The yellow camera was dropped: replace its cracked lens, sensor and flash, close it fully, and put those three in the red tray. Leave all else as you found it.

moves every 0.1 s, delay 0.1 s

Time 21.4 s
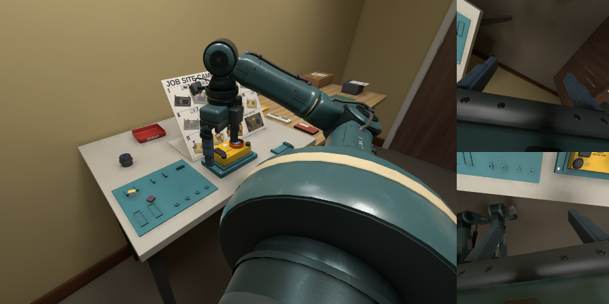C534 R496571359500600500548500588110e563548347 L415545277500600500453500412110e404503204 E439534

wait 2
B500497499
B500495498
B501492497
B501490496
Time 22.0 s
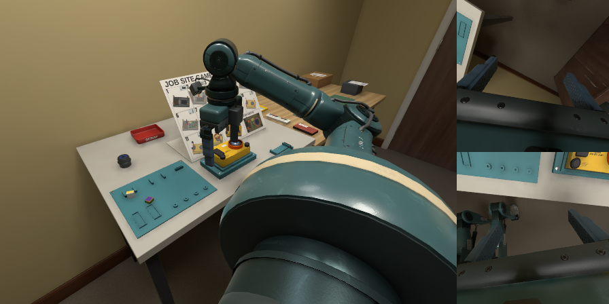C534 R496571359500600500548500588110e563548347 L415545277500600500453500412110e404503203 E439534

B501487495
B501485494
B501482494
B501480493
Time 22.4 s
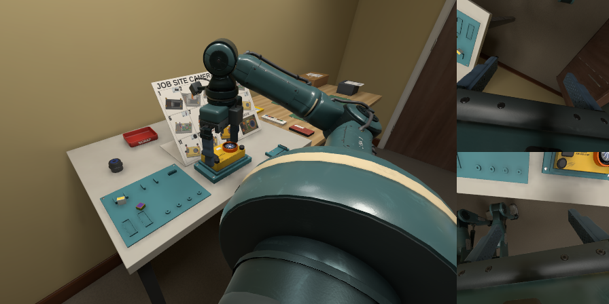C534 R496571359500600500548500588110e563548348 L415545277500600500453500412110e404503204 E439534

B501478492
B501476491
B501474490
B502472489
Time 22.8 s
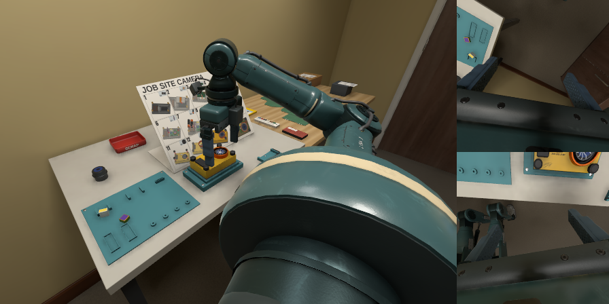C534 R496571359500600500548500588110e563548348 L415545277500600500453500412110e404503204 E439534

B502470489
B502468489
B502467488
B502465487
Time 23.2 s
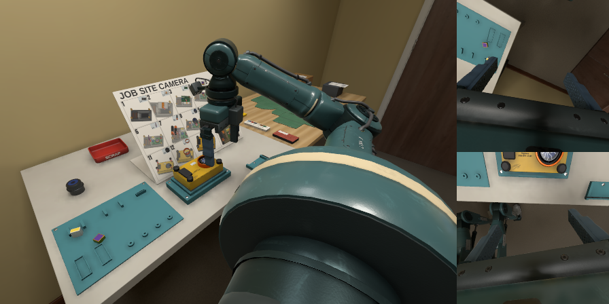C534 R496571359500600500548500588110e562548346 L415545277500600500453500412110e404503202 E439534

B501464487
B501463486
B502463486
B502462486
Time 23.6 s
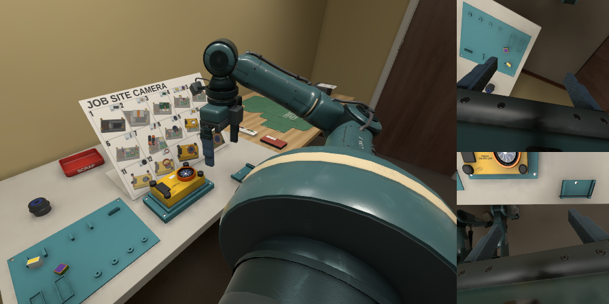C534 R496571359500600500548500588110e563548348 L415545277500600500453500412110e404504204 E439534

B502461486
B502460485
B502460485
B502460485
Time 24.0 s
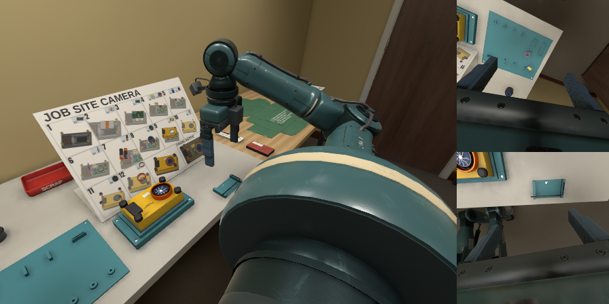C534 R496571359500600500548500588110e561548346 L415545277500600500453500412110e403503201 E439534

B502461485
B502461485
B502461486
B502461486
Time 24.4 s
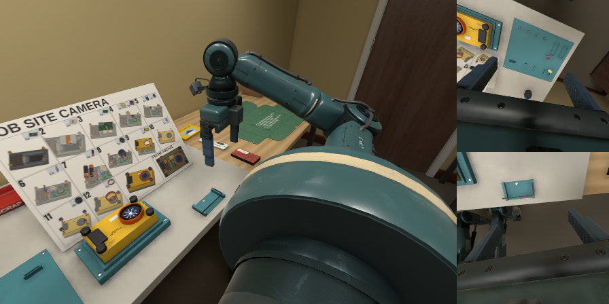C534 R496571359500600500548500588110e563548348 L415545277500600500453500412110e404503204 E439534

B502462486
B502463486
B502464486
B502465487
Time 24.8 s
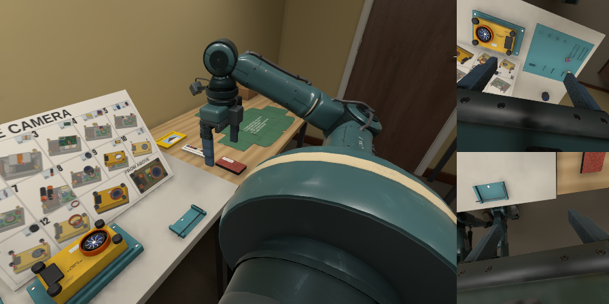C534 R496571359500600500548500588110e562548346 L415545277500600500453500412110e404503202 E439534

B502466488
B502467488
B502469488
B501472489
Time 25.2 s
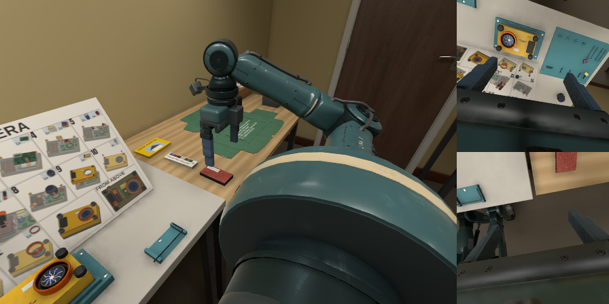C534 R496571359500600500548500588110e562548346 L415545277500600500453500412110e404503202 E439534

B501474490
B501475491
B502477492
B502479492
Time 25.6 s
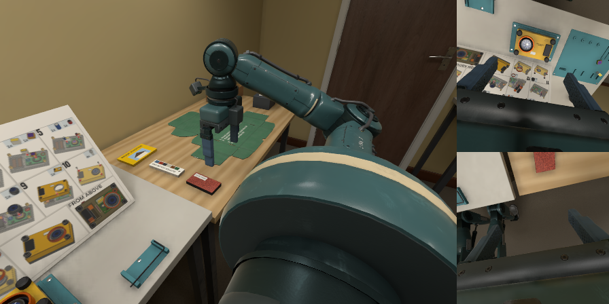C534 R496571359500600500548500588110e562548346 L415545277500600500453500412110e404503202 E439534

B501482493
B500484494
B501486495
B501488496
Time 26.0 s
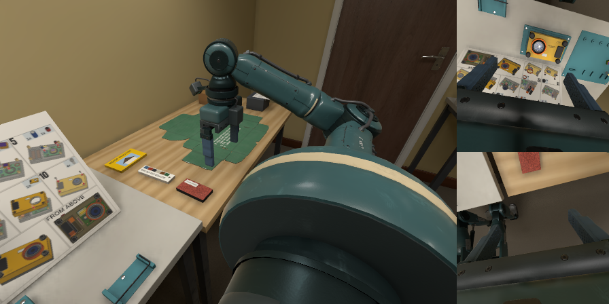C534 R496571359500600500548500588110e563548348 L415545277500600500453500412110e404504204 E439534

B501491497
B500494498
B500497499
hold
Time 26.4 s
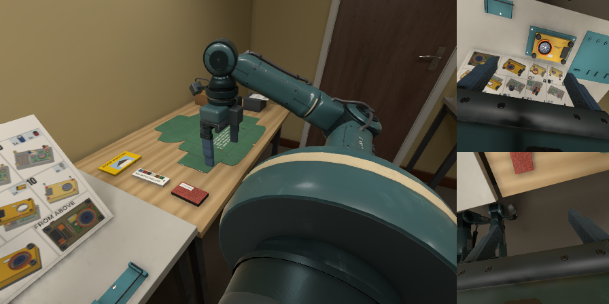C534 R496571359500600500548500588110e563548347 L415545277500600500453500412110e404503204 E439534

hold
hold
E511502
E535506
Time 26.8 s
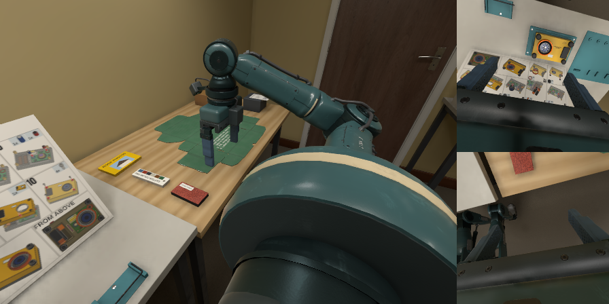C534 R496571359500600500548500588110e563548347 L416545277500600500453500412110e404503204 E439534

E567512
E600519
E626524
E640526
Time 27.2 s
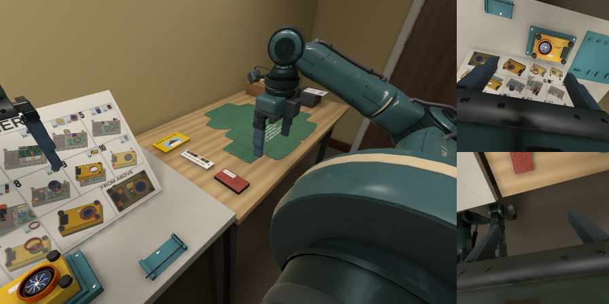C537 R535569355500600500572500569110e595546324 L433544300500600500429500429110e401502234 E456537

E641526
E629524
E604519
E569513
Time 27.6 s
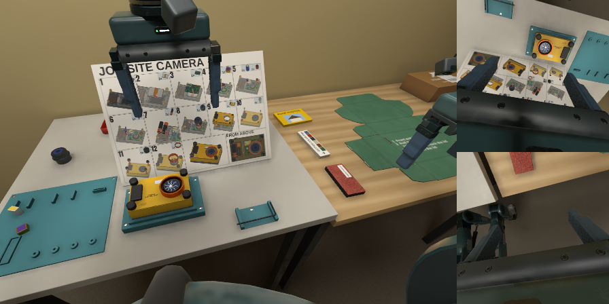C544 R604567310500600500599500512110e633544249 L490542327500600500401500486110e424500294 E493544

hold
hold
hold
hold
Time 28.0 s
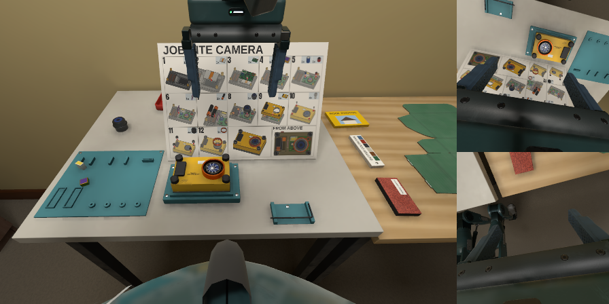C545 R613567297500600500600500500110e635544233 L502541328500600500400500499110e433499303 E500545

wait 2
L499501500500499500500
L493503498499495499500
L484507497497488497500
L471513495495478495500
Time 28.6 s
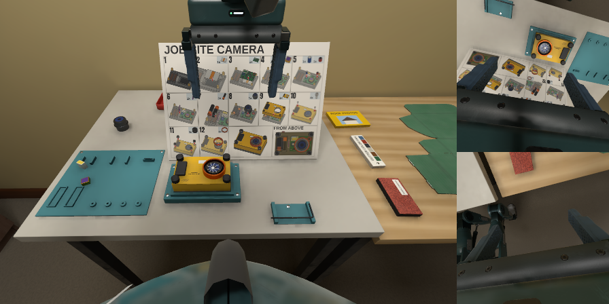C545 R613567297500600500600500500110e634544233 L500542328501600499400501493110e428500303 E500545

L461518492493470493500
L456520490492465492500
L454520491492464492500e442515477
L454520491492464492500e443516471
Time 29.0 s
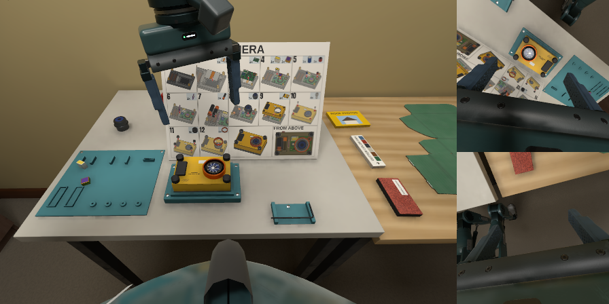C545 R613567297500600500600500500110e635544233 L483550324514599493414508449110e405507296 E500545

L454520492492464492500e446520467
L454520492491464492500e450523463
L454521493491464492500e454524458
L455520493492465493500e459524454
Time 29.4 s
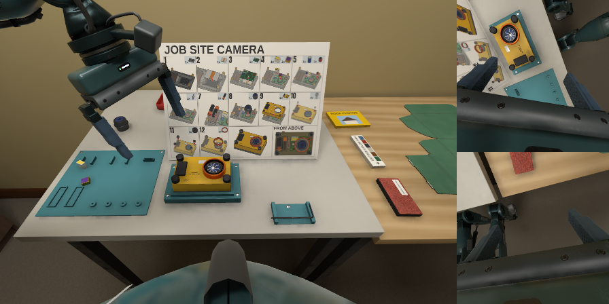C545 R613567297500600500600500500110e635543233 L463559320531595493455508411110e382517280 E500545

L457518494493467493500e466523453
L467514495494474495500
L479509497496484497500
L490505499498492499500
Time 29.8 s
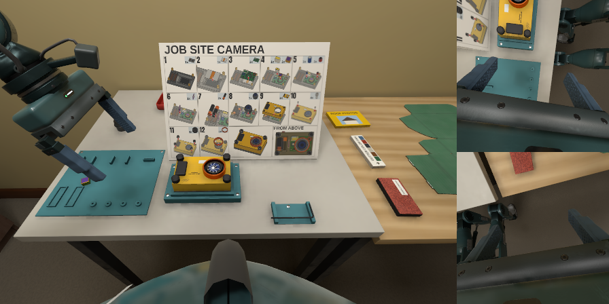C545 R613567297500600500600500500110e635544233 L447566317542591500497501400110e372525264 E500545

hold
hold
hold
hold
R500501501501499500500
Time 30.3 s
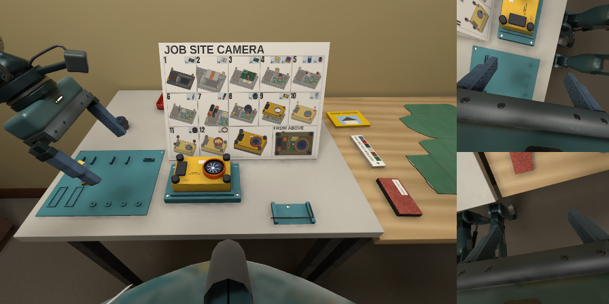C545 R613567297500600500600500500110e635544233 L445567317542591501502500400110e371525263 E500545

R499502503502498501500
R498503506502497501500
R498504508503496501500
R498505511505494501500
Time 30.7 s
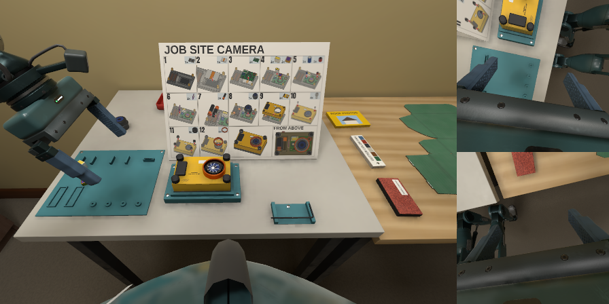C545 R613568299499600503600501503110e635544233 L445567317542591501501500400110e371525263 E500545

R497506513507493502500e499508500
R495507515508491502500e499509500
R495507518509490501500e499508501
R494507520510488501500e499507501
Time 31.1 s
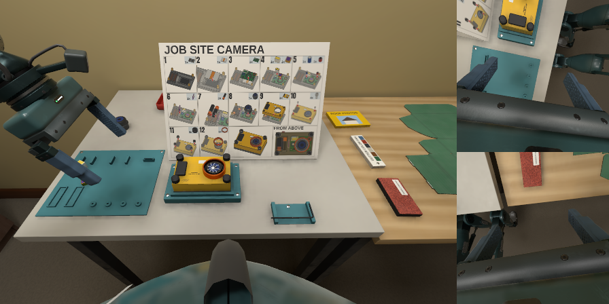C545 R611570305495599513599503515110e634547233 L445567317542591501501500400110e371525263 E500545

R493507523512487501500e499509499
R491507525513486501500e498512502
R489506527515485500500e498512502
R487505529516483499500e498511503
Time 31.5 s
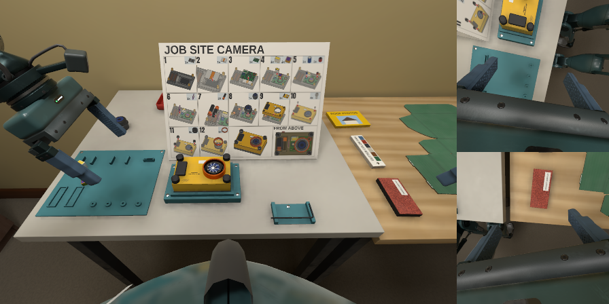C545 R607574315490595529594499535110e634551234 L445567317542591501501500400110e371525263 E500545

R486504531517482498500e498512504
R484502533519481497500e497513505
R480500534521480496500e497514505
R477497535523479494500e496515508
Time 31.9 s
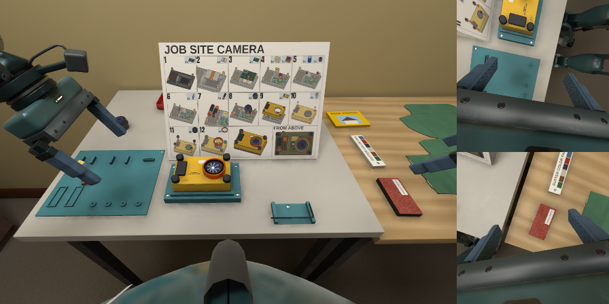C545 R600575329482585549580483558110e633556236 L445567317542591501501500400110e371525263 E500545

R474494535524478492500e495516512
R470489535525478491500e496514512
R466485534528478490500e495514513
R462481532530478489500e494515515
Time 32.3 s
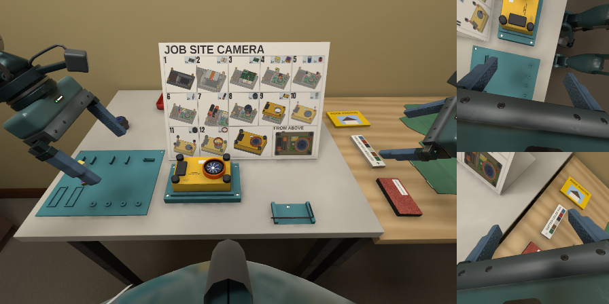C545 R588572344472566569554451568110e631561241 L445567317542591501501500400110e371525263 E500545

R458477529532478487500e493514518
R454473525533478485500e493512520
R450468520535479485500e493509521
R447464515538480484500e493507522
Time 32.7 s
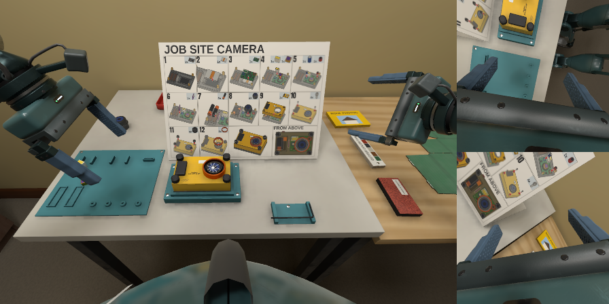C545 R569561356456536582520414548110e628566250 L445567317542591501501500400110e371525263 E500545

R445462508540481484500e492505524 L500500500
R442459500541483484500e492502525
R441455491544484484500e491499527
R440451482547485485500e490497529
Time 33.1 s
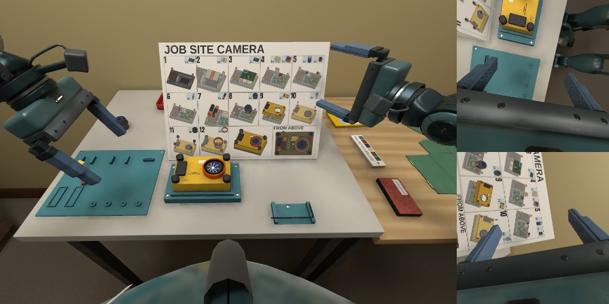C545 R545544358438499579490401491110e624567261 L445567317542591501501500400110e371525263 E500545

R442449474550487487500
R444449465551487489500
R445452455551487489500
R447460446551486489500e486484533
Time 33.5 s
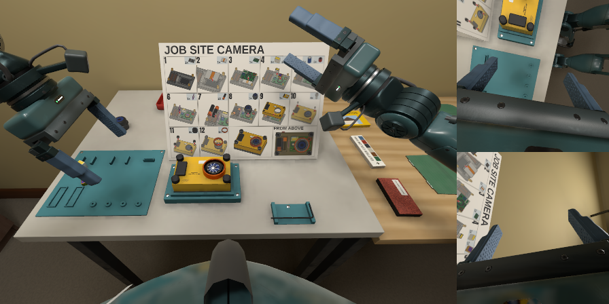C545 R520522345421463549483437424110e619563275 L445567317542591501501500400110e371525263 E500545

R451472440550485489500
R454487437548483488500
R459501436546482487500
R465515439545482486500
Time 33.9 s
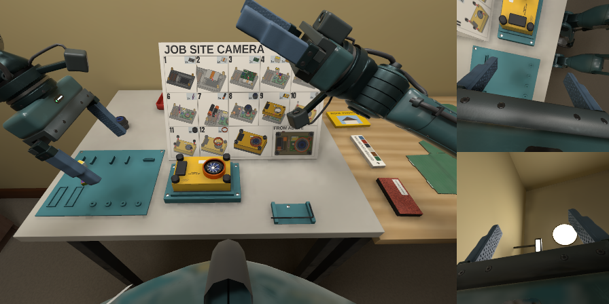C545 R499512319409460497499508400110e612554288 L445567317542591501501500400110e371525263 E500545

R472527444543482485500
R479538452541481483500
R487546461539481481500
R495550472537482480500e486467514
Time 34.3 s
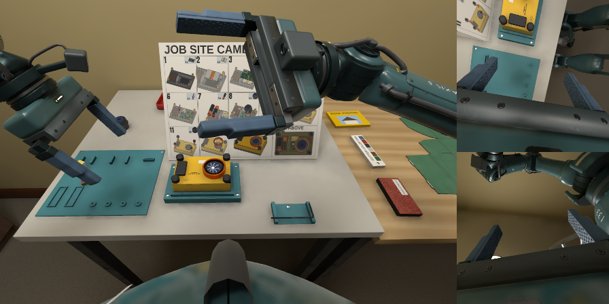C545 R488526296410497456533562429110e606543297 L445567317542591501501500400110e371525263 E500545

R502552483536484479500e486464511
R509551493533485478500e488466508
R515548503531486478500e487468506
R519543511529487478500
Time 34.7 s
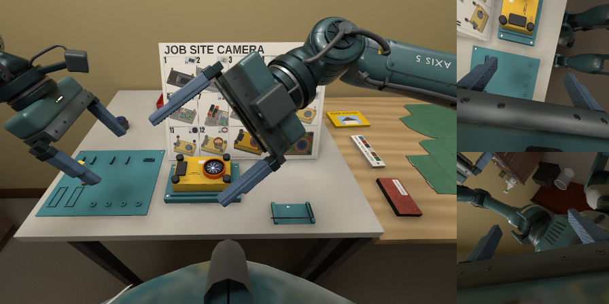C545 R490548290430549448567571478110e600528300 L445567317542591501501500400110e371525263 E500545

R522537517526488478500
R524530521524490479500
R526523523522492480500e490474499
R526517525520493481500e491474498
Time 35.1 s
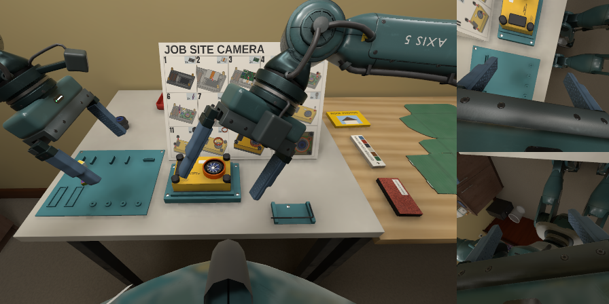C545 R499562297456581462585551511110e596520301 L445567317542591501501500400110e371525263 E500545

R524512525518494483500e492479498
R522508524516495485500e493482497
R521504522514497486500
R518501518511498488500
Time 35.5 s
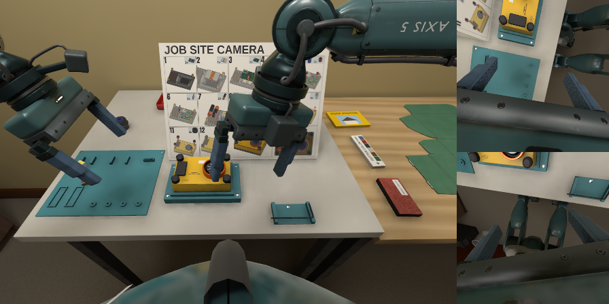C545 R511568309485598486593519531110e592509300 L445567317542591501501500400110e371525263 E500545

R514499514509498490500
R511499512507498493500
R508499508505499495500
R504499504
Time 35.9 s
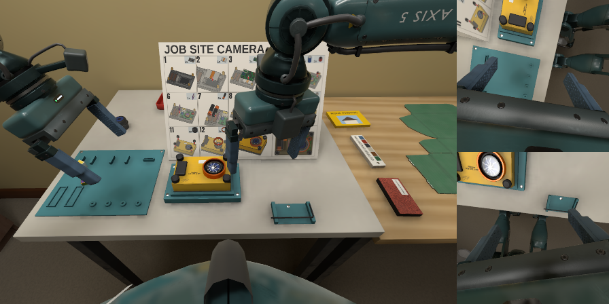C545 R517568315498600499594502535110e591506299 L445567317542591501501500400110e371525263 E500545

R501500501
hold
R500500500500500500500
hold
R499501500500499500460 L502501501500500499460
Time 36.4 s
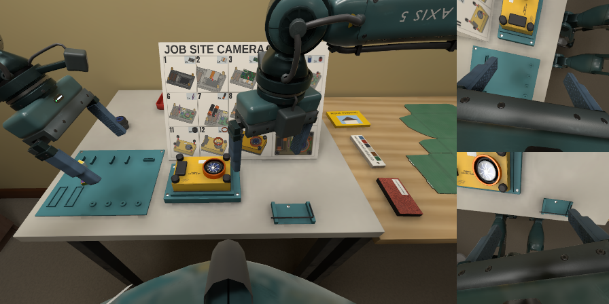C545 R517567316500600500594500535110e591506299 L445567317542591501501500400110e371525263 E500545

R495505502500498500460 L508504503500500495460
R489510505500496500460 L517508505500500490460
R480518508500492500460 L530514509500500482460
R473525510500488500460 L541518513500500476460
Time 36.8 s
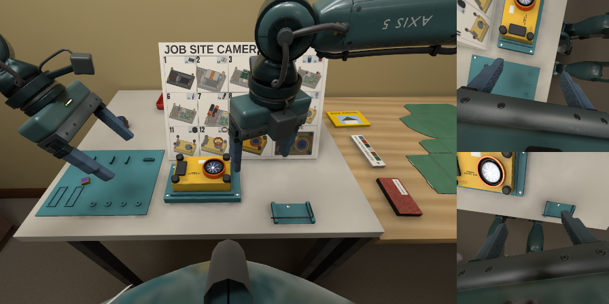C545 R512572318500600500591500542080e586508303 L453570320556583501501500400083e371528265 E500545

R470529512501487500460e467513517 L547520516500500473460
R471527512501488500463e469512514 L548519516501499471460
R479519508500491500500 L546518515501499471500
R487512505500494500500 L542517514500499474500
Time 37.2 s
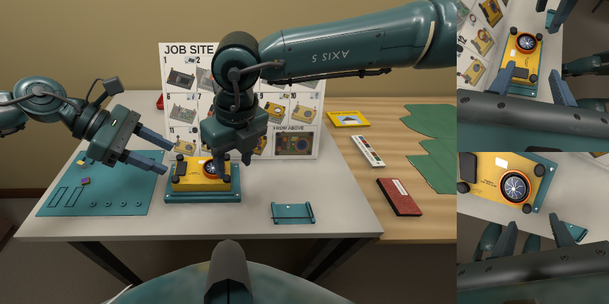C545 R501583322501600500582499557044e574514309 L473579326584554501501500400047e375537273 E500545

R494505502 L532513511500499480500
L520508507501499487500
R500500500 L509503503
L503501501500500498500
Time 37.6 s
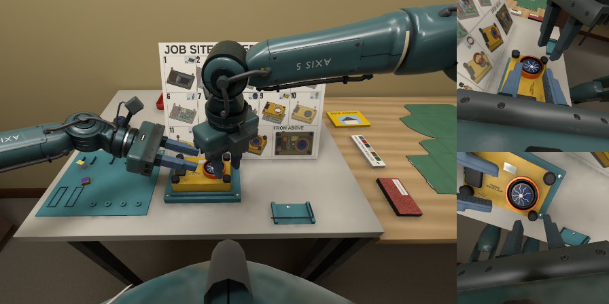C545 R499584323501600500581500559034e572515309 L482583330593536502502500400034e378546278 E500545

hold
hold
R500506499 L500506500
R500513499 L501512500e502503502
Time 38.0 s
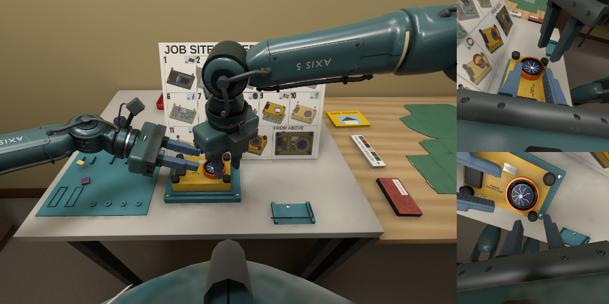C545 R499585323500600500581500559034e572515310 L483584330593535502502500400034e379548279 E500545

R500517499 L501516500e502504502
R500516499 L501517500e502505502
R500510500 L501515500
L500511500
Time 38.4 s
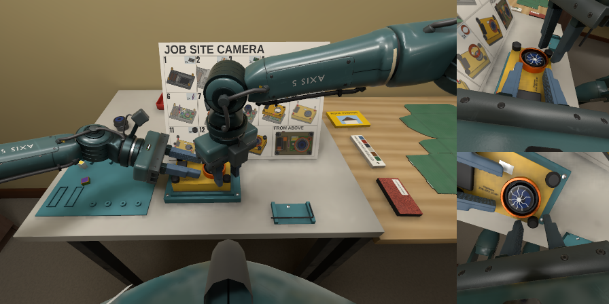C545 R499591322500600500581500559034e571518310 L483590330594535502502500400034e380550279 E500545

L500509499500500501500
hold
L499509500
hold
hold
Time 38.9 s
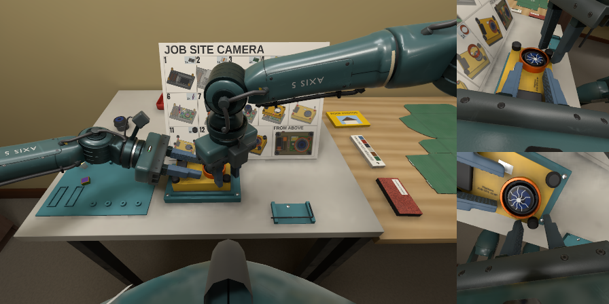C545 R499591323500600500581500559034e571518311 L483590330594534502502500400034e380550280 E500545

hold
hold
R500500502
hold
R500500501
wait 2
R500500501500500499466
hold
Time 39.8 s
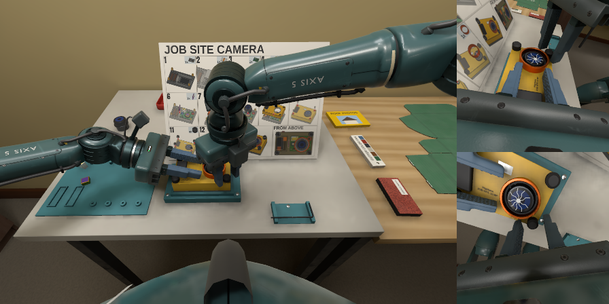C545 R499591323500600500581499559034e571518311 L483590330594534502502500400034e380550280 E500545

hold
hold
hold
hold
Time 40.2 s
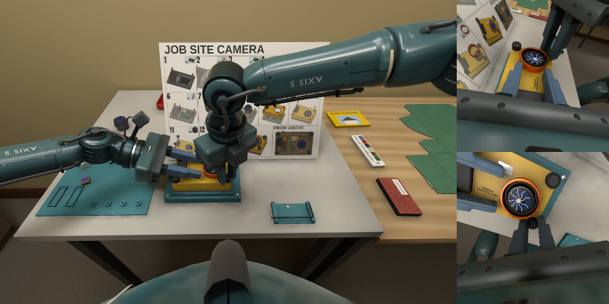C545 R499591323501600500581499559017e571518311 L483590330594534502502500400034e380550280 E500545

R500497500
R500491500
R500484500
R501480500
R505487501499506500500
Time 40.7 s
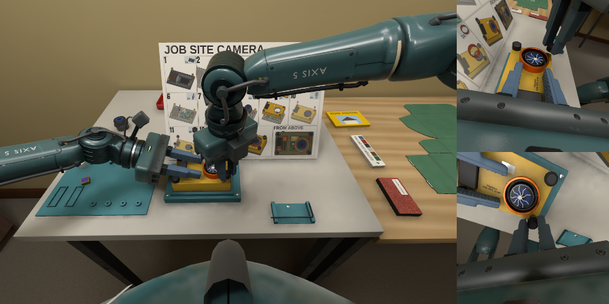C545 R499586323501600501581499559017e571516310 L483590330594534502502500400034e380550280 E500545

R511497502499516501500
R519506502500527501500e517496495
R527513502500536500500e522496493
R531517502500542500500
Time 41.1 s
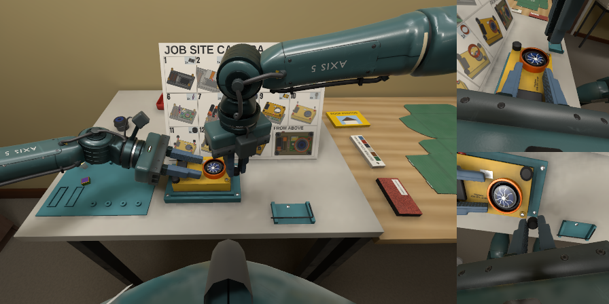C545 R508587323500600500597500525017e579514308 L483590330594534502502500400034e380551280 E500545

R532518502500544500500
R528517502500538500500
R520518501499528500500
R512518501499518500500
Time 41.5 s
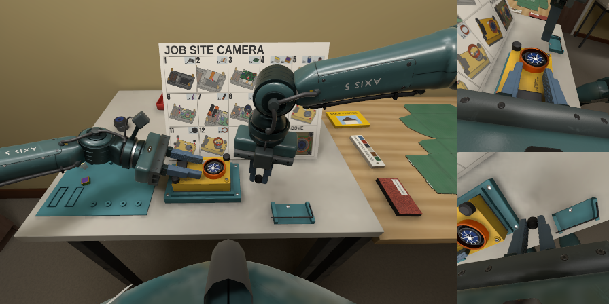C545 R518594324500600501597500474017e587515305 L483590330594534502502500400034e380551280 E500545

R507517501500510500500
R504517501500506500500
R502518501500503500500e499505502
R501519501
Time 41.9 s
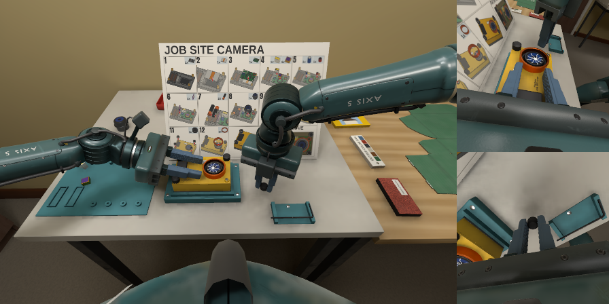C545 R521602324500600500591500459017e589519305 L483590330594534502502500400034e380551280 E500545

R500517501
R500512501500500500500
R500506501
hold
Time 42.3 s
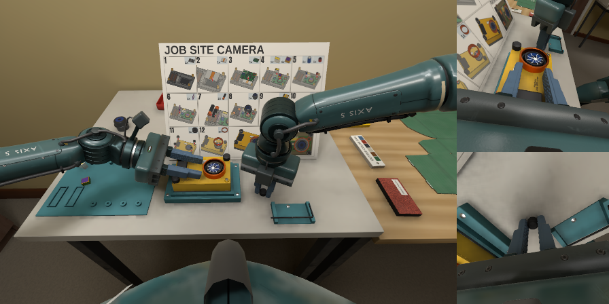C545 R522606324500600500591500459017e588521306 L483590330594534502502500400034e380551280 E500545

hold
R500502500500500500510
R500501500500500500509
R500500500
hold
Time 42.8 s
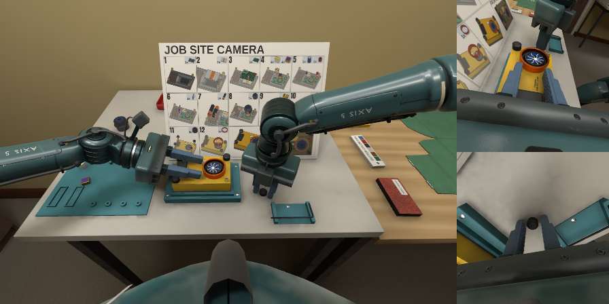C545 R522607324500600500591500459026e588521306 L483590330594534502502500400034e380551280 E500545

hold
hold
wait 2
R500493501
R499484501
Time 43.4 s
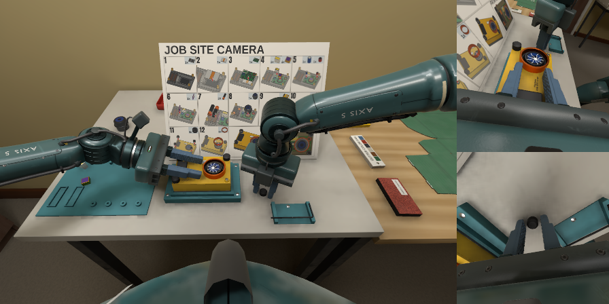C545 R522606324500600500591500459026e588521306 L483590330594534502502500400034e380550280 E500545

R496472503
R491464507
R482467514
R472474520e472490508
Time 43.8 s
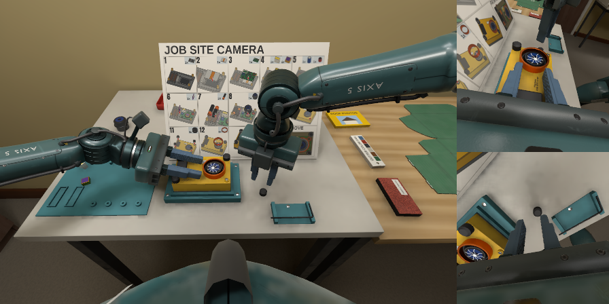C545 R517592327500600501591500459026e586515305 L483590330594534502502500400034e380551280 E500545

R464479525e463492510
R462483527
R469492522
R478500516
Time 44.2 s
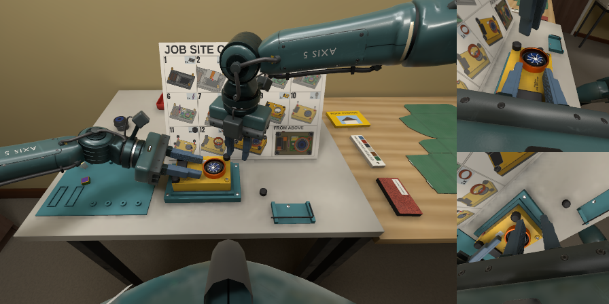C545 R503584337501600500591500459026e571513309 L484590330594534502502500400034e380550280 E500545

R488508510500500500500
R495514505
R499517502
R500515501
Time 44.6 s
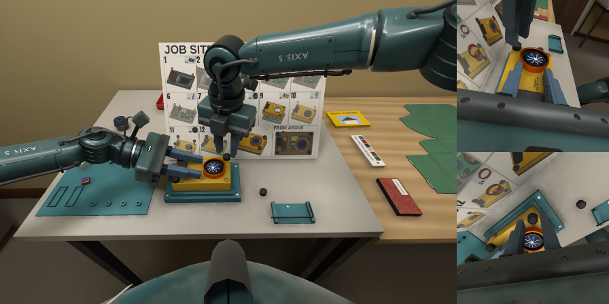C545 R499589339501600500591499459026e566516311 L483590330594534502502500400034e380550280 E500545

R500509500
hold
R500501501
hold
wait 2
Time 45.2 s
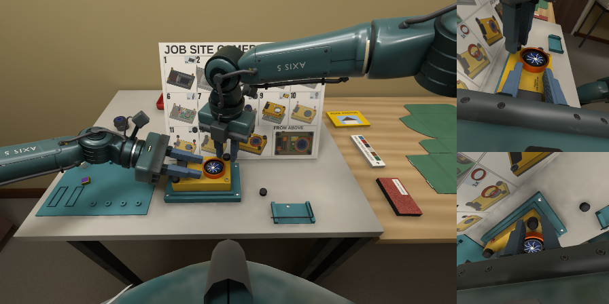C545 R499591339501600500591500459026e566518311 L483590330594534502502500400034e380550280 E500545

R500500501500500500474
hold
hold
hold
hold
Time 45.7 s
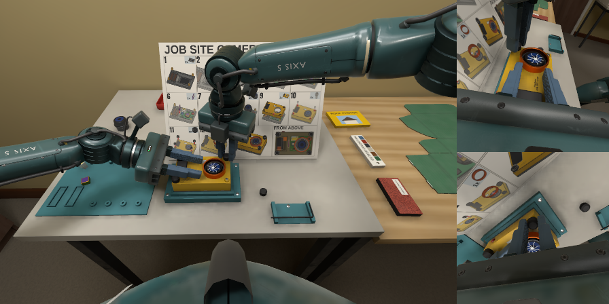C545 R499591339501600500591500459017e566518311 L483590330594534502502500400034e380550280 E500545

hold
R500498500
R500492500
R500485500
R500480501
R503487501499496500500
R509495502499491500500
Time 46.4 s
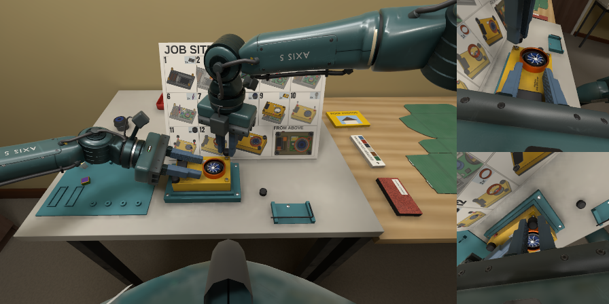C545 R499586339501600501591500459017e567515311 L483590330594534502502500400034e380550280 E500545

R519504502500481500500
R529514503501470500500e526506497
R535520504500464500500e529510496
R536522504500464500500e529513495
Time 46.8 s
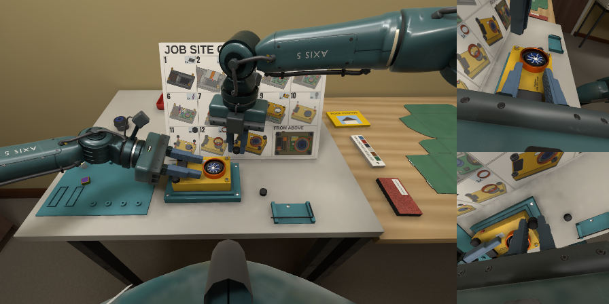C545 R507587340500600501599500486017e574516310 L483590330594534502502500400034e380551280 E500545

R529521503500470500500
R518518502500481500500
R510517502500489499500
R506516502500493499500
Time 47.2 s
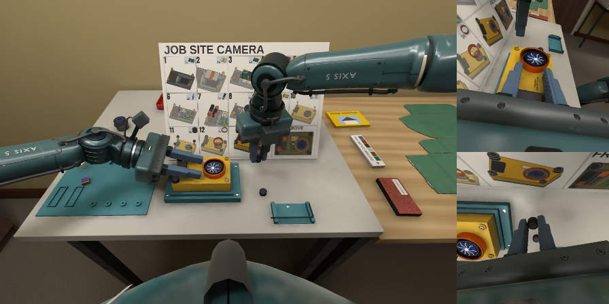C545 R520596341500600500595500531017e585523308 L483590330594534502502500400034e380550280 E500545

R504517501500496500500
R502518501
R500517500
R500515501
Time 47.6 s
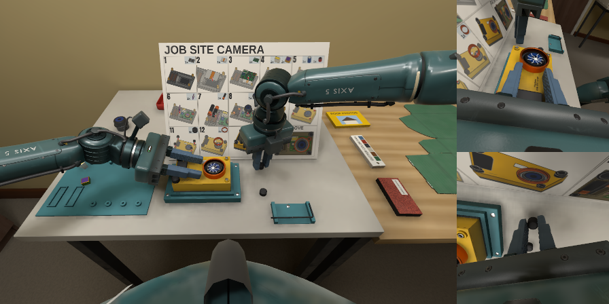C545 R521603341500600500593500536017e585526308 L483590330594534502502500400034e380550280 E500545

R500511501
R500506500
hold
hold
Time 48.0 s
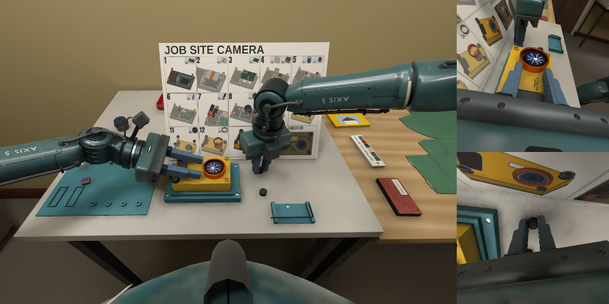C545 R521606341500600501593500536017e585528309 L483590330594534502502500400034e380550280 E500545

R500502500500500500510
R500500500500500500509
hold
hold
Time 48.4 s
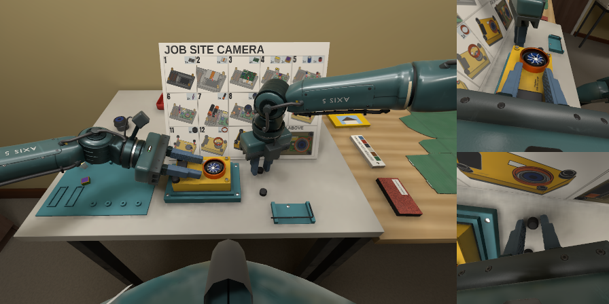C545 R521606341500600501593500536026e585528309 L483590330594534502502500400034e380550280 E500545

hold
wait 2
R500492501 L499502499
R500482501 L499493499
R499468500 L500479500
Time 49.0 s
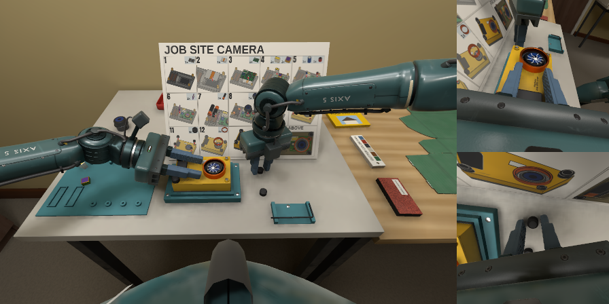C545 R521604341500600501593500536026e586526308 L483590329594535502502500400034e380549279 E500545

R498457499499501501500 L500470499502502502500
R494459497495507503500e500481496 L497478496508510508500
R489469495490515506500 L495490493514520514500
R481483492485523509500 L493500491517526518500
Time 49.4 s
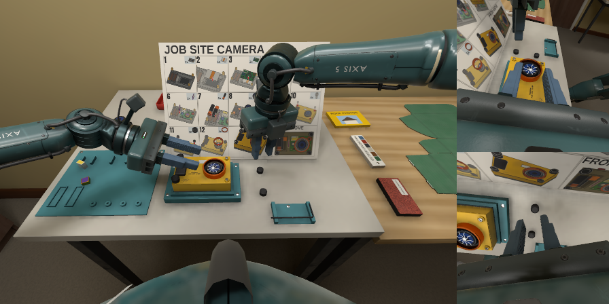C545 R519587340497600496596504528026e586519306 L483580328590543495491508401034e380542282 E500545

R475494490482530512500 L492505491519528520500
R471498489480534514500 L491506491520529521500
R471497489479534515500 L490506492520529521500e517476518
R471497490479534515500 L489506493520530521500
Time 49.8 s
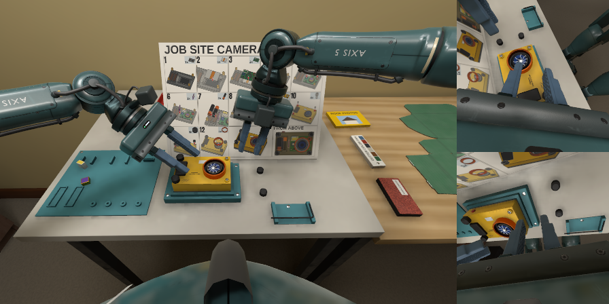C545 R510584336476595478597521487026e586523307 L479581325571567479452523415034e385536287 E500545

R471497492479535515500e512516497 L489505494520530521500
R471497493479535515500e514514495 L489505495520529521500
R471496494479534515500 L489504496520529520500
R472495494479534514500 L489503497519528520500
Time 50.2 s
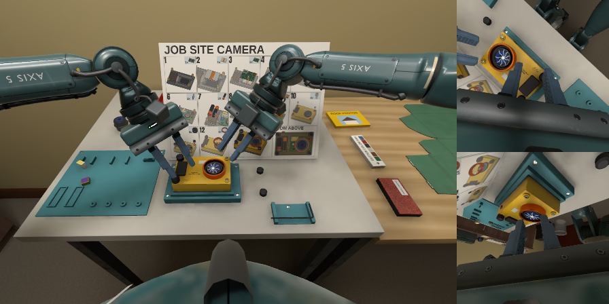C545 R495582332439575473564527428026e592532306 L474584322530593481411520459034e394524295 E500545

R473495496479534514500 L490502498518526519500
R474496497480533514500 L493501499514520514500
R476498497481531513500 L496501499509513509500e509488503
R484504498487521509500 L498501499504506504500
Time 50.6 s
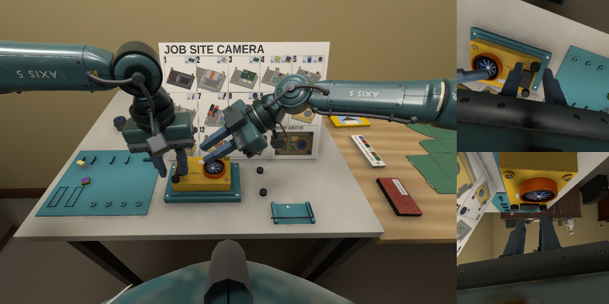C545 R484581330416554490517508402026e596535303 L470584321502600498400502495034e400518298 E500545

R493508500494510505500
R498507500
hold
L500500500
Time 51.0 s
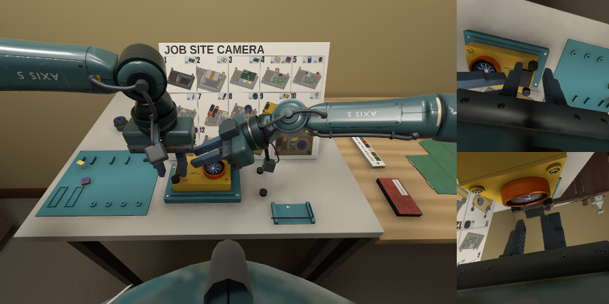C545 R481583330412548498502500400026e596537303 L470584321500600500400500498034e400517298 E500545

hold
R500501501500500500528 L500501500
R500507500 L500507500500500501500
R499513499 L499513501
R499517499 L499516501
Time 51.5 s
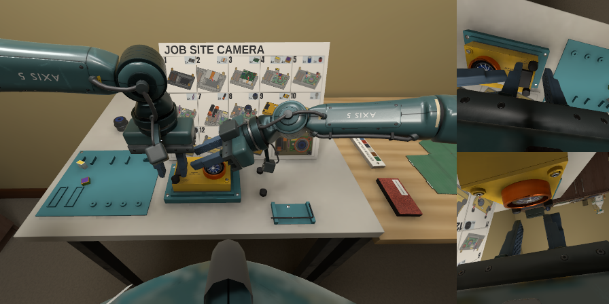C545 R481585330412547498502500400044e596539304 L470586321500600500400500498034e400518298 E500545

R499517499 L500514501
R499514500 L501509500
R500511500 L500503500
hold
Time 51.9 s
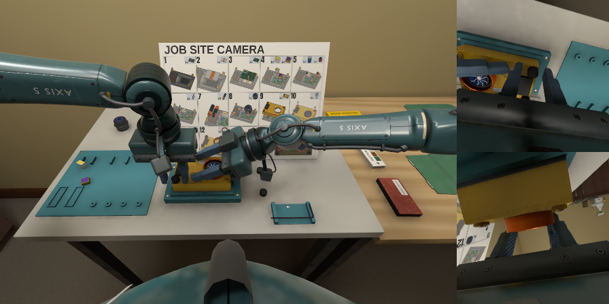C545 R480590330412547498502500400054e595544304 L470591322499600500400499498034e401520299 E500545

hold
R501508500500500498500
hold
hold
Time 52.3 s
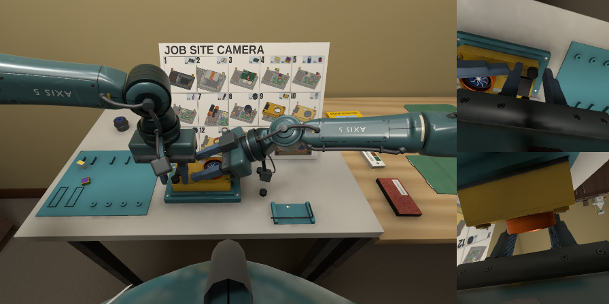C545 R480591330411546498502500400054e596544304 L470591322499600500400499498034e401521299 E500545

hold
hold
L500500501
hold
hold
L500500501499500500466
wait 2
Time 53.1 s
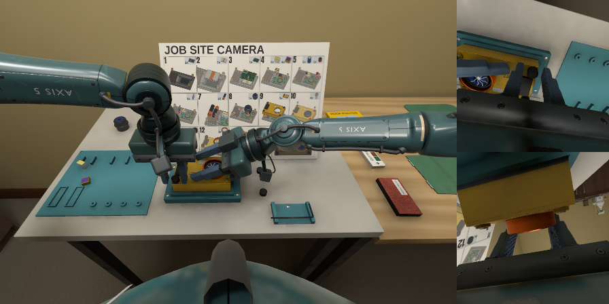C545 R480591330411546498502500400054e596544304 L470591322499600500400499498026e401520299 E500545

hold
hold
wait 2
L500495501
L500489501
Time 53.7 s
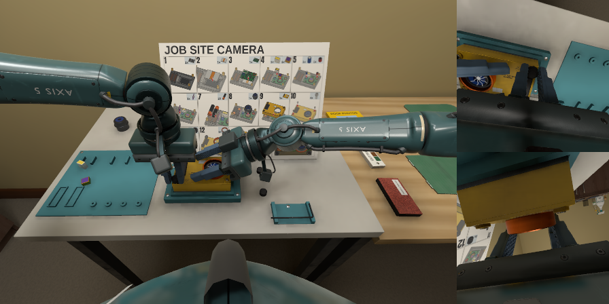C545 R480591330411546498502500400054e596544304 L470591322499600500400499498017e401521299 E500545

L500481501
L499484499
L497493493
L494503486
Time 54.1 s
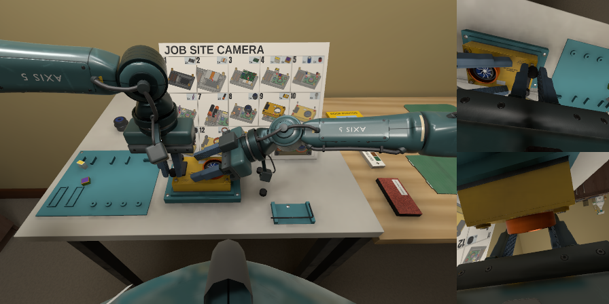C545 R480591330411546499502500400054e596544304 L469585321500600500400500498017e400518298 E500545

L488516477
L485526471e484508490
L488526476
L493521485
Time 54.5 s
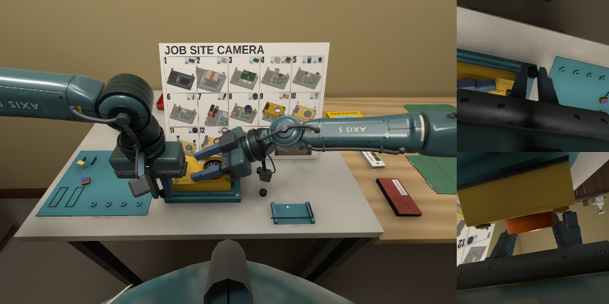C545 R480591330411546498502500400054e596544304 L464594310500600500400500498017e394521294 E500545

L496519492500500500500
L498518496
L499518498
L499518499
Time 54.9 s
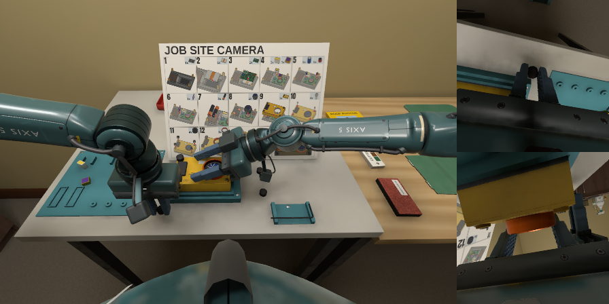C545 R480591330411546499502500400054e596544304 L463602307500600500400500498017e393525294 E500545

L499517500
L500514501
L500509501
L500504501
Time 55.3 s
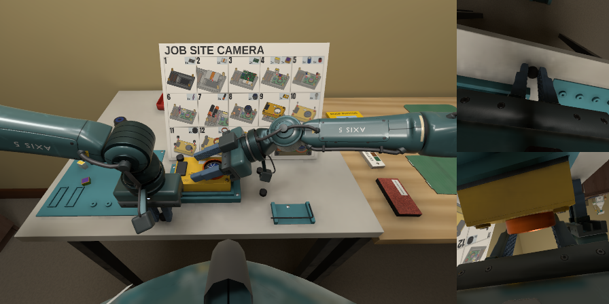C545 R480591330411546499502500400054e596544304 L463606307499600500400499498017e393528295 E500545

hold
hold
L500502501500500500510
L500501501500500500509
hold
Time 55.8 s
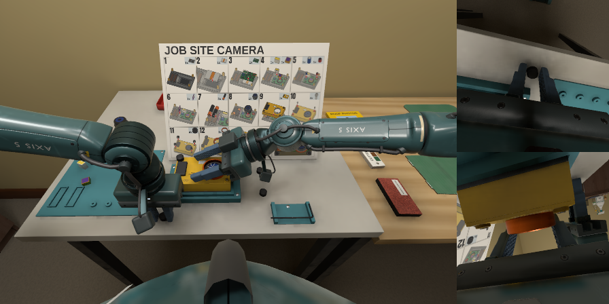C545 R480591330411546499502500400054e596544304 L463607307499600500400499498026e393528295 E500545

hold
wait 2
L500493500
L500484501
L500471502e496483494
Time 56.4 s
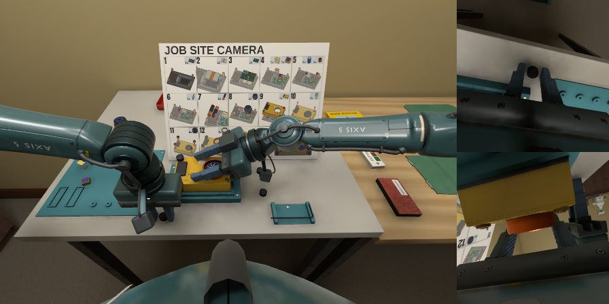C545 R480591330411546499502500400054e596544304 L463605307499600500400499498026e393528295 E500545

L501463504e499479494
L503465514e502482497
L505472526e508488503
L508481537e513493509
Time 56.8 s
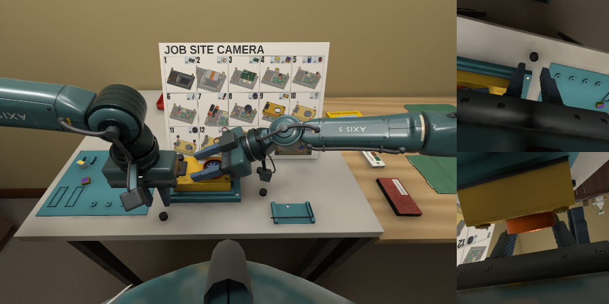C545 R480590330411546498502500400054e596544304 L463591310500600501400500498026e393520293 E500545

L509488545e518496513
L510491548e521498515
L510493546e522500515
L507498536e518502512
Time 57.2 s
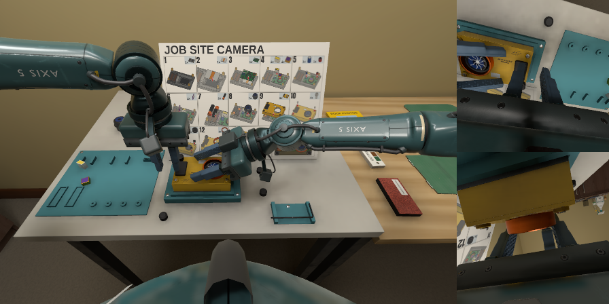C545 R480591330411546499502500400054e596544304 L468584330500600500400499498026e403518300 E500545

L504504524
L502511513
L501516506
L500517503
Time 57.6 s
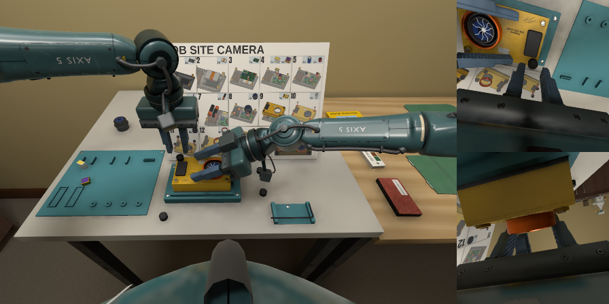C545 R480591330411546499502500400054e596544304 L469586339499600500400499498026e406519302 E500545

L500515501
L500509501
hold
hold
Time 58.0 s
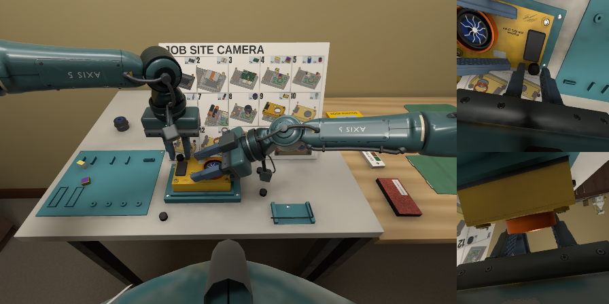C545 R480591330411546498502500400054e596544304 L469591340499600500400499498026e406522303 E500545

L500500500
L500500500500500500474
hold
hold
hold
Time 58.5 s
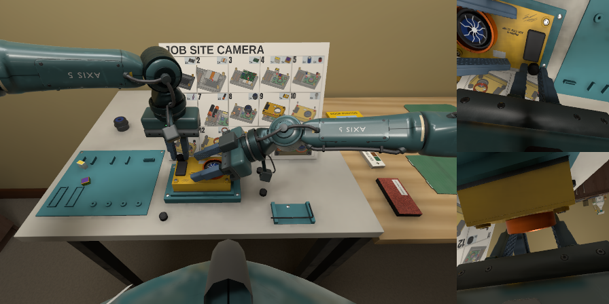C545 R480591330411546498502500400054e596544304 L469591340499600500400499498018e406522303 E500545

hold
L501494501
L501488501
L500481501
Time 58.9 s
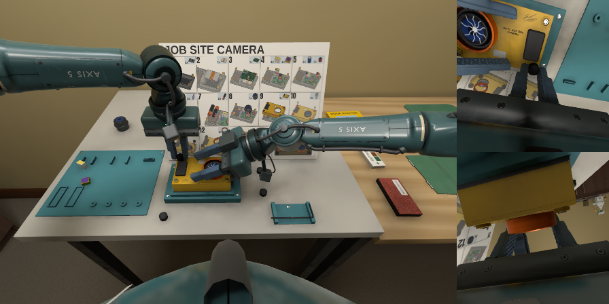C545 R480591330411546499502500400054e596544304 L470589340499600501400499498017e406521303 E500545

L499483500
L498484501499498500500
L497486504499494500500
L492489508500485500500
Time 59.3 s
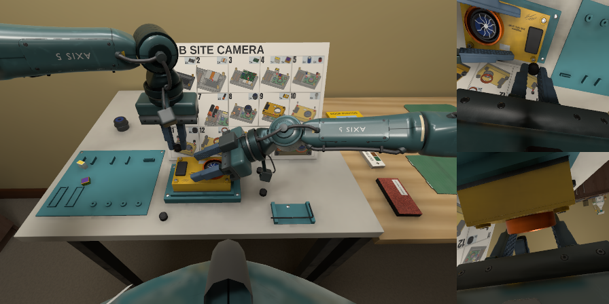C545 R480591330411546499502500400054e596544304 L469581341499600500400499494017e406518302 E500545

L486492512500476500500e495493495
L480494517500467500500e495494495
L478496520500461500500e495497496
L476497521500458500500e495498496
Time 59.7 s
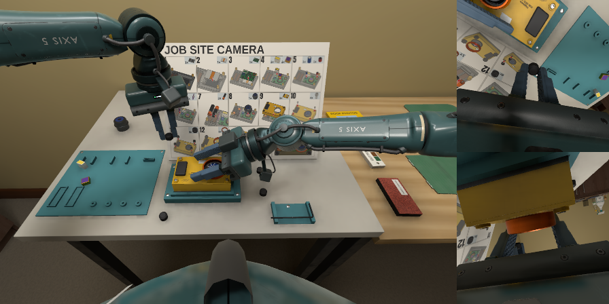C545 R480590330411546499502500400054e596544304 L462578346500600500410500456017e404516300 E500545

L476497521500458500500e496496496
L477496521500457500500
L477496521500458500500
L476497521500458500500
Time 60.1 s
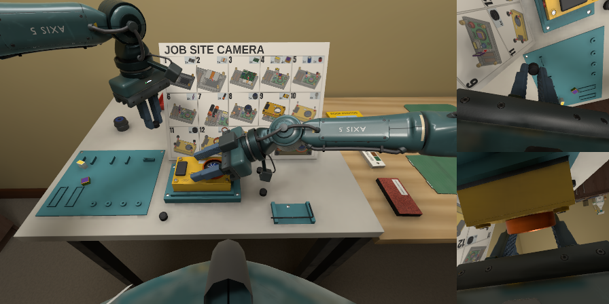C545 R480590330411546499502500400054e596544304 L451576356500600500461500408017e403515299 E500545

L476497520500458500500
L477497520500458501500
L477497521500458501500
L477497521501458500500
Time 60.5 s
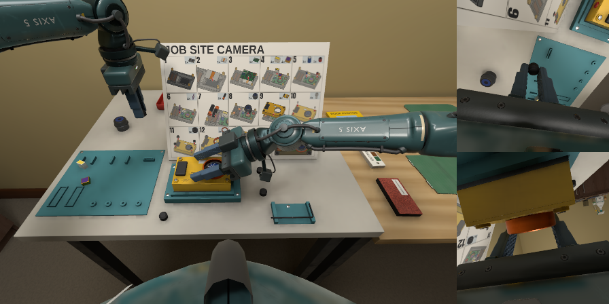C545 R480590330411546499502500400054e596544304 L440575364500600499524500403017e404515300 E500545

L477498520501460500500e506498503
L482503516500468500500
L489507511500479500500
L493512506500487500500
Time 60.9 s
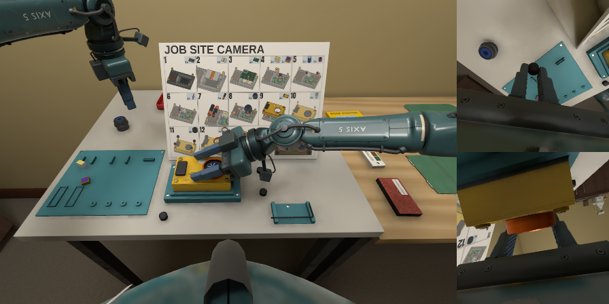C545 R480590330411546499502500400054e596544304 L432575371500600500566500425017e406516301 E500545

L496513504500493500500
L498515503500496500500
L499518502
L500519501
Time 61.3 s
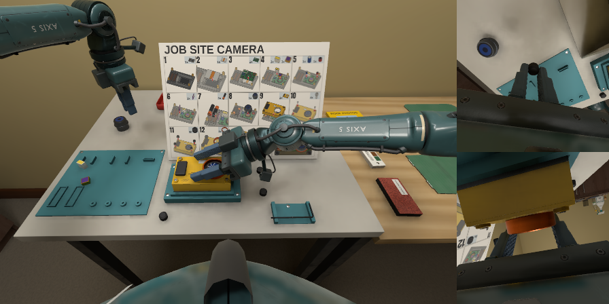C545 R480590330411546498502500400054e596544304 L431582372500600500572500431017e406519302 E500545

L500520500500500500500
L500520500
L499520500
L500520501
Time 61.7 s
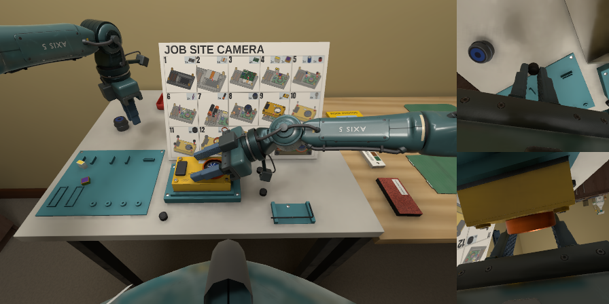C545 R480590330411546498502500400054e596544304 L431590372500600500572500431017e406523303 E500545

L500520501
L500521501
L500520501
L500520500
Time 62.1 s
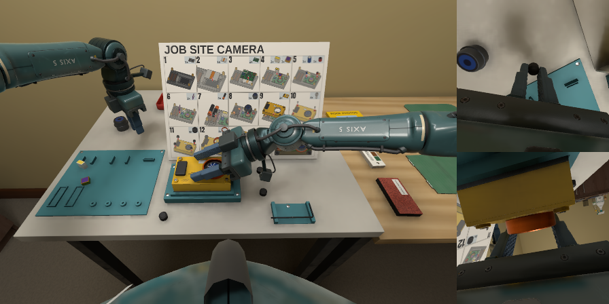C545 R480590330411546498502500400054e596544304 L431599372500600500572500431017e406527304 E500545

L500520500
L500519500
L500515501
L500509501
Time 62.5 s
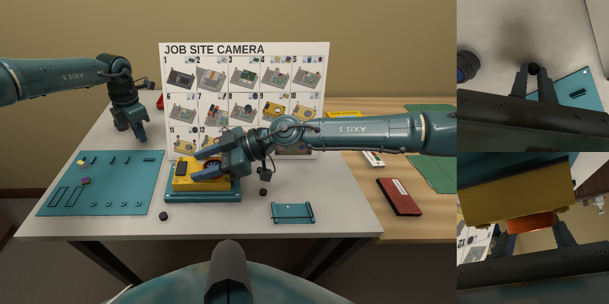C545 R480590330411546499502500400054e596544304 L431606372500600500572500431017e407531305 E500545

hold
hold
L500502501500500500510
L500501501500500500509
L500500501
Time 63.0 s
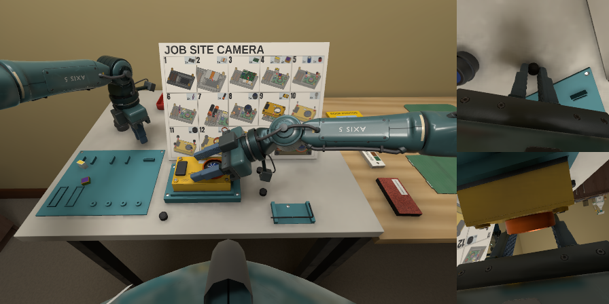C545 R480590330411546499502500400054e596544304 L431606372500600500572500431024e407531305 E500545

hold
hold
hold
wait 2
R501500499 L500493500
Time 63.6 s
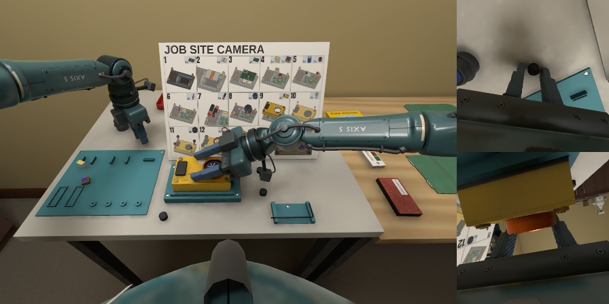C545 R480590330411546498502500400054e596544304 L431606372500600500572500431026e407531305 E500545

R501492499e501483501 L500483500
R504482499502499498500 L500468500e499481497
R511476497505496498500 L500455500
R527479494511491497500 L500448500
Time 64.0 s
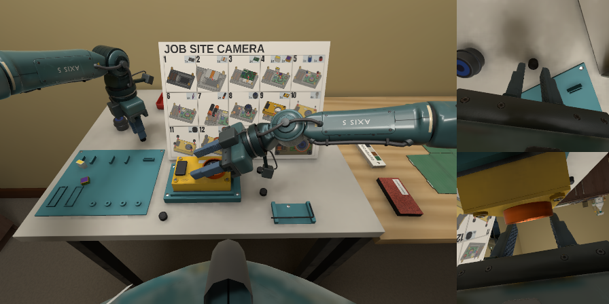C545 R481586329412548498502501400054e596538303 L431598372500600500572500431026e406526303 E500545

R541484492516487496500 L501450499
R548486491518484495500 L506456496
R550487490518483494500 L513465491500502500500
R550487490518483494500e529493471 L525482483500503500500
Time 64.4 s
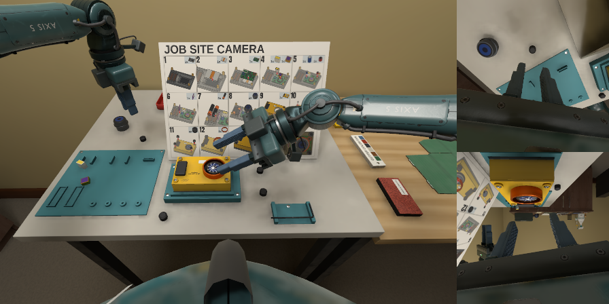C545 R496579326416554494520521404054e608535295 L432577371500600500572500431026e406517301 E500545

R550487491519483494500 L536495477500504500500
R550486491519483494500 L542503473499505500500
R550487491518483494500 L544506472499505500500
R550487491518483494500 L544506472500505500500e509492502
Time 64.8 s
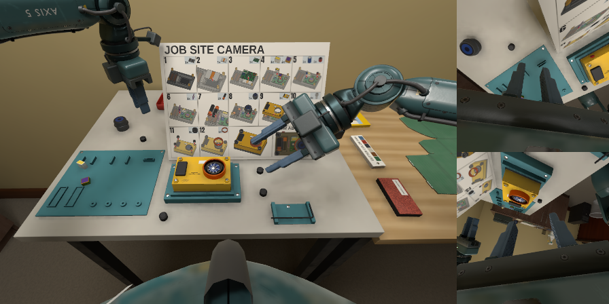C545 R518573322423563490545543422054e620533282 L447573362500600500568500426026e406512300 E500545

R550487492519483494500 L544506472500505500500
R551486492519483494500 L545506471500505500500
R551486492518483494500 L545507471500505500500
R550486492518484494500 L544506471499505500500
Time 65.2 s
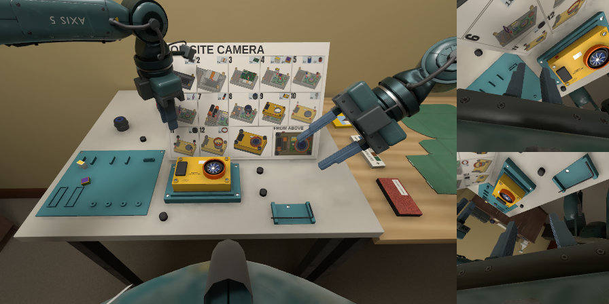C545 R543566318432573491567557453054e630533264 L468576348499600501561501421026e413509302 E500545

R550486492519484494500 L544506471499505499500
R549487493518484494500 L544506471500505499500e526495507
R546488494517485494500 L544507472500505500500e529495507
R535490495513488496500 L544506472500505500500e532497507
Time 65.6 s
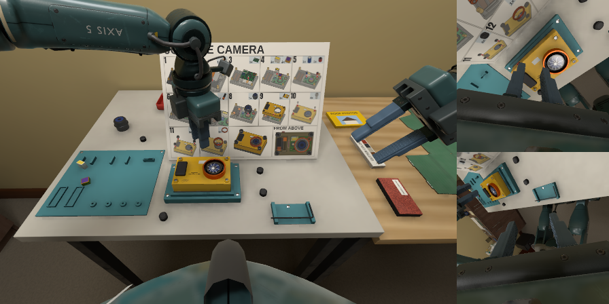C545 R564560315440580497579559487054e634533251 L488578336500600500555501417026e424507305 E500545

R522494497508492497500 L544506472500505499500e533498506
R510497499 L544506472499505499500
R503499500 L544506471499505500500
L544506471500505500500
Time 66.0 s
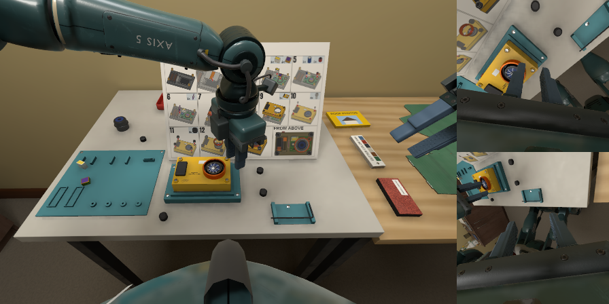C545 R573558314443582500582557501054e634534248 L507581324500600500549500413026e440507307 E500545

L543507472500506500500
L539511475500509499500
L533516479500514499500
L525523485500520500500
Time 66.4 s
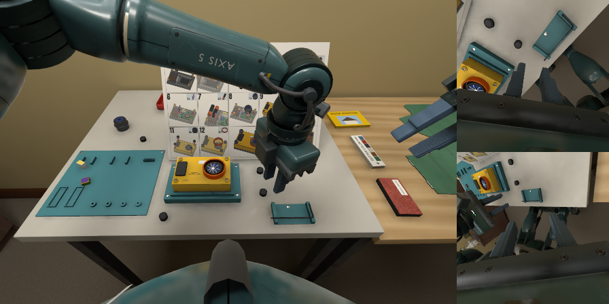C545 R573558314443582499582557501054e634534248 L523584314500600500540500408026e452508308 E500545

L517529489500524500500
L508526494500522499500
L503518498500516499500
L500509500500509500500
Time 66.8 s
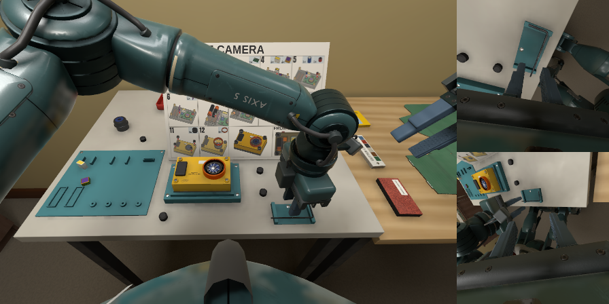C545 R572558314443582499582557501054e634534248 L532596309500600500507500400026e461517309 E500545

L500503500500503500500
hold
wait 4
R500500499
hold
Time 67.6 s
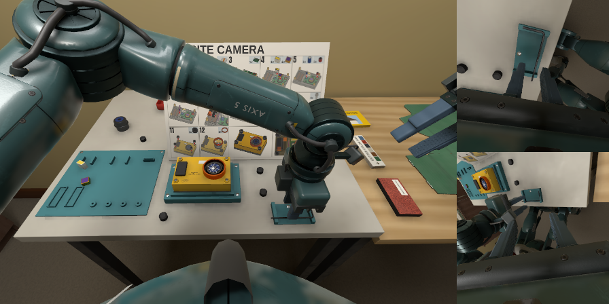C545 R572558314443582499582557501054e634534248 L532597309500600500502500400026e461518309 E500545

hold
hold
L496508498
L494515496
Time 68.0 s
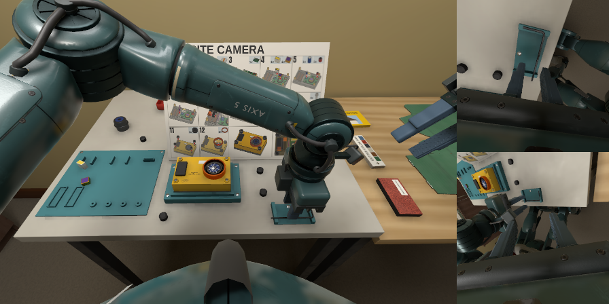C545 R572558314443582499582557501054e634534248 L532598309500600500502500400026e461518309 E500545

L495517496
L498515498500499500500
L499509499
hold
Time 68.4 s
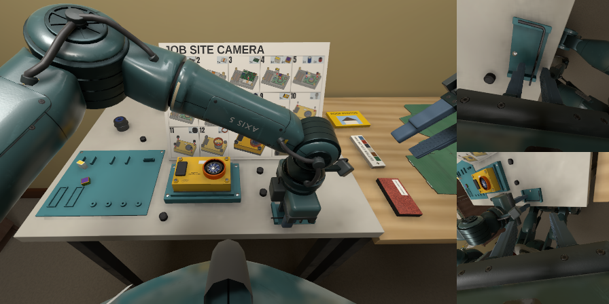C545 R572558314443582499582557501054e634534248 L530605307500600500503500400026e461521310 E500545

hold
L500500500
hold
hold
L500500499
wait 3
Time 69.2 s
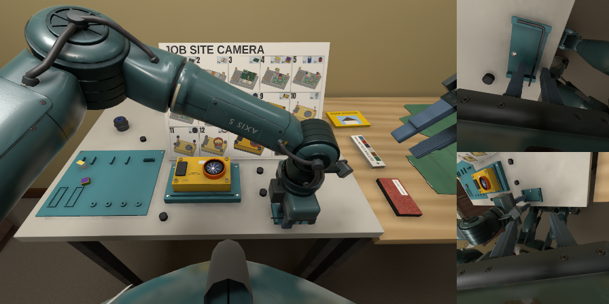C545 R572558314443582499582557501054e634534248 L530605307500600500503500400026e461521310 E500545

R500500500500500500470 L500500500500500500474
hold
hold
hold
hold
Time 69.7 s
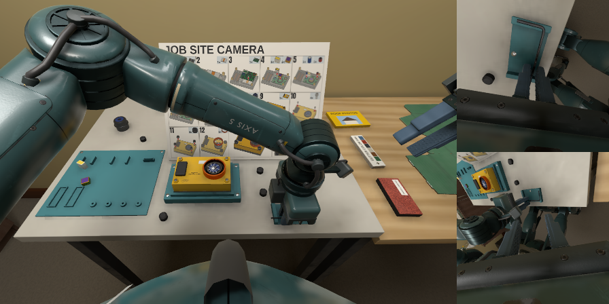C545 R572558314443582499582557501035e634534248 L530605307500600500503500400006e461521310 E500545

hold
L500496500
L500489500
R496500500 L499482503500500492500
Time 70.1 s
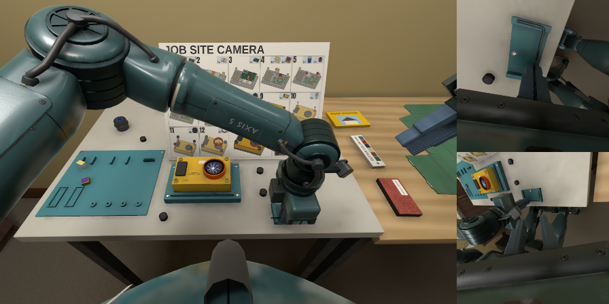C545 R572558314443582499582557501024e634534248 L530604307500600500503500400002e461521310 E500545

R490501500 L496476506500500479500e452489505
R477501500 L492472509500500468500
R464502500 L490470510500500462500
R455502500e495493521 L490469510500500460500
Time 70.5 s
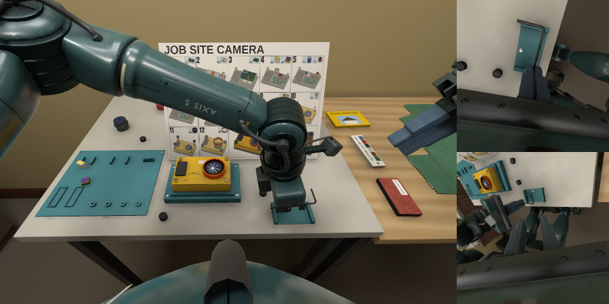C545 R568558314443582499582557501024e634533250 L528594309527596501502500400002e442517311 E500545

R451503499e493489525 L490469510501500460500
R451503499e491492529 L491474509501500467500
R452505499e489494531 L493481507500500477500
R460509500e488494528 L496489505500500487500
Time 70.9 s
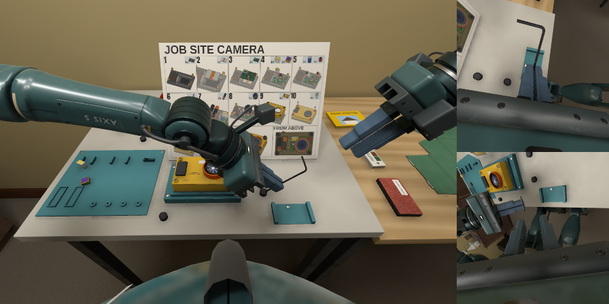C545 R547559313443582499582557501024e631530262 L524582313574567502502500400002e410529306 E500545

R469513500
R477518500 L500500500500500499500
R481522500
R484522500
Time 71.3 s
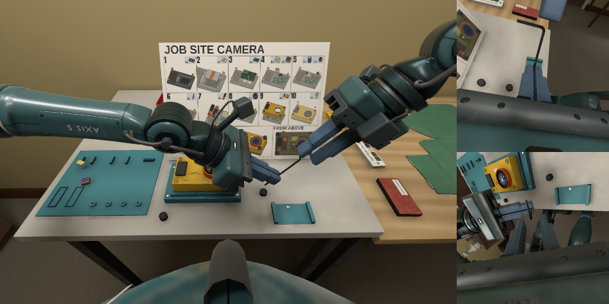C545 R531566313443582499582557501024e625529273 L523579314582557502502500400002e405533304 E500545

R488518500
R493511500
R497504500
hold
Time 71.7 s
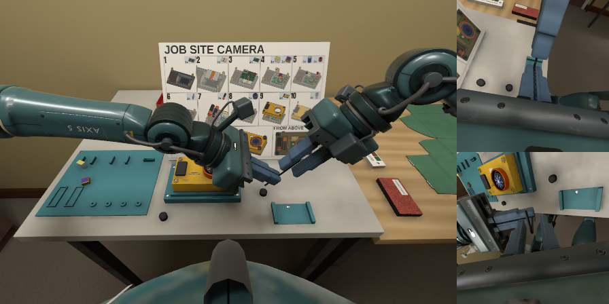C545 R527573313443582500582557501024e624530276 L523579314582558502502500400002e405533304 E500545

hold
R498503500
R496505500499500500500
R496506500
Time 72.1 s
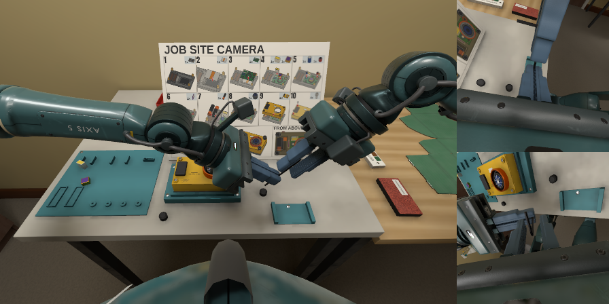C545 R526574313443582499582557501024e623531277 L523579314582558502502500400002e405533304 E500545

R497506500499500500500
R498504500
hold
hold
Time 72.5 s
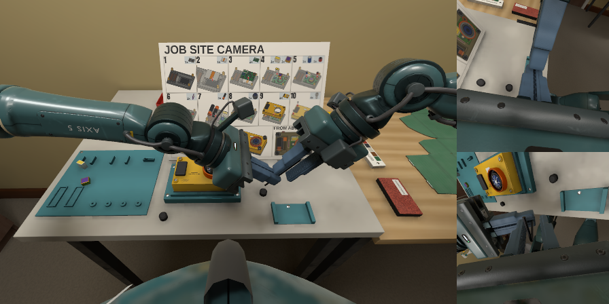C545 R525576313443582498582557500024e623531278 L523579314582558502502500400002e405533304 E500545

hold
R500500500500500500476
hold
hold
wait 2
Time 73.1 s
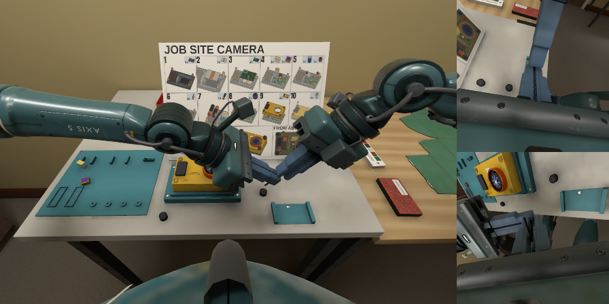C545 R525576313443582498582557500004e623531278 L523579314582558502502500400002e405533304 E500545

R500500500
hold
hold
L500500500500500500522
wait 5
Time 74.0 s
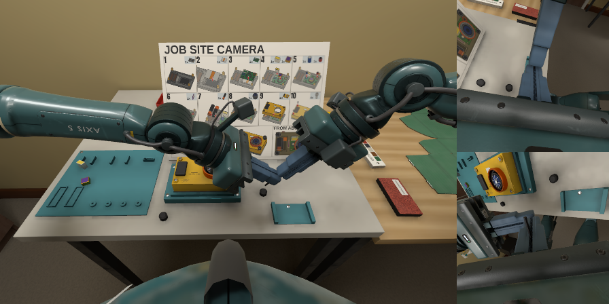C545 R525575313443582498582557500003e623531278 L523579314582558502502500400003e405533304 E500545

hold
hold
hold
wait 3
L495496500
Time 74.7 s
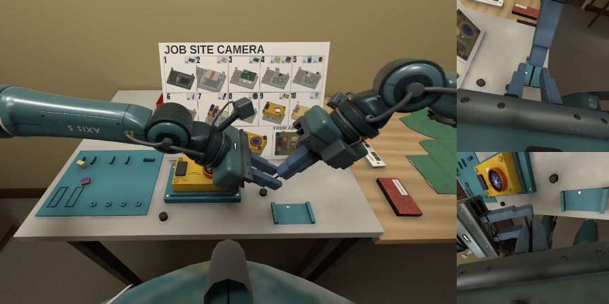C545 R525575313443582498582557500003e623531278 L523579314582558502502500400024e405533304 E500545

L490493500
L488491500
L489492500
hold
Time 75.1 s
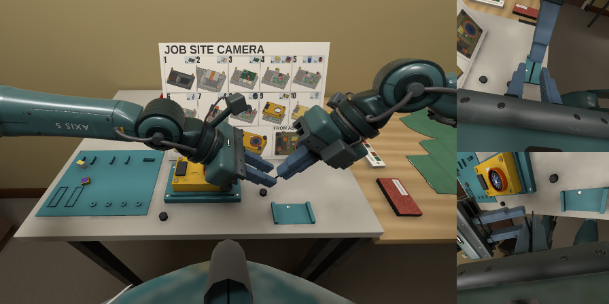C545 R525575313443582498582557500003e623531278 L519576314582558502502500400024e400533301 E500545

L498499500
hold
hold
L493497500499499500500
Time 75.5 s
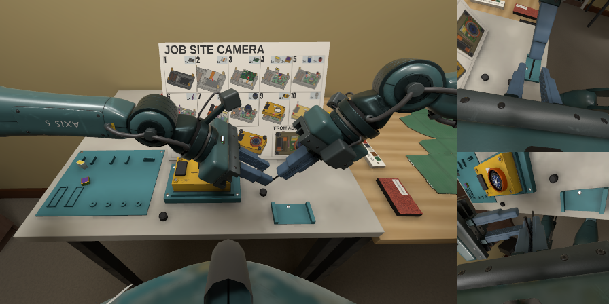C545 R525576313443582498582557500003e623531278 L518575314582558502502500400024e400533300 E500545

L483494501497495501500
L466496505493486504500
R500500500500501500500 L453501507488477507500e468479471
R498499501499506499500 L445503508485472509500
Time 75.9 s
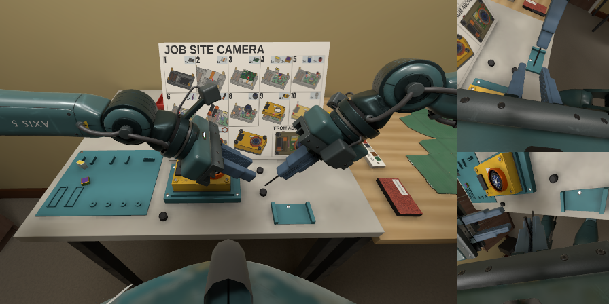C545 R525575313443582498582557500003e622531278 L507574315579561509517493402024e394530295 E500545

R497499502498513499500 L443503508484470509500
R494500504496524498500e498490502 L442503508484470509500
R493500506495534497500e494484506 L442503507484470510500
R492499507494540496500 L441503507484470510500
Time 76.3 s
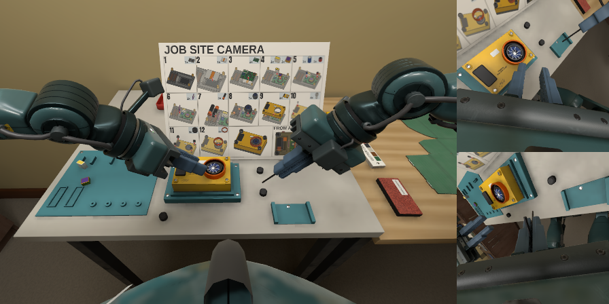C545 R523575315448584513579553469003e621527280 L479575318559576526564475427024e378524276 E500545

R492499507493542496500 L441503506484470510500
R493500506493542497500 L440503506484470510500
R494500505493542497500 L440503505484470510500
R494500505493542497500e466478527 L441502504484470509500e493500480
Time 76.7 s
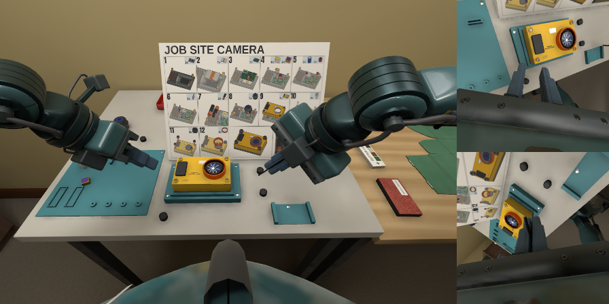C545 R520575318468589532548544424003e612520289 L453576320536589528591473469024e371525264 E500545

R493499505494542496500 L440502504484469509500e495500485
R494499504494542496500 L440502504484470510500e497499490
R494500502493543497500 L441502503483470510500
R494500502493543499500 L443501502484470509500
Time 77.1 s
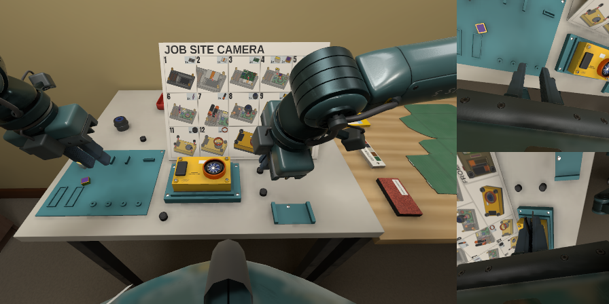C545 R517575319495593535494535407003e594511300 L428577322513598516597484518024e369525258 E500545

R493499501494541500500 L446500502485472509500
R493499501495541501500 L459500501488479507500
R492499501496542502500e473493508 L474500501492487505500
R491499501497542504500 L487500501496493503500
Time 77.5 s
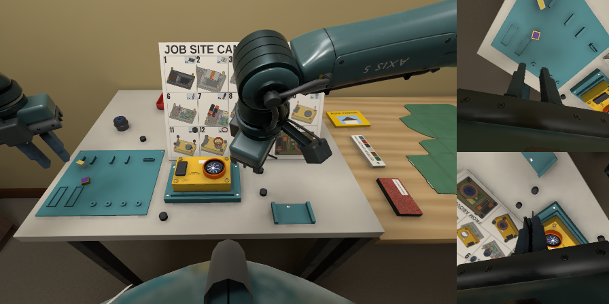C545 R514574320514596525439528426003e580508305 L410577322501600501587499550024e369525258 E500545

R490499501498541506500
R490500501499541507500
R490499501500542507500 L500500500
R489499501500542507500
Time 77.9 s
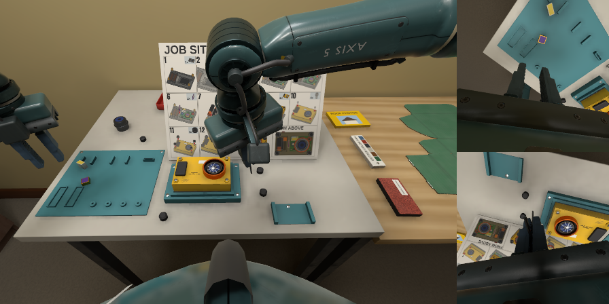C545 R510574320517598514405520476003e574508307 L409577322500600500586500552024e370525259 E500545

R488499501500542508500
R488499502500541508500e495497500
R489499502499541508500e496496499
R488499502499542508500
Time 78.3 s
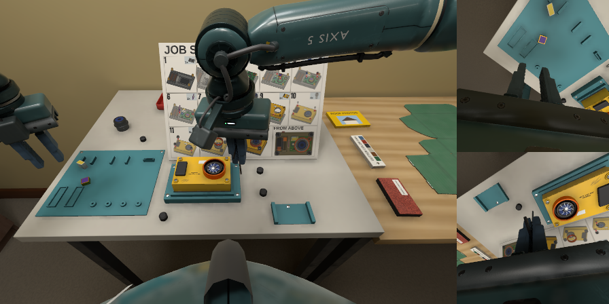C545 R505574321511599504407509537003e572507307 L409577322500600500586500552024e369525259 E500545

R488499502500541507500
R489499502500539506500
R490501502499534506500
R494507502499521504500
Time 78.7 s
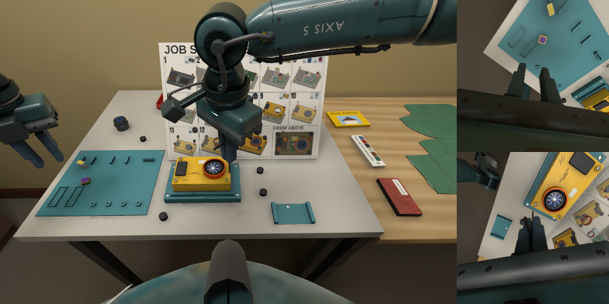C545 R500573322502600500442501581003e571507307 L409577322500600500586500552024e370525259 E500545

R498511501500509502500
R499508500
hold
hold
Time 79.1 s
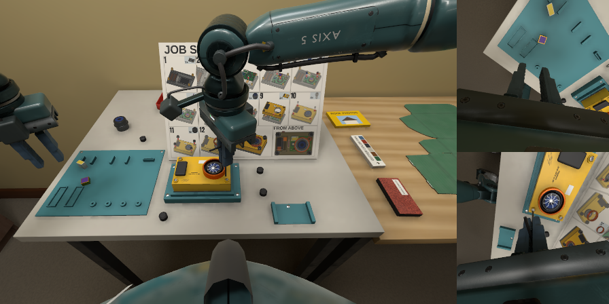C545 R499577322501600500449500586003e571508307 L409577322500600500586500552024e370525259 E500545

hold
R501504501
R502509501500500499500
R502510501
R501508501
R500506500
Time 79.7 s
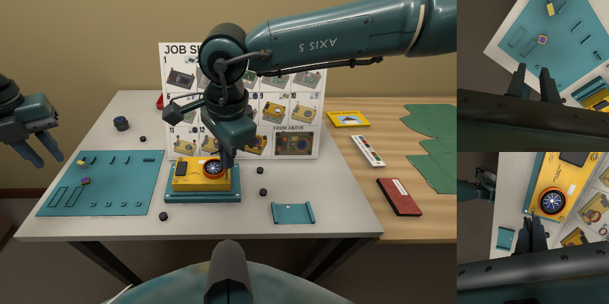C545 R499579322501600500449501586003e571509308 L409577322500600500586500552024e370525259 E500545

R500505500
hold
hold
R500504500500476500500
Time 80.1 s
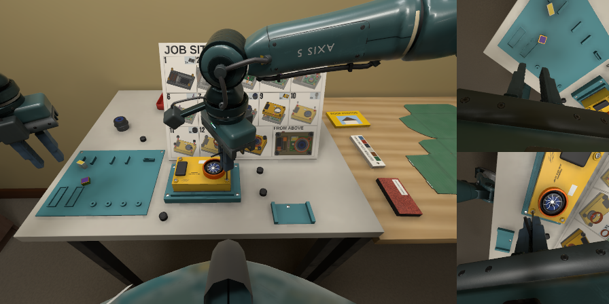C545 R499581323501600500449501586003e571510308 L409577322500600500586500552024e369525259 E500545

R500504500500451500500
R500504500499442500500
R500504500499441500500
R501504500500440500500
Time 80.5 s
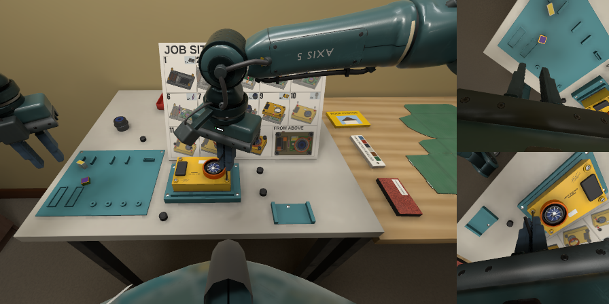C545 R499581323501600500403501524003e572514309 L409577322500600500586500552024e369525259 E500545

R501504500500440500500
R501504500499440500500e501508502
R501504500499440500500
R501504500500440500500
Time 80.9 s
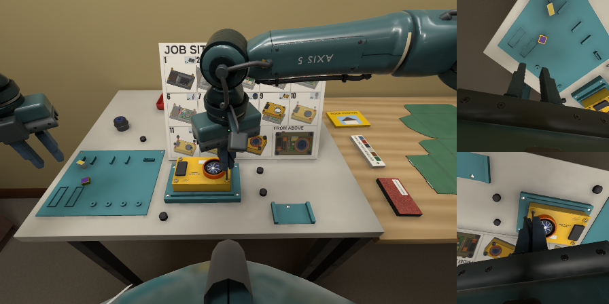C545 R499581323501600500420501440003e573518310 L409577322500600500586500552024e370525259 E500545

R501504500500441500500
R501504500500440499500
R501504500500440499500
R501504501499440499500
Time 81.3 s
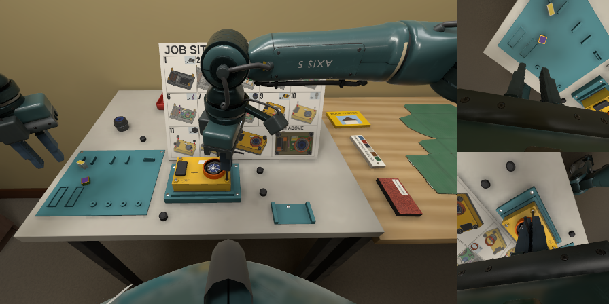C545 R499581322501600501496501400003e573522311 L409577322500600500586500552024e370525259 E500545

R501504501499441499500e500505501
R501504500500441500500
R501504500500441500500
R501504501500440500500
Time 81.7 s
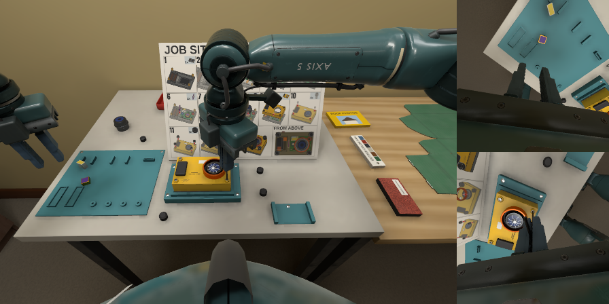C545 R499581322501600500567500426003e573523311 L409577322500600500586500552024e370525259 E500545

R501504501500440499500
R501504501500440500500
R501504501500440500500
R501503501500440500500
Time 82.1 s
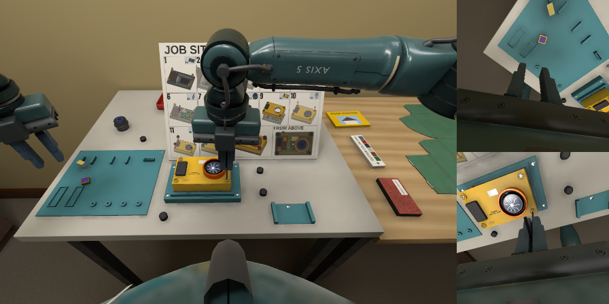C545 R499581322501600500599499516003e574527312 L409577322500600500586500552024e369525259 E500545

R501503501501440500500e501502500
R501502501501441500500
R501502501500445499500
R500499501500465499500
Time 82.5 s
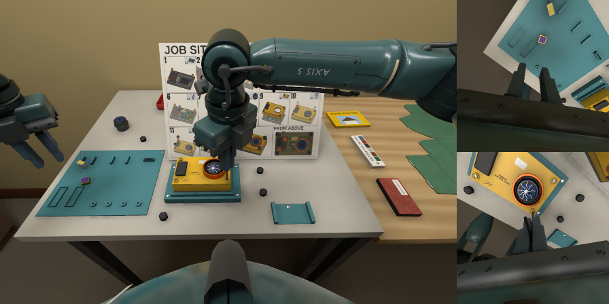C545 R499581322501600500552500585003e574528312 L409577322500600500586500552024e369525259 E500545

R501496500500491500500
R500495500500522500500
R500497500500546500500
R500500500500557500500
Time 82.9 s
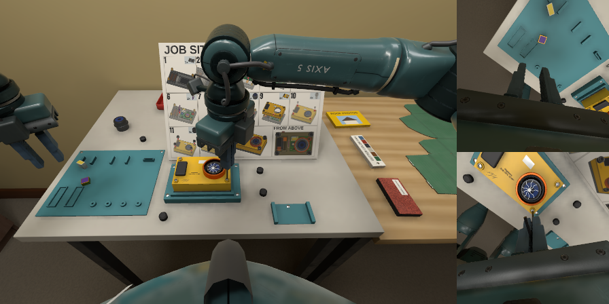C545 R499579322501600500571499570003e573527312 L409577322500600500586500552024e369525259 E500545

R500500500500559500500
R500500500500559500500e499492499
R500500500500559500500
R500500500500559500500
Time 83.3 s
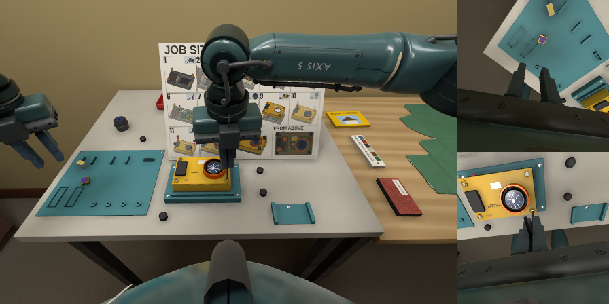C545 R499579323501600500600499500003e573525311 L409577322500600500586500552024e370525259 E500545

R500500500500559500500
R499500500500559500500
R499500500500559500500
R500500500500560500500e499490498
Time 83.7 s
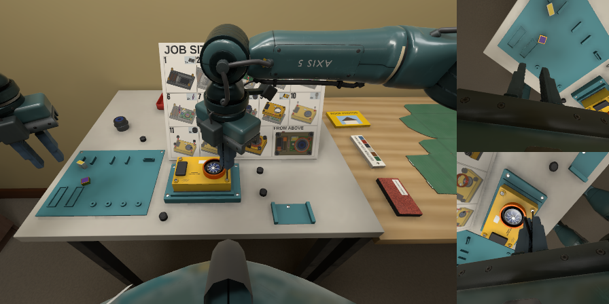C545 R499579322501600500564499423003e573523311 L409577322500600500586500552024e370525259 E500545

R500500500500560500500
R500500500500559500500
R500500500500559500500
R500500500500560500500
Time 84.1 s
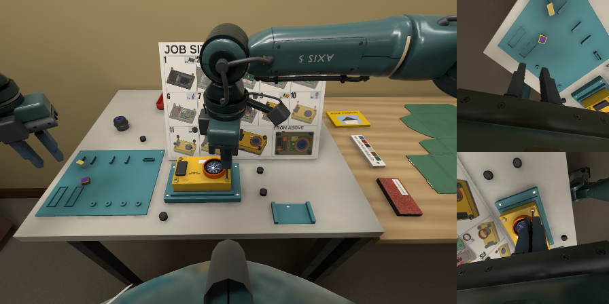C545 R499579322501600500480500402003e573519310 L409577322500600500586500552024e370525259 E500545

R500500500500560500500
R500500500500559499500e498487497
R500500500500559499500
R500500500500559500500
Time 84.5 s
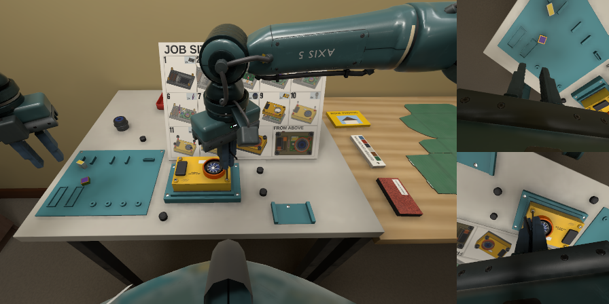C545 R499579323502600500407501464003e572514309 L409577322500600500586500552024e370525259 E500545

R500500500500559500500
R501500500500559500500
R500499500500560500500
R500500500500560500500
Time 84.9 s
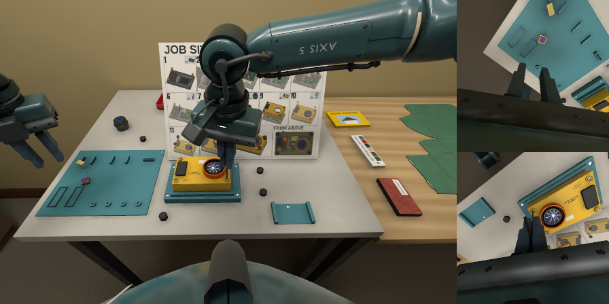C545 R500579323501600500413501550003e572510308 L409577322500600500586500552024e370525259 E500545

R499500500500555500500
R500500499500534499500
R500500500500512500500
R500500500500502500500
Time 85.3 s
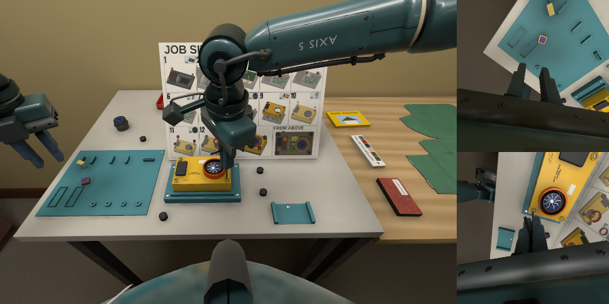C545 R499579323501600500451501587003e571507307 L409577322500600500586500552024e370525259 E500545

hold
R500500500
R501503500500500500500
R501505501
R500505501
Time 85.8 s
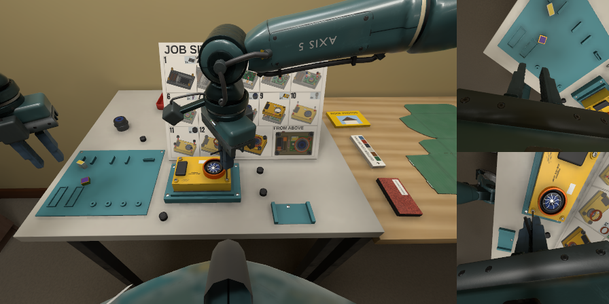C545 R500580322501600500451501587003e571507307 L409577322500600500586500552024e370525259 E500545

R500505500
hold
hold
R500504500500475500500
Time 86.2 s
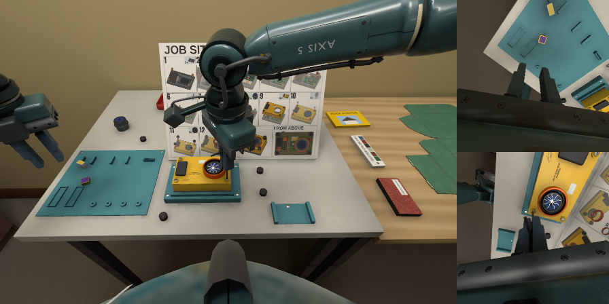C545 R500581323501600500451501587003e570508307 L409577322500600500586500552024e369525259 E500545

R500504500500451500500
R501504500499441500500e504510503
R501504500499440500500
R501504500500440500500
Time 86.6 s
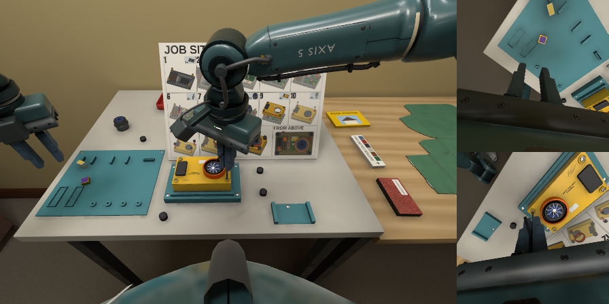C545 R500581323501600500412501547003e571511308 L409577322500600500586500552024e369525259 E500545

R501504500500440500500
R501504500500439499500
R501504500500440499500
R501504500499440499500
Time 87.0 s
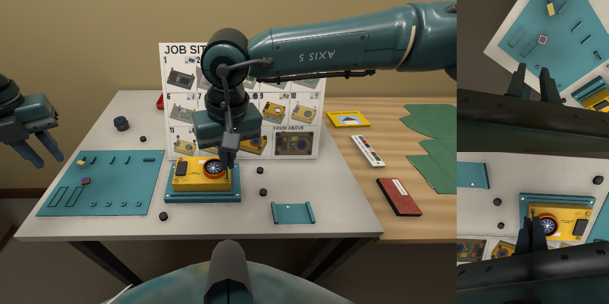C545 R499581323501600501413501451003e573516310 L409577322500600500586500552024e370525259 E500545

R501504500499440500500e501508502
R501504500500440500500
R501504500500440500500
R501504500500440499500
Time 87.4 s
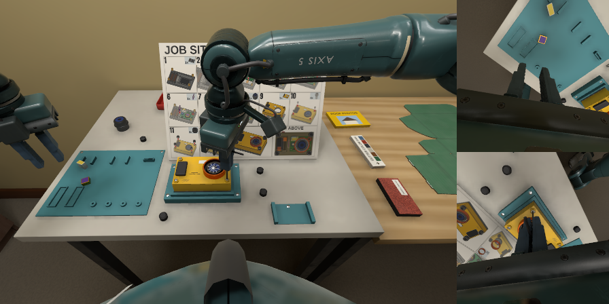C545 R499581323500600500483500401003e573520311 L409577322500600500586500552024e370525259 E500545

R501504500500439499500
R501504500500439499500
R501504501500440499500
R501504501499440499500e500506501
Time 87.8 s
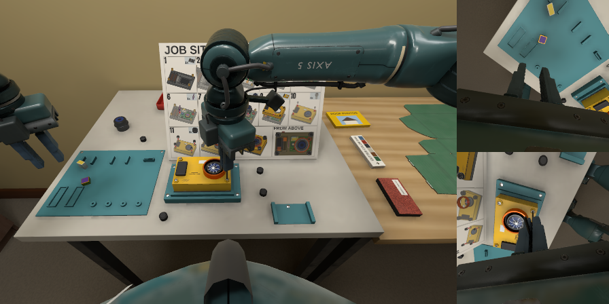C545 R499581323501600500567500425003e573523311 L409577322500600500586500552024e370525259 E500545

R502504501500440500500e500506501
R502504501500440500500e500507501
R501504501500440499500e500506501
R501503501500440499500e499505501
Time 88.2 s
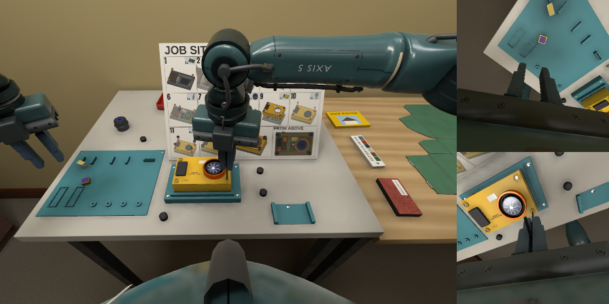C545 R499581323500600500600500493003e574525311 L409577322500600500586500552024e369525259 E500545

R501503501500440500500
R501502501500440500500
R501501500501444500500
R501499500501464499500
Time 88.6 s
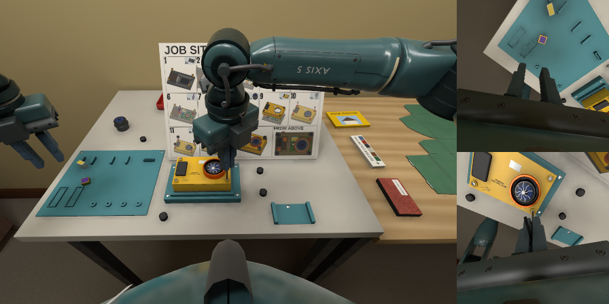C545 R499581323501600499560500580003e574528312 L409577322500600500586500552024e369525259 E500545

R501496500500490499500
R501495501500522499500
R501497500500547500500
R499500500500557500500e500493499
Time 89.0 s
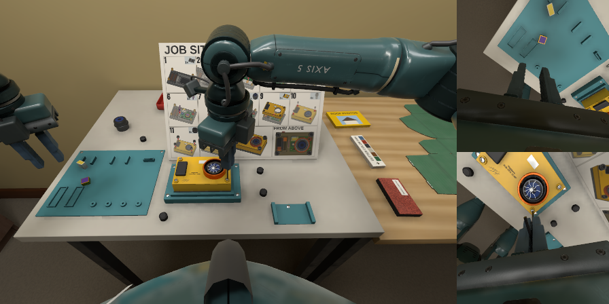C545 R500579323501600500555499583003e574527312 L409577322500600500586500552024e369525259 E500545

R500500500500559500500
R500499500500559500500
R500500500500559500500
R499500500500560500500e499493499
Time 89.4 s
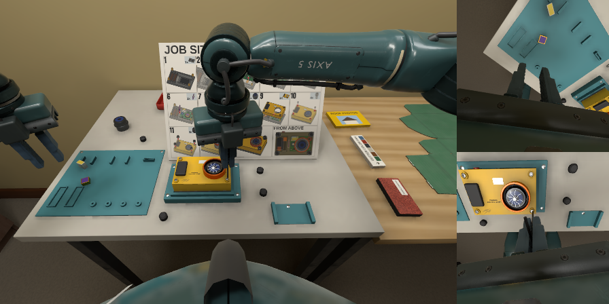C545 R500579323501600500600499501003e573524311 L409577322500600500586500552024e369525259 E500545

R499500500500560500500
R500500500500559500500
R500500500500559500500
R500500500501560500500e499490498
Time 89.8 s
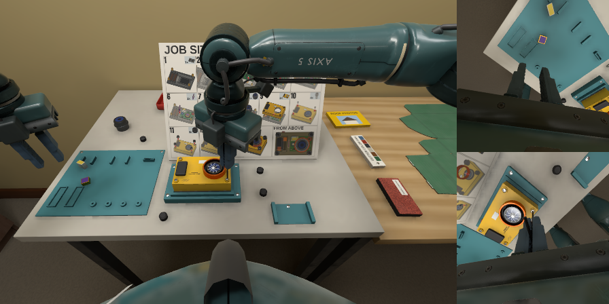C545 R500579323501600499563499423003e573521311 L409577322500600500586500552024e370525259 E500545

R500500500501559500500
R500500500500559500500
R500500500500560500500
R500500500500559500500e497490498
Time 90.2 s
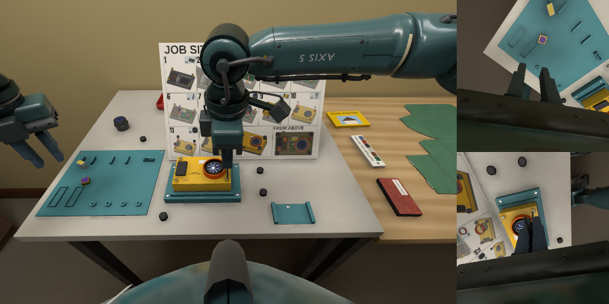C545 R500579323501600500479500402003e573517310 L409577322500600500586500552024e369525259 E500545

R500500500500559500500
R500500500500560500500
R500500500500560500500
R500500500500559500500e497487496
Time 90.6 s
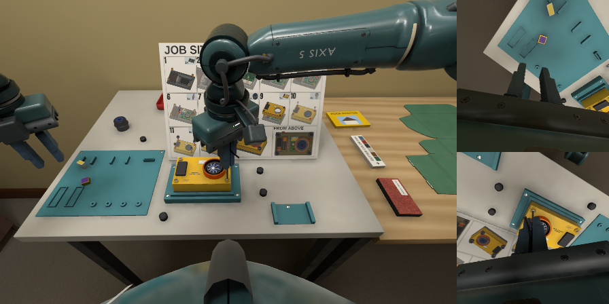C545 R500579323501600500417501445003e572514309 L409577322500600500586500552024e370525259 E500545

R500500500500559500500
R500500500500560500500
R500500500500559500500
R500500499500559500500
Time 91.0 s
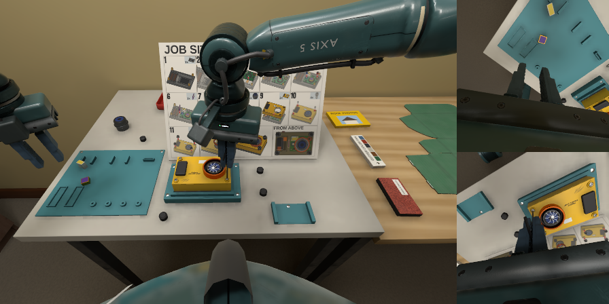C545 R500579323501600500409501541003e571508307 L409577322500600500586500552024e370525259 E500545

R500500500500556500500
R500502500500535499500
R500504500
R500505500500502500500
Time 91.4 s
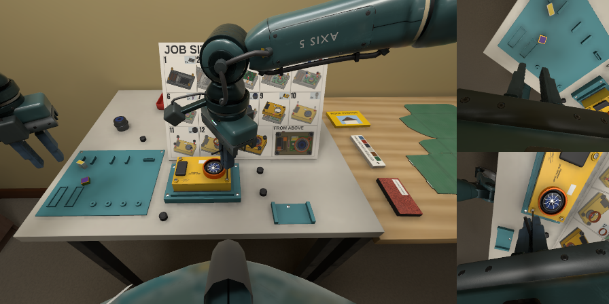C545 R500579323501600500450501587003e570505306 L409577322500600500586500552024e369525259 E500545

R500505500
R500504500
hold
hold
R500504500500475500500
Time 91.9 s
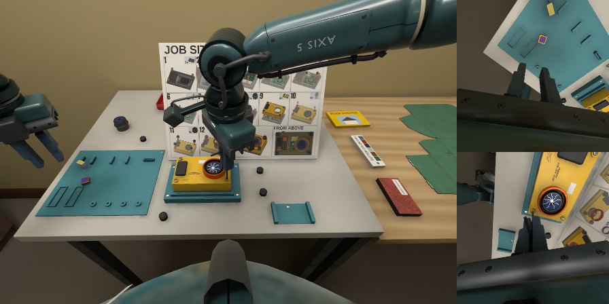C545 R500580323501600500452501588003e569505306 L409577322500600500586500552024e369525259 E500545

R500504500499450500500
R501504501499440500500
R501504500499440500500e504512504
R501504500500440500500e503510503
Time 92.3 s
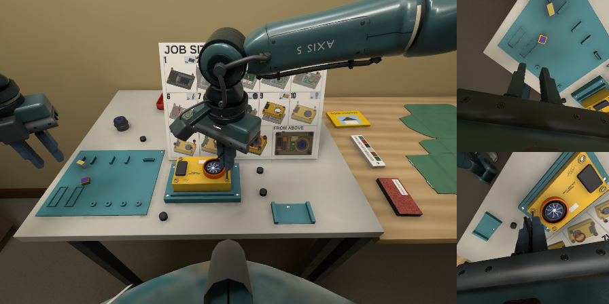C545 R500580323501600500407501537003e571510308 L409577322500600500586500552024e370525259 E500545

R501504500500440500500e503511503
R501504500499439500500e503513504
R501504500499439500500e502513504
R501504500500440500500e502512503
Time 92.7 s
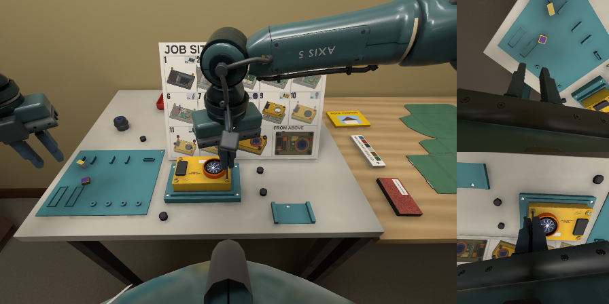C545 R499581323501600500413501451003e572514309 L409577322500600500586500552024e370525259 E500545

R501504500500440500500e501512503
R501504500500439499500e501511503
R501504500500439499500e502509502
R501504501499439500500
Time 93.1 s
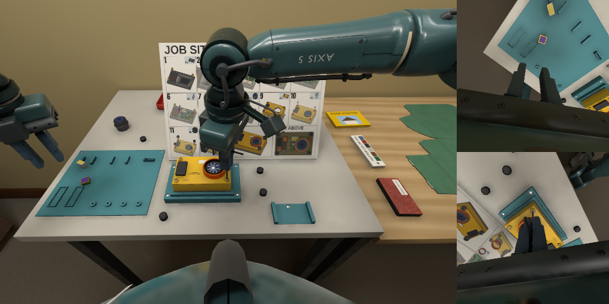C545 R499581323501600500483501401003e573518310 L409577322500600500586500552024e370526259 E500545

R501504501499440500500
R501504501500440500500
R501504500500440500500
R502504501500439499500
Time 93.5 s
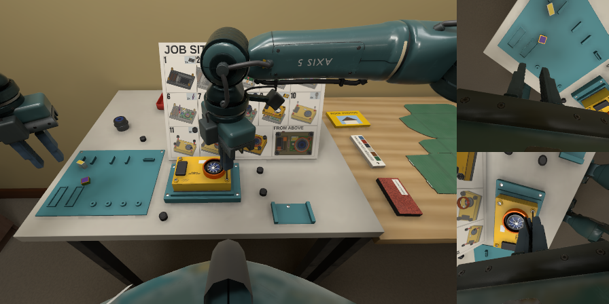C545 R499580323501600500566499425003e573522311 L409577322500600500586500552024e369525259 E500545

R502504501500439499500e500505501
R501504501500440500500e500505501
R501503501500440500500e501507501
R501503501500439500500
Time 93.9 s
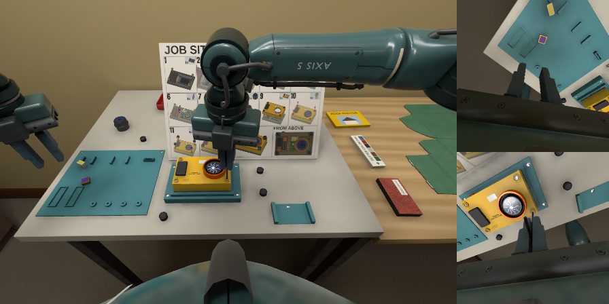C545 R499581323501600500600499504003e573524311 L409577322500600500586500552024e370525259 E500545

R501503501500439500500
R501502501500440500500
R501501501501444500500
R501499501501464500500
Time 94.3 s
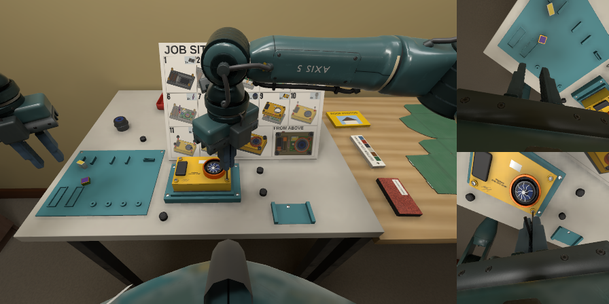C545 R499580323501600499560500580003e574527312 L409577322500600500586500552024e370525259 E500545

R501496501500490499500e501494499
R501495500500522499500
R500497500501547499500
R500499500500557500500
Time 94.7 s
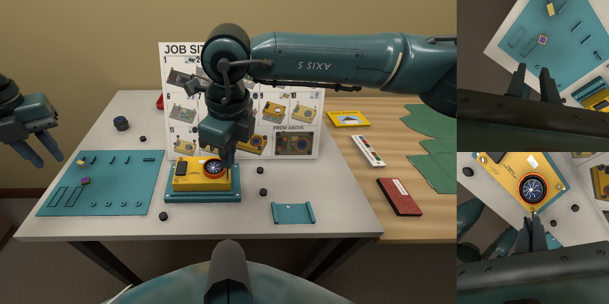C545 R500579323502600500563499578003e573525311 L409577322500600500586500552024e370525259 E500545

R500500500500559500500
R500500500500560500500
R499500500500559500500
R500500500500559500500e501490498
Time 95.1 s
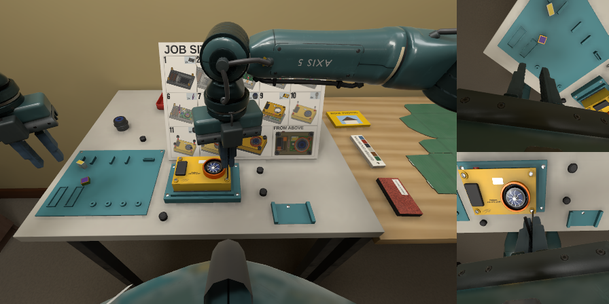C545 R500579323502600500599498511003e573523311 L409577322500600500586500552024e369525259 E500545

R500500500501560500500
R500500500501560500500
R500500500500559500500
R500500500500559500500
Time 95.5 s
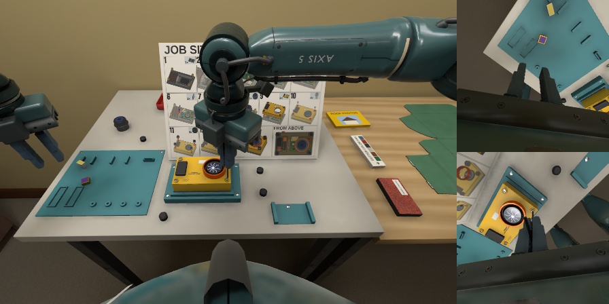C545 R500579323502600500571499430003e573520310 L409577322500600500586500552024e370525259 E500545

R500500500500560500500
R500500500500559500500e498491498
R499500500500559500500
R500500500501560500500
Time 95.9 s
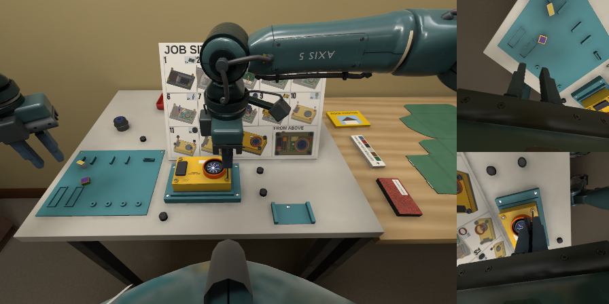C545 R500579323501600499480500402003e572516309 L409577322500600500586500552024e369525259 E500545

R500500500501560500500
R500500500500559500500e498489497
R500500500500559500500
R500500500500560500500
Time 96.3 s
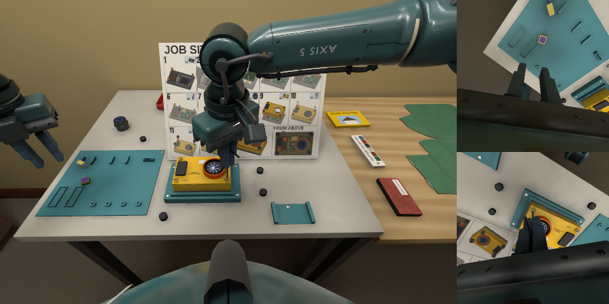C545 R500579323501600500411501454003e572511308 L409577322500600500586500552024e369525259 E500545

R500500500500560500500e496487496
R500500500500559500500
R500500500500559500500
R500500500500559500500
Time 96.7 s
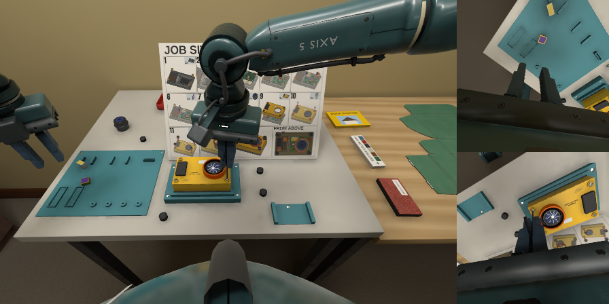C545 R500579323501600500409501541003e570506307 L409577322500600500586500552024e370525259 E500545

R500500500500555500500
R500503499500535500500
R500505500500513500500
R500505500
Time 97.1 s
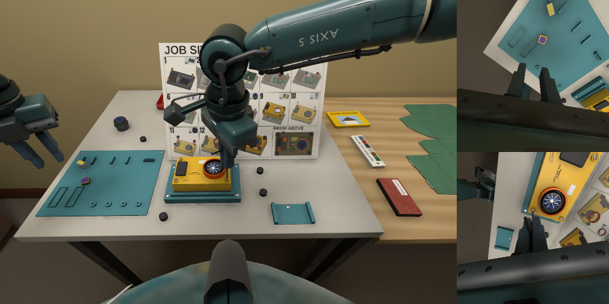C545 R500580323501600500451500587003e569503305 L409577322500600500586500552024e370525259 E500545

R500505500
hold
hold
R500504500499475500500
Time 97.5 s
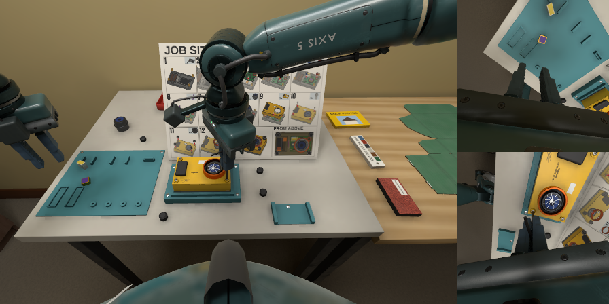C545 R500581323501600500452500588003e569503306 L409577322500600500586500552024e369525259 E500545

R500504500499450500500e503511504
R500504500500441500500
R500504500500440500500
R501504500500439500500
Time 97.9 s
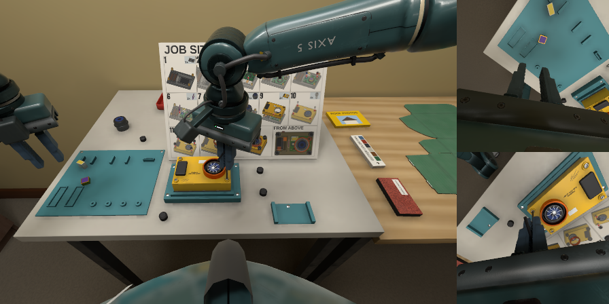C545 R499580323501600500404501527003e570508307 L409577322500600500586500552024e369525259 E500545

R501504500499439500500
R501504500499439500500
R501504500499440500500e502510503
R501504500500440500500
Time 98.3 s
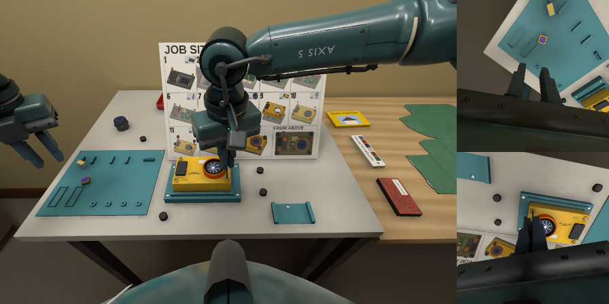C545 R499580323501600500419501442003e572513309 L409577322500600500586500552024e369525259 E500545

R501504500500439500500
R501504500500439500500
R501504500500440499500
R501504500500440499500
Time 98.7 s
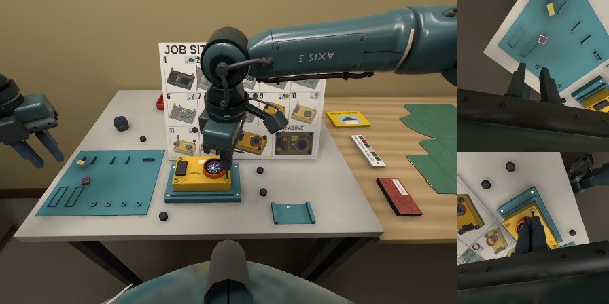C545 R499580323501600500483500401003e573516310 L409577322500600500586500552024e370525259 E500545

R501504501499439499500
R501504501499439500500e501509502
R501504501500440500500e502506501
R501504501500440500500e501506501
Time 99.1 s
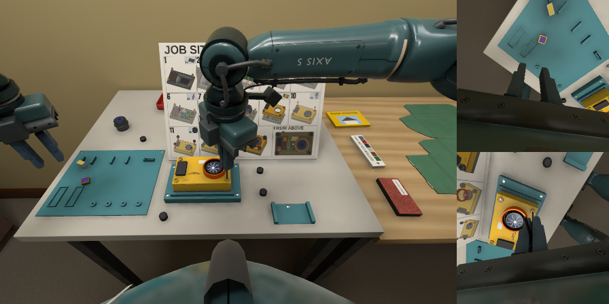C545 R499580323501600500574499433003e573520311 L409577322500600500586500552024e369525259 E500545

R501504501500440500500
R501504501500439500500
R501503501500439500500
R501503501500440500500
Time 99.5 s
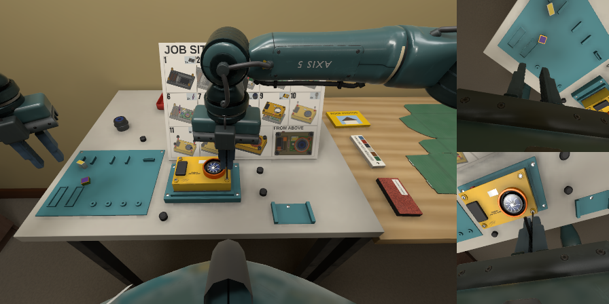C545 R499580323501600500599499516003e573523311 L409577322500600500586500552024e369525259 E500545

R501502501500440500500
R501502501500440500500
R501501501500443500500e501501500
R501498501501464500500
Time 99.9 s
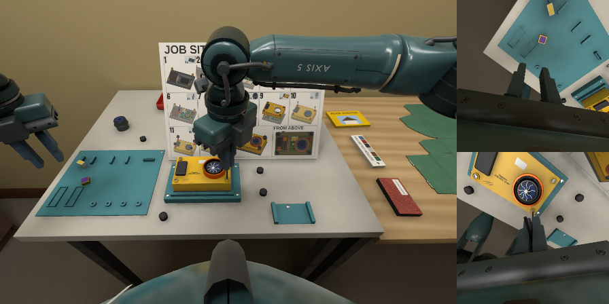C545 R499580323501600499560500580003e574526312 L409577322500600500586500552024e370525259 E500545

R501496500501490499500
R500495500500522499500
R500497500500547500500
R500500500500557500500
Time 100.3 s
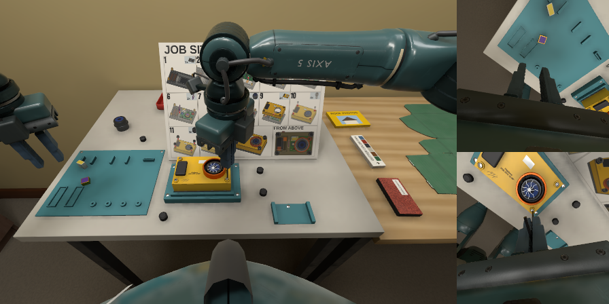C545 R500579323501600500571499571003e573524311 L409577322500600500586500552024e370525259 E500545

R500500500500559500500
R500500500500560500500
R500500500500559500500
R500500500500559500500e500490498
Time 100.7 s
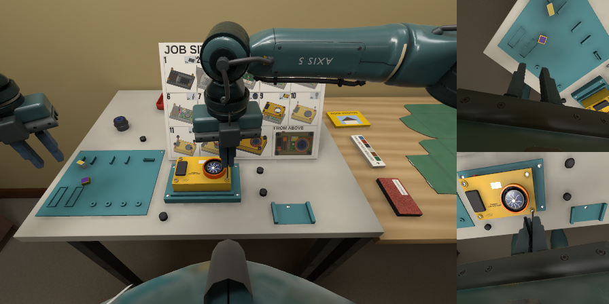C545 R500579323501600500599499490003e573522311 L409577322500600500586500552024e370525259 E500545

R499500500500559500500
R499500500501560500500
R500500500500560500500
R500500500500559500500
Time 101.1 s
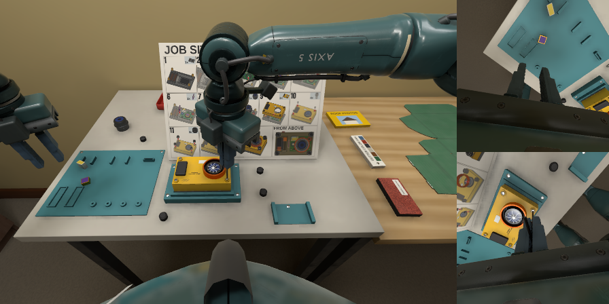C545 R500579323501600500554499416003e573518310 L409577322500600500586500552024e370525259 E500545

R500500500500559500500
R500500500500560500500e498489497
R500500500500560500500
R500500500500559500500
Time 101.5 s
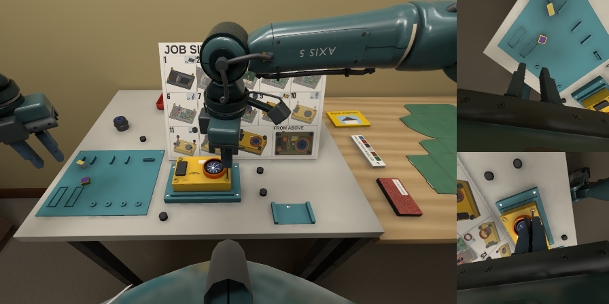C545 R499579323501600500479500402003e573515309 L409577322500600500586500552024e369525259 E500545

R500500500500559500500
R500500500500560499500
R500500500500560499500e496486496
R500500500501559500500
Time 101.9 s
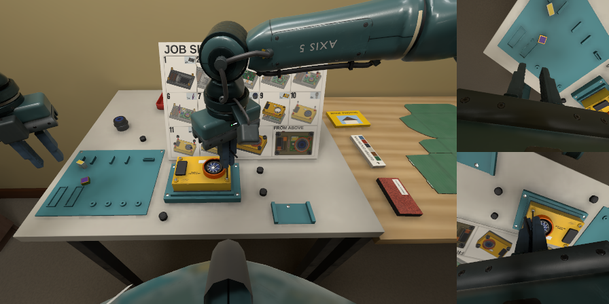C545 R500579323501600499411501455003e572511308 L409577322500600500586500552024e369525259 E500545

R500500500501559500500
R500500500500559500500
R500500500500560500500
R500499500500560500500
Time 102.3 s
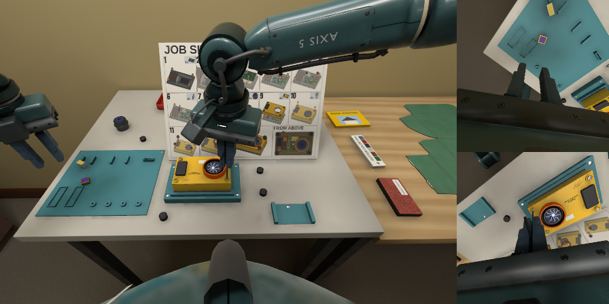C545 R500579323501600500409501541003e570506306 L409577322500600500586500552024e370525259 E500545

R500500500500555500500e494485494
R500503500500534500500
R500505500500513500500
R500505500
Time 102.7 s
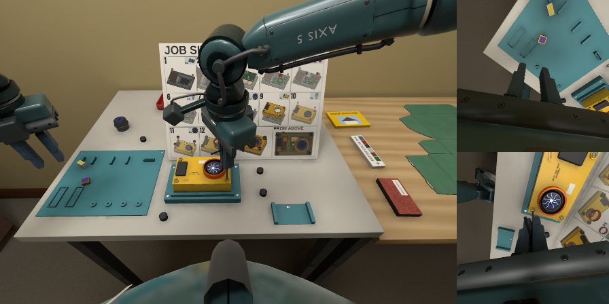C545 R500580323501600500451501587003e568500304 L409577322500600500586500552024e370525259 E500545

R500505500
hold
hold
R500504500500477500500
R500504500500454500500
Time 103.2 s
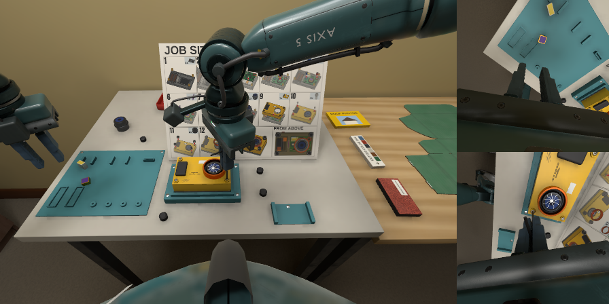C545 R500580323501600500449501586003e568502305 L409577322500600500586500552024e369525259 E500545

R500504500499445500500
R501504500499444500500
R501504500499444500500
R501504500500444500500
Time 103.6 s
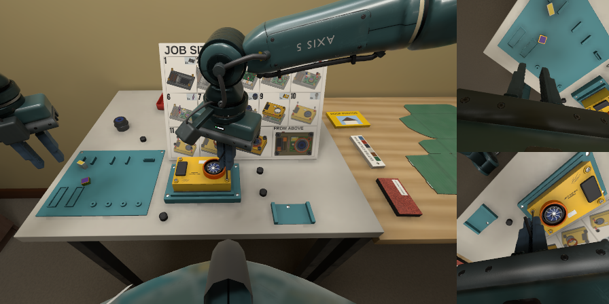C545 R500580323501600500403501523003e570508307 L409577322500600500586500552024e370525259 E500545

R501504500500444500500e503510503
R501504500499444500500
R501504500499444500500
R501504500500443500500
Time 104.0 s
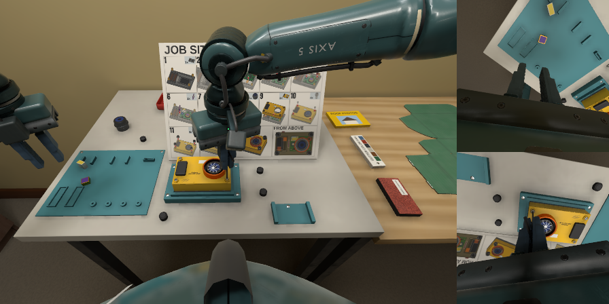C545 R499580323501600500412501453003e571510308 L409577322500600500586500552024e370525259 E500545

R501504500500443500500
R501504500500444499500
R501504501500444499500e500507502
R501504501500444500500
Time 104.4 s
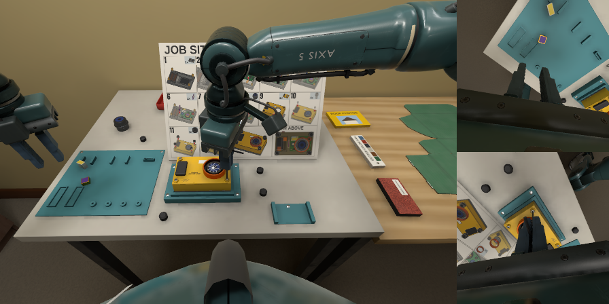C545 R499580323501600500485500401003e572516310 L409577322500600500586500552024e370525259 E500545

R501504501500444500500
R501504501500444499500
R501504501500444499500
R501504501500444500500
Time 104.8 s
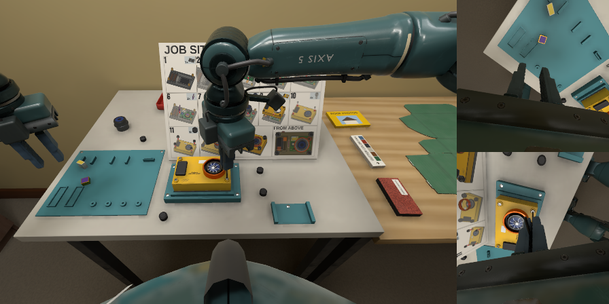C545 R499580323501600500554499416003e573518310 L409577322500600500586500552024e369525259 E500545

R501503501500444500500
R501503501500444500500e501506501
R501503501500444500500
R501502501500444500500
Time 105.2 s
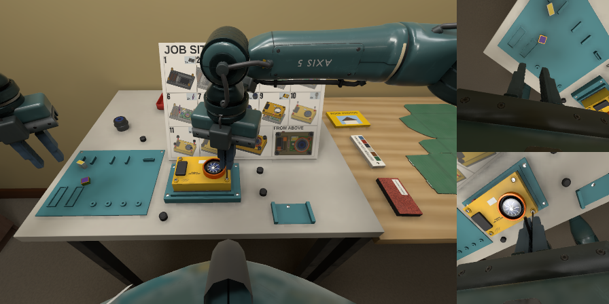C545 R499580323501600500600499493003e573522311 L409577322500600500586500552024e370525259 E500545

R501502501500444500500
R501501501500448500500
R501498501501467500500
R500495500
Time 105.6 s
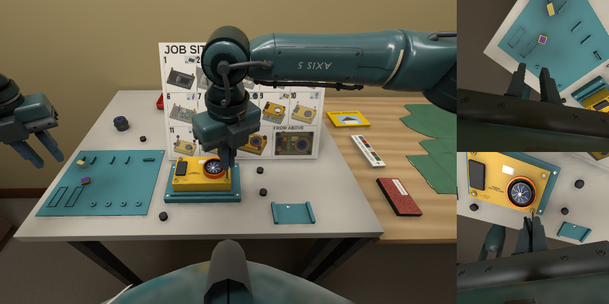C545 R500580323501600499581500559003e574524311 L409577322500600500586500552024e370525259 E500545

R500490501500500499500
R500488501500508499500
R500491503500526500500e499489498
R500496505500544500500
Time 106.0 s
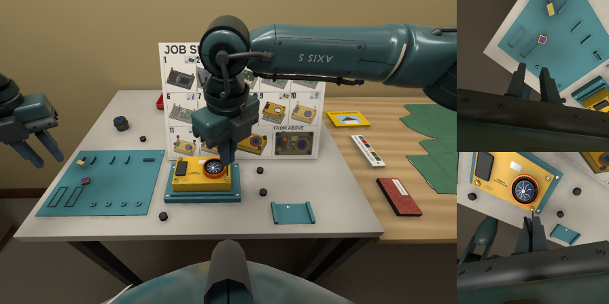C545 R500576323502600500577499563003e573523311 L409577322500600500586500552024e370525259 E500545

R500499506500553500500
R500500506500555500500
R500499507500556500500
R499499507501557500500
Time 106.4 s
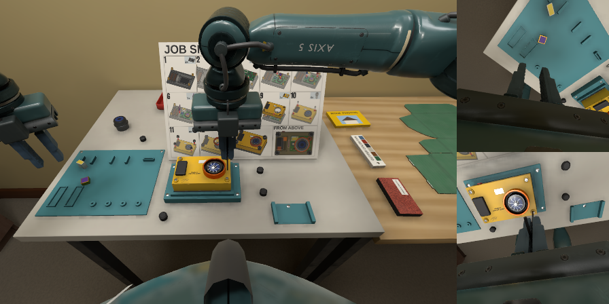C545 R500575326501600499599498485003e572519310 L409577322500600500586500552024e370525259 E500545

R499499507501557500500e498490498
R500499506500556500500e498490498
R500499506500556500500e498491498
R500500506500556500500e497491498
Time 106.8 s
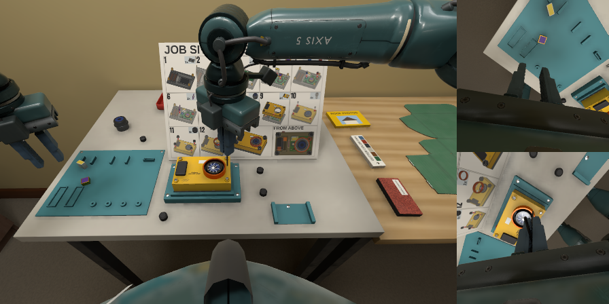C545 R499575329501600500554499416003e571515310 L409577322500600500586500552024e370525259 E500545

R500499506500556500500
R499499507501557500500
R500499507501557500500
R500499506500556500500
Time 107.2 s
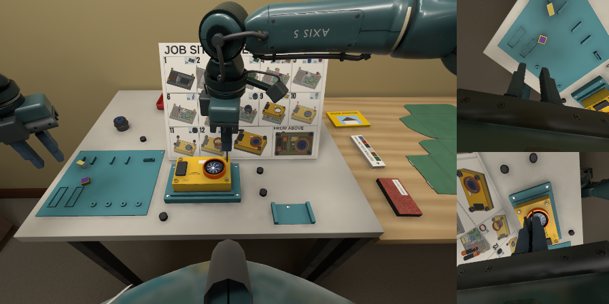C545 R499575331501600500472500404003e570512309 L409577322500600500586500552024e369525259 E500545

R500499506500556500500
R500499506500556500500e494489497
R500499507500556500500e494488496
R499499507500557500500
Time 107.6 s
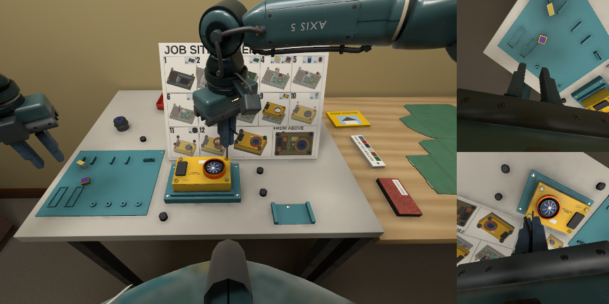C545 R499574334501600500410501457003e568507307 L409577322500600500586500552024e370526259 E500545

R499499506500557500500
R500499506500557500500
R500499506501556500500
R500500506500554500500
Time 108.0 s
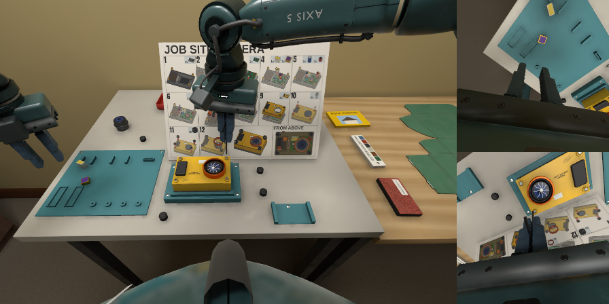C545 R499574337501600500408501540003e565503306 L409577322500600500586500552024e370525259 E500545

R500504505500544500500
R500509504500532500500
R500512502500518499500
R500513501500508500500
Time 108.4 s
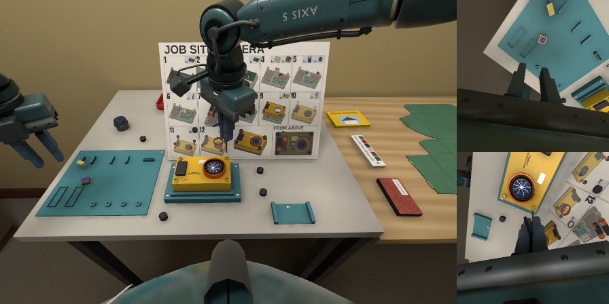C545 R499576339501600500446501584003e563502306 L409577322500600500586500552024e370525259 E500545

R500509500
hold
hold
R500503500
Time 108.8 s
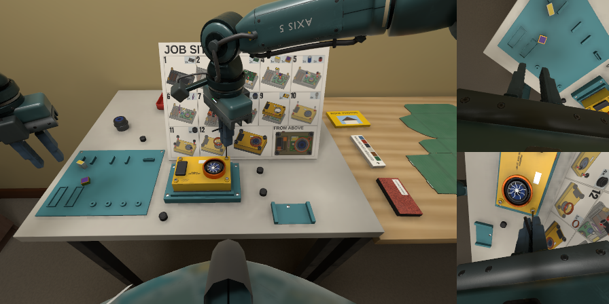C545 R499579339501600500449501586003e563503306 L409577322500600500586500552024e370525259 E500545

R501506501e498500500
R501507501
R500505500
R500505500
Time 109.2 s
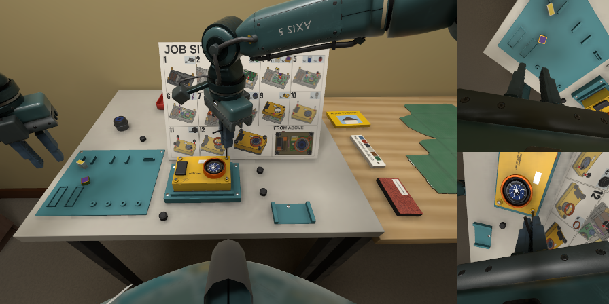C545 R499581339501600500449500586003e563503306 L409577322500600500586500552024e370525259 E500545

hold
hold
R500505500499476500500
R500504500499452500500
R500504500500444500500
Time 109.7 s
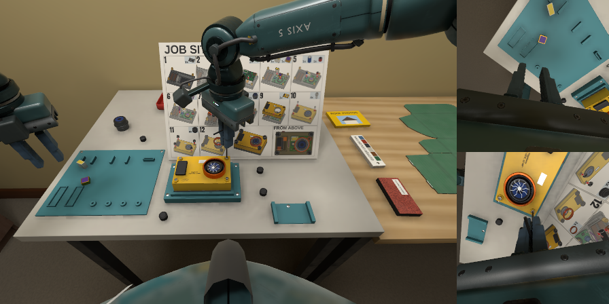C545 R499581339501600500423501564003e564506307 L409577322500600500586500552024e369525259 E500545

R500504500500443500500
R501504500500442500500
R501504500499443500500
R501504500499443500500e503511504
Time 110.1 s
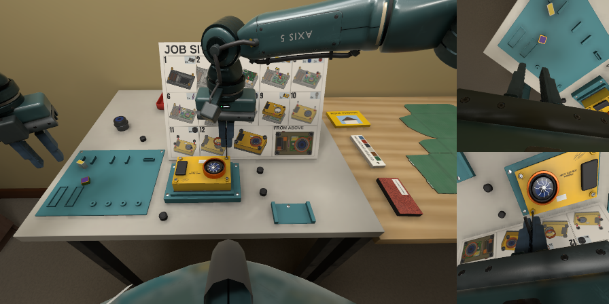C545 R499581339501600500400501495003e565509309 L409577322500600500586500552024e370525259 E500545

R501504500500443500500e502508503
R501504500500443500500
R501504500500442500500
R501504501500442499500
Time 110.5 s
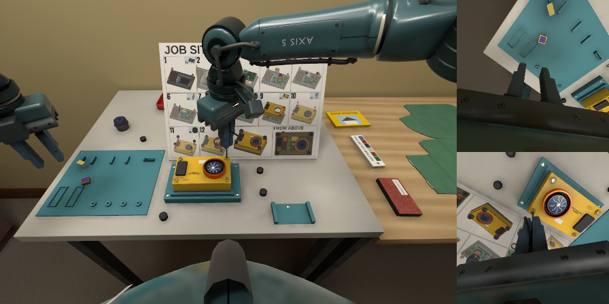C545 R499581339501600500446501416003e567514310 L409577322500600500586500552024e370525259 E500545

R501504501500443499500
R501504501499443500500
R501505501500443500500
R501505500500443500500e502506501
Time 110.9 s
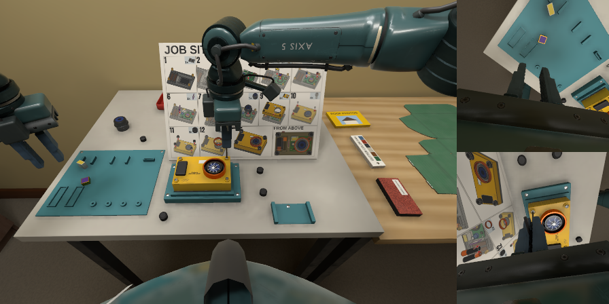C545 R499581339501600500527500404003e568518311 L409577322500600500586500552024e369525259 E500545

R501505500500442499500
R501505501500442499500
R501505501500443500500
R501504501500443500500
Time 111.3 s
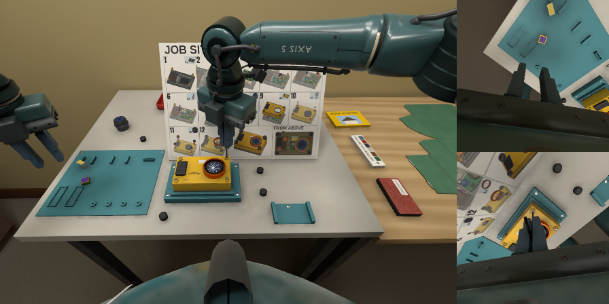C545 R499581339501600500590499457003e568521312 L409577322500600500586500552024e370525259 E500545

R501504501500442500500
R501503501500443499500
R501503501500443500500e499503501
R501502501500443500500
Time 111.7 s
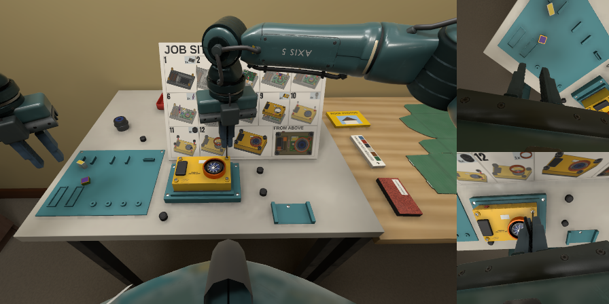C545 R499581339501600499592499540003e569523312 L409577322500600500586500552024e370525259 E500545

R501502501500446500500
R501499501500466500500
R501496501501491500500
R501496500501522499500
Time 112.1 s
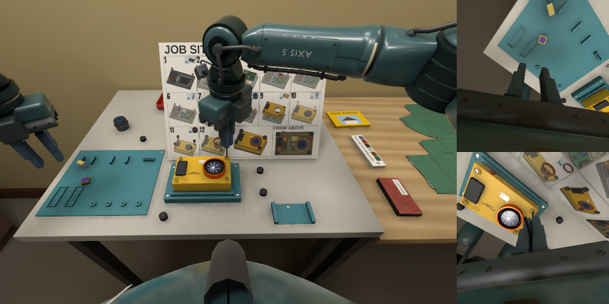C545 R499580339501600499562500578003e569524312 L409577322500600500586500552024e370525259 E500545

R500496500501547499500
R499499500500557500500
R500500500500559500500e498492499
R500500500500559500500
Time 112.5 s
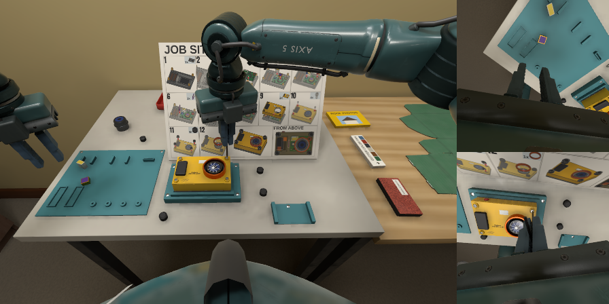C545 R499579339501600500597499523003e569522312 L409577322500600500586500552024e370525259 E500545

R500500500500559500500
R500500500500559500500
R500500500500560500500
R500500500501560500500
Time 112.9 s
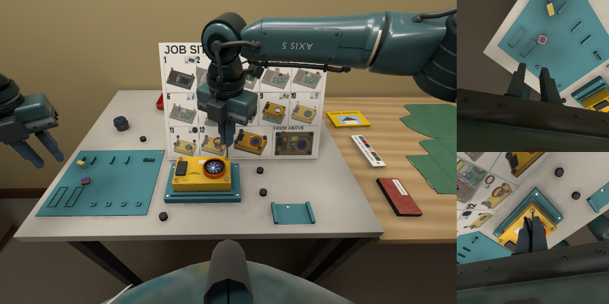C545 R499579339502600499579498439003e568520311 L409577322500600500586500552024e369525259 E500545

R500500500501559500500e498490498
R500500500500559500500
R500500500500559500500
R499500500500559500500
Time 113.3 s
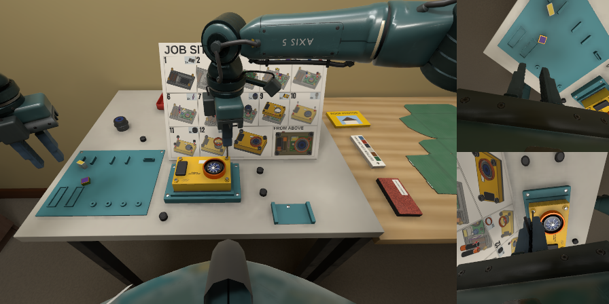C545 R499579339501600500502500400003e568516311 L409577322500600500586500552024e370525259 E500545

R500500500500559500500e497489497
R500500500500560500500
R500500500500560500500
R500500500501559500500
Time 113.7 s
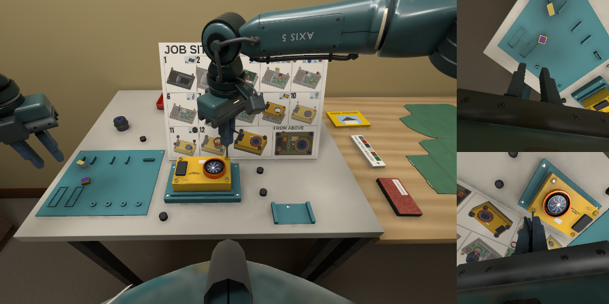C545 R499579339501600500417501445003e566511309 L409577322500600500586500552024e370525259 E500545

R500500500500559500500
R500500500500559500500
R500500500500559499500e493486495
R500500500500559499500
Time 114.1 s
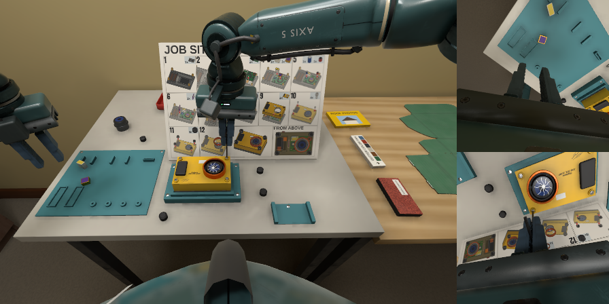C545 R499579339501600500404501529003e564506307 L409577322500600500586500552024e369525259 E500545

R500500500500559500500
R500500500500560500500
R500500500500555500500
R500500500500535500500
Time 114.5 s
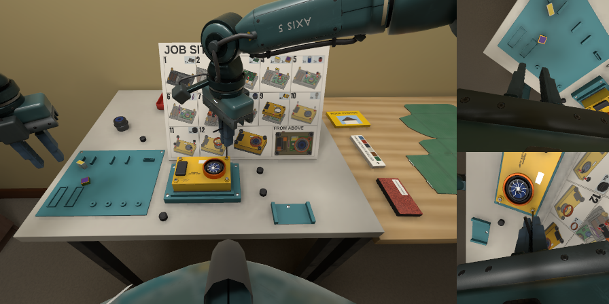C545 R499579339501600500452501588003e562503306 L409577322500600500586500552024e369525259 E500545

hold
R500500500500502500500
hold
hold
R500502499500500500500
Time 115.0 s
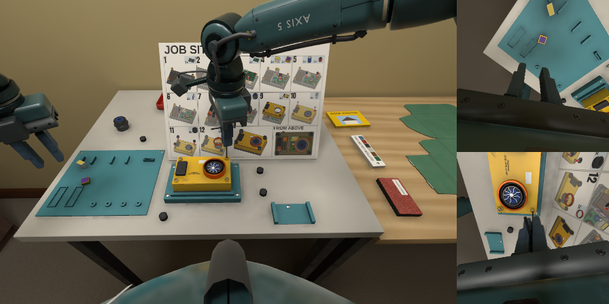C545 R499579339501600500471501596003e561501305 L409577322500600500586500552024e370525259 E500545

R500505499
R500506500
R500505500
R500504500
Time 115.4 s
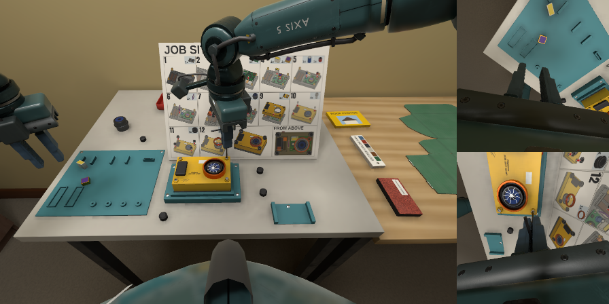C545 R499581339501600500471500596003e561501306 L409577322500600500586500552024e369525259 E500545

hold
hold
R500504500500476500500
R500504500500451500500
R500504500499441500500
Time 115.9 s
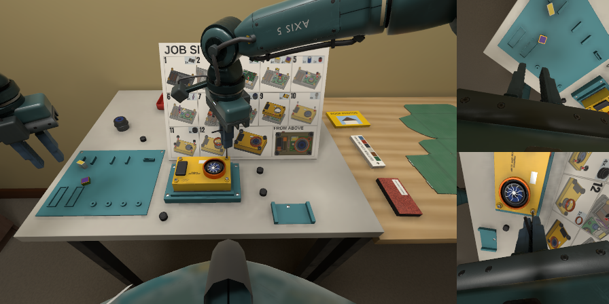C545 R499581339502600500449501586003e562502306 L409577322500600500586500552024e370525259 E500545

R500504500499440500500
R500504500499440500500e505513505
R501504500499440501500e505511504
R501504500499440501500
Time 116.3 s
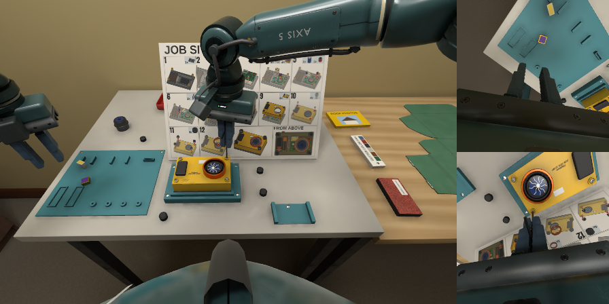C545 R499581339502600500401502516003e564507308 L409577322500600500586500552024e369525259 E500545

R501504500500439500500
R500504500500440500500
R501504500500440500500
R501504500499440500500
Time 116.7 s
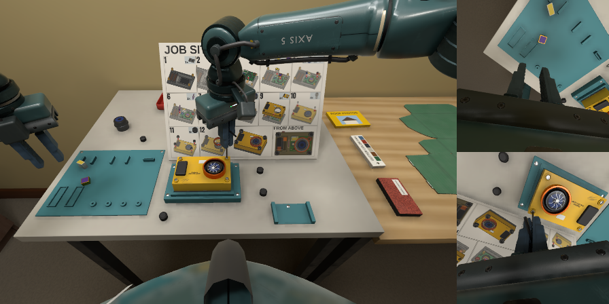C545 R499581339501600500434501425003e567513310 L409577322500600500586500552024e369525259 E500545

R501504500499440500500e501509503
R501504500500440499500
R501504500500440500500
R501504500499439500500
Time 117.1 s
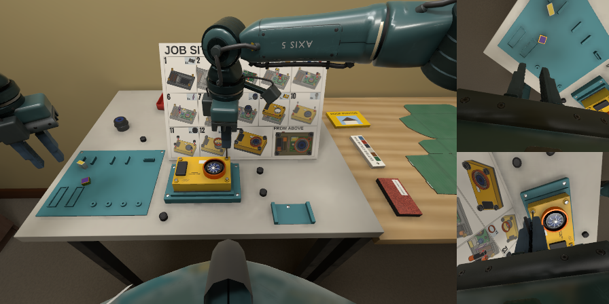C545 R499581339501600500516500401003e568517311 L409577322500600500586500552024e370525259 E500545

R501505500499440500500
R501505500500440499500
R501504500500440499500e501506501
R501504501499440500500e501506501
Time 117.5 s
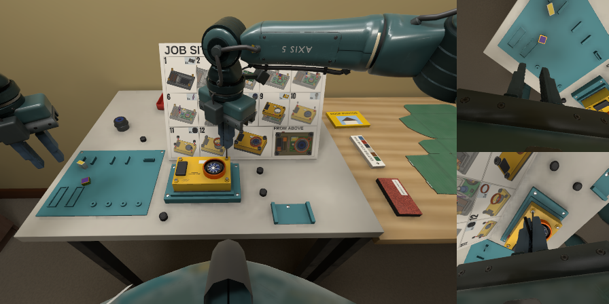C545 R499581339501600500581499442003e568520311 L409577322500600500586500552024e369525259 E500545

R501504501499440500500e501507501
R501503501500440500500
R501503500500440500500
R501502501500440500500
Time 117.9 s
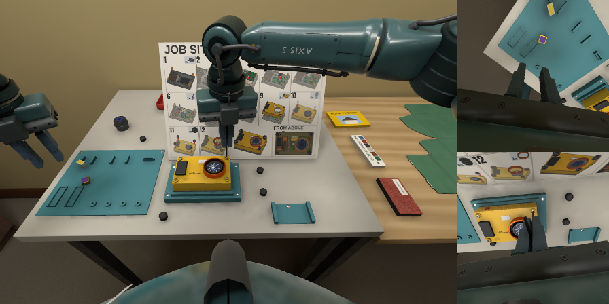C545 R499580339501600500593499537003e569522312 L409577322500600500586500552024e370525259 E500545

R501502501500444500500
R501499500500464500500
R501496500500491499500
R501496500500522499500
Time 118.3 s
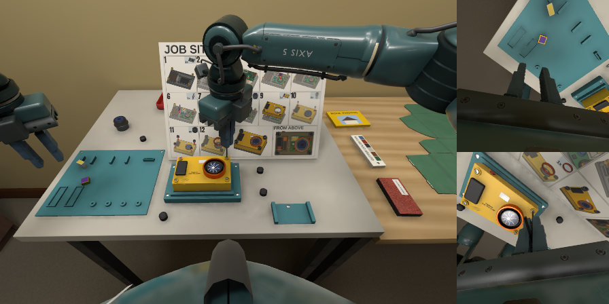C545 R499580339501600499562500579003e569524312 L409577322500600500586500552024e370525259 E500545

R500497500501546499500e498492499
R499499500501557500500
R499500500500559500500
R501500500500560500500e501492498
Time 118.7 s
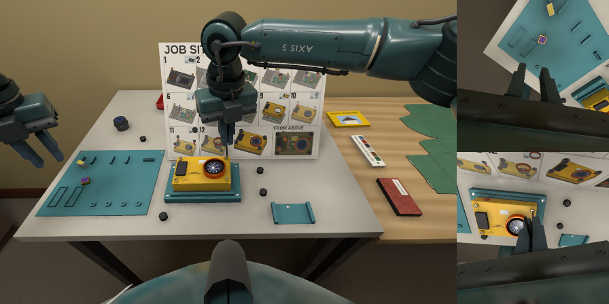C545 R499579339502600500599498512003e568521312 L409577322500600500586500552024e370525259 E500545

R500500500500559500500
R499500500500559500500
R500500500500559500500
R500500500501560500500
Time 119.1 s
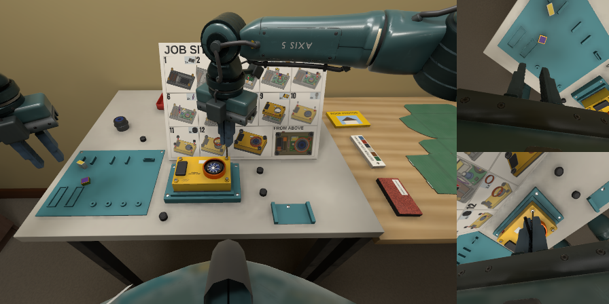C545 R499579339502600499579498439003e568519311 L409577322500600500586500552024e370525259 E500545

R500500500501560500500e500490497
R500500500500559500500
R500500500500559500500
R500500500500560500500
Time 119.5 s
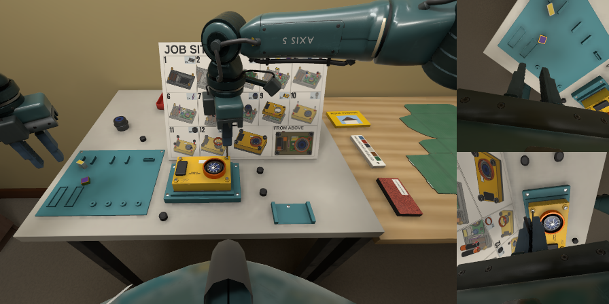C545 R499579339501600500490500400003e567515310 L409577322500600500586500552024e370525259 E500545

R500500500500559500500e497489497
R500500500501559500500
R500500500500559500500
R500500500500559500500
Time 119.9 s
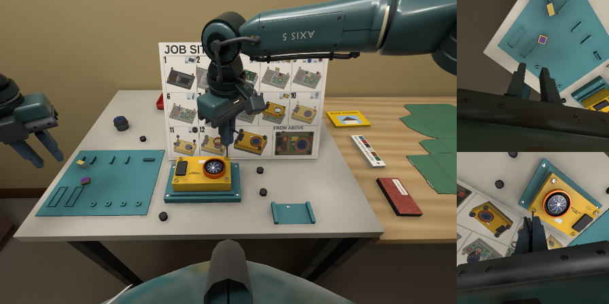C545 R499579339501600500417501445003e566510309 L409577322500600500586500552024e370525259 E500545

R500500501500560499500
R499500500500560500500e494487496
R500500500500560500500
R500500499500559500500
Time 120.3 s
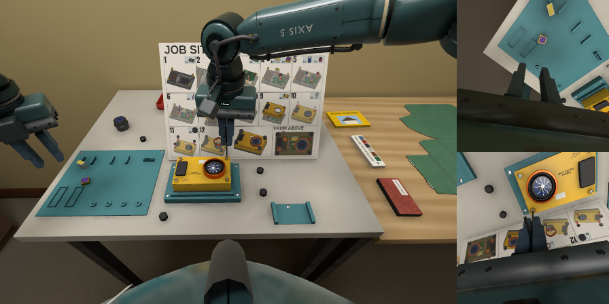C545 R499579339501600500405501531003e564506307 L409577322500600500586500552024e370525259 E500545

R500500500500559500500
R500500500500559499500
R500500500500556499500
R500502500500535500500
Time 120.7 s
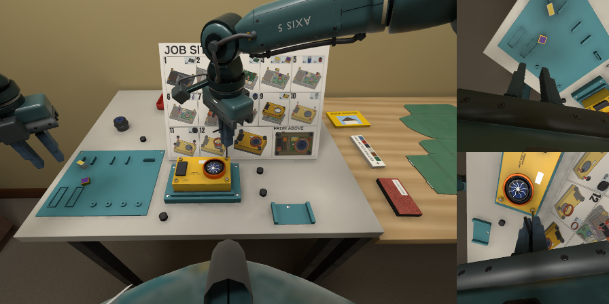C545 R499580339502600500462501592003e561501305 L409577322500600500586500552024e370525259 E500545

R500504500
R500505500500502500500
R500506500
hold
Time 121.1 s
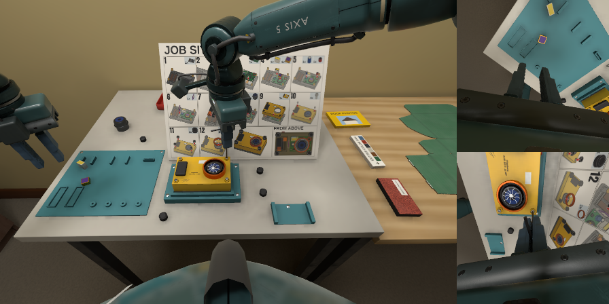C545 R499581339502600500473501596003e561501305 L409577322500600500586500552024e369525259 E500545

hold
R500504500500475500500
R500504500500450500500e506510504
R500504500499440500500e507512505
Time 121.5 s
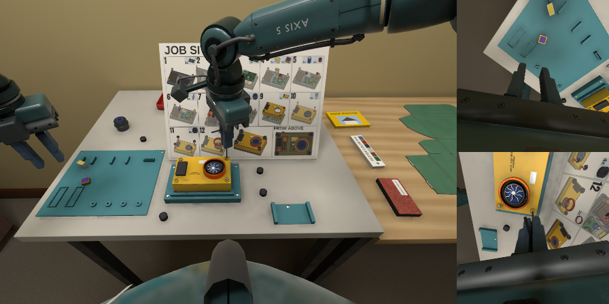C545 R499580339502600500441501581003e562502306 L409577322500600500586500552024e369525259 E500545

R500504500499439500500e507514506
R501504500499439500500e507515506
R501504500499440501500e507514505
R501504500500440500500
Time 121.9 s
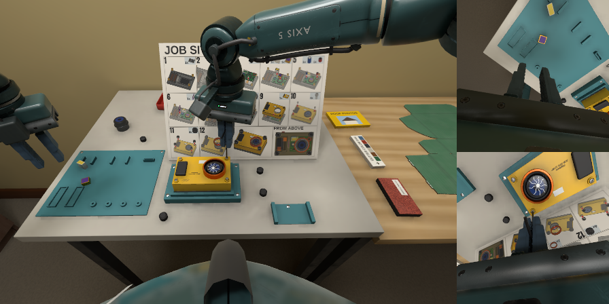C545 R499581339501600500400501505003e565508308 L409577322500600500586500552024e370525259 E500545

R500504500500439500500
R501504500499439500500
R501504500499439500500
R501504500500440500500
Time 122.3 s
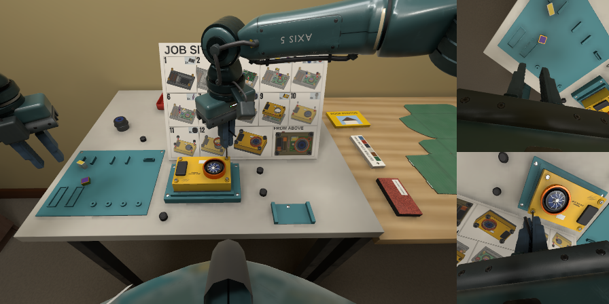C545 R499581339501600500434501425003e567513310 L409577322500600500586500552024e370525259 E500545

R501504500500440500500
R501504500499439500500e502508502
R501504500499439500500
R501504500500440500500
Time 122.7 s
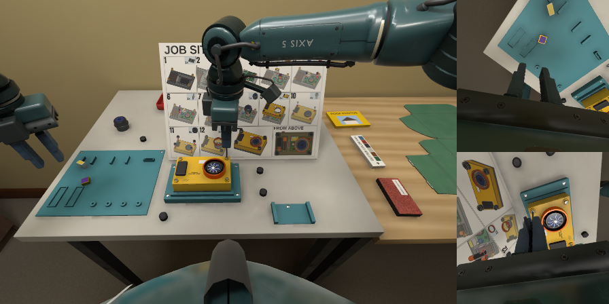C545 R499580339501600500516500401003e568516311 L409577322500600500586500552024e370525259 E500545

R501504500500440500500
R501504501500440499500
R501504501500439499500
R501504501500439500500
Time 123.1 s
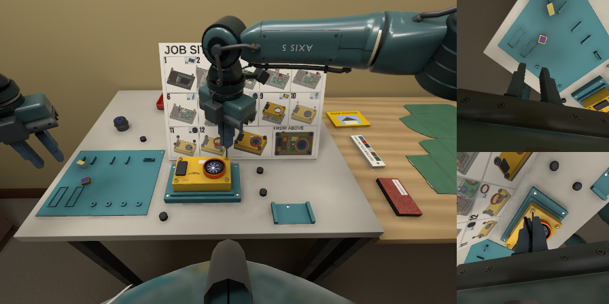C545 R499580339501600500587499451003e568520312 L409577322500600500586500552024e370525259 E500545

R501503501499440500500e501506501
R501503501500440500500
R501503500500439500500
R501502500500440500500
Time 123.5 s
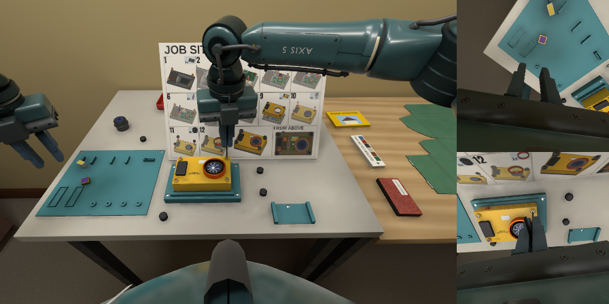C545 R499580339501600500593499537003e569522312 L409577322500600500586500552024e370525259 E500545

R501501501500444499500
R501499501500464499500
R501496500500490500500
R501495500500522500500e499492499
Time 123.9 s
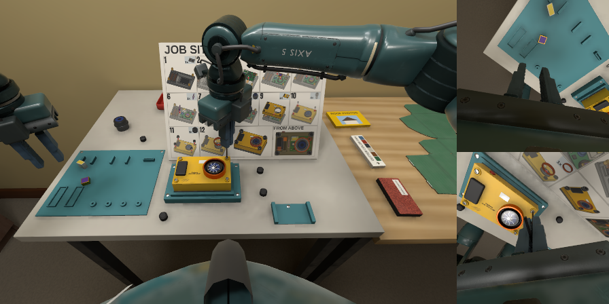C545 R499580339501600499563500578003e569524312 L409577322500600500586500552024e370525259 E500545

R500497500500546499500
R499499500500557500500
R500500500501559500500
R500500500501559500500
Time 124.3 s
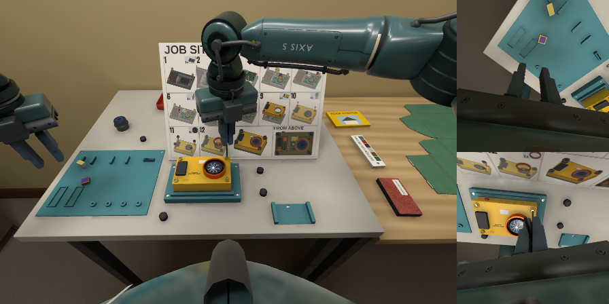C545 R499579339501600500599499512003e569521311 L409577322500600500586500552024e370525259 E500545

R499500500500559500500
R500501500500560500500e498491498
R500500500500560500500
R500499500500559500500
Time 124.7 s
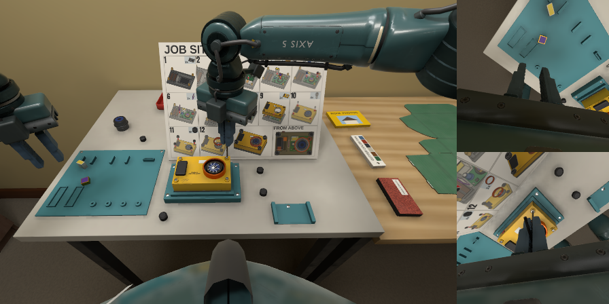C545 R499579339502600500571499430003e568517311 L409577322500600500586500552024e370525259 E500545

R500500500500559500500
R500500500500560500500
R500500500501560500500e498488497
R500500500501560500500
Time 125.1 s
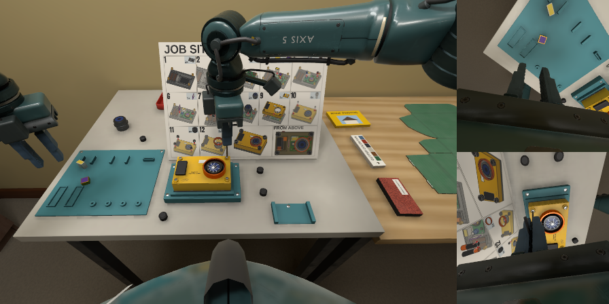C545 R499579339501600500501500400003e567515310 L409577322500600500586500552024e369525259 E500545

R499500500500559500500
R500500500500559500500
R500500500500559500500
R500500499500559500500
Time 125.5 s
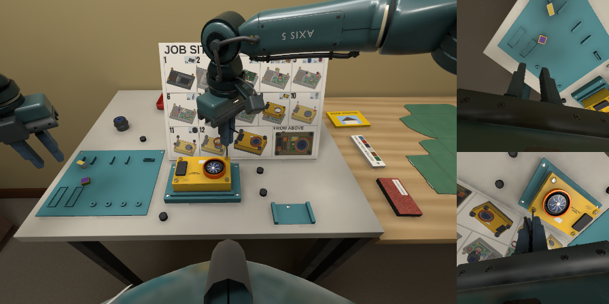C545 R499579339501600500416501445003e566510309 L409577322500600500586500552024e370525259 E500545

R500500500500559500500e494487496
R500500500500560500500
R500500500500559500500
R500500500500559500500
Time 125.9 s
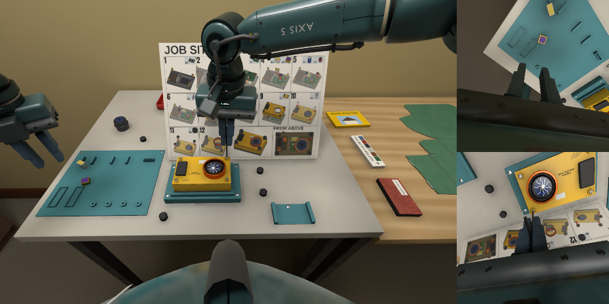C545 R499579339501600500405501530003e564505307 L409577322500600500586500552024e369525259 E500545

R500500500500559499500
R500500500500560499500
R500500500500556500500e491486493
R500502500500535500500
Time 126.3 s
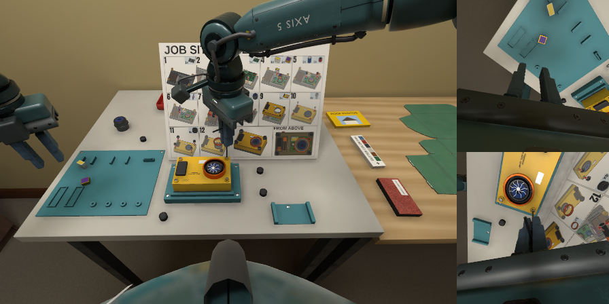C545 R499579339501600500462501592003e561500304 L409577322500600500586500552024e369525259 E500545

R500504500
R500506500500502500500
R500505500
R500504500
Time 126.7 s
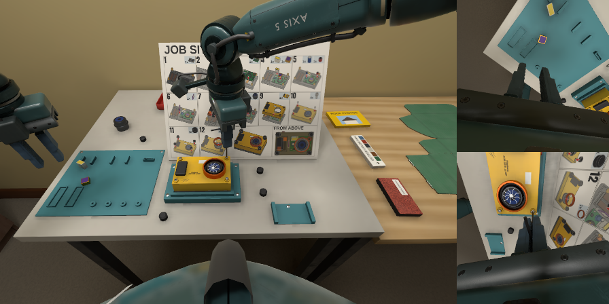C545 R499580339501600500473501596003e560499304 L409577322500600500586500552024e369525259 E500545

hold
hold
R500504500500475500500
R500504500500450500500
R500504500499440500500
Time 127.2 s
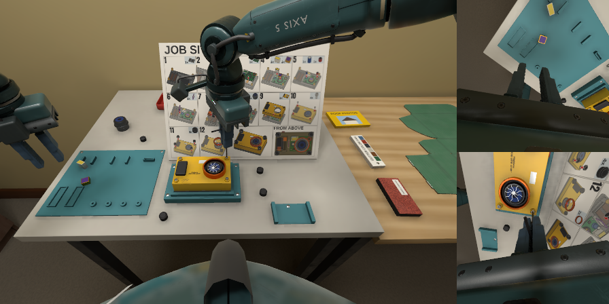C545 R499580339502600500450501587003e560500305 L409577322500600500586500552024e370525259 E500545

R500504500499440500500
R501504500499440501500
R501504500500439501500
R501504500500439500500
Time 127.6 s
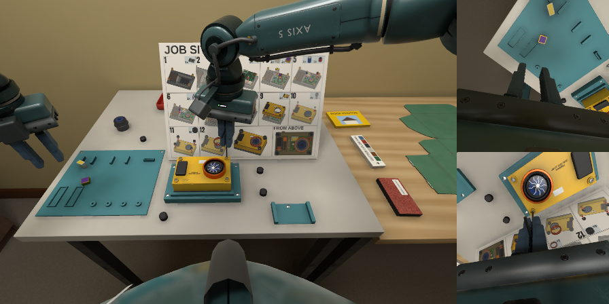C545 R499580339501600500401501516003e564506307 L409577322500600500586500552024e370525259 E500545

R500504500500440500500e503511504
R500504500499440500500e503510503
R500504500499439500500e503512504
R501504500499439500500e504512504
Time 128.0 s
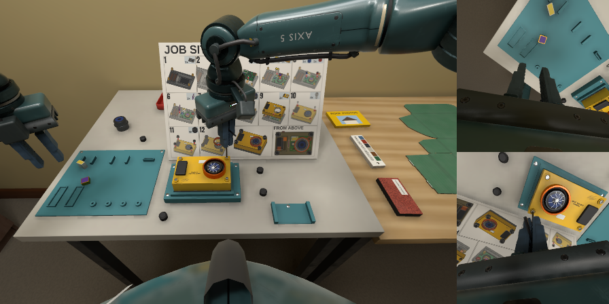C545 R499580339502600500434501425003e566511309 L409577322500600500586500552024e369525259 E500545

R501504500500440500500
R501504500500440500500
R501504500499439500500
R501504501499439500500
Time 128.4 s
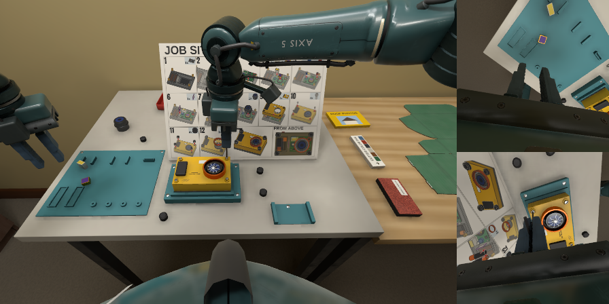C545 R499580339501600500516500401003e567516311 L409577322500600500586500552024e369525259 E500545

R501504500499440500500
R501504500500440500500e502506501
R501504500500439500500
R501504500500439500500
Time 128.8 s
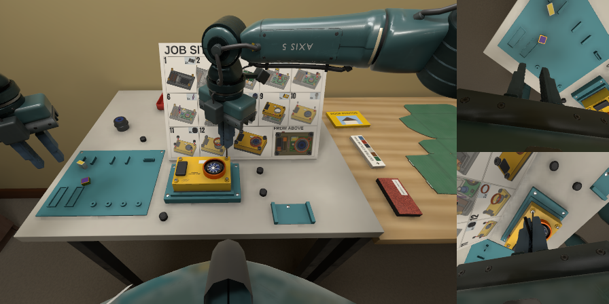C545 R499580339501600500581499441003e568518311 L409577322500600500586500552024e369525259 E500545

R501503501499440499500
R501503501499440499500
R501502500500439500500
R501502500500439500500
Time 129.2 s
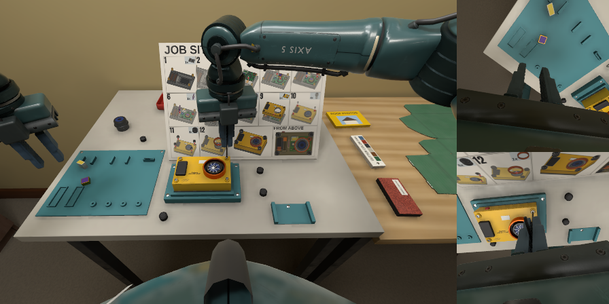C545 R499580339501600500593499537003e569522312 L409577322500600500586500552024e370525259 E500545

R501501501500444500500e499503501
R501499501499465500500
R501496500500491500500
R500495500501522499500
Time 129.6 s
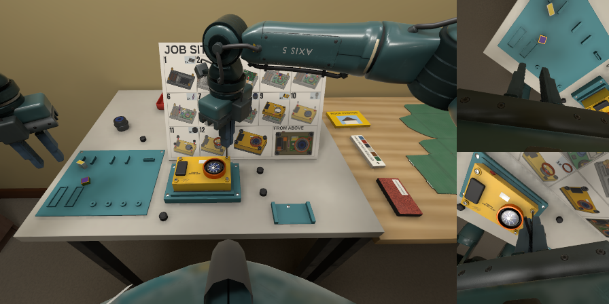C545 R499580339501600499563500578003e569523312 L409577322500600500586500552024e370525259 E500545

R500497500500546499500
R500500500500557500500
R500500500500559500500
R500499500500559500500e499491498
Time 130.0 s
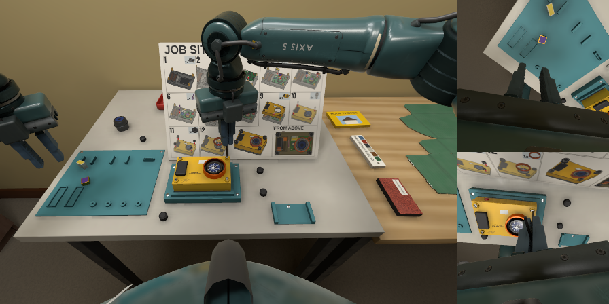C545 R499579339502600500599499511003e568521311 L409577322500600500586500552024e369525259 E500545

R499500500500559500500
R500500500501559500500
R500500500500560500500
R500500500500560500500
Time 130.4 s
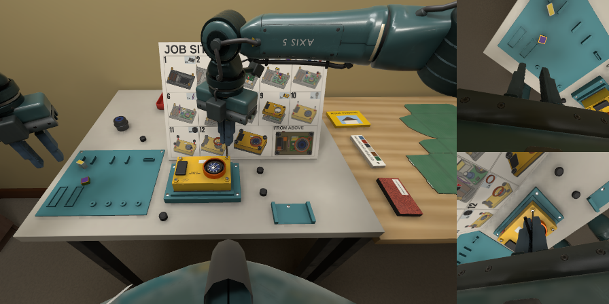C545 R499579339501600500572499430003e568517311 L409577322500600500586500552024e369525259 E500545

R500500500500560500500
R500500500500559500500e498488497
R500500500500559500500
R500500500500559500500
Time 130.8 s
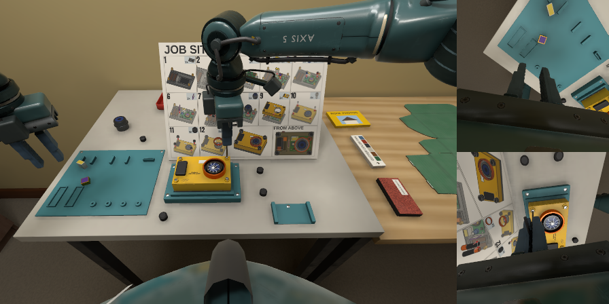C545 R499579339501600500490500400003e567513310 L409577322500600500586500552024e370525259 E500545

R500501500500559500500
R500500500500559499500
R499500500500560499500
R499500500501560500500e495487496
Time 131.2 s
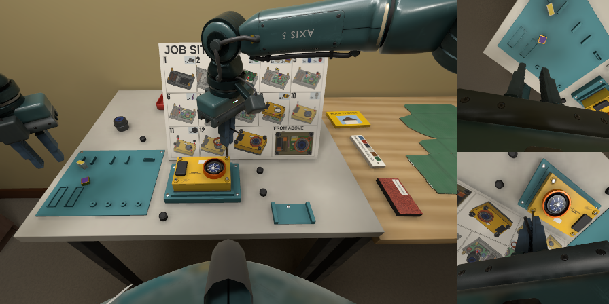C545 R499579339501600499423501436003e566511309 L409577322500600500586500552024e369525259 E500545

R500500500501559500500
R501500500500559500500
R500500500500560500500
R500499500500560500500
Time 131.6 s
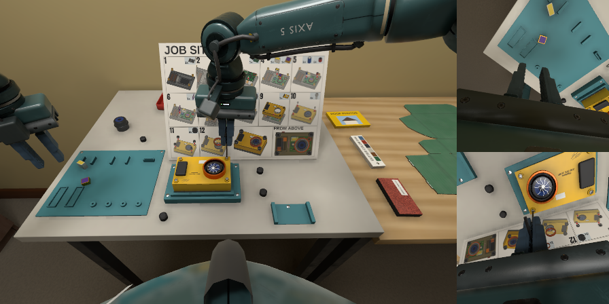C545 R499579339501600500402501520003e564506307 L409577322500600500586500552024e369525259 E500545

R500500500500559500500e491485493
R500500500500559500500
R500500500500555500500
R500502500500535500500
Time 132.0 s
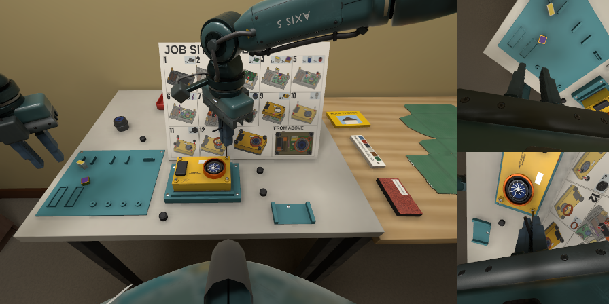C545 R499579339501600500453501588003e561500304 L409577322500600500586500552024e370525259 E500545

R500505499
R500505500500502500500
R500505500
hold
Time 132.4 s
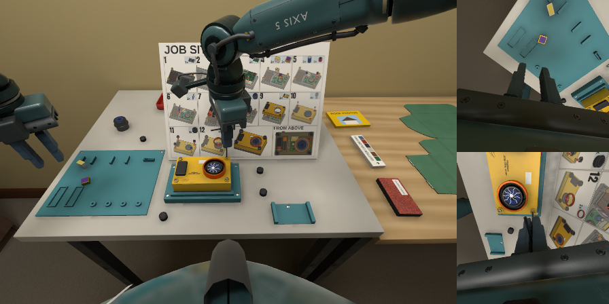C545 R499580339501600500473500596003e559498304 L409577322500600500586500552024e369525259 E500545

hold
R500504500499476500500
R500504500499452500500
R500504500500442500500
R500504500500441500500
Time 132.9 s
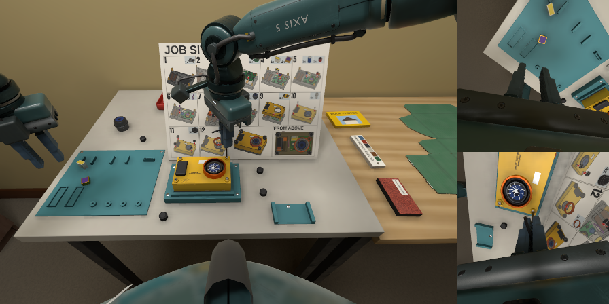C545 R499580339502600500434501575003e562502306 L409577322500600500586500552024e369525259 E500545

R500504500499441500500
R500504501499442500500
R500504500499442501500e506511504
R500504500499441501500
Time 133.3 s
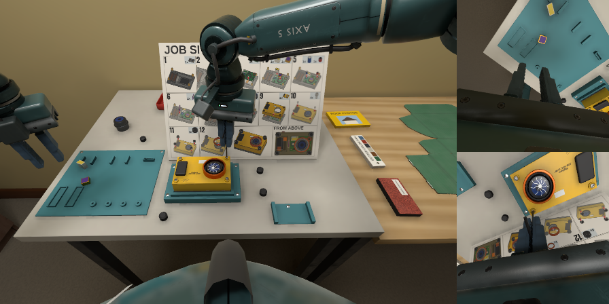C545 R499580339502600500400502498003e564507308 L409577322500600500586500552024e369525259 E500545

R500504500500441500500
R500504500500441500500
R500504500499441500500
R501504501499442501500
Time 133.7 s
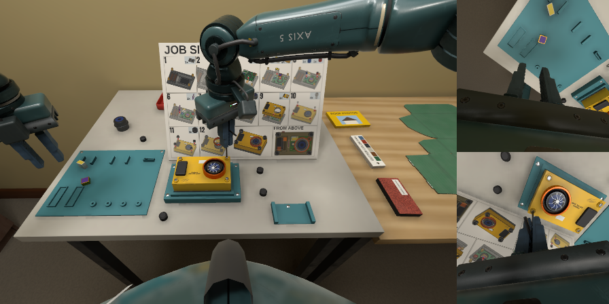C545 R499580339502600500437501423003e566512310 L409577322500600500586500552024e369525259 E500545

R501504500499442501500
R500504500500442500500e503508502
R500504500500442500500e501507502
R500504500499441500500e502509502
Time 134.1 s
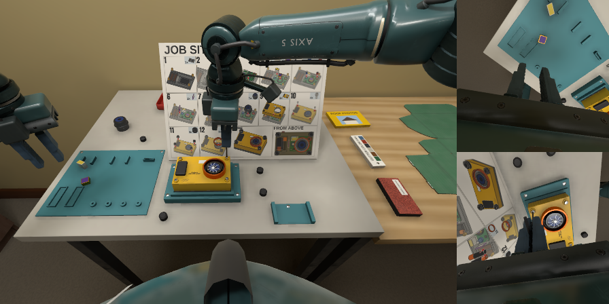C545 R499580339501600500517500401003e567515310 L409577322500600500586500552024e369525259 E500545

R501504500499441500500
R501504500500441500500
R501503500500441500500
R501503501499442500500
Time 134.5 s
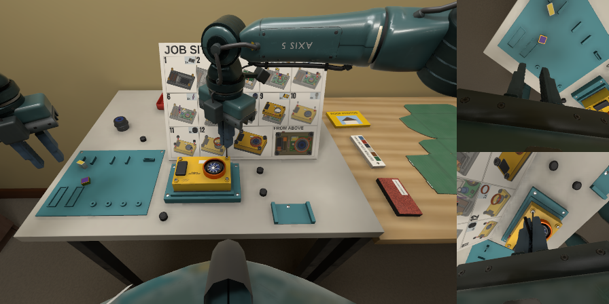C545 R499580339501600500586499449003e568519311 L409577322500600500586500552024e369525259 E500545

R501503501499442500500
R501502500500442500500e501505501
R501502500500441500500
R501501501500445500500
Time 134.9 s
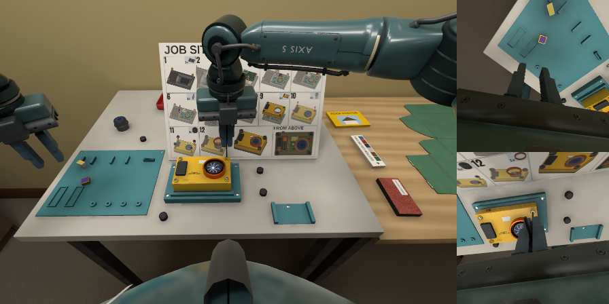C545 R499580339501600500595499532003e569522312 L409577322500600500586500552024e369525259 E500545

R501498501500466500500
R500495500500487500500
R500490500500500499500
R498488500500507499500
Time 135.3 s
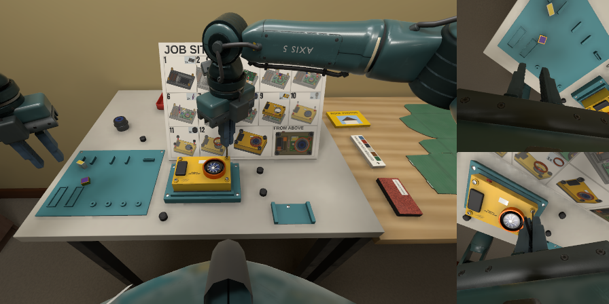C545 R499579339501600500574500567003e569522312 L409577322500600500586500552024e369525259 E500545

R495492500500524500500
R492497500500541500500
R490500500500551500500e491492499
R489501500501553500500e489491499
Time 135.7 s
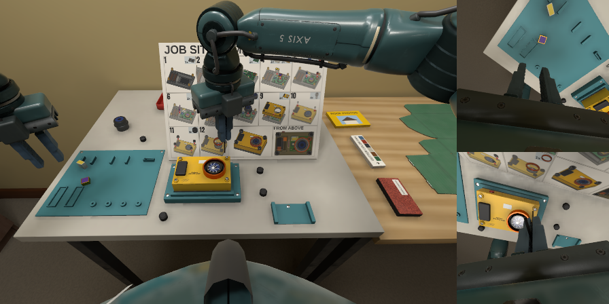C545 R497576339502600499596499529003e565519311 L409577322500600500586500552024e369525259 E500545

R489501500501554500500e490493499
R489501500500554500500e489494499
R489500500500555500500
R489500500500555500500
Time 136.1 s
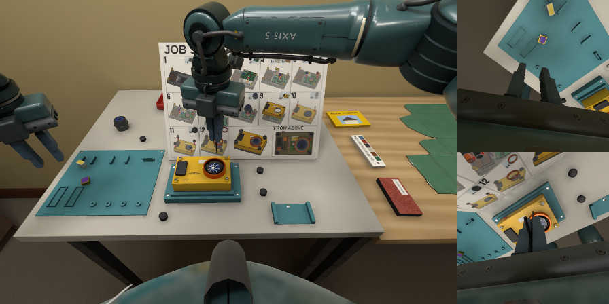C545 R493576339502600500592498460003e561516311 L409577322500600500586500552024e369525259 E500545

R489500500500554500500
R489501500501554500500
R489501500501555500500
R489500500500555500500
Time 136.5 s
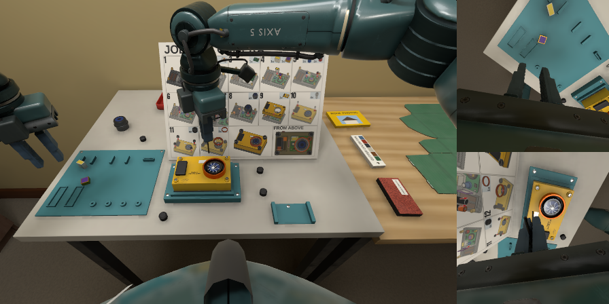C545 R487576339502600500524500403003e555514310 L409577322500600500586500552024e370525259 E500545

R489500500500554500500e487490496
R489500500500554500500
R489500500501555500500
R489501500500554500500
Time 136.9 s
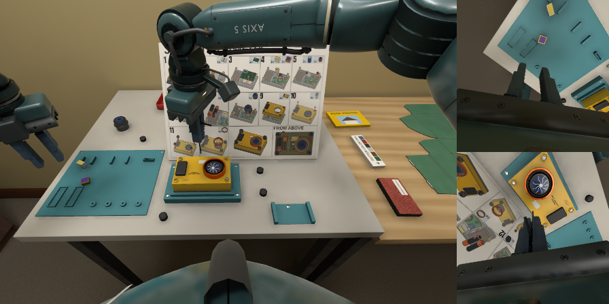C545 R482576339501600500445500416003e549510309 L409577322500600500586500552024e370525259 E500545

R489500500500554500500
R489500500500554500500
R489501499500554500500
R490501500500555499500
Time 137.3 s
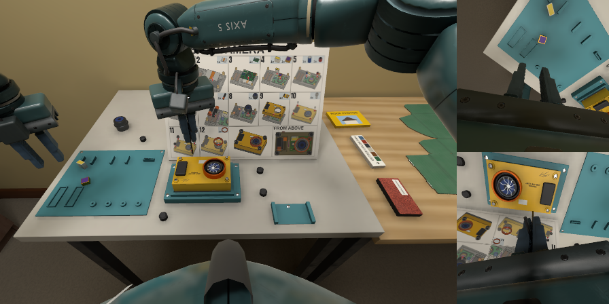C545 R478577339501600500402501482003e543508307 L409577322500600500586500552024e370525259 E500545

R490500500500555499500
R489500500501554500500e484491492
R489501500501552500500
R491502500500546500500
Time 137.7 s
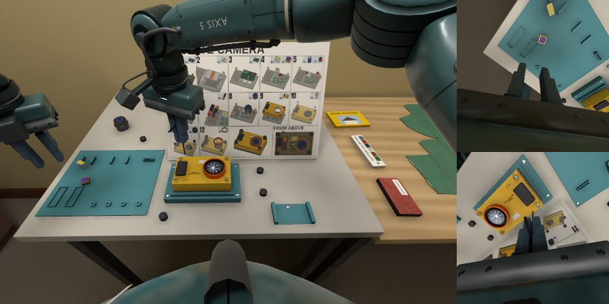C545 R473577339501600500420501560003e536505304 L409577322500600500586500552024e370525259 E500545

R495505500500531500500
R498509500500515500500
R499507499e500506503
hold
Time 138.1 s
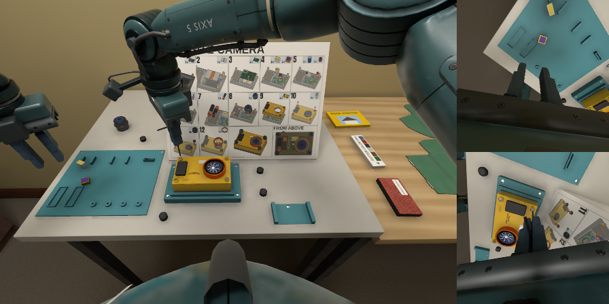C545 R471579339501600500449501586003e534506304 L409577322500600500586500552024e369525259 E500545

R500500500
hold
hold
R501503500
R501505500
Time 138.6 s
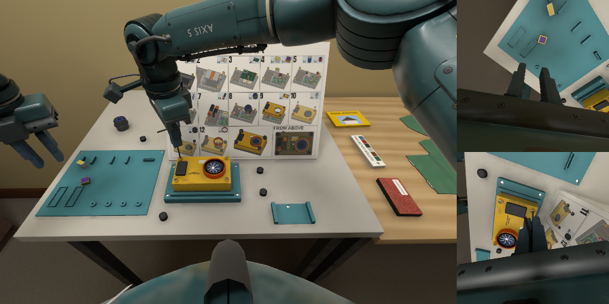C545 R471580339501600500448501586003e534507304 L409577322500600500586500552024e370525259 E500545

R500506500
R500506500
hold
hold
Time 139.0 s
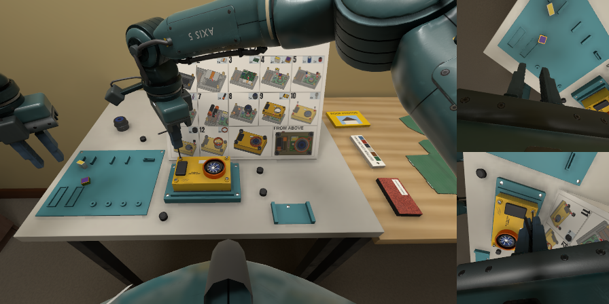C545 R471581339501600500448501586003e534507304 L409577322500600500586500552024e369525259 E500545

R500505500500477500500
R500505500500453500500
R500505501499444500500
R500505501499443500500
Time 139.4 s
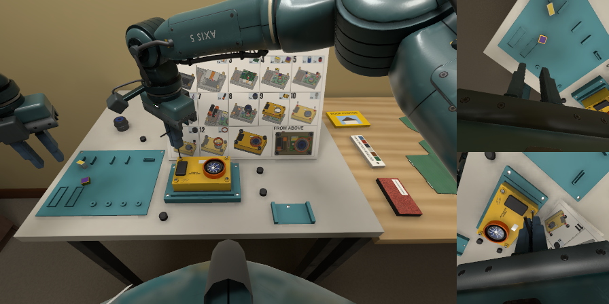C545 R471581339501600500417501556003e535509305 L409577322500600500586500552024e369525259 E500545

R501505500500443500500
R501505500500443500500
R501505501500443500500
R501505501500443500500
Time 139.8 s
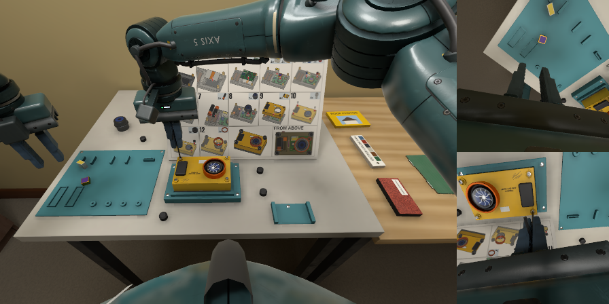C545 R471581339501600500403501475003e537513308 L409577322500600500586500552024e369525259 E500545

R501505501500443500500
R500505501500442500500
R500505501500442500500e501506502
R501505501500443500500
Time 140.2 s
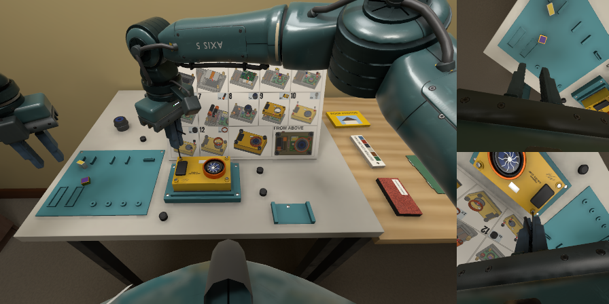C545 R471581339501600500465500407003e538517309 L409577322500600500586500552024e369525259 E500545

R501505501500443500500
R501505501500443500500
R501505501500443500500
R501505501500443500500
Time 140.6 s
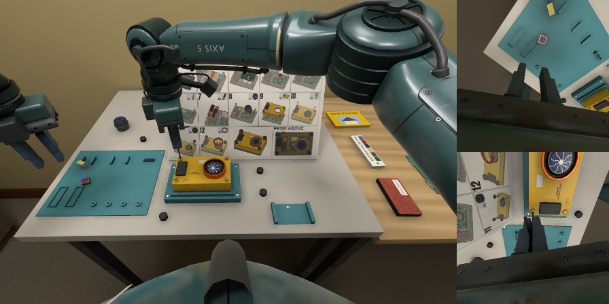C545 R471581339501600500546499411003e539520310 L409577322500600500586500552024e369525259 E500545

R501505501500443500500
R501505501500442500500
R501504501500443500500
R501504501500443500500
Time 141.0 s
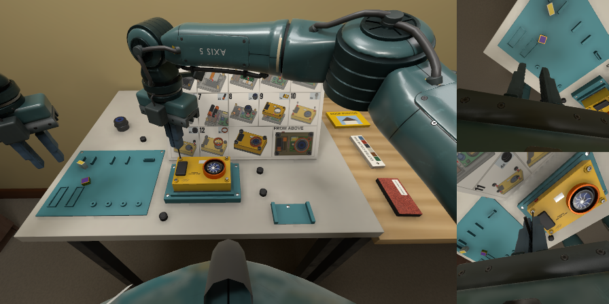C545 R471581339501600499597499476003e540522311 L409577322500600500586500552024e369525259 E500545

R501504501501443500500
R501503501501443500500
R501503501500443499500
R501502501500447499500
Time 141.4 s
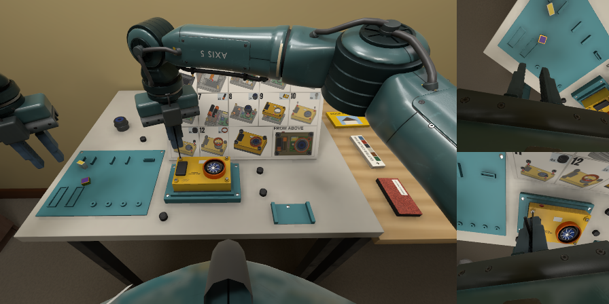C545 R471581339501600500588500548003e540524311 L409577322500600500586500552024e369525259 E500545

R501499501500466500500
R501496501500491500500
R501496501501522499500e500492498
R500497500501547499500e498490498
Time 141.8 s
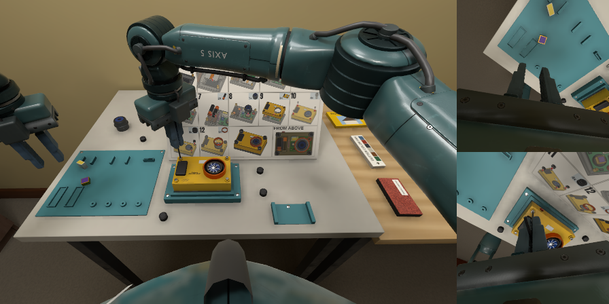C545 R471580339501600500573499568003e540524311 L409577322500600500586500552024e370525259 E500545

R499499499500557500500
R499500500500559500500
R500500500500559500500
R500500500500559500500
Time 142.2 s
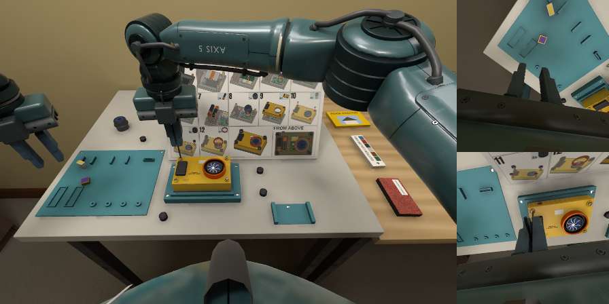C545 R471580339501600500600499499003e540522310 L409577322500600500586500552024e369525259 E500545

R500500500500559500500
R499500500500559500500
R500500500500559500500
R500500500500559500500e497491498
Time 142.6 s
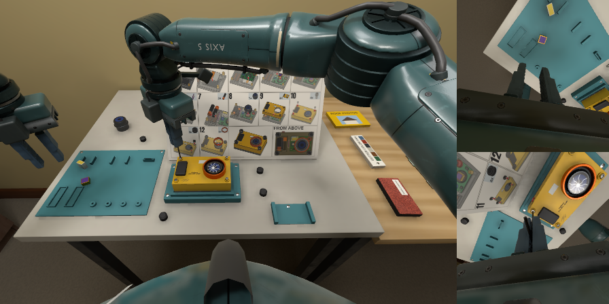C545 R471580339501600500554499416003e540519310 L409577322500600500586500552024e370525259 E500545

R500500500500560500500
R500500500500560499500
R500500500500559499500
R500500500500559500500
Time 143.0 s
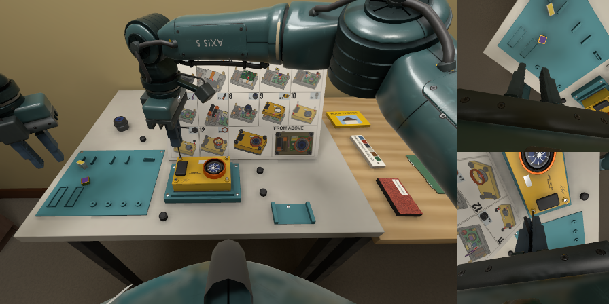C545 R471580339501600500479500402003e539517309 L409577322500600500586500552024e369525259 E500545

R500500500500560500500
R500499500500560500500
R500500500500559499500
R500500500500559499500e495489495
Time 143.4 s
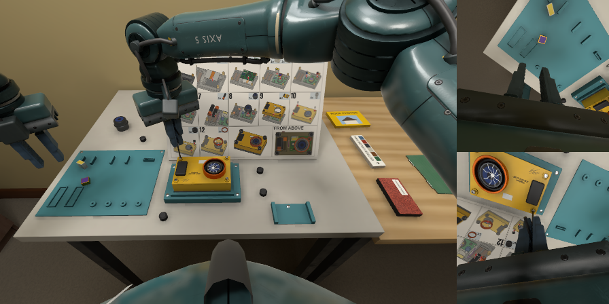C545 R471579339501600499406501465003e538513308 L409577322500600500586500552024e369525259 E500545

R500500500501559500500
R500500500500559500500
R500500500500559500500
R500500500500560499500
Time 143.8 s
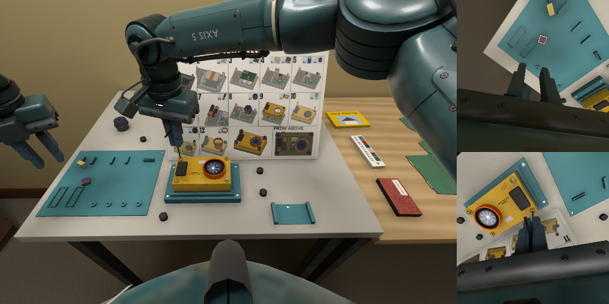C545 R471580339501600500414501551003e536509305 L409577322500600500586500552024e369525259 E500545

R500500499500560499500
R500500500500555500500e497496497
R500500501500534500500
R500500500500513500500
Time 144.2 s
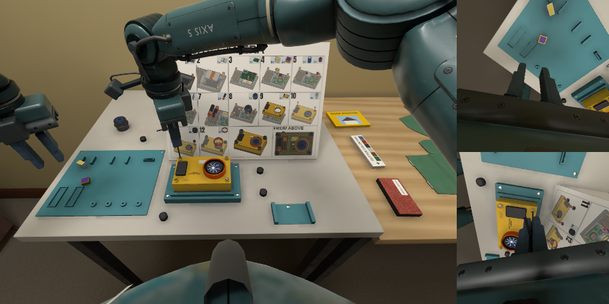C545 R471579339501600500470501595003e534506304 L409577322500600500586500552024e369525259 E500545

hold
hold
R501503501
R501505501
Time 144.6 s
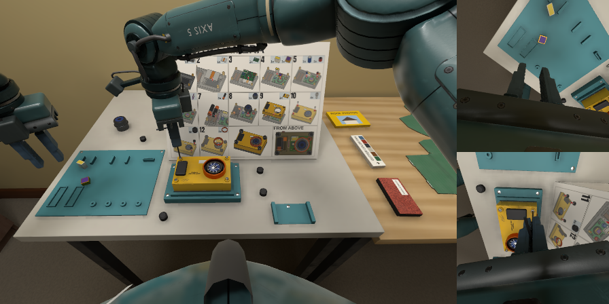C545 R471580339501600500473500596003e534506304 L409577322500600500586500552024e370525259 E500545

R500505500
R500507500
hold
hold
R500504499499504500500
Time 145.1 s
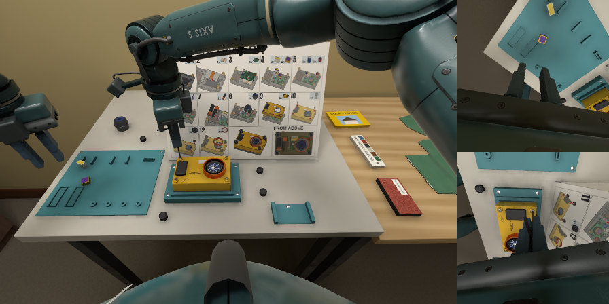C545 R471580339501600500473500596003e534507304 L409577322500600500586500552024e369525259 E500545

R500502499499509500500
R500502499500509500500
R500502499500506500500
R500502499500499500500
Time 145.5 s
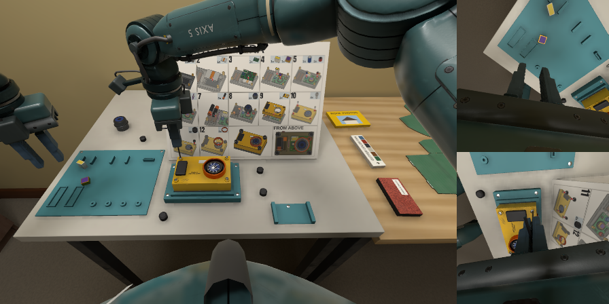C545 R471580339501600500484500599003e534506304 L409577322500600500586500552024e369525259 E500545

R500502500499491500500
R500502500499487500500
R500502500500486500500
R500502499500487500500
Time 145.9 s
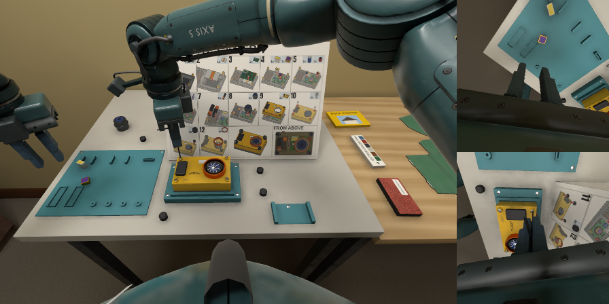C545 R471580339501600500469500595003e535507304 L409577322500600500586500552024e369525259 E500545

R500502499500491500500
R500503499500502500500
R500504499500511500500
R500505499499509499500
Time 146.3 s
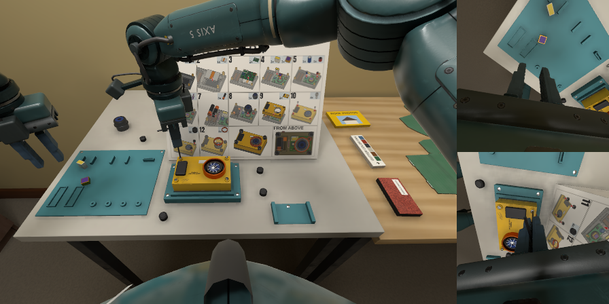C545 R471580339501600500469500595003e535507304 L409577322500600500586500552024e369525259 E500545

R500507499
R500507499499501500500
hold
hold
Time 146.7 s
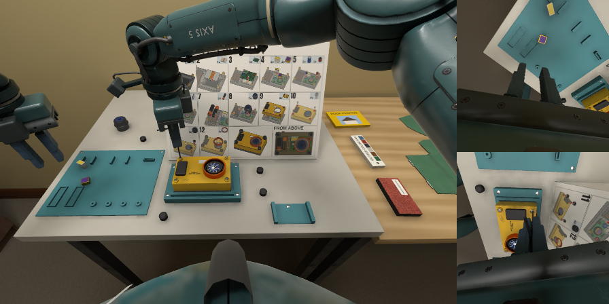C545 R471580339501600500473500596003e534507304 L409577322500600500586500552024e369525259 E500545

R500501499
R501495499
R506494500
R510497500
R508503500
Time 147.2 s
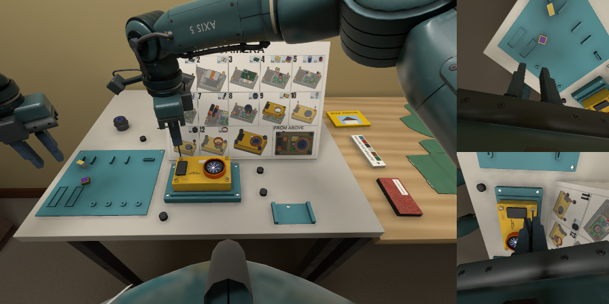C545 R472578339501600499473501596003e536506304 L409577322500600500586500552024e370525259 E500545

R503506500
R500507500
R500506500
R500504500
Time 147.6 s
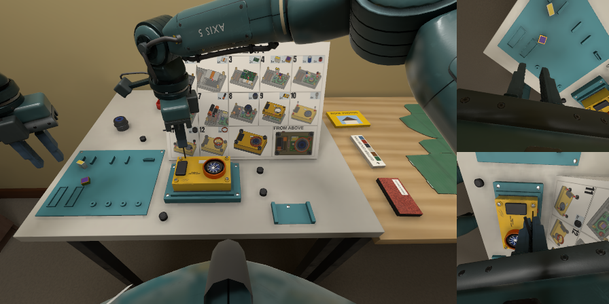C545 R474580339501600499473501596003e537506305 L409577322500600500586500552024e370525259 E500545

hold
hold
R500497500
R499491500
R494488500
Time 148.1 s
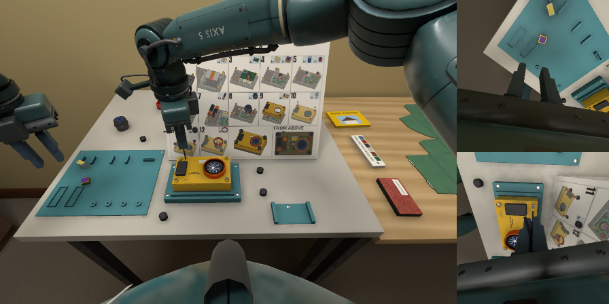C545 R474580339501600499473501596003e537505304 L409577322500600500586500552024e370525259 E500545

R490489500
R492493500
hold
hold
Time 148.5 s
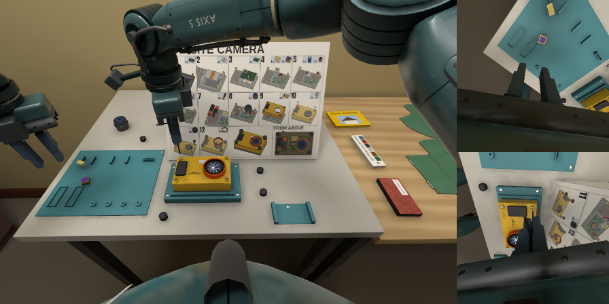C545 R471576339501600499473501596003e535505304 L409577322500600500586500552024e370525259 E500545

hold
R500506500
R500511500
R500511500
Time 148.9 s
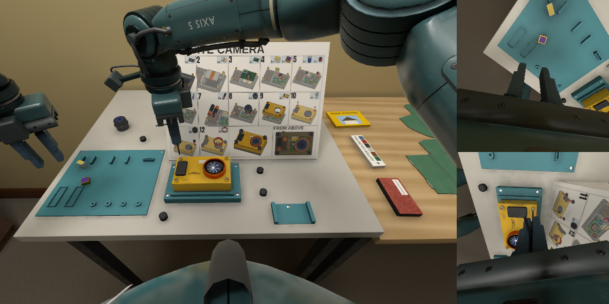C545 R471579339501600499473501596003e535506304 L409577322500600500586500552024e370525259 E500545

R500508500
R500506500
R500506500
hold
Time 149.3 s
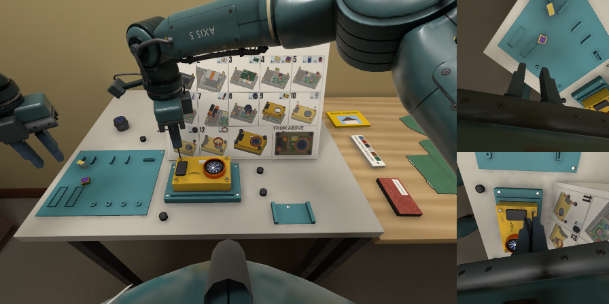C545 R471581339501600499473501596003e535507305 L409577322500600500586500552024e369525259 E500545

hold
R500505500500475500500
R500505500500450500500
R500505500500441500500
R500505500500440500500
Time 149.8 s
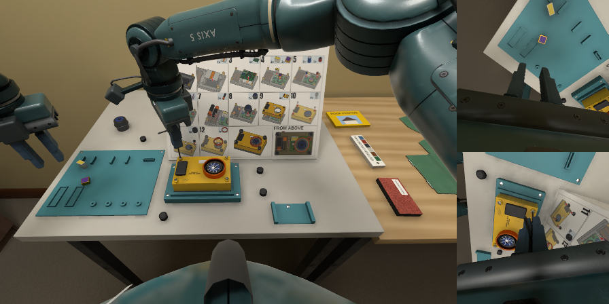C545 R471581339501600500441501581003e535509306 L409577322500600500586500552024e369525259 E500545

R500505500500440500500
R500505500500440500500
R500505500499440500500
R501505500499440500500
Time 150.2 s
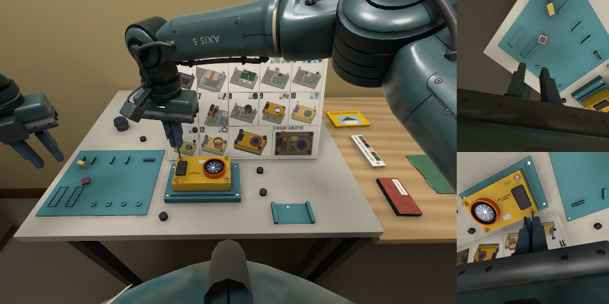C545 R471581339501600500400501505003e537513308 L409577322500600500586500552024e369525259 E500545

R501505500499439500500
R501505500500439500500
R501505500500440500500
R501505500499440500500
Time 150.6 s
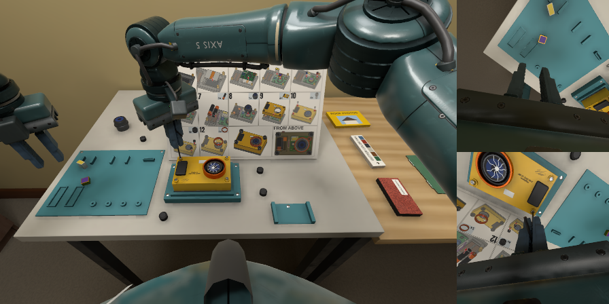C545 R471580339501600500442501418003e539518309 L409577322500600500586500552024e369525259 E500545

R501505500499440500500
R501505500500440500500
R501505500500440500500e500506502
R501505501500440499500e499505501
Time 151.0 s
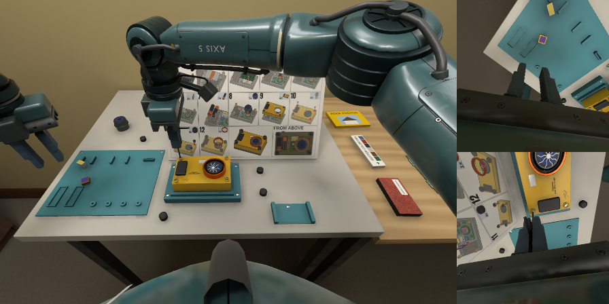C545 R471580339500600500527500404003e540520310 L409577322500600500586500552024e369525259 E500545

R501505501500440499500e499506501
R501505501500440500500
R501504501500440500500
R501504501500440500500
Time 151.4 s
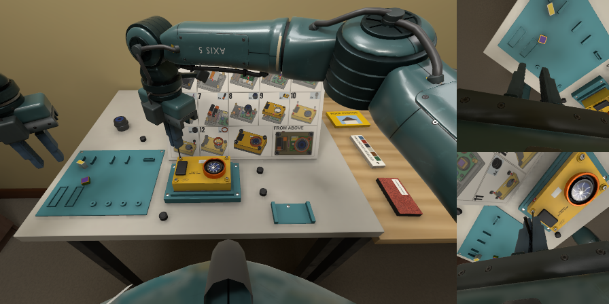C545 R471580339500600500592499460003e540522311 L409577322500600500586500552024e369525259 E500545

R501503501500440500500
R501503501500440500500
R501503501501440500500
R501502500501444500500
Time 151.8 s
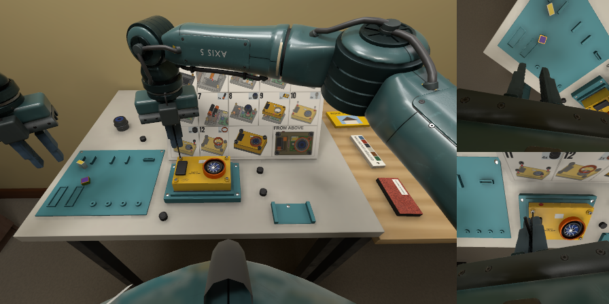C545 R471580339501600499593500536003e540524311 L409577322500600500586500552024e369525259 E500545

R501499501500464499500
R500496501500491499500
R500496500500522499500
R500497500501546500500
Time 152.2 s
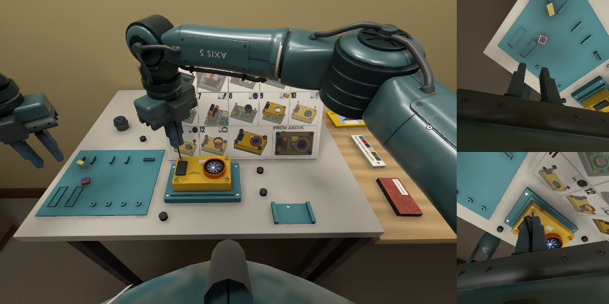C545 R471579339501600499567500574003e540524311 L409577322500600500586500552024e370525259 E500545

R500500500500557500500
R500500500500560500500e499492499
R500500500500560500500
R500499500500559500500
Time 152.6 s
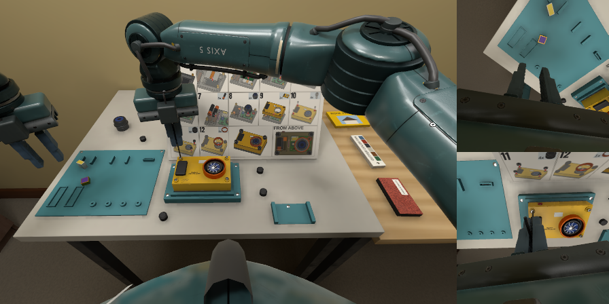C545 R471579339501600500599499510003e540523311 L409577322500600500586500552024e369525259 E500545

R500500500500559500500
R499500500500559500500
R500500500500559500500
R500500500500559500500
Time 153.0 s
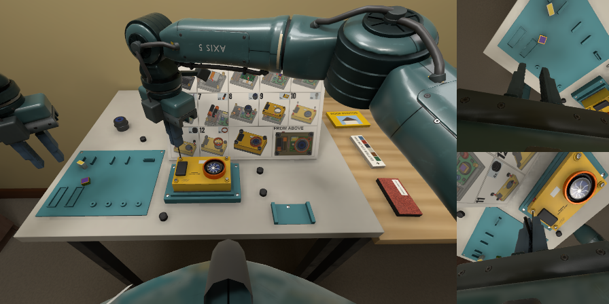C545 R471579339501600500562499422003e540520310 L409577322500600500586500552024e370525259 E500545

R500500500500559499500
R500500500500560499500
R500500500500560500500e498490497
R500500500500560500500
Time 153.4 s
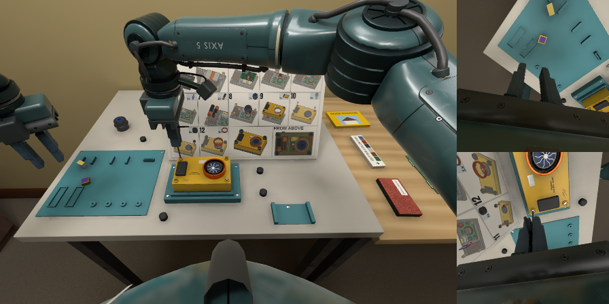C545 R471579339502600500490500401003e539519310 L409577322500600500586500552024e370525259 E500545

R500500500500559500500
R500500500500559500500
R500500500500559499500
R500500500500559499500
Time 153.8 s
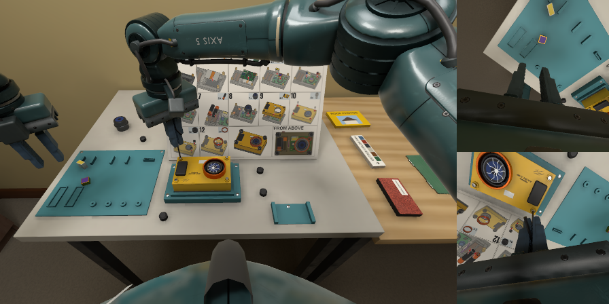C545 R471579339501600500411501455003e538514308 L409577322500600500586500552024e369525259 E500545

R500500500500560500500
R501500500500560500500
R500500500500559499500
R500500499500559499500
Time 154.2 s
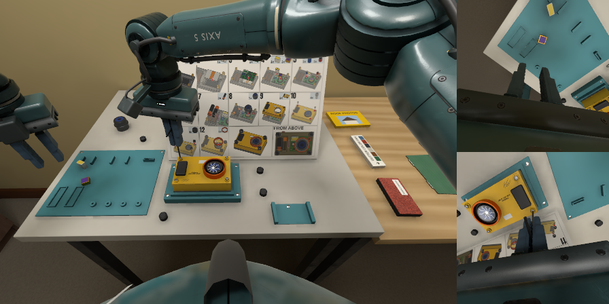C545 R471579339501600500405501531003e537511307 L409577322500600500586500552024e369525259 E500545

R500500500500560500500e495488494
R500500500500556500500
R500502500500535500500
R500505500
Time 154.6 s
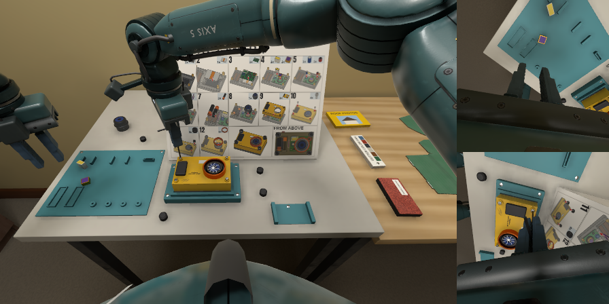C545 R471579339501600500469501595003e535507304 L409577322500600500586500552024e369525259 E500545

R500506500500502500500
R500505500
R500504500
hold
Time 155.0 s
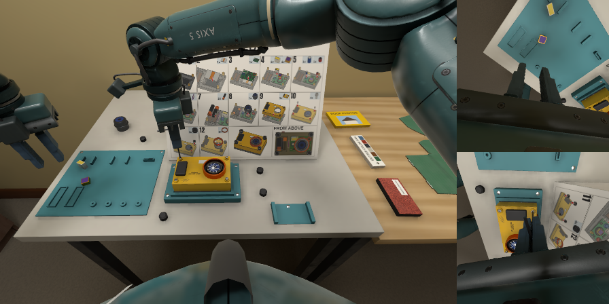C545 R471581339501600500474500596003e535507305 L409577322500600500586500552024e369525259 E500545

hold
R500504500500475500500
R500504500500450500500
R500504500500440500500
R500504500499440500500
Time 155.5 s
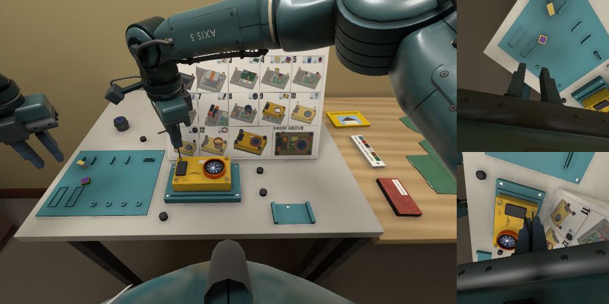C545 R471580339501600500433501574003e536510306 L409577322500600500586500552024e369525259 E500545

R501504500499439500500
R501504500500439500500
R501504500500439500500
R501504501499440500500
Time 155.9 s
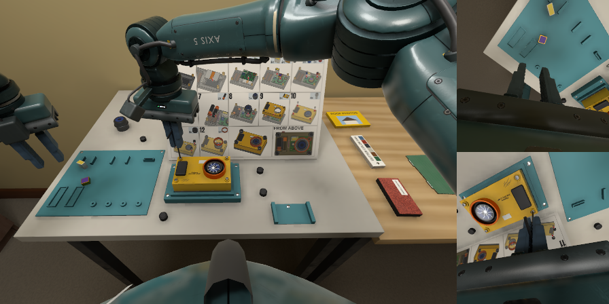C545 R471580339501600500400501495003e538514308 L409577322500600500586500552024e369525259 E500545

R500504501499440500500
R501504500500439500500
R501504500500439500500
R501504500500439500500e502506502
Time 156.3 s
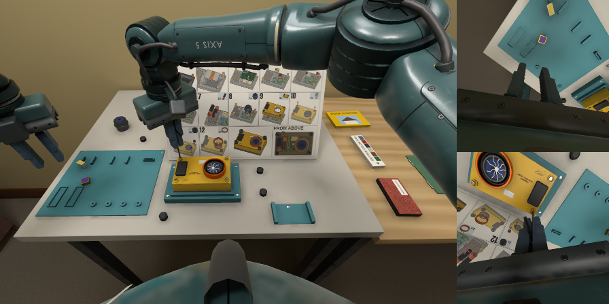C545 R471580339501600500441501419003e539518309 L409577322500600500586500552024e369525259 E500545

R501504501500439500500e501506502
R501504501500440500500e502507502
R501504501500440500500
R501504501500440500500
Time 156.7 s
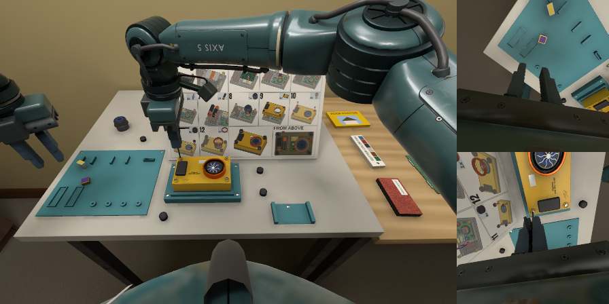C545 R471580339501600500515500401003e539519310 L409577322500600500586500552024e369525259 E500545

R501504501500439500500
R501504501500439500500
R501504501500439500500
R501504501500440499500
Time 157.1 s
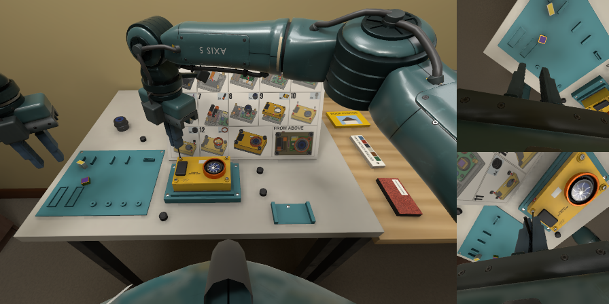C545 R471580339500600500592499460003e540523311 L409577322500600500586500552024e369525259 E500545

R501503501500440500500
R501503501500439500500
R501502501500439500500
R501502501501444500500
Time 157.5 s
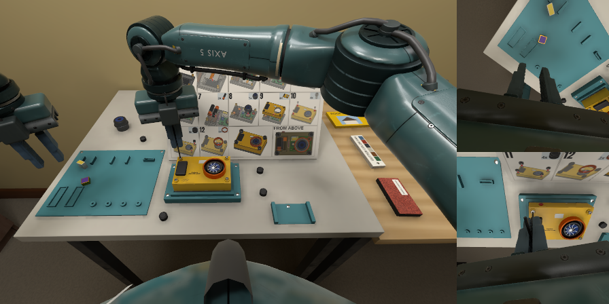C545 R471580339501600499589500546003e540525311 L409577322500600500586500552024e369525259 E500545

R501499501501464500500
R501496501500490500500
R500496501500522499500
R500497500500547499500e498491498
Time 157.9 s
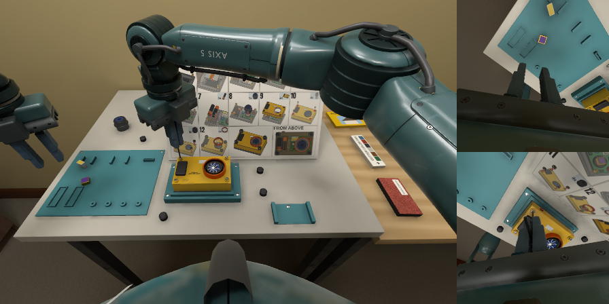C545 R471579339501600499567500574003e540525311 L409577322500600500586500552024e370525259 E500545

R500499499500557500500
R500500500500559500500
R500501500500559500500
R500500500500559499500
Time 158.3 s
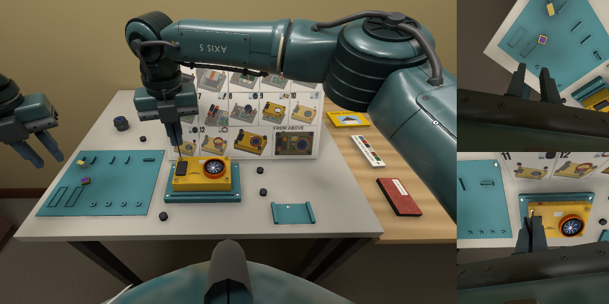C545 R471579339501600499599499510003e540522311 L409577322500600500586500552024e369525259 E500545

R500499500500559499500
R499500500500560500500
R500500500500560500500
R500500500500559500500
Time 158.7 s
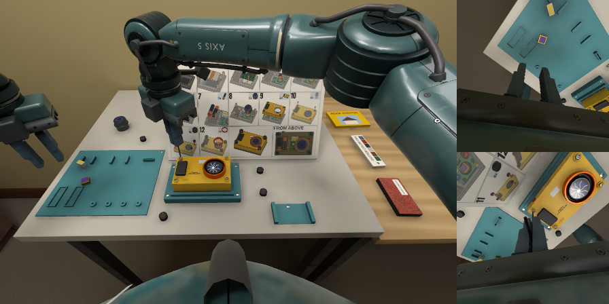C545 R471579339501600499562499422003e540520310 L409577322500600500586500552024e370525259 E500545

R500500501500559500500
R500500500500560499500
R500500500500559499500e497491497
R500500500500559500500
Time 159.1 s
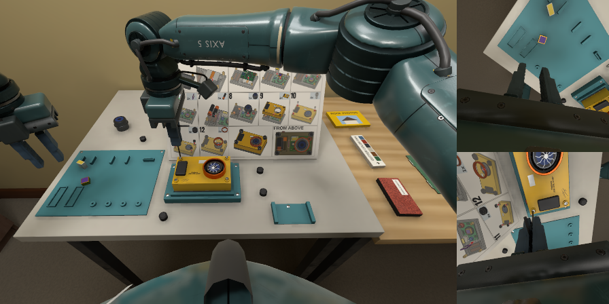C545 R471579339501600499478500402003e539517309 L409577322500600500586500552024e369525259 E500545

R500500500501560500500
R500500500500560499500
R500500500500559499500
R500500500500559500500
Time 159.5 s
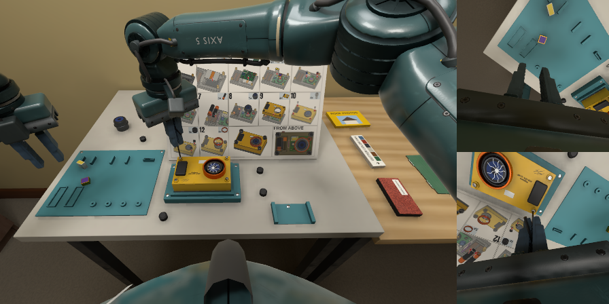C545 R471579339501600499410501456003e538514308 L409577322500600500586500552024e370525259 E500545

R500500500500559500500
R500500500500560500500e496489495
R500500499500560499500
R500500499500559499500
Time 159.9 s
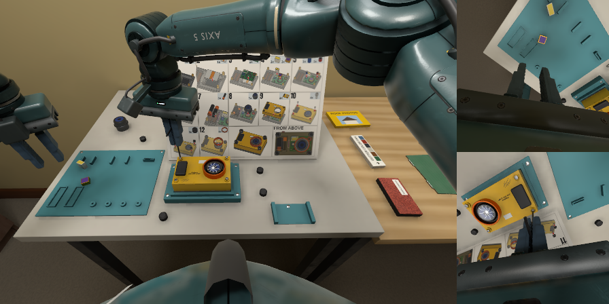C545 R471579339501600500409501542003e536510306 L409577322500600500586500552024e370525259 E500545

R500500500500559500500
R500500500500556500500
R500502500500535500500
R500505500
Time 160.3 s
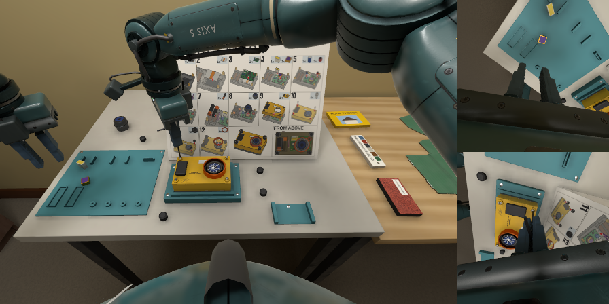C545 R471579339501600500469501595003e535507304 L409577322500600500586500552024e369525259 E500545

R500506500500502500500
R500506500
hold
hold
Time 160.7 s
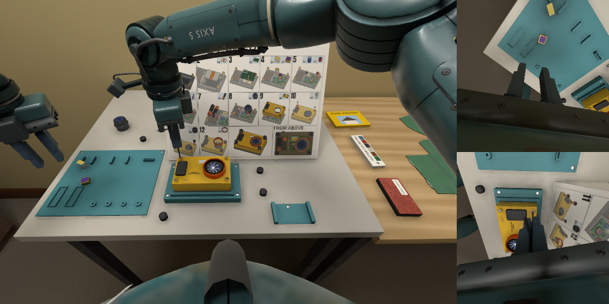C545 R471580339501600500474500596003e535507305 L409577322500600500586500552024e369525259 E500545

R500504500500474500500
R500504500500450500500
R500504501499441500500
R500504501499440500500
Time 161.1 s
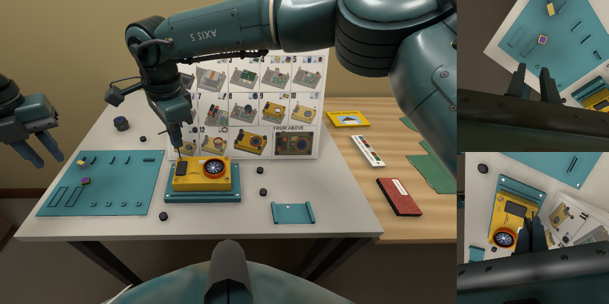C545 R471580339501600500433501575003e536509306 L409577322500600500586500552024e369525259 E500545

R501504500500439500500
R501504500500439501500
R501504501500439500500e503508504
R501504501500440500500e502507503
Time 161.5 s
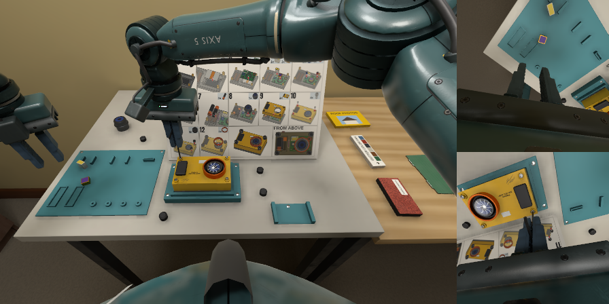C545 R471580339501600500400501495003e538513308 L409577322500600500586500552024e369525259 E500545

R501504501500440500500
R501504501500439500500
R501504501500439500500
R501504501500440500500
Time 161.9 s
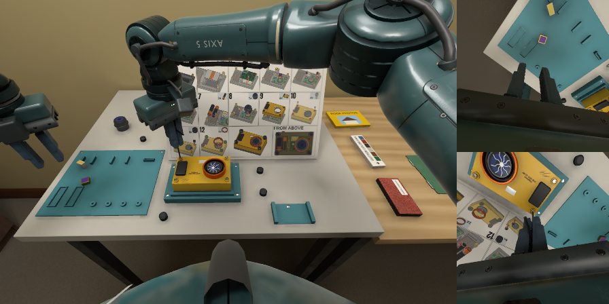C545 R471580339501600500442500419003e539516309 L409577322500600500586500552024e369525259 E500545

R501504501500440500500
R501504501500439500500
R501504501500439500500
R501504501500439500500
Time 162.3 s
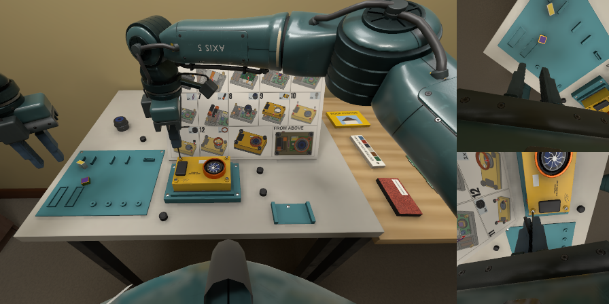C545 R471580339501600500537499407003e539520310 L409577322500600500586500552024e369525259 E500545

R501504501500440500500
R501504501500440500500
R501504501500440500500e500504501
R501504501500439500500
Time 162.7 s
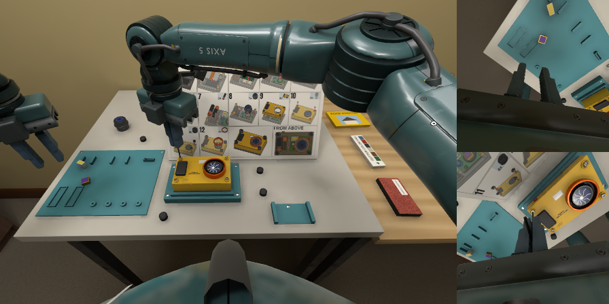C545 R471580339501600499595499470003e540522311 L409577322500600500586500552024e369525259 E500545

R501503501500439500500
R501503501500440500500
R501502501500440500500
R501501501501444500500
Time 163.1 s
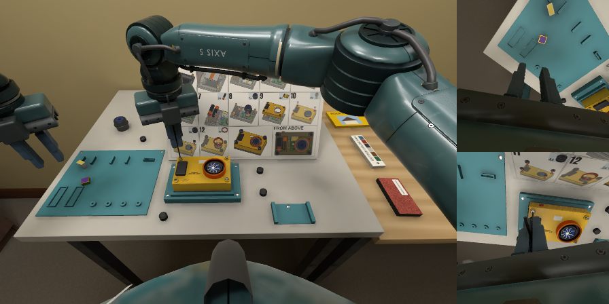C545 R471580339501600499589500546003e540524311 L409577322500600500586500552024e369525259 E500545

R501499501501464500500
R501496501500490500500
R501496501500522499500
R500497501500547499500
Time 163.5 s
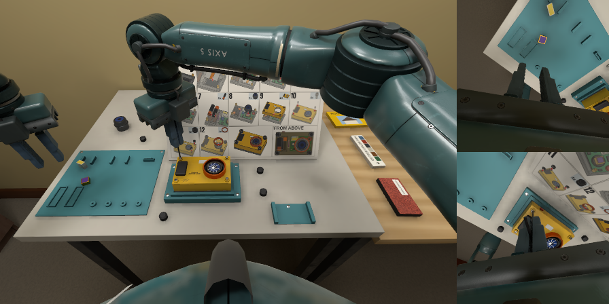C545 R471579339501600499573499568003e540524311 L409577322500600500586500552024e369525259 E500545

R499499499500557500500
R500500500500559500500
R500500500500559500500e499493499
R499500500500560500500
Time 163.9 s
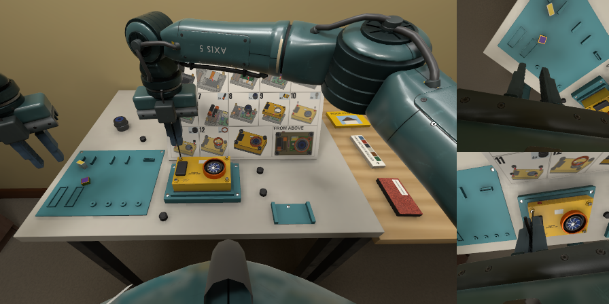C545 R471579339501600499599499489003e540522311 L409577322500600500586500552024e369525259 E500545

R500500500500560499500
R500500500500559499500
R500500500500559500500
R500500500501559500500
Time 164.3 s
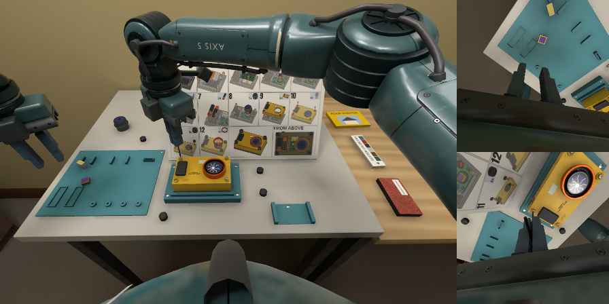C545 R471579339501600499554499416003e539520310 L409577322500600500586500552024e370525259 E500545

R500500501500560500500
R500500500500560500500e499490497
R500500500500560500500
R500500500500559499500
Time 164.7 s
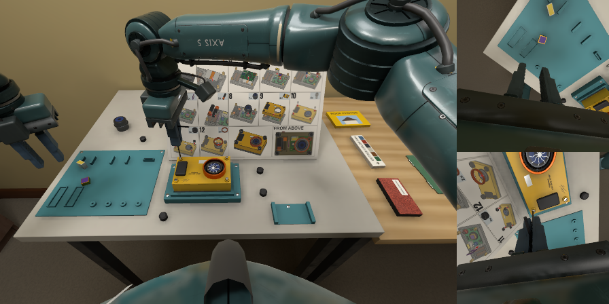C545 R471579339501600500467500405003e539516309 L409577322500600500586500552024e370525259 E500545

R500500500500559499500
R500500500500559500500
R500500500500559500500
R500500500500560500500
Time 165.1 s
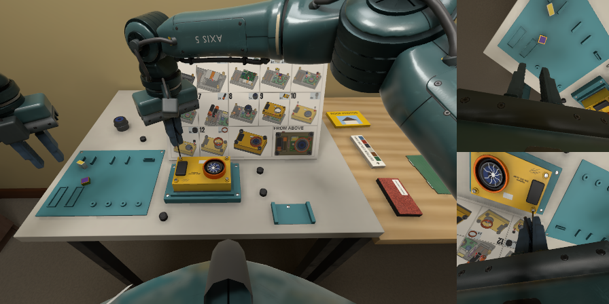C545 R471579339501600500406501465003e538514308 L409577322500600500586500552024e369525259 E500545

R500500499500560499500
R500500499500560499500
R500500500500559500500e496488494
R500500500500559500500
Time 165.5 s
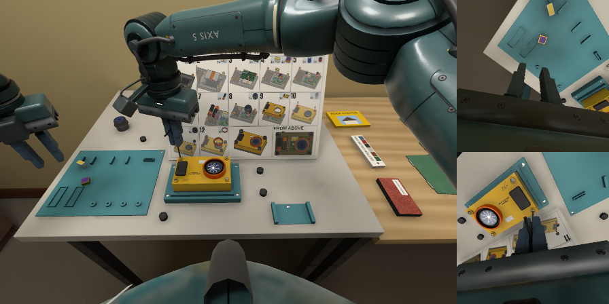C545 R471579339501600500414501552003e536510306 L409577322500600500586500552024e369525259 E500545

R500500500500559499500
R500500500500555499500
R500502500500535500500
R500504500
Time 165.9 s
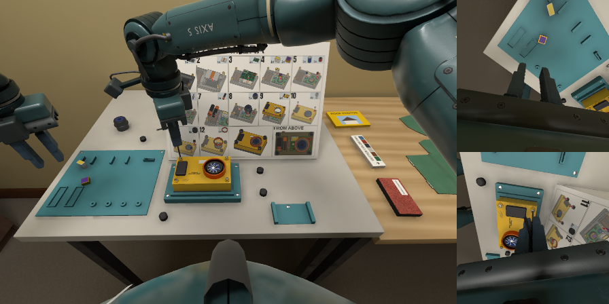C545 R471579339501600500471501596003e534506304 L409577322500600500586500552024e370525259 E500545

R500505500500502500500
R500506500
hold
hold
R501504500500476500500
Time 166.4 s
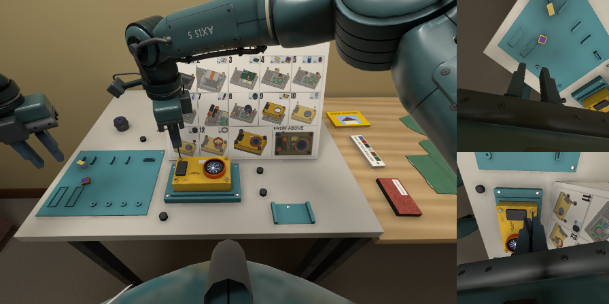C545 R471580339501600500474501596003e534507304 L409577322500600500586500552024e369525259 E500545

R501504500500451500500
R501504501499442500500
R500504501499441500500
R500504500500441500500
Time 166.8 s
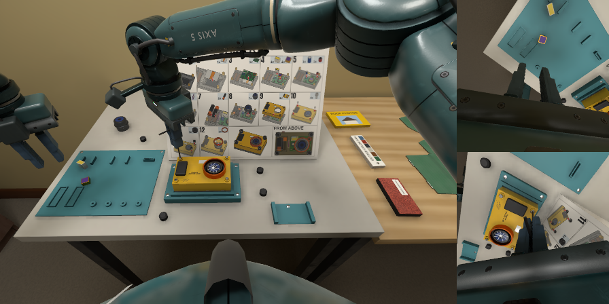C545 R471580339501600499419501559003e536511307 L409577322500600500586500552024e369525259 E500545

R501504500500442500500
R501504500500442500500
R501504501500441500500
R501504501500441500500
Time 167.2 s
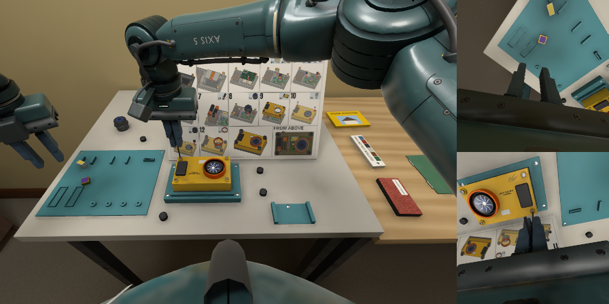C545 R471580339501600500401501489003e538513308 L409577322500600500586500552024e369525259 E500545

R501504501500442500500
R501504501500441500500
R501504501500441500500e501506502
R501504501500441500500
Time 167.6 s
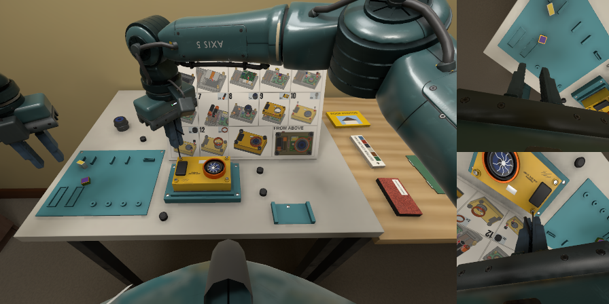C545 R471580339501600500454500411003e539517309 L409577322500600500586500552024e369525259 E500545

R501504501500442500500
R501504501500442500500
R501504501500442500500
R501504501500441500500
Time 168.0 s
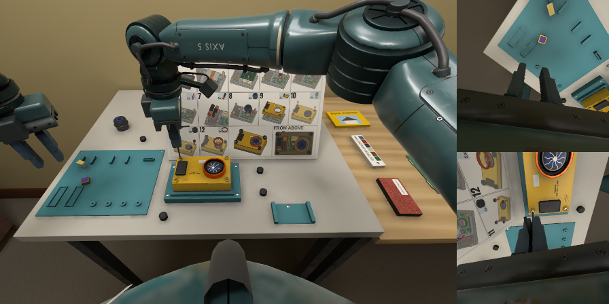C545 R471580339501600500527499404003e539519310 L409577322500600500586500552024e369525259 E500545

R501504501500441500500
R501504501500441500500
R501503501500441500500
R501503501500441500500
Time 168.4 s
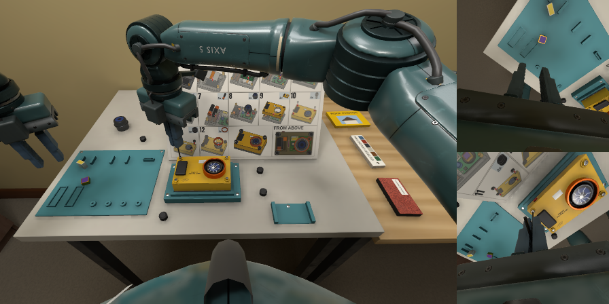C545 R471580339501600499591499458003e540522311 L409577322500600500586500552024e369525259 E500545

R501502501501442500500
R501502501501442500500
R501501501500445500500e500500500
R501498501500465500500
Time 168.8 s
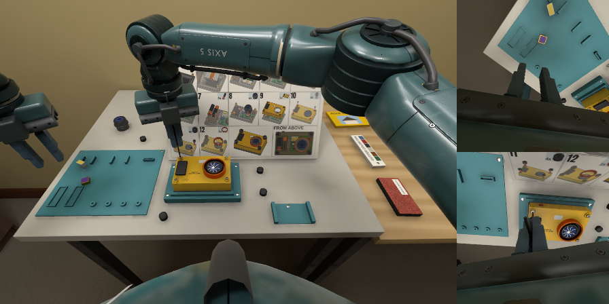C545 R471580339501600500586500551003e540524311 L409577322500600500586500552024e369525259 E500545

R500495500
R500490500501500499500
R500488500500507499500
R500492497500524500500
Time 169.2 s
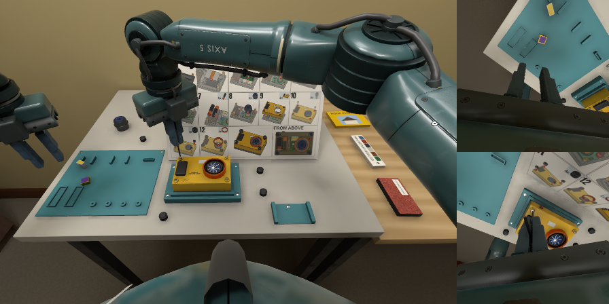C545 R471578339501600500575499566003e540523311 L409577322500600500586500552024e369525259 E500545

R500498495500541500500
R500500494500550500500
R500500494500553500500
R500500494500554500500
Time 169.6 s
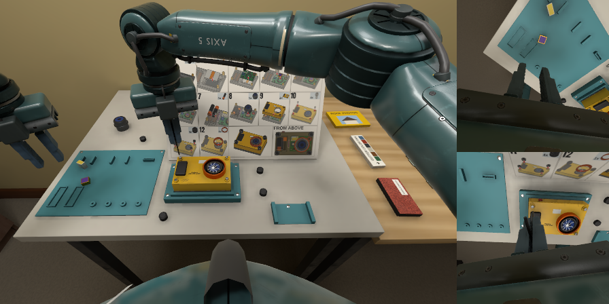C545 R471576337501600500600499510003e541520310 L409577322500600500586500552024e370525259 E500545

R500500494500554500500
R501500494500555500500
R501500493500555500500
R500501494500555500500
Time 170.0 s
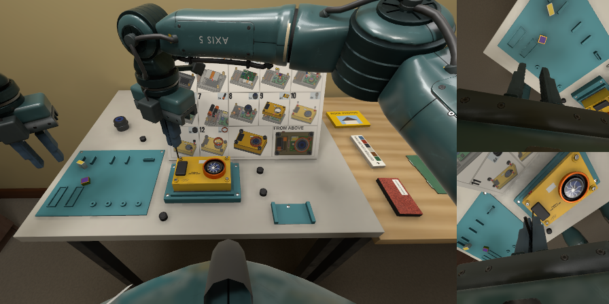C545 R471576334501600500575499434003e542517310 L409577322500600500586500552024e370525259 E500545

R500500494500554500500e499489497
R500500494500554500500
R500500493499554500500
R500500493499555500500
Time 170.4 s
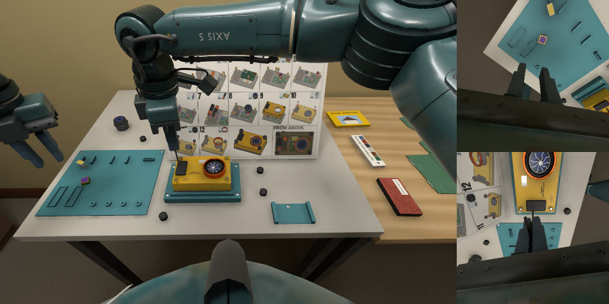C545 R471576331501600500504500400003e542513309 L409577322500600500586500552024e370525259 E500545

R500500494500555499500
R500501494500554499500
R500500493500554500500
R500500494500555500500e498485494
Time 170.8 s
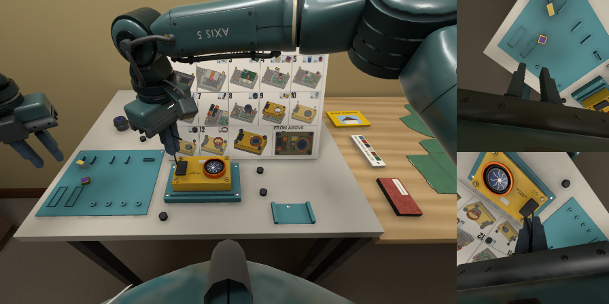C545 R471576329501600500430501429003e542509307 L409577322500600500586500552024e370525259 E500545

R500500494500555499500
R500500493500554499500
R500500493500554500500
R500500494500554500500
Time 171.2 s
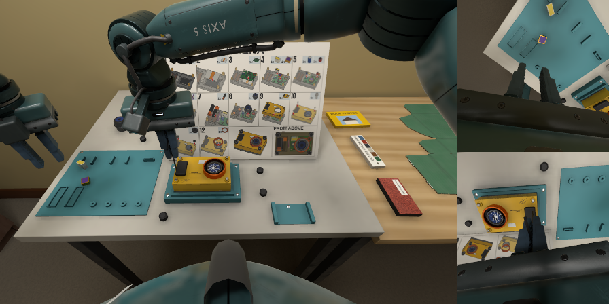C545 R471576326501600500400501493003e541504305 L409577322500600500586500552024e370525259 E500545

R500500494500554500500
R500501493500552499500
R500502494500547499500
R500505497500532500500
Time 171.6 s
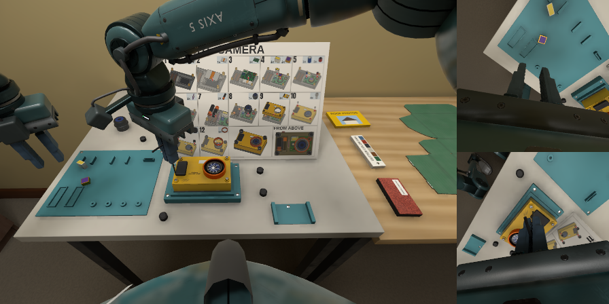C545 R471577323501600500431501573003e538497300 L409577322500600500586500552024e369525259 E500545

R500509498500515500500
hold
R500502500
hold
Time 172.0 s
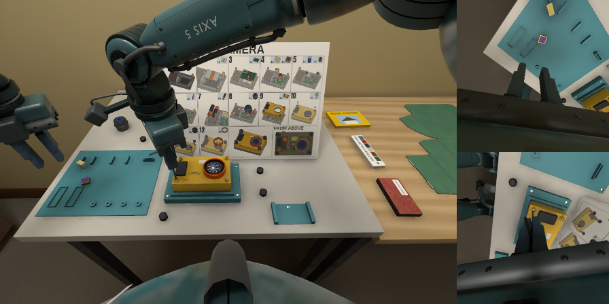C545 R471579322502600500448501586003e537497300 L409577322500600500586500552024e370525259 E500545

hold
R499504501
R499507501500501501500
R500507500
R500506500500500500500
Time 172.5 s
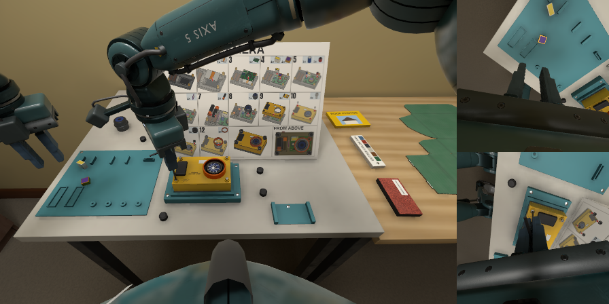C545 R471580323501600500449501586003e537498300 L409577322500600500586500552024e370525259 E500545

hold
hold
hold
R500504501500475500500
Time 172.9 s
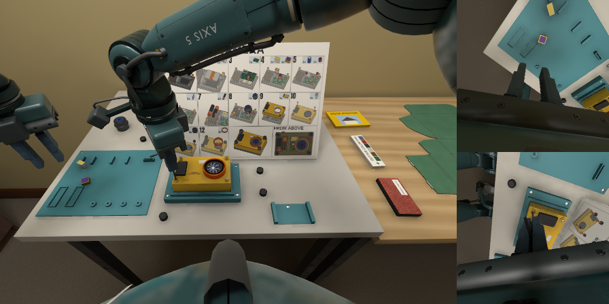C545 R471581323501600500449501586003e537498301 L409577322500600500586500552024e369525259 E500545

R500504501500450500500
R500504501500441501500e507513509
R500504501500440501500
R500504501500440501500
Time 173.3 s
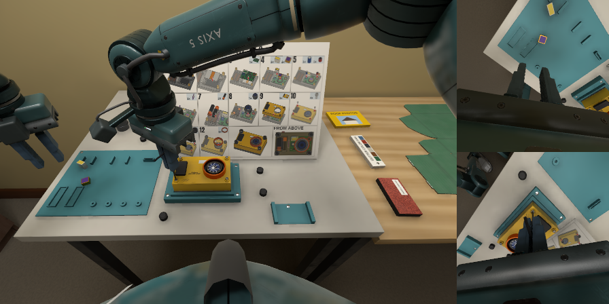C545 R471581323501600499406501534003e539503304 L409577322500600500586500552024e369525259 E500545

R500504501500440501500
R500504501500440501500
R500504501501441500500
R501504501501441500500
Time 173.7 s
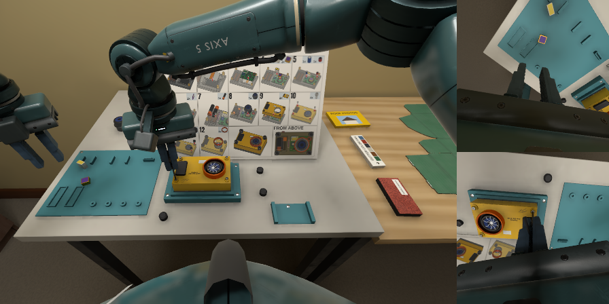C545 R471581323501600499409500458003e542507307 L409577322500600500586500552024e369525259 E500545

R501504501500440501500
R501504501500440500500e503512505
R500505501500440500500e501511504
R501505501500440500500e502509503
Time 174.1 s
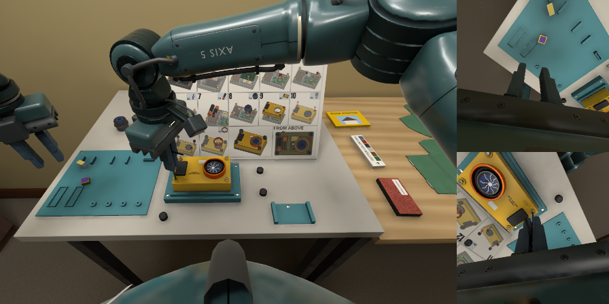C545 R471581322501600500474500403003e543512309 L409577322500600500586500552024e369525259 E500545

R501505501500440500500e503510503
R501505501500440500500
R501505501500440500500
R501505501500440500500
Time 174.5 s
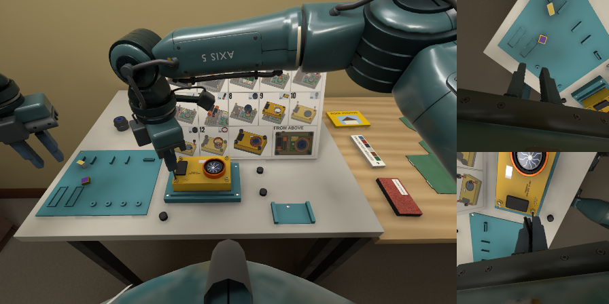C545 R471581322501600500567499426003e544517311 L409577322500600500586500552024e369525259 E500545

R501505501500440500500
R501504501500440500500
R501504501500440500500
R501503501500440500500
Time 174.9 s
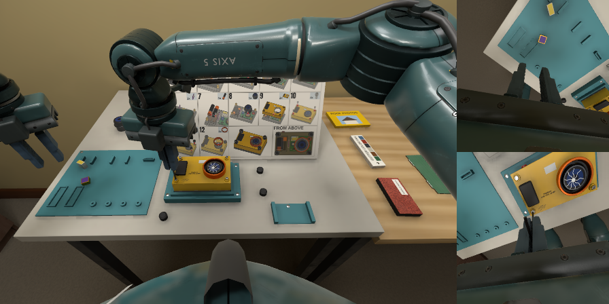C545 R471581322501600499600499505003e545521312 L409577322500600500586500552024e370525259 E500545

R501503501500440500500
R501503501500440500500e501505501
R501502501501444500500
R501499501501465500500
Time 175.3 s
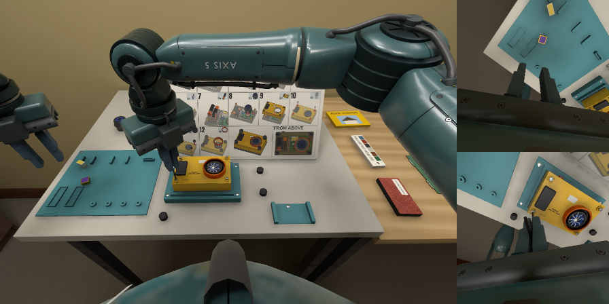C545 R471581322501600499567500574003e545523312 L409577322500600500586500552024e369525259 E500545

R501496501500491500500
R501496501500522500500
R500497501500547499500
R499499500500557499500
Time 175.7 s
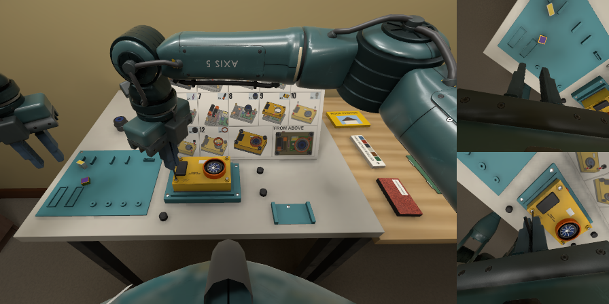C545 R471580323501600500563500578003e545522312 L409577322500600500586500552024e369525259 E500545

R499500500500559499500
R500500500500559500500e500490498
R500500500500559500500
R500500500500559500500
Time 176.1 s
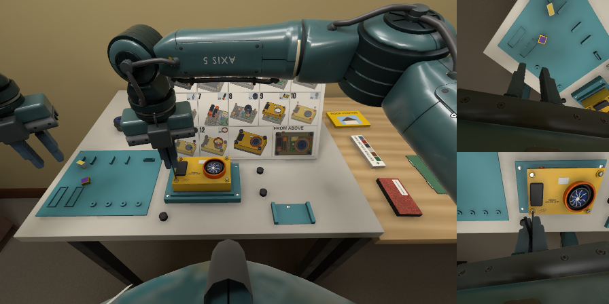C545 R471580323501600500599499512003e545520311 L409577322500600500586500552024e370525259 E500545

R500500500500559500500
R500500500500560500500
R500500500500559500500
R499500500500559500500e497488496
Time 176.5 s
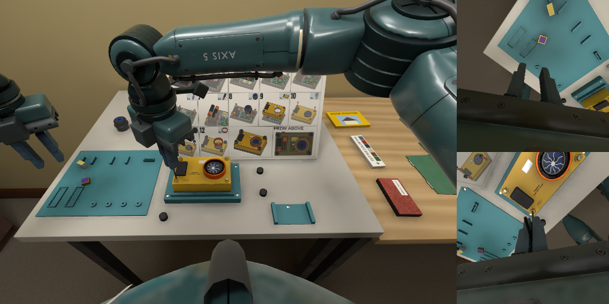C545 R471580323501600500572499430003e545517310 L409577322500600500586500552024e369525259 E500545

R500500499500559499500
R500500500500559499500
R500500500500560500500
R500500500500560500500
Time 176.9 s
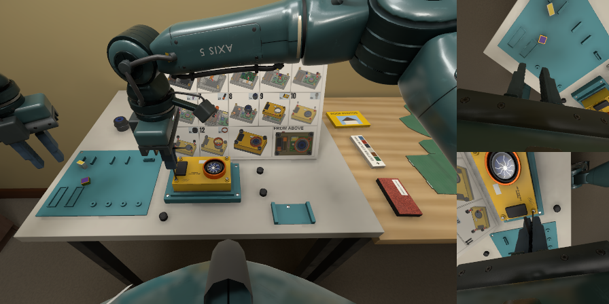C545 R471580323501600500480500402003e543511308 L409577322500600500586500552024e370525259 E500545

R500500500500559500500
R500500500500559500500e496486493
R500500500500559500500
R500500500500559499500
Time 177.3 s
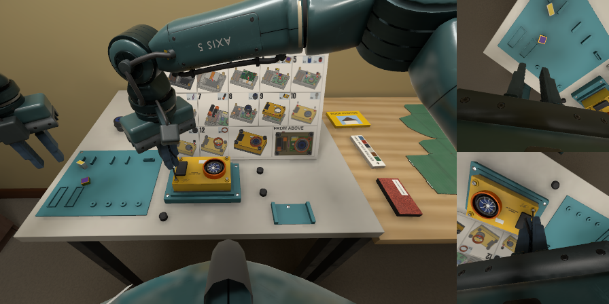C545 R471579323501600500411500454003e542505305 L409577322500600500586500552024e369525259 E500545

R500500500500559499500
R500500500500559500500
R500500499500559500500
R500500499500560500500
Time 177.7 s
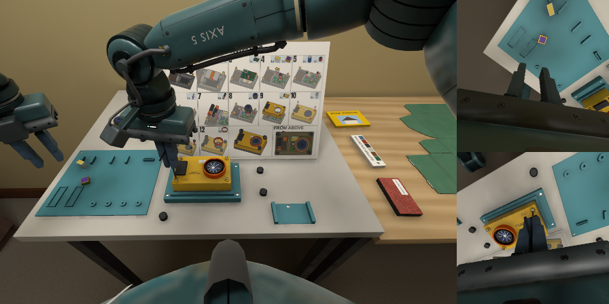C545 R471579323501600500404501529003e540501303 L409577322500600500586500552024e370525259 E500545

R500500500500555500500
R500500500499535500500
hold
R500500500500502500500
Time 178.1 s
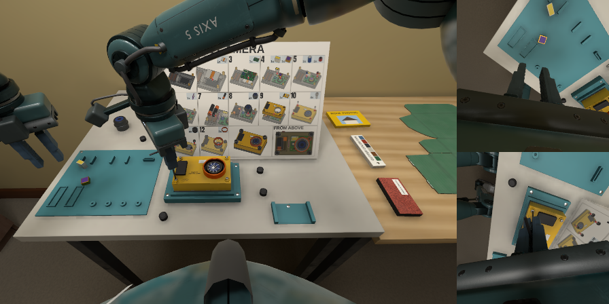C545 R471579323501600500449501586003e537497300 L409577322500600500586500552024e370525259 E500545

R500500500
hold
hold
R500502500
R500505500
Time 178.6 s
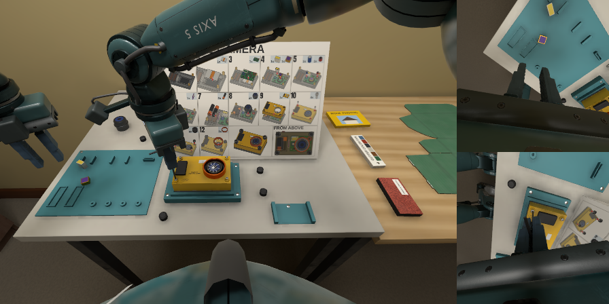C545 R471579323501600500451501587003e537497300 L409577322500600500586500552024e370525259 E500545

R500506500
R500505501
hold
hold
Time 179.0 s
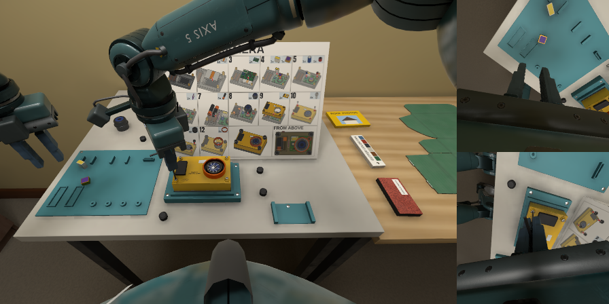C545 R471580323501600499451501587003e536497300 L409577322500600500586500552024e369525259 E500545

R500504500500475500500
R500504500500450500500e505510508
R500504501500441500500
R500504501500440500500
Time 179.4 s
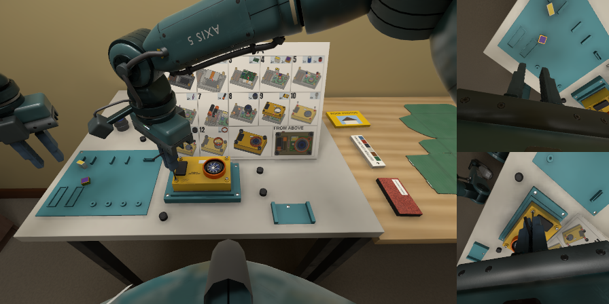C545 R471581323501600499411501546003e538501303 L409577322500600500586500552024e369525259 E500545

R501504501500440501500
R501504501500440501500
R501504501500440500500
R500504501501440500500
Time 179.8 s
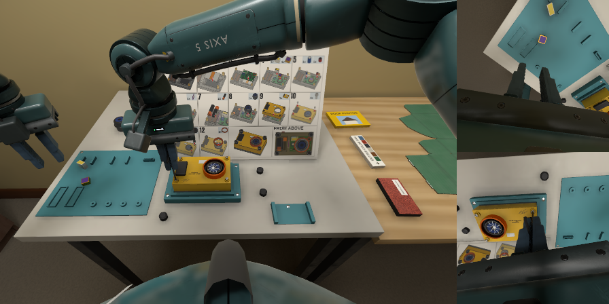C545 R471581323501600499405501470003e541505306 L409577322500600500586500552024e369525259 E500545

R501504501500440500500
R501504501500440501500
R501504501500440500500e503511504
R501504501501440500500e502509503
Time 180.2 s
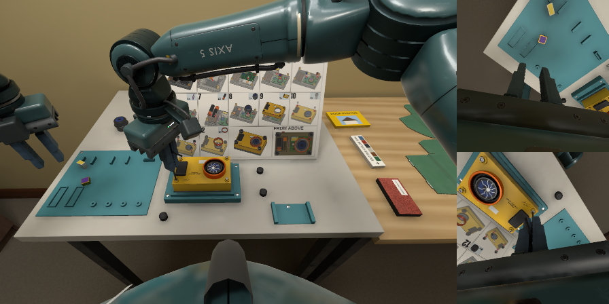C545 R471581323501600499463500407003e543511308 L409577322500600500586500552024e369525259 E500545

R501504501500440500500e502511504
R501504501500441500500e502511504
R501504501500440500500
R501504501500440500500
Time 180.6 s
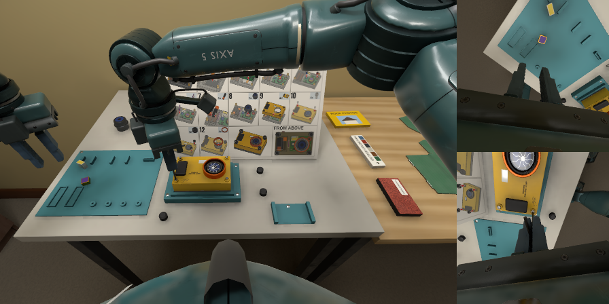C545 R471581322501600500558499419003e544516310 L409577322500600500586500552024e369525259 E500545

R501504501500440500500
R501504501500440500500
R501504501500440500500
R501504501500440500500
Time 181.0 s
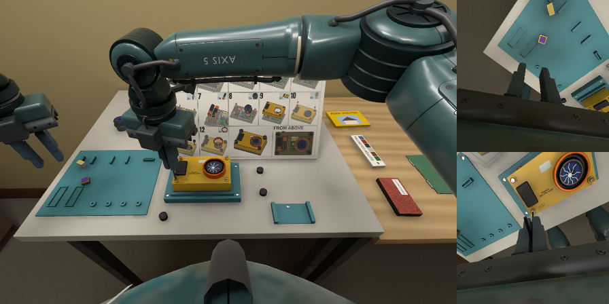C545 R471580322501600499600499494003e545520311 L409577322500600500586500552024e369525259 E500545

R501503501500440500500
R501503501501440500500e501504501
R501502501501440500500
R501501501500444500500
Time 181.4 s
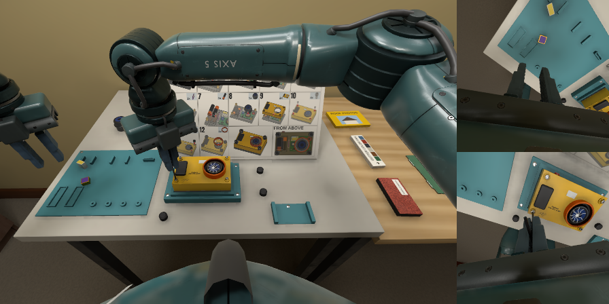C545 R471581322501600500567500574003e545522312 L409577322500600500586500552024e369525259 E500545

R501499502500465500500
R501496501500491500500
R501495501501522499500
R500497501501546499500
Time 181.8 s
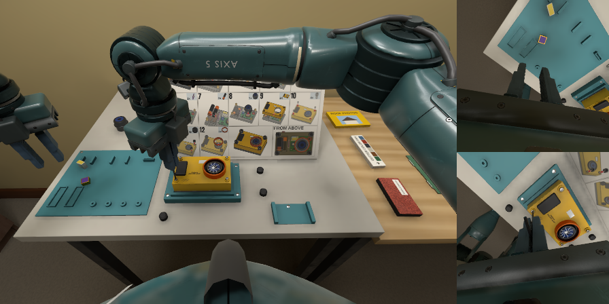C545 R471580322501600499548500588003e545523312 L409577322500600500586500552024e370525259 E500545

R499500500500557500500
R500500500500559500500
R500500500500559500500e499491498
R500500499500560500500
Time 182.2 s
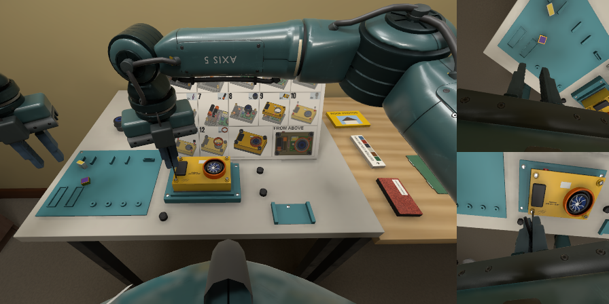C545 R471579323501600500597499523003e545521311 L409577322500600500586500552024e369525259 E500545

R500500500500559500500
R500500500500559500500
R499500500499560500500
R500500500500560500500e497487496
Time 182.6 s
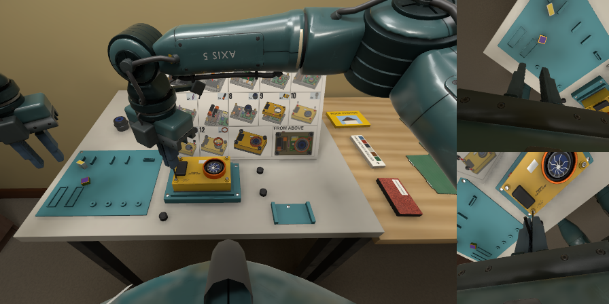C545 R471579323501600499572499430003e544517310 L409577322500600500586500552024e369525259 E500545

R500500500500559500500
R500500500500559500500
R500500500500559499500
R500500500500560499500
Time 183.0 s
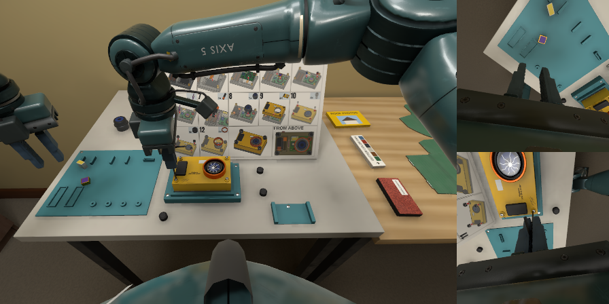C545 R471579323501600500491500400003e543511308 L409577322500600500586500552024e369525259 E500545

R500500500500560500500
R500500500500559500500
R500500500500559500500e495486493
R500500500500559500500
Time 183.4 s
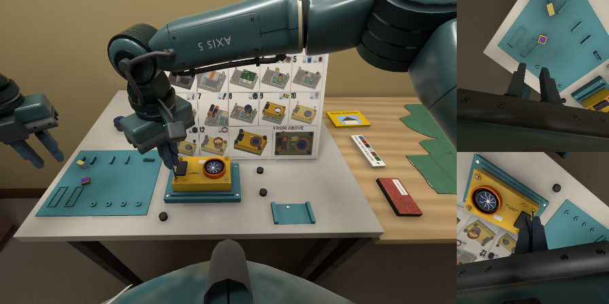C545 R471579323501600500417501444003e542506306 L409577322500600500586500552024e369525259 E500545

R500500500500560499500
R500500500500560499500
R500500500500559500500
R500500499500559500500
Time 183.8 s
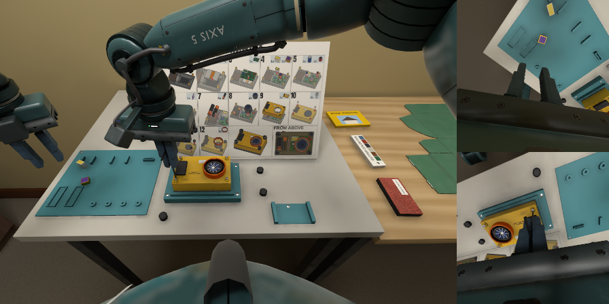C545 R471579323501600500402501519003e540502304 L409577322500600500586500552024e370525259 E500545

R500500499500559500500
R500500500500555499500
R500502500500535500500
R500504500500513500500
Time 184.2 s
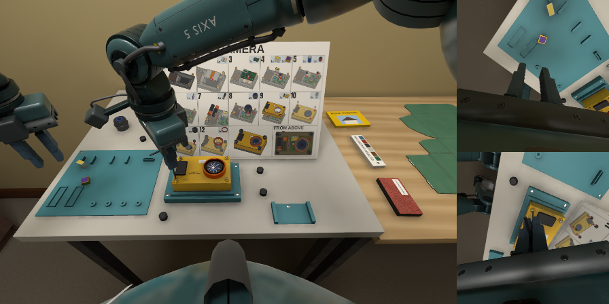C545 R471579323501600500447501585003e537497300 L409577322500600500586500552024e370525259 E500545

R500506500
R500506500
R500505501500499500500
hold
hold
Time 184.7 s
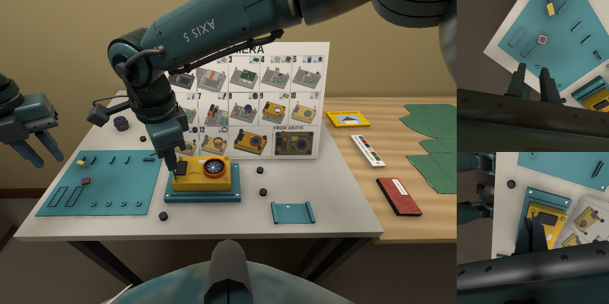C545 R471580323501600500452501588003e536497300 L409577322500600500586500552024e369525259 E500545

R500504500500475500500e502504504
R500504500500450500500
R501504501500440500500
R501504501500440501500
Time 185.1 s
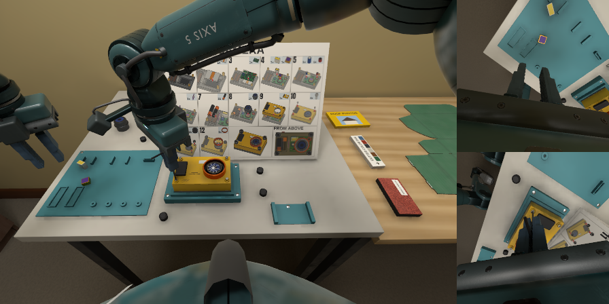C545 R471581323501600500424501565003e537499301 L409577322500600500586500552024e369525259 E500545

R501504501500439501500
R501504501500439500500
R501504501500439500500
R501504501500440500500
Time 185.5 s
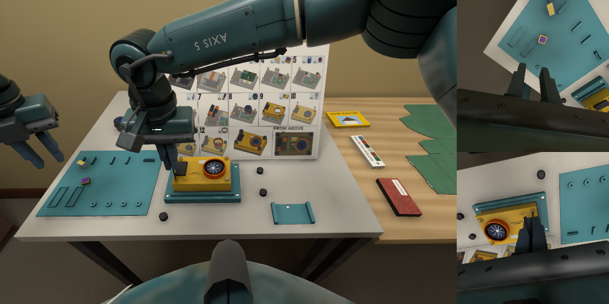C545 R471581323501600499404501471003e541506306 L409577322500600500586500552024e369525259 E500545

R501504501500440500500
R501504501500439500500e503510504
R501504501500439500500e503510504
R501504501500439500500
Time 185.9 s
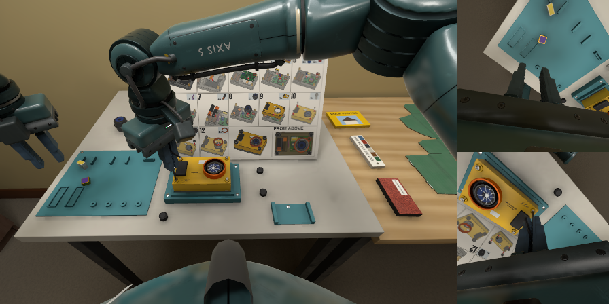C545 R471581323501600499452500412003e543510308 L409577322500600500586500552024e369525259 E500545

R501504501500440500500
R501504501500440500500
R501504501500439500500
R501504501500439500500
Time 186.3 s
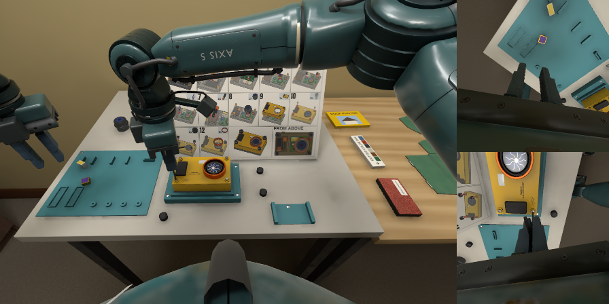C545 R471581322501600499538499407003e544515310 L409577322500600500586500552024e369525259 E500545

R501504501500440501500
R502504501500440501500
R501504501500440500500e500508502
R501503501501439500500e501505501
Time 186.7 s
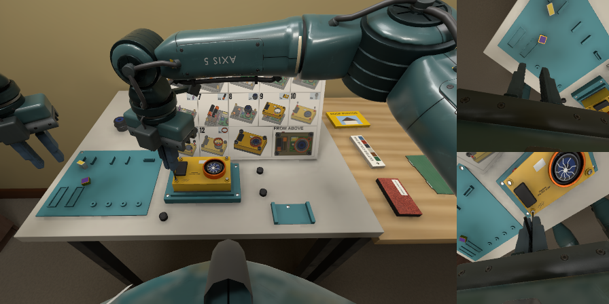C545 R471581322500600499598500482003e545520311 L409577322500600500586500552024e369525259 E500545

R501503501501439500500
R501503502500439500500
R501502502500440500500
R501501501501444500500
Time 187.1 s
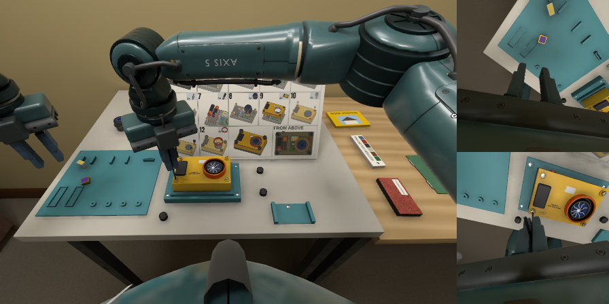C545 R471580322500600499582500557003e545522312 L409577322500600500586500552024e369525259 E500545

R501499501501464500500
R501496501500490499500
R501495501500522499500
R501497501501546499500
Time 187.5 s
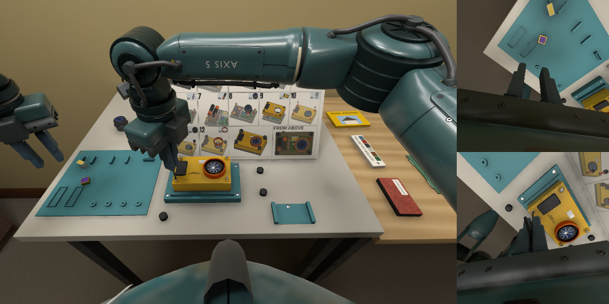C545 R471579322501600499548500588003e545523312 L409577322500600500586500552024e370525259 E500545

R500500500500557500500
R499500500500559500500e499491498
R500500500500560500500
R499500500500559500500
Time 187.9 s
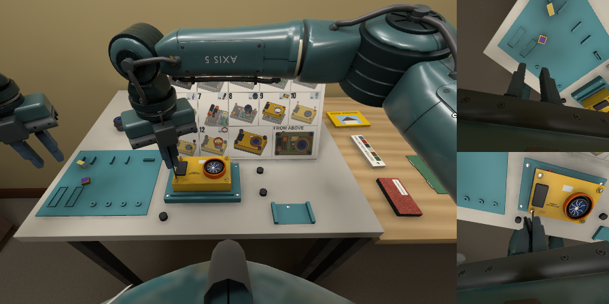C545 R471579323501600500597499523003e545519311 L409577322500600500586500552024e369525259 E500545

R500500500500559500500
R500500500500560500500
R500500500500560500500e498489497
R500500500500559500500
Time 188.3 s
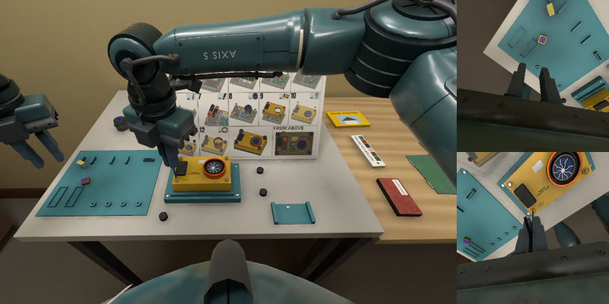C545 R471579323501600500579499439003e545516310 L409577322500600500586500552024e370525259 E500545

R499500500500559500500
R500500500500559500500
R500500500500559499500
R500500500500559500500e496488495
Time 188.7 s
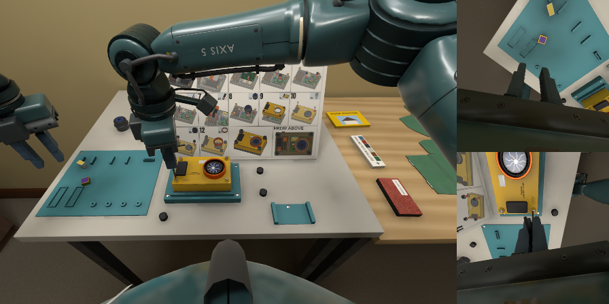C545 R471579323501600500502500400003e543512308 L409577322500600500586500552024e369525259 E500545

R500500500500560500500
R500500500500560500500
R500500500500560500500
R500500500500559500500e494485492
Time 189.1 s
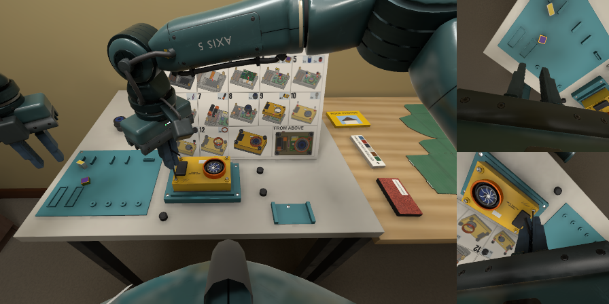C545 R471579323501600500423501436003e542506306 L409577322500600500586500552024e369525259 E500545

R500500500499559500500
R500500500499559499500
R500500500500559499500
R500500499500560499500
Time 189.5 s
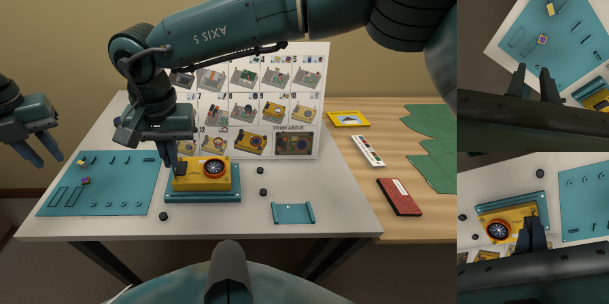C545 R471579323501600499400501508003e540502303 L409577322500600500586500552024e369525259 E500545

R500500499500560500500
R500500500500555500500
R500502500500534500500
R500504500500512500500
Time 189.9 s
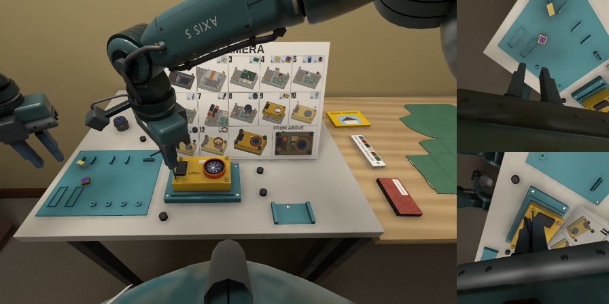C545 R471579323501600500447501585003e536496299 L409577322500600500586500552024e370525259 E500545

R500505500500502500500
R500506500
hold
hold
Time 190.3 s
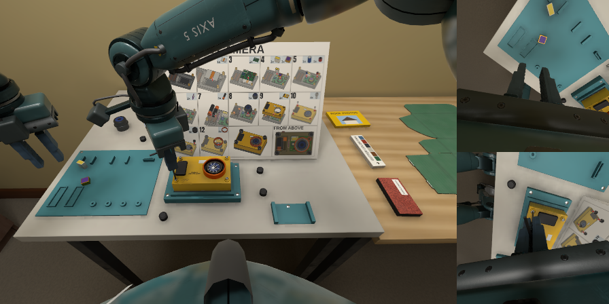C545 R471580323501600500452501588003e536496299 L409577322500600500586500552024e369525259 E500545

R501504501500475500500
R501504501500450500500
R501504501500440500500
R501504501500439500500
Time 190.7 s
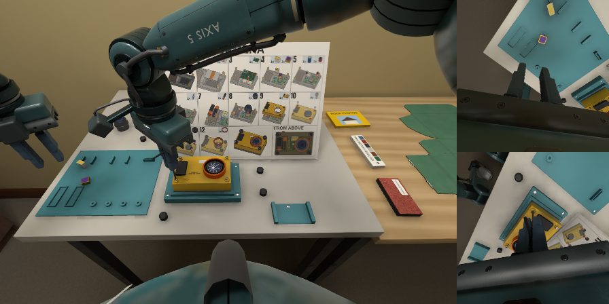C545 R471580323501600499412501547003e539500302 L409577322500600500586500552024e369525259 E500545

R501504501500439500500
R501504501500440500500
R501504501500440500500
R501504501500440500500
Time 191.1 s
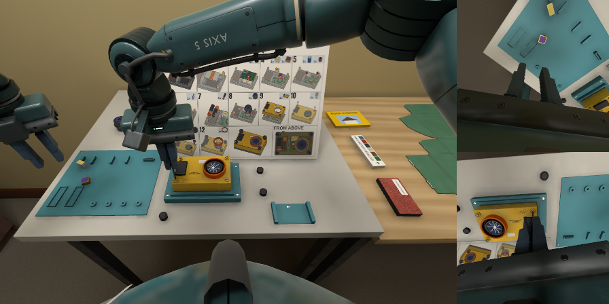C545 R471580323501600499404501471003e541505305 L409577322500600500586500552024e369525259 E500545

R501504501500439500500
R501504501500439500500
R501504501500439500500
R501504501500440500500e503510504
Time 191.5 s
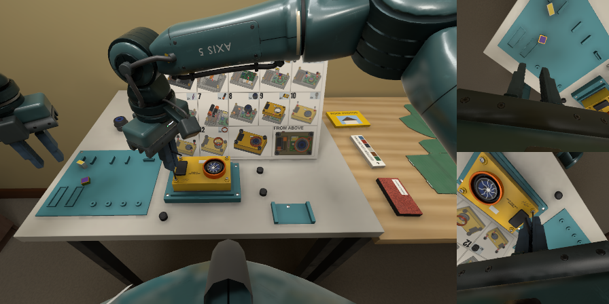C545 R471580323501600499473500404003e543512309 L409577322500600500586500552024e369525259 E500545

R501504501500440501500e503509504
R501504501500439500500
R501504501500439500500
R501504501500440500500
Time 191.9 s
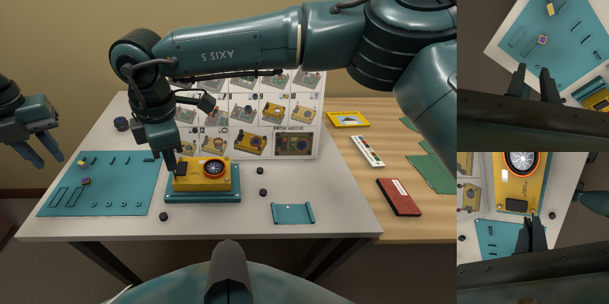C545 R471581322501600499558499419003e544516310 L409577322500600500586500552024e369525259 E500545

R502504501500440500500
R502504501500439500500
R501504501500439500500
R501503501500439500500
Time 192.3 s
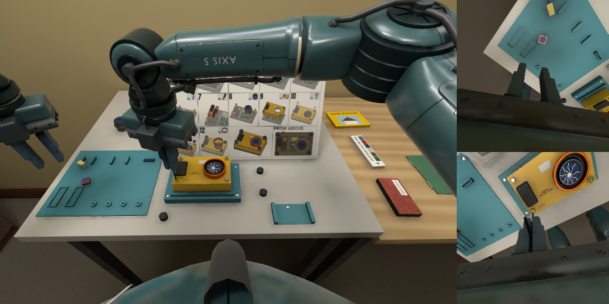C545 R471581322501600500600499494003e545520311 L409577322500600500586500552024e369525259 E500545

R501503501500440500500
R501502501500440500500e501506501
R501502501500439500500
R501501501500443500500
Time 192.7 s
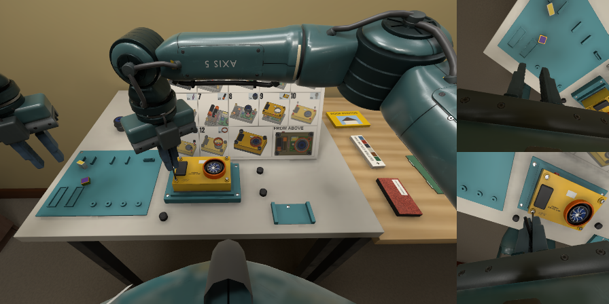C545 R471580322501600499575500566003e545522312 L409577322500600500586500552024e369525259 E500545

R501498501500464500500
R501496501501491500500
R501496501501522500500
R501497501500547499500
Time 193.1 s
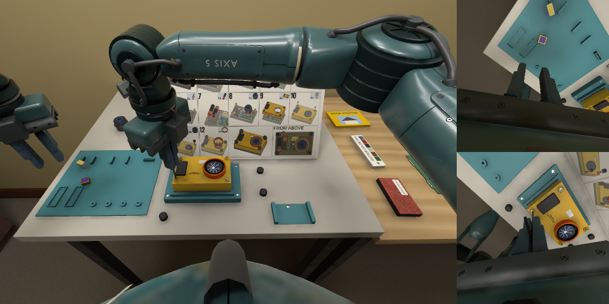C545 R471579322501600500548500588003e545523312 L409577322500600500586500552024e369525259 E500545

R500499500499557499500e499491498
R499500500500559500500
R499500500500559500500
R500500500500560500500
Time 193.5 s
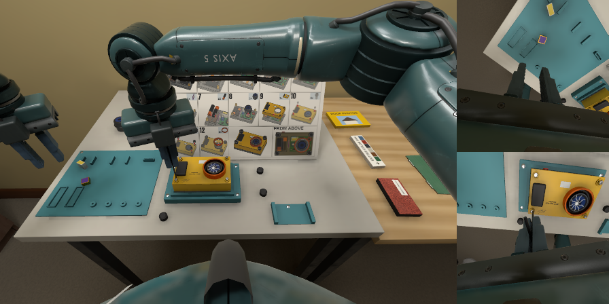C545 R471579323501600500597499523003e545520311 L409577322500600500586500552024e370525259 E500545

R500500500500560500500
R500500500500559500500
R500500500500559500500e497489497
R500500500500559499500
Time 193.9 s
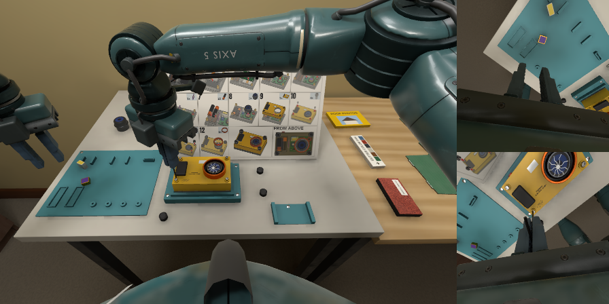C545 R471579323501600500572499430003e545516310 L409577322500600500586500552024e369525259 E500545

R500500500500559499500
R500500500500559500500
R500500500500560500500
R500500500500559500500e497487495
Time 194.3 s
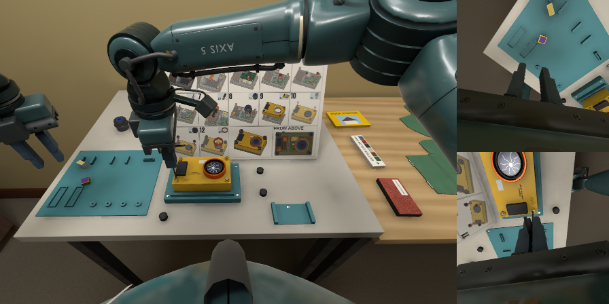C545 R471579323501600499491500400003e544512309 L409577322500600500586500552024e369525259 E500545

R500500500500559500500
R500500500500559500500
R500500500500559499500
R500500500500560499500
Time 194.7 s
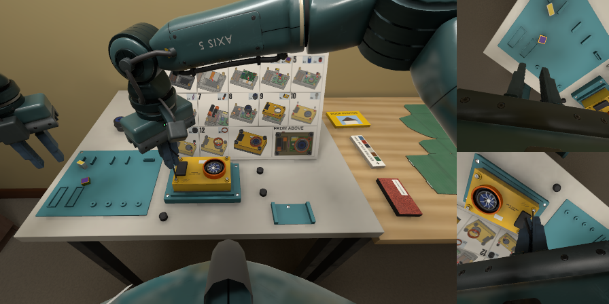C545 R471579323501600500417501444003e542506306 L409577322500600500586500552024e369525259 E500545

R500500499500560500500
R500500499500559500500e494485491
R500500500500559499500
R500500500500559499500
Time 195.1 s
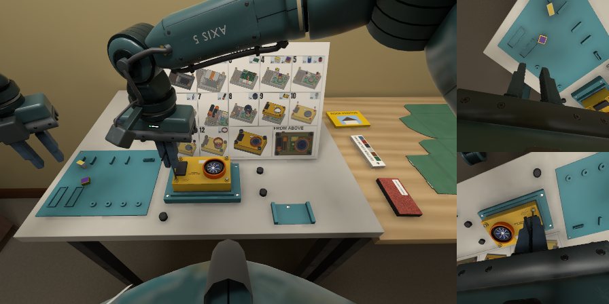C545 R471579323501600500405501530003e539500303 L409577322500600500586500552024e369525259 E500545

R500500500500560500500
R500500500500556500500
R500502500500535500500
R500504500
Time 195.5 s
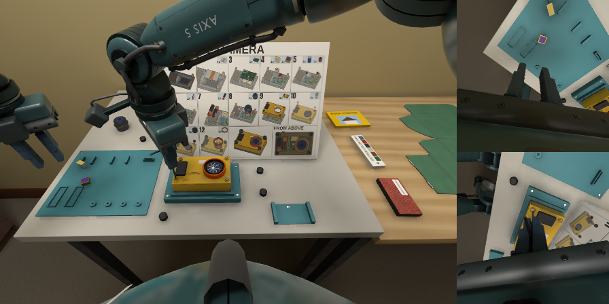C545 R471579323501600500450501587003e536496299 L409577322500600500586500552024e370525259 E500545

R500506500
R500506500500500500500
hold
hold
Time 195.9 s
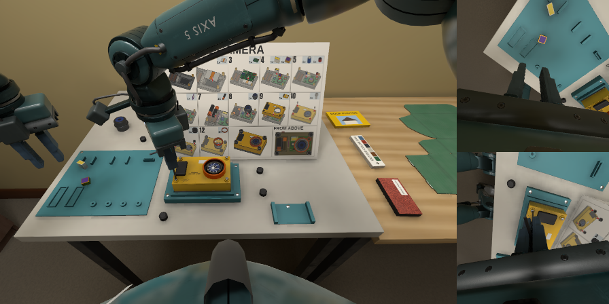C545 R471580323501600500452500588003e536496299 L409577322500600500586500552024e369525259 E500545

R500504499500504500500
R499502499500508500500
R500501499499509500500
R500501499499507500500
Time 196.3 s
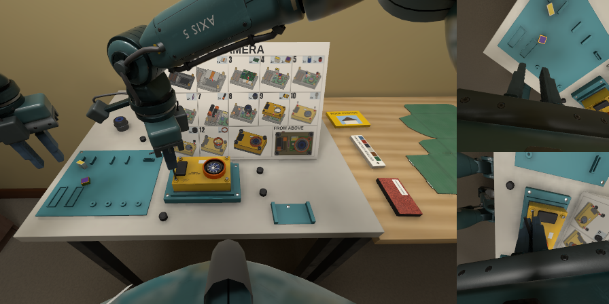C545 R471580322501600500461501592003e536495298 L409577322500600500586500552024e370525259 E500545

R500501500500499500500
R500500500500491500500
R500500500500486500500
R500500501500486500500
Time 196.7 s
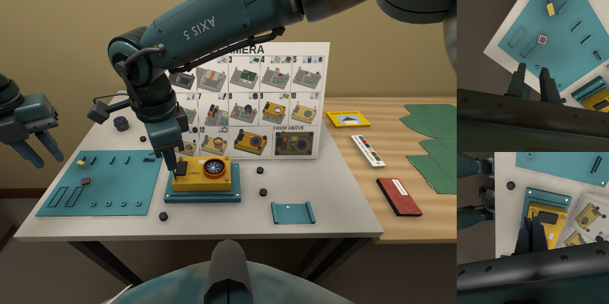C545 R471580322501600499455501589003e536496299 L409577322500600500586500552024e369525259 E500545

R500500500500488500500
R500500500500491500500
R500501500500502500500
R500502500500512500500
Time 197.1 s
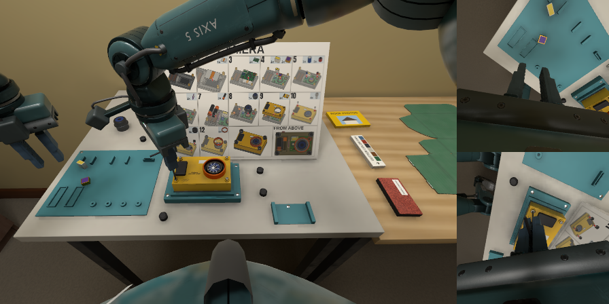C545 R471580322501600499442501581003e537497300 L409577322500600500586500552024e369525259 E500545

R500502500500510500500
R500504500
hold
hold
R500504500500477500500
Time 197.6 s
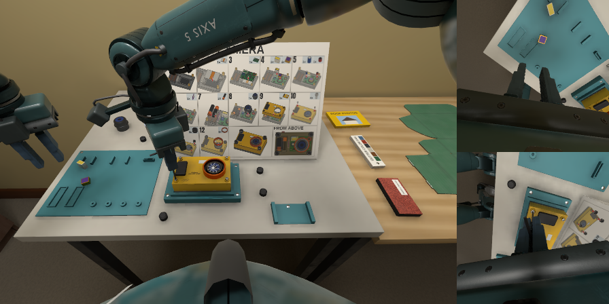C545 R471580323501600499452501587003e536496299 L409577322500600500586500552024e369525259 E500545

R500504500500454500500
R500504501500446500500
R501504501500445500500
R501504501500444500500e506512508
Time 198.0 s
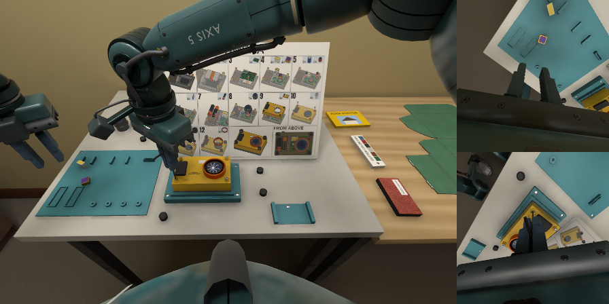C545 R471580323501600500414501551003e538500302 L409577322500600500586500552024e369525259 E500545

R501504501500444500500e505512507
R501504501500444500500e506513507
R501504501500444500500
R501504501500444500500
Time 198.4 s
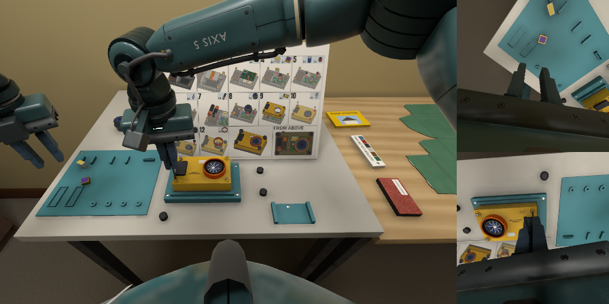C545 R471580323501600499404501472003e541505305 L409577322500600500586500552024e369525259 E500545

R501504501500445500500
R501504501500445500500
R501504501500444500500
R501504501500444500500
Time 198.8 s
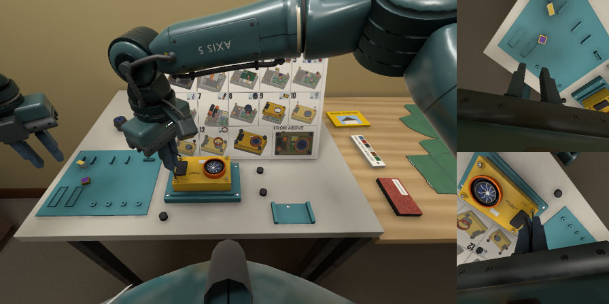C545 R471580323501600499465500406003e543512309 L409577322500600500586500552024e369525259 E500545

R501504501500444500500e503508503
R501504501500444500500
R501504501500444500500
R501504501500445500500
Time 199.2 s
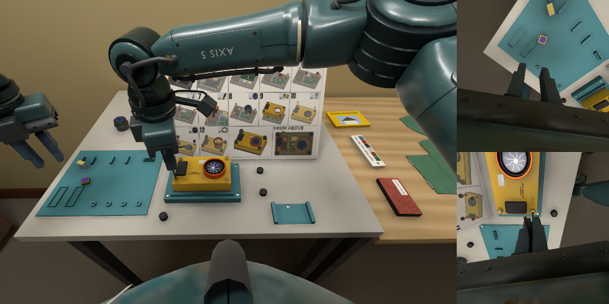C545 R471580322501600499545499411003e544515310 L409577322500600500586500552024e369525259 E500545

R501504501500445500500
R501504501500444500500
R501503501500444500500
R501503501500444500500
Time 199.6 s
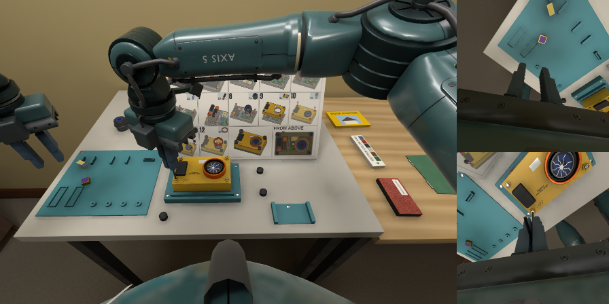C545 R471580322501600499596499473003e545519311 L409577322500600500586500552024e369525259 E500545

R501502501500444500500
R501502501500445500500e501504501
R501501501501448500500
R501498501501467500500
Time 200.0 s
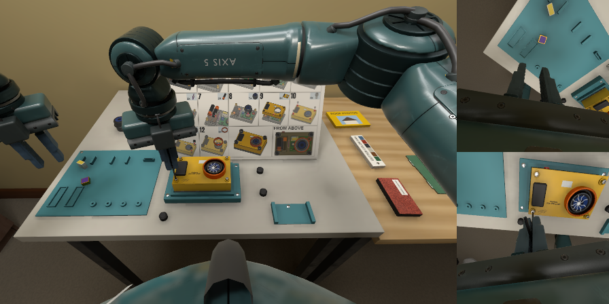C545 R471580322501600499590500543003e545521311 L409577322500600500586500552024e369525259 E500545

R501496501500488500500
R501496501
hold
hold
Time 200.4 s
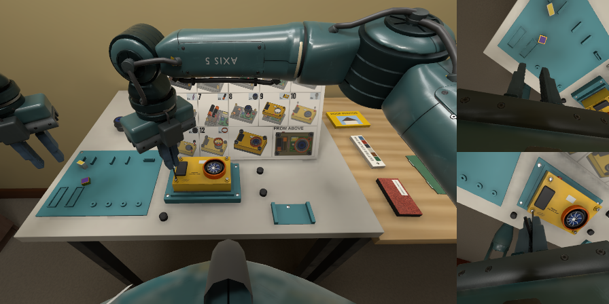C545 R471579323501600499574500567003e545522312 L409577322500600500586500552024e369525259 E500545

hold
R500494500500502500500 L500500500500500500540
R501489500500508500500 L500500500500500500540
R503491501500525500500 L500500500500500500540
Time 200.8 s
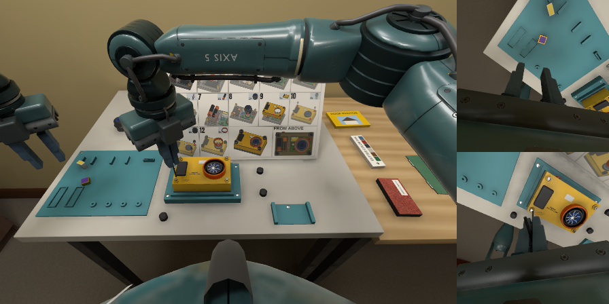C545 R471577323501600500576499565003e545521311 L409577322500600500586500552033e369525259 E500545

R506497502500542500500 L500500500500500500540
R507499503500551500500 L500500500500500500540
R507499503500554500500 L500500500500500500540
R507499502500555499500e505488497 L500500500500500500540
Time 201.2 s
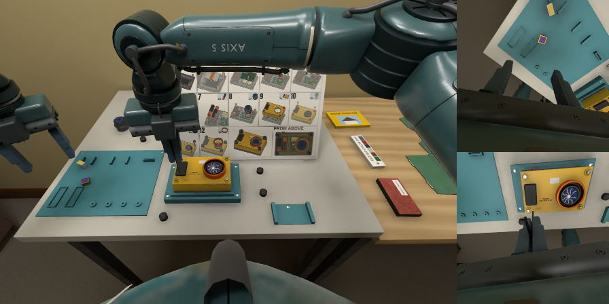C545 R474576324501600500600499507003e547518311 L409577322500600500586500552069e369525259 E500545

R507499502500555499500 L500500500500500500532
R508499503500556500500
R508499503500556500500
R508499503500555500500
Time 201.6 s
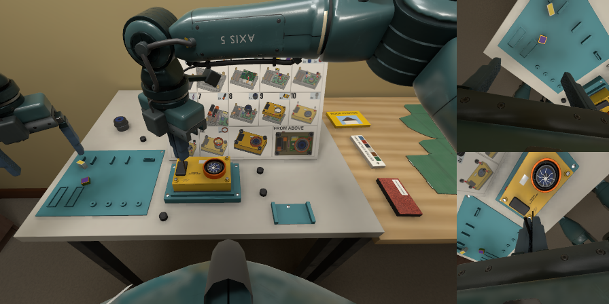C545 R478575325501600500565499424003e550513310 L409577322500600500586500552105e369525259 E500545

R507499502500555500500
R507499502500555500500
R507499502500555500500e503486495
R507499503500555499500
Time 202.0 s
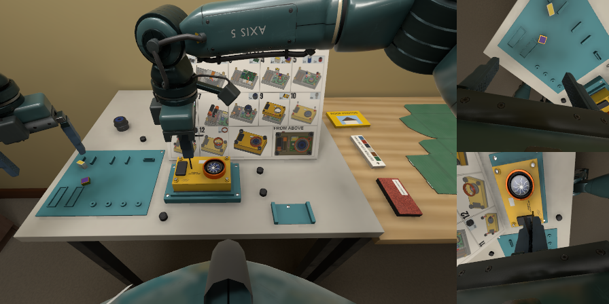C545 R481575326501600500488500401003e553508308 L409577322500600500586500552105e369525259 E500545

R507499503500555499500
R507499503500555500500
R507498502500555500500 L502501500
R508499502500556500500e502484492 L510502501499496498500
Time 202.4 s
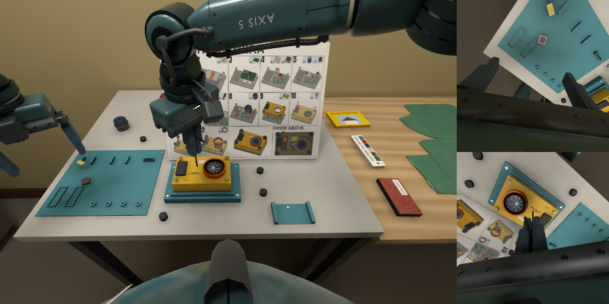C545 R484574327501600499419501441003e554503306 L409577322500600500586500552105e370525259 E500545

R508499503500556500500 L520503502498491496500
R507499503500555499500 L536505504496485493500
R507499503500555499500 L550507505494479490500e512489525
R507499503500555500500 L557508506494476489500
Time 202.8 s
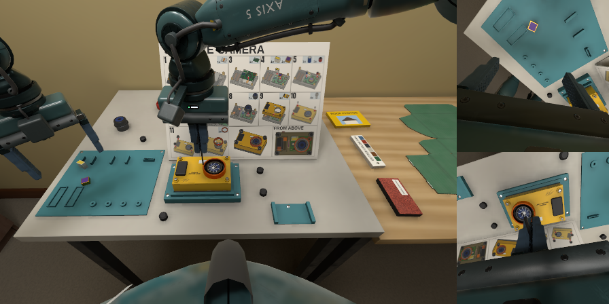C545 R487574328501600500402501521003e554496302 L424579324511599495572496569105e373522267 E500545

R508499502500555500500 L559508506494475488500
R508499502500555499500 L560508506493475488500
R507499503500555499500 L559507507493475488500
R507499503500554500500 L559507507494475488500
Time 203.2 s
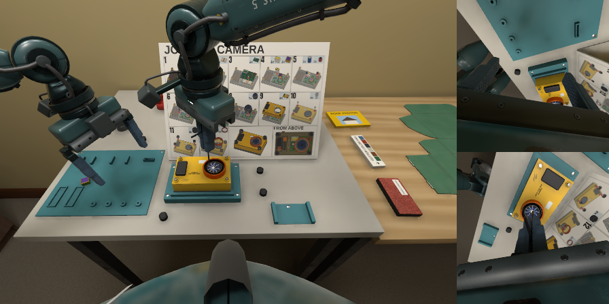C545 R490573329501600500441501580003e553492299 L446582326527596493545494589105e378521276 E500545

R506501502500549500500e492486488 L559507507494475487500e518499523
R504505501500532500500 L558507508494476487500
R502509501500515500500 L553508508495477489500
R501507501500505500500 L536510505496484493500
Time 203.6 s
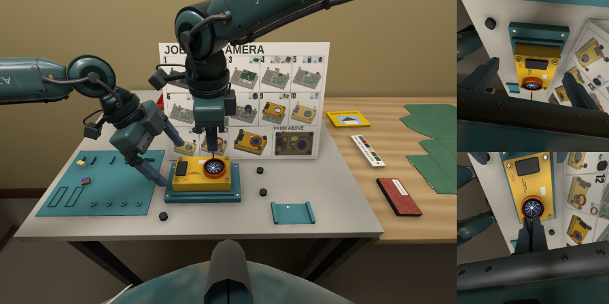C545 R492574330501600500496500600003e550487295 L471586330545589498509498600105e386521287 E500545

L518511502498493496500
L506507502500497498500
R500500500500500500500 L501503501
hold
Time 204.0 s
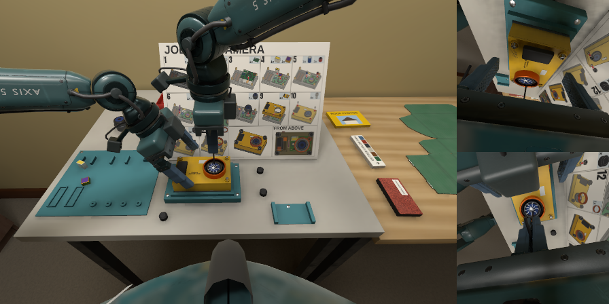C545 R492576330501600500498500600003e550487295 L479589331550587501498501600105e391522291 E500545

hold
R500504500 L502504500
R500507500 L505509500
R500509500 L507513500
R500508500 L508514500500500499500
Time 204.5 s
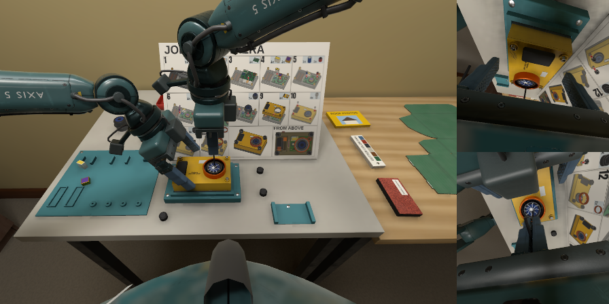C545 R493578330501600500498500600003e549488296 L480592331550587501498500600105e392523293 E500545

L507513500
L505510500
L503505501
L501502500
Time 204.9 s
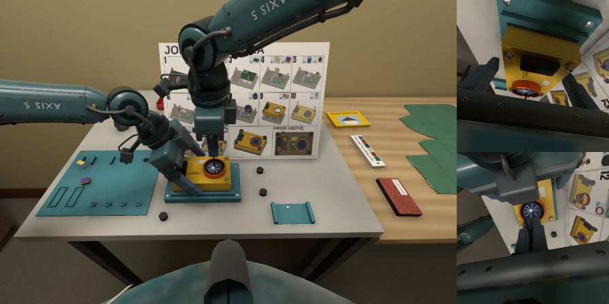C545 R493578330501600500498500600003e549488296 L483597331550586501498500600105e394525295 E500545

hold
hold
L500500501500500500460
L500500501500500500460
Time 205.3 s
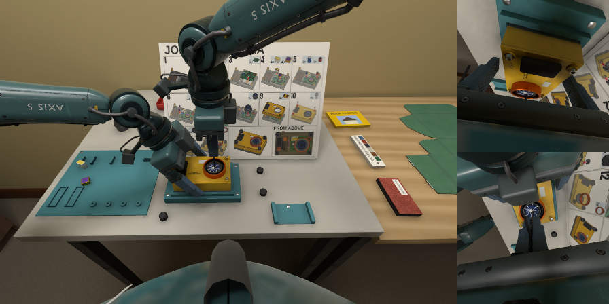C545 R493578330501600500498500600003e549488296 L483597331550586501498500600105e394525295 E500545

L500500501500500500460
L500500500500500500460
L500500500500500500460
L500500500500500500490
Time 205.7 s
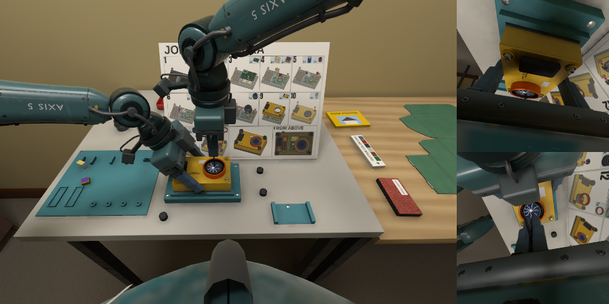C545 R492578330501600500498500600003e549488296 L483597331550586501498500600083e394525295 E500545

L500500500500500500490
L500496500500500500490
L500491500
L500486500
L500483500
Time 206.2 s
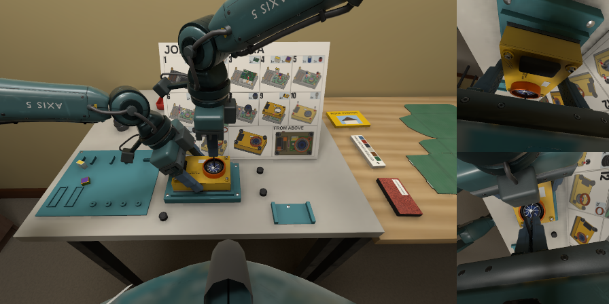C545 R492578330501600499498501600003e549488296 L483596331549587501498500600083e394525295 E500545

L500483500
L499482500
L499487500
R500504499
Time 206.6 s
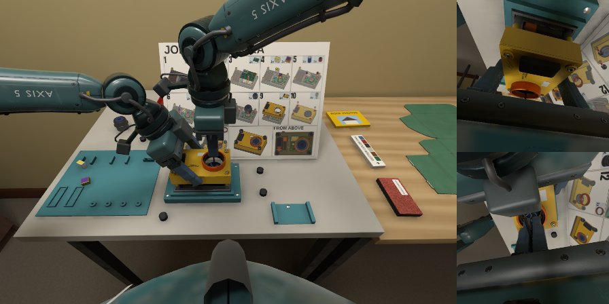C545 R492578330501600500498500600003e549488296 L483588331550586502498500600083e393522294 E500545

hold
hold
R500497500
R500488500
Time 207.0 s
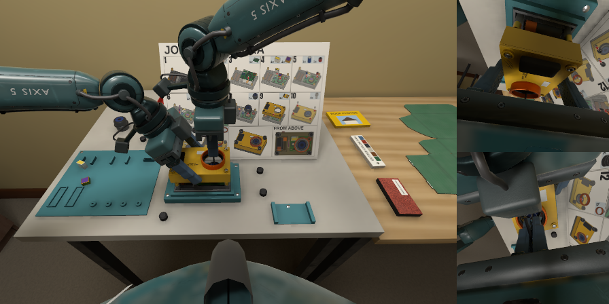C545 R492578330501600500498500600003e549488296 L483589331550586501498500600083e393522293 E500545

R500474500 L500500500
R501466500501499501500
R505471501504493504500
R511482502507484507500 L500499500
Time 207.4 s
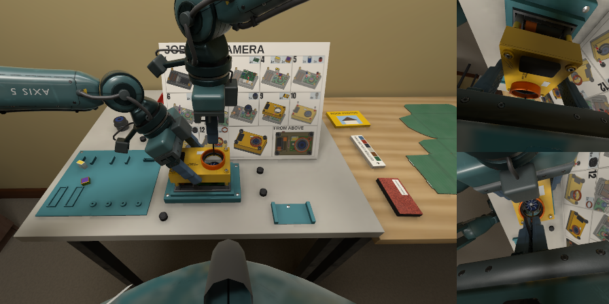C545 R493567330499600501497499600003e551484293 L483589331550586501498500600083e393522293 E500545

R518495503511476511500 L501493500
R522504503514470514500 L500486501
R524507502515467516500 L492484501
R525507501515467516500 L482487502
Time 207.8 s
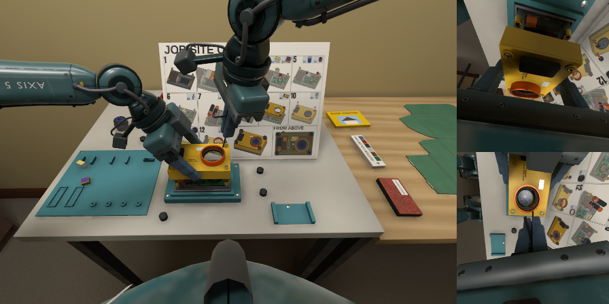C545 R502566332475596515456475586003e577484290 L481584331550586501498500600083e392521292 E500545

R524507500515467516500 L466495502
R524506500516467516500 L452503503
R525506500516467515500 L446508503500500500500e474510471
R525506499516467515500 L446508504
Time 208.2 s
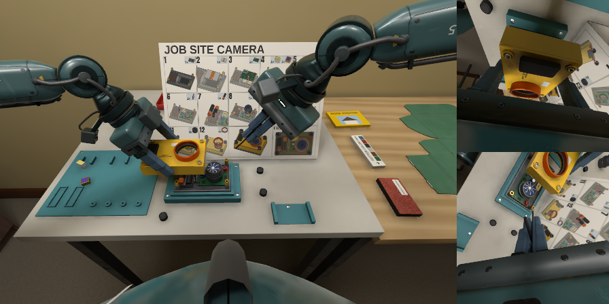C545 R513569331445582515432445548003e606504287 L463584332551586501498500600083e381524281 E500545

R525506499515468515500 L447507504
R524505499514471514500 L448508503
R518504498511477511500 L456510503
R511502498508485507500 L467513502
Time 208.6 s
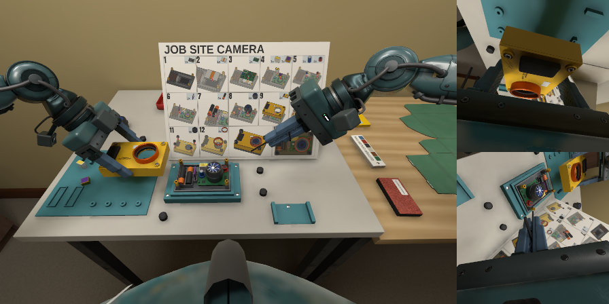C545 R521571331426568503433427510003e618522282 L443587333551586501498500600083e375528272 E500545

R505501500504493503500 L479514502500500501500
R502500500 L489514501
L495515500
R500500500 L497517501
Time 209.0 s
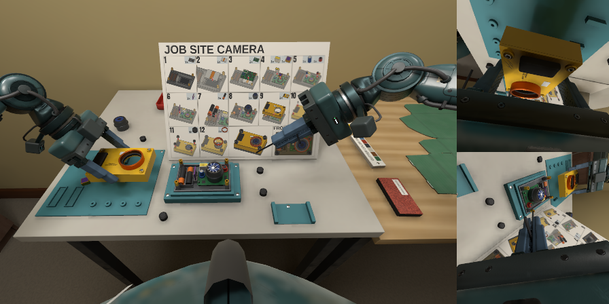C545 R524571330423564499436423500003e621527280 L435593333550587501498500600083e373531268 E500545

L499519501
L500519500
L500518499e502501504
L500515500
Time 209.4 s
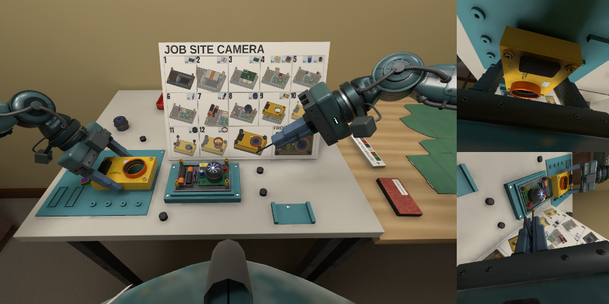C545 R523571330423564499436423500003e621527280 L435603333550587501498500600083e373533270 E500545

L500508501
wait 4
L500505500500500500510
L500503500500500500509
hold
hold
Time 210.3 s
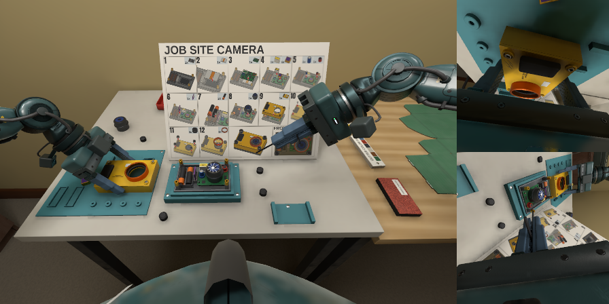C545 R523572330423564499436423500003e621527280 L435604334550586501498500600083e373533271 E500545

hold
hold
hold
hold
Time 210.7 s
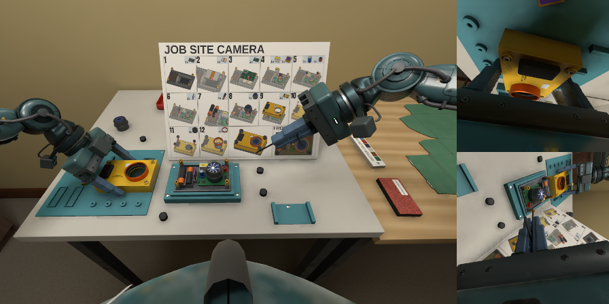C545 R523572330423564499436423500003e621527280 L435605333550586501498500600092e374533271 E500545

hold
hold
L500491500
L501481500
L502469500501500501500
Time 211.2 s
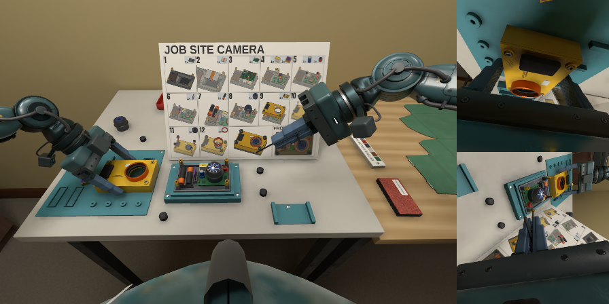C545 R523572330423564499436423500003e621527280 L435601333550586501498500600092e373532270 E500545

L506461499500501502500
L518467498500502505500
L531479498501504508500
L542491497501506511500
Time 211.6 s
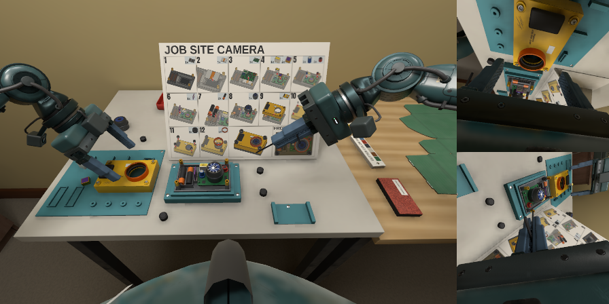C545 R523572330423564499436423500003e621527280 L440588333546589501500499600092e374528270 E500545

L548497496501506512500e529477537
L551499496502506513500e536476540
L551499496502507513500e542480540
L551499496502507513500e548480538
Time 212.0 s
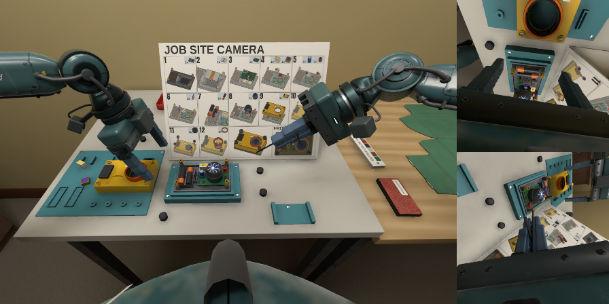C545 R523572330423564499436423500003e621527280 L464586332525597499511498599092e390517290 E500545

L550499497502506513500e555480535
L549499496501506513500
L546499497501506512500
L535499498501505509500
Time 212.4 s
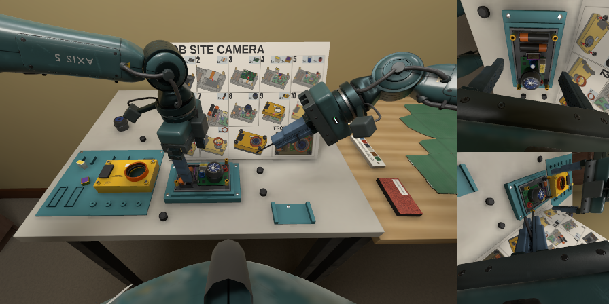C545 R523571330423564499436423500003e621527280 L482586331508600499520499598092e409511301 E500545

L523499498501503506500
L511500499501502502500
hold
hold
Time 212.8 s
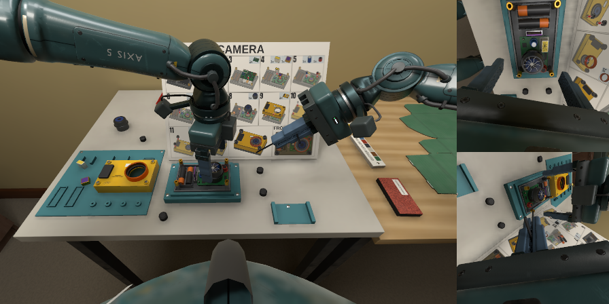C545 R523571330423564499436423500003e621527280 L491586330500600500524500597092e424509306 E500545

hold
L500506500500500500463
L499511500
L499514500
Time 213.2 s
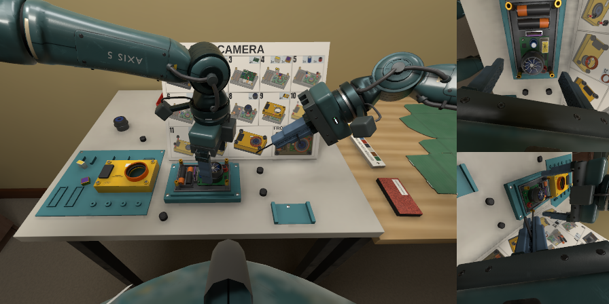C545 R523571330423564499436423500003e621527280 L491588330500600500524500597083e424510306 E500545

L499513500
L499508499
hold
hold
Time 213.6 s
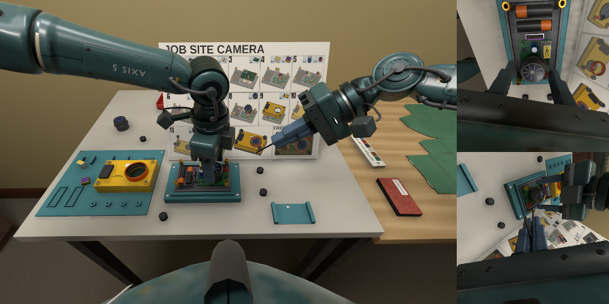C545 R523571330423564499436423500003e621527280 L491592330500600500524500597055e424512307 E500545

L500500501
L500500501500500500460
L500500500500500500460
L500500500500500500460
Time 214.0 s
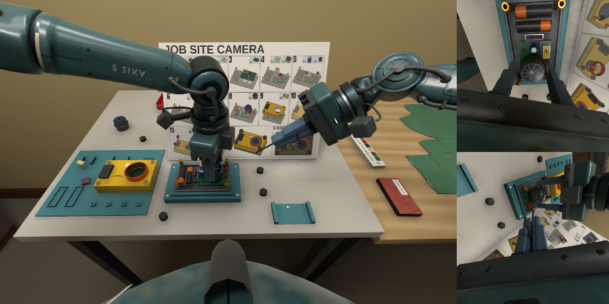C545 R523571330423564499436423500003e621527280 L491592330500600500524500597040e424512307 E500545

L500500500500500500460
hold
hold
L500499500
L500491500
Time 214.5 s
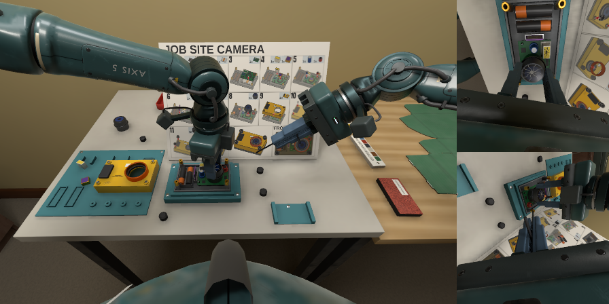C545 R523571330423564499436423500003e621527280 L491592330500600500524500597035e424512307 E500545

L500483500
L497477501
L492476504500499500500
L479483512500497500500
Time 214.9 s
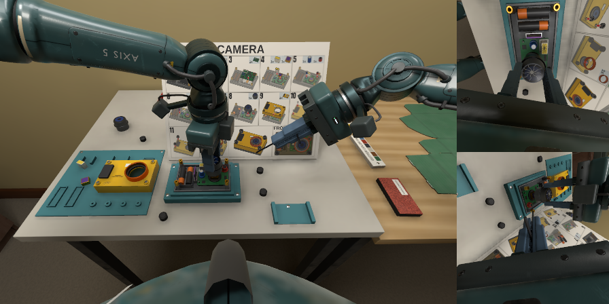C545 R523571330423564499436423500003e621527280 L490584331501600501524499597035e423509306 E500545

L465493520499496500500
L455500525499496500500
L452502526500495500500
L451503527501495501500
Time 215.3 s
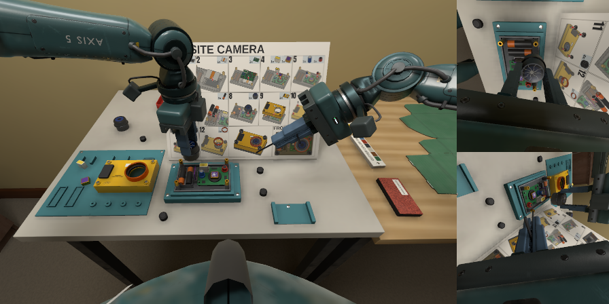C545 R523571330423564499436423500003e621527280 L471581340501600500517500599035e410510301 E500545

L451503527500495501500
L452503527500495500500e482505491
L451503527500495500500
L452502527501495501500
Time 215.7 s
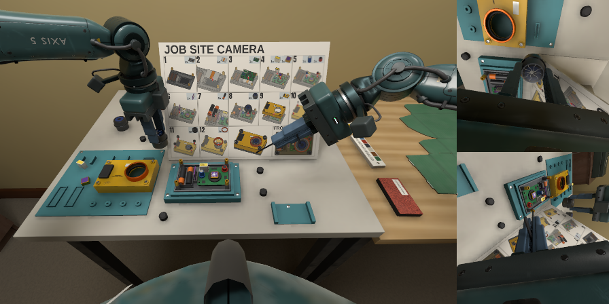C545 R523571330423564499436423500003e621527280 L450582352501600500510500600035e401513297 E500545

L451503527500495501500
L451503528500495500500
R500500500500499500500 L453504527501495500500
L458506523501496501500
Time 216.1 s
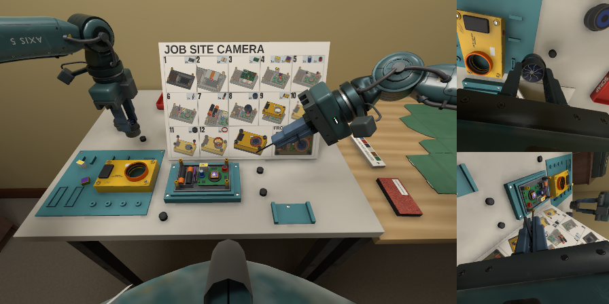C545 R523571330423564499436423500003e621527280 L431584362501600499503501600035e398517296 E500545

L466509519500496501500
L478511513
L489513507501499500500
L495515503
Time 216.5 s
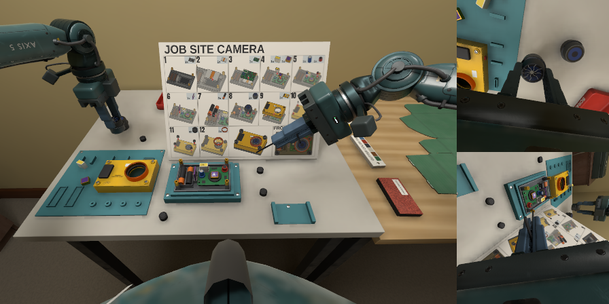C545 R523571330423564499436423499003e621527280 L418589369500600500498500600035e399522298 E500545

L497517502
L499519501
L501519501
L501518500
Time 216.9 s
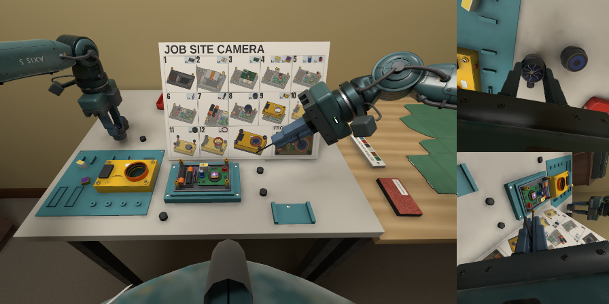C545 R523571330423564499436423499003e621527280 L417597370500600500498500600035e399526299 E500545

L500515500
L500509500
L500503500
hold
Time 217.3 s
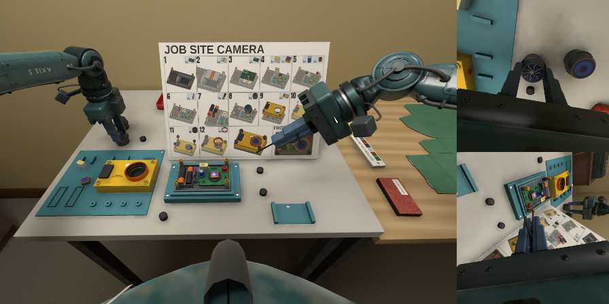C545 R523571330423564499436423499003e621527281 L417600370500600500498500600035e399528300 E500545

hold
L500502500500500500510
L500501500500500500509
hold
hold
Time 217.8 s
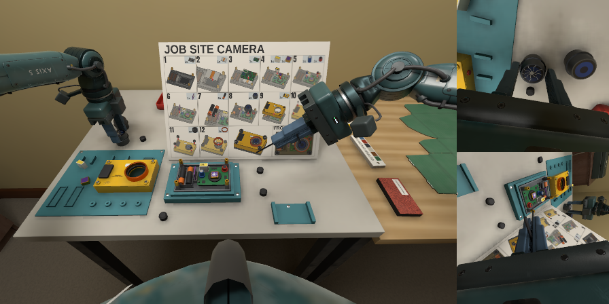C545 R523571330423564499436423499003e621527280 L417601370500600500498500600044e399528299 E500545

hold
hold
R495505500 L500490500
R488510499 L500479500
R477519499 L500465500
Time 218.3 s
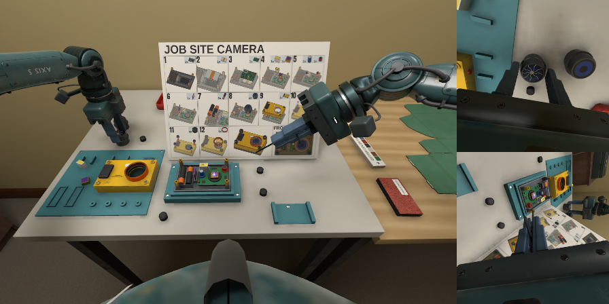C545 R523572330423564499436423499003e620527281 L417599370500600500498500600044e399527299 E500545

R469526499 L503457498e500479496
R466529498500500499500 L512462493e500477495
R468528498 L524475487
R476523499500499500500 L536491480
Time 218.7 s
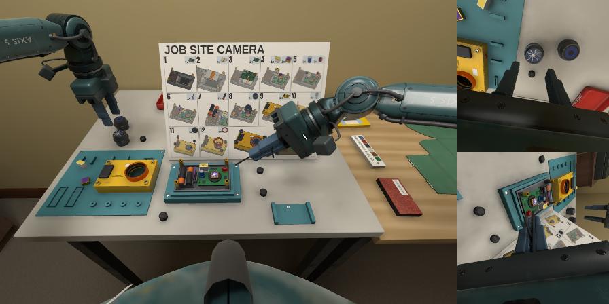C545 R509584329424565498435424499003e611530292 L421582368500600501498499600044e398517297 E500545

R487518500 L544502475
R495515500500500500500 L549506473
R499512500 L549507473
R501509500 L549508473
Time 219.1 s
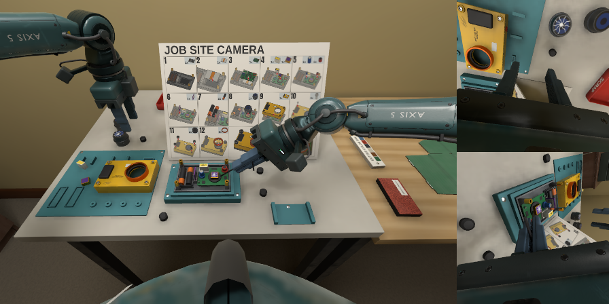C545 R503591329424565497435424498003e608533295 L437582359500600501498499600044e399515296 E500545

L549508474
L549508474
L548508474e522493510
L548508474
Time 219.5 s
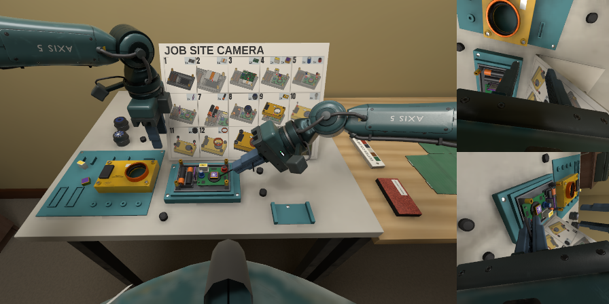C545 R503591330422563498437422498003e609534295 L461586346500600501498499600044e407512301 E500545

R500508499 L548508474
L547508474499500499500
L545507475
L535505481
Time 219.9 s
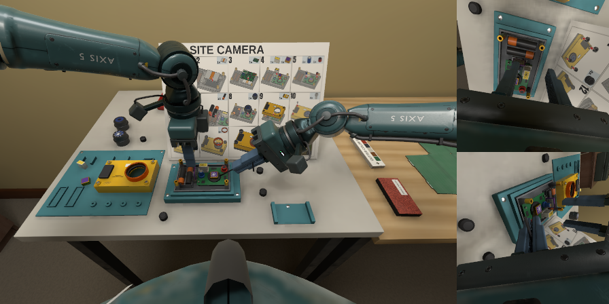C545 R503591330422563498437422498003e609534295 L482589335500600500498500600044e420511306 E500545

L522504488
L510502495
hold
hold
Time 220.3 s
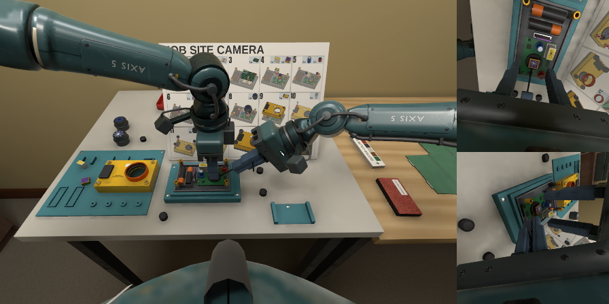C545 R503591330422563498437422498003e609534295 L491590330500600500498500600044e424511307 E500545

hold
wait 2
L499500502
hold
hold
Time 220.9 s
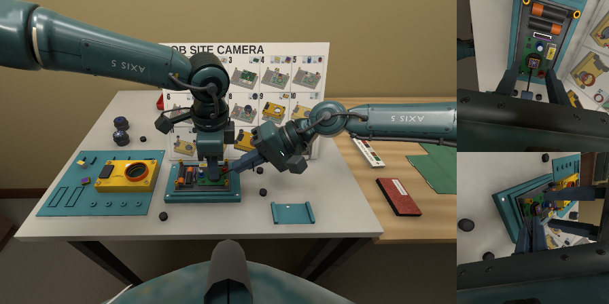C545 R503591330422563498437422498003e609534295 L491590330501600500498500600044e424511307 E500545

L500501501
hold
L500502501500500500485
L499508501
L498514501
L499517501
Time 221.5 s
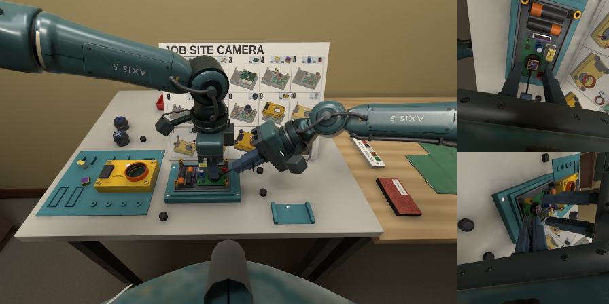C545 R503591330422563498437422498003e609534295 L490593331501600500498500600029e424512307 E500545

L500516501
L500509500
L500503500
hold
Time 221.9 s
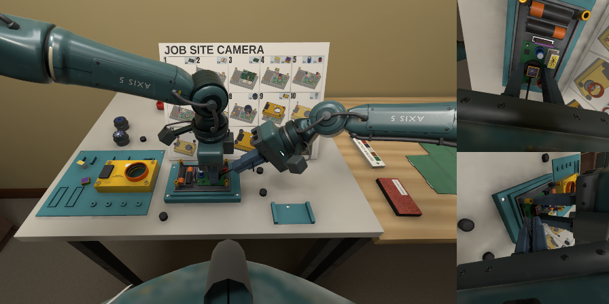C545 R503591330422563498437422498003e609534295 L490597330501600500498500600029e425514308 E500545

hold
L500501501500500500471
hold
hold
hold
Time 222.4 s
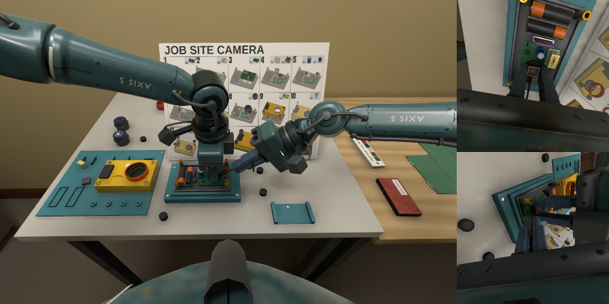C545 R503591330422563498437422498003e609534295 L490597330500600500498500600017e425514308 E500545

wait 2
L499498501
L499493501
L499487501
L500482501
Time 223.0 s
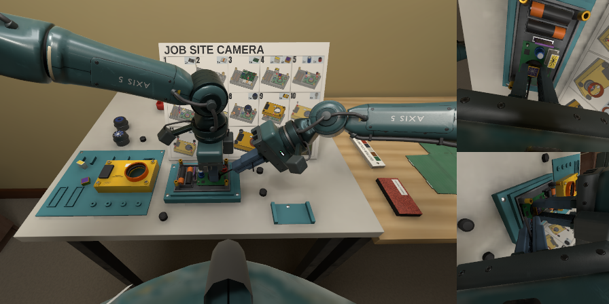C545 R503591329422563498437422498003e609534295 L490596330500600500498500600017e424513308 E500545

L499484500
L497487501
L496489502
L496491502
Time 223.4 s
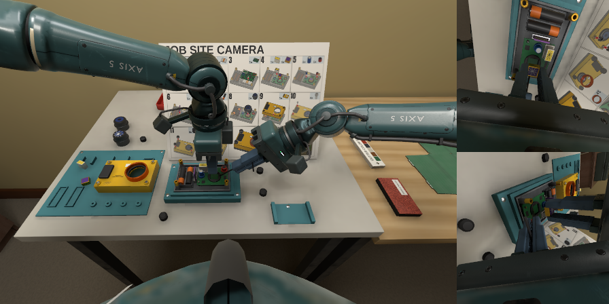C545 R503591330422563498437422498003e609534295 L490589331501600500498500600017e422510306 E500545

L490493504
L481494507
L468498511
L457504514e470502488
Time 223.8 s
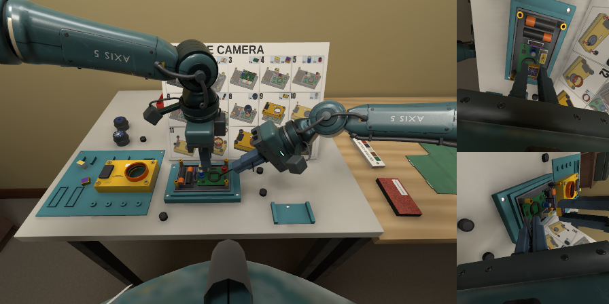C545 R503591330422563498437422498003e609534295 L483586333501600500498500600017e416510304 E500545

Re495493504 L450508516
L448508517
L447508518
L448509517
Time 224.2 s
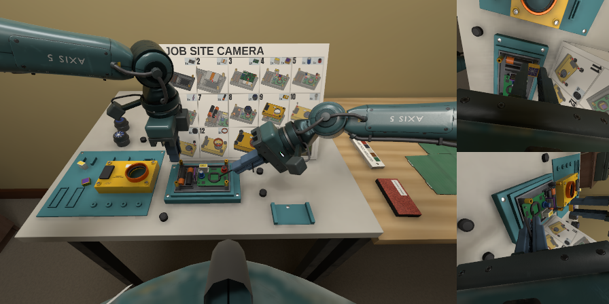C545 R503592330422563498437422498003e608534295 L465589338501600500498500600017e405512299 E500545

L448508517
L448508517
L448508518
L448508518
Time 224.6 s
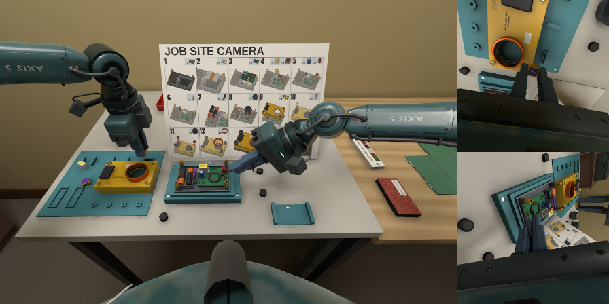C545 R503592330422563498437422498003e608534295 L442592345501600500498500600017e393517292 E500545

L449508517
L451509516
L461511513
L475513509
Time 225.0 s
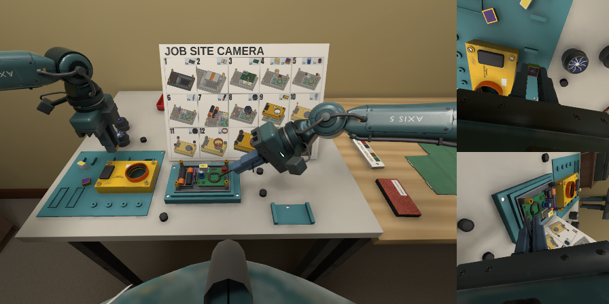C545 R503592330422563498437422498003e608534295 L417596353501600500498500600017e386523287 E500545

L487515505
L493516503
L497517502
L499516501
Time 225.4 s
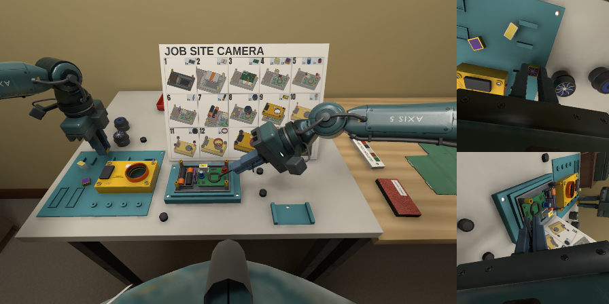C545 R503592330422563498437422498003e608534295 L412602354501600500498500600017e386525288 E500545

L500512501500500501500
L500506501
hold
hold
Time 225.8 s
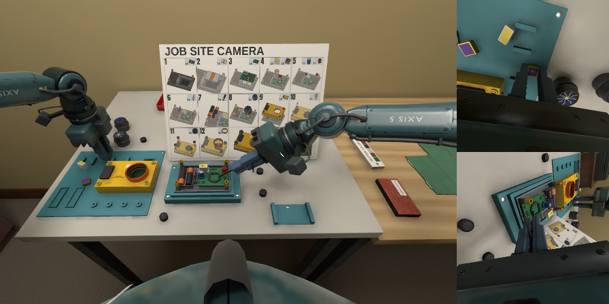C545 R503592330422563498437422498003e608534295 L411606355500600500498500600017e387527289 E500545

L500502500500500500511
hold
L500501500
hold
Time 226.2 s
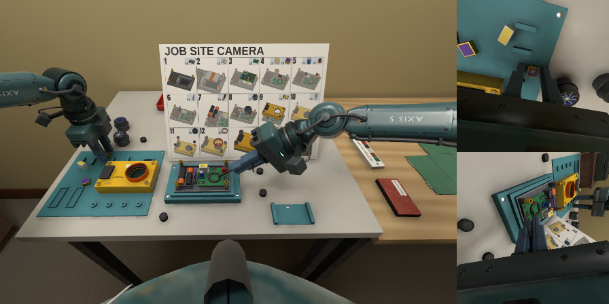C545 R503592330422563498437422498003e608534295 L411606355500600500498500600028e387527289 E500545

hold
hold
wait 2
R497504501499500497500 L500493501
R493500502499500498500 L500483500e500490497
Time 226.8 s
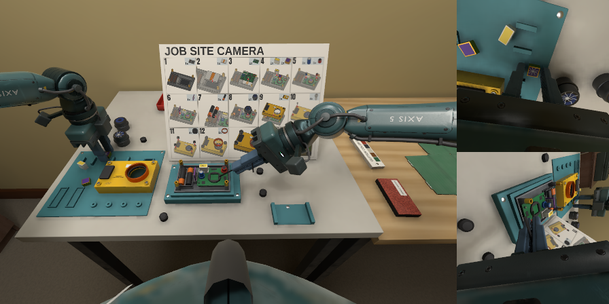C545 R503591330422563498437422499003e608534295 L411605354500600500498500600028e386526288 E500545

R489501504500500500500 L504473499500503500500e500485496
R488502504500500501500 L511468497500507500500
R493505502 L525474494500515500500
R499509501500500501500 L538486491500524500500
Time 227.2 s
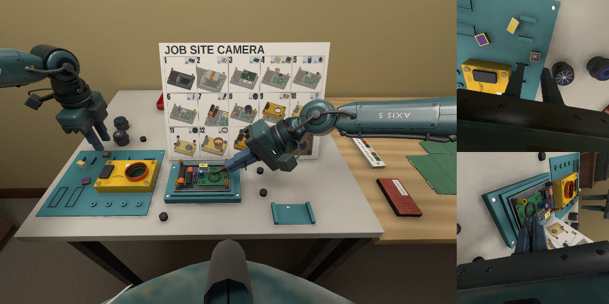C545 R499592331422563498437422499003e605533297 L415593354500600501506499600028e386521287 E500545

R501508500 L547494489500529500500
L551497488500532500500
L551500487499533500500
L551500488499532500500e521494516
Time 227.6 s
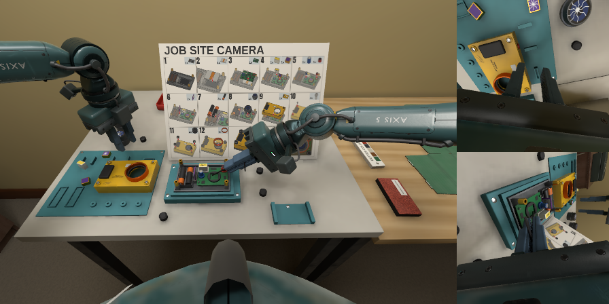C545 R499592331420560498440420498003e605536298 L438590348500600500554500584028e392518292 E500545

L552500488500532499500
L552499488500532499500
L551500488500532499500
L551500488500532500500
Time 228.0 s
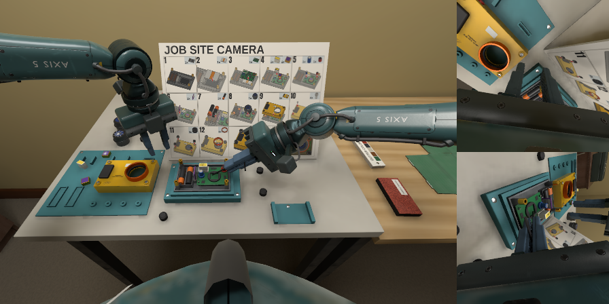C545 R499592331420560498440420498003e605536298 L461590343500600500587500549028e403516300 E500545

L550499488500532500500
L547499488500530499500
L535500491500522499500
L522500495500514500500
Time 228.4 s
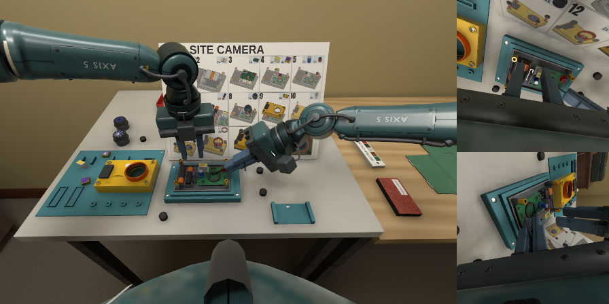C545 R499592331420560498440420498003e605536298 L479589338500600500599500511028e413517305 E500545

L510500499500507500500
hold
hold
hold
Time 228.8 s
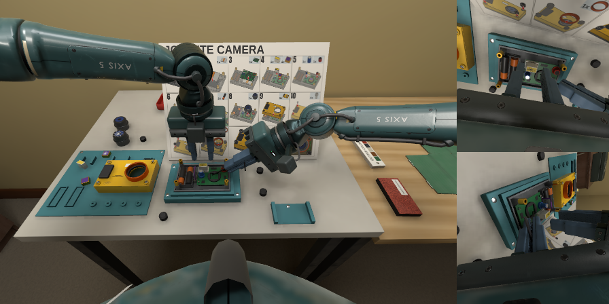C545 R499592331420560498440420498003e605536297 L483589338500600501600500502028e417517307 E500545

L500508500499499500500e501499500
L499515500e501503501
L500516500
L500514500
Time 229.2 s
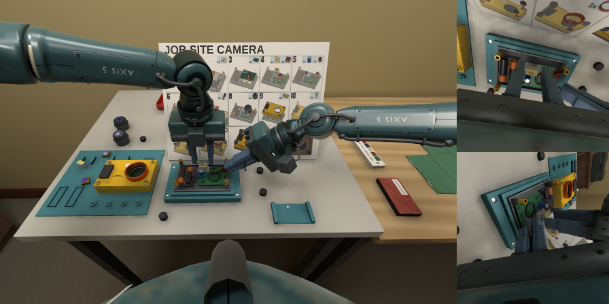C545 R499592331420560498440420498003e605536297 L483593338500600500600500503028e418517307 E500545

L500509500
hold
hold
hold
L500500501500500500472
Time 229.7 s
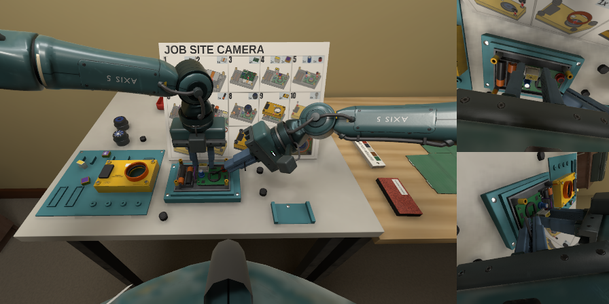C545 R499592331420560498440420498003e605536297 L483596337500600500600500503028e418519308 E500545

hold
hold
hold
hold
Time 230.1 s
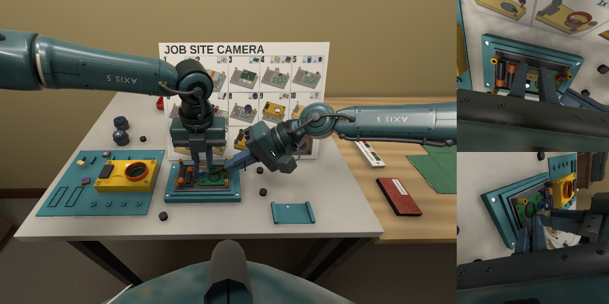C545 R499592331420560498440420498003e605536297 L483596337500600500600500503019e418519308 E500545

hold
L500498501
L500493501
L500487501
L500483501
L499484500
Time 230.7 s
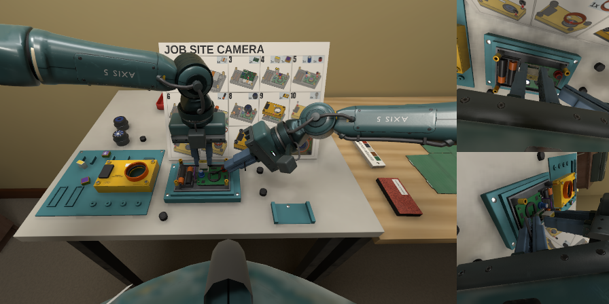C545 R499592331420560498440420498003e605536297 L483592338500600500600500503019e418518307 E500545

L499486500
L498487501
L497488502
L496490502
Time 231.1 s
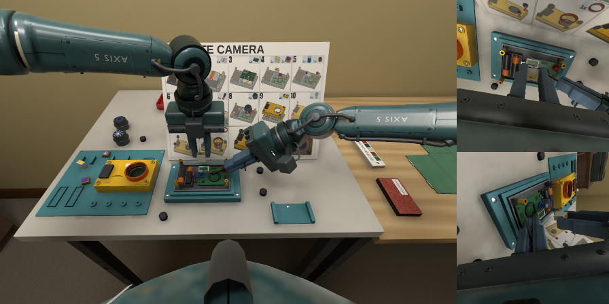C545 R499592331420560498440420498003e605536297 L483586338500600500600500503019e417515306 E500545

L494492503
R500504500 L488495506
R500498500 L479499510
R504491500 L468506514
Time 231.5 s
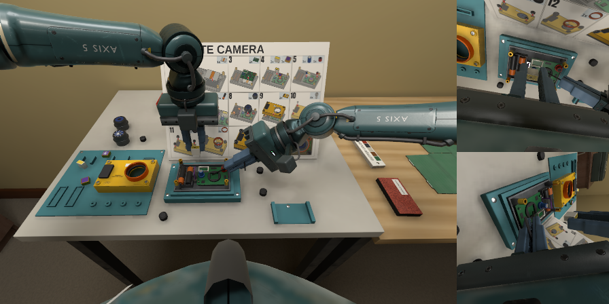C545 R499592331421561498439421499003e605536297 L479582339500600500600500503019e415514305 E500545

R512483499 L459512518
R523478498500500499500 L454516520
R533474498500500499500 L452518520
R537473498500500499500 L452518520e479508489
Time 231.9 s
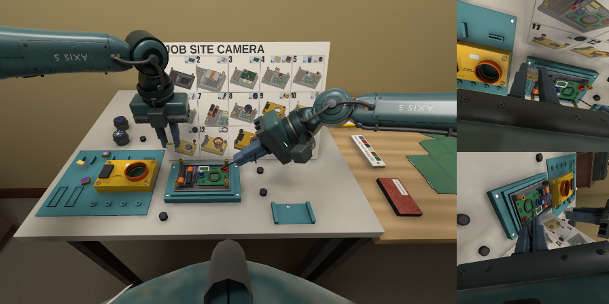C545 R508583330422563498437422499003e612530291 L458589348501600499600499503019e403519300 E500545

R538473498500500499500 L452517520
R531478498500499499500 L455516519
R522485499 L459517517
R512492500500500499500 L470517514
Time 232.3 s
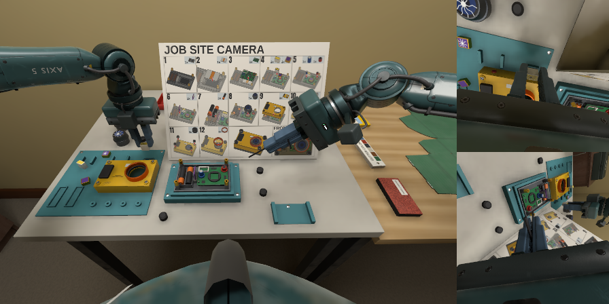C545 R522573330423564498436423498003e620528282 L438596356500600499600500503019e396524297 E500545

L484516508
L493516503
L498515501
L500512500
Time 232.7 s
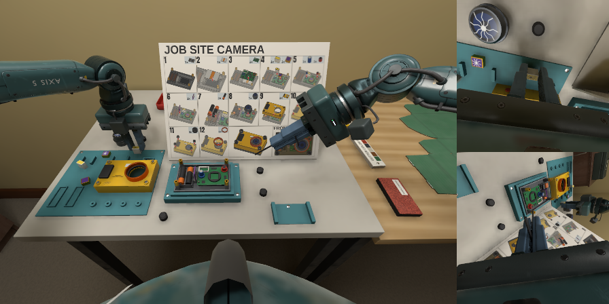C545 R523572330424565498435424498003e620528281 L434603358500600499600500503019e396528297 E500545

L500505500
R500500500
hold
hold
L500503500500500500513
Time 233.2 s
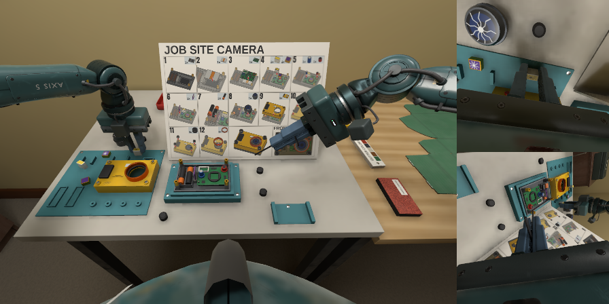C545 R523572330424564498436424498003e620528281 L434604358500600500600500503019e396528297 E500545

L500502500
hold
hold
hold
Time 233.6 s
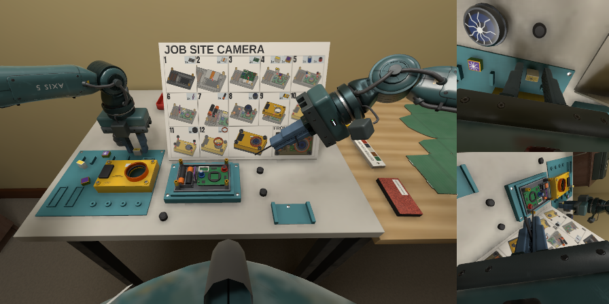C545 R523572330424564498436424499003e620528281 L434604358500600499600500503032e396528297 E500545

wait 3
L500499499
hold
L500500499
hold
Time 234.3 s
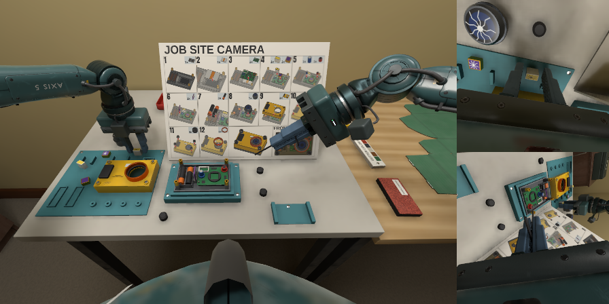C545 R523572330424565498436424499003e620528281 L434604357500600500600500503032e396528297 E500545

hold
L500493500
L499485500
L494477497501501500500
L487475494500502500500
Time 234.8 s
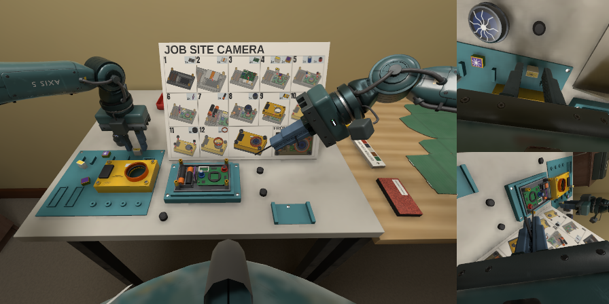C545 R523572330424564498436424499003e620528281 L433601357500600500600500503032e395527296 E500545

L474484489500504500500
L463496484500506500500
L456503481500508500500
L455505481500508500500e475503471
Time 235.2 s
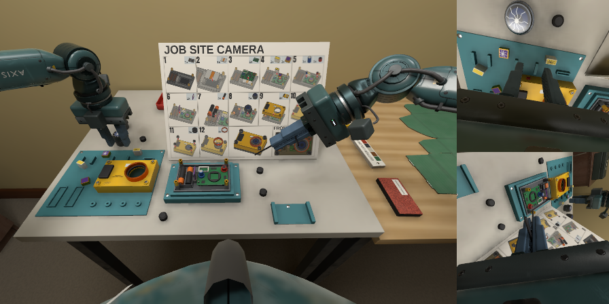C545 R523572330424564498436424499003e620528281 L421594351500600500600500495032e384525285 E500545

L456506481500508500500e478504472
L459505482500507501500e482504475
L469504486499505501500
L481502492500503500500
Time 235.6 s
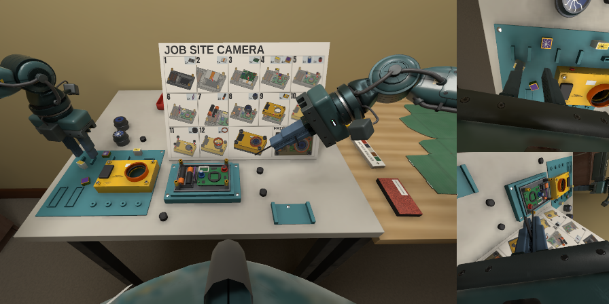C545 R523572330424564498436424499003e621528281 L403597343500600500599500484032e376527274 E500545

L491501497
hold
L500500500
hold
L500501500500501500500
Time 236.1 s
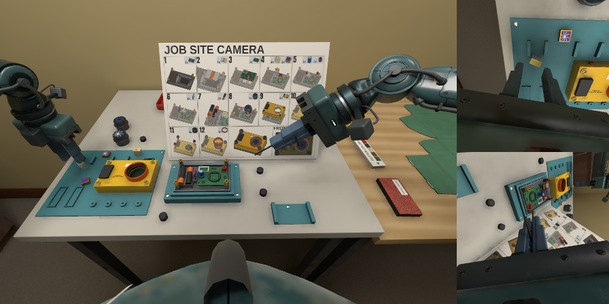C545 R523572330424565498436424499003e620528281 L399597342500600500598500482032e375527272 E500545

L500507500500506500500
L501513500500512500500
L502516499499515500500
L501515499500514500500
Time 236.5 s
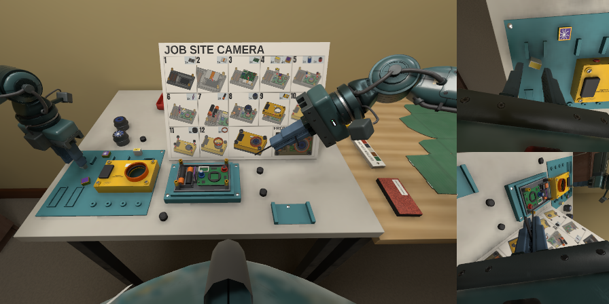C545 R523572330424565498435424499003e620528281 L399602342500600500595500468032e375529273 E500545

L501509500500508500500
hold
hold
hold
L500500500500500500468
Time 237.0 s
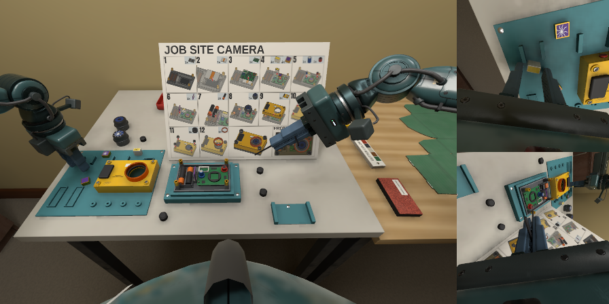C545 R523572330424565498436424498003e620528281 L400604342500600500592500461032e375530274 E500545

hold
hold
hold
hold
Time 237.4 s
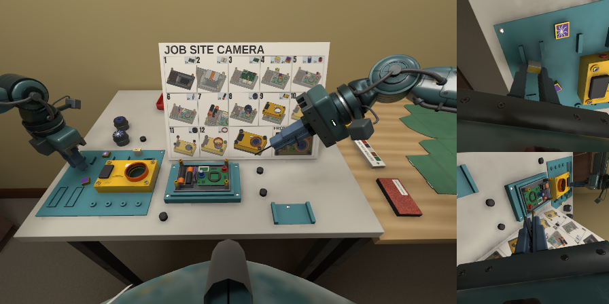C545 R523572330424565498436424499003e620528281 L400604342500600500592500461019e376530274 E500545

hold
L500496500
L500487500
L503477500500504500500
L510470499500510500500
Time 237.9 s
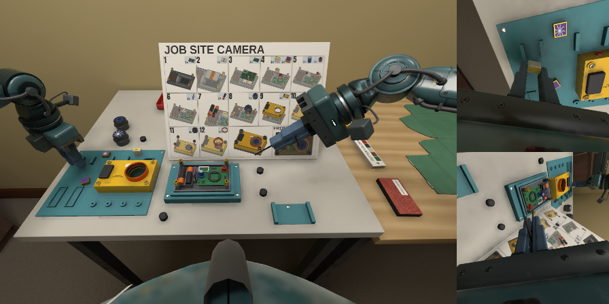C545 R523572330424565498436424499003e621528281 L400599342500600500591500459019e375528273 E500545

L522473498500520500500
L535483498500532500500
L543491498500540500500e510491514
L546494497500543500500e513492518
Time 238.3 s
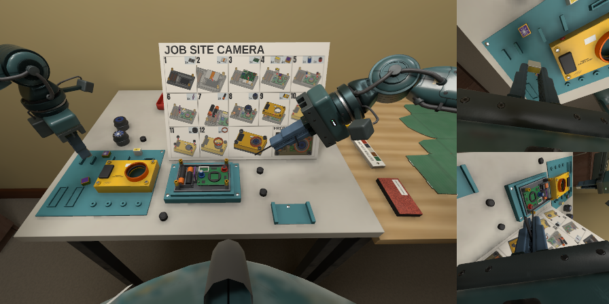C545 R523572330424565498435424499003e620528281 L414590341500600500565500424019e378525276 E500545

L547495496500543500500e514492518
L548496496500544500500
L547496497500544500500
L547495497500544500500
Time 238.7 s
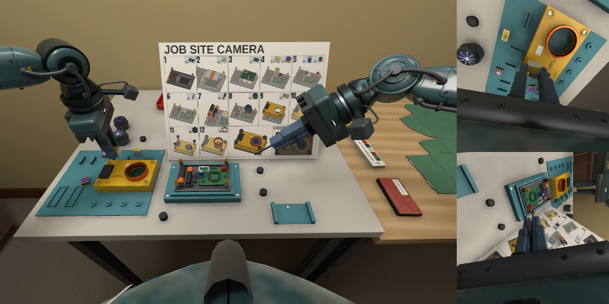C545 R523572330424565498435424499003e620528281 L432588340500600500513500401019e383522283 E500545

L547495497500544499500
L547496497500544499500
L547496497500544499500e527495522
L548496496500544500500e530494522
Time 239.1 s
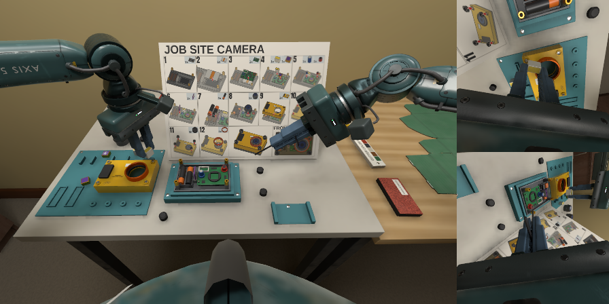C545 R523572330424565498435424499003e621528281 L455586339500600500442500419019e395520295 E500545

L548495497500544500500e531497521
L547495497500544499500e532500520
L544498497500541499500e531500517
L540503497500537500500
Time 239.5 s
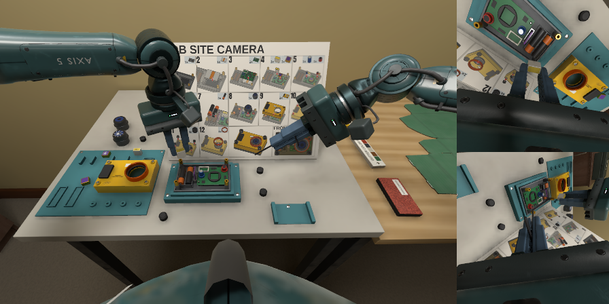C545 R523572330424565498435424499003e620528281 L473584338500600500407500464019e406520302 E500545

L529509498500528500500
R500500500 L515513499500515499500
L504512500
hold
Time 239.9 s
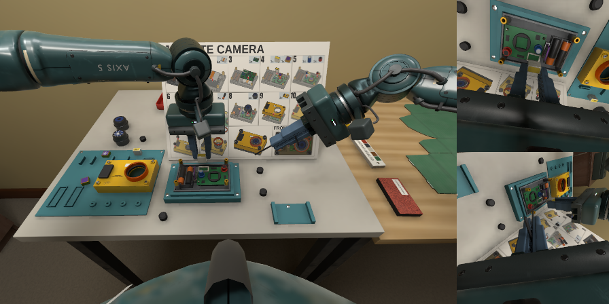C545 R523572330424565498435424498003e621528281 L483589337501600499400501497019e416523307 E500545

L500501500
hold
hold
L500505500
L500511500
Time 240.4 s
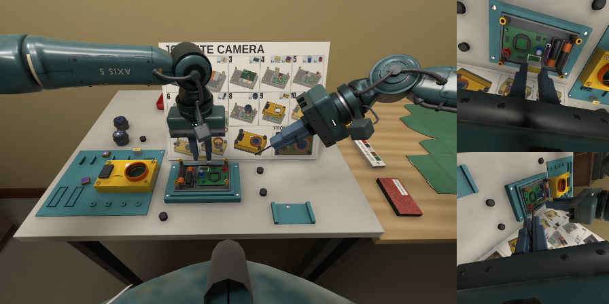C545 R523572330424565498436424499003e620528281 L483590337501600499400501497019e416523307 E500545

L500513501500501501500
L500513501
L500510500
L500508500
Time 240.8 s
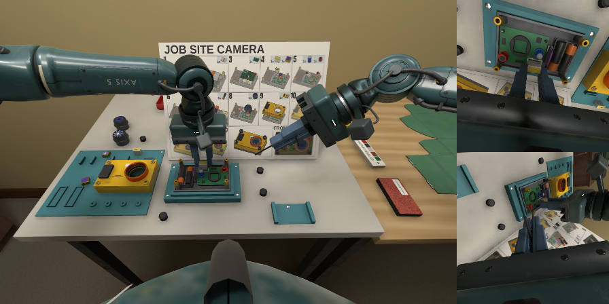C545 R523572330424565498436424499003e620528281 L483595337500600499400500498019e416525308 E500545

L500505500
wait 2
L500504500
L500506500
L500507500
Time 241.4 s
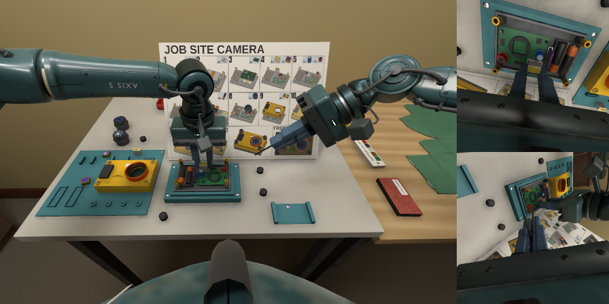C545 R523572330424565498436424498003e621528281 L483596337500600500400500498019e417526308 E500545

L500508500
L500509500
L500510500
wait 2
L500507500
L500505500
L500503500
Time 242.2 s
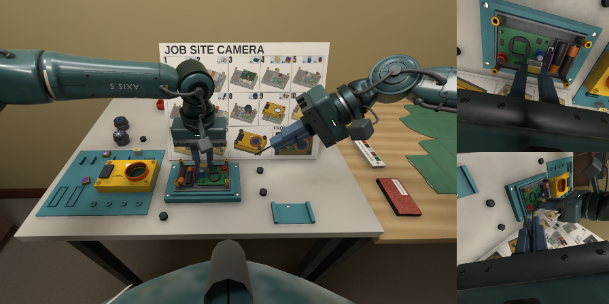C545 R523572330424565498436424498003e621528281 L483596338499600500400499498019e417526309 E500545

L500501500
hold
hold
L500501500500499500513
hold
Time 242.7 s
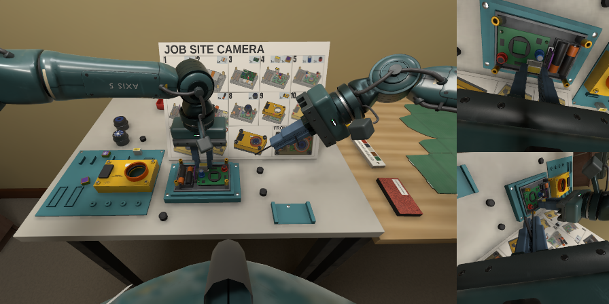C545 R523572330424565498436424499003e620528281 L483596337500600499400500498019e417526308 E500545

hold
hold
hold
hold
L500491500
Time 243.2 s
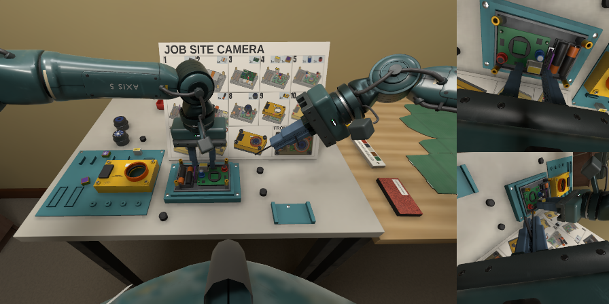C545 R523572330424565498436424499003e620528281 L483596337499600499400499497032e417526308 E500545

L497483500
L483483499501498500500
L467488497501494500500
L454494497500492500500e461495480
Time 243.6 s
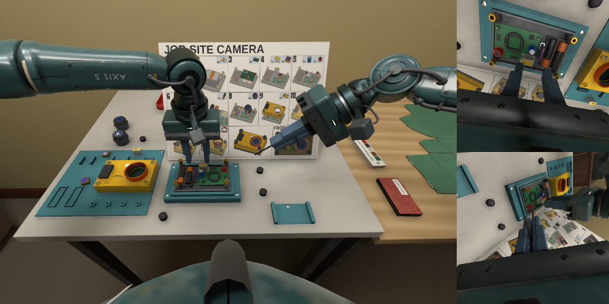C545 R523572330424564498436424499003e620528281 L478590337500600500400500495032e413524307 E500545

L447499496499491500500e457498475
L445501496500490500500e458501472
L444501496500490500500e461503470
L445501496500491500500e465504469
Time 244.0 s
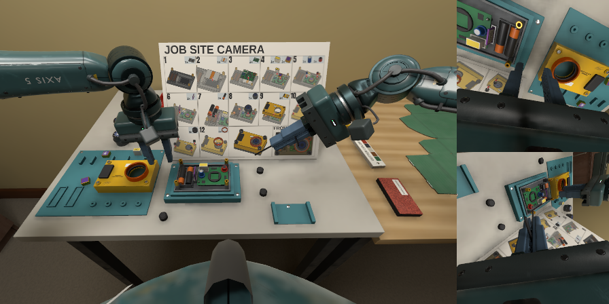C545 R523572330424564498436424499003e621528281 L453590335500600500402500479032e392524293 E500545

L445501496500491501500
L445501496500490501500
L445501496500490500500
L445502496500491500500
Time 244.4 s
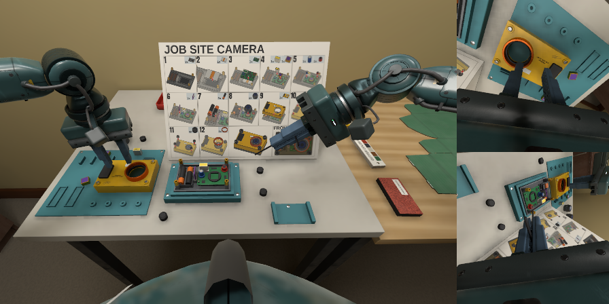C545 R523572330424564498436424499003e621528281 L432590333500600500406500466032e381525282 E500545

L447503496499491501500
L456511497499492501500
L468519498500494500500e492504484
L482521499e496503492
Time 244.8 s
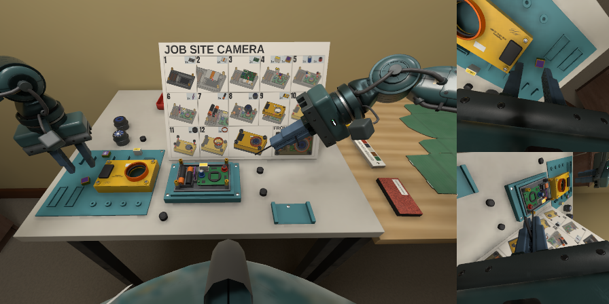C545 R523572330424564498436424499003e621528281 L410595331500600500411500454032e372530267 E500545

L493517500
L498510500500499501500
L500503500
L501500500
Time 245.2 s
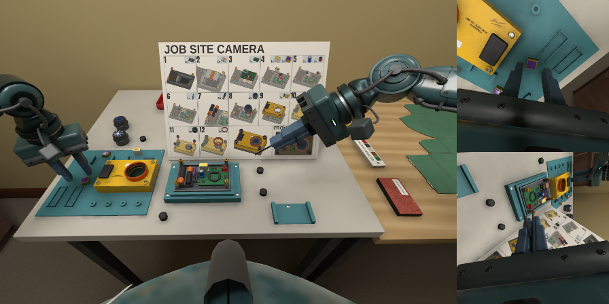C545 R523572330424565498436424499003e621528281 L408599331500600500412500453032e372531267 E500545

hold
L500501500
L501505500500501500500
L501510500
L501513500500501500500
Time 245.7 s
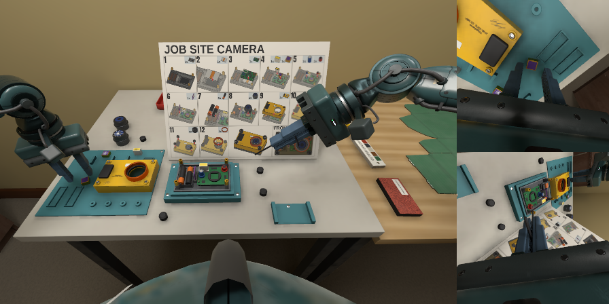C545 R523572330424565498436424498003e620528281 L408601331500600500411500454032e372531267 E500545

L501512500500501500500
L501507500500501500500
hold
hold
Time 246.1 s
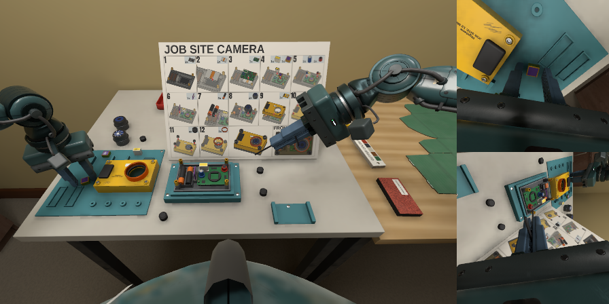C545 R523572330424565498436424499003e620528281 L408605331500600500411500455032e372532268 E500545

L500500500500500500468
hold
hold
hold
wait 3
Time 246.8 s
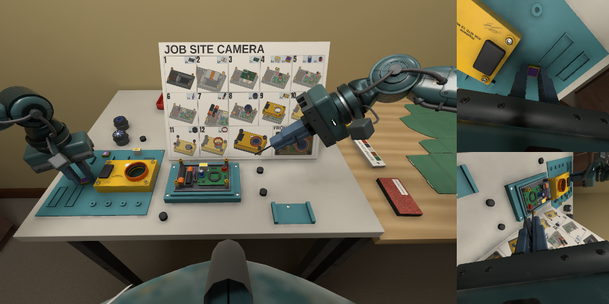C545 R523572330424565498436424499003e620528281 L408605331500600500411500455018e372532268 E500545

hold
L500499500
L500492500
L501483500
L507474500500501500500
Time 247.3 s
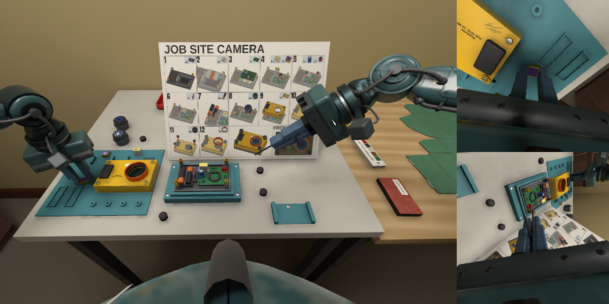C545 R523572330424565498436424499003e621528281 L408603331500600500411500455017e372531267 E500545

L516469500500503500500
L531476499500505500500
L543486499500507500500
L550492499499508500500e517489528
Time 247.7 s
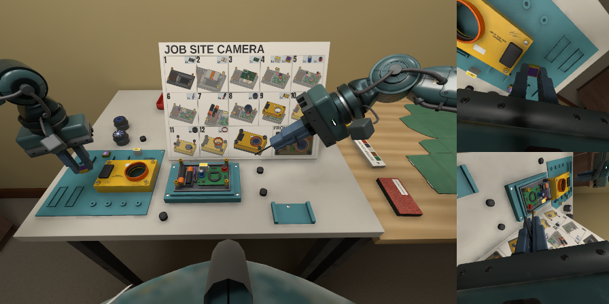C545 R523572330424565498435424499003e621528281 L418592331500600500408500460017e375528272 E500545

L553494499500508499500e522487531
Re500497500 L554495499500508499500e524490531
L554495499500508500500
L554495499500508500500
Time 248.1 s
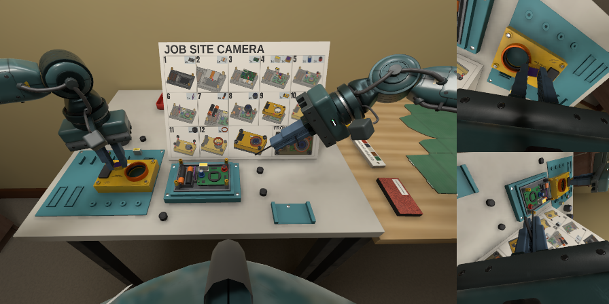C545 R523572330424564498436424499003e620527281 L438589331500600500405500470017e382524283 E500545

L554494499500509499500
L553494499500509499500
L553495499500508499500e539492527
L553495499500508500500
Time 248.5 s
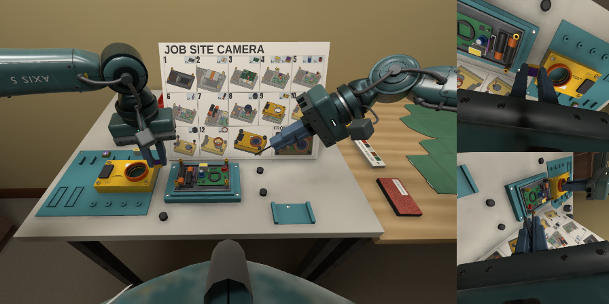C545 R523572330424565498435424499003e620527281 L465587330500600500401500484017e401521299 E500545

L552495499500508500500
L547500499500508499500
L539506499500506499500
L524511500500504499500
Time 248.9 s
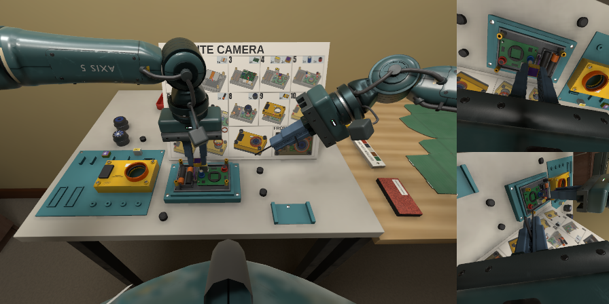C545 R523572330424565498435424499003e620527281 L484586330499600500400499494017e414520306 E500545

L510513500
L502509500
hold
hold
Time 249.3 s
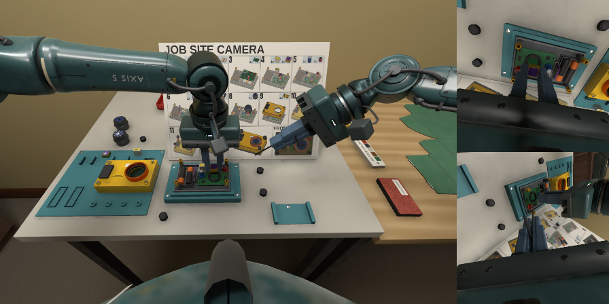C545 R523572330424565498435424499003e620527281 L490590330500600500400500498017e420523309 E500545

hold
L499505500
L499510500500500501500
L500513500
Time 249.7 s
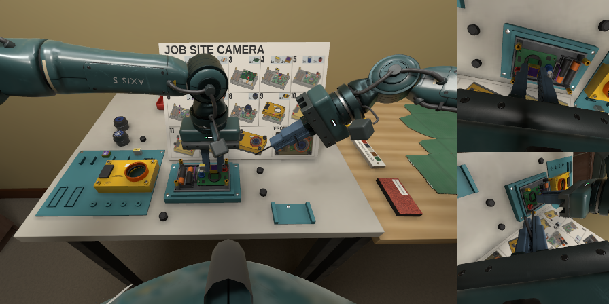C545 R523572330424565498436424499003e620527281 L490592330500600500400500498017e420523309 E500545

L501513500
L500511500
L500508500
L500504500
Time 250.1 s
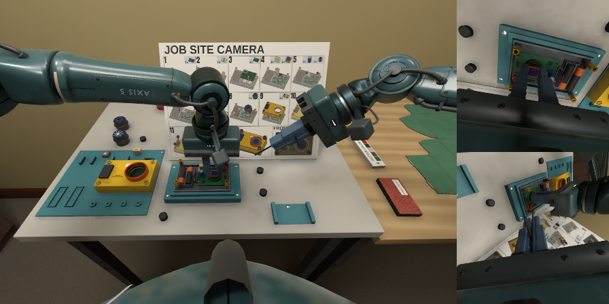C545 R523572330424565498436424499003e620527281 L490597330499600500400499498017e421526310 E500545

hold
hold
L500504500
L500506500
L500507500
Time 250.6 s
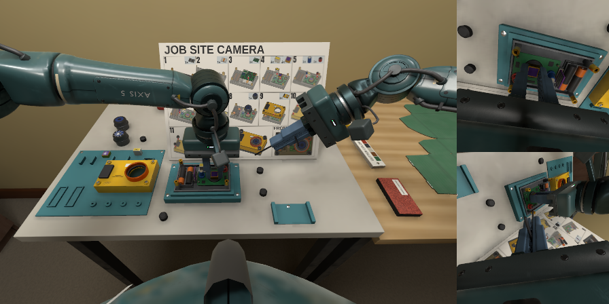C545 R523572330424565498436424498003e620527281 L490597331500600500400500498017e421527310 E500545

L499508500
L499509500500500500500
hold
L499510500
L499509500
L499507500
L499505500
L500503500e501497500
L500501500
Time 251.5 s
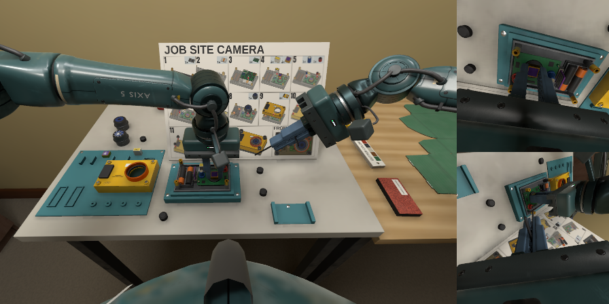C545 R523572330424565498436424498003e620527281 L490597330500600500400500498017e421527310 E500545

hold
hold
L500500500500500500510
L500500500500500500509
hold
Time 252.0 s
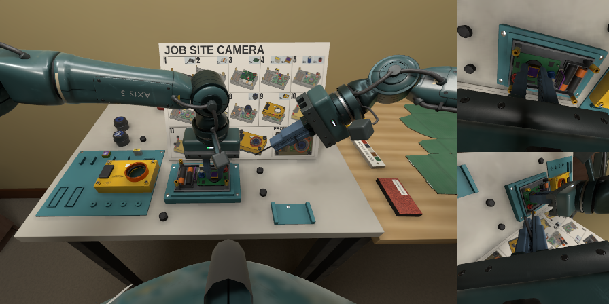C545 R523573330424565498436424499003e620527281 L490597330500600500400500498024e421526310 E500545

hold
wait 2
L500493500
L498485501500499500500
L489479506500494500500
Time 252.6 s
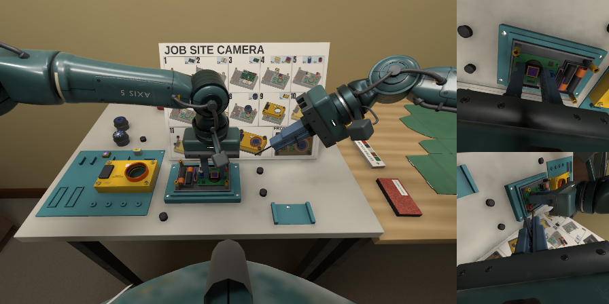C545 R523573330424564498436424499003e620527281 L490595330500600500400500498026e420524309 E500545

L479478512500488500500
L468484519500482500500
L460490525500477500500
L456493527500474500500
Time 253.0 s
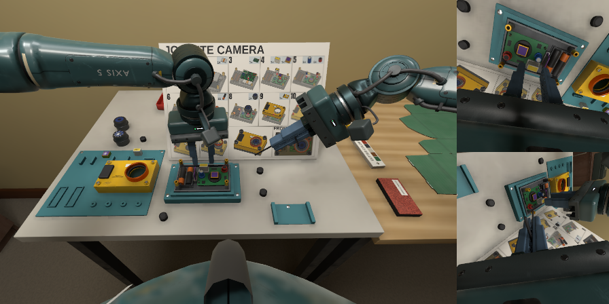C545 R523573330424564498436424499003e620527281 L480588336500600500403500477026e411522305 E500545

L456493527500474500500
L456493526500474500500
L456493526500475500500e485495490
L456493526500475501500e488495491
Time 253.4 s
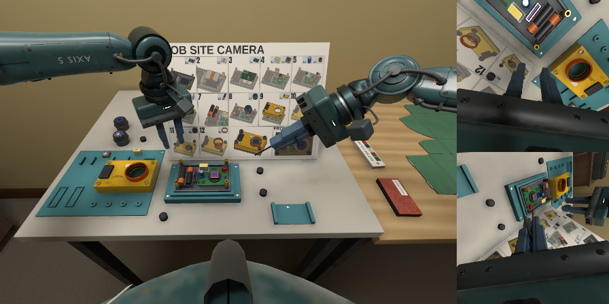C545 R523573330424564498436424499003e620527281 L460584348500600500419500441026e402521300 E500545

L456493527500475501500
L456493527500474500500
L456493526500474500500
L456493526501475500500
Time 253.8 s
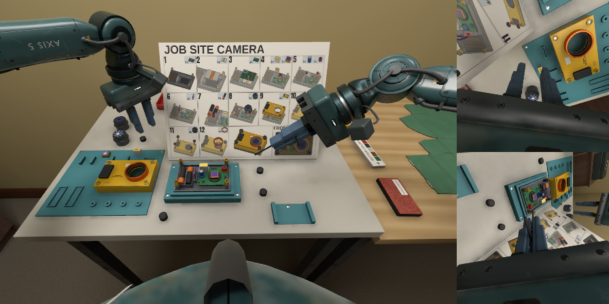C545 R523572330424565498436424499003e620527281 L443581358500600499444500417026e399521298 E500545

L458495526501476500500
L462501523500478501500
L468509519500481501500
L480523512500488500500
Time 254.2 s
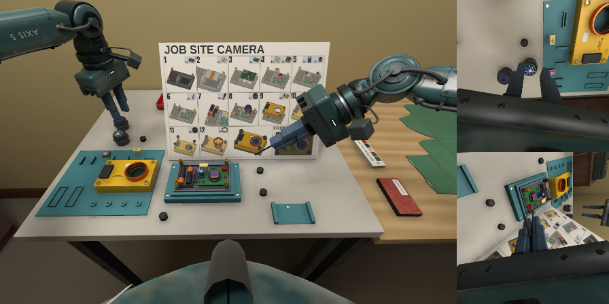C545 R523572330424565498435424499003e620527281 L425580368500600500477500403026e399522298 E500545

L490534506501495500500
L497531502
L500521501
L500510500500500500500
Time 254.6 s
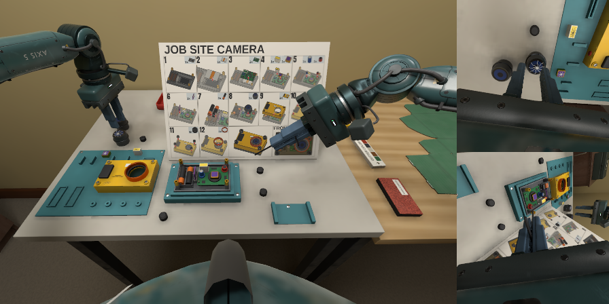C545 R523572330424565498435424499003e620527281 L419592372500600500488500401026e400529300 E500545

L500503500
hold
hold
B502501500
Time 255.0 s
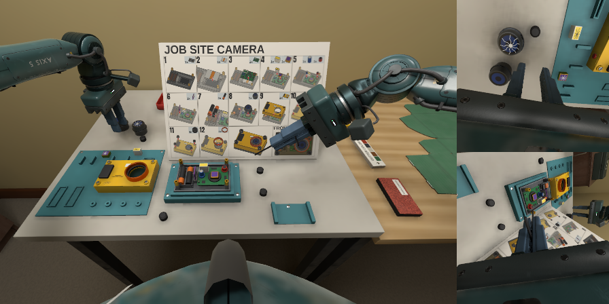C545 R523572330424565498436424499003e620527281 L419594372500600500488500401026e400529300 E500545

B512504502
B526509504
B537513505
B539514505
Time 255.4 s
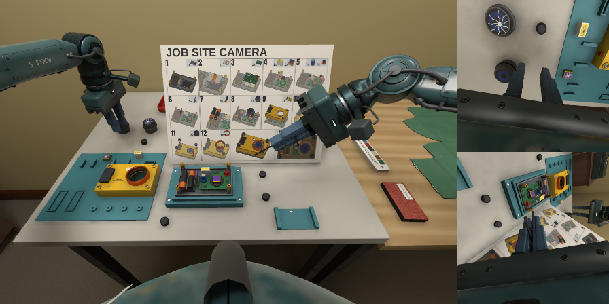C545 R523572330424564498436424498003e619527283 L419594372500600500488500401026e399529303 E500545

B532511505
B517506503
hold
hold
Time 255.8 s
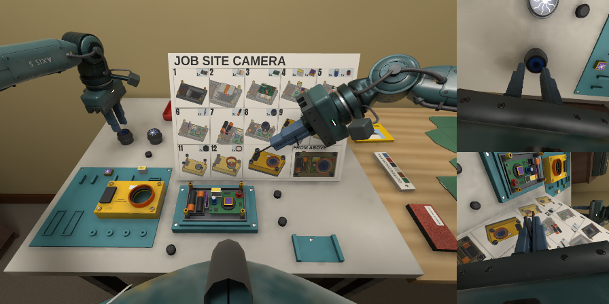C545 R523573329424565498435424499003e621527280 L419594372500600500488500401026e400529299 E500545

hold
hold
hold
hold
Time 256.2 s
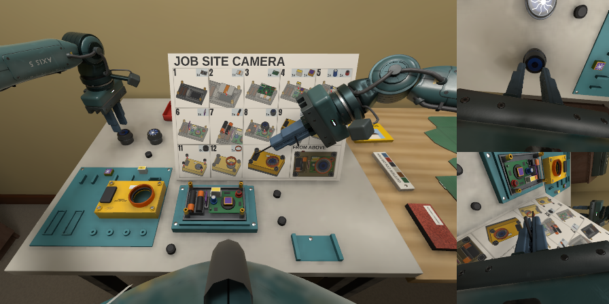C545 R523572330424565498436424499003e620527281 L419594372500600500488500401026e400529300 E500545

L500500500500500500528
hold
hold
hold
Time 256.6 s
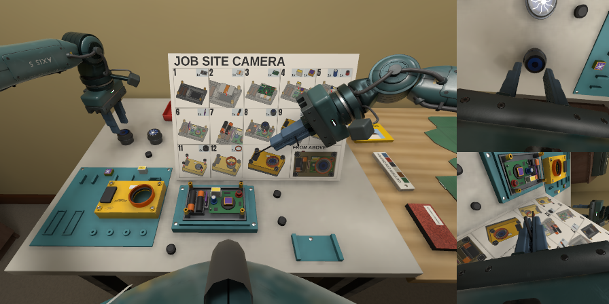C545 R523572330424565498436424499003e620527281 L419594372500600500488500401046e400529300 E500545

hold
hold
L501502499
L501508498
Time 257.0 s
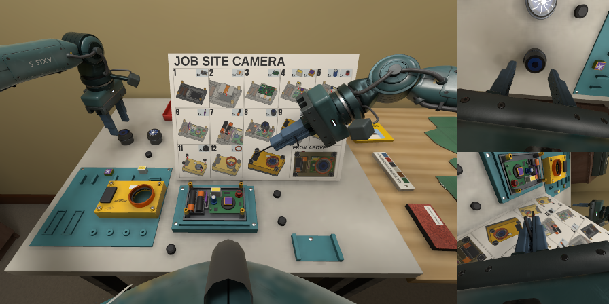C545 R523572330424565498436424499003e620527281 L419594372500600500488500401054e400529300 E500545

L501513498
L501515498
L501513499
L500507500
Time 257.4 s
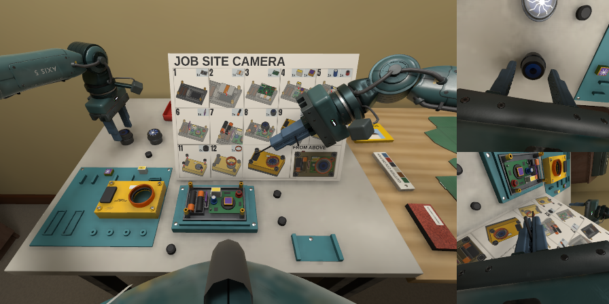C545 R523572330424565498436424499003e620527281 L420600371500600500488500401054e400532300 E500545

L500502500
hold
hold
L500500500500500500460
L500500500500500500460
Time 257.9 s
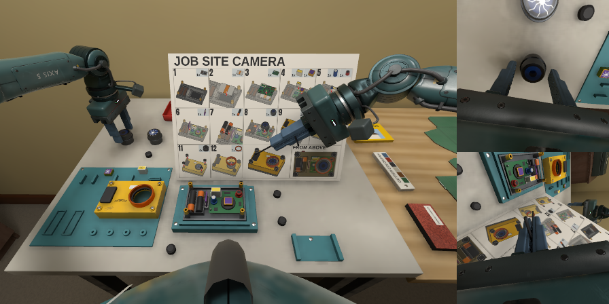C545 R523572330424565498436424499003e620527281 L420600371500600500488500401050e400532300 E500545

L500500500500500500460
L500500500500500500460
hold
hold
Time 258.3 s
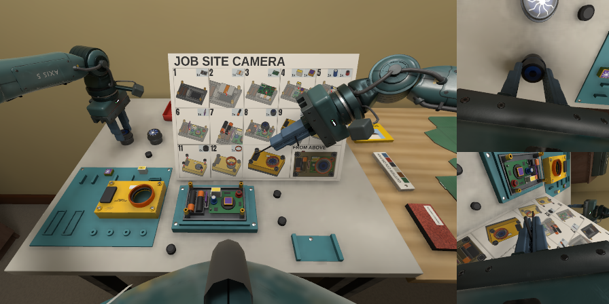C545 R523572330424565498436424499003e620527281 L420600371500600500488500401035e400532300 E500545

R500498500
R500494500
R500487500 L500498500
R500478500 L500491500
R500473499 L501482499
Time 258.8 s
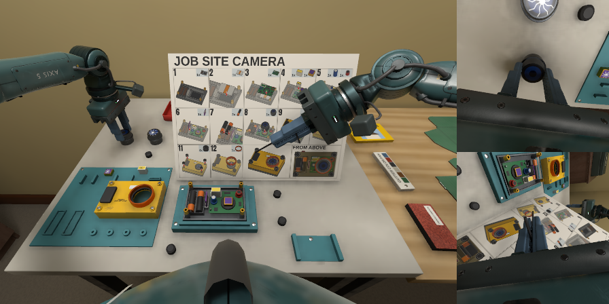C545 R523568330424565498435424499003e620525280 L420600371500600500488500401035e400532300 E500545

R500477499 L504473494
R500486500 L509470486500499500500
R500494500 L517478475
L523488465499499500500
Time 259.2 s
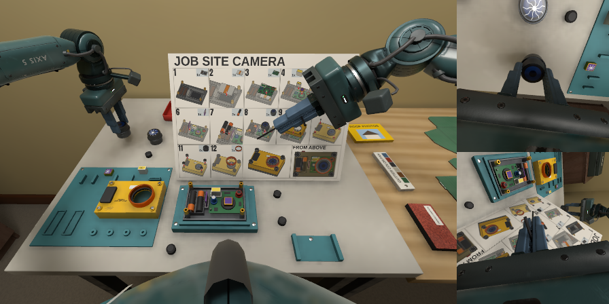C545 R523560330424565498435424499003e620523280 L423589367500600501489501401035e395526296 E500545

L526494459499499500500
R500500500 L528496457500498500500
L529497457e489493488
L529497457499499500500e493491491
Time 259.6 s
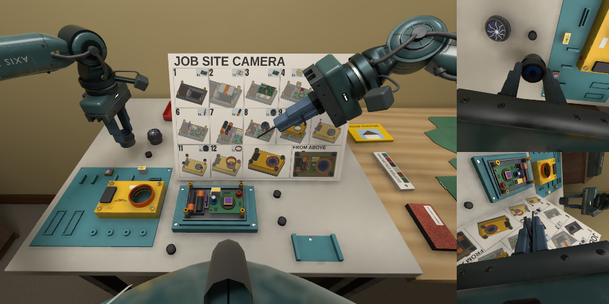C545 R523560330424565498436424499003e620523280 L434586349499600501491501400035e389523290 E500545

L529497457499499500500
L529497458499498499500
L530497461499498499500
L532497466
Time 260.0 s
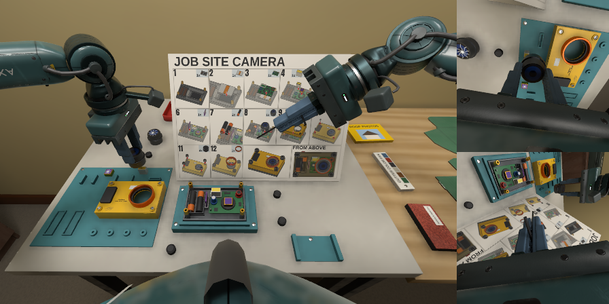C545 R523560330424565498435424499003e620523280 L447585331500600500493500400035e387521288 E500545

L535497474500499500500
L538496482500498500500e522490517
L541495490499498500500e529489521
L543495498499498500500e534491523
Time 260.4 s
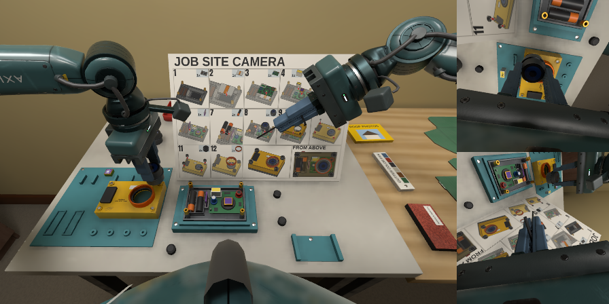C545 R523560330424565498435424499003e620523280 L461584322499600501495500400035e393518292 E500545

L546495507500498500500e539493524
L548495512500498499500e544495523
L547495514500498499500
L542496513500498500500
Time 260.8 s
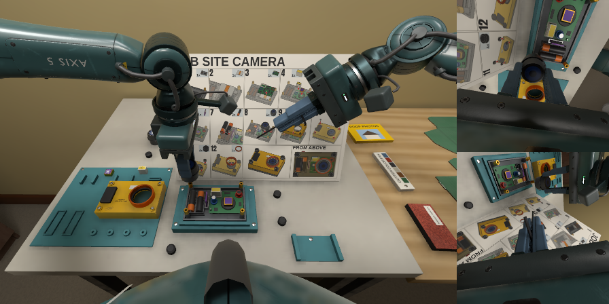C545 R523560330424565498435424499003e620523280 L480581324499600500498500400035e410515303 E500545

L531497510
L518498506501499500500
L507499503
L502499501
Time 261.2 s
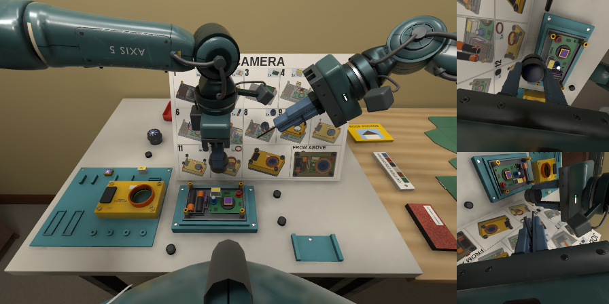C545 R523560330424565498435424499003e620523280 L494580328499600500500500400035e424514308 E500545

hold
hold
B497499500
B487497500
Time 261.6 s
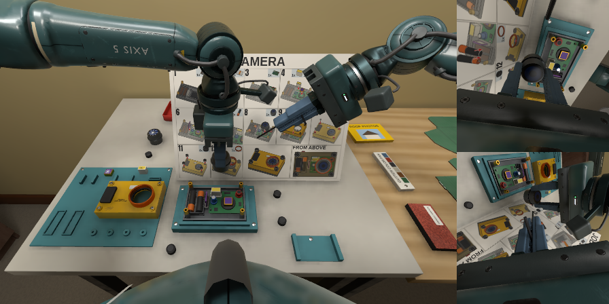C545 R523560330424565498435424499003e620523280 L495580329499600500501500400035e424514308 E500545

B474494500
B463491500
B463491500
B474493500
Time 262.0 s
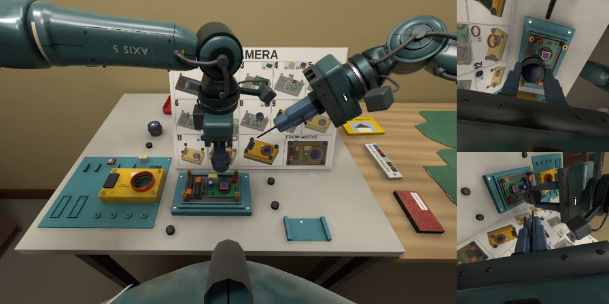C545 R523560330424564498436424498003e620523280 L495580329499600500501500400035e424514308 E500545

hold
hold
hold
hold
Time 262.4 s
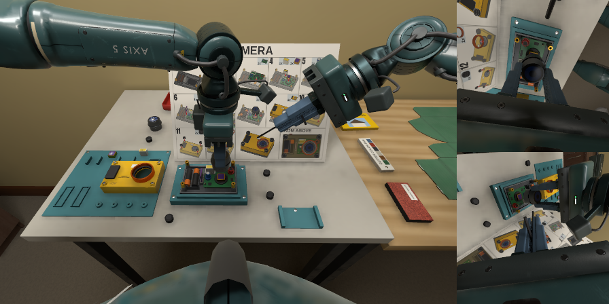C545 R523560330424565498435424499003e620523279 L495580328499600500501500400035e424514308 E500545

hold
hold
R500500495 L500496500
R500500488 L500493500
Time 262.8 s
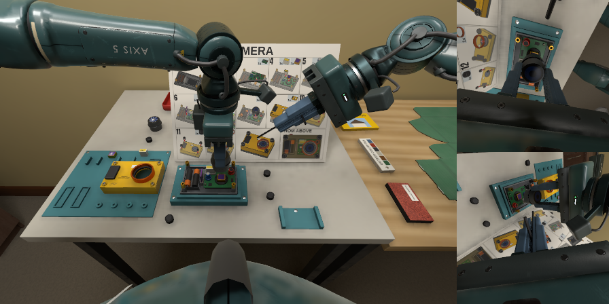C545 R523560329424565498435424499003e621523279 L495579328499600500501500400035e424514308 E500545

R500500479 L500500500
R500500473 L500511500
R500500477 L500515499
R500500484 L500512499500500499500
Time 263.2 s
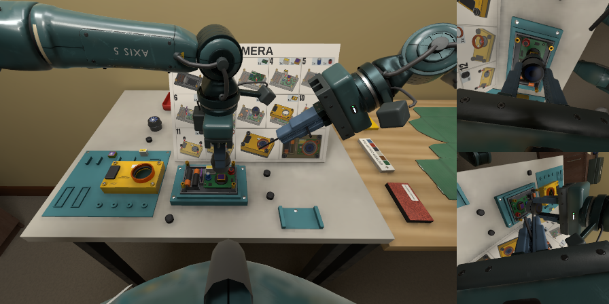C545 R523560319424565499436424498003e624524274 L495582328499600500501500400035e424515308 E500545

R500500492 L499506500
hold
L500500500
hold
L500501500
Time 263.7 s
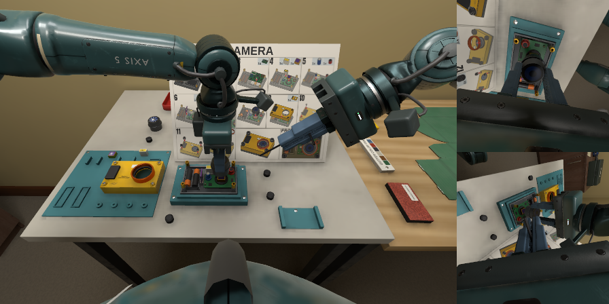C545 R523560317424564498436424499003e625524273 L494584328500600500501500400035e424516308 E500545

L500506500
L500512500
L500516500500500501500
L500516500
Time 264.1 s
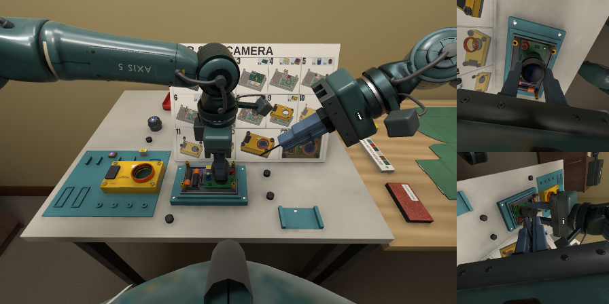C545 R523560317424565498435424499003e625524273 L494588328499600500501500400035e424519309 E500545

L500514499
L500510500
hold
L500503500
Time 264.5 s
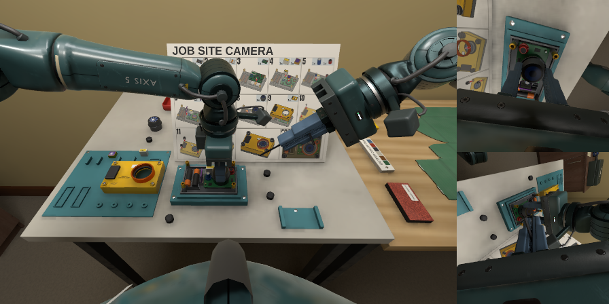C545 R523560317424565498435424499003e625524273 L494592329499600500501500400035e425520310 E500545

hold
hold
L500502500499500500510
L500501500499500500509
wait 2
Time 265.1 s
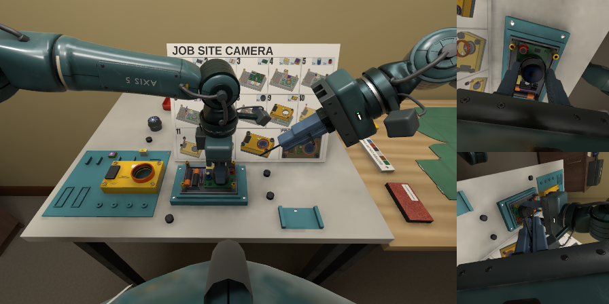C545 R523560317424565498436424499003e625524273 L494592328499600500501500400044e425521310 E500545

hold
hold
L500491500
L498484500
L486482501
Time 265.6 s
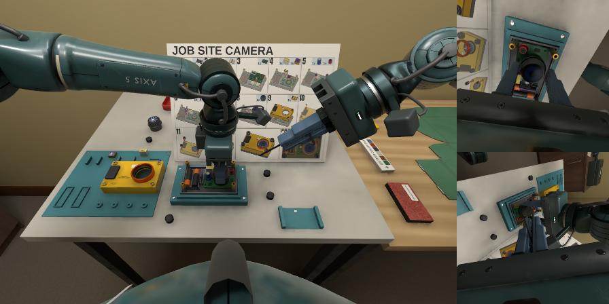C545 R523560317424564498436424499003e625524273 L494590328499600499501499400044e424519309 E500545

L471486503
L458494504
L450502505e458500482
L446506505e457502479
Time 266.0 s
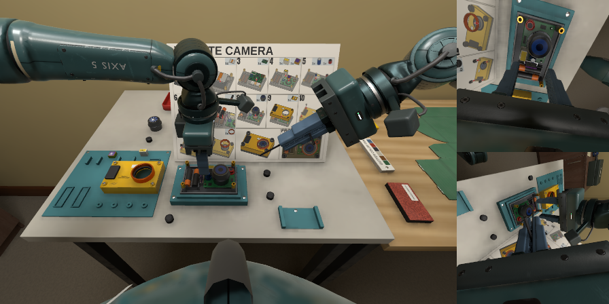C545 R523560317424564498436424499003e625524273 L483585329499600500501500400044e414518306 E500545

L446507505e458506477
L446507505501500500500e461508475
L446507505e464507473
L447507505
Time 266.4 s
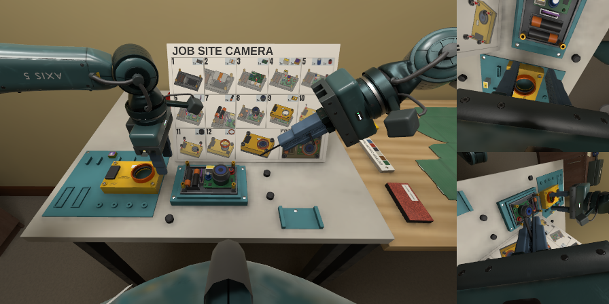C545 R523560317424564498436424499003e625524273 L457588331500600500501500400044e392521292 E500545

L452507505
L468510503
L485511501
L496508500
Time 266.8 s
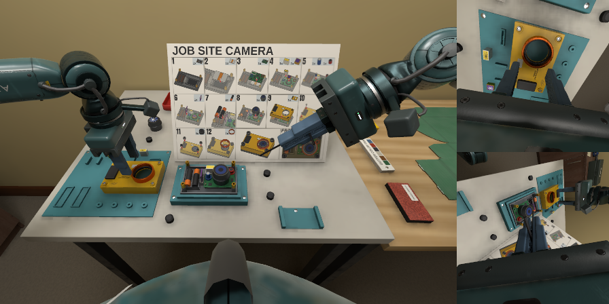C545 R523560317424565498435424499003e625524273 L440592333500600500501500400044e384524285 E500545

hold
hold
hold
L500499501500500500540
L500500501500500500540
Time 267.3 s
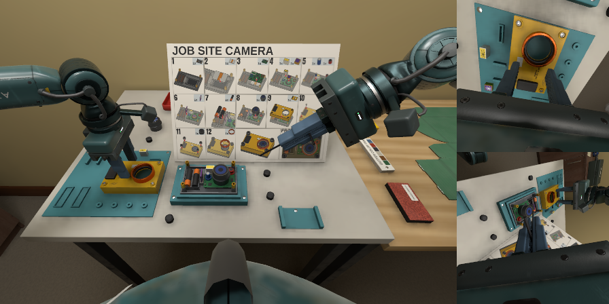C545 R523560317424565498436424499003e625524273 L439594333500600500501500400044e384525285 E500545

L500500500500500500540
L500500500500500500540
L500500500500500500539
hold
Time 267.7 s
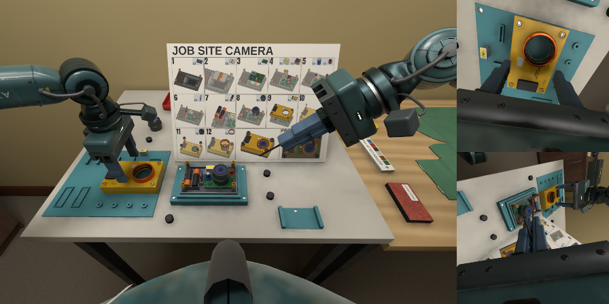C545 R523560317424565498436424499003e625524273 L439593333500600500501500400075e384525285 E500545

hold
hold
hold
hold
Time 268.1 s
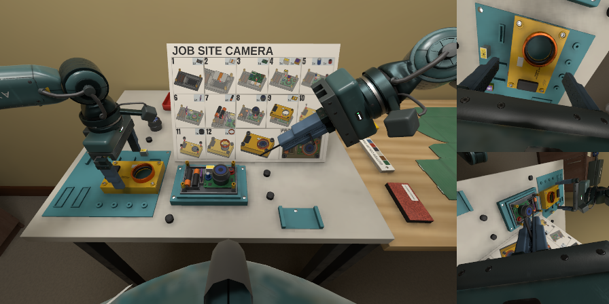C545 R523560317424565498436424499003e625524273 L439594333500600500501500400105e384525285 E500545

L500502500
L500507500
L501513500
L501517500
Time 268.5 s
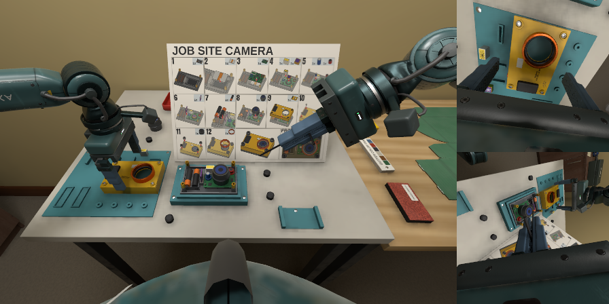C545 R523560317424565498435424499003e625524273 L439596333500600500501500400105e384526285 E500545

L501517500500501500500
L501515500
L501510500
L500504501
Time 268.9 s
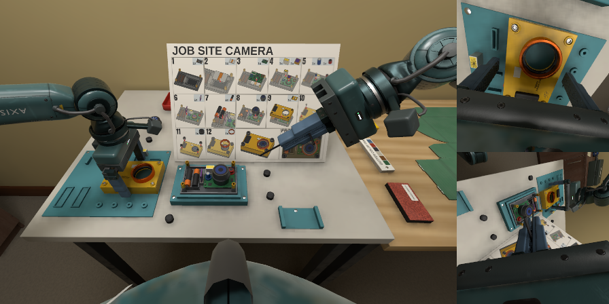C545 R523560317424565498435424499003e625524273 L440603333500600500500500400105e385528286 E500545

hold
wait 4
L499500500
hold
hold
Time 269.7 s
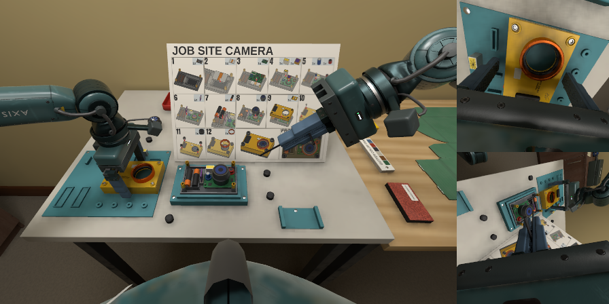C545 R523560317424565498436424499003e625524273 L439603333500600500500500400105e385528286 E500545

hold
L500500501500500500460
L500500500500500500460
L500500500500500500460
L500500500500500500460
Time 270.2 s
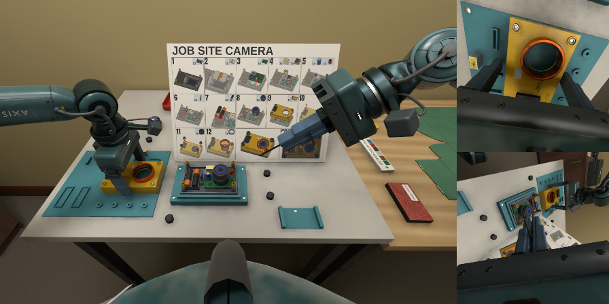C545 R523560317424565498436424499003e625524273 L439603333500600500500500400091e385528286 E500545

L500500500500500500460
L500500500500500500490
L500496500500500500490
L500490500500500500490
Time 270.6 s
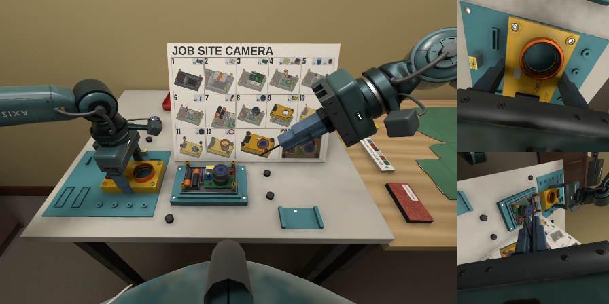C545 R523560317424565498436424499003e625524273 L439602333500600500500500400083e384528286 E500545

L502479500
L503467500e501485498
L511464499e506481502
L523470498
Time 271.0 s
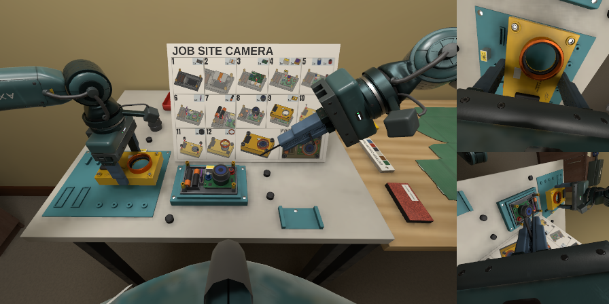C545 R523560317424565498436424499003e625524273 L441592333500600500500500400083e384525286 E500545

L535479497
L544486496
L548490496
L549492496
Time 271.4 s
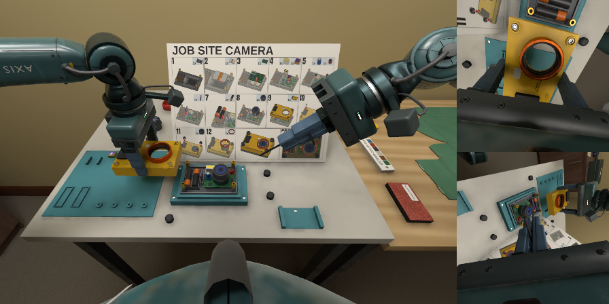C545 R523560317424565498435424499003e625524273 L459583332499600500500500400083e396518295 E500545

L549492496
L549491495499499500500e539489520
L545495495
L538501497
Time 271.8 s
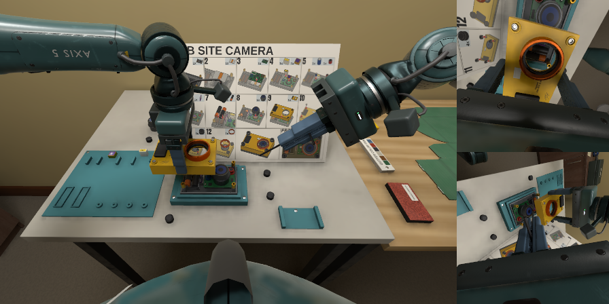C545 R523560317424565498435424499003e625524273 L480580330499600499501499400083e412515304 E500545

L526508498
L513511499
L504510500
hold
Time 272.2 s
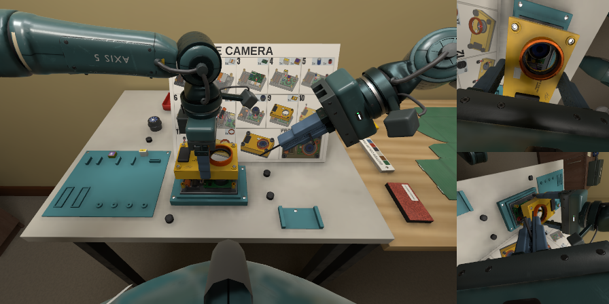C545 R523560317424565498435424499003e625524273 L487584330499600499501499400083e418516307 E500545

hold
hold
L499506499
L500512499
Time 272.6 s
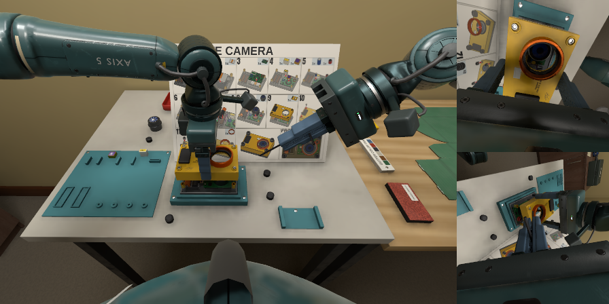C545 R523560317424565498436424499003e625524273 L487584330499600500501500400083e418516307 E500545

L500515499
L500513499
L500512500
L500511500
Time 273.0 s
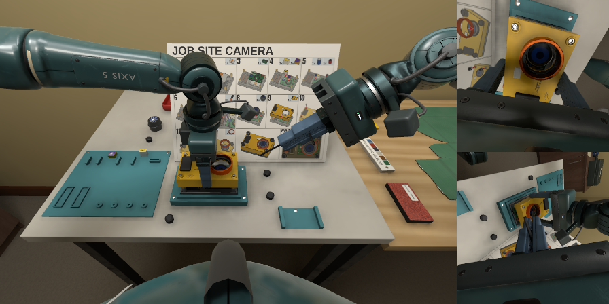C545 R523560317424565498436424499003e625524273 L487591329499600500501500400083e418520308 E500545

hold
L499505500
hold
R500500500
L500504500500500500500
L500509500
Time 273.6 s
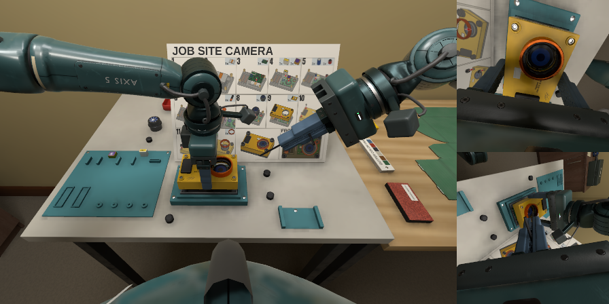C545 R523560317424565498436424499003e625524273 L487592329499600500501500400083e418520308 E500545

L500513500
L499516500
L499515500
L500511500
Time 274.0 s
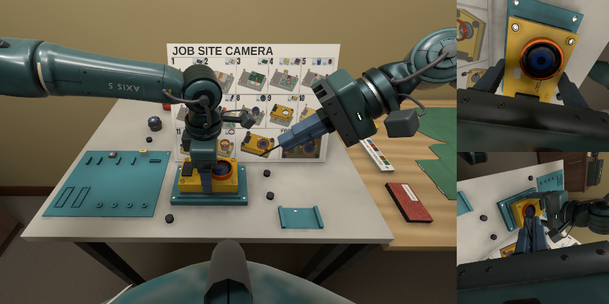C545 R523560317424565498436424499003e625524273 L487595329499600500500500400083e419522308 E500545

hold
L499507500
L499505500
L499503500
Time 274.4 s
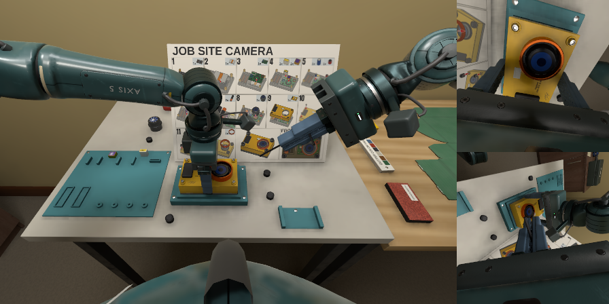C545 R523560317424564498436424499003e625524273 L487596329499600500500500400083e419522308 E500545

L500501500
hold
hold
L500501500500500500523
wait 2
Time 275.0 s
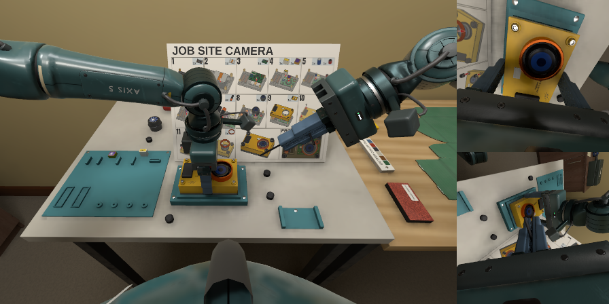C545 R523560317424565498436424499003e625524273 L487596329499600501500501400094e419522308 E500545

hold
hold
hold
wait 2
L500491500
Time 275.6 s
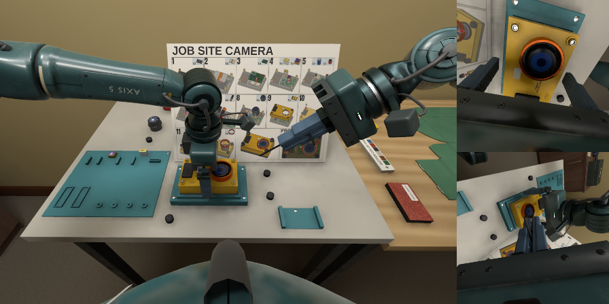C545 R523560317424565498436424499003e625524273 L487596329499600500500500400106e419522308 E500545

L497482500
L484478497500500497500e479488489
R500500500500499500500 L469480495499500494500e461491481
R498501500502492499500 L457485493499500492500
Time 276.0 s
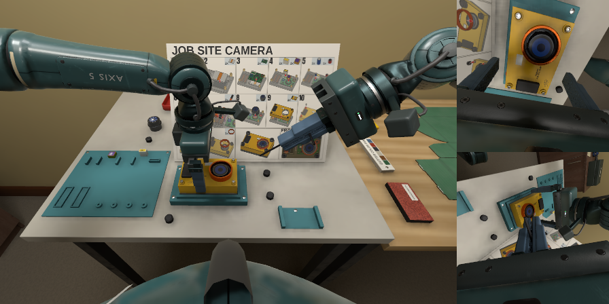C545 R523560317424564498436423498003e625524273 L481588328504600500500500400106e409518304 E500545

R496503500504483497500 L450489492500500491500
R494505501507470494500 L447492491500500491500
R492506502509458492500e465493545 L446491491500500491500
R492508503510451492500e455491549 L447492491500500491500
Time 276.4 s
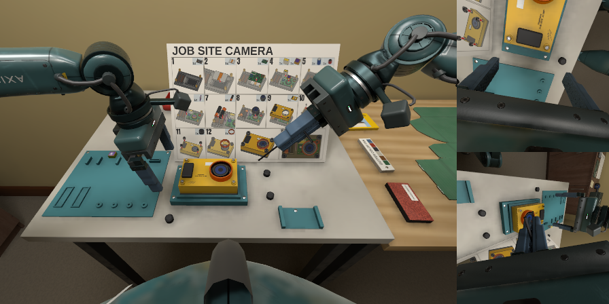C545 R521562318435571473438430464003e616523286 L458583324518598501500500400106e385522286 E500545

R493508504512448492500 L447492491499500491500
R494508505512448492500 L447491491499500491500
R495508507512448492500 L447491491500500491500
R495508508512448494500e447493526 L447491491500500491500
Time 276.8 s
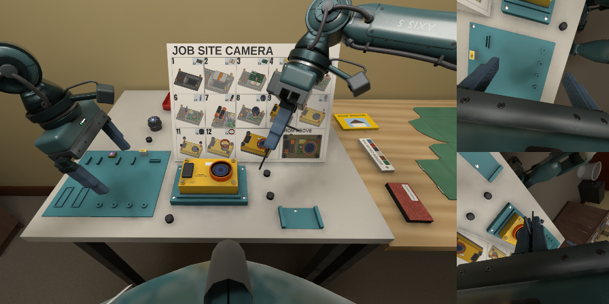C545 R518565320476583450480446419003e593520303 L436579320532595500500500400106e370530262 E500545

R494508510512448497500e451493519 L450491492500500491500
R494507512512448500500e459495513 L462493494500500493500
R492507513511448504500e467488506 L476496496499500496500
R491507513510448508500e476489503 L489498498
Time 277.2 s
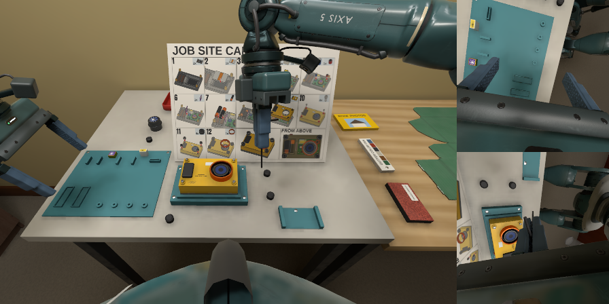C545 R515568325512591461546460421003e574517309 L419576317542591500500500400106e366534248 E500545

R490507513508448510500e484498503 L497500499500500500500
R488507513506449512500e493503502 L500500500
R487507513505448514500
R486506513505448514500
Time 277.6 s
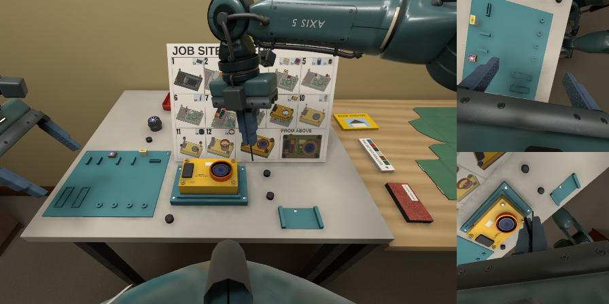C545 R510571331517597483595479475003e570517310 L418576316542591500500500400106e366534248 E500545

R486506513505448514500
R486506511505450514500
R487506510505456512500
R491509506503472507500
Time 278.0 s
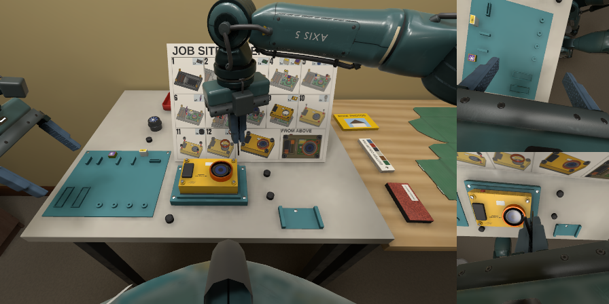C545 R504574336504600498589497545003e572522311 L418576316542591500500500400106e366534248 E500545

R496511502501487503500
R499508500
R500503500
hold
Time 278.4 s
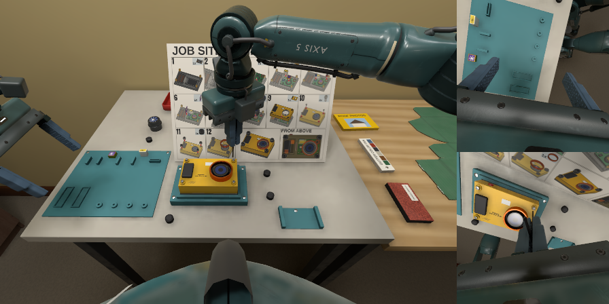C545 R503577336501600499583499555003e573525311 L418576316542591500500500400106e366534248 E500545

hold
R501503501
R502507502500501500500
R502508502
R501507501
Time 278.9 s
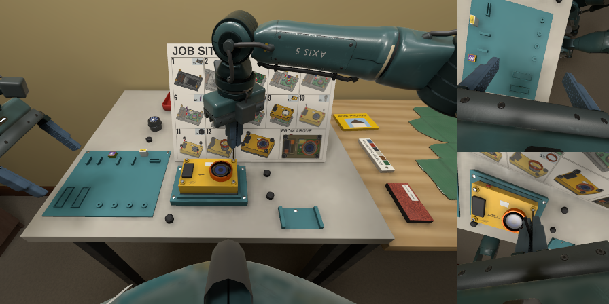C545 R503579337501600499584499554003e573525311 L418576316542591500500500400106e366534248 E500545

R500506500
R500506500
hold
R500506500500500500500
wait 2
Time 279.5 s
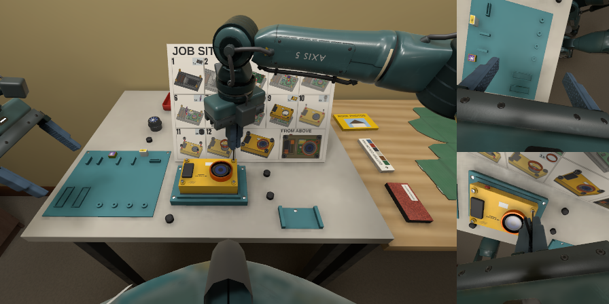C545 R503580337501600500584499554003e574526312 L418576317542591500500500400106e366534248 E500545

R500503500
R500501500500498500500
R500500500500490500500
R500500500500482500500
R500501500500486500500
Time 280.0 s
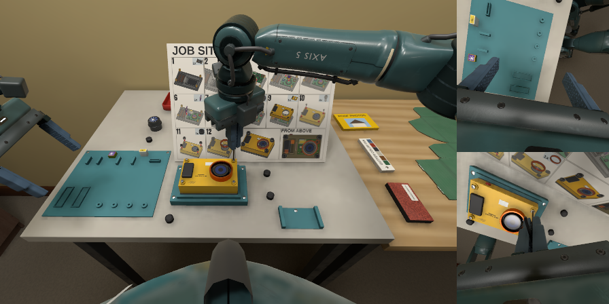C545 R503580337501600500575499566003e574526312 L418576316542591500500500400106e366534248 E500545

R500503500
R500504500500499500500
R500504500
hold
hold
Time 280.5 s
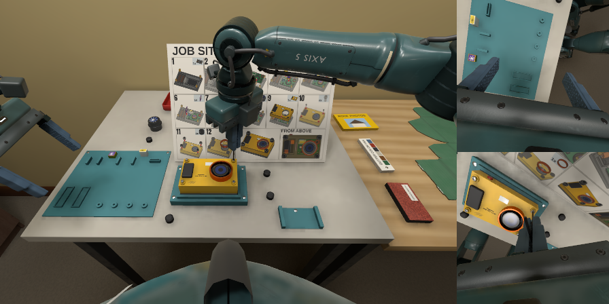C545 R503580337501600500572499569003e574527312 L418576317542591500500500400106e366534248 E500545

R500504500500523500500e499498500
R500504500500547500500e501495499
R500504500500555500500e500494499
R500504500499556500500
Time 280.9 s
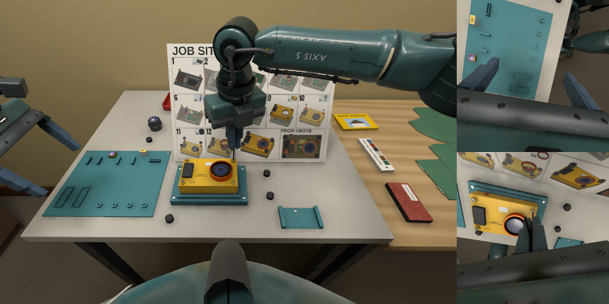C545 R503580337501600500595499533003e574526312 L418576317542591500500500400106e366534248 E500545

R500504500499557500500
R500504500500557500500 L500500501
R500504500500556499500
R500504500500556500500
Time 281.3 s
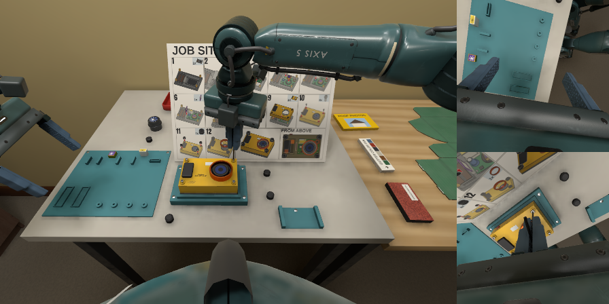C545 R503580337501600500582499443003e573523311 L418576317542591500500500400106e366534248 E500545

R500504500500556500500
R500504500500556500500
R500504501499557500500e498493499
R500504501499557500500
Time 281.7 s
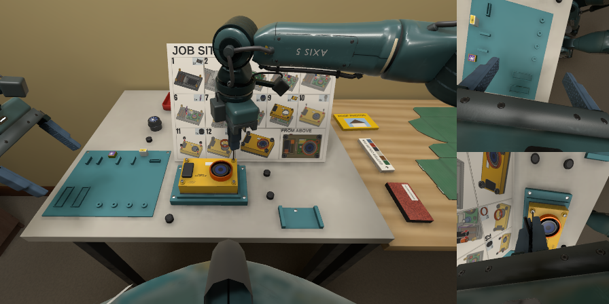C545 R503580337501600500514500401003e573521311 L418576317542591500500500400106e366534248 E500545

R500504500500557500500
R500503500500556499500
R500503500500556500500
R500503500500557500500
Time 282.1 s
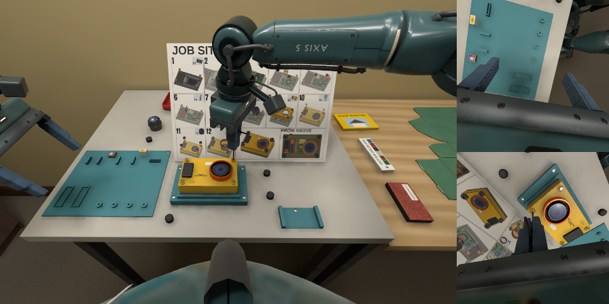C545 R503580337501600500436500423003e573518310 L418576317542591500500500400106e366534248 E500545

R500503500500557500500
R500503500500556500500
R500503500500556500500e497490498
R500503500500557500500
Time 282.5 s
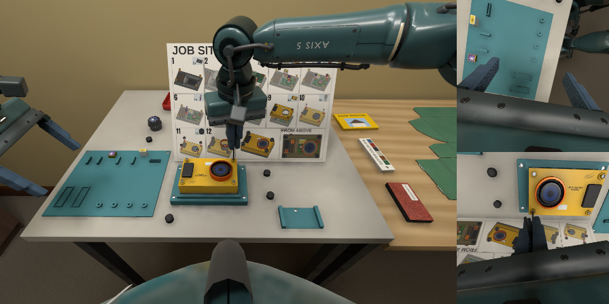C545 R503580337501600500401501485003e572516310 L418576317542591500500500400106e366534248 E500545

R500503500499557500500
R500503500499556500500
R500503500500556499500
R500503499500556499500
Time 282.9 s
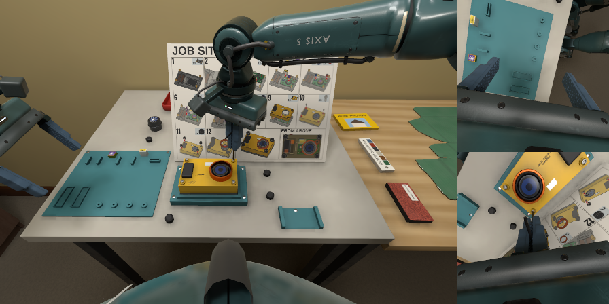C545 R503580337501600500423501564003e571512309 L418576317542591500500500400106e366534248 E500545

R500503499500556500500
R500502500500553500500
R500499500499534500500
R500496500499509500500e498494498
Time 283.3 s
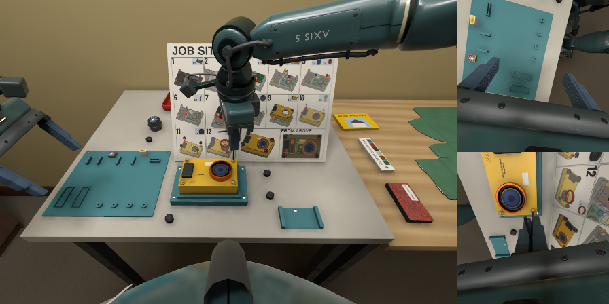C545 R503580337501600500492500600003e570508307 L418576317542591500500500400106e366534248 E500545

R500496500500478500500
R500497500501454500500
R500500500500443500500
R500500500500442500500
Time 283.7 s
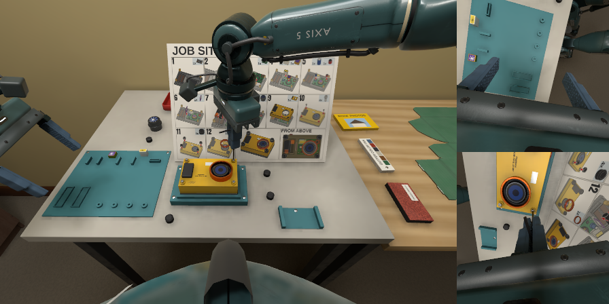C545 R503579337501600500440501580003e571510308 L418576317542591500500500400106e366534248 E500545

R500500500500441500500
R500500500500441500500
R500500500500441500500
R500500501500441500500
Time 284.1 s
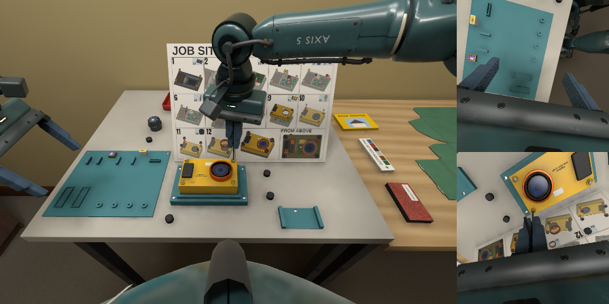C545 R503579337501600500400501505003e572514309 L418576317542591500500500400106e366534248 E500545

R500500500500441500500e502506501
R500500500500441501500
R500500500500441501500
R500501500500441500500
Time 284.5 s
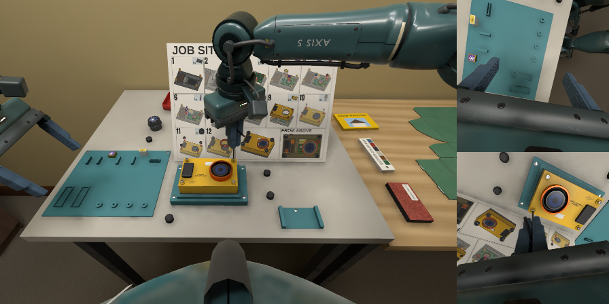C545 R503579337501600500433500426003e573518310 L418576317542591500500500400106e366534248 E500545

R500500500500441500500
R500500500500441500500
R500500500500441500500e500503501
R500500500500441500500
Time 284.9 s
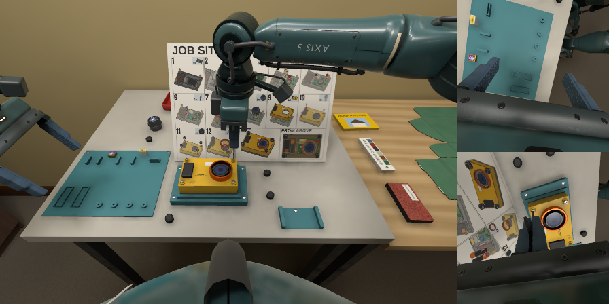C545 R503579337501600500504500400003e573521311 L418576317542591500500500400106e366534248 E500545

R500500500500441500500
R500500500500441500500
R500500500500441500500
R500500500500441500500
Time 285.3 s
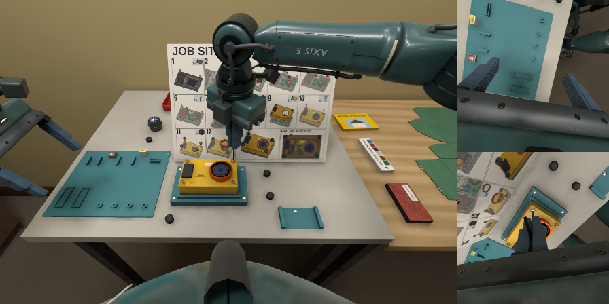C545 R503579337501600500586499449003e573524311 L418577317542591500500500400106e366534248 E500545

R500500500500441500500
R500500500500441500500
R500501500500441500500e500502500
R500500500500445500500
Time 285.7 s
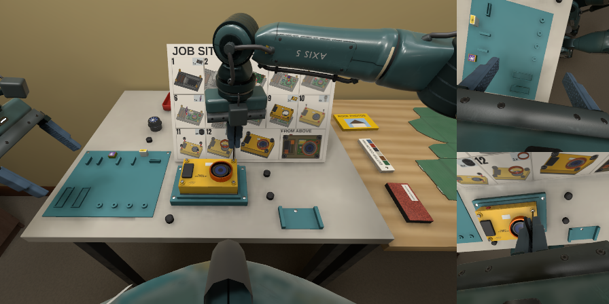C545 R503579337501600500594499534003e574526311 L418576317542591500500500400106e366534248 E500545

R500500500500465500500
R500500500
R500500500500498500500
hold
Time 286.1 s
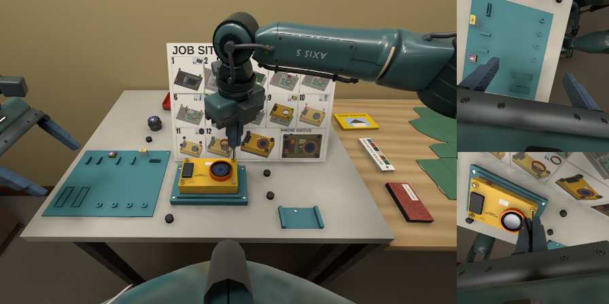C545 R503579337501600500579499561003e574526311 L418576317542591500500500400106e366534248 E500545

hold
R500502500
R500505500
R500506500
R500506500
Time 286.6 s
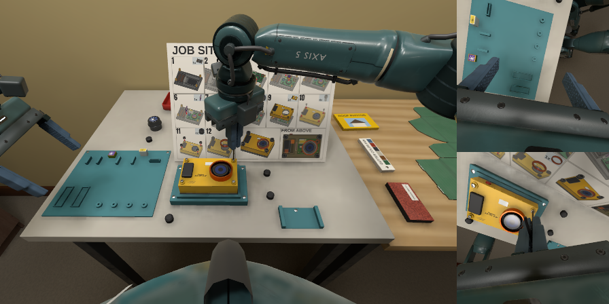C545 R503580337501600500579499561003e574527312 L418576317542591500500500400106e366534248 E500545

hold
hold
R500504500500524500500
R500504500500549500500
R500504500500558500500
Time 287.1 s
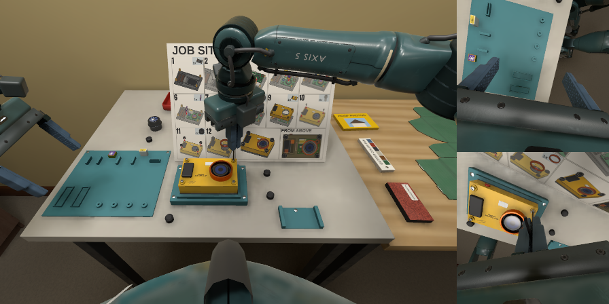C545 R503580337501600500591499541003e574526312 L418576317542591500500500400106e366534248 E500545

R500504500500559500500
R500504500500560500500e498495500
R500504500500560500500e500493499
R500504500500560500500
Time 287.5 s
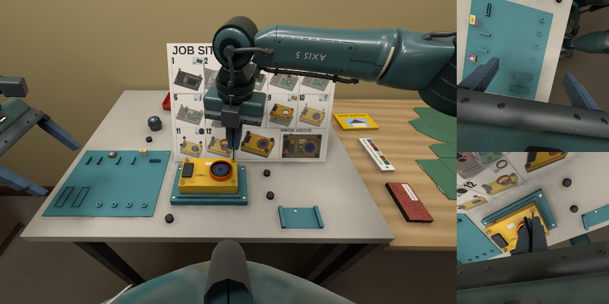C545 R503580337501600500590499455003e573524311 L418576317542591500500500400106e366534248 E500545

R500504500500560500500
R500504500500559500500
R500504500500560500500
R500503500500560500500
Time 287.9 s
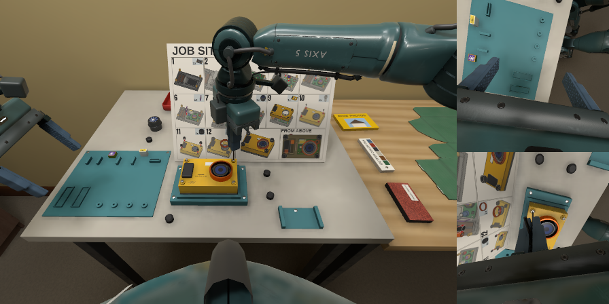C545 R503580337501600500533500406003e573522311 L418576317542591500500500400106e366534248 E500545

R500503500499560500500
R500503500499560500500e498493499
R500503500500560500500
R500503500500559500500
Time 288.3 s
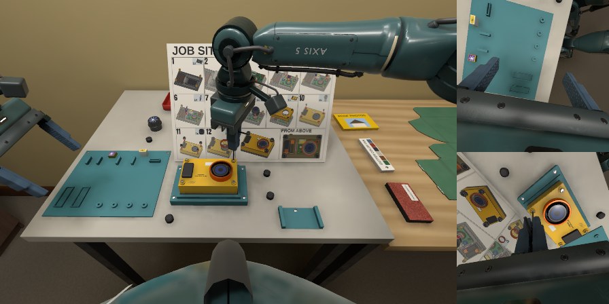C545 R503580337501600500438500421003e573519310 L418576317542591500500500400106e366534248 E500545

R500503500500559500500
R500503500500560500500
R500503500500560500500e498491498
R500503500500560500500
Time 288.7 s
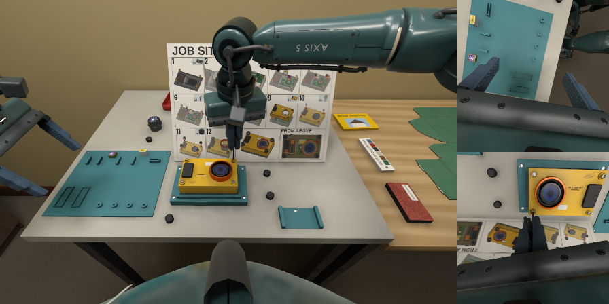C545 R503580337501600500401501486003e572517310 L418576317542591500500500400106e366534248 E500545

R500503500500560500500
R500503500500560500500
R500503500499560500500
R500503500499560500500
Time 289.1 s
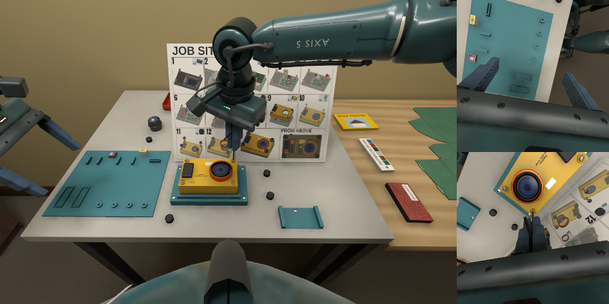C545 R503580337501600500427501568003e572513309 L418576317542591500500500400106e366534248 E500545

R500502499500555500500e495488497
R500499499500535500500
R500496500500509500500
R499495500500478500500
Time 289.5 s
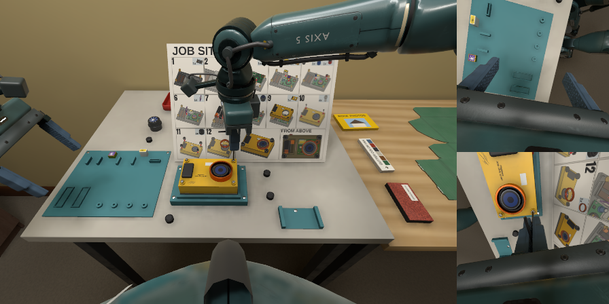C545 R503580337501600500492500600003e570509308 L418576317542591500500500400106e366534248 E500545

R500497500500454500500
R501500500500443500500
R500500501500441500500
R500500500500441500500
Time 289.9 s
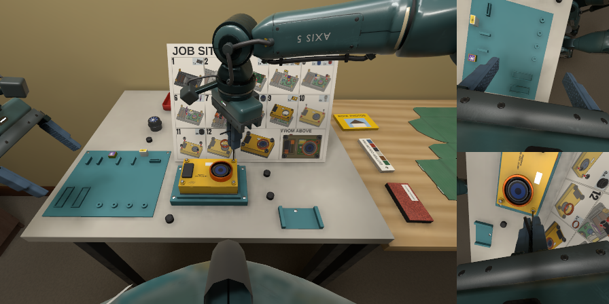C545 R503579337501600500431501573003e572513309 L418576317542591500500500400106e366534248 E500545

R500500500500442500500
R500500500500442500500
R500500500500441500500
R500501500500441500500e501506501
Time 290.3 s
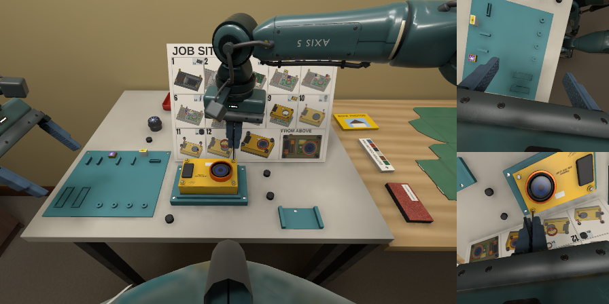C545 R503579337501600500400501494003e573517310 L418576317542591500500500400106e366534248 E500545

R500500500500441500500
R500499500500441500500
R500500500500441500500
R500501500500441500500
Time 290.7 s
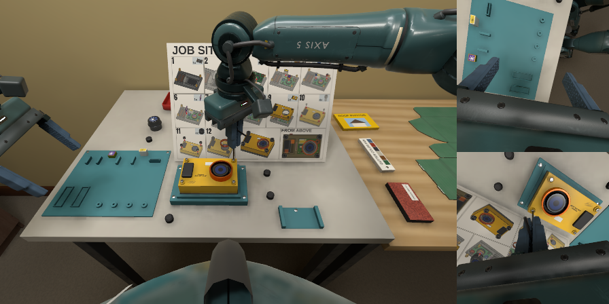C545 R503579337501600500442501419003e573520311 L418576317542591500500500400106e366534248 E500545

R500500500500441500500
R500500500500441500500e501505501
R500500500500441500500
R500500500499441500500
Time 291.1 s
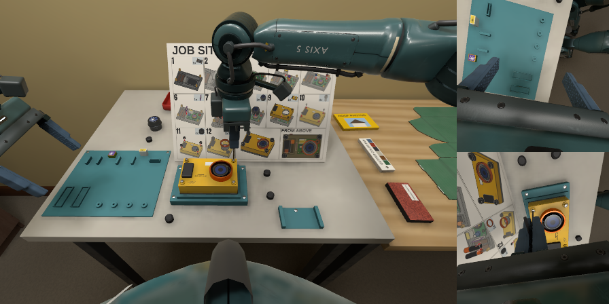C545 R503579337501600500515500401003e573522311 L418576317542591500500500400106e366534248 E500545

R500501500499441500500
R500500500500441500500
R500500500500441500500e501502500
R500500500500441500500
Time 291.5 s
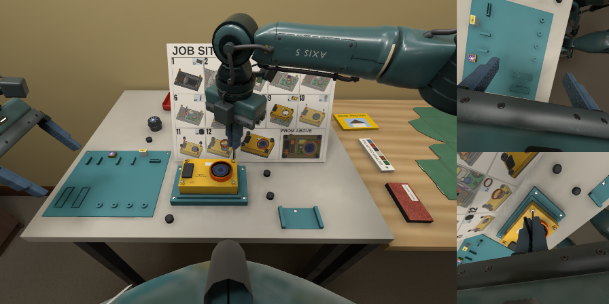C545 R503579337501600500591499459003e573525311 L418576317542591500500500400106e366534248 E500545

R500500500500441500500
R500500500500441500500
R500500500500445500500
R500503500500466500500
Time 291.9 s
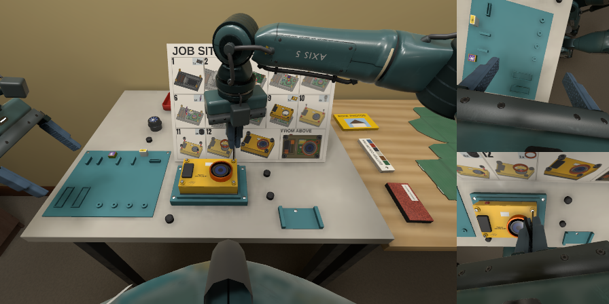C545 R503579337501600500590499544003e574527312 L418576317542591500500500400106e366534248 E500545

R500505500500488500500
R500505500500498500500
R500505500
R500504500
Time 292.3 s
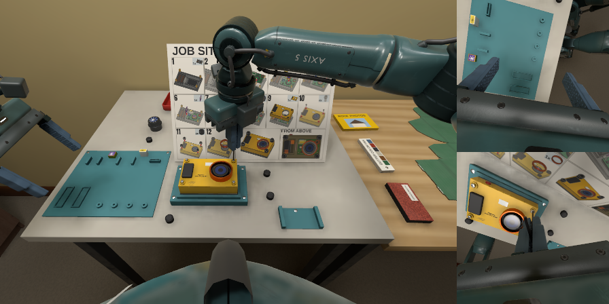C545 R503581337501600500579499561003e574528312 L418576317542591500500500400106e366534248 E500545

hold
hold
R500504500500525500500
R500504500500549500500e501495499
R500504500500558500500
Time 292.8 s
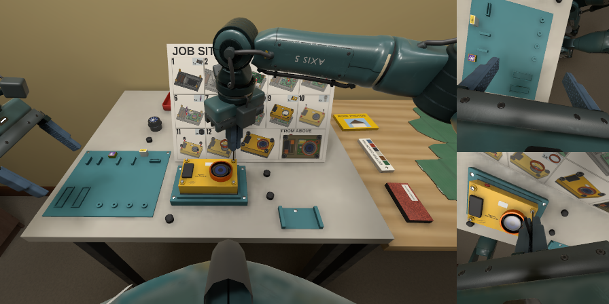C545 R503581337501600500591499540003e574527312 L418576317542591500500500400106e366534248 E500545

R500504500500560500500
R500503500500560500500
R500503500500560500500
R500503500500560500500
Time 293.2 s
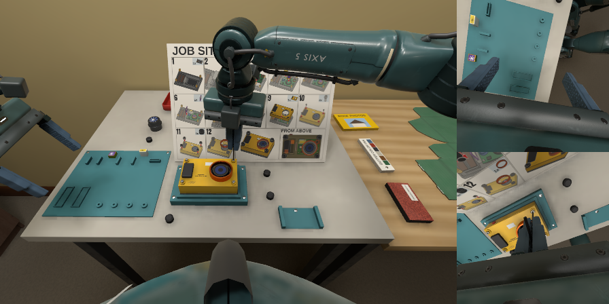C545 R503580337501600500594499466003e574526312 L418576317542591500500500400106e366534248 E500545

R500503501500560500500
R500503501500561500500
R501503500500560500500e500493499
R501503500500560500500
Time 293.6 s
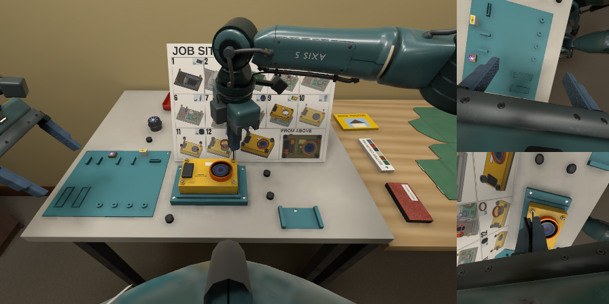C545 R503581337501600500522500402003e573523311 L418576317542591500500500400106e366534248 E500545

R501503500500560500500
R500503500500560499500
R500503500500561499500
R501503500500561500500
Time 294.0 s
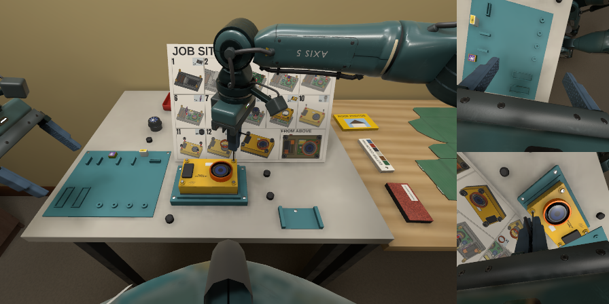C545 R503581337501600500448501414003e573522311 L418577317542591500500500400106e366534248 E500545

R501503500500560500500e500492498
R501503500499560500500
R500502500499560499500
R500502500500560499500
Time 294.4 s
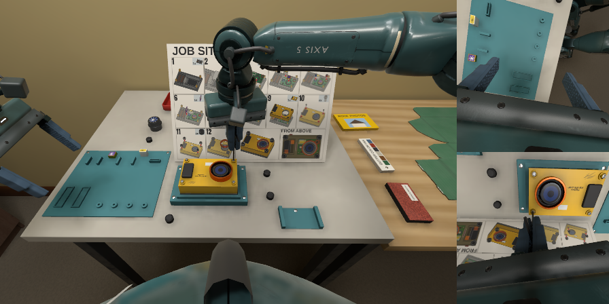C545 R503581337501600500401501486003e573518310 L418576317542591500500500400106e366534248 E500545

R500502500500560500500
R501502500500560500500
R500502500500560500500e497489497
R500502500500561499500
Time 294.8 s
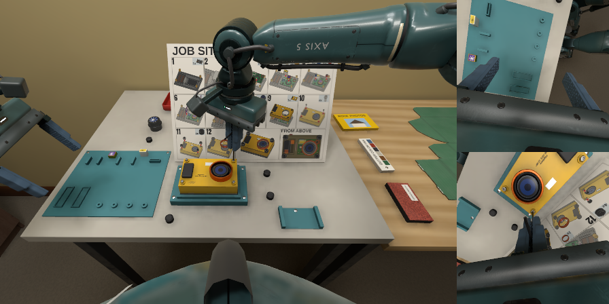C545 R503581337501600500426501568003e572515310 L418576317542591500500500400106e366534248 E500545

R500502499500557500500
R500499500500535500500
R500496500499509500500
R500495500500478500500
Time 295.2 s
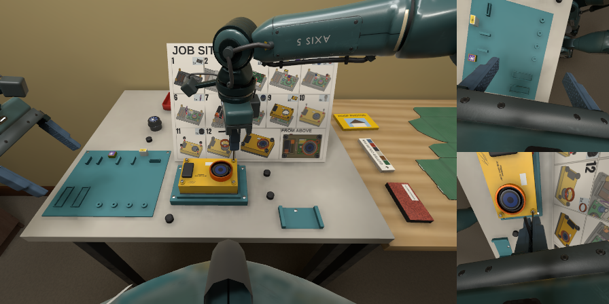C545 R503580337501600500492500600003e571511308 L418576317542591500500500400106e366534248 E500545

R500497500500454500500
R500499500500444500500
R500500500500442500500
R500500500500441500500
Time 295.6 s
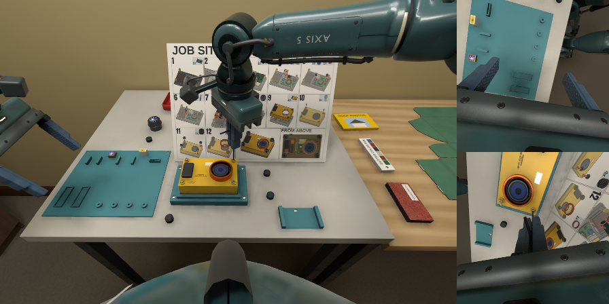C545 R503579337501600500432501573003e572515309 L418576317542591500500500400106e366534248 E500545

R500501500500441500500
R500500501500441500500
R500500500500441500500e502505501
R500500500500441501500
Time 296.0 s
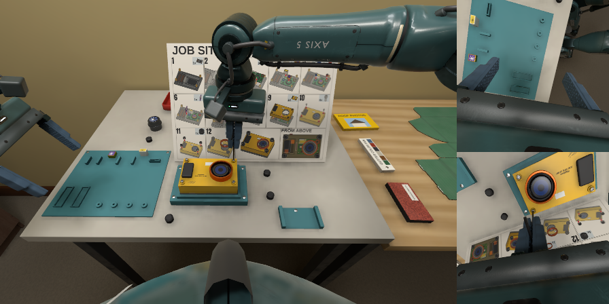C545 R503579337501600500400501494003e573518310 L418576317542591500500500400106e366534248 E500545

R500501500500441501500
R500500500500441500500
R500500500500441500500
R500500500500441500500
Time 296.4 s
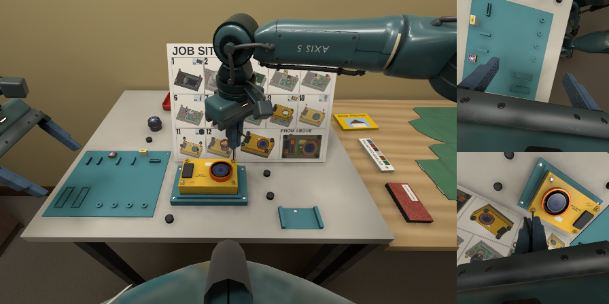C545 R503579337501600500433500426003e573521311 L418576317542591500500500400106e366534248 E500545

R501500500500441500500
R500500500500441500500e501502500
R499500500500441500500
R500500500500441500500
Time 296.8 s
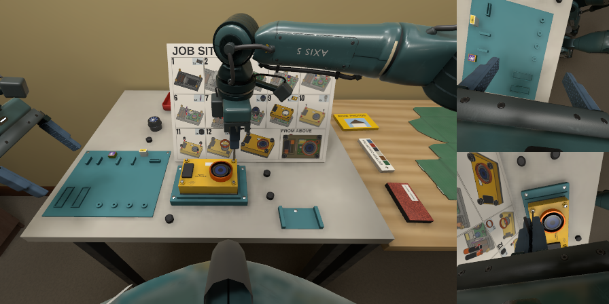C545 R503579337501600500526500403003e573523311 L418576317542591500500500400106e366534248 E500545

R500500500500441500500
R500500500500441500500
R500500499500441500500
R500500500500441500500
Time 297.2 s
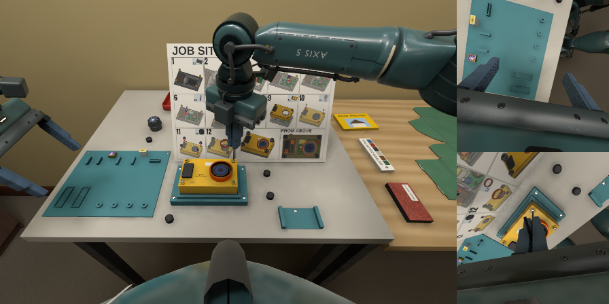C545 R503579337501600500591499459003e574526311 L418576317542591500500500400106e366534248 E500545

R500500500500441500500
R500501500500441500500
R500501500500444500500e500501500
R500502500500465500500
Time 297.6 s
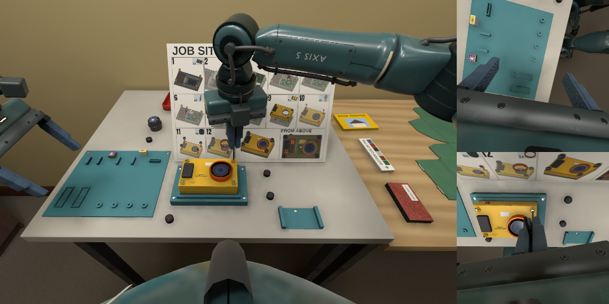C545 R503579337501600500590499544003e574528312 L418576317542591500500500400106e366534248 E500545

R500504500500488500500
R500505500
R501505500
hold
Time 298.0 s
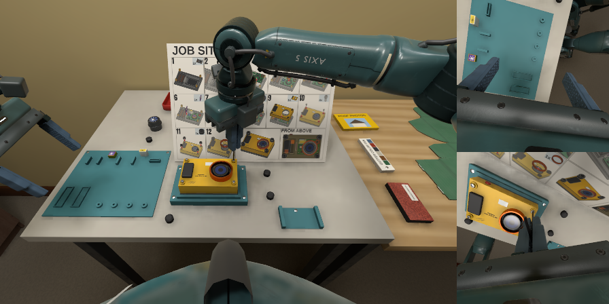C545 R503581337501600500579499561003e574528312 L418576317542591500500500400106e366534248 E500545

hold
R500504500500524499500
R500504500500549499500
R500503500500559500500
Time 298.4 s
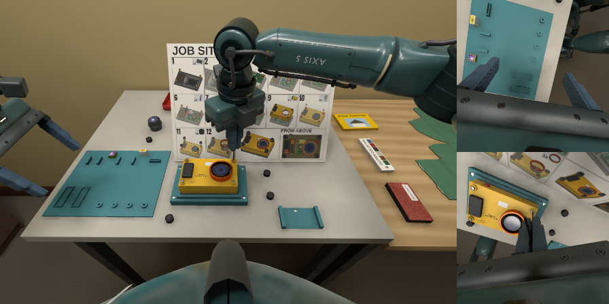C545 R503581337501600500591499541003e573528312 L418576317542591500500500400106e366534248 E500545

R501503500500560500500
R501503500500560500500
R500503500500560500500e501495499
R500503501500560500500
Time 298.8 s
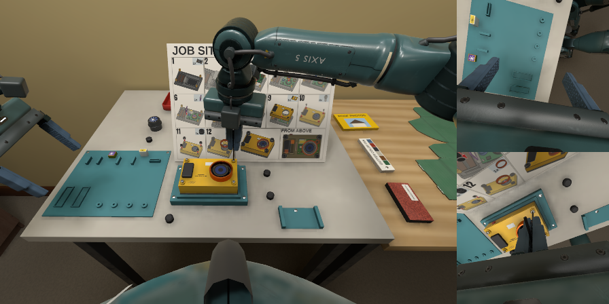C545 R503581337501600500594499466003e574527312 L418576317542591500500500400106e366534248 E500545

R500503501500560500500
R501503500500560500500
R501503500500560500500
R501503500500560500500
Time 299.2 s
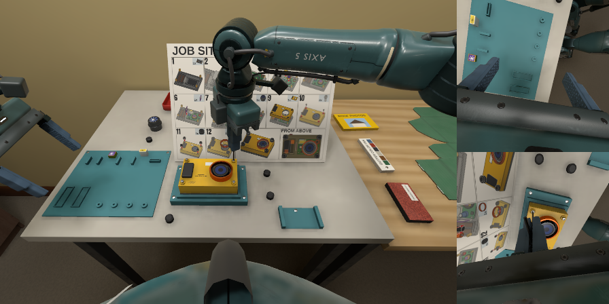C545 R503581337501600500522500403003e574525311 L418576317542591500500500400106e366534248 E500545

R501503500500560500500e499493499
R501503500500560499500
R500503500499560499500
R501502500499560500500
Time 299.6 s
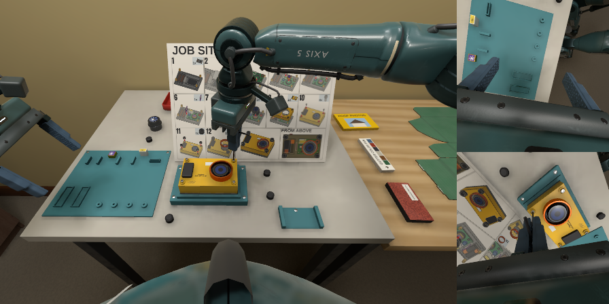C545 R503580337501600500439501421003e573522311 L418576317542591500500500400106e366534248 E500545

R501502500500560500500
R501502500500560499500
R500502500500561499500
R500502500500561500500
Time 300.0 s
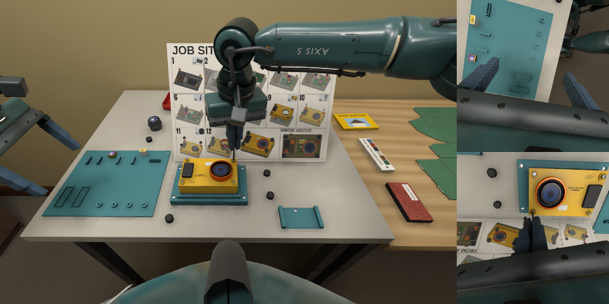C545 R503581337501600500400501497003e573519310 L418576317542591500500500400106e366534248 E500545

R501502500500560500500e498490498
R501502500500560500500
R500502500499560500500
R500502500499560500500
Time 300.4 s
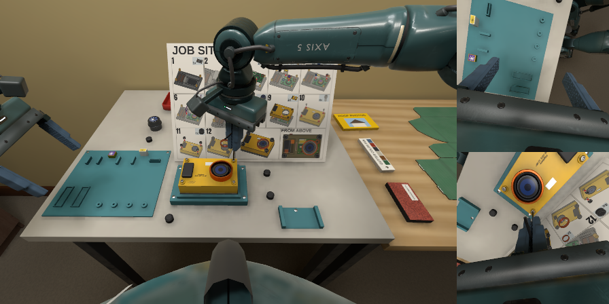C545 R503581337501600500435500576003e573516310 L418576317542591500500500400106e366534248 E500545

R500501500500556499500
R500498500500535499500
R500496500500509500500
R500495500500478500500
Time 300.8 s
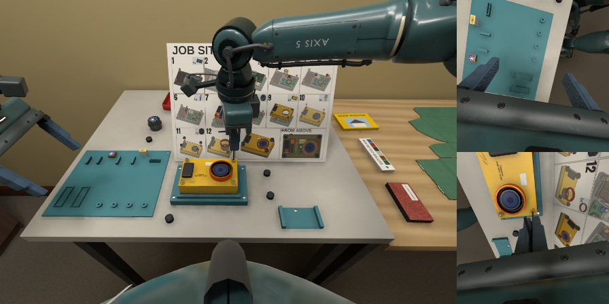C545 R503580337501600500492500600003e572513309 L418576317542591500500500400106e366534248 E500545

R500496500500454500500
R500500500500443500500
R500501500500441500500
R501500500500441500500
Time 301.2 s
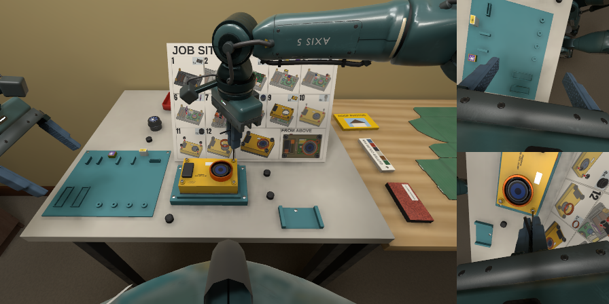C545 R503579337501600500432501573003e572516310 L418576317542591500500500400106e366534248 E500545

R500500500500442500500
R500500500500442500500e501504501
R500500500500441500500
R500500500500440500500
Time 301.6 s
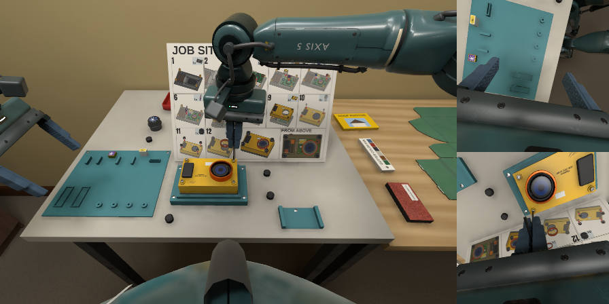C545 R503579337501600500400501494003e573519310 L418576317542591500500500400106e366534248 E500545

R500500500500441500500
R500500500500441500500
R500500500500441500500
R500500500499441500500
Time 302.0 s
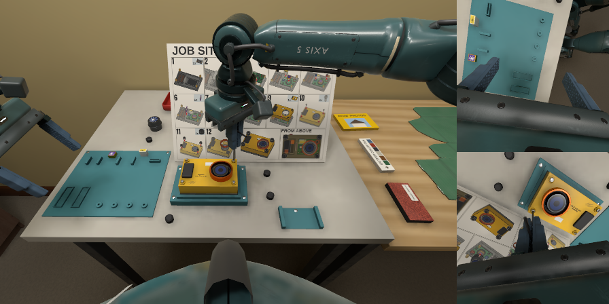C545 R503579337501600500442501419003e573523311 L418576317542591500500500400106e366534248 E500545

R500500500499441500500
R500501500500441500500
R500500500500441500500e501502500
R500500500500441500500
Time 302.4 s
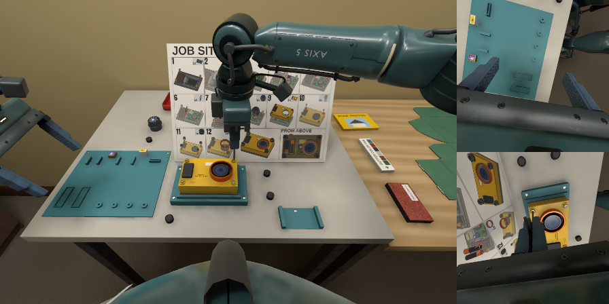C545 R503579337501600500526499403003e574525311 L418576317542591500500500400106e366534248 E500545

R500500500500441500500
R500501500500441500500
R500500500500441500500
R500500500499441500500
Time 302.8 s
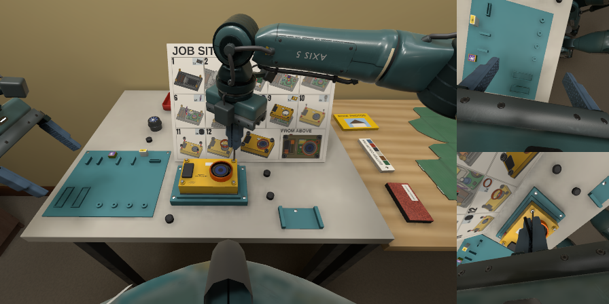C545 R503579337501600500586499449003e574526311 L418576317542591500500500400106e366534248 E500545

R500500500499441500500
R500500500500441500500
R500500500500445500500
R500502500500466500500
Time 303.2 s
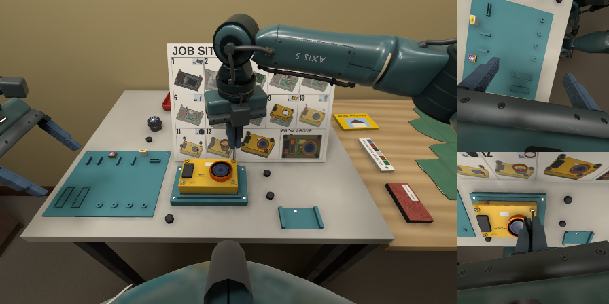C545 R503579337501600500590499544003e574529312 L418576317542591500500500400106e366534248 E500545

R500505500500487500500
R500506500e500500500
R500505500e500499500
Re500500500
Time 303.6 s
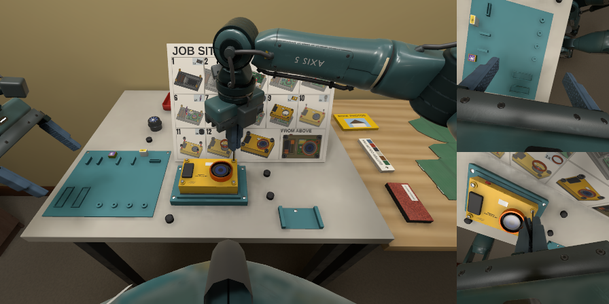C545 R503581337501600500579499562003e574529312 L418576317542591500500500400106e366534248 E500545

hold
hold
hold
R501503500500524500500
R501503500500548500500
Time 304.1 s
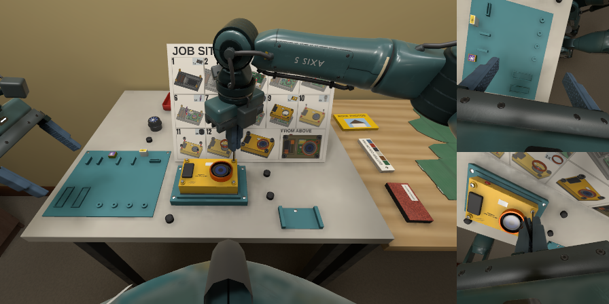C545 R503581337501600500581499558003e574529312 L418576317542591500500500400106e366534248 E500545

R501503500500558500500
R500503500500558500500
R500503500500558500500
R500503500500559499500e500494499
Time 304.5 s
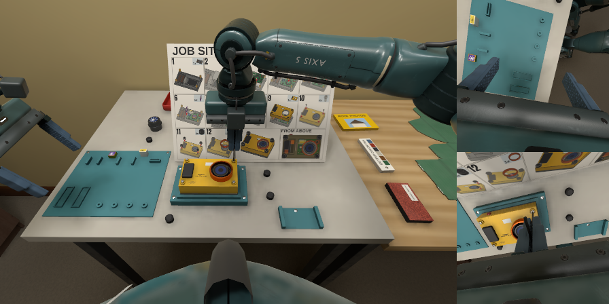C545 R503581337501600500599499490003e574529312 L418576317542591500500500400106e366534248 E500545

R500503500500559499500
R501503500500558500500
R501503500500558500500
R501503501500559500500
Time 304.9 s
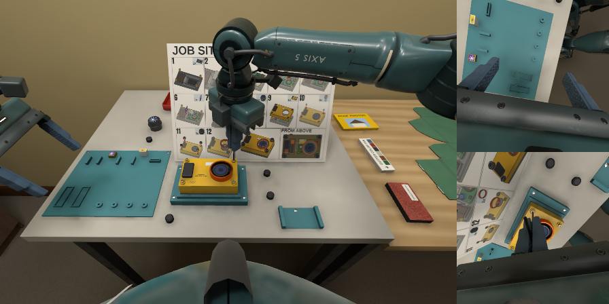C545 R503581337501600500557500418003e574526312 L418576317542591500500500400106e366534248 E500545

R500503501500559499500
R501503500500559499500
R501503500500559500500
R501503500500558500500e500494499
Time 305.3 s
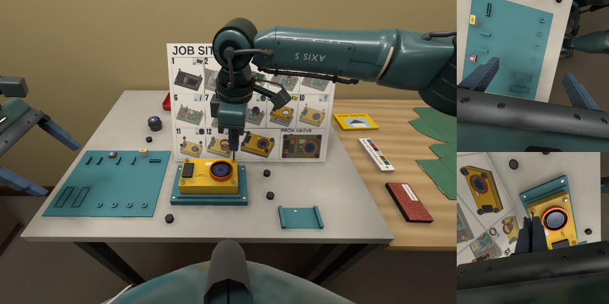C545 R503581337501600500464500407003e574525311 L418576317542591500500500400106e366534248 E500545

R501503500500558500500
R501503500500559499500
R501503500499559499500
R501503500499558499500
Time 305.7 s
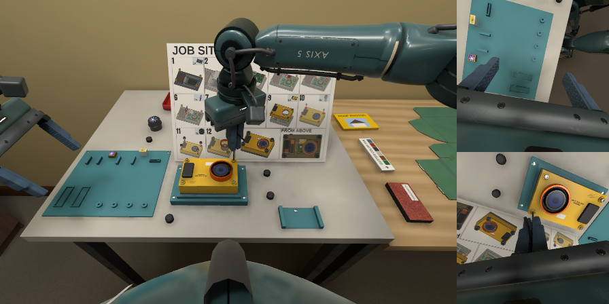C545 R503581337501600500410501456003e574522311 L418576317542591500500500400106e366534248 E500545

R501503500500558499500
R501503500500559499500
R501503500500559500500e500491498
R501503500500555500500
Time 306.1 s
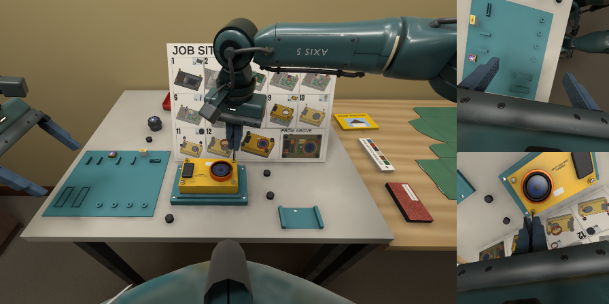C545 R503581337501600500413501549003e573519310 L418576317542591500500500400106e366534248 E500545

R501503500500535499500
hold
hold
R501503500500502500500
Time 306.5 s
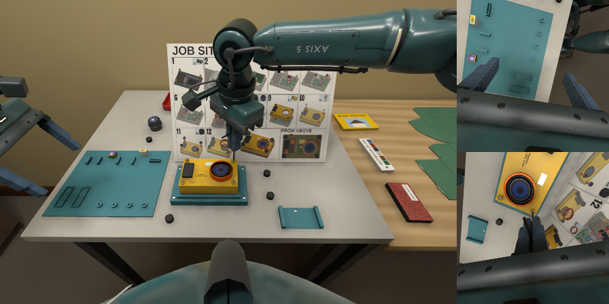C545 R503581337501600500439500580003e573518310 L418576317542591500500500400106e366534248 E500545

hold
hold
R501501500499491500500
R501499500499482500500
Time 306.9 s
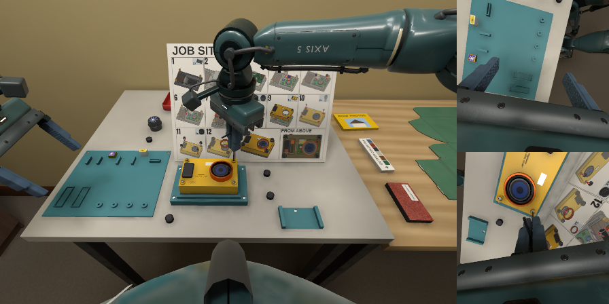C545 R503581337501600500439500579003e573518310 L418576317542591500500500400106e366534248 E500545

R500497500500487500500
R500494500500495499500
R500490500500497499500
R498488500500493500500
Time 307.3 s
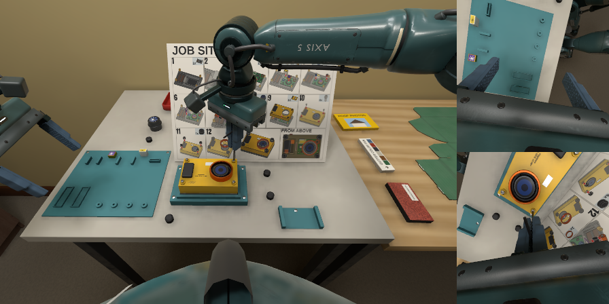C545 R504579337502600500426501568003e573517310 L418576317542591500500500400106e366534248 E500545

R494492500500477501500
R491497500500459500500
R489500500500450500500
R488500500500447500500
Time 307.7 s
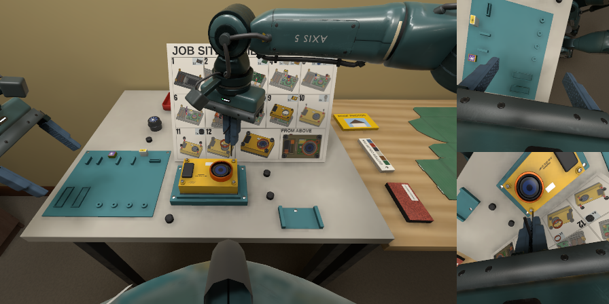C545 R501576337501600500408501540003e571518310 L418576317542591500500500400106e366534248 E500545

R488500500500446500500
R488500500500446501500
R488500500500446501500
R488500500500446500500
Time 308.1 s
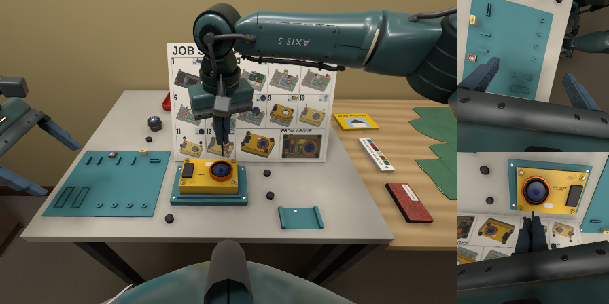C545 R495576337501600499412500453003e565522312 L418576317542591500500500400106e366534248 E500545

R488500500501446500500
R488500500500446501500
R488500500500446500500
R488499500500446500500
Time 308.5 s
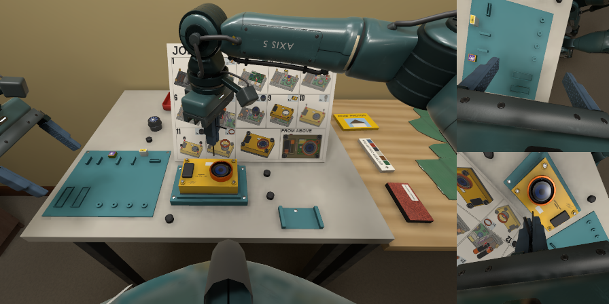C545 R491576337501600500464500407003e562523313 L418576317542591500500500400106e366534248 E500545

R488500500500446500500
R488500500500446500500
R488500500500446500500
R488500500500446500500
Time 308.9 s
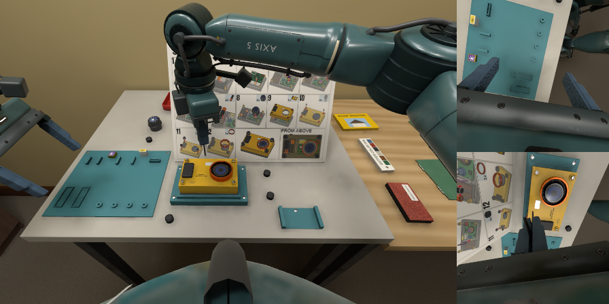C545 R486576337501600500543499410003e556525313 L418576317542591500500500400106e366534248 E500545

R488500501500446501500
R488500500500445501500
R488500500500446500500
R488500500500447500500
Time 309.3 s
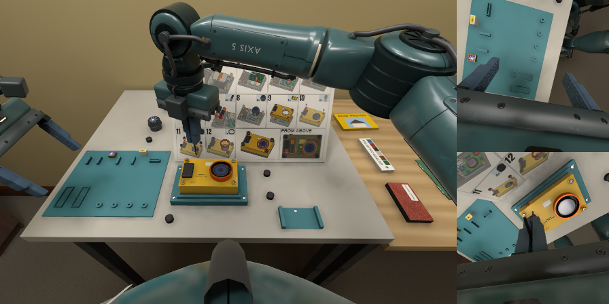C545 R480576337501600500598499479003e550527313 L418576317542591500500500400106e366534248 E500545

R489500500500449500500
R490501500500454500500
R493505500500469500500
R497509500500486500500
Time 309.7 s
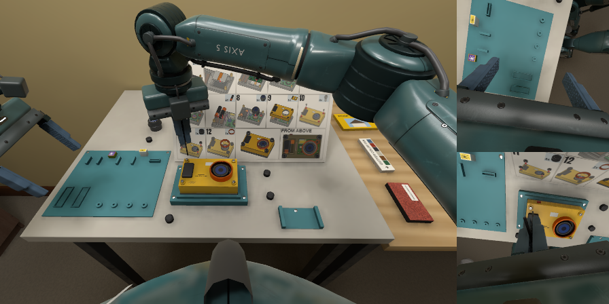C545 R475576337501600499588499548003e545528312 L418576317542591500500500400106e366534248 E500545

R500507500500495500500
hold
hold
hold
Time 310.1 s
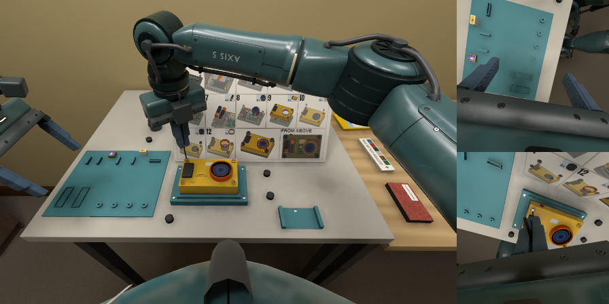C545 R475578337501600500584499554003e545529313 L418576317542591500500500400106e366534248 E500545

R501503500
R501507500
R501507500
R501507500
hold
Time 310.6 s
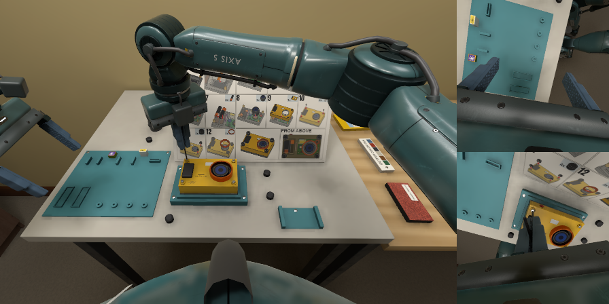C545 R475580337501600500584499554003e545530313 L418576317542591500500500400106e366534248 E500545

hold
R500505501500496500500
R500503501500491500500
R500502501500491500500
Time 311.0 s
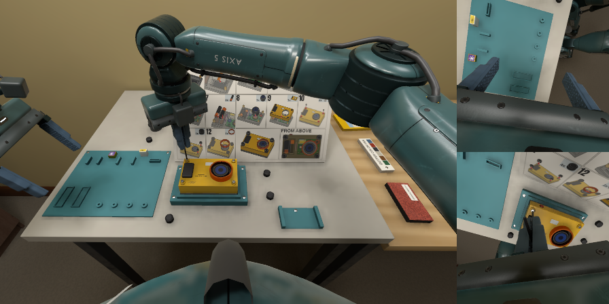C545 R475580337501600500582499558003e546530313 L418576317542591500500500400106e366534248 E500545

R500502501500493500500
R500502501500501500500
R500502500500509500500
R500502500500513500500
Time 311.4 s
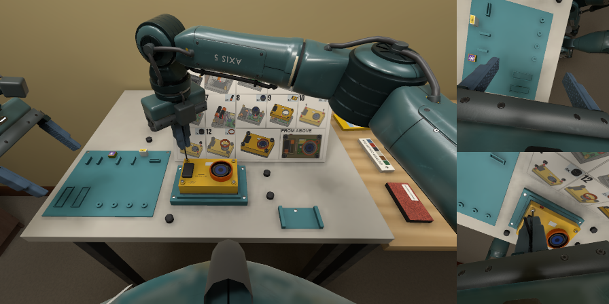C545 R475579337501600500579500561003e546530313 L418576317542591500500500400106e366534248 E500545

R500502501500514500500
R501502501500513500500
R500502501500509500500
R500503501500498500500
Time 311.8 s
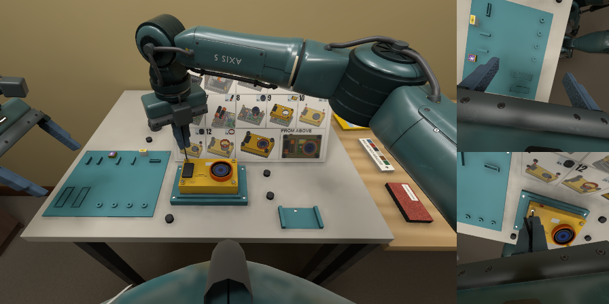C545 R475579337501600500589499545003e546530313 L418576317542591500500500400106e366534248 E500545

R500504501500489500500
R500505501500491500500
R500507501
hold
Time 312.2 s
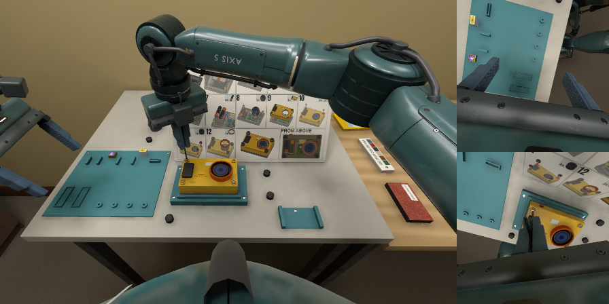C545 R475580337501600500584500554003e546530313 L418576317542591500500500400106e366534248 E500545

hold
R500501501
R501495501
R506494500
R510497499
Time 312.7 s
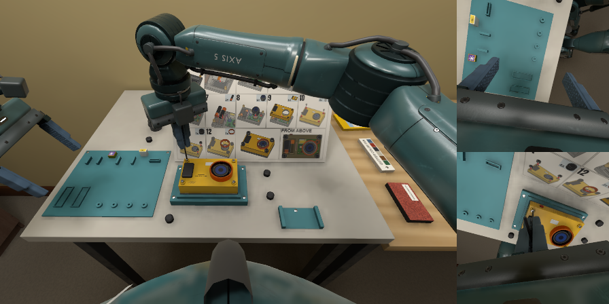C545 R475578337501600500584500554003e547529313 L418576317542591500500500400106e366534248 E500545

R508504500
R502509501
R500509500
R500506500
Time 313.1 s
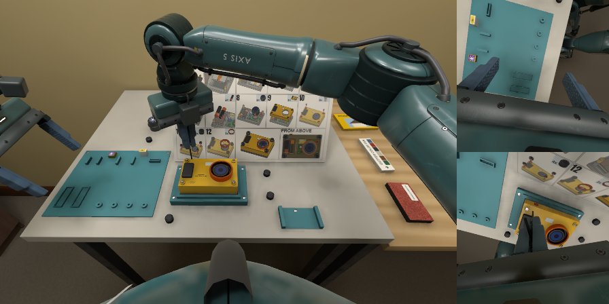C545 R478580337501600500584500554003e549530313 L418576317542591500500500400106e366534248 E500545

R500503500
R500502500
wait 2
R500497500
R499491500
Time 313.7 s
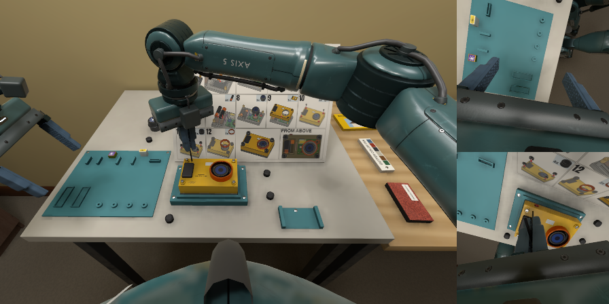C545 R478581337501600500584499554003e549530313 L418576317542591500500500400106e366534248 E500545

R494487500500499500500
R490487500
R492492500
hold
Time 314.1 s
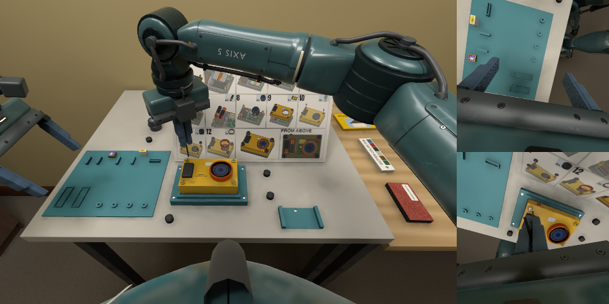C545 R475576337501600500584499554003e545528313 L418576317542591500500500400106e366534248 E500545

hold
hold
R500505500
R500510500
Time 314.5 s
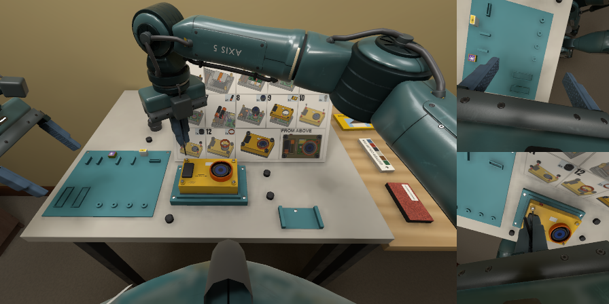C545 R475576337501600500584499554003e545528313 L418576317542591500500500400106e366534248 E500545

R500511501
R500508501
R500506500
R500506500
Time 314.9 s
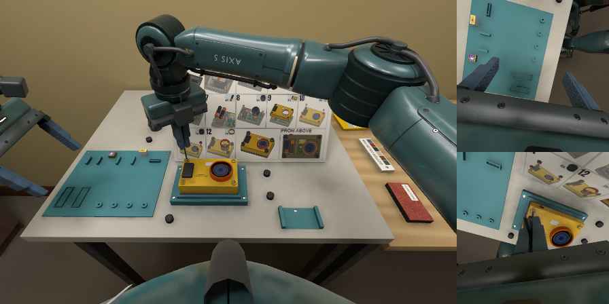C545 R475580337501600500584499554003e546530313 L418576317542591500500500400106e366534248 E500545

hold
hold
R500504500500525500500
R500504500500549500500
R500504500500558500500
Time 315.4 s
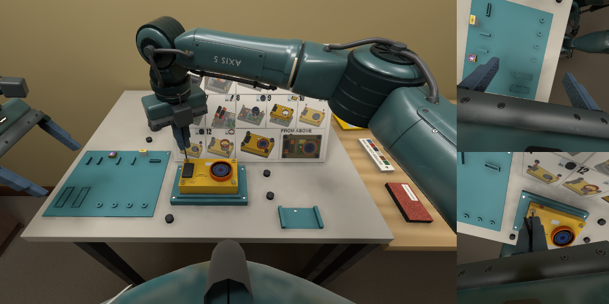C545 R475580337501600500595499532003e546530313 L418576317542591500500500400106e366534248 E500545

R500504500499558500500
R500504500499559500500
R500504500500559499500
R500504500500559499500e500495499
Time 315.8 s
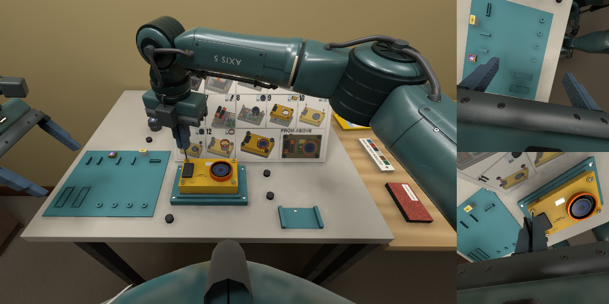C545 R475580337501600500591499459003e546529313 L418576317542591500500500400106e366534248 E500545

R500504500500559500500
R500504500500559500500
R500504500500559500500
R500503500500558500500
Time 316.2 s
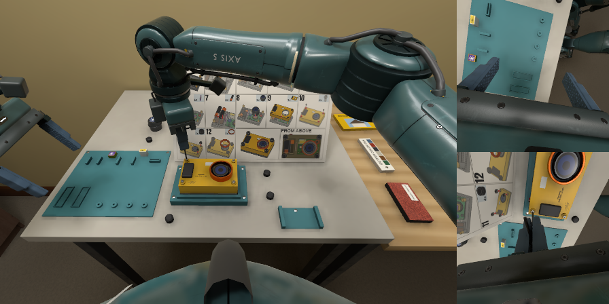C545 R475580337501600500516500401003e545527313 L418576317542591500500500400106e366534248 E500545

R500503500499558500500
R500503500499559500500
R500503500500559500500
R500503500500559499500
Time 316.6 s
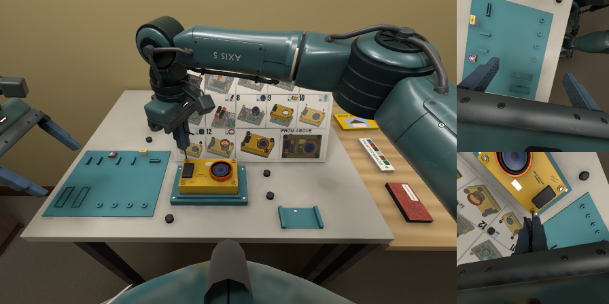C545 R475580337501600500435500424003e545526312 L418576317542591500500500400106e366534248 E500545

R500503500500559500500
R500503500500559500500
R500503500500558500500
R500503500499558500500
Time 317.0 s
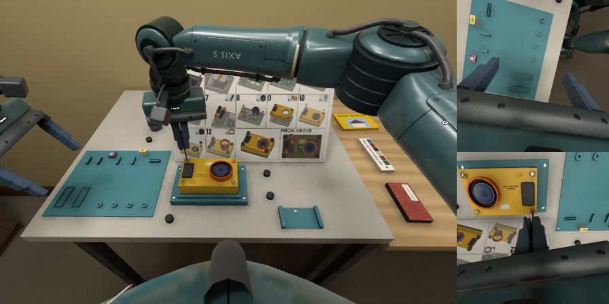C545 R475580337501600500400501501003e545524312 L418576317542591500500500400106e366534248 E500545

R500503500499559500500
R500503500500559500500
R500503499500559499500
R500503500500559500500
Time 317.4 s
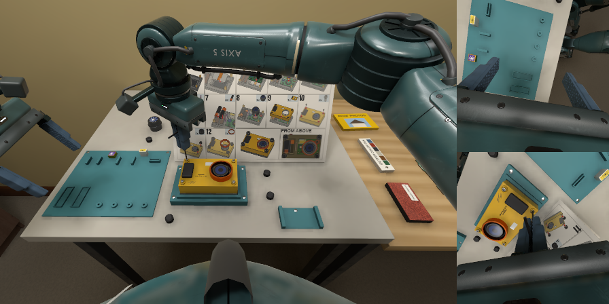C545 R475580337501600500428500569003e545523312 L418576317542591500500500400106e366534248 E500545

R500502500499555500500
R500499500499534500500
R500496500500509500500
R500496499500478500500
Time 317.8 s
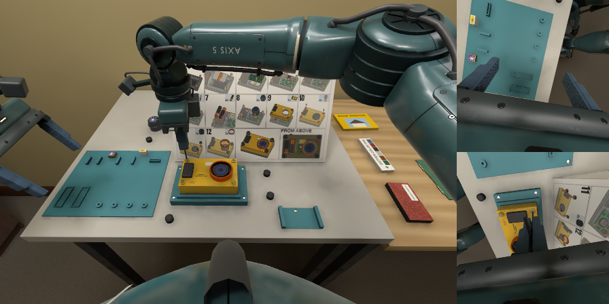C545 R475580337501600500492500600003e545521311 L418576317542591500500500400106e366534248 E500545

R500497500500454500500
R500500500500444500500
R499500500500441500500
R500500500500441500500
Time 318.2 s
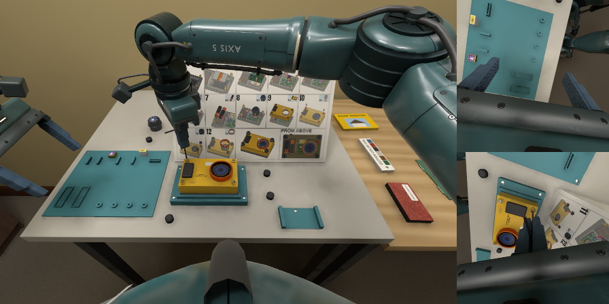C545 R475579337501600500433501574003e545522312 L418576317542591500500500400106e366534248 E500545

R500500500500441500500
R500500500500441500500
R500500500500441500500
R500500500500441501500
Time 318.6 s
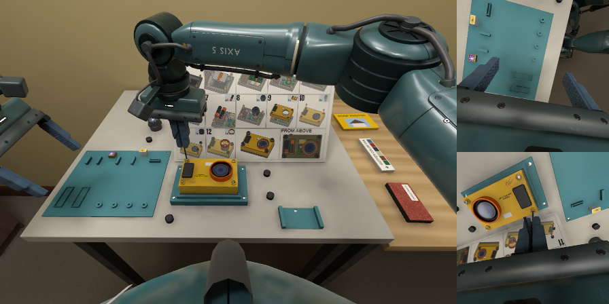C545 R475579337501600500400501506003e545524312 L418576317542591500500500400106e366534248 E500545

R500500500500441501500
R500500500500441500500
R500500500500441500500
R500500500500441500500
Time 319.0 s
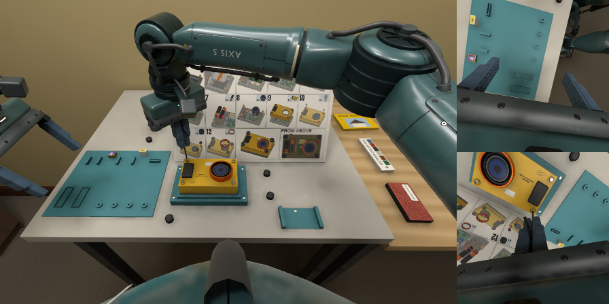C545 R475579337501600500441501419003e545526312 L418576317542591500500500400106e366534248 E500545

R500500500500441500500
R500501500500441500500
R500501500500441500500
R500500500500441501500
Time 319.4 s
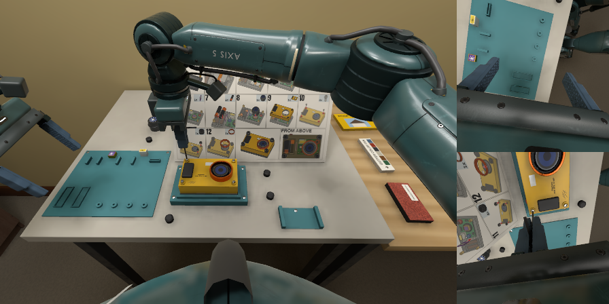C545 R475579337501600500514500401003e545527312 L418576317542591500500500400106e366534248 E500545

R500499500500441501500
R500500500500441500500
R500500500500441499500
R500500500500441500500
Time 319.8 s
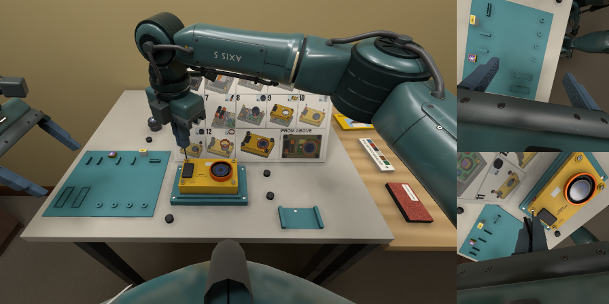C545 R475579337501600500591499458003e545528313 L418576317542591500500500400106e366534248 E500545

R500500500500441500500
R500500500500441500500
R500500500500445500500
R500500500500465500500
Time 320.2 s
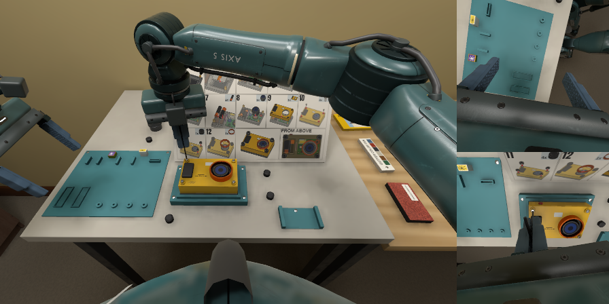C545 R475579337501600500590499543003e545529313 L418576317542591500500500400106e366534248 E500545

hold
R500500500500498500500
hold
hold
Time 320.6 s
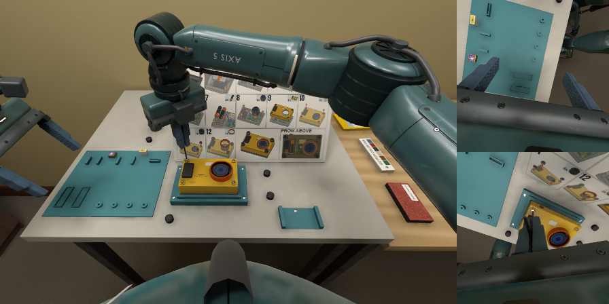C545 R475579337501600500579499561003e545529313 L418576317542591500500500400106e366534248 E500545

R500503500
R500506500
R500506500
R500505500
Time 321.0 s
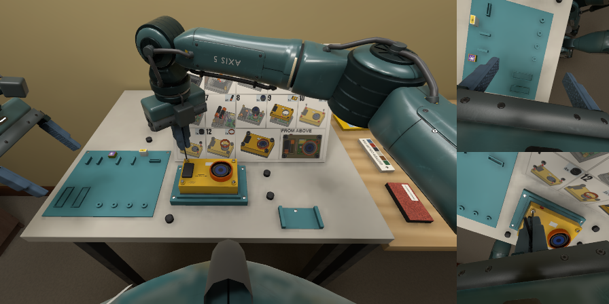C545 R475580337501600500579499561003e545530313 L418576317542591500500500400106e366534248 E500545

hold
hold
R500504500500525500500
R500504500500549500500
R500504500499558500500
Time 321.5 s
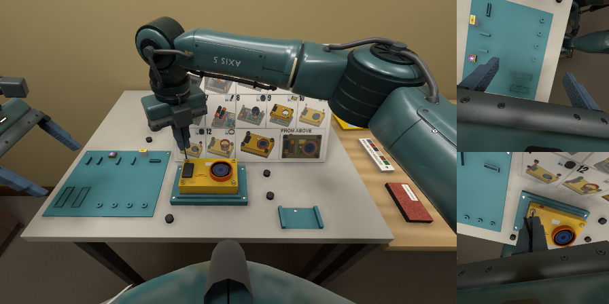C545 R475580337501600501592499540003e545530313 L418576317542591500500500400106e366534248 E500545

R500504501499559500500
R500504500500560500500
R500504500500560499500
R500504500500560500500
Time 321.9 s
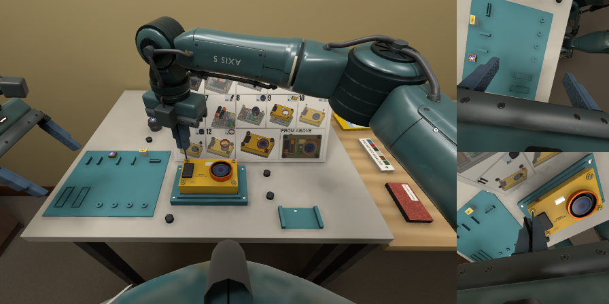C545 R475580337501600500584499446003e545529313 L418576317542591500500500400106e366534248 E500545

R500504500500560500500
R500504500500560500500
R500504500499560500500
R500504500499560500500
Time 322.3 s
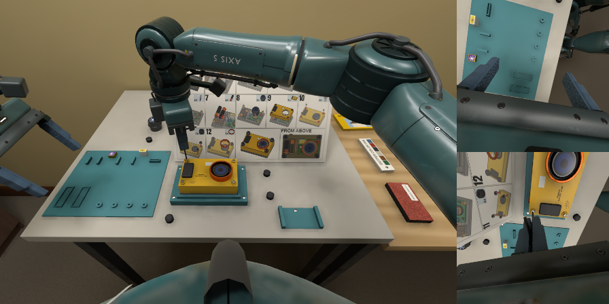C545 R475580337501600500522500402003e545528313 L418576317542591500500500400106e366534248 E500545

R500504500500560500500
R500503500500560499500
R500503500499560500500
R500503500500559500500
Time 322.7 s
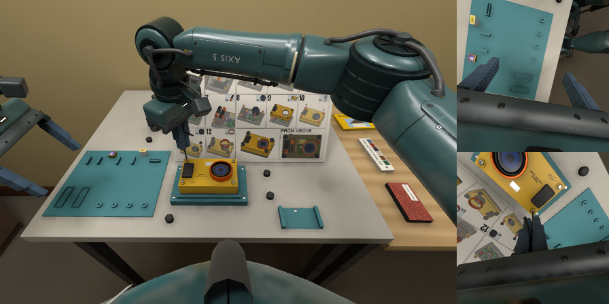C545 R475580337501600500429501429003e545527313 L418576317542591500500500400106e366534248 E500545

R500503499500559500500
R500503500500560500500
R500503500499560500500
R500503500499559500500
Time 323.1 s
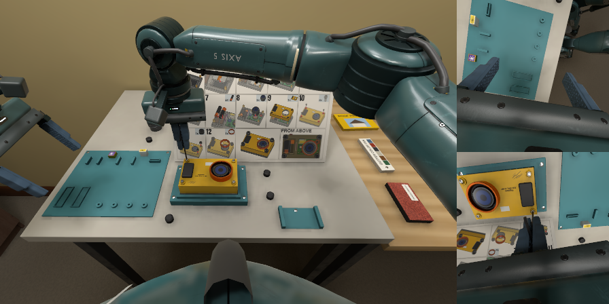C545 R475580337501600500400501509003e545526312 L418576317542591500500500400106e366534248 E500545

R500503499500560500500
R500503499500560500500e500493499
R500503500499560500500
R499503500499560500500
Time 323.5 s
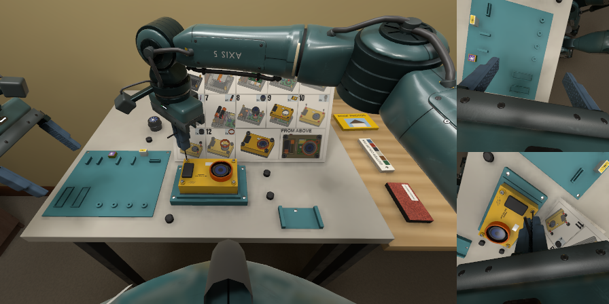C545 R475580337501600500444500583003e545523312 L418576317542591500500500400106e366534248 E500545

R499502500499556500500
R499499500500535500500
R499496500500509500500
R500496500500478500500
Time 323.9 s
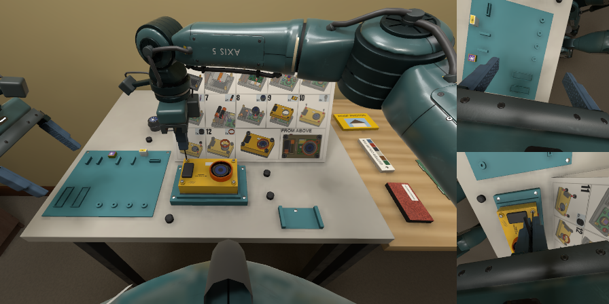C545 R475580337501600500492500600003e545522311 L418576317542591500500500400106e366534248 E500545

R500497500500454500500
R500499500500443500500
R500500500500441500500
R500501499500441500500
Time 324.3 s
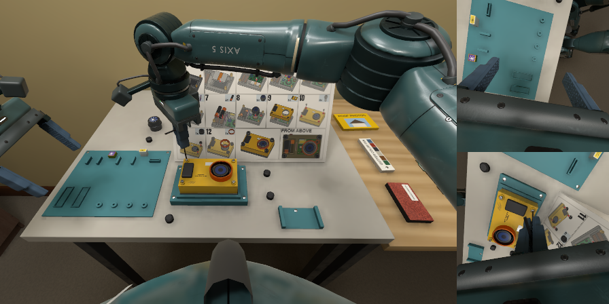C545 R475579337501600500432501574003e545523312 L418576317542591500500500400106e366534248 E500545

R500500500500441500500
R500500500500441500500
R500500500500441500500
R500501500500441500500
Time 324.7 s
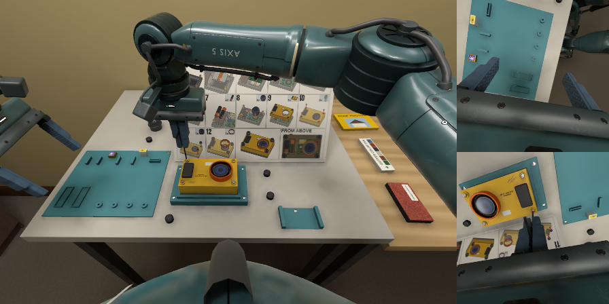C545 R475579337501600500400501494003e545525312 L418576317542591500500500400106e366534248 E500545

R500500500500441501500
R500500500500441501500
R500500500500441500500
R500500500500441500500
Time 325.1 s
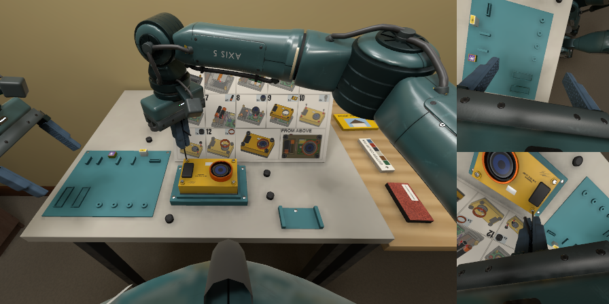C545 R475579337501600500450500413003e545527312 L418576317542591500500500400106e366534248 E500545

R500500500500441500500
R501500500500441500500
R500500500500441500500
R500500500500441500500
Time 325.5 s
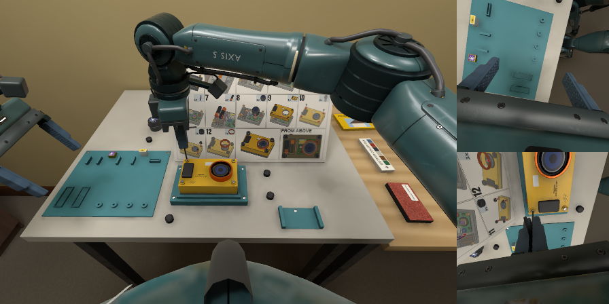C545 R475579337501600500525500403003e545528312 L418576317542591500500500400106e366534248 E500545

R500500500500441500500
R500500500500441500500
R500500500500441500500
R500500500500441500500
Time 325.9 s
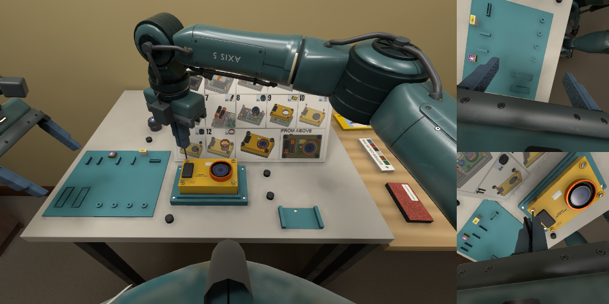C545 R475579337501600500595499469003e545529313 L418576317542591500500500400106e366534248 E500545

R500500500500441500500
R500500500500441500500
R500501500500445500500
R500503500500465500500
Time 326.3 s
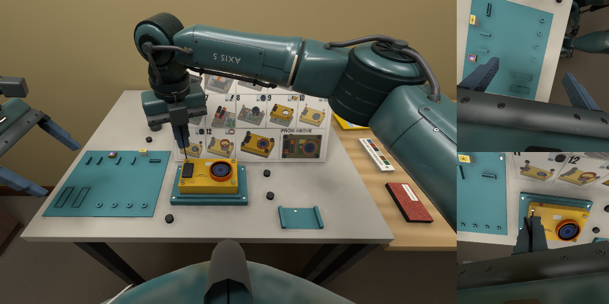C545 R475579337501600500586499552003e545530313 L418576317542591500500500400106e366534248 E500545

R500505500
R500505500500498500500
R500505500
hold
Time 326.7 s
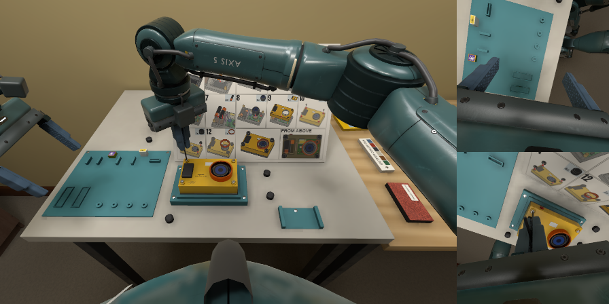C545 R475580337501600500579499561003e545530313 L418576317542591500500500400106e366534248 E500545

hold
R500504500499525500500
R500504500500550500500
R500504500500559500500
R500504500500560500500
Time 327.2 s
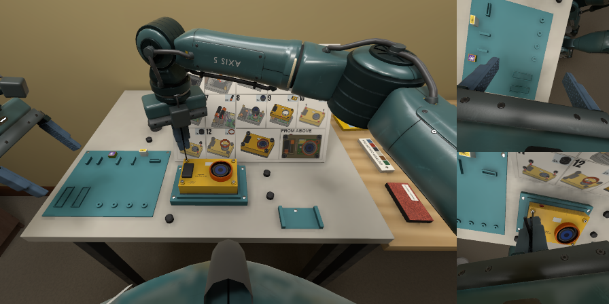C545 R475580337501600501598499519003e545530313 L418576317542591500500500400106e366534248 E500545

R500504501499560500500
R500504501499560500500
R500504500500560499500
R500504500500560499500
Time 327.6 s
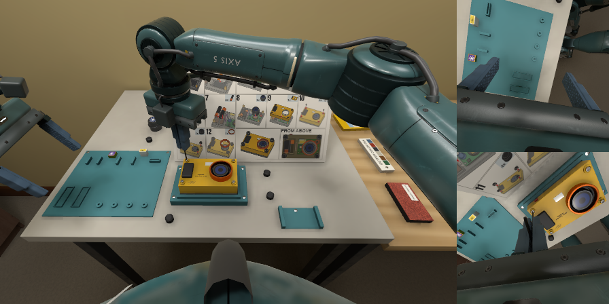C545 R475580337501600500577499436003e545529313 L418576317542591500500500400106e366534248 E500545

R501504500500560500500
R501503500500560500500
R500503500500560499500
R500503500500560499500
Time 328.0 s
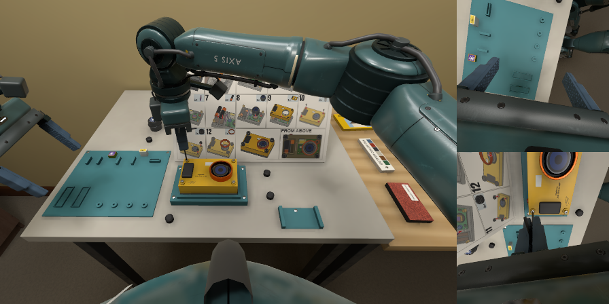C545 R475580337500600500511500401003e546529313 L418576317542591500500500400106e366534248 E500545

R501503500500560500500
R501503500500560500500
R500503500499560499500
R500503500499561499500
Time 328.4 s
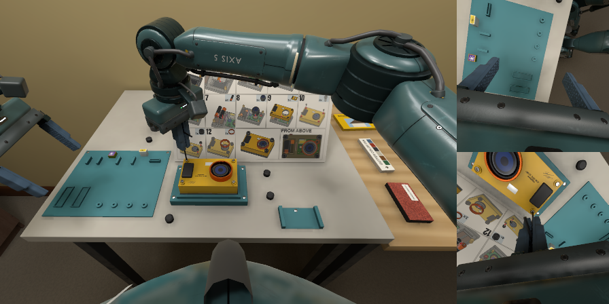C545 R475580337501600500423501436003e545527313 L418576317542591500500500400106e366534248 E500545

R500503500500561500500
R500503499500560500500
R500503500500560500500
R500503500499560500500
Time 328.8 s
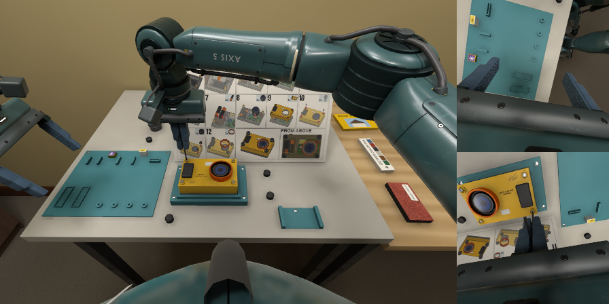C545 R475581337501600500400501509003e545526312 L418576317542591500500500400106e366534248 E500545

R500503500499560500500
R500503500500560499500
R500502499500560499500
R500502500500556500500
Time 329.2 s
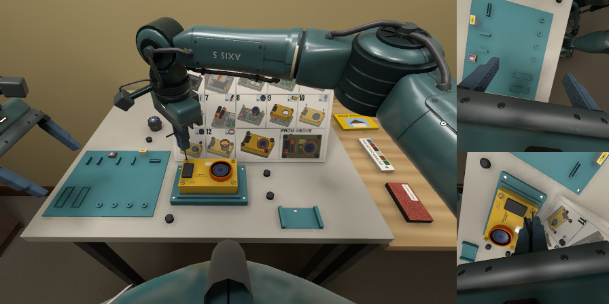C545 R475581337501600500444501583003e545525312 L418576317542591500500500400106e366534248 E500545

R500499500500535500500
R500496500500509500500
R500495500500479500500
R500497500500454500500
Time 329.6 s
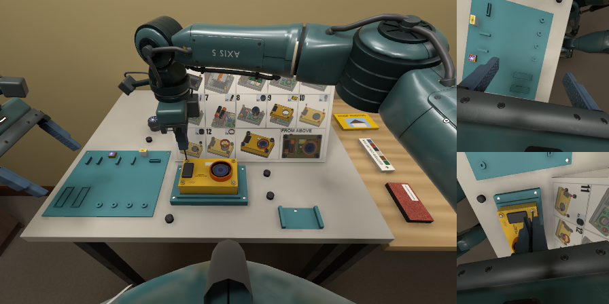C545 R475580337501600500487500599003e545523312 L418576317542591500500500400106e366534248 E500545

R500500500500443500500
R500501500500442500500
R500500500500441500500
R500500500500441500500
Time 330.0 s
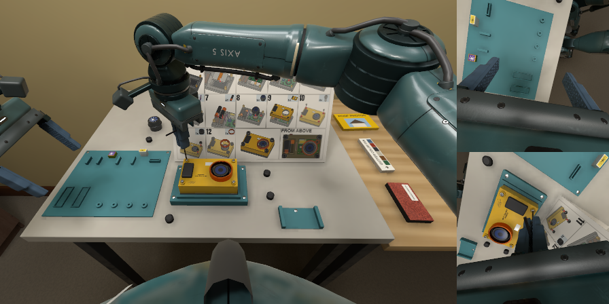C545 R475579337501600500418501557003e545525312 L418576317542591500500500400106e366534248 E500545

R500500500500441500500
R500500500500441500500
R500500500500441500500
R500500500500441500500
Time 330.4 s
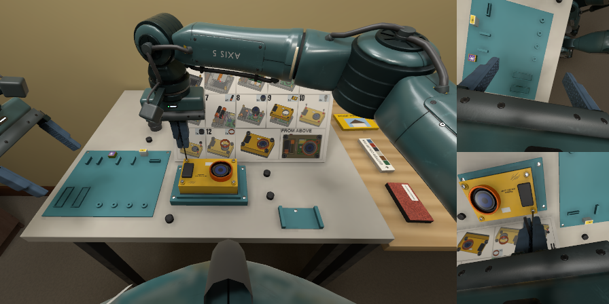C545 R475579337501600500404501472003e545526312 L418576317542591500500500400106e366534248 E500545

R500500500500441500500
R500500500500441500500
R500500500500441500500
R500500500500441500500
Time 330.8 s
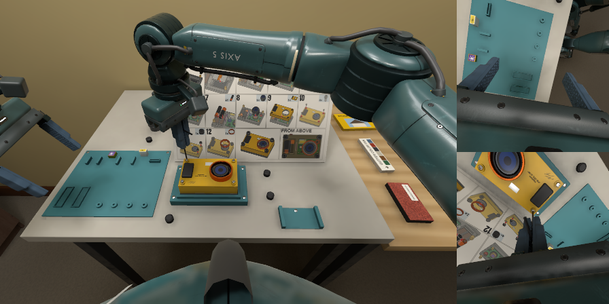C545 R475579337501600500460501408003e545528312 L418576317542591500500500400106e366534248 E500545

R500500500500441500500
R500500500499441500500
R500500500499441500500
R500501500500441500500
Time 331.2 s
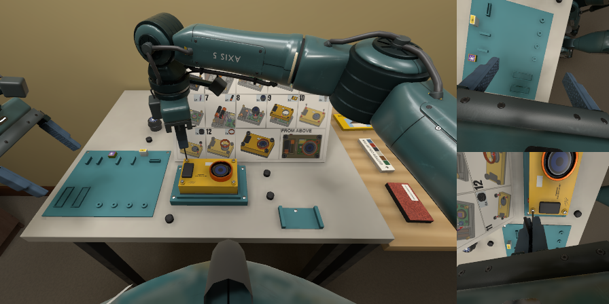C545 R475579337501600500546499411003e545529313 L418576317542591500500500400106e366534248 E500545

R500501500500441500500
R500500500500441500500
R500500500500441500500
R500500500500441500500
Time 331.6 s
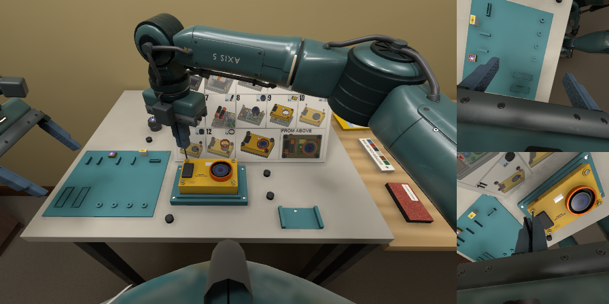C545 R475579337501600500595499469003e545529313 L418576317542591500500500400106e366534248 E500545

R500500500500441500500
R500500500500445500500
R500502500500465500500
R500504500
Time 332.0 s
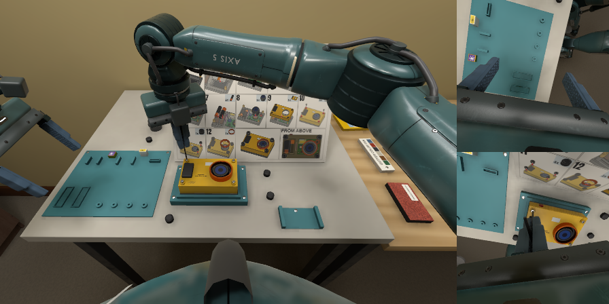C545 R475579337501600500586499552003e545530313 L418576317542591500500500400106e366534248 E500545

R500506500500498500500
R500505500
R500504500
hold
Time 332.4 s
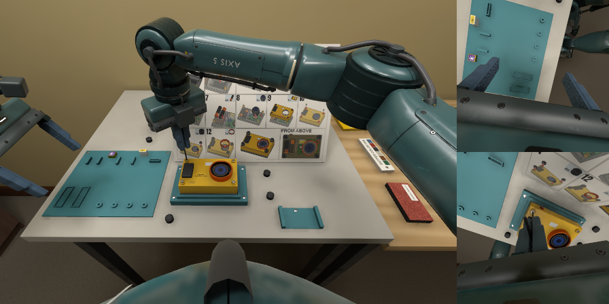C545 R475581337501600500579499561003e545531313 L418576317542591500500500400106e366534248 E500545

hold
R500504500500525500500
R500504500500550500500
R500504500499559500500
R500504501499560500500
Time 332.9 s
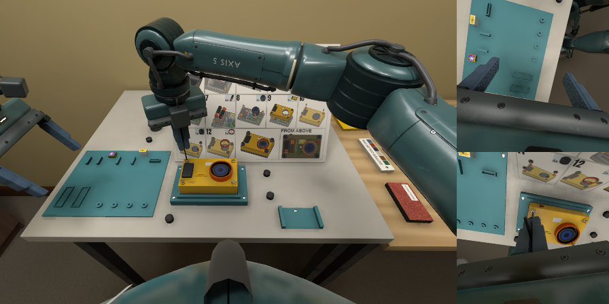C545 R475581337501600501595499530003e545531313 L418576317542591500500500400106e366534248 E500545

R500503500500560500500
R500503500500560500500
R500503500500560500500
R500503500500560500500
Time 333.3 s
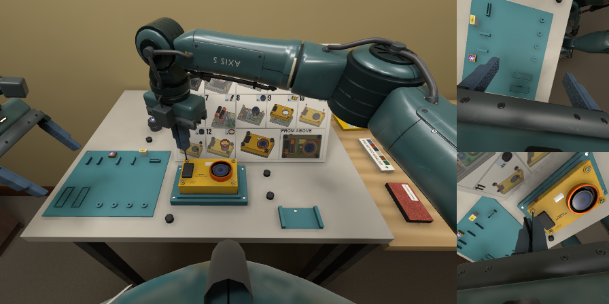C545 R475581337501600500584499445003e545530313 L418576317542591500500500400106e366534248 E500545

R500503500500560499500
R500503500500560500500
R500503500500560500500
R501503500500560500500
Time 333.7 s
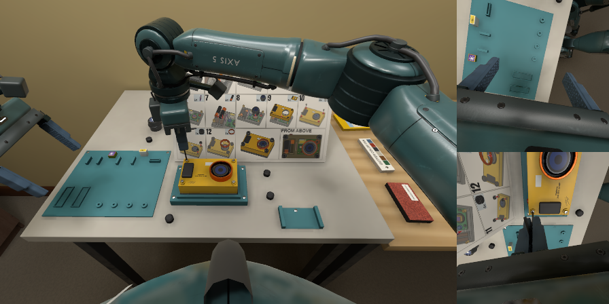C545 R475581337501600500500500400003e545529313 L418576317542591500500500400106e366534248 E500545

R500503500499560500500
R500503500499560500500
R500503500500560499500
R500503500500560499500
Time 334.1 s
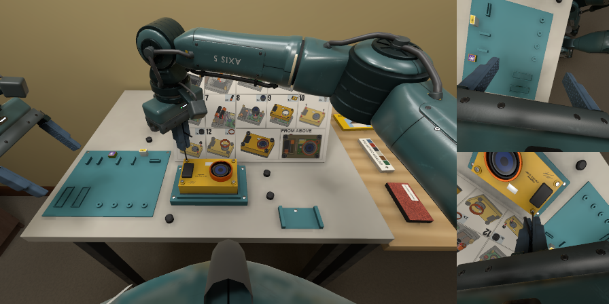C545 R475581337501600500422500437003e545528313 L418576317542591500500500400106e366534248 E500545

R500503500500560500500
R500502500500560500500
R500502500500560500500
R500502500499561500500
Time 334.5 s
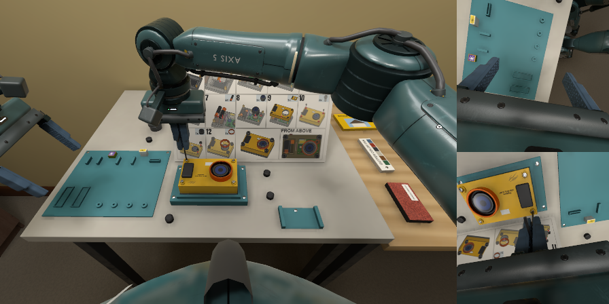C545 R475581337501600500400501509003e545527312 L418576317542591500500500400106e366534248 E500545

R500502500499560500500
R500502500500560500500
R500502500500560500500
R500501500500556500500
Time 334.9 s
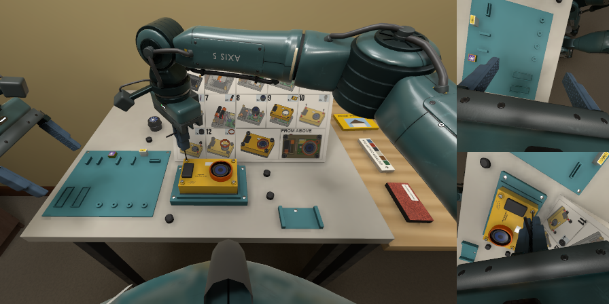C545 R475581337501600500453500588003e545525312 L418576317542591500500500400106e366534248 E500545

R500499500500536500500
R500496500500509500500
R500495500500478500500
R500497500500454500500
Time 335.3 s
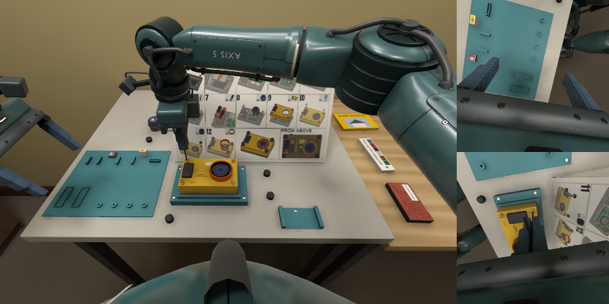C545 R475580337501600500492500600003e545524312 L418576317542591500500500400106e366534248 E500545

R500500500500443500500
R500500500500441500500
R500500500500441500500
R500500500500441500500
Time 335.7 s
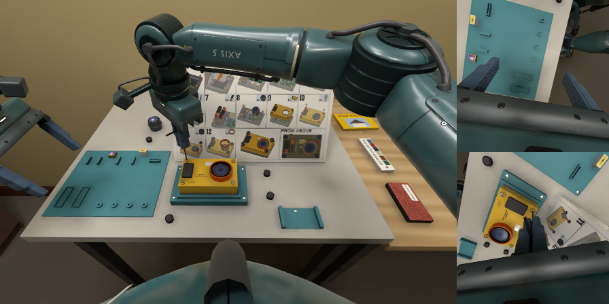C545 R475579337501600500425501566003e545525312 L418576317542591500500500400106e366534248 E500545

R500500500500441500500
R500500500500441500500
R500500500500441500500
R500500500500441500500
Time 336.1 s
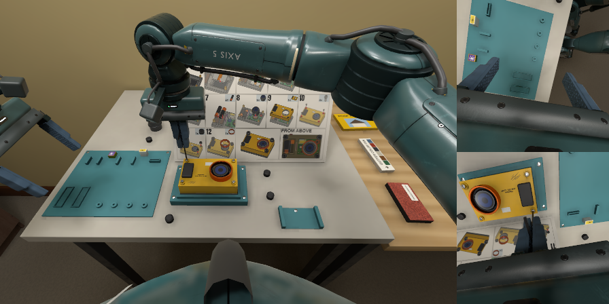C545 R475579337501600500404501473003e545527312 L418576317542591500500500400106e366534248 E500545

R500500500500441500500
R500500500500441501500
R499500500500441501500
R500500500500441500500
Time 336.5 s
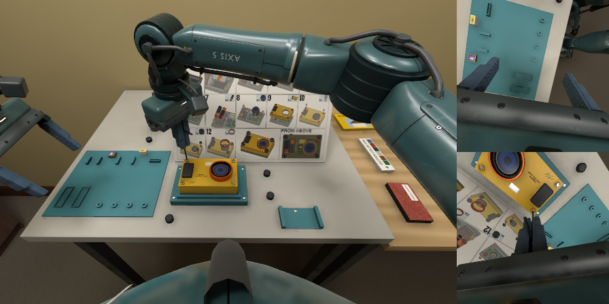C545 R475579337501600500451500413003e545528313 L418576317542591500500500400106e366534248 E500545

R500500500500441500500
R500500500500441500500
R500500500500441500500
R500500500500441500500
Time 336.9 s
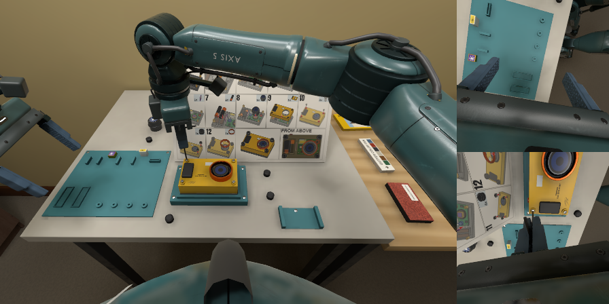C545 R475579337501600500546500411003e545529313 L418576317542591500500500400106e366534248 E500545

R500500500500441500500
R500500500500441500500
R500500500500440500500
R500500500500441500500
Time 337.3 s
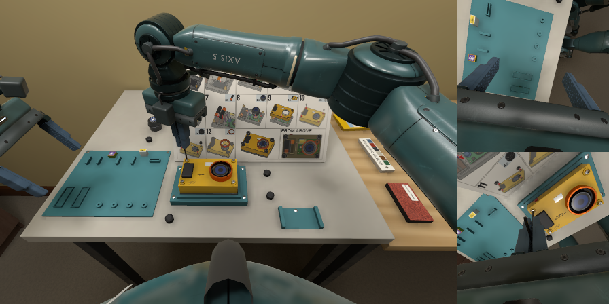C545 R475579337501600500595499468003e545530313 L418576317542591500500500400106e366534248 E500545

R500500500500441500500
R500501500500445500500
R500503500500465500500
R500505500
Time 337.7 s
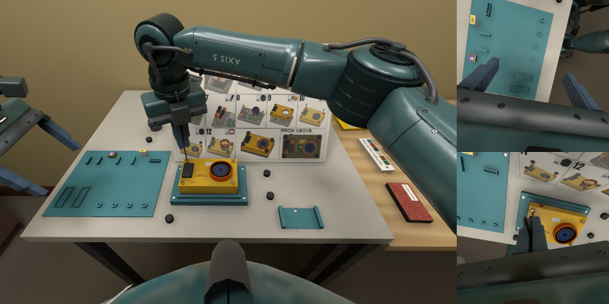C545 R475580337501600500582499557003e545531313 L418576317542591500500500400106e366534248 E500545

R500505500500498500500
R500505500
hold
hold
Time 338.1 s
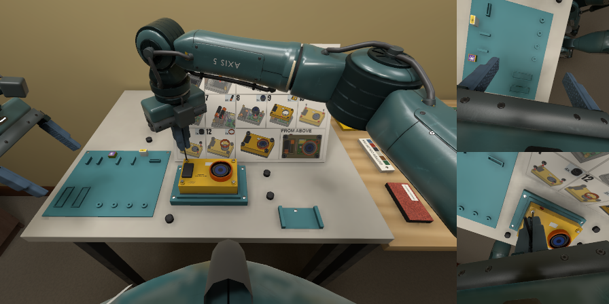C545 R475581337501600500579499561003e545531313 L418576317542591500500500400106e366534248 E500545

R500503500500525500500
R500503500500550500500
R500503500500560500500
R500503500500561500500
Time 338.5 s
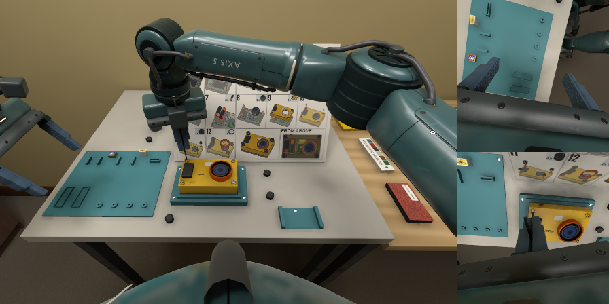C545 R475581337501600500600499508003e545531313 L418576317542591500500500400106e366534248 E500545

R500503501499561500500
R500503501499561500500
R500503500500561500500
R500503500501561499500
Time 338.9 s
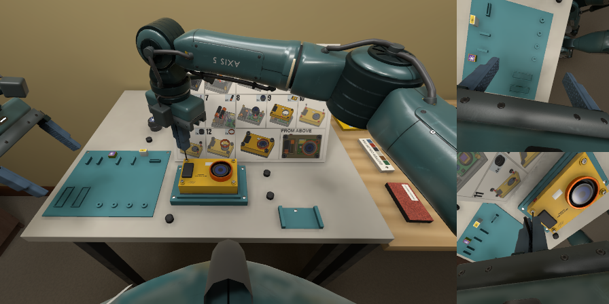C545 R475581337501600500569499427003e545530313 L418576317542591500500500400106e366534248 E500545

R500503500500561500500
R500503500500560500500
R500503500500561500500
R500503500500561500500
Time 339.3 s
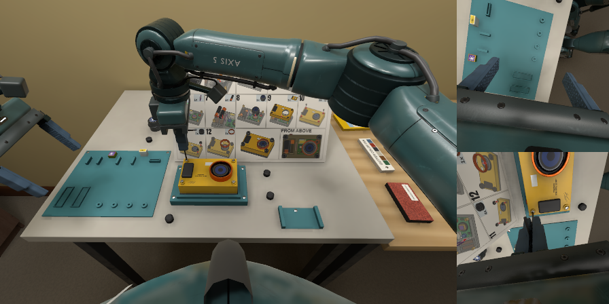C545 R475581337501600500486500401003e545529313 L418576317542591500500500400106e366534248 E500545

R500503500500561500500
R500503500500561500500
R500503500499560500500
R500503500499561500500
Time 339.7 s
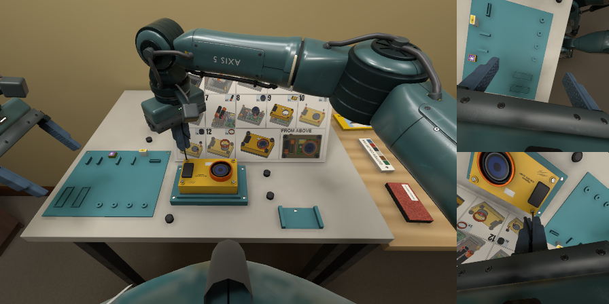C545 R475581337501600500414501449003e545528313 L418576317542591500500500400106e366534248 E500545

R500503500500561500500
R500503500500561499500
R500503500499561500500
R500503500500561500500
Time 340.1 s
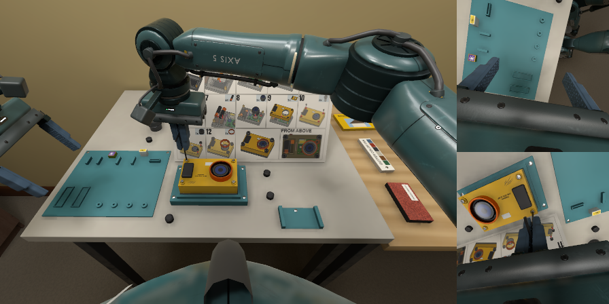C545 R475581337501600500407501536003e545527313 L418576317542591500500500400106e366534248 E500545

R500503500500560500500
R500503500500556500500
R500503500499536500500
R500503500499515500500
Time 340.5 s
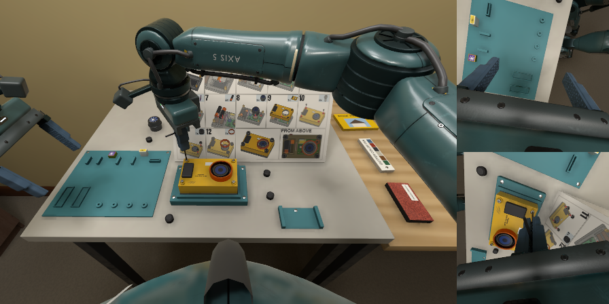C545 R475581337501600501451500587003e545526312 L418576317542591500500500400106e366534248 E500545

hold
hold
R500501500500491500500
R500499500500483500500
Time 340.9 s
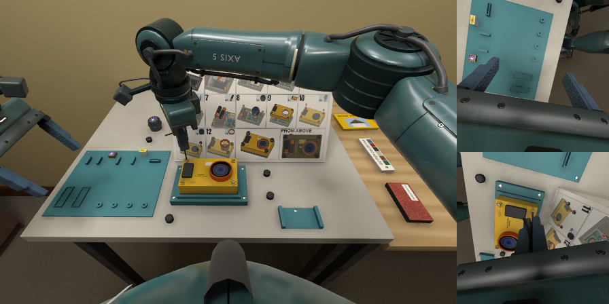C545 R475581337501600500455500589003e545526312 L418576317542591500500500400106e366534248 E500545

R500497500500487500500
R500494500500495500500
R500490500500496500500
R500488499500491500500
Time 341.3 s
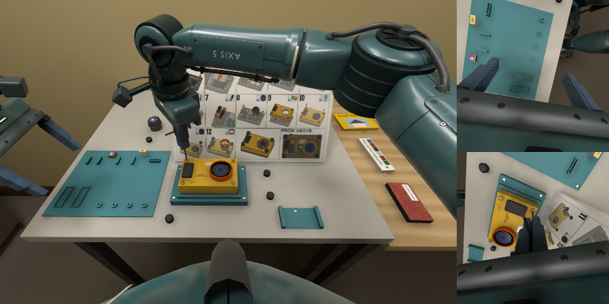C545 R475578337501600500440500580003e545525312 L418576317542591500500500400106e366534248 E500545

R500492496500475500500
R500497494500457500500
R500500494500448500500
R500500493500445500500
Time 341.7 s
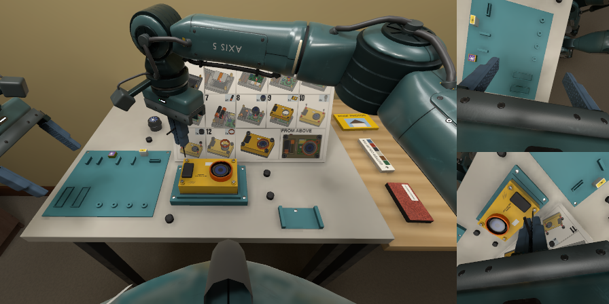C545 R475576335501600500411501546003e546524312 L418576317542591500500500400106e366534248 E500545

R500500493500444500500
R500499493500444500500
R500500493500444500500
R500500493500444500500
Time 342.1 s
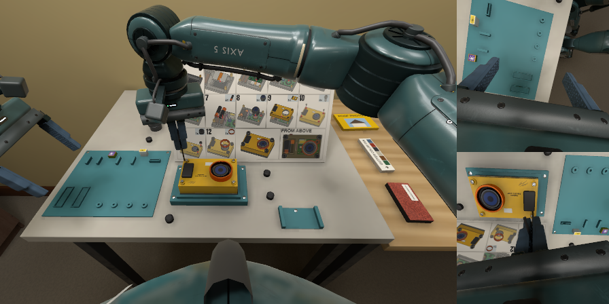C545 R475576332501600500406501465003e547526312 L418576317542591500500500400106e366534248 E500545

R500500493500444500500
R500500493500444500500
R500500493500444500500
R500500493500444500500
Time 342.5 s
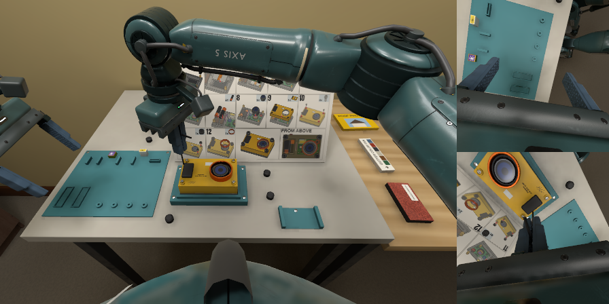C545 R475576329501600500474501403003e548527313 L418576317542591500500500400106e366534248 E500545

R500499493499444500500
R500499493499444500500
R500500493500444500500
R500500494500444500500
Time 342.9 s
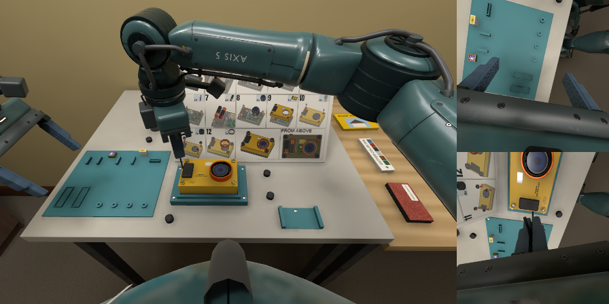C545 R475576326501600500546499411003e548528313 L418576317542591500500500400106e366534248 E500545

R500500493500444500500
R500500493500444500500
R501500493500444500500
R500499493500444500500
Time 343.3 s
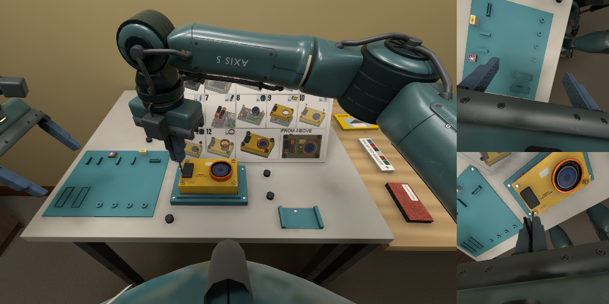C545 R475576323501600500597499475003e548529313 L418576317542591500500500400106e366534248 E500545

R500499494500446500500
R500501494500451500500
R500506496500468500500
R500509498500485500500
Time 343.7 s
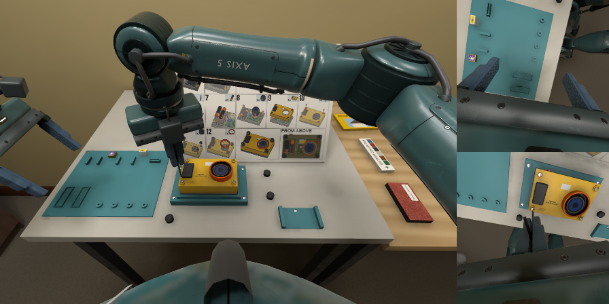C545 R475576320501600500586499550003e549530313 L418576317542591500500500400106e366534248 E500545

R500507500
hold
R500500500500500500500
hold
R500500500
R500503501
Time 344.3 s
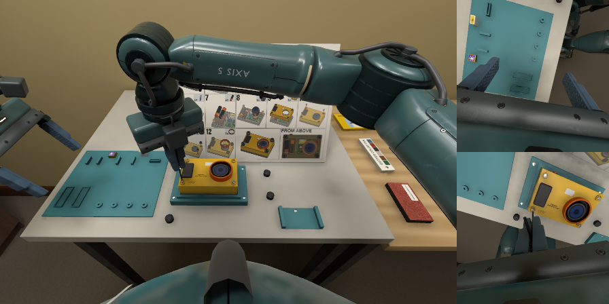C545 R475578320501600500584499554003e549531313 L418576317542591500500500400106e366534248 E500545

R499506501
R499507501
R499505500
R500503500
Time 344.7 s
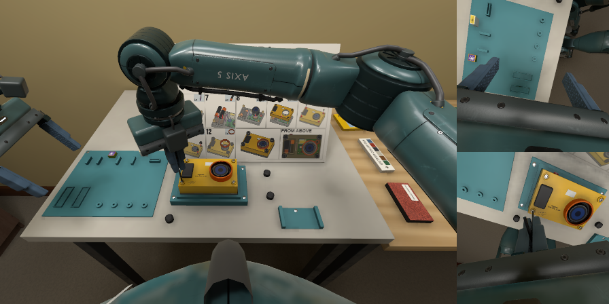C545 R475580321501600500584499554003e549532313 L418576317542591500500500400106e366534248 E500545

hold
hold
R500503500499523500500
R500503500499546500500
R500503500500555500500
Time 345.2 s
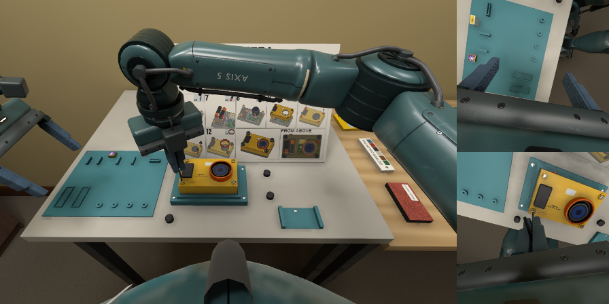C545 R474580321501600500594499533003e549532313 L418576317542591500500500400106e366534248 E500545

R500503500500556500500
R500503500500556500500
R500503500500556500500
R500503500500556500500
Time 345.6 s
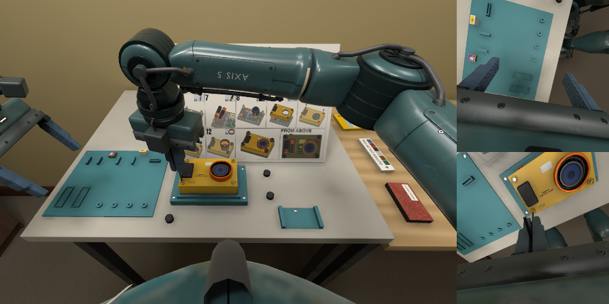C545 R474580321501600500589499454003e549531313 L418576317542591500500500400106e366534248 E500545

R500503500500557500500
R500503500500557500500
R500503500500556500500e501502500
R500503500500556500500
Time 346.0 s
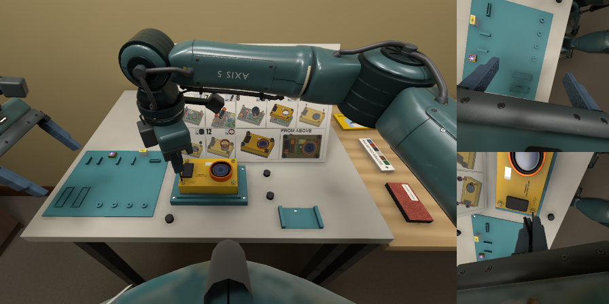C545 R474580321501600500525500403003e549531313 L418576317542591500500500400106e366534248 E500545

R500503500500556500500
R500503500500556500500
R500503500500556500500
R500502500499556500500
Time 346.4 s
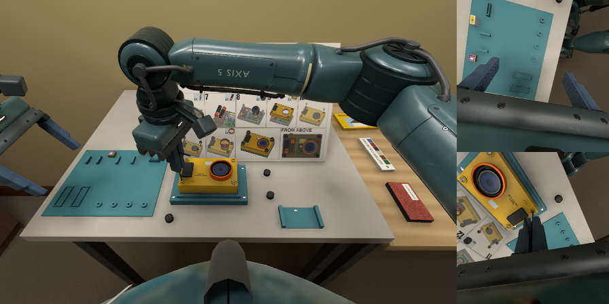C545 R474580321501600500445501416003e549529313 L418576317542591500500500400106e366534248 E500545

R500502500499556500500
R500502500500556499500
R500502500500557499500
R500502500500557500500e501500500
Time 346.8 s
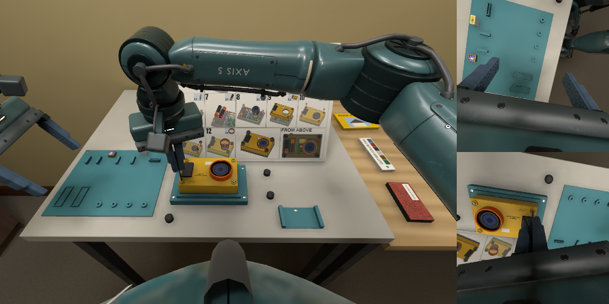C545 R474580321501600500401501484003e549528313 L418576317542591500500500400106e366534248 E500545

R500502500500556500500
R500502500500556500500
R500502500500556499500
R500502500500556500500
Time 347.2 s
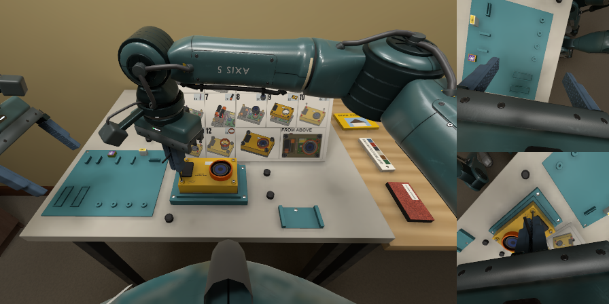C545 R475580321501600500422501562003e549527313 L418576317542591500500500400106e366534248 E500545

R500501500500552500500
R500498500500533500500
R500496500500508500500
R500495500500478500500
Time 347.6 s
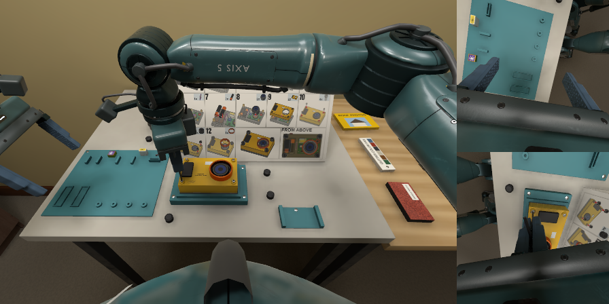C545 R475579321501600500470500595003e549525313 L418576317542591500500500400106e366534248 E500545

R500497500500454500500
R500500500500443500500
R500500500500441500500
R500500500500441500500
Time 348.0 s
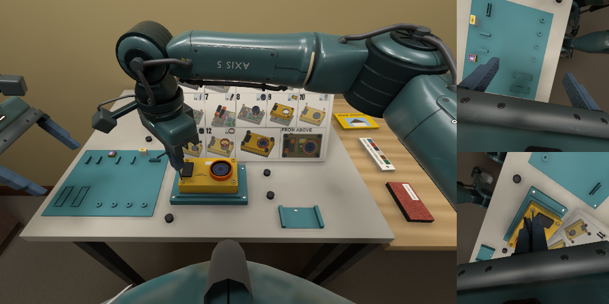C545 R475578321501600500424501565003e549526313 L418576317542591500500500400106e366534248 E500545

R500500500500441500500
R500500500500441500500
R500500500500442500500
R500500500500441500500
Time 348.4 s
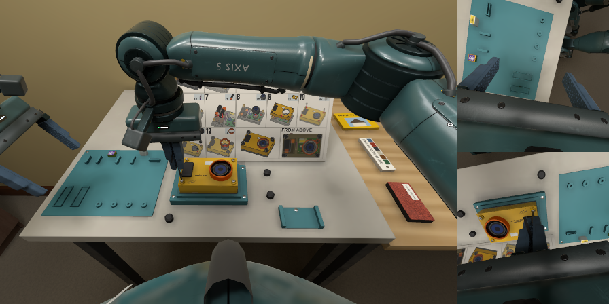C545 R475578321501600500404501471003e549528313 L418576317542591500500500400106e366534248 E500545

R500500500500441501500
R500500500500441501500
R500500500500441500500
R500500500500441500500
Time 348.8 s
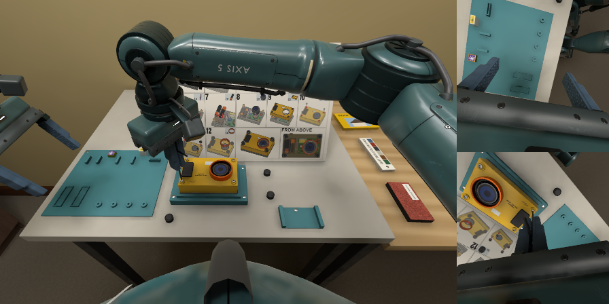C545 R475578321501600500452500412003e549529313 L418576317542591500500500400106e366534248 E500545

R500501500500441500500
R500501500500441500500
R500500500500441500500
R500500500500441500500
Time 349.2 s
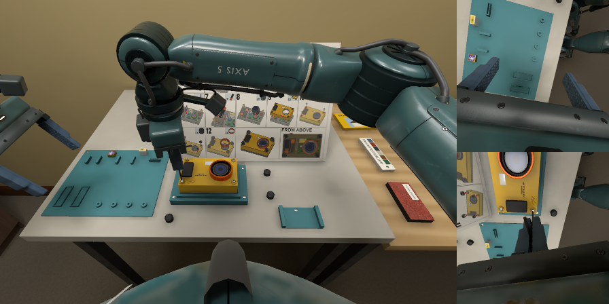C545 R474578321501600500547500412003e549531313 L418576317542591500500500400106e366534248 E500545

R500500500500441500500
R500500500500441500500
R500500500500441500500
R500500500500441500500
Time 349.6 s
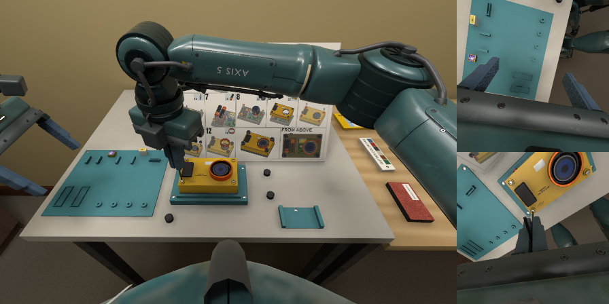C545 R475578321501600500598499480003e549531313 L418576317542591500500500400106e366534248 E500545

R500500500500441500500
R500500500500440500500
R500500500500445500500
R500500500500466500500
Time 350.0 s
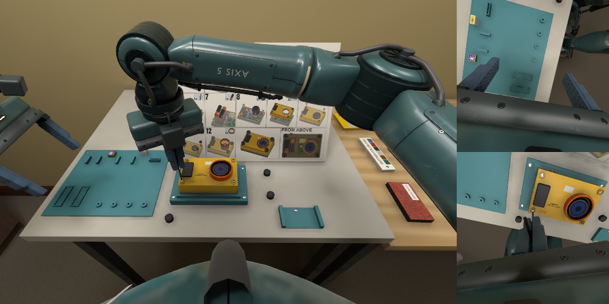C545 R474578321501600500577499563003e549532313 L418576317542591500500500400106e366534248 E500545

R500500500500488500500
R500500500500498500500
hold
hold
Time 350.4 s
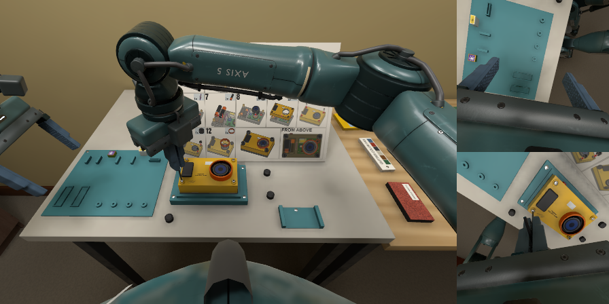C545 R474578321501600500563499578003e548532313 L418576317542591500500500400106e366534248 E500545

R500503500
R500505500
R500505500
R500505500
hold
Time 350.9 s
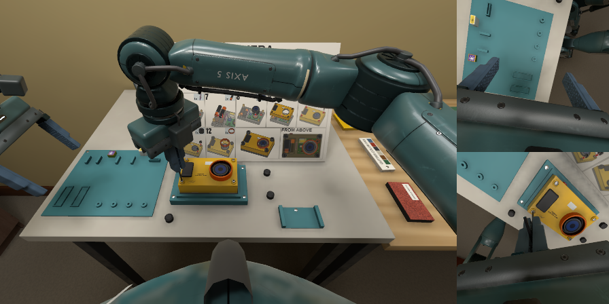C545 R474580321501600500563499577003e548533313 L418576317542591500500500400106e366534248 E500545

hold
R500504500500524500500
R500504500500549500500
R500504500499558500500
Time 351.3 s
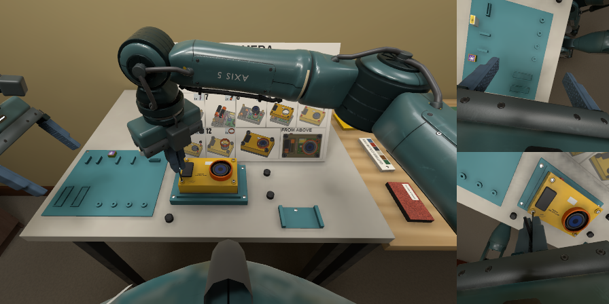C545 R474580321501600501586499551003e549532313 L418576317542591500500500400106e366534248 E500545

R500503500499559500500
R500503500500560500500
R500503500500560500500
R500503500500560500500
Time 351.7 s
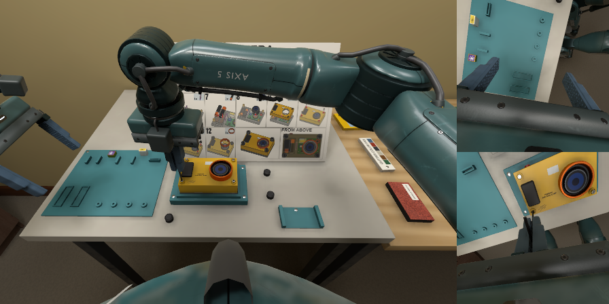C545 R474580321501600500594499466003e549532313 L418576317542591500500500400106e366534248 E500545

R500503500499560500500
R500503500500559500500e501503500
R500503500500560500500 Le500497500
R500503500500560500500
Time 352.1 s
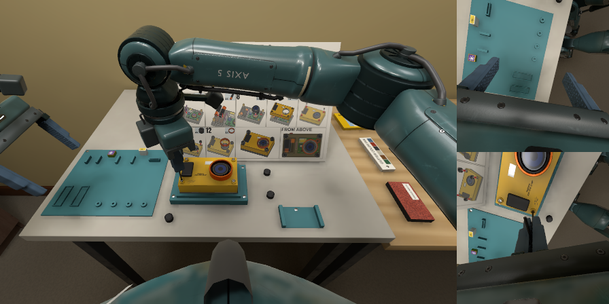C545 R475580321501600500533500406003e549532313 L418576317542591500500500400106e366534248 E500545

R500503500500560500500e500501500
R500503500499559500500
R500503500499559500500
R500503500500559499500
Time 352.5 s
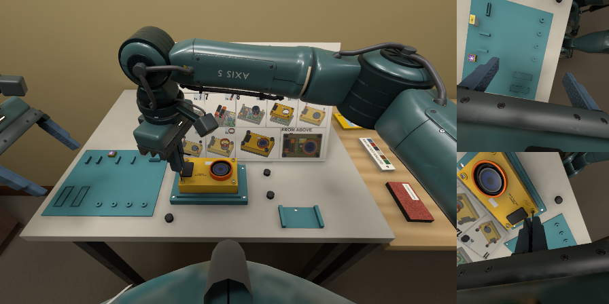C545 R475580321501600500458500409003e549531313 L418576317542591500500500400106e366534248 E500545

R500503500500560499500
R500503500500560500500
R500502500500559500500
R500502500500559500500
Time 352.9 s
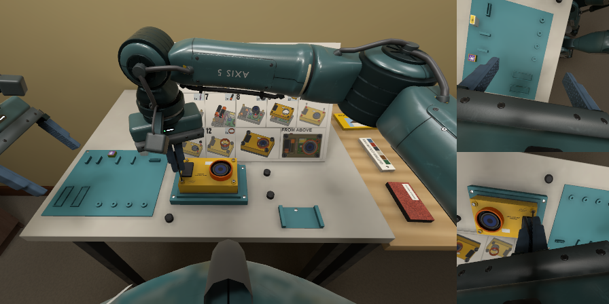C545 R474580321501600500403501476003e549530313 L418576317542591500500500400106e366534248 E500545

R500502500500559500500e500501500
R500502500500560500500 Le500497500
R500502500499560500500e500500500
R500502500499559500500 Le500498500
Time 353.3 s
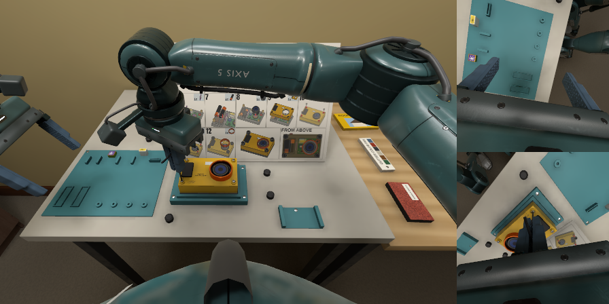C545 R474580321501600500427500568003e549529313 L418576317542591500500500400106e366534248 E500545

R500501500500555499500e499501500
R500499500500535500500
R500496500500509500500
R500495500500477500500
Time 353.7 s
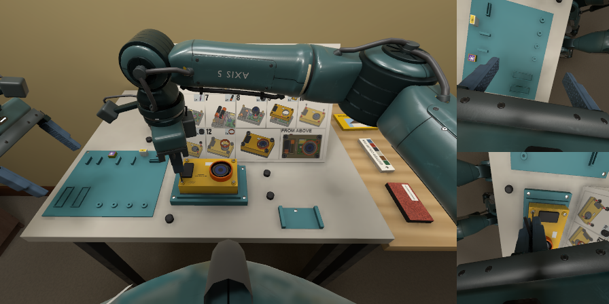C545 R475580321501600500470500595003e549530313 L418576317542591500500500400106e366534248 E500545

R500496500500453500500
R500499500500443500500
R499500500500441500500
R499500500500441500500
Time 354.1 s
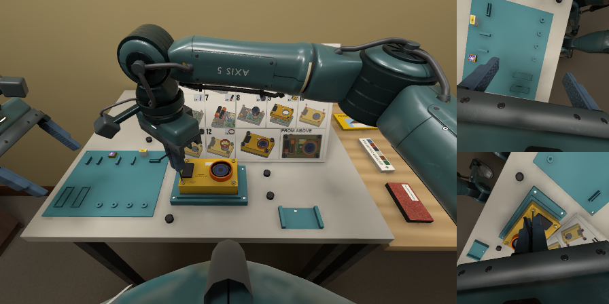C545 R474579321501600500411501546003e549530313 L418576317542591500500500400106e366534248 E500545

R500500500500441500500
R501500500500441500500
R501500500500441500500
R500500500500441500500
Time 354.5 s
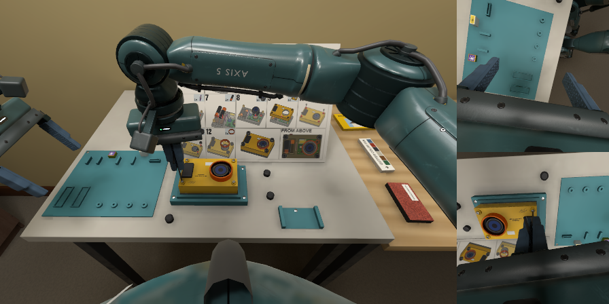C545 R475579321501600500408501461003e548531313 L418576317542591500500500400106e366534248 E500545

R500500500499441501500
R500500500499441501500
R500500500500441500500
R500500500501441500500
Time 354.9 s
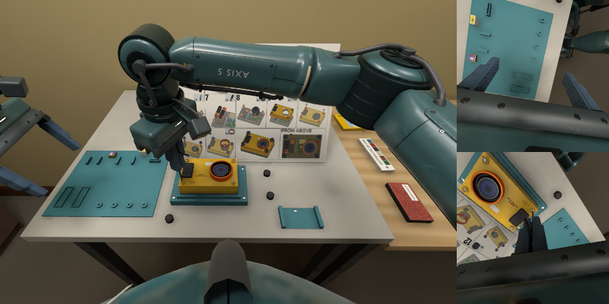C545 R475579321501600500461500408003e549531313 L418576317542591500500500400106e366534248 E500545

R499500500500441500500
R500500500500441500500
R500500500500441500500
R500500500500441500500
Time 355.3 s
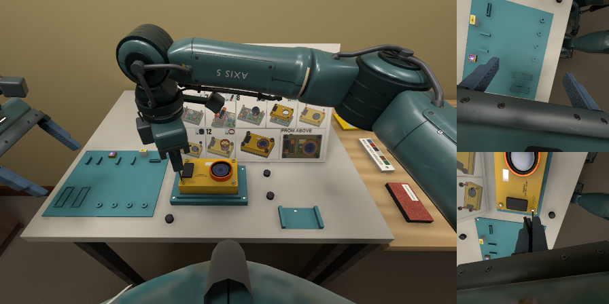C545 R475579321501600500556500417003e548532313 L418576317542591500500500400106e366534248 E500545

R500500500499441500500
R500500500499441500500
R500500500500441500500
R500500500500441500500
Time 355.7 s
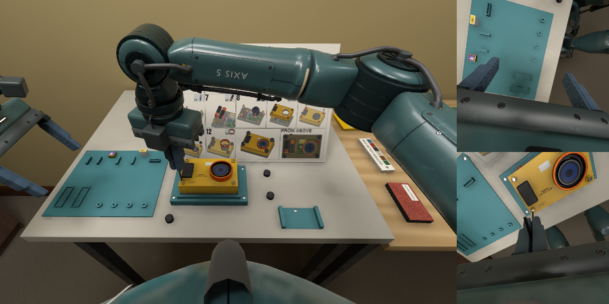C545 R474579321501600500600499491003e548532313 L418576317542591500500500400106e366534248 E500545

R500500500500441500500
R500500500500441501500
R500501500500445500500
R500503500500466500500
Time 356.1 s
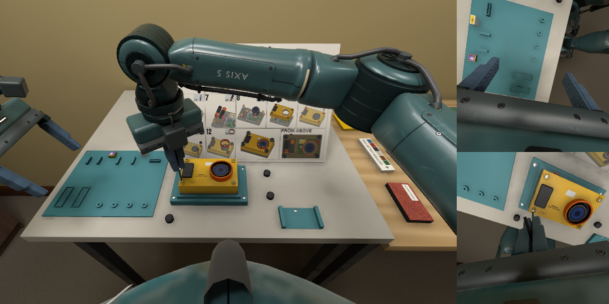C545 R474579321501600500578499563003e548533313 L418576317542591500500500400106e366534248 E500545

R500505500500487500500
R501505500
R501505500
R501506500
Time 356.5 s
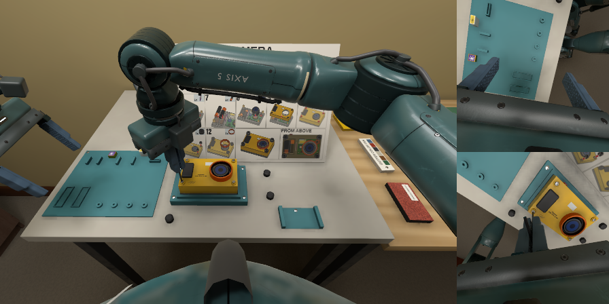C545 R474580321501600500563499578003e548533314 L418576317542591500500500400106e366534248 E500545

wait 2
R501503501499496499500
R501501501499492499500
R501501501500491499500
R500500501501494500500
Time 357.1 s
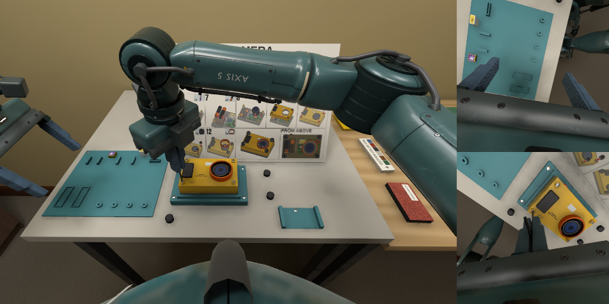C545 R475580321501600499556500583003e548533313 L418576317542591500500500400106e366534248 E500545

R500500501500501500500
R500500501500509500500
R500500500500514500500
R501500500501514500500
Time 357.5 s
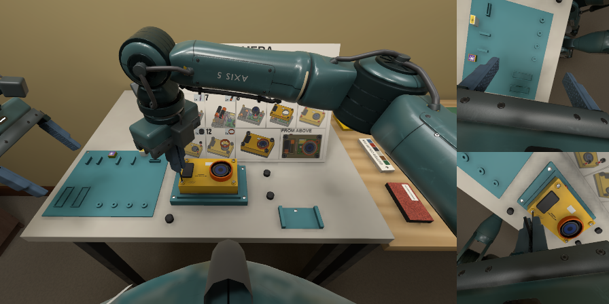C545 R475580321501600499558500581003e548533313 L418576317542591500500500400106e366534248 E500545

R501500500501512500500
R501501500500509500500
R500501500500498500500
R500502500500488499500
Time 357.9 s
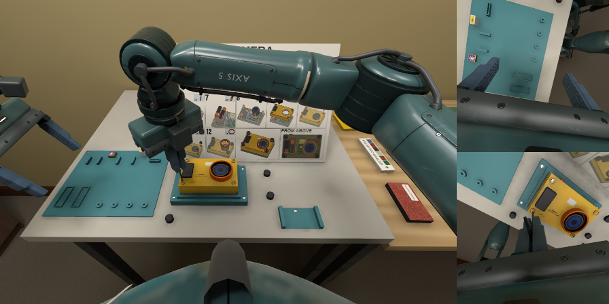C545 R475580321501600500572500569003e549533313 L418576317542591500500500400106e366534248 E500545

R500504501500490499500
R500505501500496500500
hold
hold
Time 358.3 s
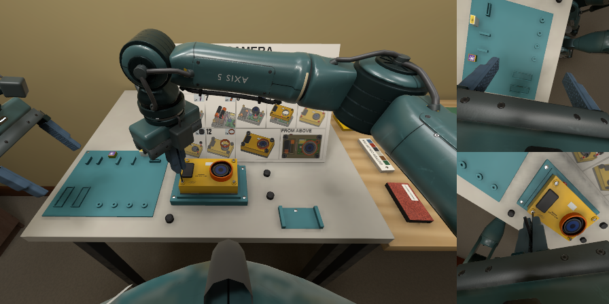C545 R475580321501600500563500577003e549534314 L418576317542591500500500400106e366534248 E500545

R500503500500525499500
R500503500500549499500
R500503500500558500500
R500503500500559500500e502503500
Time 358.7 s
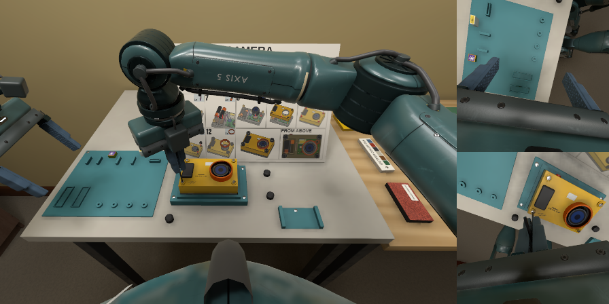C545 R475580321501600500591499541003e549533313 L418576317542591500500500400106e366534248 E500545

R500503500500560500500
R500503500500560499500
R500503500500560499500
R500503500500560500500
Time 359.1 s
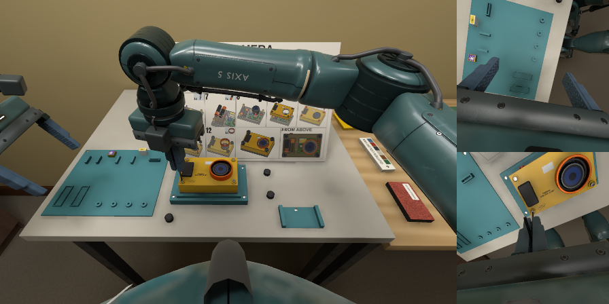C545 R475580321501600500589499455003e548532313 L418575317542591500500500400106e366534248 E500545

R500503500500559500500e502502500
R500503500500559500500 Le501496500
R500503500500559499500e500502500
R500503500500560499500
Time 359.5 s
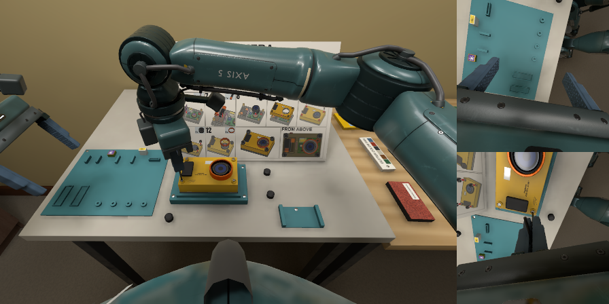C545 R475580321501600500534499406003e549532313 L418576317542591500501500400106e366533248 E500545

R500502500500560499500
R500502500500560500500
R500502500500560500500
R500502500500559500500
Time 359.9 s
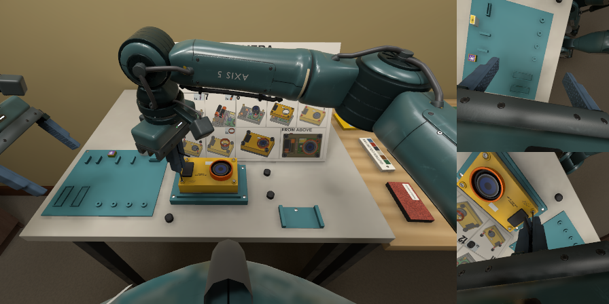C545 R475580321501600500438500421003e549532313 L418576317542591500500500400106e366533248 E500545

R500502500500559499500e500501500
R500502500500560499500
R500502500500560499500
R500502500500559500500
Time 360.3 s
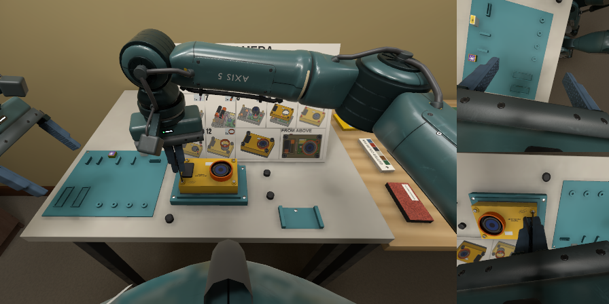C545 R475580321501600500401501486003e549533313 L418576317542591500500500400106e366533248 E500545

R500502500500559500500
R500502500500559500500
R500502500500560499500
R500501500500556499500e498502500
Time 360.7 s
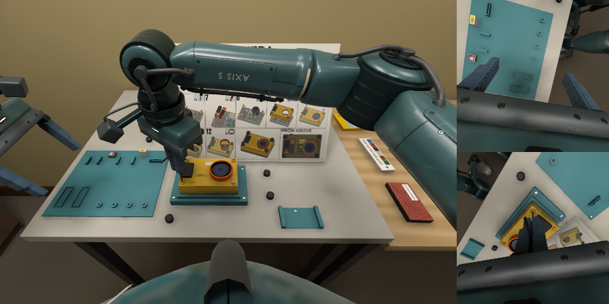C545 R475580321501600500435500576003e549531313 L418576317542591500500500400106e366533248 E500545

R500498500500535500500
R500495500500509500500
R500495500500478500500
R499496500500453500500
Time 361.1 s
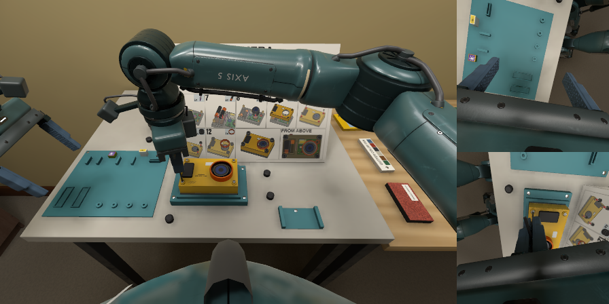C545 R475580321501600500465501594003e549532313 L418576317542591500500500400106e366533248 E500545

R500499501500443501500
R500500500500442501500
R500500500500441500500
R500500500500441500500
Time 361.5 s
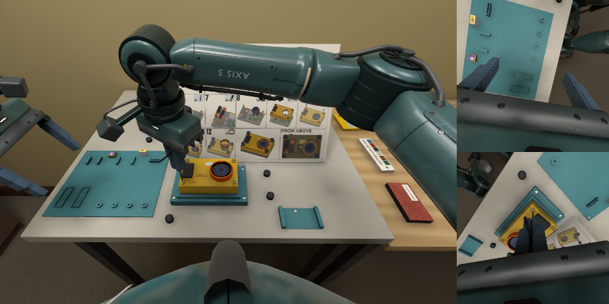C545 R475579321501600500407501537003e549532313 L418576317542591500500500400106e366533248 E500545

R500500500500441500500
R500500500500441500500
R500500500500441500500
R500500500500441500500
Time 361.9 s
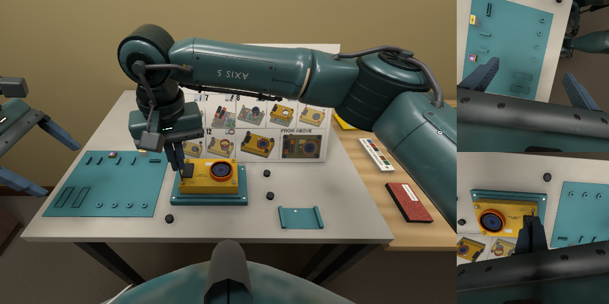C545 R475579321501600500413501451003e548532313 L418576317542591500500500400106e366533248 E500545

R500500500500441501500
R500500500500441501500
R500500500500441500500
R500501500500441500500
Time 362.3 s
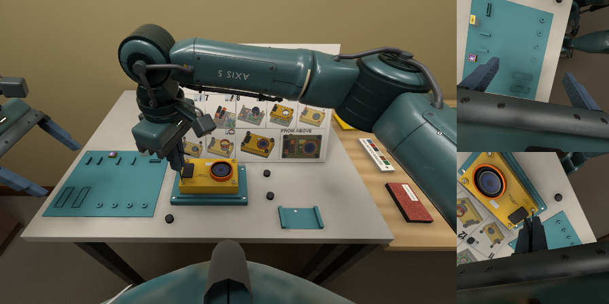C545 R475579321501600500482500402003e549533313 L418576317542591500500500400106e366533248 E500545

R500501500500441500500
R500500500500441500500
R500500500500441500500
R500500500500441500500
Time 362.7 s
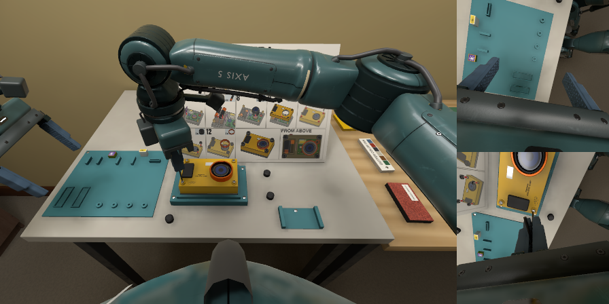C545 R475579321501600500565500424003e549533313 L418576317542591500500500400106e366533248 E500545

R500500500500441500500
R500500500500441500500
R500500500500440500500
R500500500500441500500
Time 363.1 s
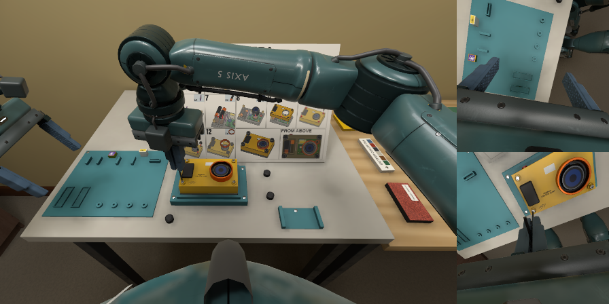C545 R475579321501600500600499502003e549533313 L418576317542591500500500400106e366533248 E500545

R500500500500441500500
R500500500500445500500
R500502500500465500500
R500505500
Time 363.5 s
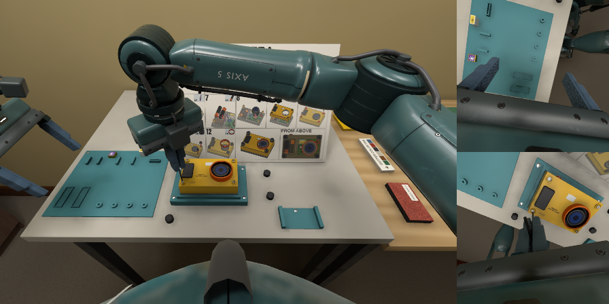C545 R475579321501600500567499574003e549534313 L418576317542591500500500400106e366533248 E500545

R500506500500498500500
R500505500
hold
hold
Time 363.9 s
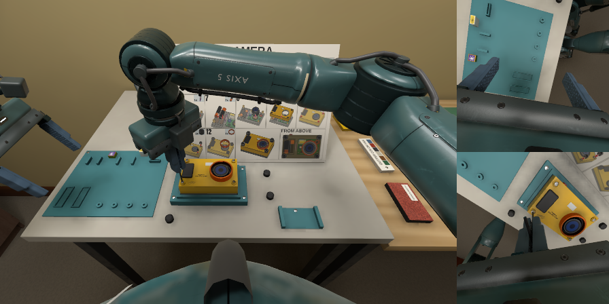C545 R474580321501600500563499578003e549534314 L418576317542591500500500400106e366533248 E500545

R500502500
R500500500500499500500
R500499500500490500500
R500499500500482500500
R500501500500486500500
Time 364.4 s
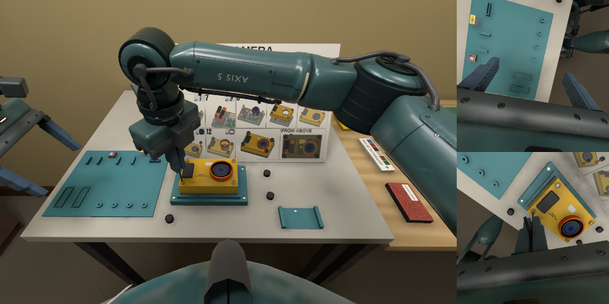C545 R475580321501600500555500584003e549534313 L418576317542591500500500400106e366533248 E500545

R500503500
R500504500
R500505500
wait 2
R500502500
R500500500500504500500
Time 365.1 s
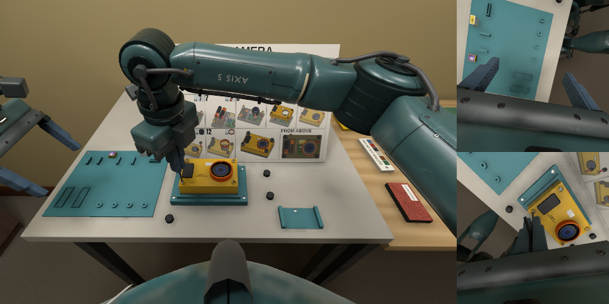C545 R474580321501600500547499588003e548534314 L418576317542591500500500400106e366533248 E500545

R500499500500521500500
R500499500500537500500
R500501500500528500500
R500503500499510500500
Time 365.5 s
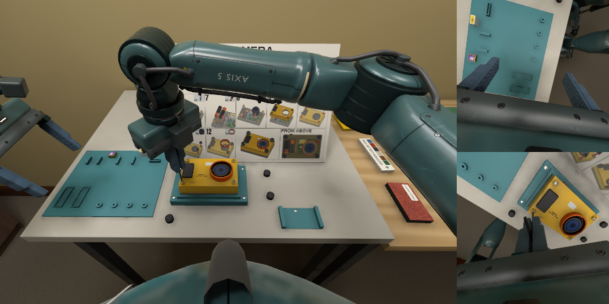C545 R474580321501600500574499567003e549533313 L418576317542591500500500400106e366533248 E500545

R500504500
R500505500500500500500
hold
hold
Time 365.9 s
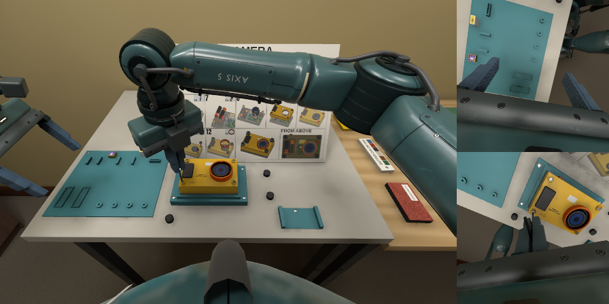C545 R474580321501600500577499564003e548534314 L418576317542591500500500400106e366533248 E500545

R500499500
R501494500
R506493500e503501501
R511497500 Le500500500
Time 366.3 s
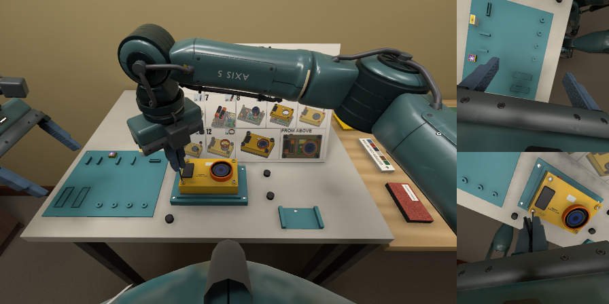C545 R475579321501600500577499564003e549533313 L418577317542591500500500400106e366534248 E500545

R508504500500500500500e507504501
R503508500e503502500 Le500504500
R500507500
R500507500
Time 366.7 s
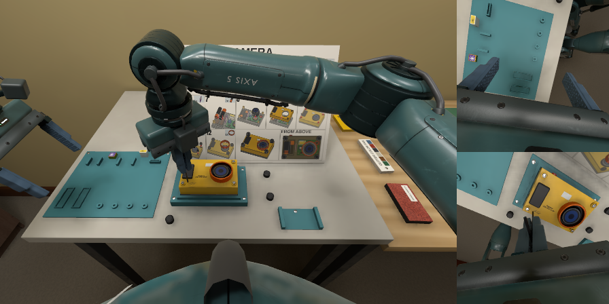C545 R478581321501600500577499564003e552535314 L418576317542591500500500400106e366533248 E500545

hold
hold
hold
hold
R500496500
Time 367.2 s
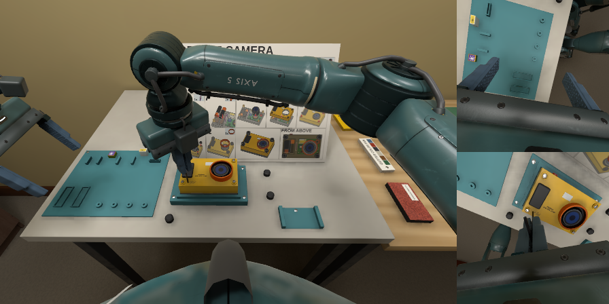C545 R478581321501600500577499564003e552535314 L418576317542591500500500400106e366533248 E500545

R499490500
R493487500
R489488500
R492493500
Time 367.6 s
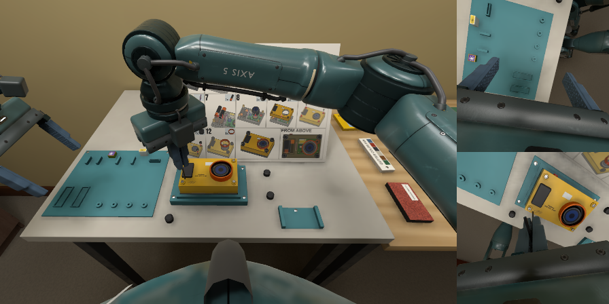C545 R476577321501600500577499564003e550533314 L418576317542591500500500400106e366533248 E500545

hold
R500500500
hold
R500501500
R501506500
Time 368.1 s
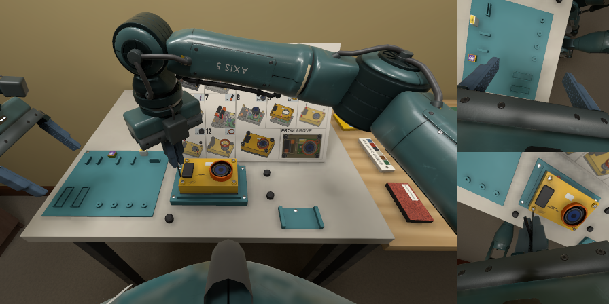C545 R474576321501600500577499564003e548532313 L418576317542591500500500400106e366533248 E500545

R501511501
R501512501
R500509500
R500506500
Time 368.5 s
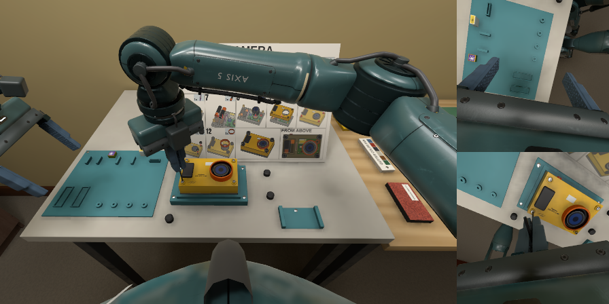C545 R475580321501600500577499564003e549534313 L418576317542591500500500400106e366533248 E500545

R500507500
hold
hold
R500505499499495500500
R500503498500491500500
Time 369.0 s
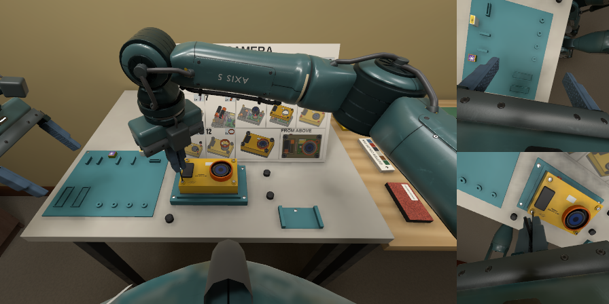C545 R475580321501600500576499565003e549534314 L418576317542591500500500400106e366533248 E500545

R500502498500490500500
R500502498499493500500
R500502499499501500500
R500502500499508500500
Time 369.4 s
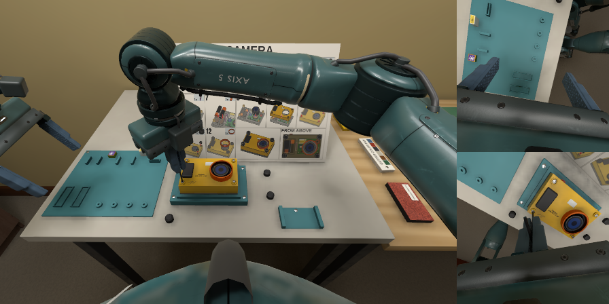C545 R475580320501600500569499573003e549534313 L418576317542591500500500400106e366533248 E500545

R500502500499513499500
R499501500500514499500
R499501499500512500500
R500502499500509500500
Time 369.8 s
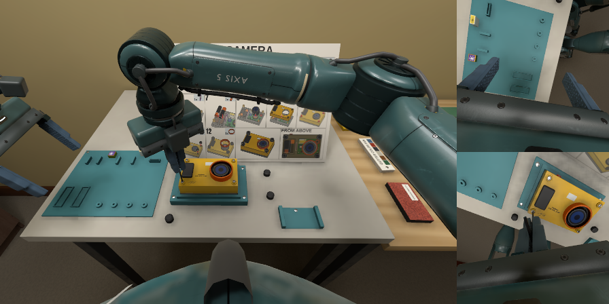C545 R475580321501600500582499558003e548534313 L418576317542591500500500400106e366533248 E500545

R500502499500498500500
R500503500499489500500
R500505500499490500500
R500506500
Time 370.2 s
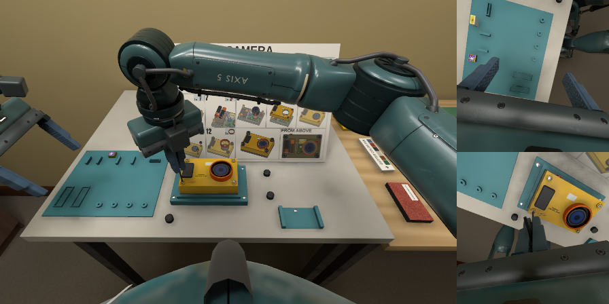C545 R475580321501600500577499564003e548534314 L418576317542591500500500400106e366533248 E500545

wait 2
R500504500
R500501500500502500500
R500500500500512500500
R500501500500520500500
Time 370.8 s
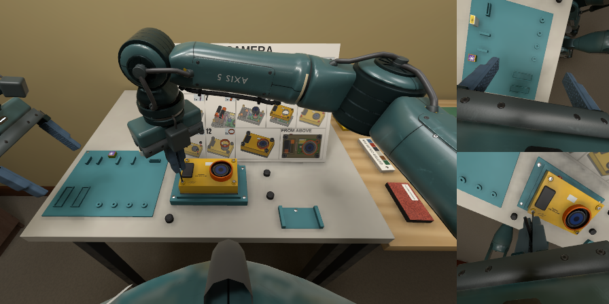C545 R475580321501600500577499564003e548534313 L418576317542591500500500400106e366533248 E500545

R500502500500515500500
R500503500
R500505500
R500506500
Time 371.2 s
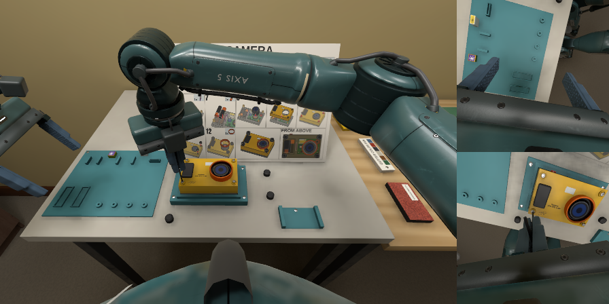C545 R475580321501600500588499547003e548534314 L418576317542591500500500400106e366533248 E500545

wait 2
R500504500
R500501500499496500500
R500501500499478500500
R500501500500458500500
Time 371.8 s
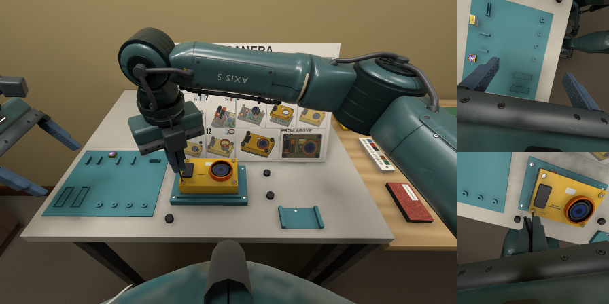C545 R475580321501600500581499559003e548534313 L418576317542591500500500400106e366533248 E500545

R500501500500448500500
R500501500500449500500
R500502500500468500500
R500503500500488500500
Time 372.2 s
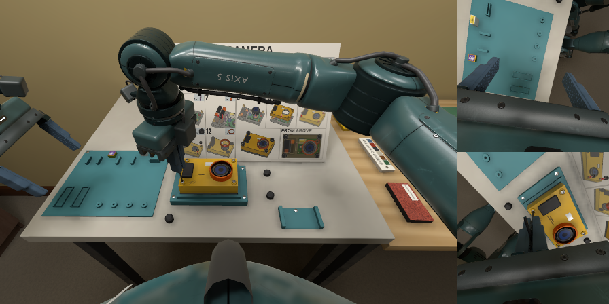C545 R475580321501600500529500596003e548534313 L418576317542591500500500400106e366533248 E500545

R500505500
R500506500
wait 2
R500504500
R500501500500503500500
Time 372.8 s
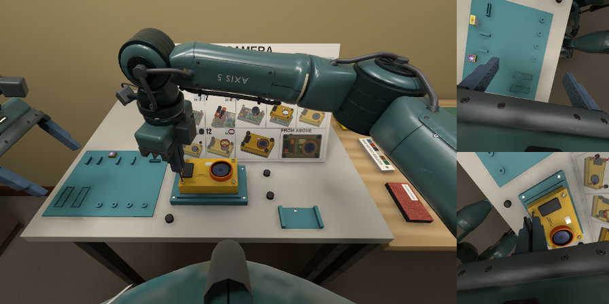C545 R475580321501600500527499596003e548534314 L418576317542591500500500400106e366533248 E500545

R500501500500518500500
R500500500500533500500
R500500500500541500500
R500500500500543500500
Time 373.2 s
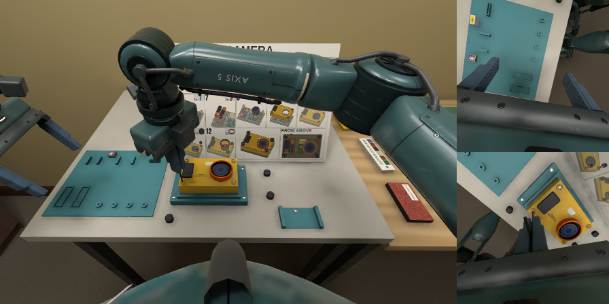C545 R475580320501600500564499577003e549534313 L418576317542591500500500400106e366533248 E500545

R500501500500542500500
R500501500500539500500
R500502500499525500500
R500503500
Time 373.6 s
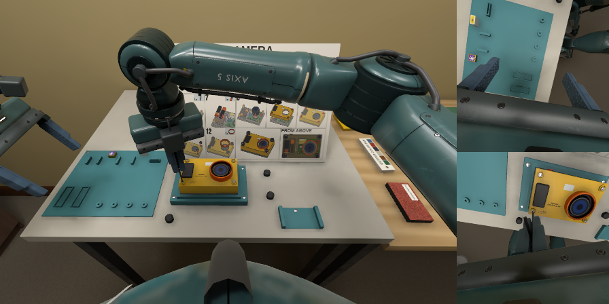C545 R475580321501600500594499534003e549533313 L418576317542591500500500400106e366533248 E500545

R500505500500501500500
R500506500
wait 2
R500504500
R500501500500497500500
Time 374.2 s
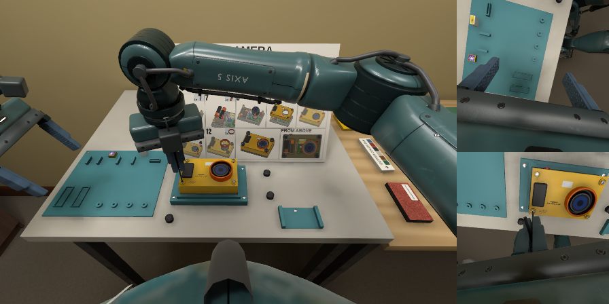C545 R475580321501600500595499532003e548534314 L418576317542591500500500400106e366533248 E500545

R500500500500484500500
R500500500500470500500
R500500500500464500500
R500501500500465500500
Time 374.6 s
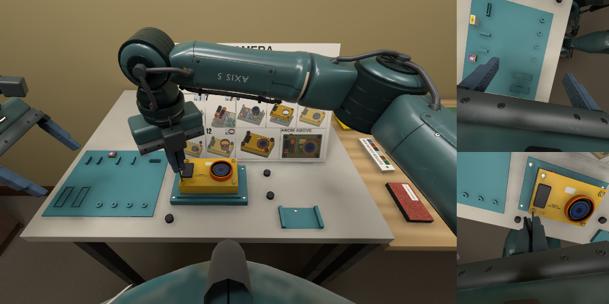C545 R475580320501600500585499553003e549533313 L418576317542591500500500400106e366533248 E500545

R500502500500478500500
R500503500
R500505500
R500506500
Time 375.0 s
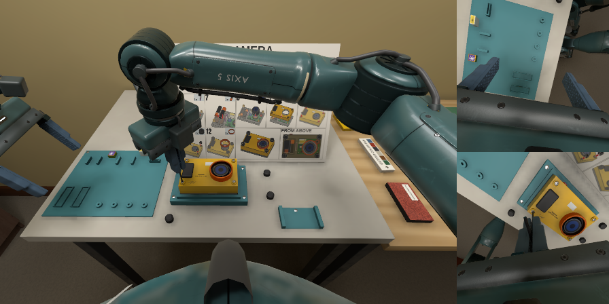C545 R475580321501600500562499578003e549534314 L418576317542591500500500400106e366533248 E500545

R500507500
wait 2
R500504500
R500501500499498500500
R500501500499485500500
R500501500500474500500
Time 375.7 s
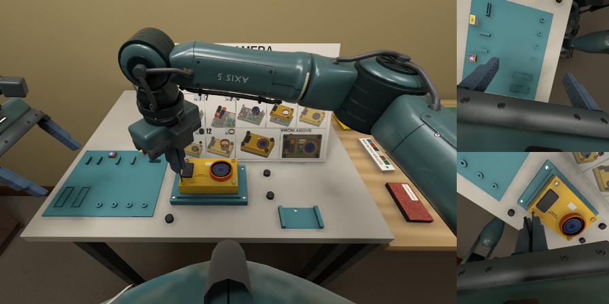C545 R475580320501600500559499581003e549534313 L418576317542591500500500400106e366533248 E500545

R500502500500480500500
R500503500
R500505500
R500506500
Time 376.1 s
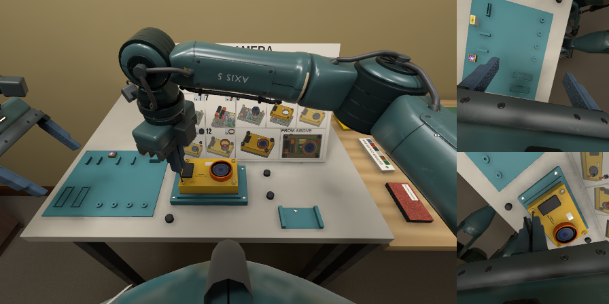C545 R475580321501600500539500592003e549534313 L418576317542591500500500400106e366533248 E500545

R500507500
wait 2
R500504500
R500501500500503500500
R500501500500516500500
R500501500500530500500
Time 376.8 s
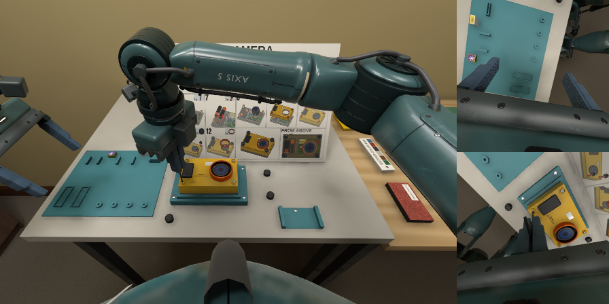C545 R475580320501600500543500590003e549534313 L418576317542591500500500400106e366533248 E500545

R500500500500536500500e500502500
R500501500500535500500
R500502500500522500500
R500503500500508500500
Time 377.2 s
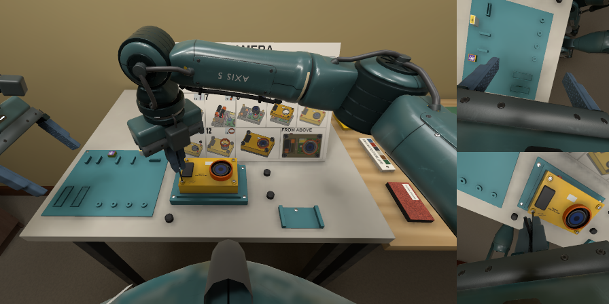C545 R475579320501600500580499560003e549534313 L418576317542591500500500400106e366533248 E500545

R500505500
R500506500
hold
R500507500
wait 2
R500504500
R500501500499498500500
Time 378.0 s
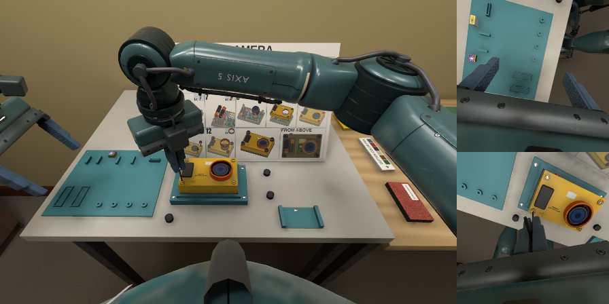C545 R475580321501600501582499557003e549534314 L418576317542591500500500400106e366533248 E500545

R500500500499490500500
R500501500500483500500
R500502500500487500500
R500503500
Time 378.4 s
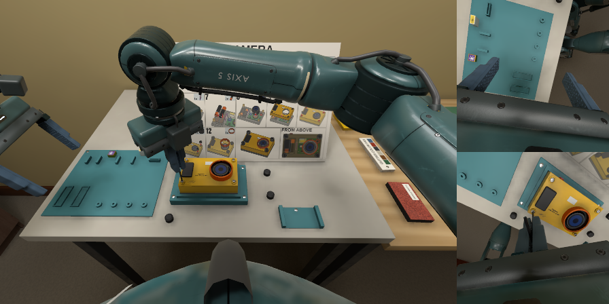C545 R475579321501600500572499570003e549534313 L418576317542591500500500400106e366533248 E500545

R500505500
R500506500
R500507500
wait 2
R500504500
R500501500500498499500
R500500500500489500500
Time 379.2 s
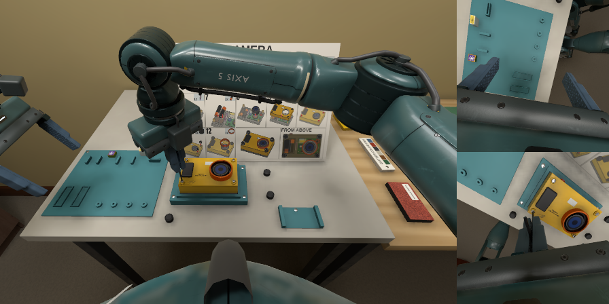C545 R475579321501600500570499571003e548534313 L418576317542591500500500400106e366533248 E500545

R500501500500480500500
R500502500500485500500
R500503500
R500505500
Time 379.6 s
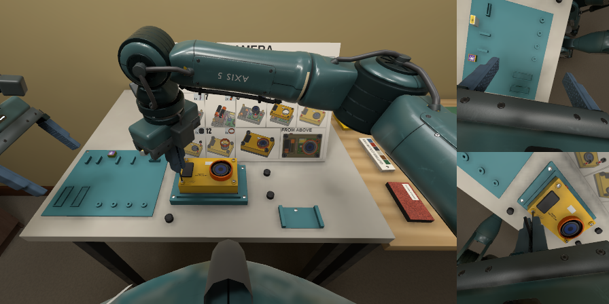C545 R475580321501600500555499584003e549534313 L418576317542591500500500400106e366533248 E500545

R500506500
R500507500
hold
R500507500499500500500
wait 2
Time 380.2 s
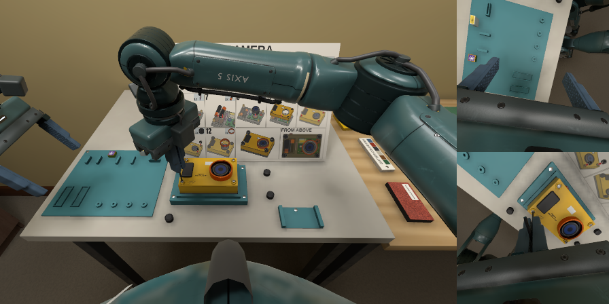C545 R475580321501600500554499584003e549534314 L418576317542591500500500400106e366533248 E500545

R500504500
R500501500500503500500
R500501500500517500500
R500500500500532500500
R500500500500538500500
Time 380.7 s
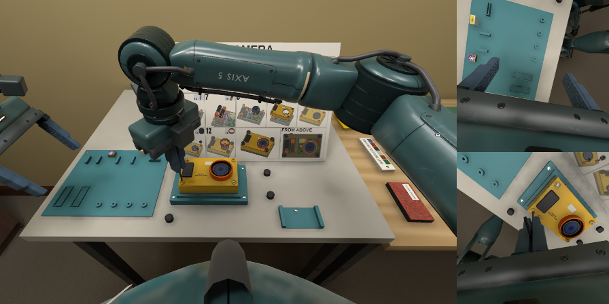C545 R475579320501600500562499578003e549533313 L418576317542591500500500400106e366533248 E500545

R500501500500537500500
R500502500500523500500
R500503500499508500500
R500505500
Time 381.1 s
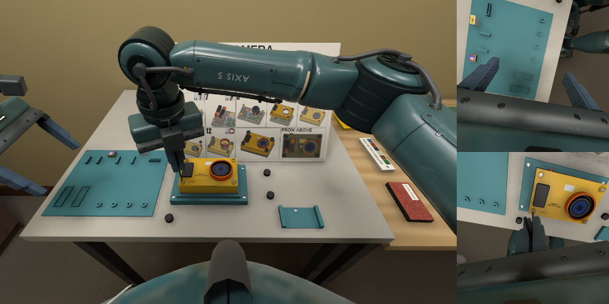C545 R475580320501600500592499540003e549533313 L418576317542591500500500400106e366533248 E500545

R500506500
hold
hold
R500504499500494500500
R501502499500490500500
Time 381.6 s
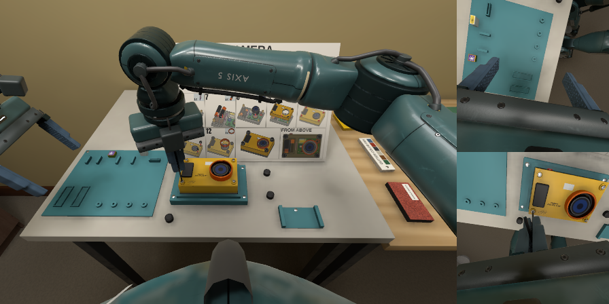C545 R475580321501600500592499539003e549533314 L418576317542591500500500400106e366533248 E500545

R501502499500489499500
R501502500499492499500
R500502500499500499500
R500502500500508500500
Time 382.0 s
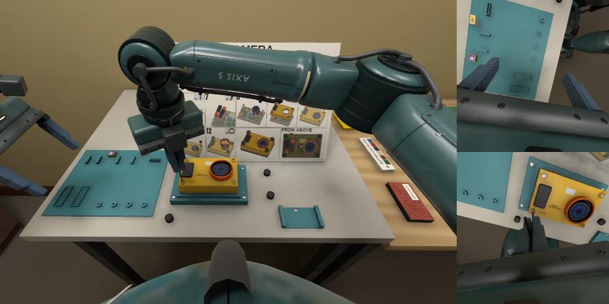C545 R475579320501600500587499550003e549533313 L418576317542591500500500400106e366533248 E500545

R500502500500513500500
R500502499500514500500
R500502499500512500500
R500502499500508500500
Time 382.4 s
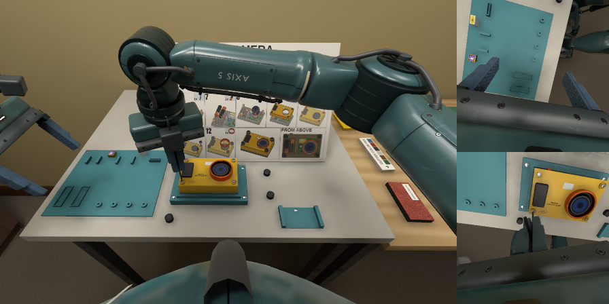C545 R475580320501600500594499535003e549533313 L418576317542591500500500400106e366533248 E500545

R500502499499497500500
R500503500499488500500
R500505500499489500500
R500506500
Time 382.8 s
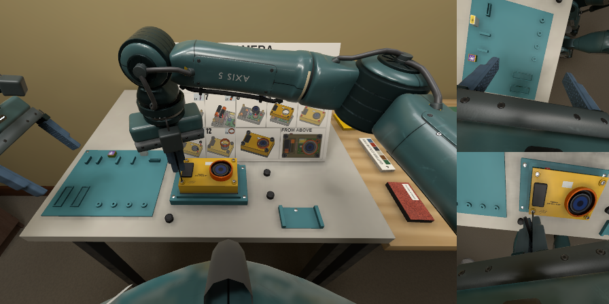C545 R475580320501600500593499536003e549533313 L418576317542591500500500400106e366533248 E500545

hold
hold
R500502499
R500499499
R500498499
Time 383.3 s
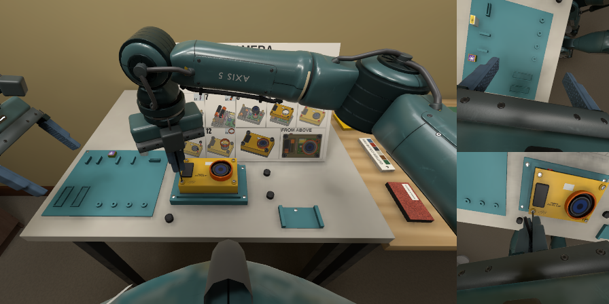C545 R475579320501600500592499539003e549533313 L418576317542591500500500400106e366533248 E500545

hold
hold
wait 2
R500502501
R500504501
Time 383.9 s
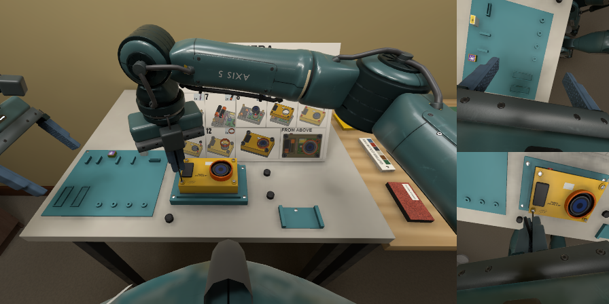C545 R475579320501600500592499540003e549533313 L418576317542591500500500400106e366533248 E500545

R500505501
R500506500
hold
R500506500500500499500
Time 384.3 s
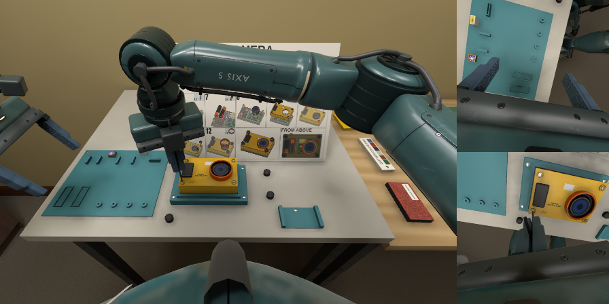C545 R475580321501600500592500540003e549533314 L418576317542591500500500400106e366533248 E500545

hold
hold
R501504499500495500500
R501502499500491500500
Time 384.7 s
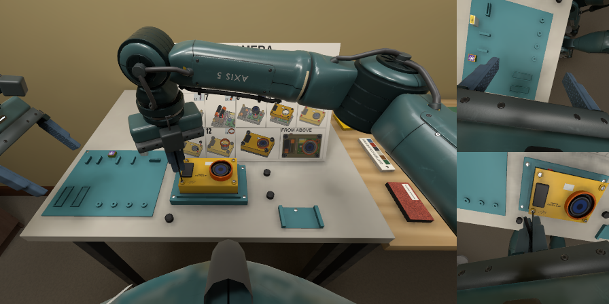C545 R475580321501600500591499541003e549533314 L418576317542591500500500400106e366533248 E500545

R501501499499490500500
R501501500499493500500
R501501500499501499500
R500501500500509499500
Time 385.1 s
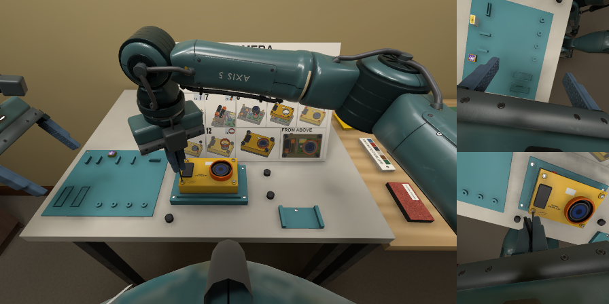C545 R475579320500600500586500550003e549533313 L418576317542591500500500400106e366533248 E500545

R500501500500513499500
R500501499500514500500
R500501499500512500500e501503500
R500501499500508500500
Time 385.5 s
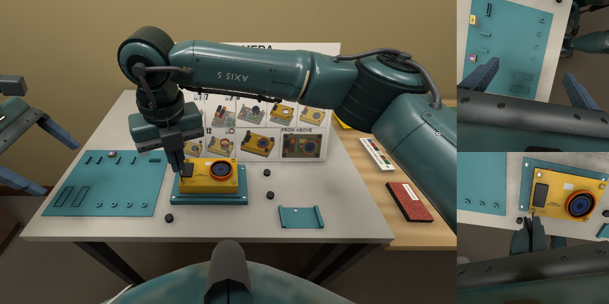C545 R475580320501600500593499536003e549533313 L418576317542591500500500400106e366533248 E500545

R500502499499498500500
R500503499499489500500
R500504499499490500500
R500506499
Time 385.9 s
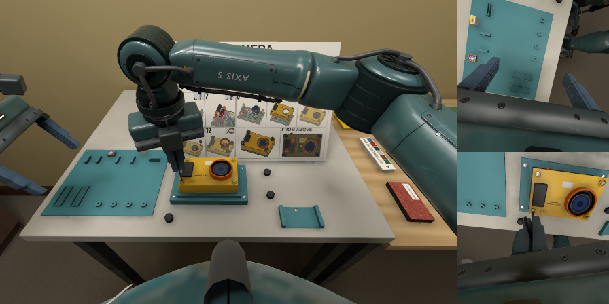C545 R475579320501600500592499538003e549533313 L418575317542591500500500400106e366533248 E500545

hold
hold
R500502499
R500498499
R500497499
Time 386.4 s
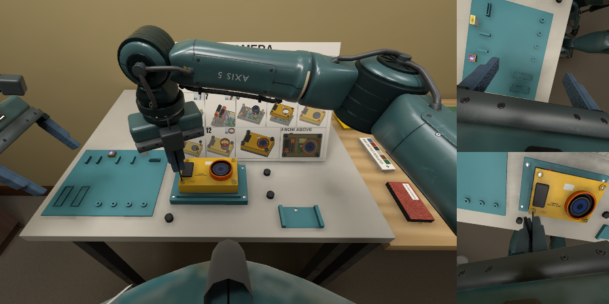C545 R475579320501600500592499540003e549533313 L418575317542591500500500400106e366533248 E500545

hold
hold
hold
hold
R500503501
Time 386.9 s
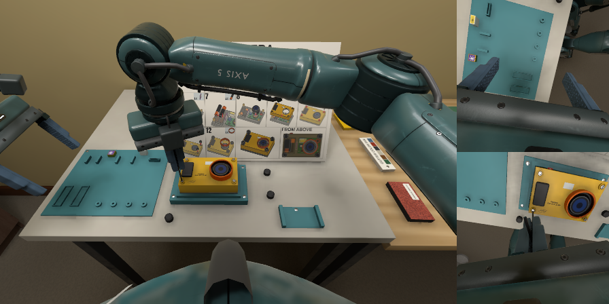C545 R475578320501600500592499540003e549533313 L418575317542591500500500400106e366533248 E500545

R500505501
R501506501
R501507501
hold
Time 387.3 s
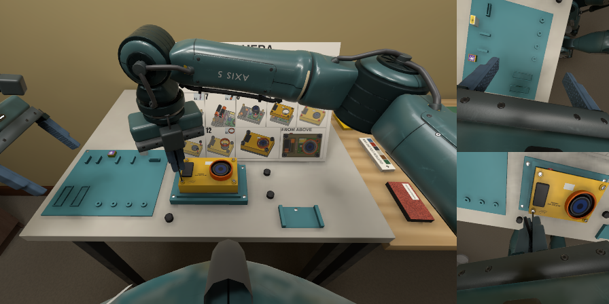C545 R475579321501600500592500540003e549533314 L418575317542591500500500400106e366533248 E500545

hold
R501504501501495499500
R501502501501491499500
R501502502500491500500
R500502501500493500500
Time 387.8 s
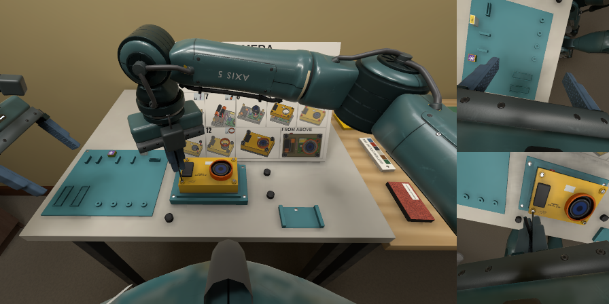C545 R475579320501600500589499546003e549533313 L418575317542591500500500400106e366533248 E500545

R499501500500501499500
R499501499500509499500
R500501499500513500500
R501501499500514501500
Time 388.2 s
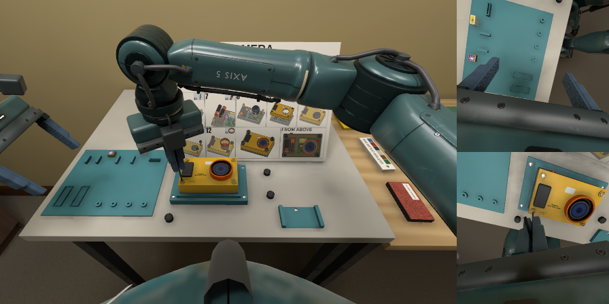C545 R475579320502600500590499543003e548533313 L418575317542591500500500400106e366533248 E500545

R502501500500512500500
R501501500500508500500
R501502500500498499500
R500503500500489499500
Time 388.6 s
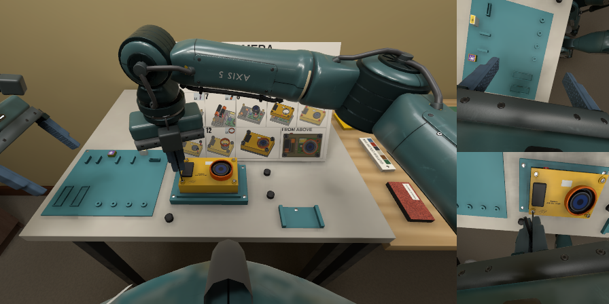C545 R475579320501600500595499530003e549533313 L418575317542591500500500400106e366533248 E500545

R500504500500490499500
R500506500
R500506500499499500500
hold
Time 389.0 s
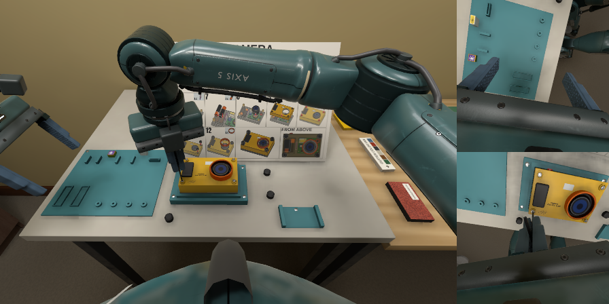C545 R475579321501600501592499540003e549533314 L418575317542591500500500400106e366533248 E500545

hold
R500502500
R500498500
hold
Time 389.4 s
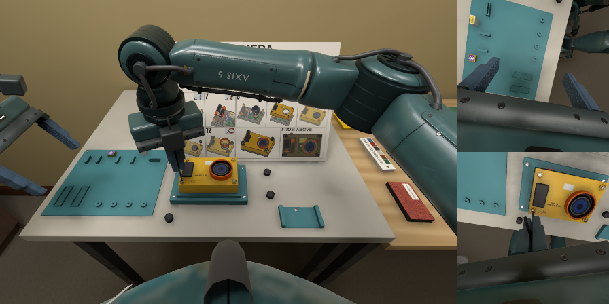C545 R475579320501600500592499540003e549533313 L418575317542591500500500400106e366533248 E500545

R500498500
hold
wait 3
R500502500
R500504500
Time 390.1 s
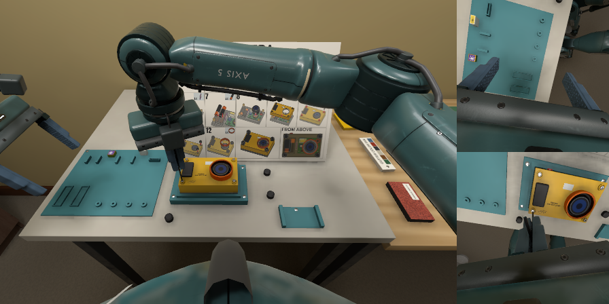C545 R475579320501600500592499540003e549533313 L418575317542591500500500400106e366533248 E500545

R500506500
R500506500
hold
hold
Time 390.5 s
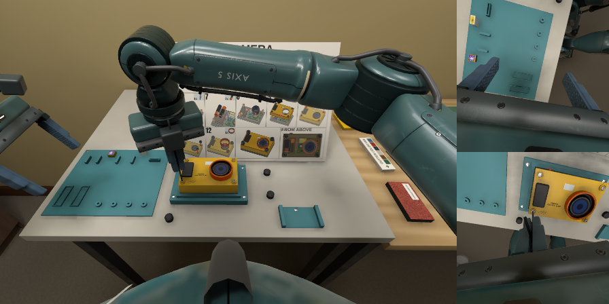C545 R475579321501600500592499540003e549533314 L418575317542591500500500400106e366533248 E500545

R501504499500495500500
R501502499500490500500
R501501499500490499500
R501501500499493499500
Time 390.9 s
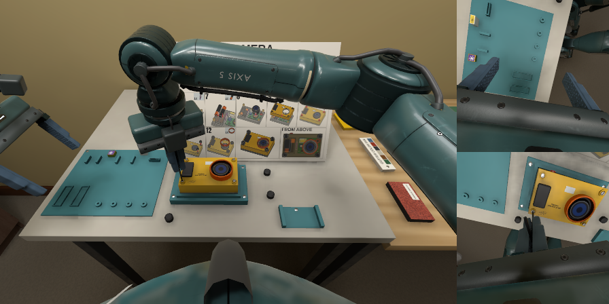C545 R475579320500600501588499548003e549533313 L418575317542591500500500400106e366533248 E500545

R501501500499501499500
R500501500500509500500
R500501500500513500500
R500501499500514500500
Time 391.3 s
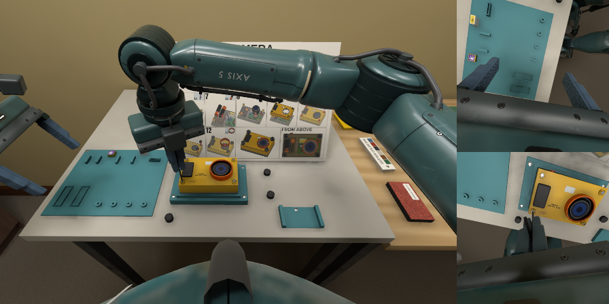C545 R475579320501600500590499543003e549533313 L418575317542591500500500400106e366533248 E500545

R500501499500513499500
R500500499500509499500
R501501499499498500500
R501502500499488500500
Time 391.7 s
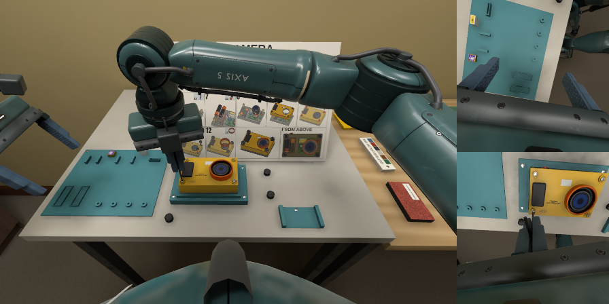C545 R475579320501600501596498529003e549533313 L418575317542591500500500400106e366533248 E500545

R501503500499489500500
R500504500
hold
hold
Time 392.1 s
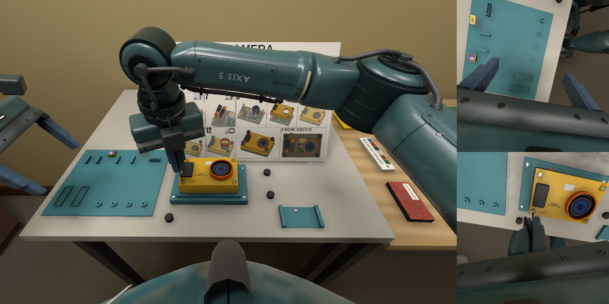C545 R475580321501600500592499540003e549533314 L418575317542591500500500400106e366533248 E500545

R501504500500524500500
R501504500500549500500
R501504500500558499500e500504500
R500504500499559499500e499504500
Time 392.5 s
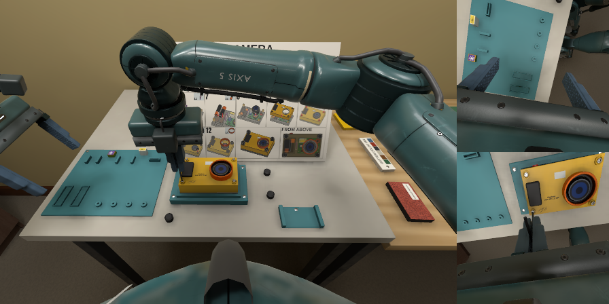C545 R475580320501600501599499485003e549533314 L418575317542591500500500400106e366533248 E500545

R500504500499559499500e499504500
R501504500500559500500
R501504500500559500500
R501504500500559500500
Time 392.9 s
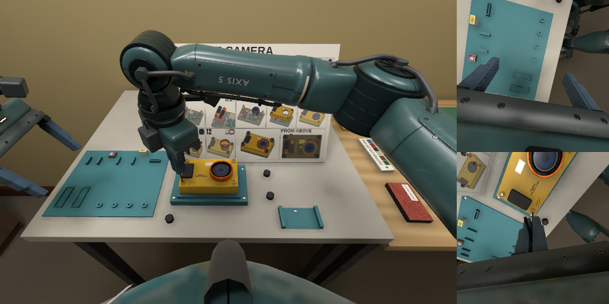C545 R475581320501600501561500420003e549535314 L418576317542591500500500400106e366533248 E500545

R500504500499559499500
R500504500499559499500
R501504500500559499500
R501504500500559500500
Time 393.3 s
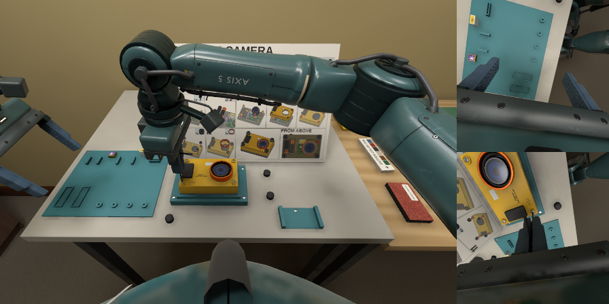C545 R475581320501600500478500403003e549534314 L418576317542591500500500400106e366533248 E500545

R501503500500559500500
R501503500499559499500
R500503500499559499500
R500503500500559499500e498504500
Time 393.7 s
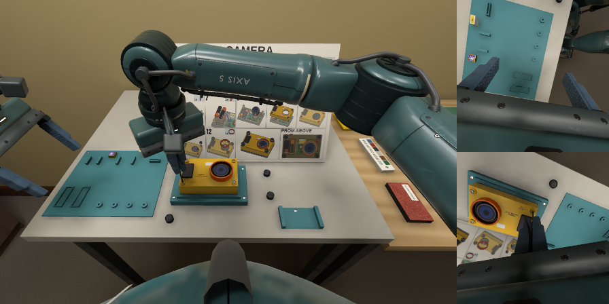C545 R475581320501600500406501465003e549534314 L418576317542591500500500400106e366533248 E500545

R501503500500559499500
R501503500500559500500
R501503500500559500500
R500503500500559499500
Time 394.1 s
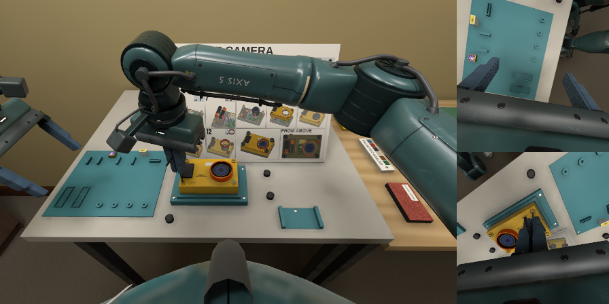C545 R475581320500600501413500549003e549535314 L418576317542591500500500400106e366533248 E500545

R500503500499559499500
R501502500499555500500
R501499500500535500500
R501496500500509499500
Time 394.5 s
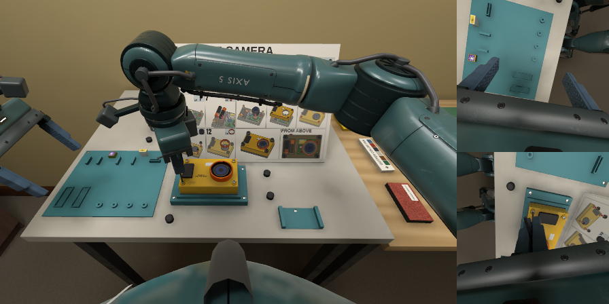C545 R475581320500600500468500595003e549534313 L418576317542591500500500400106e366533248 E500545

R500496500500478499500
R500497500500454500500
R500499500500444500500
R500500500500442500500
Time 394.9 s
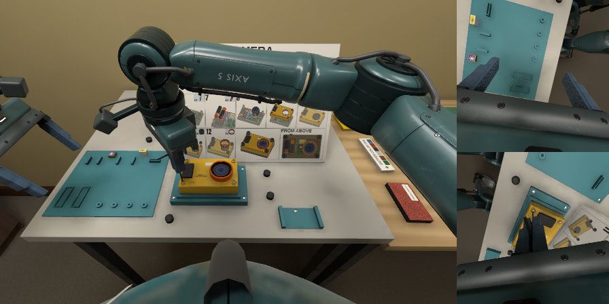C545 R475579320501600500430501572003e549534313 L418576317542591500500500400106e366533248 E500545

R500500500500441500500
R500500500500441501500
R500500500500441501500
R500500500500441500500
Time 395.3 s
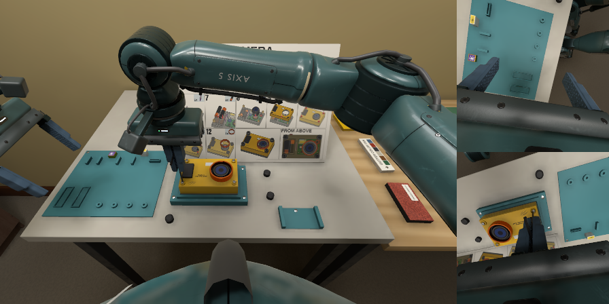C545 R475579320501600500402501481003e549534313 L418576317542591500500500400106e366533248 E500545

R500500500500441500500
R500500500500441500500
R500500501500441500500
R500500500500441500500
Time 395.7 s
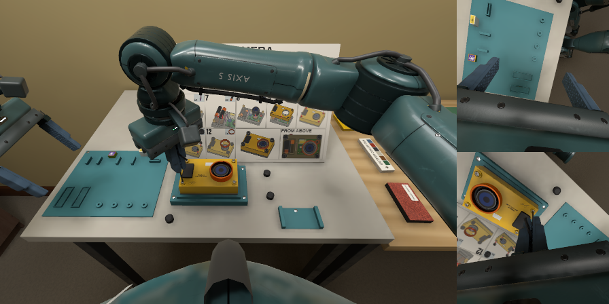C545 R475579320501600500443501418003e549534313 L418576317542591500500500400106e366533248 E500545

R500500500500441500500
R500500500500441500500
R500500500500441500500
R500500500500441500500
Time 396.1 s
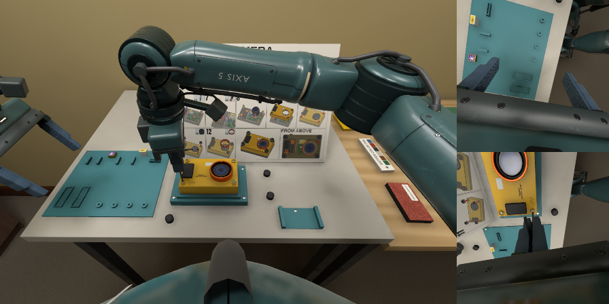C545 R475579320501600500538500408003e549534313 L418576317542591500500500400106e366533248 E500545

R500500500500441500500
R500500500500441500500
R500500500499441500500
R500500500499441500500
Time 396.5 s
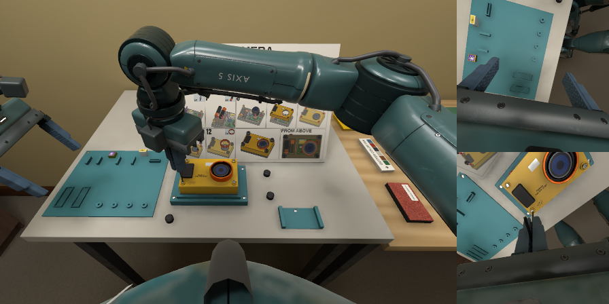C545 R475579320501600500596499471003e549534313 L418576317542591500500500400106e366533248 E500545

R500501500500441500500
R500500500500441500500
R500500500500441500500
R500500500500445500500
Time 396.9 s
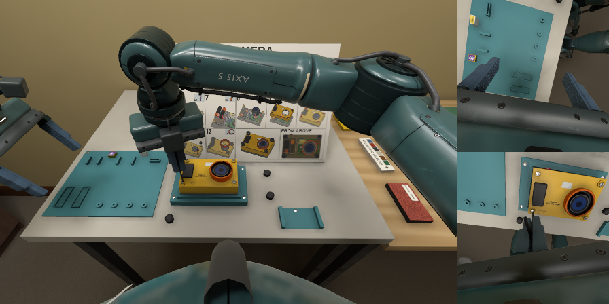C545 R475579320501600500589499546003e549534313 L418576317542591500500500400106e366533248 E500545

R500503500500465500500
R500505500
R500505500500498500500
R500506500
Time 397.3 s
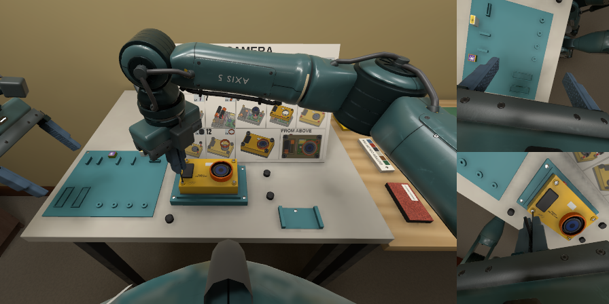C545 R475580320501600500562499579003e549534314 L418576317542591500500500400106e366533248 E500545

hold
hold
R499504501500496500500
R498502501500492500500
R498502501500492500500
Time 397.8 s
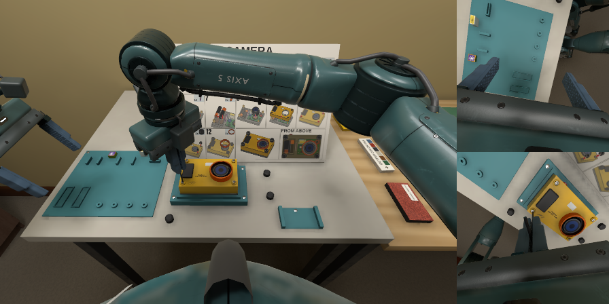C545 R475580320501600500560499580003e549534314 L418576317542591500500500400106e366533248 E500545

R499501500500494500500
R500501500500501501500
R500501500500509501500
R500501501500514500500
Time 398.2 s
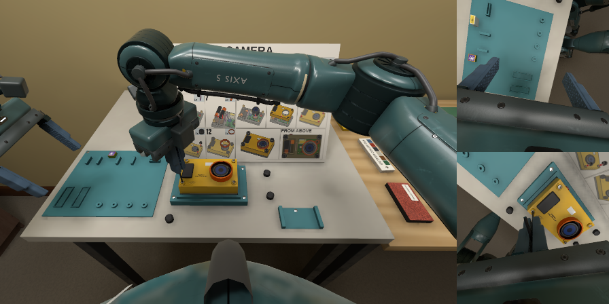C545 R475580320501600500555499583003e549534313 L418576317542591500500500400106e366533248 E500545

R500500501500515500500
R500500501500512500500e501504500
R500500500500508500500
R500501500500498500500
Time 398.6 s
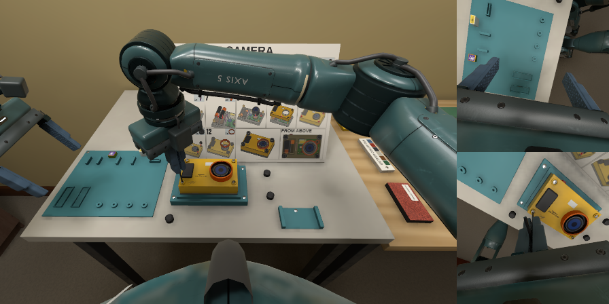C545 R475581321501600500570499571003e548535313 L418576317542591500500500400106e366533248 E500545

R500501500500489500500
R500503500500490500500
R500504500
hold
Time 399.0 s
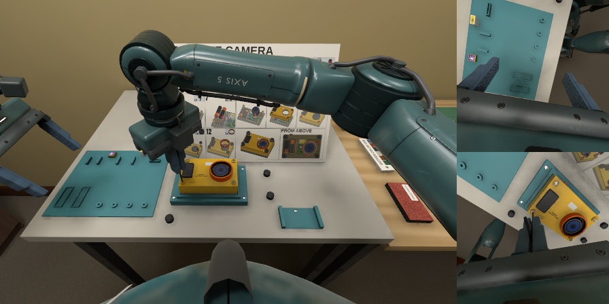C545 R475581321501600500563499578003e548535313 L418576317542591500500500400106e366533248 E500545

hold
R500504500500523500500
R500504500500547500500
R500504500500557500500
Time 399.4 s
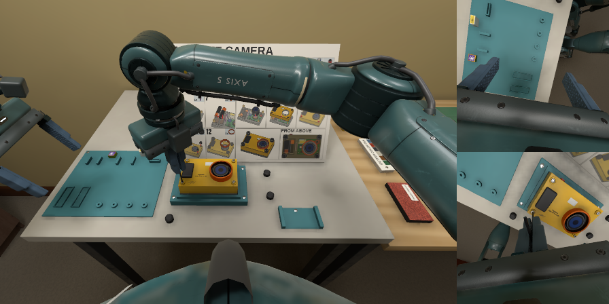C545 R474581321501600500585499553003e548535314 L418576317542591500500500400106e366533248 E500545

R500504500500558500500
R500504500500558500500
R500504500500558500500
R500504500500559500500
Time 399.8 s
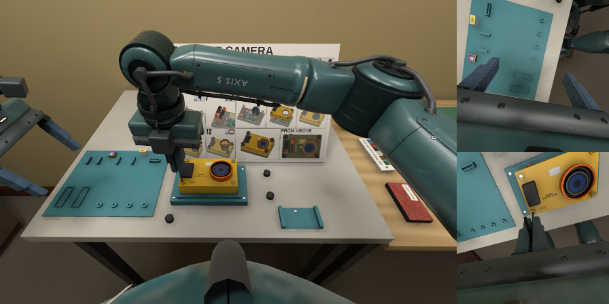C545 R474581321501600500596499471003e548535314 L418576317542591500500500400106e366533248 E500545

R500504501500558500500
R500504501500558500500e500507501
R500504500500559500500e500506500
R500504500500559500500
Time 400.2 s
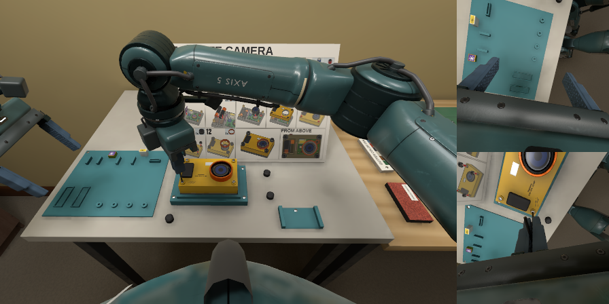C545 R474581321501600500540500408003e548536313 L418576317542591500500500400106e366533248 E500545

R500504500500558500500
R500504501500558500500
R500504501500558500500
R500504500500558500500
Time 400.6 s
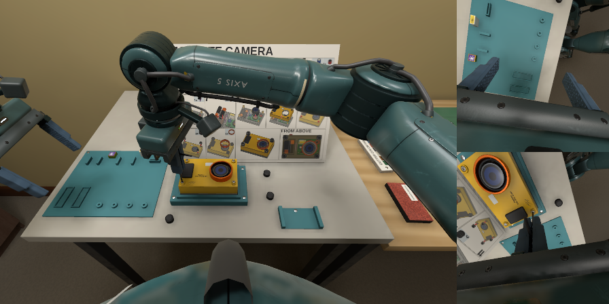C545 R474581321501600500466500406003e548536314 L418577317542591500500500400106e366533248 E500545

R500504500500558500500
R500504500500558500500
R500504501500558500500
R500504501500558500500
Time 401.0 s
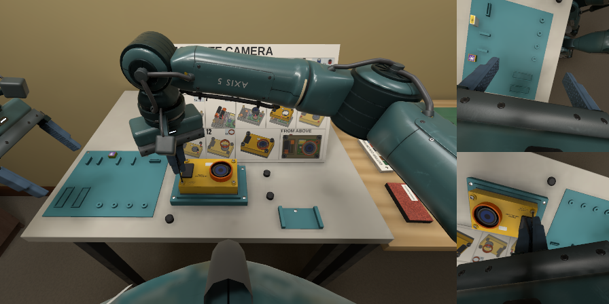C545 R474581321501600500404501474003e548536314 L418577317542591500500500400106e366533248 E500545

R500504501500559500500
R500504501500559500500e498505500
R500504501500558499500e499505500
R500504500500558499500e499503500
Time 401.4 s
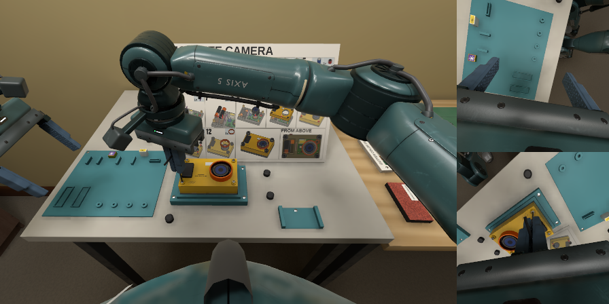C545 R474581321501600500412501547003e548536314 L418576317542591500500500400106e366533248 E500545

R500504500500554500500e500503500
R500504500500534500500e500503500
R500504500500513500500e499502500
Re500503500
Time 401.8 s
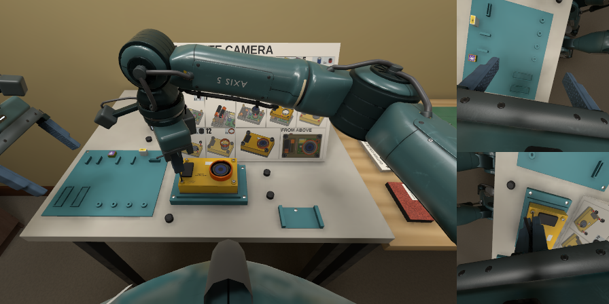C545 R474581321501600500456500590003e548537314 L418576317542591500500500400106e366533248 E500545

hold
R500504501500503500500
R500504501500515500500
R500504500500525500500
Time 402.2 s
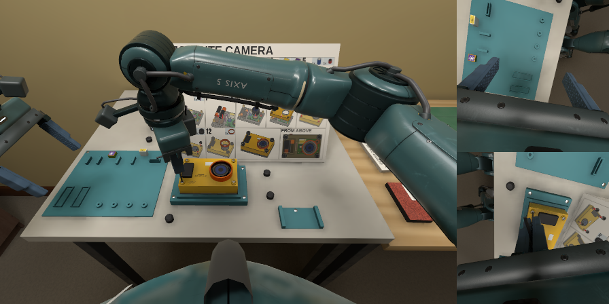C545 R474581321501600500460500592003e548537314 L418576317542591500500500400106e366533248 E500545

R500504500500520500500
hold
hold
hold
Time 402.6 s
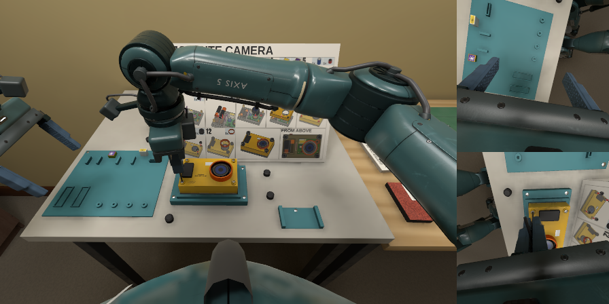C545 R474581321501600500481500598003e548537314 L418576317542591500500500400106e366533248 E500545

R500499500
R500496500500496500500
R500495500500475500500
R500497500500453500500
R500499501500443500500
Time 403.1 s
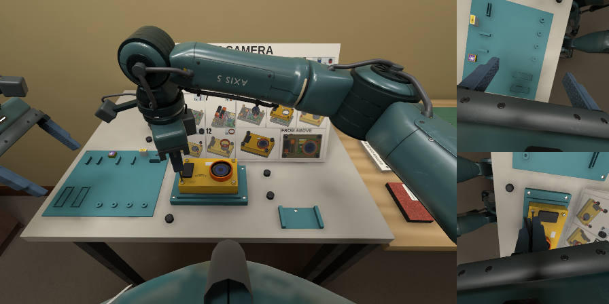C545 R475579321501600500447500585003e548536313 L418576317542591500500500400106e366533248 E500545

R500500501500441500500
R500500500500441500500
R500500500500441500500
R500500500500440500500
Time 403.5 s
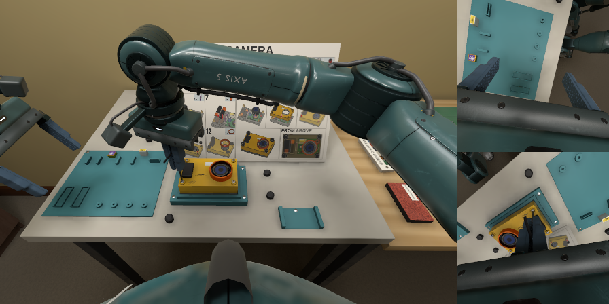C545 R474579321501600500401501513003e548535313 L418576317542591500500500400106e366533248 E500545

R500500500500440500500
R500500500500440500500
R500501500500441500500
R500501500500441500500
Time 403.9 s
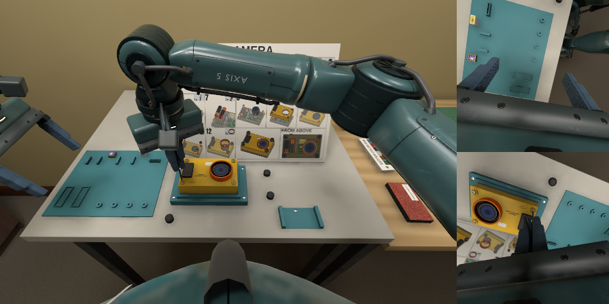C545 R474579321501600500428501431003e548535313 L418576317542591500500500400106e366533248 E500545

R500500500500441500500
R500500500500440500500
R500500500500440500500
R500500500499440500500
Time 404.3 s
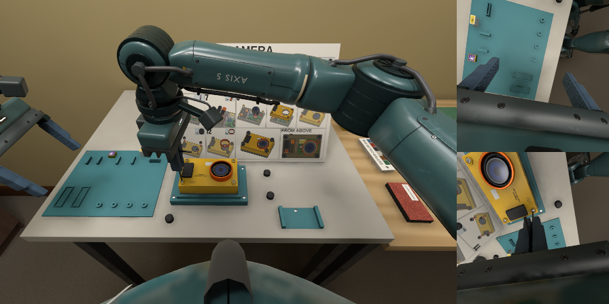C545 R474579321501600500497500400003e548535313 L418576317542591500500500400106e366533248 E500545

R500500500499441500500
R500500500500441500500
R500500500500440500500
R500500500500440500500
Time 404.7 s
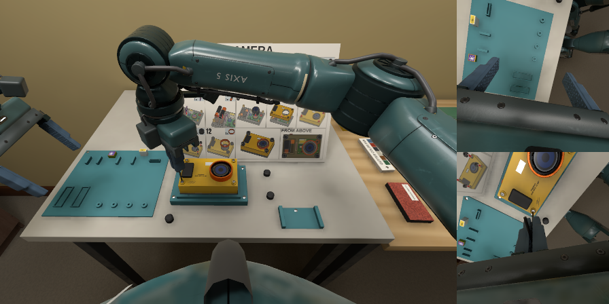C545 R474579321501600500583499444003e548534313 L418576317542591500500500400106e366533248 E500545

R500500500500440500500
R500500500500440500500
R500500500500441500500
R500500500500440500500
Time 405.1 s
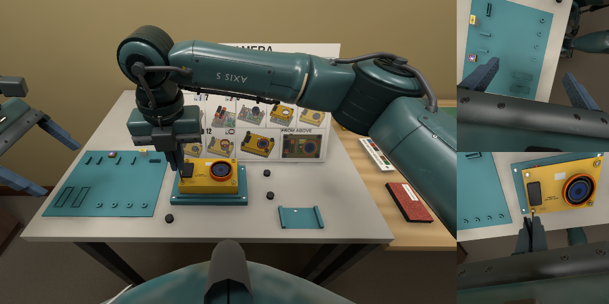C545 R474579321501600500598499519003e548534313 L418576317542591500500500400106e366533248 E500545

R500500500500444500500
R500500500500466500500
R500500500500488500500
hold
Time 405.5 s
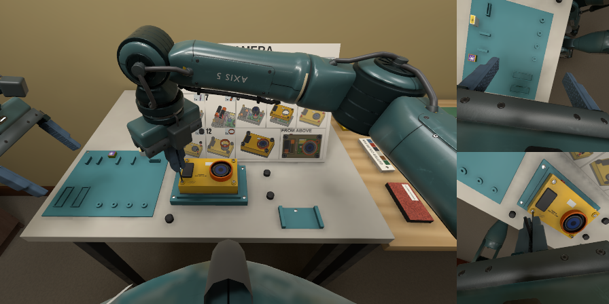C545 R475579321501600500567499574003e548534313 L418576317542591500500500400106e366533248 E500545

hold
R500502500
R500505500
R500506500
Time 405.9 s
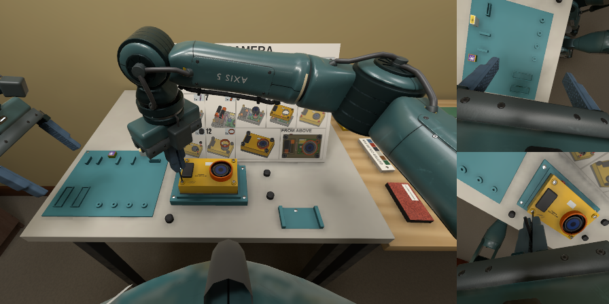C545 R474580321501600500567499574003e548534313 L418576317542591500500500400106e366533248 E500545

R500505500
R500504501
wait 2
R500504500500514500500e500506501
R500504500500527500500
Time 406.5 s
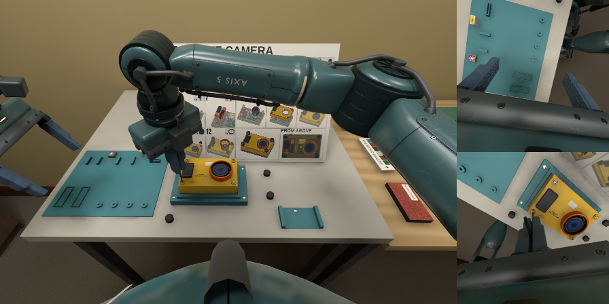C545 R474581321501600500569499573003e548536314 L418576317542591500500500400106e366533248 E500545

R500504500500531500500
R500504501500530500500
R500504501500519500500
R500504500500507500500
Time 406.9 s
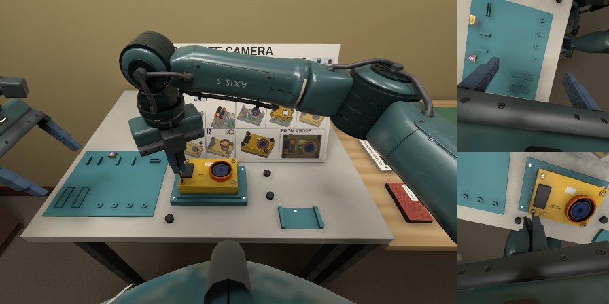C545 R474581321501600500593499538003e548536314 L418576317542591500500500400106e366533248 E500545

R500504500500502500500
hold
R500504501499503500500
R500504501499515500500
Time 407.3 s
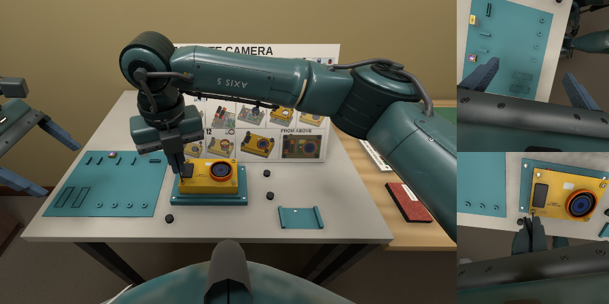C545 R474581321501600500594499535003e548536314 L418576317542591500500500400106e366533248 E500545

R500504500500526500500
R500504500500520500500
R500504500500508500500
hold
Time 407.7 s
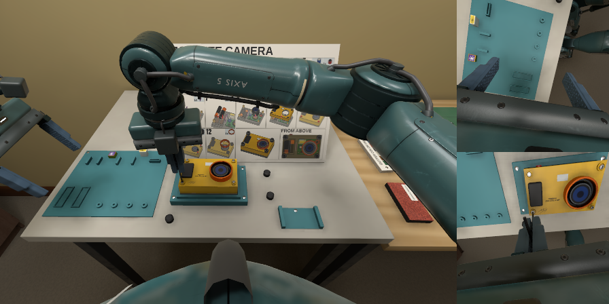C545 R474581321501600500599499510003e548536314 L418576317542591500500500400106e366533248 E500545

hold
R500502500499491500500
R500500500499482500500
R500497500500486500500
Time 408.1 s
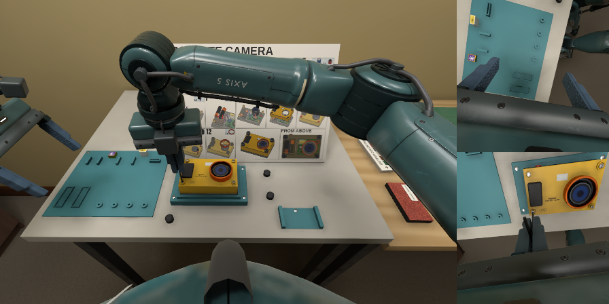C545 R474581321501600500598499519003e548536313 L418576317542591500500500400106e366533248 E500545

R501494500
R502490500500499500500
R507488500500498500500
R524489500500493500500e524490501
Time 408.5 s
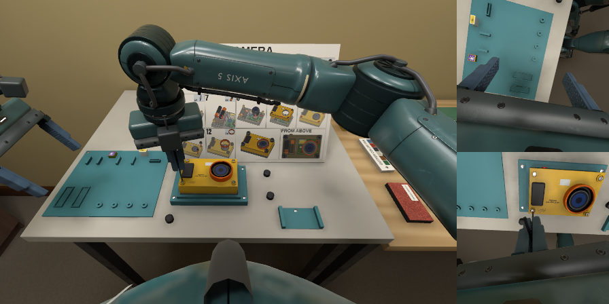C545 R475578321501600500596499528003e549534313 L418576317542591500500500400106e366533248 E500545

R541491500500488500500e540489501
R550492500500485500500e550491498
R550494499500485500500e549497495
R540500499499488499500
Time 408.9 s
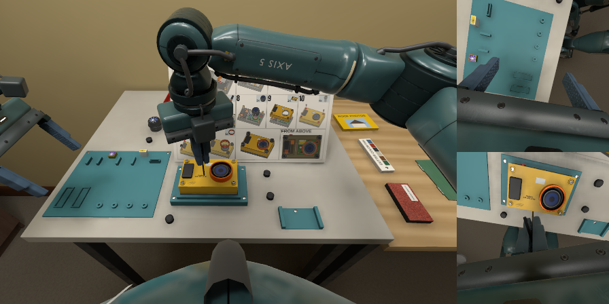C545 R490574321500600501591499542003e564531313 L418576317542591500500500400106e366533248 E500545

R527505500499492499500
R514511500
R505513500500499500500
R501509500
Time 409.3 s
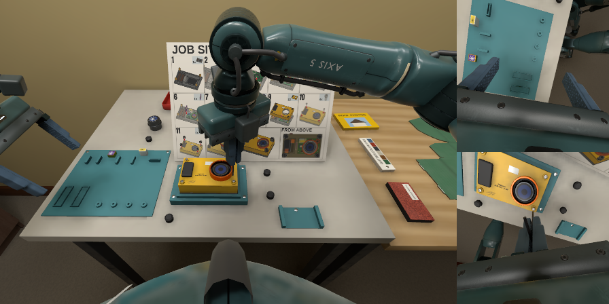C545 R503576321501600500584499554003e577533311 L418576317542591500500500400106e366533248 E500545

hold
hold
hold
R499504500
R499508500
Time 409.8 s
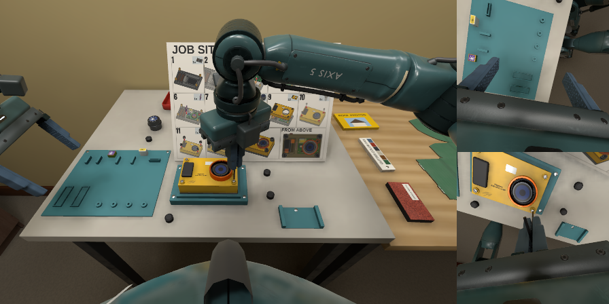C545 R503578321501600500584499554003e577534311 L418576317542591500500500400106e366533248 E500545

R499508499
R500506500
hold
R500507500
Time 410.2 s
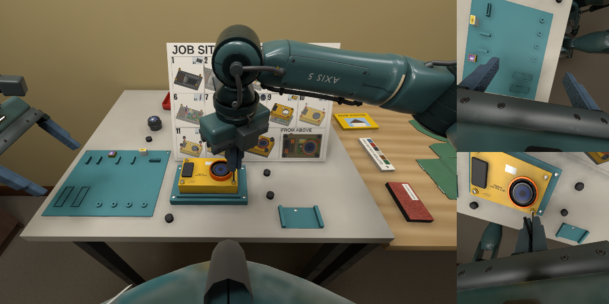C545 R503579321501600500584499554003e577534312 L418576317542591500500500400106e366533248 E500545

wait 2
R499504499500495500500
R499502498500491500500
R499502498499491500500
R499502499499493500500
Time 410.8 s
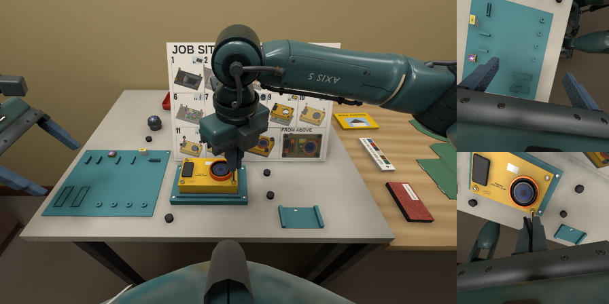C545 R503579320501600501580499560003e576534312 L418576317542591500500500400106e366533248 E500545

R500501500499500500500
R500501500500508500500
R499501500500513500500
R499500500500514500500
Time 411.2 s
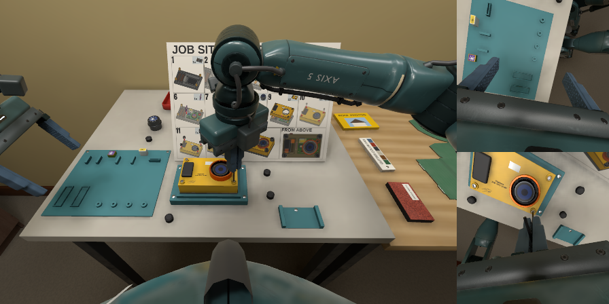C545 R503579320501600500582499557003e576534312 L418576317542591500500500400106e366533248 E500545

R499500500500513501500
R499500499500509501500
R499501499500498501500
R499502499500488500500
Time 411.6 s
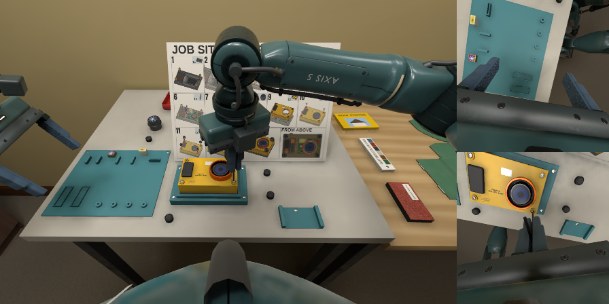C545 R503579320501600500590499543003e576534312 L418576317542591500500500400106e366533248 E500545

R499503500499490500500
R499504500
hold
R499504499500499501500
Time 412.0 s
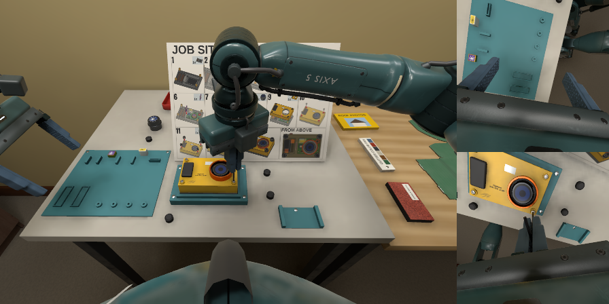C545 R503580320502600500585498553003e576534312 L418576317542591500500500400106e366533248 E500545

hold
hold
R499504500499522501500
R500504500499546501500
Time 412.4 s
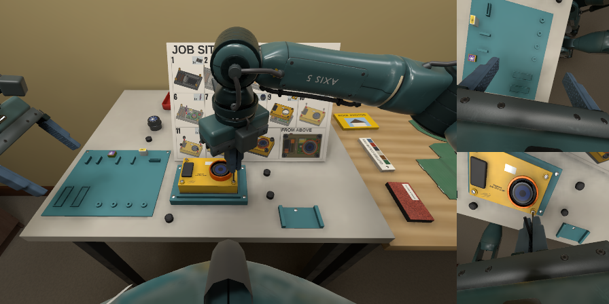C545 R503580320501600501587498550003e576534312 L418576317542591500500500400106e366533248 E500545

R500504500500555500500
R499504500500556500500
R499504500500556500500
R500504500500556501500
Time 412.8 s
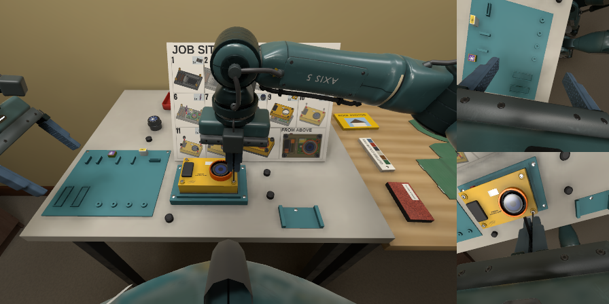C545 R503580320502600500598498482003e576534312 L418576317542591500500500400106e366533248 E500545

R500504500500556501500
R499504500500555501500
R499504500500555500500
R499504500500556500500
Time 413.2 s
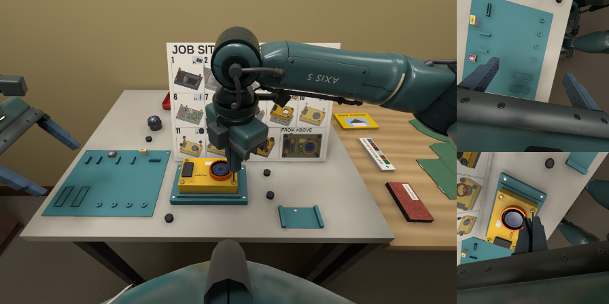C545 R503580320502600500544500410003e576533312 L418576317542591500500500400106e366533248 E500545

R499503500500556501500
R499503500500556501500
R499503500500556501500e503495499
R499503500500556501500
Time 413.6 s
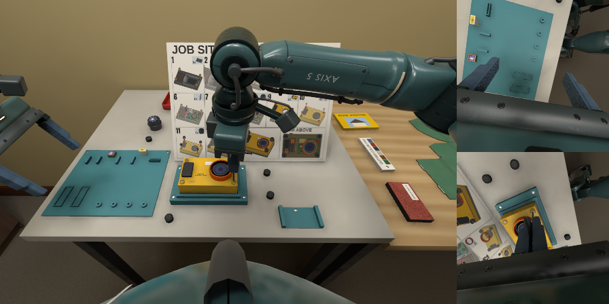C545 R503580320502600500472501404003e576533312 L418576317542591500500500400106e366533248 E500545

R499503500500556501500
R499503500500556500500
R499503500500556500500
R499503500500556501500
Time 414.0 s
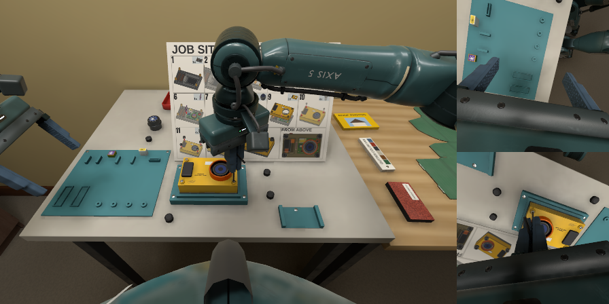C545 R503580320502600500410501456003e577530311 L418576317542591500500500400106e366533248 E500545

R499503500500556501500
R499503500500556500500
R499503500500556500500
R499503500500556501500
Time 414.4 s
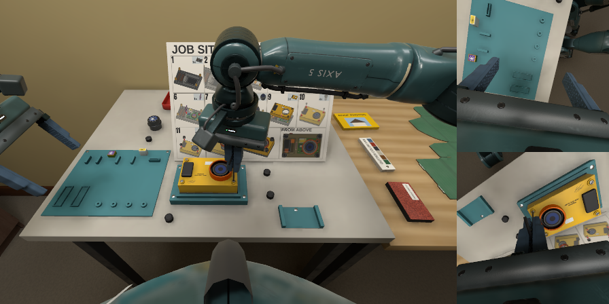C545 R503580320502600500407502537003e576529311 L418576317542591500500500400106e366533248 E500545

R500503500500556501500
R499502500500552501500
R499499500500533500500
R499496500500508500500
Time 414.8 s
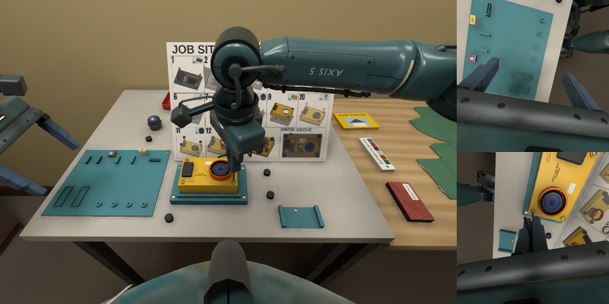C545 R503580320501600500469500595003e577527311 L418576317542591500500500400106e366533248 E500545

R499496500499478501500
R500497500500454501500
R501500500500443500500
R500500500500441500500
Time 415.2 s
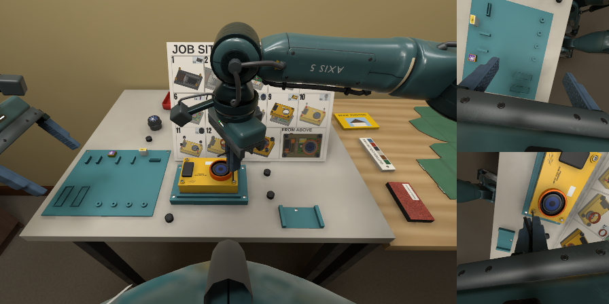C545 R503578320501600500441501581003e577528311 L418576317542591500500500400106e366533248 E500545

R500500500500441500500
R500500500500441500500
R500500500500441500500
R500500500500441500500
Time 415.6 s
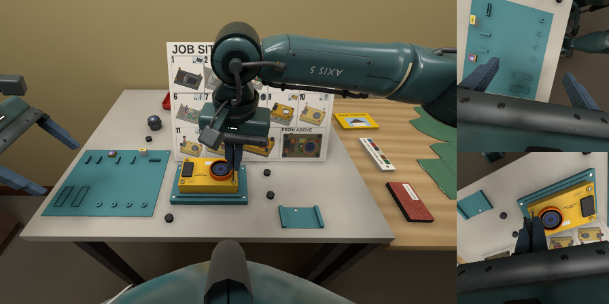C545 R503578320501600500400501495003e577530311 L418576317542591500500500400106e366533248 E500545

R500500500500441500500
R500500500500441500500
R500500500500441500500
R500501500500441500500
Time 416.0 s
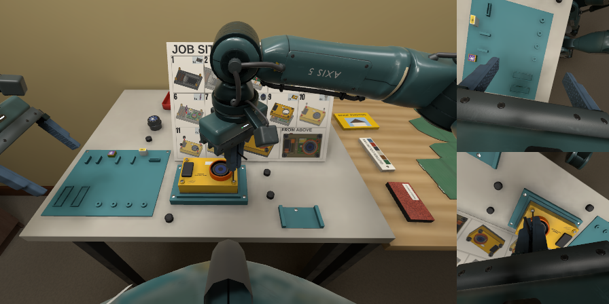C545 R503578320501600500441501420003e576532311 L418576317542591500500500400106e366533248 E500545

R500501500500441500500e501500500
R500500500500440500500
R500500500500441500500
R500500500500441500500
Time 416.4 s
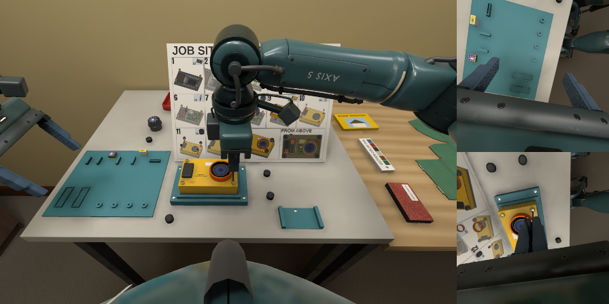C545 R503579320501600500525500403003e576533312 L418576317542591500500500400106e366533248 E500545

R500500500499441500500
R500500500499441500500
R500500500500441500500
R500500500500441500500
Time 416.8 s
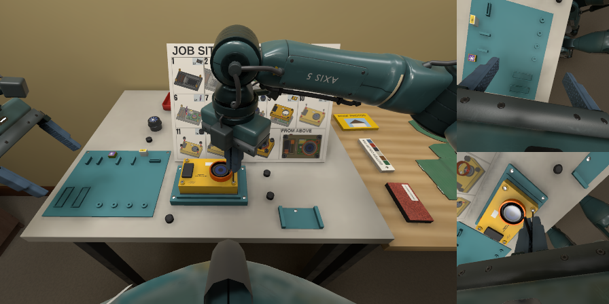C545 R503579320501600500585499448003e576534312 L418576317542591500500500400106e366533248 E500545

R500500500500441500500
R500500500500441500500
R500500500500441500500
R500500500500445500500
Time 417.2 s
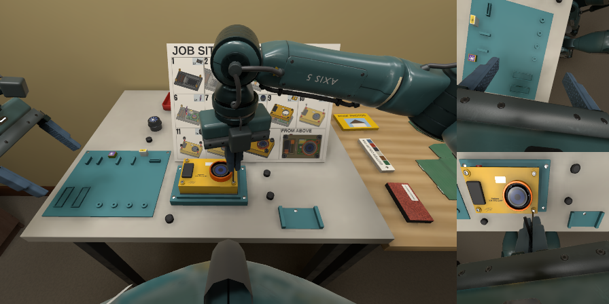C545 R503579320501600500594499533003e576535312 L418576317542591500500500400106e366533248 E500545

R500500500500466500500
R500500500500488500500
R500500500500498500500
hold
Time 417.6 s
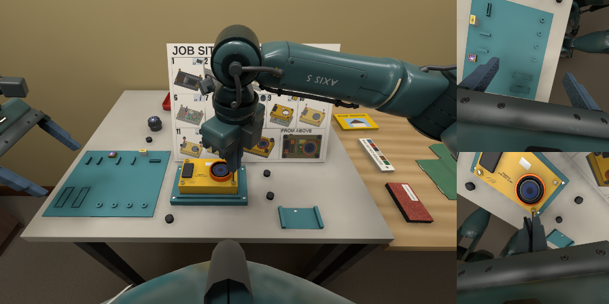C545 R503579320501600500565499576003e576536312 L418576317542591500500500400106e366533248 E500545

R500500500500500500500
R500503500
R500505500
R501505500
R501506500
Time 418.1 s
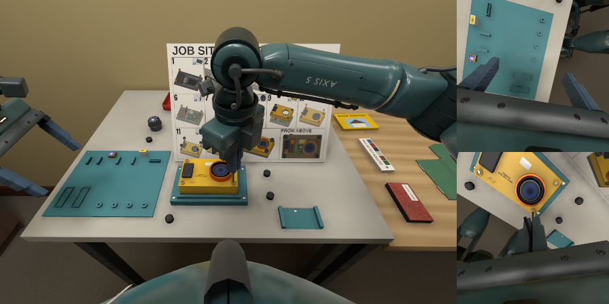C545 R503580320501600500564499576003e576536312 L418576317542591500500500400106e366533248 E500545

R501507500
hold
hold
R501504501499495500500
R501502501499491500500
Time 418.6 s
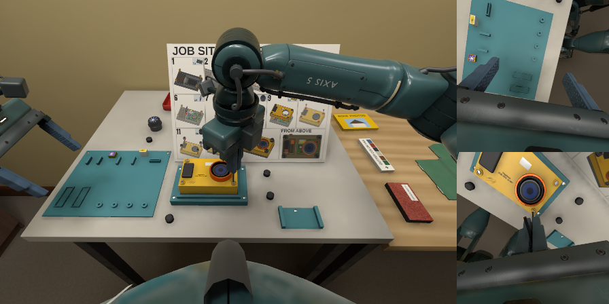C545 R503580320501600500564499577003e576536312 L418576317542591500500500400106e366533248 E500545

R501502501500490499500
R501502500501493499500
R501502500500501499500
R500500500500509500500
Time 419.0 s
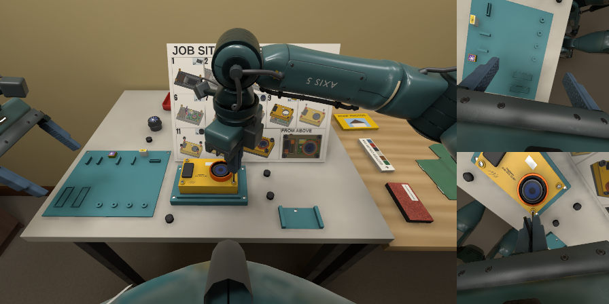C545 R503580320501600500556499583003e576537312 L418576317542591500500500400106e366533248 E500545

R500500500500513500500
R500500500500514500500
R500500500500512500500
R501500500500508500500
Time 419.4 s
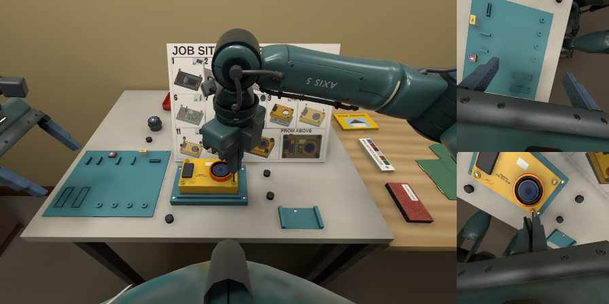C545 R503580320501600500571499571003e576537312 L418576317542591500500500400106e366533248 E500545

R500500500500498500500
R500501500500489500500
R500503500500490500500
R500504500
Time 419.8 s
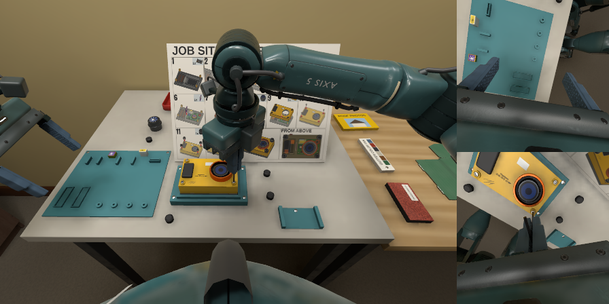C545 R503580320501600500565499576003e576537312 L418576317542591500500500400106e366533248 E500545

hold
hold
R500504500500524500500
R500504500500549500500
R500504500500559500500
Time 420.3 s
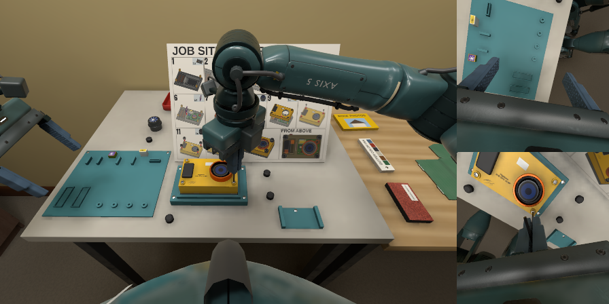C545 R503580320501600500581499559003e576537312 L418576317542591500500500400106e366533248 E500545

R500504500500560500500
R500504500500560500500e501499501
R500504500500560500500e500498500
R500504500500559500500e500499500
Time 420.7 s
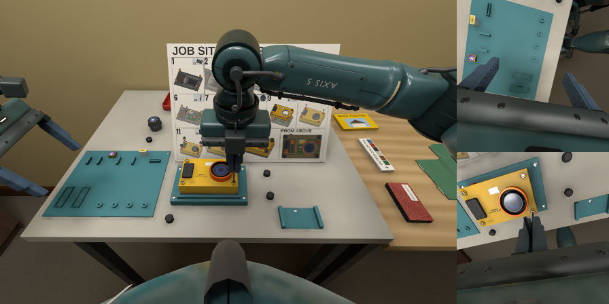C545 R503581320501600500597499475003e576536312 L418577317542591500500500400106e366533248 E500545

R500504500500559500500e500500500
R500504500500560500500e500501500
R500504500500560501500e501500500 Le501500500
R500503500500560501500e500500500
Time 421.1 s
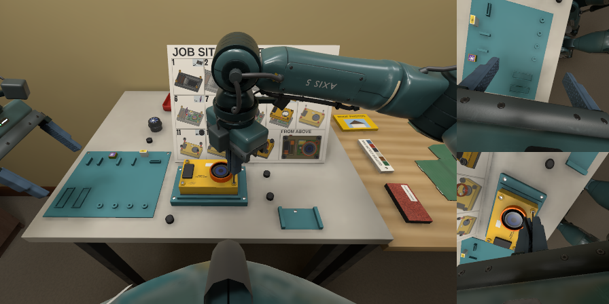C545 R503581320502600500552499415003e576536312 L418577317542591500500500400106e366534248 E500545

R500503500500560500500 Le499503501
R500503500500560500500e499499500
R500503500500560500500
R500503500500560500500
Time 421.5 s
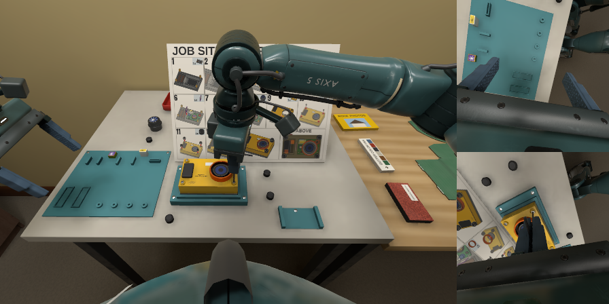C545 R503580320501600500457501410003e577534312 L418576317542591500500500400106e366534248 E500545

R500503500500560500500
R500503500500559500500
R500503500500559500500
R500503500500560500500
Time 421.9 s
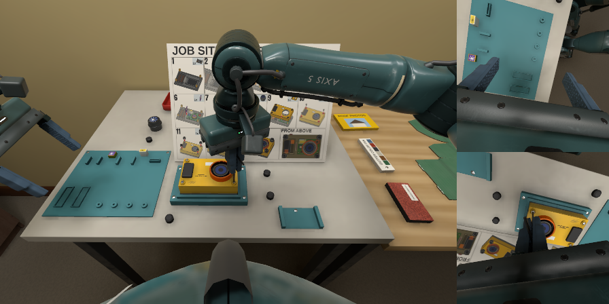C545 R503580320501600500406501466003e577534311 L418576317542591500500500400106e366534248 E500545

R500503500500560500500
R500503500500560500500
R500503500500560500500
R500503500500560500500
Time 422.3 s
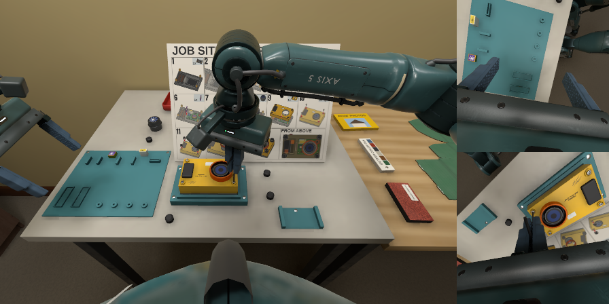C545 R503580320501600500414501551003e577533311 L418576317542591500500500400106e366534248 E500545

R500502500500556500500
R500499500499536500500
R500496500499509500500
R500496500500478500500
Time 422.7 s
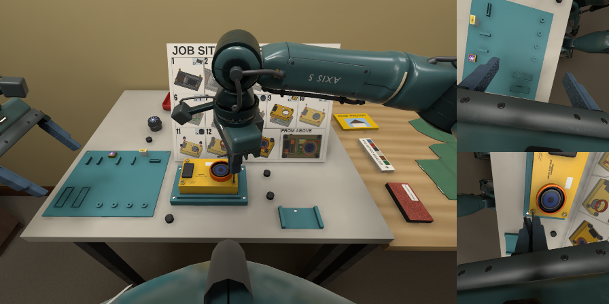C545 R503580320501600499472501596003e577532311 L418576317542591500500500400106e366534248 E500545

R500498500500454500500
R500499500500443500500
R500500501500441500500
R500500500500441500500
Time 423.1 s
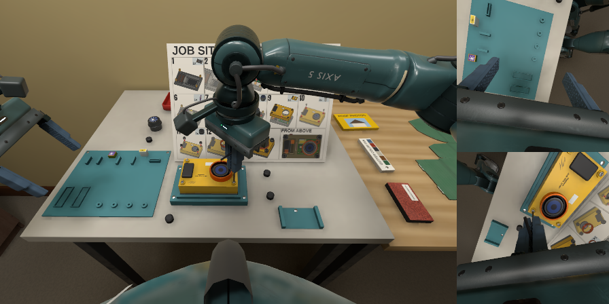C545 R503579320501600500418501557003e577533311 L418576317542591500500500400106e366534248 E500545

R500500500500442501500
R500500500500441501500e500500500
R500501500500441500500
R500501500500441500500
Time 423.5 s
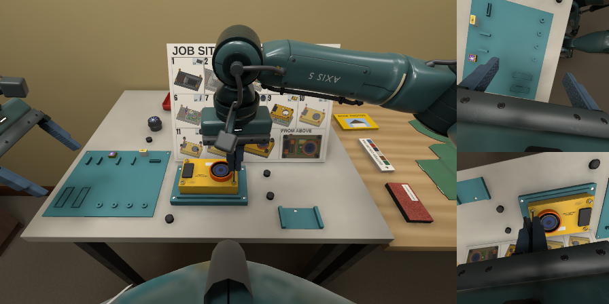C545 R503579320501600500401501483003e577534311 L418577317542591500500500400106e366534248 E500545

R500500500500441500500
R500499500500441500500
R500500500500441500500
R500500500500441501500
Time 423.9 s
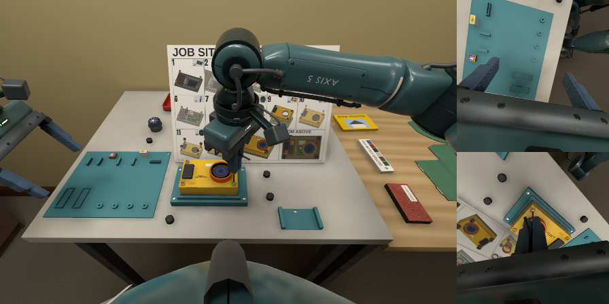C545 R503580320501600500460500408003e576535312 L418577317542591500500500400106e366534248 E500545

R500500500500441501500
R500500500500441500500
R500500500500441499500
R500500500500441500500
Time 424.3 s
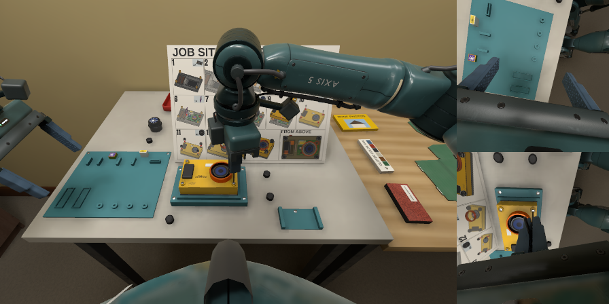C545 R503580320501600500535500407003e577536312 L418577317542591500500500400106e366534248 E500545

R500500500500441500500
R500500500500441500500
R500500500500441500500
R500500500500441500500
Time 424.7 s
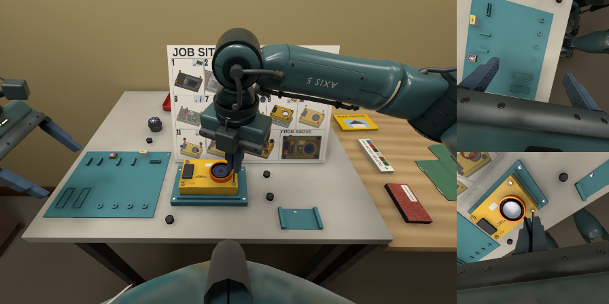C545 R503580320501600500598499479003e576537312 L418577317542591500500500400106e366534248 E500545

R500500500500441500500
R500500500500441500500
R500501500500444500500
R500503500500465500500
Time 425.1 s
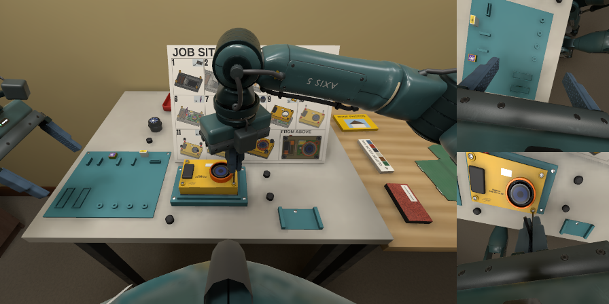C545 R503580320501600500579499562003e576537312 L418577317542591500500500400106e366534248 E500545

R500505500
R500505500500498500500
R500505500
hold
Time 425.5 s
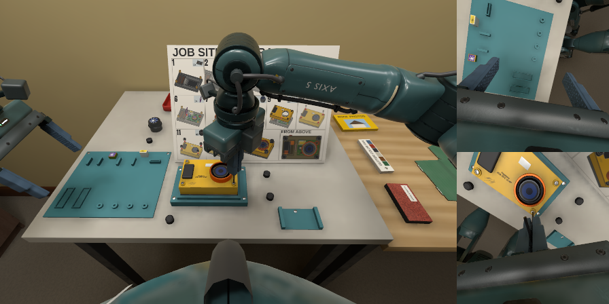C545 R503581320501600500564499577003e576538312 L418577317542591500500500400106e366534248 E500545

hold
R500504500500525500500
R500504500500550500500
R500504500500559500500
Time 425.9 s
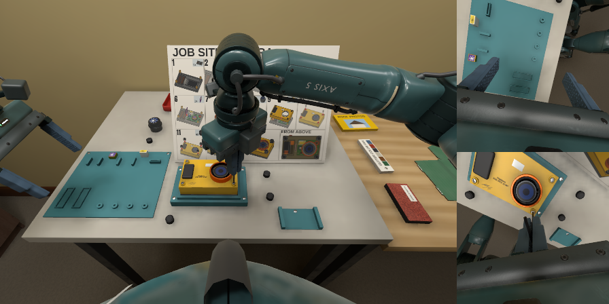C545 R503581320501600500587499550003e576538312 L418577317542591500500500400106e366534248 E500545

R500504500499559500500
R500504500499560500500
R500504500500561500500
R500504500500560500500
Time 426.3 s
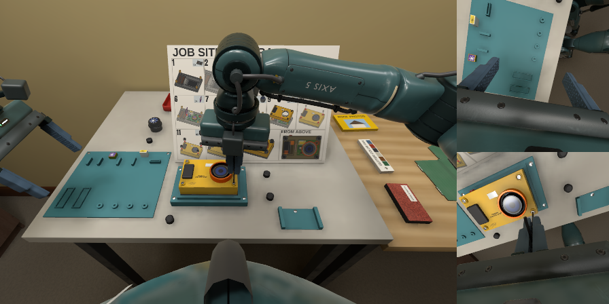C545 R503581320501600500597499475003e576538312 L418577317542591500500500400106e366534248 E500545

R500503500500560500500
R500503500500560500500
R500503500500560500500
R500503500500560500500
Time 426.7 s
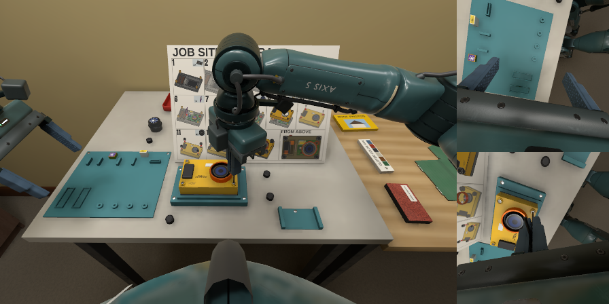C545 R503581320501600500532500405003e576538312 L418577317542591500500500400106e366534248 E500545

R500503500500560500500e501498500
R500503501500560500500
R500503501500560500500
R500503500500561500500
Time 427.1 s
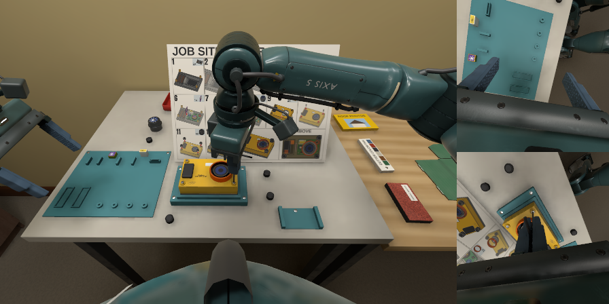C545 R503581320501600500447500415003e576537312 L418577317542591500500500400106e366534248 E500545

R500503500500561500500
R500503500500560500500
R500503501500560500500
R500503501500560500500
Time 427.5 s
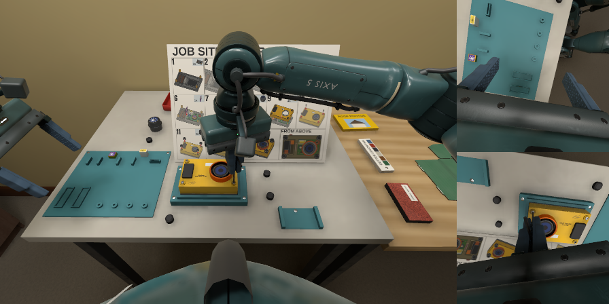C545 R503581320501600500401501487003e577537312 L418577317542591500500500400106e366534248 E500545

R500503500500561500500
R500502500500561500500
R500502500500560500500
R500502501500560500500
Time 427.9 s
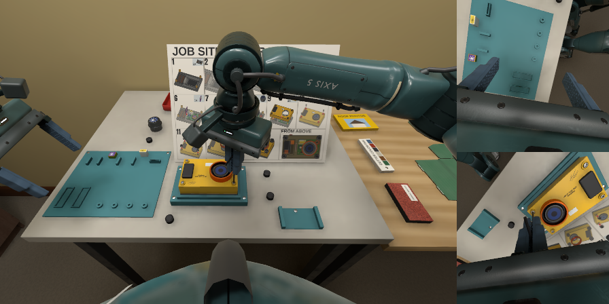C545 R503581320501600500427500569003e577536312 L418577317542591500500500400106e366534248 E500545

R500502500500556500500e499496500
R500499500500536500500
R500496500500510500500
R500495501500478500500
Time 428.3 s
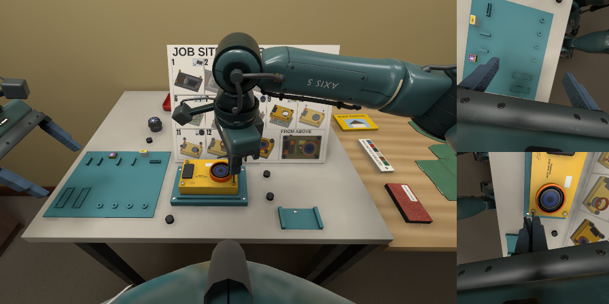C545 R503581320501600500471500596003e577535311 L418577317542591500500500400106e366534248 E500545

R500497501500454500500
R500499500500443500500
R500500500500441500500
R500501500500441500500
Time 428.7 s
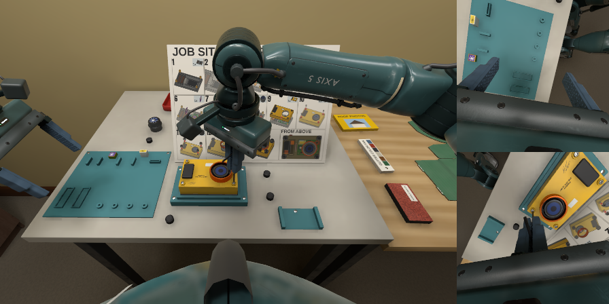C545 R503580320501600500418501557003e577535311 L418577317542591500500500400106e366534248 E500545

R500501500500441500500
R500500500500441500500
R500500500500441500500
R500500500500441500500
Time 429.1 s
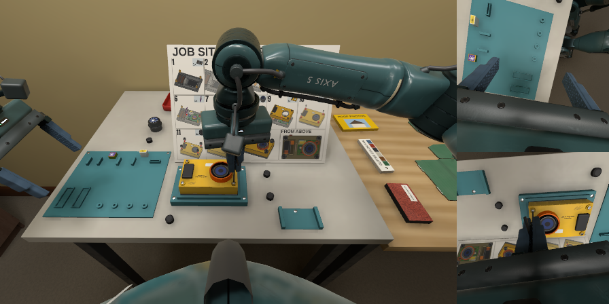C545 R503580321501600500407501462003e576536312 L418577317542591500500500400106e366534248 E500545

R500500500500441500500
R500500500500441500500
R500500500500441500500
R500500500500441500500
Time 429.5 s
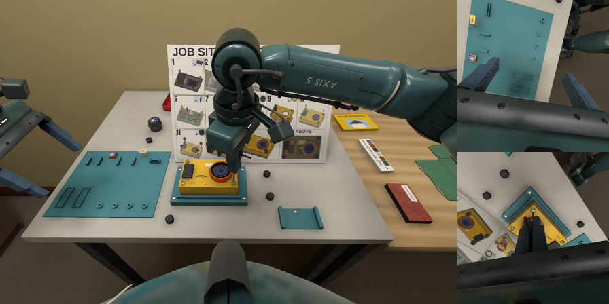C545 R503580321501600500460500408003e576537312 L418577317542591500500500400106e366534248 E500545

R500500499500441500500
R500500499500441500500
R500500500499441500500
R500500501499441500500
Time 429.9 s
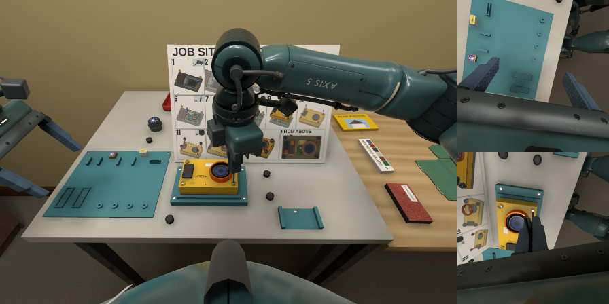C545 R503580320501600500546500411003e576537312 L418577317542591500500500400106e366534248 E500545

R500500500500441500500
R500500500500441500500
R500500500500441500500
R500500500500441500500
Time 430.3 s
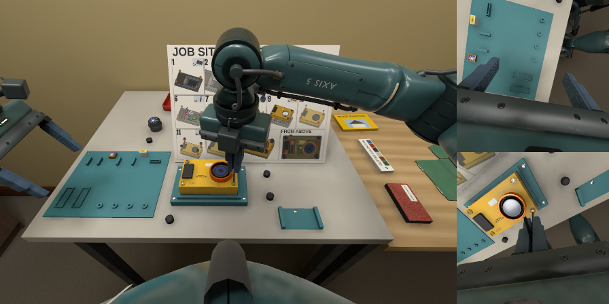C545 R503580320501600500599499490003e576538312 L418577317542591500500500400106e366534248 E500545

R500500500500441500500
R500500500500440500500
R500501500500445500500
R500503500500466500500
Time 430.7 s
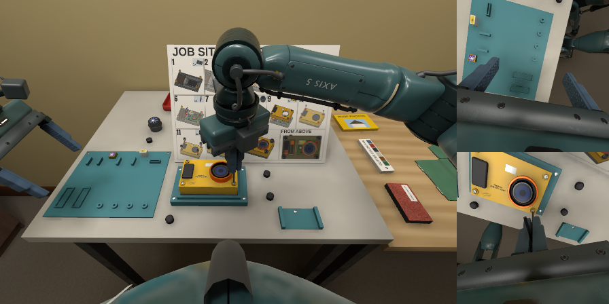C545 R503580320501600500578499562003e576538312 L418577317542591500500500400106e366534248 E500545

R500504500500488500500
R500505500
R500505500
R500504500
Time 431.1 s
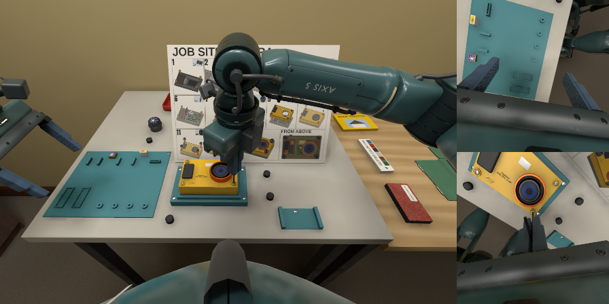C545 R503581320501600500564499577003e576539312 L418577317542591500500500400106e366534248 E500545

hold
hold
R500504500499525500500
R500504500500549500500
R500504500500558500500
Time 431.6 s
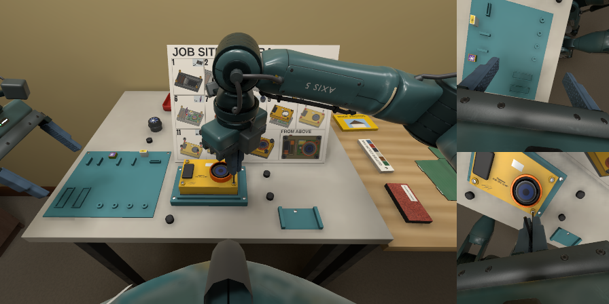C545 R503581320501600500587499550003e576539312 L418577317542591500500500400106e366534248 E500545

R500503500500559500500
R500503500499560500500
R500503500500560500500
R500503500500560500500
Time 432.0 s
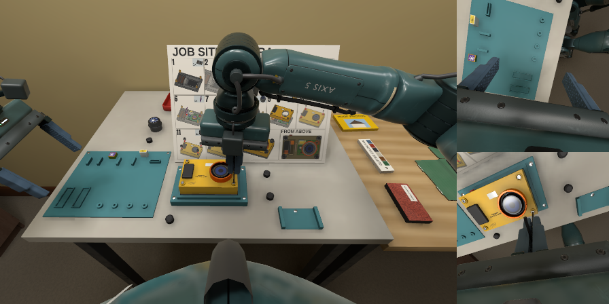C545 R503581320501600500594499465003e576539312 L418577317542591500500500400106e366534248 E500545

R500503500500561500500
R500503500500561500500
R500503500500560500500
R500503500500559500500
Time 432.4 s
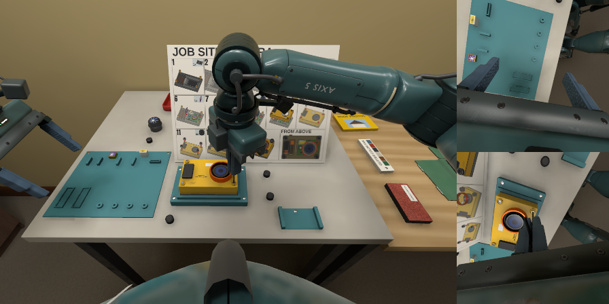C545 R503581320501600500532500405003e576539312 L418577317542591500500500400106e366534248 E500545

R500503500500560500500
R500503501500560500500
R500503501500560500500
R500503501500561500500
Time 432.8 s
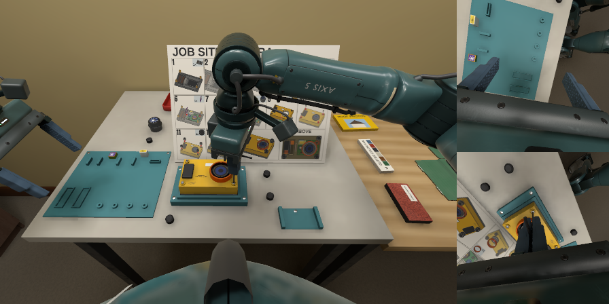C545 R503581320501600500457500410003e576539312 L418577317542591500500500400106e366534248 E500545

R500502500500560500500
R500502500500560500500
R500502500500560500500
R500502500500560499500
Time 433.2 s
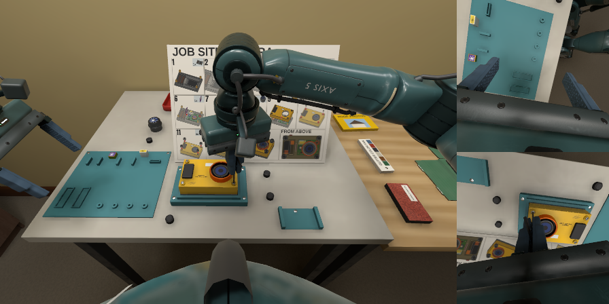C545 R503581320501600500401501487003e576539312 L418577317542591500500500400106e366534248 E500545

R500502501500560499500
R500502501500560500500
R500502500501560500500
R500502500500561500500
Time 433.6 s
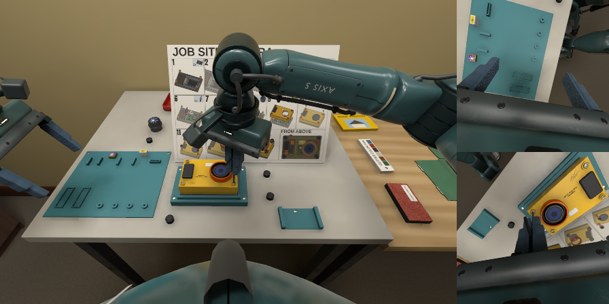C545 R503581320501600500420501560003e576539312 L418577317542591500500500400106e366534248 E500545

R500501501500556500500e501497500
R500498500500536500500
R500496500500510499500
R500495500500478500500
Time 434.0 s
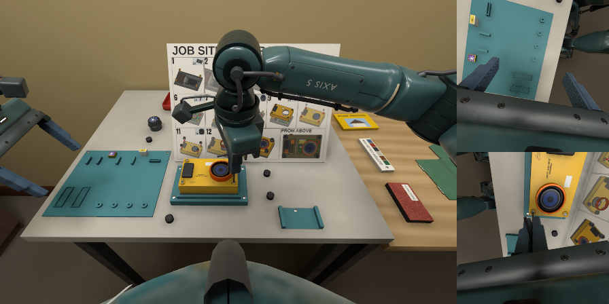C545 R503580320501600500471500596003e576537312 L418576317542591500500500400106e366534248 E500545

R500498500500453500500
R500500500500443500500
R500500500500442500500
R500500500500441500500
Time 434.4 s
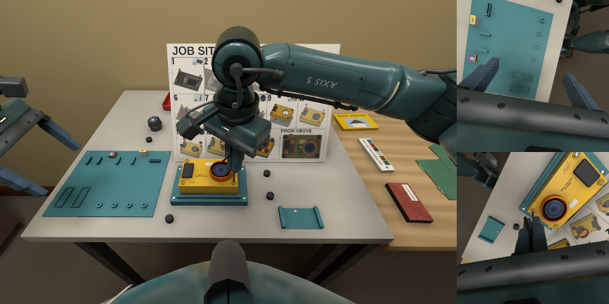C545 R503579320501600500412501548003e576537312 L418576317542591500500500400106e366534248 E500545

R500500500500441500500
R500500500500441500500
R500500500500441500500
R500500500500441500500
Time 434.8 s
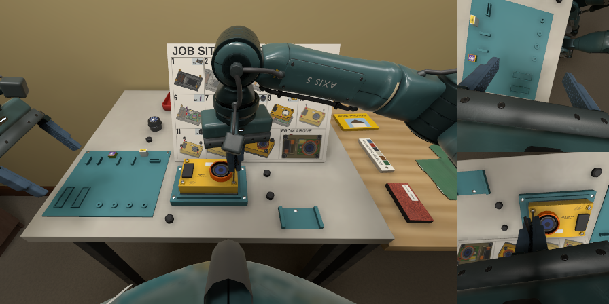C545 R503579320501600500404501473003e576538312 L418576317542591500500500400106e366534248 E500545

R500500500500441500500e501493500
R500500500500441500500e503488499
R500500500500441500500
R500500500499441500500
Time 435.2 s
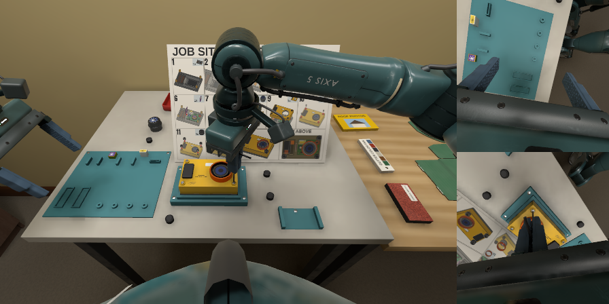C545 R503580320501600500460501408003e576535312 L418577317542591500500500400106e366533248 E500545

R500499500499441500500
R500500500500441500500
R500501500500441501500
R500500500500441500500
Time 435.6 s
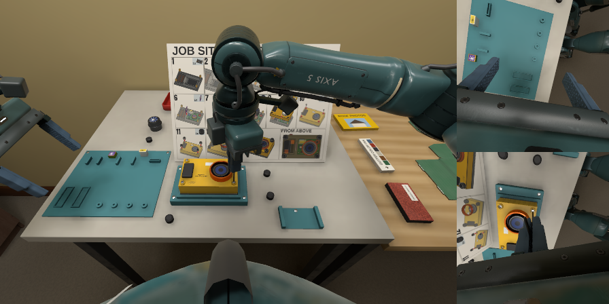C545 R503579320501600500555499417003e576536312 L418576317542591500500500400106e366534248 E500545

R500500500500441500500
R499500500500441500500
R500500500500441500500
R500500500500441500500
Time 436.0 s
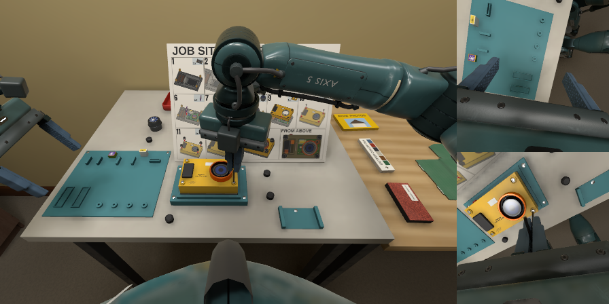C545 R503579320501600500599499490003e576537312 L418576317542591500500500400106e366534248 E500545

R500500500500441500500
R500500500500441500500
R500500500500445500500
R500503500500465500500
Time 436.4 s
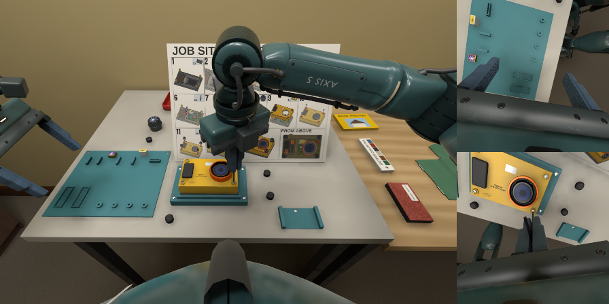C545 R503579320501600500579499562003e576537312 L418576317542591500500500400106e366534248 E500545

R500505500
R500505500500498500500
R500505500
hold
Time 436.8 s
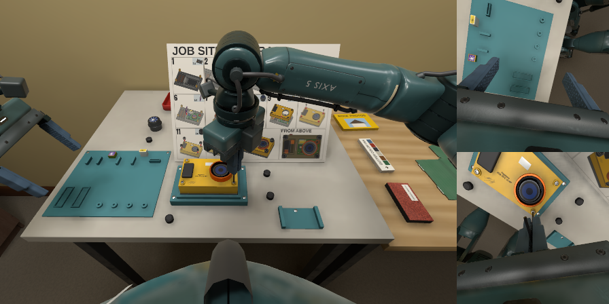C545 R503581320501600500564499577003e576538312 L418576317542591500500500400106e366534248 E500545

hold
R500503500500524500500
R500503500500548500500
R500503500499557500500
R500503500499558500500
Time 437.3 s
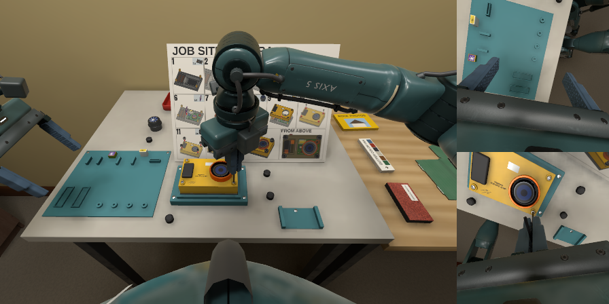C545 R503581320501600500591499542003e576538312 L418576317542591500500500400106e366534248 E500545

R500503500500558500500
R500503500500558500500
R500503500500558500500
R500503500500558500500
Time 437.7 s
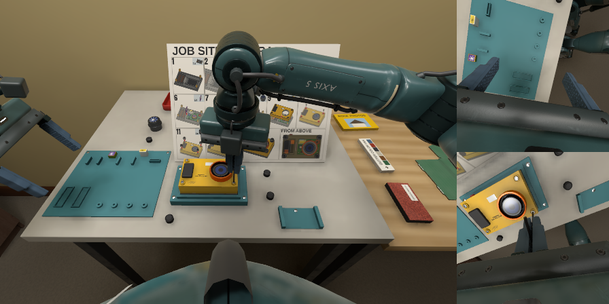C545 R503581321501600500591499459003e576538312 L418576317542591500500500400106e366534248 E500545

R500503500500559500500
R500503500500559500500e501497500
R500503500500558500500
R500503500500558500500
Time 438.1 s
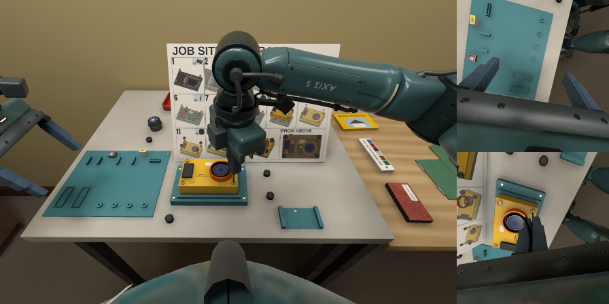C545 R503581320501600500538500408003e576537312 L418576317542591500500500400106e366534248 E500545

R500503500500558500500
R500503500500559500500
R500503500500559500500
R500503500500558500500
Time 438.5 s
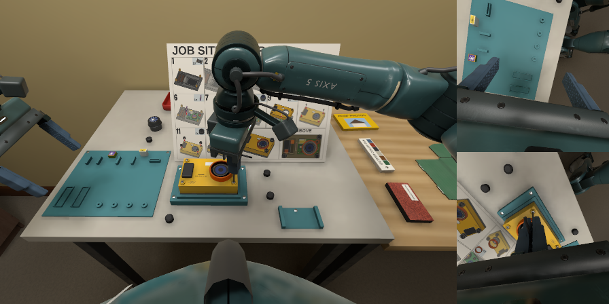C545 R503581320501600500446501416003e576536312 L418576317542591500500500400106e366534248 E500545

R500503500500558500500
R500503500500558500500
R500503500500558500500
R500503501500558500500
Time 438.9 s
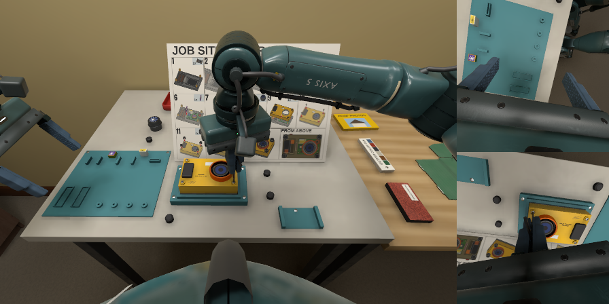C545 R503581320501600500401501486003e577536312 L418576317542591500500500400106e366534248 E500545

R500503501500558500500
R500503500500559500500
R500503500500559500500
R500503500500555500500
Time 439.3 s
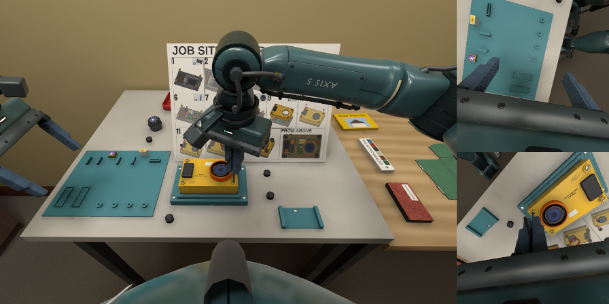C545 R503581320501600500424501565003e577536312 L418576317542591500500500400106e366534248 E500545

R500503500500535500500
hold
hold
R500503500499502499500
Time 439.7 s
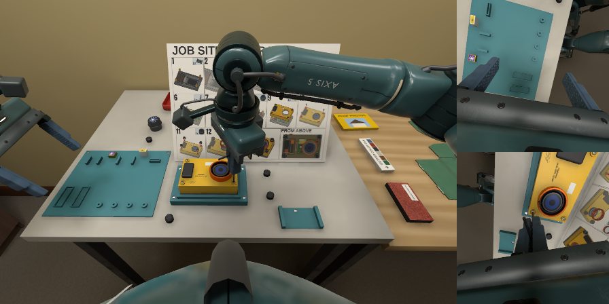C545 R503581320501600500456500590003e577536312 L418576317542591500500500400106e366534248 E500545

hold
hold
R500501500500491500500
R500499500500483500500
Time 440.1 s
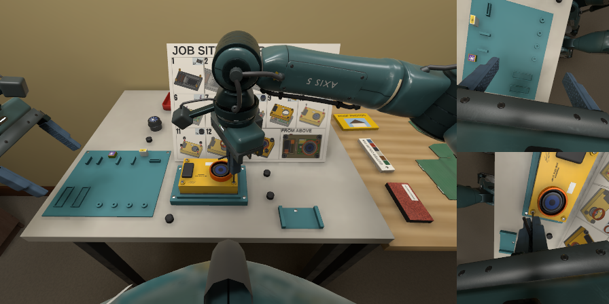C545 R503581320501600500455500589003e577536312 L418576317542591500500500400106e366534248 E500545

R500497500500487500500
R500495500
R500496500
R500498500500500500500
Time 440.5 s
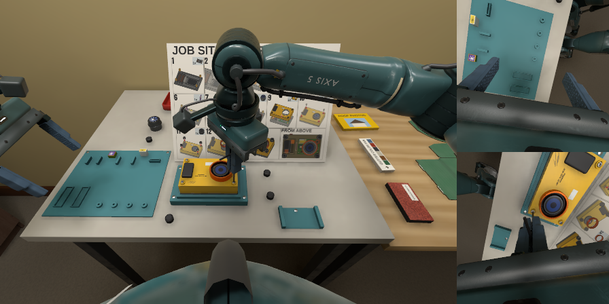C545 R503579320501600500442501581003e577535312 L418576317542591500500500400106e366534248 E500545

hold
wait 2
R500499500
R499494500
R496489500500498500500
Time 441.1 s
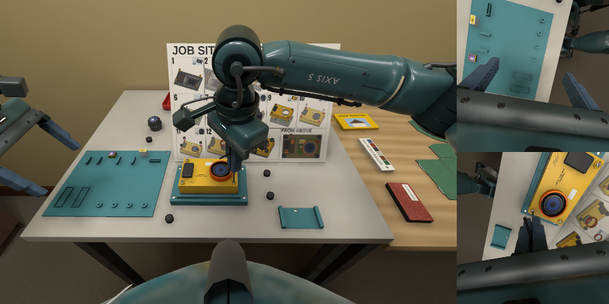C545 R503579320501600500442501581003e577535311 L418576317542591500500500400106e366534248 E500545

R485488500500493500500
R472491501500487500500
R460497501500481500500
R454503501500478500500
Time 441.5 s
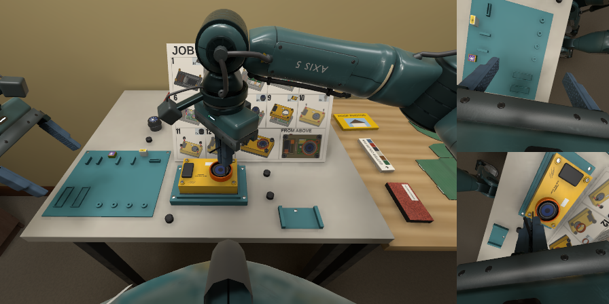C545 R496575320501600500434501575003e570532313 L418576317542591500500500400106e366534248 E500545

R454506500500478500500
R459506500500481501500
R474508500501488501500
R489510500501494501500
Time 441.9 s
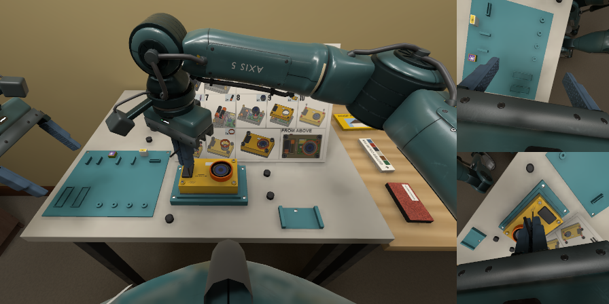C545 R477576320502600499414502551003e551532314 L418576317542591500500500400106e366534248 E500545

R498507501
R500503500
hold
hold
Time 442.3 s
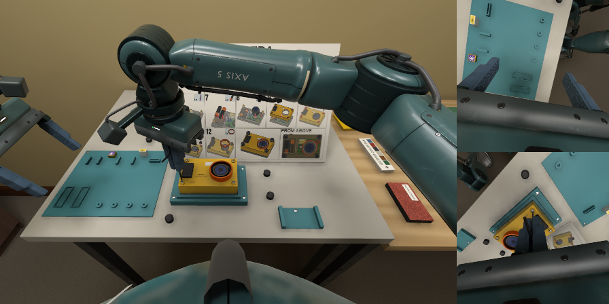C545 R474579321501600500411500546003e549533313 L418576317542591500500500400106e366534248 E500545

R501503501
R501506501
R500507500
R500506500
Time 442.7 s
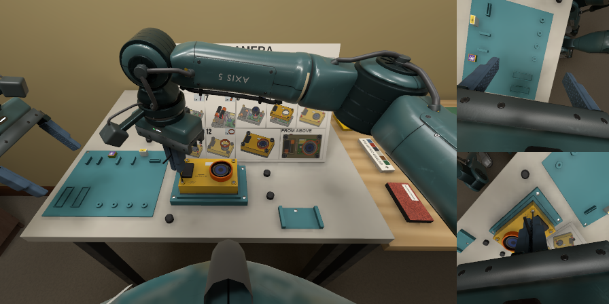C545 R475580321501600500411500546003e549534314 L418576317542591500500500400106e366534248 E500545

R500507500
R500507500499500499500
hold
hold
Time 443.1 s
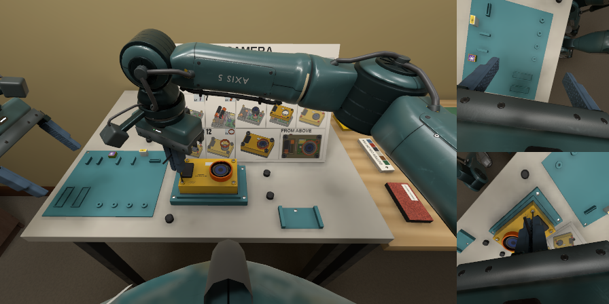C545 R474580321501600500411501546003e548534314 L418576317542591500500500400106e366534248 E500545

R500504500500495500500
R500502499500491500500
R500502500499491500500
R500502500499493500500
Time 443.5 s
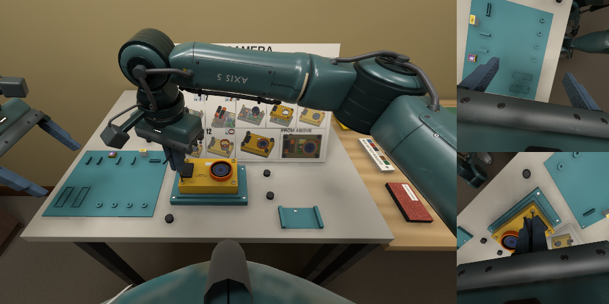C545 R475580321501600500408501538003e548534313 L418576317542591500500500400106e366534248 E500545

R500502500500500500500
R500502500500508500500
R500502500500513500500
R500501501500515500500
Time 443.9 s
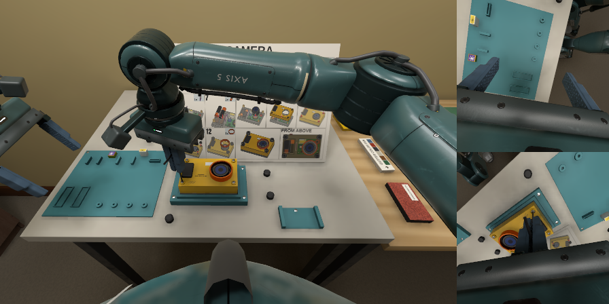C545 R474580321501600500409501542003e548534313 L418576317542591500500500400106e366534248 E500545

R500501500500513500500
R500501500500509500500
R500502500500498500500
R500503500500489500500
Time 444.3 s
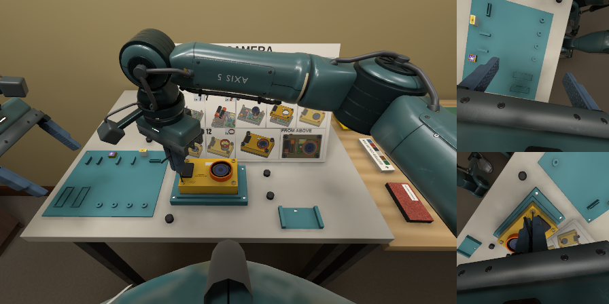C545 R474580321501600500417501555003e549534313 L418576317542591500500500400106e366534248 E500545

R500504500500490500500
R500506500
hold
hold
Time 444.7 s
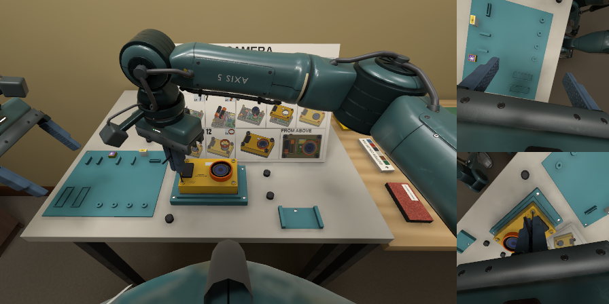C545 R474580321501600500411501546003e548534314 L418576317542591500500500400106e366534248 E500545

R500503500
R500501500500498500500
R500500500500489500500
R500500500500481500500
R500501500500485500500
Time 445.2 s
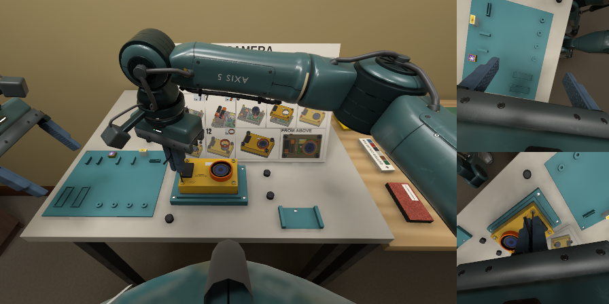C545 R475580321501600500407501536003e549534313 L418576317542591500500500400106e366534248 E500545

R500503500
R500504500
R500506500
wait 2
R500503500
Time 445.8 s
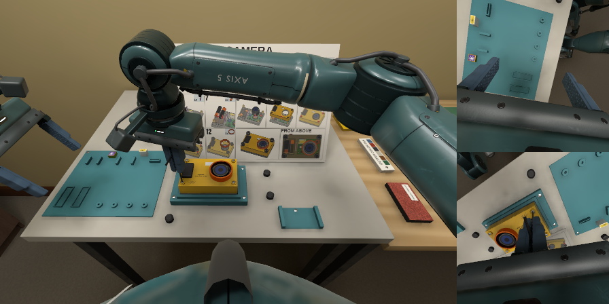C545 R474580321501600500404501528003e548534314 L418576317542591500500500400106e366534248 E500545

R500501500500504500500
R500500500500522500500
R500500500500537500500
R500501500500528500500
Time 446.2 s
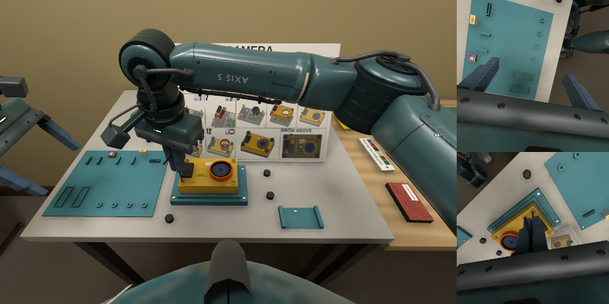C545 R474580321501600500412501548003e549534313 L418576317542591500500500400106e366534248 E500545

R500503500
R500504500
R500504500500500500500
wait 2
R500504500499518500500
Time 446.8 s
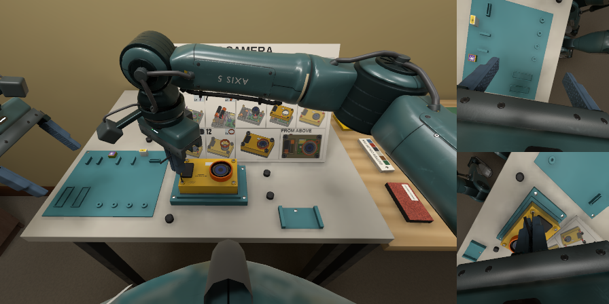C545 R474581321501600500422500562003e549534314 L418576317542591500500500400106e366534248 E500545

R500504500499536499500
R500504500500543499500
R500504500500540500500
R500504500499526500500
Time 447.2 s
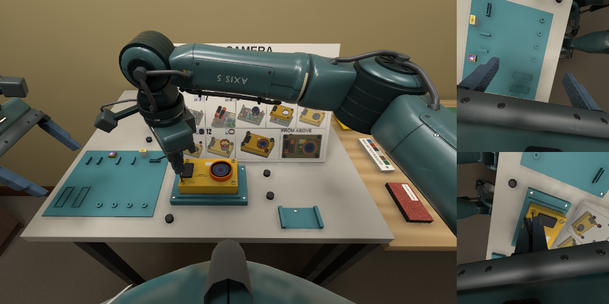C545 R474581321501600500454500589003e548533313 L418576317542591500500500400106e366534248 E500545

hold
hold
hold
R500503500500491500500
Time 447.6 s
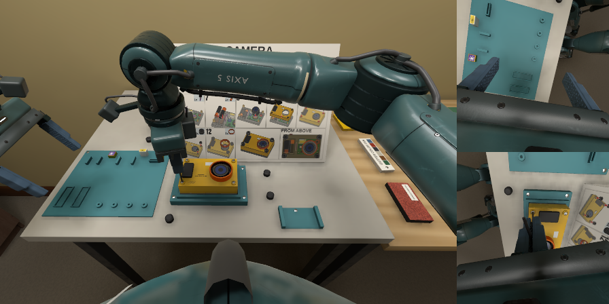C545 R474581321501600500474500597003e549533314 L418576317542591500500500400106e366534248 E500545

R500501500500482500500
R500498500500486499500
R500496500
R500496500500499500500
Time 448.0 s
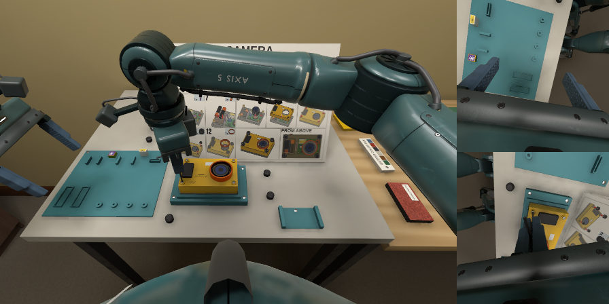C545 R474580321501600500459501591003e548533313 L418576317542591500500500400106e366534248 E500545

hold
hold
hold
R501494500500498500500 L500500500500500500460
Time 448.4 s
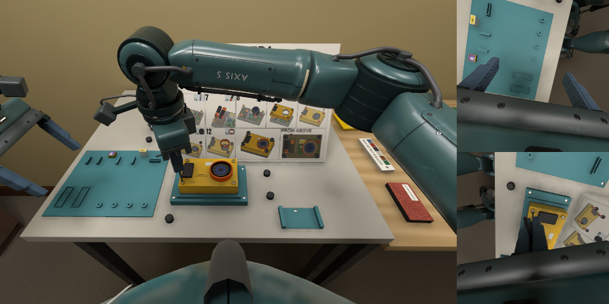C545 R474580321501600500458501591003e548532313 L418576317542591500500500400106e366534248 E500545

R503488500500495499500 L500500500500500500460
R509490498500482497500 L500500500500500500460
R516497497499468494500 L500500500500500500460
R521500497499461493500e508490500 L500500500500500500460
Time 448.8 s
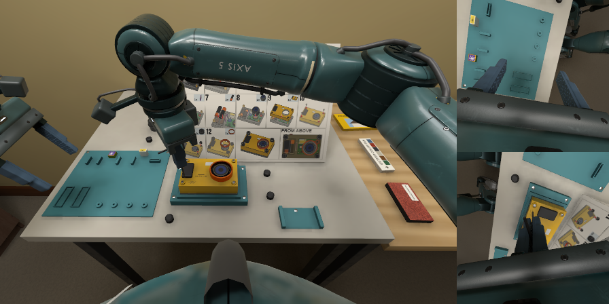C545 R477576320504600500441502581003e549530313 L418576317542591500500500400078e366534248 E500545

R522500498499459493500e510488500 L500500500500500500460
R522499498499458493500e513480498 L500501500500500500460
R522500497499457493500e512483498 L500501500
R521500498500457493500e513489498
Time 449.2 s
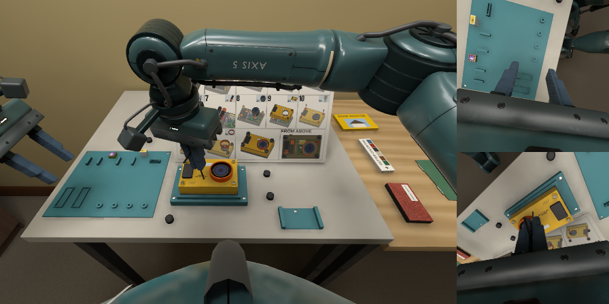C545 R488576319515599505404513524003e555523313 L418577317542591500500500400038e366534248 E500545

R521500498500458493500e513495499
R521499499499458492500e515491498
R520499499499458492500e516484496
R519500498500458493500e519487496
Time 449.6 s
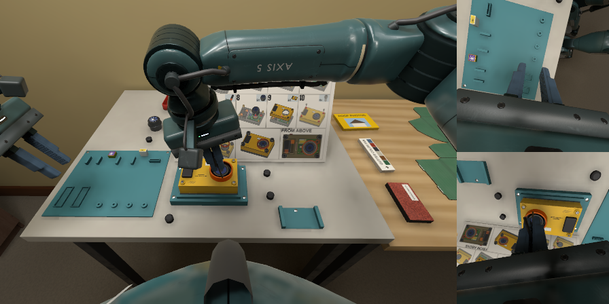C545 R497576318520597515410524463003e562519312 L418576317542591500500500400025e366534248 E500545

R520500499501458494500 L501500500
R519500499502458495500 L508500500500500499500
R518500499503458497500 L518500499500500497500
R517499499504458499500 L533500498500500495500
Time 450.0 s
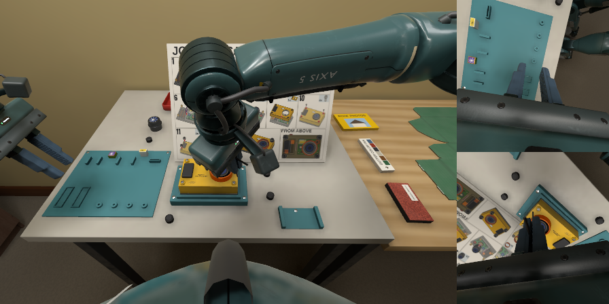C545 R505576318512595529452531418003e573518310 L422576317544590500501500400025e366533249 E500545

R517499499505458500500 L547500497500500494500
R517500498506458501500 L554500497500500493500
R516500498506458502500 L554500497500500492500
R515499497506458503500 L555499497500500491500e507494523
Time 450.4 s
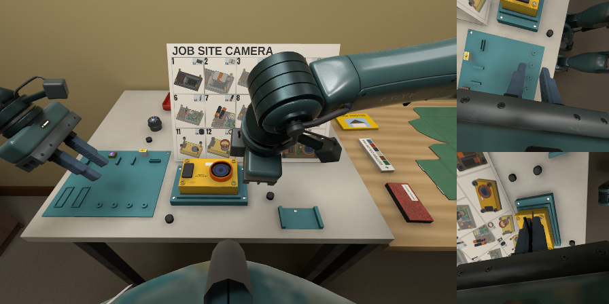C545 R513576317489592537508538408003e594521303 L443576316553585500501500400025e368532257 E500545

R515499496506458504500 L556499496500500491500e509493526
R516499496507458504500 L555499497500500491500e512493529
R516500495507458503500 L555500497500500492500
R516500494507458503500 L554500497500500492500
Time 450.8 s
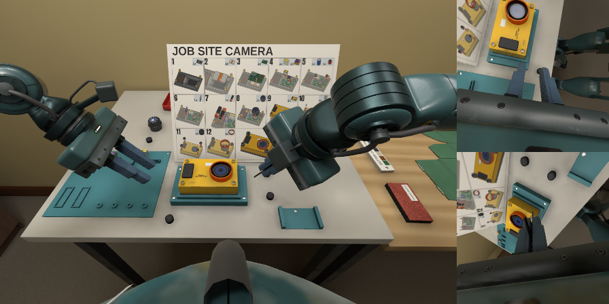C545 R519576315462587530557548433003e615529288 L467576314563578500500500400025e373529270 E500545

R517499494506459503500 L553499497500500492500
R517499494506460503500 L552499497500500492500e522495533
R516500494507461503500 L554499497500500491500
R513499495506468503500 L555499498501500491500
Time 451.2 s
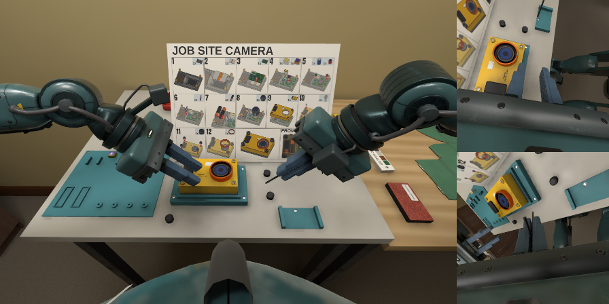C545 R526575312445583509581556481003e625534275 L491576313572570500500500400025e383527285 E500545

R509500496504479502500 L554499498501500491500
R504500498502489500500 L553499498500500492500
R501500499 L550499498500500492500e539494529
R500500500500499500500 L539500498500500494500e531493521
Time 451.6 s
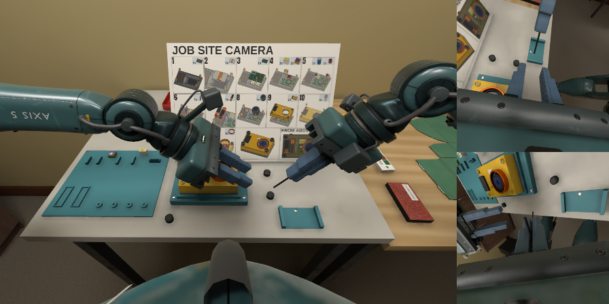C545 R529575311443582500582557499003e625536274 L514575312580561499500500400025e398526299 E500545

L525500499500499496500e522497513
L512500501e510498506
hold
hold
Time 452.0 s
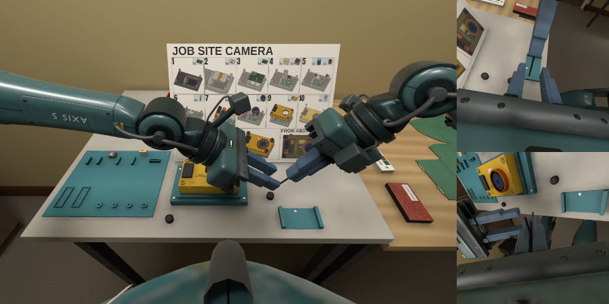C545 R529575311442582500582558499003e625536274 L521576312582558500500499400025e404526302 E500545

hold
L505503500
L511506500501500500500
L514507500
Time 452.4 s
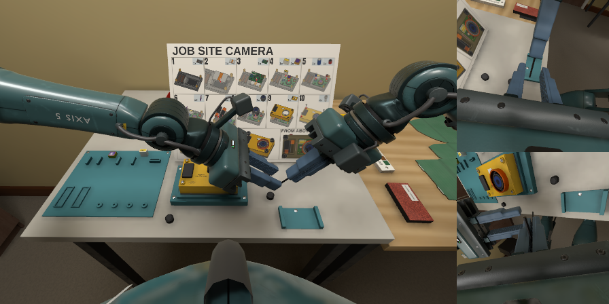C545 R529575311443582500582557499003e626536274 L523577312582558500500500400025e407525304 E500545

L513506501
L508503501500500499500
hold
hold
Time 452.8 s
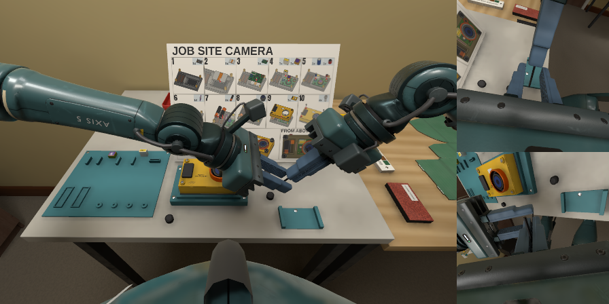C545 R529575311442582500582558499003e625536274 L527579312582557500500500400025e411525306 E500545

hold
L500500500500500500476
hold
hold
hold
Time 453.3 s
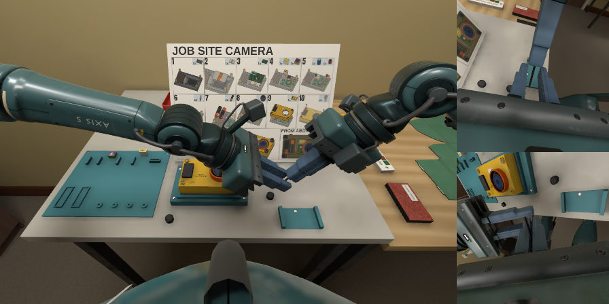C545 R529575311442582500582558499003e625536274 L527578312582557501500500400010e411525306 E500545

hold
hold
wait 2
R500500499500500500528
hold
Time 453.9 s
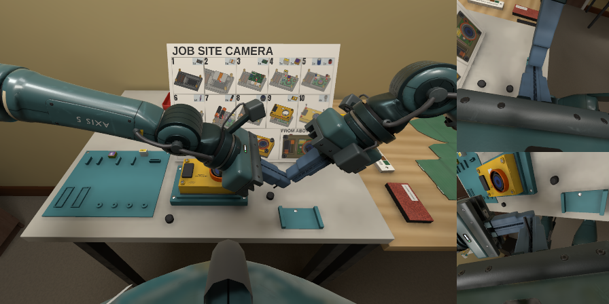C545 R529575311442582500582558499003e626536274 L527578312582557500500500400002e411525306 E500545

hold
hold
hold
hold
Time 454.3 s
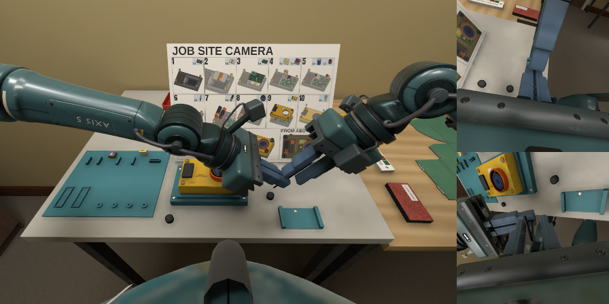C545 R529575311442582500582558499031e626536273 L527579312582557501500500400002e411525306 E500545

hold
hold
R505493500
R511485500
R520473500
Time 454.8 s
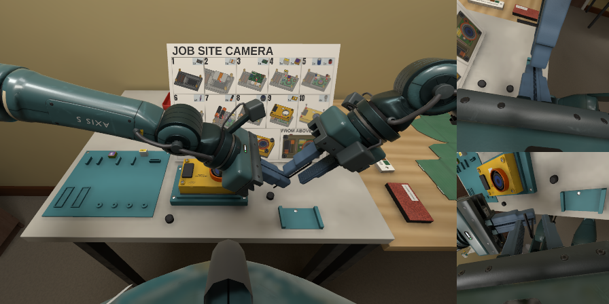C545 R530573311443582500582557499031e626536273 L527578312582557501500500400002e411525305 E500545

R529466500
R539471500
R546482500
R551490499
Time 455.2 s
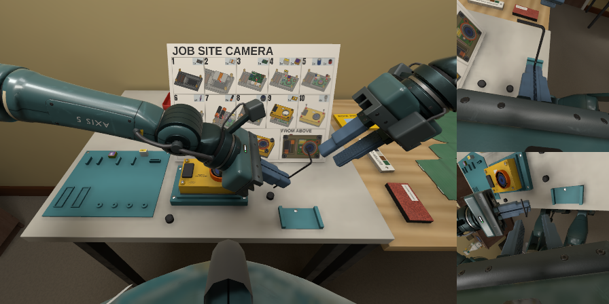C545 R544561311442582500582558499031e630533264 L527578312582557500500500400002e411525306 E500545

R553494499
R553495499500500499500
R550496500 L500501500500500501500
R538497500 L501505499500500505500
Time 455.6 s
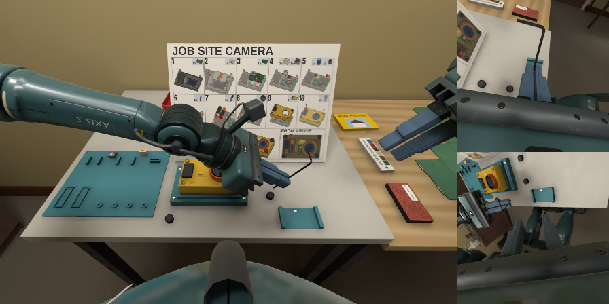C545 R570557311442582501582558499031e634535247 L527579312582558500500500400002e411525306 E500545

R525499500 L503510497500500511500
R512500500 L506519494500500521500
L508526492500500530500e555470509
L509529491500500535500e569471506
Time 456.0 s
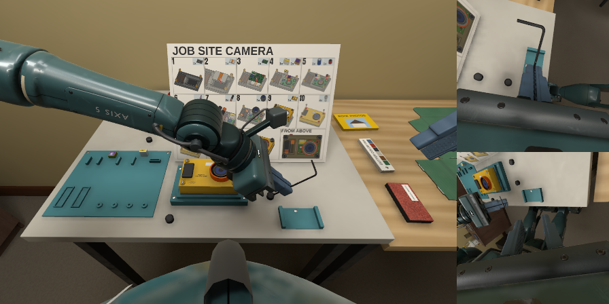C545 R577557311443582500582557499031e635535244 L529586310562579500500500400002e426516309 E500545

L508530490501500536500
L507529490501500536500
L506526491500499533500
L505520493500500524500
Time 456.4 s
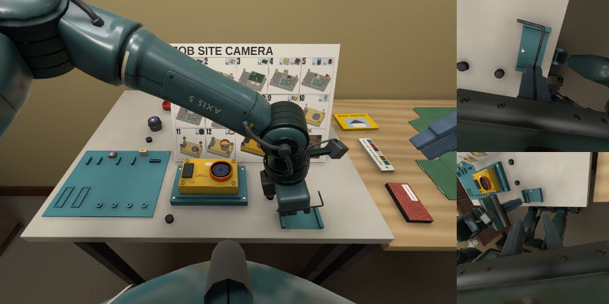C545 R576557311443582500582557499031e635535244 L532597307519598500500500400002e450511309 E500545

L502516495500500514500
L500513498500500506500
L500511499500500502500
L500506500
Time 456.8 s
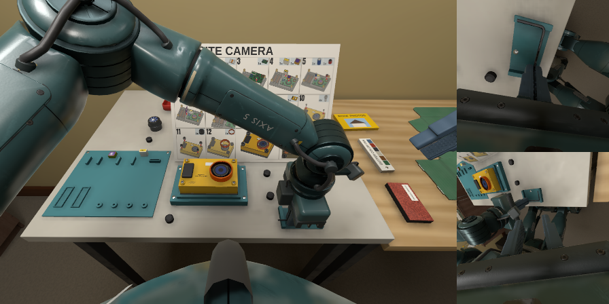C545 R576557311443582500582557499031e635535244 L533604305500600500501500400002e467515306 E500545

L500502500
hold
hold
L500501500500500500528
hold
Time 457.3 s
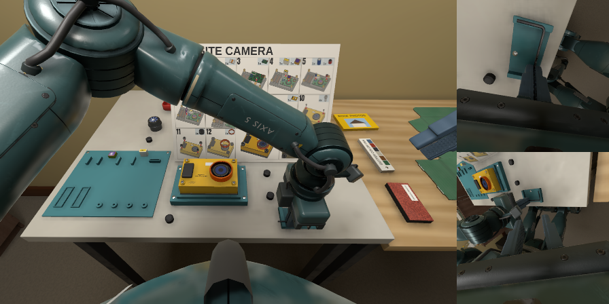C545 R576557311443582500582557499031e635535244 L533605305500600500501500400005e467515306 E500545

hold
hold
hold
hold
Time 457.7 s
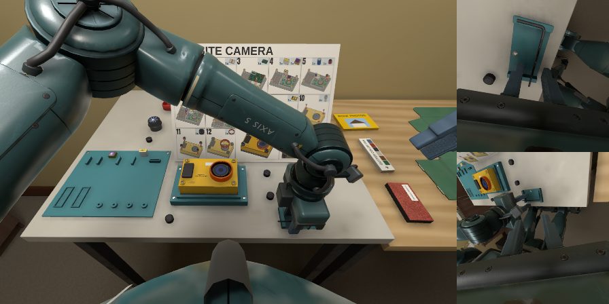C545 R576557311443582500582557499031e635535244 L533605305500600500501500400030e467515306 E500545

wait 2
L500493500
L497486500500498500500
L483487501500489500500
L468492501500478500500
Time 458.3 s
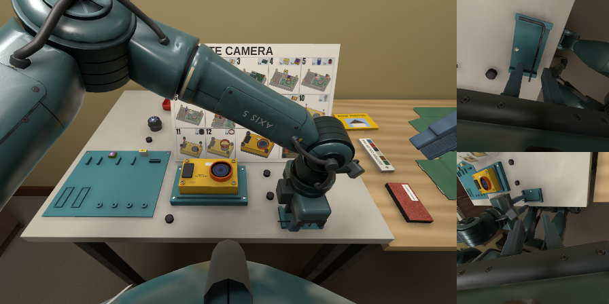C545 R576557311443582500582557499031e634535244 L530601305500600500508500400030e463512306 E500545

L456496502500471500500
L451498502500467500500e465476496
L449500501500466500500
L449500501500466501500
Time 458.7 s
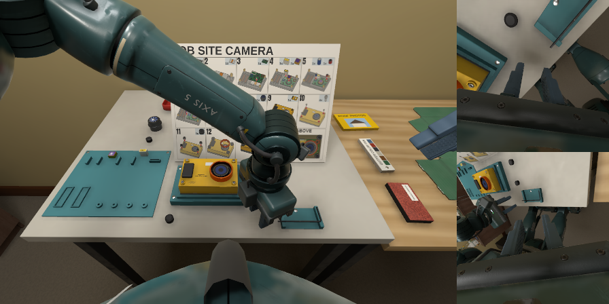C545 R576557311443582500582557499031e635535244 L510600305501600500552500415030e448502305 E500545

L449500502500466501500
L449500502500466501500
R495504502498505499500 L449500501500466501500
R489509503496513498500 L450500501500466500500e454497489
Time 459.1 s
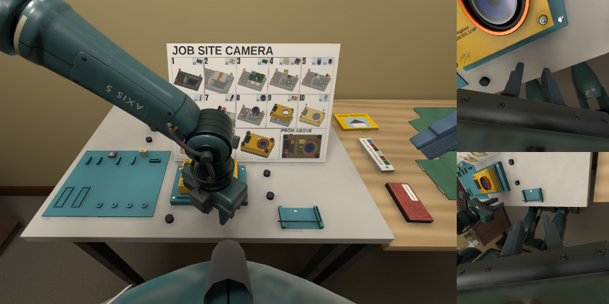C545 R576558311443582501582557496031e635535244 L487600306500600501588500452030e432495300 E500545

R481515505493524497500 L452500502500467500500e444512492
R474521508490533496500 L454500502500469501500e442520491
R470525509488537496500 L465500501500476501500e454519490
R470525508487539496500 L479501501500485500500e470515492
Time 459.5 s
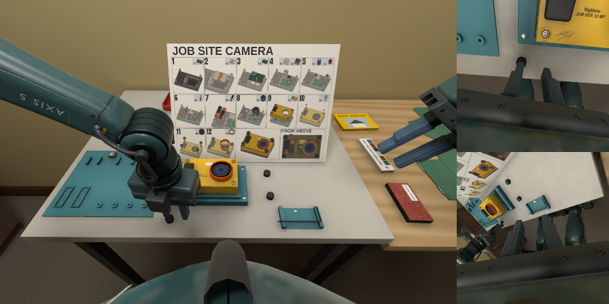C545 R567565314450586512577550460031e635535245 L470600306500600500600500491030e413499297 E500545

R470525508487540496500e495497529 L490500501500493500500e486508496
R469526507487540496500 Le497503499
R470525507488540496500
R470526506487541495500
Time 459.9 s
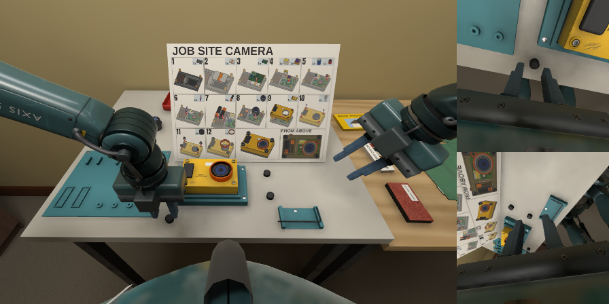C545 R552577317469593520536531412031e630534263 L466600306500600500600500501030e405503295 E500545

R469526506487541495500
R469526505487541496500e468500554
R470525504487540496500e464499550
R470525504487540495500
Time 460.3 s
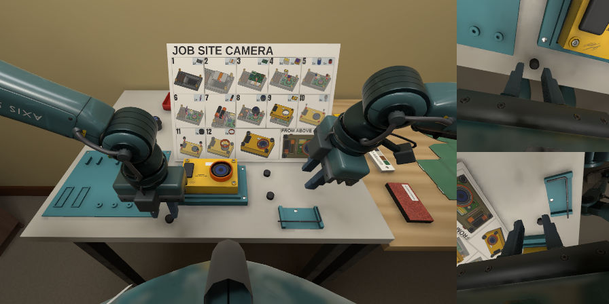C545 R540587319485598516487514402031e621535281 L466600306500600500600500500030e405503295 E500545

R470524504488539495500
R471523503489537496500
R478517502492528497500
R486511501495518498500
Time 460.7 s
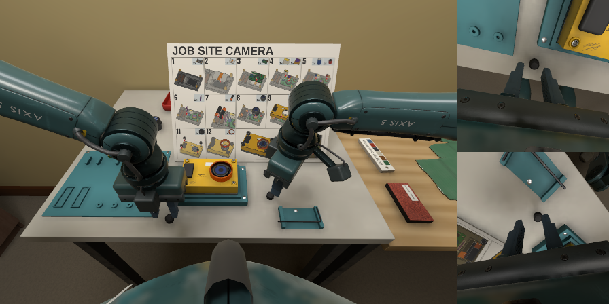C545 R527598321500600502435501424031e600538301 L466600306500600500600500500030e405503295 E500545

R493505500497509499500
hold
hold
hold
R501506501
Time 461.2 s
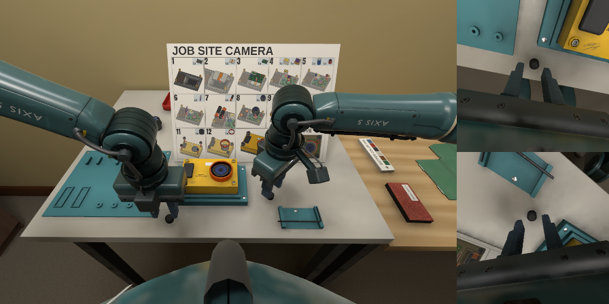C545 R525600321501600500429500430031e598539303 L466600306500600500600500500030e405503295 E500545

R501512501
R501515501
R500514501
R500509500
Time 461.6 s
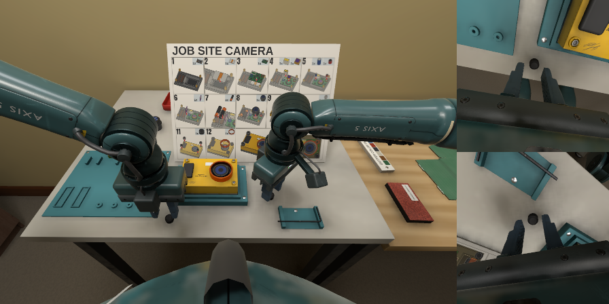C545 R525605321501600500429500430031e598542303 L466600306500600500600500500030e405503295 E500545

hold
hold
hold
R500500500500500501470
hold
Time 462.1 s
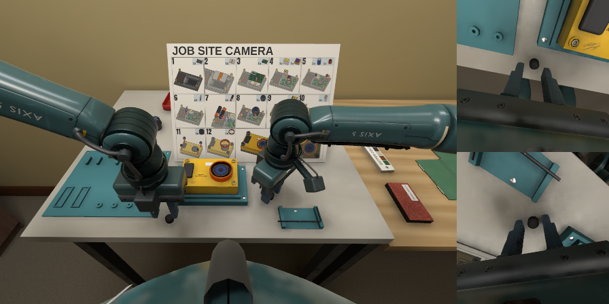C545 R525606321501600500429500430031e598542302 L466600306500600500600500500030e405503295 E500545

hold
hold
hold
hold
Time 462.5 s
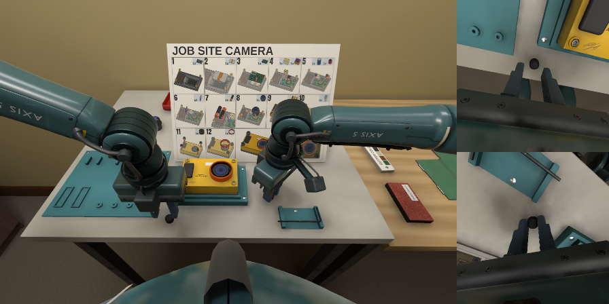C545 R525606321500600500429500430017e598542302 L466600306500600500600500500030e405503295 E500545

L495499500e494503497
L487497500e481510492
R500496500 L475494500e465520483
R500489500 L461490500e449527469
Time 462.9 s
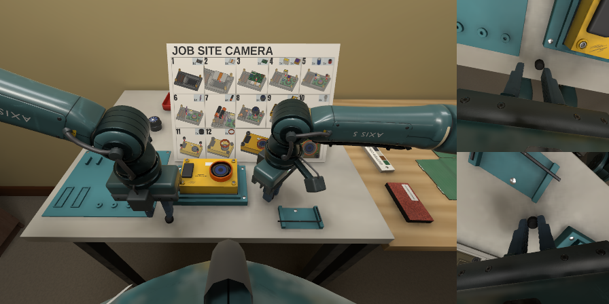C545 R525606321500600500429499430017e598542302 L462599306500600500600500500030e401505293 E500545

R497478500 L458490500e452529464
R491468499500502499500 L468492500e465525470
R481467499500504499500 L481496500e482515482
R469471500500507500500 Le493505493
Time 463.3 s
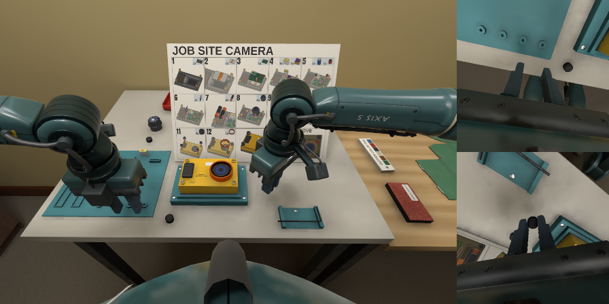C545 R523595321500600500427500431017e597538303 L447595306501600500600499500030e382517280 E500545

R461477499500509500500
R458481499500510499500
R467489499500508500500e467491511 L500500500
R481500499500504500500e484496505
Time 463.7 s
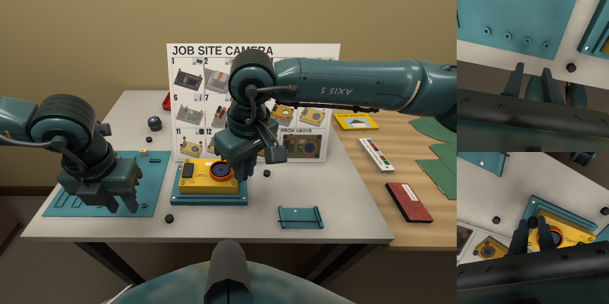C545 R506586321501600500419501441017e582533310 L446595306500600500600500500030e380518278 E500545

R494506500
hold
R500501500
hold
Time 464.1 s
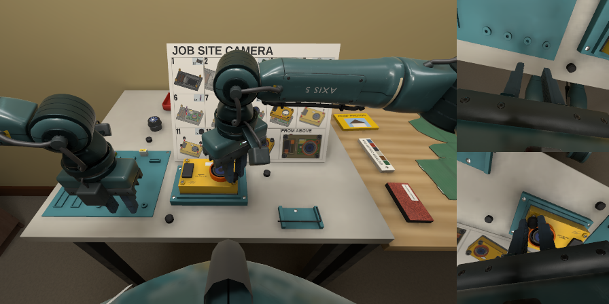C545 R503587321501600500418501443017e577532311 L446595306500600500600500500030e380518278 E500545

hold
R500505500
R500510500
R500511500
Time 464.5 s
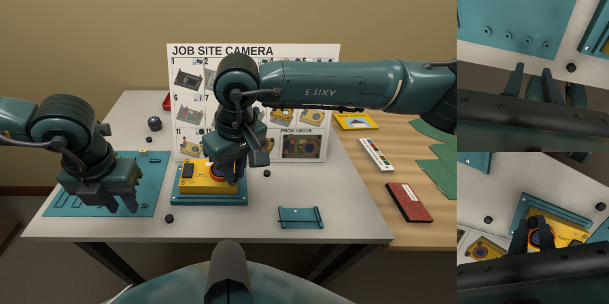C545 R503588320501600500418501443017e577532311 L446595306500600500600500500030e380518278 E500545

R500508501
R500504500500501501500
R500502500
R500502500500500500500
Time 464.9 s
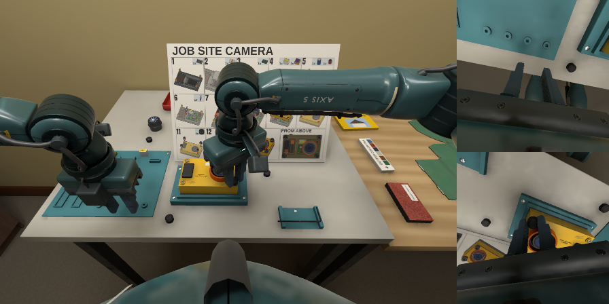C545 R503591321500600500418500443017e578534311 L446595306500600500600500500030e380518278 E500545

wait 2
R500504500
R500506500
R500508500
R500510500 L500500501
R500511500
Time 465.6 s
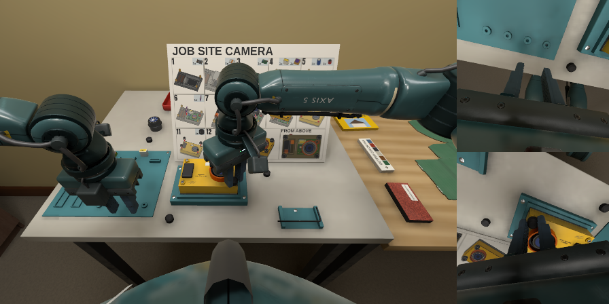C545 R503591321500600501418501443017e578534312 L446595306500600500600500500030e380518278 E500545

R500511500
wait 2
R500508500
R500506500
R500504500
R500502500
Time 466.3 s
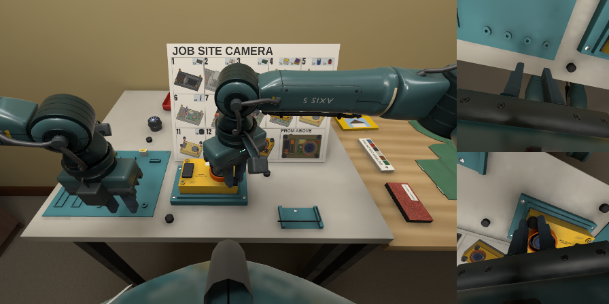C545 R503591321501600500418501443017e578534311 L446595306500600500600500500030e380518278 E500545

R500501500
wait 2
R500501500500500500513
R500500500
hold
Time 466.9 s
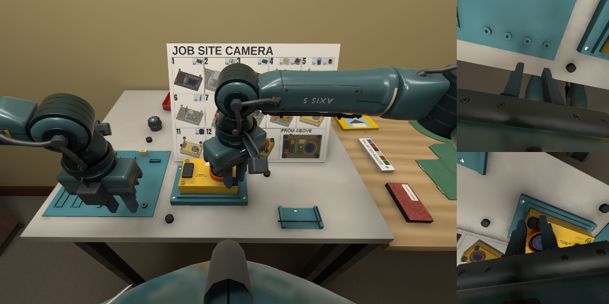C545 R503591320501600500418501443030e578534311 L446595306500600500600500500030e380518278 E500545

hold
hold
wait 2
R500492500
R501484501500498500500
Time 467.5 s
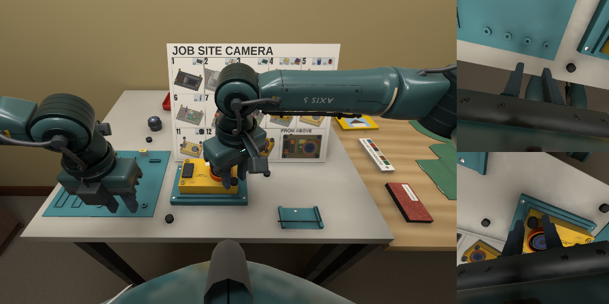C545 R503591320501600500418501443030e578534311 L446595306500600500600500500030e380518278 E500545

R504482504500489500500
R509486507500478500500
R513494510500468500500
R515502512500460500500
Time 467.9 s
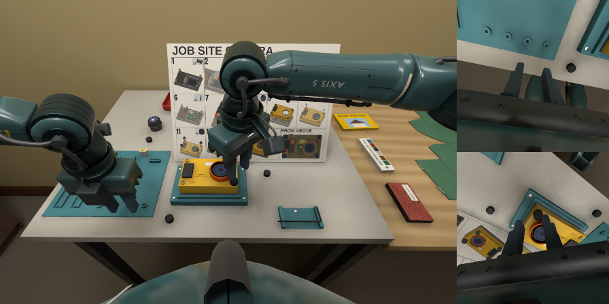C545 R507584323500600500438500421030e581531310 L446595306500600500600500500030e380518278 E500545

R517507513500457500500
R517507513501457500500
R517506513501457500500
R516506514501456500500
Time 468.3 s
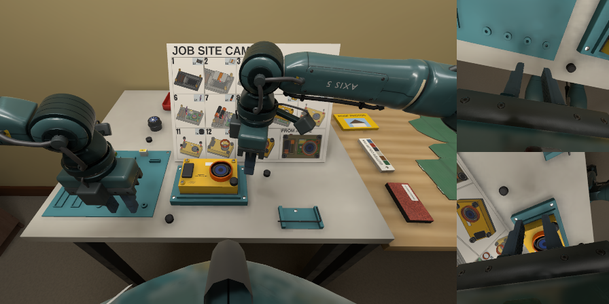C545 R514587329500600501498501400030e586534308 L446595306500600500600500500030e380518278 E500545

R516506514500456500500
R517506513500457500500
R517506513501457500500e511501495
R516508512501458500500e508501496
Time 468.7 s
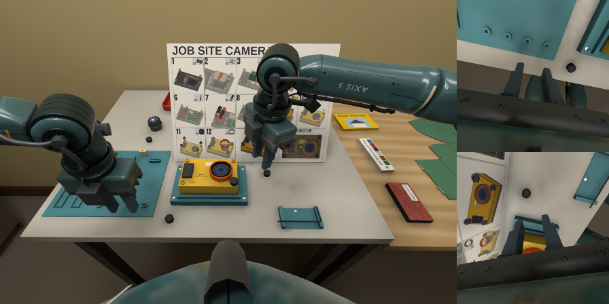C545 R521589335499600500559500419030e591536306 L446595306500600500600500500030e380518278 E500545

R513515510500465499500
R509522508500475499500
R505522505500486500500
R502519502500494500500
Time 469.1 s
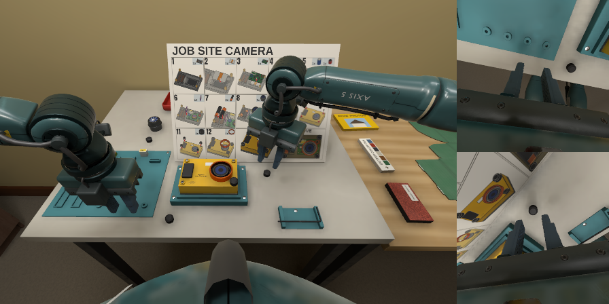C545 R525597338500600500585500448030e593539305 L446595306500600500600500500030e380518278 E500545

R500511500
hold
hold
hold
R500506500
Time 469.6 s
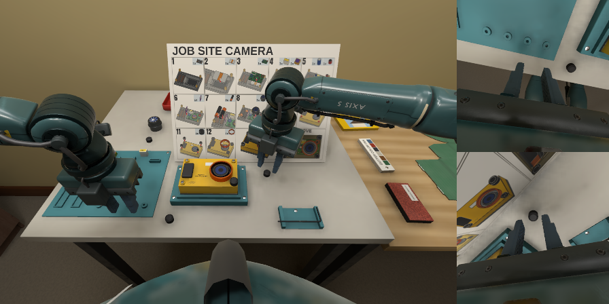C545 R525600338500600500586500449030e593541305 L446595306500600500600500500030e380518278 E500545

R500511500
R501514499
R501513499
R500508500
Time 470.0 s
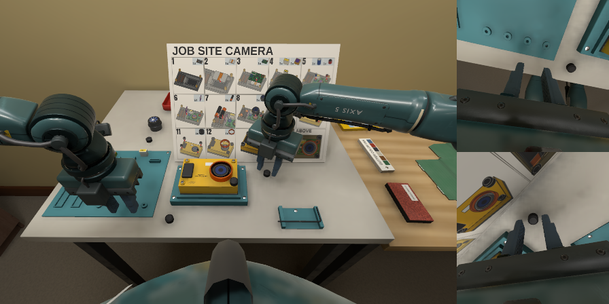C545 R525604338500600500586500449030e593542305 L446595306500600500600500500030e380518278 E500545

hold
hold
hold
R500500500501500500470
hold
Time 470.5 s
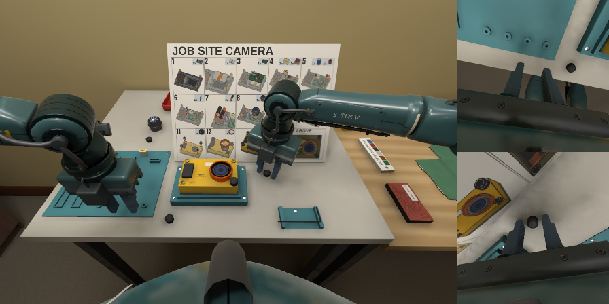C545 R525606338500600500586500449030e593543305 L446595306500600500600500500030e380518278 E500545

hold
hold
hold
hold
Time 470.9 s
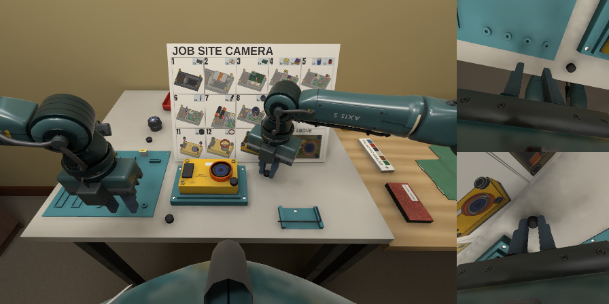C545 R525606338500600501586500449017e593543305 L446595306500600500600500500030e380518278 E500545

R500496500
R500489500
R497479499
R492468499500499500500
R482466499499497500500
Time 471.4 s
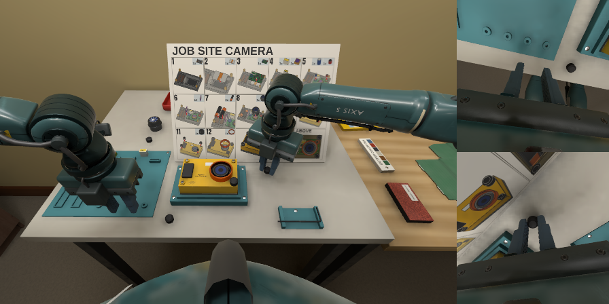C545 R524599338500600501586500449017e592539306 L446595306500600500600500500030e380518278 E500545

R469471499499496500500
R460477498500496500500
R457481497501495500500
R466489498500496499500
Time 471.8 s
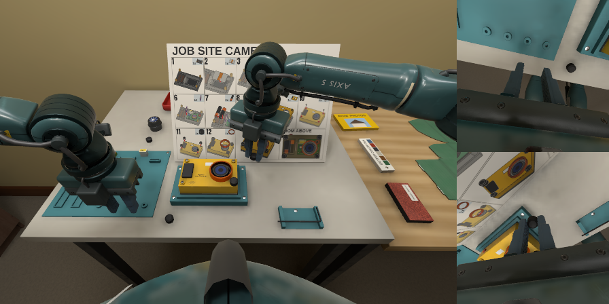C545 R513588337500600500589500453017e583535310 L446595306500600500600500500030e380518278 E500545

R482500499500498500500
R493506500
R499505500
hold
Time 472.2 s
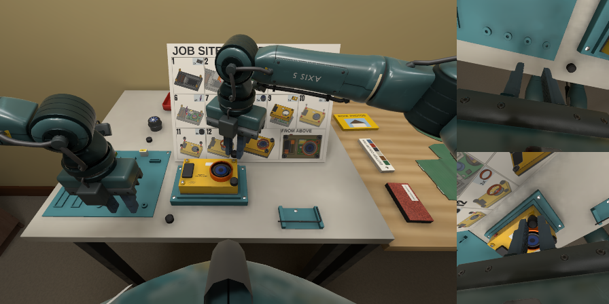C545 R503587337500600500590500457017e574535312 L446595306500600500600500500030e380518278 E500545

hold
hold
R500505500
R500510500
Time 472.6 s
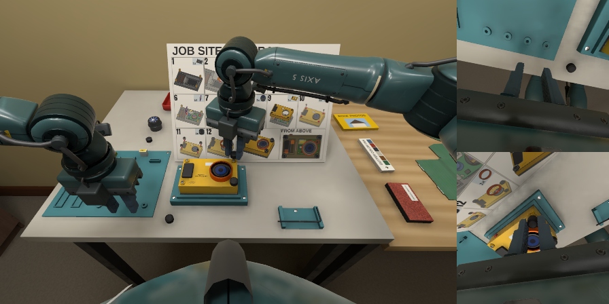C545 R503588337500600500590500457017e574535312 L446595306500600500600500500030e380518278 E500545

R500511500500499499500
R500509500
R500505500
hold
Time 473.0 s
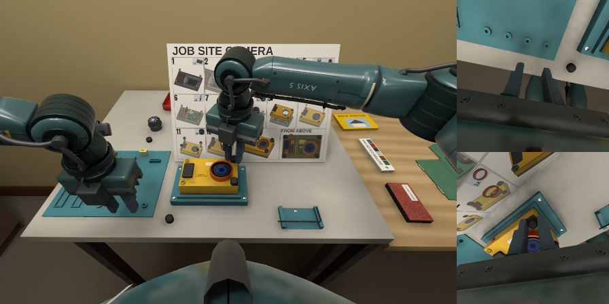C545 R503591337501600501591499458017e574536312 L446595306500600500600500500030e380518278 E500545

hold
R501502499
R501501499
R501501500
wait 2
R500501501
hold
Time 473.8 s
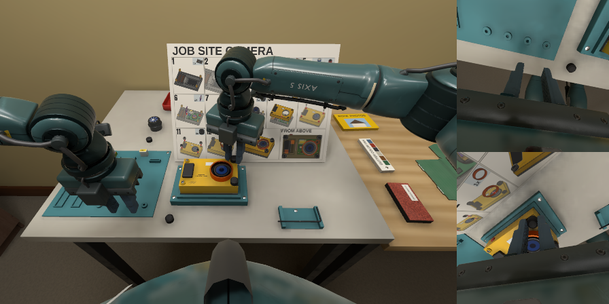C545 R503591337501600500591499458017e574536312 L446595306500600500600500500030e380518278 E500545

R500501500
hold
R500501499
hold
R501501499
R501502500
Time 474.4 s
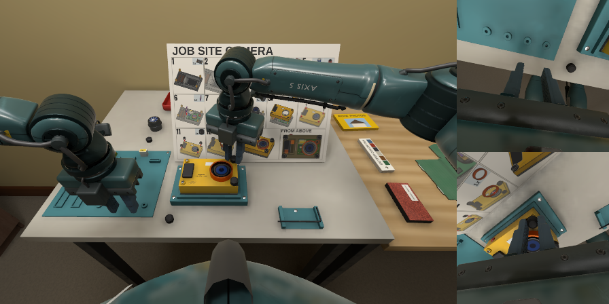C545 R503591337501600501591499458017e574536312 L446595306500600500600500500030e380518278 E500545

R501503500
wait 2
R500505500
R500506500
R501508500
R501510500
hold
R501511500499500500500
hold
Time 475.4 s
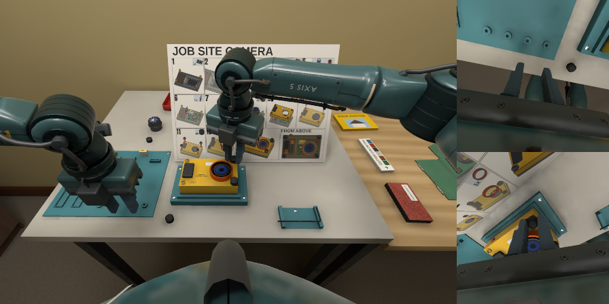C545 R503591337501600501591500458017e574537312 L446595306500600500600500500030e380518278 E500545

R501510500
R501508500
R501506500
R501504500
R501502500
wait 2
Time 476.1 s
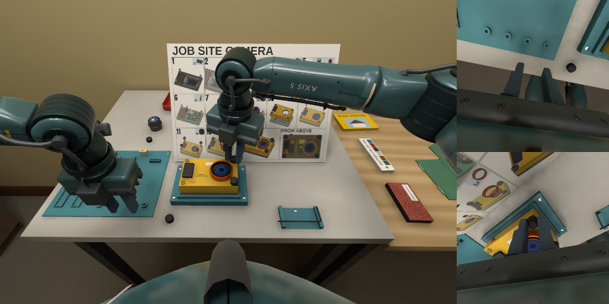C545 R503591337500600500591500458017e574537312 L446595306500600500600500500030e380518278 E500545

R501504500
R501507500
R501509500
R501511500
R501512500
R501513500
hold
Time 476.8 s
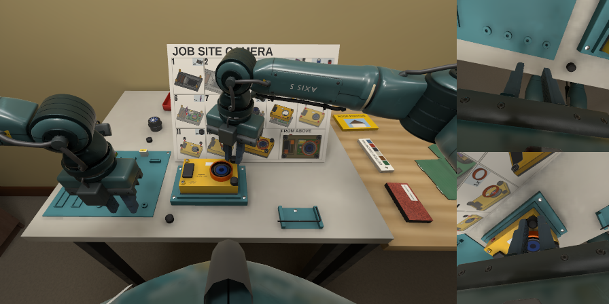C545 R503591337500600501591500458017e574537313 L446595306500600500600500500030e380518278 E500545

hold
R501511500
R501508500
R501505500
R501503500
R501502500
hold
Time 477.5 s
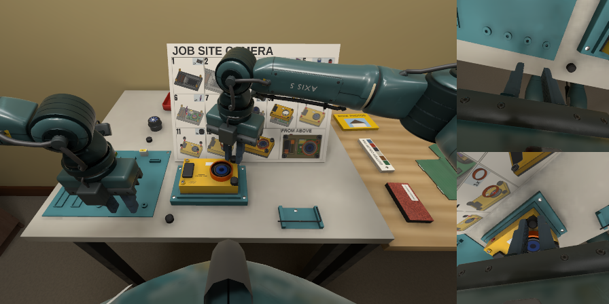C545 R503591337500600500591500458017e574537312 L446595306500600500600500500030e380518278 E500545

hold
R501502500500500500510
R501502500500500500509
hold
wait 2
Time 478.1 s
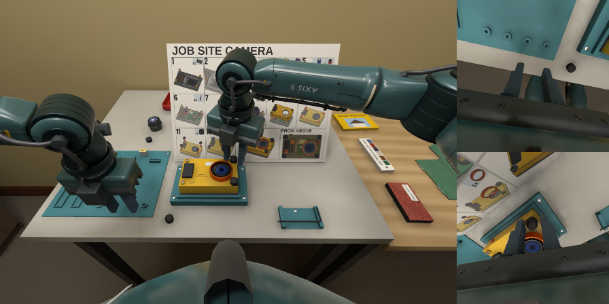C545 R503592337500600500591500458026e575537312 L446595306500600500600500500030e380518278 E500545

hold
hold
hold
R499500500
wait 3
R500496501
R499491500
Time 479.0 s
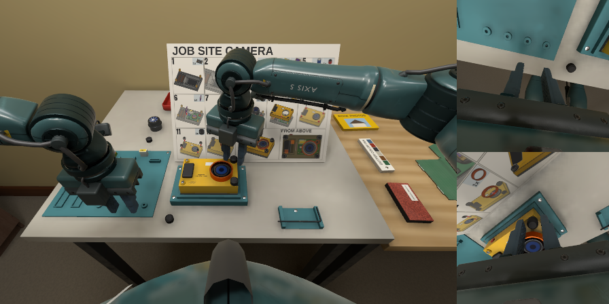C545 R503592337500600500591500458026e574537312 L446595306500600500600500500030e380518278 E500545

R499489500
R500490500
R500494500
hold
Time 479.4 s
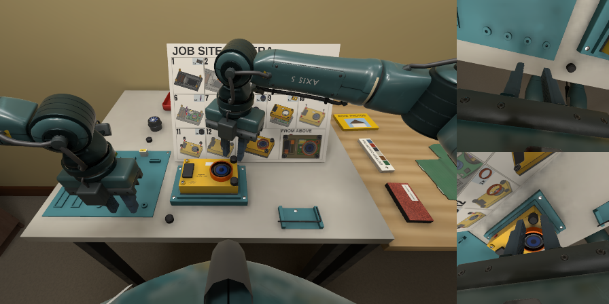C545 R503587337500600500591500458026e574535312 L446595306500600500600500500030e380518278 E500545

hold
hold
R500500500500500500474
hold
hold
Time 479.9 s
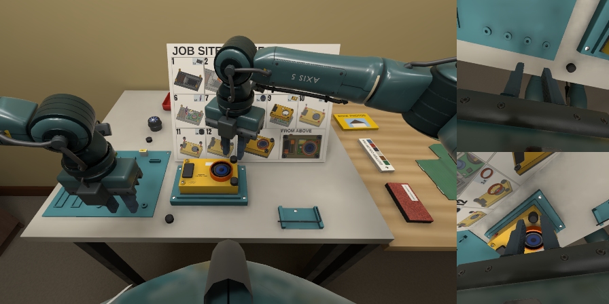C545 R503587337500600500591500458020e574535312 L446595306500600500600500500030e380518278 E500545

hold
hold
hold
R500501500
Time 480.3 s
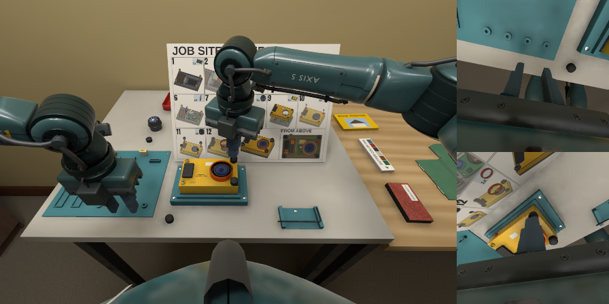C545 R503587337500600500591500458000e574535312 L446595306500600500600500500030e380518278 E500545

R500504500
R500506500
R500506500
R501504500
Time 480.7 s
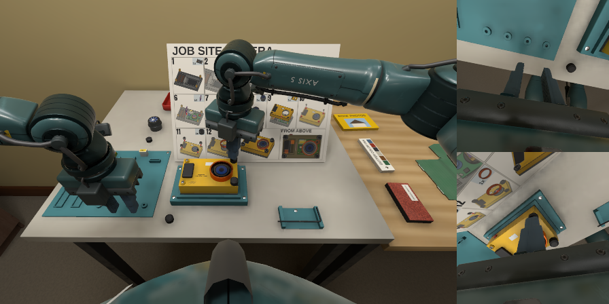C545 R503589337500600500591500458000e574536312 L446595306500600500600500500030e380518278 E500545

hold
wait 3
R500504500
R500507500
R500510500
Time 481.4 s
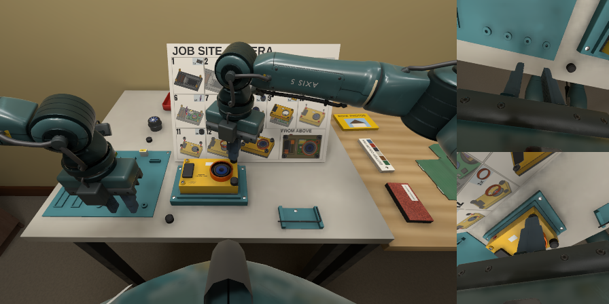C545 R503589337500600501591500458000e574536312 L446595306500600500600500500030e380518278 E500545

R500513500499500499500
R500514500
R500515500
hold
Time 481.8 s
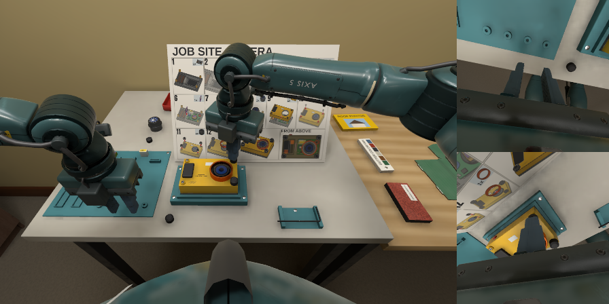C545 R503589338501600501591500458000e574536313 L446595306500600500600500500030e380518279 E500545

hold
R500512500
R500508500
R500504500
R500501500
hold
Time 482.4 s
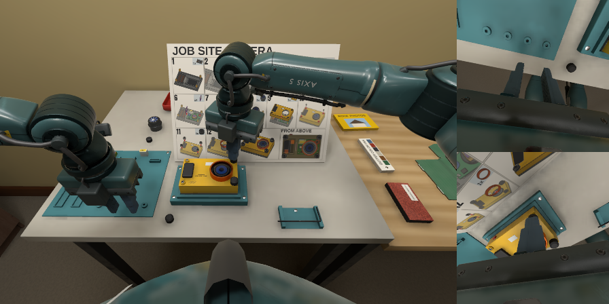C545 R503589337501600500591499458000e574536312 L446595306500600500600500500030e380518278 E500545

R500501500
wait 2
R500497500500500500526
R500493500
R500490500
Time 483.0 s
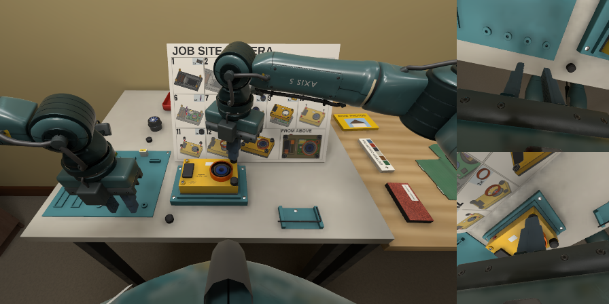C545 R503588337501600500591499458006e574535312 L446595306500600500600500500030e380518278 E500545

R500491500
hold
R499498500
hold
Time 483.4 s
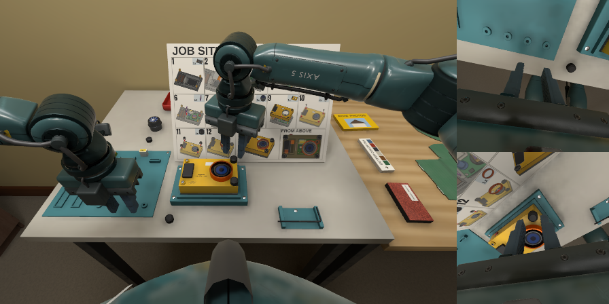C545 R503585337501600500591499458026e574534312 L446595306500600500600500500030e380518278 E500545

R500500500
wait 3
R501501500
hold
hold
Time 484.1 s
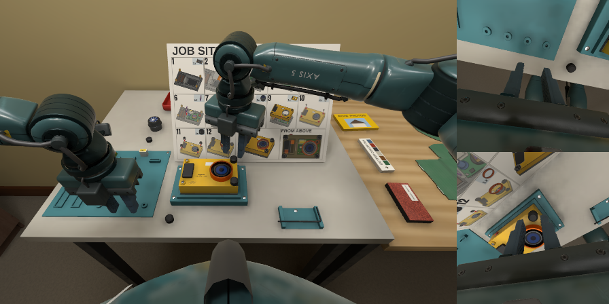C545 R503585337501600500591499458026e574534312 L446595306500600500600500500030e380518278 E500545

hold
R507498496500501500500e508495498 L509502500
R517496492500503500500 L519505500
R531494487500506500500 L534508500
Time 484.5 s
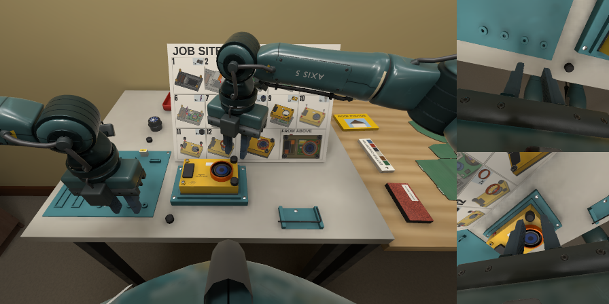C545 R506585336501600500590499457026e575533312 L449596306500600500600500500030e382518279 E500545

R542492482500507500500 L543511500
R548490479500508501500 L538509499
R549489478500508500500 L525506499
R549489477500508500500 L512503500
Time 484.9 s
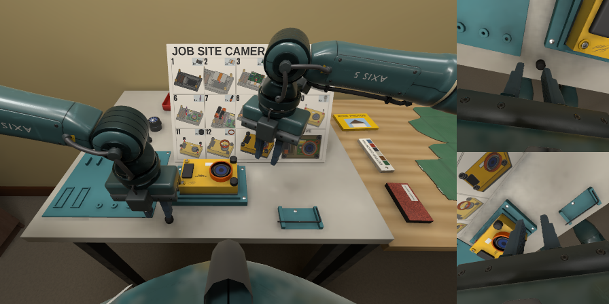C545 R526581327500600501584500446026e597532303 L465600306500600500600500500030e397517295 E500545

R549490477499508500500 L504501500
R550490478499508500500
R550490478500508499500
R549490478500508500500
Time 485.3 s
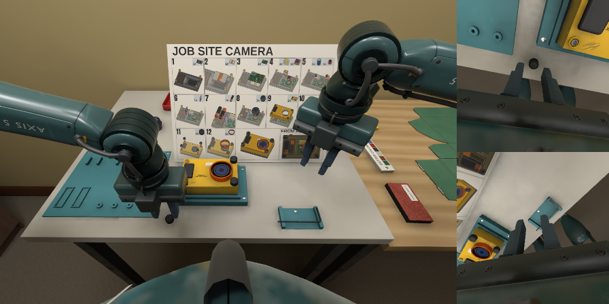C545 R548576317500600501577500436026e616531287 L466600306500600500600500500030e398517296 E500545

R545490479499508500500
R535492484499506500500
R523495490500504499500
R511498496
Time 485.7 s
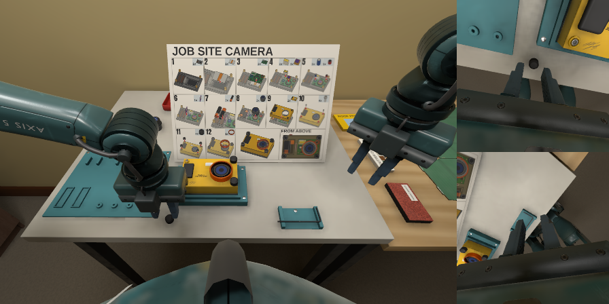C545 R562573310499600500571501430026e625532273 L466600306500600500600500500030e397517296 E500545

hold
R500500500499500500500
hold
hold
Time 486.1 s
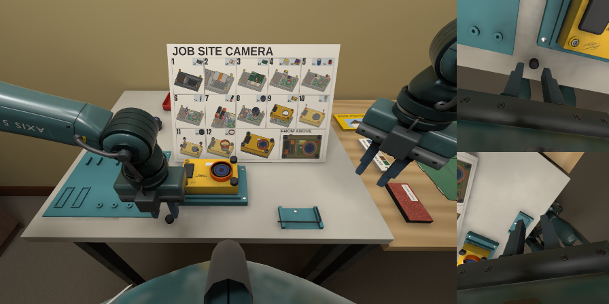C545 R564573310500600500570500429026e627532271 L466600306500600500600500500030e398517296 E500545

L500506500
L500513499
L501515499
L501513500e505503504
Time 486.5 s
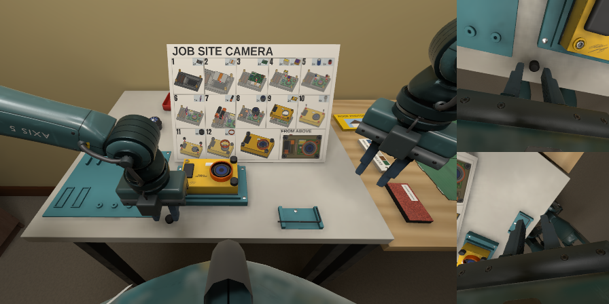C545 R564573310500600500570500429026e627532271 L466603306500600500600500501030e398519297 E500545

Re500497499 L501508500
hold
hold
hold
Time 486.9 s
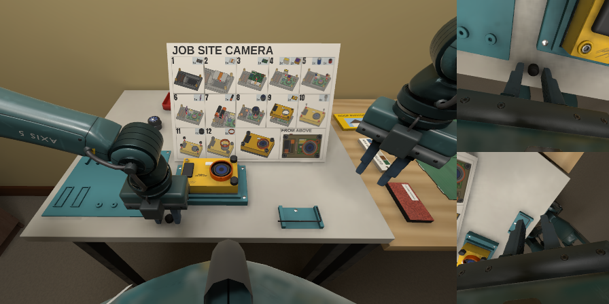C545 R564572310500600500570500429026e627531271 L466606306500600500600500500030e399519298 E500545

L500500500500500500470
hold
hold
hold
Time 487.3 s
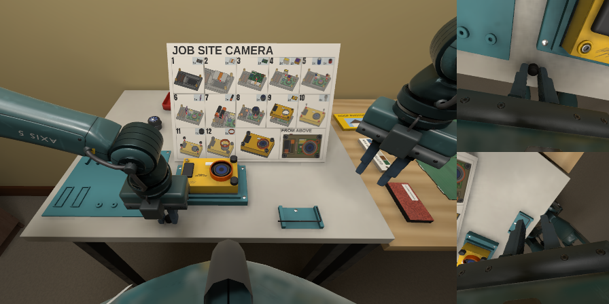C545 R564572310500600500570500429026e627531271 L466606306500600500600500500017e399519298 E500545

L500499500
L500494500
L500487500
L501477503
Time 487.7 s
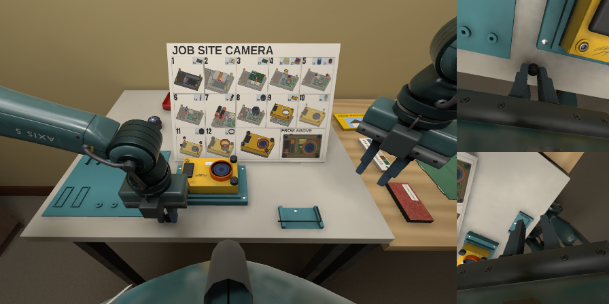C545 R564572310500600500570500429026e627531271 L466604306500600500600500500017e399519297 E500545

L503468507
L508467515
L511471524499500501500
L513477529
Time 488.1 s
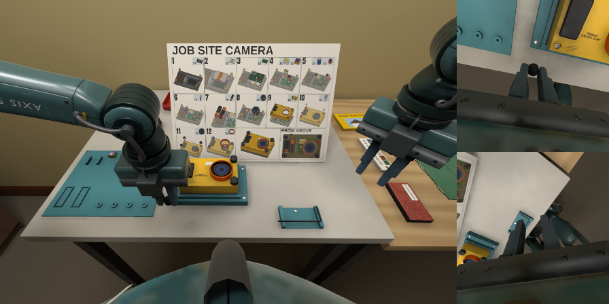C545 R564572310500600500570500429026e627531271 L469589312499600500600501501017e400512296 E500545

L513483527
L509494518
L504504508
hold
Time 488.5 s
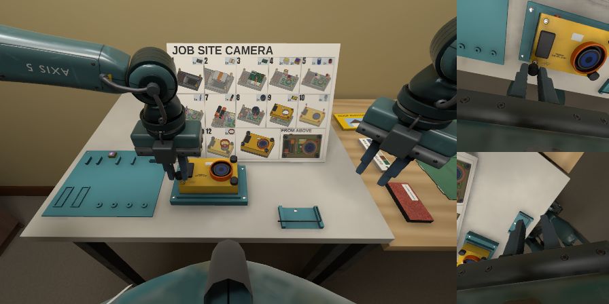C545 R564572310500600500570500429026e627531271 L473586320499600499600501500017e405512299 E500545

L500502500
Le501496499
hold
L500500500
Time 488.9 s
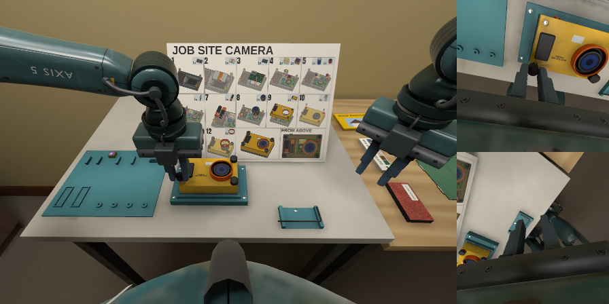C545 R564572310500600500570500429026e627531271 L473587320499600500600501501017e405511299 E500545

L500501500
L501505500
L502509500
L501510500
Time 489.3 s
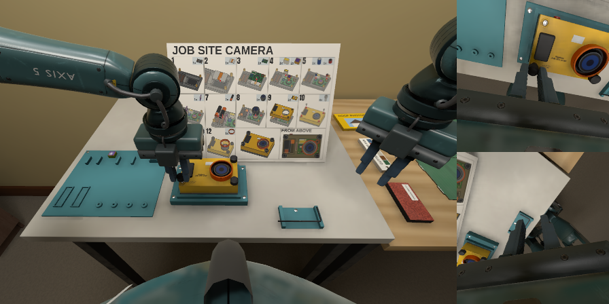C545 R564572310500600500570500429026e627531271 L473588320499600500600501500017e406511299 E500545

L500509500
hold
hold
L500503500500500500500
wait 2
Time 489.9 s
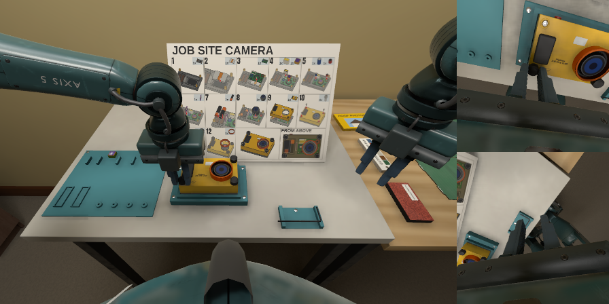C545 R564572310500600500570500429026e627531271 L474591321499600500600501501017e406513300 E500545

L500504500
L500506500
L500508500
L500510500
L500511499
L500511500
hold
L500510500
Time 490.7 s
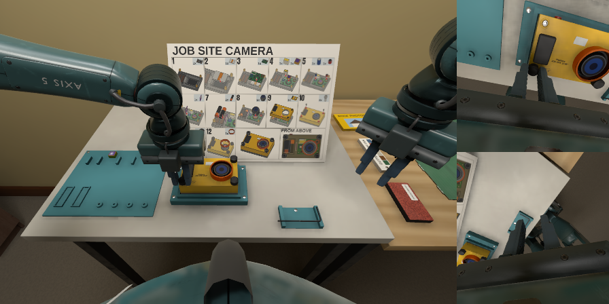C545 R564572310500600500570500429026e627531271 L474591321499600501600501501017e406513300 E500545

L500508500
L500506500
L500504500
R500500501 L500502500
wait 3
L500501500500500500513
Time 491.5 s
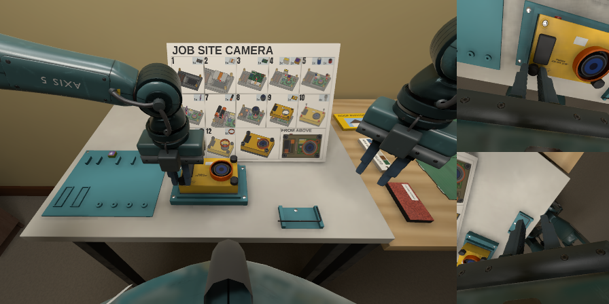C545 R564572310500600500570500429026e627531271 L474591320499600500600501501017e406513300 E500545

hold
hold
hold
hold
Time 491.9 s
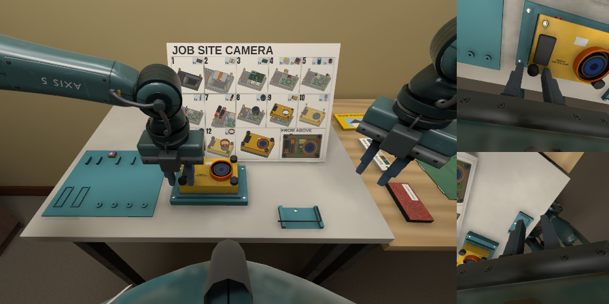C545 R564572310500600500570500429026e627531271 L474591320499600500600501501030e406513300 E500545

hold
L500492500
L497484503500502500500
L487482517500508500500
L476485533500514500500
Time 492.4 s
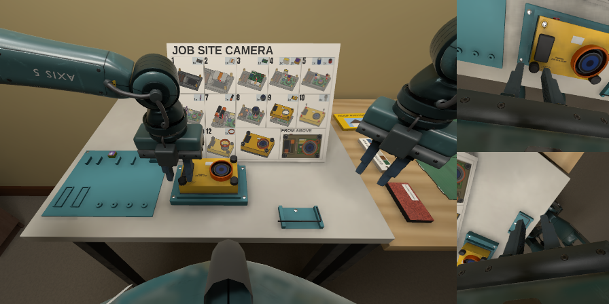C545 R564572310500600500570500429026e627531271 L471586323499600500600501495030e404512298 E500545

L470488541500518500500
L468490544500519500500
L467491545500520500500e495504498
L467491545500521500500
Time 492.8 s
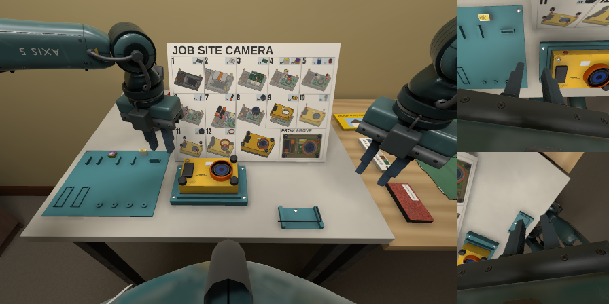C545 R564572310500600500570500429026e627531271 L459581339500600500596500472030e400514297 E500545

L468490545500520500500
L468491544500520500500
L469492543501520500500
L471496541501519500500
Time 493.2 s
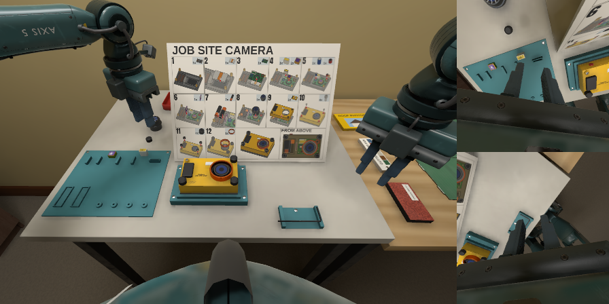C545 R564572310500600500570500429026e627531271 L443577361500600500581500442030e402517299 E500545

L477510532501514500500
L486527521501510500500
L494542510
L499548503
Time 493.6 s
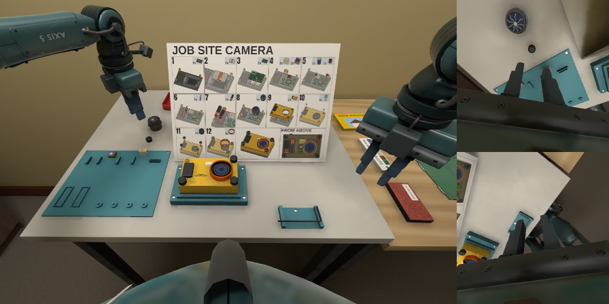C545 R564572310500600500570500429026e627531271 L436587371501600500571500430030e405524303 E500545

L500540500
L500526500
L501512500
L501504500
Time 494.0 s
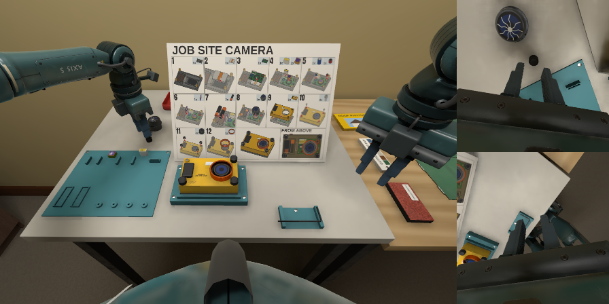C545 R564572310500600500570500429026e627531271 L436599371500600500571500430030e406530304 E500545

hold
L500500500
L500501500
L500506501
L500512501
L500515501
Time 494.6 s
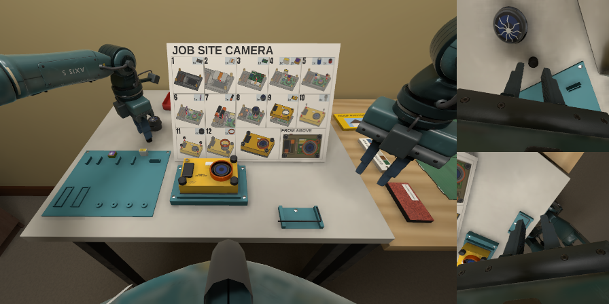C545 R564572310500600500570500429026e627531271 L436601371500600500571500430030e406531304 E500545

L500514501e505503504
L500508501e504500503
Le501500501
L501500500500500500500
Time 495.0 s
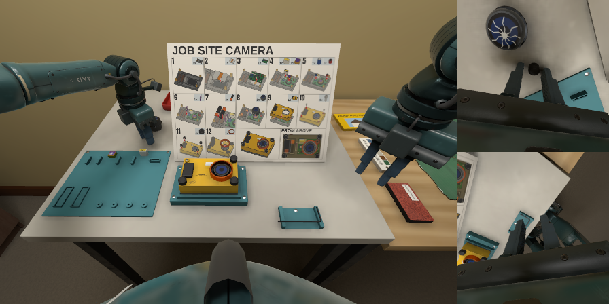C545 R564572310500600500570500429026e627531271 L436606371500600500571500430030e407532305 E500545

hold
L500500500500500500470
hold
hold
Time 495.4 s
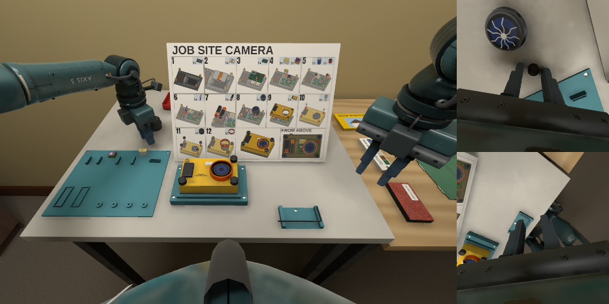C545 R564572310500600500570500429026e627531271 L436606371500600500571500430029e407532305 E500545

hold
hold
hold
L500498500
L500491500
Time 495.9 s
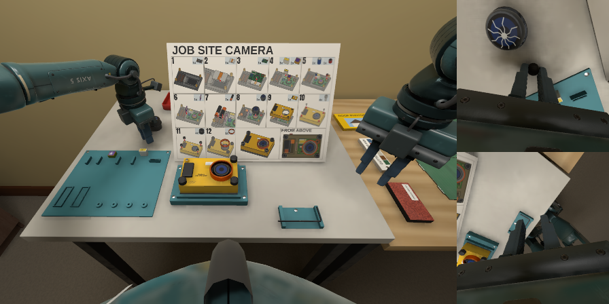C545 R564572310500600500570500429026e627531271 L436606371500600500571500430017e407532305 E500545

L500482500
L500467500
L500454500
L500447499
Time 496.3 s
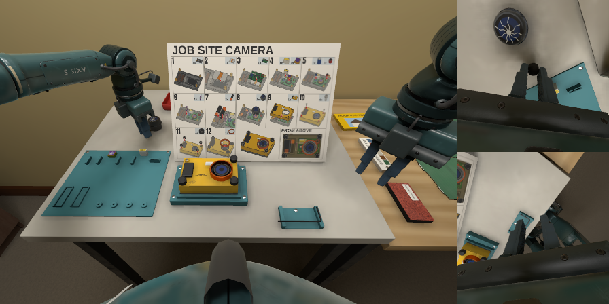C545 R564572310500600500570500429026e627531271 L436598371500600500571500430017e406529304 E500545

L501449498499503501500
L505459495499511501500
L512472491500520500500
L517487485500530500500
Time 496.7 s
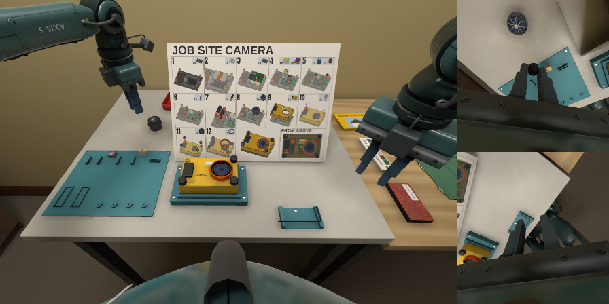C545 R564572310500600500570500429026e627531271 L437576370500600500566500425017e407519302 E500545

L521497480500539500500
L523503479499543500500e495498496
L524504479499544500500e498497498
L525504478500544500500
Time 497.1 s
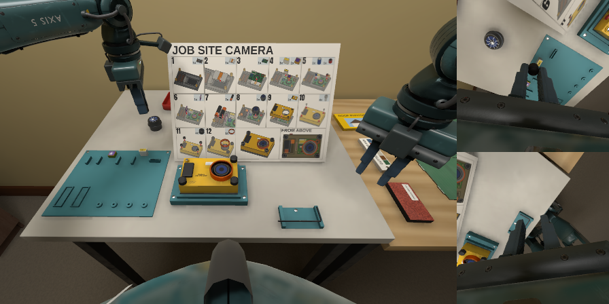C545 R564572310500600500570500429026e627531271 L446574363499600500518500402017e405518301 E500545

L524504478500543500500
L523504479499543500500
L524503479499544500500
L525503478499544500500
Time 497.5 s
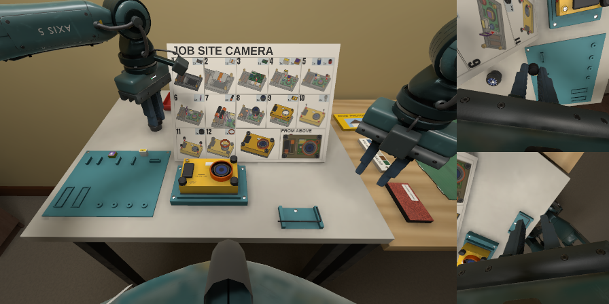C545 R564573310500600500570500429026e627531271 L456575353499600500454500411017e404518301 E500545

L524504478500544500500
L524504479500544500500e505500503
L523505479499542500500e507500504
L519512483499534500500e506504504
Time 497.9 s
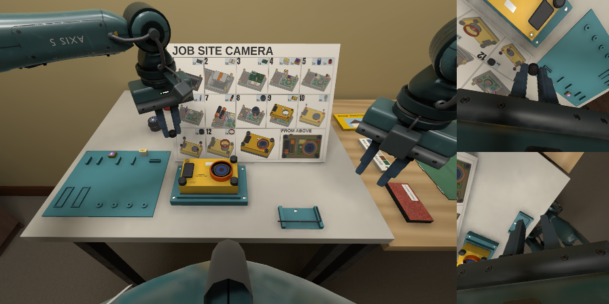C545 R564573310500600500570500429026e627531271 L467577344499600500409499459017e406519302 E500545

L514521487500526499500
L507522493500515500500
L503518497500506500500
L501511499
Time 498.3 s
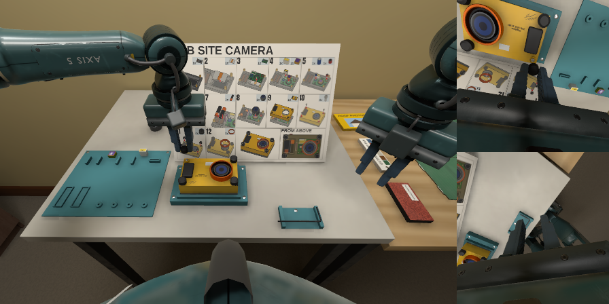C545 R564573310500600500570500429026e627531271 L473584338499600500400499498017e408522304 E500545

hold
hold
hold
L499505501
L499509501
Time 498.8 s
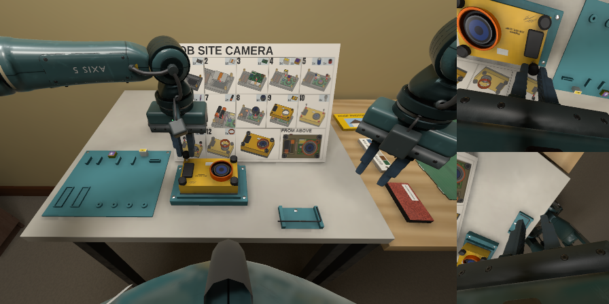C545 R564573310500600500570500429026e627531271 L474587338499600500400499500017e408524304 E500545

L499511501
L500509500
L500505500
hold
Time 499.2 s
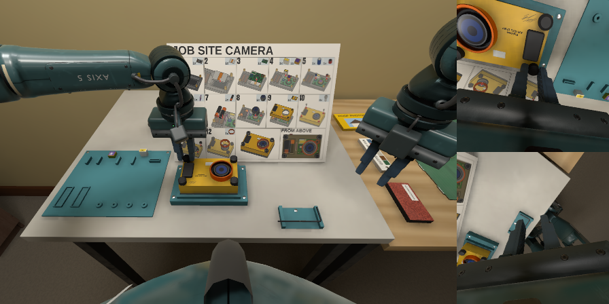C545 R564573310500600500570500429026e627531271 L473591338499600500400499499017e408525304 E500545

hold
L500504500
L500506500
L500508500
L500510500
L500511500
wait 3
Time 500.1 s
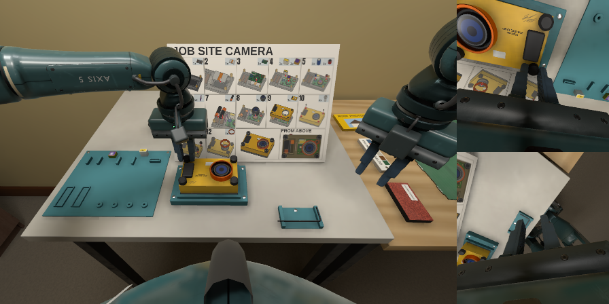C545 R564573310500600500570500429026e627531271 L473591339499600501400499499017e408526305 E500545

L500508501
L500506501
L500503501
L500502501
L500501501
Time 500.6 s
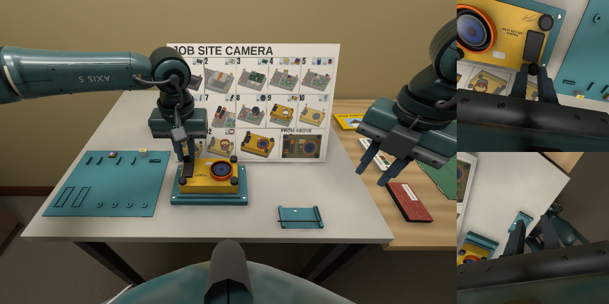C545 R564572310500600500570500429026e627531271 L473591338499600500400499500017e408526305 E500545

hold
hold
L500501501500500500510
L500501501500500500509
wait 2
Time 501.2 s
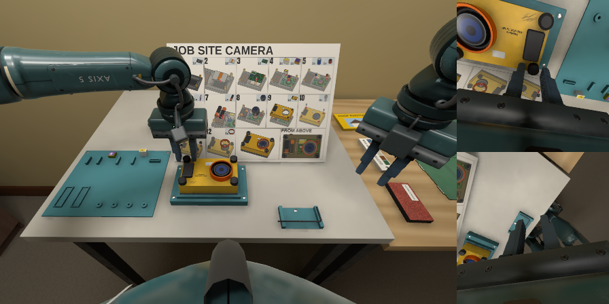C545 R564572310500600500570500429026e627531271 L473591338499600500400499500026e408526305 E500545

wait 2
L500493500
L498485501
L489484505
L479488510
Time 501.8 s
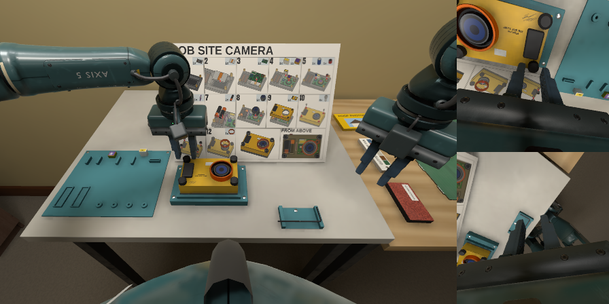C545 R564572310500600500570500429026e627531271 L473587339499600500400499500026e407524304 E500545

L468499516
L459509521
L455515523
L455515523e484506490
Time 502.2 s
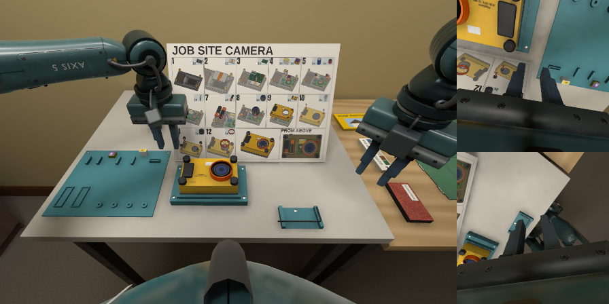C545 R564572310500600500570500429026e627531271 L460587345499600500400499500026e401525300 E500545

L458514521500500499500
L462513519
L475515513
L489513506
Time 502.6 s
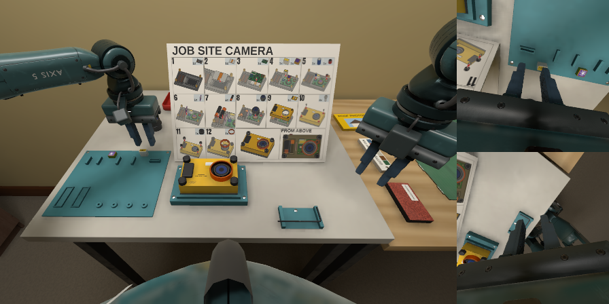C545 R564573310500600500570500429026e627531271 L440594355500600499400500499026e395530296 E500545

L498508502
hold
L500500500
hold
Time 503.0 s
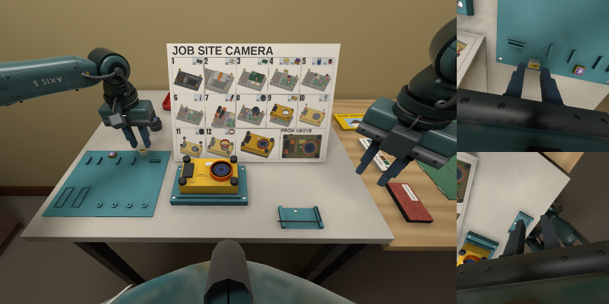C545 R564573310500600500570500429026e627531271 L439597355500600500400500500026e395531296 E500545

L500500500500499500506
L500506500
L500512499
L499515499
L499514500501500500500
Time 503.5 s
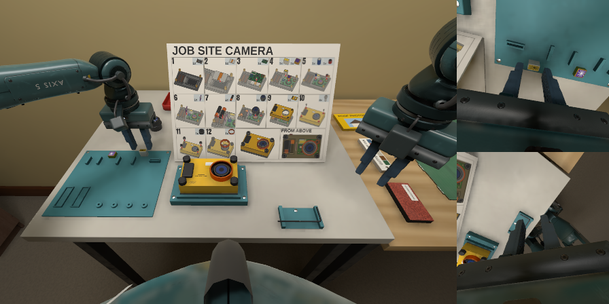C545 R564573310500600500570500429026e627531271 L439599355500600500400500499032e395532297 E500545

L499509500
hold
hold
hold
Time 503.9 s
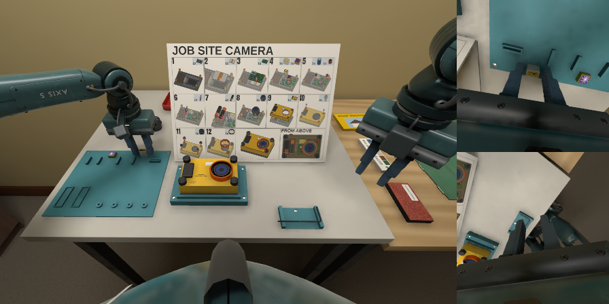C545 R564573310500600500570500429026e627531271 L438603355500600500400500499032e394534296 E500545

L500500500500500500468
hold
hold
hold
hold
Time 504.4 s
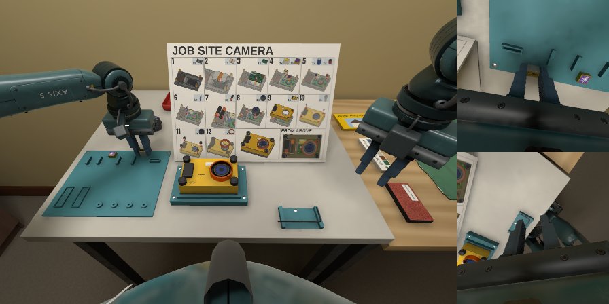C545 R564573310500600500570500429026e627531271 L438603355500600500400500499019e394534296 E500545

hold
L500496500
L499489500500499500500
L494478499500491500500
L486467496499479500500
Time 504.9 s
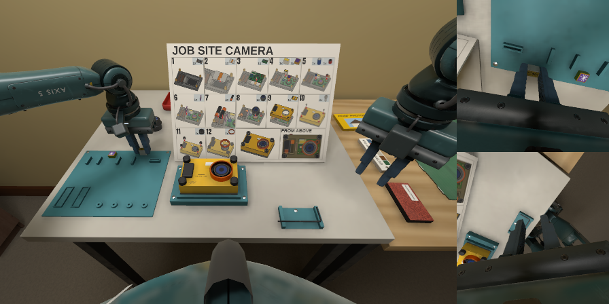C545 R564573310500600500570500429026e627531271 L438600355500600500400500497019e393532295 E500545

L479459494499470500500
L477457494500466500500e487480485
L476456494500464500500
L476456494499464500500
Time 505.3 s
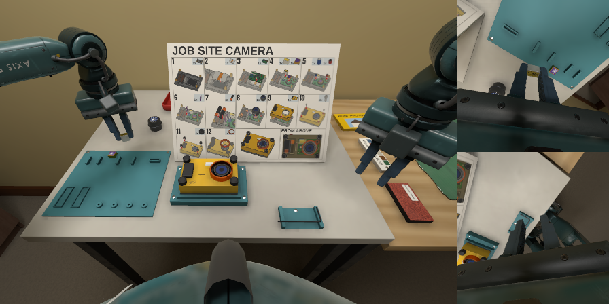C545 R564573310500600500570500429026e627531271 L430585353500600500409500459019e389526291 E500545

L476455494499464500500
L476455494500463501500
L476455494500463501500
L476456493500464500500
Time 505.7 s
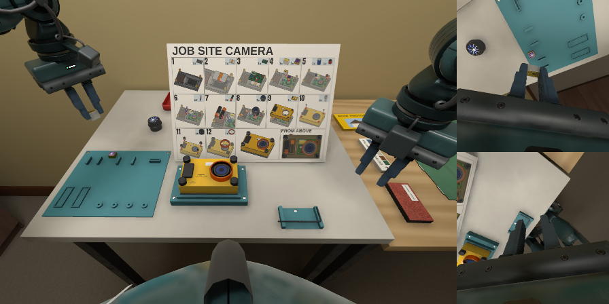C545 R564573310500600500570500429026e627531271 L420566350500600500444500417019e385519285 E500545

L476456494500464500500e498482489
L476456494500464500500
L477456494500465500500
L477458494499466500500e505480494
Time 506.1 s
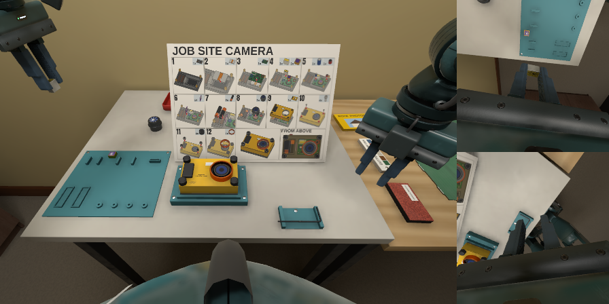C545 R564573310500600500570500429026e627531271 L408544347500600500502500400019e384511280 E500545

L481465495499471501500e507477493
L487475497500480501500e506480493
L493486498500489500500e504488495
L497495500500496500500
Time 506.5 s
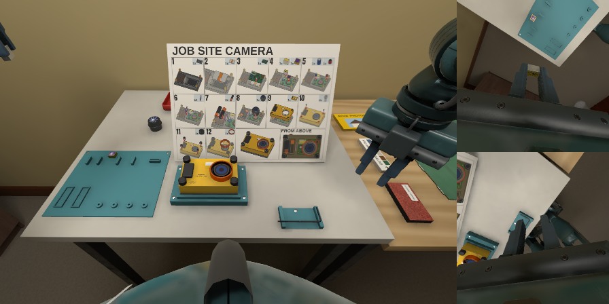C545 R564573310500600500570500429026e627531271 L401530345500600500539500408019e387502277 E500545

hold
hold
hold
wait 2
B501501494
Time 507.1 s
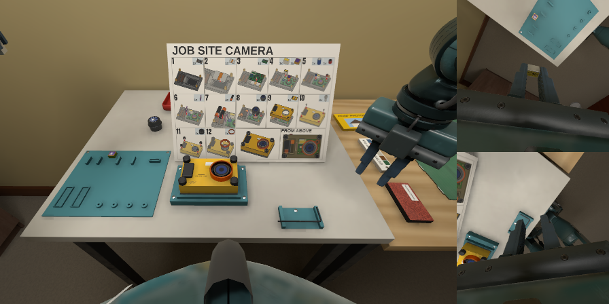C545 R564573310500600500570500429026e627531271 L401529345500600500540500408019e387502277 E500545

B502503484
B502506472
B503508462
B504509452
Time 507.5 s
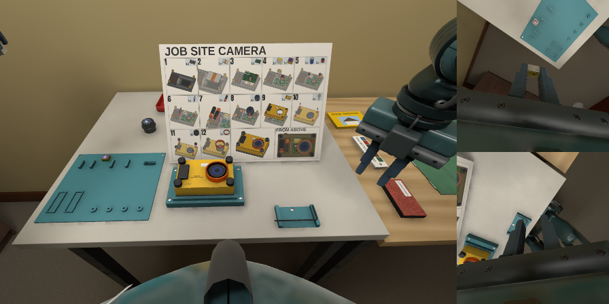C545 R564573310500600500570500429026e627531269 L401529345500600500540500408019e387502279 E500545

B505511443
B505512435
B505513430
B506514426
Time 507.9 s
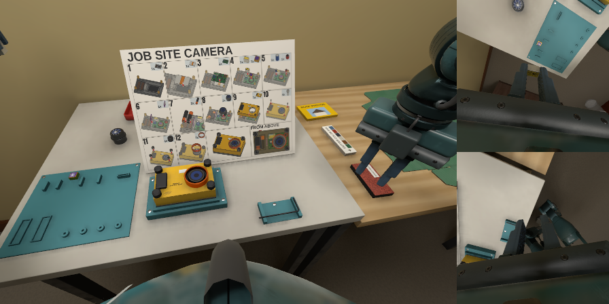C545 R564573310500600500570500429026e627531270 L401530345500600500540500408019e387502277 E500545

B507515423
B507515421
B507514423
B506514426
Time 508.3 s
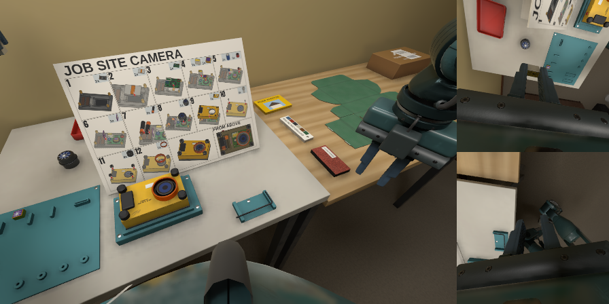C545 R564573310500600500570500429026e628531267 L401530345500600500540500408019e388502281 E500545

B506513430
B505512436
B505511443
B504509452
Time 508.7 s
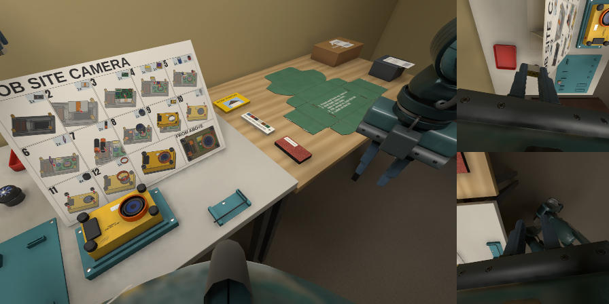C545 R564573310500600500570500429026e627531268 L401530345500600500540500408019e388502280 E500545

B503507462
B502505473
B501503484
hold
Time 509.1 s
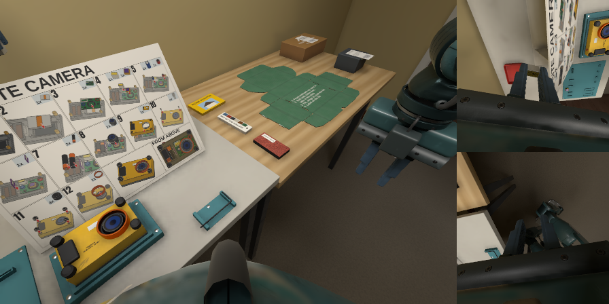C545 R564573310500600500570500429026e627531270 L401529345500600500540500408019e387502278 E500545

hold
L500492500e504493500 B500500500
L499484500e508487499
L495478498e509487499
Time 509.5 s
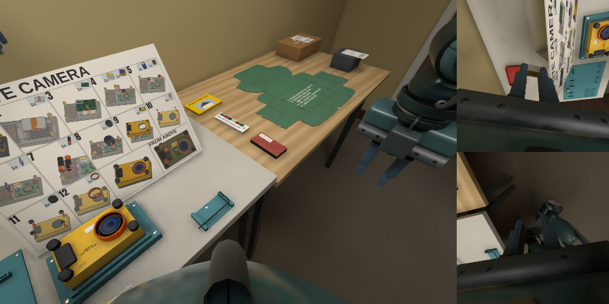C545 R564573310500600500570500429026e627531271 L401528345500600500540500408019e388501277 E500545

L488480496
L476495493
L466512491
L460523489
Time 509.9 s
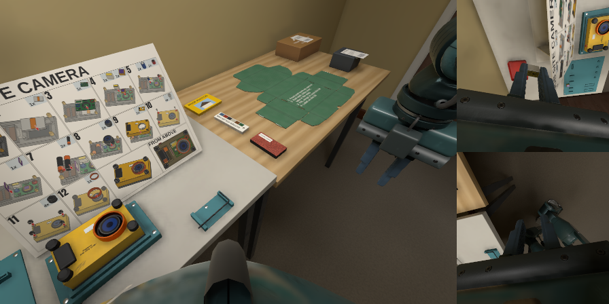C545 R564572310500600500570500429026e627531271 L395521343500600500540500408019e389498276 E500545

L458528488
L457529488500499500500
L457529488
L458529488
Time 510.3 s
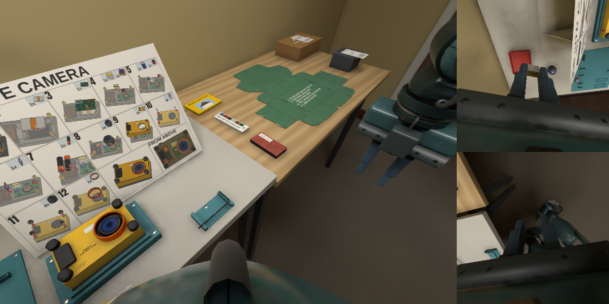C545 R564572310500600500570500429026e627531271 L375534338501600500541500409019e378508268 E500545

L458529489e488514486
L458528489e490514488
L458528488501499501500
L460531489
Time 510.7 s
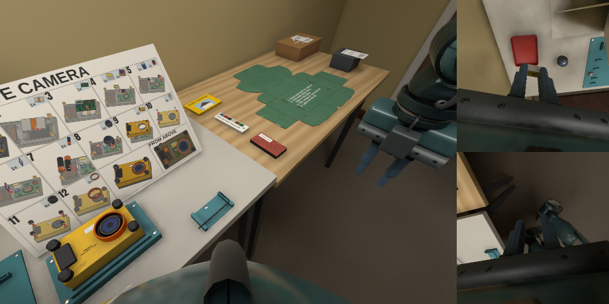C545 R564573310500600500570500429026e627531271 L357547332501600500541500409019e373515262 E500545

L465533490
L476539494
L487545497
L495549499
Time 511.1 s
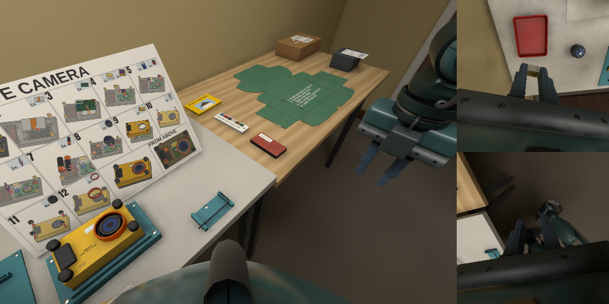C545 R564573310500600500570500429026e627531271 L344563328500600500542500409019e370522259 E500545

L499551500
L500551500
L501547501
L500536500
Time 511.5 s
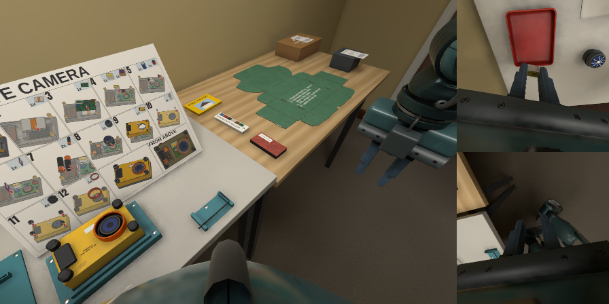C545 R564573310500600500570500429026e627531271 L343585328500600500542500409019e369529258 E500545

L500523500
L500511500
hold
hold
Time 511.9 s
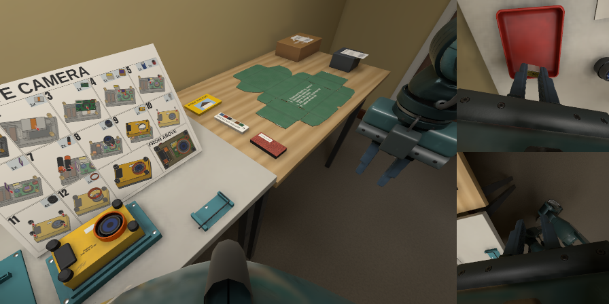C545 R564573310500600500570500429026e627531271 L343594328500600500542500409019e369530258 E500545

hold
L502506498500499500500
L503512497500498500500
L502517497
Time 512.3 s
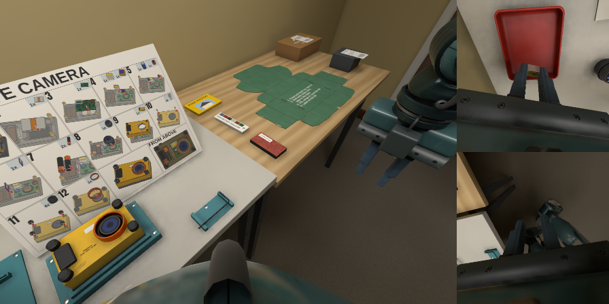C545 R564573310500600500570500429026e627531271 L343597327499600500543500410019e369531258 E500545

L502519498500499499500
L501518499
L500514500
L500508500
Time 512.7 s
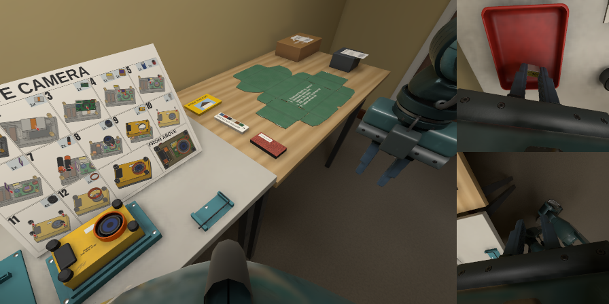C545 R564573310500600500570500429026e627531271 L344603327500600500544500410019e369532258 E500545

hold
hold
E502500
E517499
E545497
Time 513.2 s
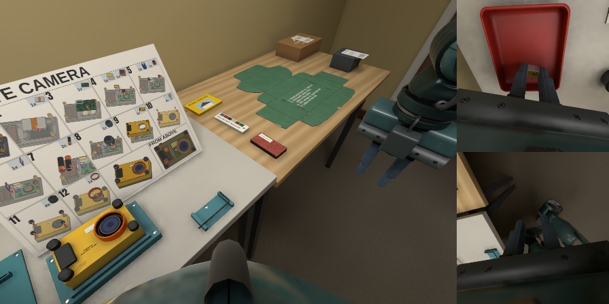C545 R564573309500600500570500429026e627531270 L344604328500600500543500410019e369533259 E500545

E579495
E609494
E629493
E636493
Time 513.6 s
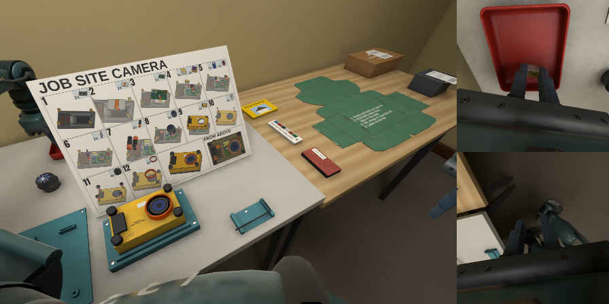C544 R587573283500600500542500409026e633531225 L386604375500600500510500401019e386533302 E520544

E627493
E604494
E570496
hold
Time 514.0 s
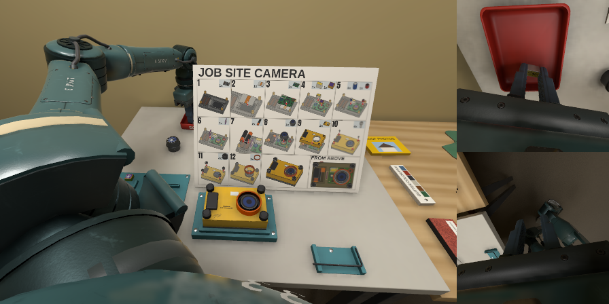C542 R602574229500600500487500401026e609532155 L480605413500600500456500410019e441534351 E552542

hold
hold
hold
hold
hold
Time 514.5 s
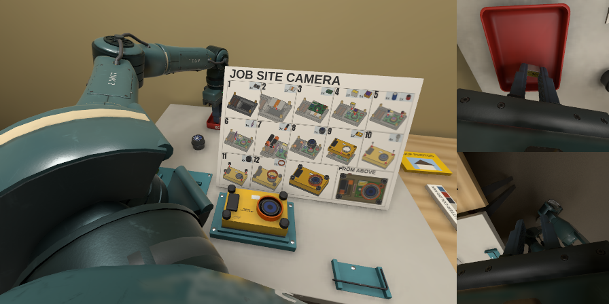C542 R601574223500600500482500402026e605532149 L489605414500600500451500413019e447534354 E555542

L500504500500500500513
L500502500
L500499500
L500497500
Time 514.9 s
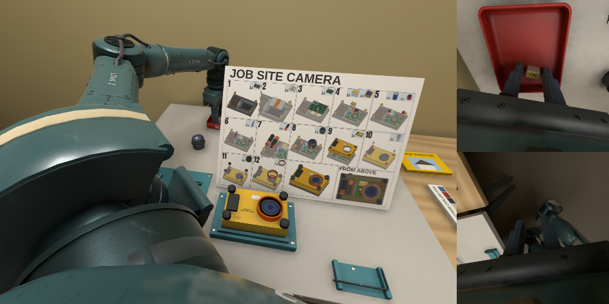C542 R601574223500600500482500402026e605532149 L489605413500600500451500413032e447534354 E555542

hold
hold
L500491500
L500480500
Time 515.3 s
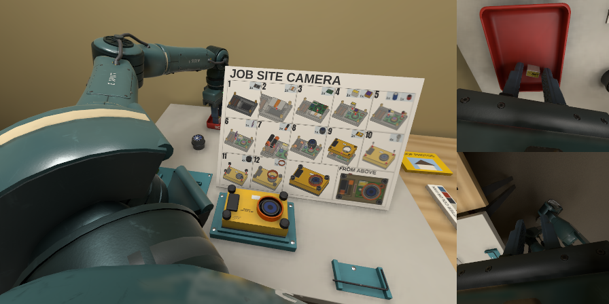C542 R601574223500600500482500402026e605532149 L489604413500600500451500413032e447533353 E555542

L500465500
L500453500
L500447500
L499446500
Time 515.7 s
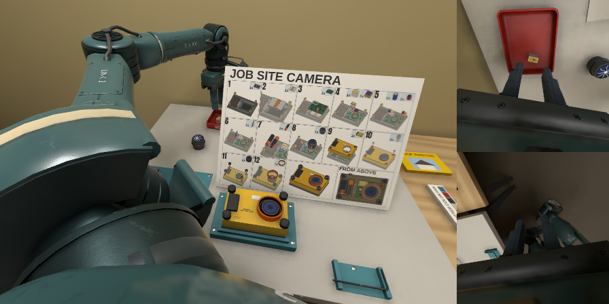C542 R601574223500600500482500402026e605532149 L489585413501600500451500413032e445530353 E555542

L499445500
L499448497
L493460490500499501500
L486474481500498501500
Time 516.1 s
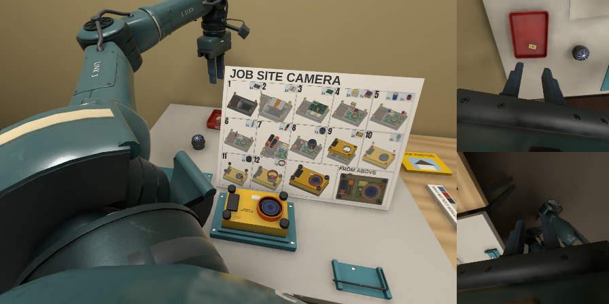C542 R601574223500600500482500402026e605532149 L489565412501600500451500413032e447526353 E555542

L478490469500497500500
L473502462500497500500
L476507466500497500500
L482506473499498500500
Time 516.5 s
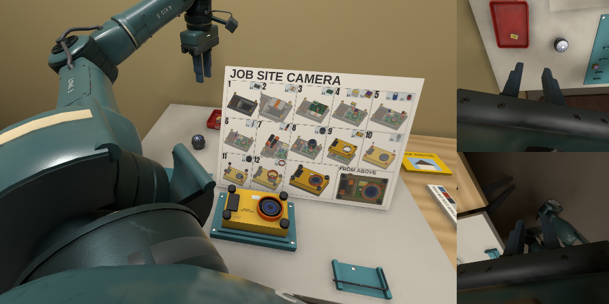C542 R601574223500600500482500402026e605532149 L480561399500600501455501411032e434532348 E555542

L486506477
Re499500500 L485506477499498500500e481511487
L479507469499497500500e472509479
L473509460499497501500e465508470
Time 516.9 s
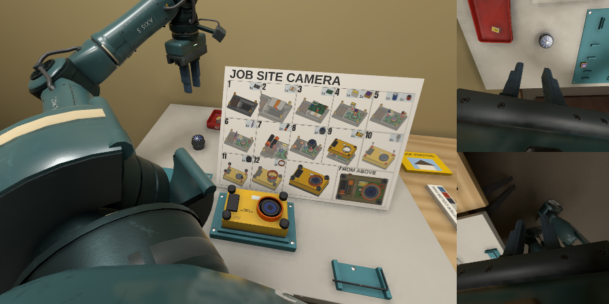C542 R601574223500600500482500402026e605532149 L471565386500600500458500409032e422541339 E555542

L470509455500497500500e464509464
L469509455500496500500e465506459
L469510455499496500500e465497453
L470511455499497500500e467491448
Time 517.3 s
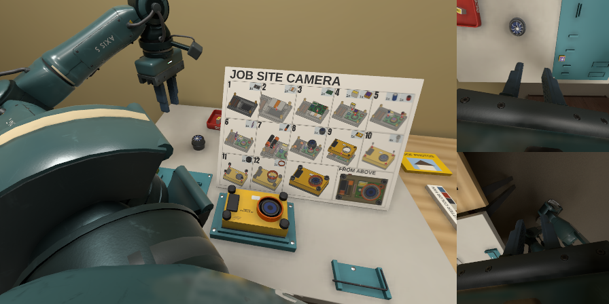C542 R601574223500600500482500402026e605532149 L458569366500600501464501407032e406543321 E555542

L472513457499496500500e471484444
Re500500500 L476517462499494499500e477479444
L484530475499489499500e486487457
L492543489499486500500e493498476
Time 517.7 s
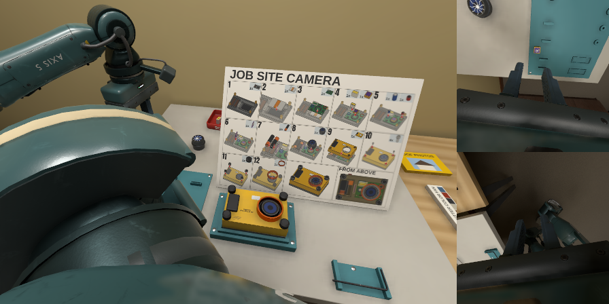C542 R601574223500600500482500402026e605532149 L448577351500600500473501404032e396536299 E555542

L497550498499489500500e497503490
L499551500500494500500e499505497
L500540500e499505500
L501526500e500504501
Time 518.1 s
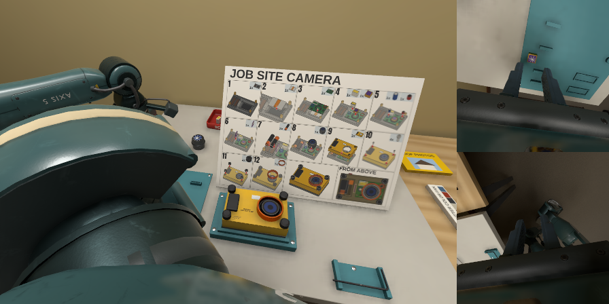C542 R601573223500600500482500402026e605532149 L447597350500600500484500401032e395537296 E555542

Re500498500 L501513500
Le500501500
hold
hold
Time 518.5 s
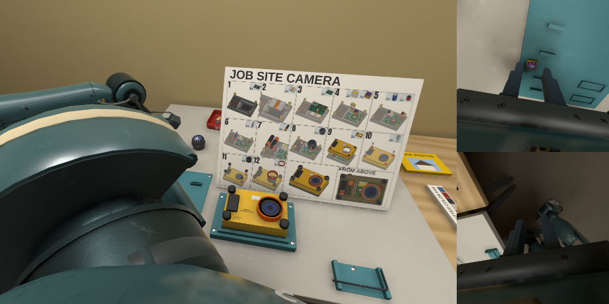C542 R601574223500600500482500402026e605532149 L447601350500600500484500401032e396538296 E555542

hold
hold
L500505501
L500511501
L500514501
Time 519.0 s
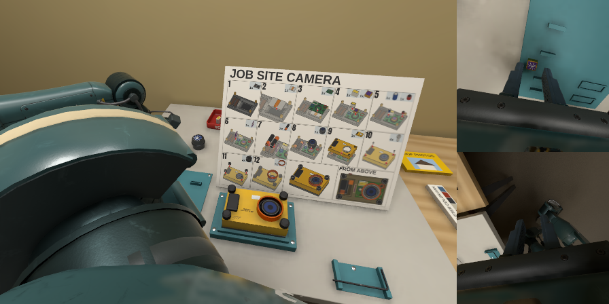C542 R601574223500600500482500402026e605532149 L447602350500600500484500401032e396538297 E555542

L500513501
L500508501
hold
hold
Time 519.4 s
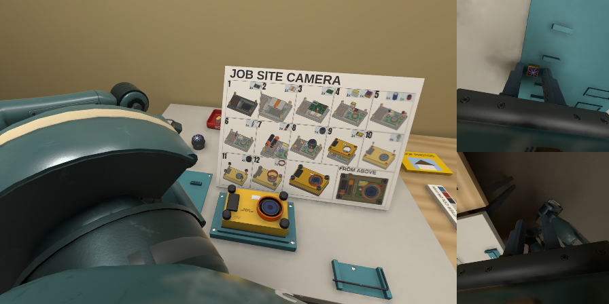C542 R601574223500600500482500402026e605532149 L447606350500600500484500401032e396538298 E555542

hold
L500500500500500500468
hold
hold
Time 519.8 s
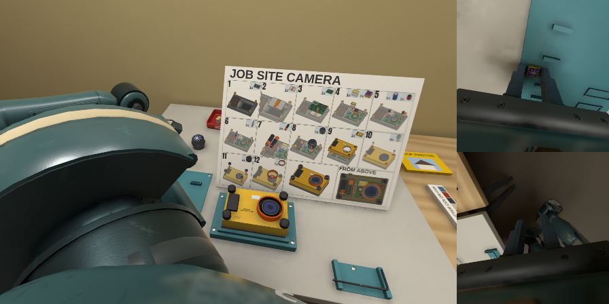C542 R601574223500600500482500402026e605532149 L447606350500600500484500401021e396538298 E555542

hold
hold
hold
L500495500
L500488500
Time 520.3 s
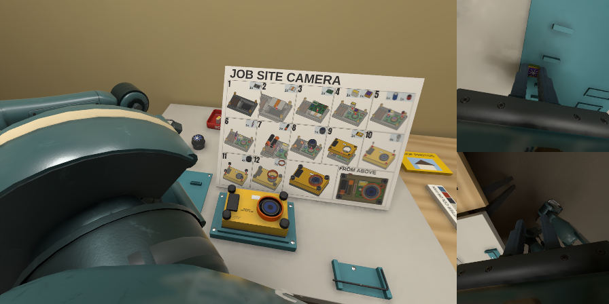C542 R601574223500600500482500402026e605532149 L447606350500600500484500401017e396538298 E555542

L502482506500499500500e501501504
L506479516500496500500e503503514
L511482529500493500500e509500530
L514490541500490500500e514500540
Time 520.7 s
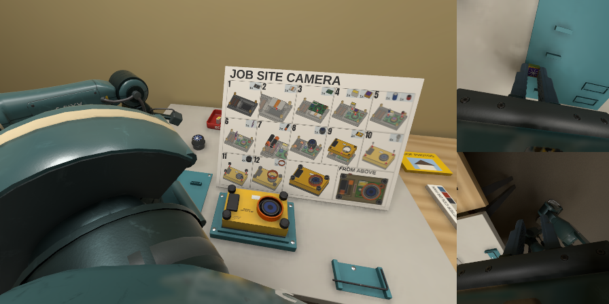C542 R601574223500600500482500402026e605532149 L449598355500600500488500401017e398538304 E555542

L517496548500488500500e519500546
L518497550500487500500e523501545
L518497550500487500500e525501542
L517497550501487500500
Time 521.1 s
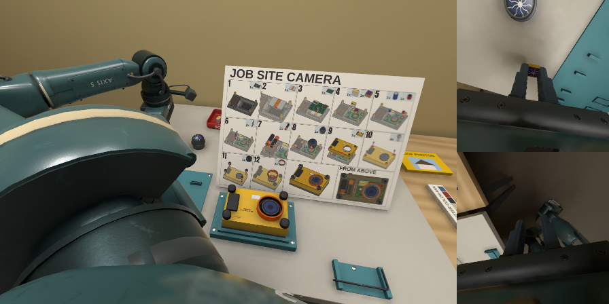C542 R601573223500600500482500402026e605532149 L456596376500600499506499400017e407539324 E555542

L518498549501488500500
L520498547501488500500
L524499544501488500500
L528500539501488500500
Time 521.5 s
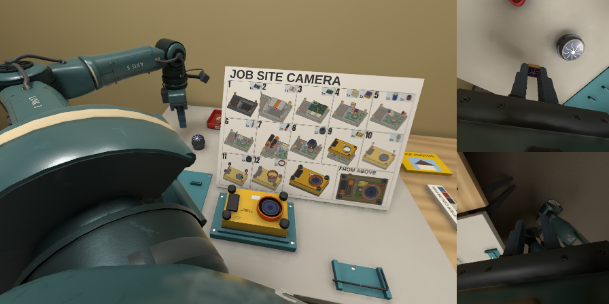C542 R601574223500600500482500402026e605533149 L464595397500600499525499403017e421538339 E555542

L533502534501488500500
L538503529501489500500
L543504524501489500500
L545505519501489500500
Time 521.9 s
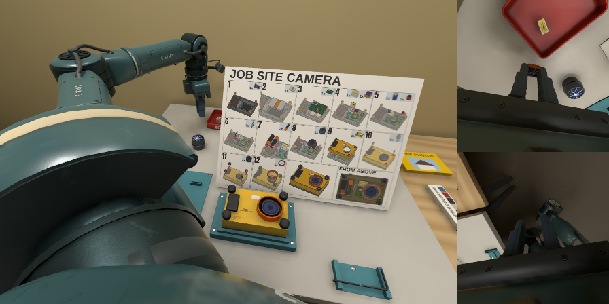C542 R601574223500600500482500402026e605533149 L477595409500600499539499408017e435538348 E555542

L539504514500491500500
L528503510500494500500
L516502506
L506501502501499500500
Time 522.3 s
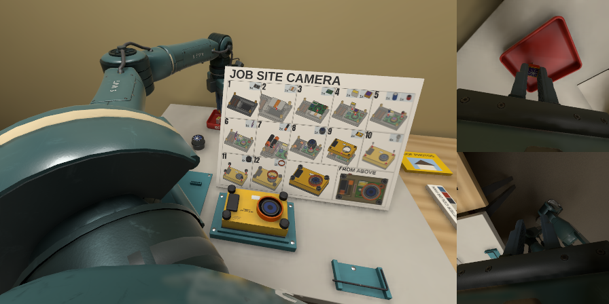C542 R601574223500600500482500402026e605533149 L493597416500600499551499414017e451539355 E555542

hold
hold
hold
hold
L500493499500499500500
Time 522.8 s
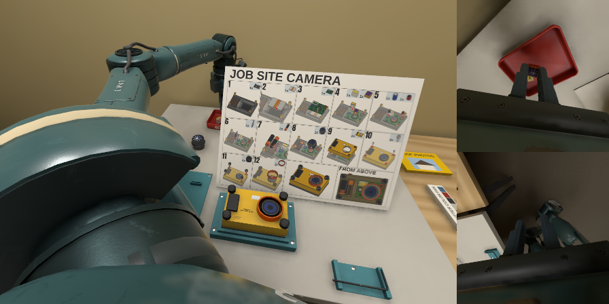C542 R601574223500600500482500402026e605533149 L495597417500600500552500414017e452539355 E555542

L500488498500494500500
Re500501500 L501493492500480500500e493494498
L503502485499466500500
L504506482499459500500
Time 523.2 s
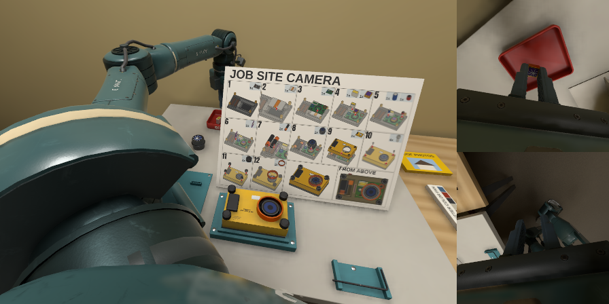C542 R601574223500600500482500402026e605533149 L495595415500600500563500422017e451538355 E555542

L503507482500460500500
L503505486500469500500
L502503491499479500500
L501501496499489500500
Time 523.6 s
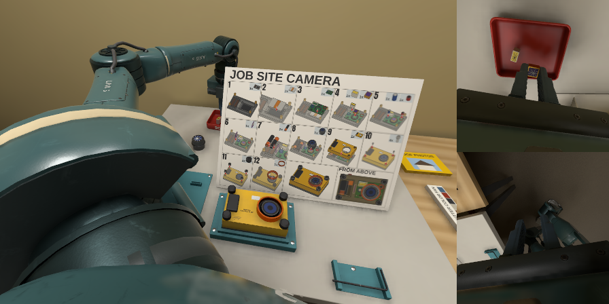C542 R601574223500600500482500402026e605533149 L497597408500600500595500470017e446538353 E555542

hold
L500500500
hold
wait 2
L499501503500506500500
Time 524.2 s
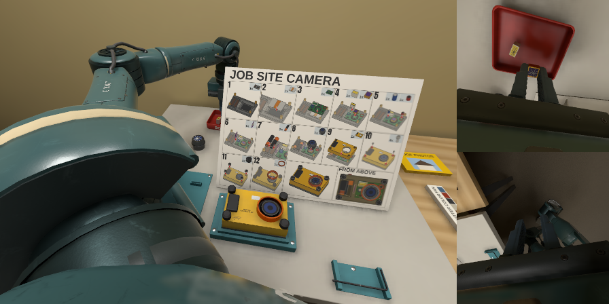C542 R601574223500600500482500402026e605533149 L497598407500600500597500476017e445538353 E555542

L499502506500514500500
L498504510501525500500
L497506515501534500500
L497507517500539500500
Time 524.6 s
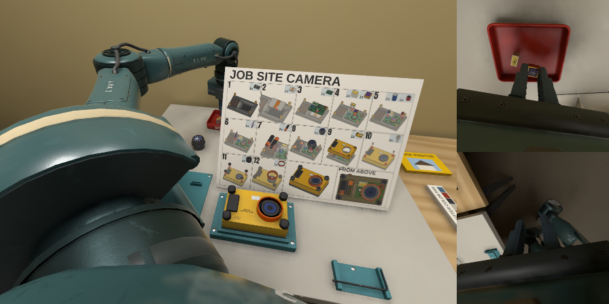C542 R601574223500600500482500402026e605533149 L496599411500600500583500444017e448539354 E555542

L497508516500538500500
L498510511501528500500
L499512507501516500500
L499514503500507500500
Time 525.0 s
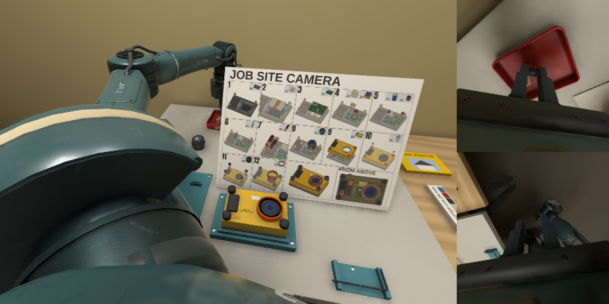C542 R601574223500600500482500402026e605533149 L495603416500600500555500416017e452540355 E555542

L500514501
L500509499
hold
L500503500
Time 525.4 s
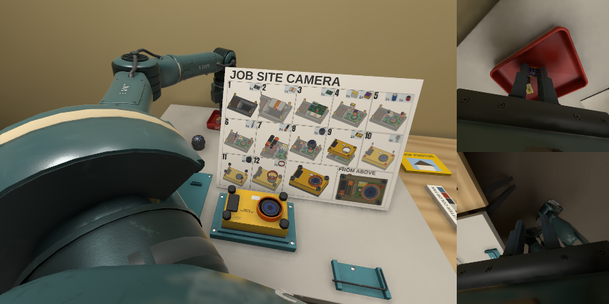C542 R601574223500600500482500402026e605533149 L495607417500600500551500414017e453542356 E555542

hold
L500503500500500500510
L500502500
L500500500
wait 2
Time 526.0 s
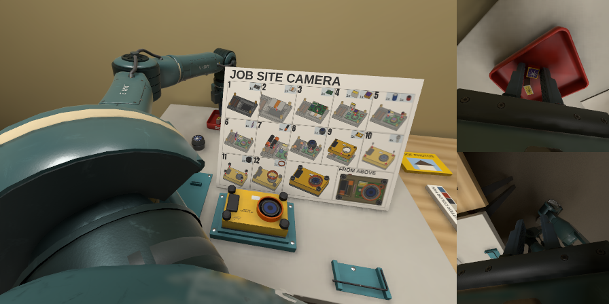C542 R601574223500600500482500402026e605533149 L495607416500600500551500414027e453542355 E555542

hold
hold
hold
L500492500
L499483500500499500500
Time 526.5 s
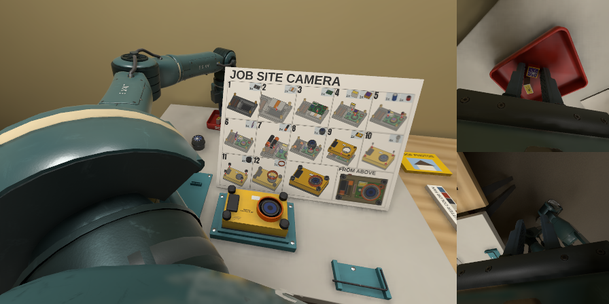C542 R601574223500600500482500402026e605533149 L495606417500600500551500414027e453541355 E555542

L497475499500494500500
L495473497500487500500
L490482495500475500500
L485493493500464500500
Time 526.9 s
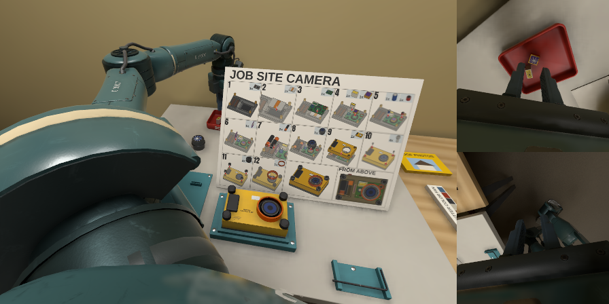C542 R601574223500600500482500402026e605533149 L493596415500600501568500427027e449539354 E555542

L482499491499459500500
L483499491499458500500
L484499491500458500500
L483499492500458500500
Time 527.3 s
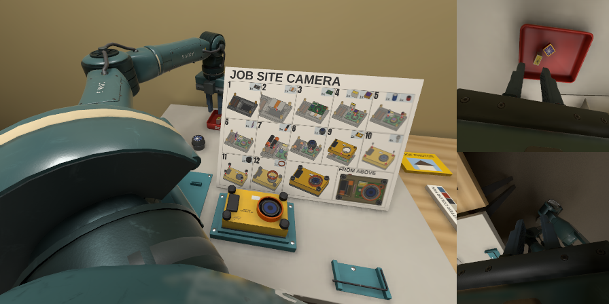C542 R601574223500600500482500402026e605533149 L485595411500600501598500480027e441539351 E555542

L483499492499458500500
L483499491499458500500
L485499486500459500500
L487499481500461500500
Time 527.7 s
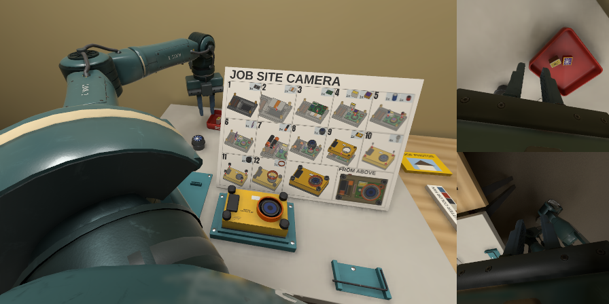C542 R601574223500600500482500402026e605533149 L478595407500600501591500542027e433538347 E555542

L490500472500462500500e476501485
Re500496499 L492501464499464500500e473503482
L494501457499466500500e473503479
L497501455499469500500e475501478
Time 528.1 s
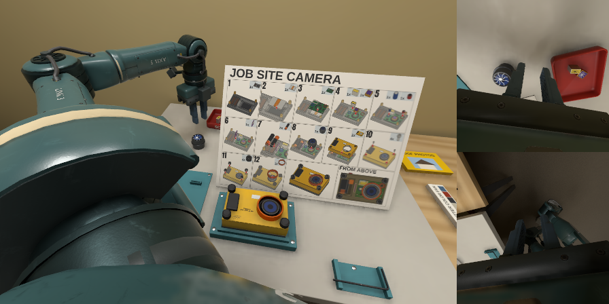C542 R601573223500600500482500402026e605531149 L475594392500600501557500583027e421538339 E555542

L498502464499477500500e482501483
L500501477500486500500e490502489
L500501489500493500500
L500500497
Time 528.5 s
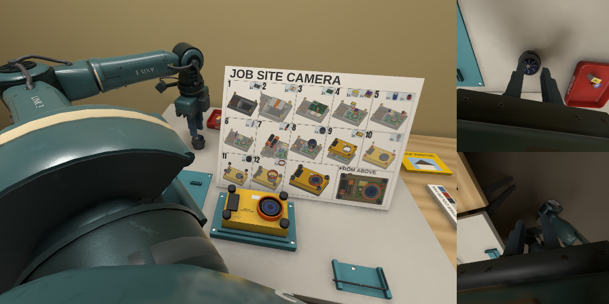C542 R601573223500600500482500402026e605532149 L474595381500600501535499594027e416539334 E555542

hold
L500500500499500500500
L500500500
L500500501500500500527
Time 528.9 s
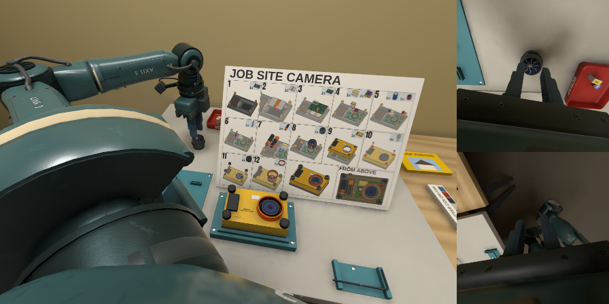C542 R601574223500600500482500402026e605532149 L474595380500600500534500594027e416539334 E555542

hold
L500500500
hold
hold
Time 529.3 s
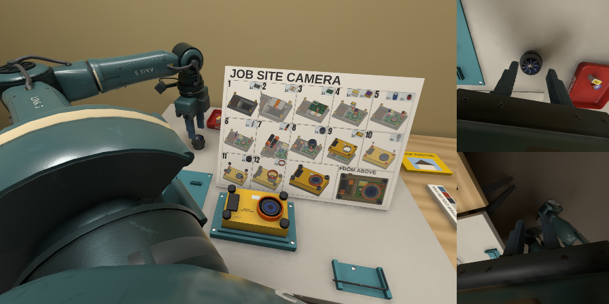C542 R601574223500600500482500402026e605532149 L474595381500600500534500594052e416539334 E555542

hold
L500501500
L501506499
L501512497
L501515497
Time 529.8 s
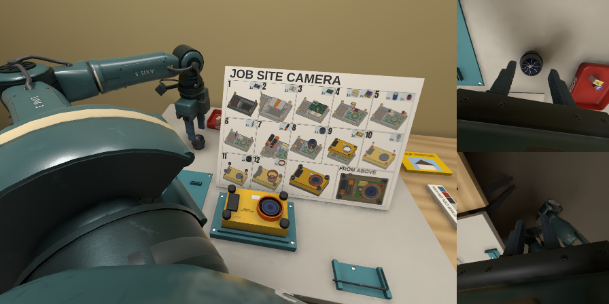C542 R601574223500600500482500402026e605532149 L475598380500600500534500594054e416538334 E555542

L500514499
L500509500
hold
hold
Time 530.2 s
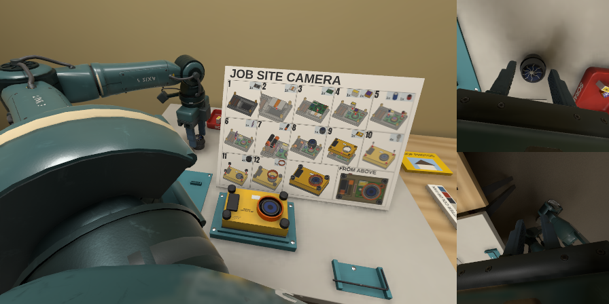C542 R601574223500600500482500402026e605532149 L475602380500600500534500594054e416538334 E555542

hold
L500500500500500500460
L500500500500500500460
L500500500500500500460
L500500500500500500460
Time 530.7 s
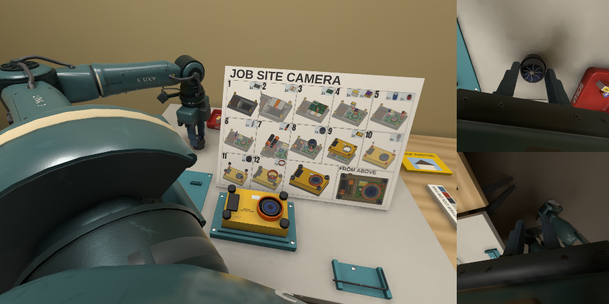C542 R601574223500600500482500402026e605532149 L475601380500600500534500594036e416538334 E555542

L500500500500500500490
L500500500500500500490
L500496500500500500490
L500489500
L500482504500502500500
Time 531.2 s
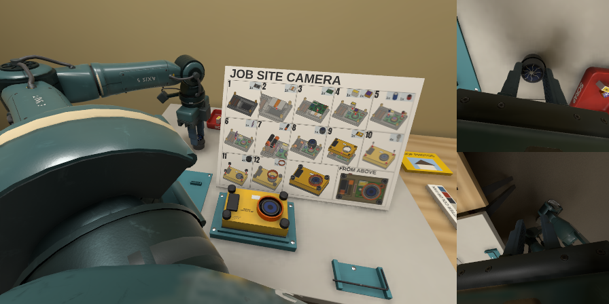C542 R601574223500600500482500402026e605532149 L475601380500600500534500594035e416538334 E555542

L501476511500505500500
L503478523500509500500
L505487537500515500500
L510495543500520500500
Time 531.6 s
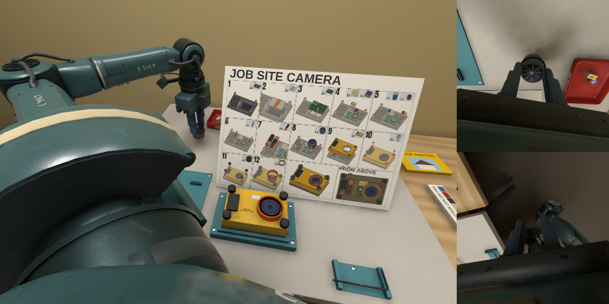C542 R601574223500600500482500402026e605532149 L475591387500600500544500590035e421538339 E555542

L514499542500522500500
L521500535501525500500
L528501527501528500500
L536501519501530500500
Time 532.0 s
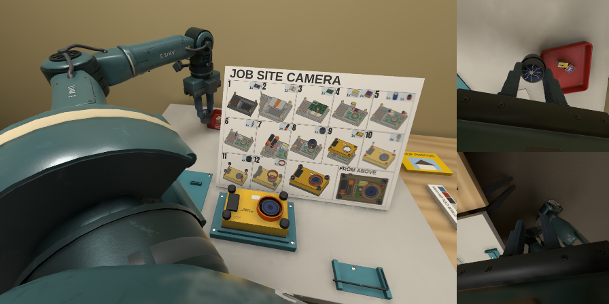C542 R601573223500600500482500402026e605532149 L482591404500600499572500569035e435538349 E555542

L541502512501531500500
Re500501500 L538502506501527500500e531497512
L527501503501519500500
L515500502500511500500
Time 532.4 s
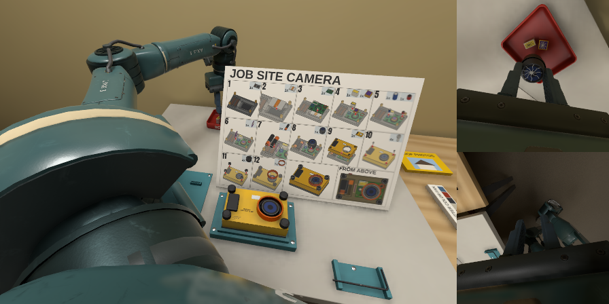C542 R601574223500600500482500402026e605532149 L498592409500600500594500534035e448537354 E555542

hold
L501500500
hold
hold
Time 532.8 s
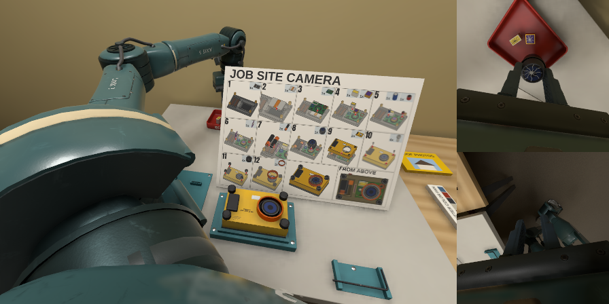C542 R601574223500600500482500402026e605532149 L501592409500600500596501528035e450537355 E555542

hold
L500505500
L500511500
L500516500
L500518500
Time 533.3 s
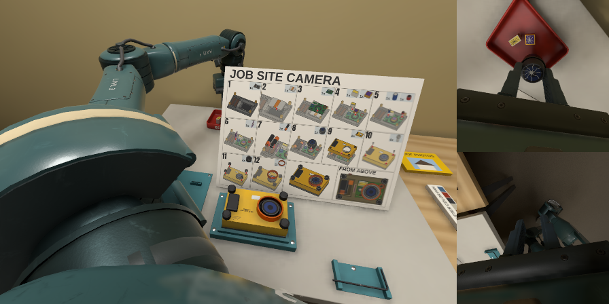C542 R601574223500600500482500402026e605532149 L501595409500600500596501528035e450538355 E555542

L500516500
L500512500501500499500
L500506500
L499503500500500500500
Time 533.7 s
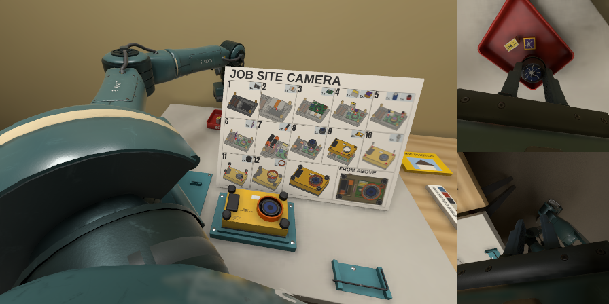C542 R601574223500600500482500402026e605532149 L501601409500600500596500528035e450539355 E555542

hold
hold
L500502500500500500512
L500501500
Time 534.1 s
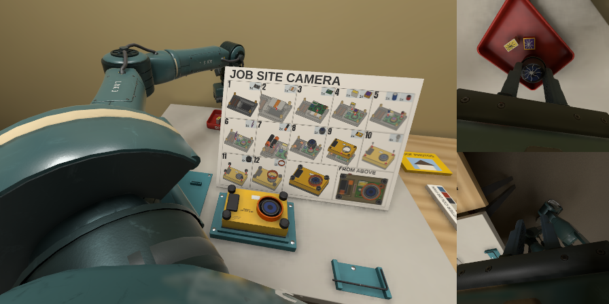C542 R601574223500600500482500402026e605532149 L501601409500600500596500528035e450539355 E555542

hold
hold
hold
hold
L500492500
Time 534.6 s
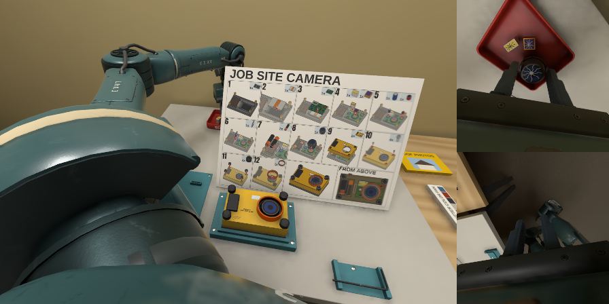C542 R601574223500600500482500402026e605532149 L501601409500600500596500528047e450539355 E555542

L499483500
L496470501
L492459502
L487455502
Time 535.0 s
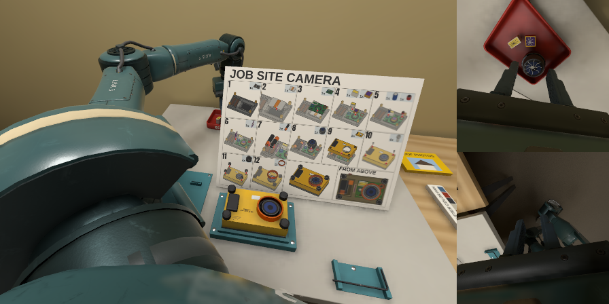C542 R601574223500600500482500402026e605532149 L500591409500600500596500528047e449537354 E555542

L484457502
L486468502
L491480502
L496491501
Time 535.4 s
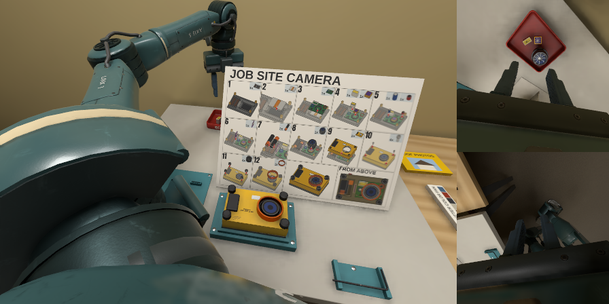C542 R601574223500600500482500402026e605532149 L494576410500600500596500528047e447535354 E555542

hold
hold
hold
hold
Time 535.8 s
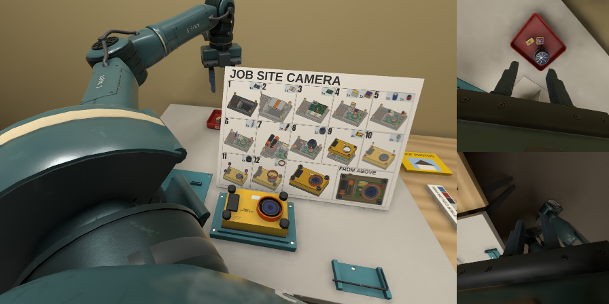C542 R601574223500600500482500402026e605532149 L493574410500600500596500528047e447534354 E555542

hold
hold
hold
hold
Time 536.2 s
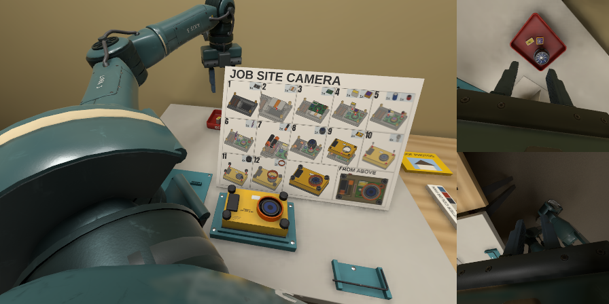C542 R601574223500600500482500402026e605532149 L493574410500600500596500528047e447534354 E555542

hold
hold
hold
hold
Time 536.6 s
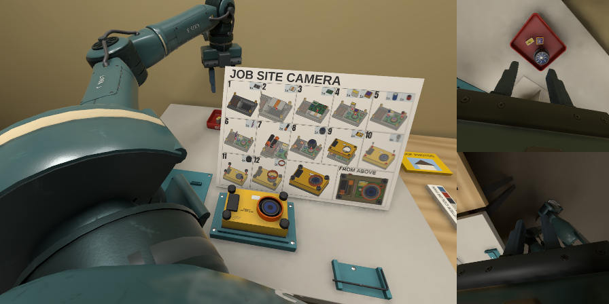C542 R601574223500600500482500402026e605532149 L493574410500600500596500528047e447534354 E555542

done
